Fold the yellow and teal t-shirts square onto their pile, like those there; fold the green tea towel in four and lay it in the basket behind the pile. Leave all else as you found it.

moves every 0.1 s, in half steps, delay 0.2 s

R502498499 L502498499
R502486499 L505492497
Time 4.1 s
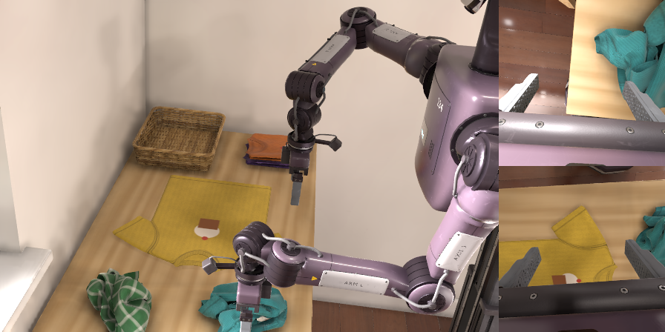C530 R545718597500600500494500400110e582624655 L517743500500600500506500600110e604699489

R502468499 L505490497
R503468498
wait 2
L502500499
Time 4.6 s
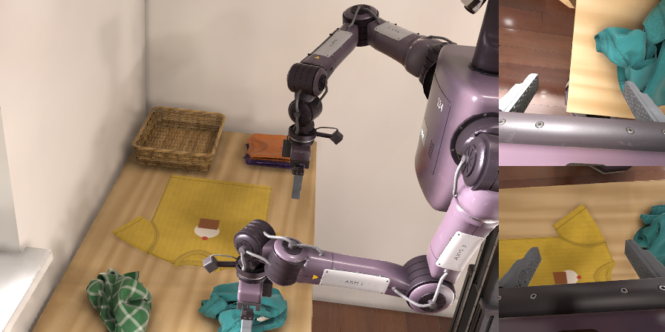C530 R545713597500600500494500400110e583622656 L517742500500600500506500600110e605699489

hold
hold
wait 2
R502498496
R504496495 L504498495
hold
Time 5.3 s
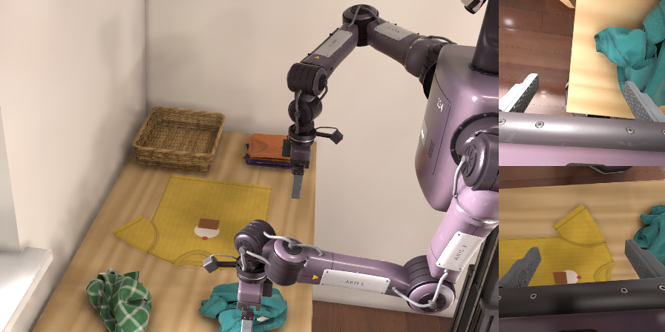C530 R545714597500600500494500400110e583622656 L517742500500600500506500600110e605699489

hold
hold
B500498500
B500491500
B500482500
B500474500
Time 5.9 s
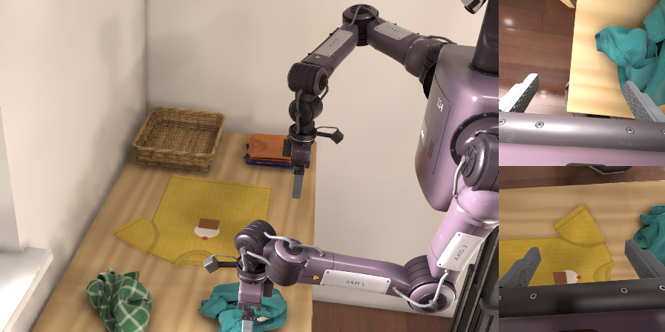C530 R546713598500600500494500400110e583622658 L518742501500600500506500600110e605699491

B500467500
B500459501
B500453501
B500449500
B500445500
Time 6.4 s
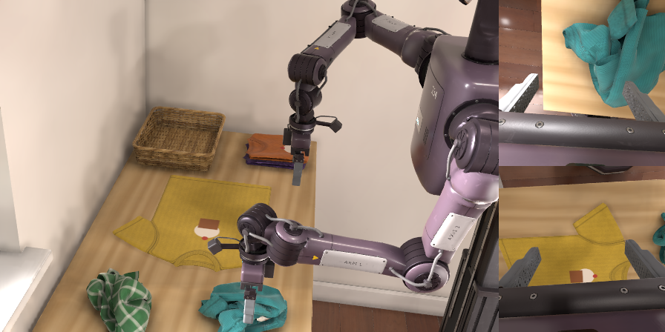C530 R547713618500600500495500400110e584622677 L519742521500600500505500600110e606699511

B500443501
B500442501
B500442500
B500444500
B500446501
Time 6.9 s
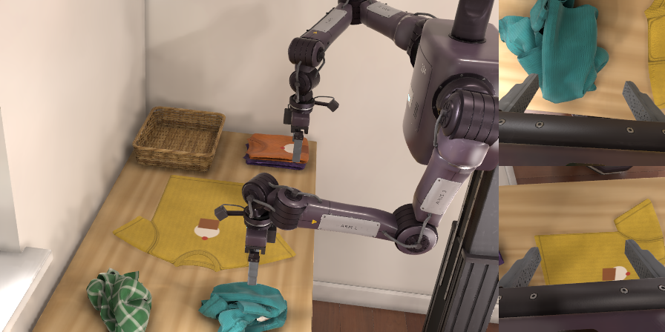C530 R548713650500600500495500400110e585622709 L521742553500600500505500600110e608699542

B500450501
B500455500
B500461500
B500468501
B500477501
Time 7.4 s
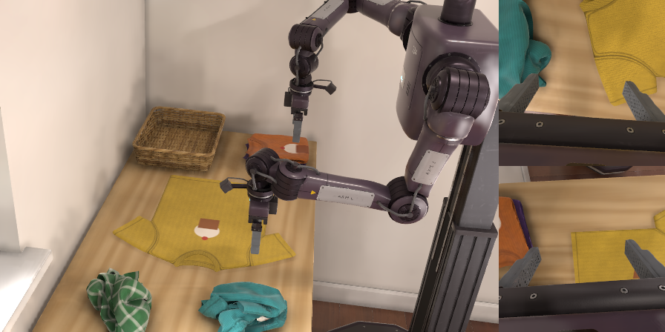C530 R550713676500600500495500400110e586622735 L522742579500600500505500600110e609699569

B500485500
hold
hold
hold
hold
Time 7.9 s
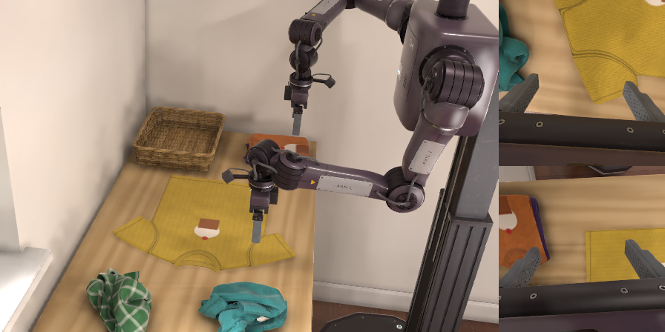C530 R550713683500600500495500400110e586622742 L523742586500600500505500600110e610699576

hold
hold
hold
hold
hold
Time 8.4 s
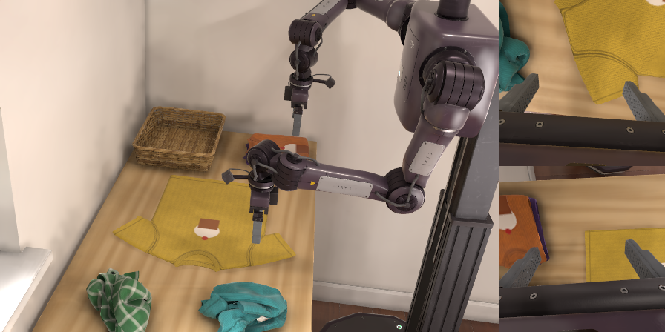C530 R550713683500600500495500400110e587622742 L523742586500600500505500600110e610699576

R486518496500486500489 L482528497500500500489
R470540496500472500478 L462556499500500500478
R462550494501468502500 L453564499
R464546493501468502474 L457560497501504502474
R472536495501468502500 L473536497501516502500
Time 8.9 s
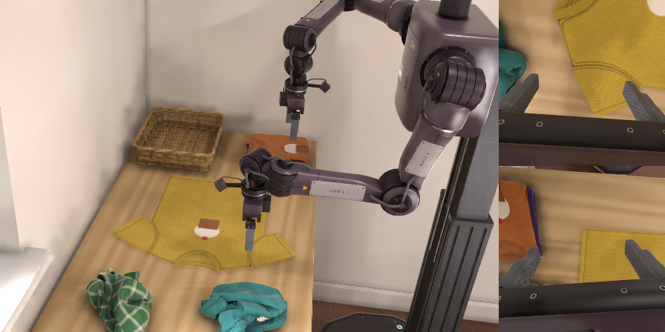C530 R544721683500600500512500401097e582625739 L516752586501600499505501600096e603698571

R482526497501470502497 L492510498501528502497
R486524496500472500500 L500500500501534502500
R486526496500474500496 L500500500501534502496
R482526497498474501500e480500482 L497502499500534500500
R479524496498472501496e479500480 L496502498500534500496
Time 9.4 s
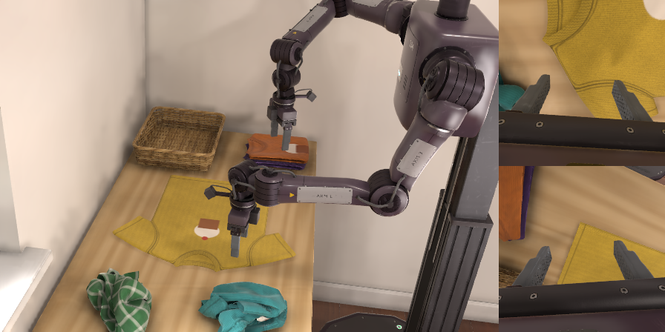C530 R538730682500600500539500408077e577628735 L512757586500600500529500596077e598696568

R479522496501472502500e483508482 L496500498500534500500e483490494
R484524496501474502497 L497500499502534499497
R485526497500474500500 L499502498502534499500
R485526497500472500496 L499502498500534500496
R482524497500472500500 L497500499501534502500
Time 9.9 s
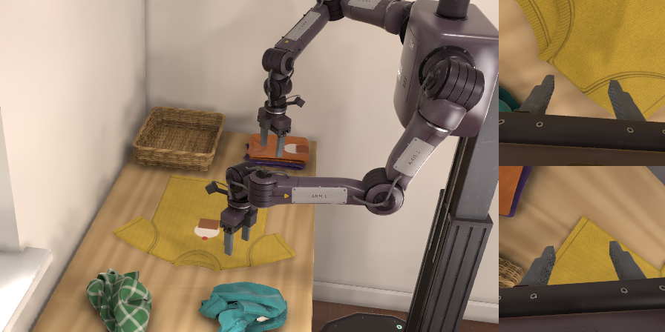C530 R532737681500600500562500422070e572630730 L510758586501600500559499581070e595695567

R482524497500474500496 L499502498500534500496
R484526496501474502500 L499502498500534500500
R484526496501472502497 L497500499500534500497
R482524497500472500500 L499500498500534500500
R483524498498474501496 L499502498500534500496
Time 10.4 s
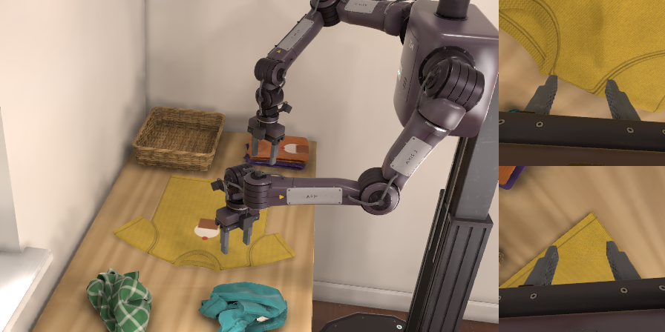C530 R526745681500600500581500441059e568633725 L509759586500600500582500557059e591693565

R483524498498474501500 L497502499500534500500
R482524497500472500496e479506468 L497500499501534502496
R482524497501472502500 L499500498500534500500
R481524495501472502497 L499500498500534500497
R484526496500474500500 L497500499500534500500
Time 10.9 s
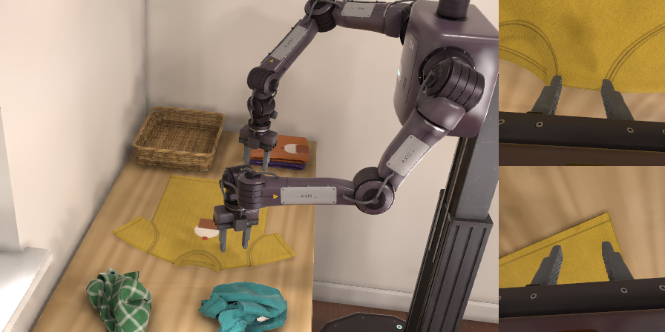C530 R521752680500600500594500465051e564635719 L508760586500600500596500526051e587692563

R485524497500474500496 L499502498500534500496
R483524498501472502500 L497500499500534500500
R485524497501474502500 L499500498502530499500
R492514498500484500500 L500500500502518499500
L503498501500506500500
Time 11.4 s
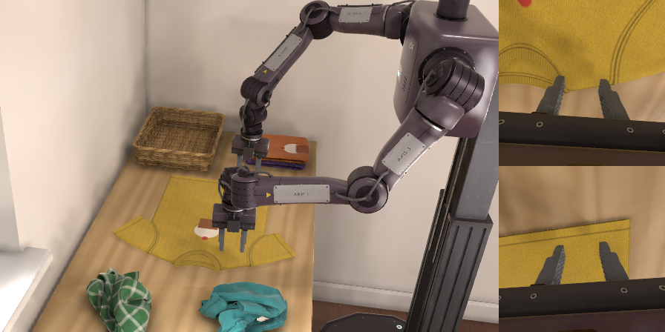C530 R516760679500600500599500490044e561639711 L507760586501600500600499495044e583689560

hold
hold
hold
hold
hold
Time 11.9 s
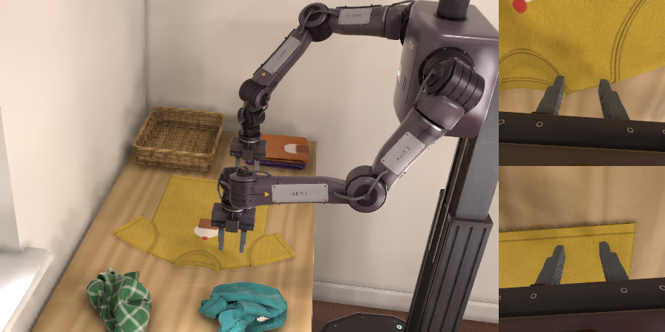C530 R515760679500600500600500492044e561639711 L507760586501600500600499492044e583689560

R503498501 L501498502
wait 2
R503498501
hold
R503514501 L503512498501500502500
R503538501500502500500 L506536494
R503540498 L506540490
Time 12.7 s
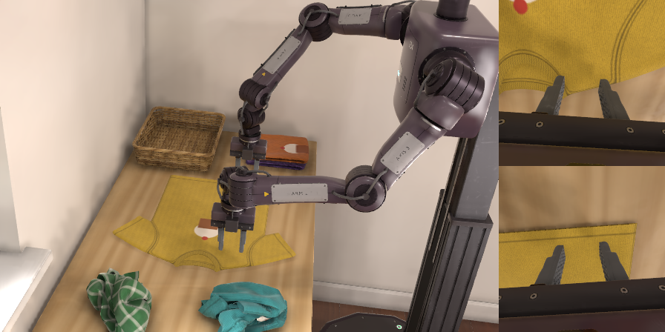C530 R515761680500600500600500492044e561640710 L507761586500600500600500492044e583689559

R502520499 L503520494
R502502499
hold
hold
R503498501
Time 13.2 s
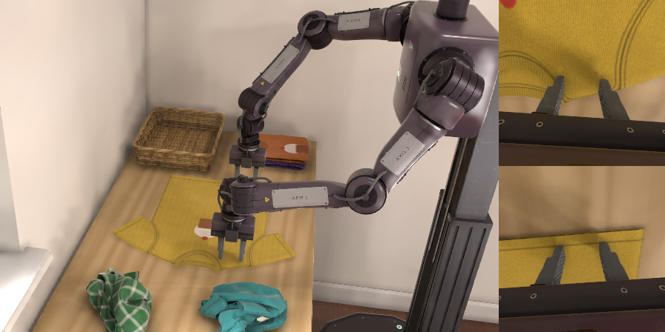C530 R515767679500600500600500491044e561644708 L507767585500600500600500492044e583689557

hold
R503504501 L502502499
R503508501 L503508501
R502510499 L503510501
R502508499 L503508501
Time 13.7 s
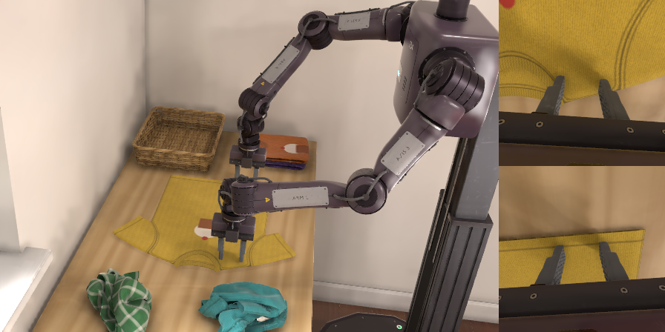C530 R515768680500600500600500491044e561645708 L507768585500600500600500492044e583689557

R504508500 L502508499
R503510501 L502508499
R502498499 L502498499
L503498501
hold
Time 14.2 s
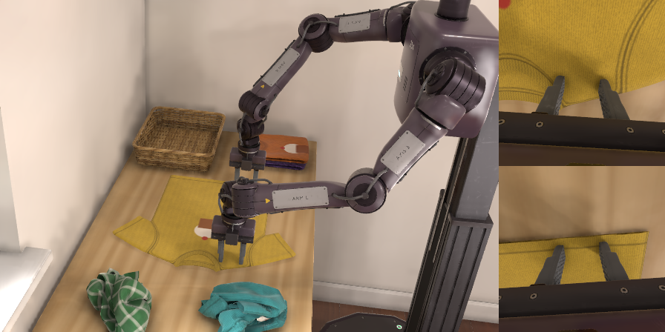C530 R515769680500600500600500491044e561646707 L507770585500600500600500492044e582688557

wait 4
R503500501
R503502501 L503502498
R503504501
R503506501 L503502501500502500500
hold
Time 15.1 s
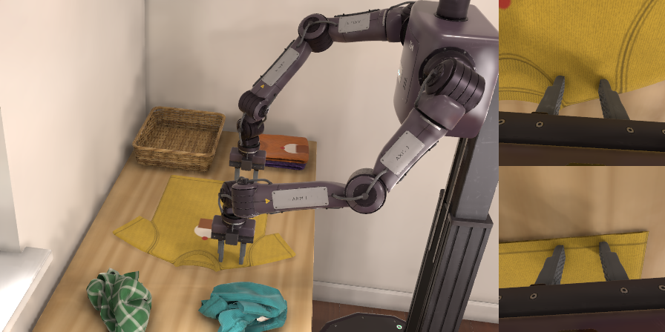C530 R515770680500600500600500491044e561646707 L507770585500600500600500492044e583689557

R503504501 L503504501500500500500
hold
R503506501500500500492 L503502501500500500492
hold
R503504501
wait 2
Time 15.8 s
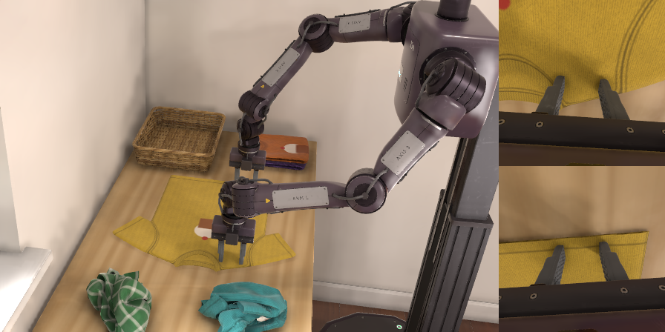C530 R515770680500600500600500491036e561646707 L507770585500600500600500491044e582688557

hold
R504504500500500500495 L503502498500500500496
hold
R503506501500500500494 L502502499500500500493
hold
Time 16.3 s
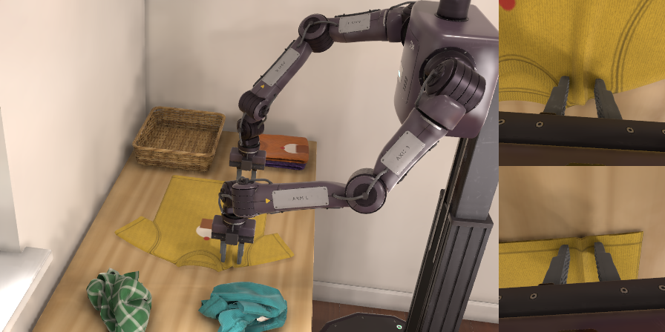C530 R515770680500600500600500491031e561646707 L507770585500600500600500491032e582689557

R504504500500500500495 L502502499500500500495
hold
R503504501500500500493 L503504501500500500494
hold
R503506501500500500495 L504502500500500500495
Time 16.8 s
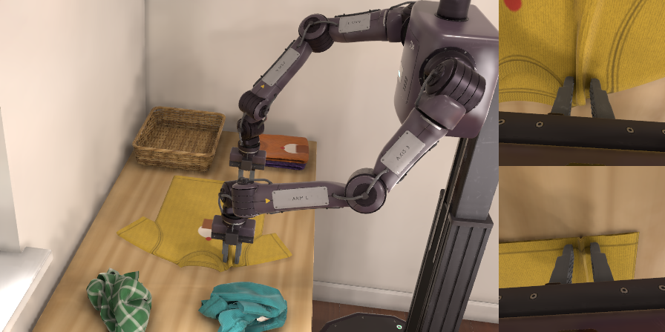C530 R515770680500600500600500491015e561646707 L507770585499600500600501491015e582688557

hold
R504504500500500500496 L502502499500500500497
hold
R503504501 L503504498500500500495
hold
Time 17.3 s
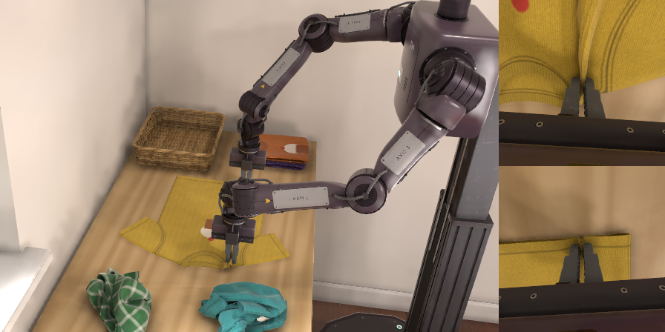C530 R515770680500600500600500491005e561646707 L507770585499600500600501491005e582689557

L503502498
hold
R503506501 L503504498
hold
R503504501
L502506499
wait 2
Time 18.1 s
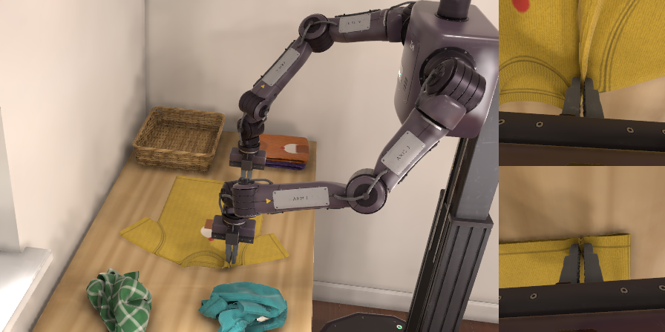C530 R515770680500600500600500491005e561646707 L507770585499600501600501491003e582688557

L503504498
R503506501
L503502498
hold
R503504501 L503504498
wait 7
R503506501
hold
R503504501
hold
hold
hold
hold
R503506501
hold
R503504501
hold
hold
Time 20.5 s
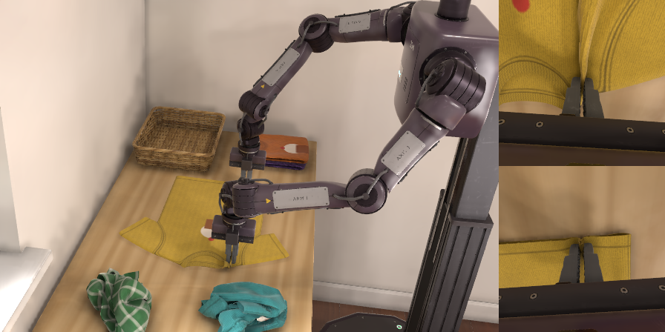C530 R515770680500600500600500491005e561646707 L507770585499600501600501491003e583689557

hold
hold
R503506501
hold
R503504501
hold
hold
hold
hold
R503506501
hold
R503504501
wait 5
R503506501
hold
hold
R503504501 L503502498499500498500
R503502501 L503500498
R504500500 L503500498499500498500
R504496500 L503494498
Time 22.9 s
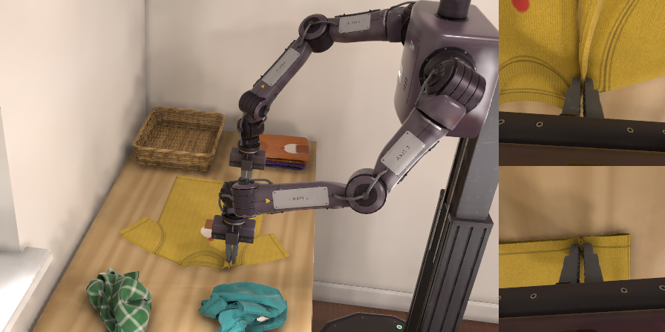C530 R515770680500600500600500491005e561646707 L507770585500600500600500491003e582689557

R501478502500500504500 L501478497498500504500
R498460501502500511500 L499460498499500510500
R498450501501500513500 L499450498501498513500
R501450502501500513500e516480539 L499450498502498515500
R498452504501500513500 L499452498501500513500
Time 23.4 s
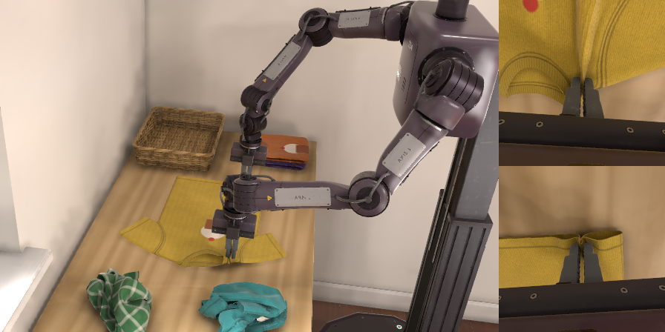C530 R515763680493600500599507491005e562641713 L506763585494600500599506492003e586691555

R497454502501500513500 L496452498500500512500
R496452500501500513500 L495452499501500513500
R497452502501500513500 L496454498501500513500
R497452502501500513500 L498452497501500513500
R498456501501500513500 L499454498501500513500
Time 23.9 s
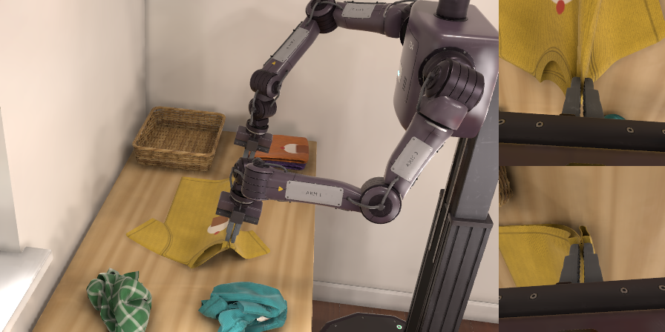C530 R513749680480598501598520491005e567634723 L505749584481598501598519492003e592693553

R500472500 L500472500
hold
hold
hold
hold
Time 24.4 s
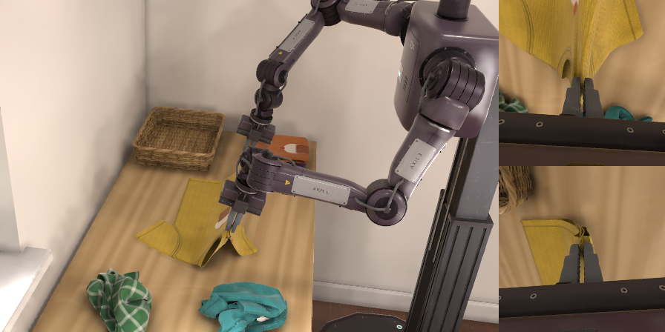C530 R513743681475597501596525491005e569632726 L505744584475597501597525492003e593694553

L503496498
R505498501
hold
hold
hold
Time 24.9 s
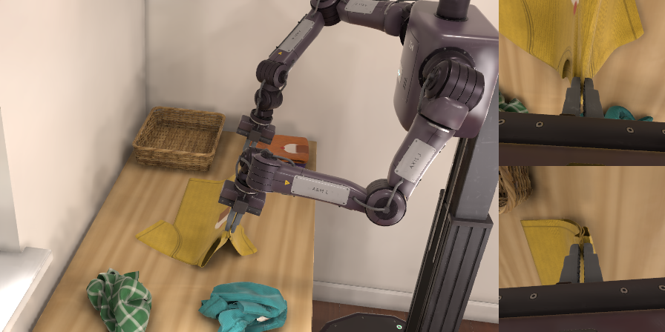C530 R513743681475597501596525491005e569632727 L505743584475597501597525492003e594694554

hold
R503474498501500509500 L504474500501500509500
R506452499501500518500 L506452499501500518500
R507442500502500520500e517470525 L508442498499500519500
R506444499501500518500 L507444500501500518500
R502444499501500518500 L503444501501500518500
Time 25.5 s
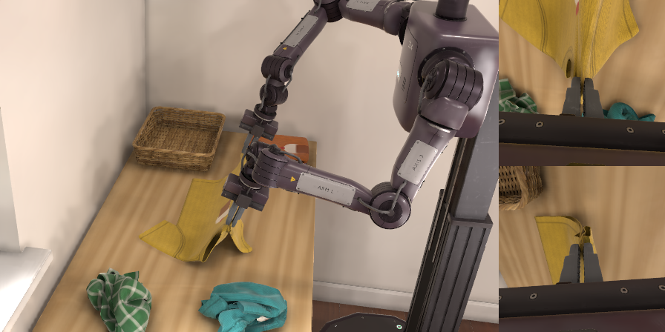C530 R514735681465594502593535492005e573627731 L505735584466594501594534492003e598695552

R503446501501500518500 L502446499501500518500
R503444501501500518500 L503444498501500518500
R504444500501500518500 L506444499502500520500
R504444500502500520500 L506442499500500521500
R506444499504500519500e519484512 L506444499499500519500
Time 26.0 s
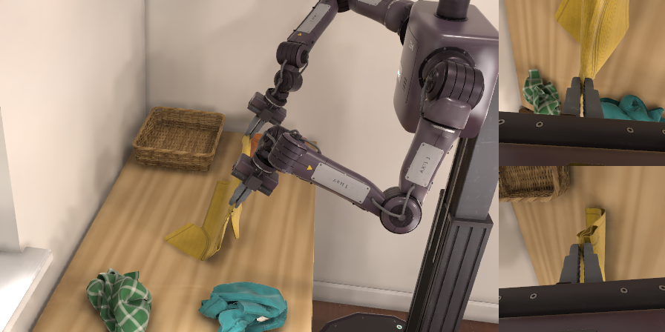C530 R514720681449586502586551492005e580623738 L506720584450586503586550492003e603695548

R503442498501500518500e517482513 L503444498501500518500
R503444498501500518500 L503444498501500518500
R504444500501500518500 L505442497502500520500
R504444500501500518500 L506442499502500520500
R506444499501500518500 L506442499501500518500
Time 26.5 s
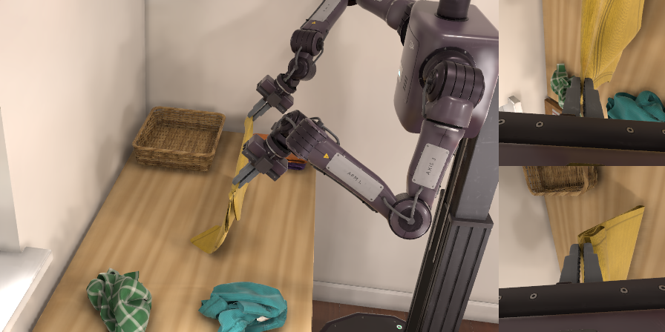C530 R515704680435576504576565493005e587619743 L507705584435576503576565493003e605693540

R506444499501500518500 L505442497501500518500
R504442500502500520500e519488510 L503442498500500521500
R503442498502500520500 L504442500500500521500
R505442497501500518500 L507440496501500518500
R506446499500500516500 L508444498501502518500
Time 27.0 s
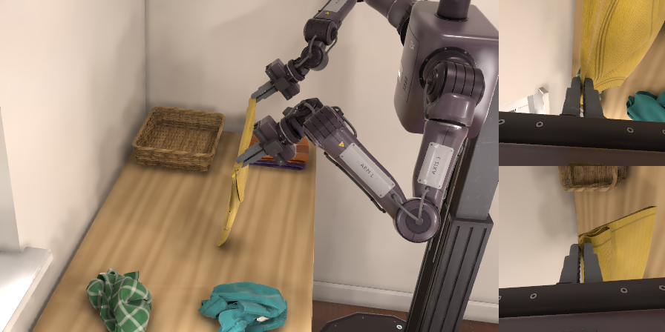C530 R516689680423563504563577494005e594617746 L508689584423563504563577494003e606688528

R504468500502502511500 L504466500
R503488501 L502488499500500504500
hold
hold
hold
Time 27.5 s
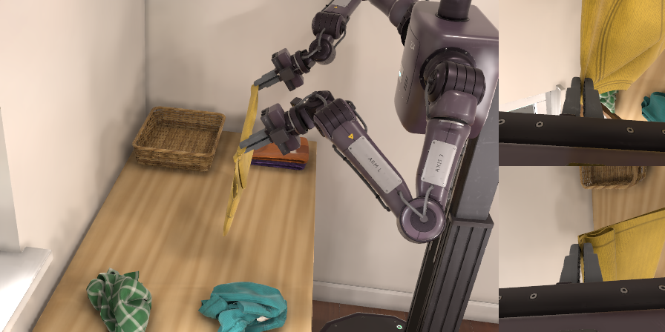C530 R516682680418557505557582494005e597616747 L508682584418557505557582494003e605684523

hold
L506496499
hold
hold
hold
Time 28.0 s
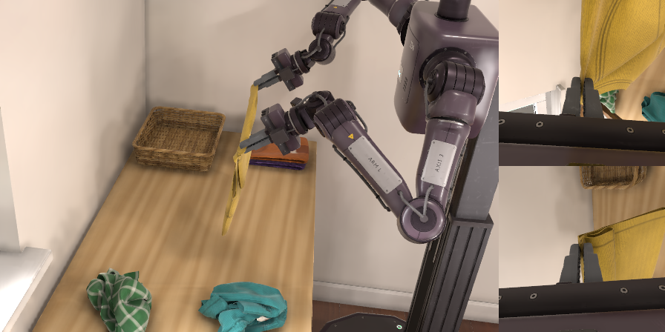C530 R516682680418557505557582494005e597616747 L509682584418557505557582494003e606684523

hold
L503496498
hold
hold
hold
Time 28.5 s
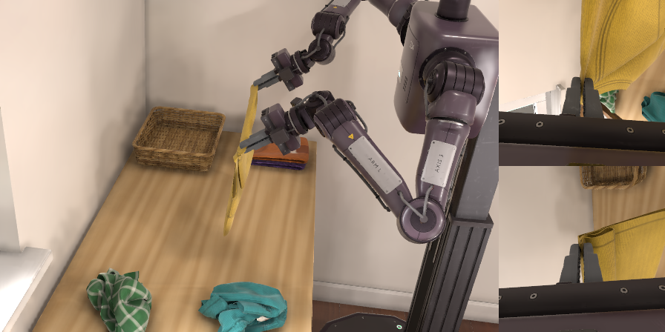C530 R516682680418557505557582494005e597616747 L509682584418557505557582494003e606685523

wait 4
R517502497 L517502497
R531506498499498498500 L530506496499500498500
R537508497 L536506495
R534510499499500498500 L534506499501498497500
R512516500 L512514500
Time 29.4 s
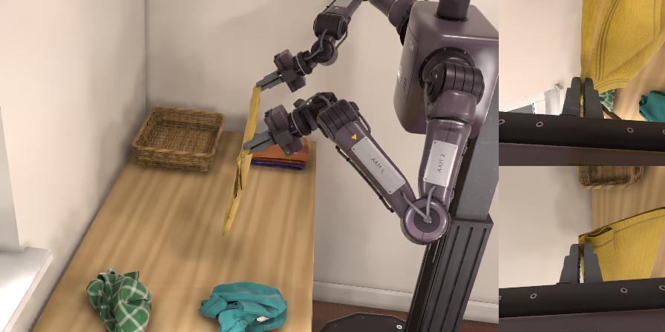C530 R520683680419558504558582494005e600618749 L512683584418558505557582494003e610684522

R487522501499500498500 L487522501500500496500
R474524499500500496500 L473524497
R475524501e481498490 L474524499
R479522500499500498500e484496493 L477522497500500500500
R481520499499500498500 L483522498499500498500
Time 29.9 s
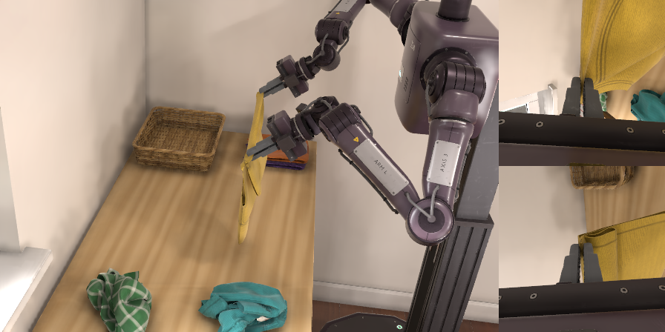C530 R520688680420560504559580494005e599619748 L512687584420560504560580494003e608682519

R482520501 L484522500499500498500
R480524502501500497500 L479522500
R478524501 L477522500501500497500
R478522501499500498500 L477522500
R479524500e487516494 L479524500
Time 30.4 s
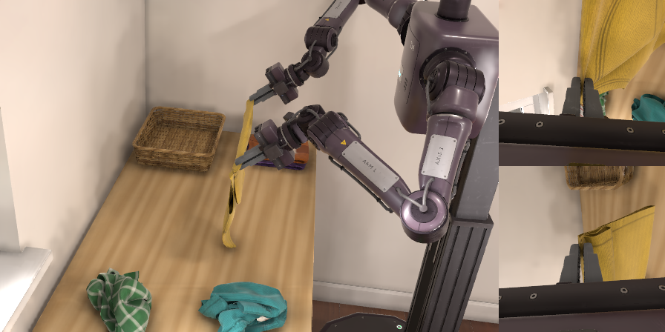C530 R513695680422562504562579494005e593619746 L505695584421562504561579493003e602675514

R482524501501500497500e486520492 L481522499499500498500
R480522502 L479520500
R478522501499500498500 L479522500
R479522500499500498500 L479524500499500498500
R479522500 L479524500501500497500
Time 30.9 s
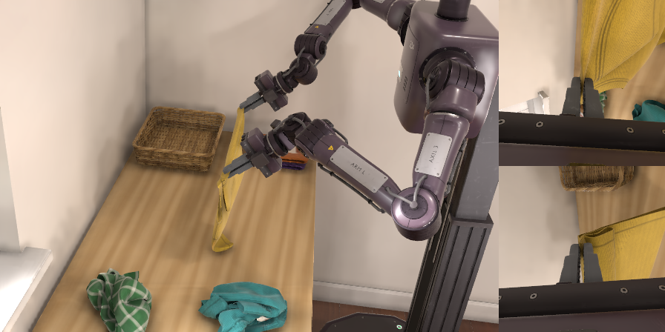C530 R506702681423563504563577493005e589623744 L498702585423564504563577494003e598674515

R480522502501500497500 L479522500501500497500
R480524502 L479522500
R479522500499500498500 L479522500
R479522500499500498500 L479522500499500498500
R480522502 L479522500501500497500
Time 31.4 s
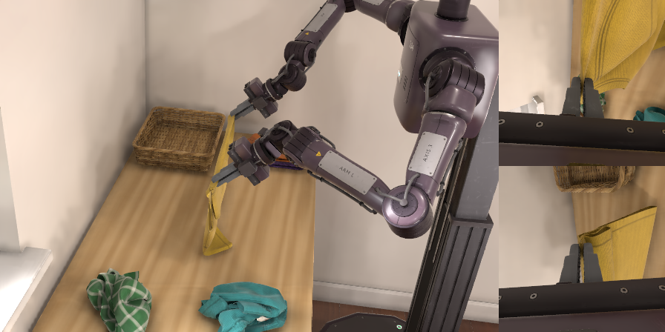C530 R500709681424565504565576493005e585625741 L492708585424565504565576493003e595675517

R478522501501500497500 L479522500
R478524501e475506480 L479524500499500498500
R479524500499500498500e476504479 L479522500499500498500
R480522502499500498500 L479522500501500497500
R480520502501500497500 L479524500
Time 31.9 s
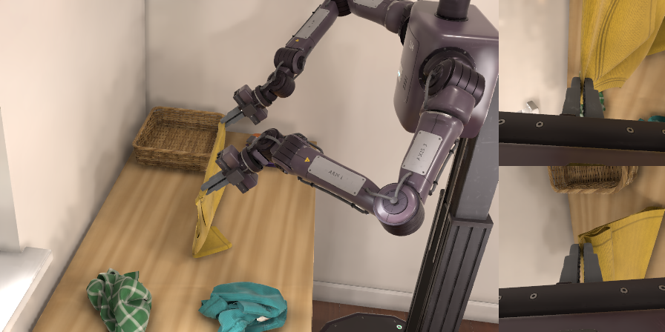C530 R493716681426567504567574493005e578627736 L485716585426567504567574493003e591676522

R479522500 L479522500499500498500
R479524500499500498500 L479522500
R479522500499500498500 L479522500501500497500
R480520502501500497500 L479522500
R480522502 L479522500
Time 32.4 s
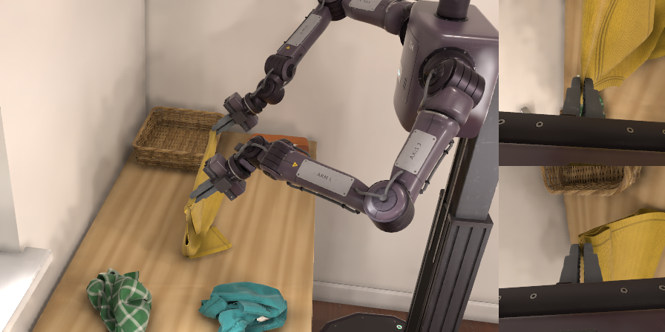C530 R486723682427569503568573493005e574630732 L479723586428569504569573493003e587678526

R478522501 L479522500499500498500
R479524500499500498500 L479520500
R482522501 L482522501501500497500
R489512502 L491512501
R498500501502500499500 L499500498
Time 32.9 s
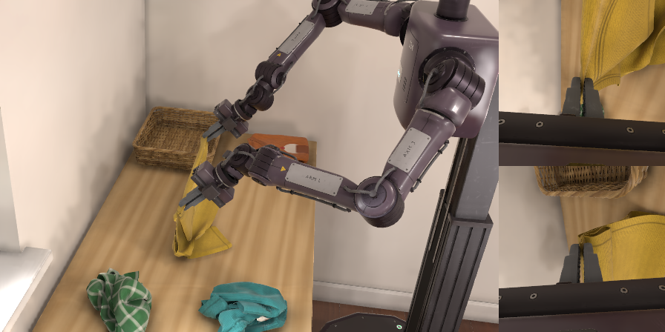C530 R480730682429570503570571493005e570634727 L472730586429570504570571493003e583678531

hold
hold
L502498499
hold
hold
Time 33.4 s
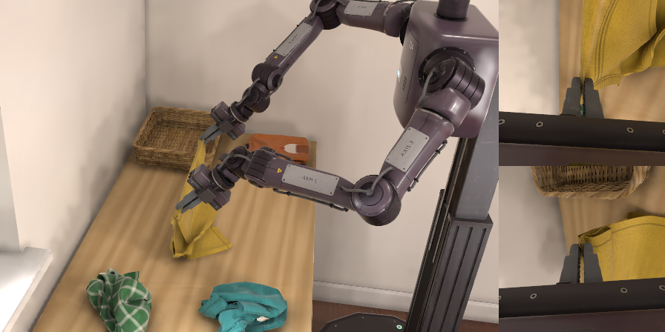C530 R479731682429571504570571493005e570634726 L471731586429571504570571493003e583678531

hold
hold
hold
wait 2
R497490499 L497490499
R491480501499500503500 L491480501499500503500
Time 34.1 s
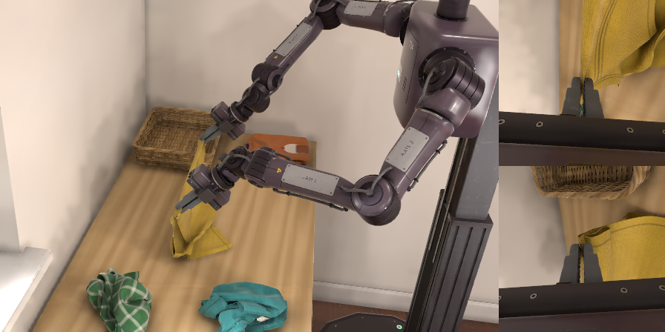C530 R479731682429571504570571493005e570634726 L471731586429571504570571493003e582678531

R489476502 L489476502
R491478501e494492494 L489478502499500503500
R491476501501502502500e492486493 L488476500
R491476501 L490476499499500503500
R491476501499500503500 L490476499
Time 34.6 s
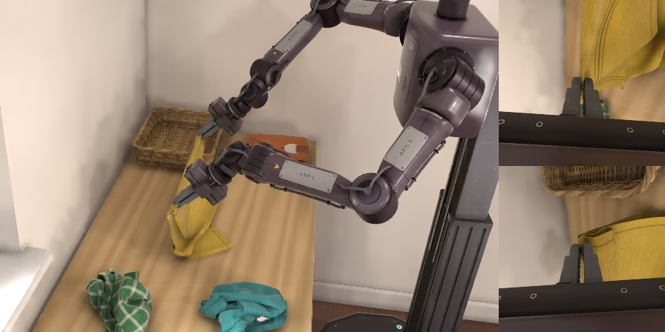C530 R476726683428570504569572493005e569632726 L468726586428570504569572493003e580678532

R489478502 L488480500500500504500
R487494501501500502500 L487496501
R482512501 L484512500500500500500
R482522501 L481518499
R482520501 L481520499
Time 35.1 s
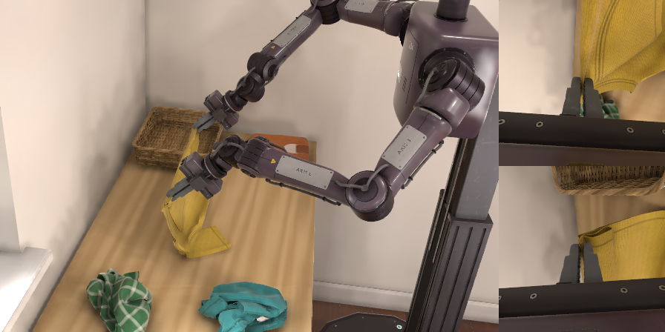C530 R472723683427568504568573493005e568631725 L464723587427568504568573493003e578677534

R482520501 L482520501
R482516501 L484518500
R484518500 L484518500
R485518502 L484516500
R491510501 L491508501
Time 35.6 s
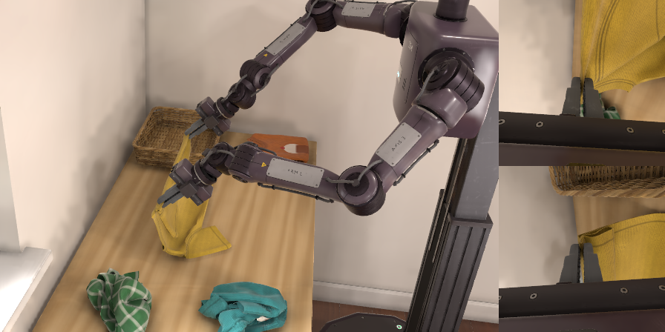C530 R466729683427568504568573493005e565636720 L458729587427568504568573493003e574677539

L499502498
hold
hold
hold
hold
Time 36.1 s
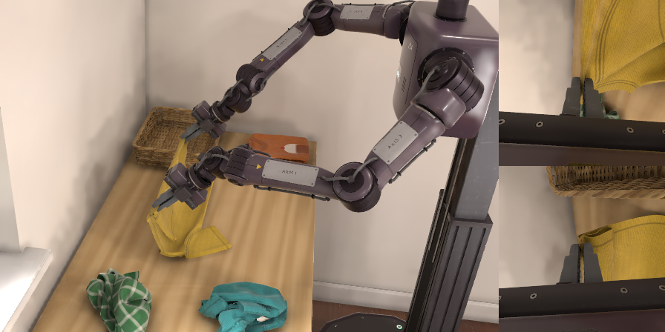C530 R464731683427568504568573493005e565637719 L456731587427568504568573493003e573676540

R501498502 L502500499
R501498502 L500500500
hold
hold
hold
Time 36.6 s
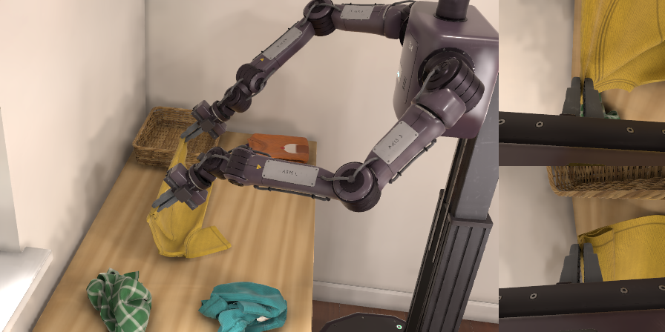C530 R464731683427568504568573493005e564637719 L456731587427568504568573493003e573676540

R502498499
hold
R507498500 L508498498
R514500501 L517500497
R518502499 L522500499501500502500
R518502499 L522500499
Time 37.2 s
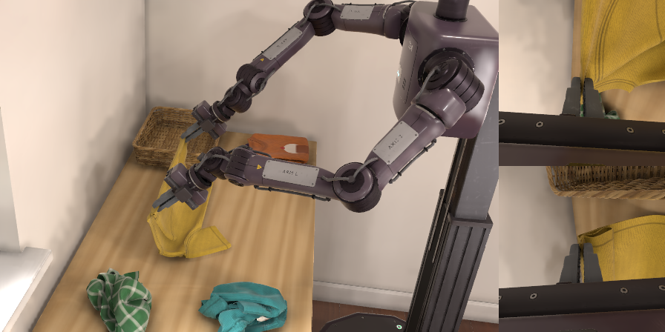C530 R465731683427568504568573493005e565637719 L456731587427568504568573493003e574676540

R521506500 L522506499
R525516499e502504499 L524516498
R525520499e501508497 L526520497
R526520497e502508499 L527518498500500500500
R530522499e503512501 L530520499501500497500
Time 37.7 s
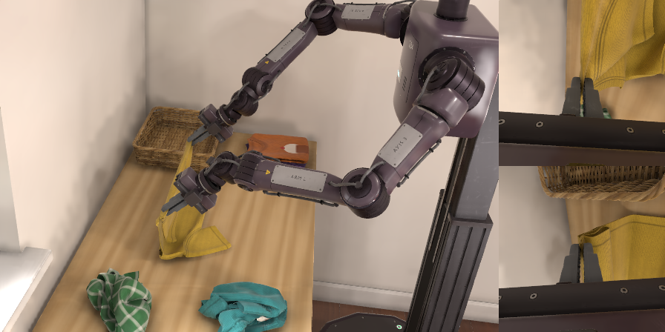C530 R470734683427568504568573493005e566638721 L463734587427568504568573493003e578678536

R528518500e503512501 L527518498
R527518498499500498500e502510499 L526520497
R525520499e501508497 L527520498
R525520499502500499500 L527520498
R528520500502500499500 L527520498499500498500
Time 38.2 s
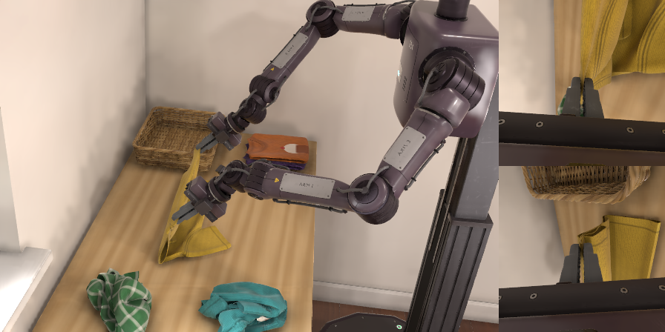C530 R477741682428569504569572493005e567640722 L470741586428569504569573494003e582680534

R529520497e511522507 L527520498
R527518498e515528510 L527520498
R528520500499500498500e509520504 L527518498
R525518499 L527518498
R527520498 L527520498502500499500
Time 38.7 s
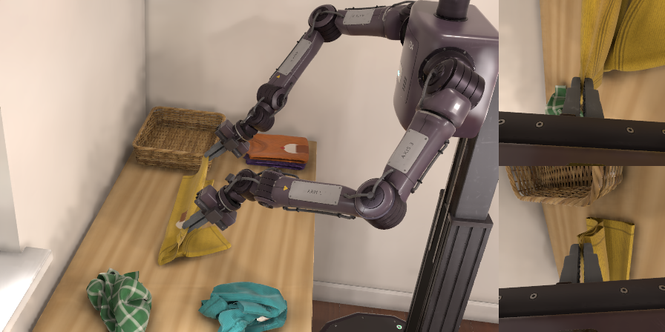C530 R484747682428570504569572493005e570644724 L477746586428569504569572493003e586681531

R527520498502500499500 L526520497
R527520498 L527520498499500498500
R527520498 L527520498
R527520498 L527518498
R528520500499500498500e512520505 L527520498
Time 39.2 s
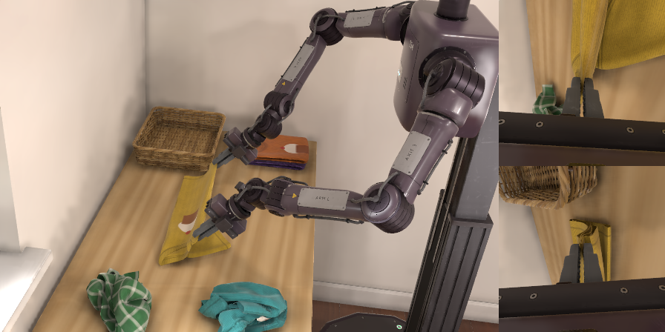C530 R491753682429570504570571493005e571647725 L484752585429570504570571493003e590682530

R525518499e512522505 L527520498
R525518499 L527520498502500499500
R525518499 L527520498
R528520500502500499500 L527520498499500498500
R527520498 L527520498
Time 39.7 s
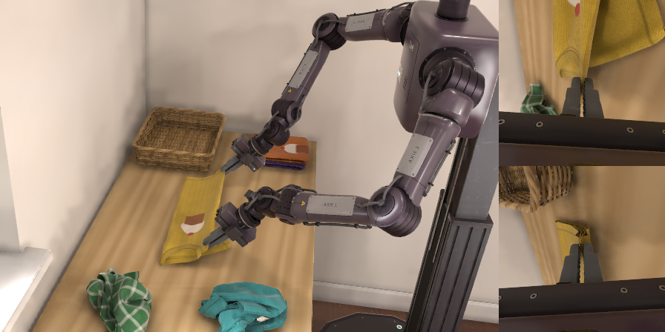C530 R498758681430571504571571493005e574651726 L491759585430571505571571494003e593683528

R527520498 L527520498
R527520498499500498500e515522503 L527520498500498500500
R527520498e516524504 L526518497
R519514501 L520512498
L509504499
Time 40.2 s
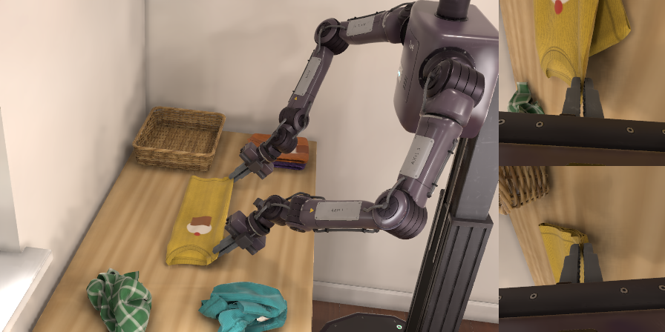C530 R505765681430572504571570493005e577655726 L498764585430571504571570494003e596684528

hold
hold
hold
hold
hold
hold
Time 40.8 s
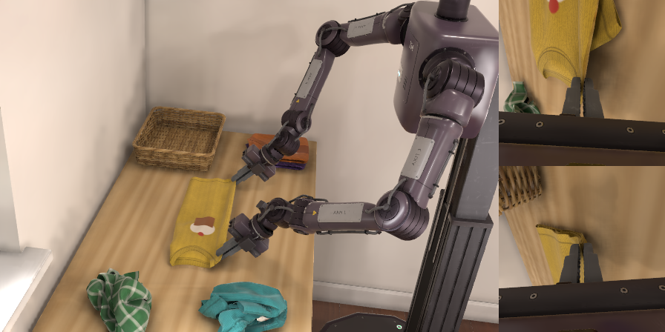C530 R506765681430572504571570493005e577656726 L499765585430571504571570494003e596684528

L500498500
hold
L502498499502500499500
R503498501
L504498500
R507498500 L510500501
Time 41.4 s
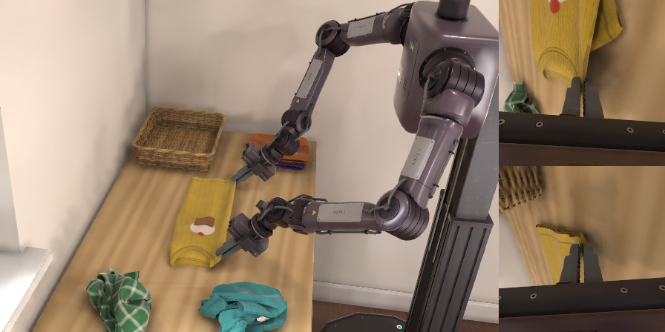C530 R506765681430572504571570493005e577656726 L499765585430572504571570494003e597684528

R512498500 L513500499
R514500501501498502500 L515500498
R516500500 L515500498
R515500498 L515500498498500501500
R513500499 L515500498
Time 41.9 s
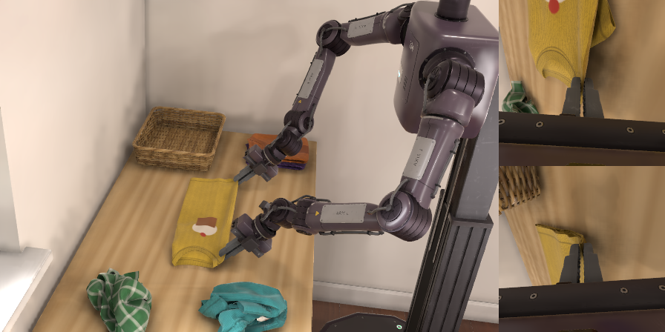C530 R508765681430571503571570494005e578656727 L501765585430572504571570494003e598684527

R512500500501500502500 L515500498
R510498501e508508502 L515500498
R507498500
L503498501501500502500
hold
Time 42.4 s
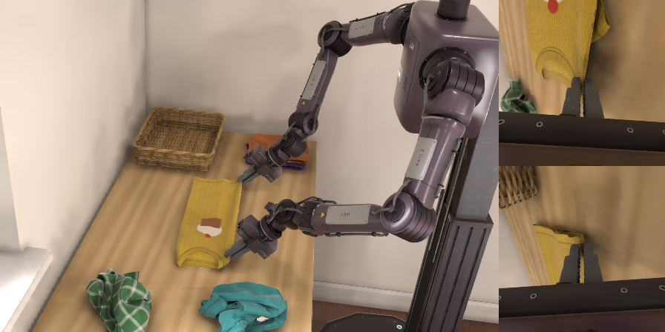C530 R511766681429571504571571494005e579657728 L505766584430571504571570494003e599684525

hold
R502498499
R502498499500500500504 L502498499500500500510
L503498501500500500505
R503496501500500500508 L503496501500500500510
hold
R503498498501500502511 L502498499500500500507
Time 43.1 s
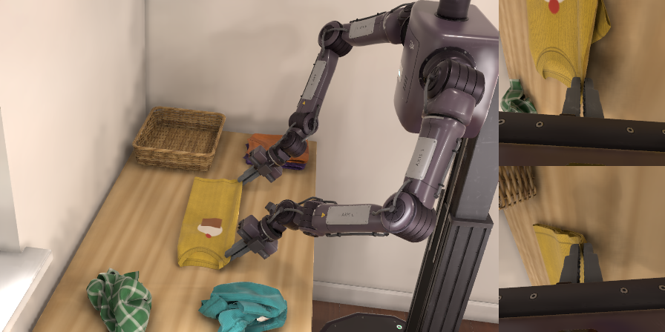C530 R511766681430571504571571494005e579657728 L505766584430571504571570494005e599684525

L502498499
R506496499 L506496499499500503505
R518494499500502500500 L518494499
R527492498 L530494499500500500500
R533492497e514504513 L531492498
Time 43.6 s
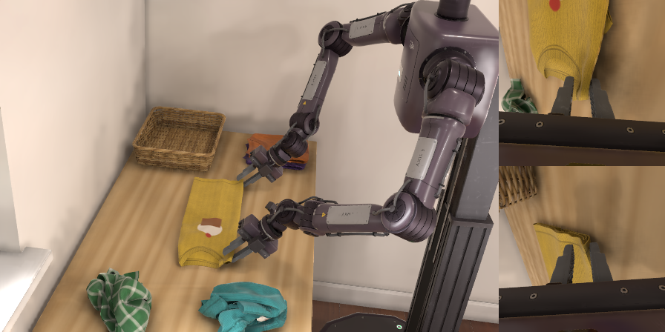C530 R512765680429570504570571494020e580656728 L505765584429571504570571494020e600683525

R531492498500500500503e521508516 L531494498
R532494500 L531494498
R527488498500498500509 L528486500500500500509
R513468495502498499500 L519468505503496498500
R502450492502498496508 L511452507507494496516
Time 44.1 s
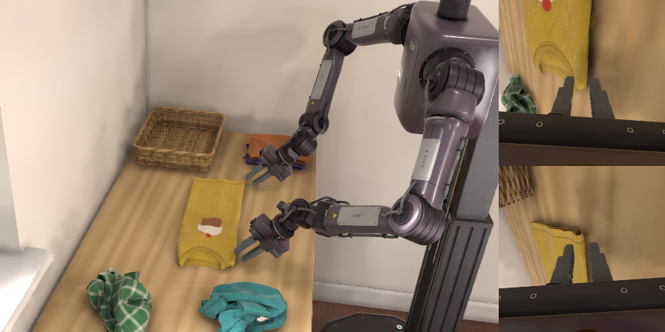C530 R520763680430571504571570494022e584656732 L514763584430571504571571494020e604682520

R499446491502496496500 L509446508506494494500
R498444492502496496507 L510446510504494495515
R499446491504496495500 L509446511507492496500
R499452491 L508452509507494496500
R500472496501498497500 L505472504
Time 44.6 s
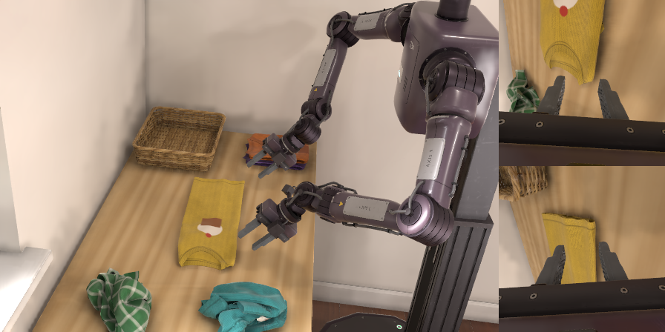C530 R520750678432573504573568498044e587649738 L517750586432573504573568501044e606679516

hold
R502500499500500500500
hold
hold
hold
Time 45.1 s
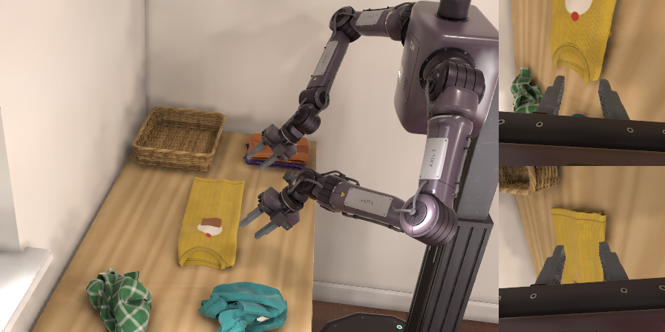C530 R520745677433574504574567499044e588648739 L517745587433574504574567504044e606678516

hold
R502500499 L503500501
hold
L503500501
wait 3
R503500498e515516503
Re532532507
Re539538507
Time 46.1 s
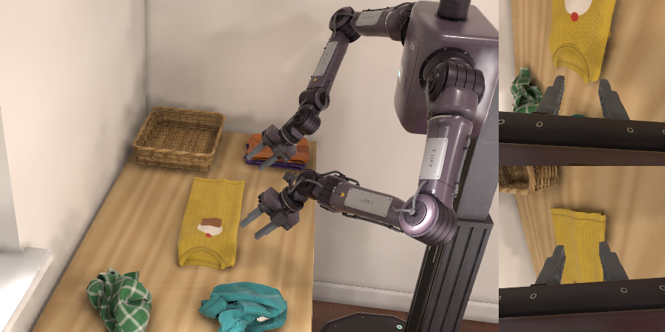C530 R520745677433574504574567499044e588648739 L517745587433574504574567504044e606678516

Re540538505
Re538536501
R500498500e538536499
Re539538496
Re538538494
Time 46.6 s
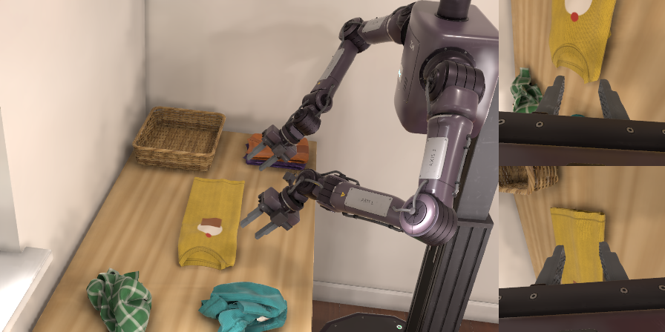C530 R520745677433574504574567500044e600660740 L517745587433574504574567504044e606678516

Re539536491
Re539536487
Re539538484
Re540540481
Re543540478
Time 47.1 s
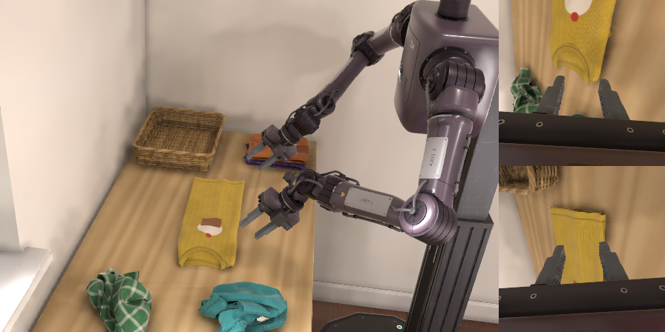C530 R520745677433574503574567500044e612670738 L517745587433574504574567504044e606678516

Re542540473
Re544542468
Re543542463
Re545542458
Re545540451
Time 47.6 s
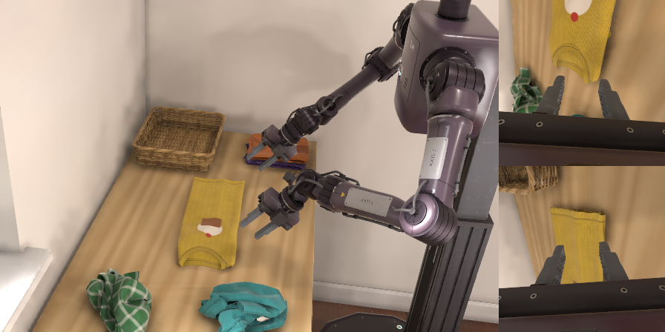C530 R520745677433574504574567500044e624680730 L517745587433574504574567504044e606678516

Re544540444
R502498499e541538439
Re539536436
R503498501e526524453
Re509510479
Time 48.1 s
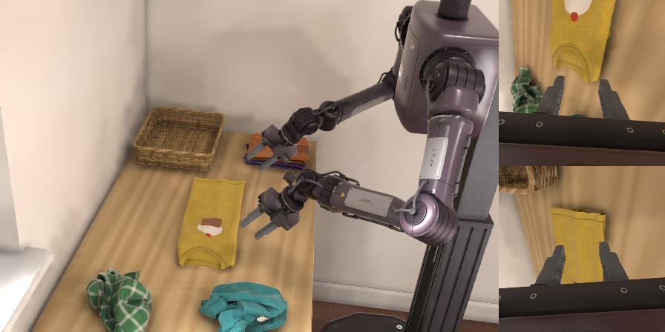C530 R520745677433574503574567500044e637691715 L517745587433574504574567504044e606678516

hold
hold
R490494494502492496500 L501496506507492492500
R478490490508484493503 L502492511515484482503
R473488490508482491500 L500490512518484480500
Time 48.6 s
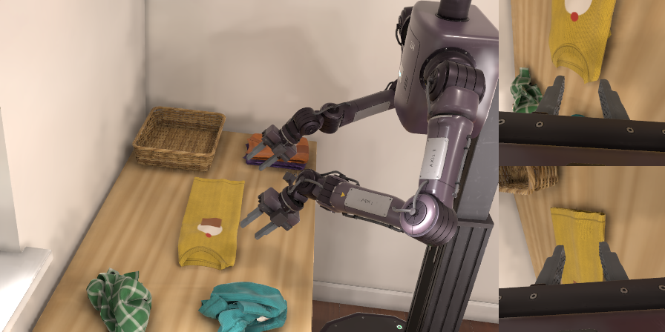C530 R520745677433574504574567500044e638692713 L517745587433574504574567504044e606678516

R473490490508482491500 L499490510518484480500
R474488487507480492500 L501490509517482481500
R475488489507480492500 L502490511517484481500
R477488488507480492500 L502490511518484480500
R474488487507480492500 L502490511517484478500
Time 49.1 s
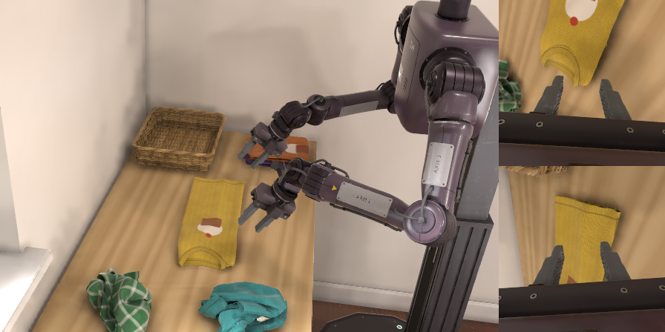C530 R512742674440580498578559519047e628695709 L517743591448585508583548528047e612689528

R475488489508482491503 L503490512516484479503
R475488489508482491500 L501490513517484481500
R475488489507480492500 L500488512517484481500
R475488489507480492504 L500488512518484480504
R475488489508480491500 L501488513518484480500
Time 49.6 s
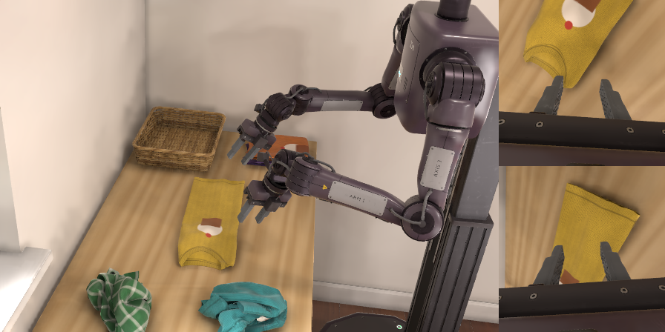C530 R504740670448585493578551538047e616696702 L517740594463591516584525548047e613699554

R476488491507482492500 L501490513515484482500e469494615
R487492494504490495500 L503494510509490488500e473492564
Le475494496
Le477498460
L502498496e479498452
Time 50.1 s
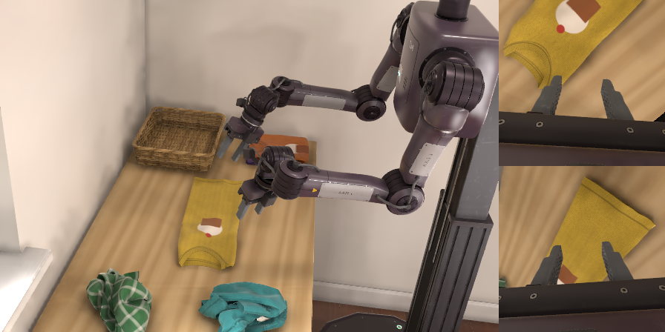C530 R498738668455589491574543551051e607696697 L517738597474593525580506560051e608699575

Le482496453
Le483494450
Le479490440
Le477488437
Le478484439
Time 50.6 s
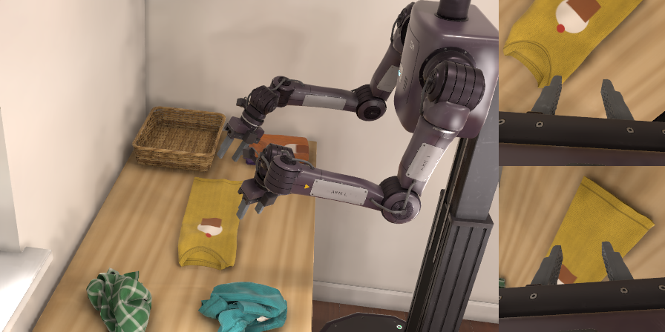C530 R499737668455589491574543551051e607695697 L516738596474593525580506560051e603698560

Le478482441
R502498499 Le477478444
Le476476447
Le475472450
Le475470452
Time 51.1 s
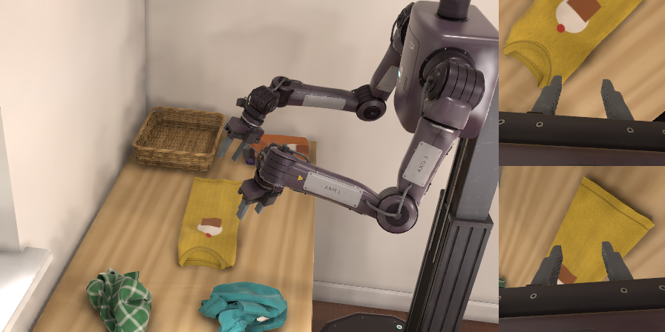C530 R499737668455589491574543551051e607695697 L517738596474593524580506560051e597692543

Le474468455
Le473466458
Le473464462
Le473464465
Le472462468
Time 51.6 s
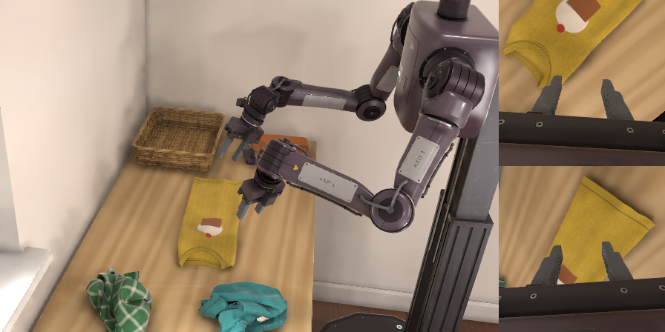C530 R499737668455589491574543551051e607695697 L516738596474593525580506560051e591683531

Le472462472
Le473462477
Le474460478
R500498500500498500500 Le474460483
R492496498502492496500 L503494505508494493500e474470492
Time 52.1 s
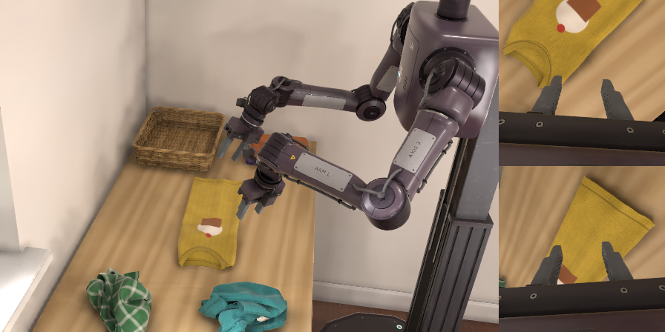C530 R499737668455589491574543551051e607695697 L516738596474593525579506560051e584673523

R482490492506486494503 L502490511514488485503
R475488489508482491500 L500488512517484481500
R473488490508480491500 L499486514518484480500
R476486491507480492500 L499486514518484480500
R479486491507480492500 L501486513518484480500
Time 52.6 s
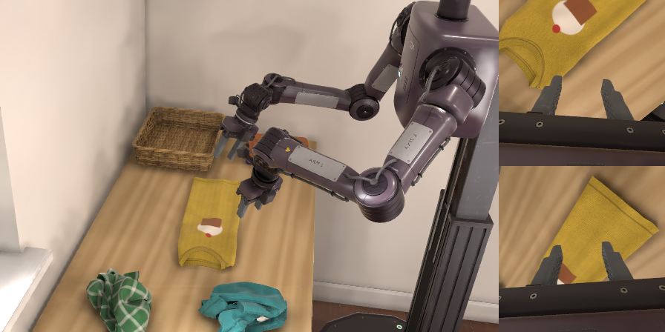C530 R494736666461591491570536561054e596693692 L516736598482593532573491568053e580669523

R478486490508480491500 L502486515518484480500
R476488491508482491500 L500486516517484481500
R480488477508480493500 L494486526506480490500
R485486462510476497500 L488488539493476500500
R488486456511474496500 L488488546486476504500
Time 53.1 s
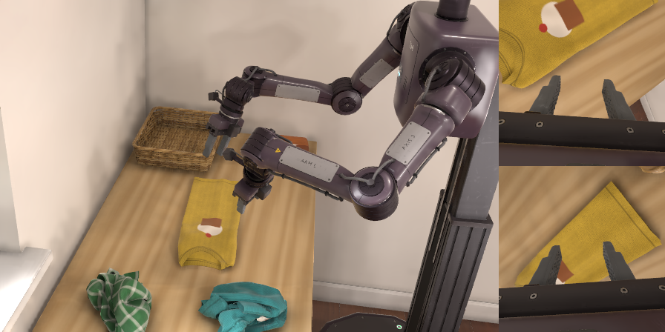C530 R487733663471595491560526576054e583685688 L515733602493589545557467575054e578671526

R488486456511474496500 L487488545483476503500
R487486454510474497500e462464474 L484486544483474503500
R486488455509474495500e462462471 L485486546484474505500e457488553
R487488454509474495500 L487488545484474505500e452476553
R487486454511474496500 L486488543484474505500e451470559
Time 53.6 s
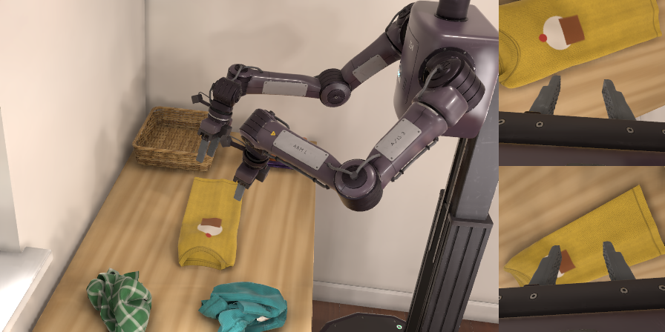C530 R482730651477597494539515591054e573677681 L511730615482594529538479590054e569670538

R487484454511474496500 L488486544486474504500e452468565
R488484456510474497500 L488486544485474502500e454466573
R488486456510474497500 L488486544485476502500e458462580
R489486458510476497500 L489486541486476504500e466460580
R496488472505484497500 L494488526490484503500e479472556
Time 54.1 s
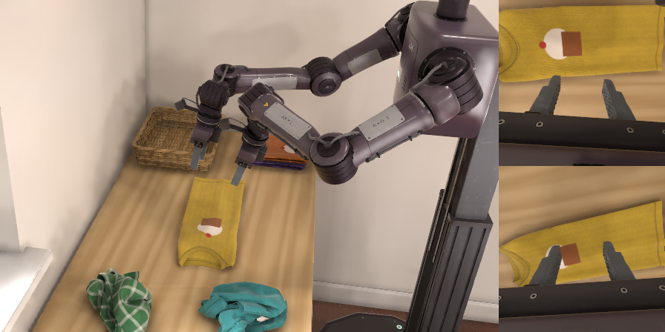C530 R477727638482598499515504599054e563663672 L507727627474596510514494599054e557662557

R502494492502494499500
hold
hold
hold
R505498501
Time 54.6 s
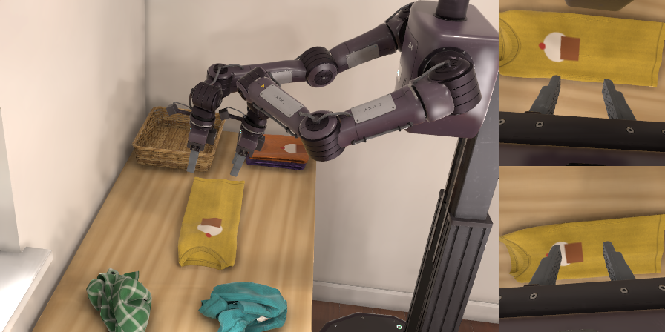C530 R475725633484599501506500600054e561658669 L505725632472596502505500600054e554658563

R506498503
R509496504
hold
hold
hold
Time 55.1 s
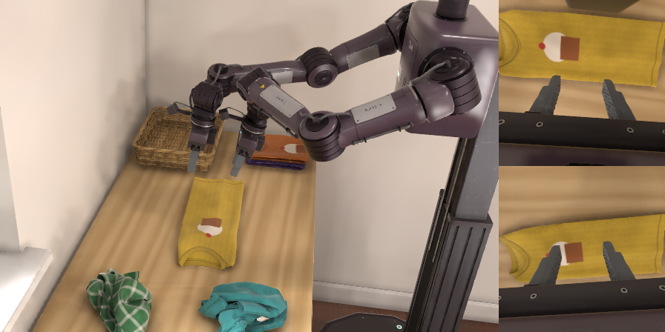C530 R476725633484599501506500600054e561659669 L505725632472596502505500600054e554658563

R504500500 L502502499
R504508500e496502498 L502510499e499508505
R505522501e496518498 L503522501e499524505
R505536501e496530498 L503536501e499536505
R504544502e496534498 L503546501e500542504
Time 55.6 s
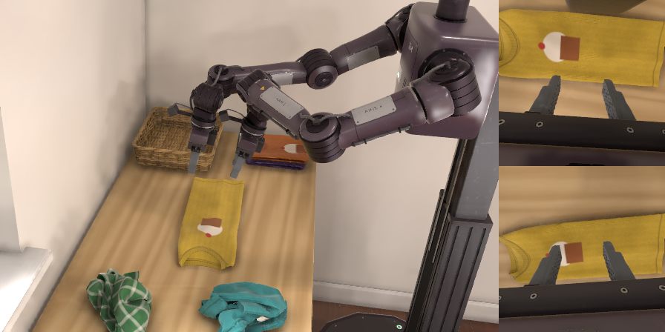C530 R476728633484599501506500600054e561662669 L505728632472596502505500600054e555661563

R503550501e498534497 L502550499e502544503
R504542500e498532497 L502542499e500540504
R506534499e496532498 L502536499e498536504
R505536501e496534498 L504538500e498540504
R505542501e496536498 L504542500e500542504
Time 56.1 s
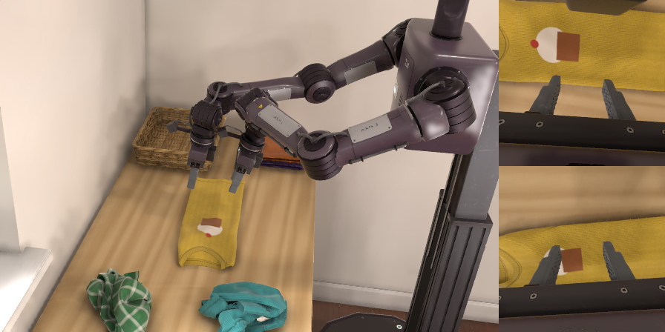C530 R476741633484599501506500600054e561673669 L505741632472596502506500600054e555673563

R505540501e496534498 L503540501e500540504
R505536501e496532498 L502538499e500538504
R504534500e496532498 L502536499e500538504
R504536500e498532497 L503536501e499538505
R505534501e496532498 L503534501e499538505
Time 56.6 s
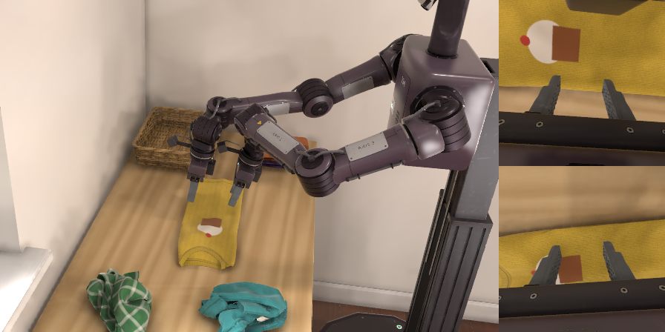C530 R476752633484599501506500600054e561684669 L505753632472596502505500600054e555684563

R505528501e496532498 L502528499e498534504
R503516501e496522498 L502516499e498524504
R504504500e496506498 L503504501
Re496494498
hold
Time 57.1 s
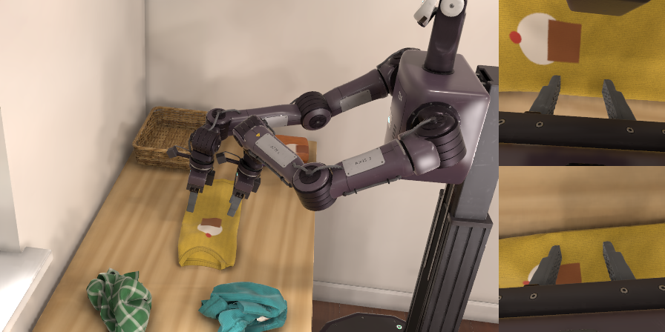C530 R476759633484599501506500600054e561693669 L505759632472596502505500600054e554692563

hold
hold
R504510500 L502510499
R504522500 L503522498498500501500
R506526499 L502526496
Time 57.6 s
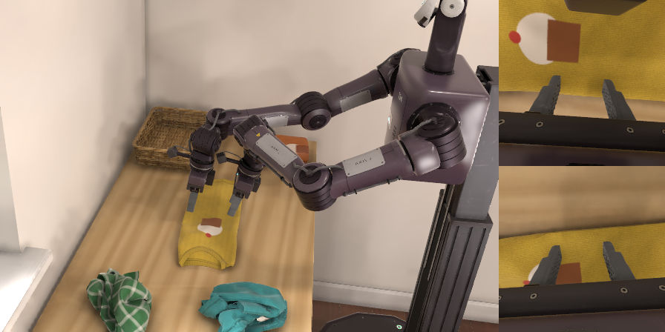C530 R476760633484599501506500600054e561693669 L505760632472596502506500600054e555692563

R505524497 L502524496
R505524497 L502524496
R504522500 L503522498501500502500
R505512501 L502512499
R505502501 L502504499
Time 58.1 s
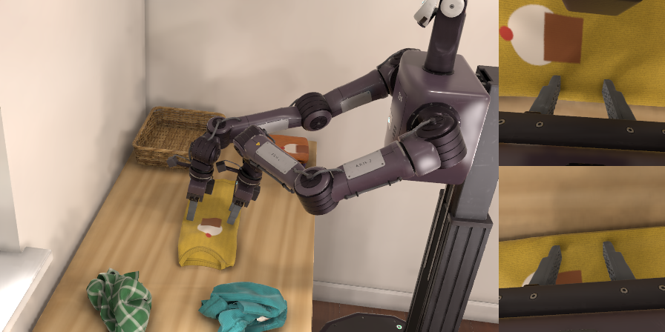C530 R476767633484599501506500600054e561693668 L505767631471596501506500600054e556695563

hold
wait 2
R505500501 L503500501
R503506501 L500504500
R503508501 L500506500
R504506502 L500506500
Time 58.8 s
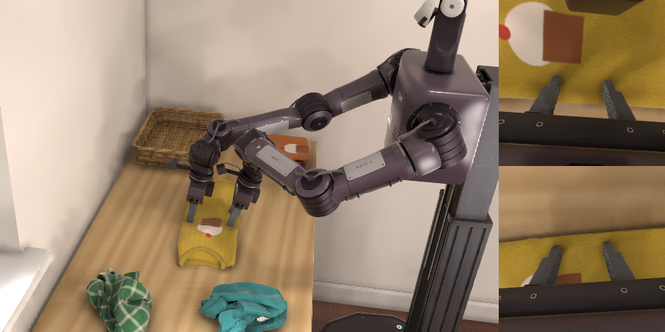C530 R476769633484599501506500600054e561692667 L505768631471596502506500600054e556695562

R504508502
R504508502500500500493 L500504500500500500493
L500506500
hold
L500506500500500500504
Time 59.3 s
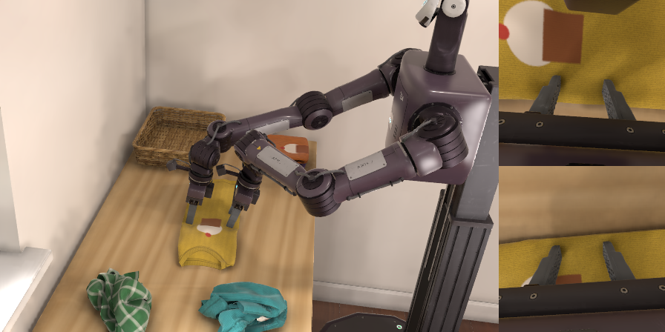C530 R476769633484599501506500600054e561691666 L505769631471596502506500600054e556696563

hold
hold
R505506501500500500494 L502504499499500498493
hold
hold
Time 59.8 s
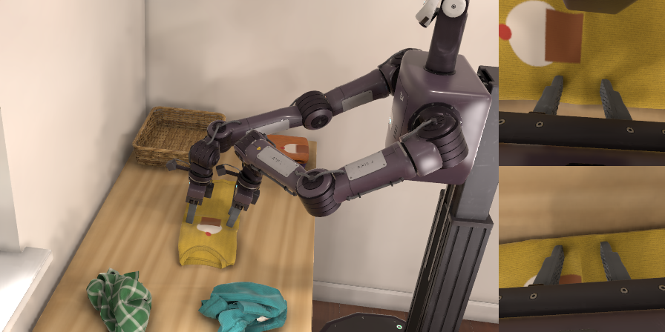C530 R475769633484599501506500600041e561691666 L505769631471596502506500600048e556696563

R506508503 L502504499498500501504
hold
R506506503 L502504499500500500500
R506506503500500500494 L501504497500500500494
R506508503
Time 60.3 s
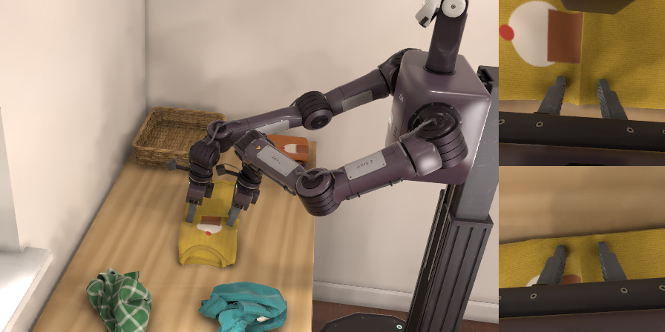C530 R475769633484599501506500600041e561691666 L505769631471596501506501600041e556696563

hold
hold
hold
hold
R506508503501500497493 L502504499500498500494
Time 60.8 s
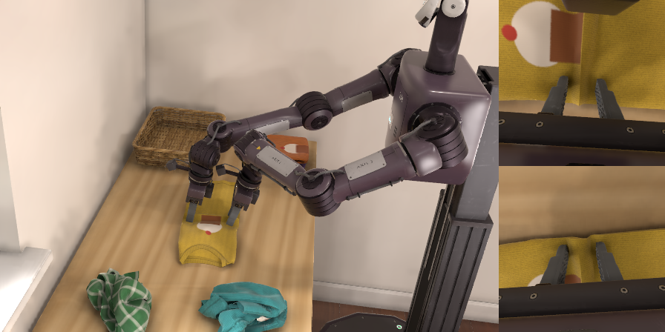C530 R475769633484599501505500600036e561692667 L505769631470596501506500600035e556696563

hold
R507506500500500500494 L502504499500500500493
hold
R506508503500500500493 L503506498499500498494
hold
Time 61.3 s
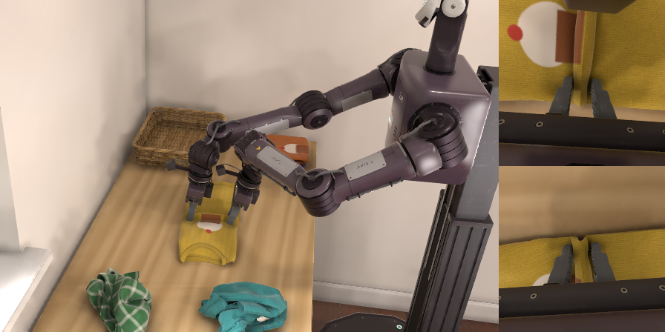C530 R475769633484599501505500600024e561691666 L504769631470595502505500600023e556696563

R508508502500500500491 L502504499500500500491
R508508502500500500491 L502504499500500500491
R506508503501502497495 L503506498500500500495
R506508503501502497495 L502506499499500498495
R506508503500500500500
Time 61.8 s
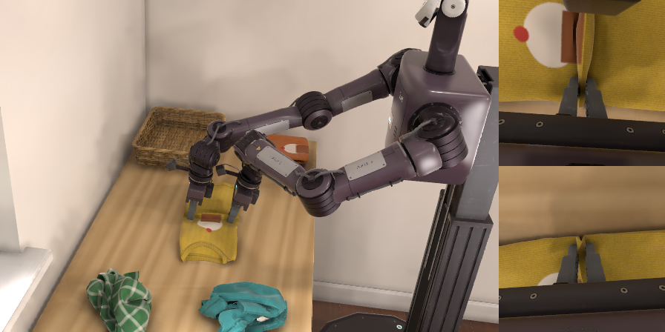C530 R475769632484599501505500600006e560690666 L504769631470595502505500600007e556696562

hold
hold
hold
R507498505 L503494501
R507486505 L503482501
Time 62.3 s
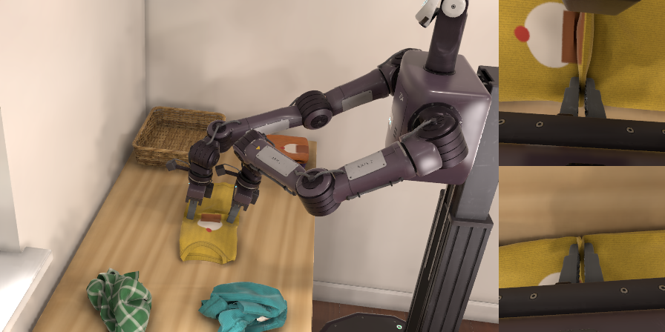C530 R475769632484599501505500600006e560691666 L504769631471596501505500600007e556696563

R506476503 L503474501
R506470503 L504472500
R508478502 L504482500
L503492501
hold
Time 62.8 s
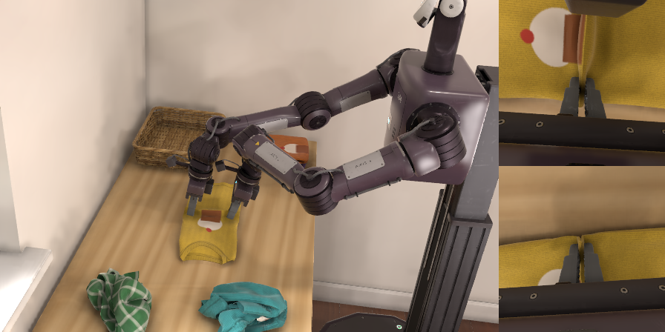C530 R475765633484599501506500600006e561692668 L505764631471596501505500600007e556694563

hold
hold
hold
hold
hold
hold
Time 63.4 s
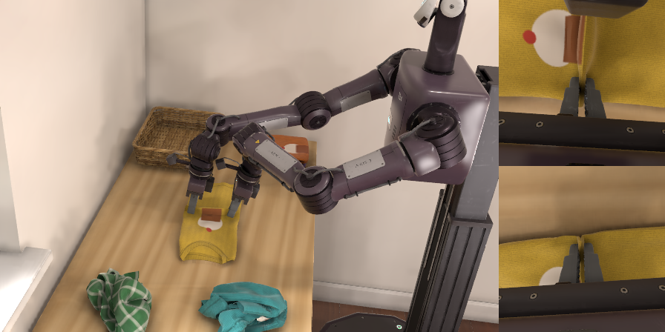C530 R476764633484599501506500600006e561692668 L505764631471596501505500600007e555694563

R504496500
R504494500 L502496499
R505486501e495476491 L503488501e500488500
R505474501e496464493 L503476501e500474500
R505462501500500500500e498456492 L504466500e500464500
R507456500e499452494 L503456498e498458501
R505448501e497450495 L502448499e498454501
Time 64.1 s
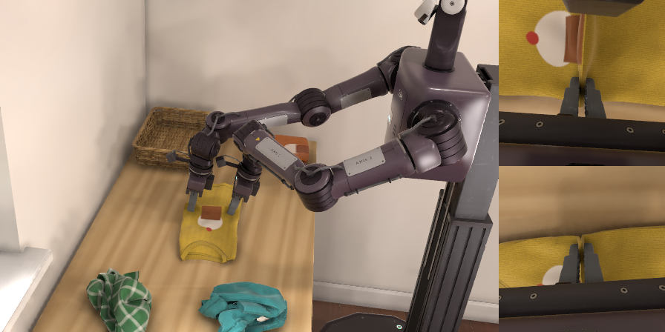C530 R475760633484599501506500600006e560686668 L505760631471596501505500600007e555689563

R505446501e498450497 L503446501e498454504
R505452501e497450495 L503452501e499456503
R505454501e497450495 L503454501e499456503
R505454501e497450495 L502456499e499456503
R505454501e497450495 L503456501e499458503
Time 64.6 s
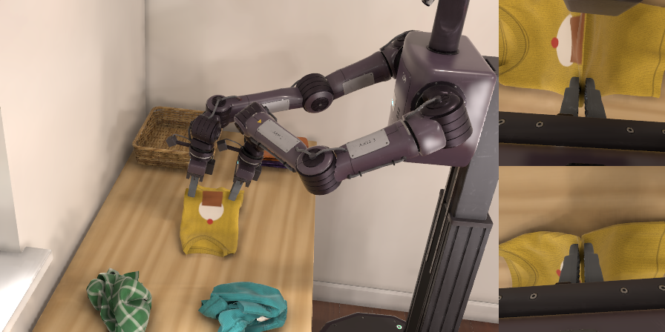C530 R475747633485599501506500600006e560674668 L505747631471596501505500600007e555677563

R505456501e497452495 L503458501e499458503
R505460501e497452495 L503460501e498458501
R505460501e497454495 L502460499e500460500
R505458501e499454494 L503460498e501462502
R507456500e499452494 L504458500e501458502
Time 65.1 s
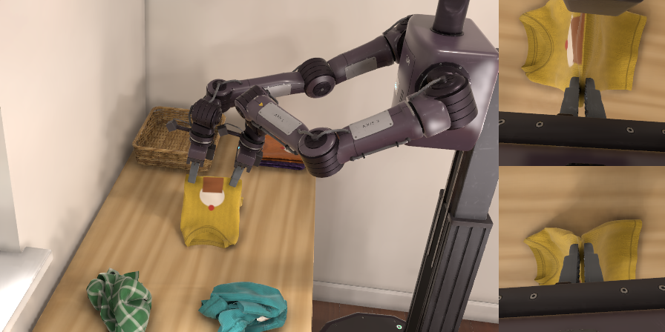C530 R475736633485599501506500600006e560663668 L504735631471596501505500600007e555665563

R507454500e497448495 L503456501e499454503
R505454501e496448493 L503454501e498454501
R505456501e496450493 L503456501e499458503
R505462501e496452493 L502464499e501460502
R505470501e498454492 L503474501e501464502
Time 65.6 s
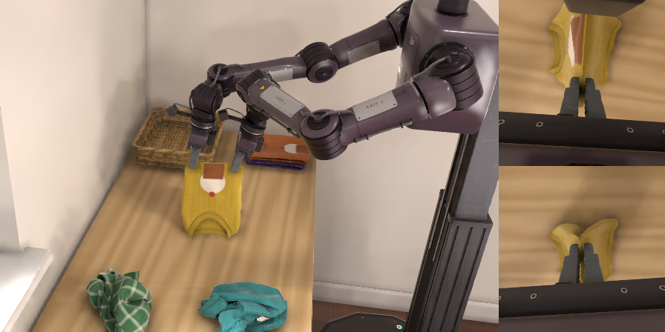C530 R475724633485599501506500600006e560651668 L505723631471596501505500600007e555654563

R507484500 L504484500e501478502
hold
L502498499
R504494502
hold
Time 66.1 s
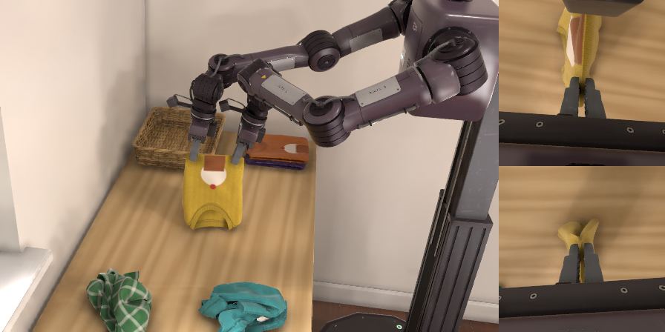C530 R476720633485599501506500600006e561646668 L505719631471596501505500600007e556649563

hold
hold
hold
hold
hold
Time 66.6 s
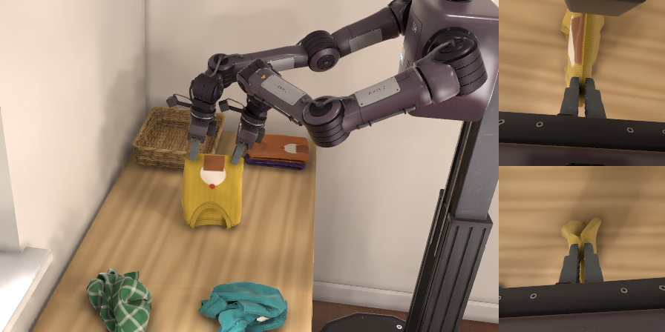C530 R475719633485599501506500600006e561646668 L505719631471596501505500600007e556649563

hold
hold
hold
hold
R511490503494508501500 L507490496495508503500
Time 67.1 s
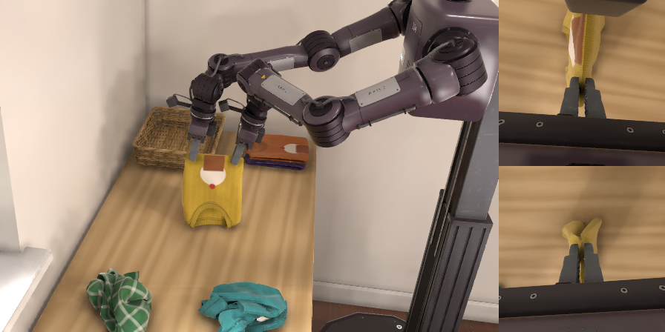C530 R475719633485599501506500600006e561646668 L504719631471596501505500600007e556649563

R516484507489516504500 L509484492490516506500
R518482511487518505500 L509482492487518505500e489480502
R518482511486518504500 L511482491487518505500e485468502
R517482509488518503500 L511482491487518505500e484464500
R516482507489518504500 L510482490487520505500e485464502
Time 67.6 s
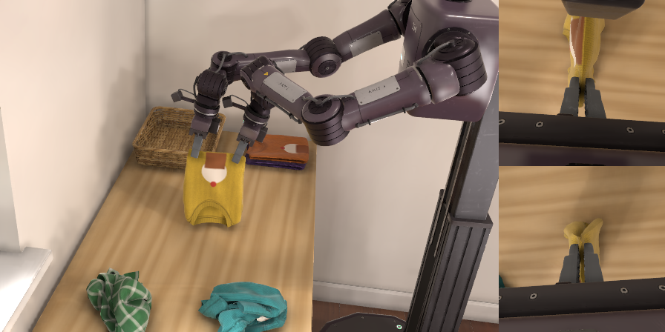C530 R478716634481598495517508598006e565655674 L506716630468595498516508598007e554645562

R514482508487518505500 L508482491487520505500e486464504
R514482508487518505500 L508482491487518505500e487464505
R514482508486518504500 L511482491486518504500e489466504
R514482508487518505500 L508484491487518505500e489462504
R514486508489520509500 L504488491488520507500e490462499
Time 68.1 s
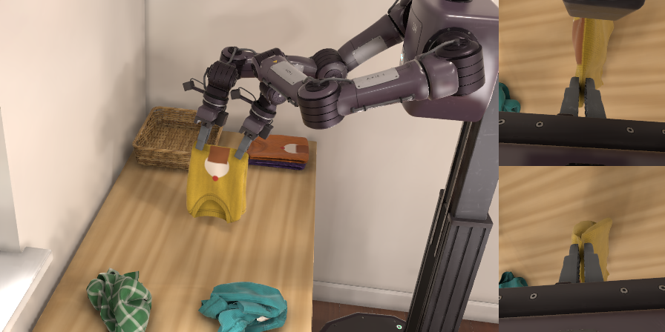C530 R481712637475596487533521592006e571664677 L508712627462592492533521592007e550635562

R513492506490520510500 L501490490490520510500e495476496
R512492505490520510500 L498490489491520512500
R512492505491522512500 L498492492491522512500
R510492506491522512500 L497492490489522513500
R510492506491520512500 L497492490489520513500
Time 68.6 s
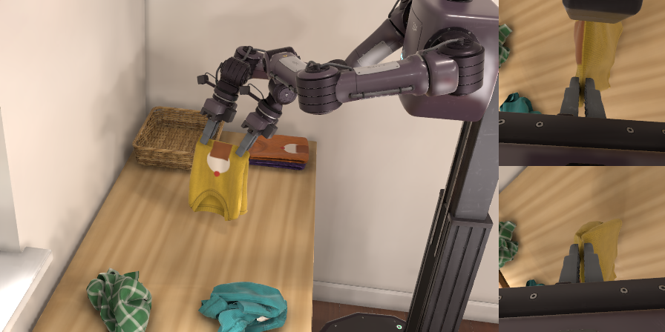C530 R483709639464592483547534581005e581673681 L508709625452587491547534581007e549629560

R511492507491520512500 L498492492491520512500
R513494506489520513500 L499492494490522510500
R512492505489520513500 L498492492489522513500
R511492507491522512500 L498492492489520513500
R511492507491522512500 L499492491491520512500
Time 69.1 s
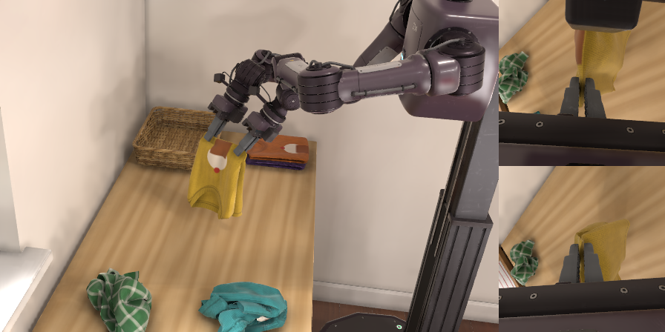C530 R486708640450585483557547567005e590678689 L506707622441580494558547567007e549627556

R511492507489520513500 L499492491491522512500
R513492506489520513500 L499492494491522512500
R511492507491520512500 L499490494491520512500e499474487
R511492507491520512500 L500492493491520512500
R511490507489522513500 L498492492489522513500
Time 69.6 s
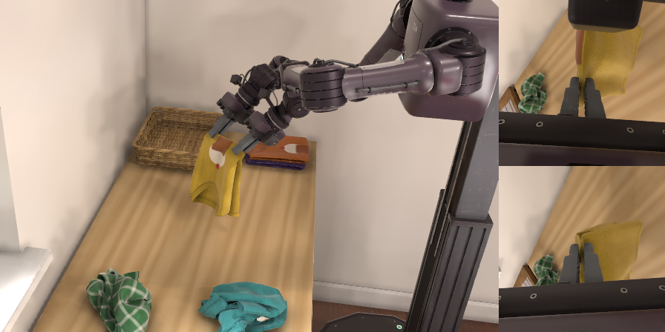C530 R489706643437577487563560550005e596680699 L505706620431573500563560550007e549622551

R512492509491522512500 L498492492489522513500
R511494507491520512500 L500492493491520512500
R507494505 L502494496494512506500
L502496499
hold
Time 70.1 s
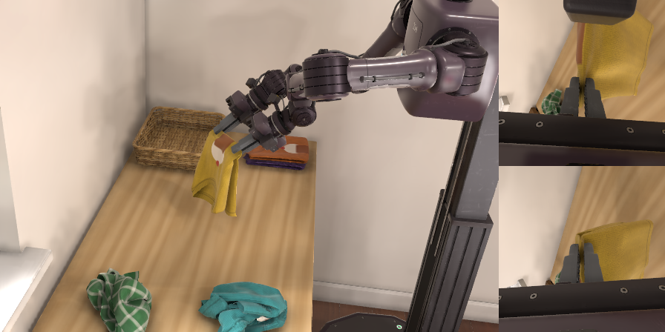C530 R491704645427568494563570532005e598677709 L504704619424565508563571532006e549616547

hold
hold
hold
R502498499
hold
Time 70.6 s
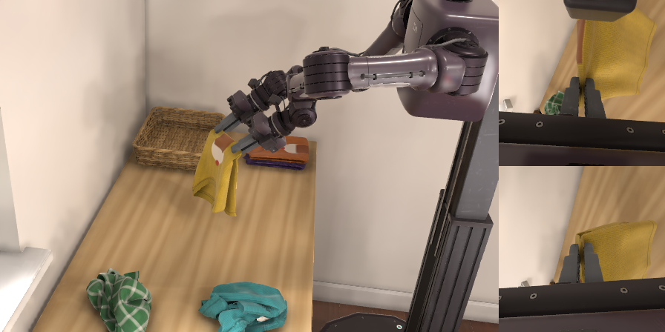C530 R491704645427568494563570532005e598677709 L504704619424565508563571531006e549616547

R502500499
hold
hold
hold
hold
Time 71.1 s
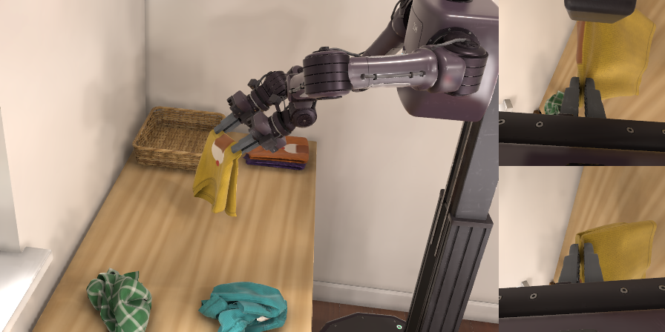C530 R491704645427568494563570532005e598677709 L504704619424565508564571531006e549616547

R502498499
hold
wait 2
B500500499
B500498492
B499496479
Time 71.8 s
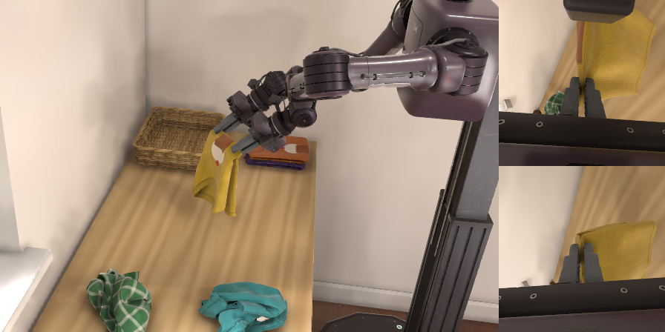C530 R491704645427568494563570532005e598677708 L504704619424565508564571531006e549616547

R502498503498502501500 B498494464
B497492452
B497490442
B497488434
B497487430
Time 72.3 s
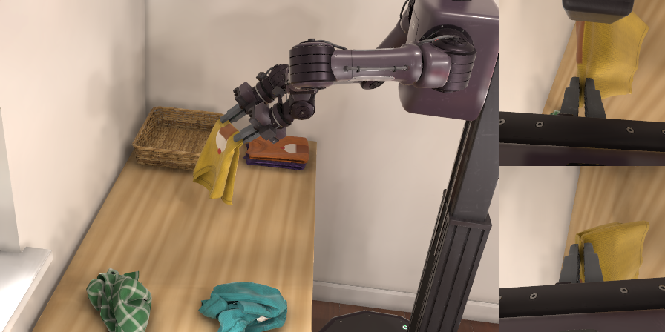C530 R497704670427568505567571522005e613677718 L506704643426565519567571522006e541616565

B496487428
R502498499500500500500 B496488429
B496489434
B497490442
B498491451
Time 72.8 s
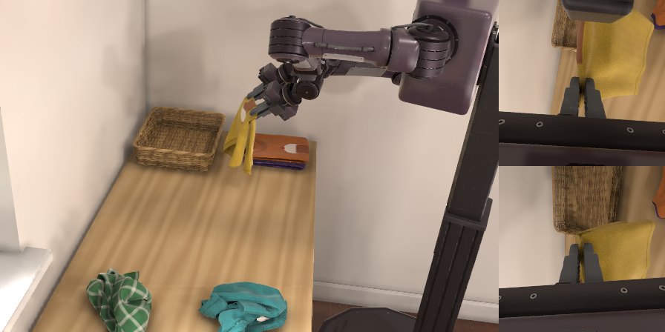C530 R518704714431568524571571503005e642677729 L520704685434565538571571503006e532616601

B498493462
B499496475
B500498489
hold
R500498496
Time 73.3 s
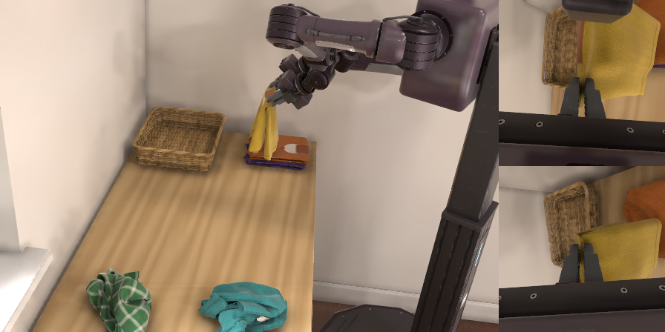C530 R532704733434568532570571494005e657677731 L530704704439565546570571494006e531616619

hold
hold
hold
hold
hold
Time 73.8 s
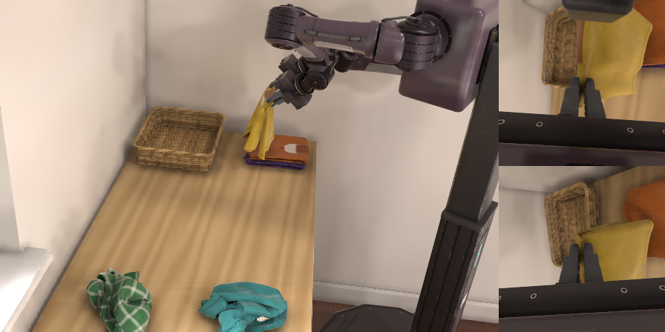C530 R532704732434568532571571494005e656677731 L529704703439565546571571494006e531616618

L501498497
hold
hold
hold
hold
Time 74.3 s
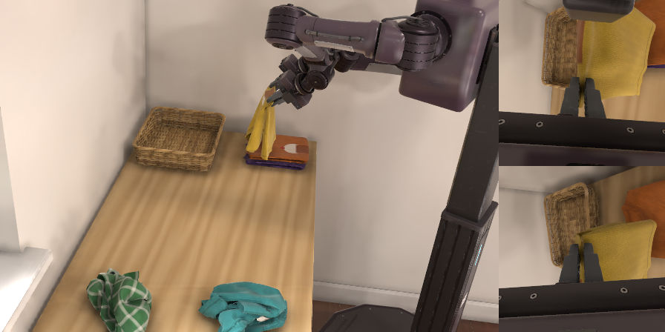C530 R532704732434568532571571494005e657677731 L529704703439565546571571494006e531616618

hold
hold
R490500510 L491500512
R477502525503502501500 L478502526
R472502532 L474502531502502499500
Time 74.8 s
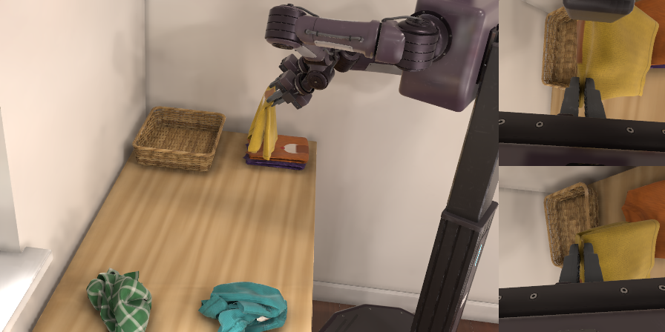C530 R531704733434568532571571494005e656677731 L529704704439565546571571494006e531616619

R472502532502502499500 L474502531503502501500
R474502531503502501500 L475502528e508494521
R475502528503502501500 L477502527
R477502527503502501500 L476500530503502501500
R476500530503502501500 L476502530
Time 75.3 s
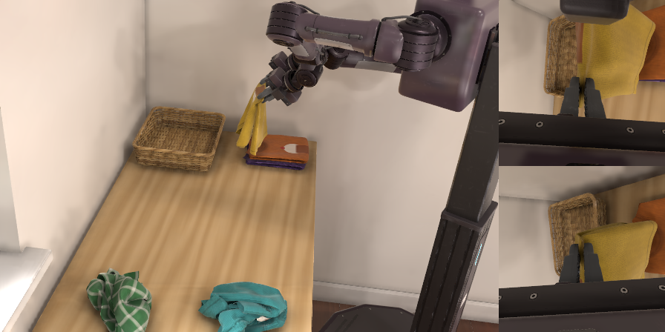C530 R523705742435567535571571495005e649675731 L521705713439564547570571494006e533615623

R474502531 L473502529502502499500
R473502529502502499500 L473500529
R474502531503504501500 L475502528e510502525
R477504527 L478504526503502501500
R484514516 L484514516
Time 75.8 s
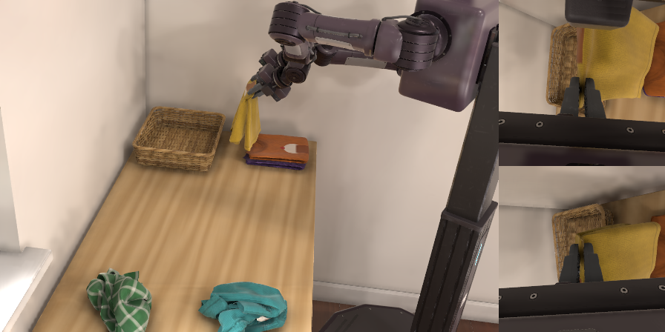C530 R515707751436567538571571495005e641672732 L513707722440564549571571495006e535616628

R490522503 L489524502
R495514499 L495516496
R499504498
hold
hold
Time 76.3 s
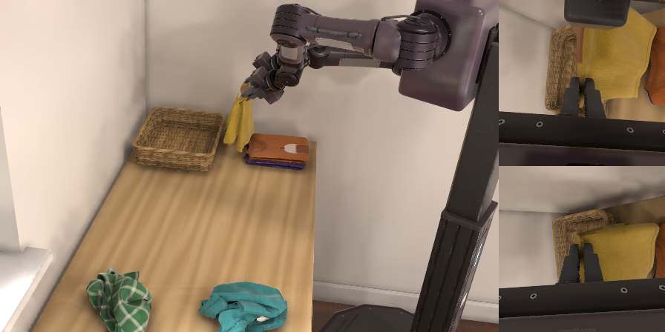C530 R512710754436566538570571495005e638670731 L510710725440563550570571495006e536618630

hold
hold
hold
hold
hold
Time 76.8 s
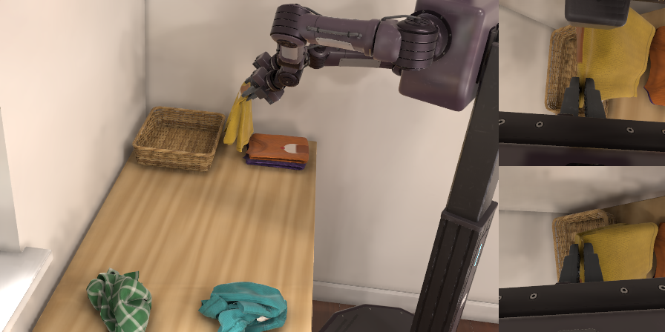C530 R512711754436566538570571495005e638671731 L510710725440563550570571495006e536618629

hold
hold
hold
hold
hold
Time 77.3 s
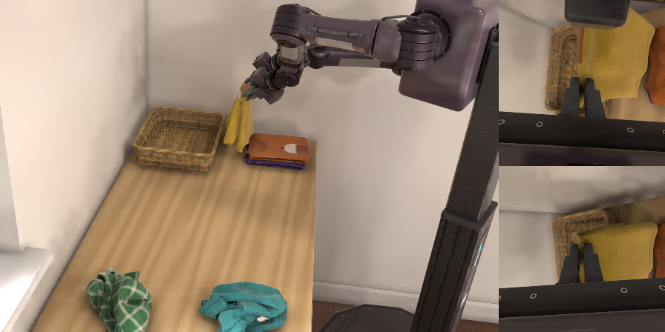C530 R512710754436566538570571495005e638671731 L510710725440563550570571495006e536618629

hold
hold
R511510496502500499500 L510510494
R520520495 L519520493
R526518497 L525520495
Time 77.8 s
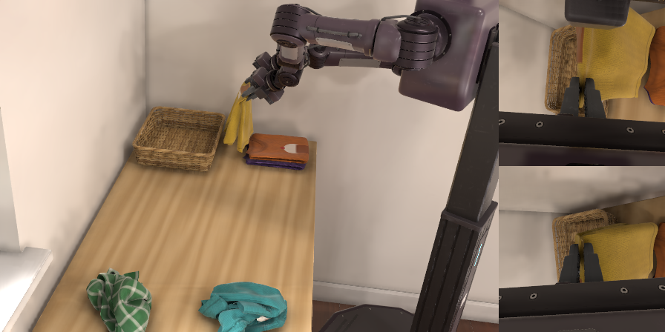C530 R512711753436567538571571495005e639671731 L510711724440563550571571495006e536619630

R527510498 L526510497498500501500
R529510497 L529508497
R529510497 L530508496
R526508497 L528510496e506510510
R526508497 L526508497e507508512
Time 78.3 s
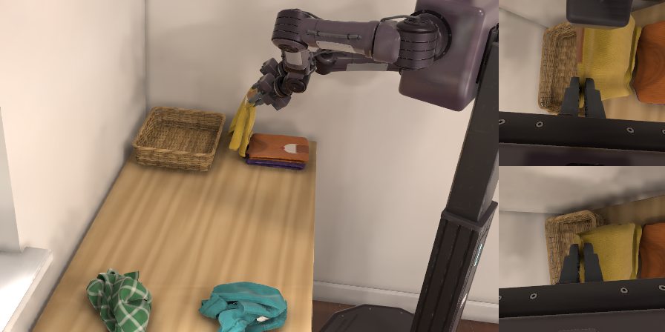C530 R520716753436566538571571495005e646673733 L518716724440563549570571495006e537622631

R526508497 L528508496e506508510
R529510497 L528510496e505510509
R529514497 L528514496e509514511
R528518496501502502500 L528516496501500502500
R527518498502502503500 L528518496
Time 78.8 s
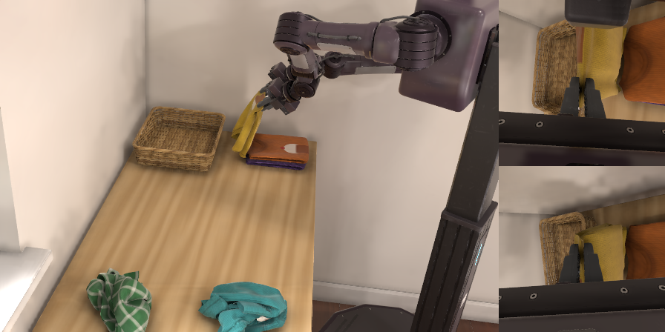C530 R527719752436567538571571495005e653674734 L525719723440563549570571495006e538625633

R529520497 L529520495499500503500
R529518497499500503500 L528518496500500504500
R528518496499500503500 L528518496
R528518496500500504500 L528518496499500503500
R528518496 L528516496
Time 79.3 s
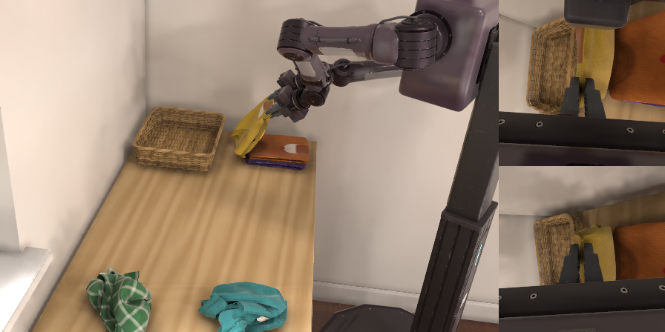C530 R534725752435565539569572495005e660674735 L532725723438561549569573495006e541630636

R529518497501500502500 L529518495499502503500
R526518497501500502500 L528518496500502504500
R526522497500500504500 L528522496
R526522497500500504500 L525522495500500504500
R525522495 L525522495500500504500
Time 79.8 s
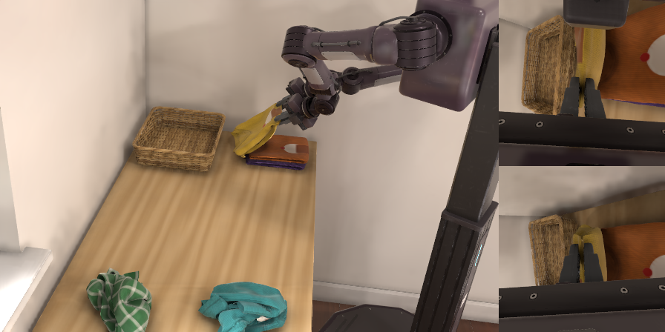C530 R542731751432563539567575496005e667674736 L539731722437560550567574495006e545635639

R523522496502502503500 L523522496e520516518
R523524496500500504500 L525524495500500504500
R524524498500500504500 L525522495
R524524498500500504500 L526522497499500503500
R525524495 L523524496500500504500
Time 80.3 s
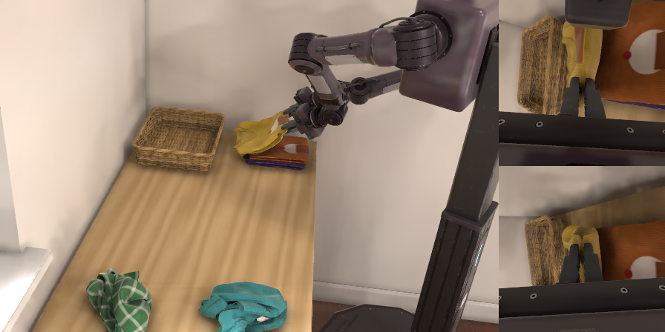C530 R548737751430560539564577496005e672675735 L546737722435557550564577495006e550641643

R524522498500502504500 L525524495
R526524497 L525522495500500504500
R523522496502500503500 L523522496
R521522497500500504500 L522522494500502504500
R519524496 L520522495
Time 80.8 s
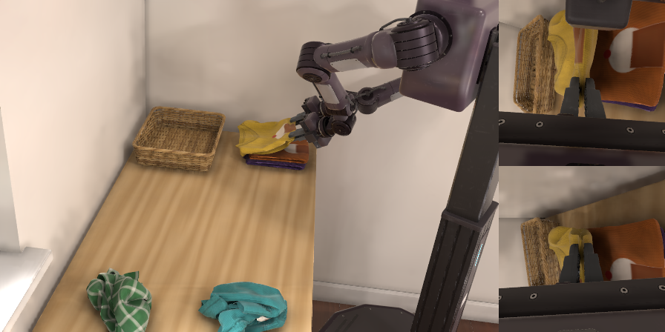C530 R555744751428557540561579496005e676675734 L553745721433555549561579496006e556648646

R519522496500500504500 L520522495501500502500
R519520496 L520520498500500504500e523526500
R521522497502500503500 L520522495500500504500
R520522495 L520522495
R519520496499502503500 L520520495499500503500e522524499
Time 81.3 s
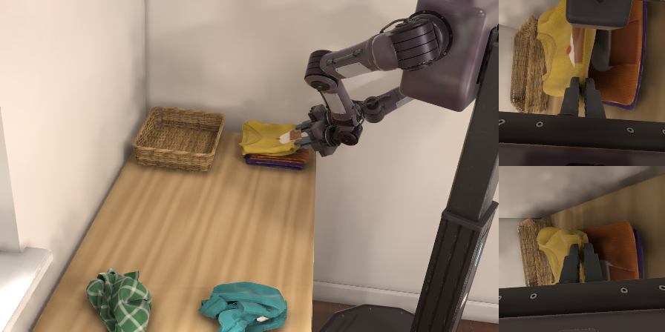C530 R560750750427555539559581496005e678676732 L557750721431553550559581496006e561652647

R512512497 L511512496e514518496
R503504498501500502500 L505502497501500502500e506506499
L501498497
L501500497500502500500
L501498497
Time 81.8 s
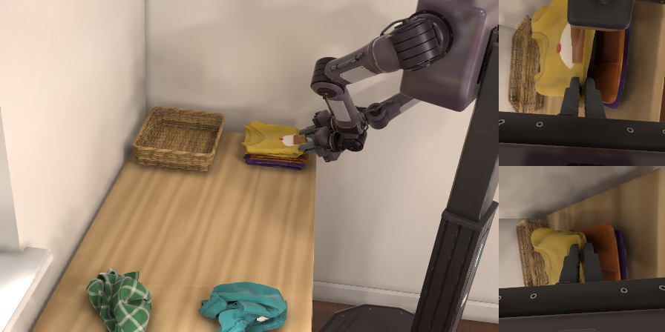C530 R563754750426554540557582496005e679677731 L561754721430551550557582496006e566657646

hold
hold
R505498497 L502500496
R508500498 L507502496
R508500498 L510500497
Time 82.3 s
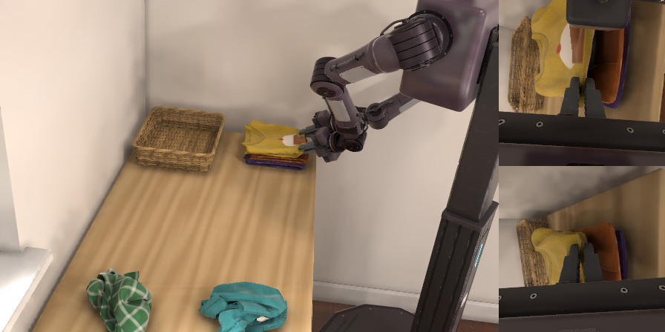C530 R563754750426554540557582496005e679677731 L561754721430551550557582496006e566657646

R508500498 L508500498501500502500
L505500497
hold
hold
hold
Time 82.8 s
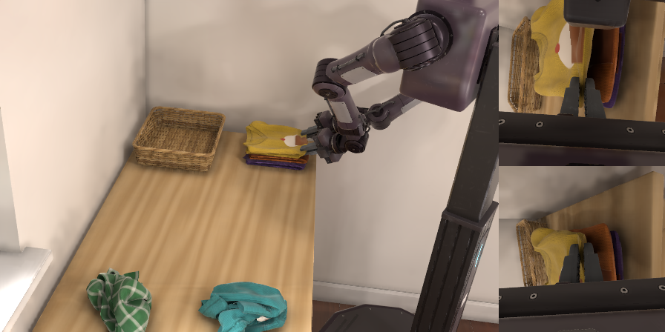C530 R564755750426554540557582496005e680676731 L562755721430551550557582496006e567658646

hold
L501498497500500500500
R499498498
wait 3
R501498497500500500510 L502498496500500500505
R501496497499500498509 L502496496500500500508
hold
R502496499500500500516 L501496497500500500515
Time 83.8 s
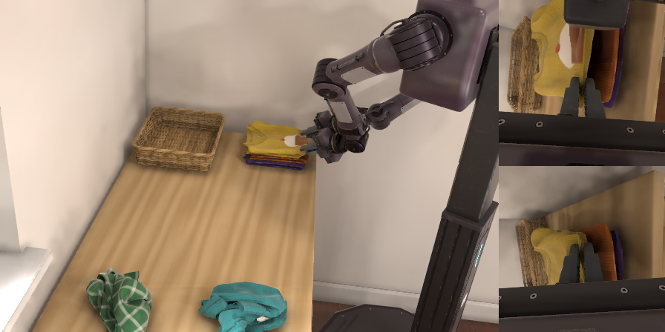C530 R564755750426554539558581496005e680676731 L562755721430551550557582496006e567658646

hold
R504496495500500500508 L503496498500500500505
R518494494 L517496497
R530494496 L532494495
R537494497 L539492496
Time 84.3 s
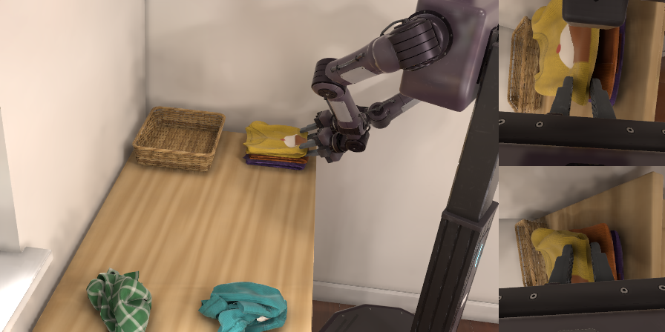C530 R566754750426555539558581496022e681675732 L564754720430551550557582496022e567658646

R538492494 L539492496
R538492494 L536492495
R532488495500500500508 L533488493502500499508
R517470493498500497500 L518470487500500496500
R503450489498498492515 L501452481498498492515
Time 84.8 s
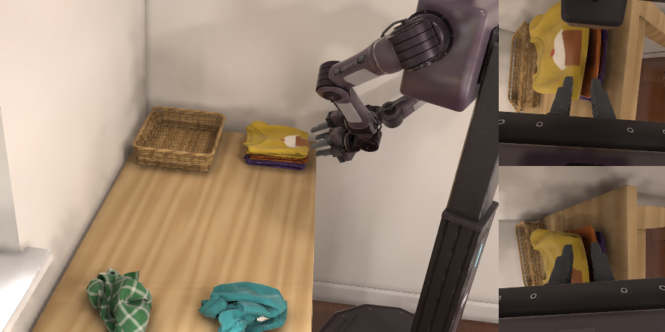C530 R576752749426555539558581496022e689672734 L574752720430551550558582496022e569660647

R495442487498498489500 L492442479498498489500
R495440487498498489506 L492440479498498489521
R496440489498496489500 L494440478498496489500
R496440489497496490505 L494442478497496490505
R487440489497498490500 L486442480497498490500
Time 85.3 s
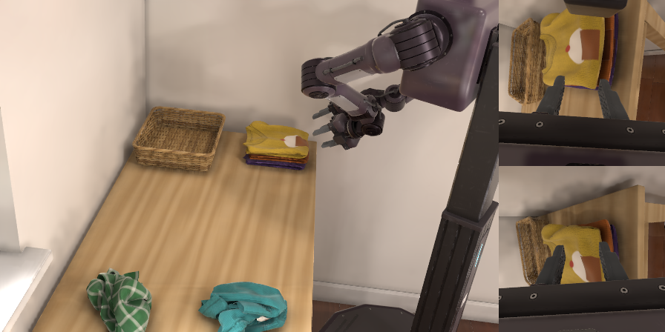C530 R575737746431562536565576495043e693664740 L573737714435559548565575496043e555655637

R476440491498498489504 L477442481498498489504
R472442491497498488500 L473442481498498489500
R471442489496498489505 L471442482498498489505
R472442488496498489500 L471440482498498489500
R473440490496498489504 L474440483498498489504
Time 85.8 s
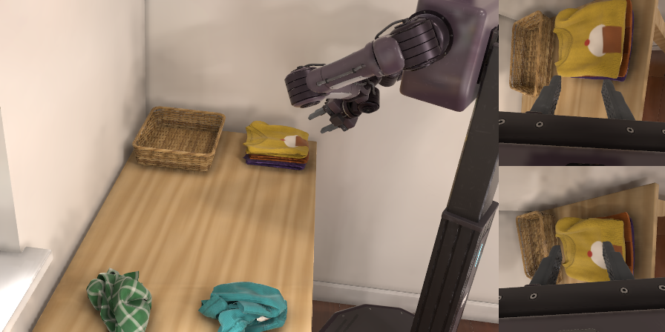C530 R569721744437570533573568495057e690662744 L567721710441567545573568495057e546657621

R473438490496496489500 L476440482497498490500
R475440489497496488504 L476440482497498490504
R475442489497498488500e418558455 L473442481498498489500e560566460
R476448491497498488500e405558444 L471446482498498489500e574564476
R484468493498498492500 L481466488
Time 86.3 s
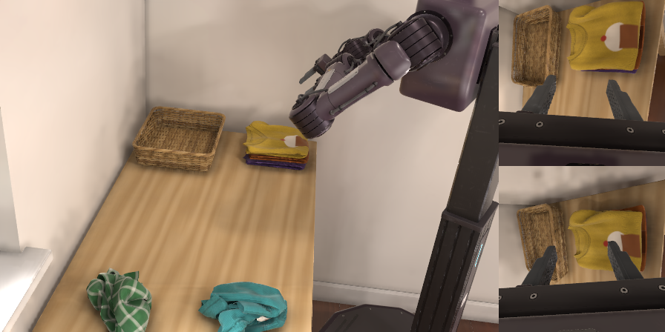C530 R562704742444577529580560494065e677672738 L560704706448574542580559494065e556672604

L494488494
hold
L503498501500498500500
hold
hold
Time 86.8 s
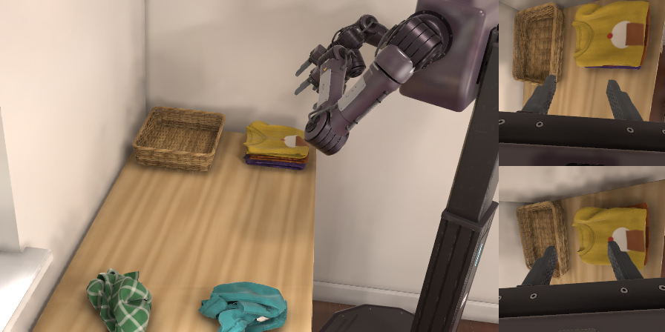C530 R560700742446580528582557494065e668676733 L557700704450576541582557494065e562676602

hold
hold
hold
L501500497
hold
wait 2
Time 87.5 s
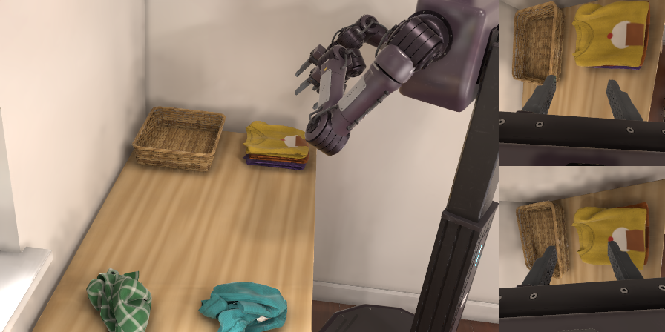C530 R560700742446580528582557494065e668676733 L557701704450576541582557495065e562677603

B500502502
L501498497 B498509508
B496519515
B494528523
R496494486 B492537531
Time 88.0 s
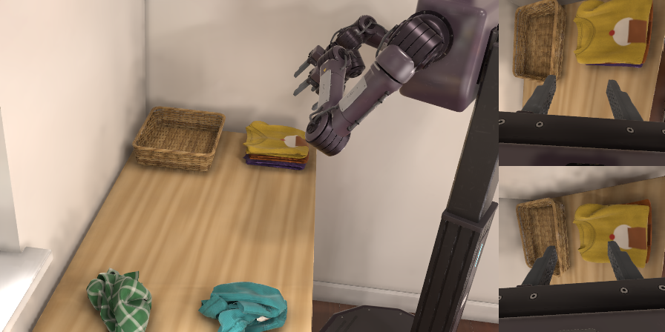C530 R556701737446580526582557496065e664676729 L554701700449576539582557496065e562677596

B490545538
B488551544
B487555548
B486559551
B485562553
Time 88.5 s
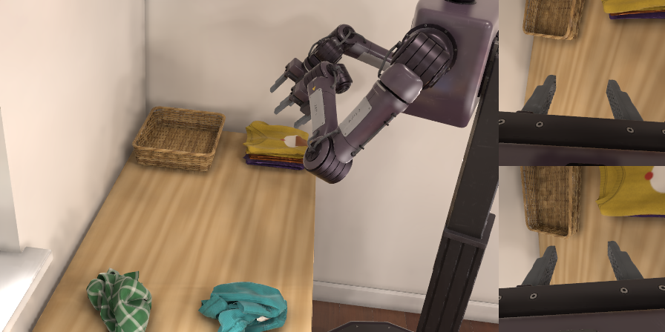C530 R532700696442580518582557509065e641677706 L536701658443576531582557509065e560677559

B485563554
B485562553
B485560551
B486557549
B488552545
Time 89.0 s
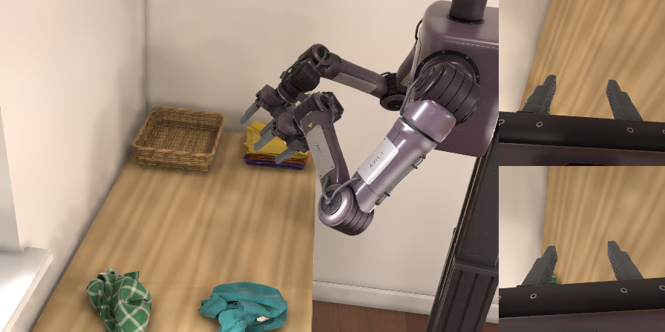C530 R513700642440580507579557524065e620676677 L524701606439576521579557524065e564677518

L504498502 B490545539
B492538532
B494530525
B495521518
B497511510
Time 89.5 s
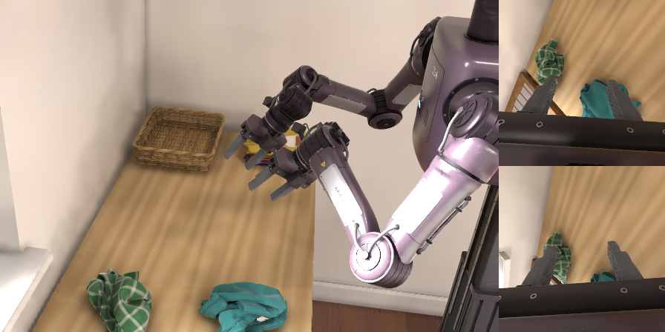C530 R505700594440580498574557536065e604676641 L522700560436576511574557536065e577677475

hold
hold
hold
hold
hold
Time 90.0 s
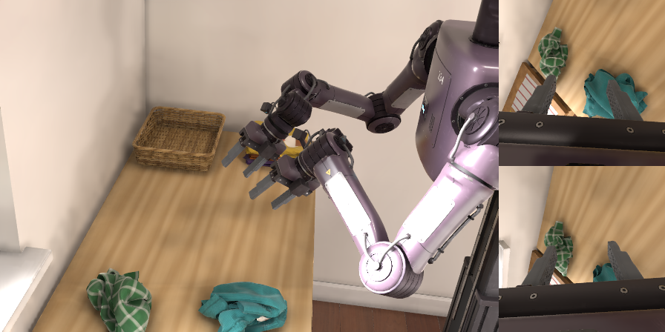C530 R505701590440580496573557537065e602676638 L522700556436576509573557537065e579677472

hold
hold
hold
hold
R497504474504488495497 L489498469494506494497
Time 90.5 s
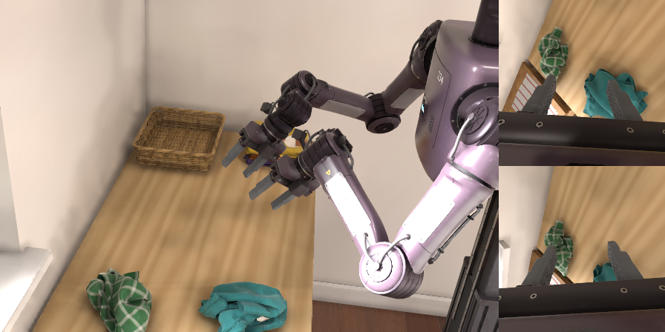C530 R505700589440580496573557537065e602676637 L522700556436576509573557538065e579677471

R492508449507476489495 L478496434490510487500
R490508439510470485500 L475500417488512484500
R492508442509472488500 L475500422488510486500
R496504465505484493500 L486502452491506492500e541518539
L498500485e514504501
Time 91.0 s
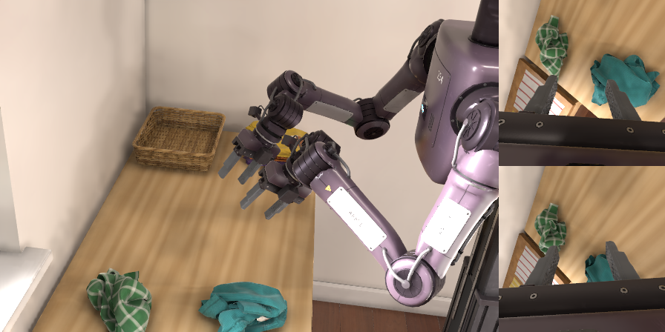C530 R502703578448585490569548555060e591677627 L516700540445583508582551526062e596686480

Le501498481
R504498502 Le499496475
L502498499500498500497e500496477
R499500491502496499497 L497498488499502498495e508498493
R495504468506484494500e457470506 L486496460494506494500e523508535
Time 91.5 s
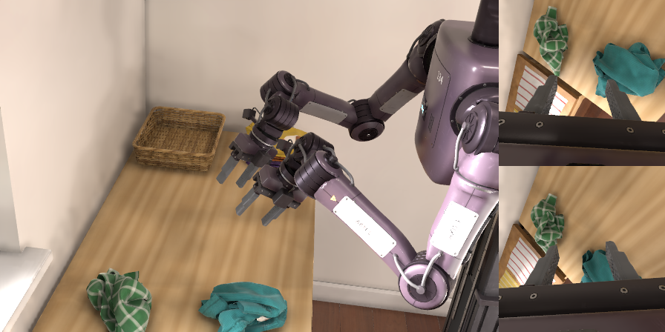C530 R502703577450586490568547556060e590677626 L516701539447584506583550525062e600687477

R492508449507474489500e424444516 L478496434490510487500e529514574
R489510446508472486500e418434510 L475500422486512483500e518508587
R492510449509472488495e428440495 L477500425487512485500e498498573
R495510452509470492500e446454487 L484494445492508491500e488494551
R498510453510470497500e460466484 L491490461494508494500e485494534
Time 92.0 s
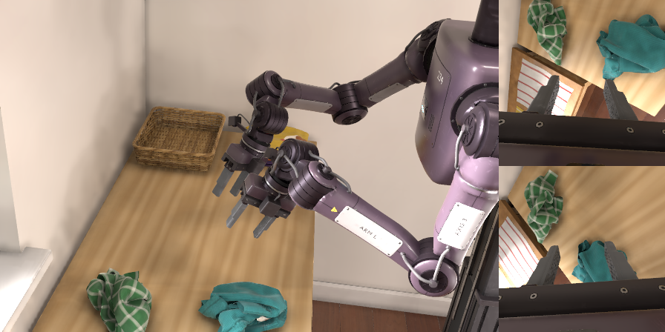C530 R499706565461591486558536573052e573664627 L510700522457590503590542512057e605688494

R499510454509470499500e464468482 L494488469494508497500e485494525
R498508460509472499500e469472483 L494490473496506498497e486496512
R499502478504484500500e483484487 L497494483e494500490
R501500495500496500497e495494496 Le500504472
R503498501498500501497 L503498501498500501500e502504467
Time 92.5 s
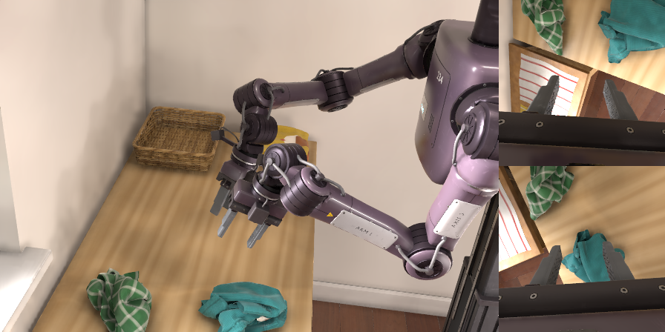C530 R498708554466593485539528588052e565657624 L507699514461592503592539506057e604687500

R503498501500500500497 Le501504469
R503498501 L503498501e500502472
R502500492502496499500 L499498494500502500500e496500481
R499506475504484500496e481482483 L496494481499506498500e491498501
R496510461509474499497e473472474 L493490472498508497500e484496516
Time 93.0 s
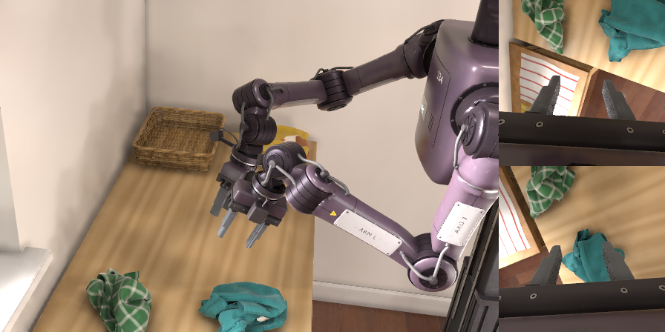C530 R498709554467593485538528588049e565656623 L507698514461592502592539505054e605688493

R494510457511470498500e473476462 L492488470495508496500e480494521
R496512454509468499497e478482457 L492490470495508496500e478494518
R497512455509468499500 L492490470496508498500
R498508464509476499500 L495490475496506498500
R501502481504488500500 L499494487
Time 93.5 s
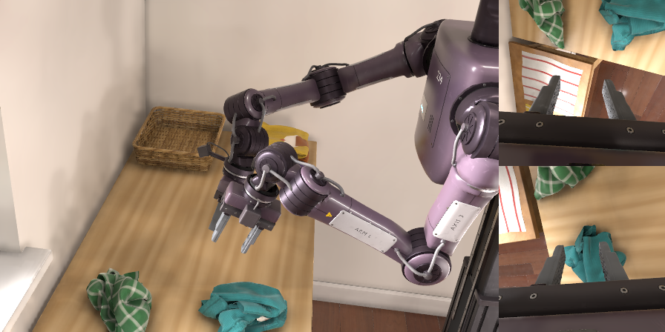C530 R496712542473595484511519597043e558650613 L504696506465594502594535496054e602687498

hold
L503498501500500500500
L504498502
hold
hold
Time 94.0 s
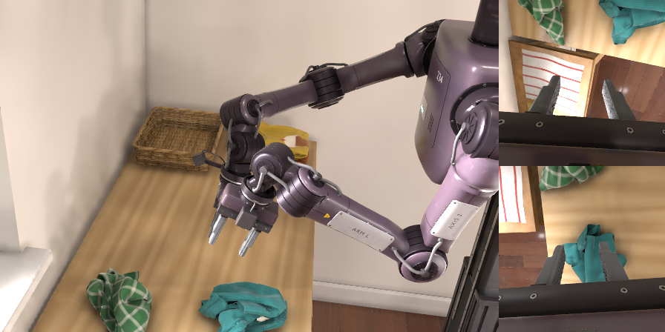C530 R496713540474595485506517598043e557649611 L504695504466594502594534495054e601687498

hold
L501498502
R504500502
hold
hold
hold
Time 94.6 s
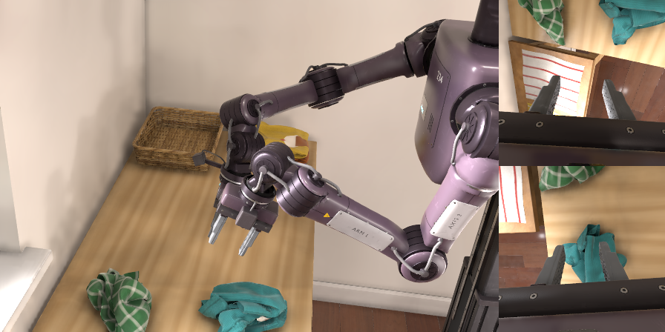C530 R496713540474595485506517598043e557649611 L503695504466594502594534495054e600687498

R503500501 L503500501
R503508501e499512498 L503510501e493510500
R503524501e499528498 L503526501e493526500
R503538501e499538498 L503538501e495538499
R503548501e501542497 L501546502e498542497
R503550501e501544497 L503550501e497542495
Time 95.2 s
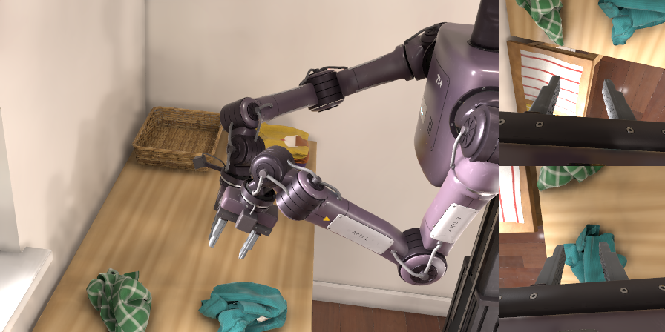C530 R496717540474595485506517598043e557655611 L504700504466594502594534495054e601692498

R503546501e501542497 L503546501e498542497
R503538501e499540498 L503538501e495540499
R503536501e499538498 L503536501e493540500
R503538501e499540498 L503538501e493540500
R503540501e499540498 L502540499e495540499
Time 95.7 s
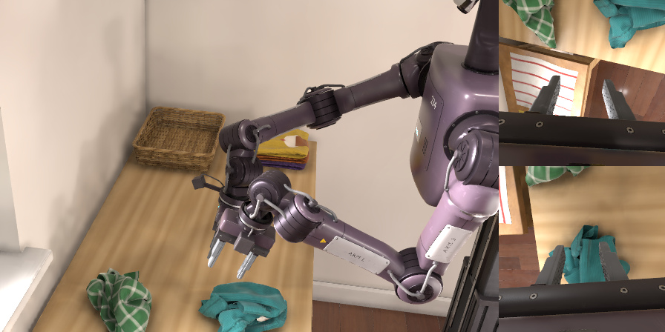C530 R496730540474595485506517598043e558667611 L503713504466594502594534495054e601704498

R503538501e498540497 L502538499e493540500
R503528501e498538497 L503530501e490538503
R502514499e496524498 L501516502e489526504
hold
L503498501
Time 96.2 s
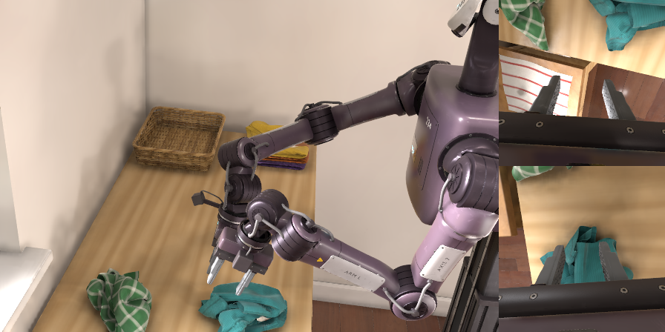C530 R496740540474595485506517598043e557677611 L503723504466594502594534495054e600714499

hold
hold
L503500501
R504510500503500498500
R509526499512498493500
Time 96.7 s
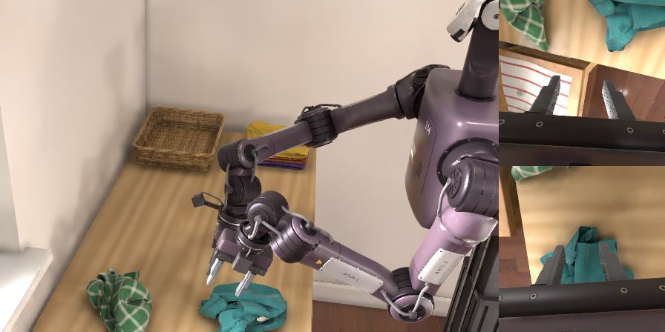C530 R496740540474595485506517598043e557677611 L503723504466594502594534495054e600714499

R512536497520498491500
R513538495522500490500
R516538495521500488500
R514538496519500489500
R512528500517498493500
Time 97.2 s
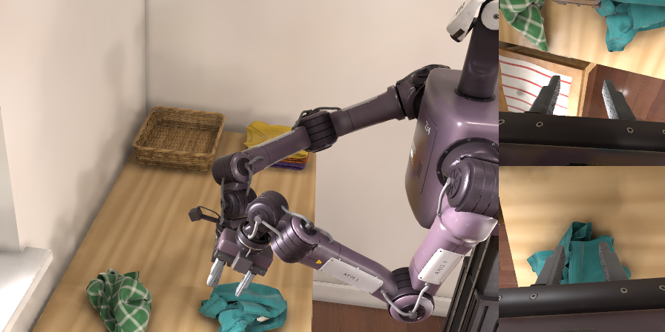C530 R498749539482598499506502600043e555674597 L503723504466594502594534495054e600714499

R508512502
hold
hold
hold
hold
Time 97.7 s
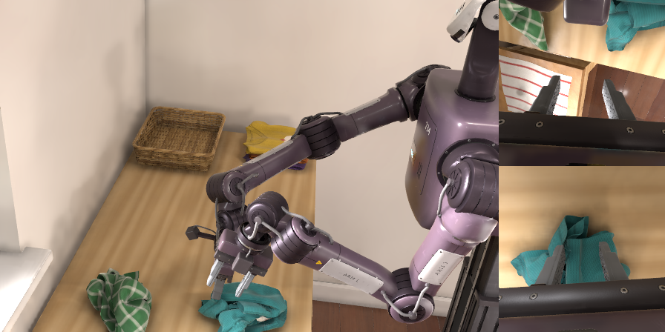C530 R499754538486599508505493600043e555673590 L503723504466594502594534495054e600714499

R503510501500502500500
R501524502
R501528502
R502524503
R504514502
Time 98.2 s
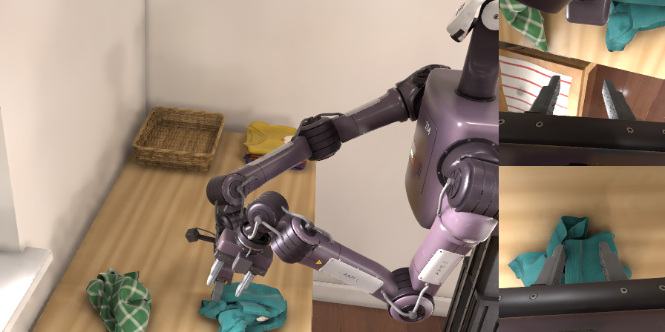C530 R499758538487599508506493600043e556674588 L503723504466594502594534495054e600714499

hold
hold
R501498502500500500493
hold
hold
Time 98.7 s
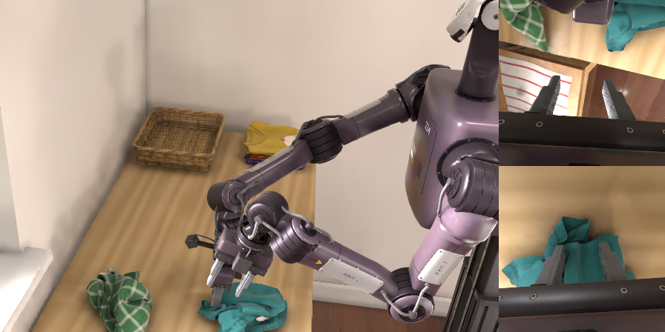C530 R499761538486599508506493600043e557675588 L503723504466594502594534495054e600714499

hold
hold
hold
R504498502500500500493
hold
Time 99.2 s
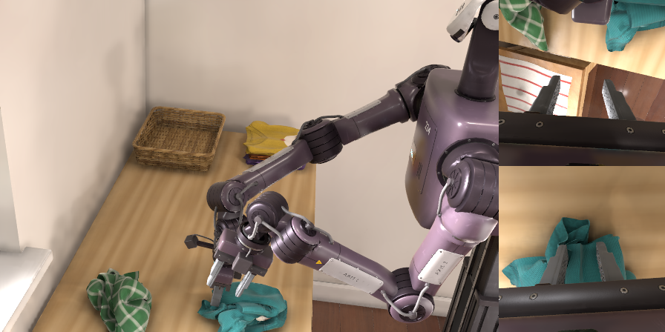C530 R499761538487599508506493600036e557675588 L503723504466594502594534495054e600714499

R503498501498500501492
hold
R504498502500500500478
R504496502
hold
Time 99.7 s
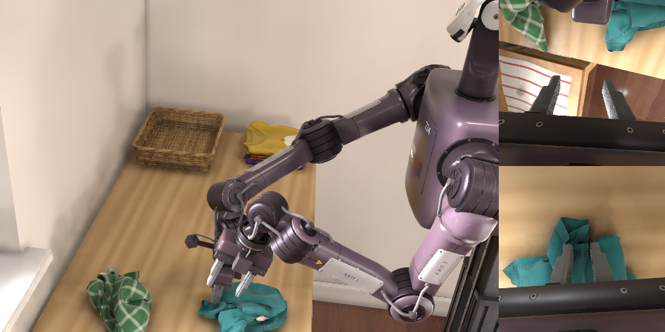C530 R499761538486599507506493600014e557675588 L503723504466594502594534495054e600714499

R503496501
hold
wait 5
R503496505
hold
hold
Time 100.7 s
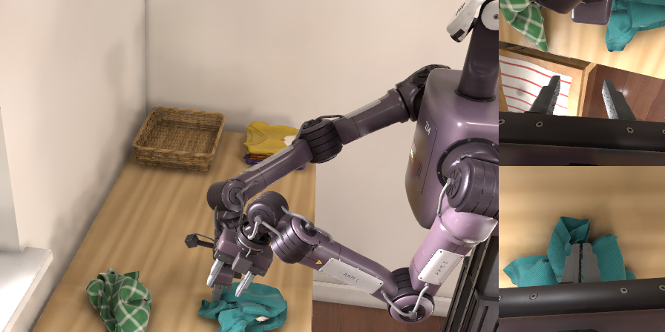C530 R499760538486599508506493600002e556675588 L503723504466594502594534495054e600714499

hold
hold
R503484505498500501500
R505468509498500504500
R504462511498500504500
R503462510498500504500
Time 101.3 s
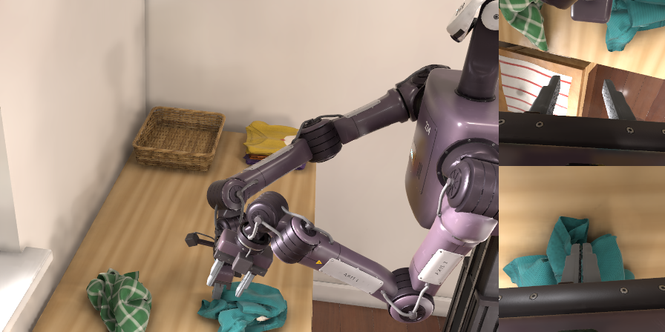C530 R499758539486599507506494600002e556675592 L503723504466594502594534495054e600714499

R503464510495500503500
R503464510495500503500
R503464510498500504500
R502464508498500504500
R503464510497500502500e492484518
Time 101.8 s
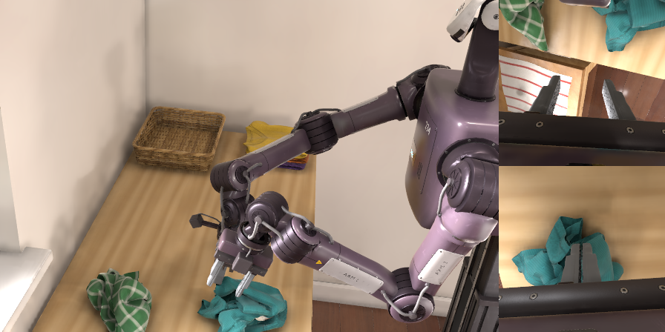C530 R500748541482598503506498600002e555674600 L503723504466594502594534495054e600714499

R502466508497500502500e488472519
R503478505e491478512
hold
hold
hold
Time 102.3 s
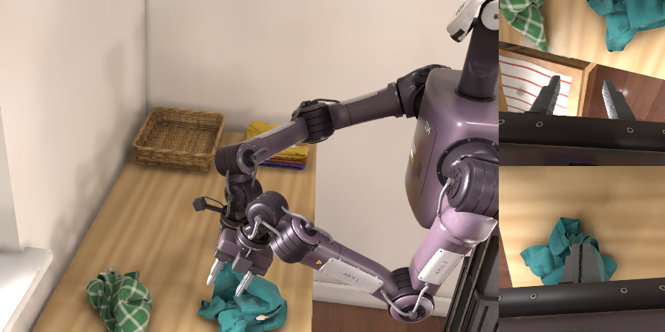C530 R500740543480598501506500600002e553670604 L503723504466594502594534495054e600714499

hold
hold
R497480523494508506500e497488532
R492464542490514510500e495472563
R491458549490514510500e496462569
R491460549490514510500e500460564
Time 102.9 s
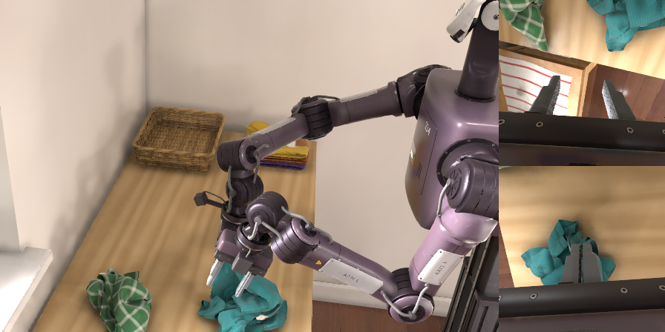C530 R498737547476597499511504599002e553667611 L503723504466594502594534495054e600714499

R490458547490516510500e504458562
R492458546490516510500e506456559
R492460546490514510500e510454557
R490460547490514510500e514454556
R490458547490514510500e518466552
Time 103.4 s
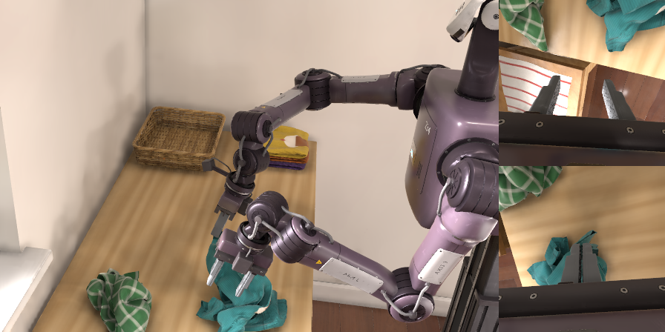C530 R496726560465594494524515596002e554655629 L503723504466594502594534495054e600714499

R490458547490514510500
R490460547488516511500
R489458545488516511500
R491458544490514510500
R492458546490514510500
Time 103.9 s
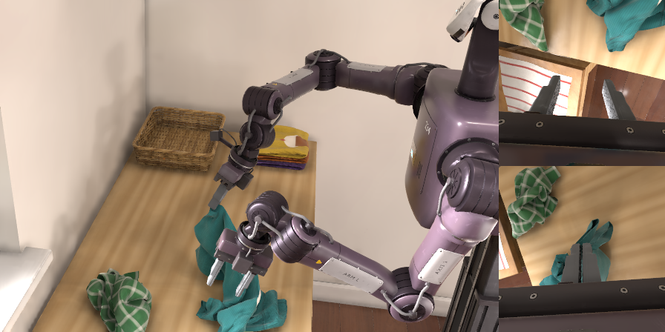C530 R492715574454588490535528589002e562650644 L503723504466594502594534495054e600714499

R489458545490516510500
R489460545490516510500
R490458547490514510500
R493462543492514509500
R496474525495508507500
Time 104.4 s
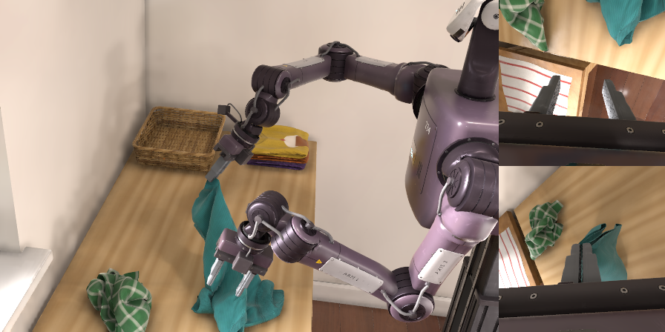C530 R489703587444582489544540580002e571648655 L503723504466594502594534495054e600714499

hold
hold
hold
hold
hold
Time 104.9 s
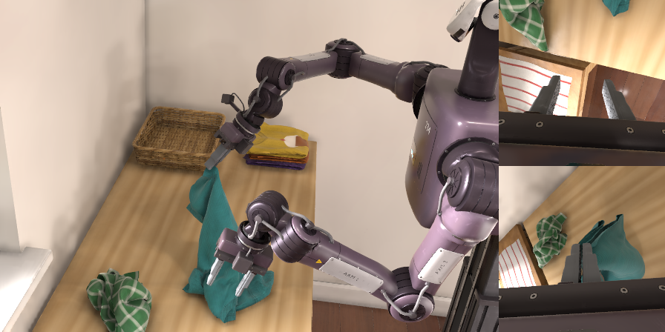C530 R488700590441580489545543578002e574647657 L503723504466594502594534495054e600714499

hold
R502498496
hold
hold
hold
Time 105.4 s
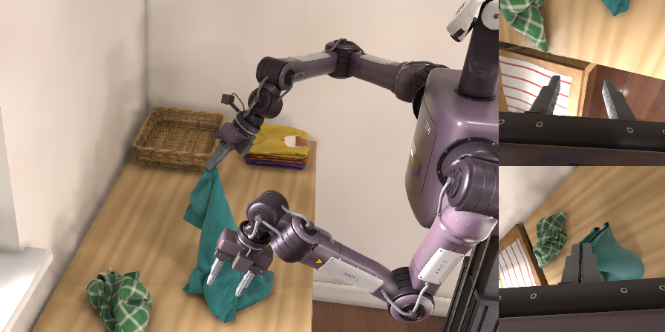C530 R489700590441580489545543578002e573647657 L503723505466594502594534495054e600714499

hold
hold
hold
hold
hold
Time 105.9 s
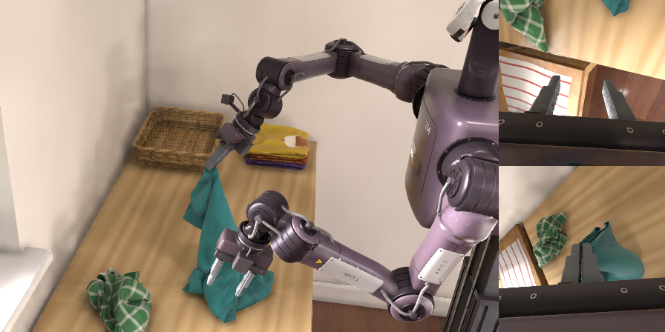C530 R489700590441580489545543578002e573647657 L503723505466594502594534495054e600714499

hold
hold
hold
hold
hold
hold
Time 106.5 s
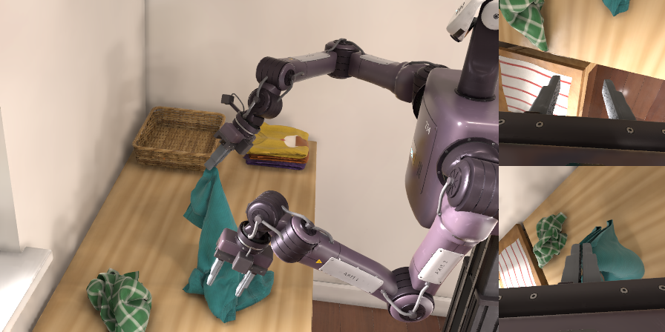C530 R488700590441580489545543578002e573647657 L503723505466594502594534495054e600714499

hold
hold
R502494499 L502494499
R502482499e496480498 L502484499e495484499
R503468498e496464498 L503468498e496466498
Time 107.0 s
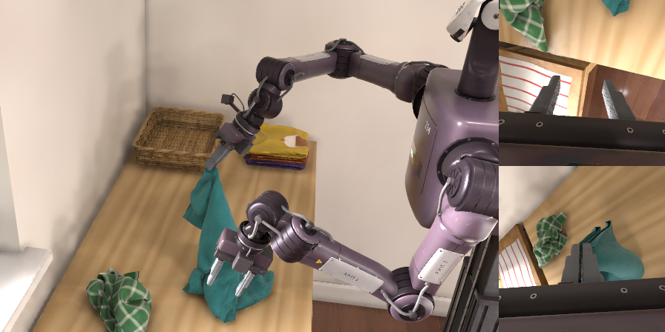C530 R488700590441580489545543578002e573647657 L503722505466594502594534495054e600714499

R503454498e496458498 L503456498e496458498
R503446498e496456498 L503448498e489456502
R502448499e495458496 L502448499e489458502
R502456499e496462498 L502456499e493460500
R503462498e496464498 L501462497e495460499
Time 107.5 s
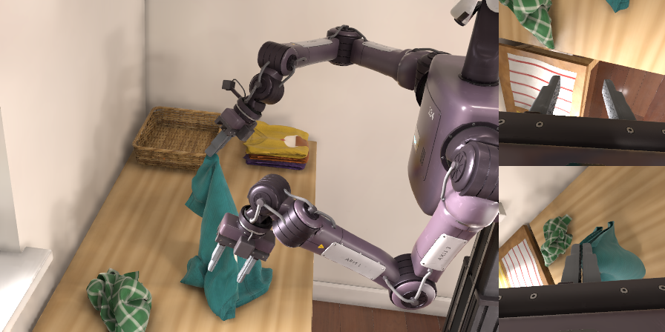C530 R488688590441580489545543578002e573635657 L504711505466594502594534495054e599704499

R503462498e496462498 L501464497e496460498
R503460498e496462498 L503462498e496460498
R503460498e496462498 L503460498e496460498
R503460498e496462498 L502460499e495460499
R502466499e496464498 L502466499e497460495
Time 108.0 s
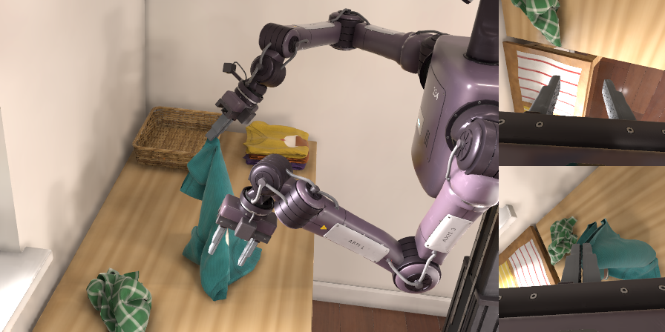C530 R489678590441580489545543578002e573625657 L503700504466594502594534495054e599693499

R501478497e498474497 L502480499e500468493
L503494498
hold
hold
hold
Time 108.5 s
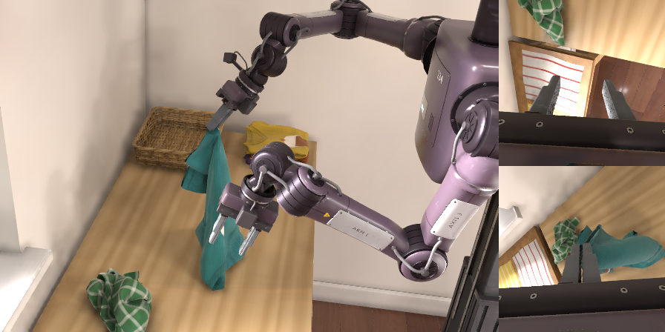C530 R488673590442580489545543578002e573619657 L504696504466594502594534495054e600687498

hold
hold
hold
hold
hold
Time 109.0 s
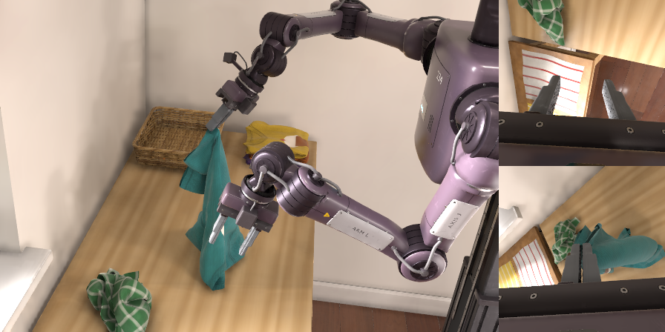C530 R488673590441580489545543578002e573619657 L503695505466594502594534495054e600687499

hold
hold
hold
hold
hold
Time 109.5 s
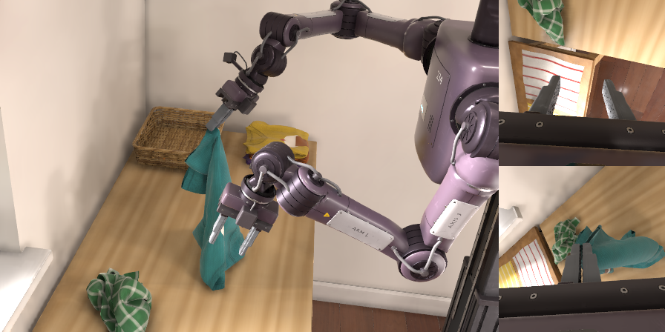C530 R488673590441580489545543578002e573619657 L503695505466594502594534495054e600687499

hold
hold
hold
hold
hold
hold
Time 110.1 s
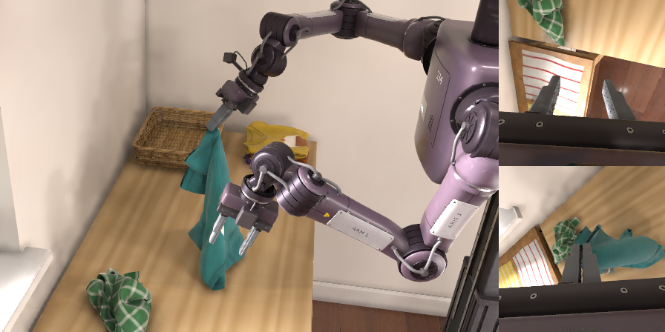C530 R488673590441580489545543578002e573619657 L503695505466594502594534495054e600687499

hold
hold
hold
hold
hold
hold
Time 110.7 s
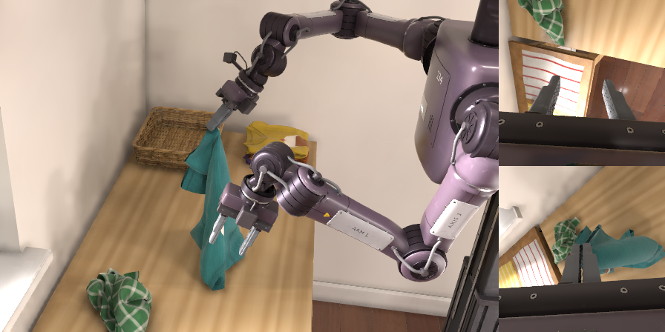C530 R488673590441580489545543578002e573619657 L503695505466594502594534495054e600687499

hold
R504492500508494502500 L499498505502502508500
R508488502517484506500 L494500510504502514503
R510486501521480509500 L494500510504502519500
R509486499521482509500 L494500510504504519504
R507488500520482507500 L494498513506504518500
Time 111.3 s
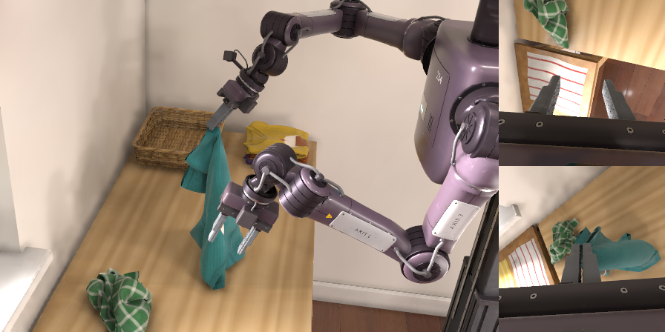C530 R489672590440579491538538585002e573618657 L502696506459591504591541494054e604688496

R507488500520480507500 L494500513506504518500
R505486501521480509500 L493500511506504518500
R507486500521482509500 L493498511504502519500
R507486500521482509500 L494498513504502519500
R507486500521480509500 L494500510506504518503
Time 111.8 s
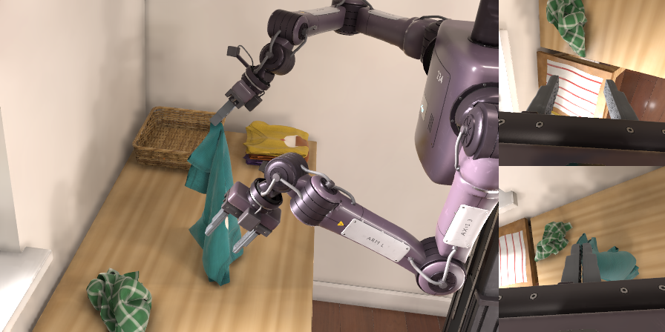C530 R490668591435576496519522596002e574616658 L500696510445583510583556494058e610689488

R509486499520480507500 L494498510507504519500
R507488500520482507500 L495498512504502519504
R507488500520482507500 L495498512504502519500
R507486500521482509500 L493498511506504518500
R507486500521480509500 L494498513506504518500
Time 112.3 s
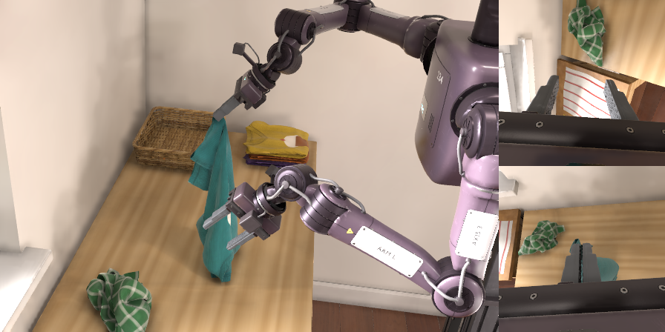C530 R492665592431572498500503600002e575614659 L498696514431571514571570494062e613687470

R507486500522480506500 L496498514504504519500
R507486500520482507500 L495498512504504519500
R507486500521482509500 L495498512506502518503
R507486500521480509500 L495498512506502518500
R507486500520480507500 L496498514506504518500
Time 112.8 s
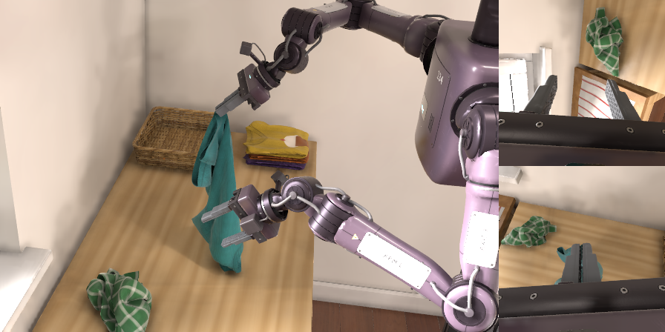C530 R493662592426568499484484597002e576613660 L496695517422559519560580495062e614684460

R505488501522484506500e501488502 L501498518513504506500
R506492503522486506500e499488498 L508500521521504492500e506512531
R505492501521486504500 L509502523526504485500
R505492504523486503500 L510504522525504483500
R504488502523486503500 L508500521525504483500
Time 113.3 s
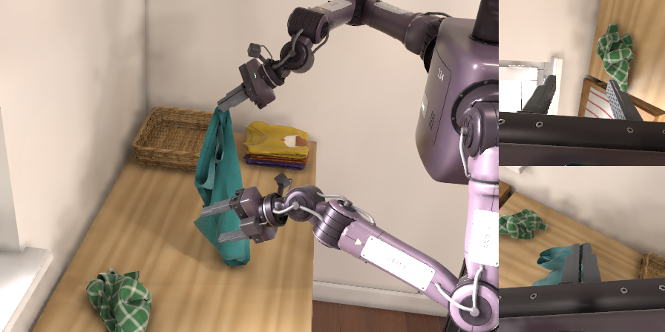C530 R494660593422563500469461587002e578611661 L495696522419551529555583505065e617685462

R504492502523486503500 L509502520526504485500
R505490504523488503500 L510500522526504485500
R506490503523488503500 L510500522525504483500
R505490501524486505500 L509498520524504486500
R505492501524486505500 L508498521524504486500
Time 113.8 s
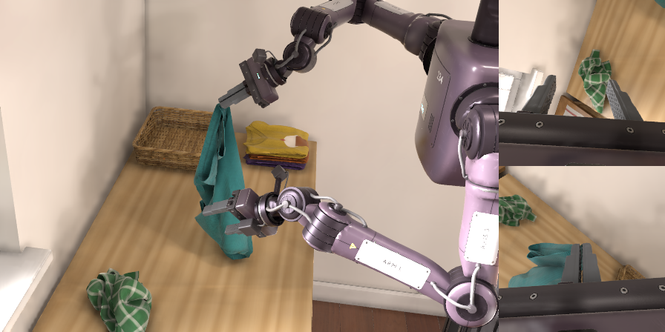C530 R494657594421561503461445573002e578609661 L497696528428554543566572520065e616687469

R504490502521486504500 L509500523526504485500
R504490502521486504500 L509498523526506485500
R506490503523486503500 L510498522524506486500
R505490501523488503500 L509498520524504486500e483502522
R505490501523488503500 L509498520525504483500
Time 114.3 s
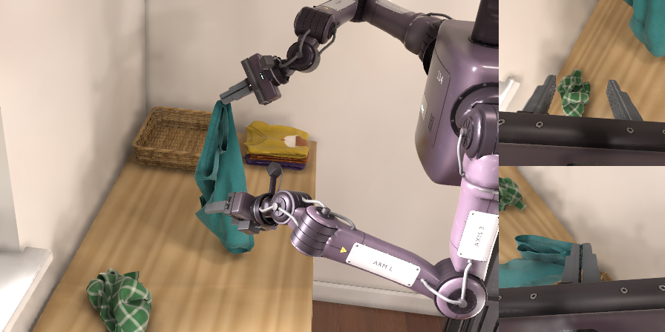C530 R495655595418556505454428552002e579608662 L499696535439551560578553534065e611688476

R505490501523486503500 L509498520525504483500
R504490502523486503500 L509498520524504486500
R504490502522486506500 L509496520524504486500
R505490501522486506500 L509496520526504485500
R505492501523486503500 L508496521526504485500
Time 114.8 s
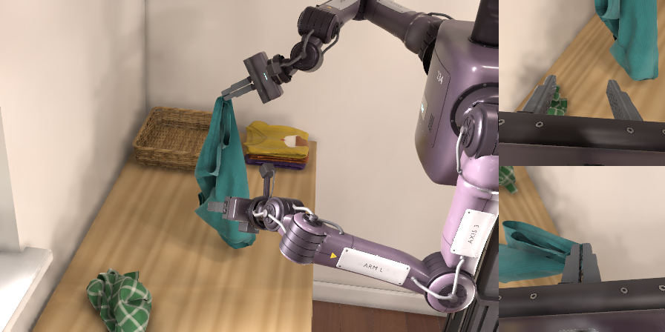C530 R496653596415553506451418529002e581607663 L501696541448544574585532541065e608688481

R505490501523486503500 L508496521524504486500
R505490501523488503500 L508496518524504486500
R504490500521488504500 L508498518526504485500
R504490500521486504500e511494507 L508496518524504486500
R504494500513492502500e508490502 L506496510514502492500
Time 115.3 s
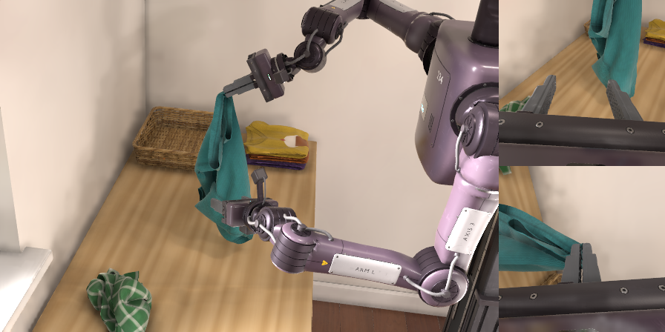C530 R496651597413549506451413504002e583607664 L503695547457531585590508543065e605688484

hold
hold
hold
hold
hold
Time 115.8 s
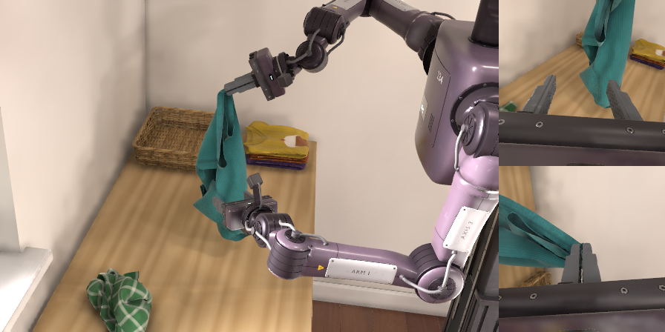C530 R497650597412547505453412495002e584605665 L504695549460526588591500542065e605688485

hold
L502500496
R502496496
hold
R503498498503500501500
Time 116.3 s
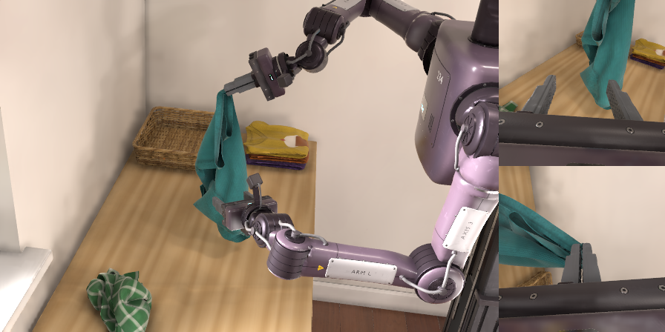C530 R496650597412547505452412495002e584605665 L504695549460526588591500542065e605688485

R503498498
hold
hold
hold
hold
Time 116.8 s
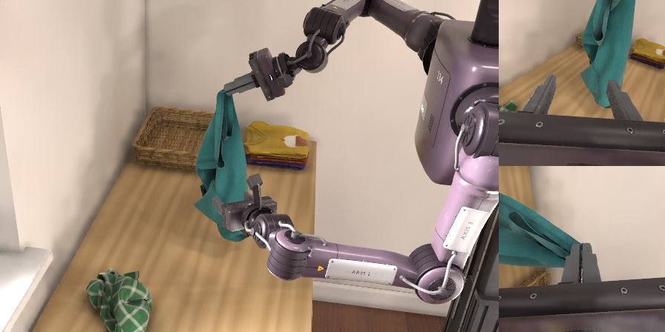C530 R496650597412547506453412495002e584605664 L504695549460526588591500542065e605688485

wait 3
L500492523508508502495
L498486548516514504489
L494484554517516506500e457490525
L494484554517516506484
L496482553517516506500
L498484552517516506500
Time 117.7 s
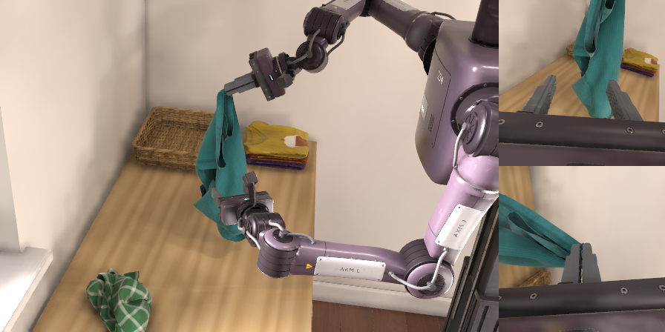C530 R496650597412547506453412495002e584605664 L502693559468515594595499532057e597686490

L496492549509510504500e460486507
L491498544
L492500542
L493500543501500502497
L490500543
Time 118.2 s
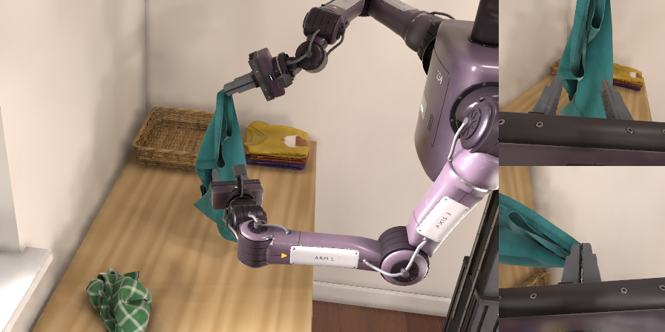C530 R496650597412547506453412495002e584605664 L500691573477505597597500523049e589684494

L491500540
L497500523
hold
hold
hold
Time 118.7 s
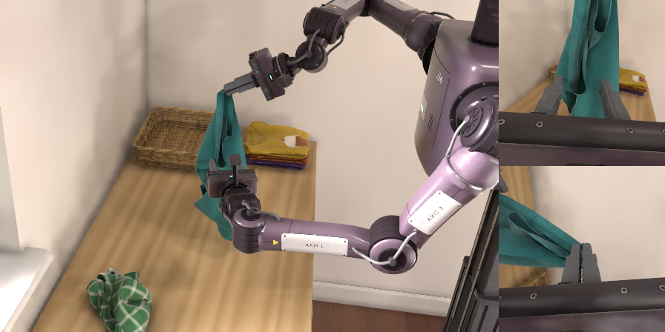C530 R496650597412547506453412495002e584605664 L498692583477505597597500523046e586682497

hold
L502498499
hold
hold
hold
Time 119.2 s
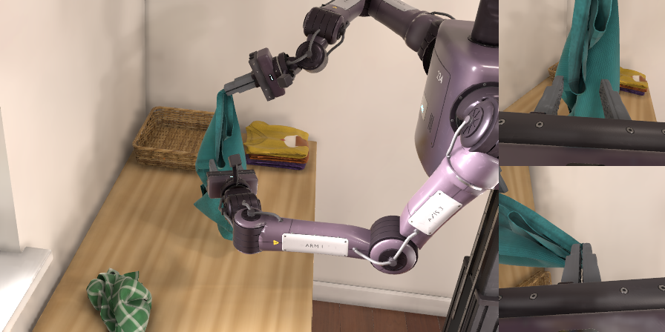C530 R496650597412547506453412495002e584605664 L498692583477505597597500523046e586682497

hold
hold
hold
L503496498
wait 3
L498500508
L493502520499500498500
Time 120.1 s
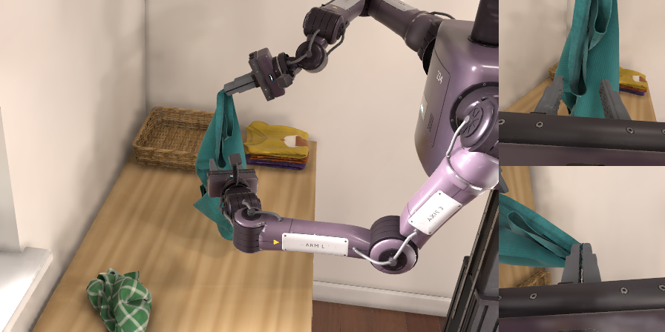C530 R496650597412547506453412495002e584605664 L498691583477505597597500523046e586682497

L490500527
L491500524
L495500512
hold
hold
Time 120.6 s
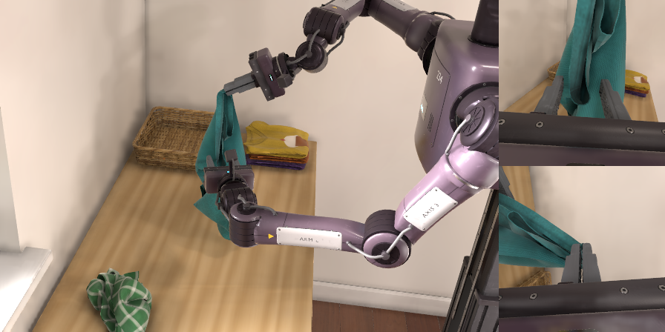C530 R496650597412547506453412495002e584605664 L495692589477505597597500523046e582680500

L505498497500498500460
L503498498500498500460
L502498499500500500460
L502498499500502500460
hold
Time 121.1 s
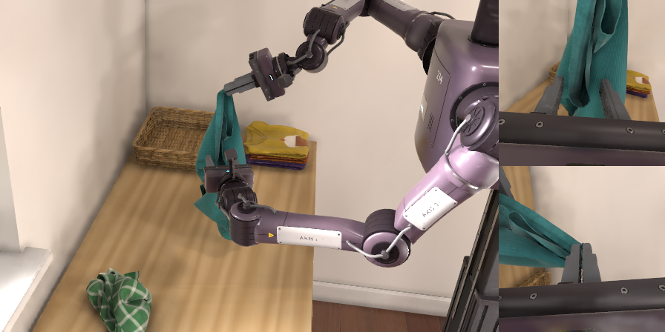C530 R497650597412547506453412495002e584605664 L495692589476506597597500524034e583680500

hold
hold
hold
hold
hold
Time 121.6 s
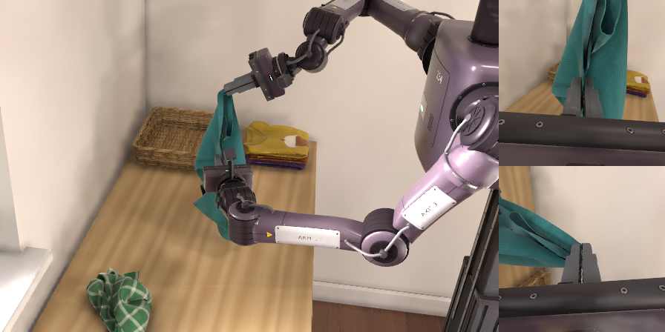C530 R496650597412547506453412495002e584605664 L495692589477506597597499523002e582680500

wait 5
R503500498 L505484485492496507500
L509470472485490511500
R503500498 L511464468482490513500
R504502500 L511464468482490513500
R504502500500498500500 L510466469482490513500e521510492
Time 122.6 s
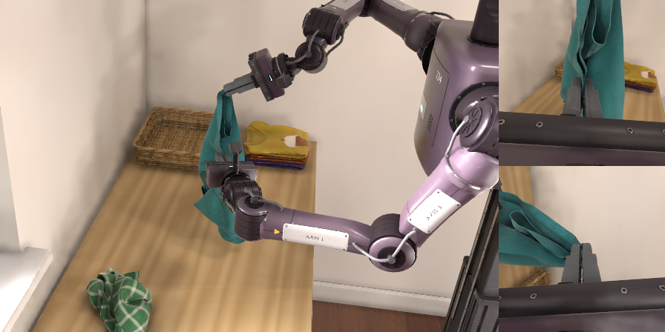C530 R496651597412547506453412495002e584605665 L496687585471513595596508528002e588683498

R502502499 L511468471482492513500e518508494
R502502499 L510466469482492513500
R503502498 L509466467482490513500
R503502498 L509466467482490513500
R503502498501500502500 L510464469482490513500
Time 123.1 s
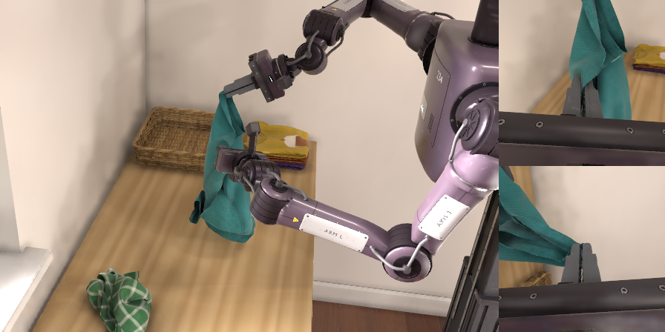C530 R496652598412547505453412494002e586606666 L498678576460525588591525534002e594686495

L510466469482490513500
R503500498 L508466470482492513500
R503506498 L504466479480496514500
R502510496 L500468488480500516500
R501510495 L498468492481502518500
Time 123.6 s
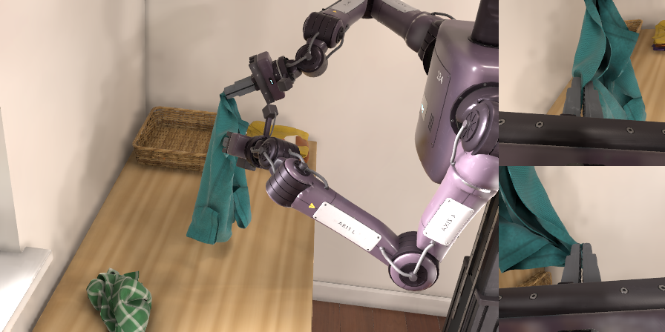C530 R497653598412547505453412494002e586607666 L500669569450535579584542534002e594686490

R502512492 L498466492481502518500
R502512492 L499466491481502515500
R503510494 L499466491481504515500
R504508495 L499466491480504516500
R503510494 L499466491480502516500e467484498
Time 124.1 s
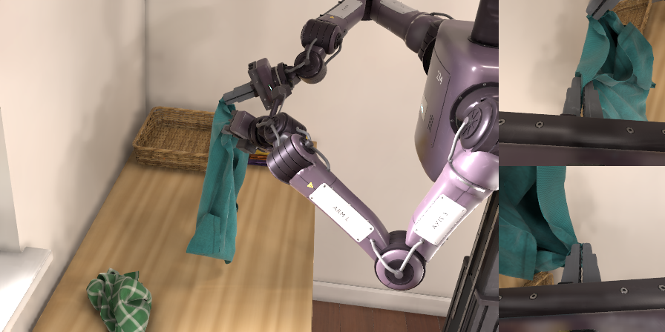C530 R496657597412547505453412494002e585608666 L499660567446541573576561523002e586683487

R501510495 L500466493480502516500
R501510495 L500466493481502518500
R504510495 L499466491482502517500
R503510494 L499466491481504515500
R503510494 L498464489480504516500
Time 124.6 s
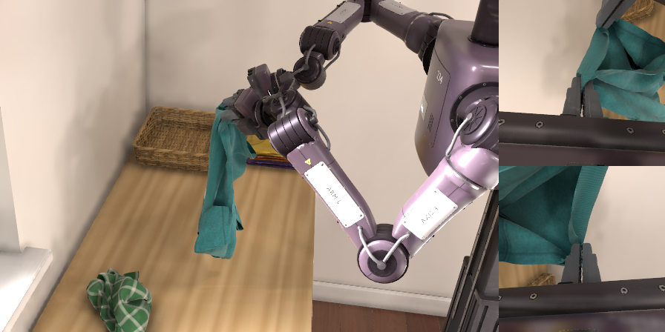C530 R496661597412547505453412494002e585609666 L498651566440545566565575508002e577678486

R503510494 L498468492481502515500
R502506496 L500480493489500509500
hold
hold
L503496498
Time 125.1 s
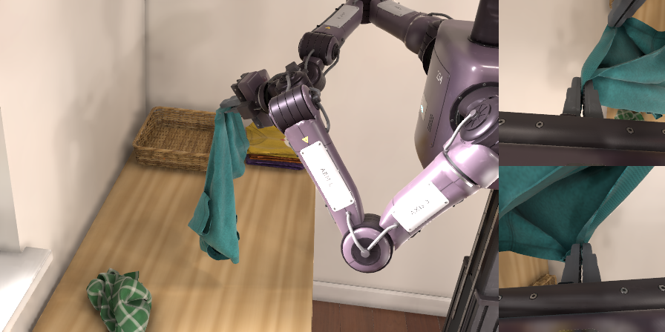C530 R496663596412547505453412494002e585610665 L497645564436547561557582497002e570673486

hold
hold
hold
R502498496500500500511
R502498496500500500524
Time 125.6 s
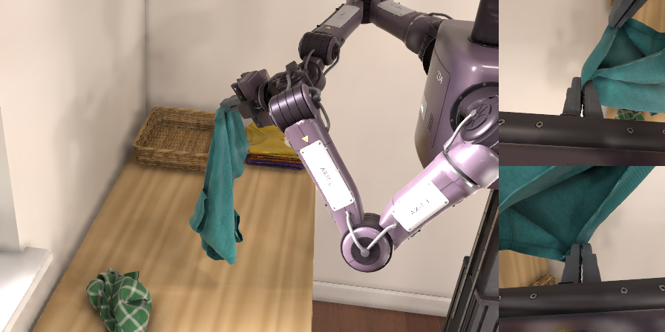C530 R496663596412547505453412494002e585610665 L497645565436547561557582497002e570673486

hold
R503498498502500499530 L503498498
hold
R506498499498502501507 L503498498498502501500
R524502509488504503500 L503492494
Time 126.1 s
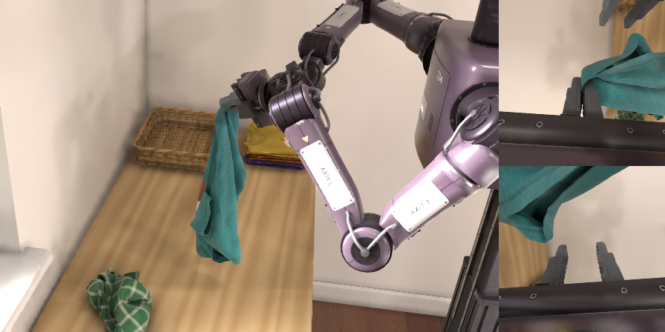C530 R496663596412547505453412494038e584610665 L497645565436547561557582497002e570673486

R541506523477506504506 L504486491e485488490
R549504529473506506500 L505482493e481484483
R552504530472506507505 L504480491e481482483
R549504529471506505500 L503482489e481482483
R543506526472506504500 L503484489e483482482
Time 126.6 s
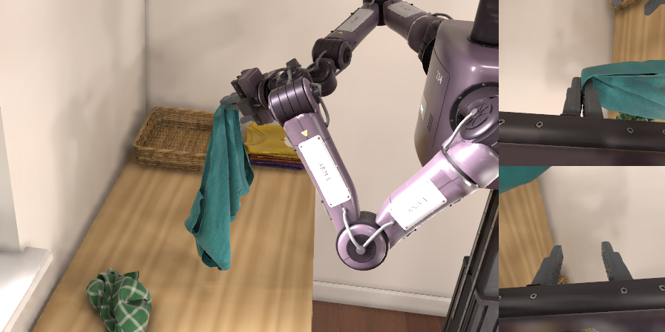C530 R506665602410544501456411514055e603613673 L497642563436547561557582496002e567670484

R528518516472502500500 L501488490e486486483
R510528506474496494500 L500492493e488488484
R503534501473492490500 L500494496e491490484
R503534501473492490500 L500494496e493488483
R505532501473492490500 L504494495e493488483
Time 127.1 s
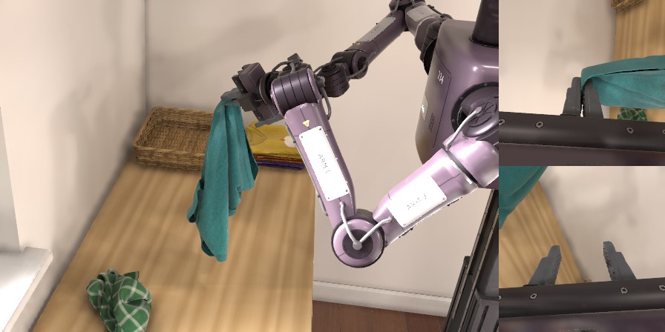C530 R512671606412546489454419537055e619616676 L497640562436547561557582496002e563666479

R505532501473492490500 L507492496e493488483
R506532503473492490500 L504492495e493488483
R505532501473492490500 L502494496e493488483
R504532500473492490500 L501494495e493488483
R503532501473492490500 Le493488483
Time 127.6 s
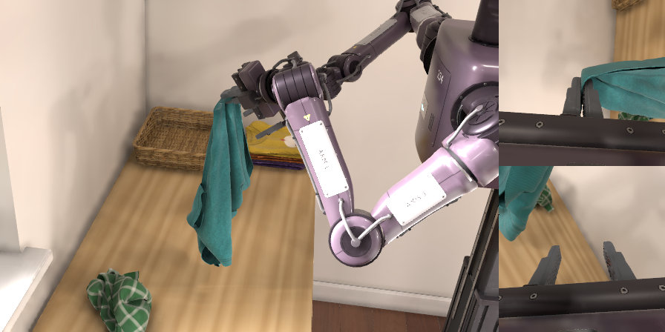C530 R513680608418548470443436552055e623616676 L497639561437547561557582496002e561662474

R504532502473492490500 L504494495e493488483
R505530501474492492500 L504494495e494488485
R507528500474492492500 L503492494e494486485
R505528501473492490500 Le495486484
R505530501473492490500 L502494496e494486485
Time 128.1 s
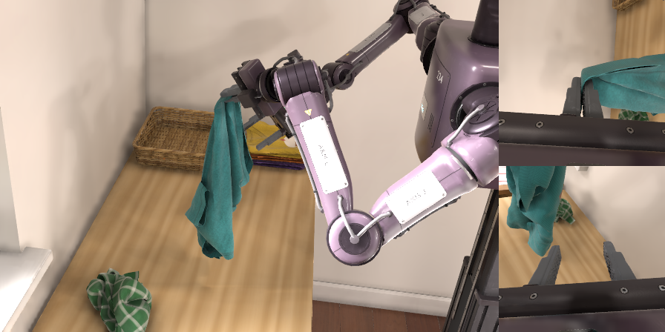C530 R513688608424546453435454561055e622617676 L497638561436547561557582496002e559660471

R505530501473492490500 L501494495e494486485
R504530502473492490500 L501494495e495488487
R504530502474492492500 L504492495e495486487
R504528502473494493500 L504494495e496486486
R505528501472494491500e463526492 L504494495e496486486
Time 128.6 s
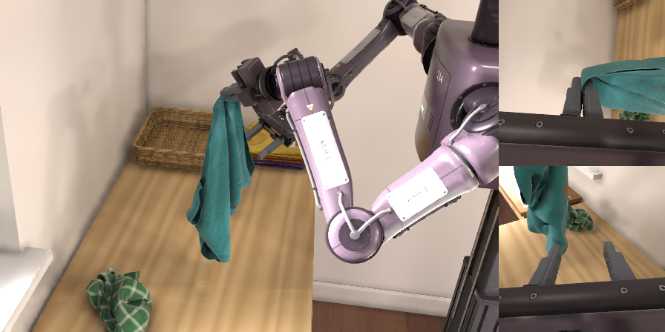C530 R514698610433537435426480564055e613619675 L497636560436547561557582496002e557655466

R505528501473492490500 L501492495e495486487
R506526503476492491500 Le495486487
R503514501485496495500 L502496496
hold
hold
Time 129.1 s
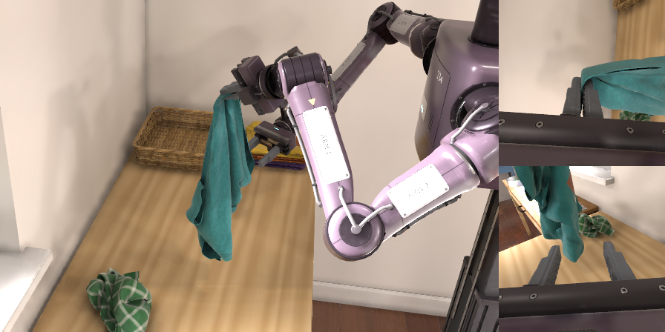C530 R515705611440526424421500562055e605626673 L497635560437547561557582496002e556651463

L505498497
hold
R502498499
hold
R500498500
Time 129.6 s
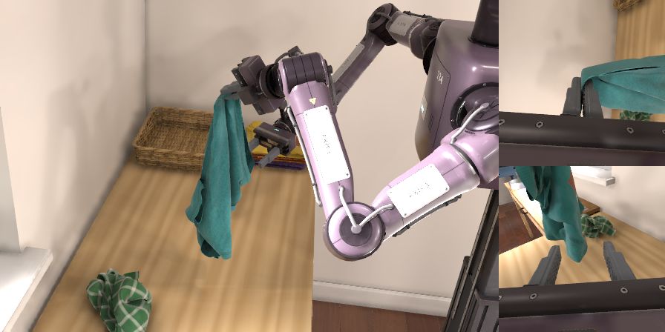C530 R515705611440526424422500562055e605626673 L497635560437547561557582496002e556651463

hold
hold
hold
hold
R511494480492506502500
R519492461484512505500
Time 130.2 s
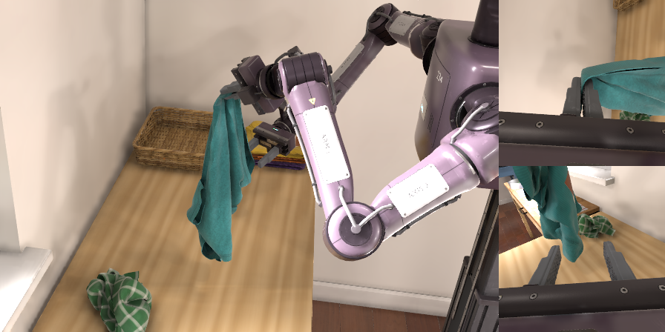C530 R515705611440526424422500562055e605626673 L497635560437547561557582496002e556651463

R522490455481514507500
R521488456481514507500
R522490457481514504500
R522490457481514504500
R522490457481514507500
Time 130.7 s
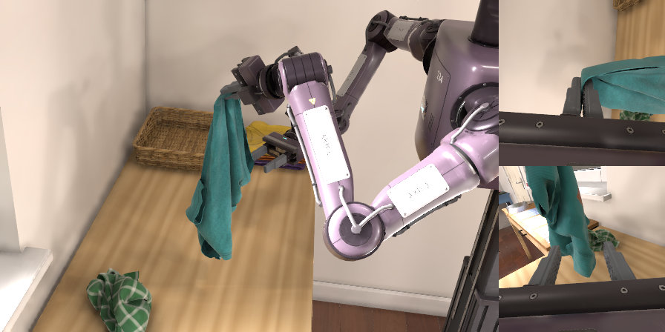C530 R520703600430511429430508571055e604632671 L497635560437547561557582496002e556651463

R522490457481514507500
R522490457480514505500
R522492457480512505500
R522492457482512506500e479546473
R518490459482514506500
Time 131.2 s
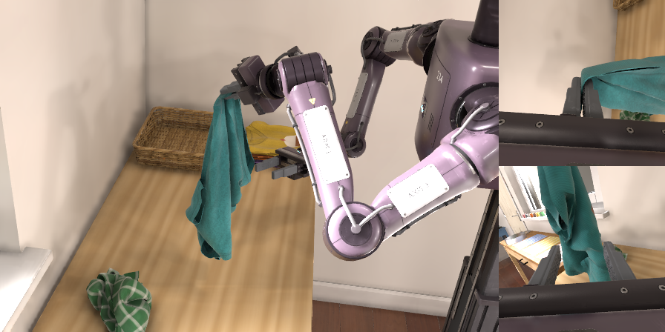C530 R525701589422495438439519576055e601643667 L497635560437547561557582496002e556651463

R500492461
R482494462496502500496
R471494461
R471494461500500500495
R472494463
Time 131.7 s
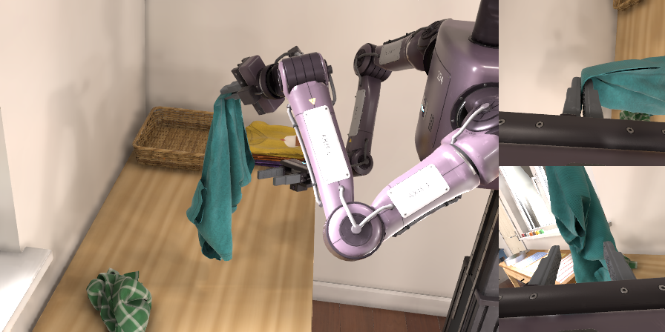C530 R523699578418488444443525578055e596651661 L497635560437547561557582496002e556651463

R474494467
R485496479
hold
R503498498
hold
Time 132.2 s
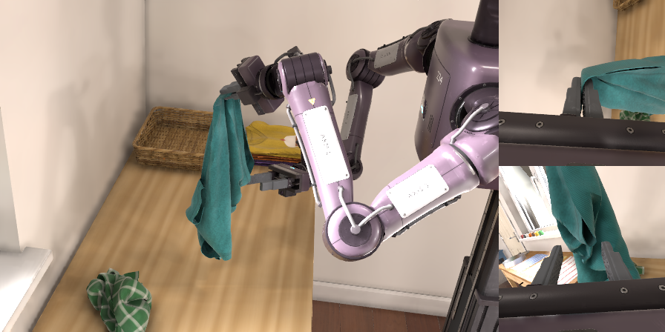C530 R517699572418488444443525578050e592653657 L497635559437547561557582496002e556651463

R502498499
hold
hold
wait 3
R491494496
R477492492
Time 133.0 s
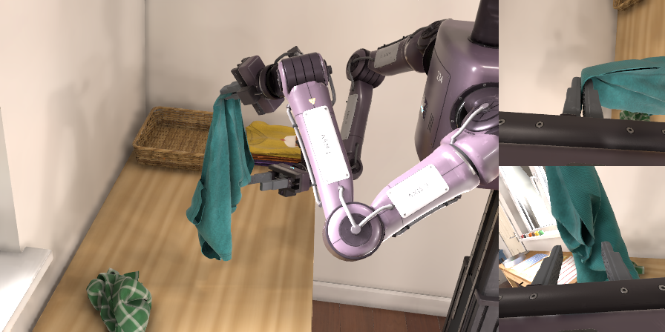C530 R517698572418488444443525578050e592653657 L497635560437547561557582496002e556651463

R472490491
R472490491
R473490493e482494492
R477490492
R487492494
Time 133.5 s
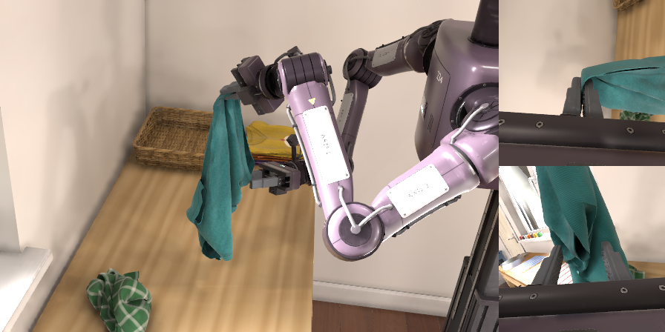C530 R509696570418488444443525578050e589652656 L497635560437547561557582496002e556651463

hold
hold
R503498501502500499460
R502500499502500499460
R503498498501500502460
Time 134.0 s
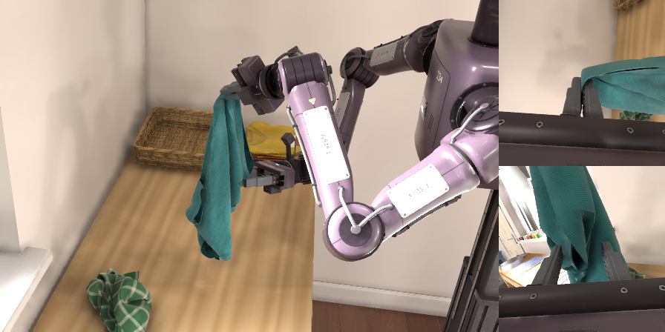C530 R507696570418488444443525578050e588652656 L497635560437547561557582496002e556651463

R503498498
R502498499500500500466
hold
hold
hold
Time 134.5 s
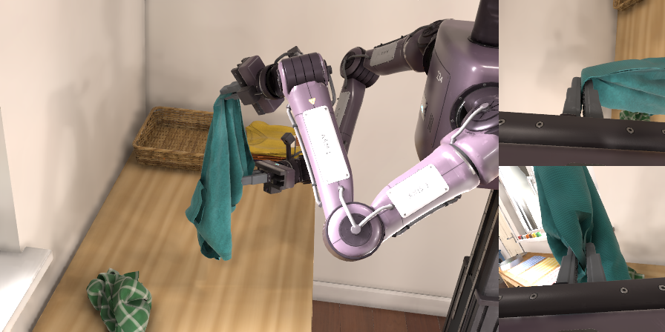C530 R507696570418488444443524579010e588652656 L497635560437547561557582496002e556651463

hold
hold
hold
hold
hold
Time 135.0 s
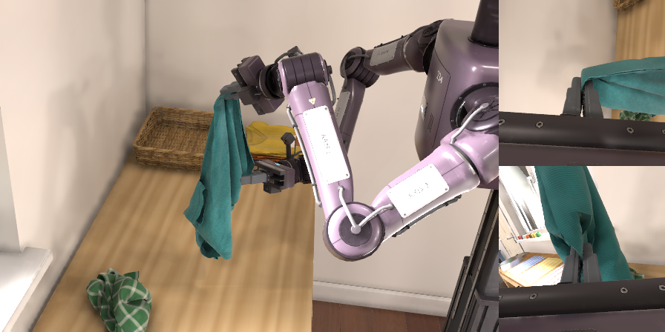C530 R507696570418488444443524579003e588652656 L497635560437547561557582496002e556651463

hold
hold
hold
hold
hold
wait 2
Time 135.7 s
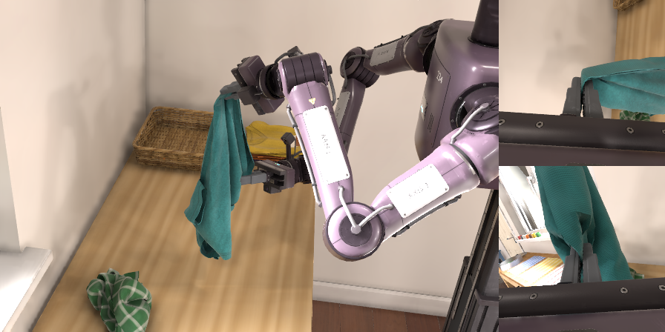C530 R507696570418488444443524579003e588652656 L497635560437547561557582496002e556651463

R502490511511500503500 L502498496
R501480525522498506500 L501500495501498502500
R500474532526498506500 L501502497
R500476532528498505500 L501500497499498503500
R497476532526498506500 L500500496
R497476532526496506500 L500502496
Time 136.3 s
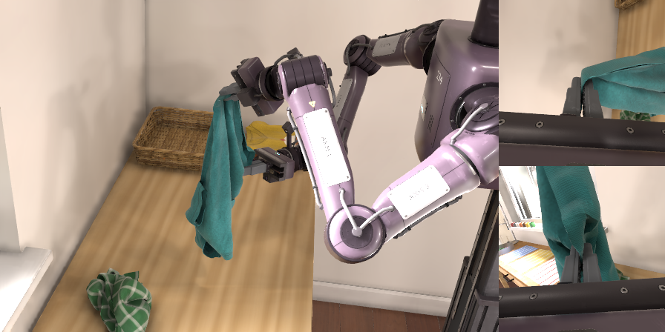C530 R507691576419496442442507581003e591642663 L496636559435546560556583497002e557652462

R499476531526496506500 L500502496498498501500
R499476531526498506500 L501500495
R499474531526498506500 L501500495
R499474531528498505500 L500500496499498503500
R497476532528498505500 L500500496
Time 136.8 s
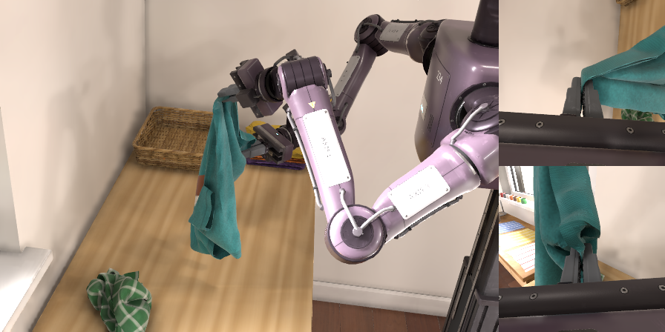C530 R506685585420507440440484579003e598630670 L495637558434547559556583497002e557652462

R497476532526498506500 L501502495
R497476532526498506500 L500502493498498501500
R497476532526498506500 L499500494
R497476532526498506500 L499500494
R498476529526498506500 L500502493501498502500
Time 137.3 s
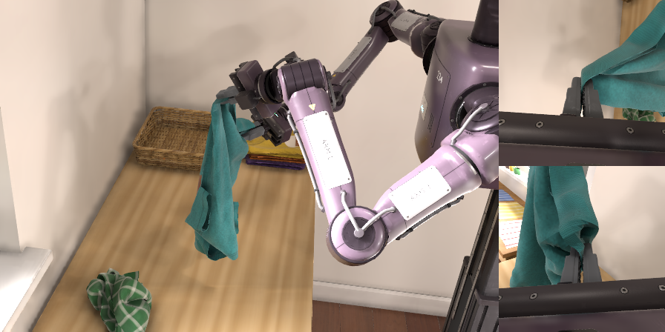C530 R505678595420518443440462571003e608622674 L494637558433546558555584497002e558652461

R495472524526498506500 L500504493499496503500
R494468517526498506500 L500508493
R494468517528498505500 L499508491499498503500
R492468518528498505500 L499510491498496504500
R491468517526498506500 L500510493
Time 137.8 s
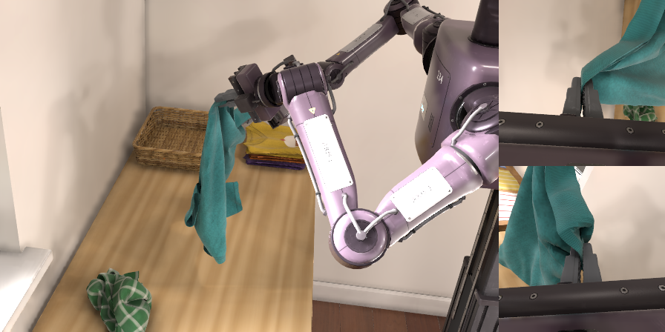C530 R503671602420529447442442557003e616618676 L494640556431546556554584497002e559654460

R492468518526498506500 L500510493498496501500
R491466517526498506500 L499508491498496501500
R491466517526498506500 L499508491498496504500
R494468517528498505500 L499510491
R494468517526498506500 L499508491499498503500
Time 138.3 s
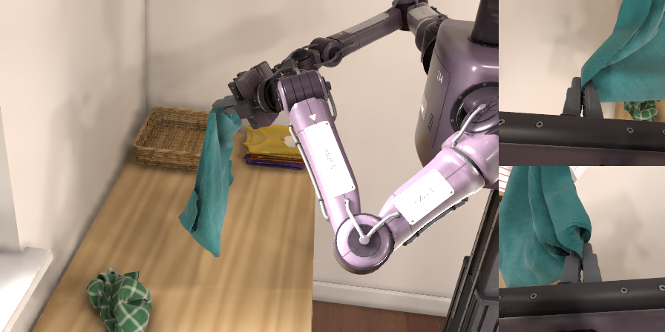C530 R500663608419537454444427539003e620616676 L493643555428546552552585497002e561655459

R491466517527498507500 L502508492498496501500
R490466519527500507500 L500510493497496502500
R490466519526500506500 L500510493498496504500
R492466518528498505500 L499508491
R492466518528498505500 L499508491499498503500
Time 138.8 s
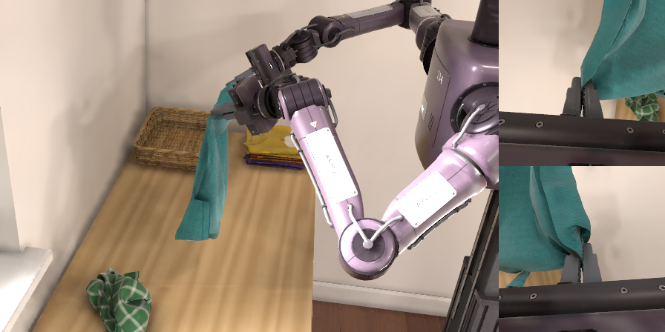C530 R497654614418544464448417518003e620615676 L492646553425545549551586497002e563656457

R493468516524498505500 L499508491498496501500
R497480506515500503500 L501504495
R501492502505500501500 L503500498498500501500
hold
L502498496
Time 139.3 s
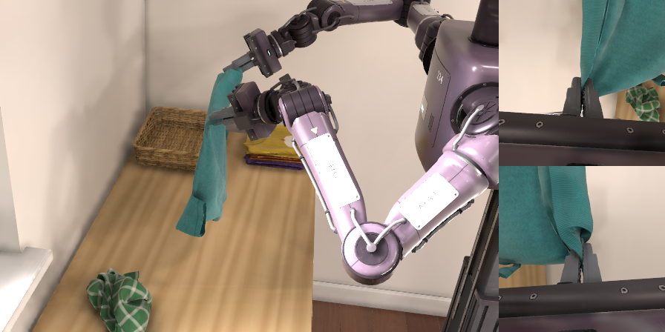C530 R495648617417547470450413503003e619614676 L491648552424545547550587497002e564657456

hold
hold
hold
R503498494
L503498498
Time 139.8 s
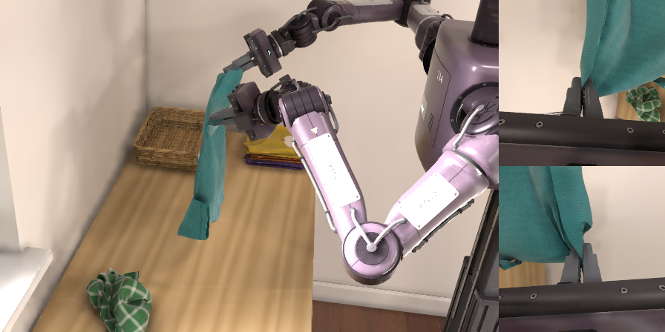C530 R495648617417547470450414503003e619614676 L491648552424545547550587497002e564657456

hold
hold
hold
hold
hold
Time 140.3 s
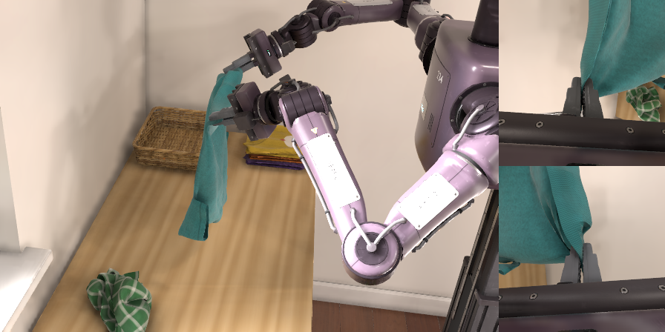C530 R495648617417547470450414503003e619614676 L491648552424545547550587497002e564657456

hold
hold
hold
hold
hold
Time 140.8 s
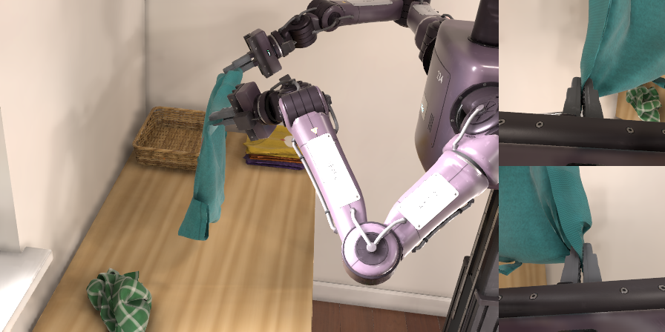C530 R495648617417547470450414503003e619614676 L491648552424545547550587497002e564657456

hold
hold
hold
hold
hold
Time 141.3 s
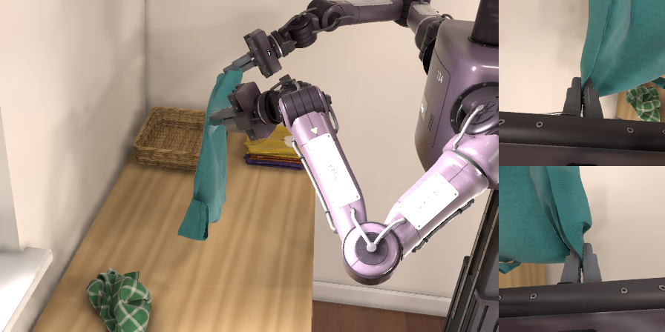C530 R495648617417547470450414503003e619614676 L491648552424545547550587497002e564657456

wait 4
R492498493503500501500 L498498489501496502500
R479498491505502501500 L494498482499492503500
R473498490506502503500 L492498479499490503500
R473498490506502503500e462490494 L491498480499490503500
R476498491506502503500e462488494 L492498479498490501500
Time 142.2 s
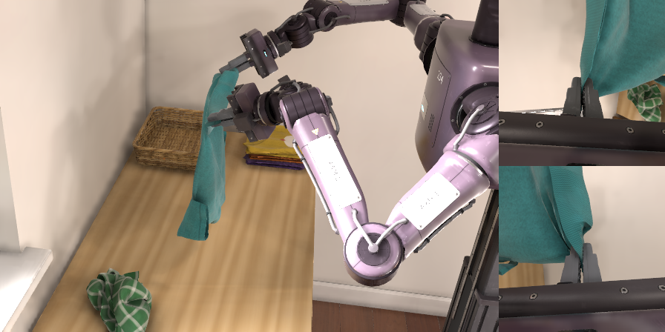C530 R491648616416547472451413501003e614613675 L490648550421544543549587499002e564657455

R476496491506504503500 L494496478498490501500
R477496492505504501500 L494498478499490503500
R476496491505502501500 L492496479499490503500
R476496491506502503500 L492498479499490503500
R479498491506502503500 L493498481499492503500
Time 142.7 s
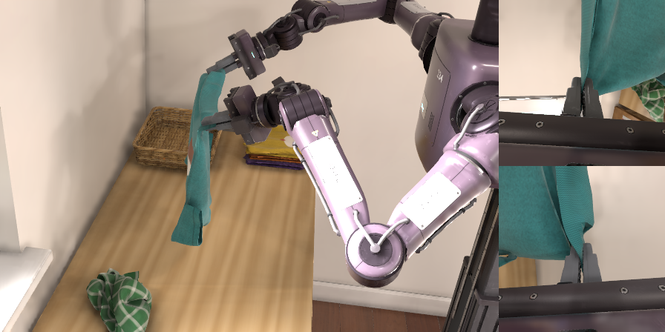C530 R483648614415547477452412498003e605611674 L487648545417544535548588503002e565656454

R487498494 L497498488498494501500
hold
hold
hold
hold
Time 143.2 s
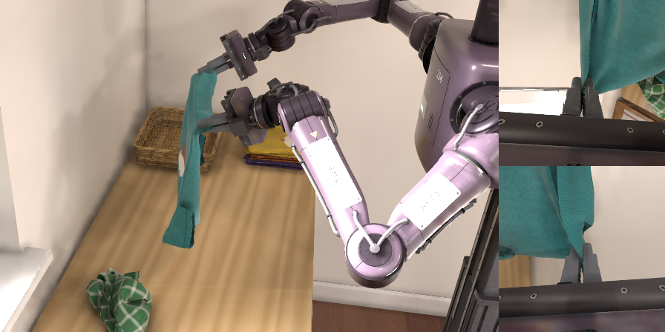C530 R480648613414547479453412496003e601611673 L486648543415544530547588504002e565656453

hold
B500496501
B500488503
B501479506
B502470508
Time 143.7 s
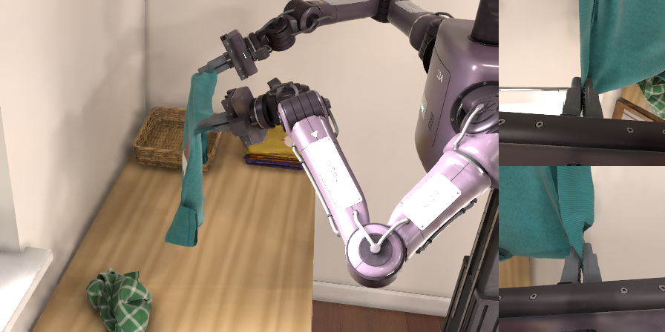C530 R480648613414547479453412495003e601611675 L486648543415544530547588505002e566656455

B502462509
B502455511
B502450513
B502446514
B503445514
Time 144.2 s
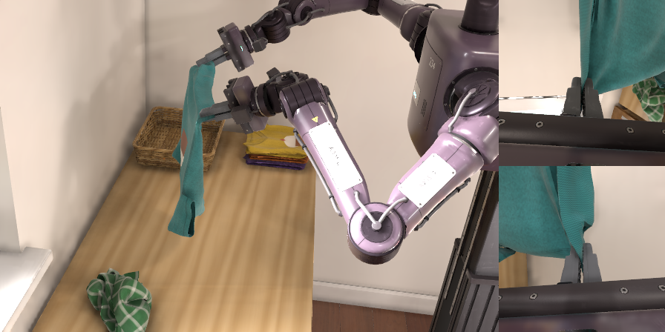C530 R477648630415547475453412494003e596611695 L486648560414544527547588506002e569656475

B503446514
L502498496 B503447514
B502450513
B502455512
B502462510
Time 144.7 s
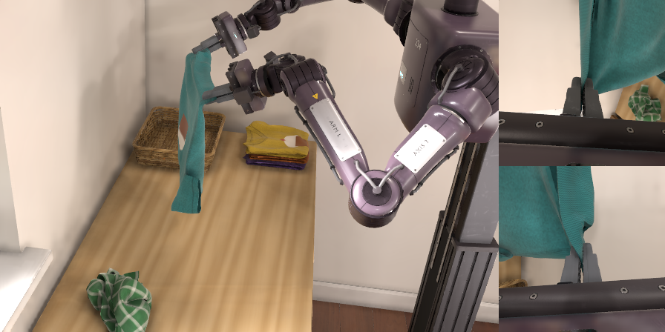C530 R473648650416547471454412492003e589611718 L485648580413544523546588508002e572656496

B502469508
B501477506
B500487503
hold
hold
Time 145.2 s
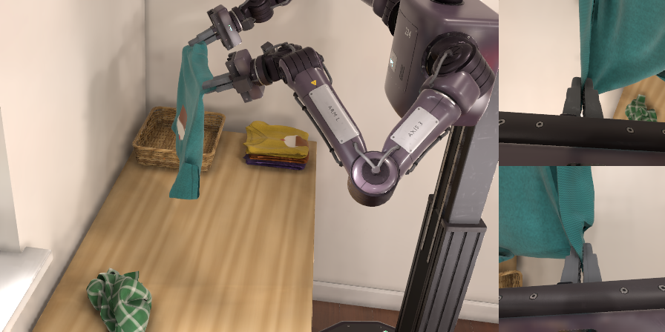C530 R469648663417547468454412490003e582611736 L484648594412544520546588510002e574656514

hold
hold
hold
hold
hold
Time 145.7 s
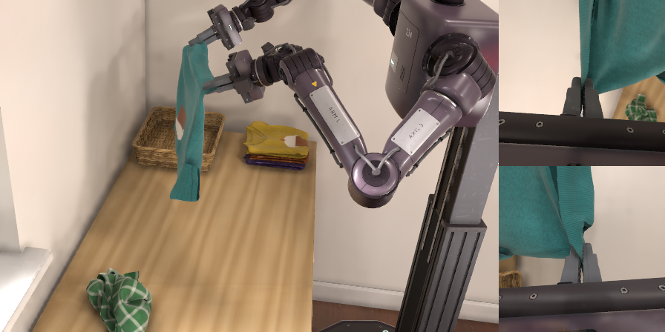C530 R469648662417547468454412490003e583611736 L484648592412544520546588510002e574656514

hold
hold
hold
L503498498
hold
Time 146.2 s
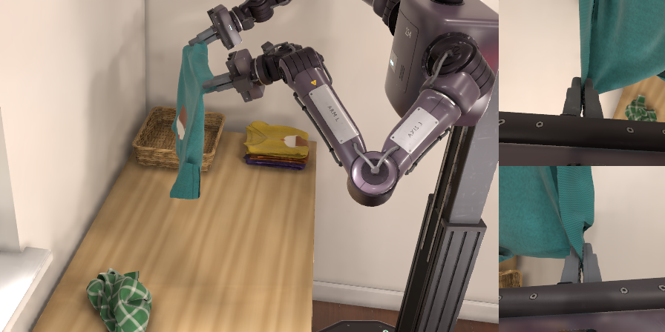C530 R469648662417547468454412490003e583611737 L484648593412544520546588510002e574656514

hold
hold
hold
hold
R503498498
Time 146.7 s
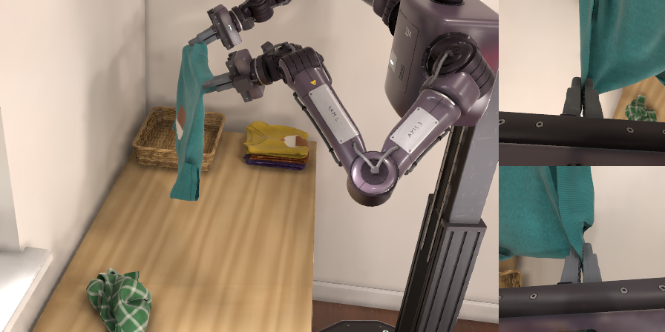C530 R469648662417547468454412490003e583611737 L484648593412544520546588510002e574656515

hold
hold
hold
hold
hold
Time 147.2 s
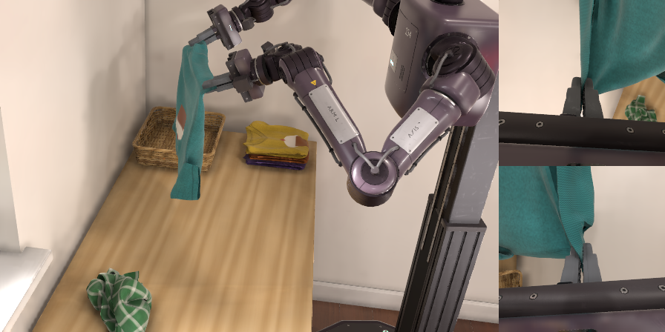C530 R469648662417547468454412490003e583611737 L484648593412544520546588510002e574656515

hold
hold
hold
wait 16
Re495510499
Re496522498
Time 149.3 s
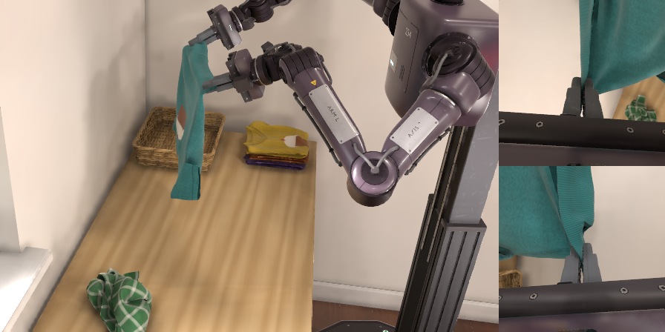C530 R469648662417547468454412490003e583611737 L484648593412544520546588510002e574656515

Re496526498
Re494524494
Re494522494
Re495522499
Re495526496 Le498500501
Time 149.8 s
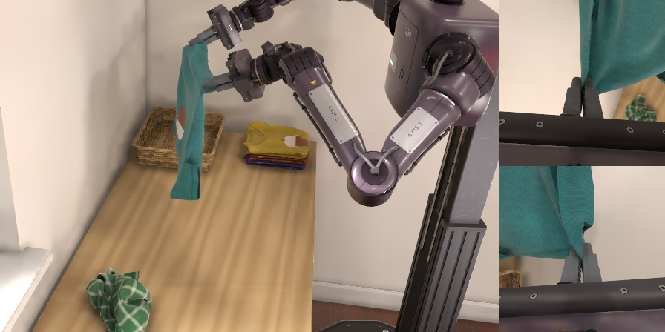C530 R469648662417547468454412490003e583617737 L484648593412544520546588510002e574655514

Re495532496
Re494526494
Re494528494
Re493530492
Re492528491
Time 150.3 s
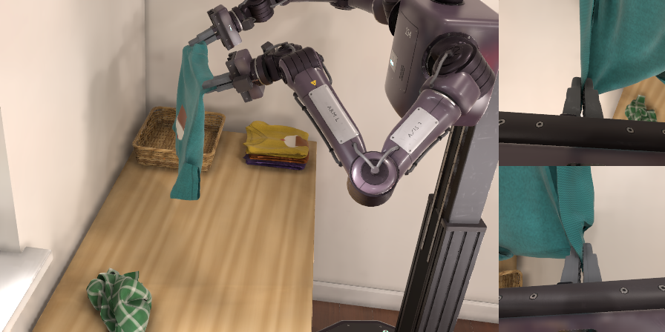C530 R469648662417547468454412490003e583622736 L484648593412544520546588510002e574656515

hold
hold
hold
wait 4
R488500486499500503500 L491500484499498503500
R471502473499502503500e461502481 L479502473499496505500
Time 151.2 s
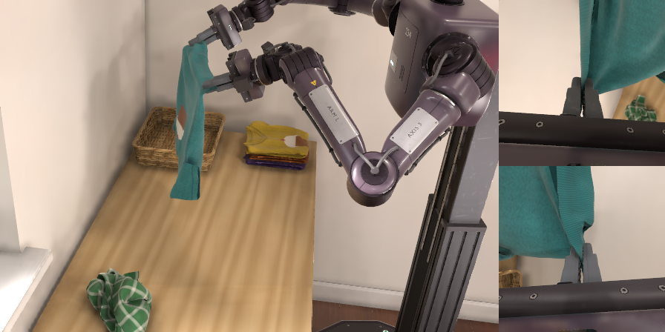C530 R469648662417547468454412490003e583627735 L484648593412544520546588510002e574656515

R464504465499504503500e455494478 L475504468
R465502467499502505500e461496476 L473504469499496503500
R466504469499502505500e462492478 L475504468499494505500
R468502472499502505500e460490475 L477502472499496505500
R468500472498502504500e462496474 L477502472499496505500
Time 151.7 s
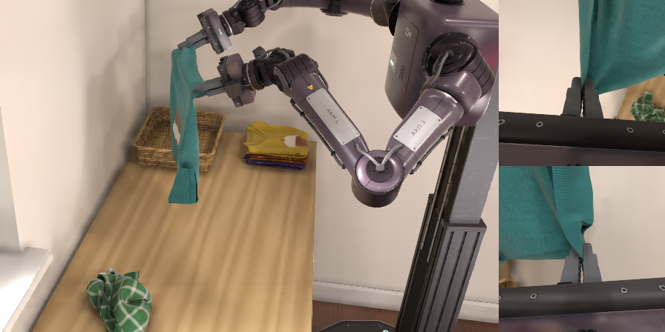C530 R460650655416544469456410492003e573626730 L477649587410541516543590510002e576652509

R467502471498502504500e463500473 L477504472500496504500
R467506471499504505500e461496469 L476504470500496504500
R466504469e461494469 L476504470499496505500
R466502469498502504500e464500465 L476504470499496505500
R467502471498502504500e467502466 L477502472499496505500
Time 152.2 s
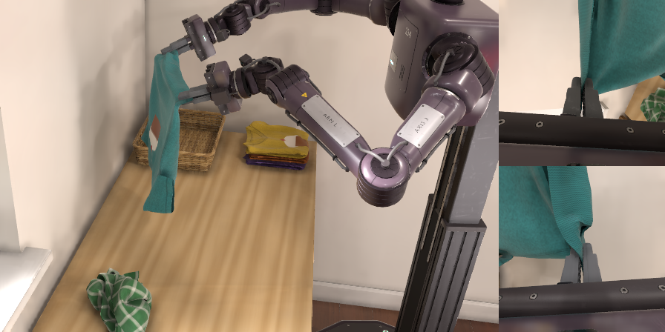C530 R450651647413540470459409495003e563624723 L469651579408538513539591511002e577649506

R470506471499502505500e465496463 L477502472498494504500
R467504471499502505500e467500463 L478504474499496503500
R465500472498502504500e468502461 L475504473500496504500
R467504471498504504500e466496457 L476504470499496505500
R467504471499504505500e469494458 L477504472499496505500
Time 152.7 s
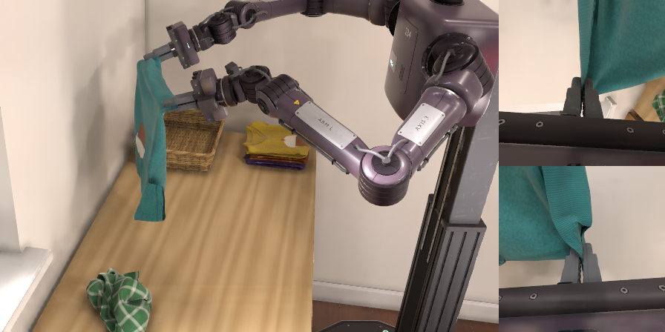C530 R439653639412537471462407498003e555624714 L462652572407535509535593511002e577647504

R467502471499502505500e469490455 L477502472499496505500
R468502472498502504500e471488454 L478504474499496505500
R468502472498502504500e471488450 L478504474498494504500
R468504472498504504500e471488445 L476504475499494503500
R469502474e472488444 L477504476500496504500
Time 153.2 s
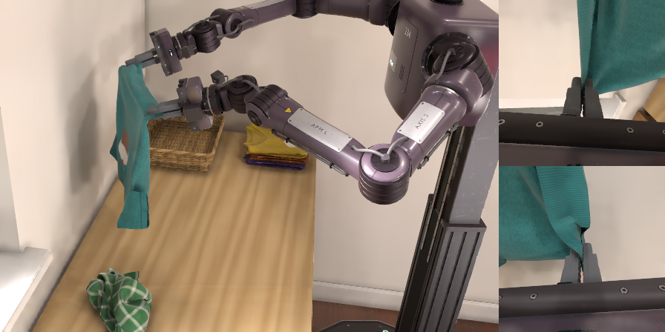C530 R429654631410533472465406501003e547621703 L454654564405531504531594511002e576646504

R482500485499502503500e482494462 L488502484
R498496497 L499496494
hold
R507498505501500502500
hold
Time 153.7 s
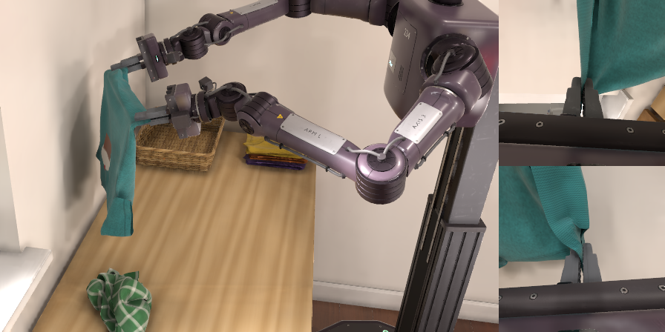C530 R423655626409531473467406502003e544619697 L449655560404529502529595512002e575646505

hold
hold
hold
hold
R510516506499500498500 L512516505499500498500
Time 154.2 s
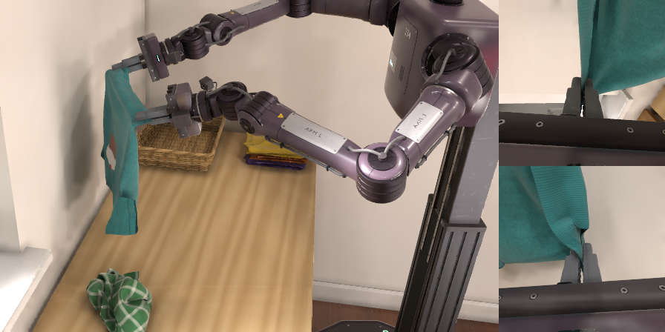C530 R423655626409531473468405502003e544619697 L449655560404529502529595512002e575646505

R514538508497502495500e499500494 L517536506501500497500
R515546510497502495500e498494492 L518546508501498497500
R517540509498502497500e499494494 L518544508502498496500
R526540513500502496500e501492502 L525540511502500496500
R534534515500502496500e501492506 L533534513500500496500
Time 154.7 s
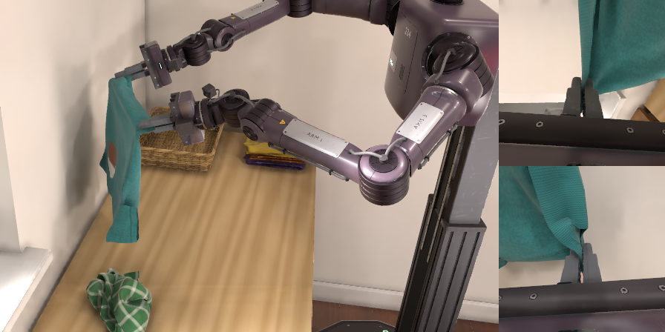C530 R426663627410533473464407504003e544618697 L452663562405531502531594512002e577647505

R537530516500500496500e505500513 L539530515500500496500
R538530517500500496500e505508513 L539528515502500496500
R538530517502502496500 L539532515502500496500
R536530514502500496500 L537532516502500496500
R534532515500500496500 L536532514502500496500e508502502
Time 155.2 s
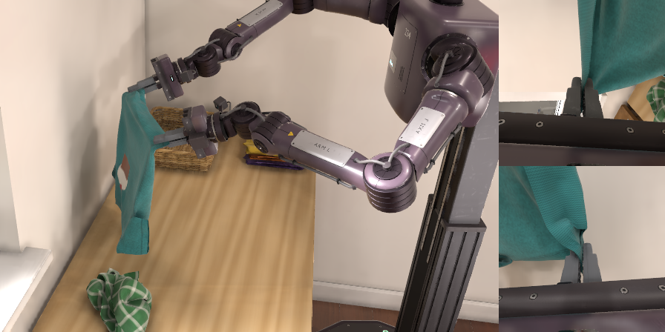C530 R435673631411538474460408504003e546617703 L461673565406535503535593514002e581651503

R537534516500502496500 L538532513501498497500
R539532515501502497500 L538532513501498497500
R539534515502500496500 L539534515501500495500
R535530517501500495500 L536530514
R536530514 L538532513502500496500
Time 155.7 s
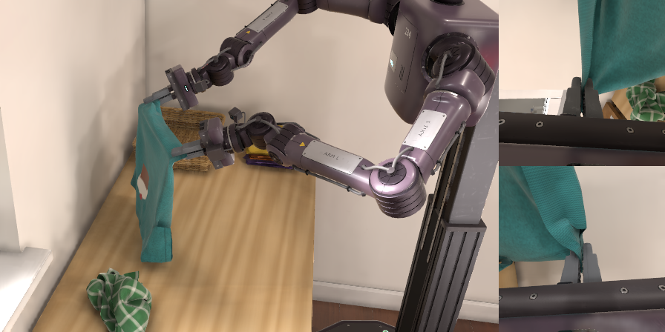C530 R445683635413541475456410504003e549618708 L471683569408538503538591515002e585653502

R536532514501502497500 L538532513502500496500
R536532514501502495500 L538532513501500495500
R537532516 L536532514
R537532516501500497500 L536532514501500497500
R537532516500500496500 L539532515502500496500
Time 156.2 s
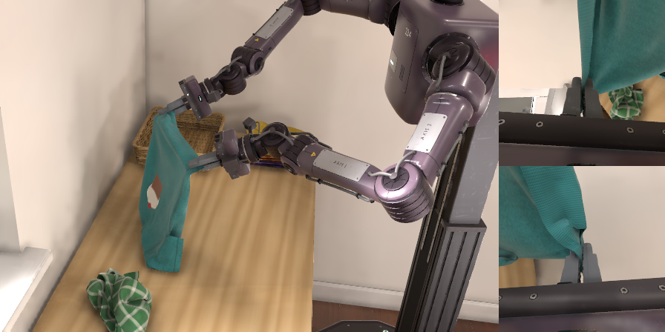C530 R453691638414545476453412503003e552620711 L480691572409542504542589517002e587654502

R537532516501500495500 L538532513502498496500
R536532514502500496500 L538532513502498496500
R536530514501502497500 L537532516501500495500
R536532514500502496500 L536532514
R538534513501500495500 L538532513502500496500
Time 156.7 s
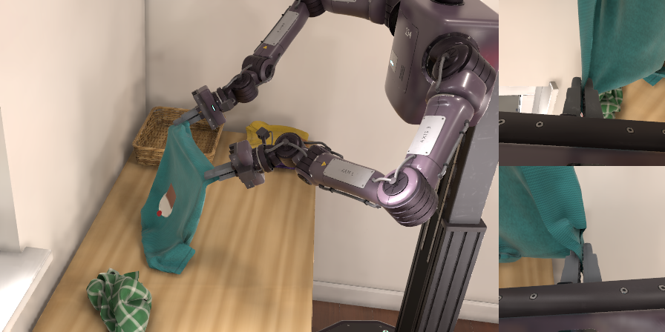C530 R464701643416549476449414503003e556623716 L490701577411546505546587518002e590658503

R536532514502500496500 L538532513502500496500e501508506
R536532514501502497500 L538532513501500495500
R536532514500502496500 L536532514
R536530514501500495500 L536532514501500497500
R536530514 L535532512502498496500
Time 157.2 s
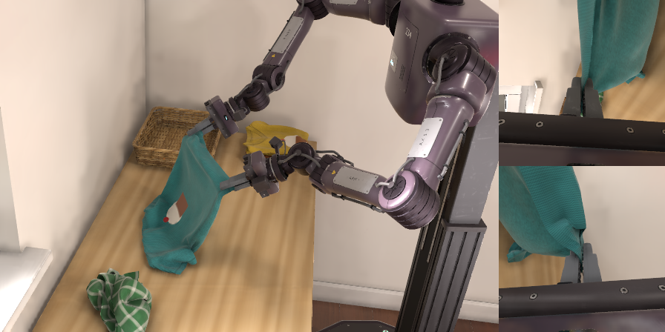C530 R473711647418553477445416503003e558626718 L500710581413549506550585519002e591661505

R535530512501500497500 L535530512502498496500
R533530513501502497500e510518506 L535530512501500497500
R533532513501502495500e510518506 L535532512500500496500
R533532513 L535532512501500495500
R533530513501500497500 L535530512502500496500
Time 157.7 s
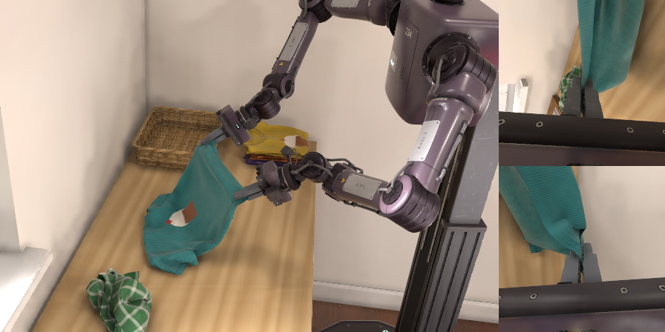C530 R483720650420556478442419503003e561629720 L509720584415552506552583521002e593665508

R535530512501500497500 L537530511502500496500
R535530512501500495500 L535530512
R535530512 L535532512501500497500
R535530512501502497500 L535532512501500495500
R533532513501502497500 L535530512e503508512
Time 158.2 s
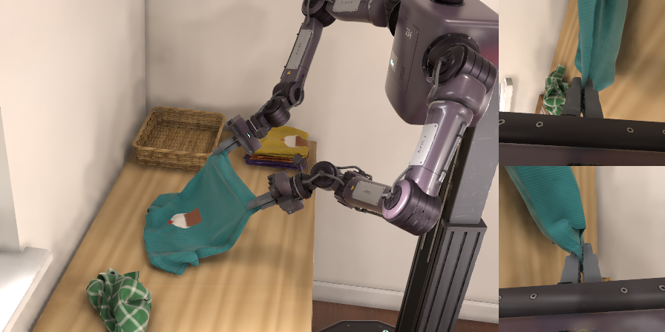C530 R491729654423559478439421502003e564632721 L518729588417555507555581522002e595669511

R533532513501500495500 L534530510502500496500
R533530513 L534530510
R535530512502502496500 L535532512500500496500
R535530512502502496500 L537532511501498495500
R532528511501500497500 L532528511
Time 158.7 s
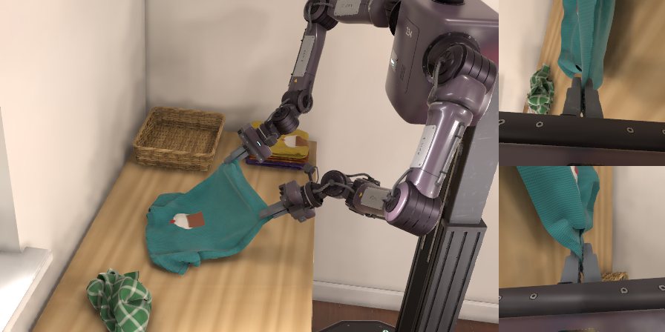C530 R500738658425562479436423502003e565636721 L527738592419558508558578523002e597672515

R520518507501500497500 L520516507501500497500
L507504500
L503500498
hold
hold
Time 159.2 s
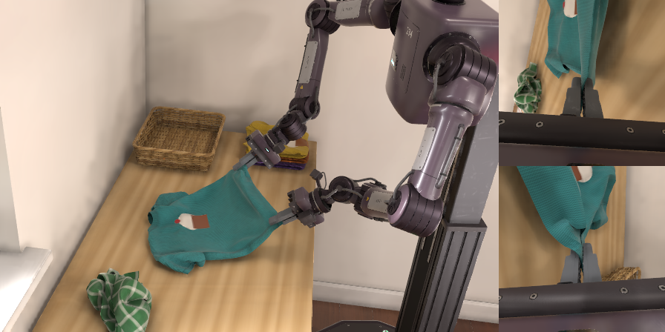C530 R506743660426564480434425502003e566638721 L532743594420560508560577524002e599674517

hold
R504498502
R502498503
hold
hold
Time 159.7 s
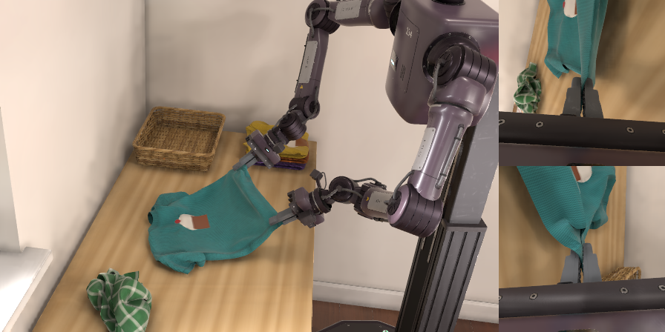C530 R506743660426564480434425502003e566637721 L532743594420560508560577524002e599674517

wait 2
R514510504501500497500 L514510501502500499500
R525520511 L526522506502500496500
R529526513502500496500 L533528509502500496500
R529526511504500495500 L530526508502500496500
R528526509501500495500 L529526506501500495500
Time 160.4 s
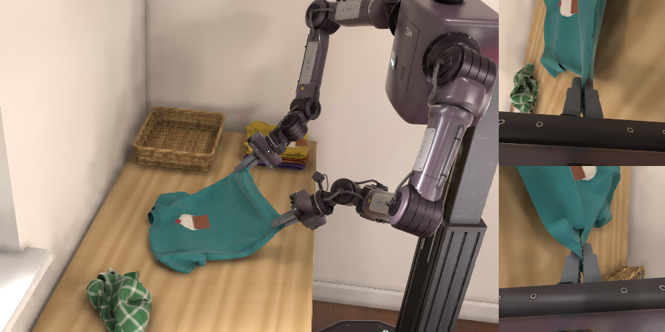C530 R508745661427565480433426502003e567638722 L534745594421561509561576524002e600675518

R528526512501502495500 L529526506501500495500
R528526512502502496500 L529526506501500495500
R528524512502500496500 L530526508501500495500e502506508
R529526513503500494500 L530526508501500495500
R529526513 L529526506502500496500
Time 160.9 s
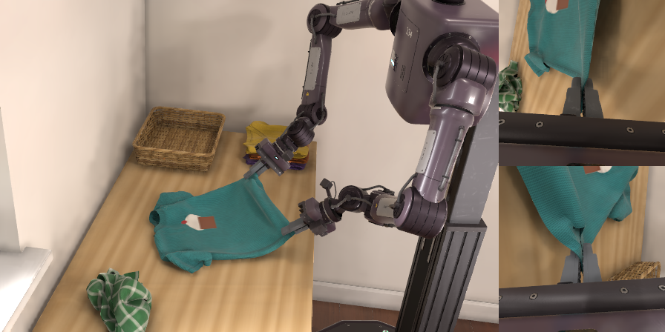C530 R516754665430569481430429500003e568642721 L543754597424564510565572525002e603678521

R528524512502500496500 L531526505504500495500
R528524512504500495500 L531526505503498494500
R527524510504500495500 L529526506501498495500
R525524511502500496500 L528526505501500495500
R516514507501502497500 L520516502
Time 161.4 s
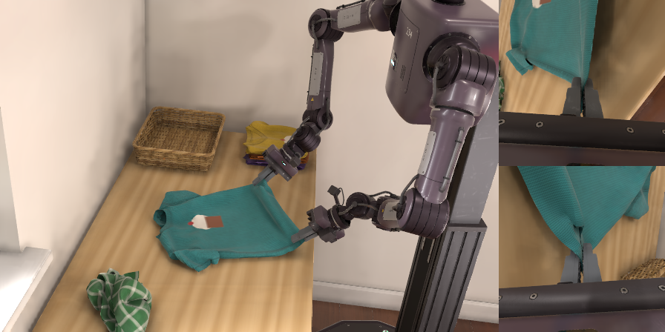C530 R524761668434573483426432498003e569645720 L551761600427567511568568527002e606680524

R506504503
hold
hold
hold
R500498500502500499510 L501498497500500500510
R500496500502500499511 L501496497500500500512
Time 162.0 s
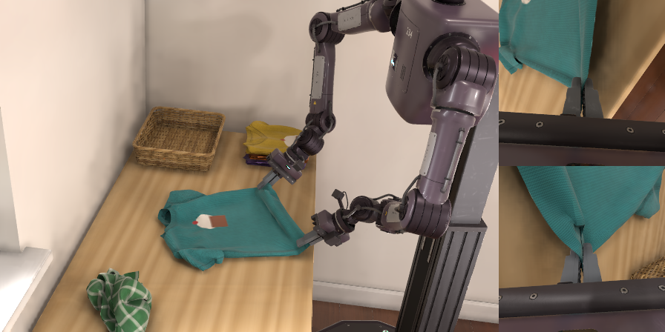C530 R526764669435574483425434499003e570646720 L554764600428569512569567528002e607681525

hold
R501496502501500502519 L502496496500500500516
L502496499
R504498500 L502496499
R515494505 L514494501
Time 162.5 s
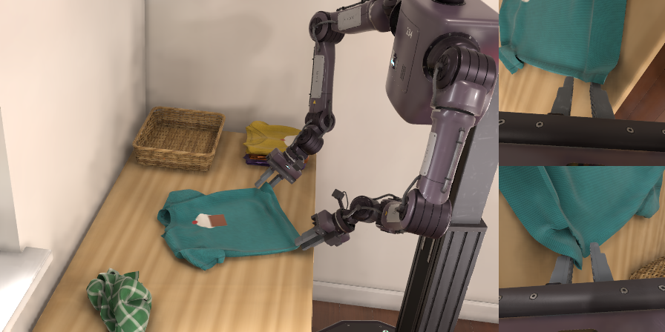C530 R526764669435574483425434498022e570646720 L554764600429569512569567527022e607680524

R526492513 L528492505
R530490515 L536492507
R531490517500500500503e505492509 L537492508500500500503
R532492516e499490505 L535490508
R527488514500502500507e499488505 L530488508500498500507
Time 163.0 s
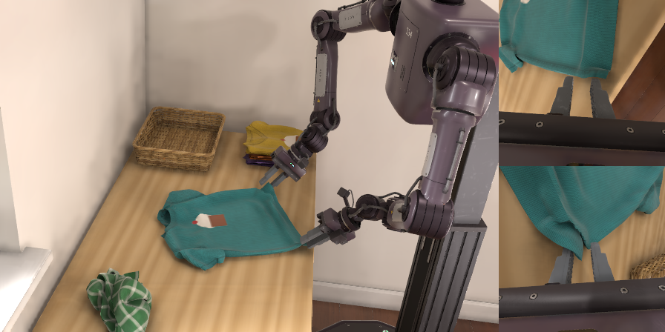C530 R531762673435574484425434498022e572644723 L560762601429569512569567527022e610681525

R514470504495508496500e512476521 L516470504
R501450497490514494505e534466538 L500450500501500497512e487490482
R496440493489516493500e547464545 L493444495501500495500e483486475
R495440491489516493505e549466541 L493442495502500496505e487486478
R493440492487518494500 L492440498501500497500
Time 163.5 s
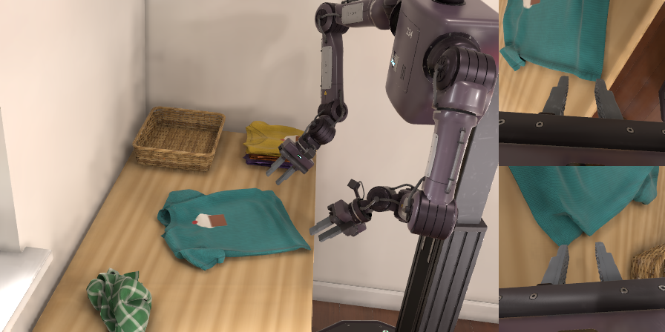C530 R535754675436575485423436507034e578637730 L563754603430570512570565528034e609680522

R493440492486518492505 L493442500501500497505
R493440492488516491500 L493442500502500496500
R496446493489516493500 L492446498502500496500
R499466494 L496466498
R501488497
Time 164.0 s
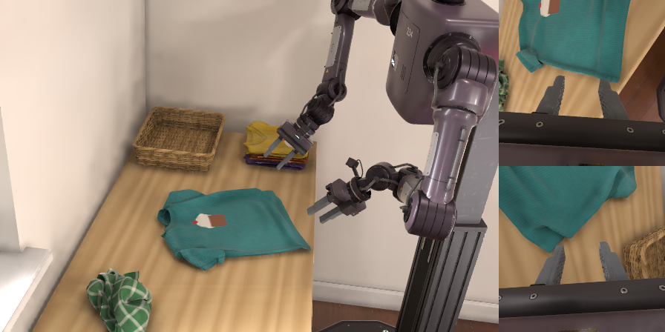C530 R533738673440579486421445527044e588627737 L561738603433573513573562529044e607677518

R502498499500500500500
hold
hold
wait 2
R502500496 L502500499
hold
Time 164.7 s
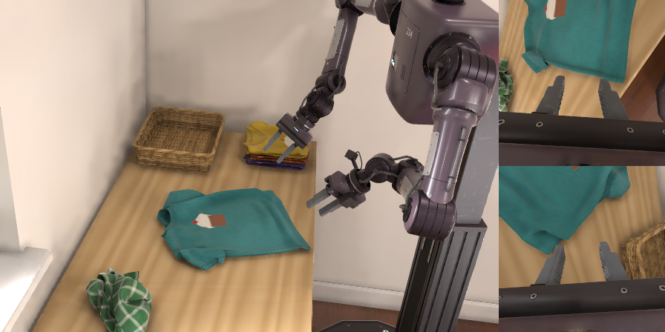C530 R533735673440579486421446530044e589627738 L561735603433573514573562529044e607677518

hold
hold
R502498499 B500502497
B499507487
B498515473
B498523460
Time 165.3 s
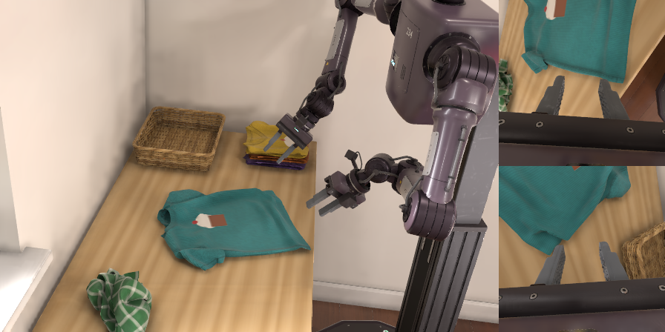C530 R533735673440579486422446531044e591627737 L560735603433573514573562528044e606677517

B498529449
B497534440
B497538433
B497540429
B498540428
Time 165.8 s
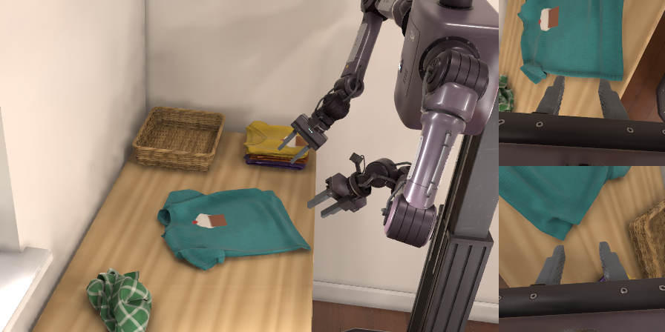C530 R548735675439579497429446545044e619627727 L562735601437573526577562514044e589677508

B498540429
B498537434
B498533441
B498527451
B498521462
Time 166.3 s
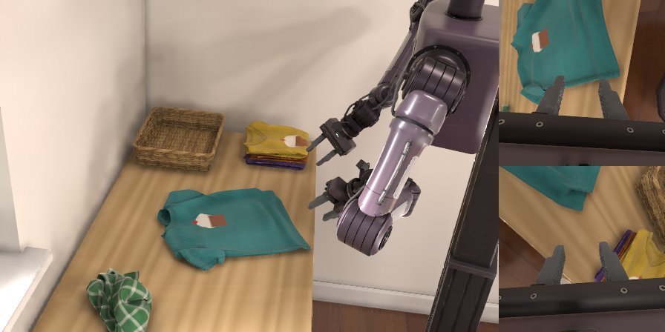C530 R569735674440579514443446562044e650627706 L562735599446573542578562493044e564677503

B498514475
B499506488
hold
hold
hold
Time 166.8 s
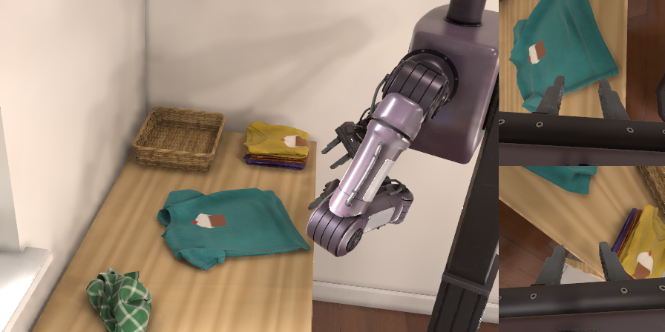C530 R577735672442579520450446567044e659627698 L563735598451573548577562485044e557677502

hold
hold
L466494494496504500500
L431490493490508499500
L417488493489510497500
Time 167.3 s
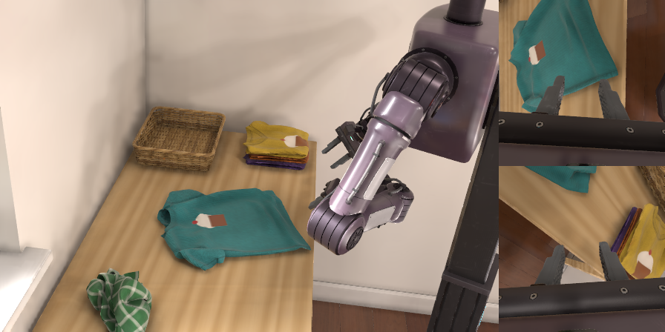C530 R577735673442579520450446567044e659627698 L562735599451573547577561484044e555676501

L419488492489512497500
L421486491487512498500
L421486491487510498500
L422486490489510497500
L422488490487510498500
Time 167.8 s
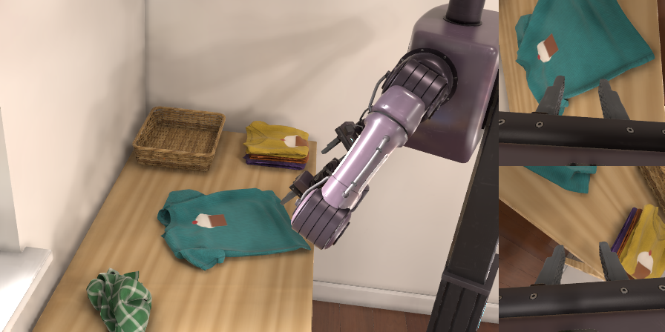C530 R577735673442579520450446567044e659627698 L539732598457579543576558470044e547664489

L422490490487512498500
L422490490487512498500e486500512
L422490490487510498500
L423488491487512498500
L436492498484516496500
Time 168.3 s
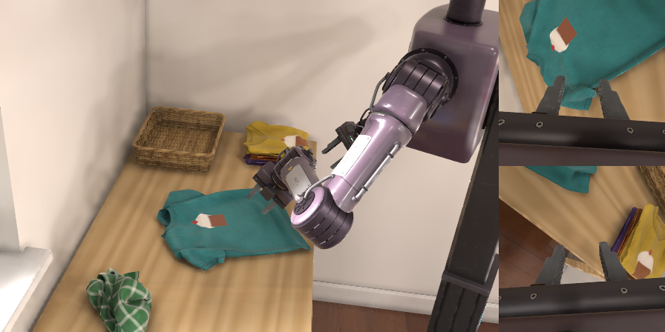C530 R577735673442579520450446567044e659627698 L517729596461584537573553457044e545662490

L446496503481520495500
L450498506479524496500
L448498507477524497500
L448496507477522497500
L450496506479522496500
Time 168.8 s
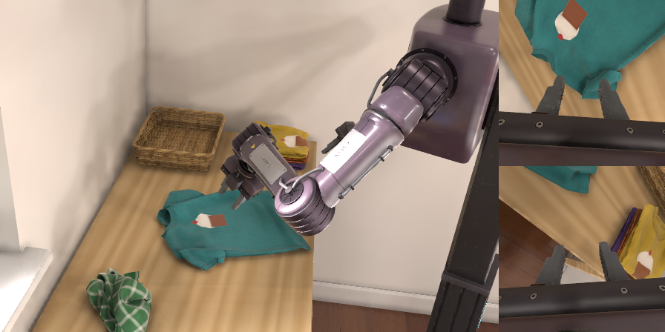C530 R577735673442579520450446567044e659627698 L499728596470591529565541436044e537663503

L450496506479522496500
L449496504480522498500
L447494505480524498500
L447494505480522498500
L450496506479520500500
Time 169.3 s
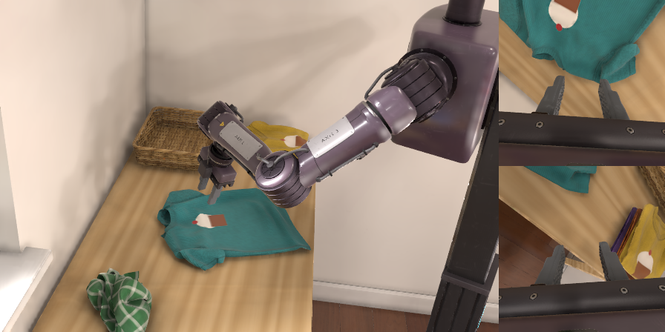C530 R577735673442579520450446567044e659627698 L485727599478596515550524417044e528658520

L453498506480520502500
L453498506483518503500
L453498506484518505500
L455498505484518505500
L456498504484516505500
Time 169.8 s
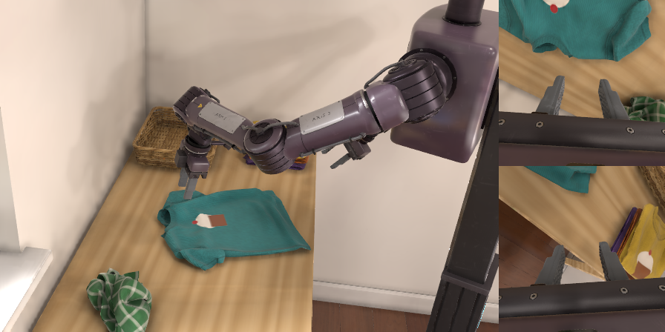C530 R577735673442579520450446568044e659627698 L470727601480598501532508406044e523649538

L473496502490510503500
hold
hold
hold
hold
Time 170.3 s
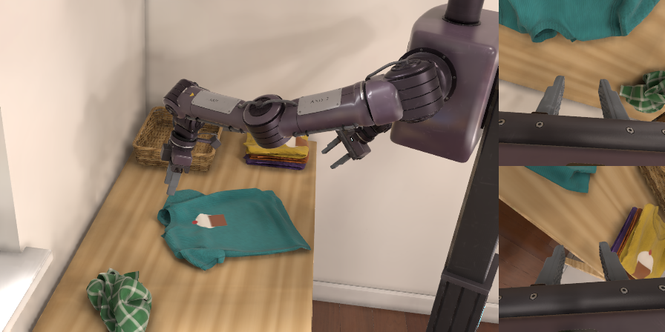C530 R577735673442579520450446568044e659627698 L463727603477597494523500403044e522644547

hold
hold
L503498498
L503498498
hold
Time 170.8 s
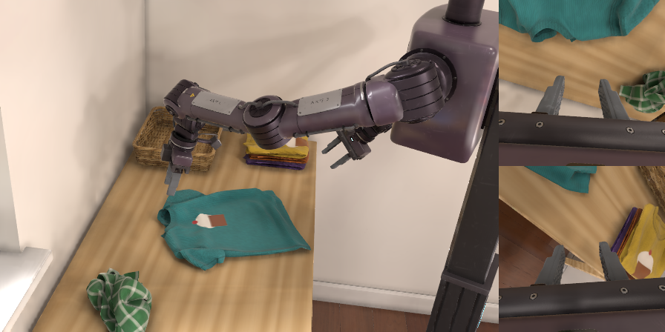C530 R577735673442579520450446568044e659627698 L463727603477597495523500403044e522644546

hold
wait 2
R500500496497504499500
R496500493494506501500
R494502490492508502500
R494502490491510501500
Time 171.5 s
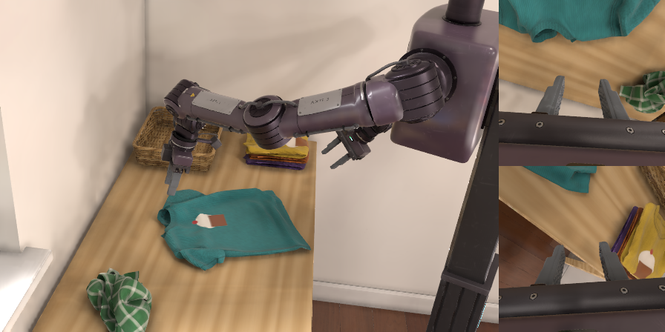C530 R576736672442579519452447570044e659627698 L463727603477597495523500403044e522644546

R493502488488512500500
R491504484485514502500
R490504483483516503500
R489504481482518501500
R488504479481520499500
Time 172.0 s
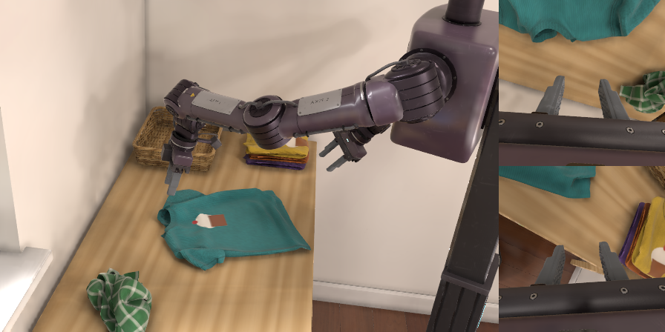C530 R574737669443581516462457582044e656629698 L463727603477597495523500403044e522644546

R487504478479522500500
R484504477478526501500
R483506475475528501500
R483504475475530501500
R482504473474532499500
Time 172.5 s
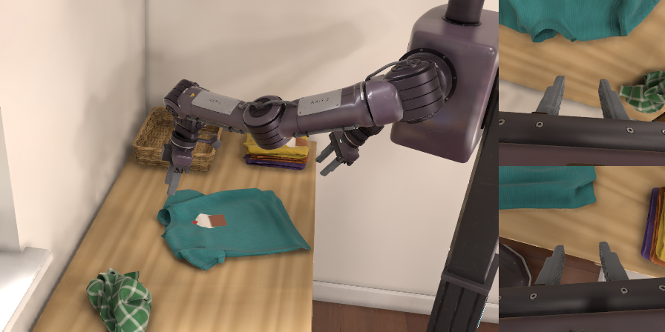C530 R569739664446583512483475595044e651632698 L463727603477597495523500403044e522644546

R483504471472534500500
R483502471471536498500
R483502471473538497500
R481502472473540497500
R481500472470542496500
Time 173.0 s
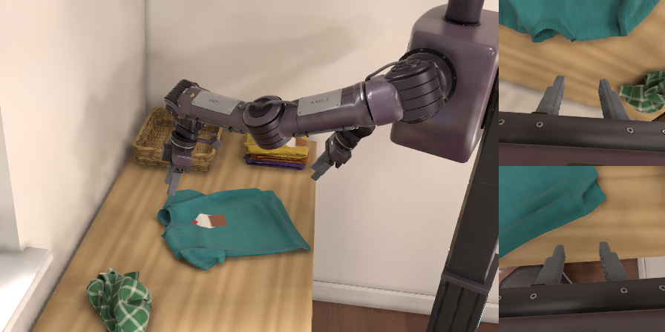C530 R564740656450586507516501599044e646636697 L463727603477597495523500403044e522644546

R482500469470544496500e469516495
R483498466470546496500e466516494
R482496469472546495500e470518492
R483496471472548495500e473520490
R485496470472550495500e472520488
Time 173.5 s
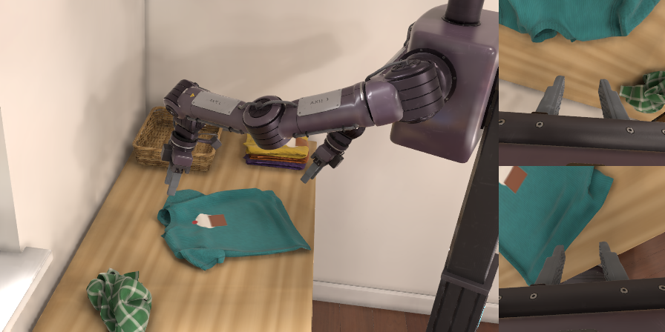C530 R558740648455589502555526579044e639641696 L463727603477597495523500403044e522644546

R485494470474550494500e472520488
R483492471474550494500e472520488
R486492471474552494500e472520488
R486490471475552493500e473522486
R487488473475552493500e475520485
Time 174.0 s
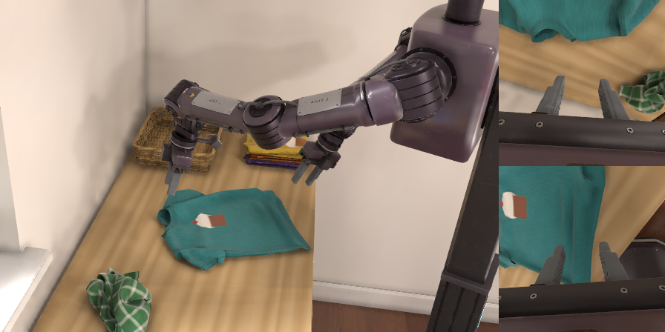C530 R553739641459591500586538535044e632646693 L463727603477597495523500403044e522645546

R489490474475552493500e475518485
R489490474477552492500e475520485
R489486477480550493500e476520482
R490486478480550493500e478518483
R492488479480550493500e479516484
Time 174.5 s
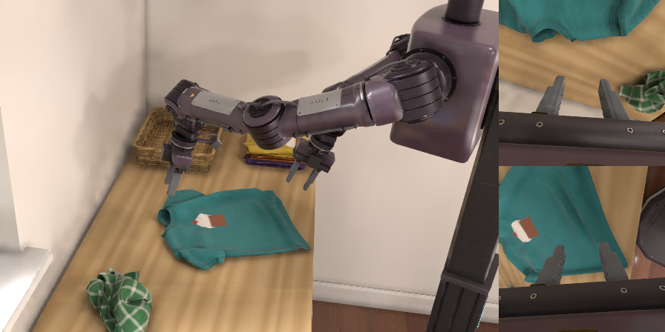C530 R549736634465593498592534482044e627651689 L463727603477597495523500403044e522644546

R492486479482548492500e478516485
R493486481483546494500e479516484
R494486482484544496500
R495488484485542495500
R496488486487540494500
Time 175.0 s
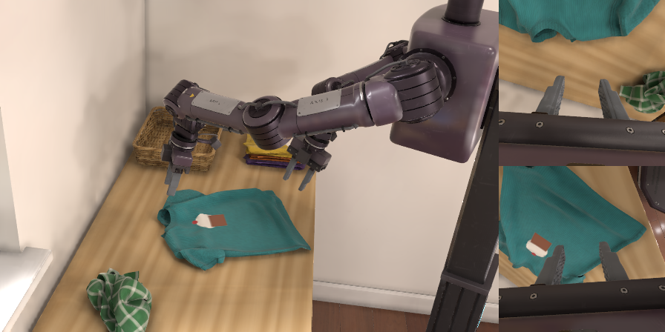C530 R547732629469595496575522438044e622656685 L463727603477597495523500403044e522645546

R496488486487538494500
R496488489488536495500
R497488490490534494500
R499490491490530494500
R499490491491526496500
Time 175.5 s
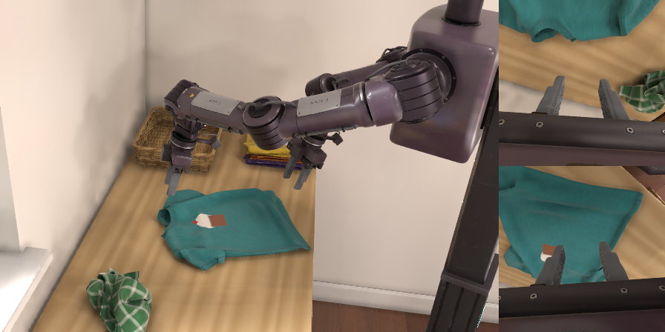C530 R545729626472596495548509413044e619659681 L463727603477597495523500403044e522645546

R500492493494524497500
R500492493495520496500
R501494495496516498500
R500494496496514498500
R502496496496512498500
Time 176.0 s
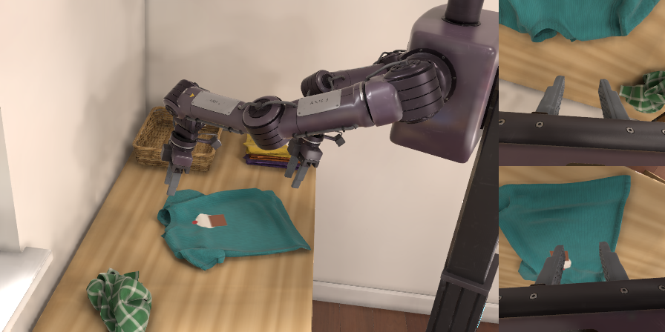C530 R545727624474596494529502404044e617661679 L463727603477597495523500403044e522645546

R501496497497508499500
hold
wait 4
R503498501
hold
hold
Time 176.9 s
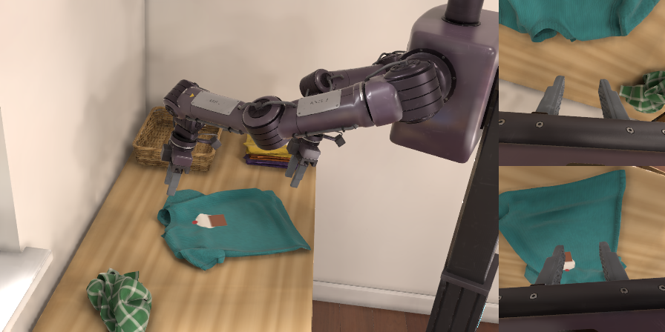C530 R545727623475597494523500403044e617661678 L463727603477597495523500403044e522645546

hold
R502502499 L503502498
R502514499e498514501 L503514498e502512508
R502528499e498530501 L503528498e502528508
R503540501e500540500 L503540498e502538508
R502550499e502542499 L502548499e504540511
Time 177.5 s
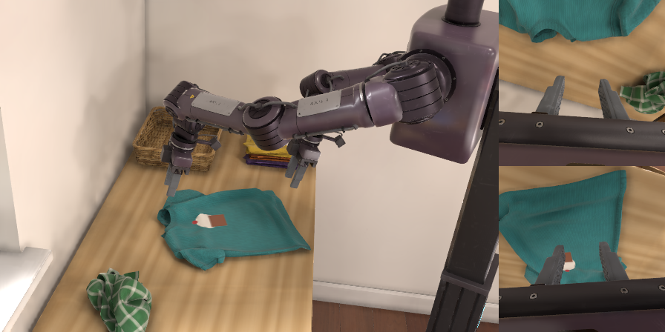C530 R545728623475597494523500403044e617663678 L463728603477597495523500403044e523646546

R502546499e500540500 L503544498e503538510
R502538499e497538499 L503536498e500536507
R502534499e497538499 L503532498e500536507
R503538498e499540498 L503538498e501538509
R503540498e499540498 L503540498e501538509
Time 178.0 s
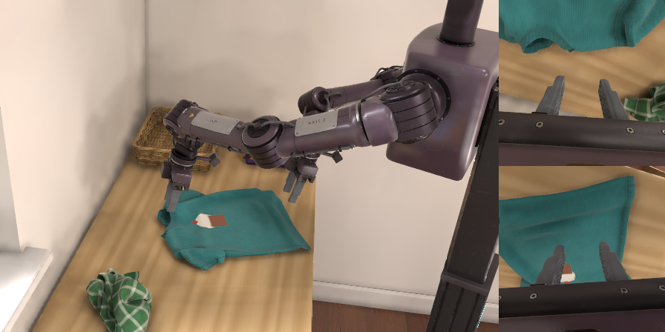C530 R545742624475597494523500403044e617676678 L463742603477597495523500403044e523659547

R502538499e497540499 L503536498e501536509
R502538499e497540499 L503536498e500536507
R502534499e496538500 L503534498e500538507
R502524499e494536501 L503524498e499536505
R502512499 L503510498
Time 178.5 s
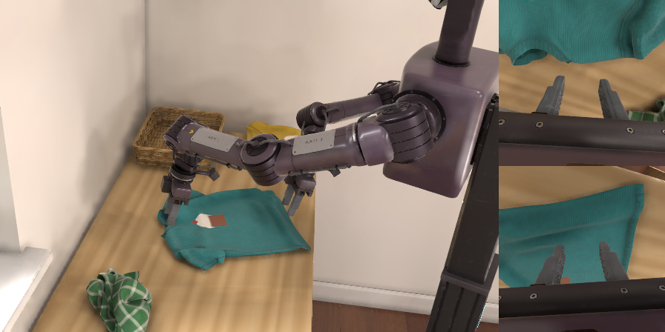C530 R545753623475597494523500403044e617687678 L463753603477597495523500403044e523671547

R502502499
hold
hold
hold
L494510506501500497495
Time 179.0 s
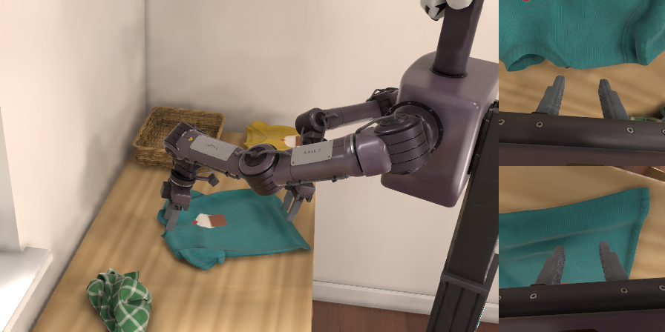C530 R545755623475597494523500403044e617690678 L463755603477597495523500403044e522673546

L486522512501500495490
L485522513503500494500
L483514514504500495486e526466584
R502498499 L489516513502502496500e524476565
L500520507500502496500e512502521
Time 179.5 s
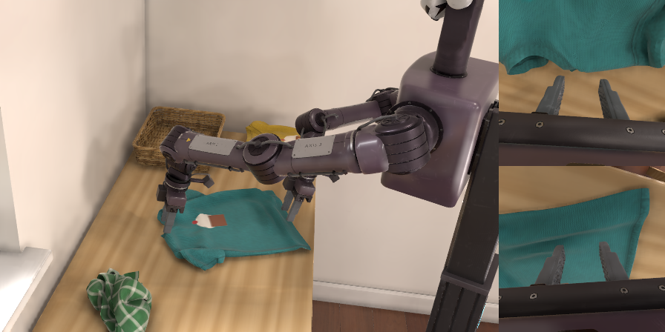C530 R545756624475597494523500403044e617690678 L459760606481598496523501403044e526668561

L498520501500500493500e506522494
L498522497e508534491
L505530493499500498500e514534496
L505518493e511526496
L506504494
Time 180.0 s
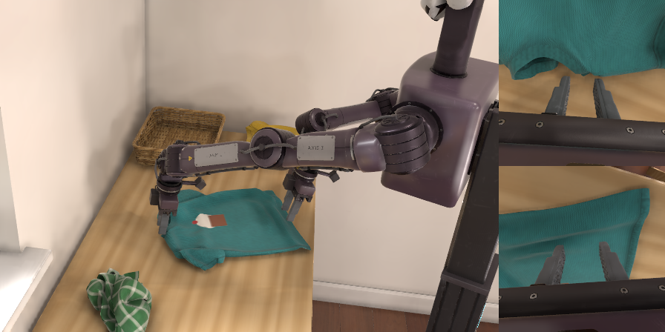C530 R545755623475597494523500403044e617690678 L457766608486599497522500402030e529672563

hold
L507496496
hold
hold
hold
L507496496
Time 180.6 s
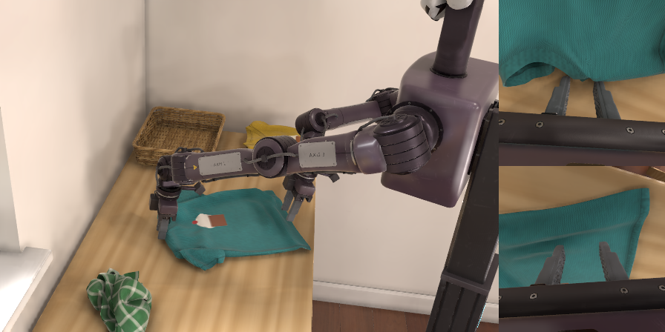C530 R545755624475597494523500403044e617690678 L456768608486599497522500402030e530674563

L507498496
hold
L509498495500498500494
hold
L508496493500500500500
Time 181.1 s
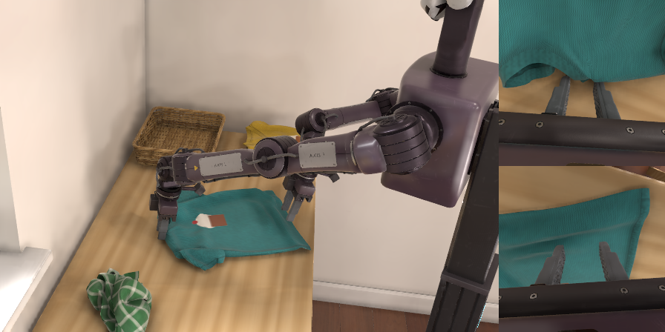C530 R545755624475597494523500403044e617690678 L456769608486599497523500403030e530674563

L506494494
hold
hold
L507496496500500500494
hold
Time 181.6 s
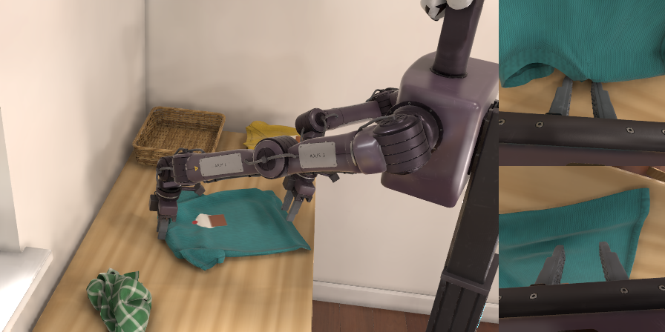C530 R545755624475597494523500403044e617690678 L456769608486599497523500403024e530674563

L509496495500500500491
L506496494501500502491
L506498494501500502495
L506498494500500500500
hold
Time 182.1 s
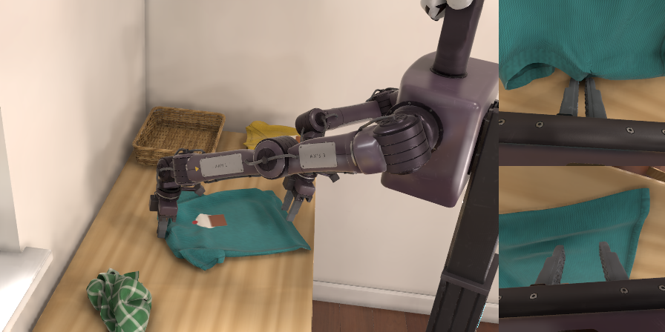C530 R545755624475597494523500403044e617690678 L456769608486599497523500403001e531674563

L509500495
hold
hold
hold
hold
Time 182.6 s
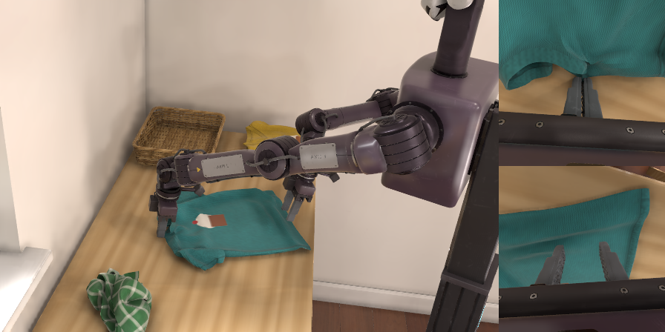C530 R545755624475597494523500403044e617690678 L456770608486599497523500403001e531675563

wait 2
L498490492500498507500e515548478
L503482494496498514500e528582453
L506486490496500514500e519556461
L493490488498502513500
L483494487498500513500
L481496488497500511500
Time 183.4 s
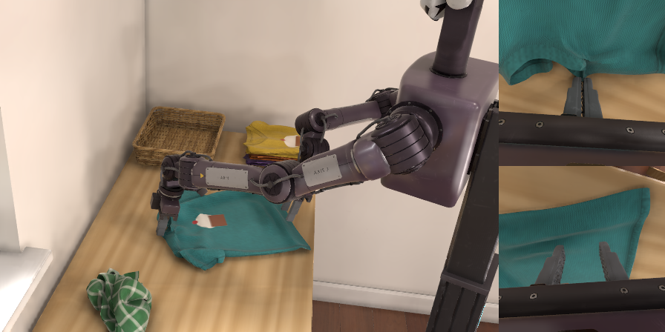C530 R545755623475597494523500403044e617690678 L455767607478597495523500403001e535688555

L483496487497500511500
L483494487498500513500
L492496491498500508500
hold
hold
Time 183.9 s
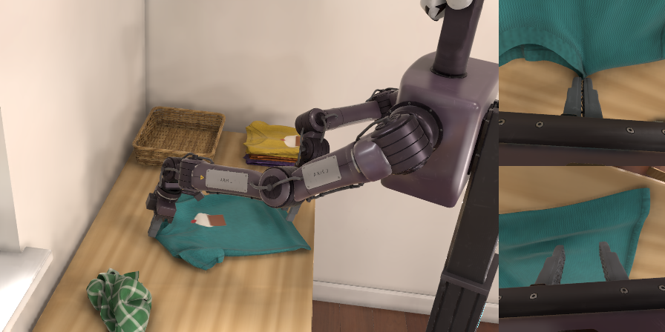C530 R545755624475597494523500403044e617690678 L450767604467594492523500403001e535688553

hold
hold
hold
L504496495
hold
hold
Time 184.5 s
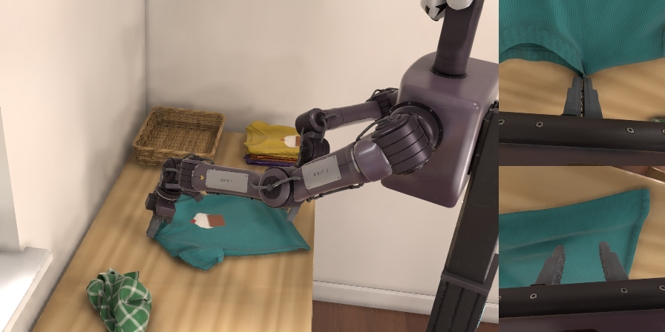C530 R545755624475597494523500403044e617690678 L449767604467594492523500403001e535688553

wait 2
L503496498500500500508
Re494490506 L503496498500500500515
Re492484509
L503496498500500500523
hold
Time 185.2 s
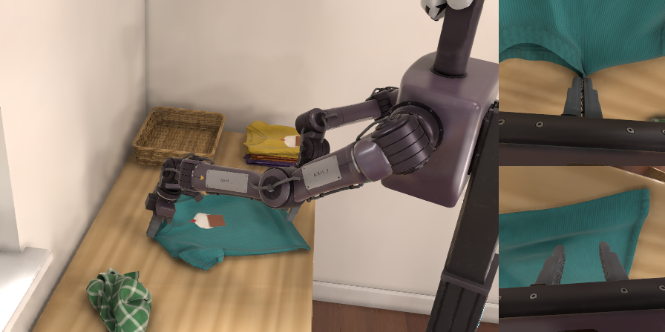C530 R545755624475597494523500403044e616688679 L449767604467594492523500403001e535688553

L505494497500500500520
L508482498501500495500
L510470497503500489504
L508464498503500489500
L511466496503502489504
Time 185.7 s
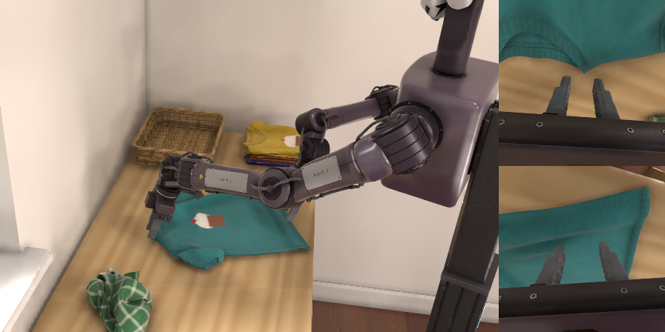C530 R545755624475597494523500403044e616688679 L450763604471595493523500403032e534688552

R505506497 L521476492502500492500
R509512495e502500503 L531486486501500497504
R510514494 L537490483
R510512494501502502500 L537490483500500500503
R510514494 L536490486
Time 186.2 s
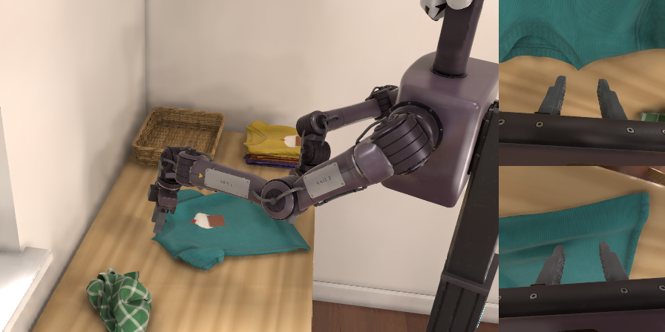C530 R546758623475597494523500403044e617688680 L456758602476597495522500403040e538694547

R507512496 L532492488
R506508499 L518494492
L507498496
hold
hold
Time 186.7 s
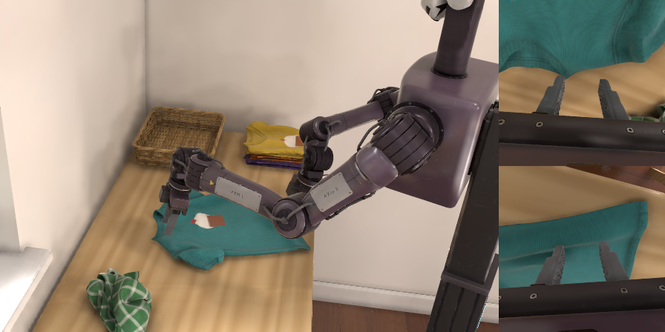C530 R548761622474597495522500402044e618689679 L462756599476597495522500403043e543700543

hold
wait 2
R502498499 L501498502
hold
hold
L502498499
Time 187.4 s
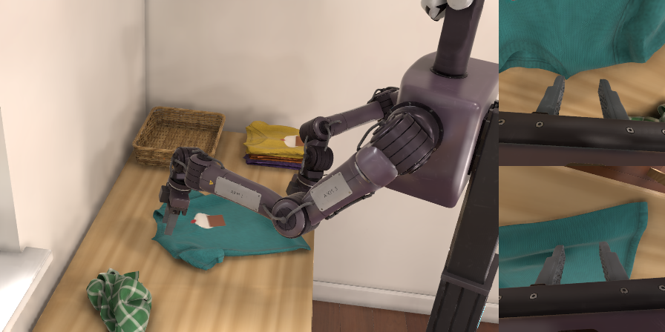C530 R548760622475597495522500402044e618689679 L462756600476597495522500403043e543700543

hold
R501504497 L503506498
R502514496500498500500 L505520497500498500500
R504520495 L504530495
R504520495500498500500 L505532497500498500500
R504520495 L505532497
R504520495498498501500 L505532497500498500500
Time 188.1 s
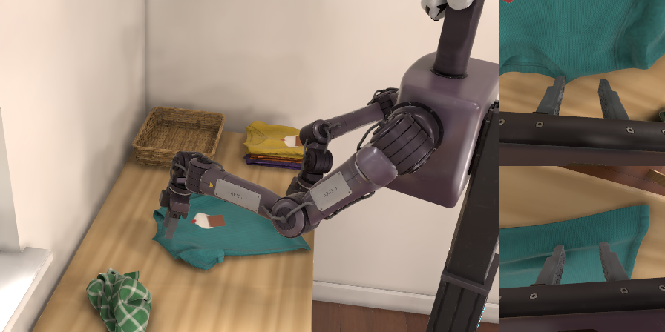C530 R548764621475597494523500403044e619690679 L462762599477597494523500403043e542700543

R502516496 L503524498
hold
hold
hold
L503498498
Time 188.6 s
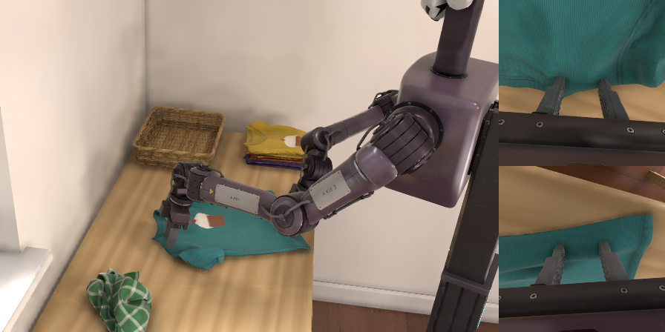C530 R548768621475597493524500403044e620691678 L462768599477597494524500403043e542699544

R502500499 L502500496
R501504497 L501502497
R501506497 L502504499
R499504498 L502502499
R500504500500500500492 L501502497500500500493
R500506500 L501502497
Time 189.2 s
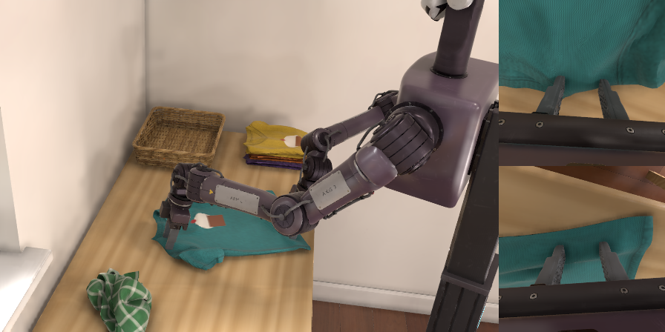C530 R548769620475596493524500403044e620692678 L462769599477597494524500403043e542699544

R500506500
R502508499 L502502499500500500504
L500502500
R502506499
R502506499499500498495 L502504499500500500495
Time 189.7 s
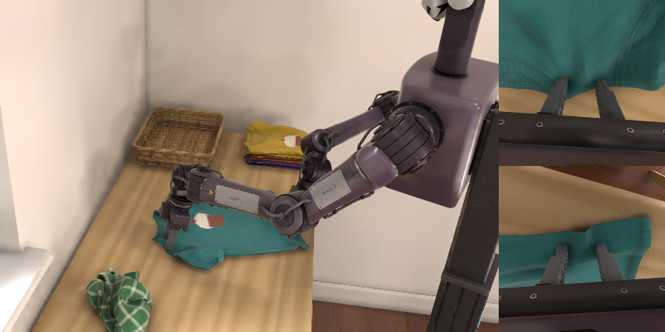C530 R548769620474596493524500403036e620692678 L462769599477597494524500403036e541699544

hold
hold
L501504497
hold
hold
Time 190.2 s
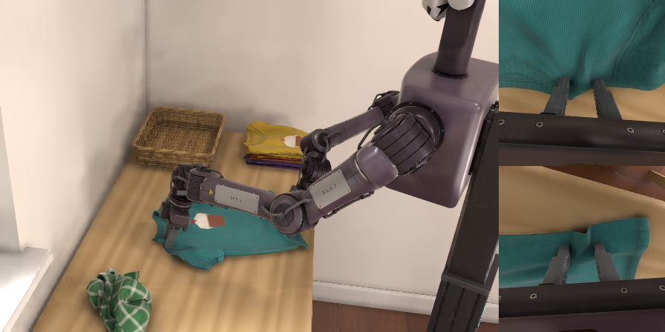C530 R548769620475596493524500403032e619692678 L462769599477597494524500403031e541698544

R502506499500500500494 L501504497500500500494
hold
hold
hold
L502506496
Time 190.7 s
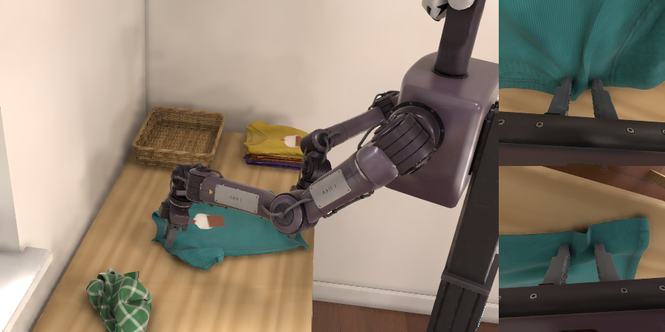C530 R548769620474596493524500403029e619692678 L462769599477597494524500403026e541698544

hold
R502508499500500500494 L502506496500498500495
hold
R504506500 L502506496500500500500
R504506500501500497500
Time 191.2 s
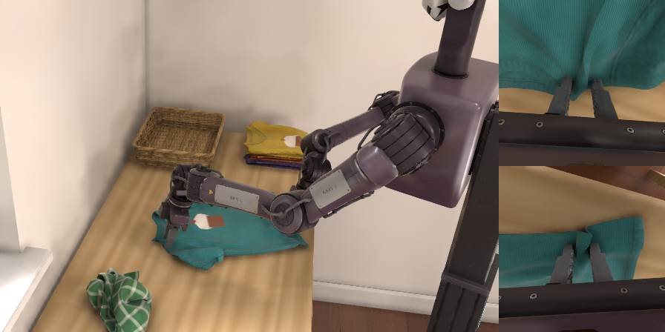C530 R547769620474596493524500403020e619692678 L462769599477597494525500403021e541698544

R503508501501500497495 L502506496500500500494
hold
hold
hold
R504506500500500500492 L502506496500500500492
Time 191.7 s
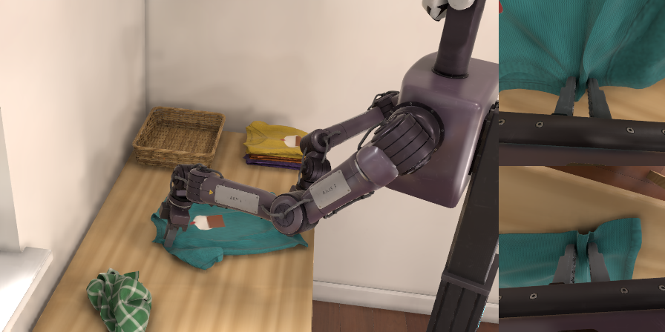C530 R547769620475597494525500403016e619692677 L462769599476597494525500403015e541699544

R504506500500500500492 L502504496500500500492
R503508501
L503506498
hold
hold
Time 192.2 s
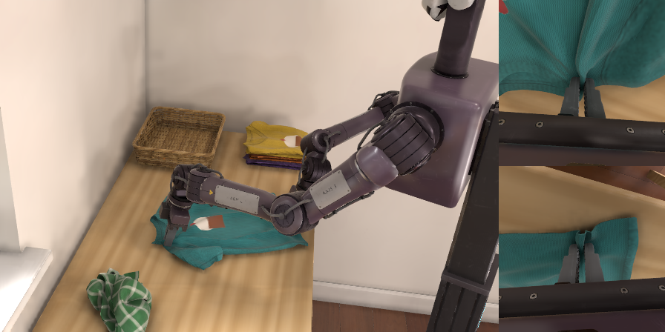C530 R547769620474596493525500403007e619692678 L462769599476597494525501403006e542699544

hold
hold
hold
R504506500
hold
R503508501
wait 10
R504506500
hold
R503508501
hold
hold
hold
hold
hold
hold
R504506500
hold
R503508501
hold
hold
hold
hold
hold
R504506500
hold
R503508501
hold
hold
hold
hold
R504506500
hold
R503508501
hold
hold
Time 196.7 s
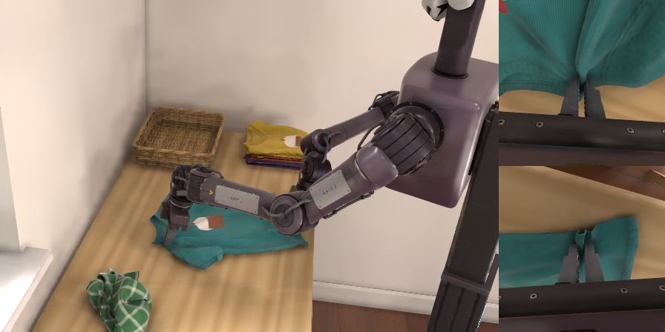C530 R547769620474596493525500403007e620692678 L462769599476597495525501403006e542699544

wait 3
R504496500 L502494496499500498500
R504488500 L501484497
R503480501502500499495 L499478498499502498495
R503476501 L502476496
R502484499 L503482498
hold
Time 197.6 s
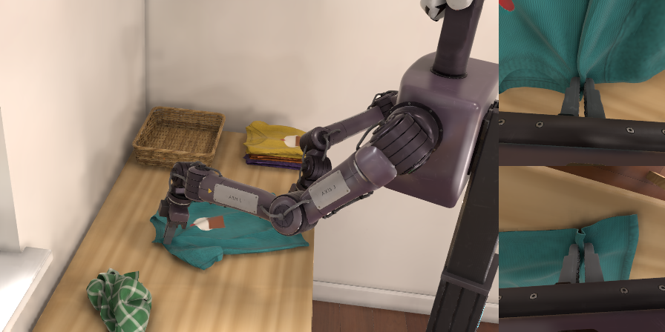C530 R548766621475597494525500403006e619691678 L462766599477597494524499403006e542699544

hold
hold
hold
hold
R503496498 L503494498
R503484498e497484499 L503484498e496482505
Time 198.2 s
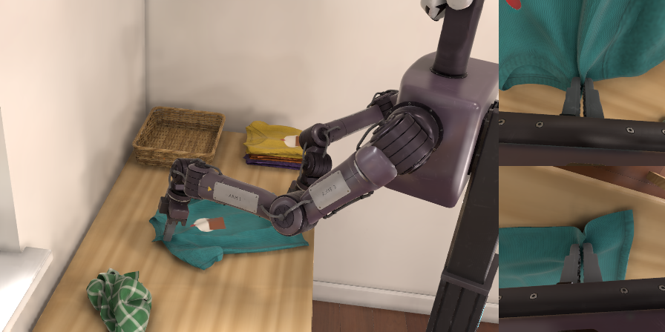C530 R548765621475597494525500403004e619691678 L462765599477597494524499403003e542699544

R502470499e497468499 L502470499e496464505
R500458500e497460499 L502458499e496454505
R502450499e496458500 L503448498e496456505
R502450499e496458500 L503450498e496456505
R502456499e497460499 L502458499e496454505
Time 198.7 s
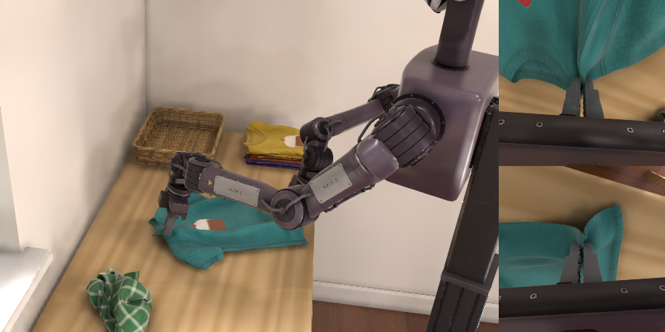C530 R548758620475597494525500403004e618683678 L462757599477597494524499403003e542691543

R502462499e499460498 L502462499e496454505
R503460501e497460499 L502458499e496454505
R503462501e497460499 L503460498e495456503
R502462499e497462499 L503460498e495456503
R502460499e497462499 L503458498e496456505
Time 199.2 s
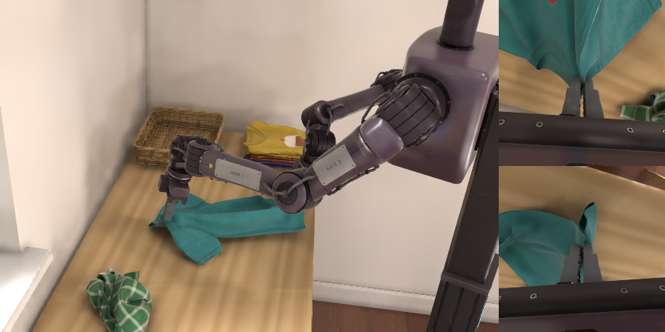C530 R548746621475597494525500403004e618672678 L462745599477597494524499403003e542680543

R502460499e499462498 L502460499e496456505
R502470499e499462498 L502470499e494454506
R502486499e499474498 L502484499e494466506
L502494499
hold
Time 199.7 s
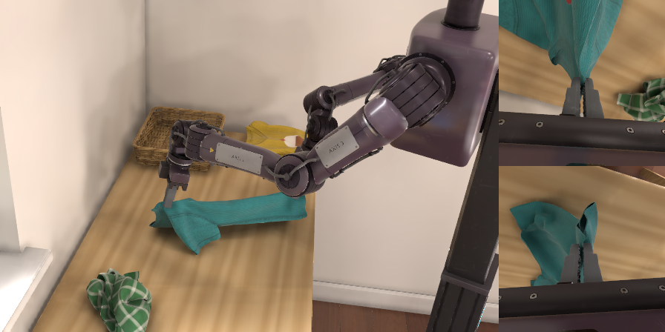C530 R548736621475597494525500403004e618662678 L462736599477597494524499403003e542670544

hold
hold
hold
hold
R503484505511498503500 L502484496512496505500
R502470511522496506500 L501470495523494508500
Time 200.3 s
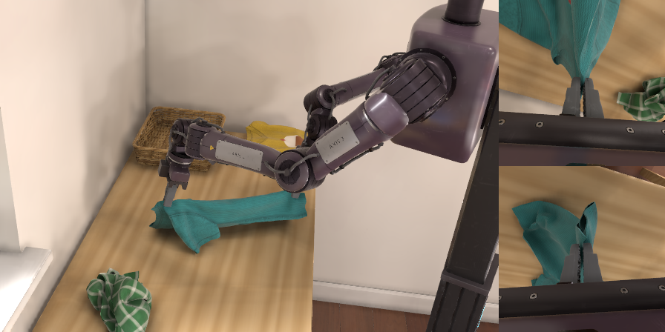C530 R548737620475597494525500403004e619662678 L462736599477597494524499403003e542670544

R499464510526496506500 L499466491527494507500
R499464510526494506500e454484488 L499464491527494507500
R499464510526494506500e440468493 L498466492526494506500
R498466513525496507500e423438498 L499468494525494507500
R501480509516498504500e439444503 L500480496516496504500
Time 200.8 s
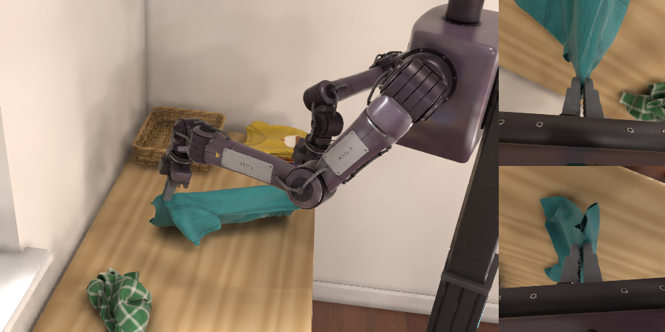C530 R548729623470595512528521406004e609658676 L461728597471595513528522407003e551678538

R503492505
hold
R503498501
hold
hold
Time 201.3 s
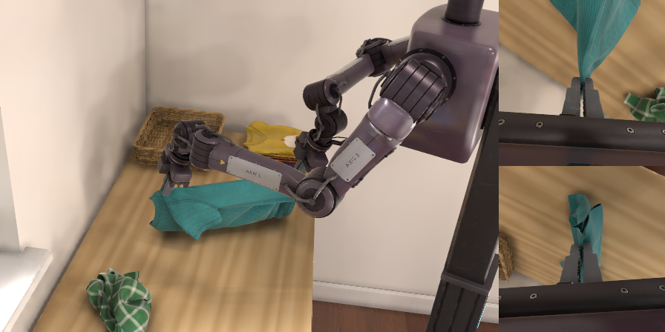C530 R547725625468592521529530409004e601651676 L461725596469593522530531410003e553679537

hold
hold
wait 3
R500480507506494503500e473458506 L507478496506496503500
R497460515515490505500e449422508 L510458494513492506500
R498452520516490504500e446410503 L512454493513490506500
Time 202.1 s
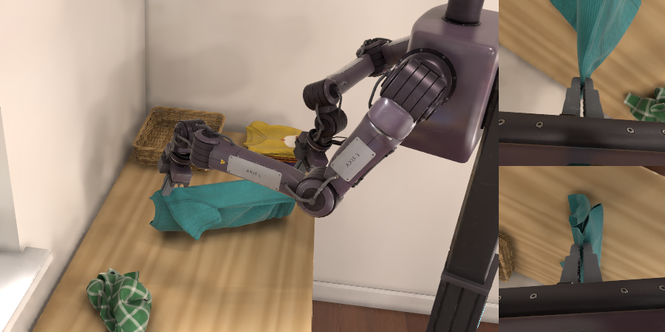C530 R547724626466592522530532410004e599648677 L461724596468592523531533411003e555680537

R499454522515492505500e455412498 L511454491513490506500
R497454523515492505500e462416494 L511454491516490507500
R499454522515490505500e471422489 L511454491516490507500
R498454520515490505500e475424489 L511454491513490506500
R498454520515490505500e478426485 L511454491513490506500
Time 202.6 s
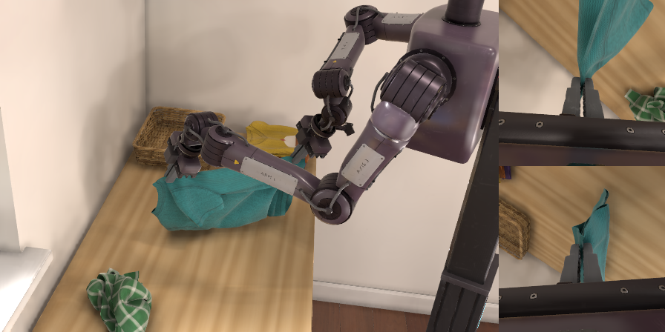C530 R546711632459586531536546419004e587624676 L464711594460586532536547420003e563684538

R498456520516490504500e483432482 L511454491515490505500e521504513
R499454522517492506500e487436482 L511454491515490505500e523494508
R496452521516492507500e492436482 L509452492514490508500e521494509
R498456520515490505500e495442484 L513456490514490508500e520504511
R497454518515490505500e499442482 L511452491514490508500
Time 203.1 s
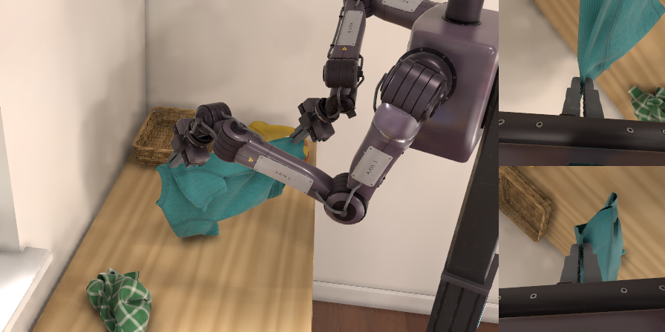C530 R544699638452578539540559430004e583605671 L466699592452579539540559430003e571685541

R498458520515490505500e503448485 L512458493513490506500
R496470521513488506500e509454495 L520470491510488506500
R493484525508486507500e517460506 L528484488508486507500
R493492525507484508500e526470522 L531490489507484508500
R493492525506482506500e534488536 L532492488506484506500
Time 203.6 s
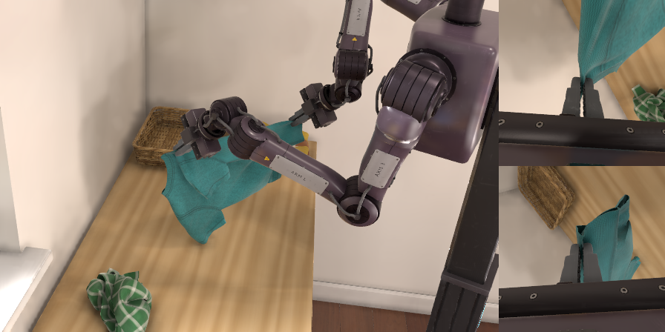C530 R542690644443571541544569442004e584591669 L470690589442571541544569442003e579687539

R493490525507484505500e543506554 L533492490507484505500
R493492525506484506500e556514565 L533492490507484505500
R493494525506482506500e565514564 L533492490506484506500
R493492525506482506500e575508561 L533490490507484508500
R492492523506484506500e577500553 L532492488506484506500
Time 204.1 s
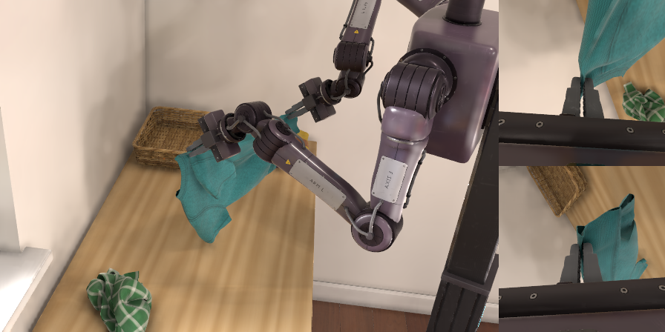C530 R540688651433565535549574454004e597592682 L479688586433565535548574454003e583688516

R492490523507484508500e574490540 L532492488506484506500
R493492520507482508500e567482528 L532490488507484508500
R491492521506482506500e570496529 L532492488507484505500
R490490519506482506500e582528538 L531492489507484505500
R493490520506484506500e585548539 L529492490506484506500e391436475
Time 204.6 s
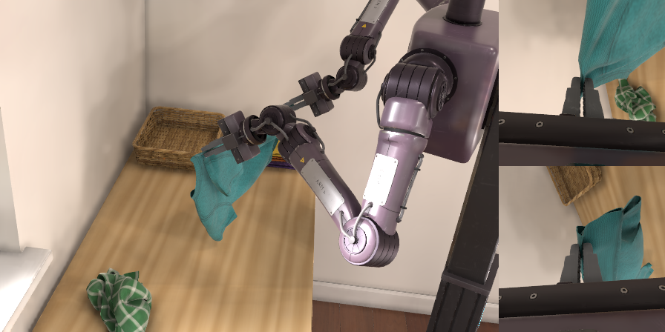C530 R537687658425560528550580466004e617591693 L488686583424559528550580466003e569676491

R497492515505490504500e554536522 L519498489502488503500e427460498
R500496507 L508500493500494500500e473486506
Le494500506
hold
hold
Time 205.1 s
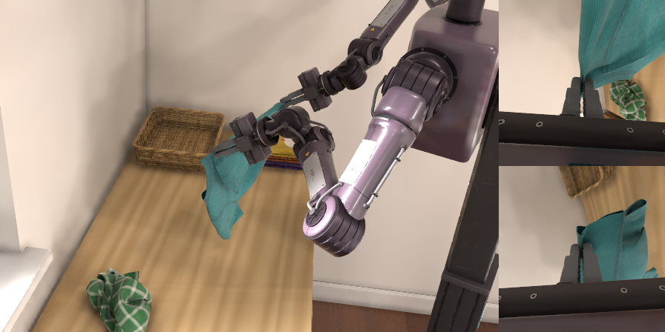C530 R536685662421557524550582472004e629598698 L492685581421556523550582472003e553667487

hold
hold
hold
hold
hold
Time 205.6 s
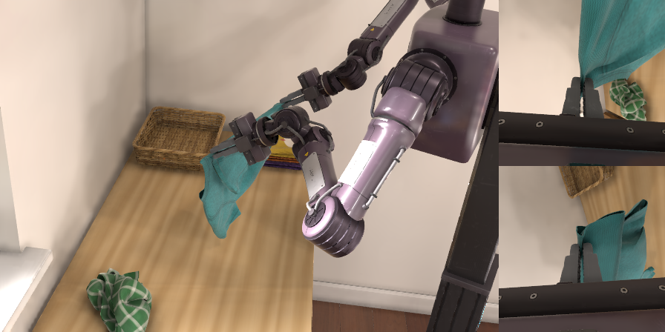C530 R536685661421557524550582472004e629598698 L492685581421557523550582472003e553667487

hold
hold
hold
hold
hold
hold
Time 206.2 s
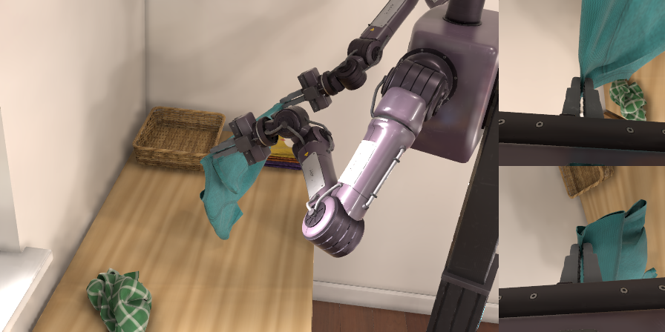C530 R536685661421557524550582472004e629598698 L492685581421557523550582472003e553667487

hold
hold
R500500500 L503500501
R493508504500498500500e499516503 L496508505
R485516506e501528506 L486516508
R482520508e499534505 L484522509501500497500
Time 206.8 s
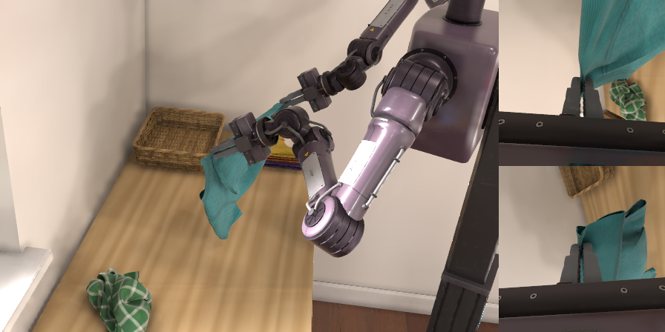C530 R535686662421557524551582473004e629599699 L491686582421557523550582472003e553667488

R483520510498500501500e498532504 L485522511
R483520510e498530504 L485520511
R484520509499500498500e494530501 L483518510
R483518510e497526502 L483518510501500497500
R480518509499498498500e498528501 L481518511
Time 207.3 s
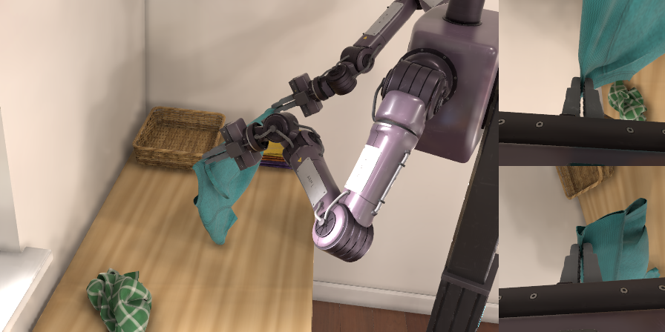C530 R530692665422558523551581472004e629608700 L486692585422558523551581472003e559673492

R480518509e497530502 L481518511
R481518511499500498500e495528499 L481518511499500498500
R481516511e496526500 L480516509
R480516509499500498500e492526498 L480518509499500498500
R480518509e486520496 L480518509
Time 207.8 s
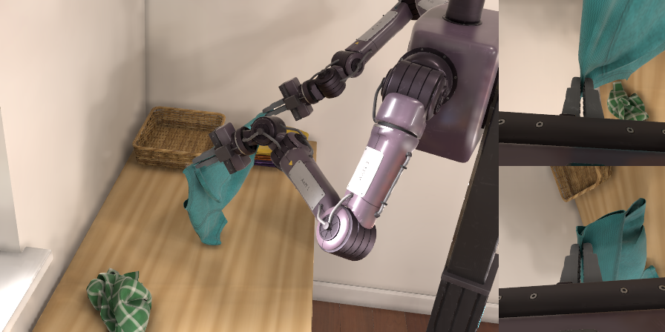C530 R523698668422559522553580471004e628616700 L480698588423560523553580471003e562677498

R481518511501500497500 L481516511
R481518511 L481516511499500498500
R480518509499500498500 L480518509
R480516509 L480518509499500498500
R481516511499500498500 L481518511
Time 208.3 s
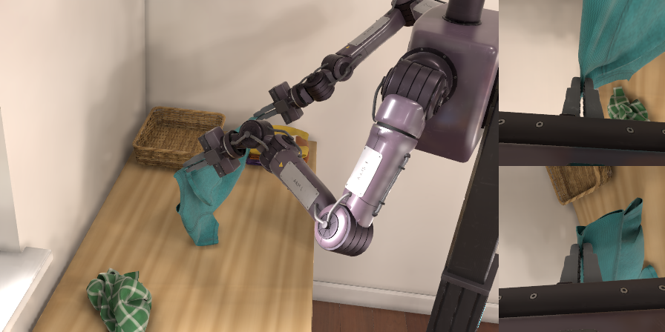C530 R517704671424561522554578470004e624620698 L473703592424561522554579470003e561679503

R481516511 L481516511501500497500
R481518511499500498500 L481516511501500497500
R480518509499500498500 L480516509499500498500
R480518509499500498500 L482518508499500498500
R482518508499500498500 L482520508
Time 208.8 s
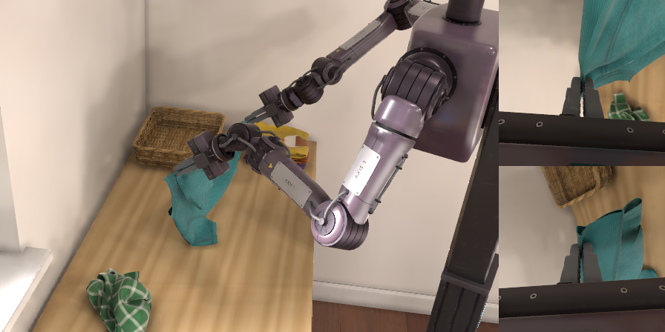C530 R511709675425562521555577469004e619622697 L467709595425563522556577469003e560681510

R483518510 L482520508499498498500
R483518510501498497500e472506488 L482520508
R484520509 L483520510499500498500
R482520508499500498500 L484520509
R483520510 L483520507499500498500
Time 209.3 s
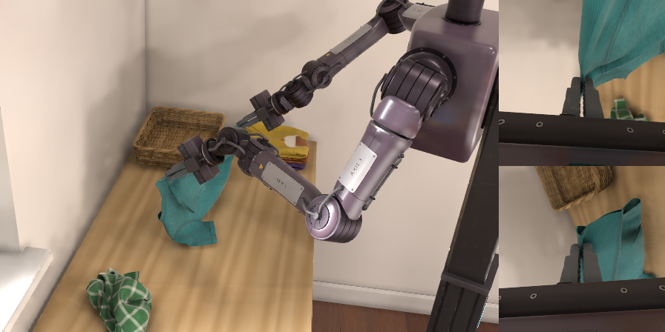C530 R505715678426564520557576469004e613624694 L462715598426564521557576469003e558681516

R484520509499500498500 L482520508
R483520507 L483520510501500497500
R482520508499500498500 L483520507
R483520510 L483520507499500498500
R483518510501500497500 L482520508
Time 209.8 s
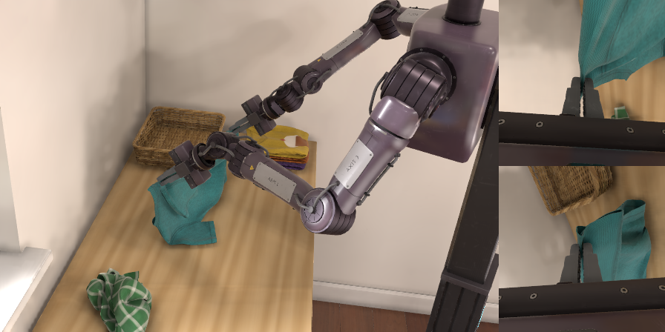C530 R500721681427566519558574468004e608628691 L456721601428566520559574468003e555681521

R483520507 L482520508499500498500
R484520509499500498500 L483520510
R484520509 L484520509
R483520510499500498500 L483518507499500498500
R482518508 L483518507
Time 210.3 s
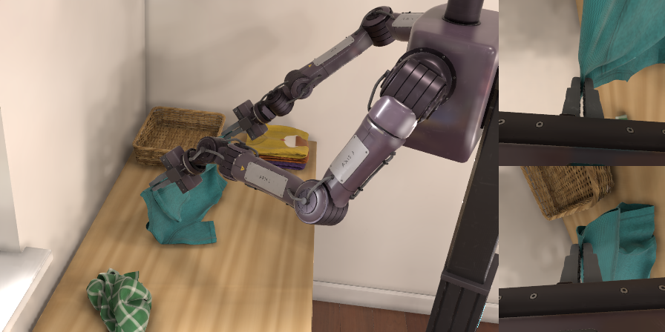C530 R495728684428567519560573467004e603633687 L451727604428567520559573467003e552679528

R483518507 L482518508499500498500
R486518508501500497500 L484520509
R491510505 L491510505
R500502500500500500500e487502489
hold
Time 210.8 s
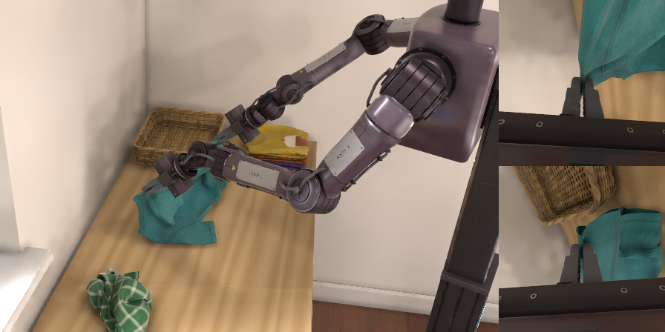C530 R490733687429568519561572467004e599637683 L446733607429568519560572466003e549677534

L505498497
hold
hold
hold
L501498497
hold
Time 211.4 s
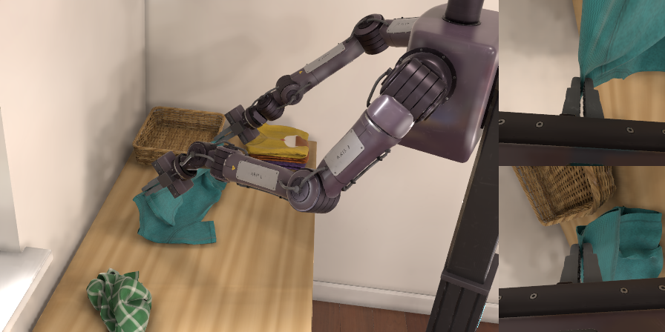C530 R490733686429568519561572467004e598636682 L446733607429568519560572466003e549677534

hold
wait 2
R510500497500498500500 L513502490501496497500
R517502493500496500500 L526504485
R517504490502496499500 L531504482500496500500
R519504489501496497500 L529504483500494500500e518510494
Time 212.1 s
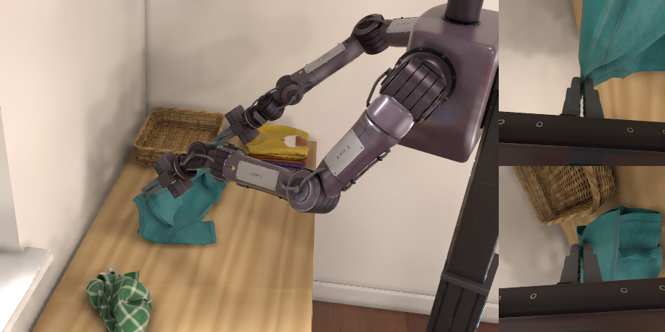C530 R491733686429568518561572467004e599636683 L448733606430569518562572468003e551678532

R519510489 L526510485
R519516489500498500500 L524516486499498498500
R521520488500498500500 L524518486
R521518488 L524518486500498500500
R522516487500498500500 L526520485
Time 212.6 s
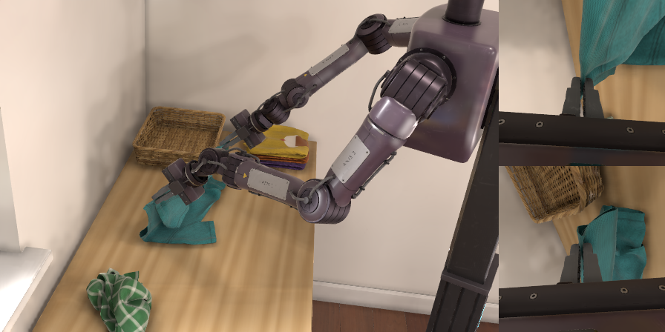C530 R495736684429569516562572469004e601637684 L454736602430569516563571469003e555681529

R522516487 L524518486500498500500
R523518489 L524518486
R522520490499498498500 L524518486
R521518488 L526518485499498498500
R521518488 L526518485
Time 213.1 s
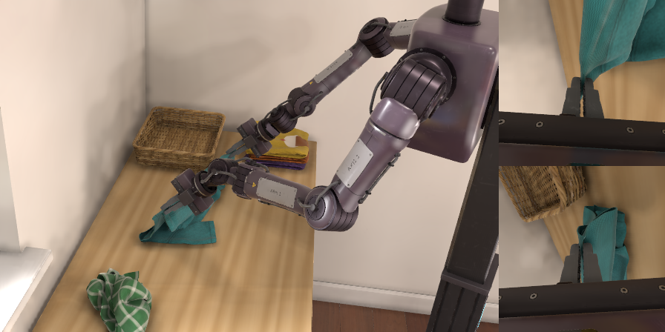C530 R501741680429569515563571469004e603639685 L461742599429569515563571470003e559682525

R521518488 L524518486500498500500
R521518488500498500500e497508495 L524520486500498500500
R521518488 L524518486
R521516488502498499500 L524518486
R522518487 L524518486500498500500
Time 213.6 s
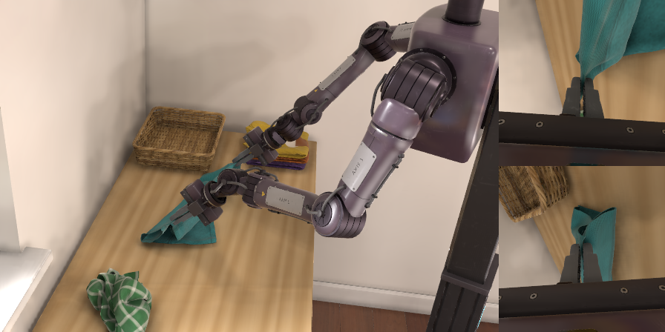C530 R506748677429570514564571470004e604642684 L468748595430570514564571470003e563684521

R522518487500498500500 L524518486
R521518488e514522496 L524518486499498498500
R522518490499498498500e517522497 L524518486
R522518490e509516495 L527520487
R521518488e503512494 L525518488500498500500
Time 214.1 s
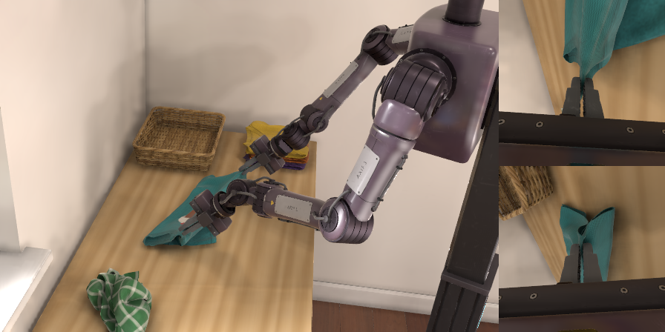C530 R512753674430570513565570471004e608646684 L474753591430570512565570471003e567685518

R521518488 L524518486
R521518488500498500500 L524518486
R521518488 L524518486502498499500
R521518488 L524520486
R522518487500498500500 L524520486499498498500
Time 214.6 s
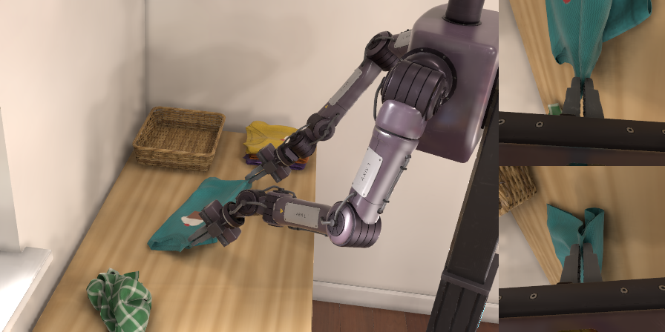C530 R517759671430570512565570471004e609649683 L481759588430570512566570471003e570685516

R521518488 L524518486
R521518488 L525518488500498500500
R521518488501498497500 L524518486500498500500
R512508493 L516510491
hold
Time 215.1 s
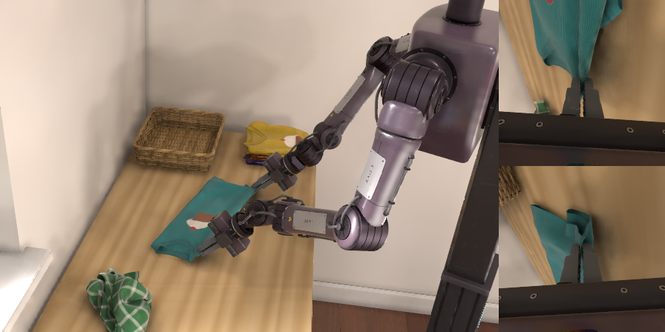C530 R522764668430570511566570471004e611652682 L487764584430571511567569472003e573686515

hold
R502500499
hold
hold
hold
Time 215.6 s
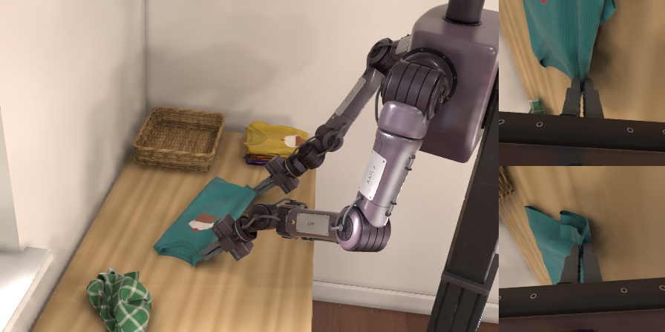C530 R524765668431571511567569472004e611653682 L488765584431571510567569472003e574686514

hold
R502498499501500502510 L502498499500500500510
L502496499501500502500
R502498496
R501496497501500502516 L502498499501500502516
hold
R505498497499500503500 L503496498501500502500
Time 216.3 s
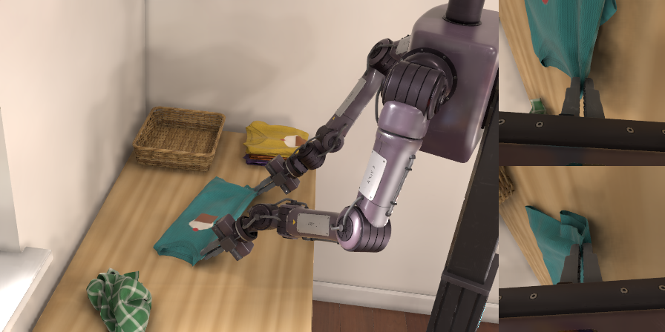C530 R524765667430570511566570472007e611653682 L488765584430570511566570473018e574686514

R514496492 L512494493
R524494486 L524492486
R529490483 L529492483
R530490485e519502510 L529494483500500500503
R528492484500500500503e521504509 L528494484
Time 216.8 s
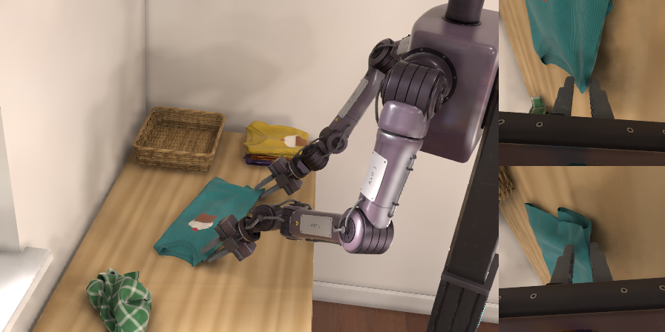C530 R527764665429569511565571472020e614653683 L492764582429570511565571473019e577686510

R524490486500500500509 L527490487500500500509
R514474488500498500500 L519474493
R502456492501498497516 L511456498499498498516
R496448493500498496500 L508450502498498497500
R496448493498498497523 L508448502498498497507
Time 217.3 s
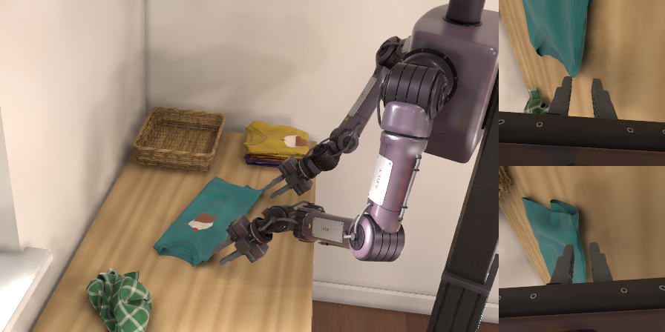C530 R533760662429570510565570473020e618650687 L498759579429570511566570473035e579685505

R498448492498498497500 L508448502498498497500
R498448492498498497510e506466518 L506448503499496498507e501500502
R496448493499498498500e505466516 L506448503499496498500
R497452495499498498500e505470513 L509452504498498497500
R500470496499498498500e505482509 L505470501
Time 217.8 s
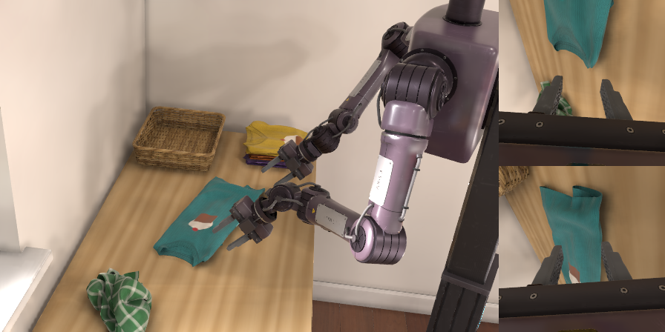C530 R532745660431572508568568473050e621640693 L500745580431572508569568474049e579684503

hold
R501498497
hold
hold
hold
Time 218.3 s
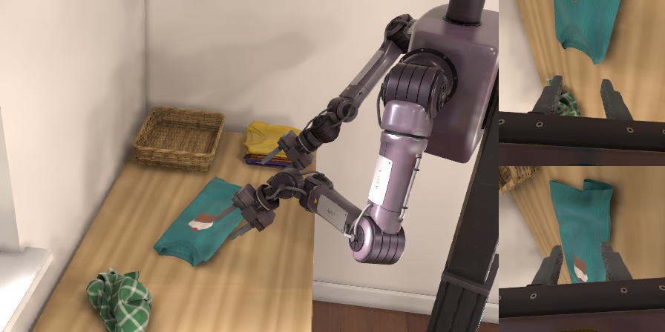C530 R531740660432573507569567473050e622638694 L501740580432573507569567473049e578684503

Re508510498
Re526526497
Re536534495
Re537536492
Re535538489
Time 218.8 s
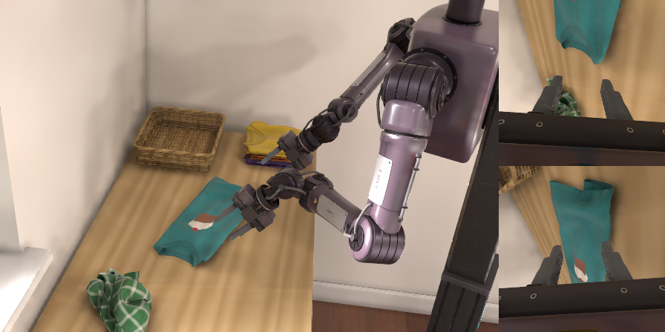C530 R531740660432573507569567473050e627643694 L501740580432573507570567473049e578684503

Re534536487
Re530536485
Re529536483
Re530536480
Re529536478
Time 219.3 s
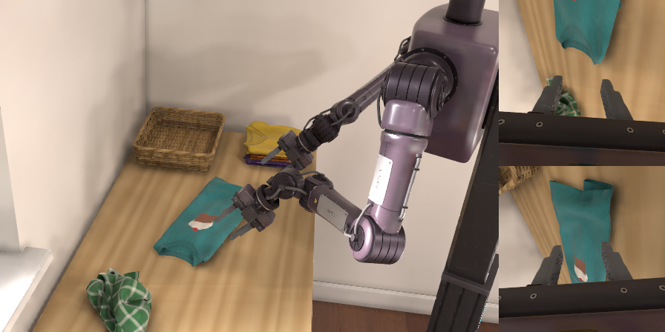C530 R531740660432573507569567473050e637652690 L501740580432573507570567473049e578684503

Re527536475
Re526536473
Re525536472
Re525536467
Re523536464
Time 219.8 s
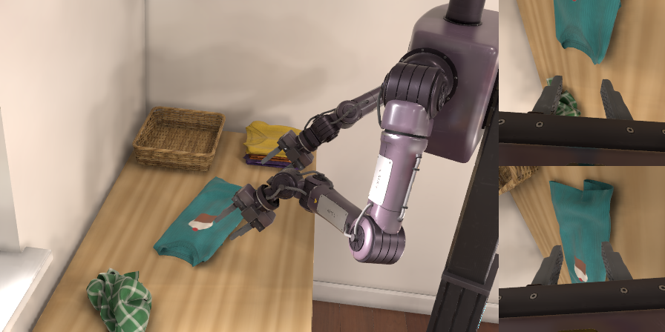C530 R531740660432573507569567473050e646662683 L501740580432573507569567473049e578684503

Re522536462
Re520536458
hold
hold
hold
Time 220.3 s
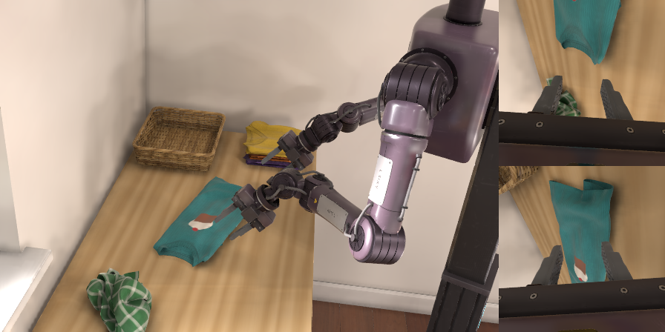C530 R531740660432573507569567473050e652670674 L501740580432573507569567473049e578684503

hold
B500497503
B501488512
B503477523
B505466533
L505498509500500500500 B506457542
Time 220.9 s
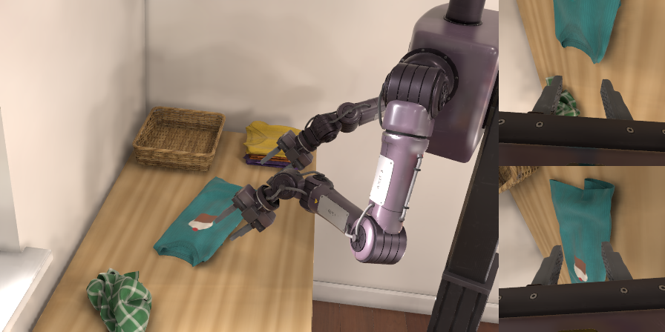C530 R530740659432573506570567475050e650670680 L501740579432573506570567475049e583684506

B507451549
L503498501 B508447554
B508444557
B508444557
B508447554
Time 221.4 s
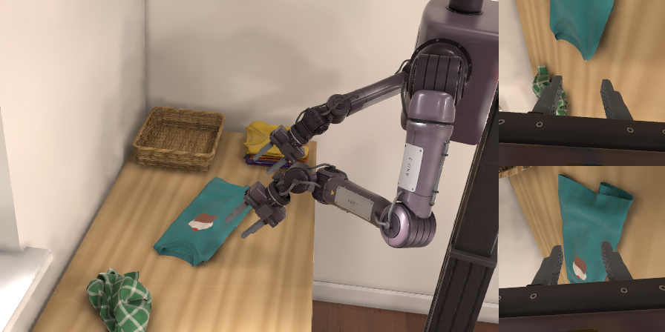C530 R523740666432573493573567488050e636670708 L510740582432573493574567488049e604684524

B508452549
B506459542
B504468533
B503478522
B502489511
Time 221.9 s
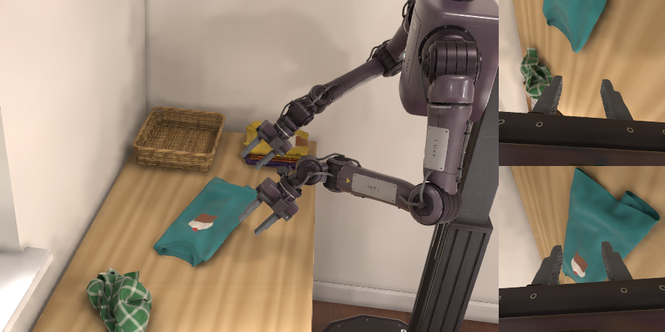C530 R515740670435573480574567502050e619670731 L517740585435573481575567502049e620684544

hold
hold
hold
hold
hold
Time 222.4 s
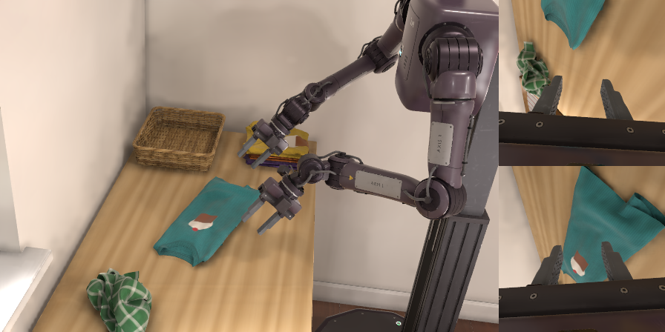C530 R513740669435573478574567504050e617670733 L518740585435573479574567505049e621684546

hold
hold
hold
R501496497502498499500 L502498499502498499500
R489490493507492496500 L500492507510492494500
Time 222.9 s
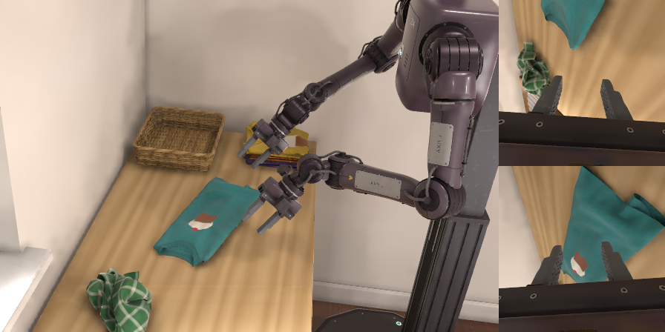C530 R513740670435573478574567504050e617670733 L518740585435573479574567504049e621684546

R475484489509484492500 L496484516518486487500
R469480486513482490500 L495482519523484484500
R469480486515482489503 L493480520523484484503
R469478486513480490500 L495480519523484484500
R471478487513480490500 L495480519523484484500
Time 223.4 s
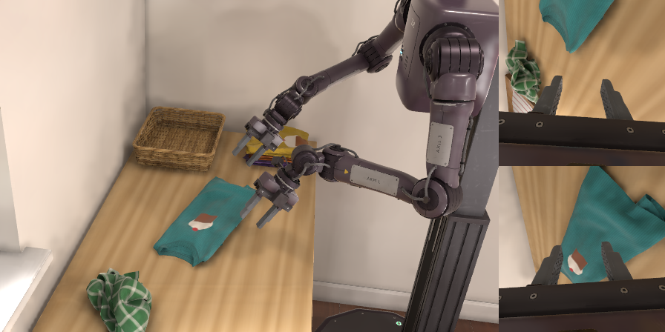C530 R508737668442579478577562518050e608670730 L517737589445582484579557521049e621686553

R473480486513480490500 L498482520523482484500
R472480488515482489500 L495480519523482484500
R471478489515482489500 L493478520523484484500
R470478488513480490500 L493478520523484484500
R471480487513480490500 L496480521521482485500
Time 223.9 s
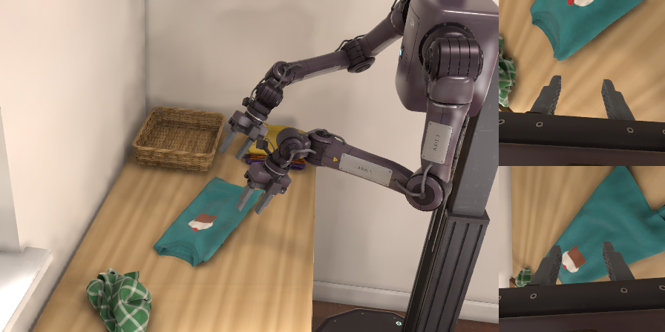C530 R499732665454586479577550540053e592667723 L515732595460592495581537545052e619688568

R471480487513482490503 L496480521521482485503
R471478487515482489500 L495478519523484484500
R473478486516480491500 L494478522521484485500
R476478475516478491500 L493478532516480491500
R480478465517478493500 L491480540508476498500
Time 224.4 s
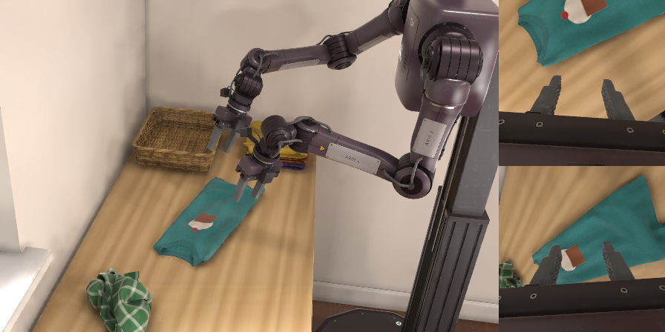C530 R490726661467593483572536560053e576660712 L513726601474596511576513564052e612688580

R483478459517478493500 L489480545504476500500
R483478459517476493500 L491478544504476500500
R480478458518476494500 L490478543506476499500
R481478460518476494500 L488480544506476499500
R481478460517476493500 L490480547504476500500
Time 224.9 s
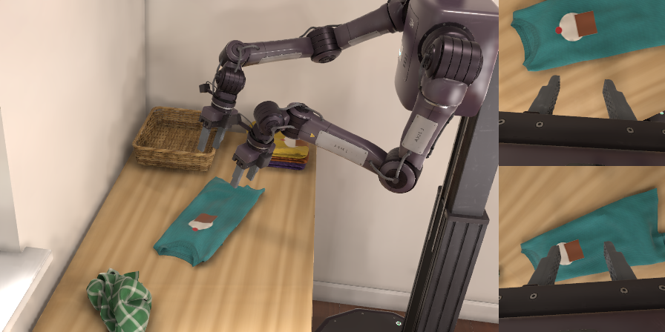C530 R483721651477597491558521579056e563649695 L510721612474596512560506580055e604686580

R480476461517478493500 L491478544504476500500
R480476465516480495500e485420379 L491480540504478500500
R484478468515480498500e500442405 L493482539504480500500
R499488478511486496500e506470446 L496486530503486498500
R513498495506494494500 L501490513502494499500
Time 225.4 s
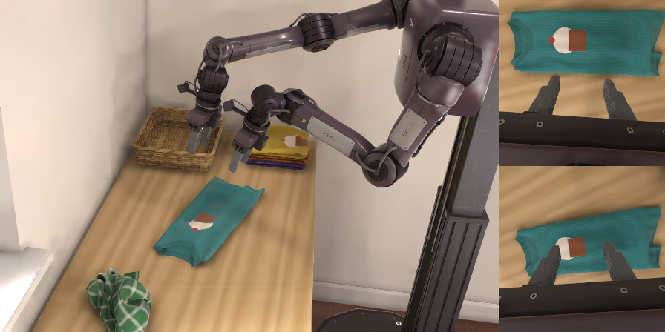C530 R476715641483599502540505592056e557631668 L506716624473596511540501591055e595683582

R510500506502500499500 L502496503
hold
hold
R507500500 L502500499
R507508500e500512500 L503508501e492510507
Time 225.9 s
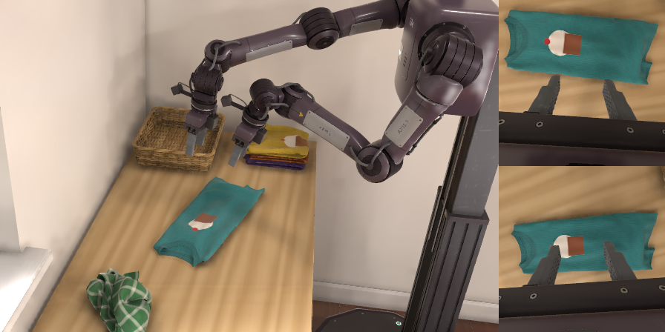C530 R476715639486599506536500593056e557630665 L506715627473596511536500593055e594683583

R508518502e500526500 L503520501e492522507
R506530503e499536503 L503532501e494534506
R506540503e501542502 L502542499e500538507
R508550502e503548501 L503550501e504540511
R505546501e503546501 L503548501e504540511
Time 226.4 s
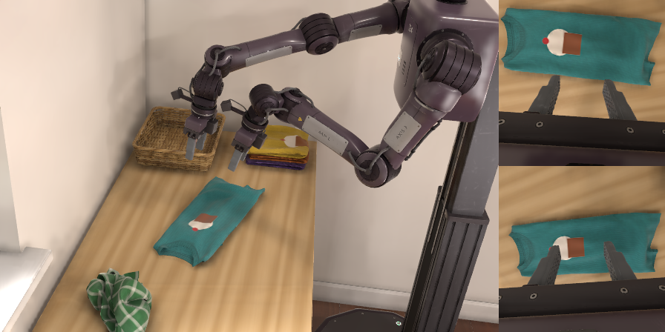C530 R476721638486599506536500593056e557637665 L506721627473596511536500593055e594690584

R507540500e500542500 L503540501e500538507
R508536502e500542500 L503538501e497538506
R508536502e501542502 L502538499e497538506
R506534503e499540503 L502536499e496538505
R506536503e500540500 L503536501e496538505
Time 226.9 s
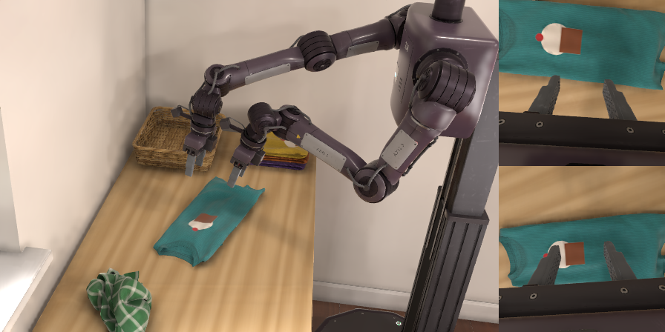C530 R476734638486599506536500593056e558649665 L506734627473596511536500593055e595701584

R505536501e500542500 L503538501e496538505
R507540500e500544500 L503540501e498538508
R508538502e501542502 L503538501e497538506
R508538502e500542500 L503538501e499538505
R505536501e500542500 L502538499e499538505
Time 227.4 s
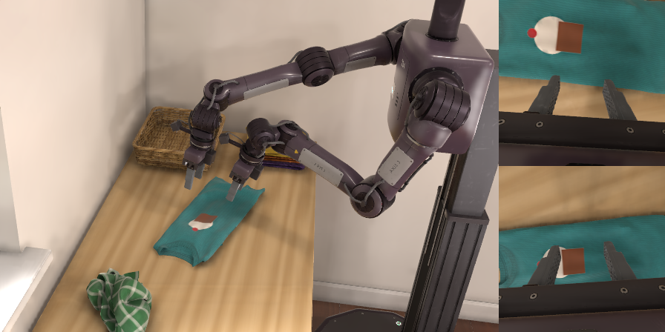C530 R476745638486599506536500593056e558660665 L506745627473596511536500593055e595713584

R505536501e500540500 L502538499e496538505
R506536503e500542500 L503536501e496540505
R508530502e499540503 L503532501e493538500
R505520501e498532501 L502522499e489532497
R505508501 L502510499e492518502
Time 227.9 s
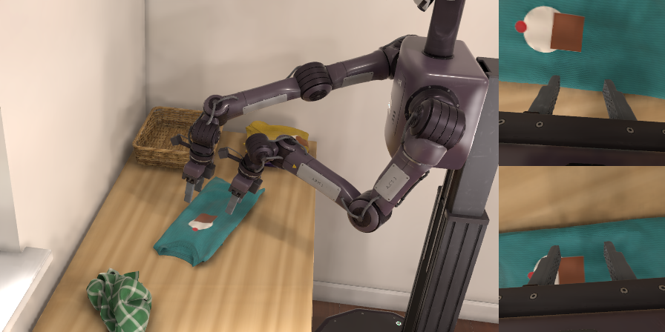C530 R476756638486599506536500593056e557672665 L506756627473596511536500593055e594724584

Le499502505
hold
hold
hold
hold
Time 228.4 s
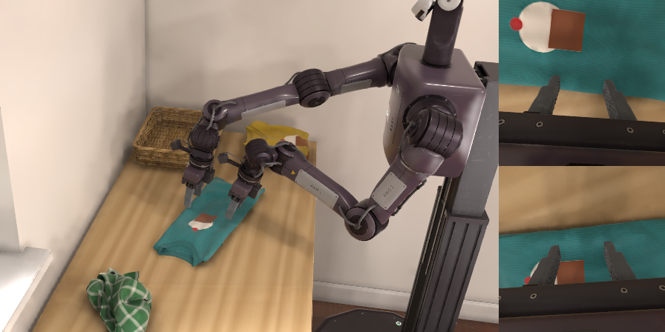C530 R476758638485599506536500593056e557673665 L506758627473596511536500593055e593726583

hold
Le504502500
hold
Le508504498
R506500503 L501502502
R509512504 L502514503
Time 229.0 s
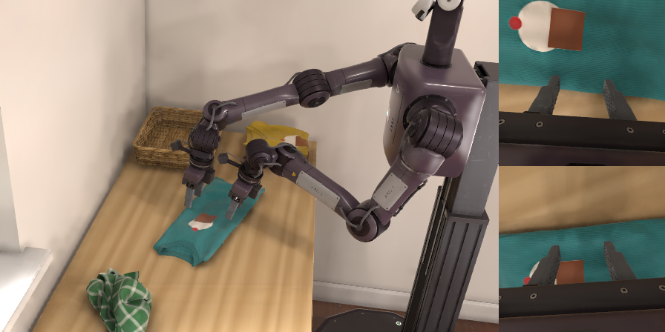C530 R476758638486599506536500593056e557673665 L506758627473596511536500593055e595727582

R510522506e503524510 L503522505e513502511
R508524507e504528511 L502524503
R508524507e505524509 L502524503
R507524505e506522506 L502526503
R507522505e505518504 L502522503
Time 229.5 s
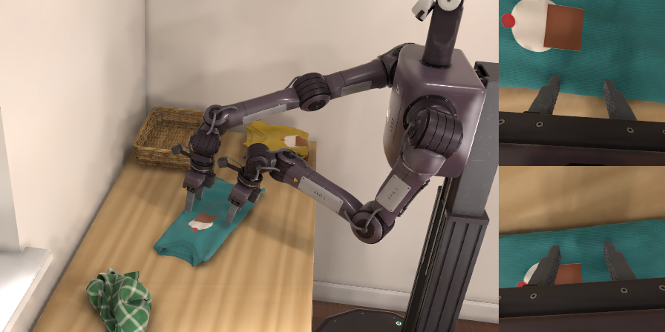C530 R476763639486599506536500593056e558679667 L506763628473596511536500593055e598728584

R507512505 L501512502
R505500501501500502497 L503502501500500500497
L503498501500500500496
L502498499500498500509
R505496501500500500496
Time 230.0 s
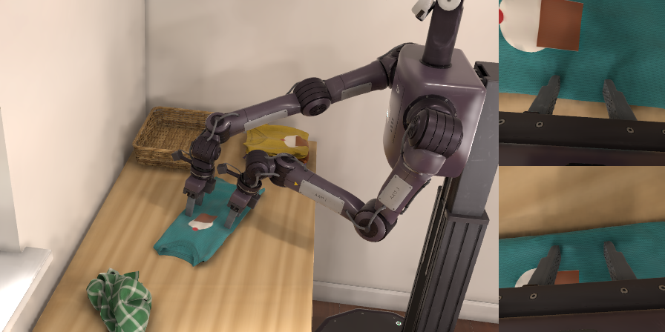C530 R477768640485599506536500593056e559681668 L506767629473596511536500593055e600728585

R505496501500500500509
hold
hold
hold
R506498503
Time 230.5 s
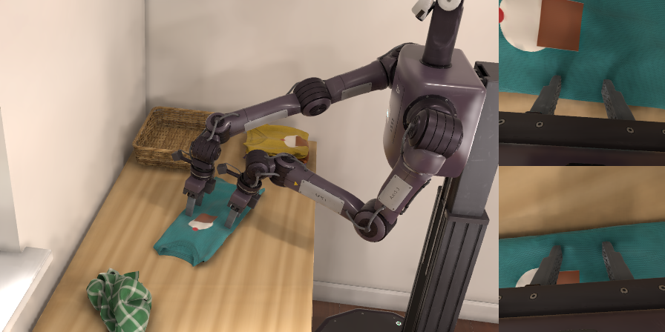C530 R477767640485599506536500593052e559681668 L506767628473596510536500593054e599728585

hold
hold
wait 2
R508496502
R510496501
hold
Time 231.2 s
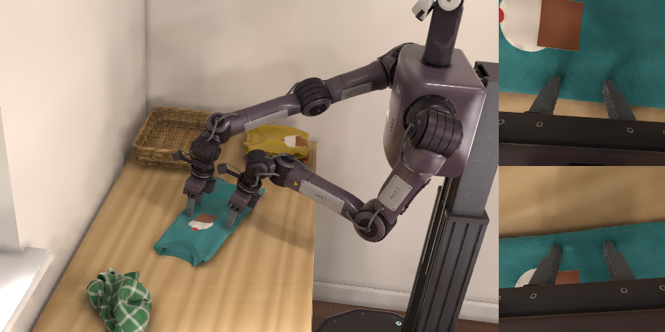C530 R477768640485599506536500593055e559681668 L506767628473596510536500593054e599728585

R508496502
hold
hold
hold
R505498501
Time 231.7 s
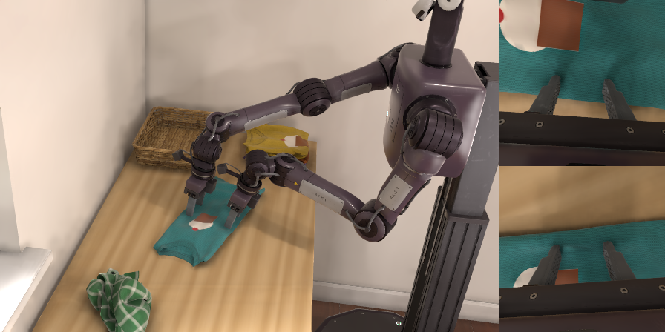C530 R477767640485599506536500593055e559682668 L506767628473596510536500593054e599728585

R505502501 L503502501
R505504501 L501504502
R505506501 L500506500
R505506501498500501500 L498506501
R505506501 L500506500
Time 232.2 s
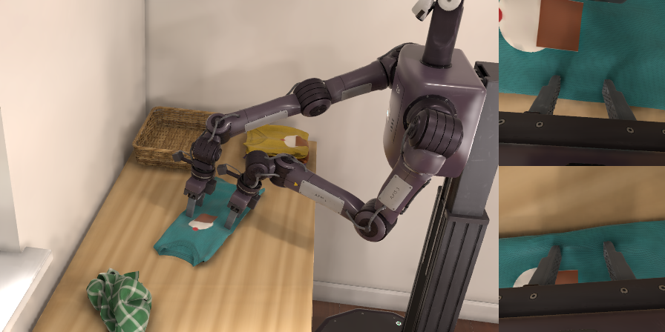C530 R477769640485599506536500593055e559682668 L506769629473596510536500593054e600728586

R504508502500500500492 L500506500500500500492
hold
L500506500
hold
hold
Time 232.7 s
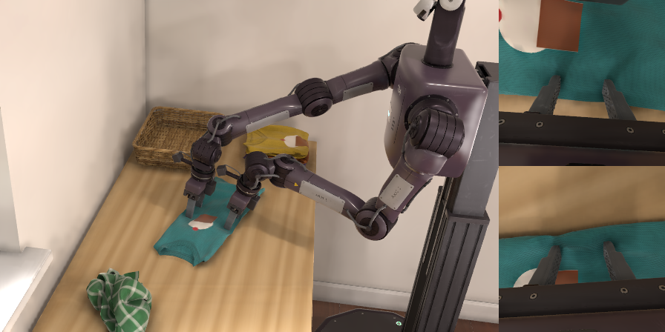C530 R477769640485599506536500593047e559681667 L505769629473596511536500593047e600728587

L502508499
R506506503500500500494 L500508500498500501495
L502506499
hold
R506508503
R506508503500500500494 L502508499499500498493
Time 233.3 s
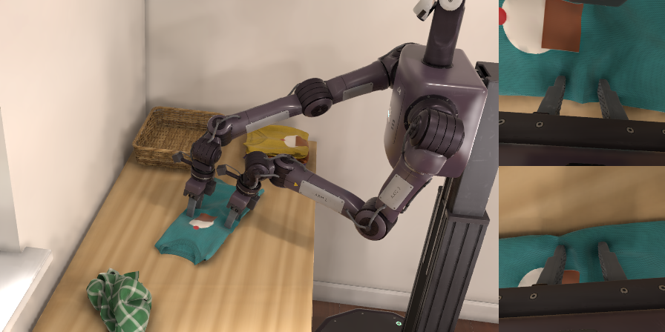C530 R477769640485599506536500593041e559681667 L505769629472595511536500593042e600728587

hold
L501506497
hold
R506508503500500500493 L501508497500500500494
hold
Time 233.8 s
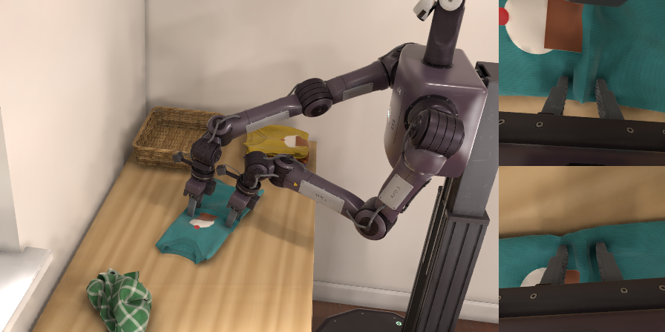C530 R477769640485599506536500593036e559681667 L505769629473596511536500593035e599728587

hold
L502506499
R507506505499500498493 L502508499497500499493
hold
R505508504
hold
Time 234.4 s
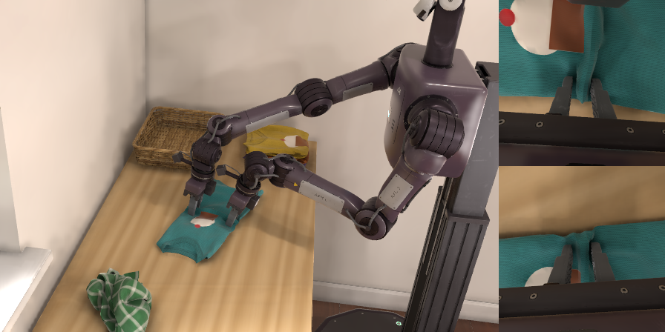C530 R477769640485599505536501593023e559681667 L505769629473596510536500593023e599728587

R506508503502502499494 L502506496500500500494
hold
R506506503500500500491 L501508497500500500491
R507506505500500500491 L502508499497500499491
R507508505500500500495 L503508498497500499500
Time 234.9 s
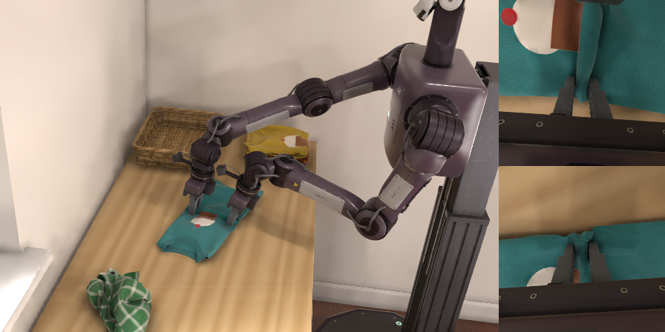C530 R477769640485599506536500593011e559681667 L505769629472596511536500593011e600728587

R506508503500500500495
hold
L502506496
hold
hold
L502508499
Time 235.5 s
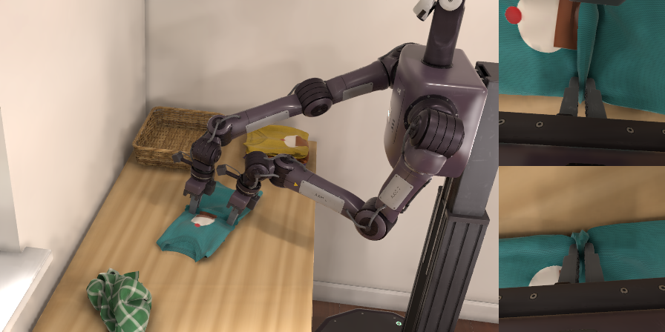C530 R477769640485599505536500593007e559681667 L505769629472596511536500593008e599728587

R507506505
hold
R506508503 L503506498
hold
L501508497500500500495
hold
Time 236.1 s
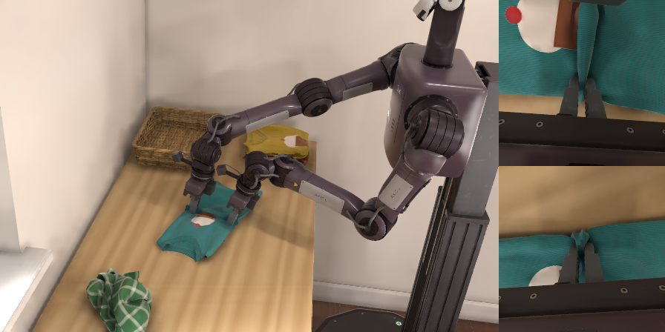C530 R477769640485599505536500593007e559681667 L505769629472596510536500593008e599728586

hold
hold
hold
hold
hold
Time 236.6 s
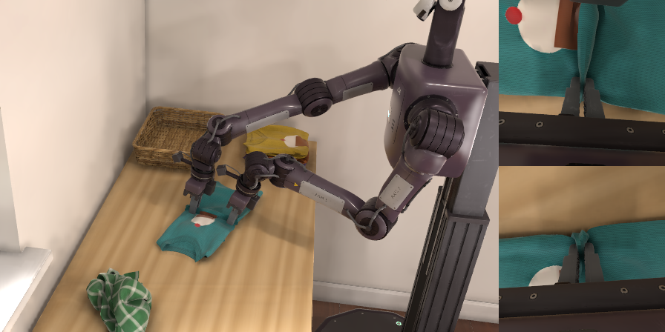C530 R477769640485599505536500593007e559681667 L505769629472595511536500593005e600728587

R506506503
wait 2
R506498503 L503498498
R507488505e500508512 L503488498
R506480503e500512516 L502480499499502498500
R506476503e502510511 L503478501
R506482503e499498503 L503484501
Re500496496
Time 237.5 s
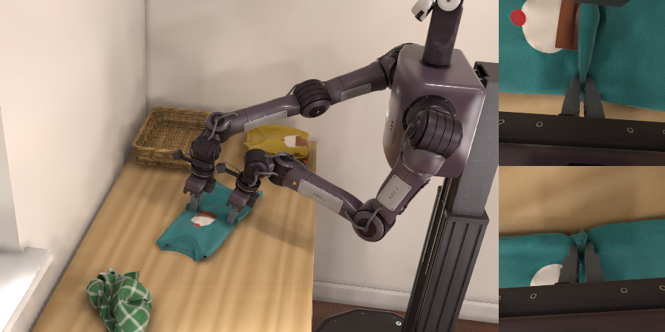C530 R477766640485599506536500593007e559684670 L505766629473596511537500593005e598728585

hold
L502500499
hold
R505492501e500492496 L503492501e497492502
R505480501e500480496 L503482501e497482502
R505468501500500500500e500468496 L502472499e496468505
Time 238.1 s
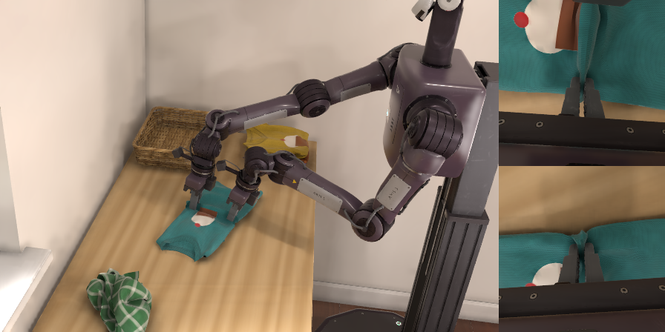C530 R477765640485599506536500593007e559683671 L505765629473596511537500593005e598727585

R505460501e500460496 L502462499e496460505
R507452500e499456498 L503452501e492456502
R507446500e499456498 L503446501e490456499
R505450501e499456498 L502452499e494458501
R506458503e500458496 L502458499e496458505
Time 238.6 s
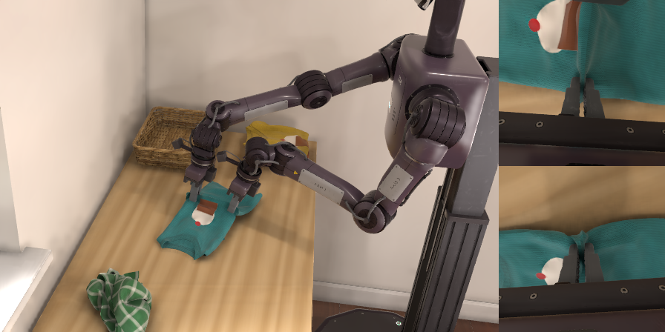C530 R477755640486599506536500593007e559673671 L505755629473596511537500593005e597718584

R506458503e500456496 L503460501e496458505
R505460501e500458496 L503462501e496458505
R505458501e500458496 L502460499e496458505
R505460501e500458496 L503462501e496458505
R505458501e500456496 L503460501e496458505
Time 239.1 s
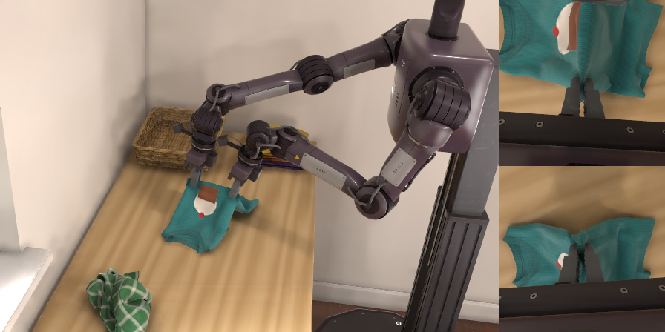C530 R477744640486599506536500593007e559662671 L505743629473596510537500593005e597707584

R507458500e500456496 L504458500e495458503
R505456501e500456496 L503458498e495458503
R506458503e500458496 L502460499e496458505
R506460503e500458496 L502462499e496458505
R505460501e500458496 L503462501e496458505
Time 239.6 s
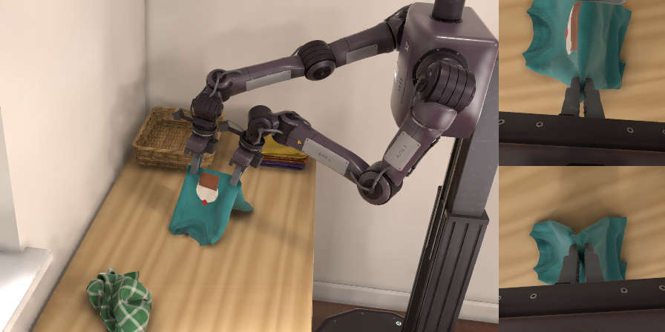C530 R477732640486599506536500593007e559651671 L505732629473596510536500593005e597696584

R507460500e500458496 L503460501e496458505
R507458500e500456496 L503458501e496458505
R505462501e500456496 L502462499e497458506
R505470501e500458493 L502472499e501460509
R508482502e500474493 L503486501e500474507
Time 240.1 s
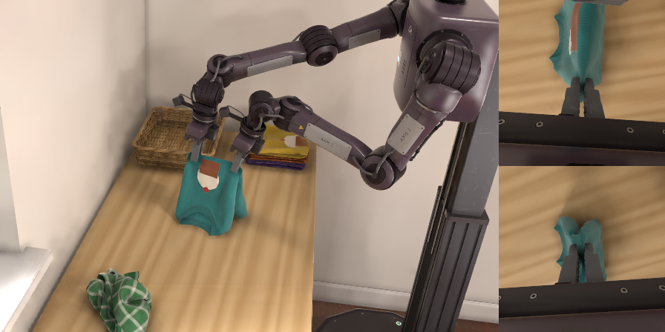C530 R477722640486599506536500593007e559640671 L505721629473596511537500593005e597685584

Re500490496 Le496490505
hold
hold
hold
hold
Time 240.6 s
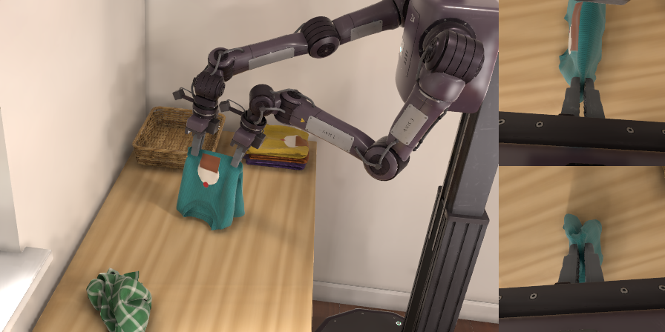C530 R477719640486599506536500593007e559637671 L505719629473596511536500593005e598682585

hold
hold
hold
hold
hold
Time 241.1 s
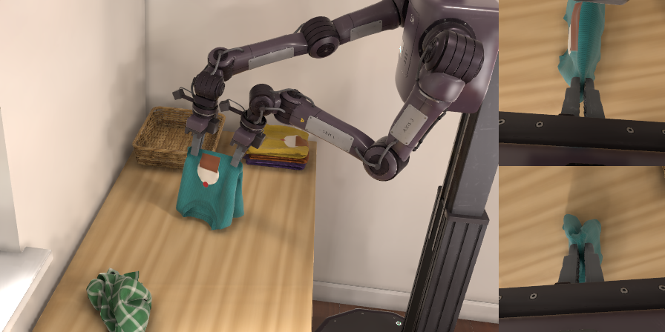C530 R477719640486599506536500593007e559637671 L505719629473596510536500593005e598682585

hold
hold
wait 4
R511486503493506504500 L505486497494506506500
R515474505489512509500 L508476493487512510500
R519472510487514510500 L508472493485514511500
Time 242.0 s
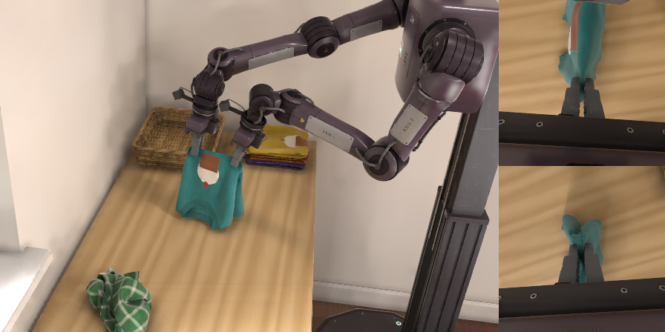C530 R477718640484599504538502593007e559639673 L505718628472596509538502592005e598682583

R518472508484514509500 L509472495485514511500
R516474507484514509500 L508472493487514510500
R516474507484514509500 L508472493486514508500
R516472507484514509500 L506472494485514511500
R515474505487514510500 L505474493485514511500
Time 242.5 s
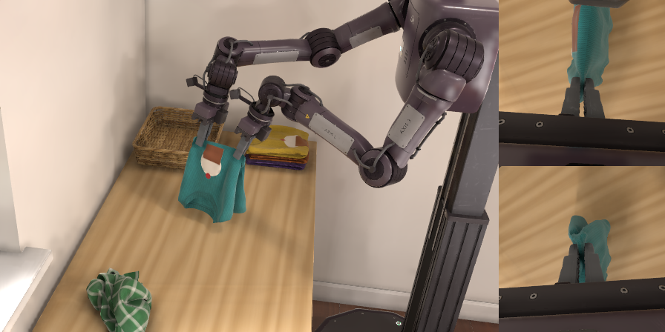C530 R481711642475597493549519585006e565652686 L507711627463593501549519585005e593681572

R513478506488516511500 L503478494488516511500
R513482506489518513500 L501482495489516513500
R513486506490518515500 L499484494490518515500
R513486506490518515500 L497484495490518515500
R512484505490518515500 L498486497492518514500
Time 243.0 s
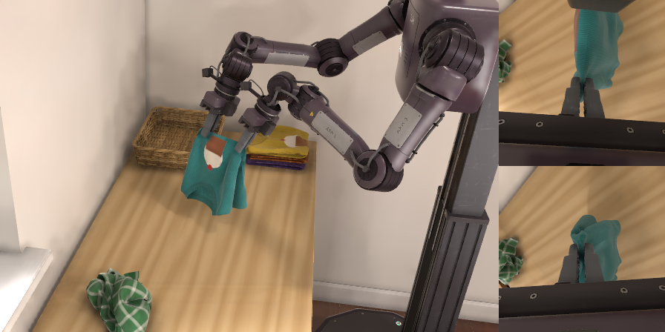C530 R484706644462592488558534574006e573661694 L507706625452588497558535574005e589679562

R510484506490518515500 L499486494490518515500
R511486507492518514500 L499484494490518515500
R511486507492518514500 L497482495490518515500
R513484506490518515500 L500484496490518515500
R511484507488516516500 L500484496490518515500
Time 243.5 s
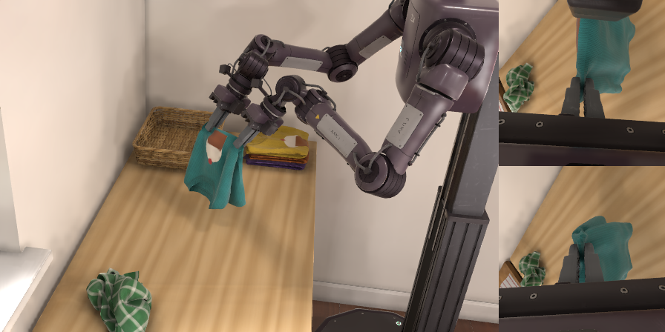C530 R486702645449585488564547561006e580667700 L506702624441581498563548561005e588677555

R511484507490516515500 L498484497490520515500
R512484509490518515500 L498484497490520515500
R513484506490518515500 L500484496492518514500
R511484507490518515500 L500484496492518514500e502492480
R512484509490518515500 L500486496490518515500e502490480
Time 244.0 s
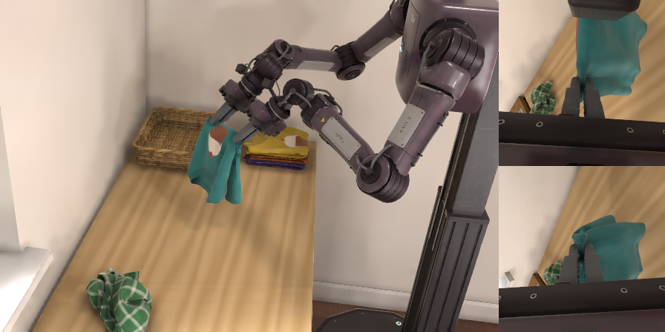C530 R489698648434575491565562543006e589668712 L505698622430571503565563543005e588673545

R512486509491516512500 L501484497490516515500e500490479
R507490505493510508500 L502490499494510510500e500494488
Le502500499
hold
hold
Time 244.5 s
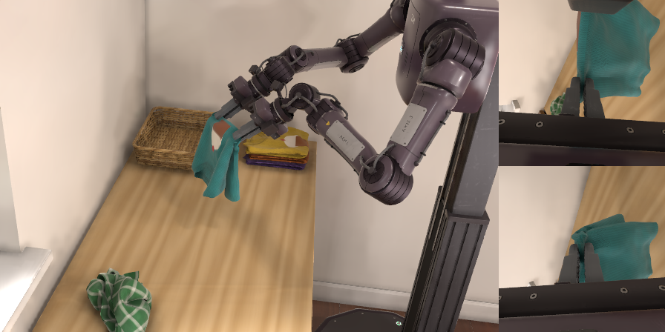C530 R491695649427568494563571532006e591666719 L504695622423564508563571531005e588670540

hold
hold
R502498499 L504496500
R499498498
hold
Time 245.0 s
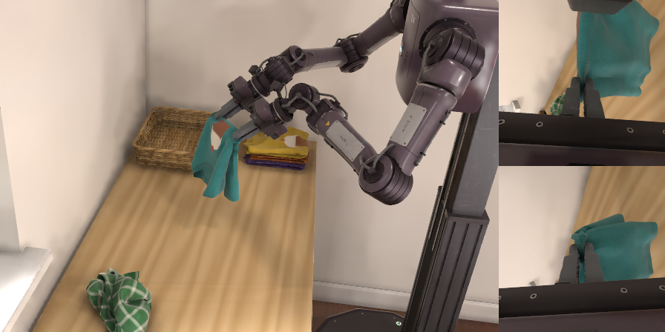C530 R491695649427568494563571532006e590666719 L504695622424564508563571532005e588670540

hold
hold
hold
hold
Re502506492
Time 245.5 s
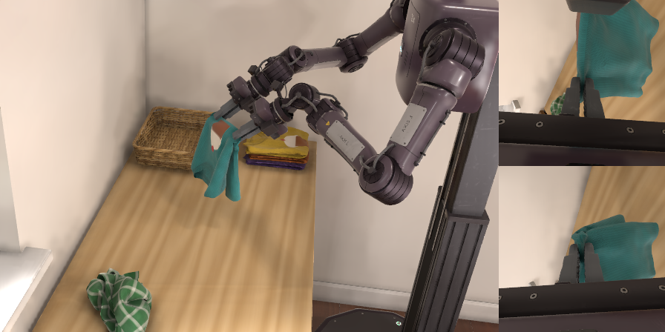C530 R490695649427568494563571532006e590666719 L504695622424564508563571532005e588670540

Re512518484
Re519526477
Re522526474
Re521526472
Re515518478
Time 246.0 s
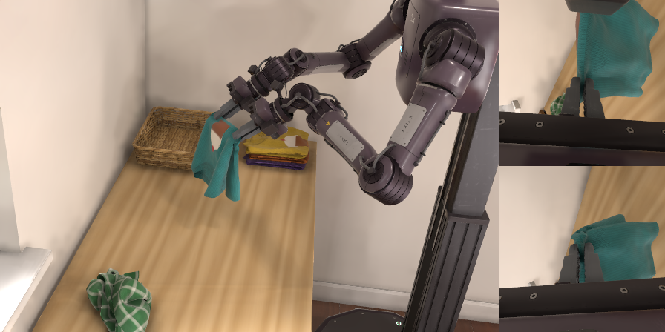C530 R490695649427568494563571532006e593669716 L504695622424564508563571532005e588671540

hold
hold
hold
hold
B500500499
B499499492
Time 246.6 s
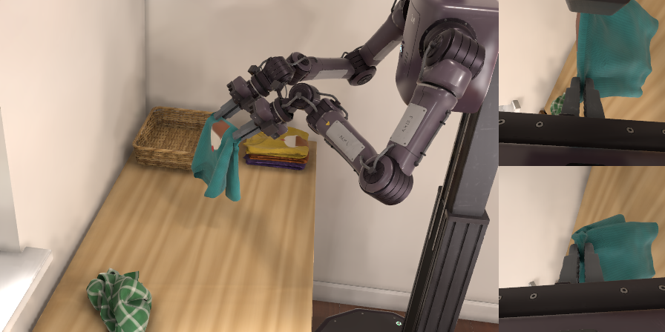C530 R490695649427568494563571532006e597673712 L504695622424564508563571532005e588671540

B498497480
B497495466
B496493453
B495491442
B494490434
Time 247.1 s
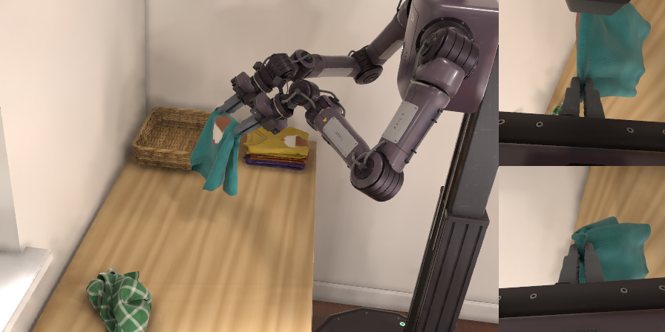C530 R494695665427568501566571525006e607673718 L506695637425564515566571525005e581670548

B493490430
B493490429
B493490430
B494491435
B495492443
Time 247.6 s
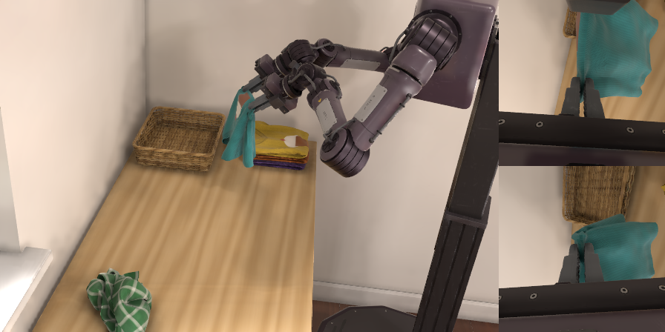C530 R514695708430568520570571507006e636673729 L518695678431564534570571507005e566670572

B496494454
B497495466
B498497479
hold
hold
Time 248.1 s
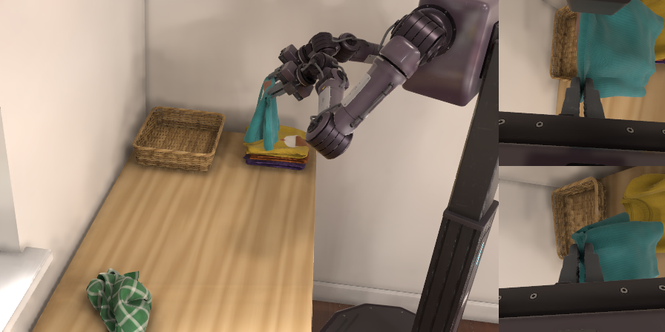C530 R532695731434568531570571496006e655673732 L530695700438564545570571496005e561670588

hold
R502498499500502500500
R504498500
hold
hold
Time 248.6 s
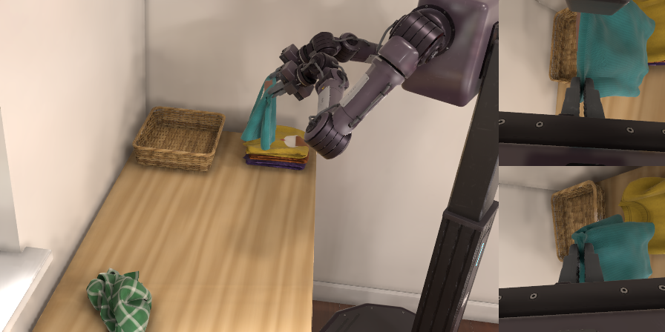C530 R531695730434568532571571495006e655673732 L529695700438564545570571496005e561670587

hold
hold
hold
hold
hold
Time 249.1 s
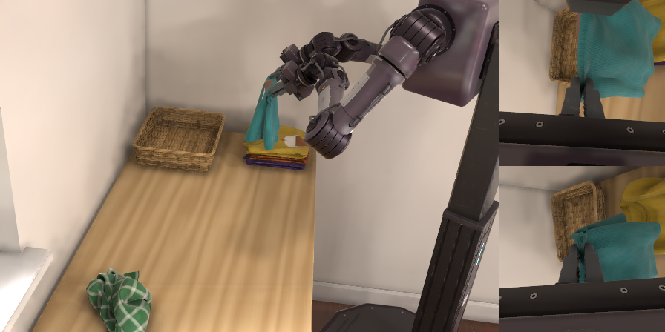C530 R531695730434568532570571495006e655673732 L530695700438564545570571496005e561670587

hold
hold
hold
hold
hold
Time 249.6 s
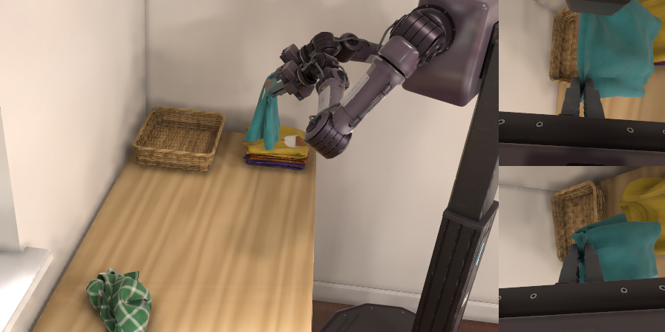C530 R531695730434568532570571495006e655673732 L530695700438564545570571496005e561670587

R501498502 L501498502
R492500514 L494500513
R483500526502502499500 L486502527500502500500
R480500533503504501500 L480502533502502499500
R478500534 L478502534502502499500
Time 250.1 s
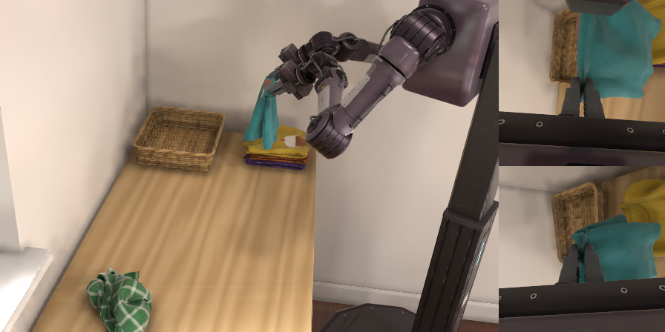C530 R529695733434568533571570495006e653673732 L528695703438564545570571496005e562672590

R481502534503502501500 L480500533
R481500532 L481498532503504501500
R481498532502502499500 L480498533
R480498533502504499500 L481502532
R480500533503504501500 L480500533502502499500
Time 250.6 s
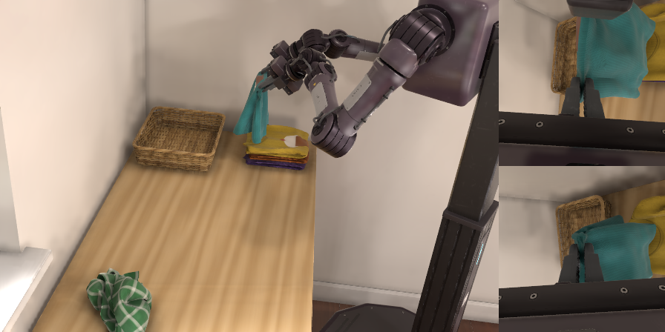C530 R523696743435567535571571495006e648671733 L521696713439564548571571495005e566675599

R480502533503502501500 L480500533
R480500533503502501500 L480500533503502501500
R480500530503502501500 L480500530
R487510517 L487510517500502500500
R492520502 L492520502500502500500
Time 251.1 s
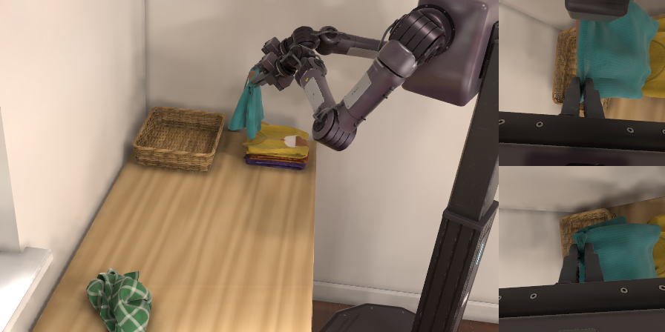C530 R517697753436566539571571495006e643667734 L515697722440563549571571496005e567675608

R495526496 L494526497
R496524498 L496524498
R497514499 L499514498
hold
hold
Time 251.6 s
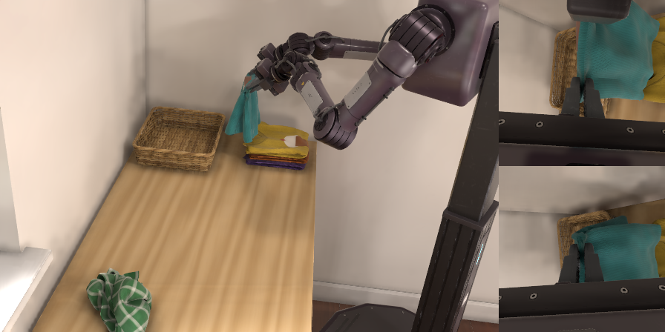C530 R515703753436566539571571495006e641667734 L513703723440563550571571495005e568676608

hold
R503498498
hold
hold
hold
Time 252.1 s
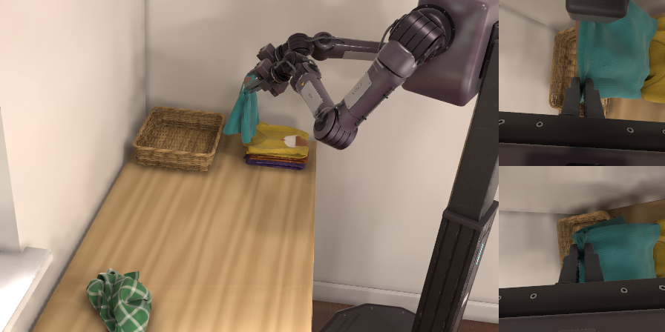C530 R515703753436566539570571495006e641667734 L513703723440563550571571495005e568676608

hold
hold
hold
hold
R502506499 L502506499
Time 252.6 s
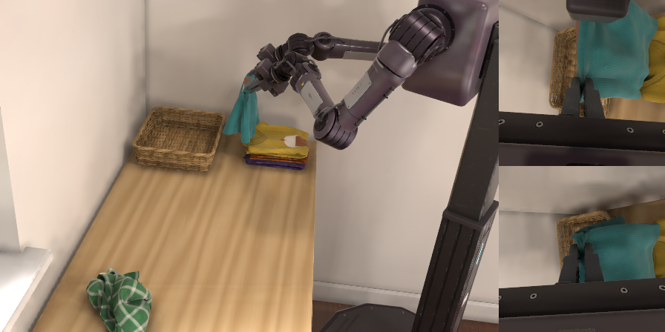C530 R515703753436566539570571495006e641667734 L513703723440563550571570495005e568676608

R503514498 L502514499
R503518498 L503518498
R506516499500502500500 L505516497
R514512496 L514514496
R523510496 L523512496
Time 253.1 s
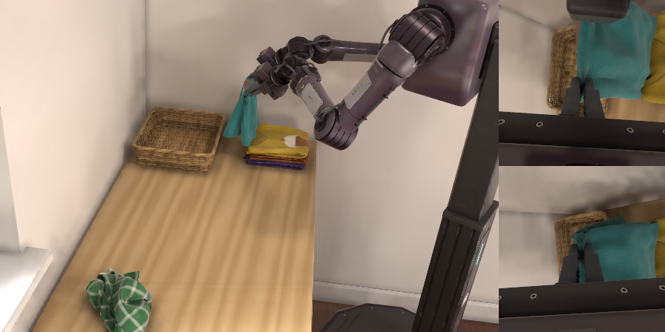C530 R515707754436566539571571495006e641667733 L513707723441563550571570495005e569676608

R528510496 L528508496
R529508497 L528508496
R529510497 L529510497
R527510498 L527508498
R529510497 L528508496
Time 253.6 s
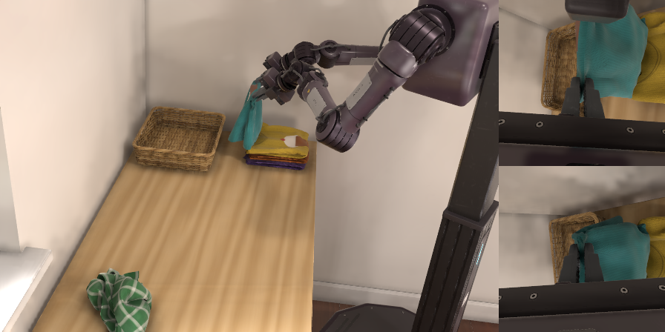C530 R522710753436566539570571495006e648669735 L520710723440563550571571495005e570677607

R528508496 L528510496
R529514497 L528514496499500503500
R528516496501500502500 L529516497
R529516497499500503500 L528518496499500503500
R529518497499500503500 L530518496499500503500
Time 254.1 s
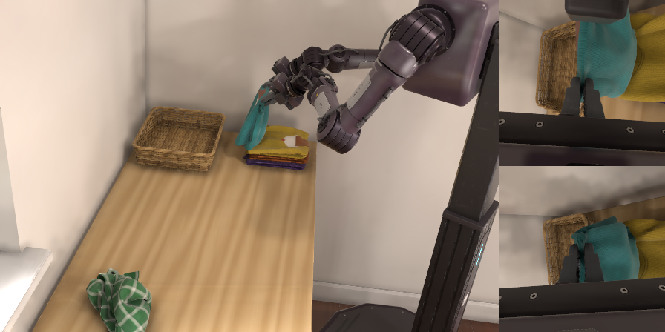C530 R529714752436566539570571495006e655670736 L527714722440563550570571495005e570677606

R527518498 L528518496499500503500
R528518496501500502500 L528518496499500503500
R528518496500500504500 L529518497500502504500
R528518496e523506496 L529516497
R529516497 L528516496501500502500
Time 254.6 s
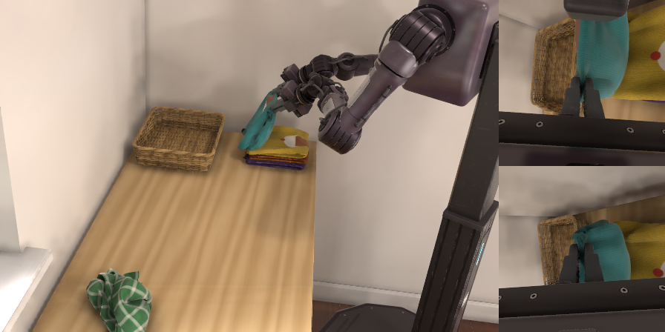C530 R537719752434564539568573495006e663670737 L535719722438561550568573495005e571678607

R528518496502500503500 L528518496499500503500
R526520497500502504500 L528520496500500504500
R526522497500502504500 L526522497
R524520498500500504500 L523522496499500503500
R523522496 L523522496500500504500
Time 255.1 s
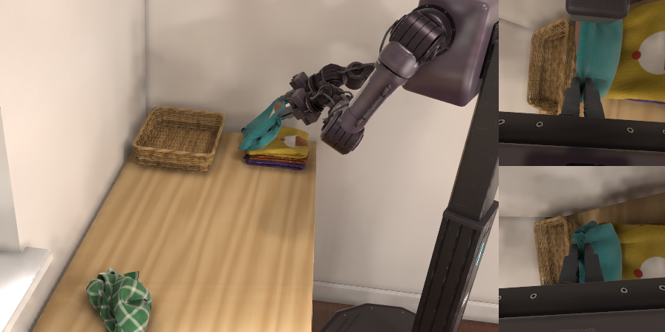C530 R544725752432562540566575495006e669671737 L542725721436559550566575495005e573678608

R523522496500500504500 L526522497500500504500
R525522495 L526522497500500504500
R526522497500500504500 L523522496
R524522498 L523522496500500504500
R523524496502500503500 L525522495
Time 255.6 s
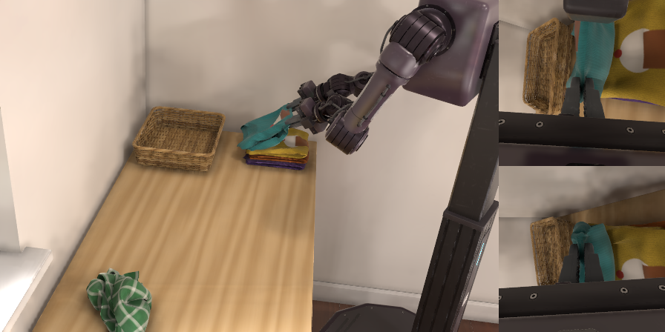C530 R550732751430560539563577495006e675671737 L548732721434557550563577496005e577680611

R521520497500500504500 L525522495500500504500
R523522496 L523522496
R523522496500502504500 L520520495499500503500
R521520497 L521520497500502504500
R520522495502500503500 L521522497
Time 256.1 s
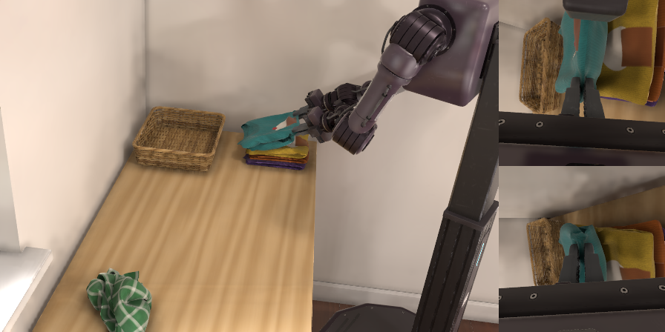C530 R557738751428557540560580495006e678671736 L554738720432554550561579496005e582681614

R520520498 L520520495500500504500
R520520495499500503500 L520522495
R520522495500500504500 L521522497499500503500
R519520496500500504500 L519518496499500503500
R512510497 L511510496501500502500
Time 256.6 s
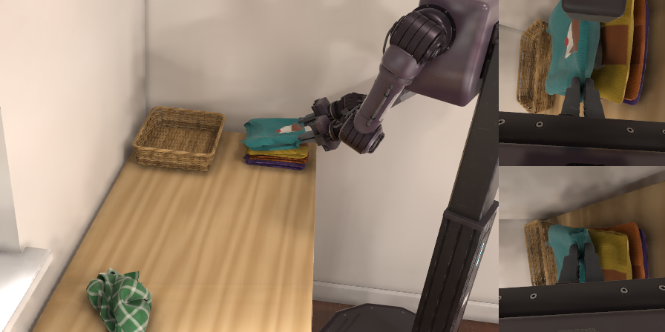C530 R562745750426555540558581496006e681672734 L560745720431552550558581496005e587682617

R505502497 L505504497
hold
L501498497
hold
hold
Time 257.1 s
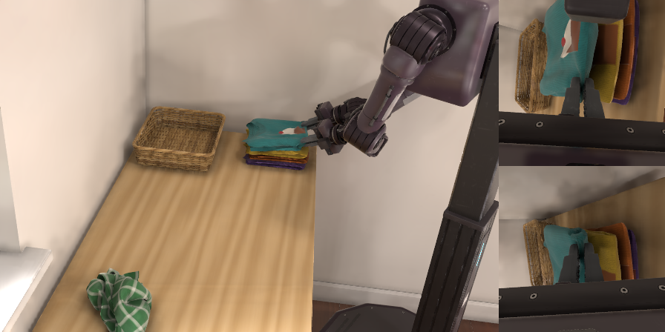C530 R564746750426554540557582496006e682672734 L562746720430551550557582496005e589682618

L500498496
R499498498
L498500497
hold
R501498497 L501498497
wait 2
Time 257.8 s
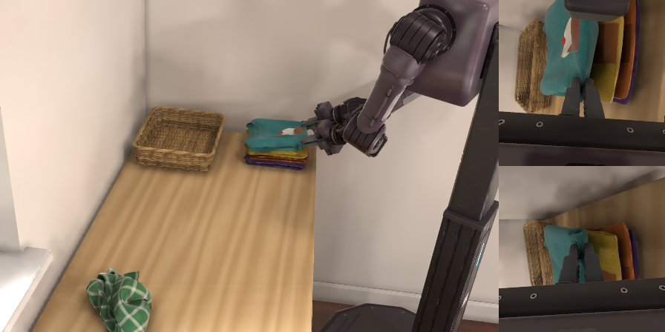C530 R563746750426554540557582496006e681672733 L561747720430551550557582496005e589682618

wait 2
R502500496 L502500496
L505500497
R505502497 L506500499501502502500
R505502497500500500505 L506500499501502502510
R503500498 L503498498500500500504
R502496499500500500508 L502496496500500500510
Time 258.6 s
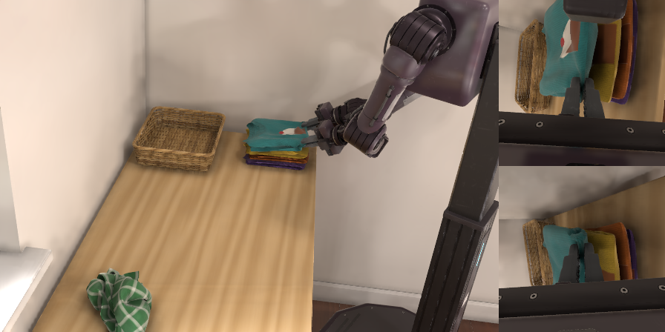C530 R564747750426554540557582496006e682672733 L562747720430551551557582496005e589682618

L501496497
hold
hold
R501498497501500502508 L501498497500500500507
R501496497
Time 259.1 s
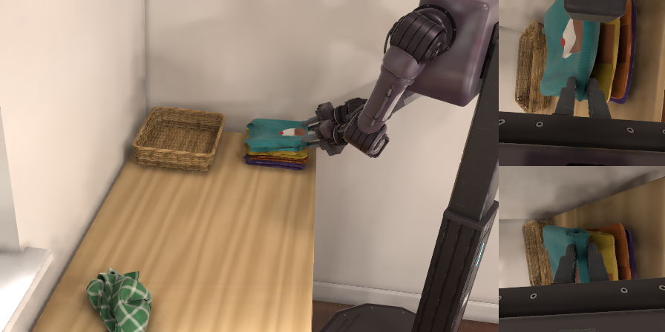C530 R564747750426554539557582496014e682672734 L562747720430551551557582496015e589682618

R504496495 L503496498
R517494497 L517494497
R530494496 L532492495
R536492495 L536492495
R538492494500500500503 L537492497500500500503
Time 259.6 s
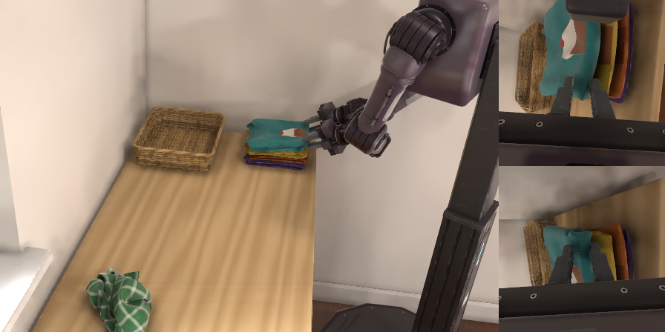C530 R568746750425554540557582496022e685671734 L566746719430551551557582496022e591682618

R536492495 L536492495
R532490495501500497508 L533490493500500500509
R517470493500498496500 L518470487500498496500
R501450490498498492507 L502450483499498491506
R495442487498498489500 L492442479498498489500e465498476
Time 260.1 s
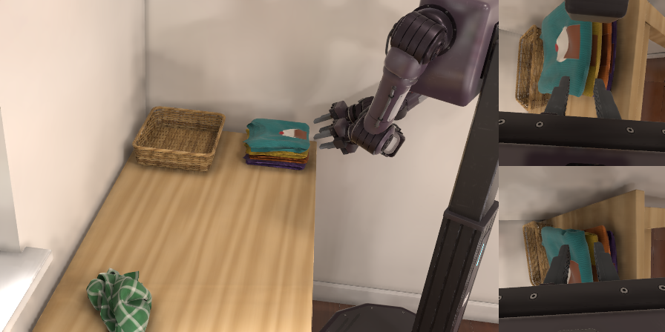C530 R577742749426555539558581496030e692666737 L575742718431552550558581496031e594683617

R492440486498498489507 L491442477498498489507e467496482
R493440488497498490500 L494442478497498490500e474496487
R493442488497496490505 L493442481498496492506e479496491
R482442489497496490500 L481442483498496492500
R468442493497498490506 L466442485498498492505
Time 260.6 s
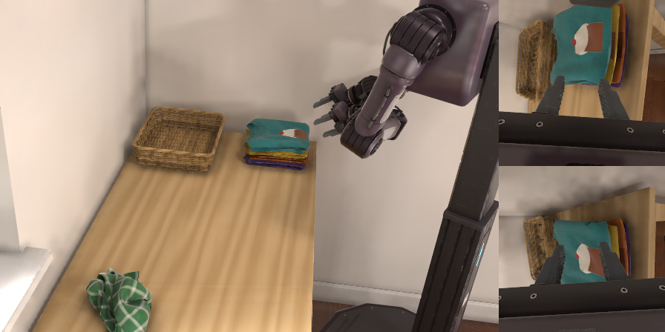C530 R575726746431563536566575495049e695659743 L573726713436560547566575495050e585682612

R459444494497496490500 L458444483498498492500
R458442492497496490505 L458444483497496490506
R460442491495498491500 L460444484497496490500
R464444493496498493506 L463444484498498492505
R469452495498496492500 L471448489499498494500e483492507
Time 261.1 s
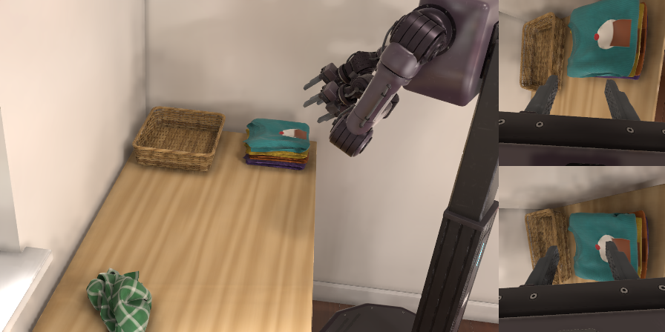C530 R564711745436570532573569494060e687661744 L562711709440567544573568494061e577680610

R471456494498496492500 L473454493499498494500e553520508
R475464493497498495500 L475464489497498495500e604534509
R490478494 L485482486e573520506
Le525506504
L500498496501498502500
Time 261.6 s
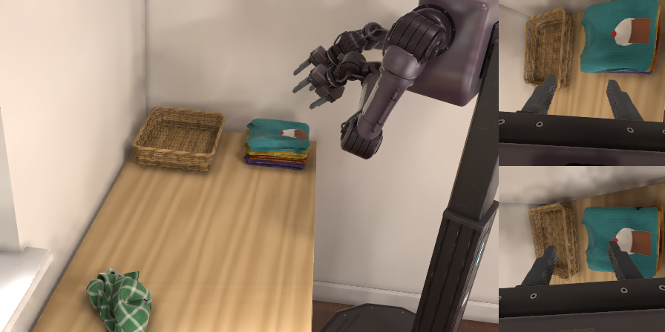C530 R557700744439574529576565494066e677667741 L555700707444571542577564494066e589683611

hold
L501500497
hold
hold
hold
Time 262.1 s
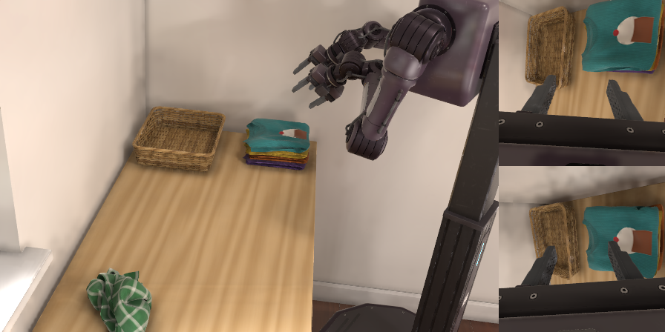C530 R557700744439574529576565494066e676667741 L555700707443571542576565495066e590684611

hold
hold
R501500497 B500501501
B500507507
B500517518
B499529531
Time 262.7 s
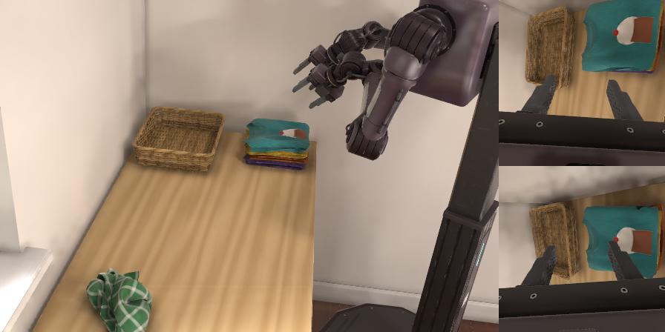C530 R557700744439574528576565495066e675667740 L554700706443571542576565495066e589684609

L495500487 B498540543
B497549552
R498496489502500499500 B497555558
B496560563
B495562566
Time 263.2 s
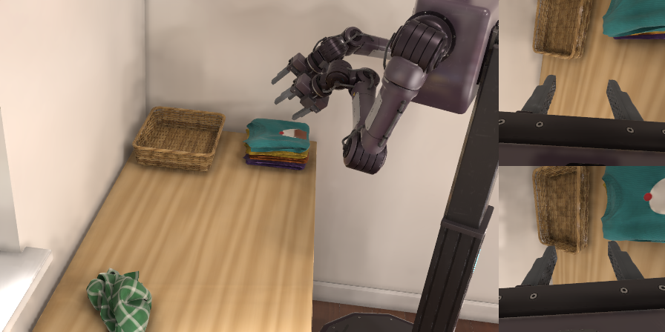C530 R531701710436574519576565506066e645668722 L534701672437571532576564507066e583684578

B495562566
B496559564
B496555560
B497549553
B498542544
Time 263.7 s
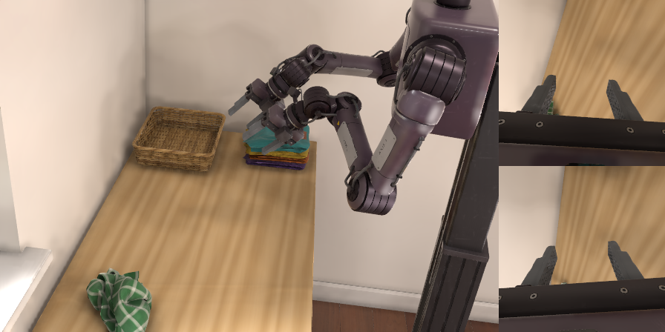C530 R504700653433574504573564524066e615668695 L515700618432571518573565524066e584684542

B499532534
B499520523
B500509510
hold
hold
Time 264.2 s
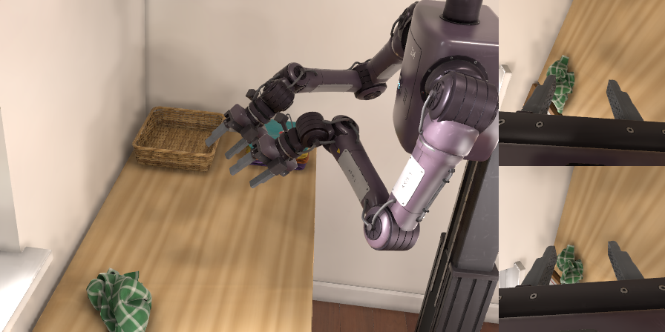C530 R492700610433574494568564535066e596667670 L509700577430571507568564535066e589684514

hold
R501498495
hold
hold
hold
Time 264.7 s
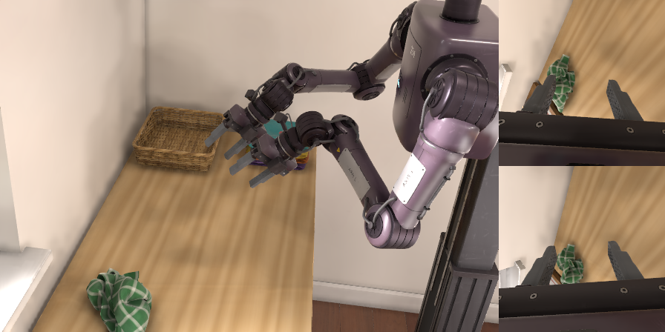C530 R492701612433574493568564535066e596668671 L509700579430571506568565535066e589684514

hold
R490498475497502499497 L495496468499512505497
R477498449493502500500 L489494433498524508500
R472498435493502500500 L490492418499528510500
R475498441495502499492 L494490425500526512500e610496427
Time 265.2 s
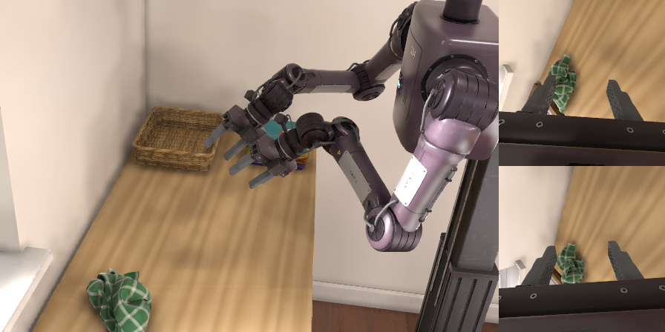C530 R490701609433574492569565533066e592669666 L508700575429569510569567530066e593684502

R478496450493502500500 L494490434500526512495e618494464
R478498457493502500500 L494492441497524511500e604490484
R478500457493502500500 L495494440497524511497e581490497
R476498454493502500500 L493496437499524510500e551488489
R474500448493502500496 L493496432499524510500e523488475
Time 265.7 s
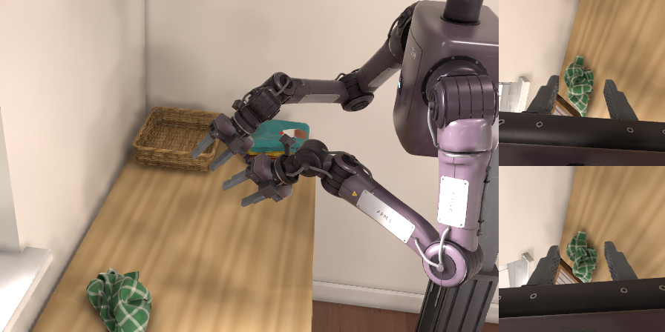C530 R483700593434574489570566527057e583672656 L505698555427563526567573512055e620682490

R471502438494500501500 L492490426499520510500
R469506430495498503500 L490486423502514511500
R466508430495498503500 L488482424502510511500
R467510431495498503500 L489482425502508511500
R467508431495498503500 L489482425503508512500
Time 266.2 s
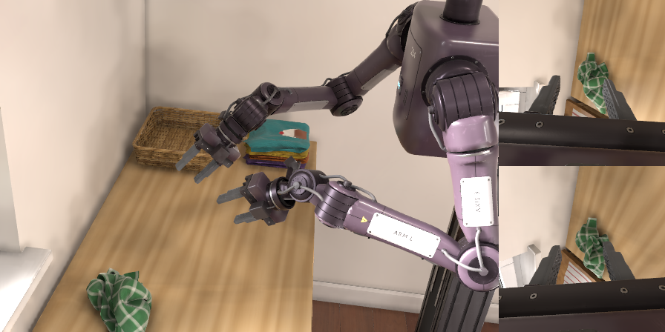C530 R474702577434573485570568523053e573670646 L502696535426556538560580501055e624677481

R467508431495498503496 L488482424503510512500
R466508430495498503500 L486482425502510511500e492484470
R467508436495500503500 L488484431502508511500
R482504462497500502500 L494488457
L500494488
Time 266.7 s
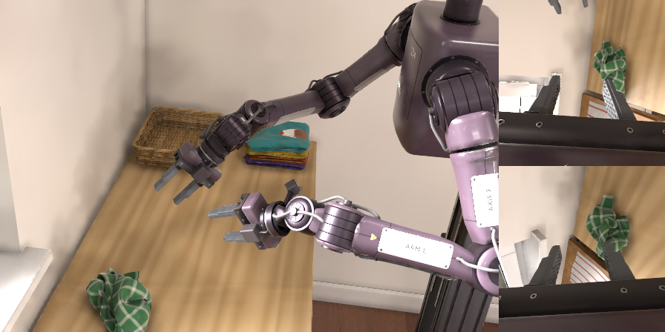C530 R463705557432571481568570521053e563665631 L498691513424547546552586498055e624672471

hold
hold
R502498503
hold
hold
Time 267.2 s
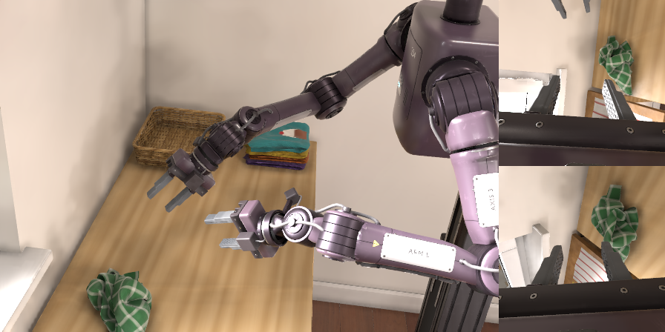C530 R462705555432571480567571521049e562665630 L497690510424545547550586497055e624671471

hold
hold
hold
hold
R502498503 L502498503
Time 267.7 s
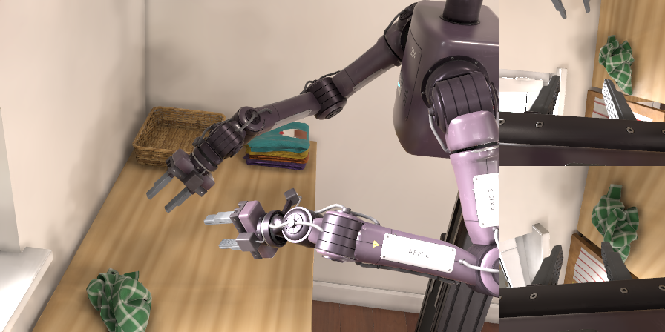C530 R462705554432571480567571521049e562665630 L497690510424545546550586497055e624671471

R501500506 L501500506
hold
hold
hold
hold
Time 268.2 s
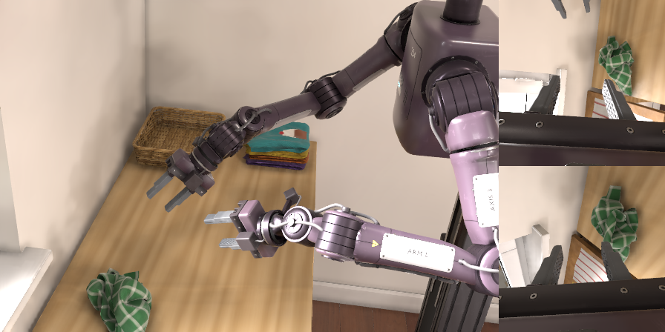C530 R462706555432571480568571521049e562665631 L497691510424545546550586497055e624671471

R503506501e500510496 L503508501e495510499
R503522501e500524496 L503522501e495524499
R504536502e498536497 L504534502e496536500
R501544502e498538497 L502544503e497542502
R501546502e498540497 L501548502e497542502
R503542501e498540497 L503544501e496542500
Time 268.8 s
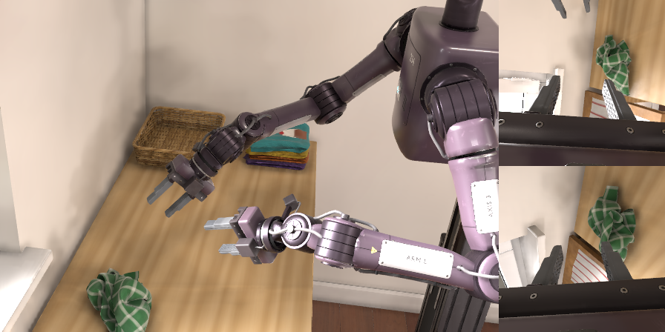C530 R462712555432571480568571521049e563672630 L497697510424545546550586497055e624679471

R504540502e498540497 L504538502e497542499
R504538502e498540497 L504536502e495542499
R502538503e498540497 L502540503e495542499
R501538502e498540497 L501538502e495542499
R501540502e498540497 L501540502e496542500
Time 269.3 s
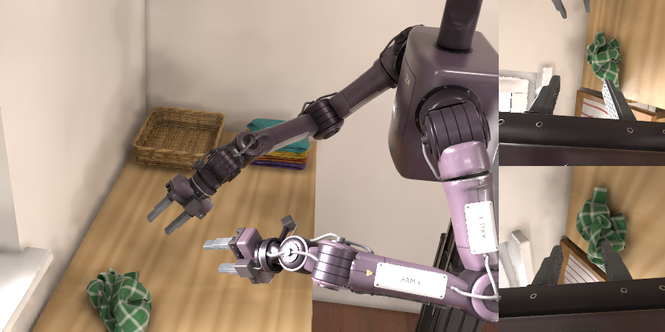C530 R462724555432571480568571521049e563684630 L497709510424545546550586497055e624690471

R503538501e498538497 L503538501e496542500
R504536502e498538497 L504536502e496540500
R504532502e498538497 L504532502e495538499
R503524501e496536498 L502524503e493538495
R501510502e496520498 L501510502e493522495
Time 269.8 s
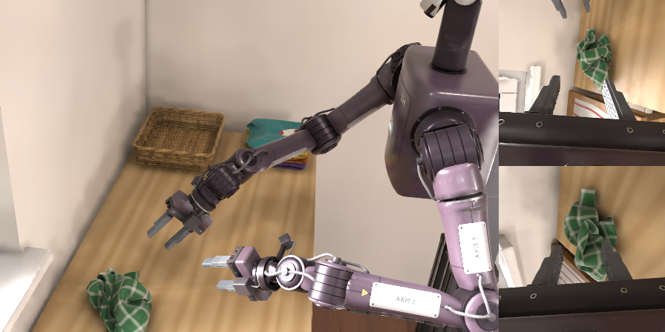C530 R462736555432571480568571521049e563695630 L497721510424545547550586498055e624701471

hold
hold
R504500502
hold
R501500502499500498500
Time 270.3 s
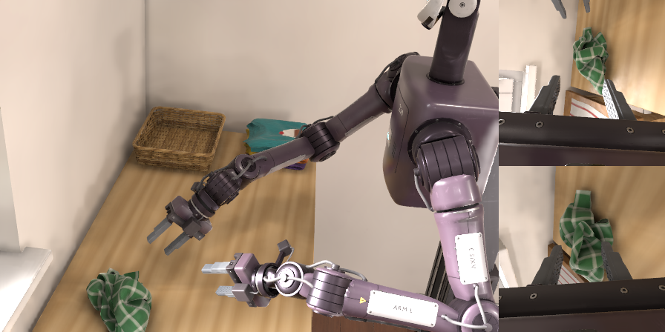C530 R461738555432571480567571521049e562698630 L497723510424545546550587497055e624704471

R494508497500502496500
R486520492501506490500
R481524488504510486500
R481524488504510486500
R482526489503508485500
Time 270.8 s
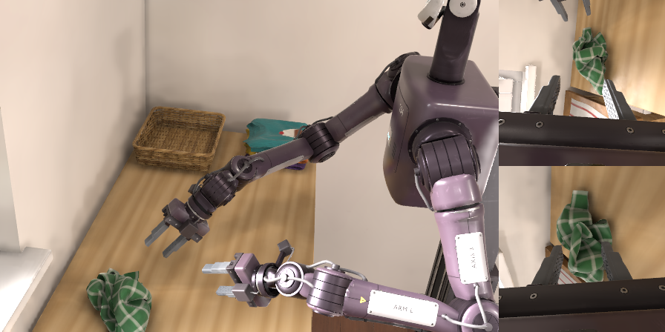C530 R459741554436574482572567519049e560695623 L497723510424545546550586497055e624704471

R482524489503508485500
R482522489504510486500
R482524489504508486500
R492514493502506492500
R502502499
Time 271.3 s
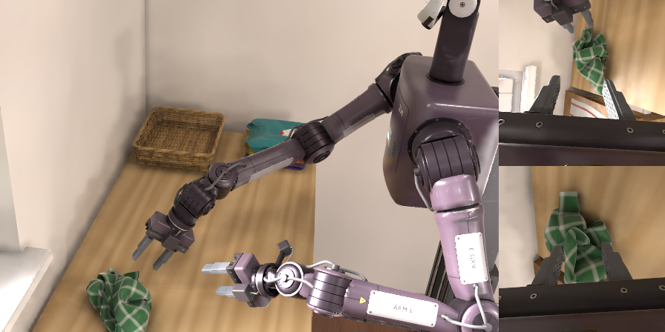C530 R453749550446584490582555514049e553684606 L497723510424545546550586497055e624704471

R506500506500500500500
hold
R504498502
hold
R503496501
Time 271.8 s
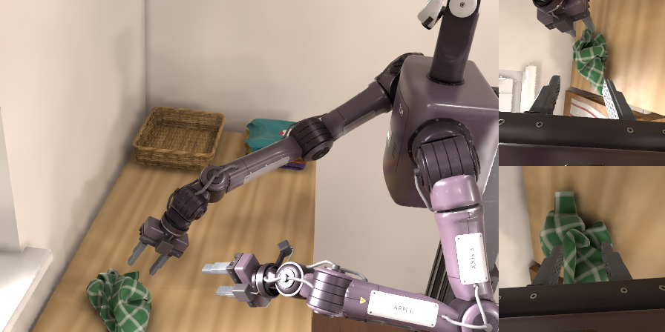C530 R452750549448585491584553513049e553682604 L497723511424545546550586497055e624704471

hold
R505496504e498508501 L504496502e494510497
R505496504e499520505 Le492518493
Re497524506 Le488524491
Re496526505 Le487526489
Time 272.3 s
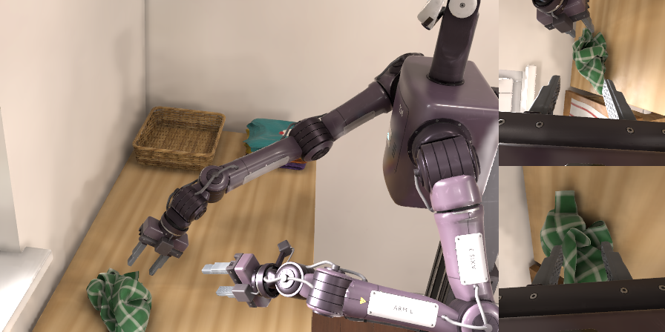C530 R452750549448585491584553513049e553684605 L497723510424545546550586498055e623706470

Re496530505 Le487528489
R504496502e498532504 L501496502e484530488
Re497532502 Le483530487
Re494530501 Le482530485
Re494530501 Le482532485
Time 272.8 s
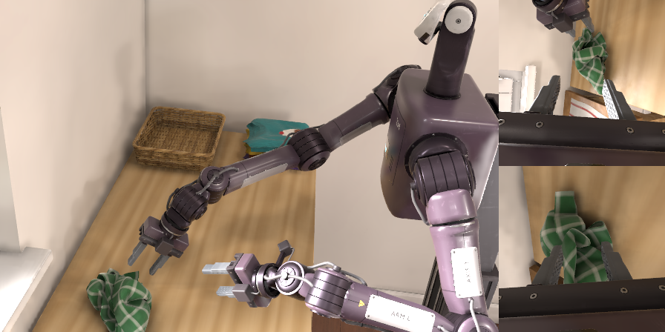C530 R452750549448585491584553513049e553694607 L497723510424545546550586498055e621713467

Re495532499 Le479532484
Re496532498 Le479532484
Re495530496 Le479530484
Re495528496 Le478528483
R503498501e494524494 L504500502e479526484
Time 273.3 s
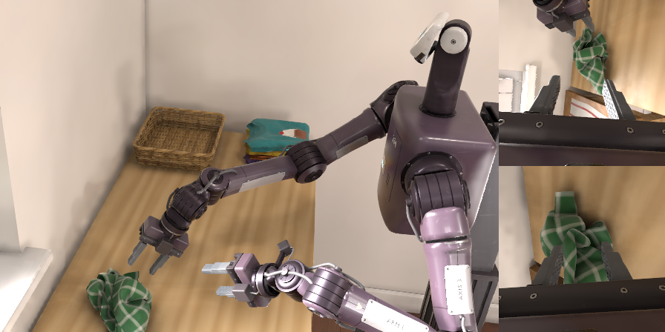C530 R452750549448585491584553513049e552703608 L497723510424545546550586498055e617721464

Re494518494 Le481520488
Re495512496 Le485514490
hold
R504500502e497504495 Le491506496
hold
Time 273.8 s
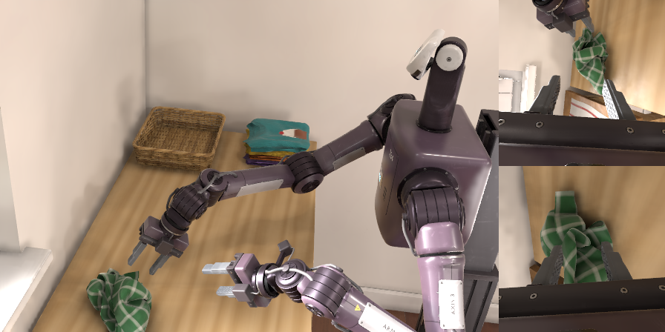C530 R452750549448585491584553513049e551710608 L497723510424545546550586498055e613727461

hold
hold
hold
R492510502500500500506
R483520498500500500511
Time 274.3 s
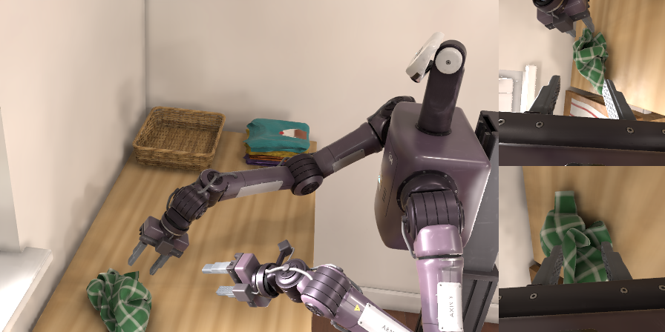C530 R452750549448585491584553513049e551711608 L497723510424545546550586497055e612728460

R480522498 L501500502
R480520498
R487518498
R493514500
R494512501
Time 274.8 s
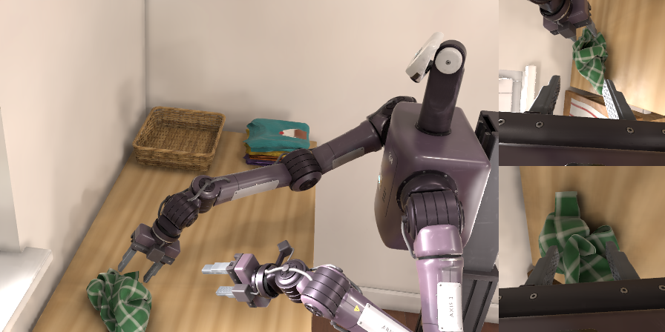C530 R446756548448585492584553513060e549704604 L497723510424545546550586498055e612728460

R497510502
R501504502
R502500503
hold
hold
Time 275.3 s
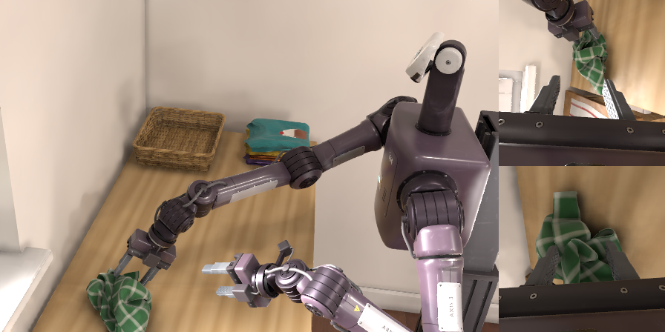C530 R445759548448585492584553513060e548701601 L497723510424545546550586497055e612728460

hold
hold
R506498503
hold
hold
R505496501
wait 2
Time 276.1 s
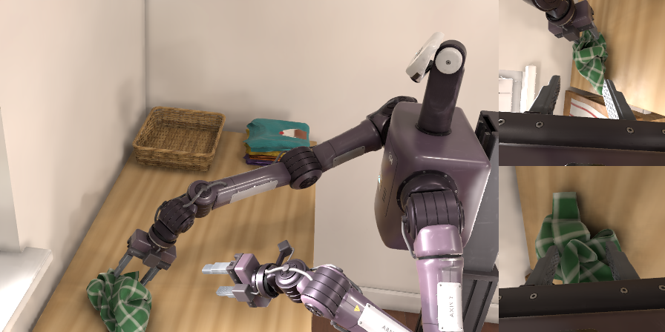C530 R445759548448585492584553513060e549702601 L497723510424545546550586497055e612728460

R505498504500500500489
hold
hold
hold
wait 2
R504496502500500500489
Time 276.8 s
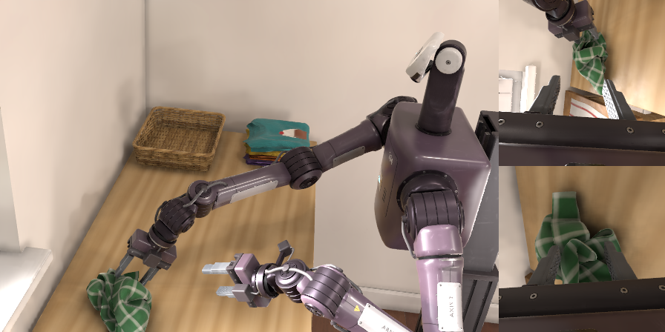C530 R445759547448585492584553513049e549702601 L497723510424545546550586497055e612728460

hold
hold
hold
R504498502501500502490
hold
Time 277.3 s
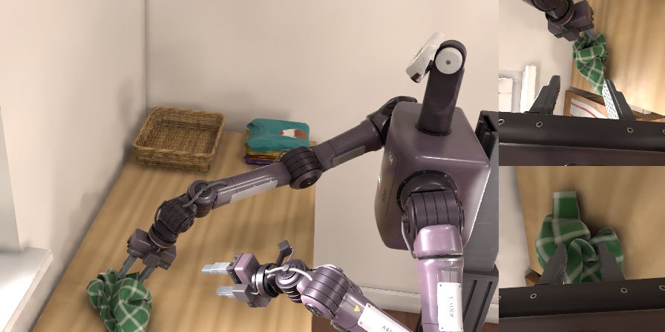C530 R445759547448585492584553513038e549702601 L497723510424545546550586497055e612728460

R506498503498500501497
hold
hold
R503496501
R503496501500500500490
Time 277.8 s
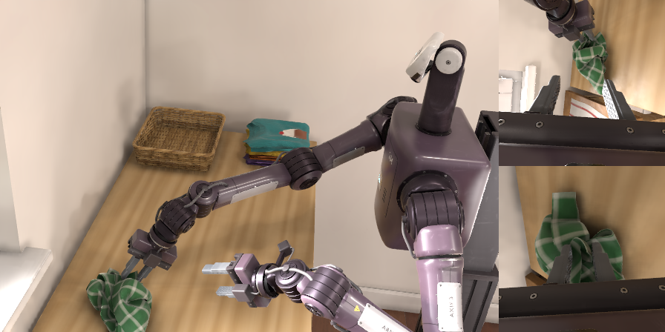C530 R445759548448585492584553513025e549703602 L497723510424545546550586497055e612728460

hold
hold
R505498504
R505498504500500500492
R505498504500500500492
R504498502500500500495
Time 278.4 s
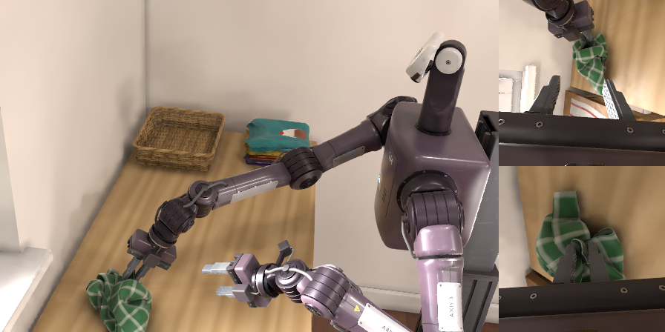C530 R445759547448585492584553513008e549702602 L497723510424545546550586497055e612728460

R504498502
hold
hold
hold
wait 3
R514474513
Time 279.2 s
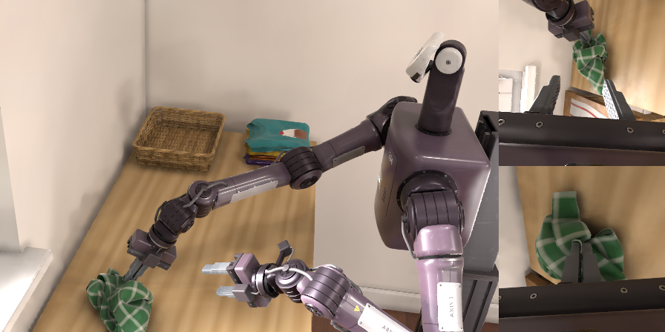C530 R445759547448585492584553513002e549702601 L497723510424545546550586497055e612728460

R525450523
R529442527
R528442525
R526442524
R526444524
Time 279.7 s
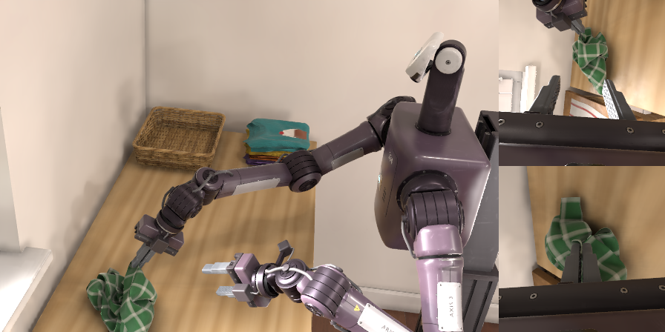C530 R450747552447585492584553513002e550710610 L497723511424545547550586497055e612728460

R532452532500502504500
R538456542499502510500
R541458548497500511500
R540460546497500511500
R539460544499500510500
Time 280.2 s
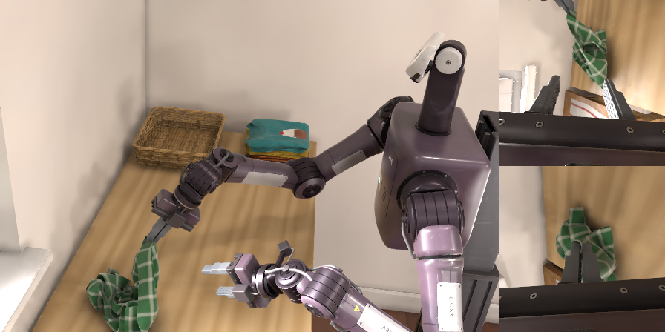C530 R458735560443582491581557512002e554717614 L497723510424545547550586498055e612728460

R540460546499500510500
R540460546499500510500
R538462542499500510500
R525476527500500507500
hold
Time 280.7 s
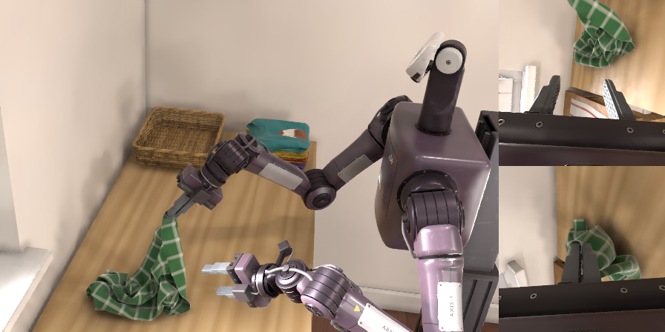C530 R469725572435576490575565512002e563728618 L497723510424545547550586497055e612728460

R501498502
hold
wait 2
R503498501
R502498499
hold
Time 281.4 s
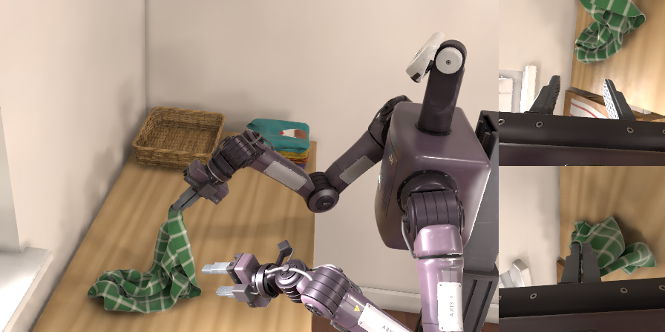C530 R471723574434574490573567512002e566730618 L497723510424545546550586497055e612728460

hold
hold
R501496502 L503496501
R501490502e494486501 L503490501e497492499
R504480502e494476501 L501480502e497482499
R504472502e497470502 L502472503e497472499
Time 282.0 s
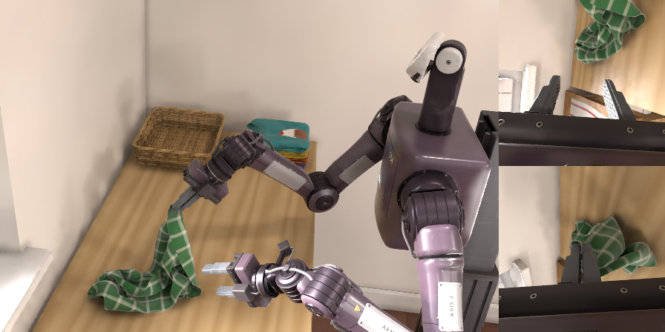C530 R470722574434574490573567512002e565729618 L497722510424546546550586497055e612727460

R504464502e498464504 L504466502e499466498
R502458503e497458502 L504458502e497460499
R501450502e496454498 L503450501e494456497
R501446502e496454493 L503446501e490454494
R504452502e496456498 L501452502e494458497
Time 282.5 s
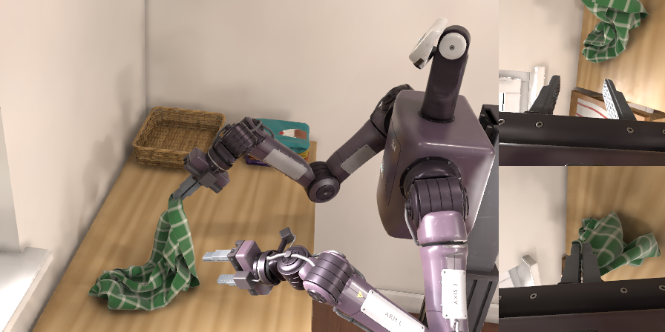C530 R470712574434574490573567512002e565719617 L497712510424545546550586497055e612717460

R504458502e498458504 L502458503e497460499
R503460501e498458504 L504460502e498460501
R503458501e497458502 L504458502e497460499
R503458501e498458504 L503458501e497460499
R502458503e498458504 L501458502e497458499
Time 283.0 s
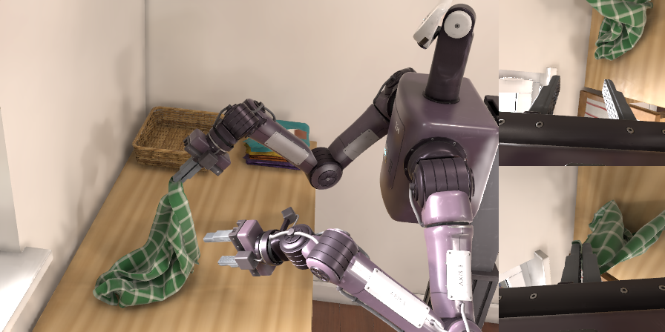C530 R470700574434574490573567512002e565708617 L497700510424545546550586498055e611706460

R502456503e497456502 L501456502e496458498
R502458503e497458502 L504458502e497460499
R503460501e498458504 L504460502e498462501
R503458501e498458504 L503458501e497460499
R504458502e498458504 L503458501e497460499
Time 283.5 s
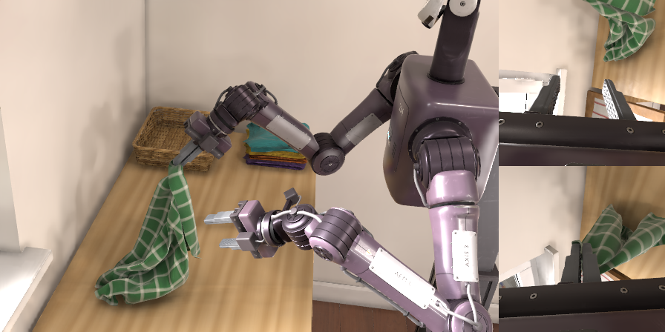C530 R470688574434574490573567512002e565697617 L497689510424545546550586497055e611694460

R504458502e497458502 L502458503e497458499
R504458502e497456502 L502456503e496458498
R502458503e496456505 L504458502e497460499
R502458503e498458504 L503460501e498460501
R504460502e498458504 L503460501e497460499
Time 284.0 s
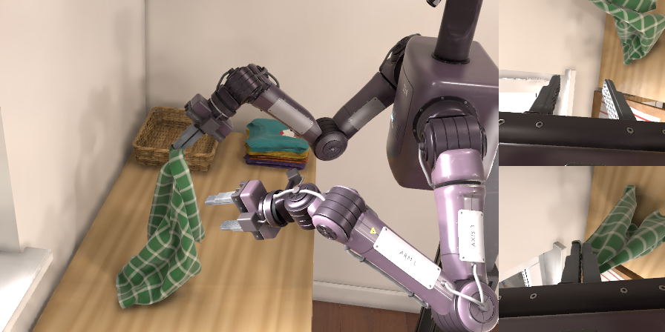C530 R470677574434574490573567512002e565685617 L497677510424545546550586497055e611683460

R503456501e497456502 L504456502e496458498
R503456501e497456502 L504456502e496458498
R504458502e497458502 L502458503e496460500
R502458503e498458504 L502460503e496460500
R502458503e498458504 L504460502e497460499
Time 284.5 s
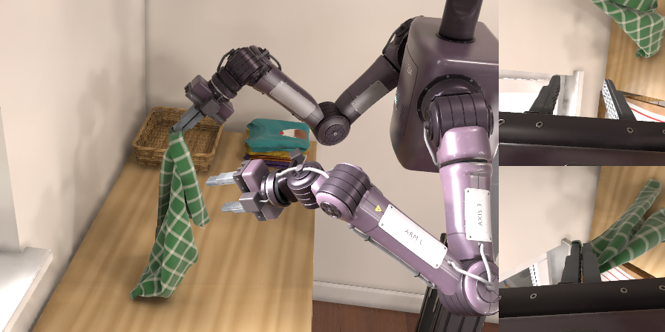C530 R470666574434574490573567512002e565674617 L497666510424545546550586497055e611672460

R504460502e496458505 L503460501e498460501
R504466502e496458509 L503464501e499462503
R504472502e498462513 L504472502e503466505
R502482503e499474510 L504482502e501478502
R502490503
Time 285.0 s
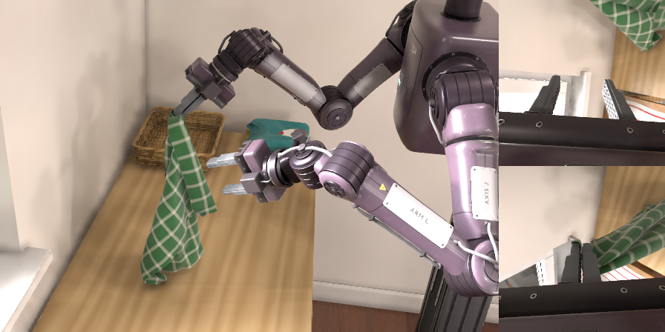C530 R470656574434574490573567512002e565664618 L497656510424545546550586497055e612661460

L502496503
R503496501
hold
hold
hold
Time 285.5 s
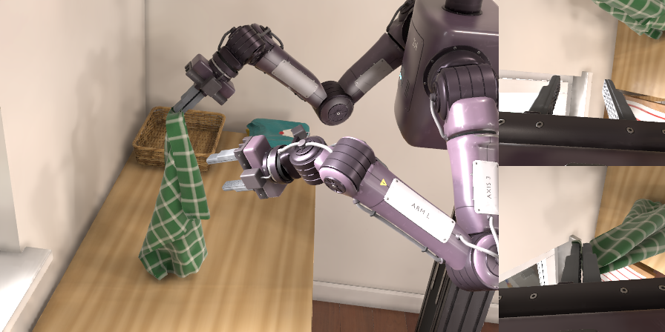C530 R470655574434574490573567512002e565663618 L496656510424545546550586498055e612660460

hold
hold
hold
hold
hold
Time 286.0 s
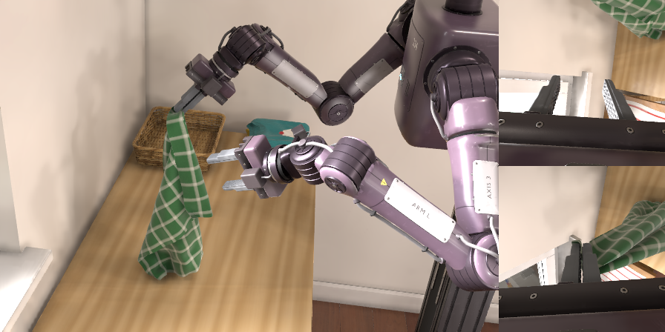C530 R470655574434574490573567512002e565663618 L497656510424545546550586497055e612660460

hold
hold
hold
hold
hold
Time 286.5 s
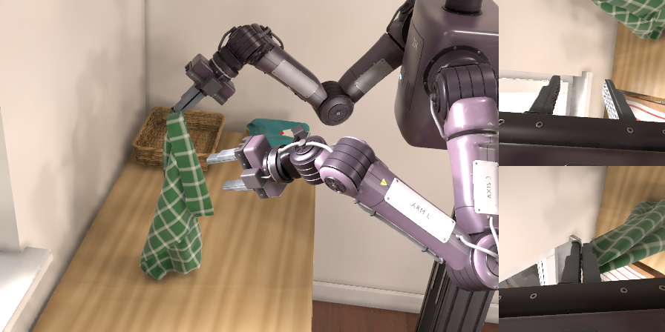C530 R470655574434574490573567512002e565663618 L497656510424545546550586497055e612660460

hold
hold
hold
hold
hold
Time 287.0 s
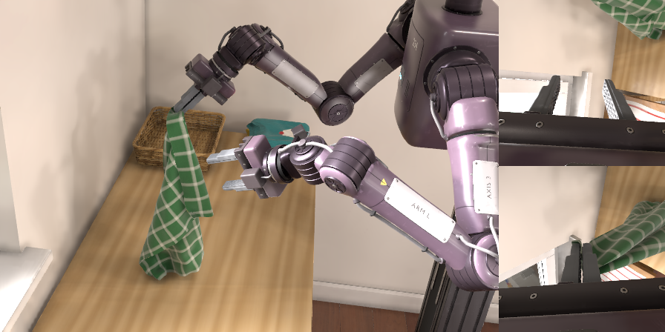C530 R470655574434574490573567512002e565663618 L497656510424545546550586497055e612660460

hold
hold
hold
hold
hold
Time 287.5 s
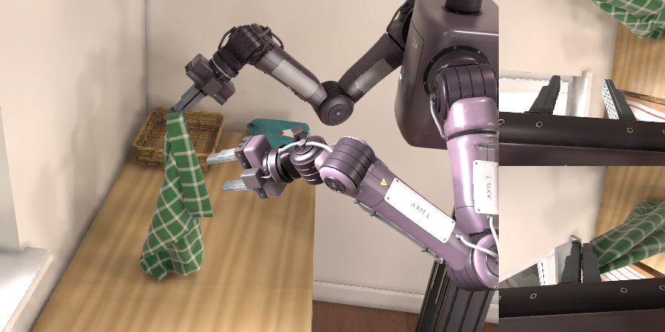C530 R470655574434574490573567512002e565663618 L497655510424545546550586497055e612660460

hold
hold
hold
hold
hold
hold
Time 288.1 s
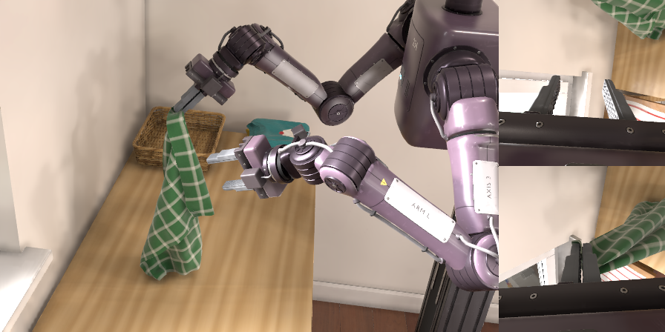C530 R470655574434574490573567512002e565663618 L497655510424545546550586497055e612660460

hold
hold
hold
hold
hold
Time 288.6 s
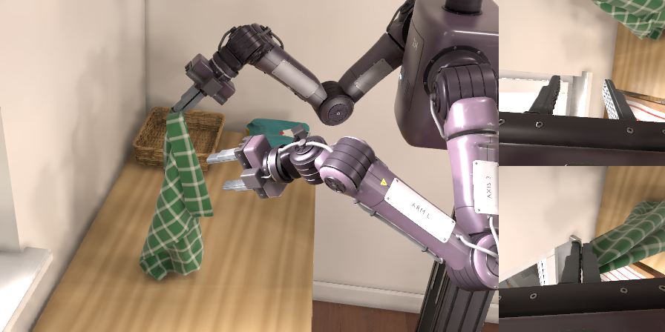C530 R470655574434574490573567512002e565663618 L497655510424545546550586497055e612660460

hold
hold
L504518511509500492503
L503538521519500482504
L502544524524500477500
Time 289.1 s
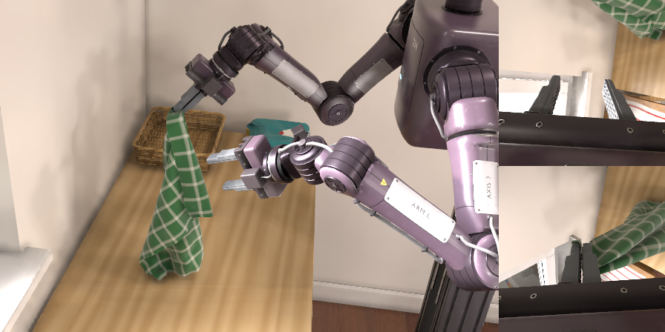C530 R470655574434574490573567512002e565663618 L497657511425546548552585500055e612660461

L502542524524500477506
L502542524523498480500
L502542524523498480500
L504542523522500478500
L504542523524500477503
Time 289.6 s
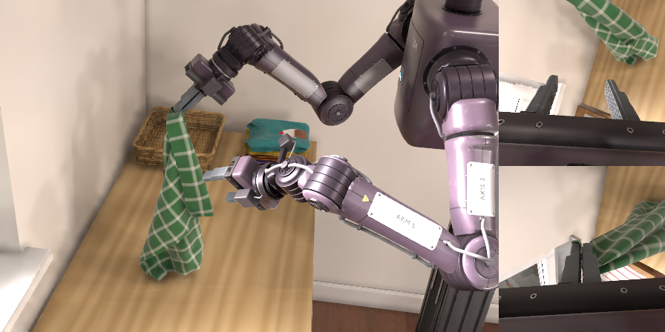C530 R470655574434574490573567512002e565663618 L496670517435549558569570518061e610663464

L502542524524500477500
L502542524522500478500
L502540524523498480500
L502540524523498480504
L501538530522500478500
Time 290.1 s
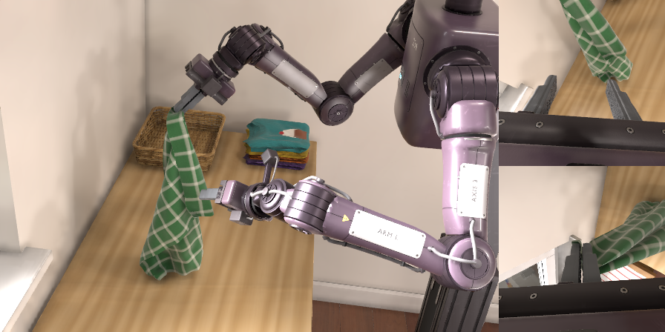C530 R470655574434574490573567512002e565663618 L496682523445548569582548532064e607666467

L497536532522500478500
L495534535522498478500
L495534535522498478500
L495534535523500480500
L497534534525500479504
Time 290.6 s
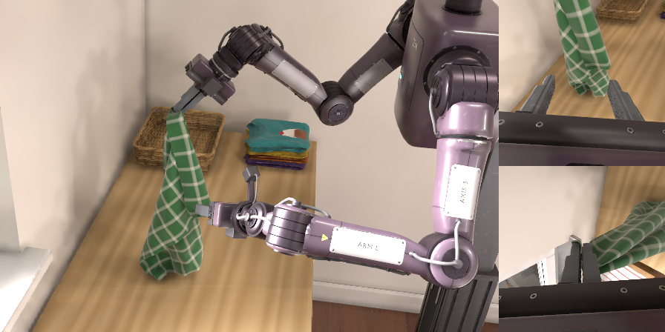C530 R470655574434574490573567512002e565663618 L495693532454542578589521541068e601670473

L497534534524500477500
L494532534522498478505
L494532534522498478500
L495534535522500478500
L494534534523500480500
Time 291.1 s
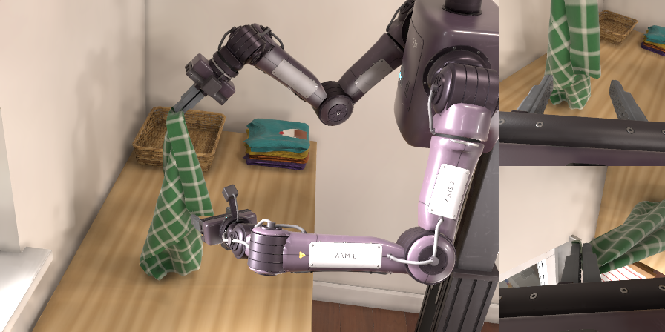C530 R470655574434574490573567512002e565663618 L493703541462532587590492543073e594673480

L495530531521498481500
L497516518514498488500
L502504508504500495503
hold
hold
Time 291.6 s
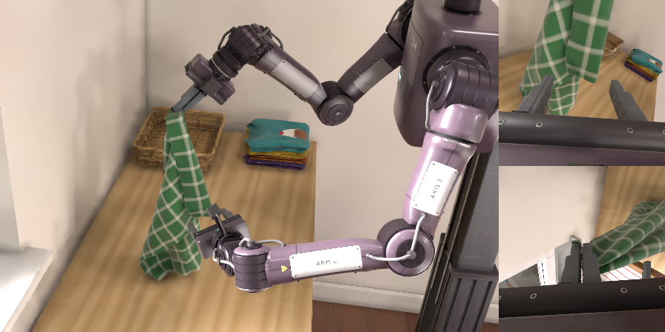C530 R470655574434574490573567512002e565663618 L491709547465524591587473540073e587673485

hold
hold
hold
hold
hold
L503496501
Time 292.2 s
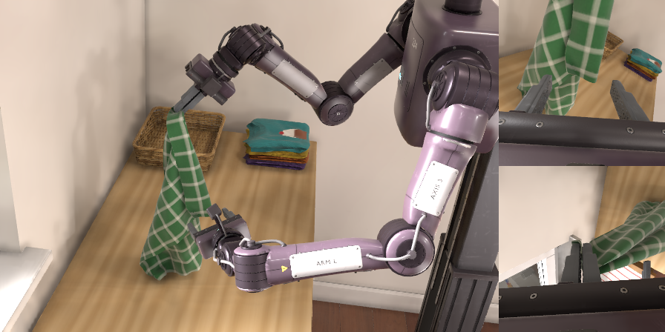C530 R470655574434574490573567512002e565663618 L491709547465524591587473541076e588673485

hold
hold
L503498501
hold
hold
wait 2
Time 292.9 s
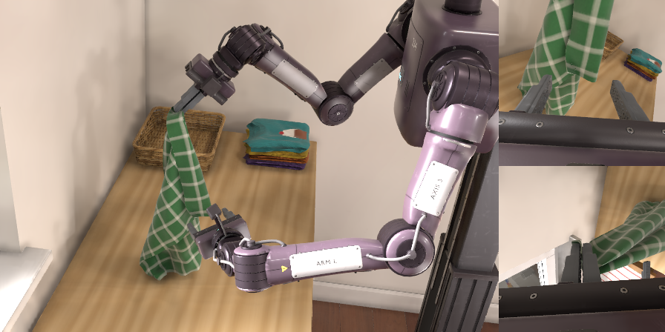C530 R470655574434574490573567512002e565663618 L491709547465524591587473541076e587673485

hold
L502498503500502500493
L495498507501512502500
L489500509501522502487e419462487
L486500508501526502500e397444486
L487500505501526502482e391434499
L491498505500520500500e404442510
L497498502500514500500e425448518
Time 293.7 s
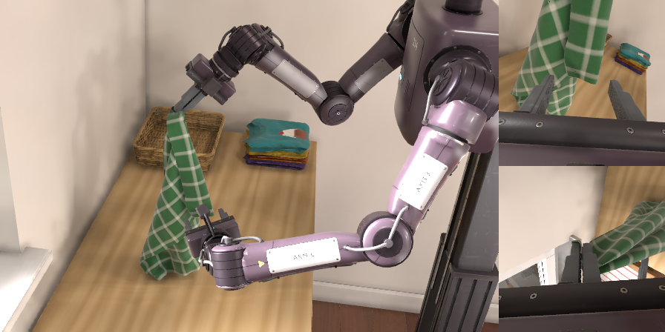C530 R470655574434574490573567512002e565662618 L488710548481522596593474525058e568662483

L505498513502514499500e428448530
L506498515502514499500e424440544
L490496499497508502494e433440544
L481494490496508505500e456452521
L495498499499514503500e476468507
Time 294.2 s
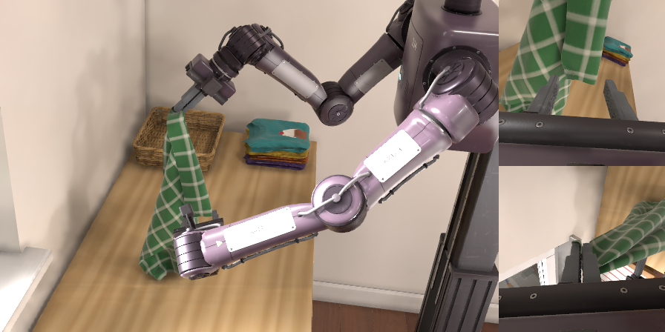C530 R470655574434574490573567512002e565663618 L487710549495521598596473511052e549648491

L509500504502518499494
L503500505502518499500
L494500506500520500500
L498498513500520500500
L508500526500512500500e500510528
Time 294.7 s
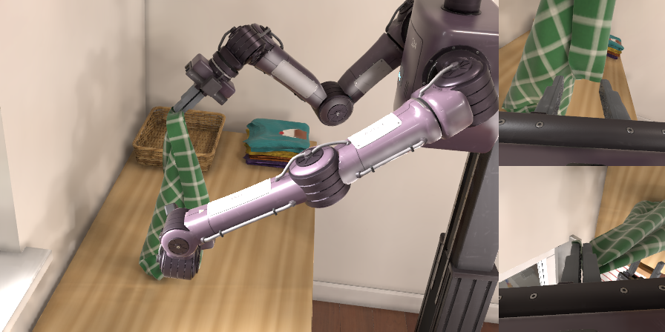C530 R470655573434574490573567512002e565663618 L483710548508521597597475497046e543643499

L513504534e502504503
L513504534
L513504534
L514504536
L513502530
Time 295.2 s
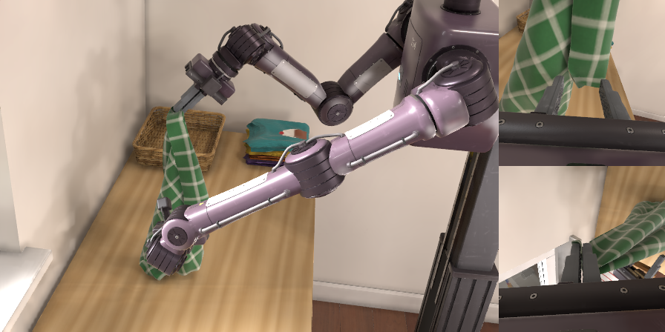C530 R470655574434574490573567512002e565663618 L483711554516521597596475490046e543644501

hold
hold
L505496501
hold
hold
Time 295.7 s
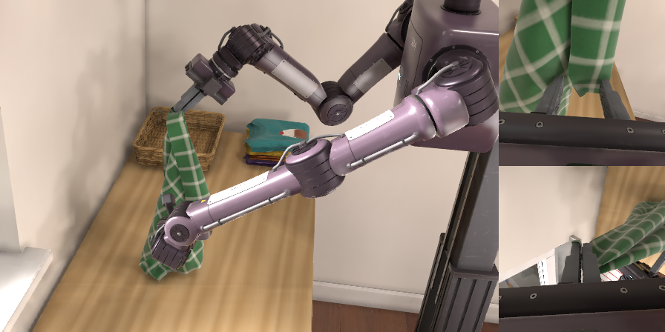C530 R470655574434574490573567512002e565663618 L484713560515521597596475490046e544644503

hold
hold
L510494501
L512492500
hold
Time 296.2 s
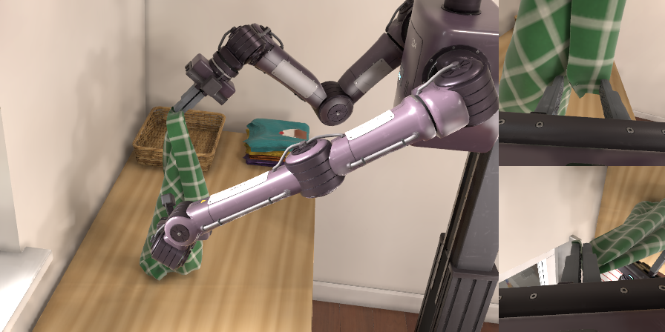C530 R470655574434574490573567512002e565663618 L484713560515521597596474490046e544644502

hold
hold
hold
hold
hold
hold
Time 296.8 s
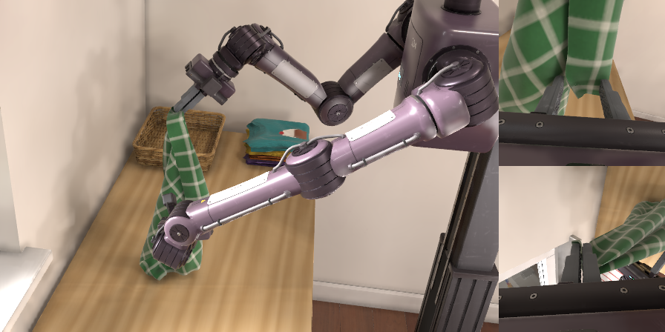C530 R470655574434574490573567512002e565663618 L484712559515521597596475490046e544644501

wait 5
L505496501500500500490
hold
L506496503
hold
hold
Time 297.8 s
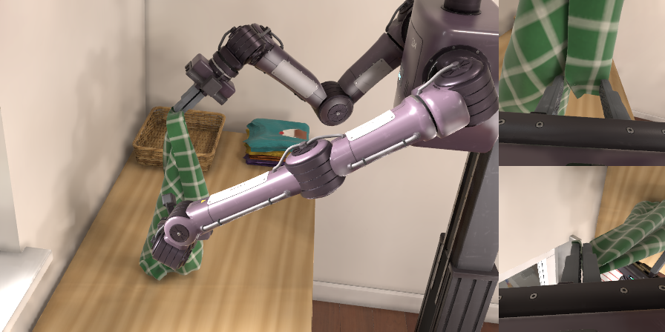C530 R470655574434574490573567512002e565663618 L484712559516521597596474490042e544644502

hold
L508496502498500501493
hold
L505494501
hold
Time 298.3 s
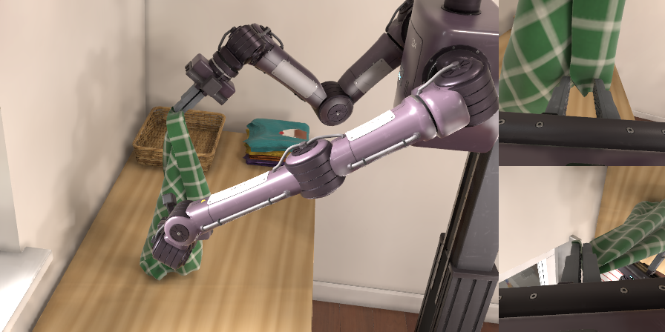C530 R470655574434574490573567512002e565663618 L484712560516521596596475490029e544644501

hold
hold
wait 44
L505496501500500500490
hold
hold
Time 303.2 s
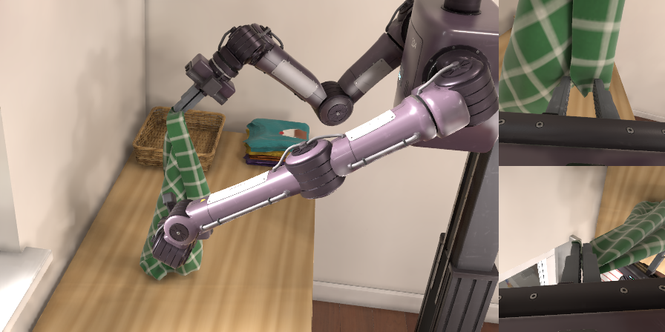C530 R470655574434574490573567512002e565663618 L484712559516521596596475490029e543644501

hold
hold
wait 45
L508496502501500502491
L508496502501500502491
L505496501500500500491
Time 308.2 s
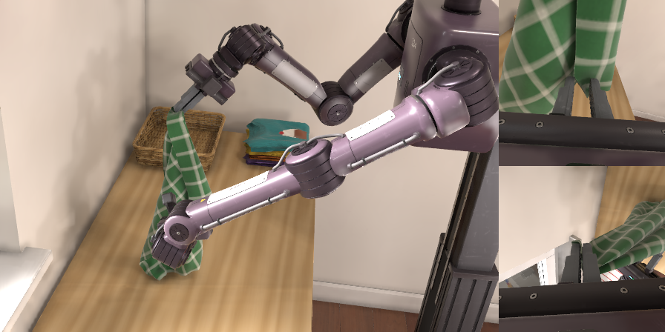C530 R470655574434574490573567512002e565663618 L484712560516521596596475490019e544644502

L505494501
L506494503500498500493
L505496501500498500495
L507496500500500500495
L507496500500500500495
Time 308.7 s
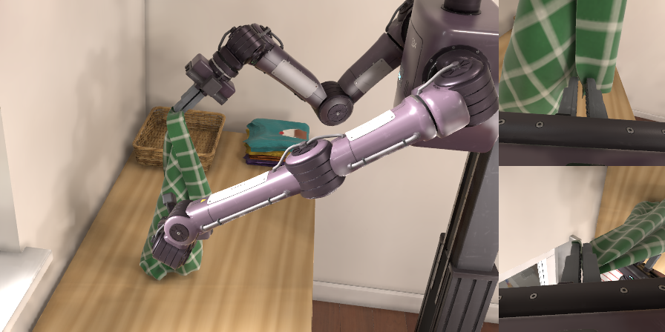C530 R470655574434574490573567512002e565663618 L484712560515521597596475490010e544644501

hold
hold
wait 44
R507498517499504503500 L503482501492496509500
R511500531500506504500 L501466497486494520500
R513500534500508504500 L502458492484496523500
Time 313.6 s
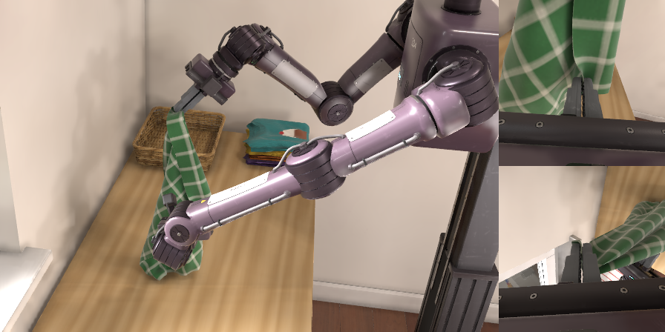C530 R470655575433574491573567511002e566663619 L484711560513523596597477492002e544643497

R513500534500508504500 L505458493484498523500
R511498535499508505500 L500458493484498523500
R509500536499508505500 L497460495484496523500
R509500536500508504500 L497460495484494523500
R509500536499508503500 L497458495484494523500
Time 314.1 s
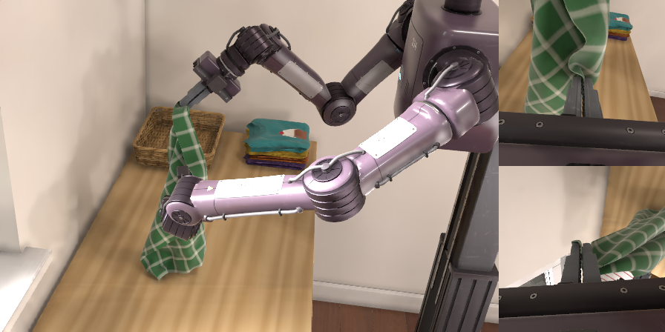C530 R473656584429571496571571505002e569666626 L483701557502540592600499498002e551640476

R511500535500508504500 L496460493484496523500
R511500535500508504500 L496460493485496522500
R512500537500508504500 L496458493485494522500
R512500537500508504500 L497458495484494523500
R511500535500508504500 L497460495484496523500
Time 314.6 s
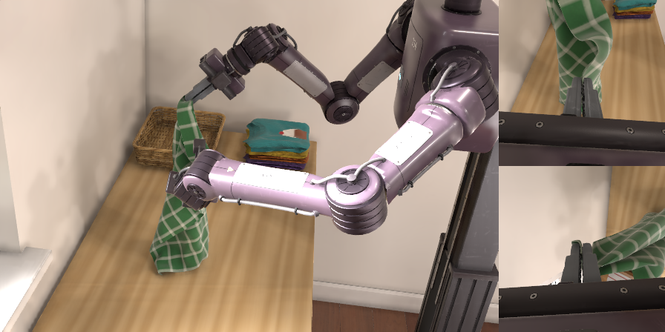C530 R475656594427568501568573500002e573668633 L481690555487552584598521502002e558636464

R511500535499508505500 L494458497484496523500
R512502537499508505500 L490460503484496523500
R512502537500506504500 L491460512485494522500
R513500539500506504500 L490458519485494522500
R513500539500508504500 L489456520484496523500
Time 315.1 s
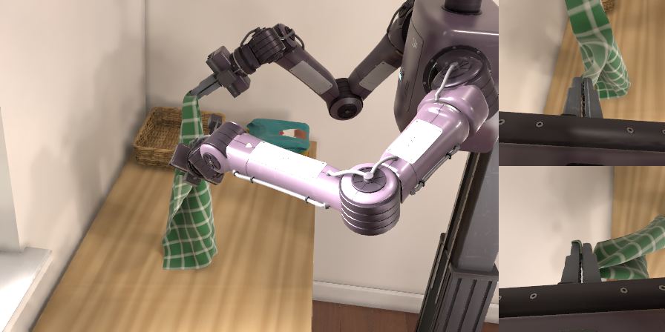C530 R478657602424565506565576496002e576669640 L479680554473560575591541501002e560632460

R513500539500508504500 L489458518484496523500
R513502539500508504500 L489458518484494523500
R515502538500508504500 L489458518484494523500
R514500536500508504500 L489456518484496523500
R514500536498508504500 L491456517484496523500
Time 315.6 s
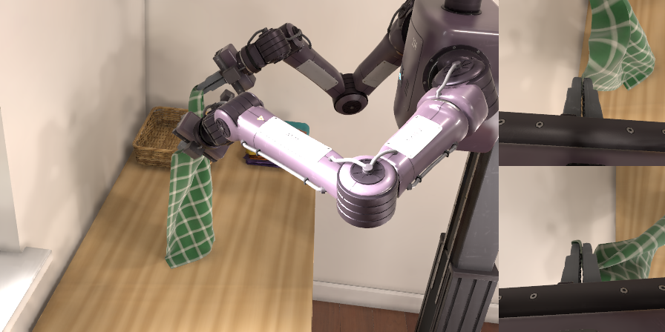C530 R481658613422562513561579491002e582669651 L474667560454562563579562497002e558628460

R514502536499508503500 L488456516484494523500
R514502536500508504500 L489456518484494523500
R514502536500508504500 L489456518484494523500
R514502536500508504500 L491456517484496523500
R513500534500508504500 L492458514485496522500
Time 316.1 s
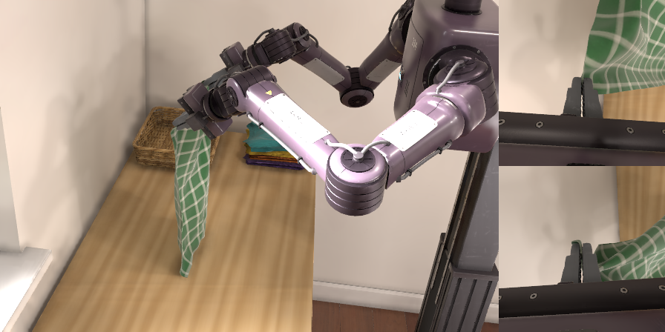C530 R484659623421559518558581486002e588667660 L471656564437559551563577489002e553625464

R509500520 L495474507492496514500
R506498506
L501498497
hold
hold
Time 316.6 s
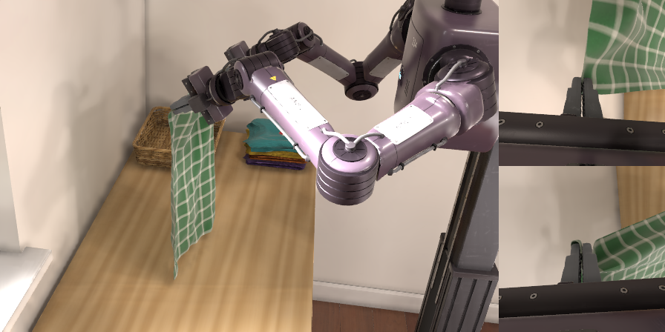C530 R486659628421558521556582485002e591665665 L469650566430555545555582485002e551624466

hold
L503500501
L502502499
hold
L501498497
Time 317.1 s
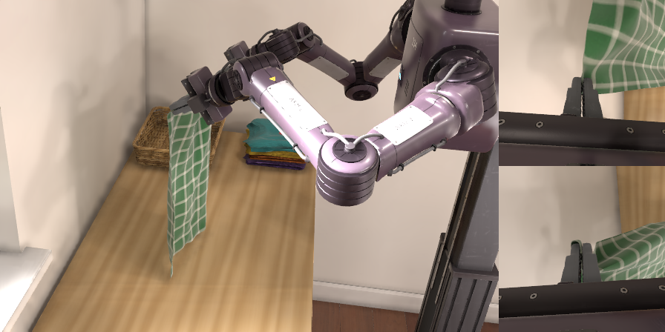C530 R486659628421558521556582485002e591665664 L469650566430555545555582485002e551624466

hold
hold
L503498501
hold
hold
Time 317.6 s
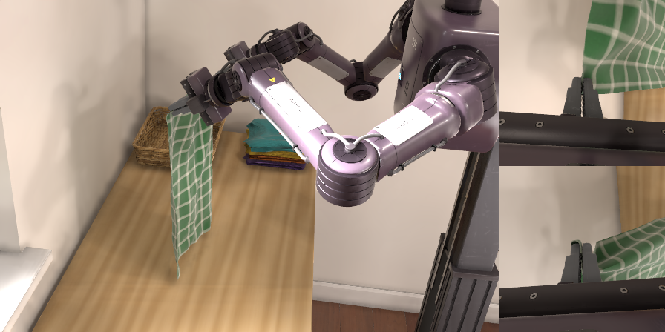C530 R486659628421558521556582485002e591665664 L469650566430555545555582485002e551624466

hold
hold
hold
hold
hold
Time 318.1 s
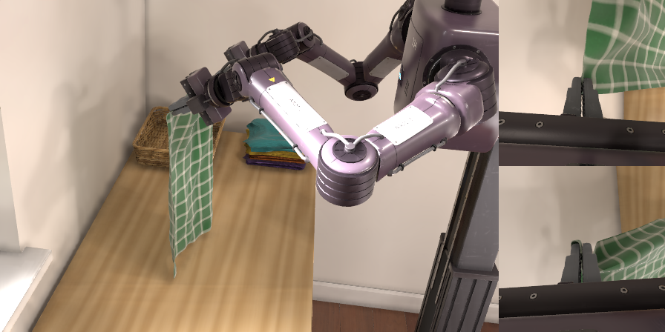C530 R486659628421558521556582485002e591665664 L469650566430555545555582485002e551624467

hold
hold
hold
hold
hold
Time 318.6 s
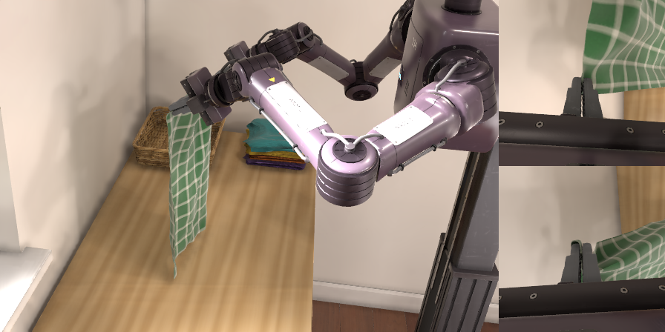C530 R486659628421558521556582485002e591665664 L469650566430555545555582485002e551624467

hold
hold
hold
hold
hold
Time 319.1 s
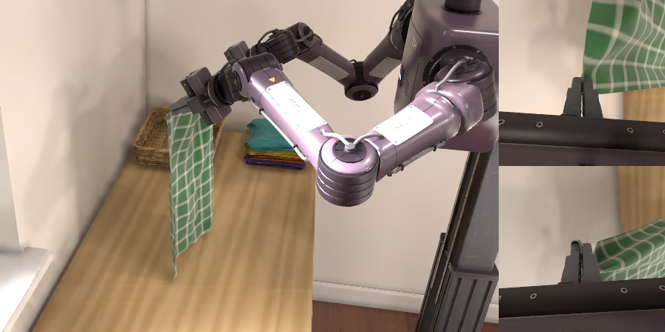C530 R486659628421558521556582485002e591665664 L469650566430555545555582485002e551624467

hold
hold
hold
hold
hold
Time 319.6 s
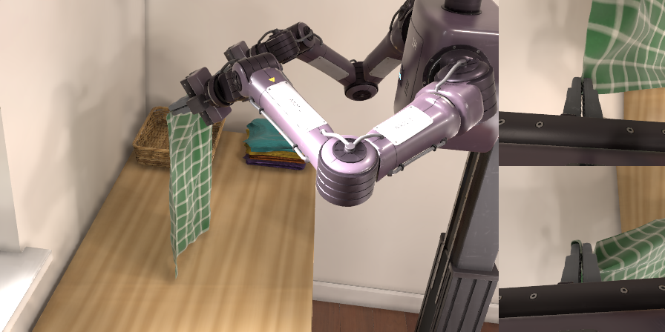C530 R486659628421558521556582485002e591665664 L469650566430555545555582485002e551624467

hold
hold
hold
hold
hold
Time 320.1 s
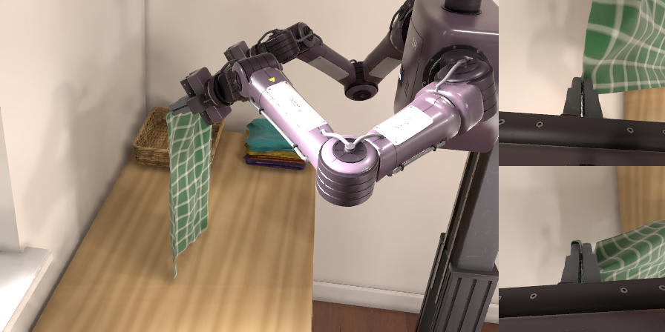C530 R486659628421558521556582485002e591665664 L469650566430555545555582485002e551624467

hold
hold
hold
hold
hold
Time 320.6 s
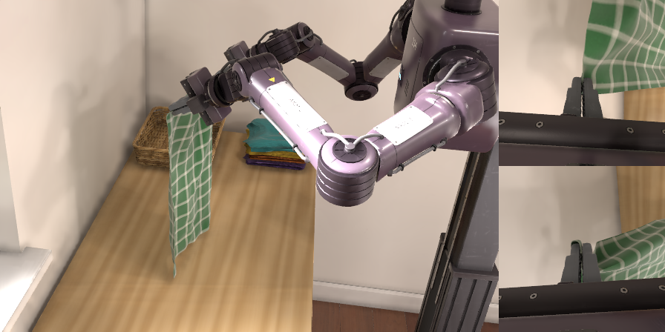C530 R486659628421558521556582485002e591665664 L469650566430555545555582485002e551624467

hold
hold
hold
hold
hold
hold
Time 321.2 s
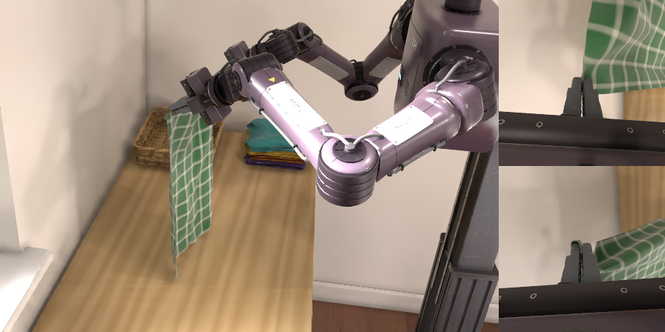C530 R486659628421558521556582485002e591665664 L469650566430555545555582485002e551624467

hold
hold
hold
hold
hold
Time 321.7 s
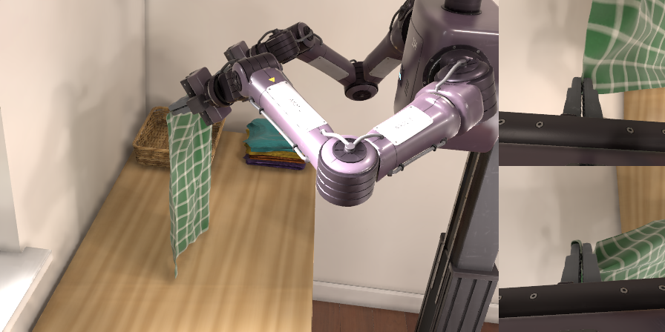C530 R486659628421558521556582485002e591665664 L469650566430555545555582485002e551624467

R501492502508490507500
R499488503518480511500 L504496500
R501488506520476511500 L504494502
R501488506520474511500 L503494501498500501500
R501490506522474510500 L502494499
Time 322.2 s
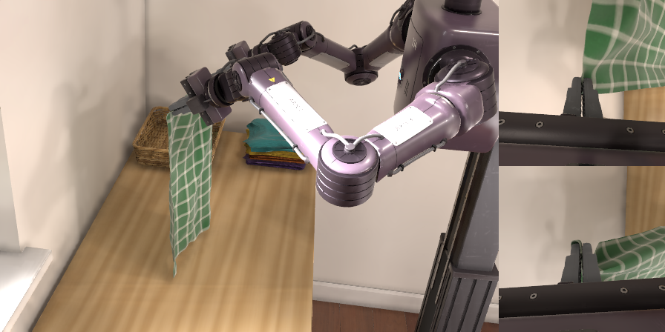C530 R485657628416551517551586500002e591653679 L469650566430555545555582485002e551624467

R502490503522474510500 L503494498
R503488501520474511500
R501488502520476511500 L503496498500498500500
R501488502521476513500 L502494499
R503488501521474513500
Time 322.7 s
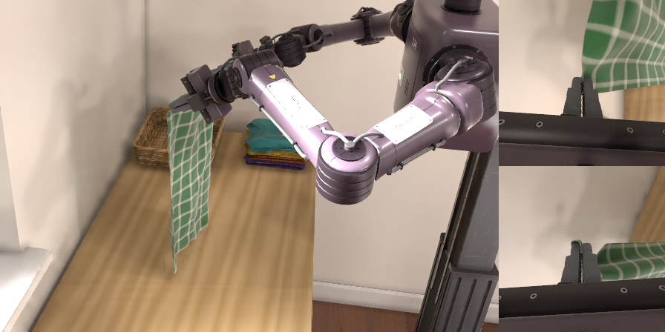C530 R485655629409541507541587527002e595634692 L469649566430556545555582485002e550623467

R504488502521476513500 L503496498
R503488501522476510500 L503496498498500501500
R502490499522476510500 L503494498
R503490501520476511500
R503490501520476511500 L502494499500498500500
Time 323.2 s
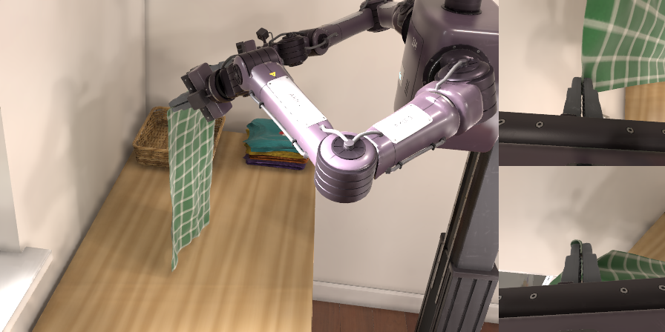C530 R485652630405530491521581554002e603624697 L469648566429556544555582485002e550623467

R504490500520474511500
R504492500522474510500 L503494498
R504492502523476512500
R504490500521476513500 L502494496
R504490500520476511500 L502494496498498501500
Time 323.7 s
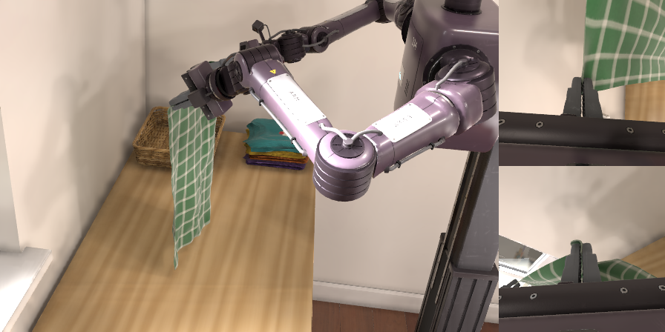C530 R485650631407524474497569572002e607618698 L469647566429556543555582485002e549622468

R505492501522476510500 L501494497
R505492501522476510500
R505490501522476510500 L502496496
R505490501522476510500 L502494496
R505492501520476511500
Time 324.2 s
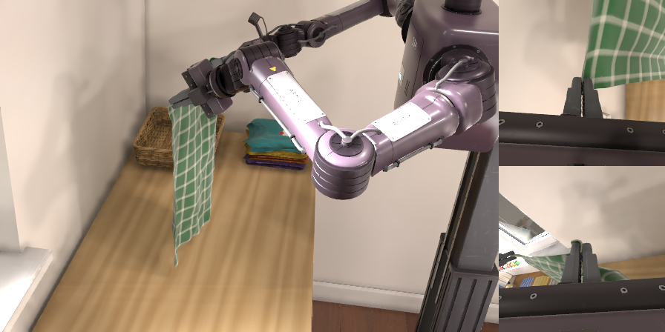C530 R486648631412522457473551581002e610613699 L469647567429556542555582485002e549622468

R505494501522476510500 L501494495500498500500
R506492503522476510500 L501494495
R506492503520478511500 L501494495498498501500
R504496502513486506500
R503498501
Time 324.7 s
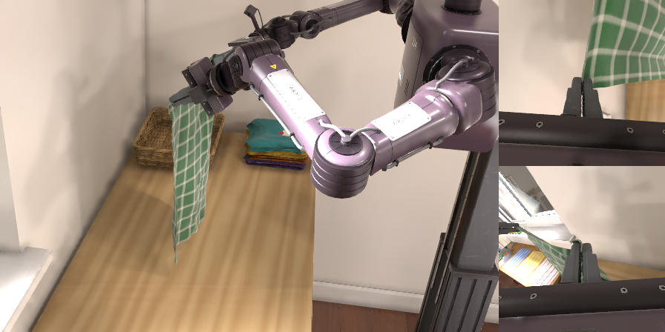C530 R486646631421523443452533581002e610612699 L469646567429556542555582485002e548622469

hold
hold
hold
hold
hold
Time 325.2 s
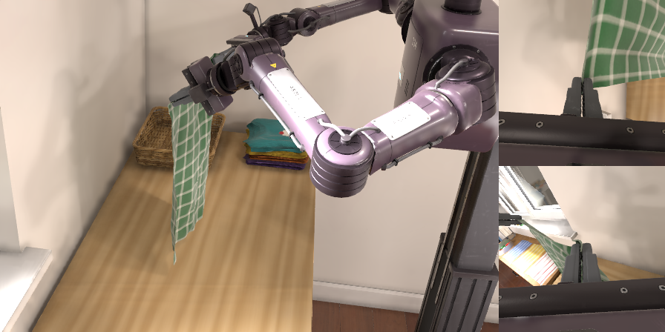C530 R486646631423523441447530580002e610612699 L469645567428556541555582485002e548621469

hold
hold
hold
hold
hold
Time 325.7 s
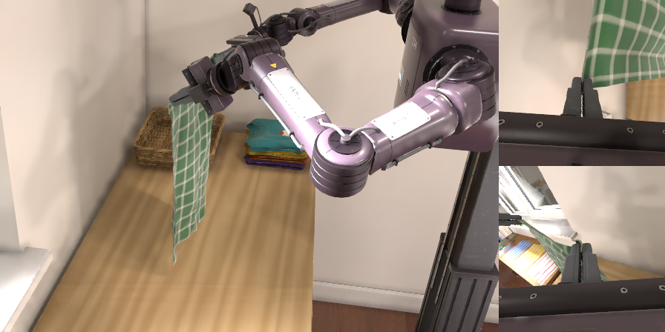C530 R486646632423523441447530580002e610612699 L469645567428556541555582485002e548621469

hold
hold
hold
R509516499502502499500 L509514492
R515532498 L516530491
R519538496503502501500 L517538490
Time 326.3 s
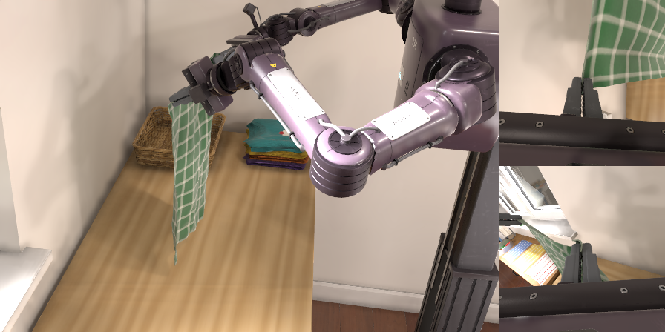C530 R486646631423523441447529580002e610612699 L469646567428556541555582485002e549622468

R519536496 L517536490
R517538497502502499500 L517538490500498500500
R519536496 L517536490
R531538494502502496500 L530536487
R545536490 L544536484e523504480
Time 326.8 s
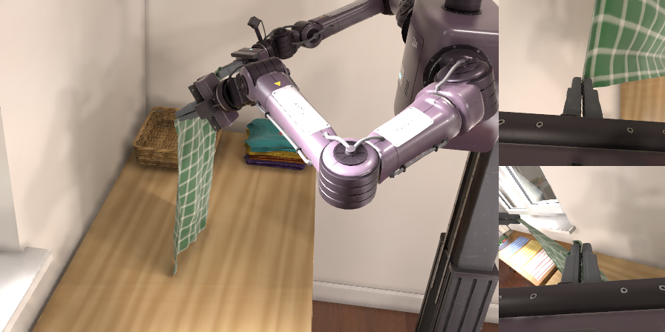C530 R491657630423524441448529580002e611613699 L473656565428556541556582485002e553626465

R552536486500502496500 L552534482499498498500
R552536486 L553536481
R551536489500502496500 L552538482498500497500
R550536487500500496500 L548538484
R549538488500500496500 L547536482501498497500
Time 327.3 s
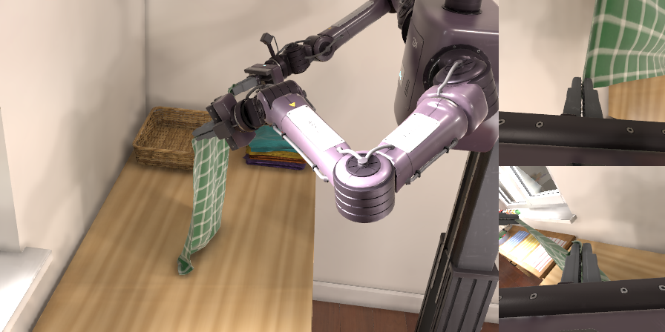C530 R502667627423526442449530581002e614610700 L485666562429558540557581485002e560628459

R551538489 L550536483501498497500
R553536488500502496500 L550536483499500498500
R552536486 L550536483498500497500
R553536488500500496500 L552534482
R553534488499500494500 L552532482498498497500
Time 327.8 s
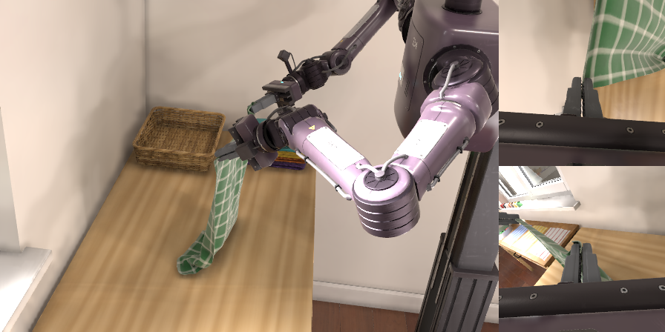C530 R516677624424528442450532580002e616609700 L498676559431560540559579484002e568630453

R553532488499502491500 L552532482497498495500
R553532488500502493500 L553532483499500494500
R555534487499500494500 L554532482500500496500
R555534487499500494500 L554532482498500497500
R555532487499500494500 L553532481497498495500
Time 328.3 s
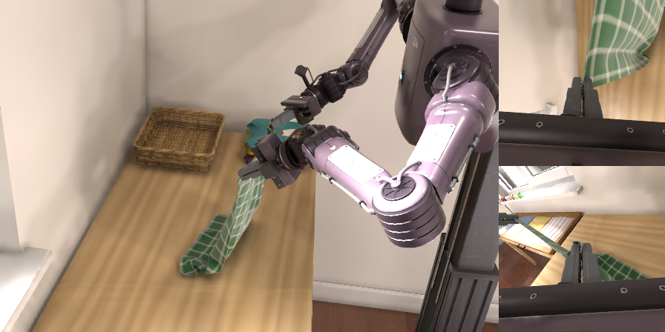C530 R529686620425531441452536580002e616610700 L512685555434563540563576483002e576630449

R553532488498502492500 L552532482497498495500
R553534488499502491500 L553532483498500497500e520496491
R555532487500500493500 L553532483500500496500
R555532487499500494500 L553532483499500494500
R551532489499502494500 L551530484
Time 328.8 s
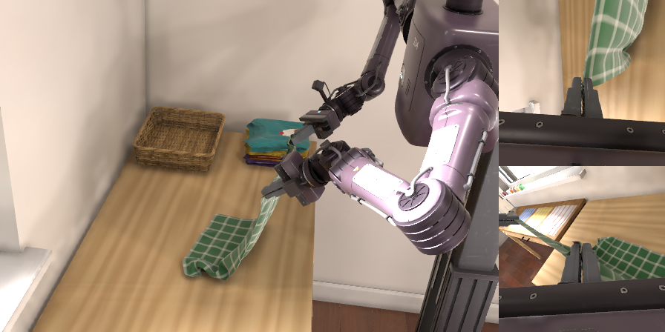C530 R543695616427535441454540579002e617613699 L526694551437567539566573482002e582629446

R534520494 L532518488499498498500
R513508499501500497500 L512508493
R503502501
hold
hold
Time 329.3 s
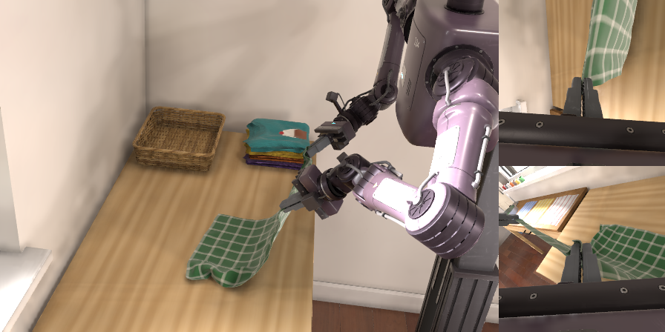C530 R552700614429536440455542579002e617615699 L534699549438569538568571482002e585630445

hold
R504504500 L504502495
R503516501e498516501 L504516495e497514499
R503532501e498532501 L502532496e497532499
R501544502e498544501 L501544497e500544500
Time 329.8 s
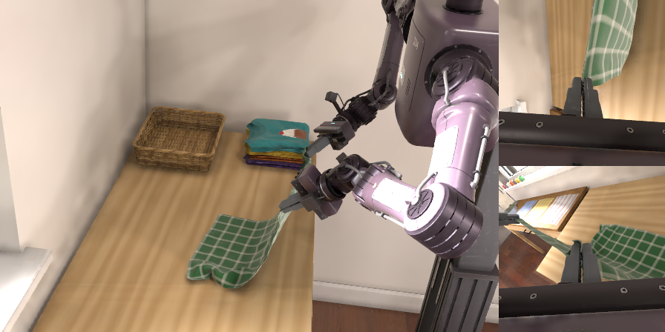C530 R552700614429536440455542579002e617617699 L534700549438569538568571482002e584632445

R501552502e499550498 L501550497e501548502
R503552501e499548498 L501550497e499546503
R505540501e500538500 L501538497e500538500
R502536503e500536500 L502536496e500536500
R503536501e500534500 L502534496e500536500
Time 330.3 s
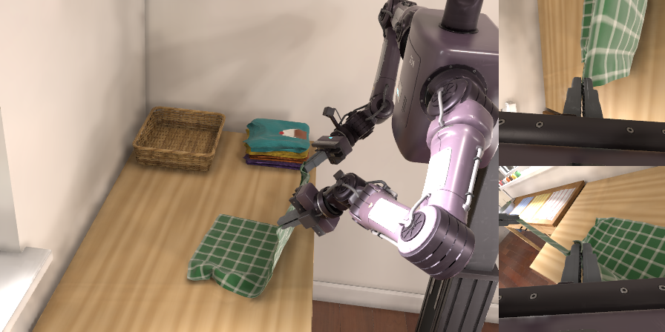C530 R552713614429536440455542579002e617629699 L534713549439569538568571482002e584644445

R503528501e501528502 L501526497e501530497
Le502518496
hold
L502498496
hold
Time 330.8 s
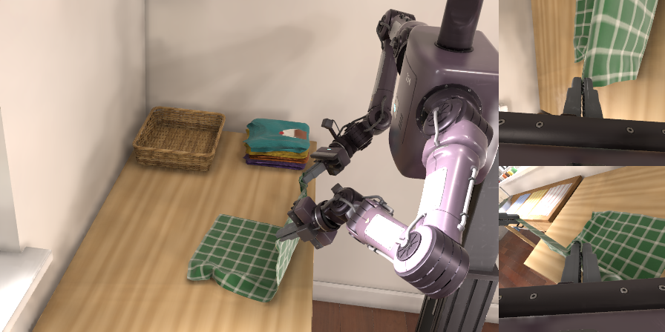C530 R552720614429536440455542579002e617635699 L534719549438569538568571482002e585651445

hold
hold
hold
hold
hold
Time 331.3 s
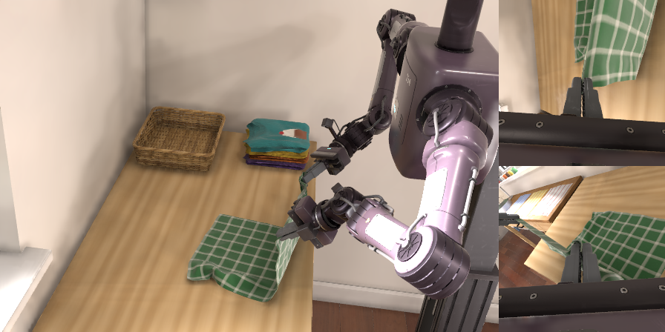C530 R552720614429536440455542579002e617635699 L534719549438569538568571482002e585650445

hold
hold
hold
hold
R483478507501502502500 L482476501499500503500
R463456512 L465454507500500504500
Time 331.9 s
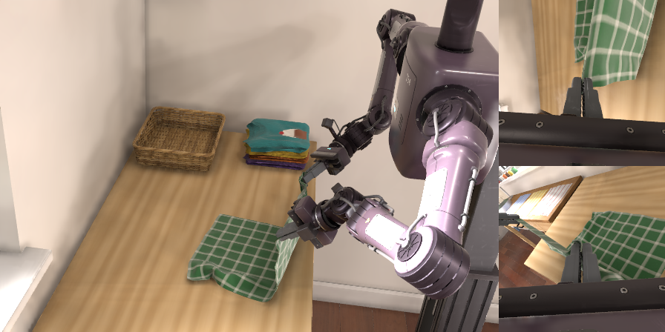C530 R552720614429536440455542579002e617635699 L534719549438569538568571482002e585650445

R457448513501500502500 L457446509500498504500
R457448513502500503500 L457446509500498504500
R459446512502502503500 L457446509500500507500
R459446512500502504500 L458446508500500507500
R459446512500502504500 L458444508501500506500
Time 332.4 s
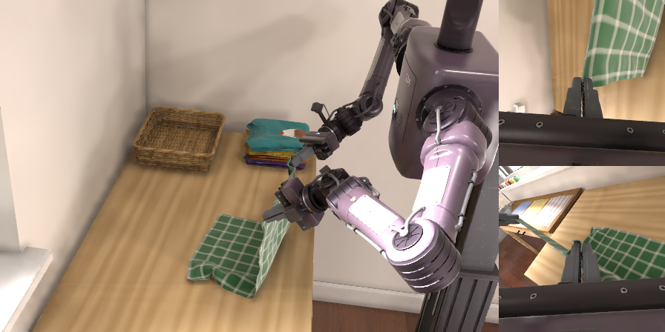C530 R540706617427534441454540579002e618625700 L523706552435566539565574482002e580647446

R457446513502500503500 L457444509
R455446514502500503500 L454444508500498504500e457490518
R453446515502502503500 L452446509e453488523
R452444514502502503500 L450446510
R452444514500502504500 L452444509501500502500
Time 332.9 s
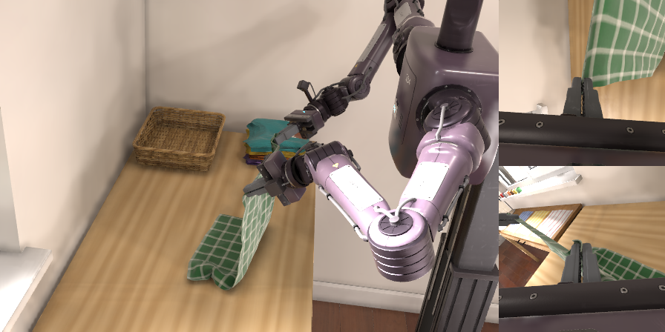C530 R528692620426532441452537580002e619617699 L510691555433562539561577483002e570645450

R453446515500502504500 L453444511
R453444515502500503500 L453444511499500503500
R452444514502500503500 L452444509
R457448513502502503500 L457448509499498503500
R474468508 L474468503
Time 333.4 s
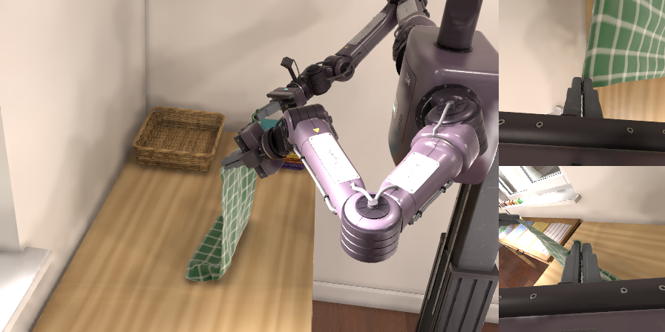C530 R514677624425529441451535580002e621615699 L496676559432561540560578483002e559642457

R493488504 L495488499501500502500
R503496501
hold
hold
hold
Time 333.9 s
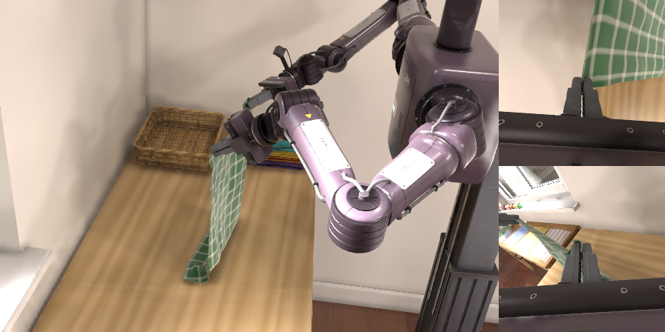C530 R510673625424529441451534580002e621615699 L493672560431560540559579484002e557641459

hold
hold
L502500496
hold
hold
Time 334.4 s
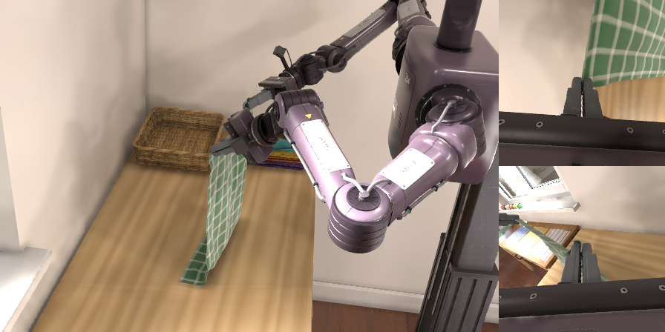C530 R510673625424529441451534580002e621615699 L493672560431560540559579484002e557641459

hold
hold
hold
hold
hold
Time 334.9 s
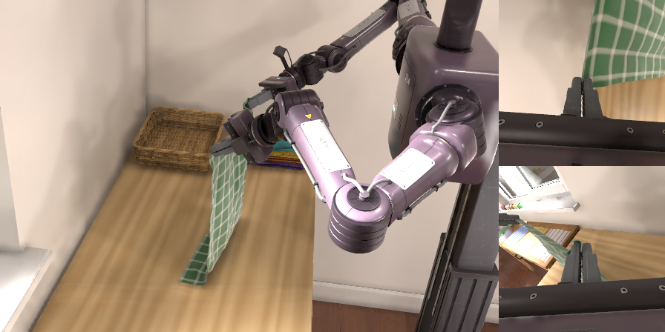C530 R510673625424529441451534580002e621615699 L493672560431560540559579483002e557641459

hold
hold
hold
hold
hold
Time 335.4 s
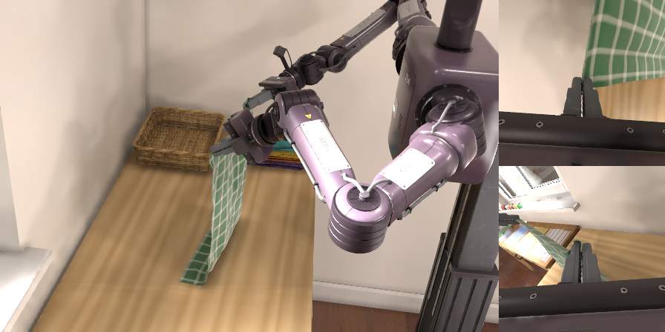C530 R510673625424529441451534580002e621615699 L493672560431560540559579484002e557641459

hold
hold
hold
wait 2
R520508498 L521508492499498498500
R538514494 L538516490
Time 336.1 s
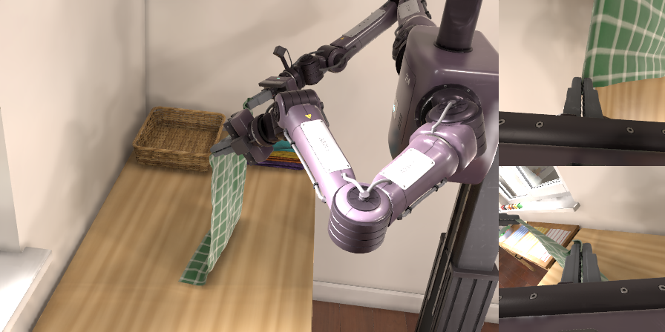C530 R510673625424529441451534580002e621615699 L493672560431560540559579484002e557641459

R546516492501500497500 L547518489499500498500
R548516491500500496500 L547518489
R546518492e510488497 L544520488499500498500
R543520491e508494498 L544522488500498496500
R542530492500502496500 L544532488
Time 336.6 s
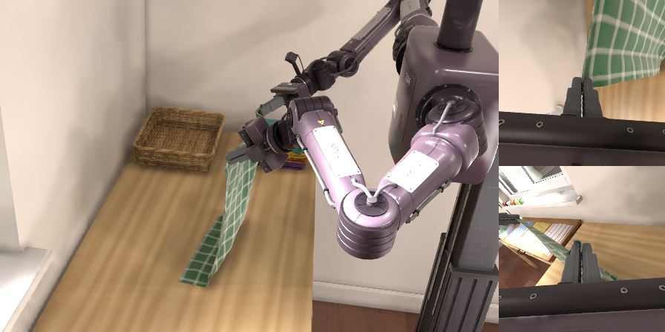C530 R521677623425530441451535580002e623609697 L504676558432562540561578483002e561642456

R544542493499502494500 L545542490498500497500e522504482
R544546493500500496500 L545546490
R546546492500500496500 L544544488499500498500
R546544492499500494500 L546544487498500497500
R545544490499500494500 L546546487498500497500
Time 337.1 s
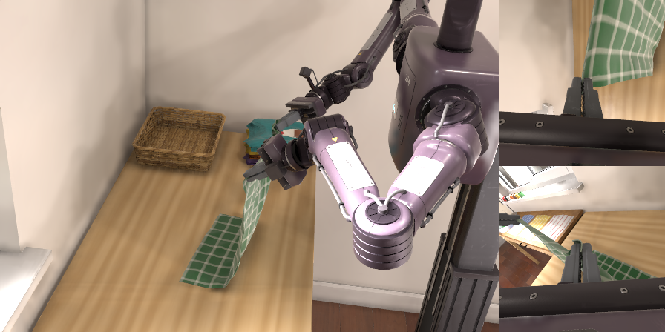C530 R533688621426532441452537580002e622611698 L515687556434564539563575483002e568644451

R544546493500502496500 L547546489500500496500
R543546494500502496500 L544546488
R535546493499500494500 L535546489498500497500
R529546490499500494500 L528546488497500495500
R523546491500500496500 L523546489499500494500
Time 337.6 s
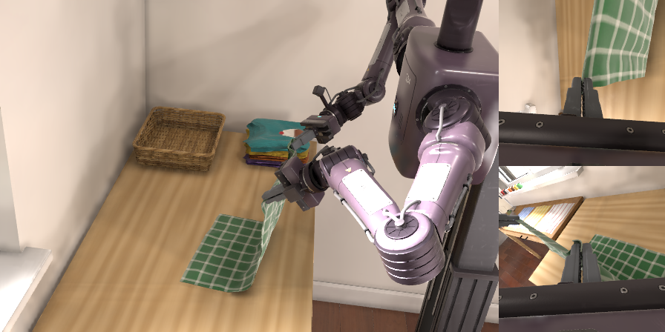C530 R543700619427534441454541579002e620617699 L526700554437567538566573482002e577646447

R521544492500500496500 L524546486500498496500
R525544490500500496500 L525544488498498497500
R525544490500500496500 L525544488497500495500
R524544493499500494500 L525546488499500494500
R522542494 L523542489500500496500
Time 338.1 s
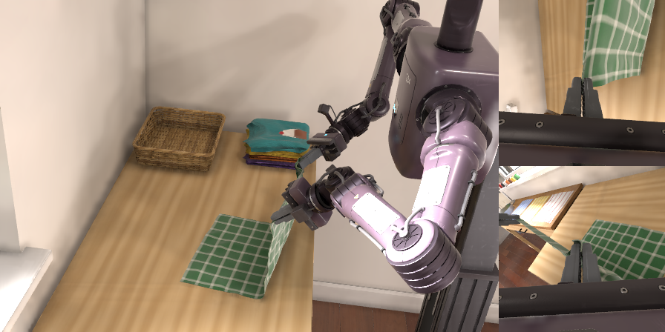C530 R549713616429536440456543579002e618628700 L532712551440571537570569481002e582649445

R514526496501500497500 L516526491
R508508498 L508510493499498498500
hold
hold
hold
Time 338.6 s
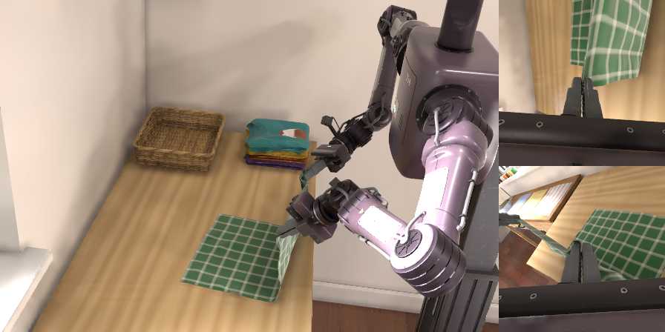C530 R552719615430537440456544578002e617632699 L534718550442573537572567481002e583650445

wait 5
R481500507499502494500 L481502504499500498500
R459502512497502488500 L459504510498500497500
R451504515499500487500 L449504511499500494500e455504522
R451504515499500487500 L449502511498500492500e454506524
R452502514497500488500 L451502512496500493500e458512524
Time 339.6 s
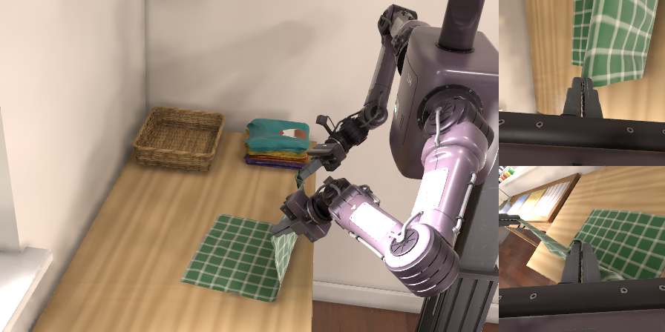C530 R546719616431540439459548578002e617632699 L528719552443574537573566480002e577651448

R455502514497500488500 L453504511499500494500e460512528
R459510512498502485500 L455512510498500492500
R458518511499502482500 L456520507496500489500
R458522511499502482500 L454524508496500489500
R456524512499504482500 L455524510496500489500
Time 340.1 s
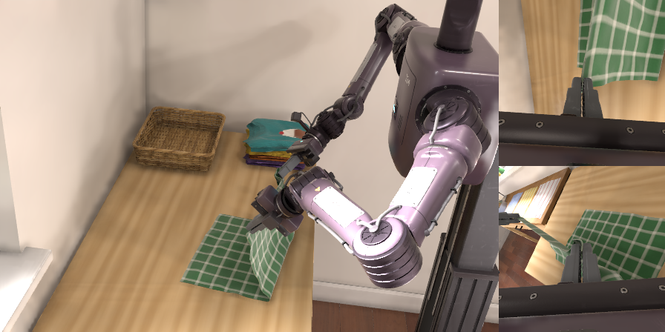C530 R534722620437547438466555577002e614635699 L514721555449579535578559479002e566655456

R456524512499504482500 L457524509497500488500
R460524511499502482500 L457524509498500489500
R464530509499502482500 L461530509497500490500
R467536507500502484500 L466536506497500490500
R472538507500502484500 L468540505498498492500
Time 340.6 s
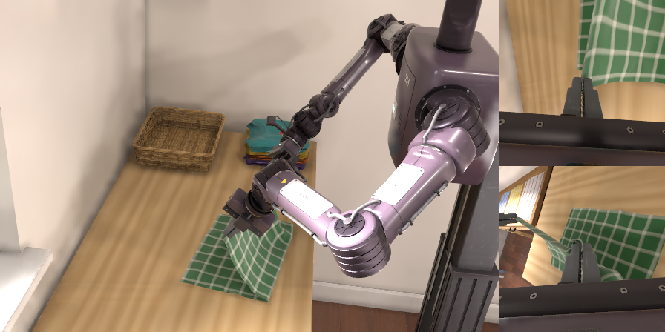C530 R522728623443555439476560576002e610641698 L502728558458584533583551477002e559658464

R472538507502502483500 L468540505498500492500
R472538507502502483500 L469540506498500492500
R473538506502502483500 L470538504498500492500
R478538506502504483500 L474538503498500492500
R481538504502502483500e463524480 L479538503496500493500
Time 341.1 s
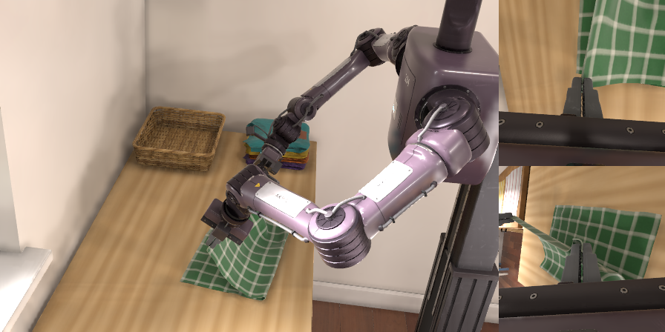C530 R513740625452563439488564576002e603651695 L493739561466589531587542476002e553661474

R484536505500502484500e460522479 L482540501496500493500
R484536505501502486500 L482540501498500492500
R484536505503502485500 L482538501498498492500
R485532502503500485500 L484534500499498494500
R492520502501500490500 L490520499500500496500
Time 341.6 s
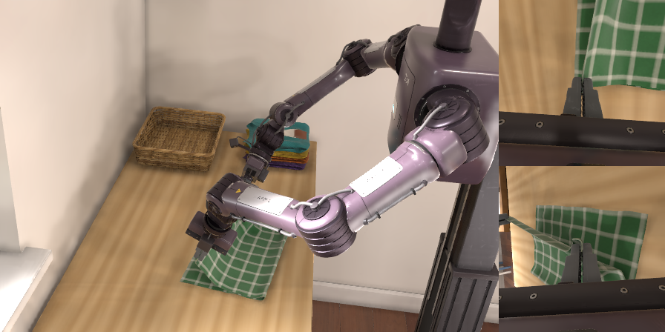C530 R507752627462570440500565576002e592659688 L486752563474592529591533475002e548665487

hold
hold
hold
hold
R502498499 L501500497
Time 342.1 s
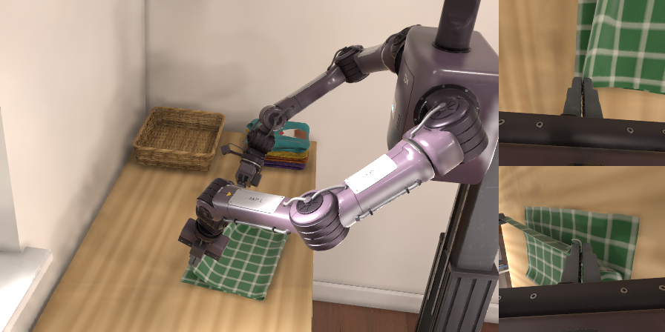C530 R505755627466573440504565576002e589661686 L484755563477593528592531475002e547665490

R499502498 L499504498
R496510500501500497500 L497514499499500498500
R494518501500500496500 L496522498498500497500
R491522501500500496500 L494524497
R490524503500500496500 L495524499498498497500
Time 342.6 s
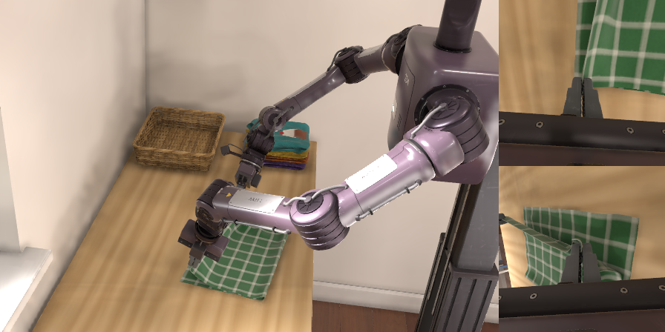C530 R504757627467573440505565576002e587662684 L483758563478593528592530475002e547666493

R490522503500500496500 L495526499498498497500
R492518502500500496500 L495522499498500497500
L499510498
R502500499
hold
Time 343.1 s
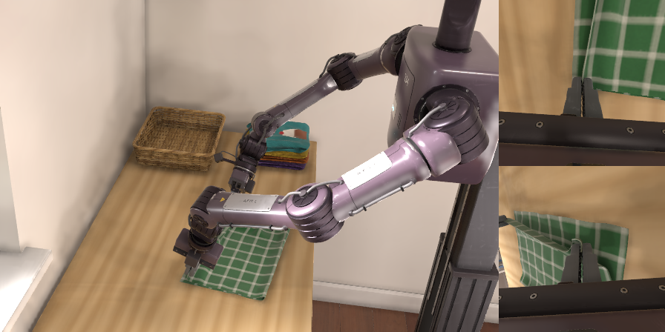C530 R501763628470573439508566575002e582665680 L481765564481595526593526475002e546667500

hold
hold
R502498499500500500510 L501500497500500500507
R502498499500500500514 L501498497500500500514
hold
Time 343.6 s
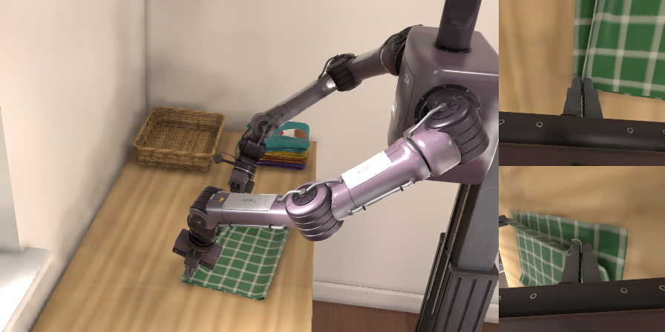C530 R501764628470573439508566575002e582665680 L481765564481595526593526475002e546667500

R502496499500500500522 L502498496501500502522
hold
hold
hold
hold
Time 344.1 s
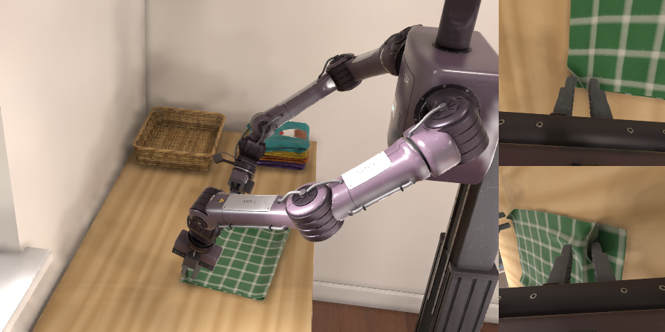C530 R501764628470573439508566575024e582665680 L481765563480594527593526475024e546667500

hold
R503496501 L502496499500500500503
R504492511 L499488498
R505490525 L496478500500500500506
R505490532 L496474500
R505490532 L496476500500500500503
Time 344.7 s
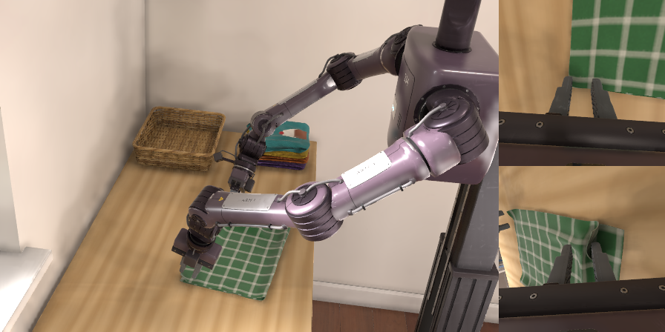C530 R501762631470573439508566575024e583664681 L480763564480594526593526475030e545666500

R505488532 L493478500
R504484530500500500508 L496474500500500500505
R504470523 L502464499
R505456513500500500517 L509458495502500499506e493480483
R505448509 L510454494
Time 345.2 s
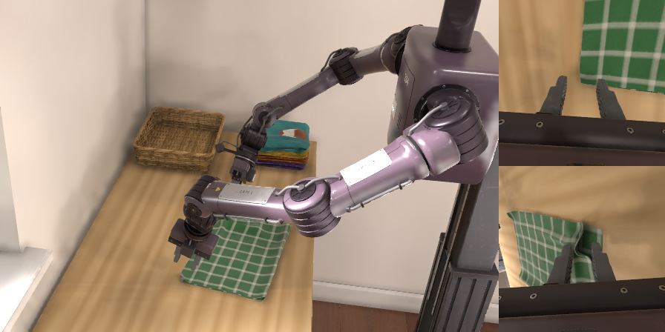C530 R502758640470573439508566575024e585660685 L478755564481595526593526475038e544664498

R504448507500500500525 L511454496500500500505
R503448510 L511456496
R503450510 L510458497
R503470505 L508472498
R503490498
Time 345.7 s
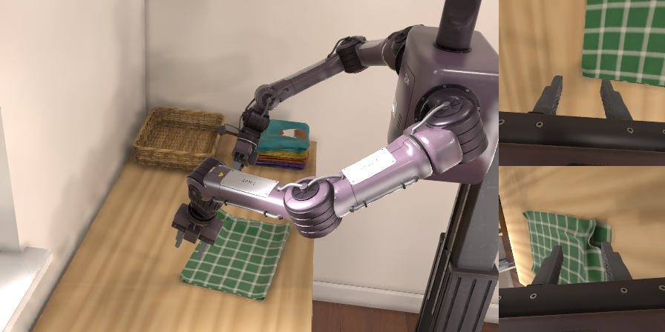C530 R502744643470573439508566575049e589653690 L481743563481594527593526475049e543659491

hold
hold
R502498499
hold
R501498497
hold
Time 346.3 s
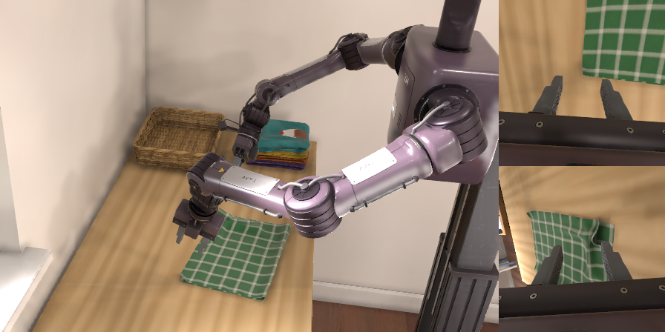C530 R502743643470573439508566575049e590653690 L481742563481594527593526475049e543659491

hold
hold
R502508471504500495489 L519496505502486499503
R502520443511502491478 L535494512505474497500
R503526433513502490500 L540494514505470497500
R504526435513502490467 L541496511505470497505
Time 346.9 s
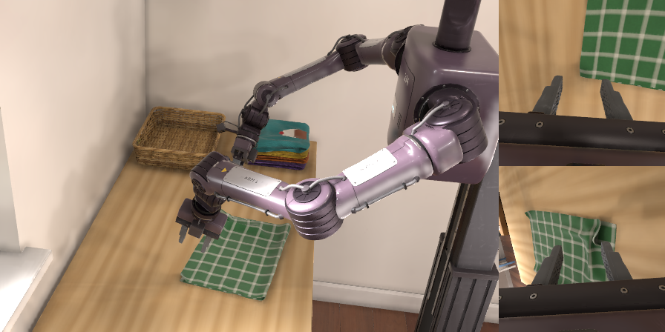C530 R502746637472576442511563577049e587654689 L484742565479594526596525485049e545661489

R502524436511502491500 L540494514505470497500
R503524438511502491487 L541494515504470495500
R504526440512502489500 L541494515504470495500
R502526443510502490500 L541496515505470497500
R500534463507500496500 L541500515505470497500
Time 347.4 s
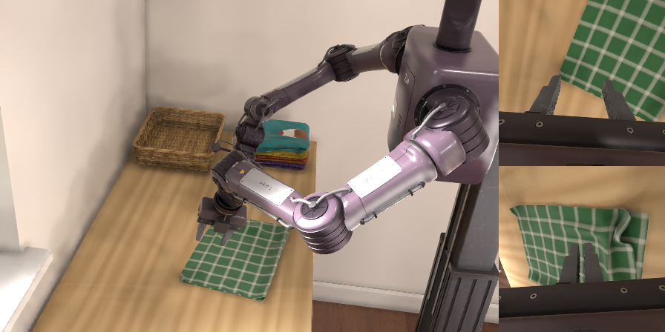C530 R502754620479585451518553583006e579661681 L495740569475594523597522514054e549666487

R501542486503500498500 L542502520505470497500
R501548497 L544504523505470497500
R500544500 L544506523504470495500
R501526513 L536506518504474495500
R503506529 L527504514505476497500
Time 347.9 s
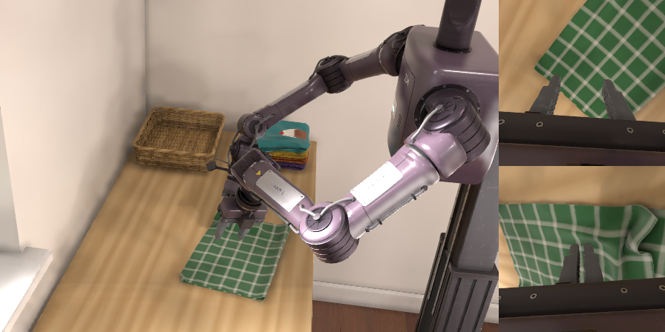C530 R502764615482587454520549585006e574665675 L505741574472594521590518540054e552671489

R506500534 L526506513503476498500
R506498534 L525506511503478498500e505512516
R506498534 L526504513503478498500e504510514
R503498533 L525504511503476498503
R503498533 L525506511505478497500
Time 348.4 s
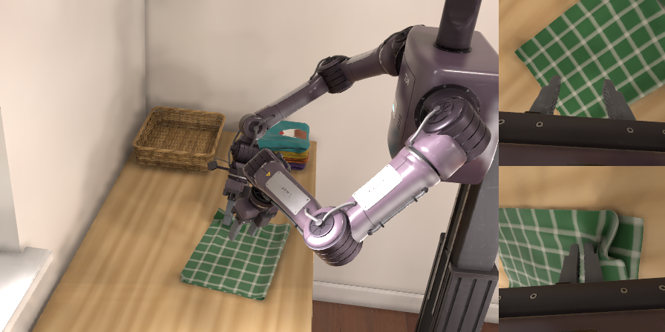C530 R502767624481587453520550585006e576665676 L513743579470594517577513562054e555676493

R505498532 L526506513505478497500
R505498532 L526504513503476498500
R506498534 L525504511502476496500
R506498534 L525504511502478496500
R505498532 L525506511503478498500
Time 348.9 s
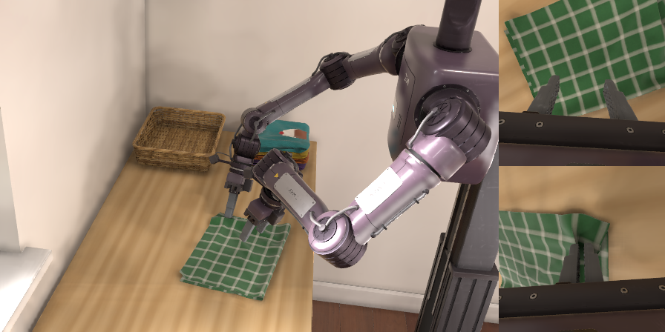C530 R503767634481587453520550585006e577663678 L520745583469594513561509579057e559682498

R503498533 L525506511505478497500
R504496530501500502505 L525506511505478497500
R503480517505500501500 L525510511503478498500
R502464503510502501511 L520514511503478498500
R502456499513502502500 L518516511503480498500
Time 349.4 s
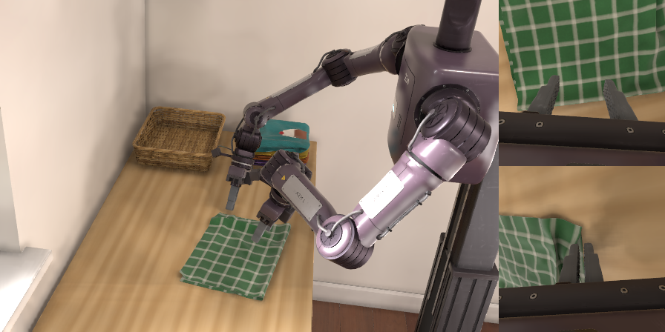C530 R504765642481587455519548585006e579661681 L526747586470595510543504590057e564687503

R501456497513502502512 L518518508503480498500
R501456497511502503500 L518518508503480498500
R502460499511500503500 L519516510503482498500
R502476499508500502500 L513508506502490499500
hold
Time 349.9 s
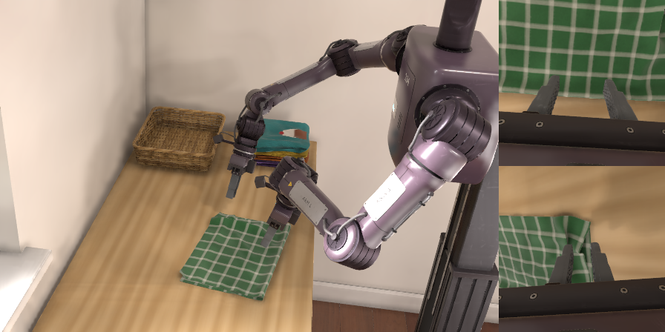C530 R504754642478591465520539590022e582655686 L531753590470595507525500597057e568690506

R503498498
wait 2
R502498499
hold
L501498497
hold
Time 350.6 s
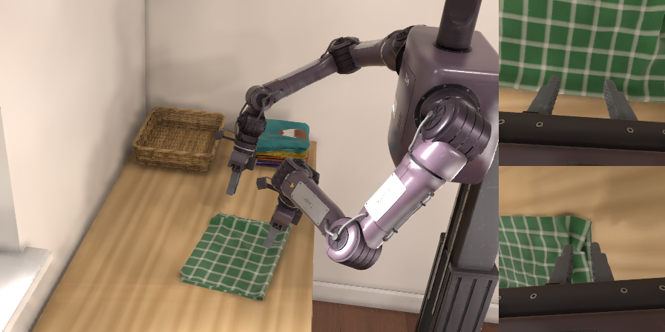C530 R504753643478592467520538590022e583655686 L531753590470595507524500597057e569690506

hold
L502500496
hold
R498500480505500501507
R489502449513502502500 L500500500
R480502426520504502514 L497502499
R479502420524504505500 L499504498
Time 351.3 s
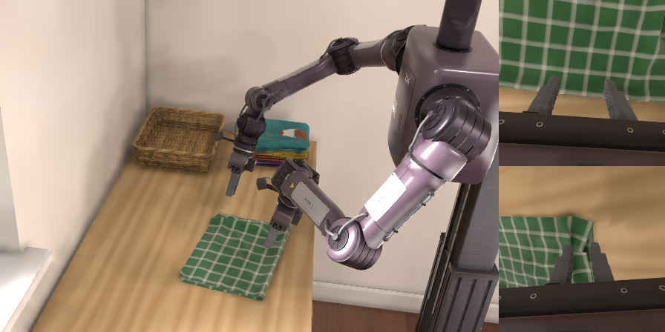C530 R502753638477593471520534592022e580656684 L531753590470595507524500597057e568690506

R480502421522504506508 L499504498
R482502425521504504500e445516444 L500504500
R482502425521504504507 L501502502501502502500e487492501
R481502423521504504500 L500502500
R481502423523504503507 L499502498
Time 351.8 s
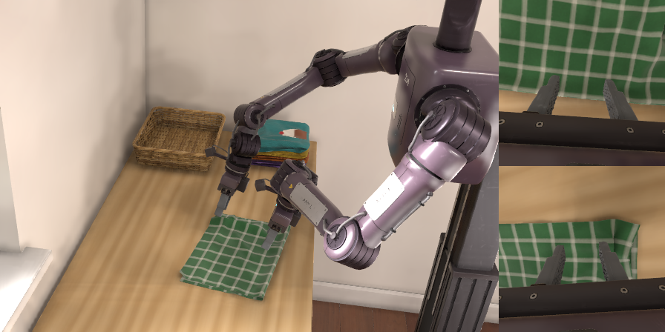C530 R496754619473596489523517596050e570660674 L531755590470595507524500597057e568689506

R481502423524504505500 L499504498
R486508441516502504500 L500510500
R496520472508500502500 L502522499
R502530496 L503530501
R504532502 L503532501
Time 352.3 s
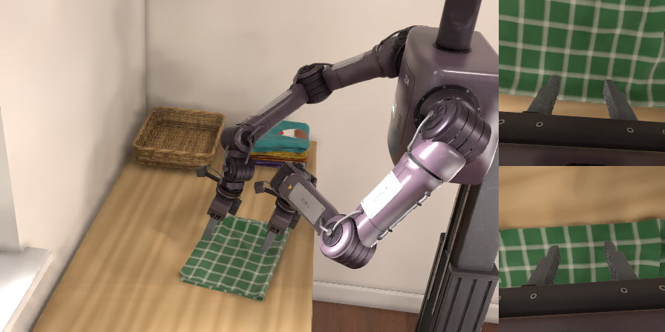C530 R491758600470595508525500597057e556665652 L530758590470595508524500597057e565688506

R503532501 L503532501
R502532499 L501532497
R502524499 L501524497
hold
R503500498
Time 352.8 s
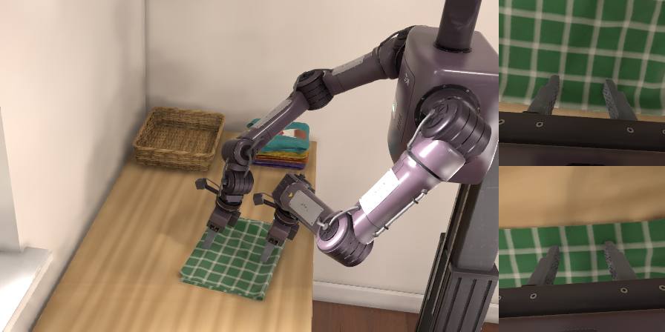C530 R491766601470595508525500597057e557668649 L530766590470595507524500597057e564687506

hold
hold
L502500499
R500502500 L502502499
R500504500 L502502499
R499504498
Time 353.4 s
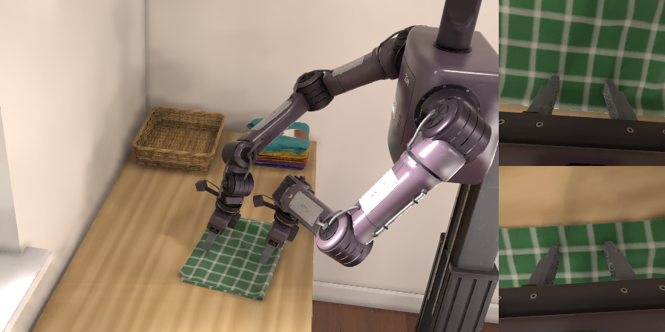C530 R491767601470595508525500597057e557668649 L530767590470595508524500597057e564687506

R499504498 L500500500
R502504499 L500502500
R500504500
R500504500 L502500499
R500506500500502500490 L501500497500500500494
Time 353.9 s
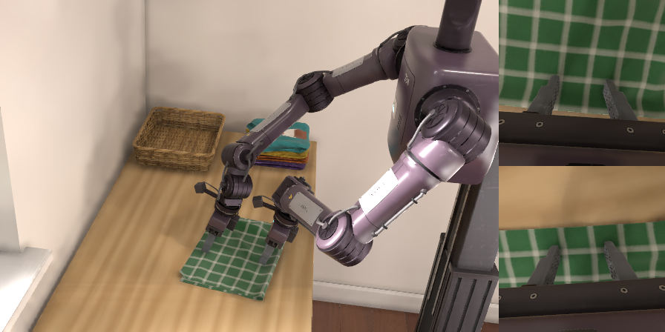C530 R491769601470595508525500597057e557669648 L530768591470595508524500597057e564687507

R500506500500502500490
R500506500500500500490
hold
R503506501500500500503 L500500500
L500502500
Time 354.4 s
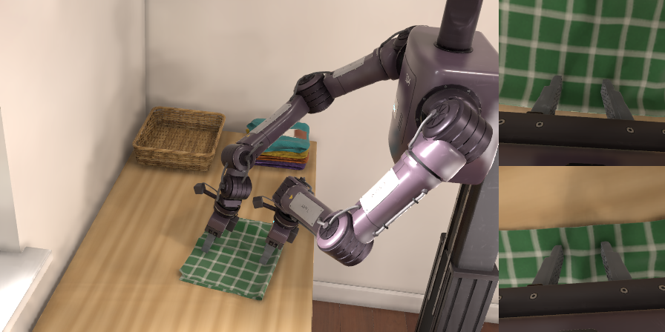C530 R490769601470595508525500597048e557669647 L530768590470595508524500597051e564687507

R504506502500500500490 L500504500500500500493
R503506501500500500490
R503506501500500500490
L500502500
L500504500
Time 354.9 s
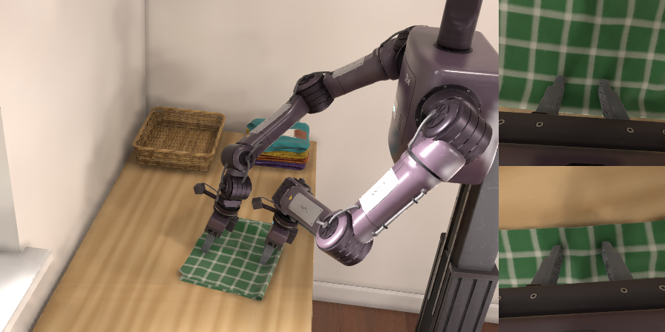C530 R490769600470595508525500597051e557669647 L530769590470595507524500597044e563687507

R504506502500500500503 L500504500
R504506502500500500496 L498504501500500500492
L499506498
L499504498
hold
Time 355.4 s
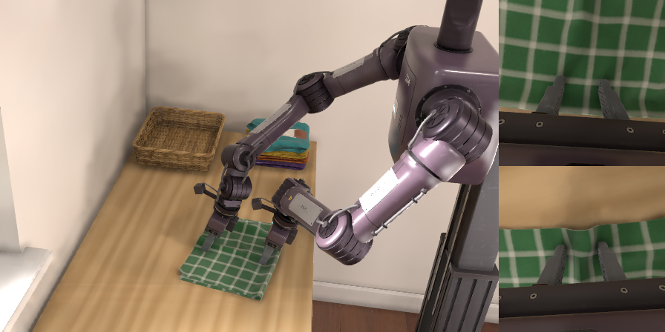C530 R490769600470595508525500597044e557669647 L529769591470595508525500597044e563686507

R503508501499500498492 L499504498500500500500
R503508501
R503506501500500500493 L501506497500500500494
hold
L501504497
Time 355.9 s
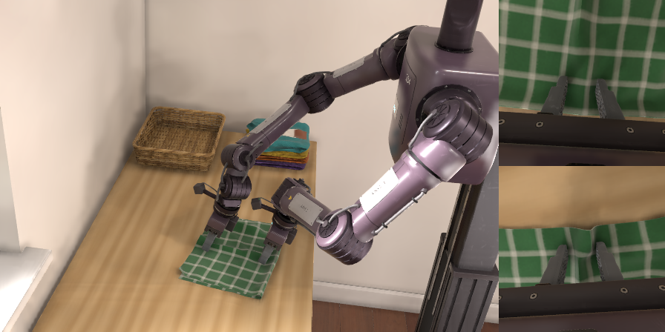C530 R490769601470595508525500597030e557669647 L529769591470595508525500597031e563686507

hold
R503508501500500500494 L501504497500500500492
hold
R503506501 L501506497
hold
R503506501499500498492 L501504497500500500494
R503508501
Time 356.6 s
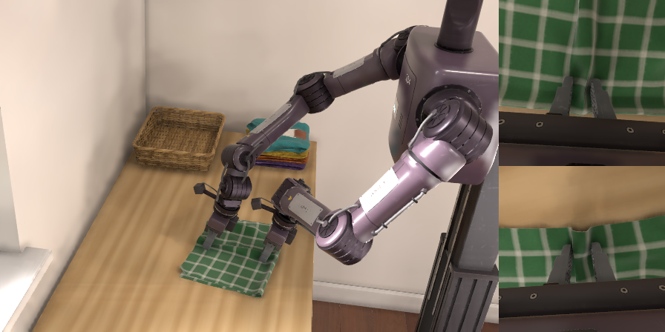C530 R490769601470595508525500597024e557669647 L529769591470595508525500597023e563686507

L502506499
hold
R503506501500500500491 L502506499500500500491
R503506501500500500491 L502504499500500500491
R504508500500500500495 L501506497499500498495
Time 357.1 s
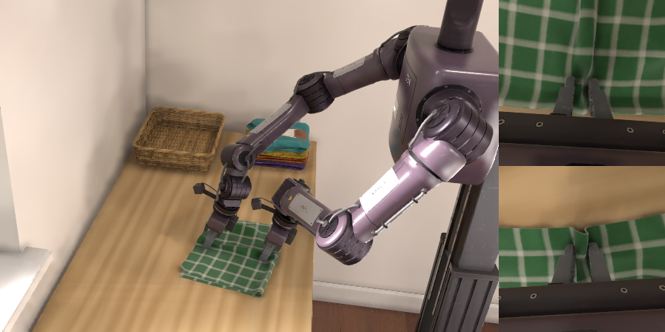C530 R490769601470595508525500597009e557669647 L529769591469595508525500597008e563686507

R504508500500500500495
R504508500500500500495
hold
hold
hold
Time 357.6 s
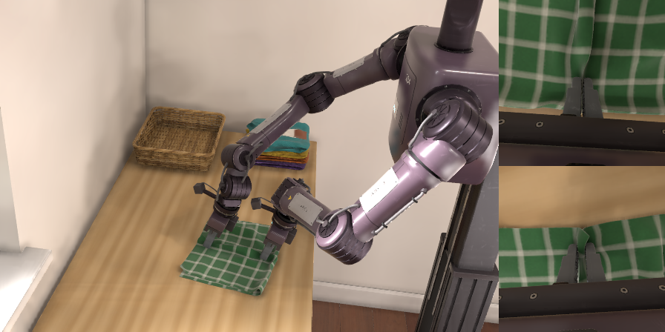C530 R490769601469595508525500597007e557669647 L529769591470595508525500597002e563686508

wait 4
Le511508498
Le531520494
Le544528493
Le548528495
Le547526498
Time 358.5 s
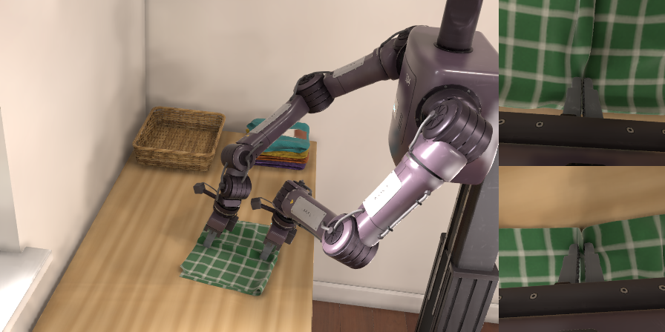C530 R490769601470595508525500597007e557669647 L529769591470595508525500597002e569690507

Le547522501
Le543518503
Le541516506
R505506501 L501502495e534514506
R505496501 L501494495e519508501
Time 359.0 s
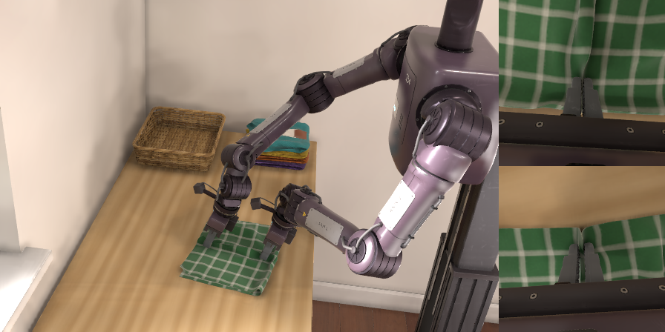C530 R490769601469595508525500597007e557669647 L529769591470595508525500597002e582696507

R504488500 L501484497e508502498
R503482501 L502476499
R503476501 L502476499
R504476500 L503476498
R502472499500500500490 L502472499
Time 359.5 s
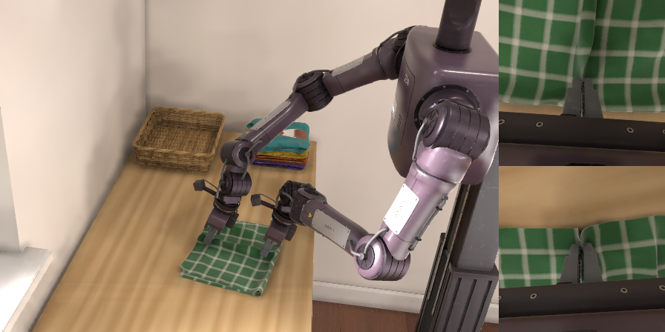C530 R490765601470595508525500597004e557668649 L529765591470595508525500597002e585697507

R502462499 L502462499
R500454500 L502456499
R502450499 L502452499
R502450499 L502450499
R502452499 L502452499
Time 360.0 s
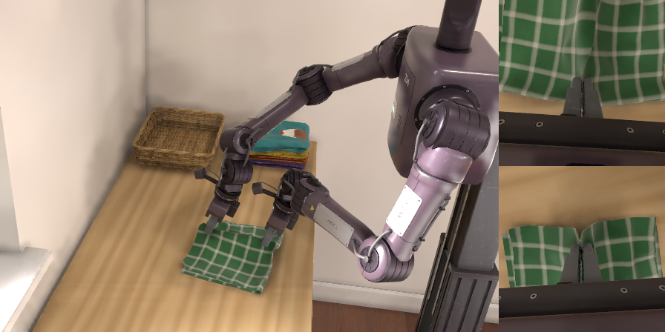C530 R490755601470595507525500597003e556665653 L529755591470595508525500597002e587698506

R502450499 L502454499
R502452499 L502452499
R502452499 L502450499
R502450499 L502452499
R502450499 L502452499
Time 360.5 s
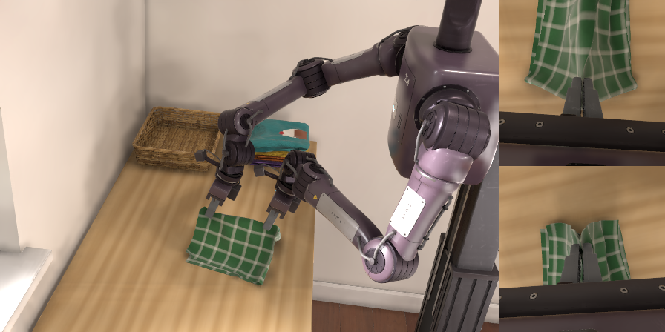C530 R490741601470595508525500597003e555661655 L529741591470595508525500597002e590699509

R503452498 L502452499
R503452498e486472499 L502452499
R502452499e480456502 L502452499
R502458499e484462500 L502460499
R502478499e492482498 L502478499
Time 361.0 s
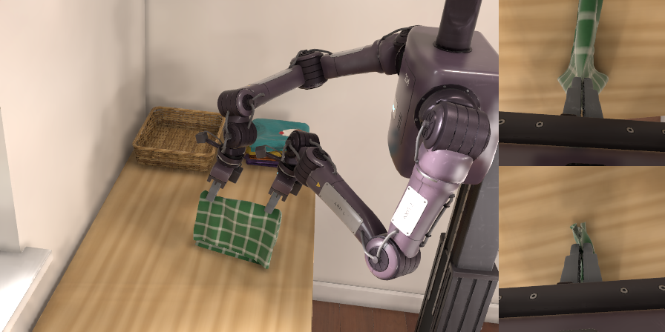C530 R490728601470595508525500597003e552653657 L529728591470595508525500597002e592699513

hold
hold
hold
R503498498
hold
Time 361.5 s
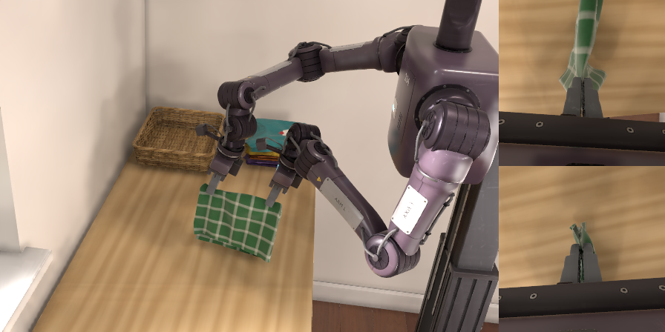C530 R490725601470595508525500597003e551651657 L529725591470595508525500597002e592699514

hold
hold
hold
hold
hold
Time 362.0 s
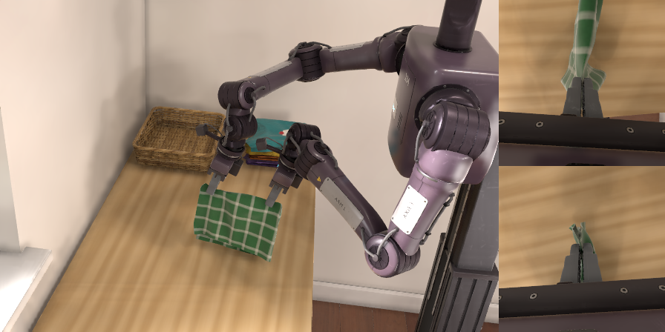C530 R490725601470595508525500597003e551651657 L529725591470595508525500597002e592699514

hold
hold
R488490507495510503500e498488504 L483492494495510503500
R472484516489520504500e497478511 L463484492490520506500
R466482522489524504500e499484510 L454482492490522506500
R468482521488522507500e503490512 L454484492489522504500
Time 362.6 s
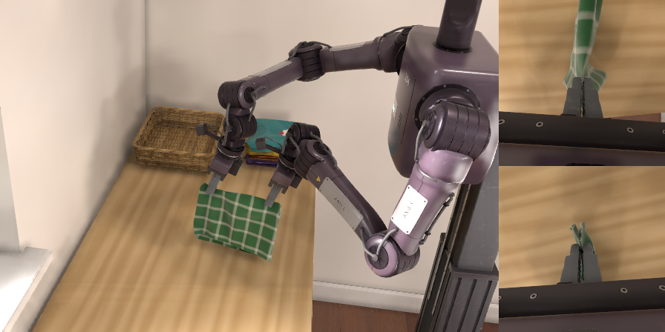C530 R488724602469595507530503595003e551649658 L526724590469595507530503595002e589699515

R470480520488522507500e504496511 L455482489487522505500
R470480520488524507500 L457480490488524507500
R470480520488524507500 L457482490488524507500
R469482518488524507500 L456482491488522507500
R469482518489522509500 L452484493489522509500
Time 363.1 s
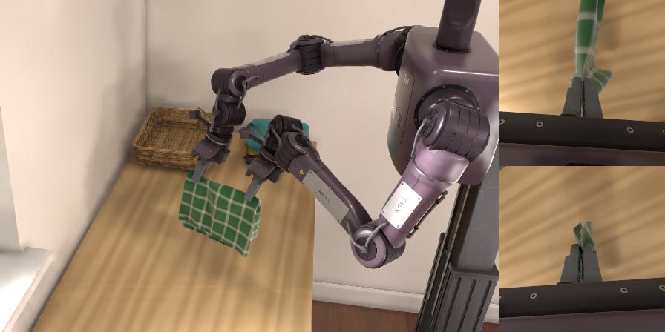C530 R480720608466594503548515586003e552647661 L514720588466594503548515587002e584697519

R471484517488522511500 L446484494488522511500
R471484517488522511500 L446484494489522513500
R471486517488522511500 L447484496489522513500
R470484515489522513500 L447486496489522513500
R468484516489524513500 L446484494491522512500
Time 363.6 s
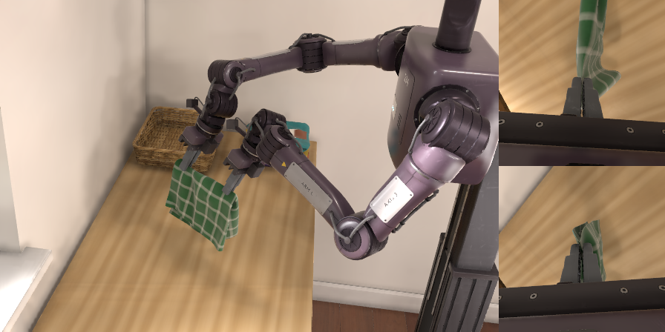C530 R469715614457590501565530570003e554648665 L498716587457590501564530570002e572692519

R469484518489524513500 L448484493491522512500
R472484519489522513500 L449484495489522513500
R472484519489522513500 L447484496488522511500
R471484517491522512500 L447484496490522510500
R472486512493522511500 L449488500494522513500
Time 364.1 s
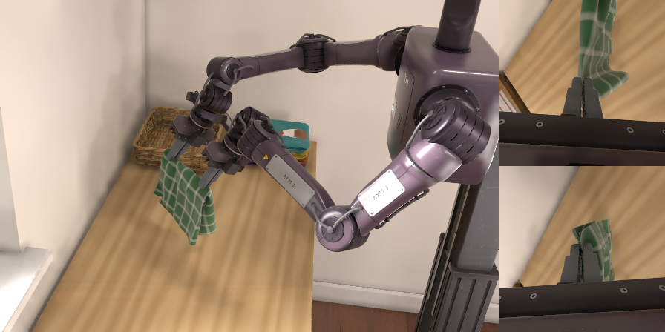C530 R460712620447585502573545550003e556649667 L482712587446584502573545551002e561685516

R474488508494520513500 L450490497495522515500e458460476
R475488505495520515500 L449488495496522514500e461458476
R476488507496520514500 L450488497496520514500
R478488506496520514500 L451488499496520514500
R477490509496522514500 L451488499496522514500
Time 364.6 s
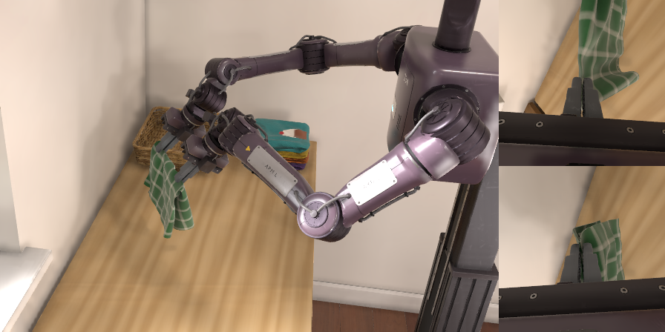C530 R452709623438578508576557532003e556650665 L467709587438578509576557532002e551675510

R477490509496522514500 L451488499496522514500
R479488508496520514500 L450490497496520514500
R479488508496520514500 L451488499496520514500
R479490508495520512500 L453488499497520511500
R488492503498512508500 L473492497498512508500
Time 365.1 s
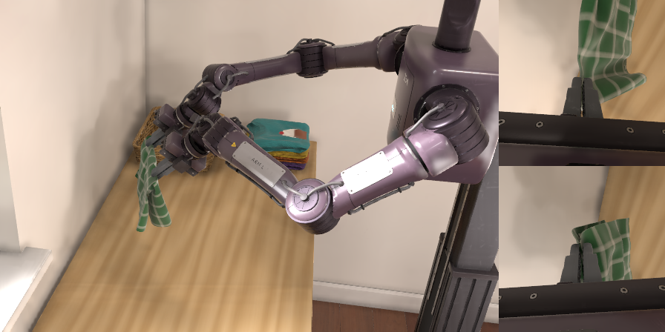C530 R445706626431570519573567515003e554651662 L452707587431570519572567515002e545667507

L495496499
hold
hold
hold
hold
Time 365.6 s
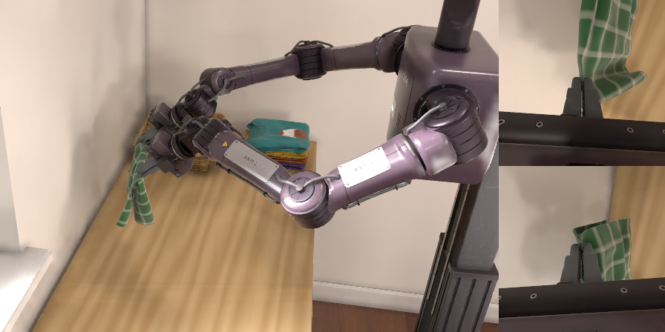C530 R442705627430567523570571508003e554651661 L447705587429567523570571509002e544665506

hold
hold
hold
Re500512493
Re508532491
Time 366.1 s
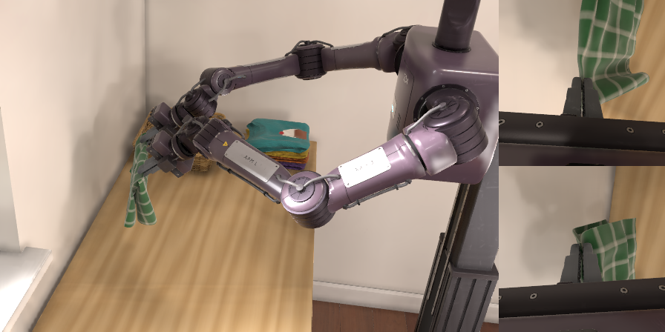C530 R442705627430567523570571509003e554651661 L447706587429567523570571509002e544665506

Re514548485
Re517550481
Re517548478
Re516544477
Re515542475
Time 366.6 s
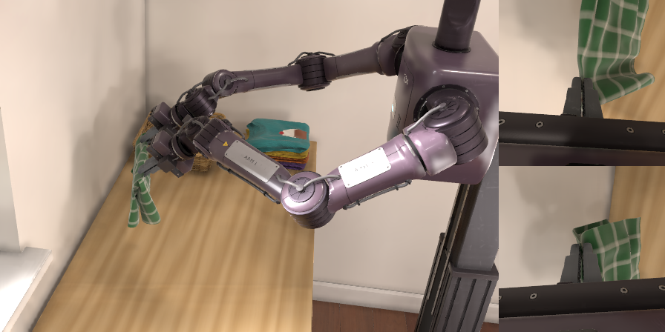C530 R442705627430568523571570508003e558663658 L447705587429567523570571509002e544665506

Re513540471
Re512536470
Re510532466
Re509528467
hold
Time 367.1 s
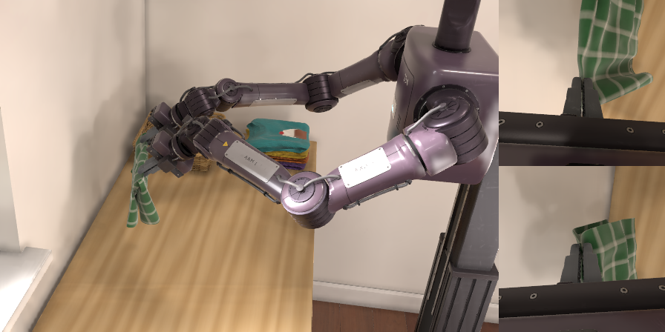C530 R442705627430568523570570508003e564675651 L447706587429567523570571509002e544665506

hold
hold
hold
hold
hold
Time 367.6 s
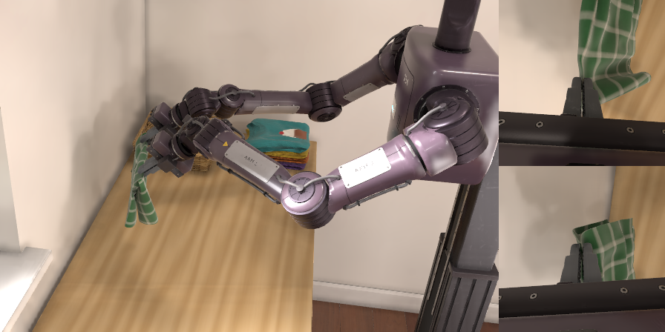C530 R442705627430567523570571508003e565677650 L447706587429567523570571509002e544665506

hold
hold
hold
hold
hold
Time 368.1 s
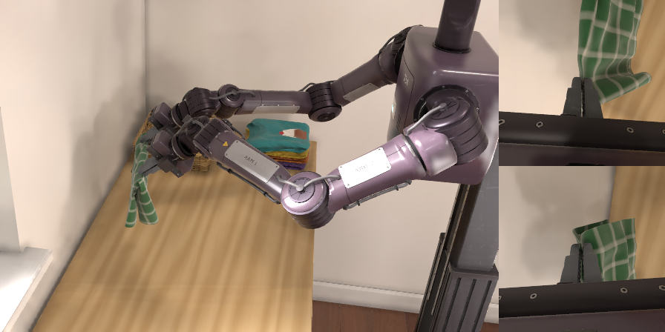C530 R442705627430567523570571509003e564677650 L447706587429567523570571509002e544665506

hold
hold
hold
Re497502488
Re502512476
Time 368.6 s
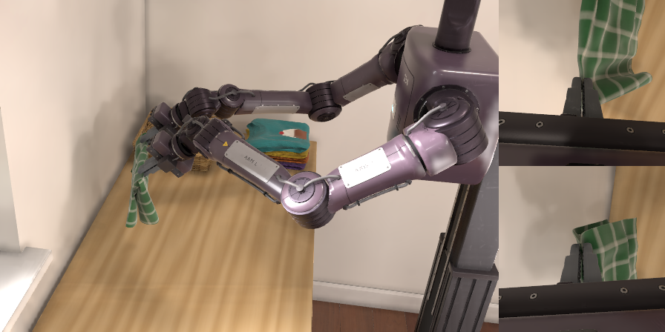C530 R442705627430567523570571509003e564677650 L447706587429567523570571509002e544665506

Re505518465
Re505518460
Re502516460
Re501514458
Re500512456
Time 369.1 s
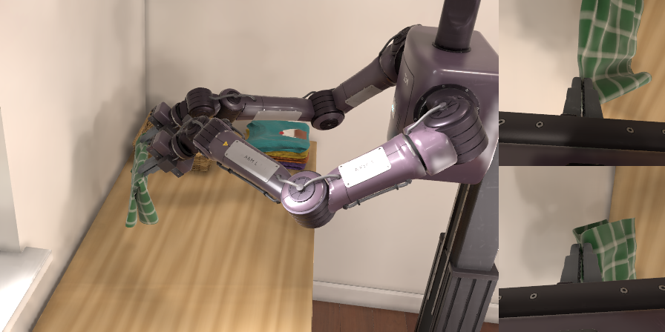C530 R442705627430567522570571508003e567682642 L447706587429567523570571509002e544665506

Re499508454
hold
Re494498482
hold
hold
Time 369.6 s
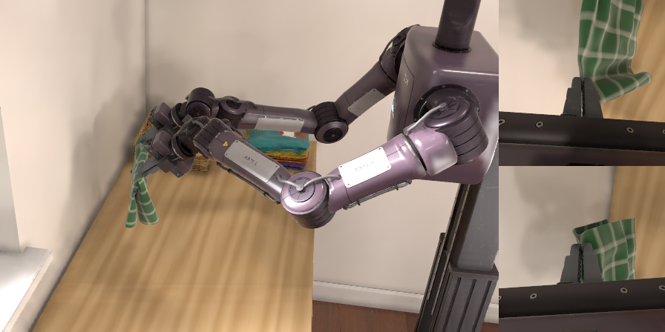C530 R442705627430567523570571509003e568684633 L447706587429567523570571509002e544665506

hold
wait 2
B500498500
B501492498
B502483495
B502474493
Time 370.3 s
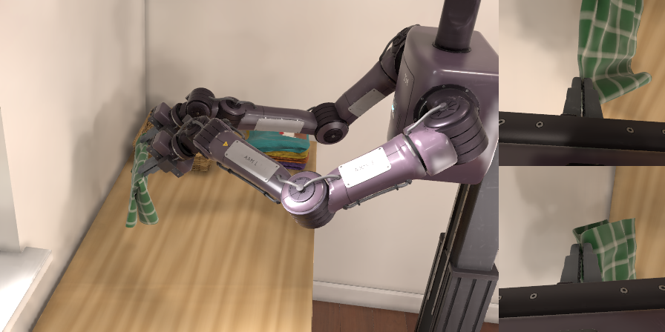C530 R442705627430567523570571509003e568684635 L447706588429567523570571509002e543665508

B503466491
B504458488
B504452487
B504447486
B504444485
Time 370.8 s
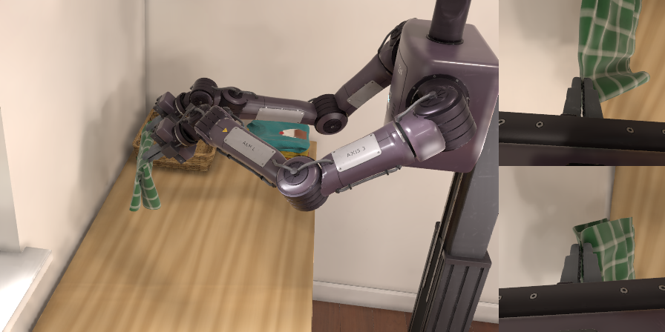C530 R444705652430567526571571506003e570684657 L447705612430567526570571507002e541665532

B504441484
B505439483
B505440483
B505441484
B504444485
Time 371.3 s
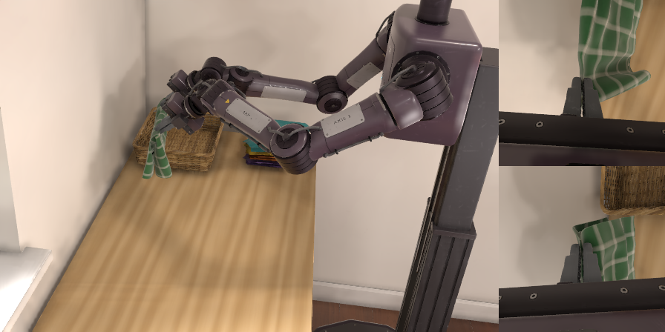C530 R449705695432567530571571502003e576684693 L450705655432567530571571502002e539665570

B504448486
R504496495500500500500 L503496494 B504453487
B504460489
B503467491
B502475493
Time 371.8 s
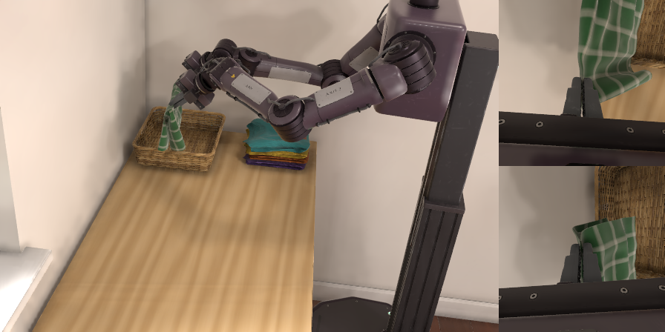C530 R457705735434567533571571498003e582685724 L455705695433567533571571498002e539665602

B501483495
B501492498
hold
hold
hold
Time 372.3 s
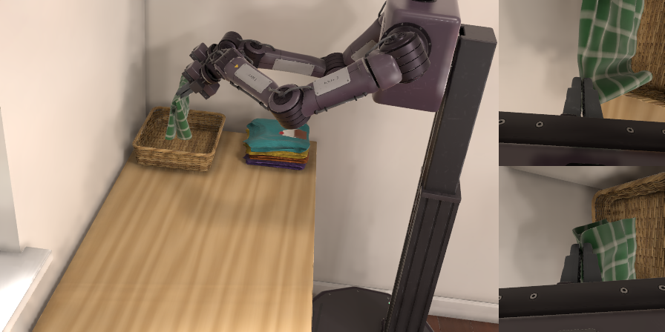C530 R460705748434567534571571496003e584684732 L458705708434567534570571497002e539665611

hold
hold
hold
hold
hold
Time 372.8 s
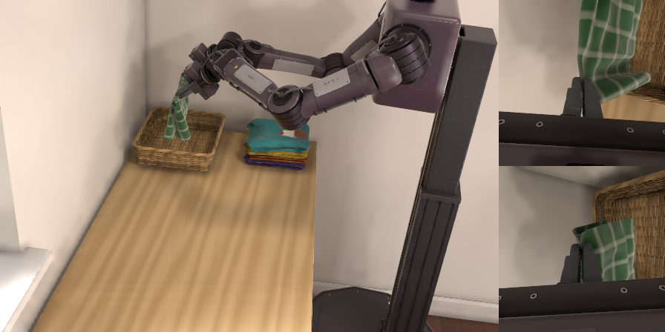C530 R459705748434567534571571496003e584685732 L457706708434567534571571497002e539665612

hold
hold
hold
hold
hold
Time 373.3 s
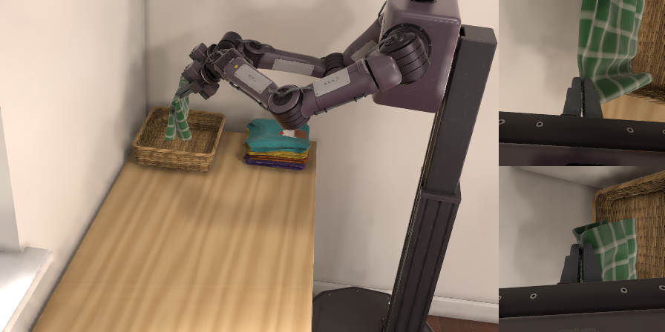C530 R459705748435567534571571497003e584685732 L457706708434567534571571497002e539665612

hold
hold
hold
hold
hold
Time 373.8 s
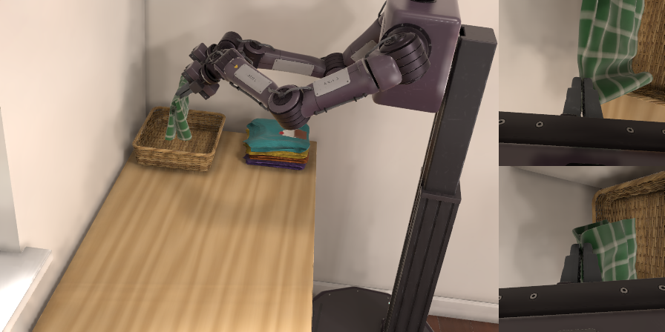C530 R459705748434567534571571497003e584685732 L457706708434567534571571497002e539665612

hold
hold
R500498500 L500498500
R491498505499502503500 L487498505499502503500
R478500510500504504500 L471498510500504504500
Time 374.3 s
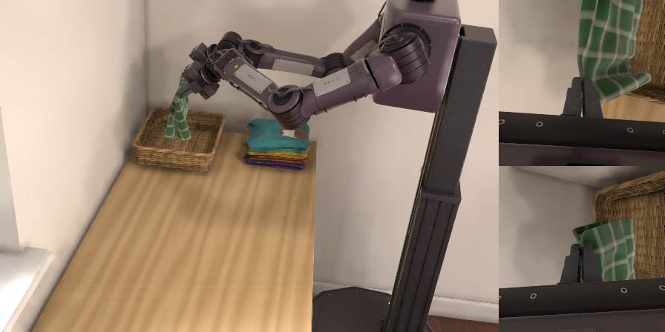C530 R459705748435567534571571497003e584684732 L457706708434567534571571497002e539665612

R473502513500504504500 L463498512500504504500
R472502512500504504500 L464498514500504504500
R475500512500504504500 L466496513500504504500
R477498511501504506500 L466496513500504504500
R477500511501502506500 L466494513501502506500
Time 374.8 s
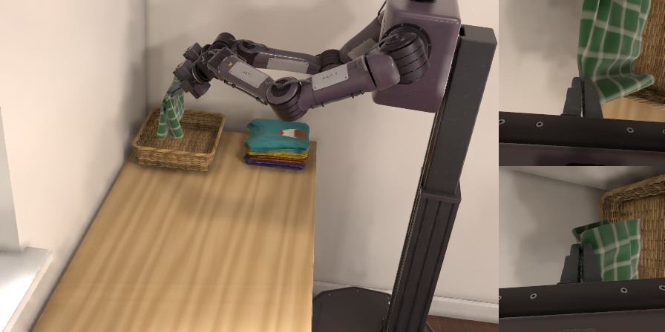C530 R452706751433565536568573494003e578680731 L448706711433565537568573495002e537660619

R475500512500502504500 L466496513500502504500
R473500513500504504500 L465498511500504504500
R477500511500504504500 L469498511500504504500
R490498506500502504500 L484496505
R500496500
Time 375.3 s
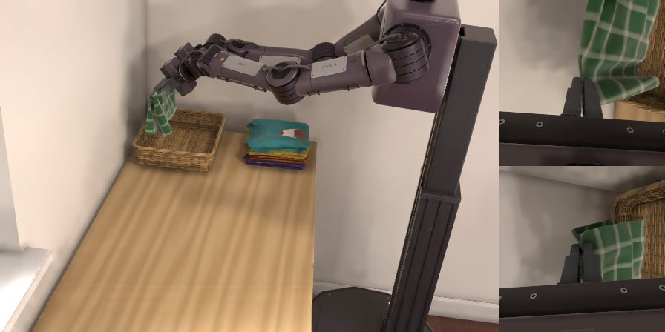C530 R444707755432562539565576493003e572674730 L437706716432562539565576493002e538652633

hold
R505496497
hold
hold
L507496496
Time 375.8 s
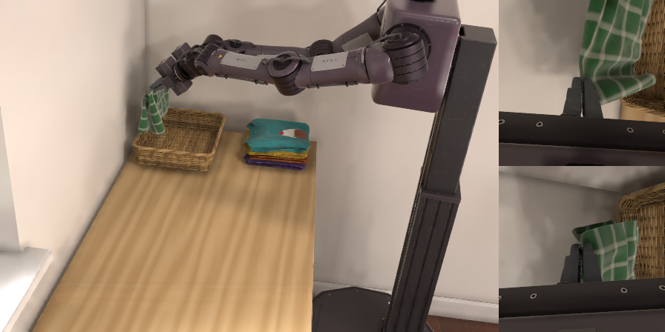C530 R443707755431561539564577493003e572673730 L435705716432561539564576493002e538651635

R504498500 L510496494
hold
hold
hold
hold
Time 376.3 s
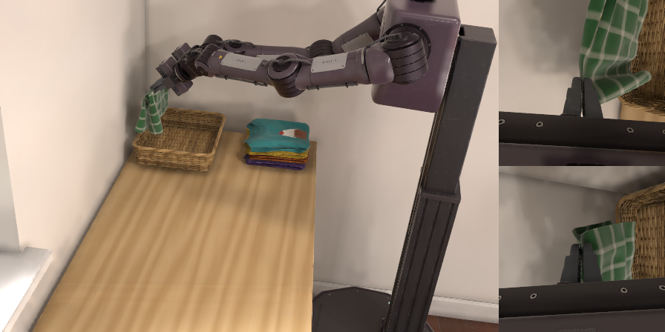C530 R443707756431561539564577493003e572674730 L436706716432561539564576493002e538652633

hold
hold
R503506498e490498494 L506504494e502502511
R503520498e490514494 L506520494e502518511
R503536498e491528496 L504536495e504532514
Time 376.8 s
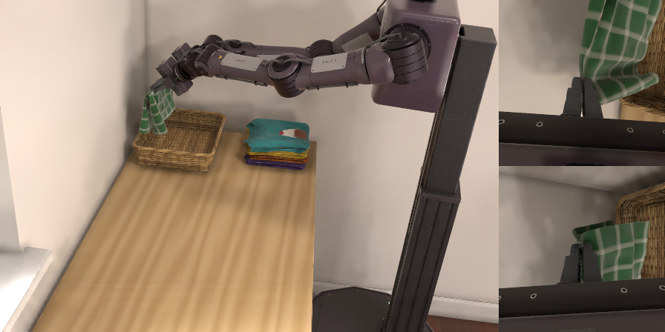C530 R443708756431561539564577493003e572674730 L436706716432561539564576493002e538653633

R503546498e491532496 L505546497e506536518
R503546498e491530496 L505546497e506536518
R504542500e491530496 L505542497499500503500e505534516
R504536500e491530496 L507536496e503534512
R505534497e492530498 L506532494e502534511
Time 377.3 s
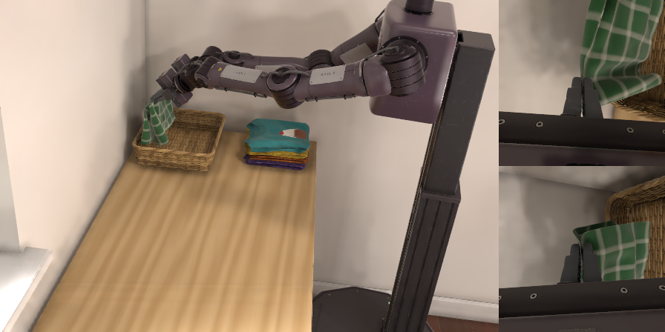C530 R443720756431561539564577493003e572685729 L436718716432561539564576493002e538664634

R503534498e492528498 L505534493e502532511
R503530498e490528499 L506530494e502532511
R503518498e490526499 L504518495e499528505
hold
L507496496
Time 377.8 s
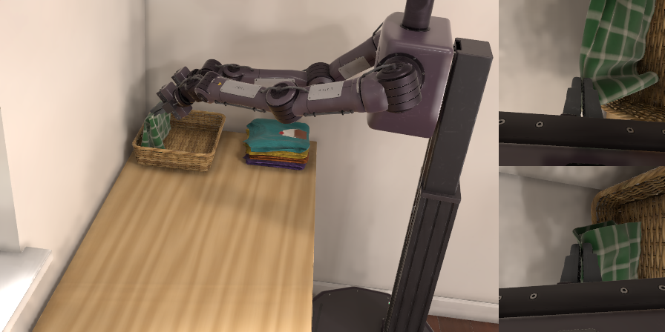C530 R443730756431561539564577493003e572695729 L436728716431561539564577492002e538674633

hold
hold
hold
hold
hold
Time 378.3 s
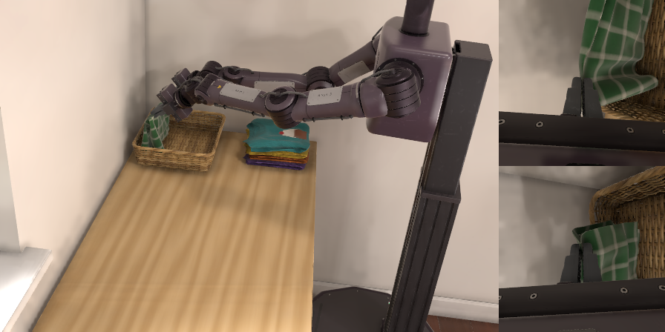C530 R443730756431561539564577493003e572696729 L436728716431561539564577492002e538675633

hold
hold
hold
hold
hold
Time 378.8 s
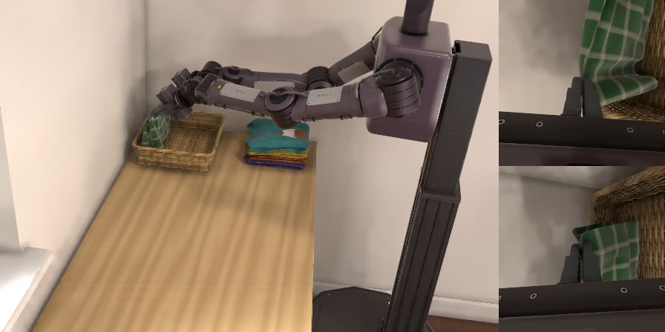C530 R443730756431561539564577493003e572696729 L436728716431561539564577492002e538675633

hold
hold
hold
hold
hold
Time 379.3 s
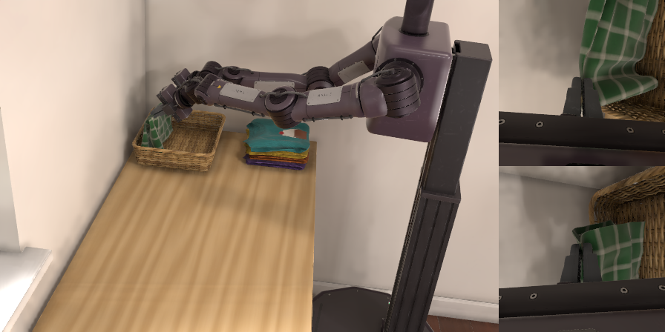C530 R443730756431561539564577493003e572696729 L436728716431561539564577492002e538675633

hold
hold
hold
hold
hold
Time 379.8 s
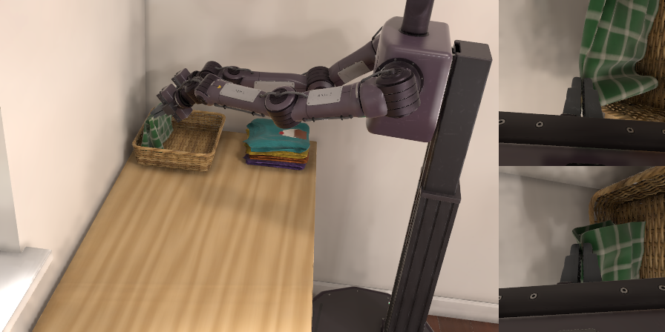C530 R443730756431561539564577493003e572696729 L436728716431561539564577492002e538675633

hold
hold
hold
hold
hold
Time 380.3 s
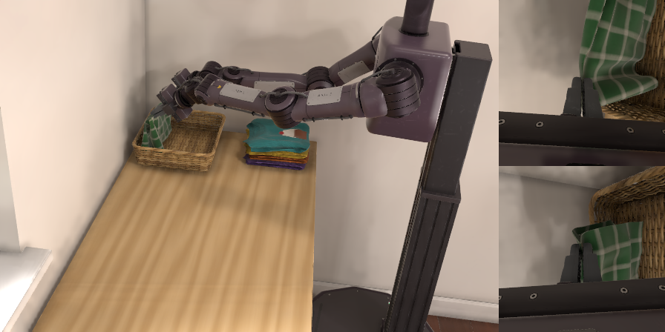C530 R443730756431561539564577493003e572696729 L436728716431561539564577492002e538675633

hold
hold
hold
hold
hold
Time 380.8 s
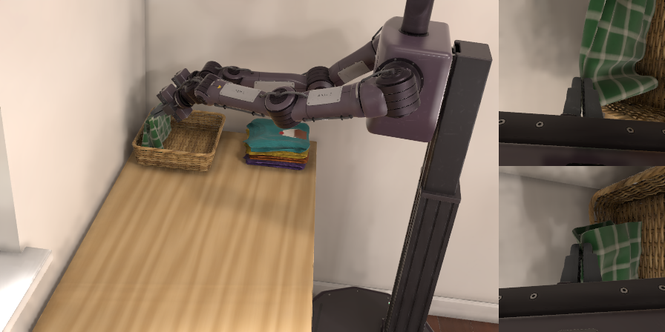C530 R443730756431561539564577493003e572696729 L436728716431561539564577492002e538675633

hold
hold
hold
hold
hold
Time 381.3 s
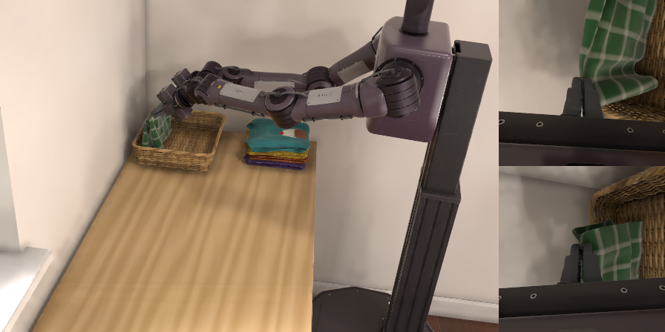C530 R443730756431561539564577493003e572696729 L436728716431561539564577492002e538675633

Le507506512
Le509514516
Le511512515
R502500499 L503498498
R499510498 L499506498
R495516499 L488504495503500501500e510476545
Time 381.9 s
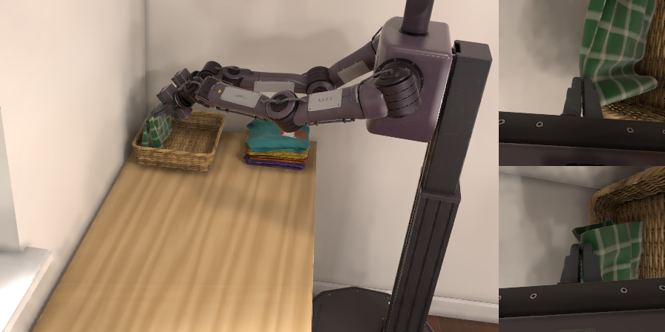C530 R443730756431561539564577493003e572696729 L436728716431561539564577492002e539678634

R493520500500502500500 L482500492e518468559
R498516501 L504518495499500498500e515478549
R513510499499500498500 L532524500498500497500e512528500
R526504497500498496500 L538506494499498498500e508560463
R532504495500498496500 L542500489500498496500
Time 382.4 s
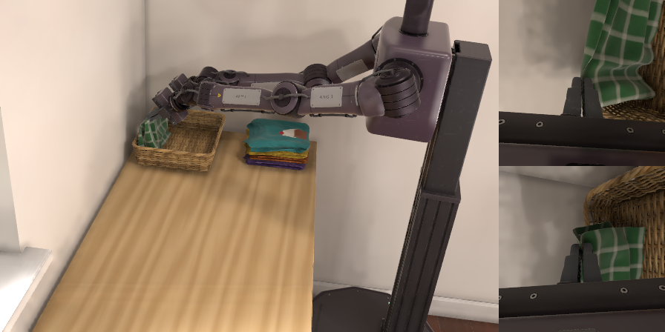C530 R442735756432562539564576492003e570694728 L434732717432562540565576493002e543677641

R533504497500498496500 L542500492500498496500
R534506499500498496500 L541500495500498496500
R536506498499498494500 L542502497499498494500
R536506498499498494500 L542502497499498494500
R535506496500498496500 L541502495500498496500
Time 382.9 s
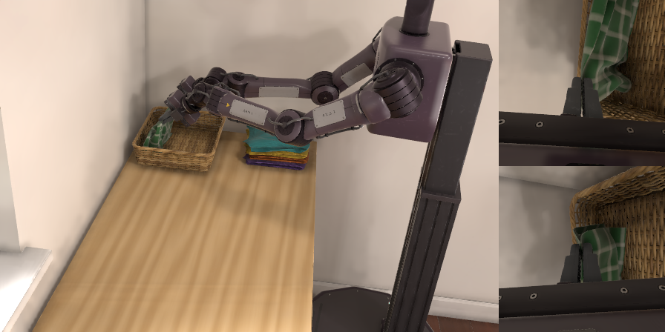C530 R451737755434565538568573493003e578702731 L445733716434565538568573493002e547691631

R533510497500498493500 L540506493500498493500
R529514497500498488500 L539514496500498488500
R527518498499496487500 L537520497499496487500
R527520498499496487500 L537522497499496487500
R529520497499496487500 L540520498499496487500
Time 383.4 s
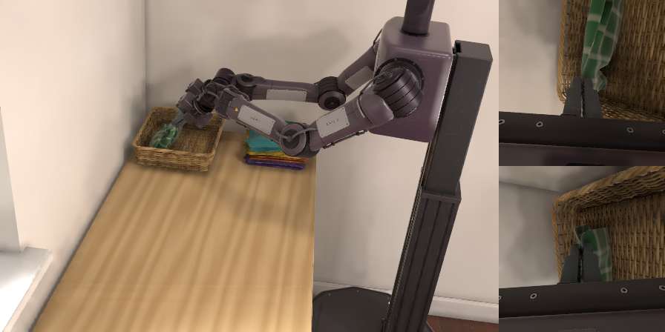C530 R459741755439571536575566495003e583706733 L456737715439571536575566495002e551698628

R529520497499496487500 L540520498499496487500
R524518498499498487500 L535520496499496487500
R515516498499498487500 L523522496500498488500
R510516497500498488500 L514526496501498490500
R508516498499498491500 L511528496498498489500
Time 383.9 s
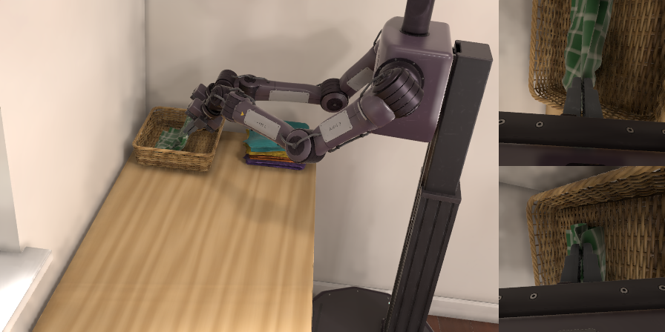C530 R465747755447578533582556497003e584707733 L465743715447578533582557497002e554701629

R510516497499498491500 L512524497498498489500
R511514498498500489500 L512522497501500490500
R511514498500500488500 L514524496501500490500
R510514497501498490500 L514526496498498489500
R508512498500498493500 L512518497499498491500
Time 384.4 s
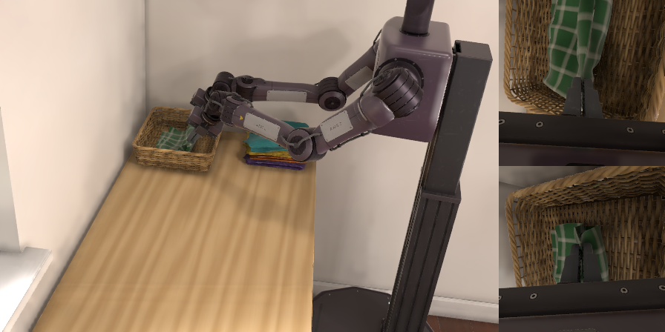C530 R467752755455583532588548498003e582705733 L467751714455583533588548498002e555701631

hold
L502500496500500500500
hold
hold
hold
hold
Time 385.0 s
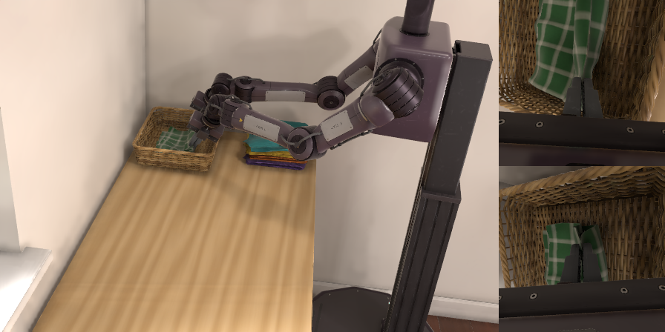C530 R467754755457585532589545498003e582705733 L469754714458585532589545499002e556700633

L499498498
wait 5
L502496499
Re491506496 Le496506505
R502496499e491516496 Le495518503
Re491522501 L502498496e497524502
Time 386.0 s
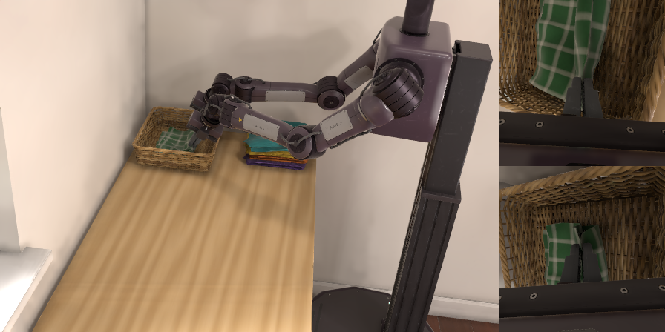C530 R467754755457585532589545499003e582706732 L468753715458585532589545499002e555701633

R501494497e490524503 Le495526503
Re490528503 Le495530503
Re490528503 Le494530506
Re490526503 Le494528506
Re489524502 Le495526507
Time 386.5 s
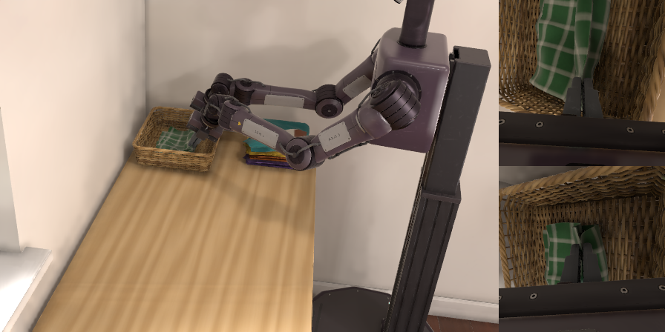C530 R467754754457585532589546498003e581715733 L468753714458585532589545499002e555710633

Re489520502 Le495522507
Re491514501 Le494514506
R502500499 L502500499
R503500498 L503500498
hold
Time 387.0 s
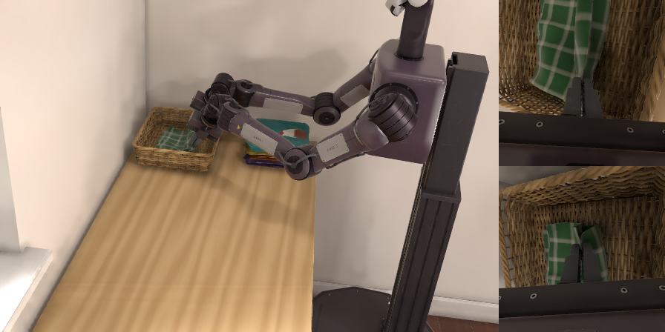C530 R467754755457585532589545498003e581721734 L468753715458585532589545499002e555716634

L502498496
R502498499
hold
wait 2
R487482498501500506500 L487480498500500507500
R474468499501502513500 L474464499502502515500
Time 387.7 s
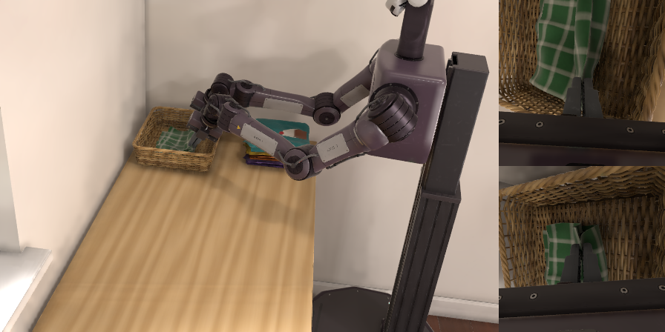C530 R467754755457585532589545498003e581720734 L468753714458585532589545499002e555716633

R469462499502502515500 L468458500503502517500
R471464498503502517500 L468458497501502518500
R472462500501502518500 L469454499501502518500
R470462501501502518500 L469458499503502517500
R468470500503502517500 L463466500503502517500
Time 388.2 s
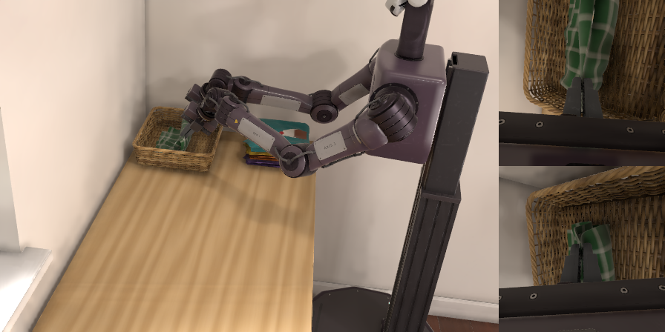C530 R459745755446577534582558498003e578718734 L459743715446577533581558498002e550713631

R467478498502502515500 L458476499502504515500
R465478499502502515500 L458478499502504515500
R465478499502504515500 L458478499502502515500
R465478499503504517500 L458478499502504515500
R468480500502504515500 L461476500502504515500
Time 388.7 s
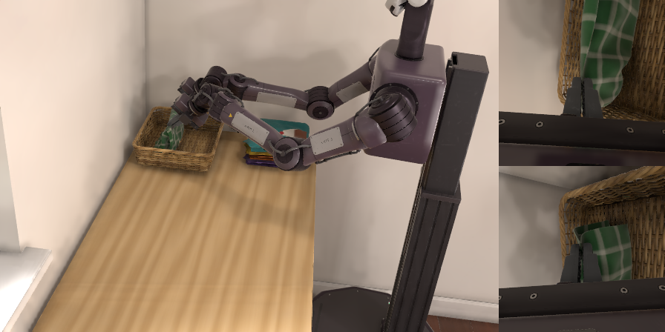C530 R449738756437568536572569497003e574714733 L448736716436568536572569497002e546707631

R472486500502502511500 L465484499502502511500
R474492499501502509500 L469494499501502509500
R477498500 L472496500501502506500
R477496500500502504500 L472496500500502504500
R478496499500502504500 L472494500500502504500
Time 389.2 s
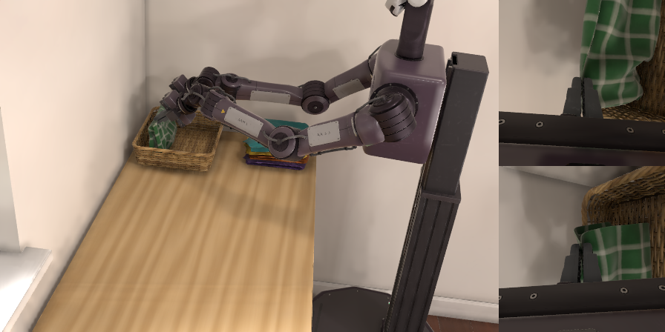C530 R440736756432562539566575496003e568708731 L437733716431561539565576496002e542700633

R478496499500502504500 L473494497500502504500
R481494499501502506500 L476494498500502504500
R483494498 L473488493503500505500e498436548
R490496499499502503500 L488494495502502503500e502438547
L509504499498502501500e504460530
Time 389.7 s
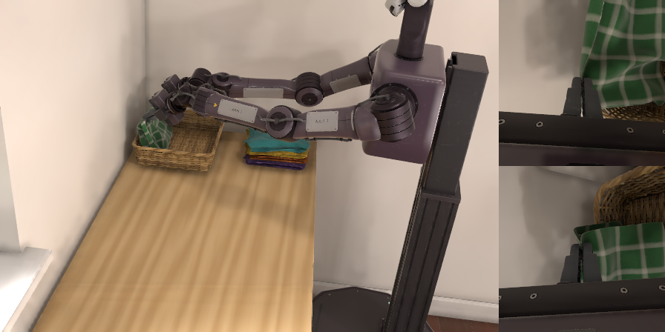C530 R433736756430559540562578495003e562700728 L427732716429558540562579496002e540687642

R506496499501500502500
L511496491
hold
hold
hold
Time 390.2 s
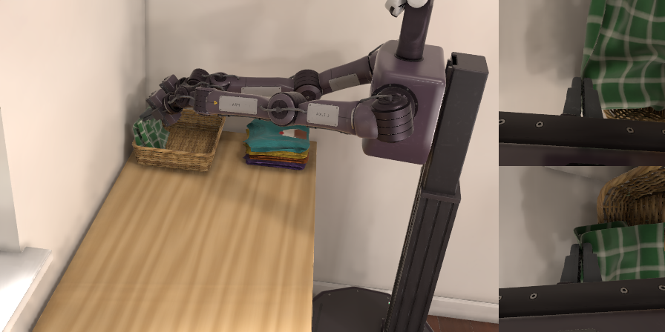C530 R432736757430558541562579495003e562699728 L427733717429558541561579494002e541682646

hold
R507494496
hold
R508496498
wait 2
R506496499
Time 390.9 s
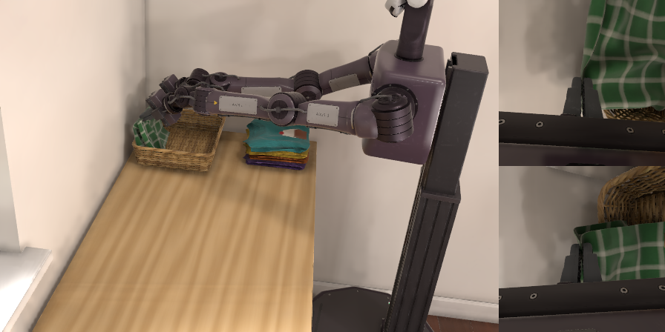C530 R432735756430558541562579495003e562699728 L427733717429558540561579494002e541682646

hold
R506492499 L508490491e498510492
R506486499 L511484491e496524481
R504482500 L514482492e497528479
R503482498 L515482494e496518486
R504482500 L512482493
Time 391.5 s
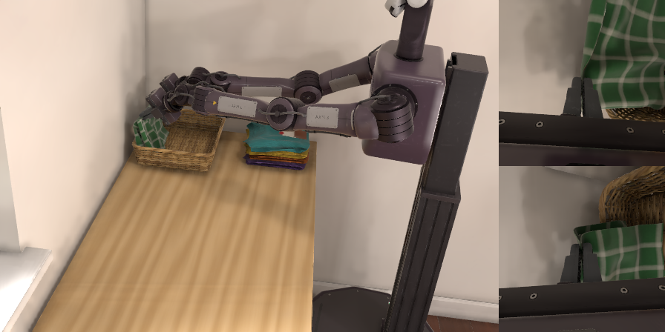C530 R432733756430558541562579495003e562699728 L427730717429558540561579494002e540687642

R504482500 L509482492
R504484500 L509486495
L509492495
hold
hold
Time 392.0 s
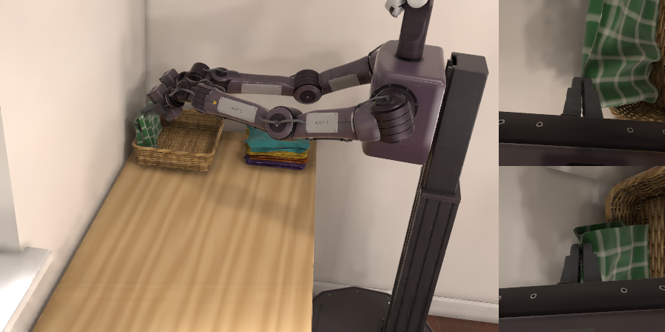C530 R432730757430558541562579495003e562699729 L428727717429558540561579494002e540691639

hold
hold
hold
L509494495
hold
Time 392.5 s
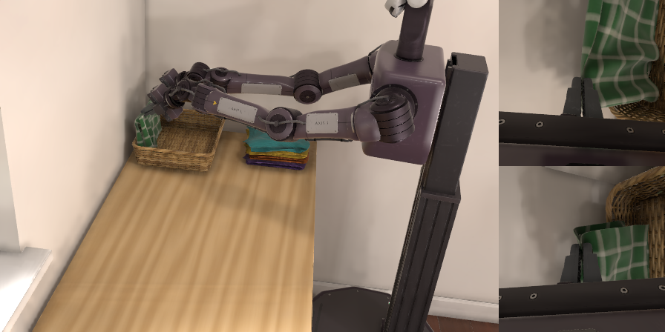C530 R432730757430558541562579495003e562699729 L428727717429558540561579494002e540691639

hold
hold
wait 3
R508504498499500503500 L507504496
R508514498 L507512496
R508518498 L508516498501498502500
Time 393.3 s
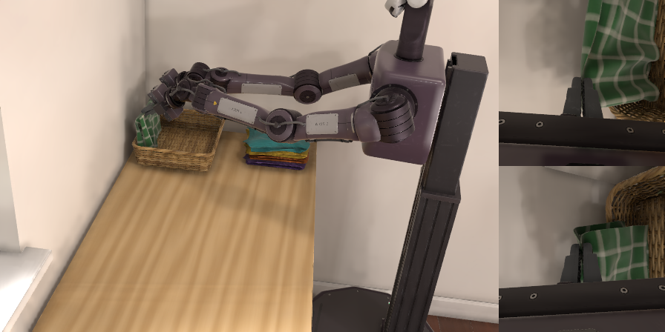C530 R432730756429558541562579495003e562700729 L428727716429558541561579494002e540692639

R510514497 L510514497
R521510497499498498500 L525510495501498497500
R533506497499498494500 L537504492499498494500
R539504496499498494500 L544502493499498494500
R539504496499498494500e520526502 L544500496499498494500
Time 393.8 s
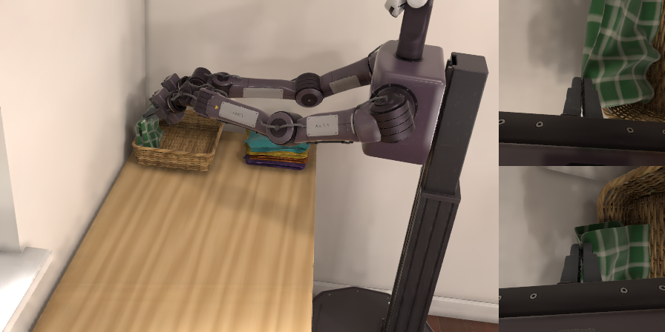C530 R435735756430559540562578494003e566705730 L431731716429559540562578495002e542698637

R537506497499498494500e516522500 L541502495499498494500
R536506498499498494500e516520504 L539502496499498494500
R536506498500498493500e516520507 L541504495499498494500
R537506497500498493500 L542502497499498491500
R539512496498498489500 L545510497498496489500
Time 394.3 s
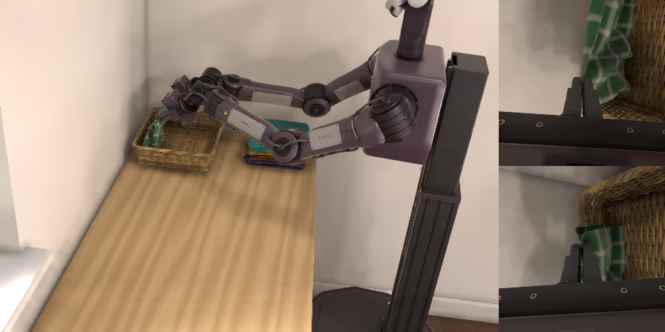C530 R445737756433564537567574495003e573714732 L442732716432564537567574496002e546707632

R541518499497496488500 L549518497499496487500
R543522498498496485500 L551526496498496485500
R544524496498496485500 L549524497498496485500
R542522497498496485500 L549522497498496485500
R540522498498498485500 L548524495498498485500
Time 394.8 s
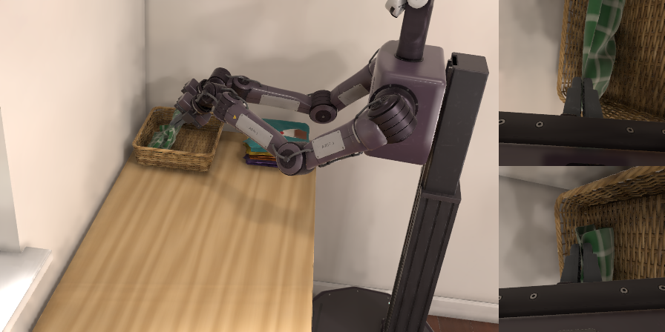C530 R456742755439572534575566496003e579720734 L455737715439572534576565497002e551714631

R530520496499498487500 L536526495499498487500
R521516497500498488500 L525524495500498488500
R517516497501498490500 L519524496501498490500
R515516498500498488500 L519524496499498491500
R515516498500498488500 L521526497498498489500
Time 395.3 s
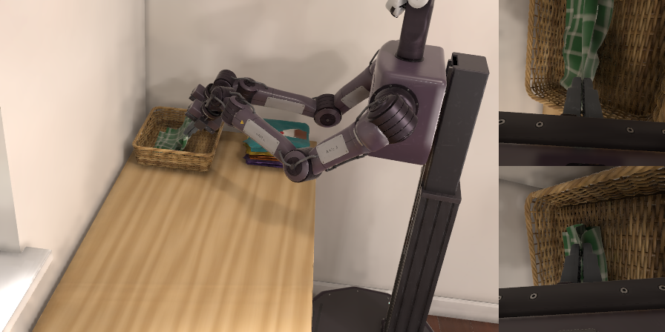C530 R464748755448579532583556498003e582722735 L465744714448579532583555499002e555718632

R516514495501500490500 L520524498500500488500
R517516497501500490500 L520524498501500490500
R515512498499498491500 L519522496499498491500
R511506498499498494500 L512512497
L505502497501500497500
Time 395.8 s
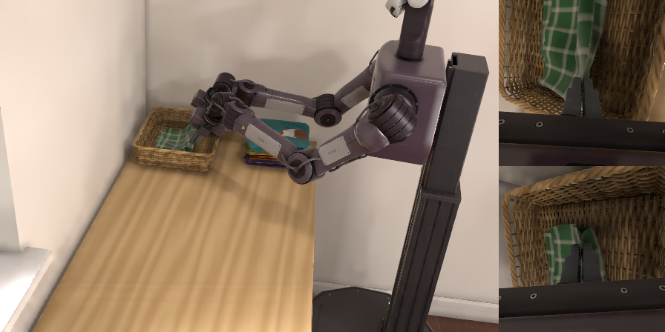C530 R468753754455584532588547499003e582722735 L470752714455584531588547499002e558720634

hold
hold
hold
hold
R501498497 L500498500
R498500497 L497498499
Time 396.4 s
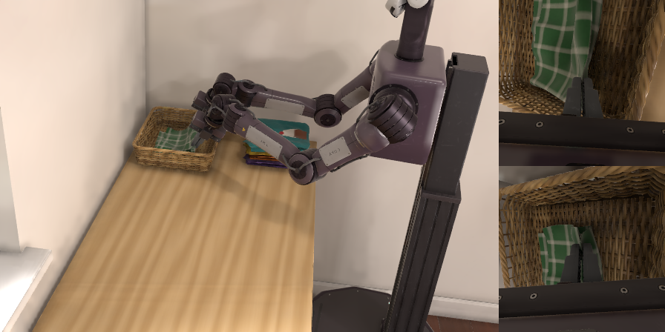C530 R469754754457585531589546499003e582722735 L471753714457585531589545500002e558720634

hold
hold
hold
hold
R509500499501502497500 L508500498
R516502500 L511504498499502498500
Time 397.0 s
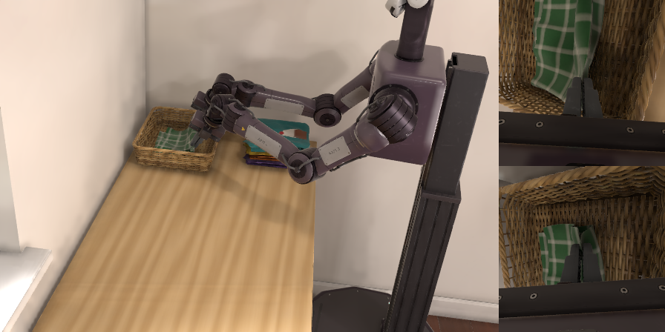C530 R468754754457585531589546499003e582722735 L470753714457585531589545500002e558719634

R520502498501502497500 L512504497501502497500
R520502498501502497500 L512502497501502497500
R520500498500502496500 L512502497501502497500
R518502499500502496500 L511502498501504497500
R512500500501502497500 L508500498
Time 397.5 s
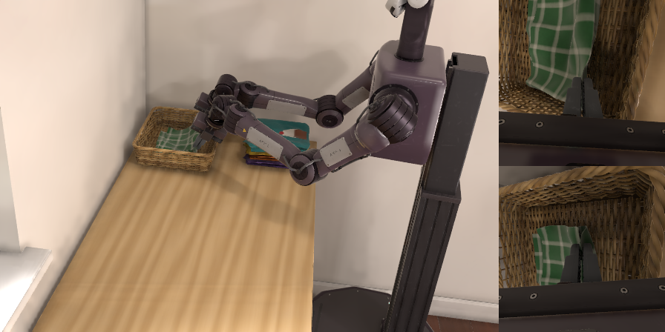C530 R472755754460586532590543498003e584723736 L473754714459586532590543498002e559721634

hold
hold
hold
R502498496500500500510 L501500497500500500507
R502498496500500500511 L501498497500500500512
hold
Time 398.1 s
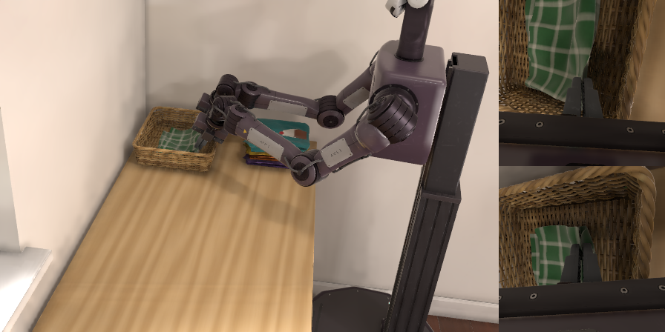C530 R474755754461586532591542497003e585724736 L473755714461586532590543497002e560721634

R501498497500500500519 L502498496500498500516
hold
R501498497 L501498497499500498500
L501498497
hold
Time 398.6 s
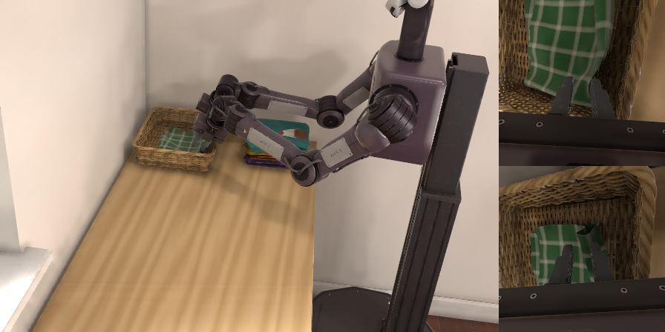C530 R474755754461586532591542497022e584724736 L473755714461586532591542497022e559721635

hold
R503496498 L502496496
R507490496 L506490494
R509482492 L509482492
R512478489 L510478490
R513476490 L510476490
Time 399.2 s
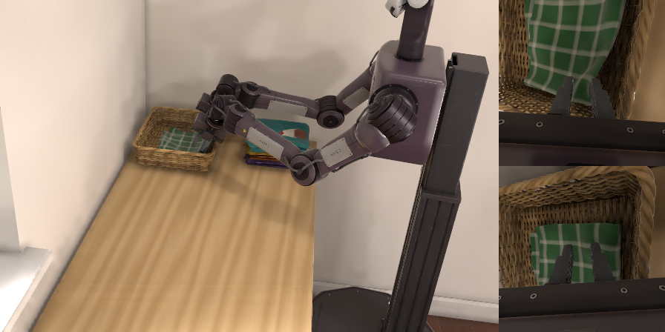C530 R474754754461586532591542497022e585724736 L474754714461587532591542497022e560721634

R511476491 L511478491
R509478492 L513480490
R511480491 L511478491
R510474490500500500503 L508474491500500500503
R504458491 L504458491
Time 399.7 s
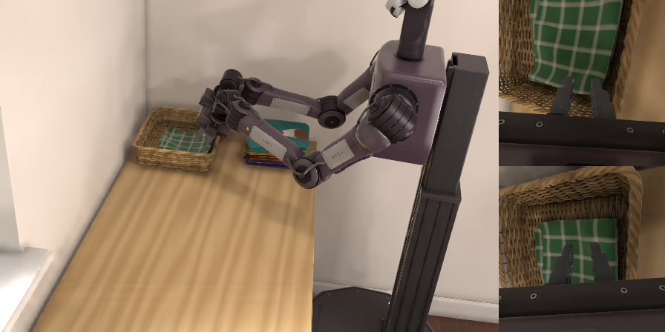C530 R477748751461586532591542497022e586724737 L477748711461587532591542497022e562723634

R498444492 L498444492
R497460495 L497460495e478480506
Le473480493
L500498496e472482488
Le473482490
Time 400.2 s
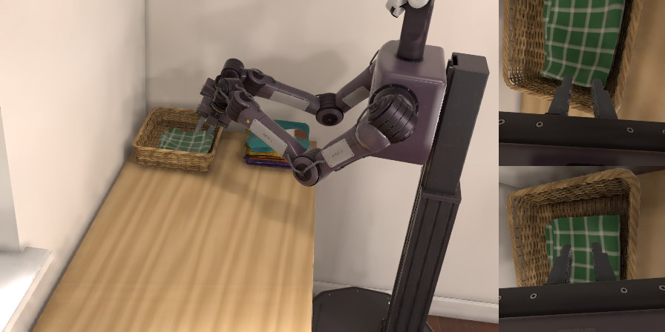C530 R477739750461586532591542497025e583722738 L477738710461586532591542497025e559720635

Le471480489
Le470476488
R502496499 Le467474487
Le465470483
R501488497501500502504 L501490497500500500504e467468487
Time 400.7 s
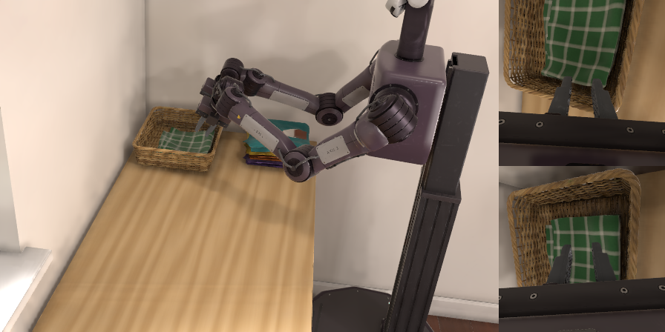C530 R477739750461586532591542497025e583722738 L476738710461586532591542497025e552715632

R499464494 L499464494e477470504
R495440491500500500508 L498440492502500499508
R494430490 L496430493
R496438493 L496440493
R500466496 L499466494
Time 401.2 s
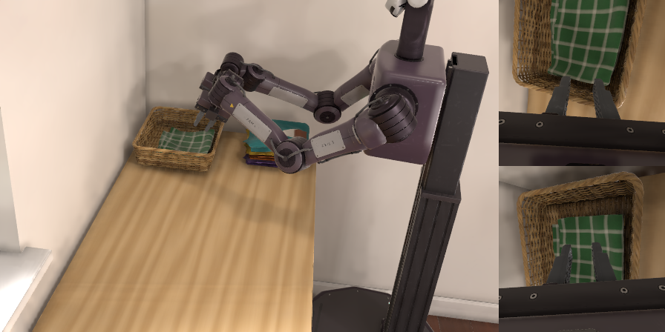C530 R476730749461586532590542497029e579718738 L475729709461586532591542498033e547708634

R501490497
hold
hold
hold
hold
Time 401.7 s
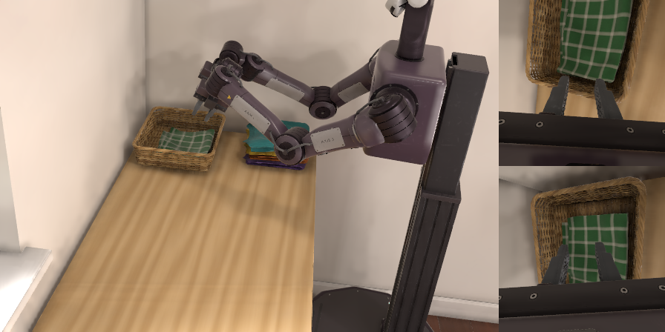C530 R475724748461586532591542497033e578717738 L475723708461586532591542498033e547706637

R503496498 L503496498
R503488498e495486499 L503488498e494486497
R502474499e495472499 L503474498e494470497
R501460497e496460498 L503460498e496460498
R502450496e494454497 L505450497e496452500
R503448498e492454498 L505446497e495450503
R502454499e495456499 L502452496e496454500
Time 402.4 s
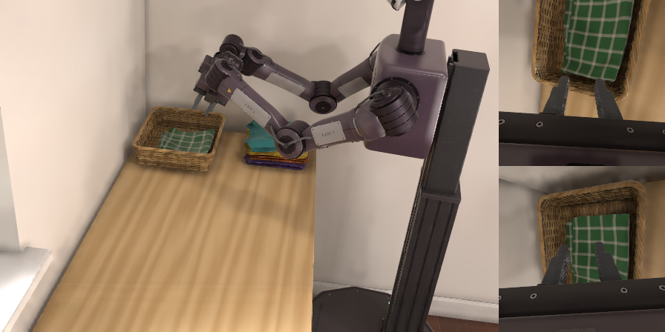C530 R475716748461586532591542497033e577709738 L475715708461586532591542498033e547698638

R502460499e496458498 L501460497e495456496
R501462497e496458498 L502462496e494458494
R502462496e496458498 L502460496e495458496
R503458498e496458498 L503458498e495458496
R503458498e496458498 L505460497e495458496
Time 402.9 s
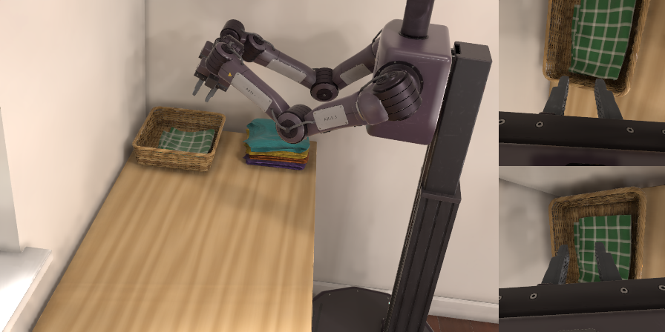C530 R475706748461586532591542497033e577700738 L475705708461586532591542498033e547689638

R503460498e496458498 L505460497e494458494
R502462499e498458497 L502462496e494458494
R502470499e500460496 L502468496e496460489
R502484496e500474496 L503482498e496474489
hold
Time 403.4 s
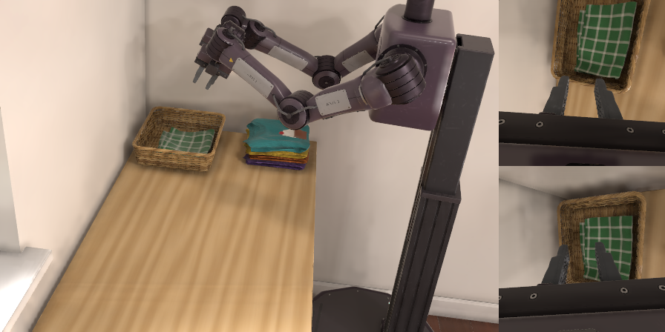C530 R475694748461586532591542497033e577687738 L475694708461586532591542498033e547676637

hold
hold
R502496499
hold
Le486488492
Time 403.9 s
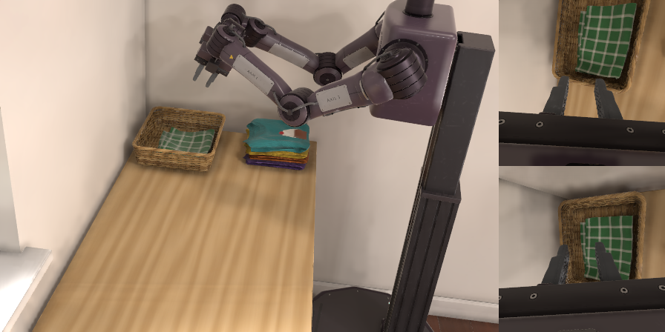C530 R475694748461586532591542497033e578687738 L474693708461586532591542498033e547676637

Le473474481
Le465466472
Le466462469
Le469462470
L505496497500502500500e470460471
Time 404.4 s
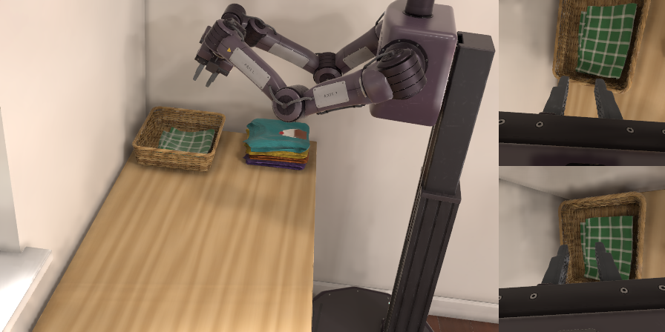C530 R475694748461586532591542497033e578687738 L474693709461586532591542498033e541670632

Le471460470
Le473456474
Le477454476
Le479452480
Le482454481
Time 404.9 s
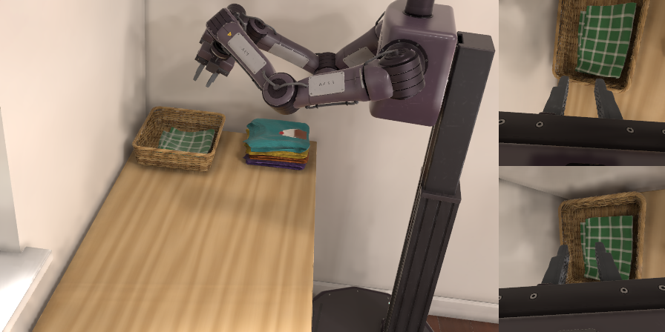C530 R475694748461586532591542497033e578687738 L475693708461586532591542497033e534659624

Le485452486
Le487450485
Le490450490
Le493450495
Le494446494
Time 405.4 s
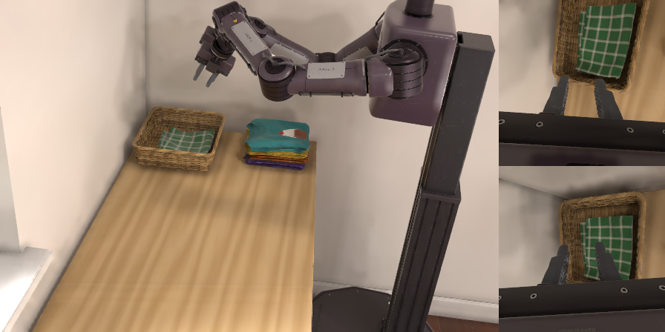C530 R475694748461586532591542497033e578687738 L475693708461586532591542497033e530649619

Re496492498 Le496444498
R503498498500500500511e492494498 L504498495500500500511e499446498
R518498487499500503500e504512500 L514498473e498460476
R535498473500502504522e521522504 L529496446498502501522e497482444
R546500464499504505500e526522506 L540496429497504502500e498498429
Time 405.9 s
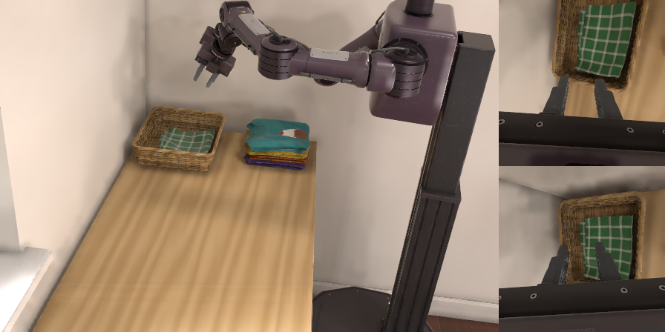C530 R476694747460586532590543497033e579687739 L476693706461586532591542497033e528632614

R547498461499502505533 L540496426498504504529e502502427
R546500464499502505500 L538498430
R545500467498504504522 L537500432498504501511
R544500468498504504500 L537498432497504502500
R544502468498502504511 L539498431497504502511
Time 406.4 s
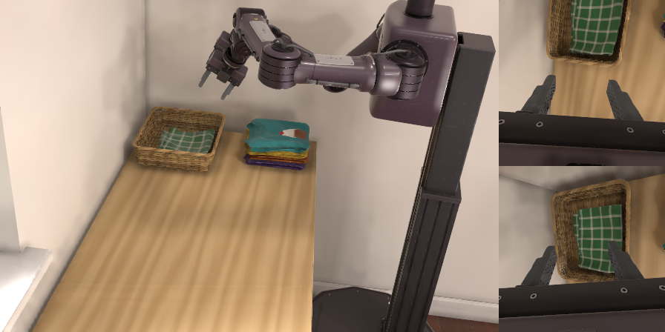C530 R488694738457584532588548494077e587693742 L486693687460586532589544494077e529632593

R545502467499502505500 L540498433
R547500466499504505511 L539498431498502501511
R546500468498504504500 L539498431497504502500
R544500468498502504511 L537500432497504502511
R545502467499502505500 L537500432497504502500
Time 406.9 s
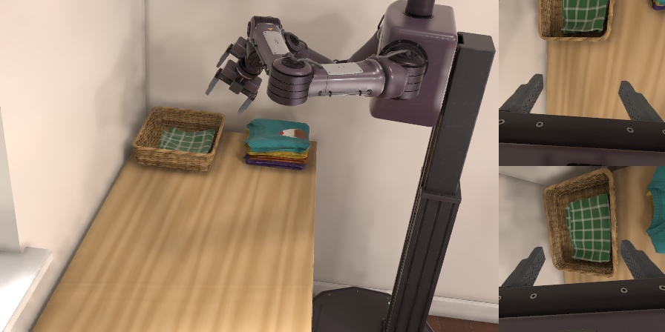C530 R501695728453583532585552490099e594695747 L496693668459586531588546490099e535633574

R545500469499502505500 L538498434e538494441
R530498480 L526498457498502501500e528494461
R512500493 L510498485
hold
hold
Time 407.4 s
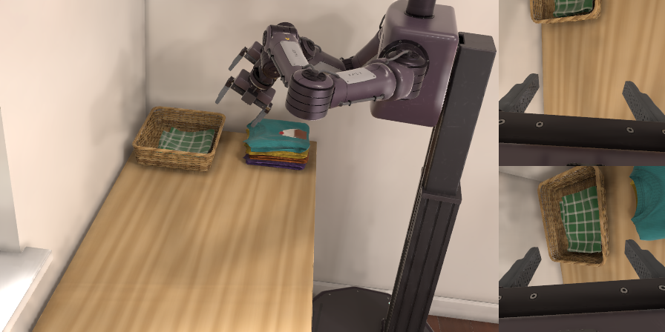C530 R509695722451581532583555489110e598695751 L503692654458585531587548487110e543633561

hold
hold
R506496499 L507498500
L505498501
R504498502
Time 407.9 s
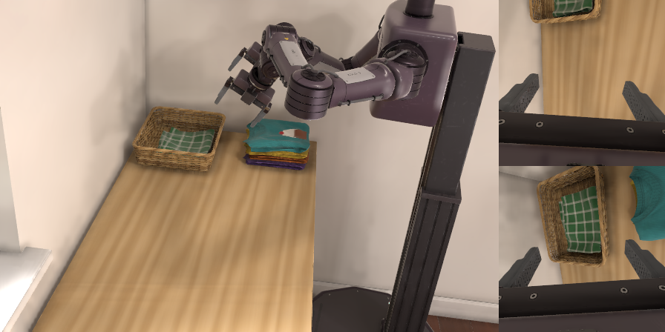C530 R509695722451581532583554489110e598695751 L503693654458586530587547487110e543633561

hold
hold
hold
hold
Re503510485
Re509518472
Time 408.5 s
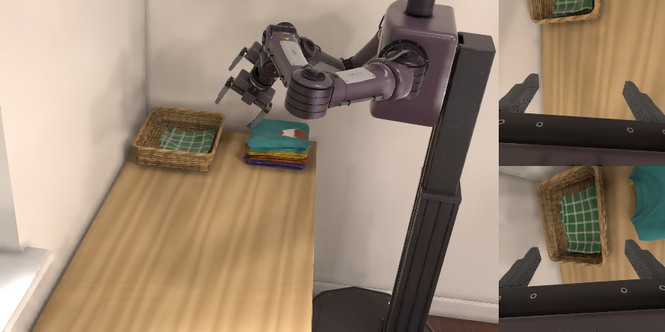C530 R509695722451581532583554489110e598695751 L503693655458586530587547487110e543633561

Re509520467
Re507518468
Re506518466
Re503516466
hold
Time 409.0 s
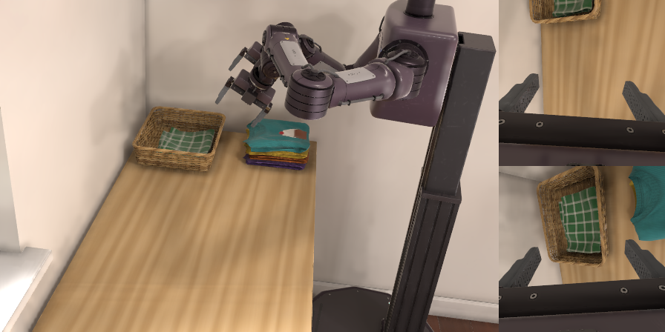C530 R509695722451581532583554489110e601700744 L503693655458586530587547487110e543633561

hold
hold
hold
hold
hold
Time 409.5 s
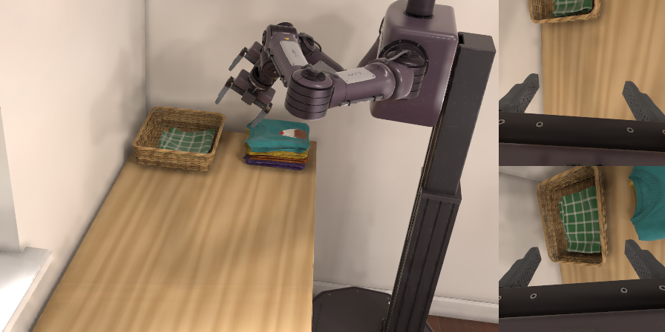C530 R509695722451581532583554489110e601701741 L503693655458586530587547487110e543633561

hold
hold
hold
hold
hold
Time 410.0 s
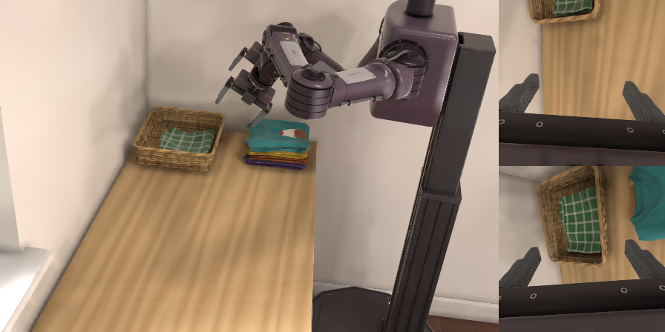C530 R509695722451581532583554489110e601701741 L503693655458586530587547487110e543633561

done
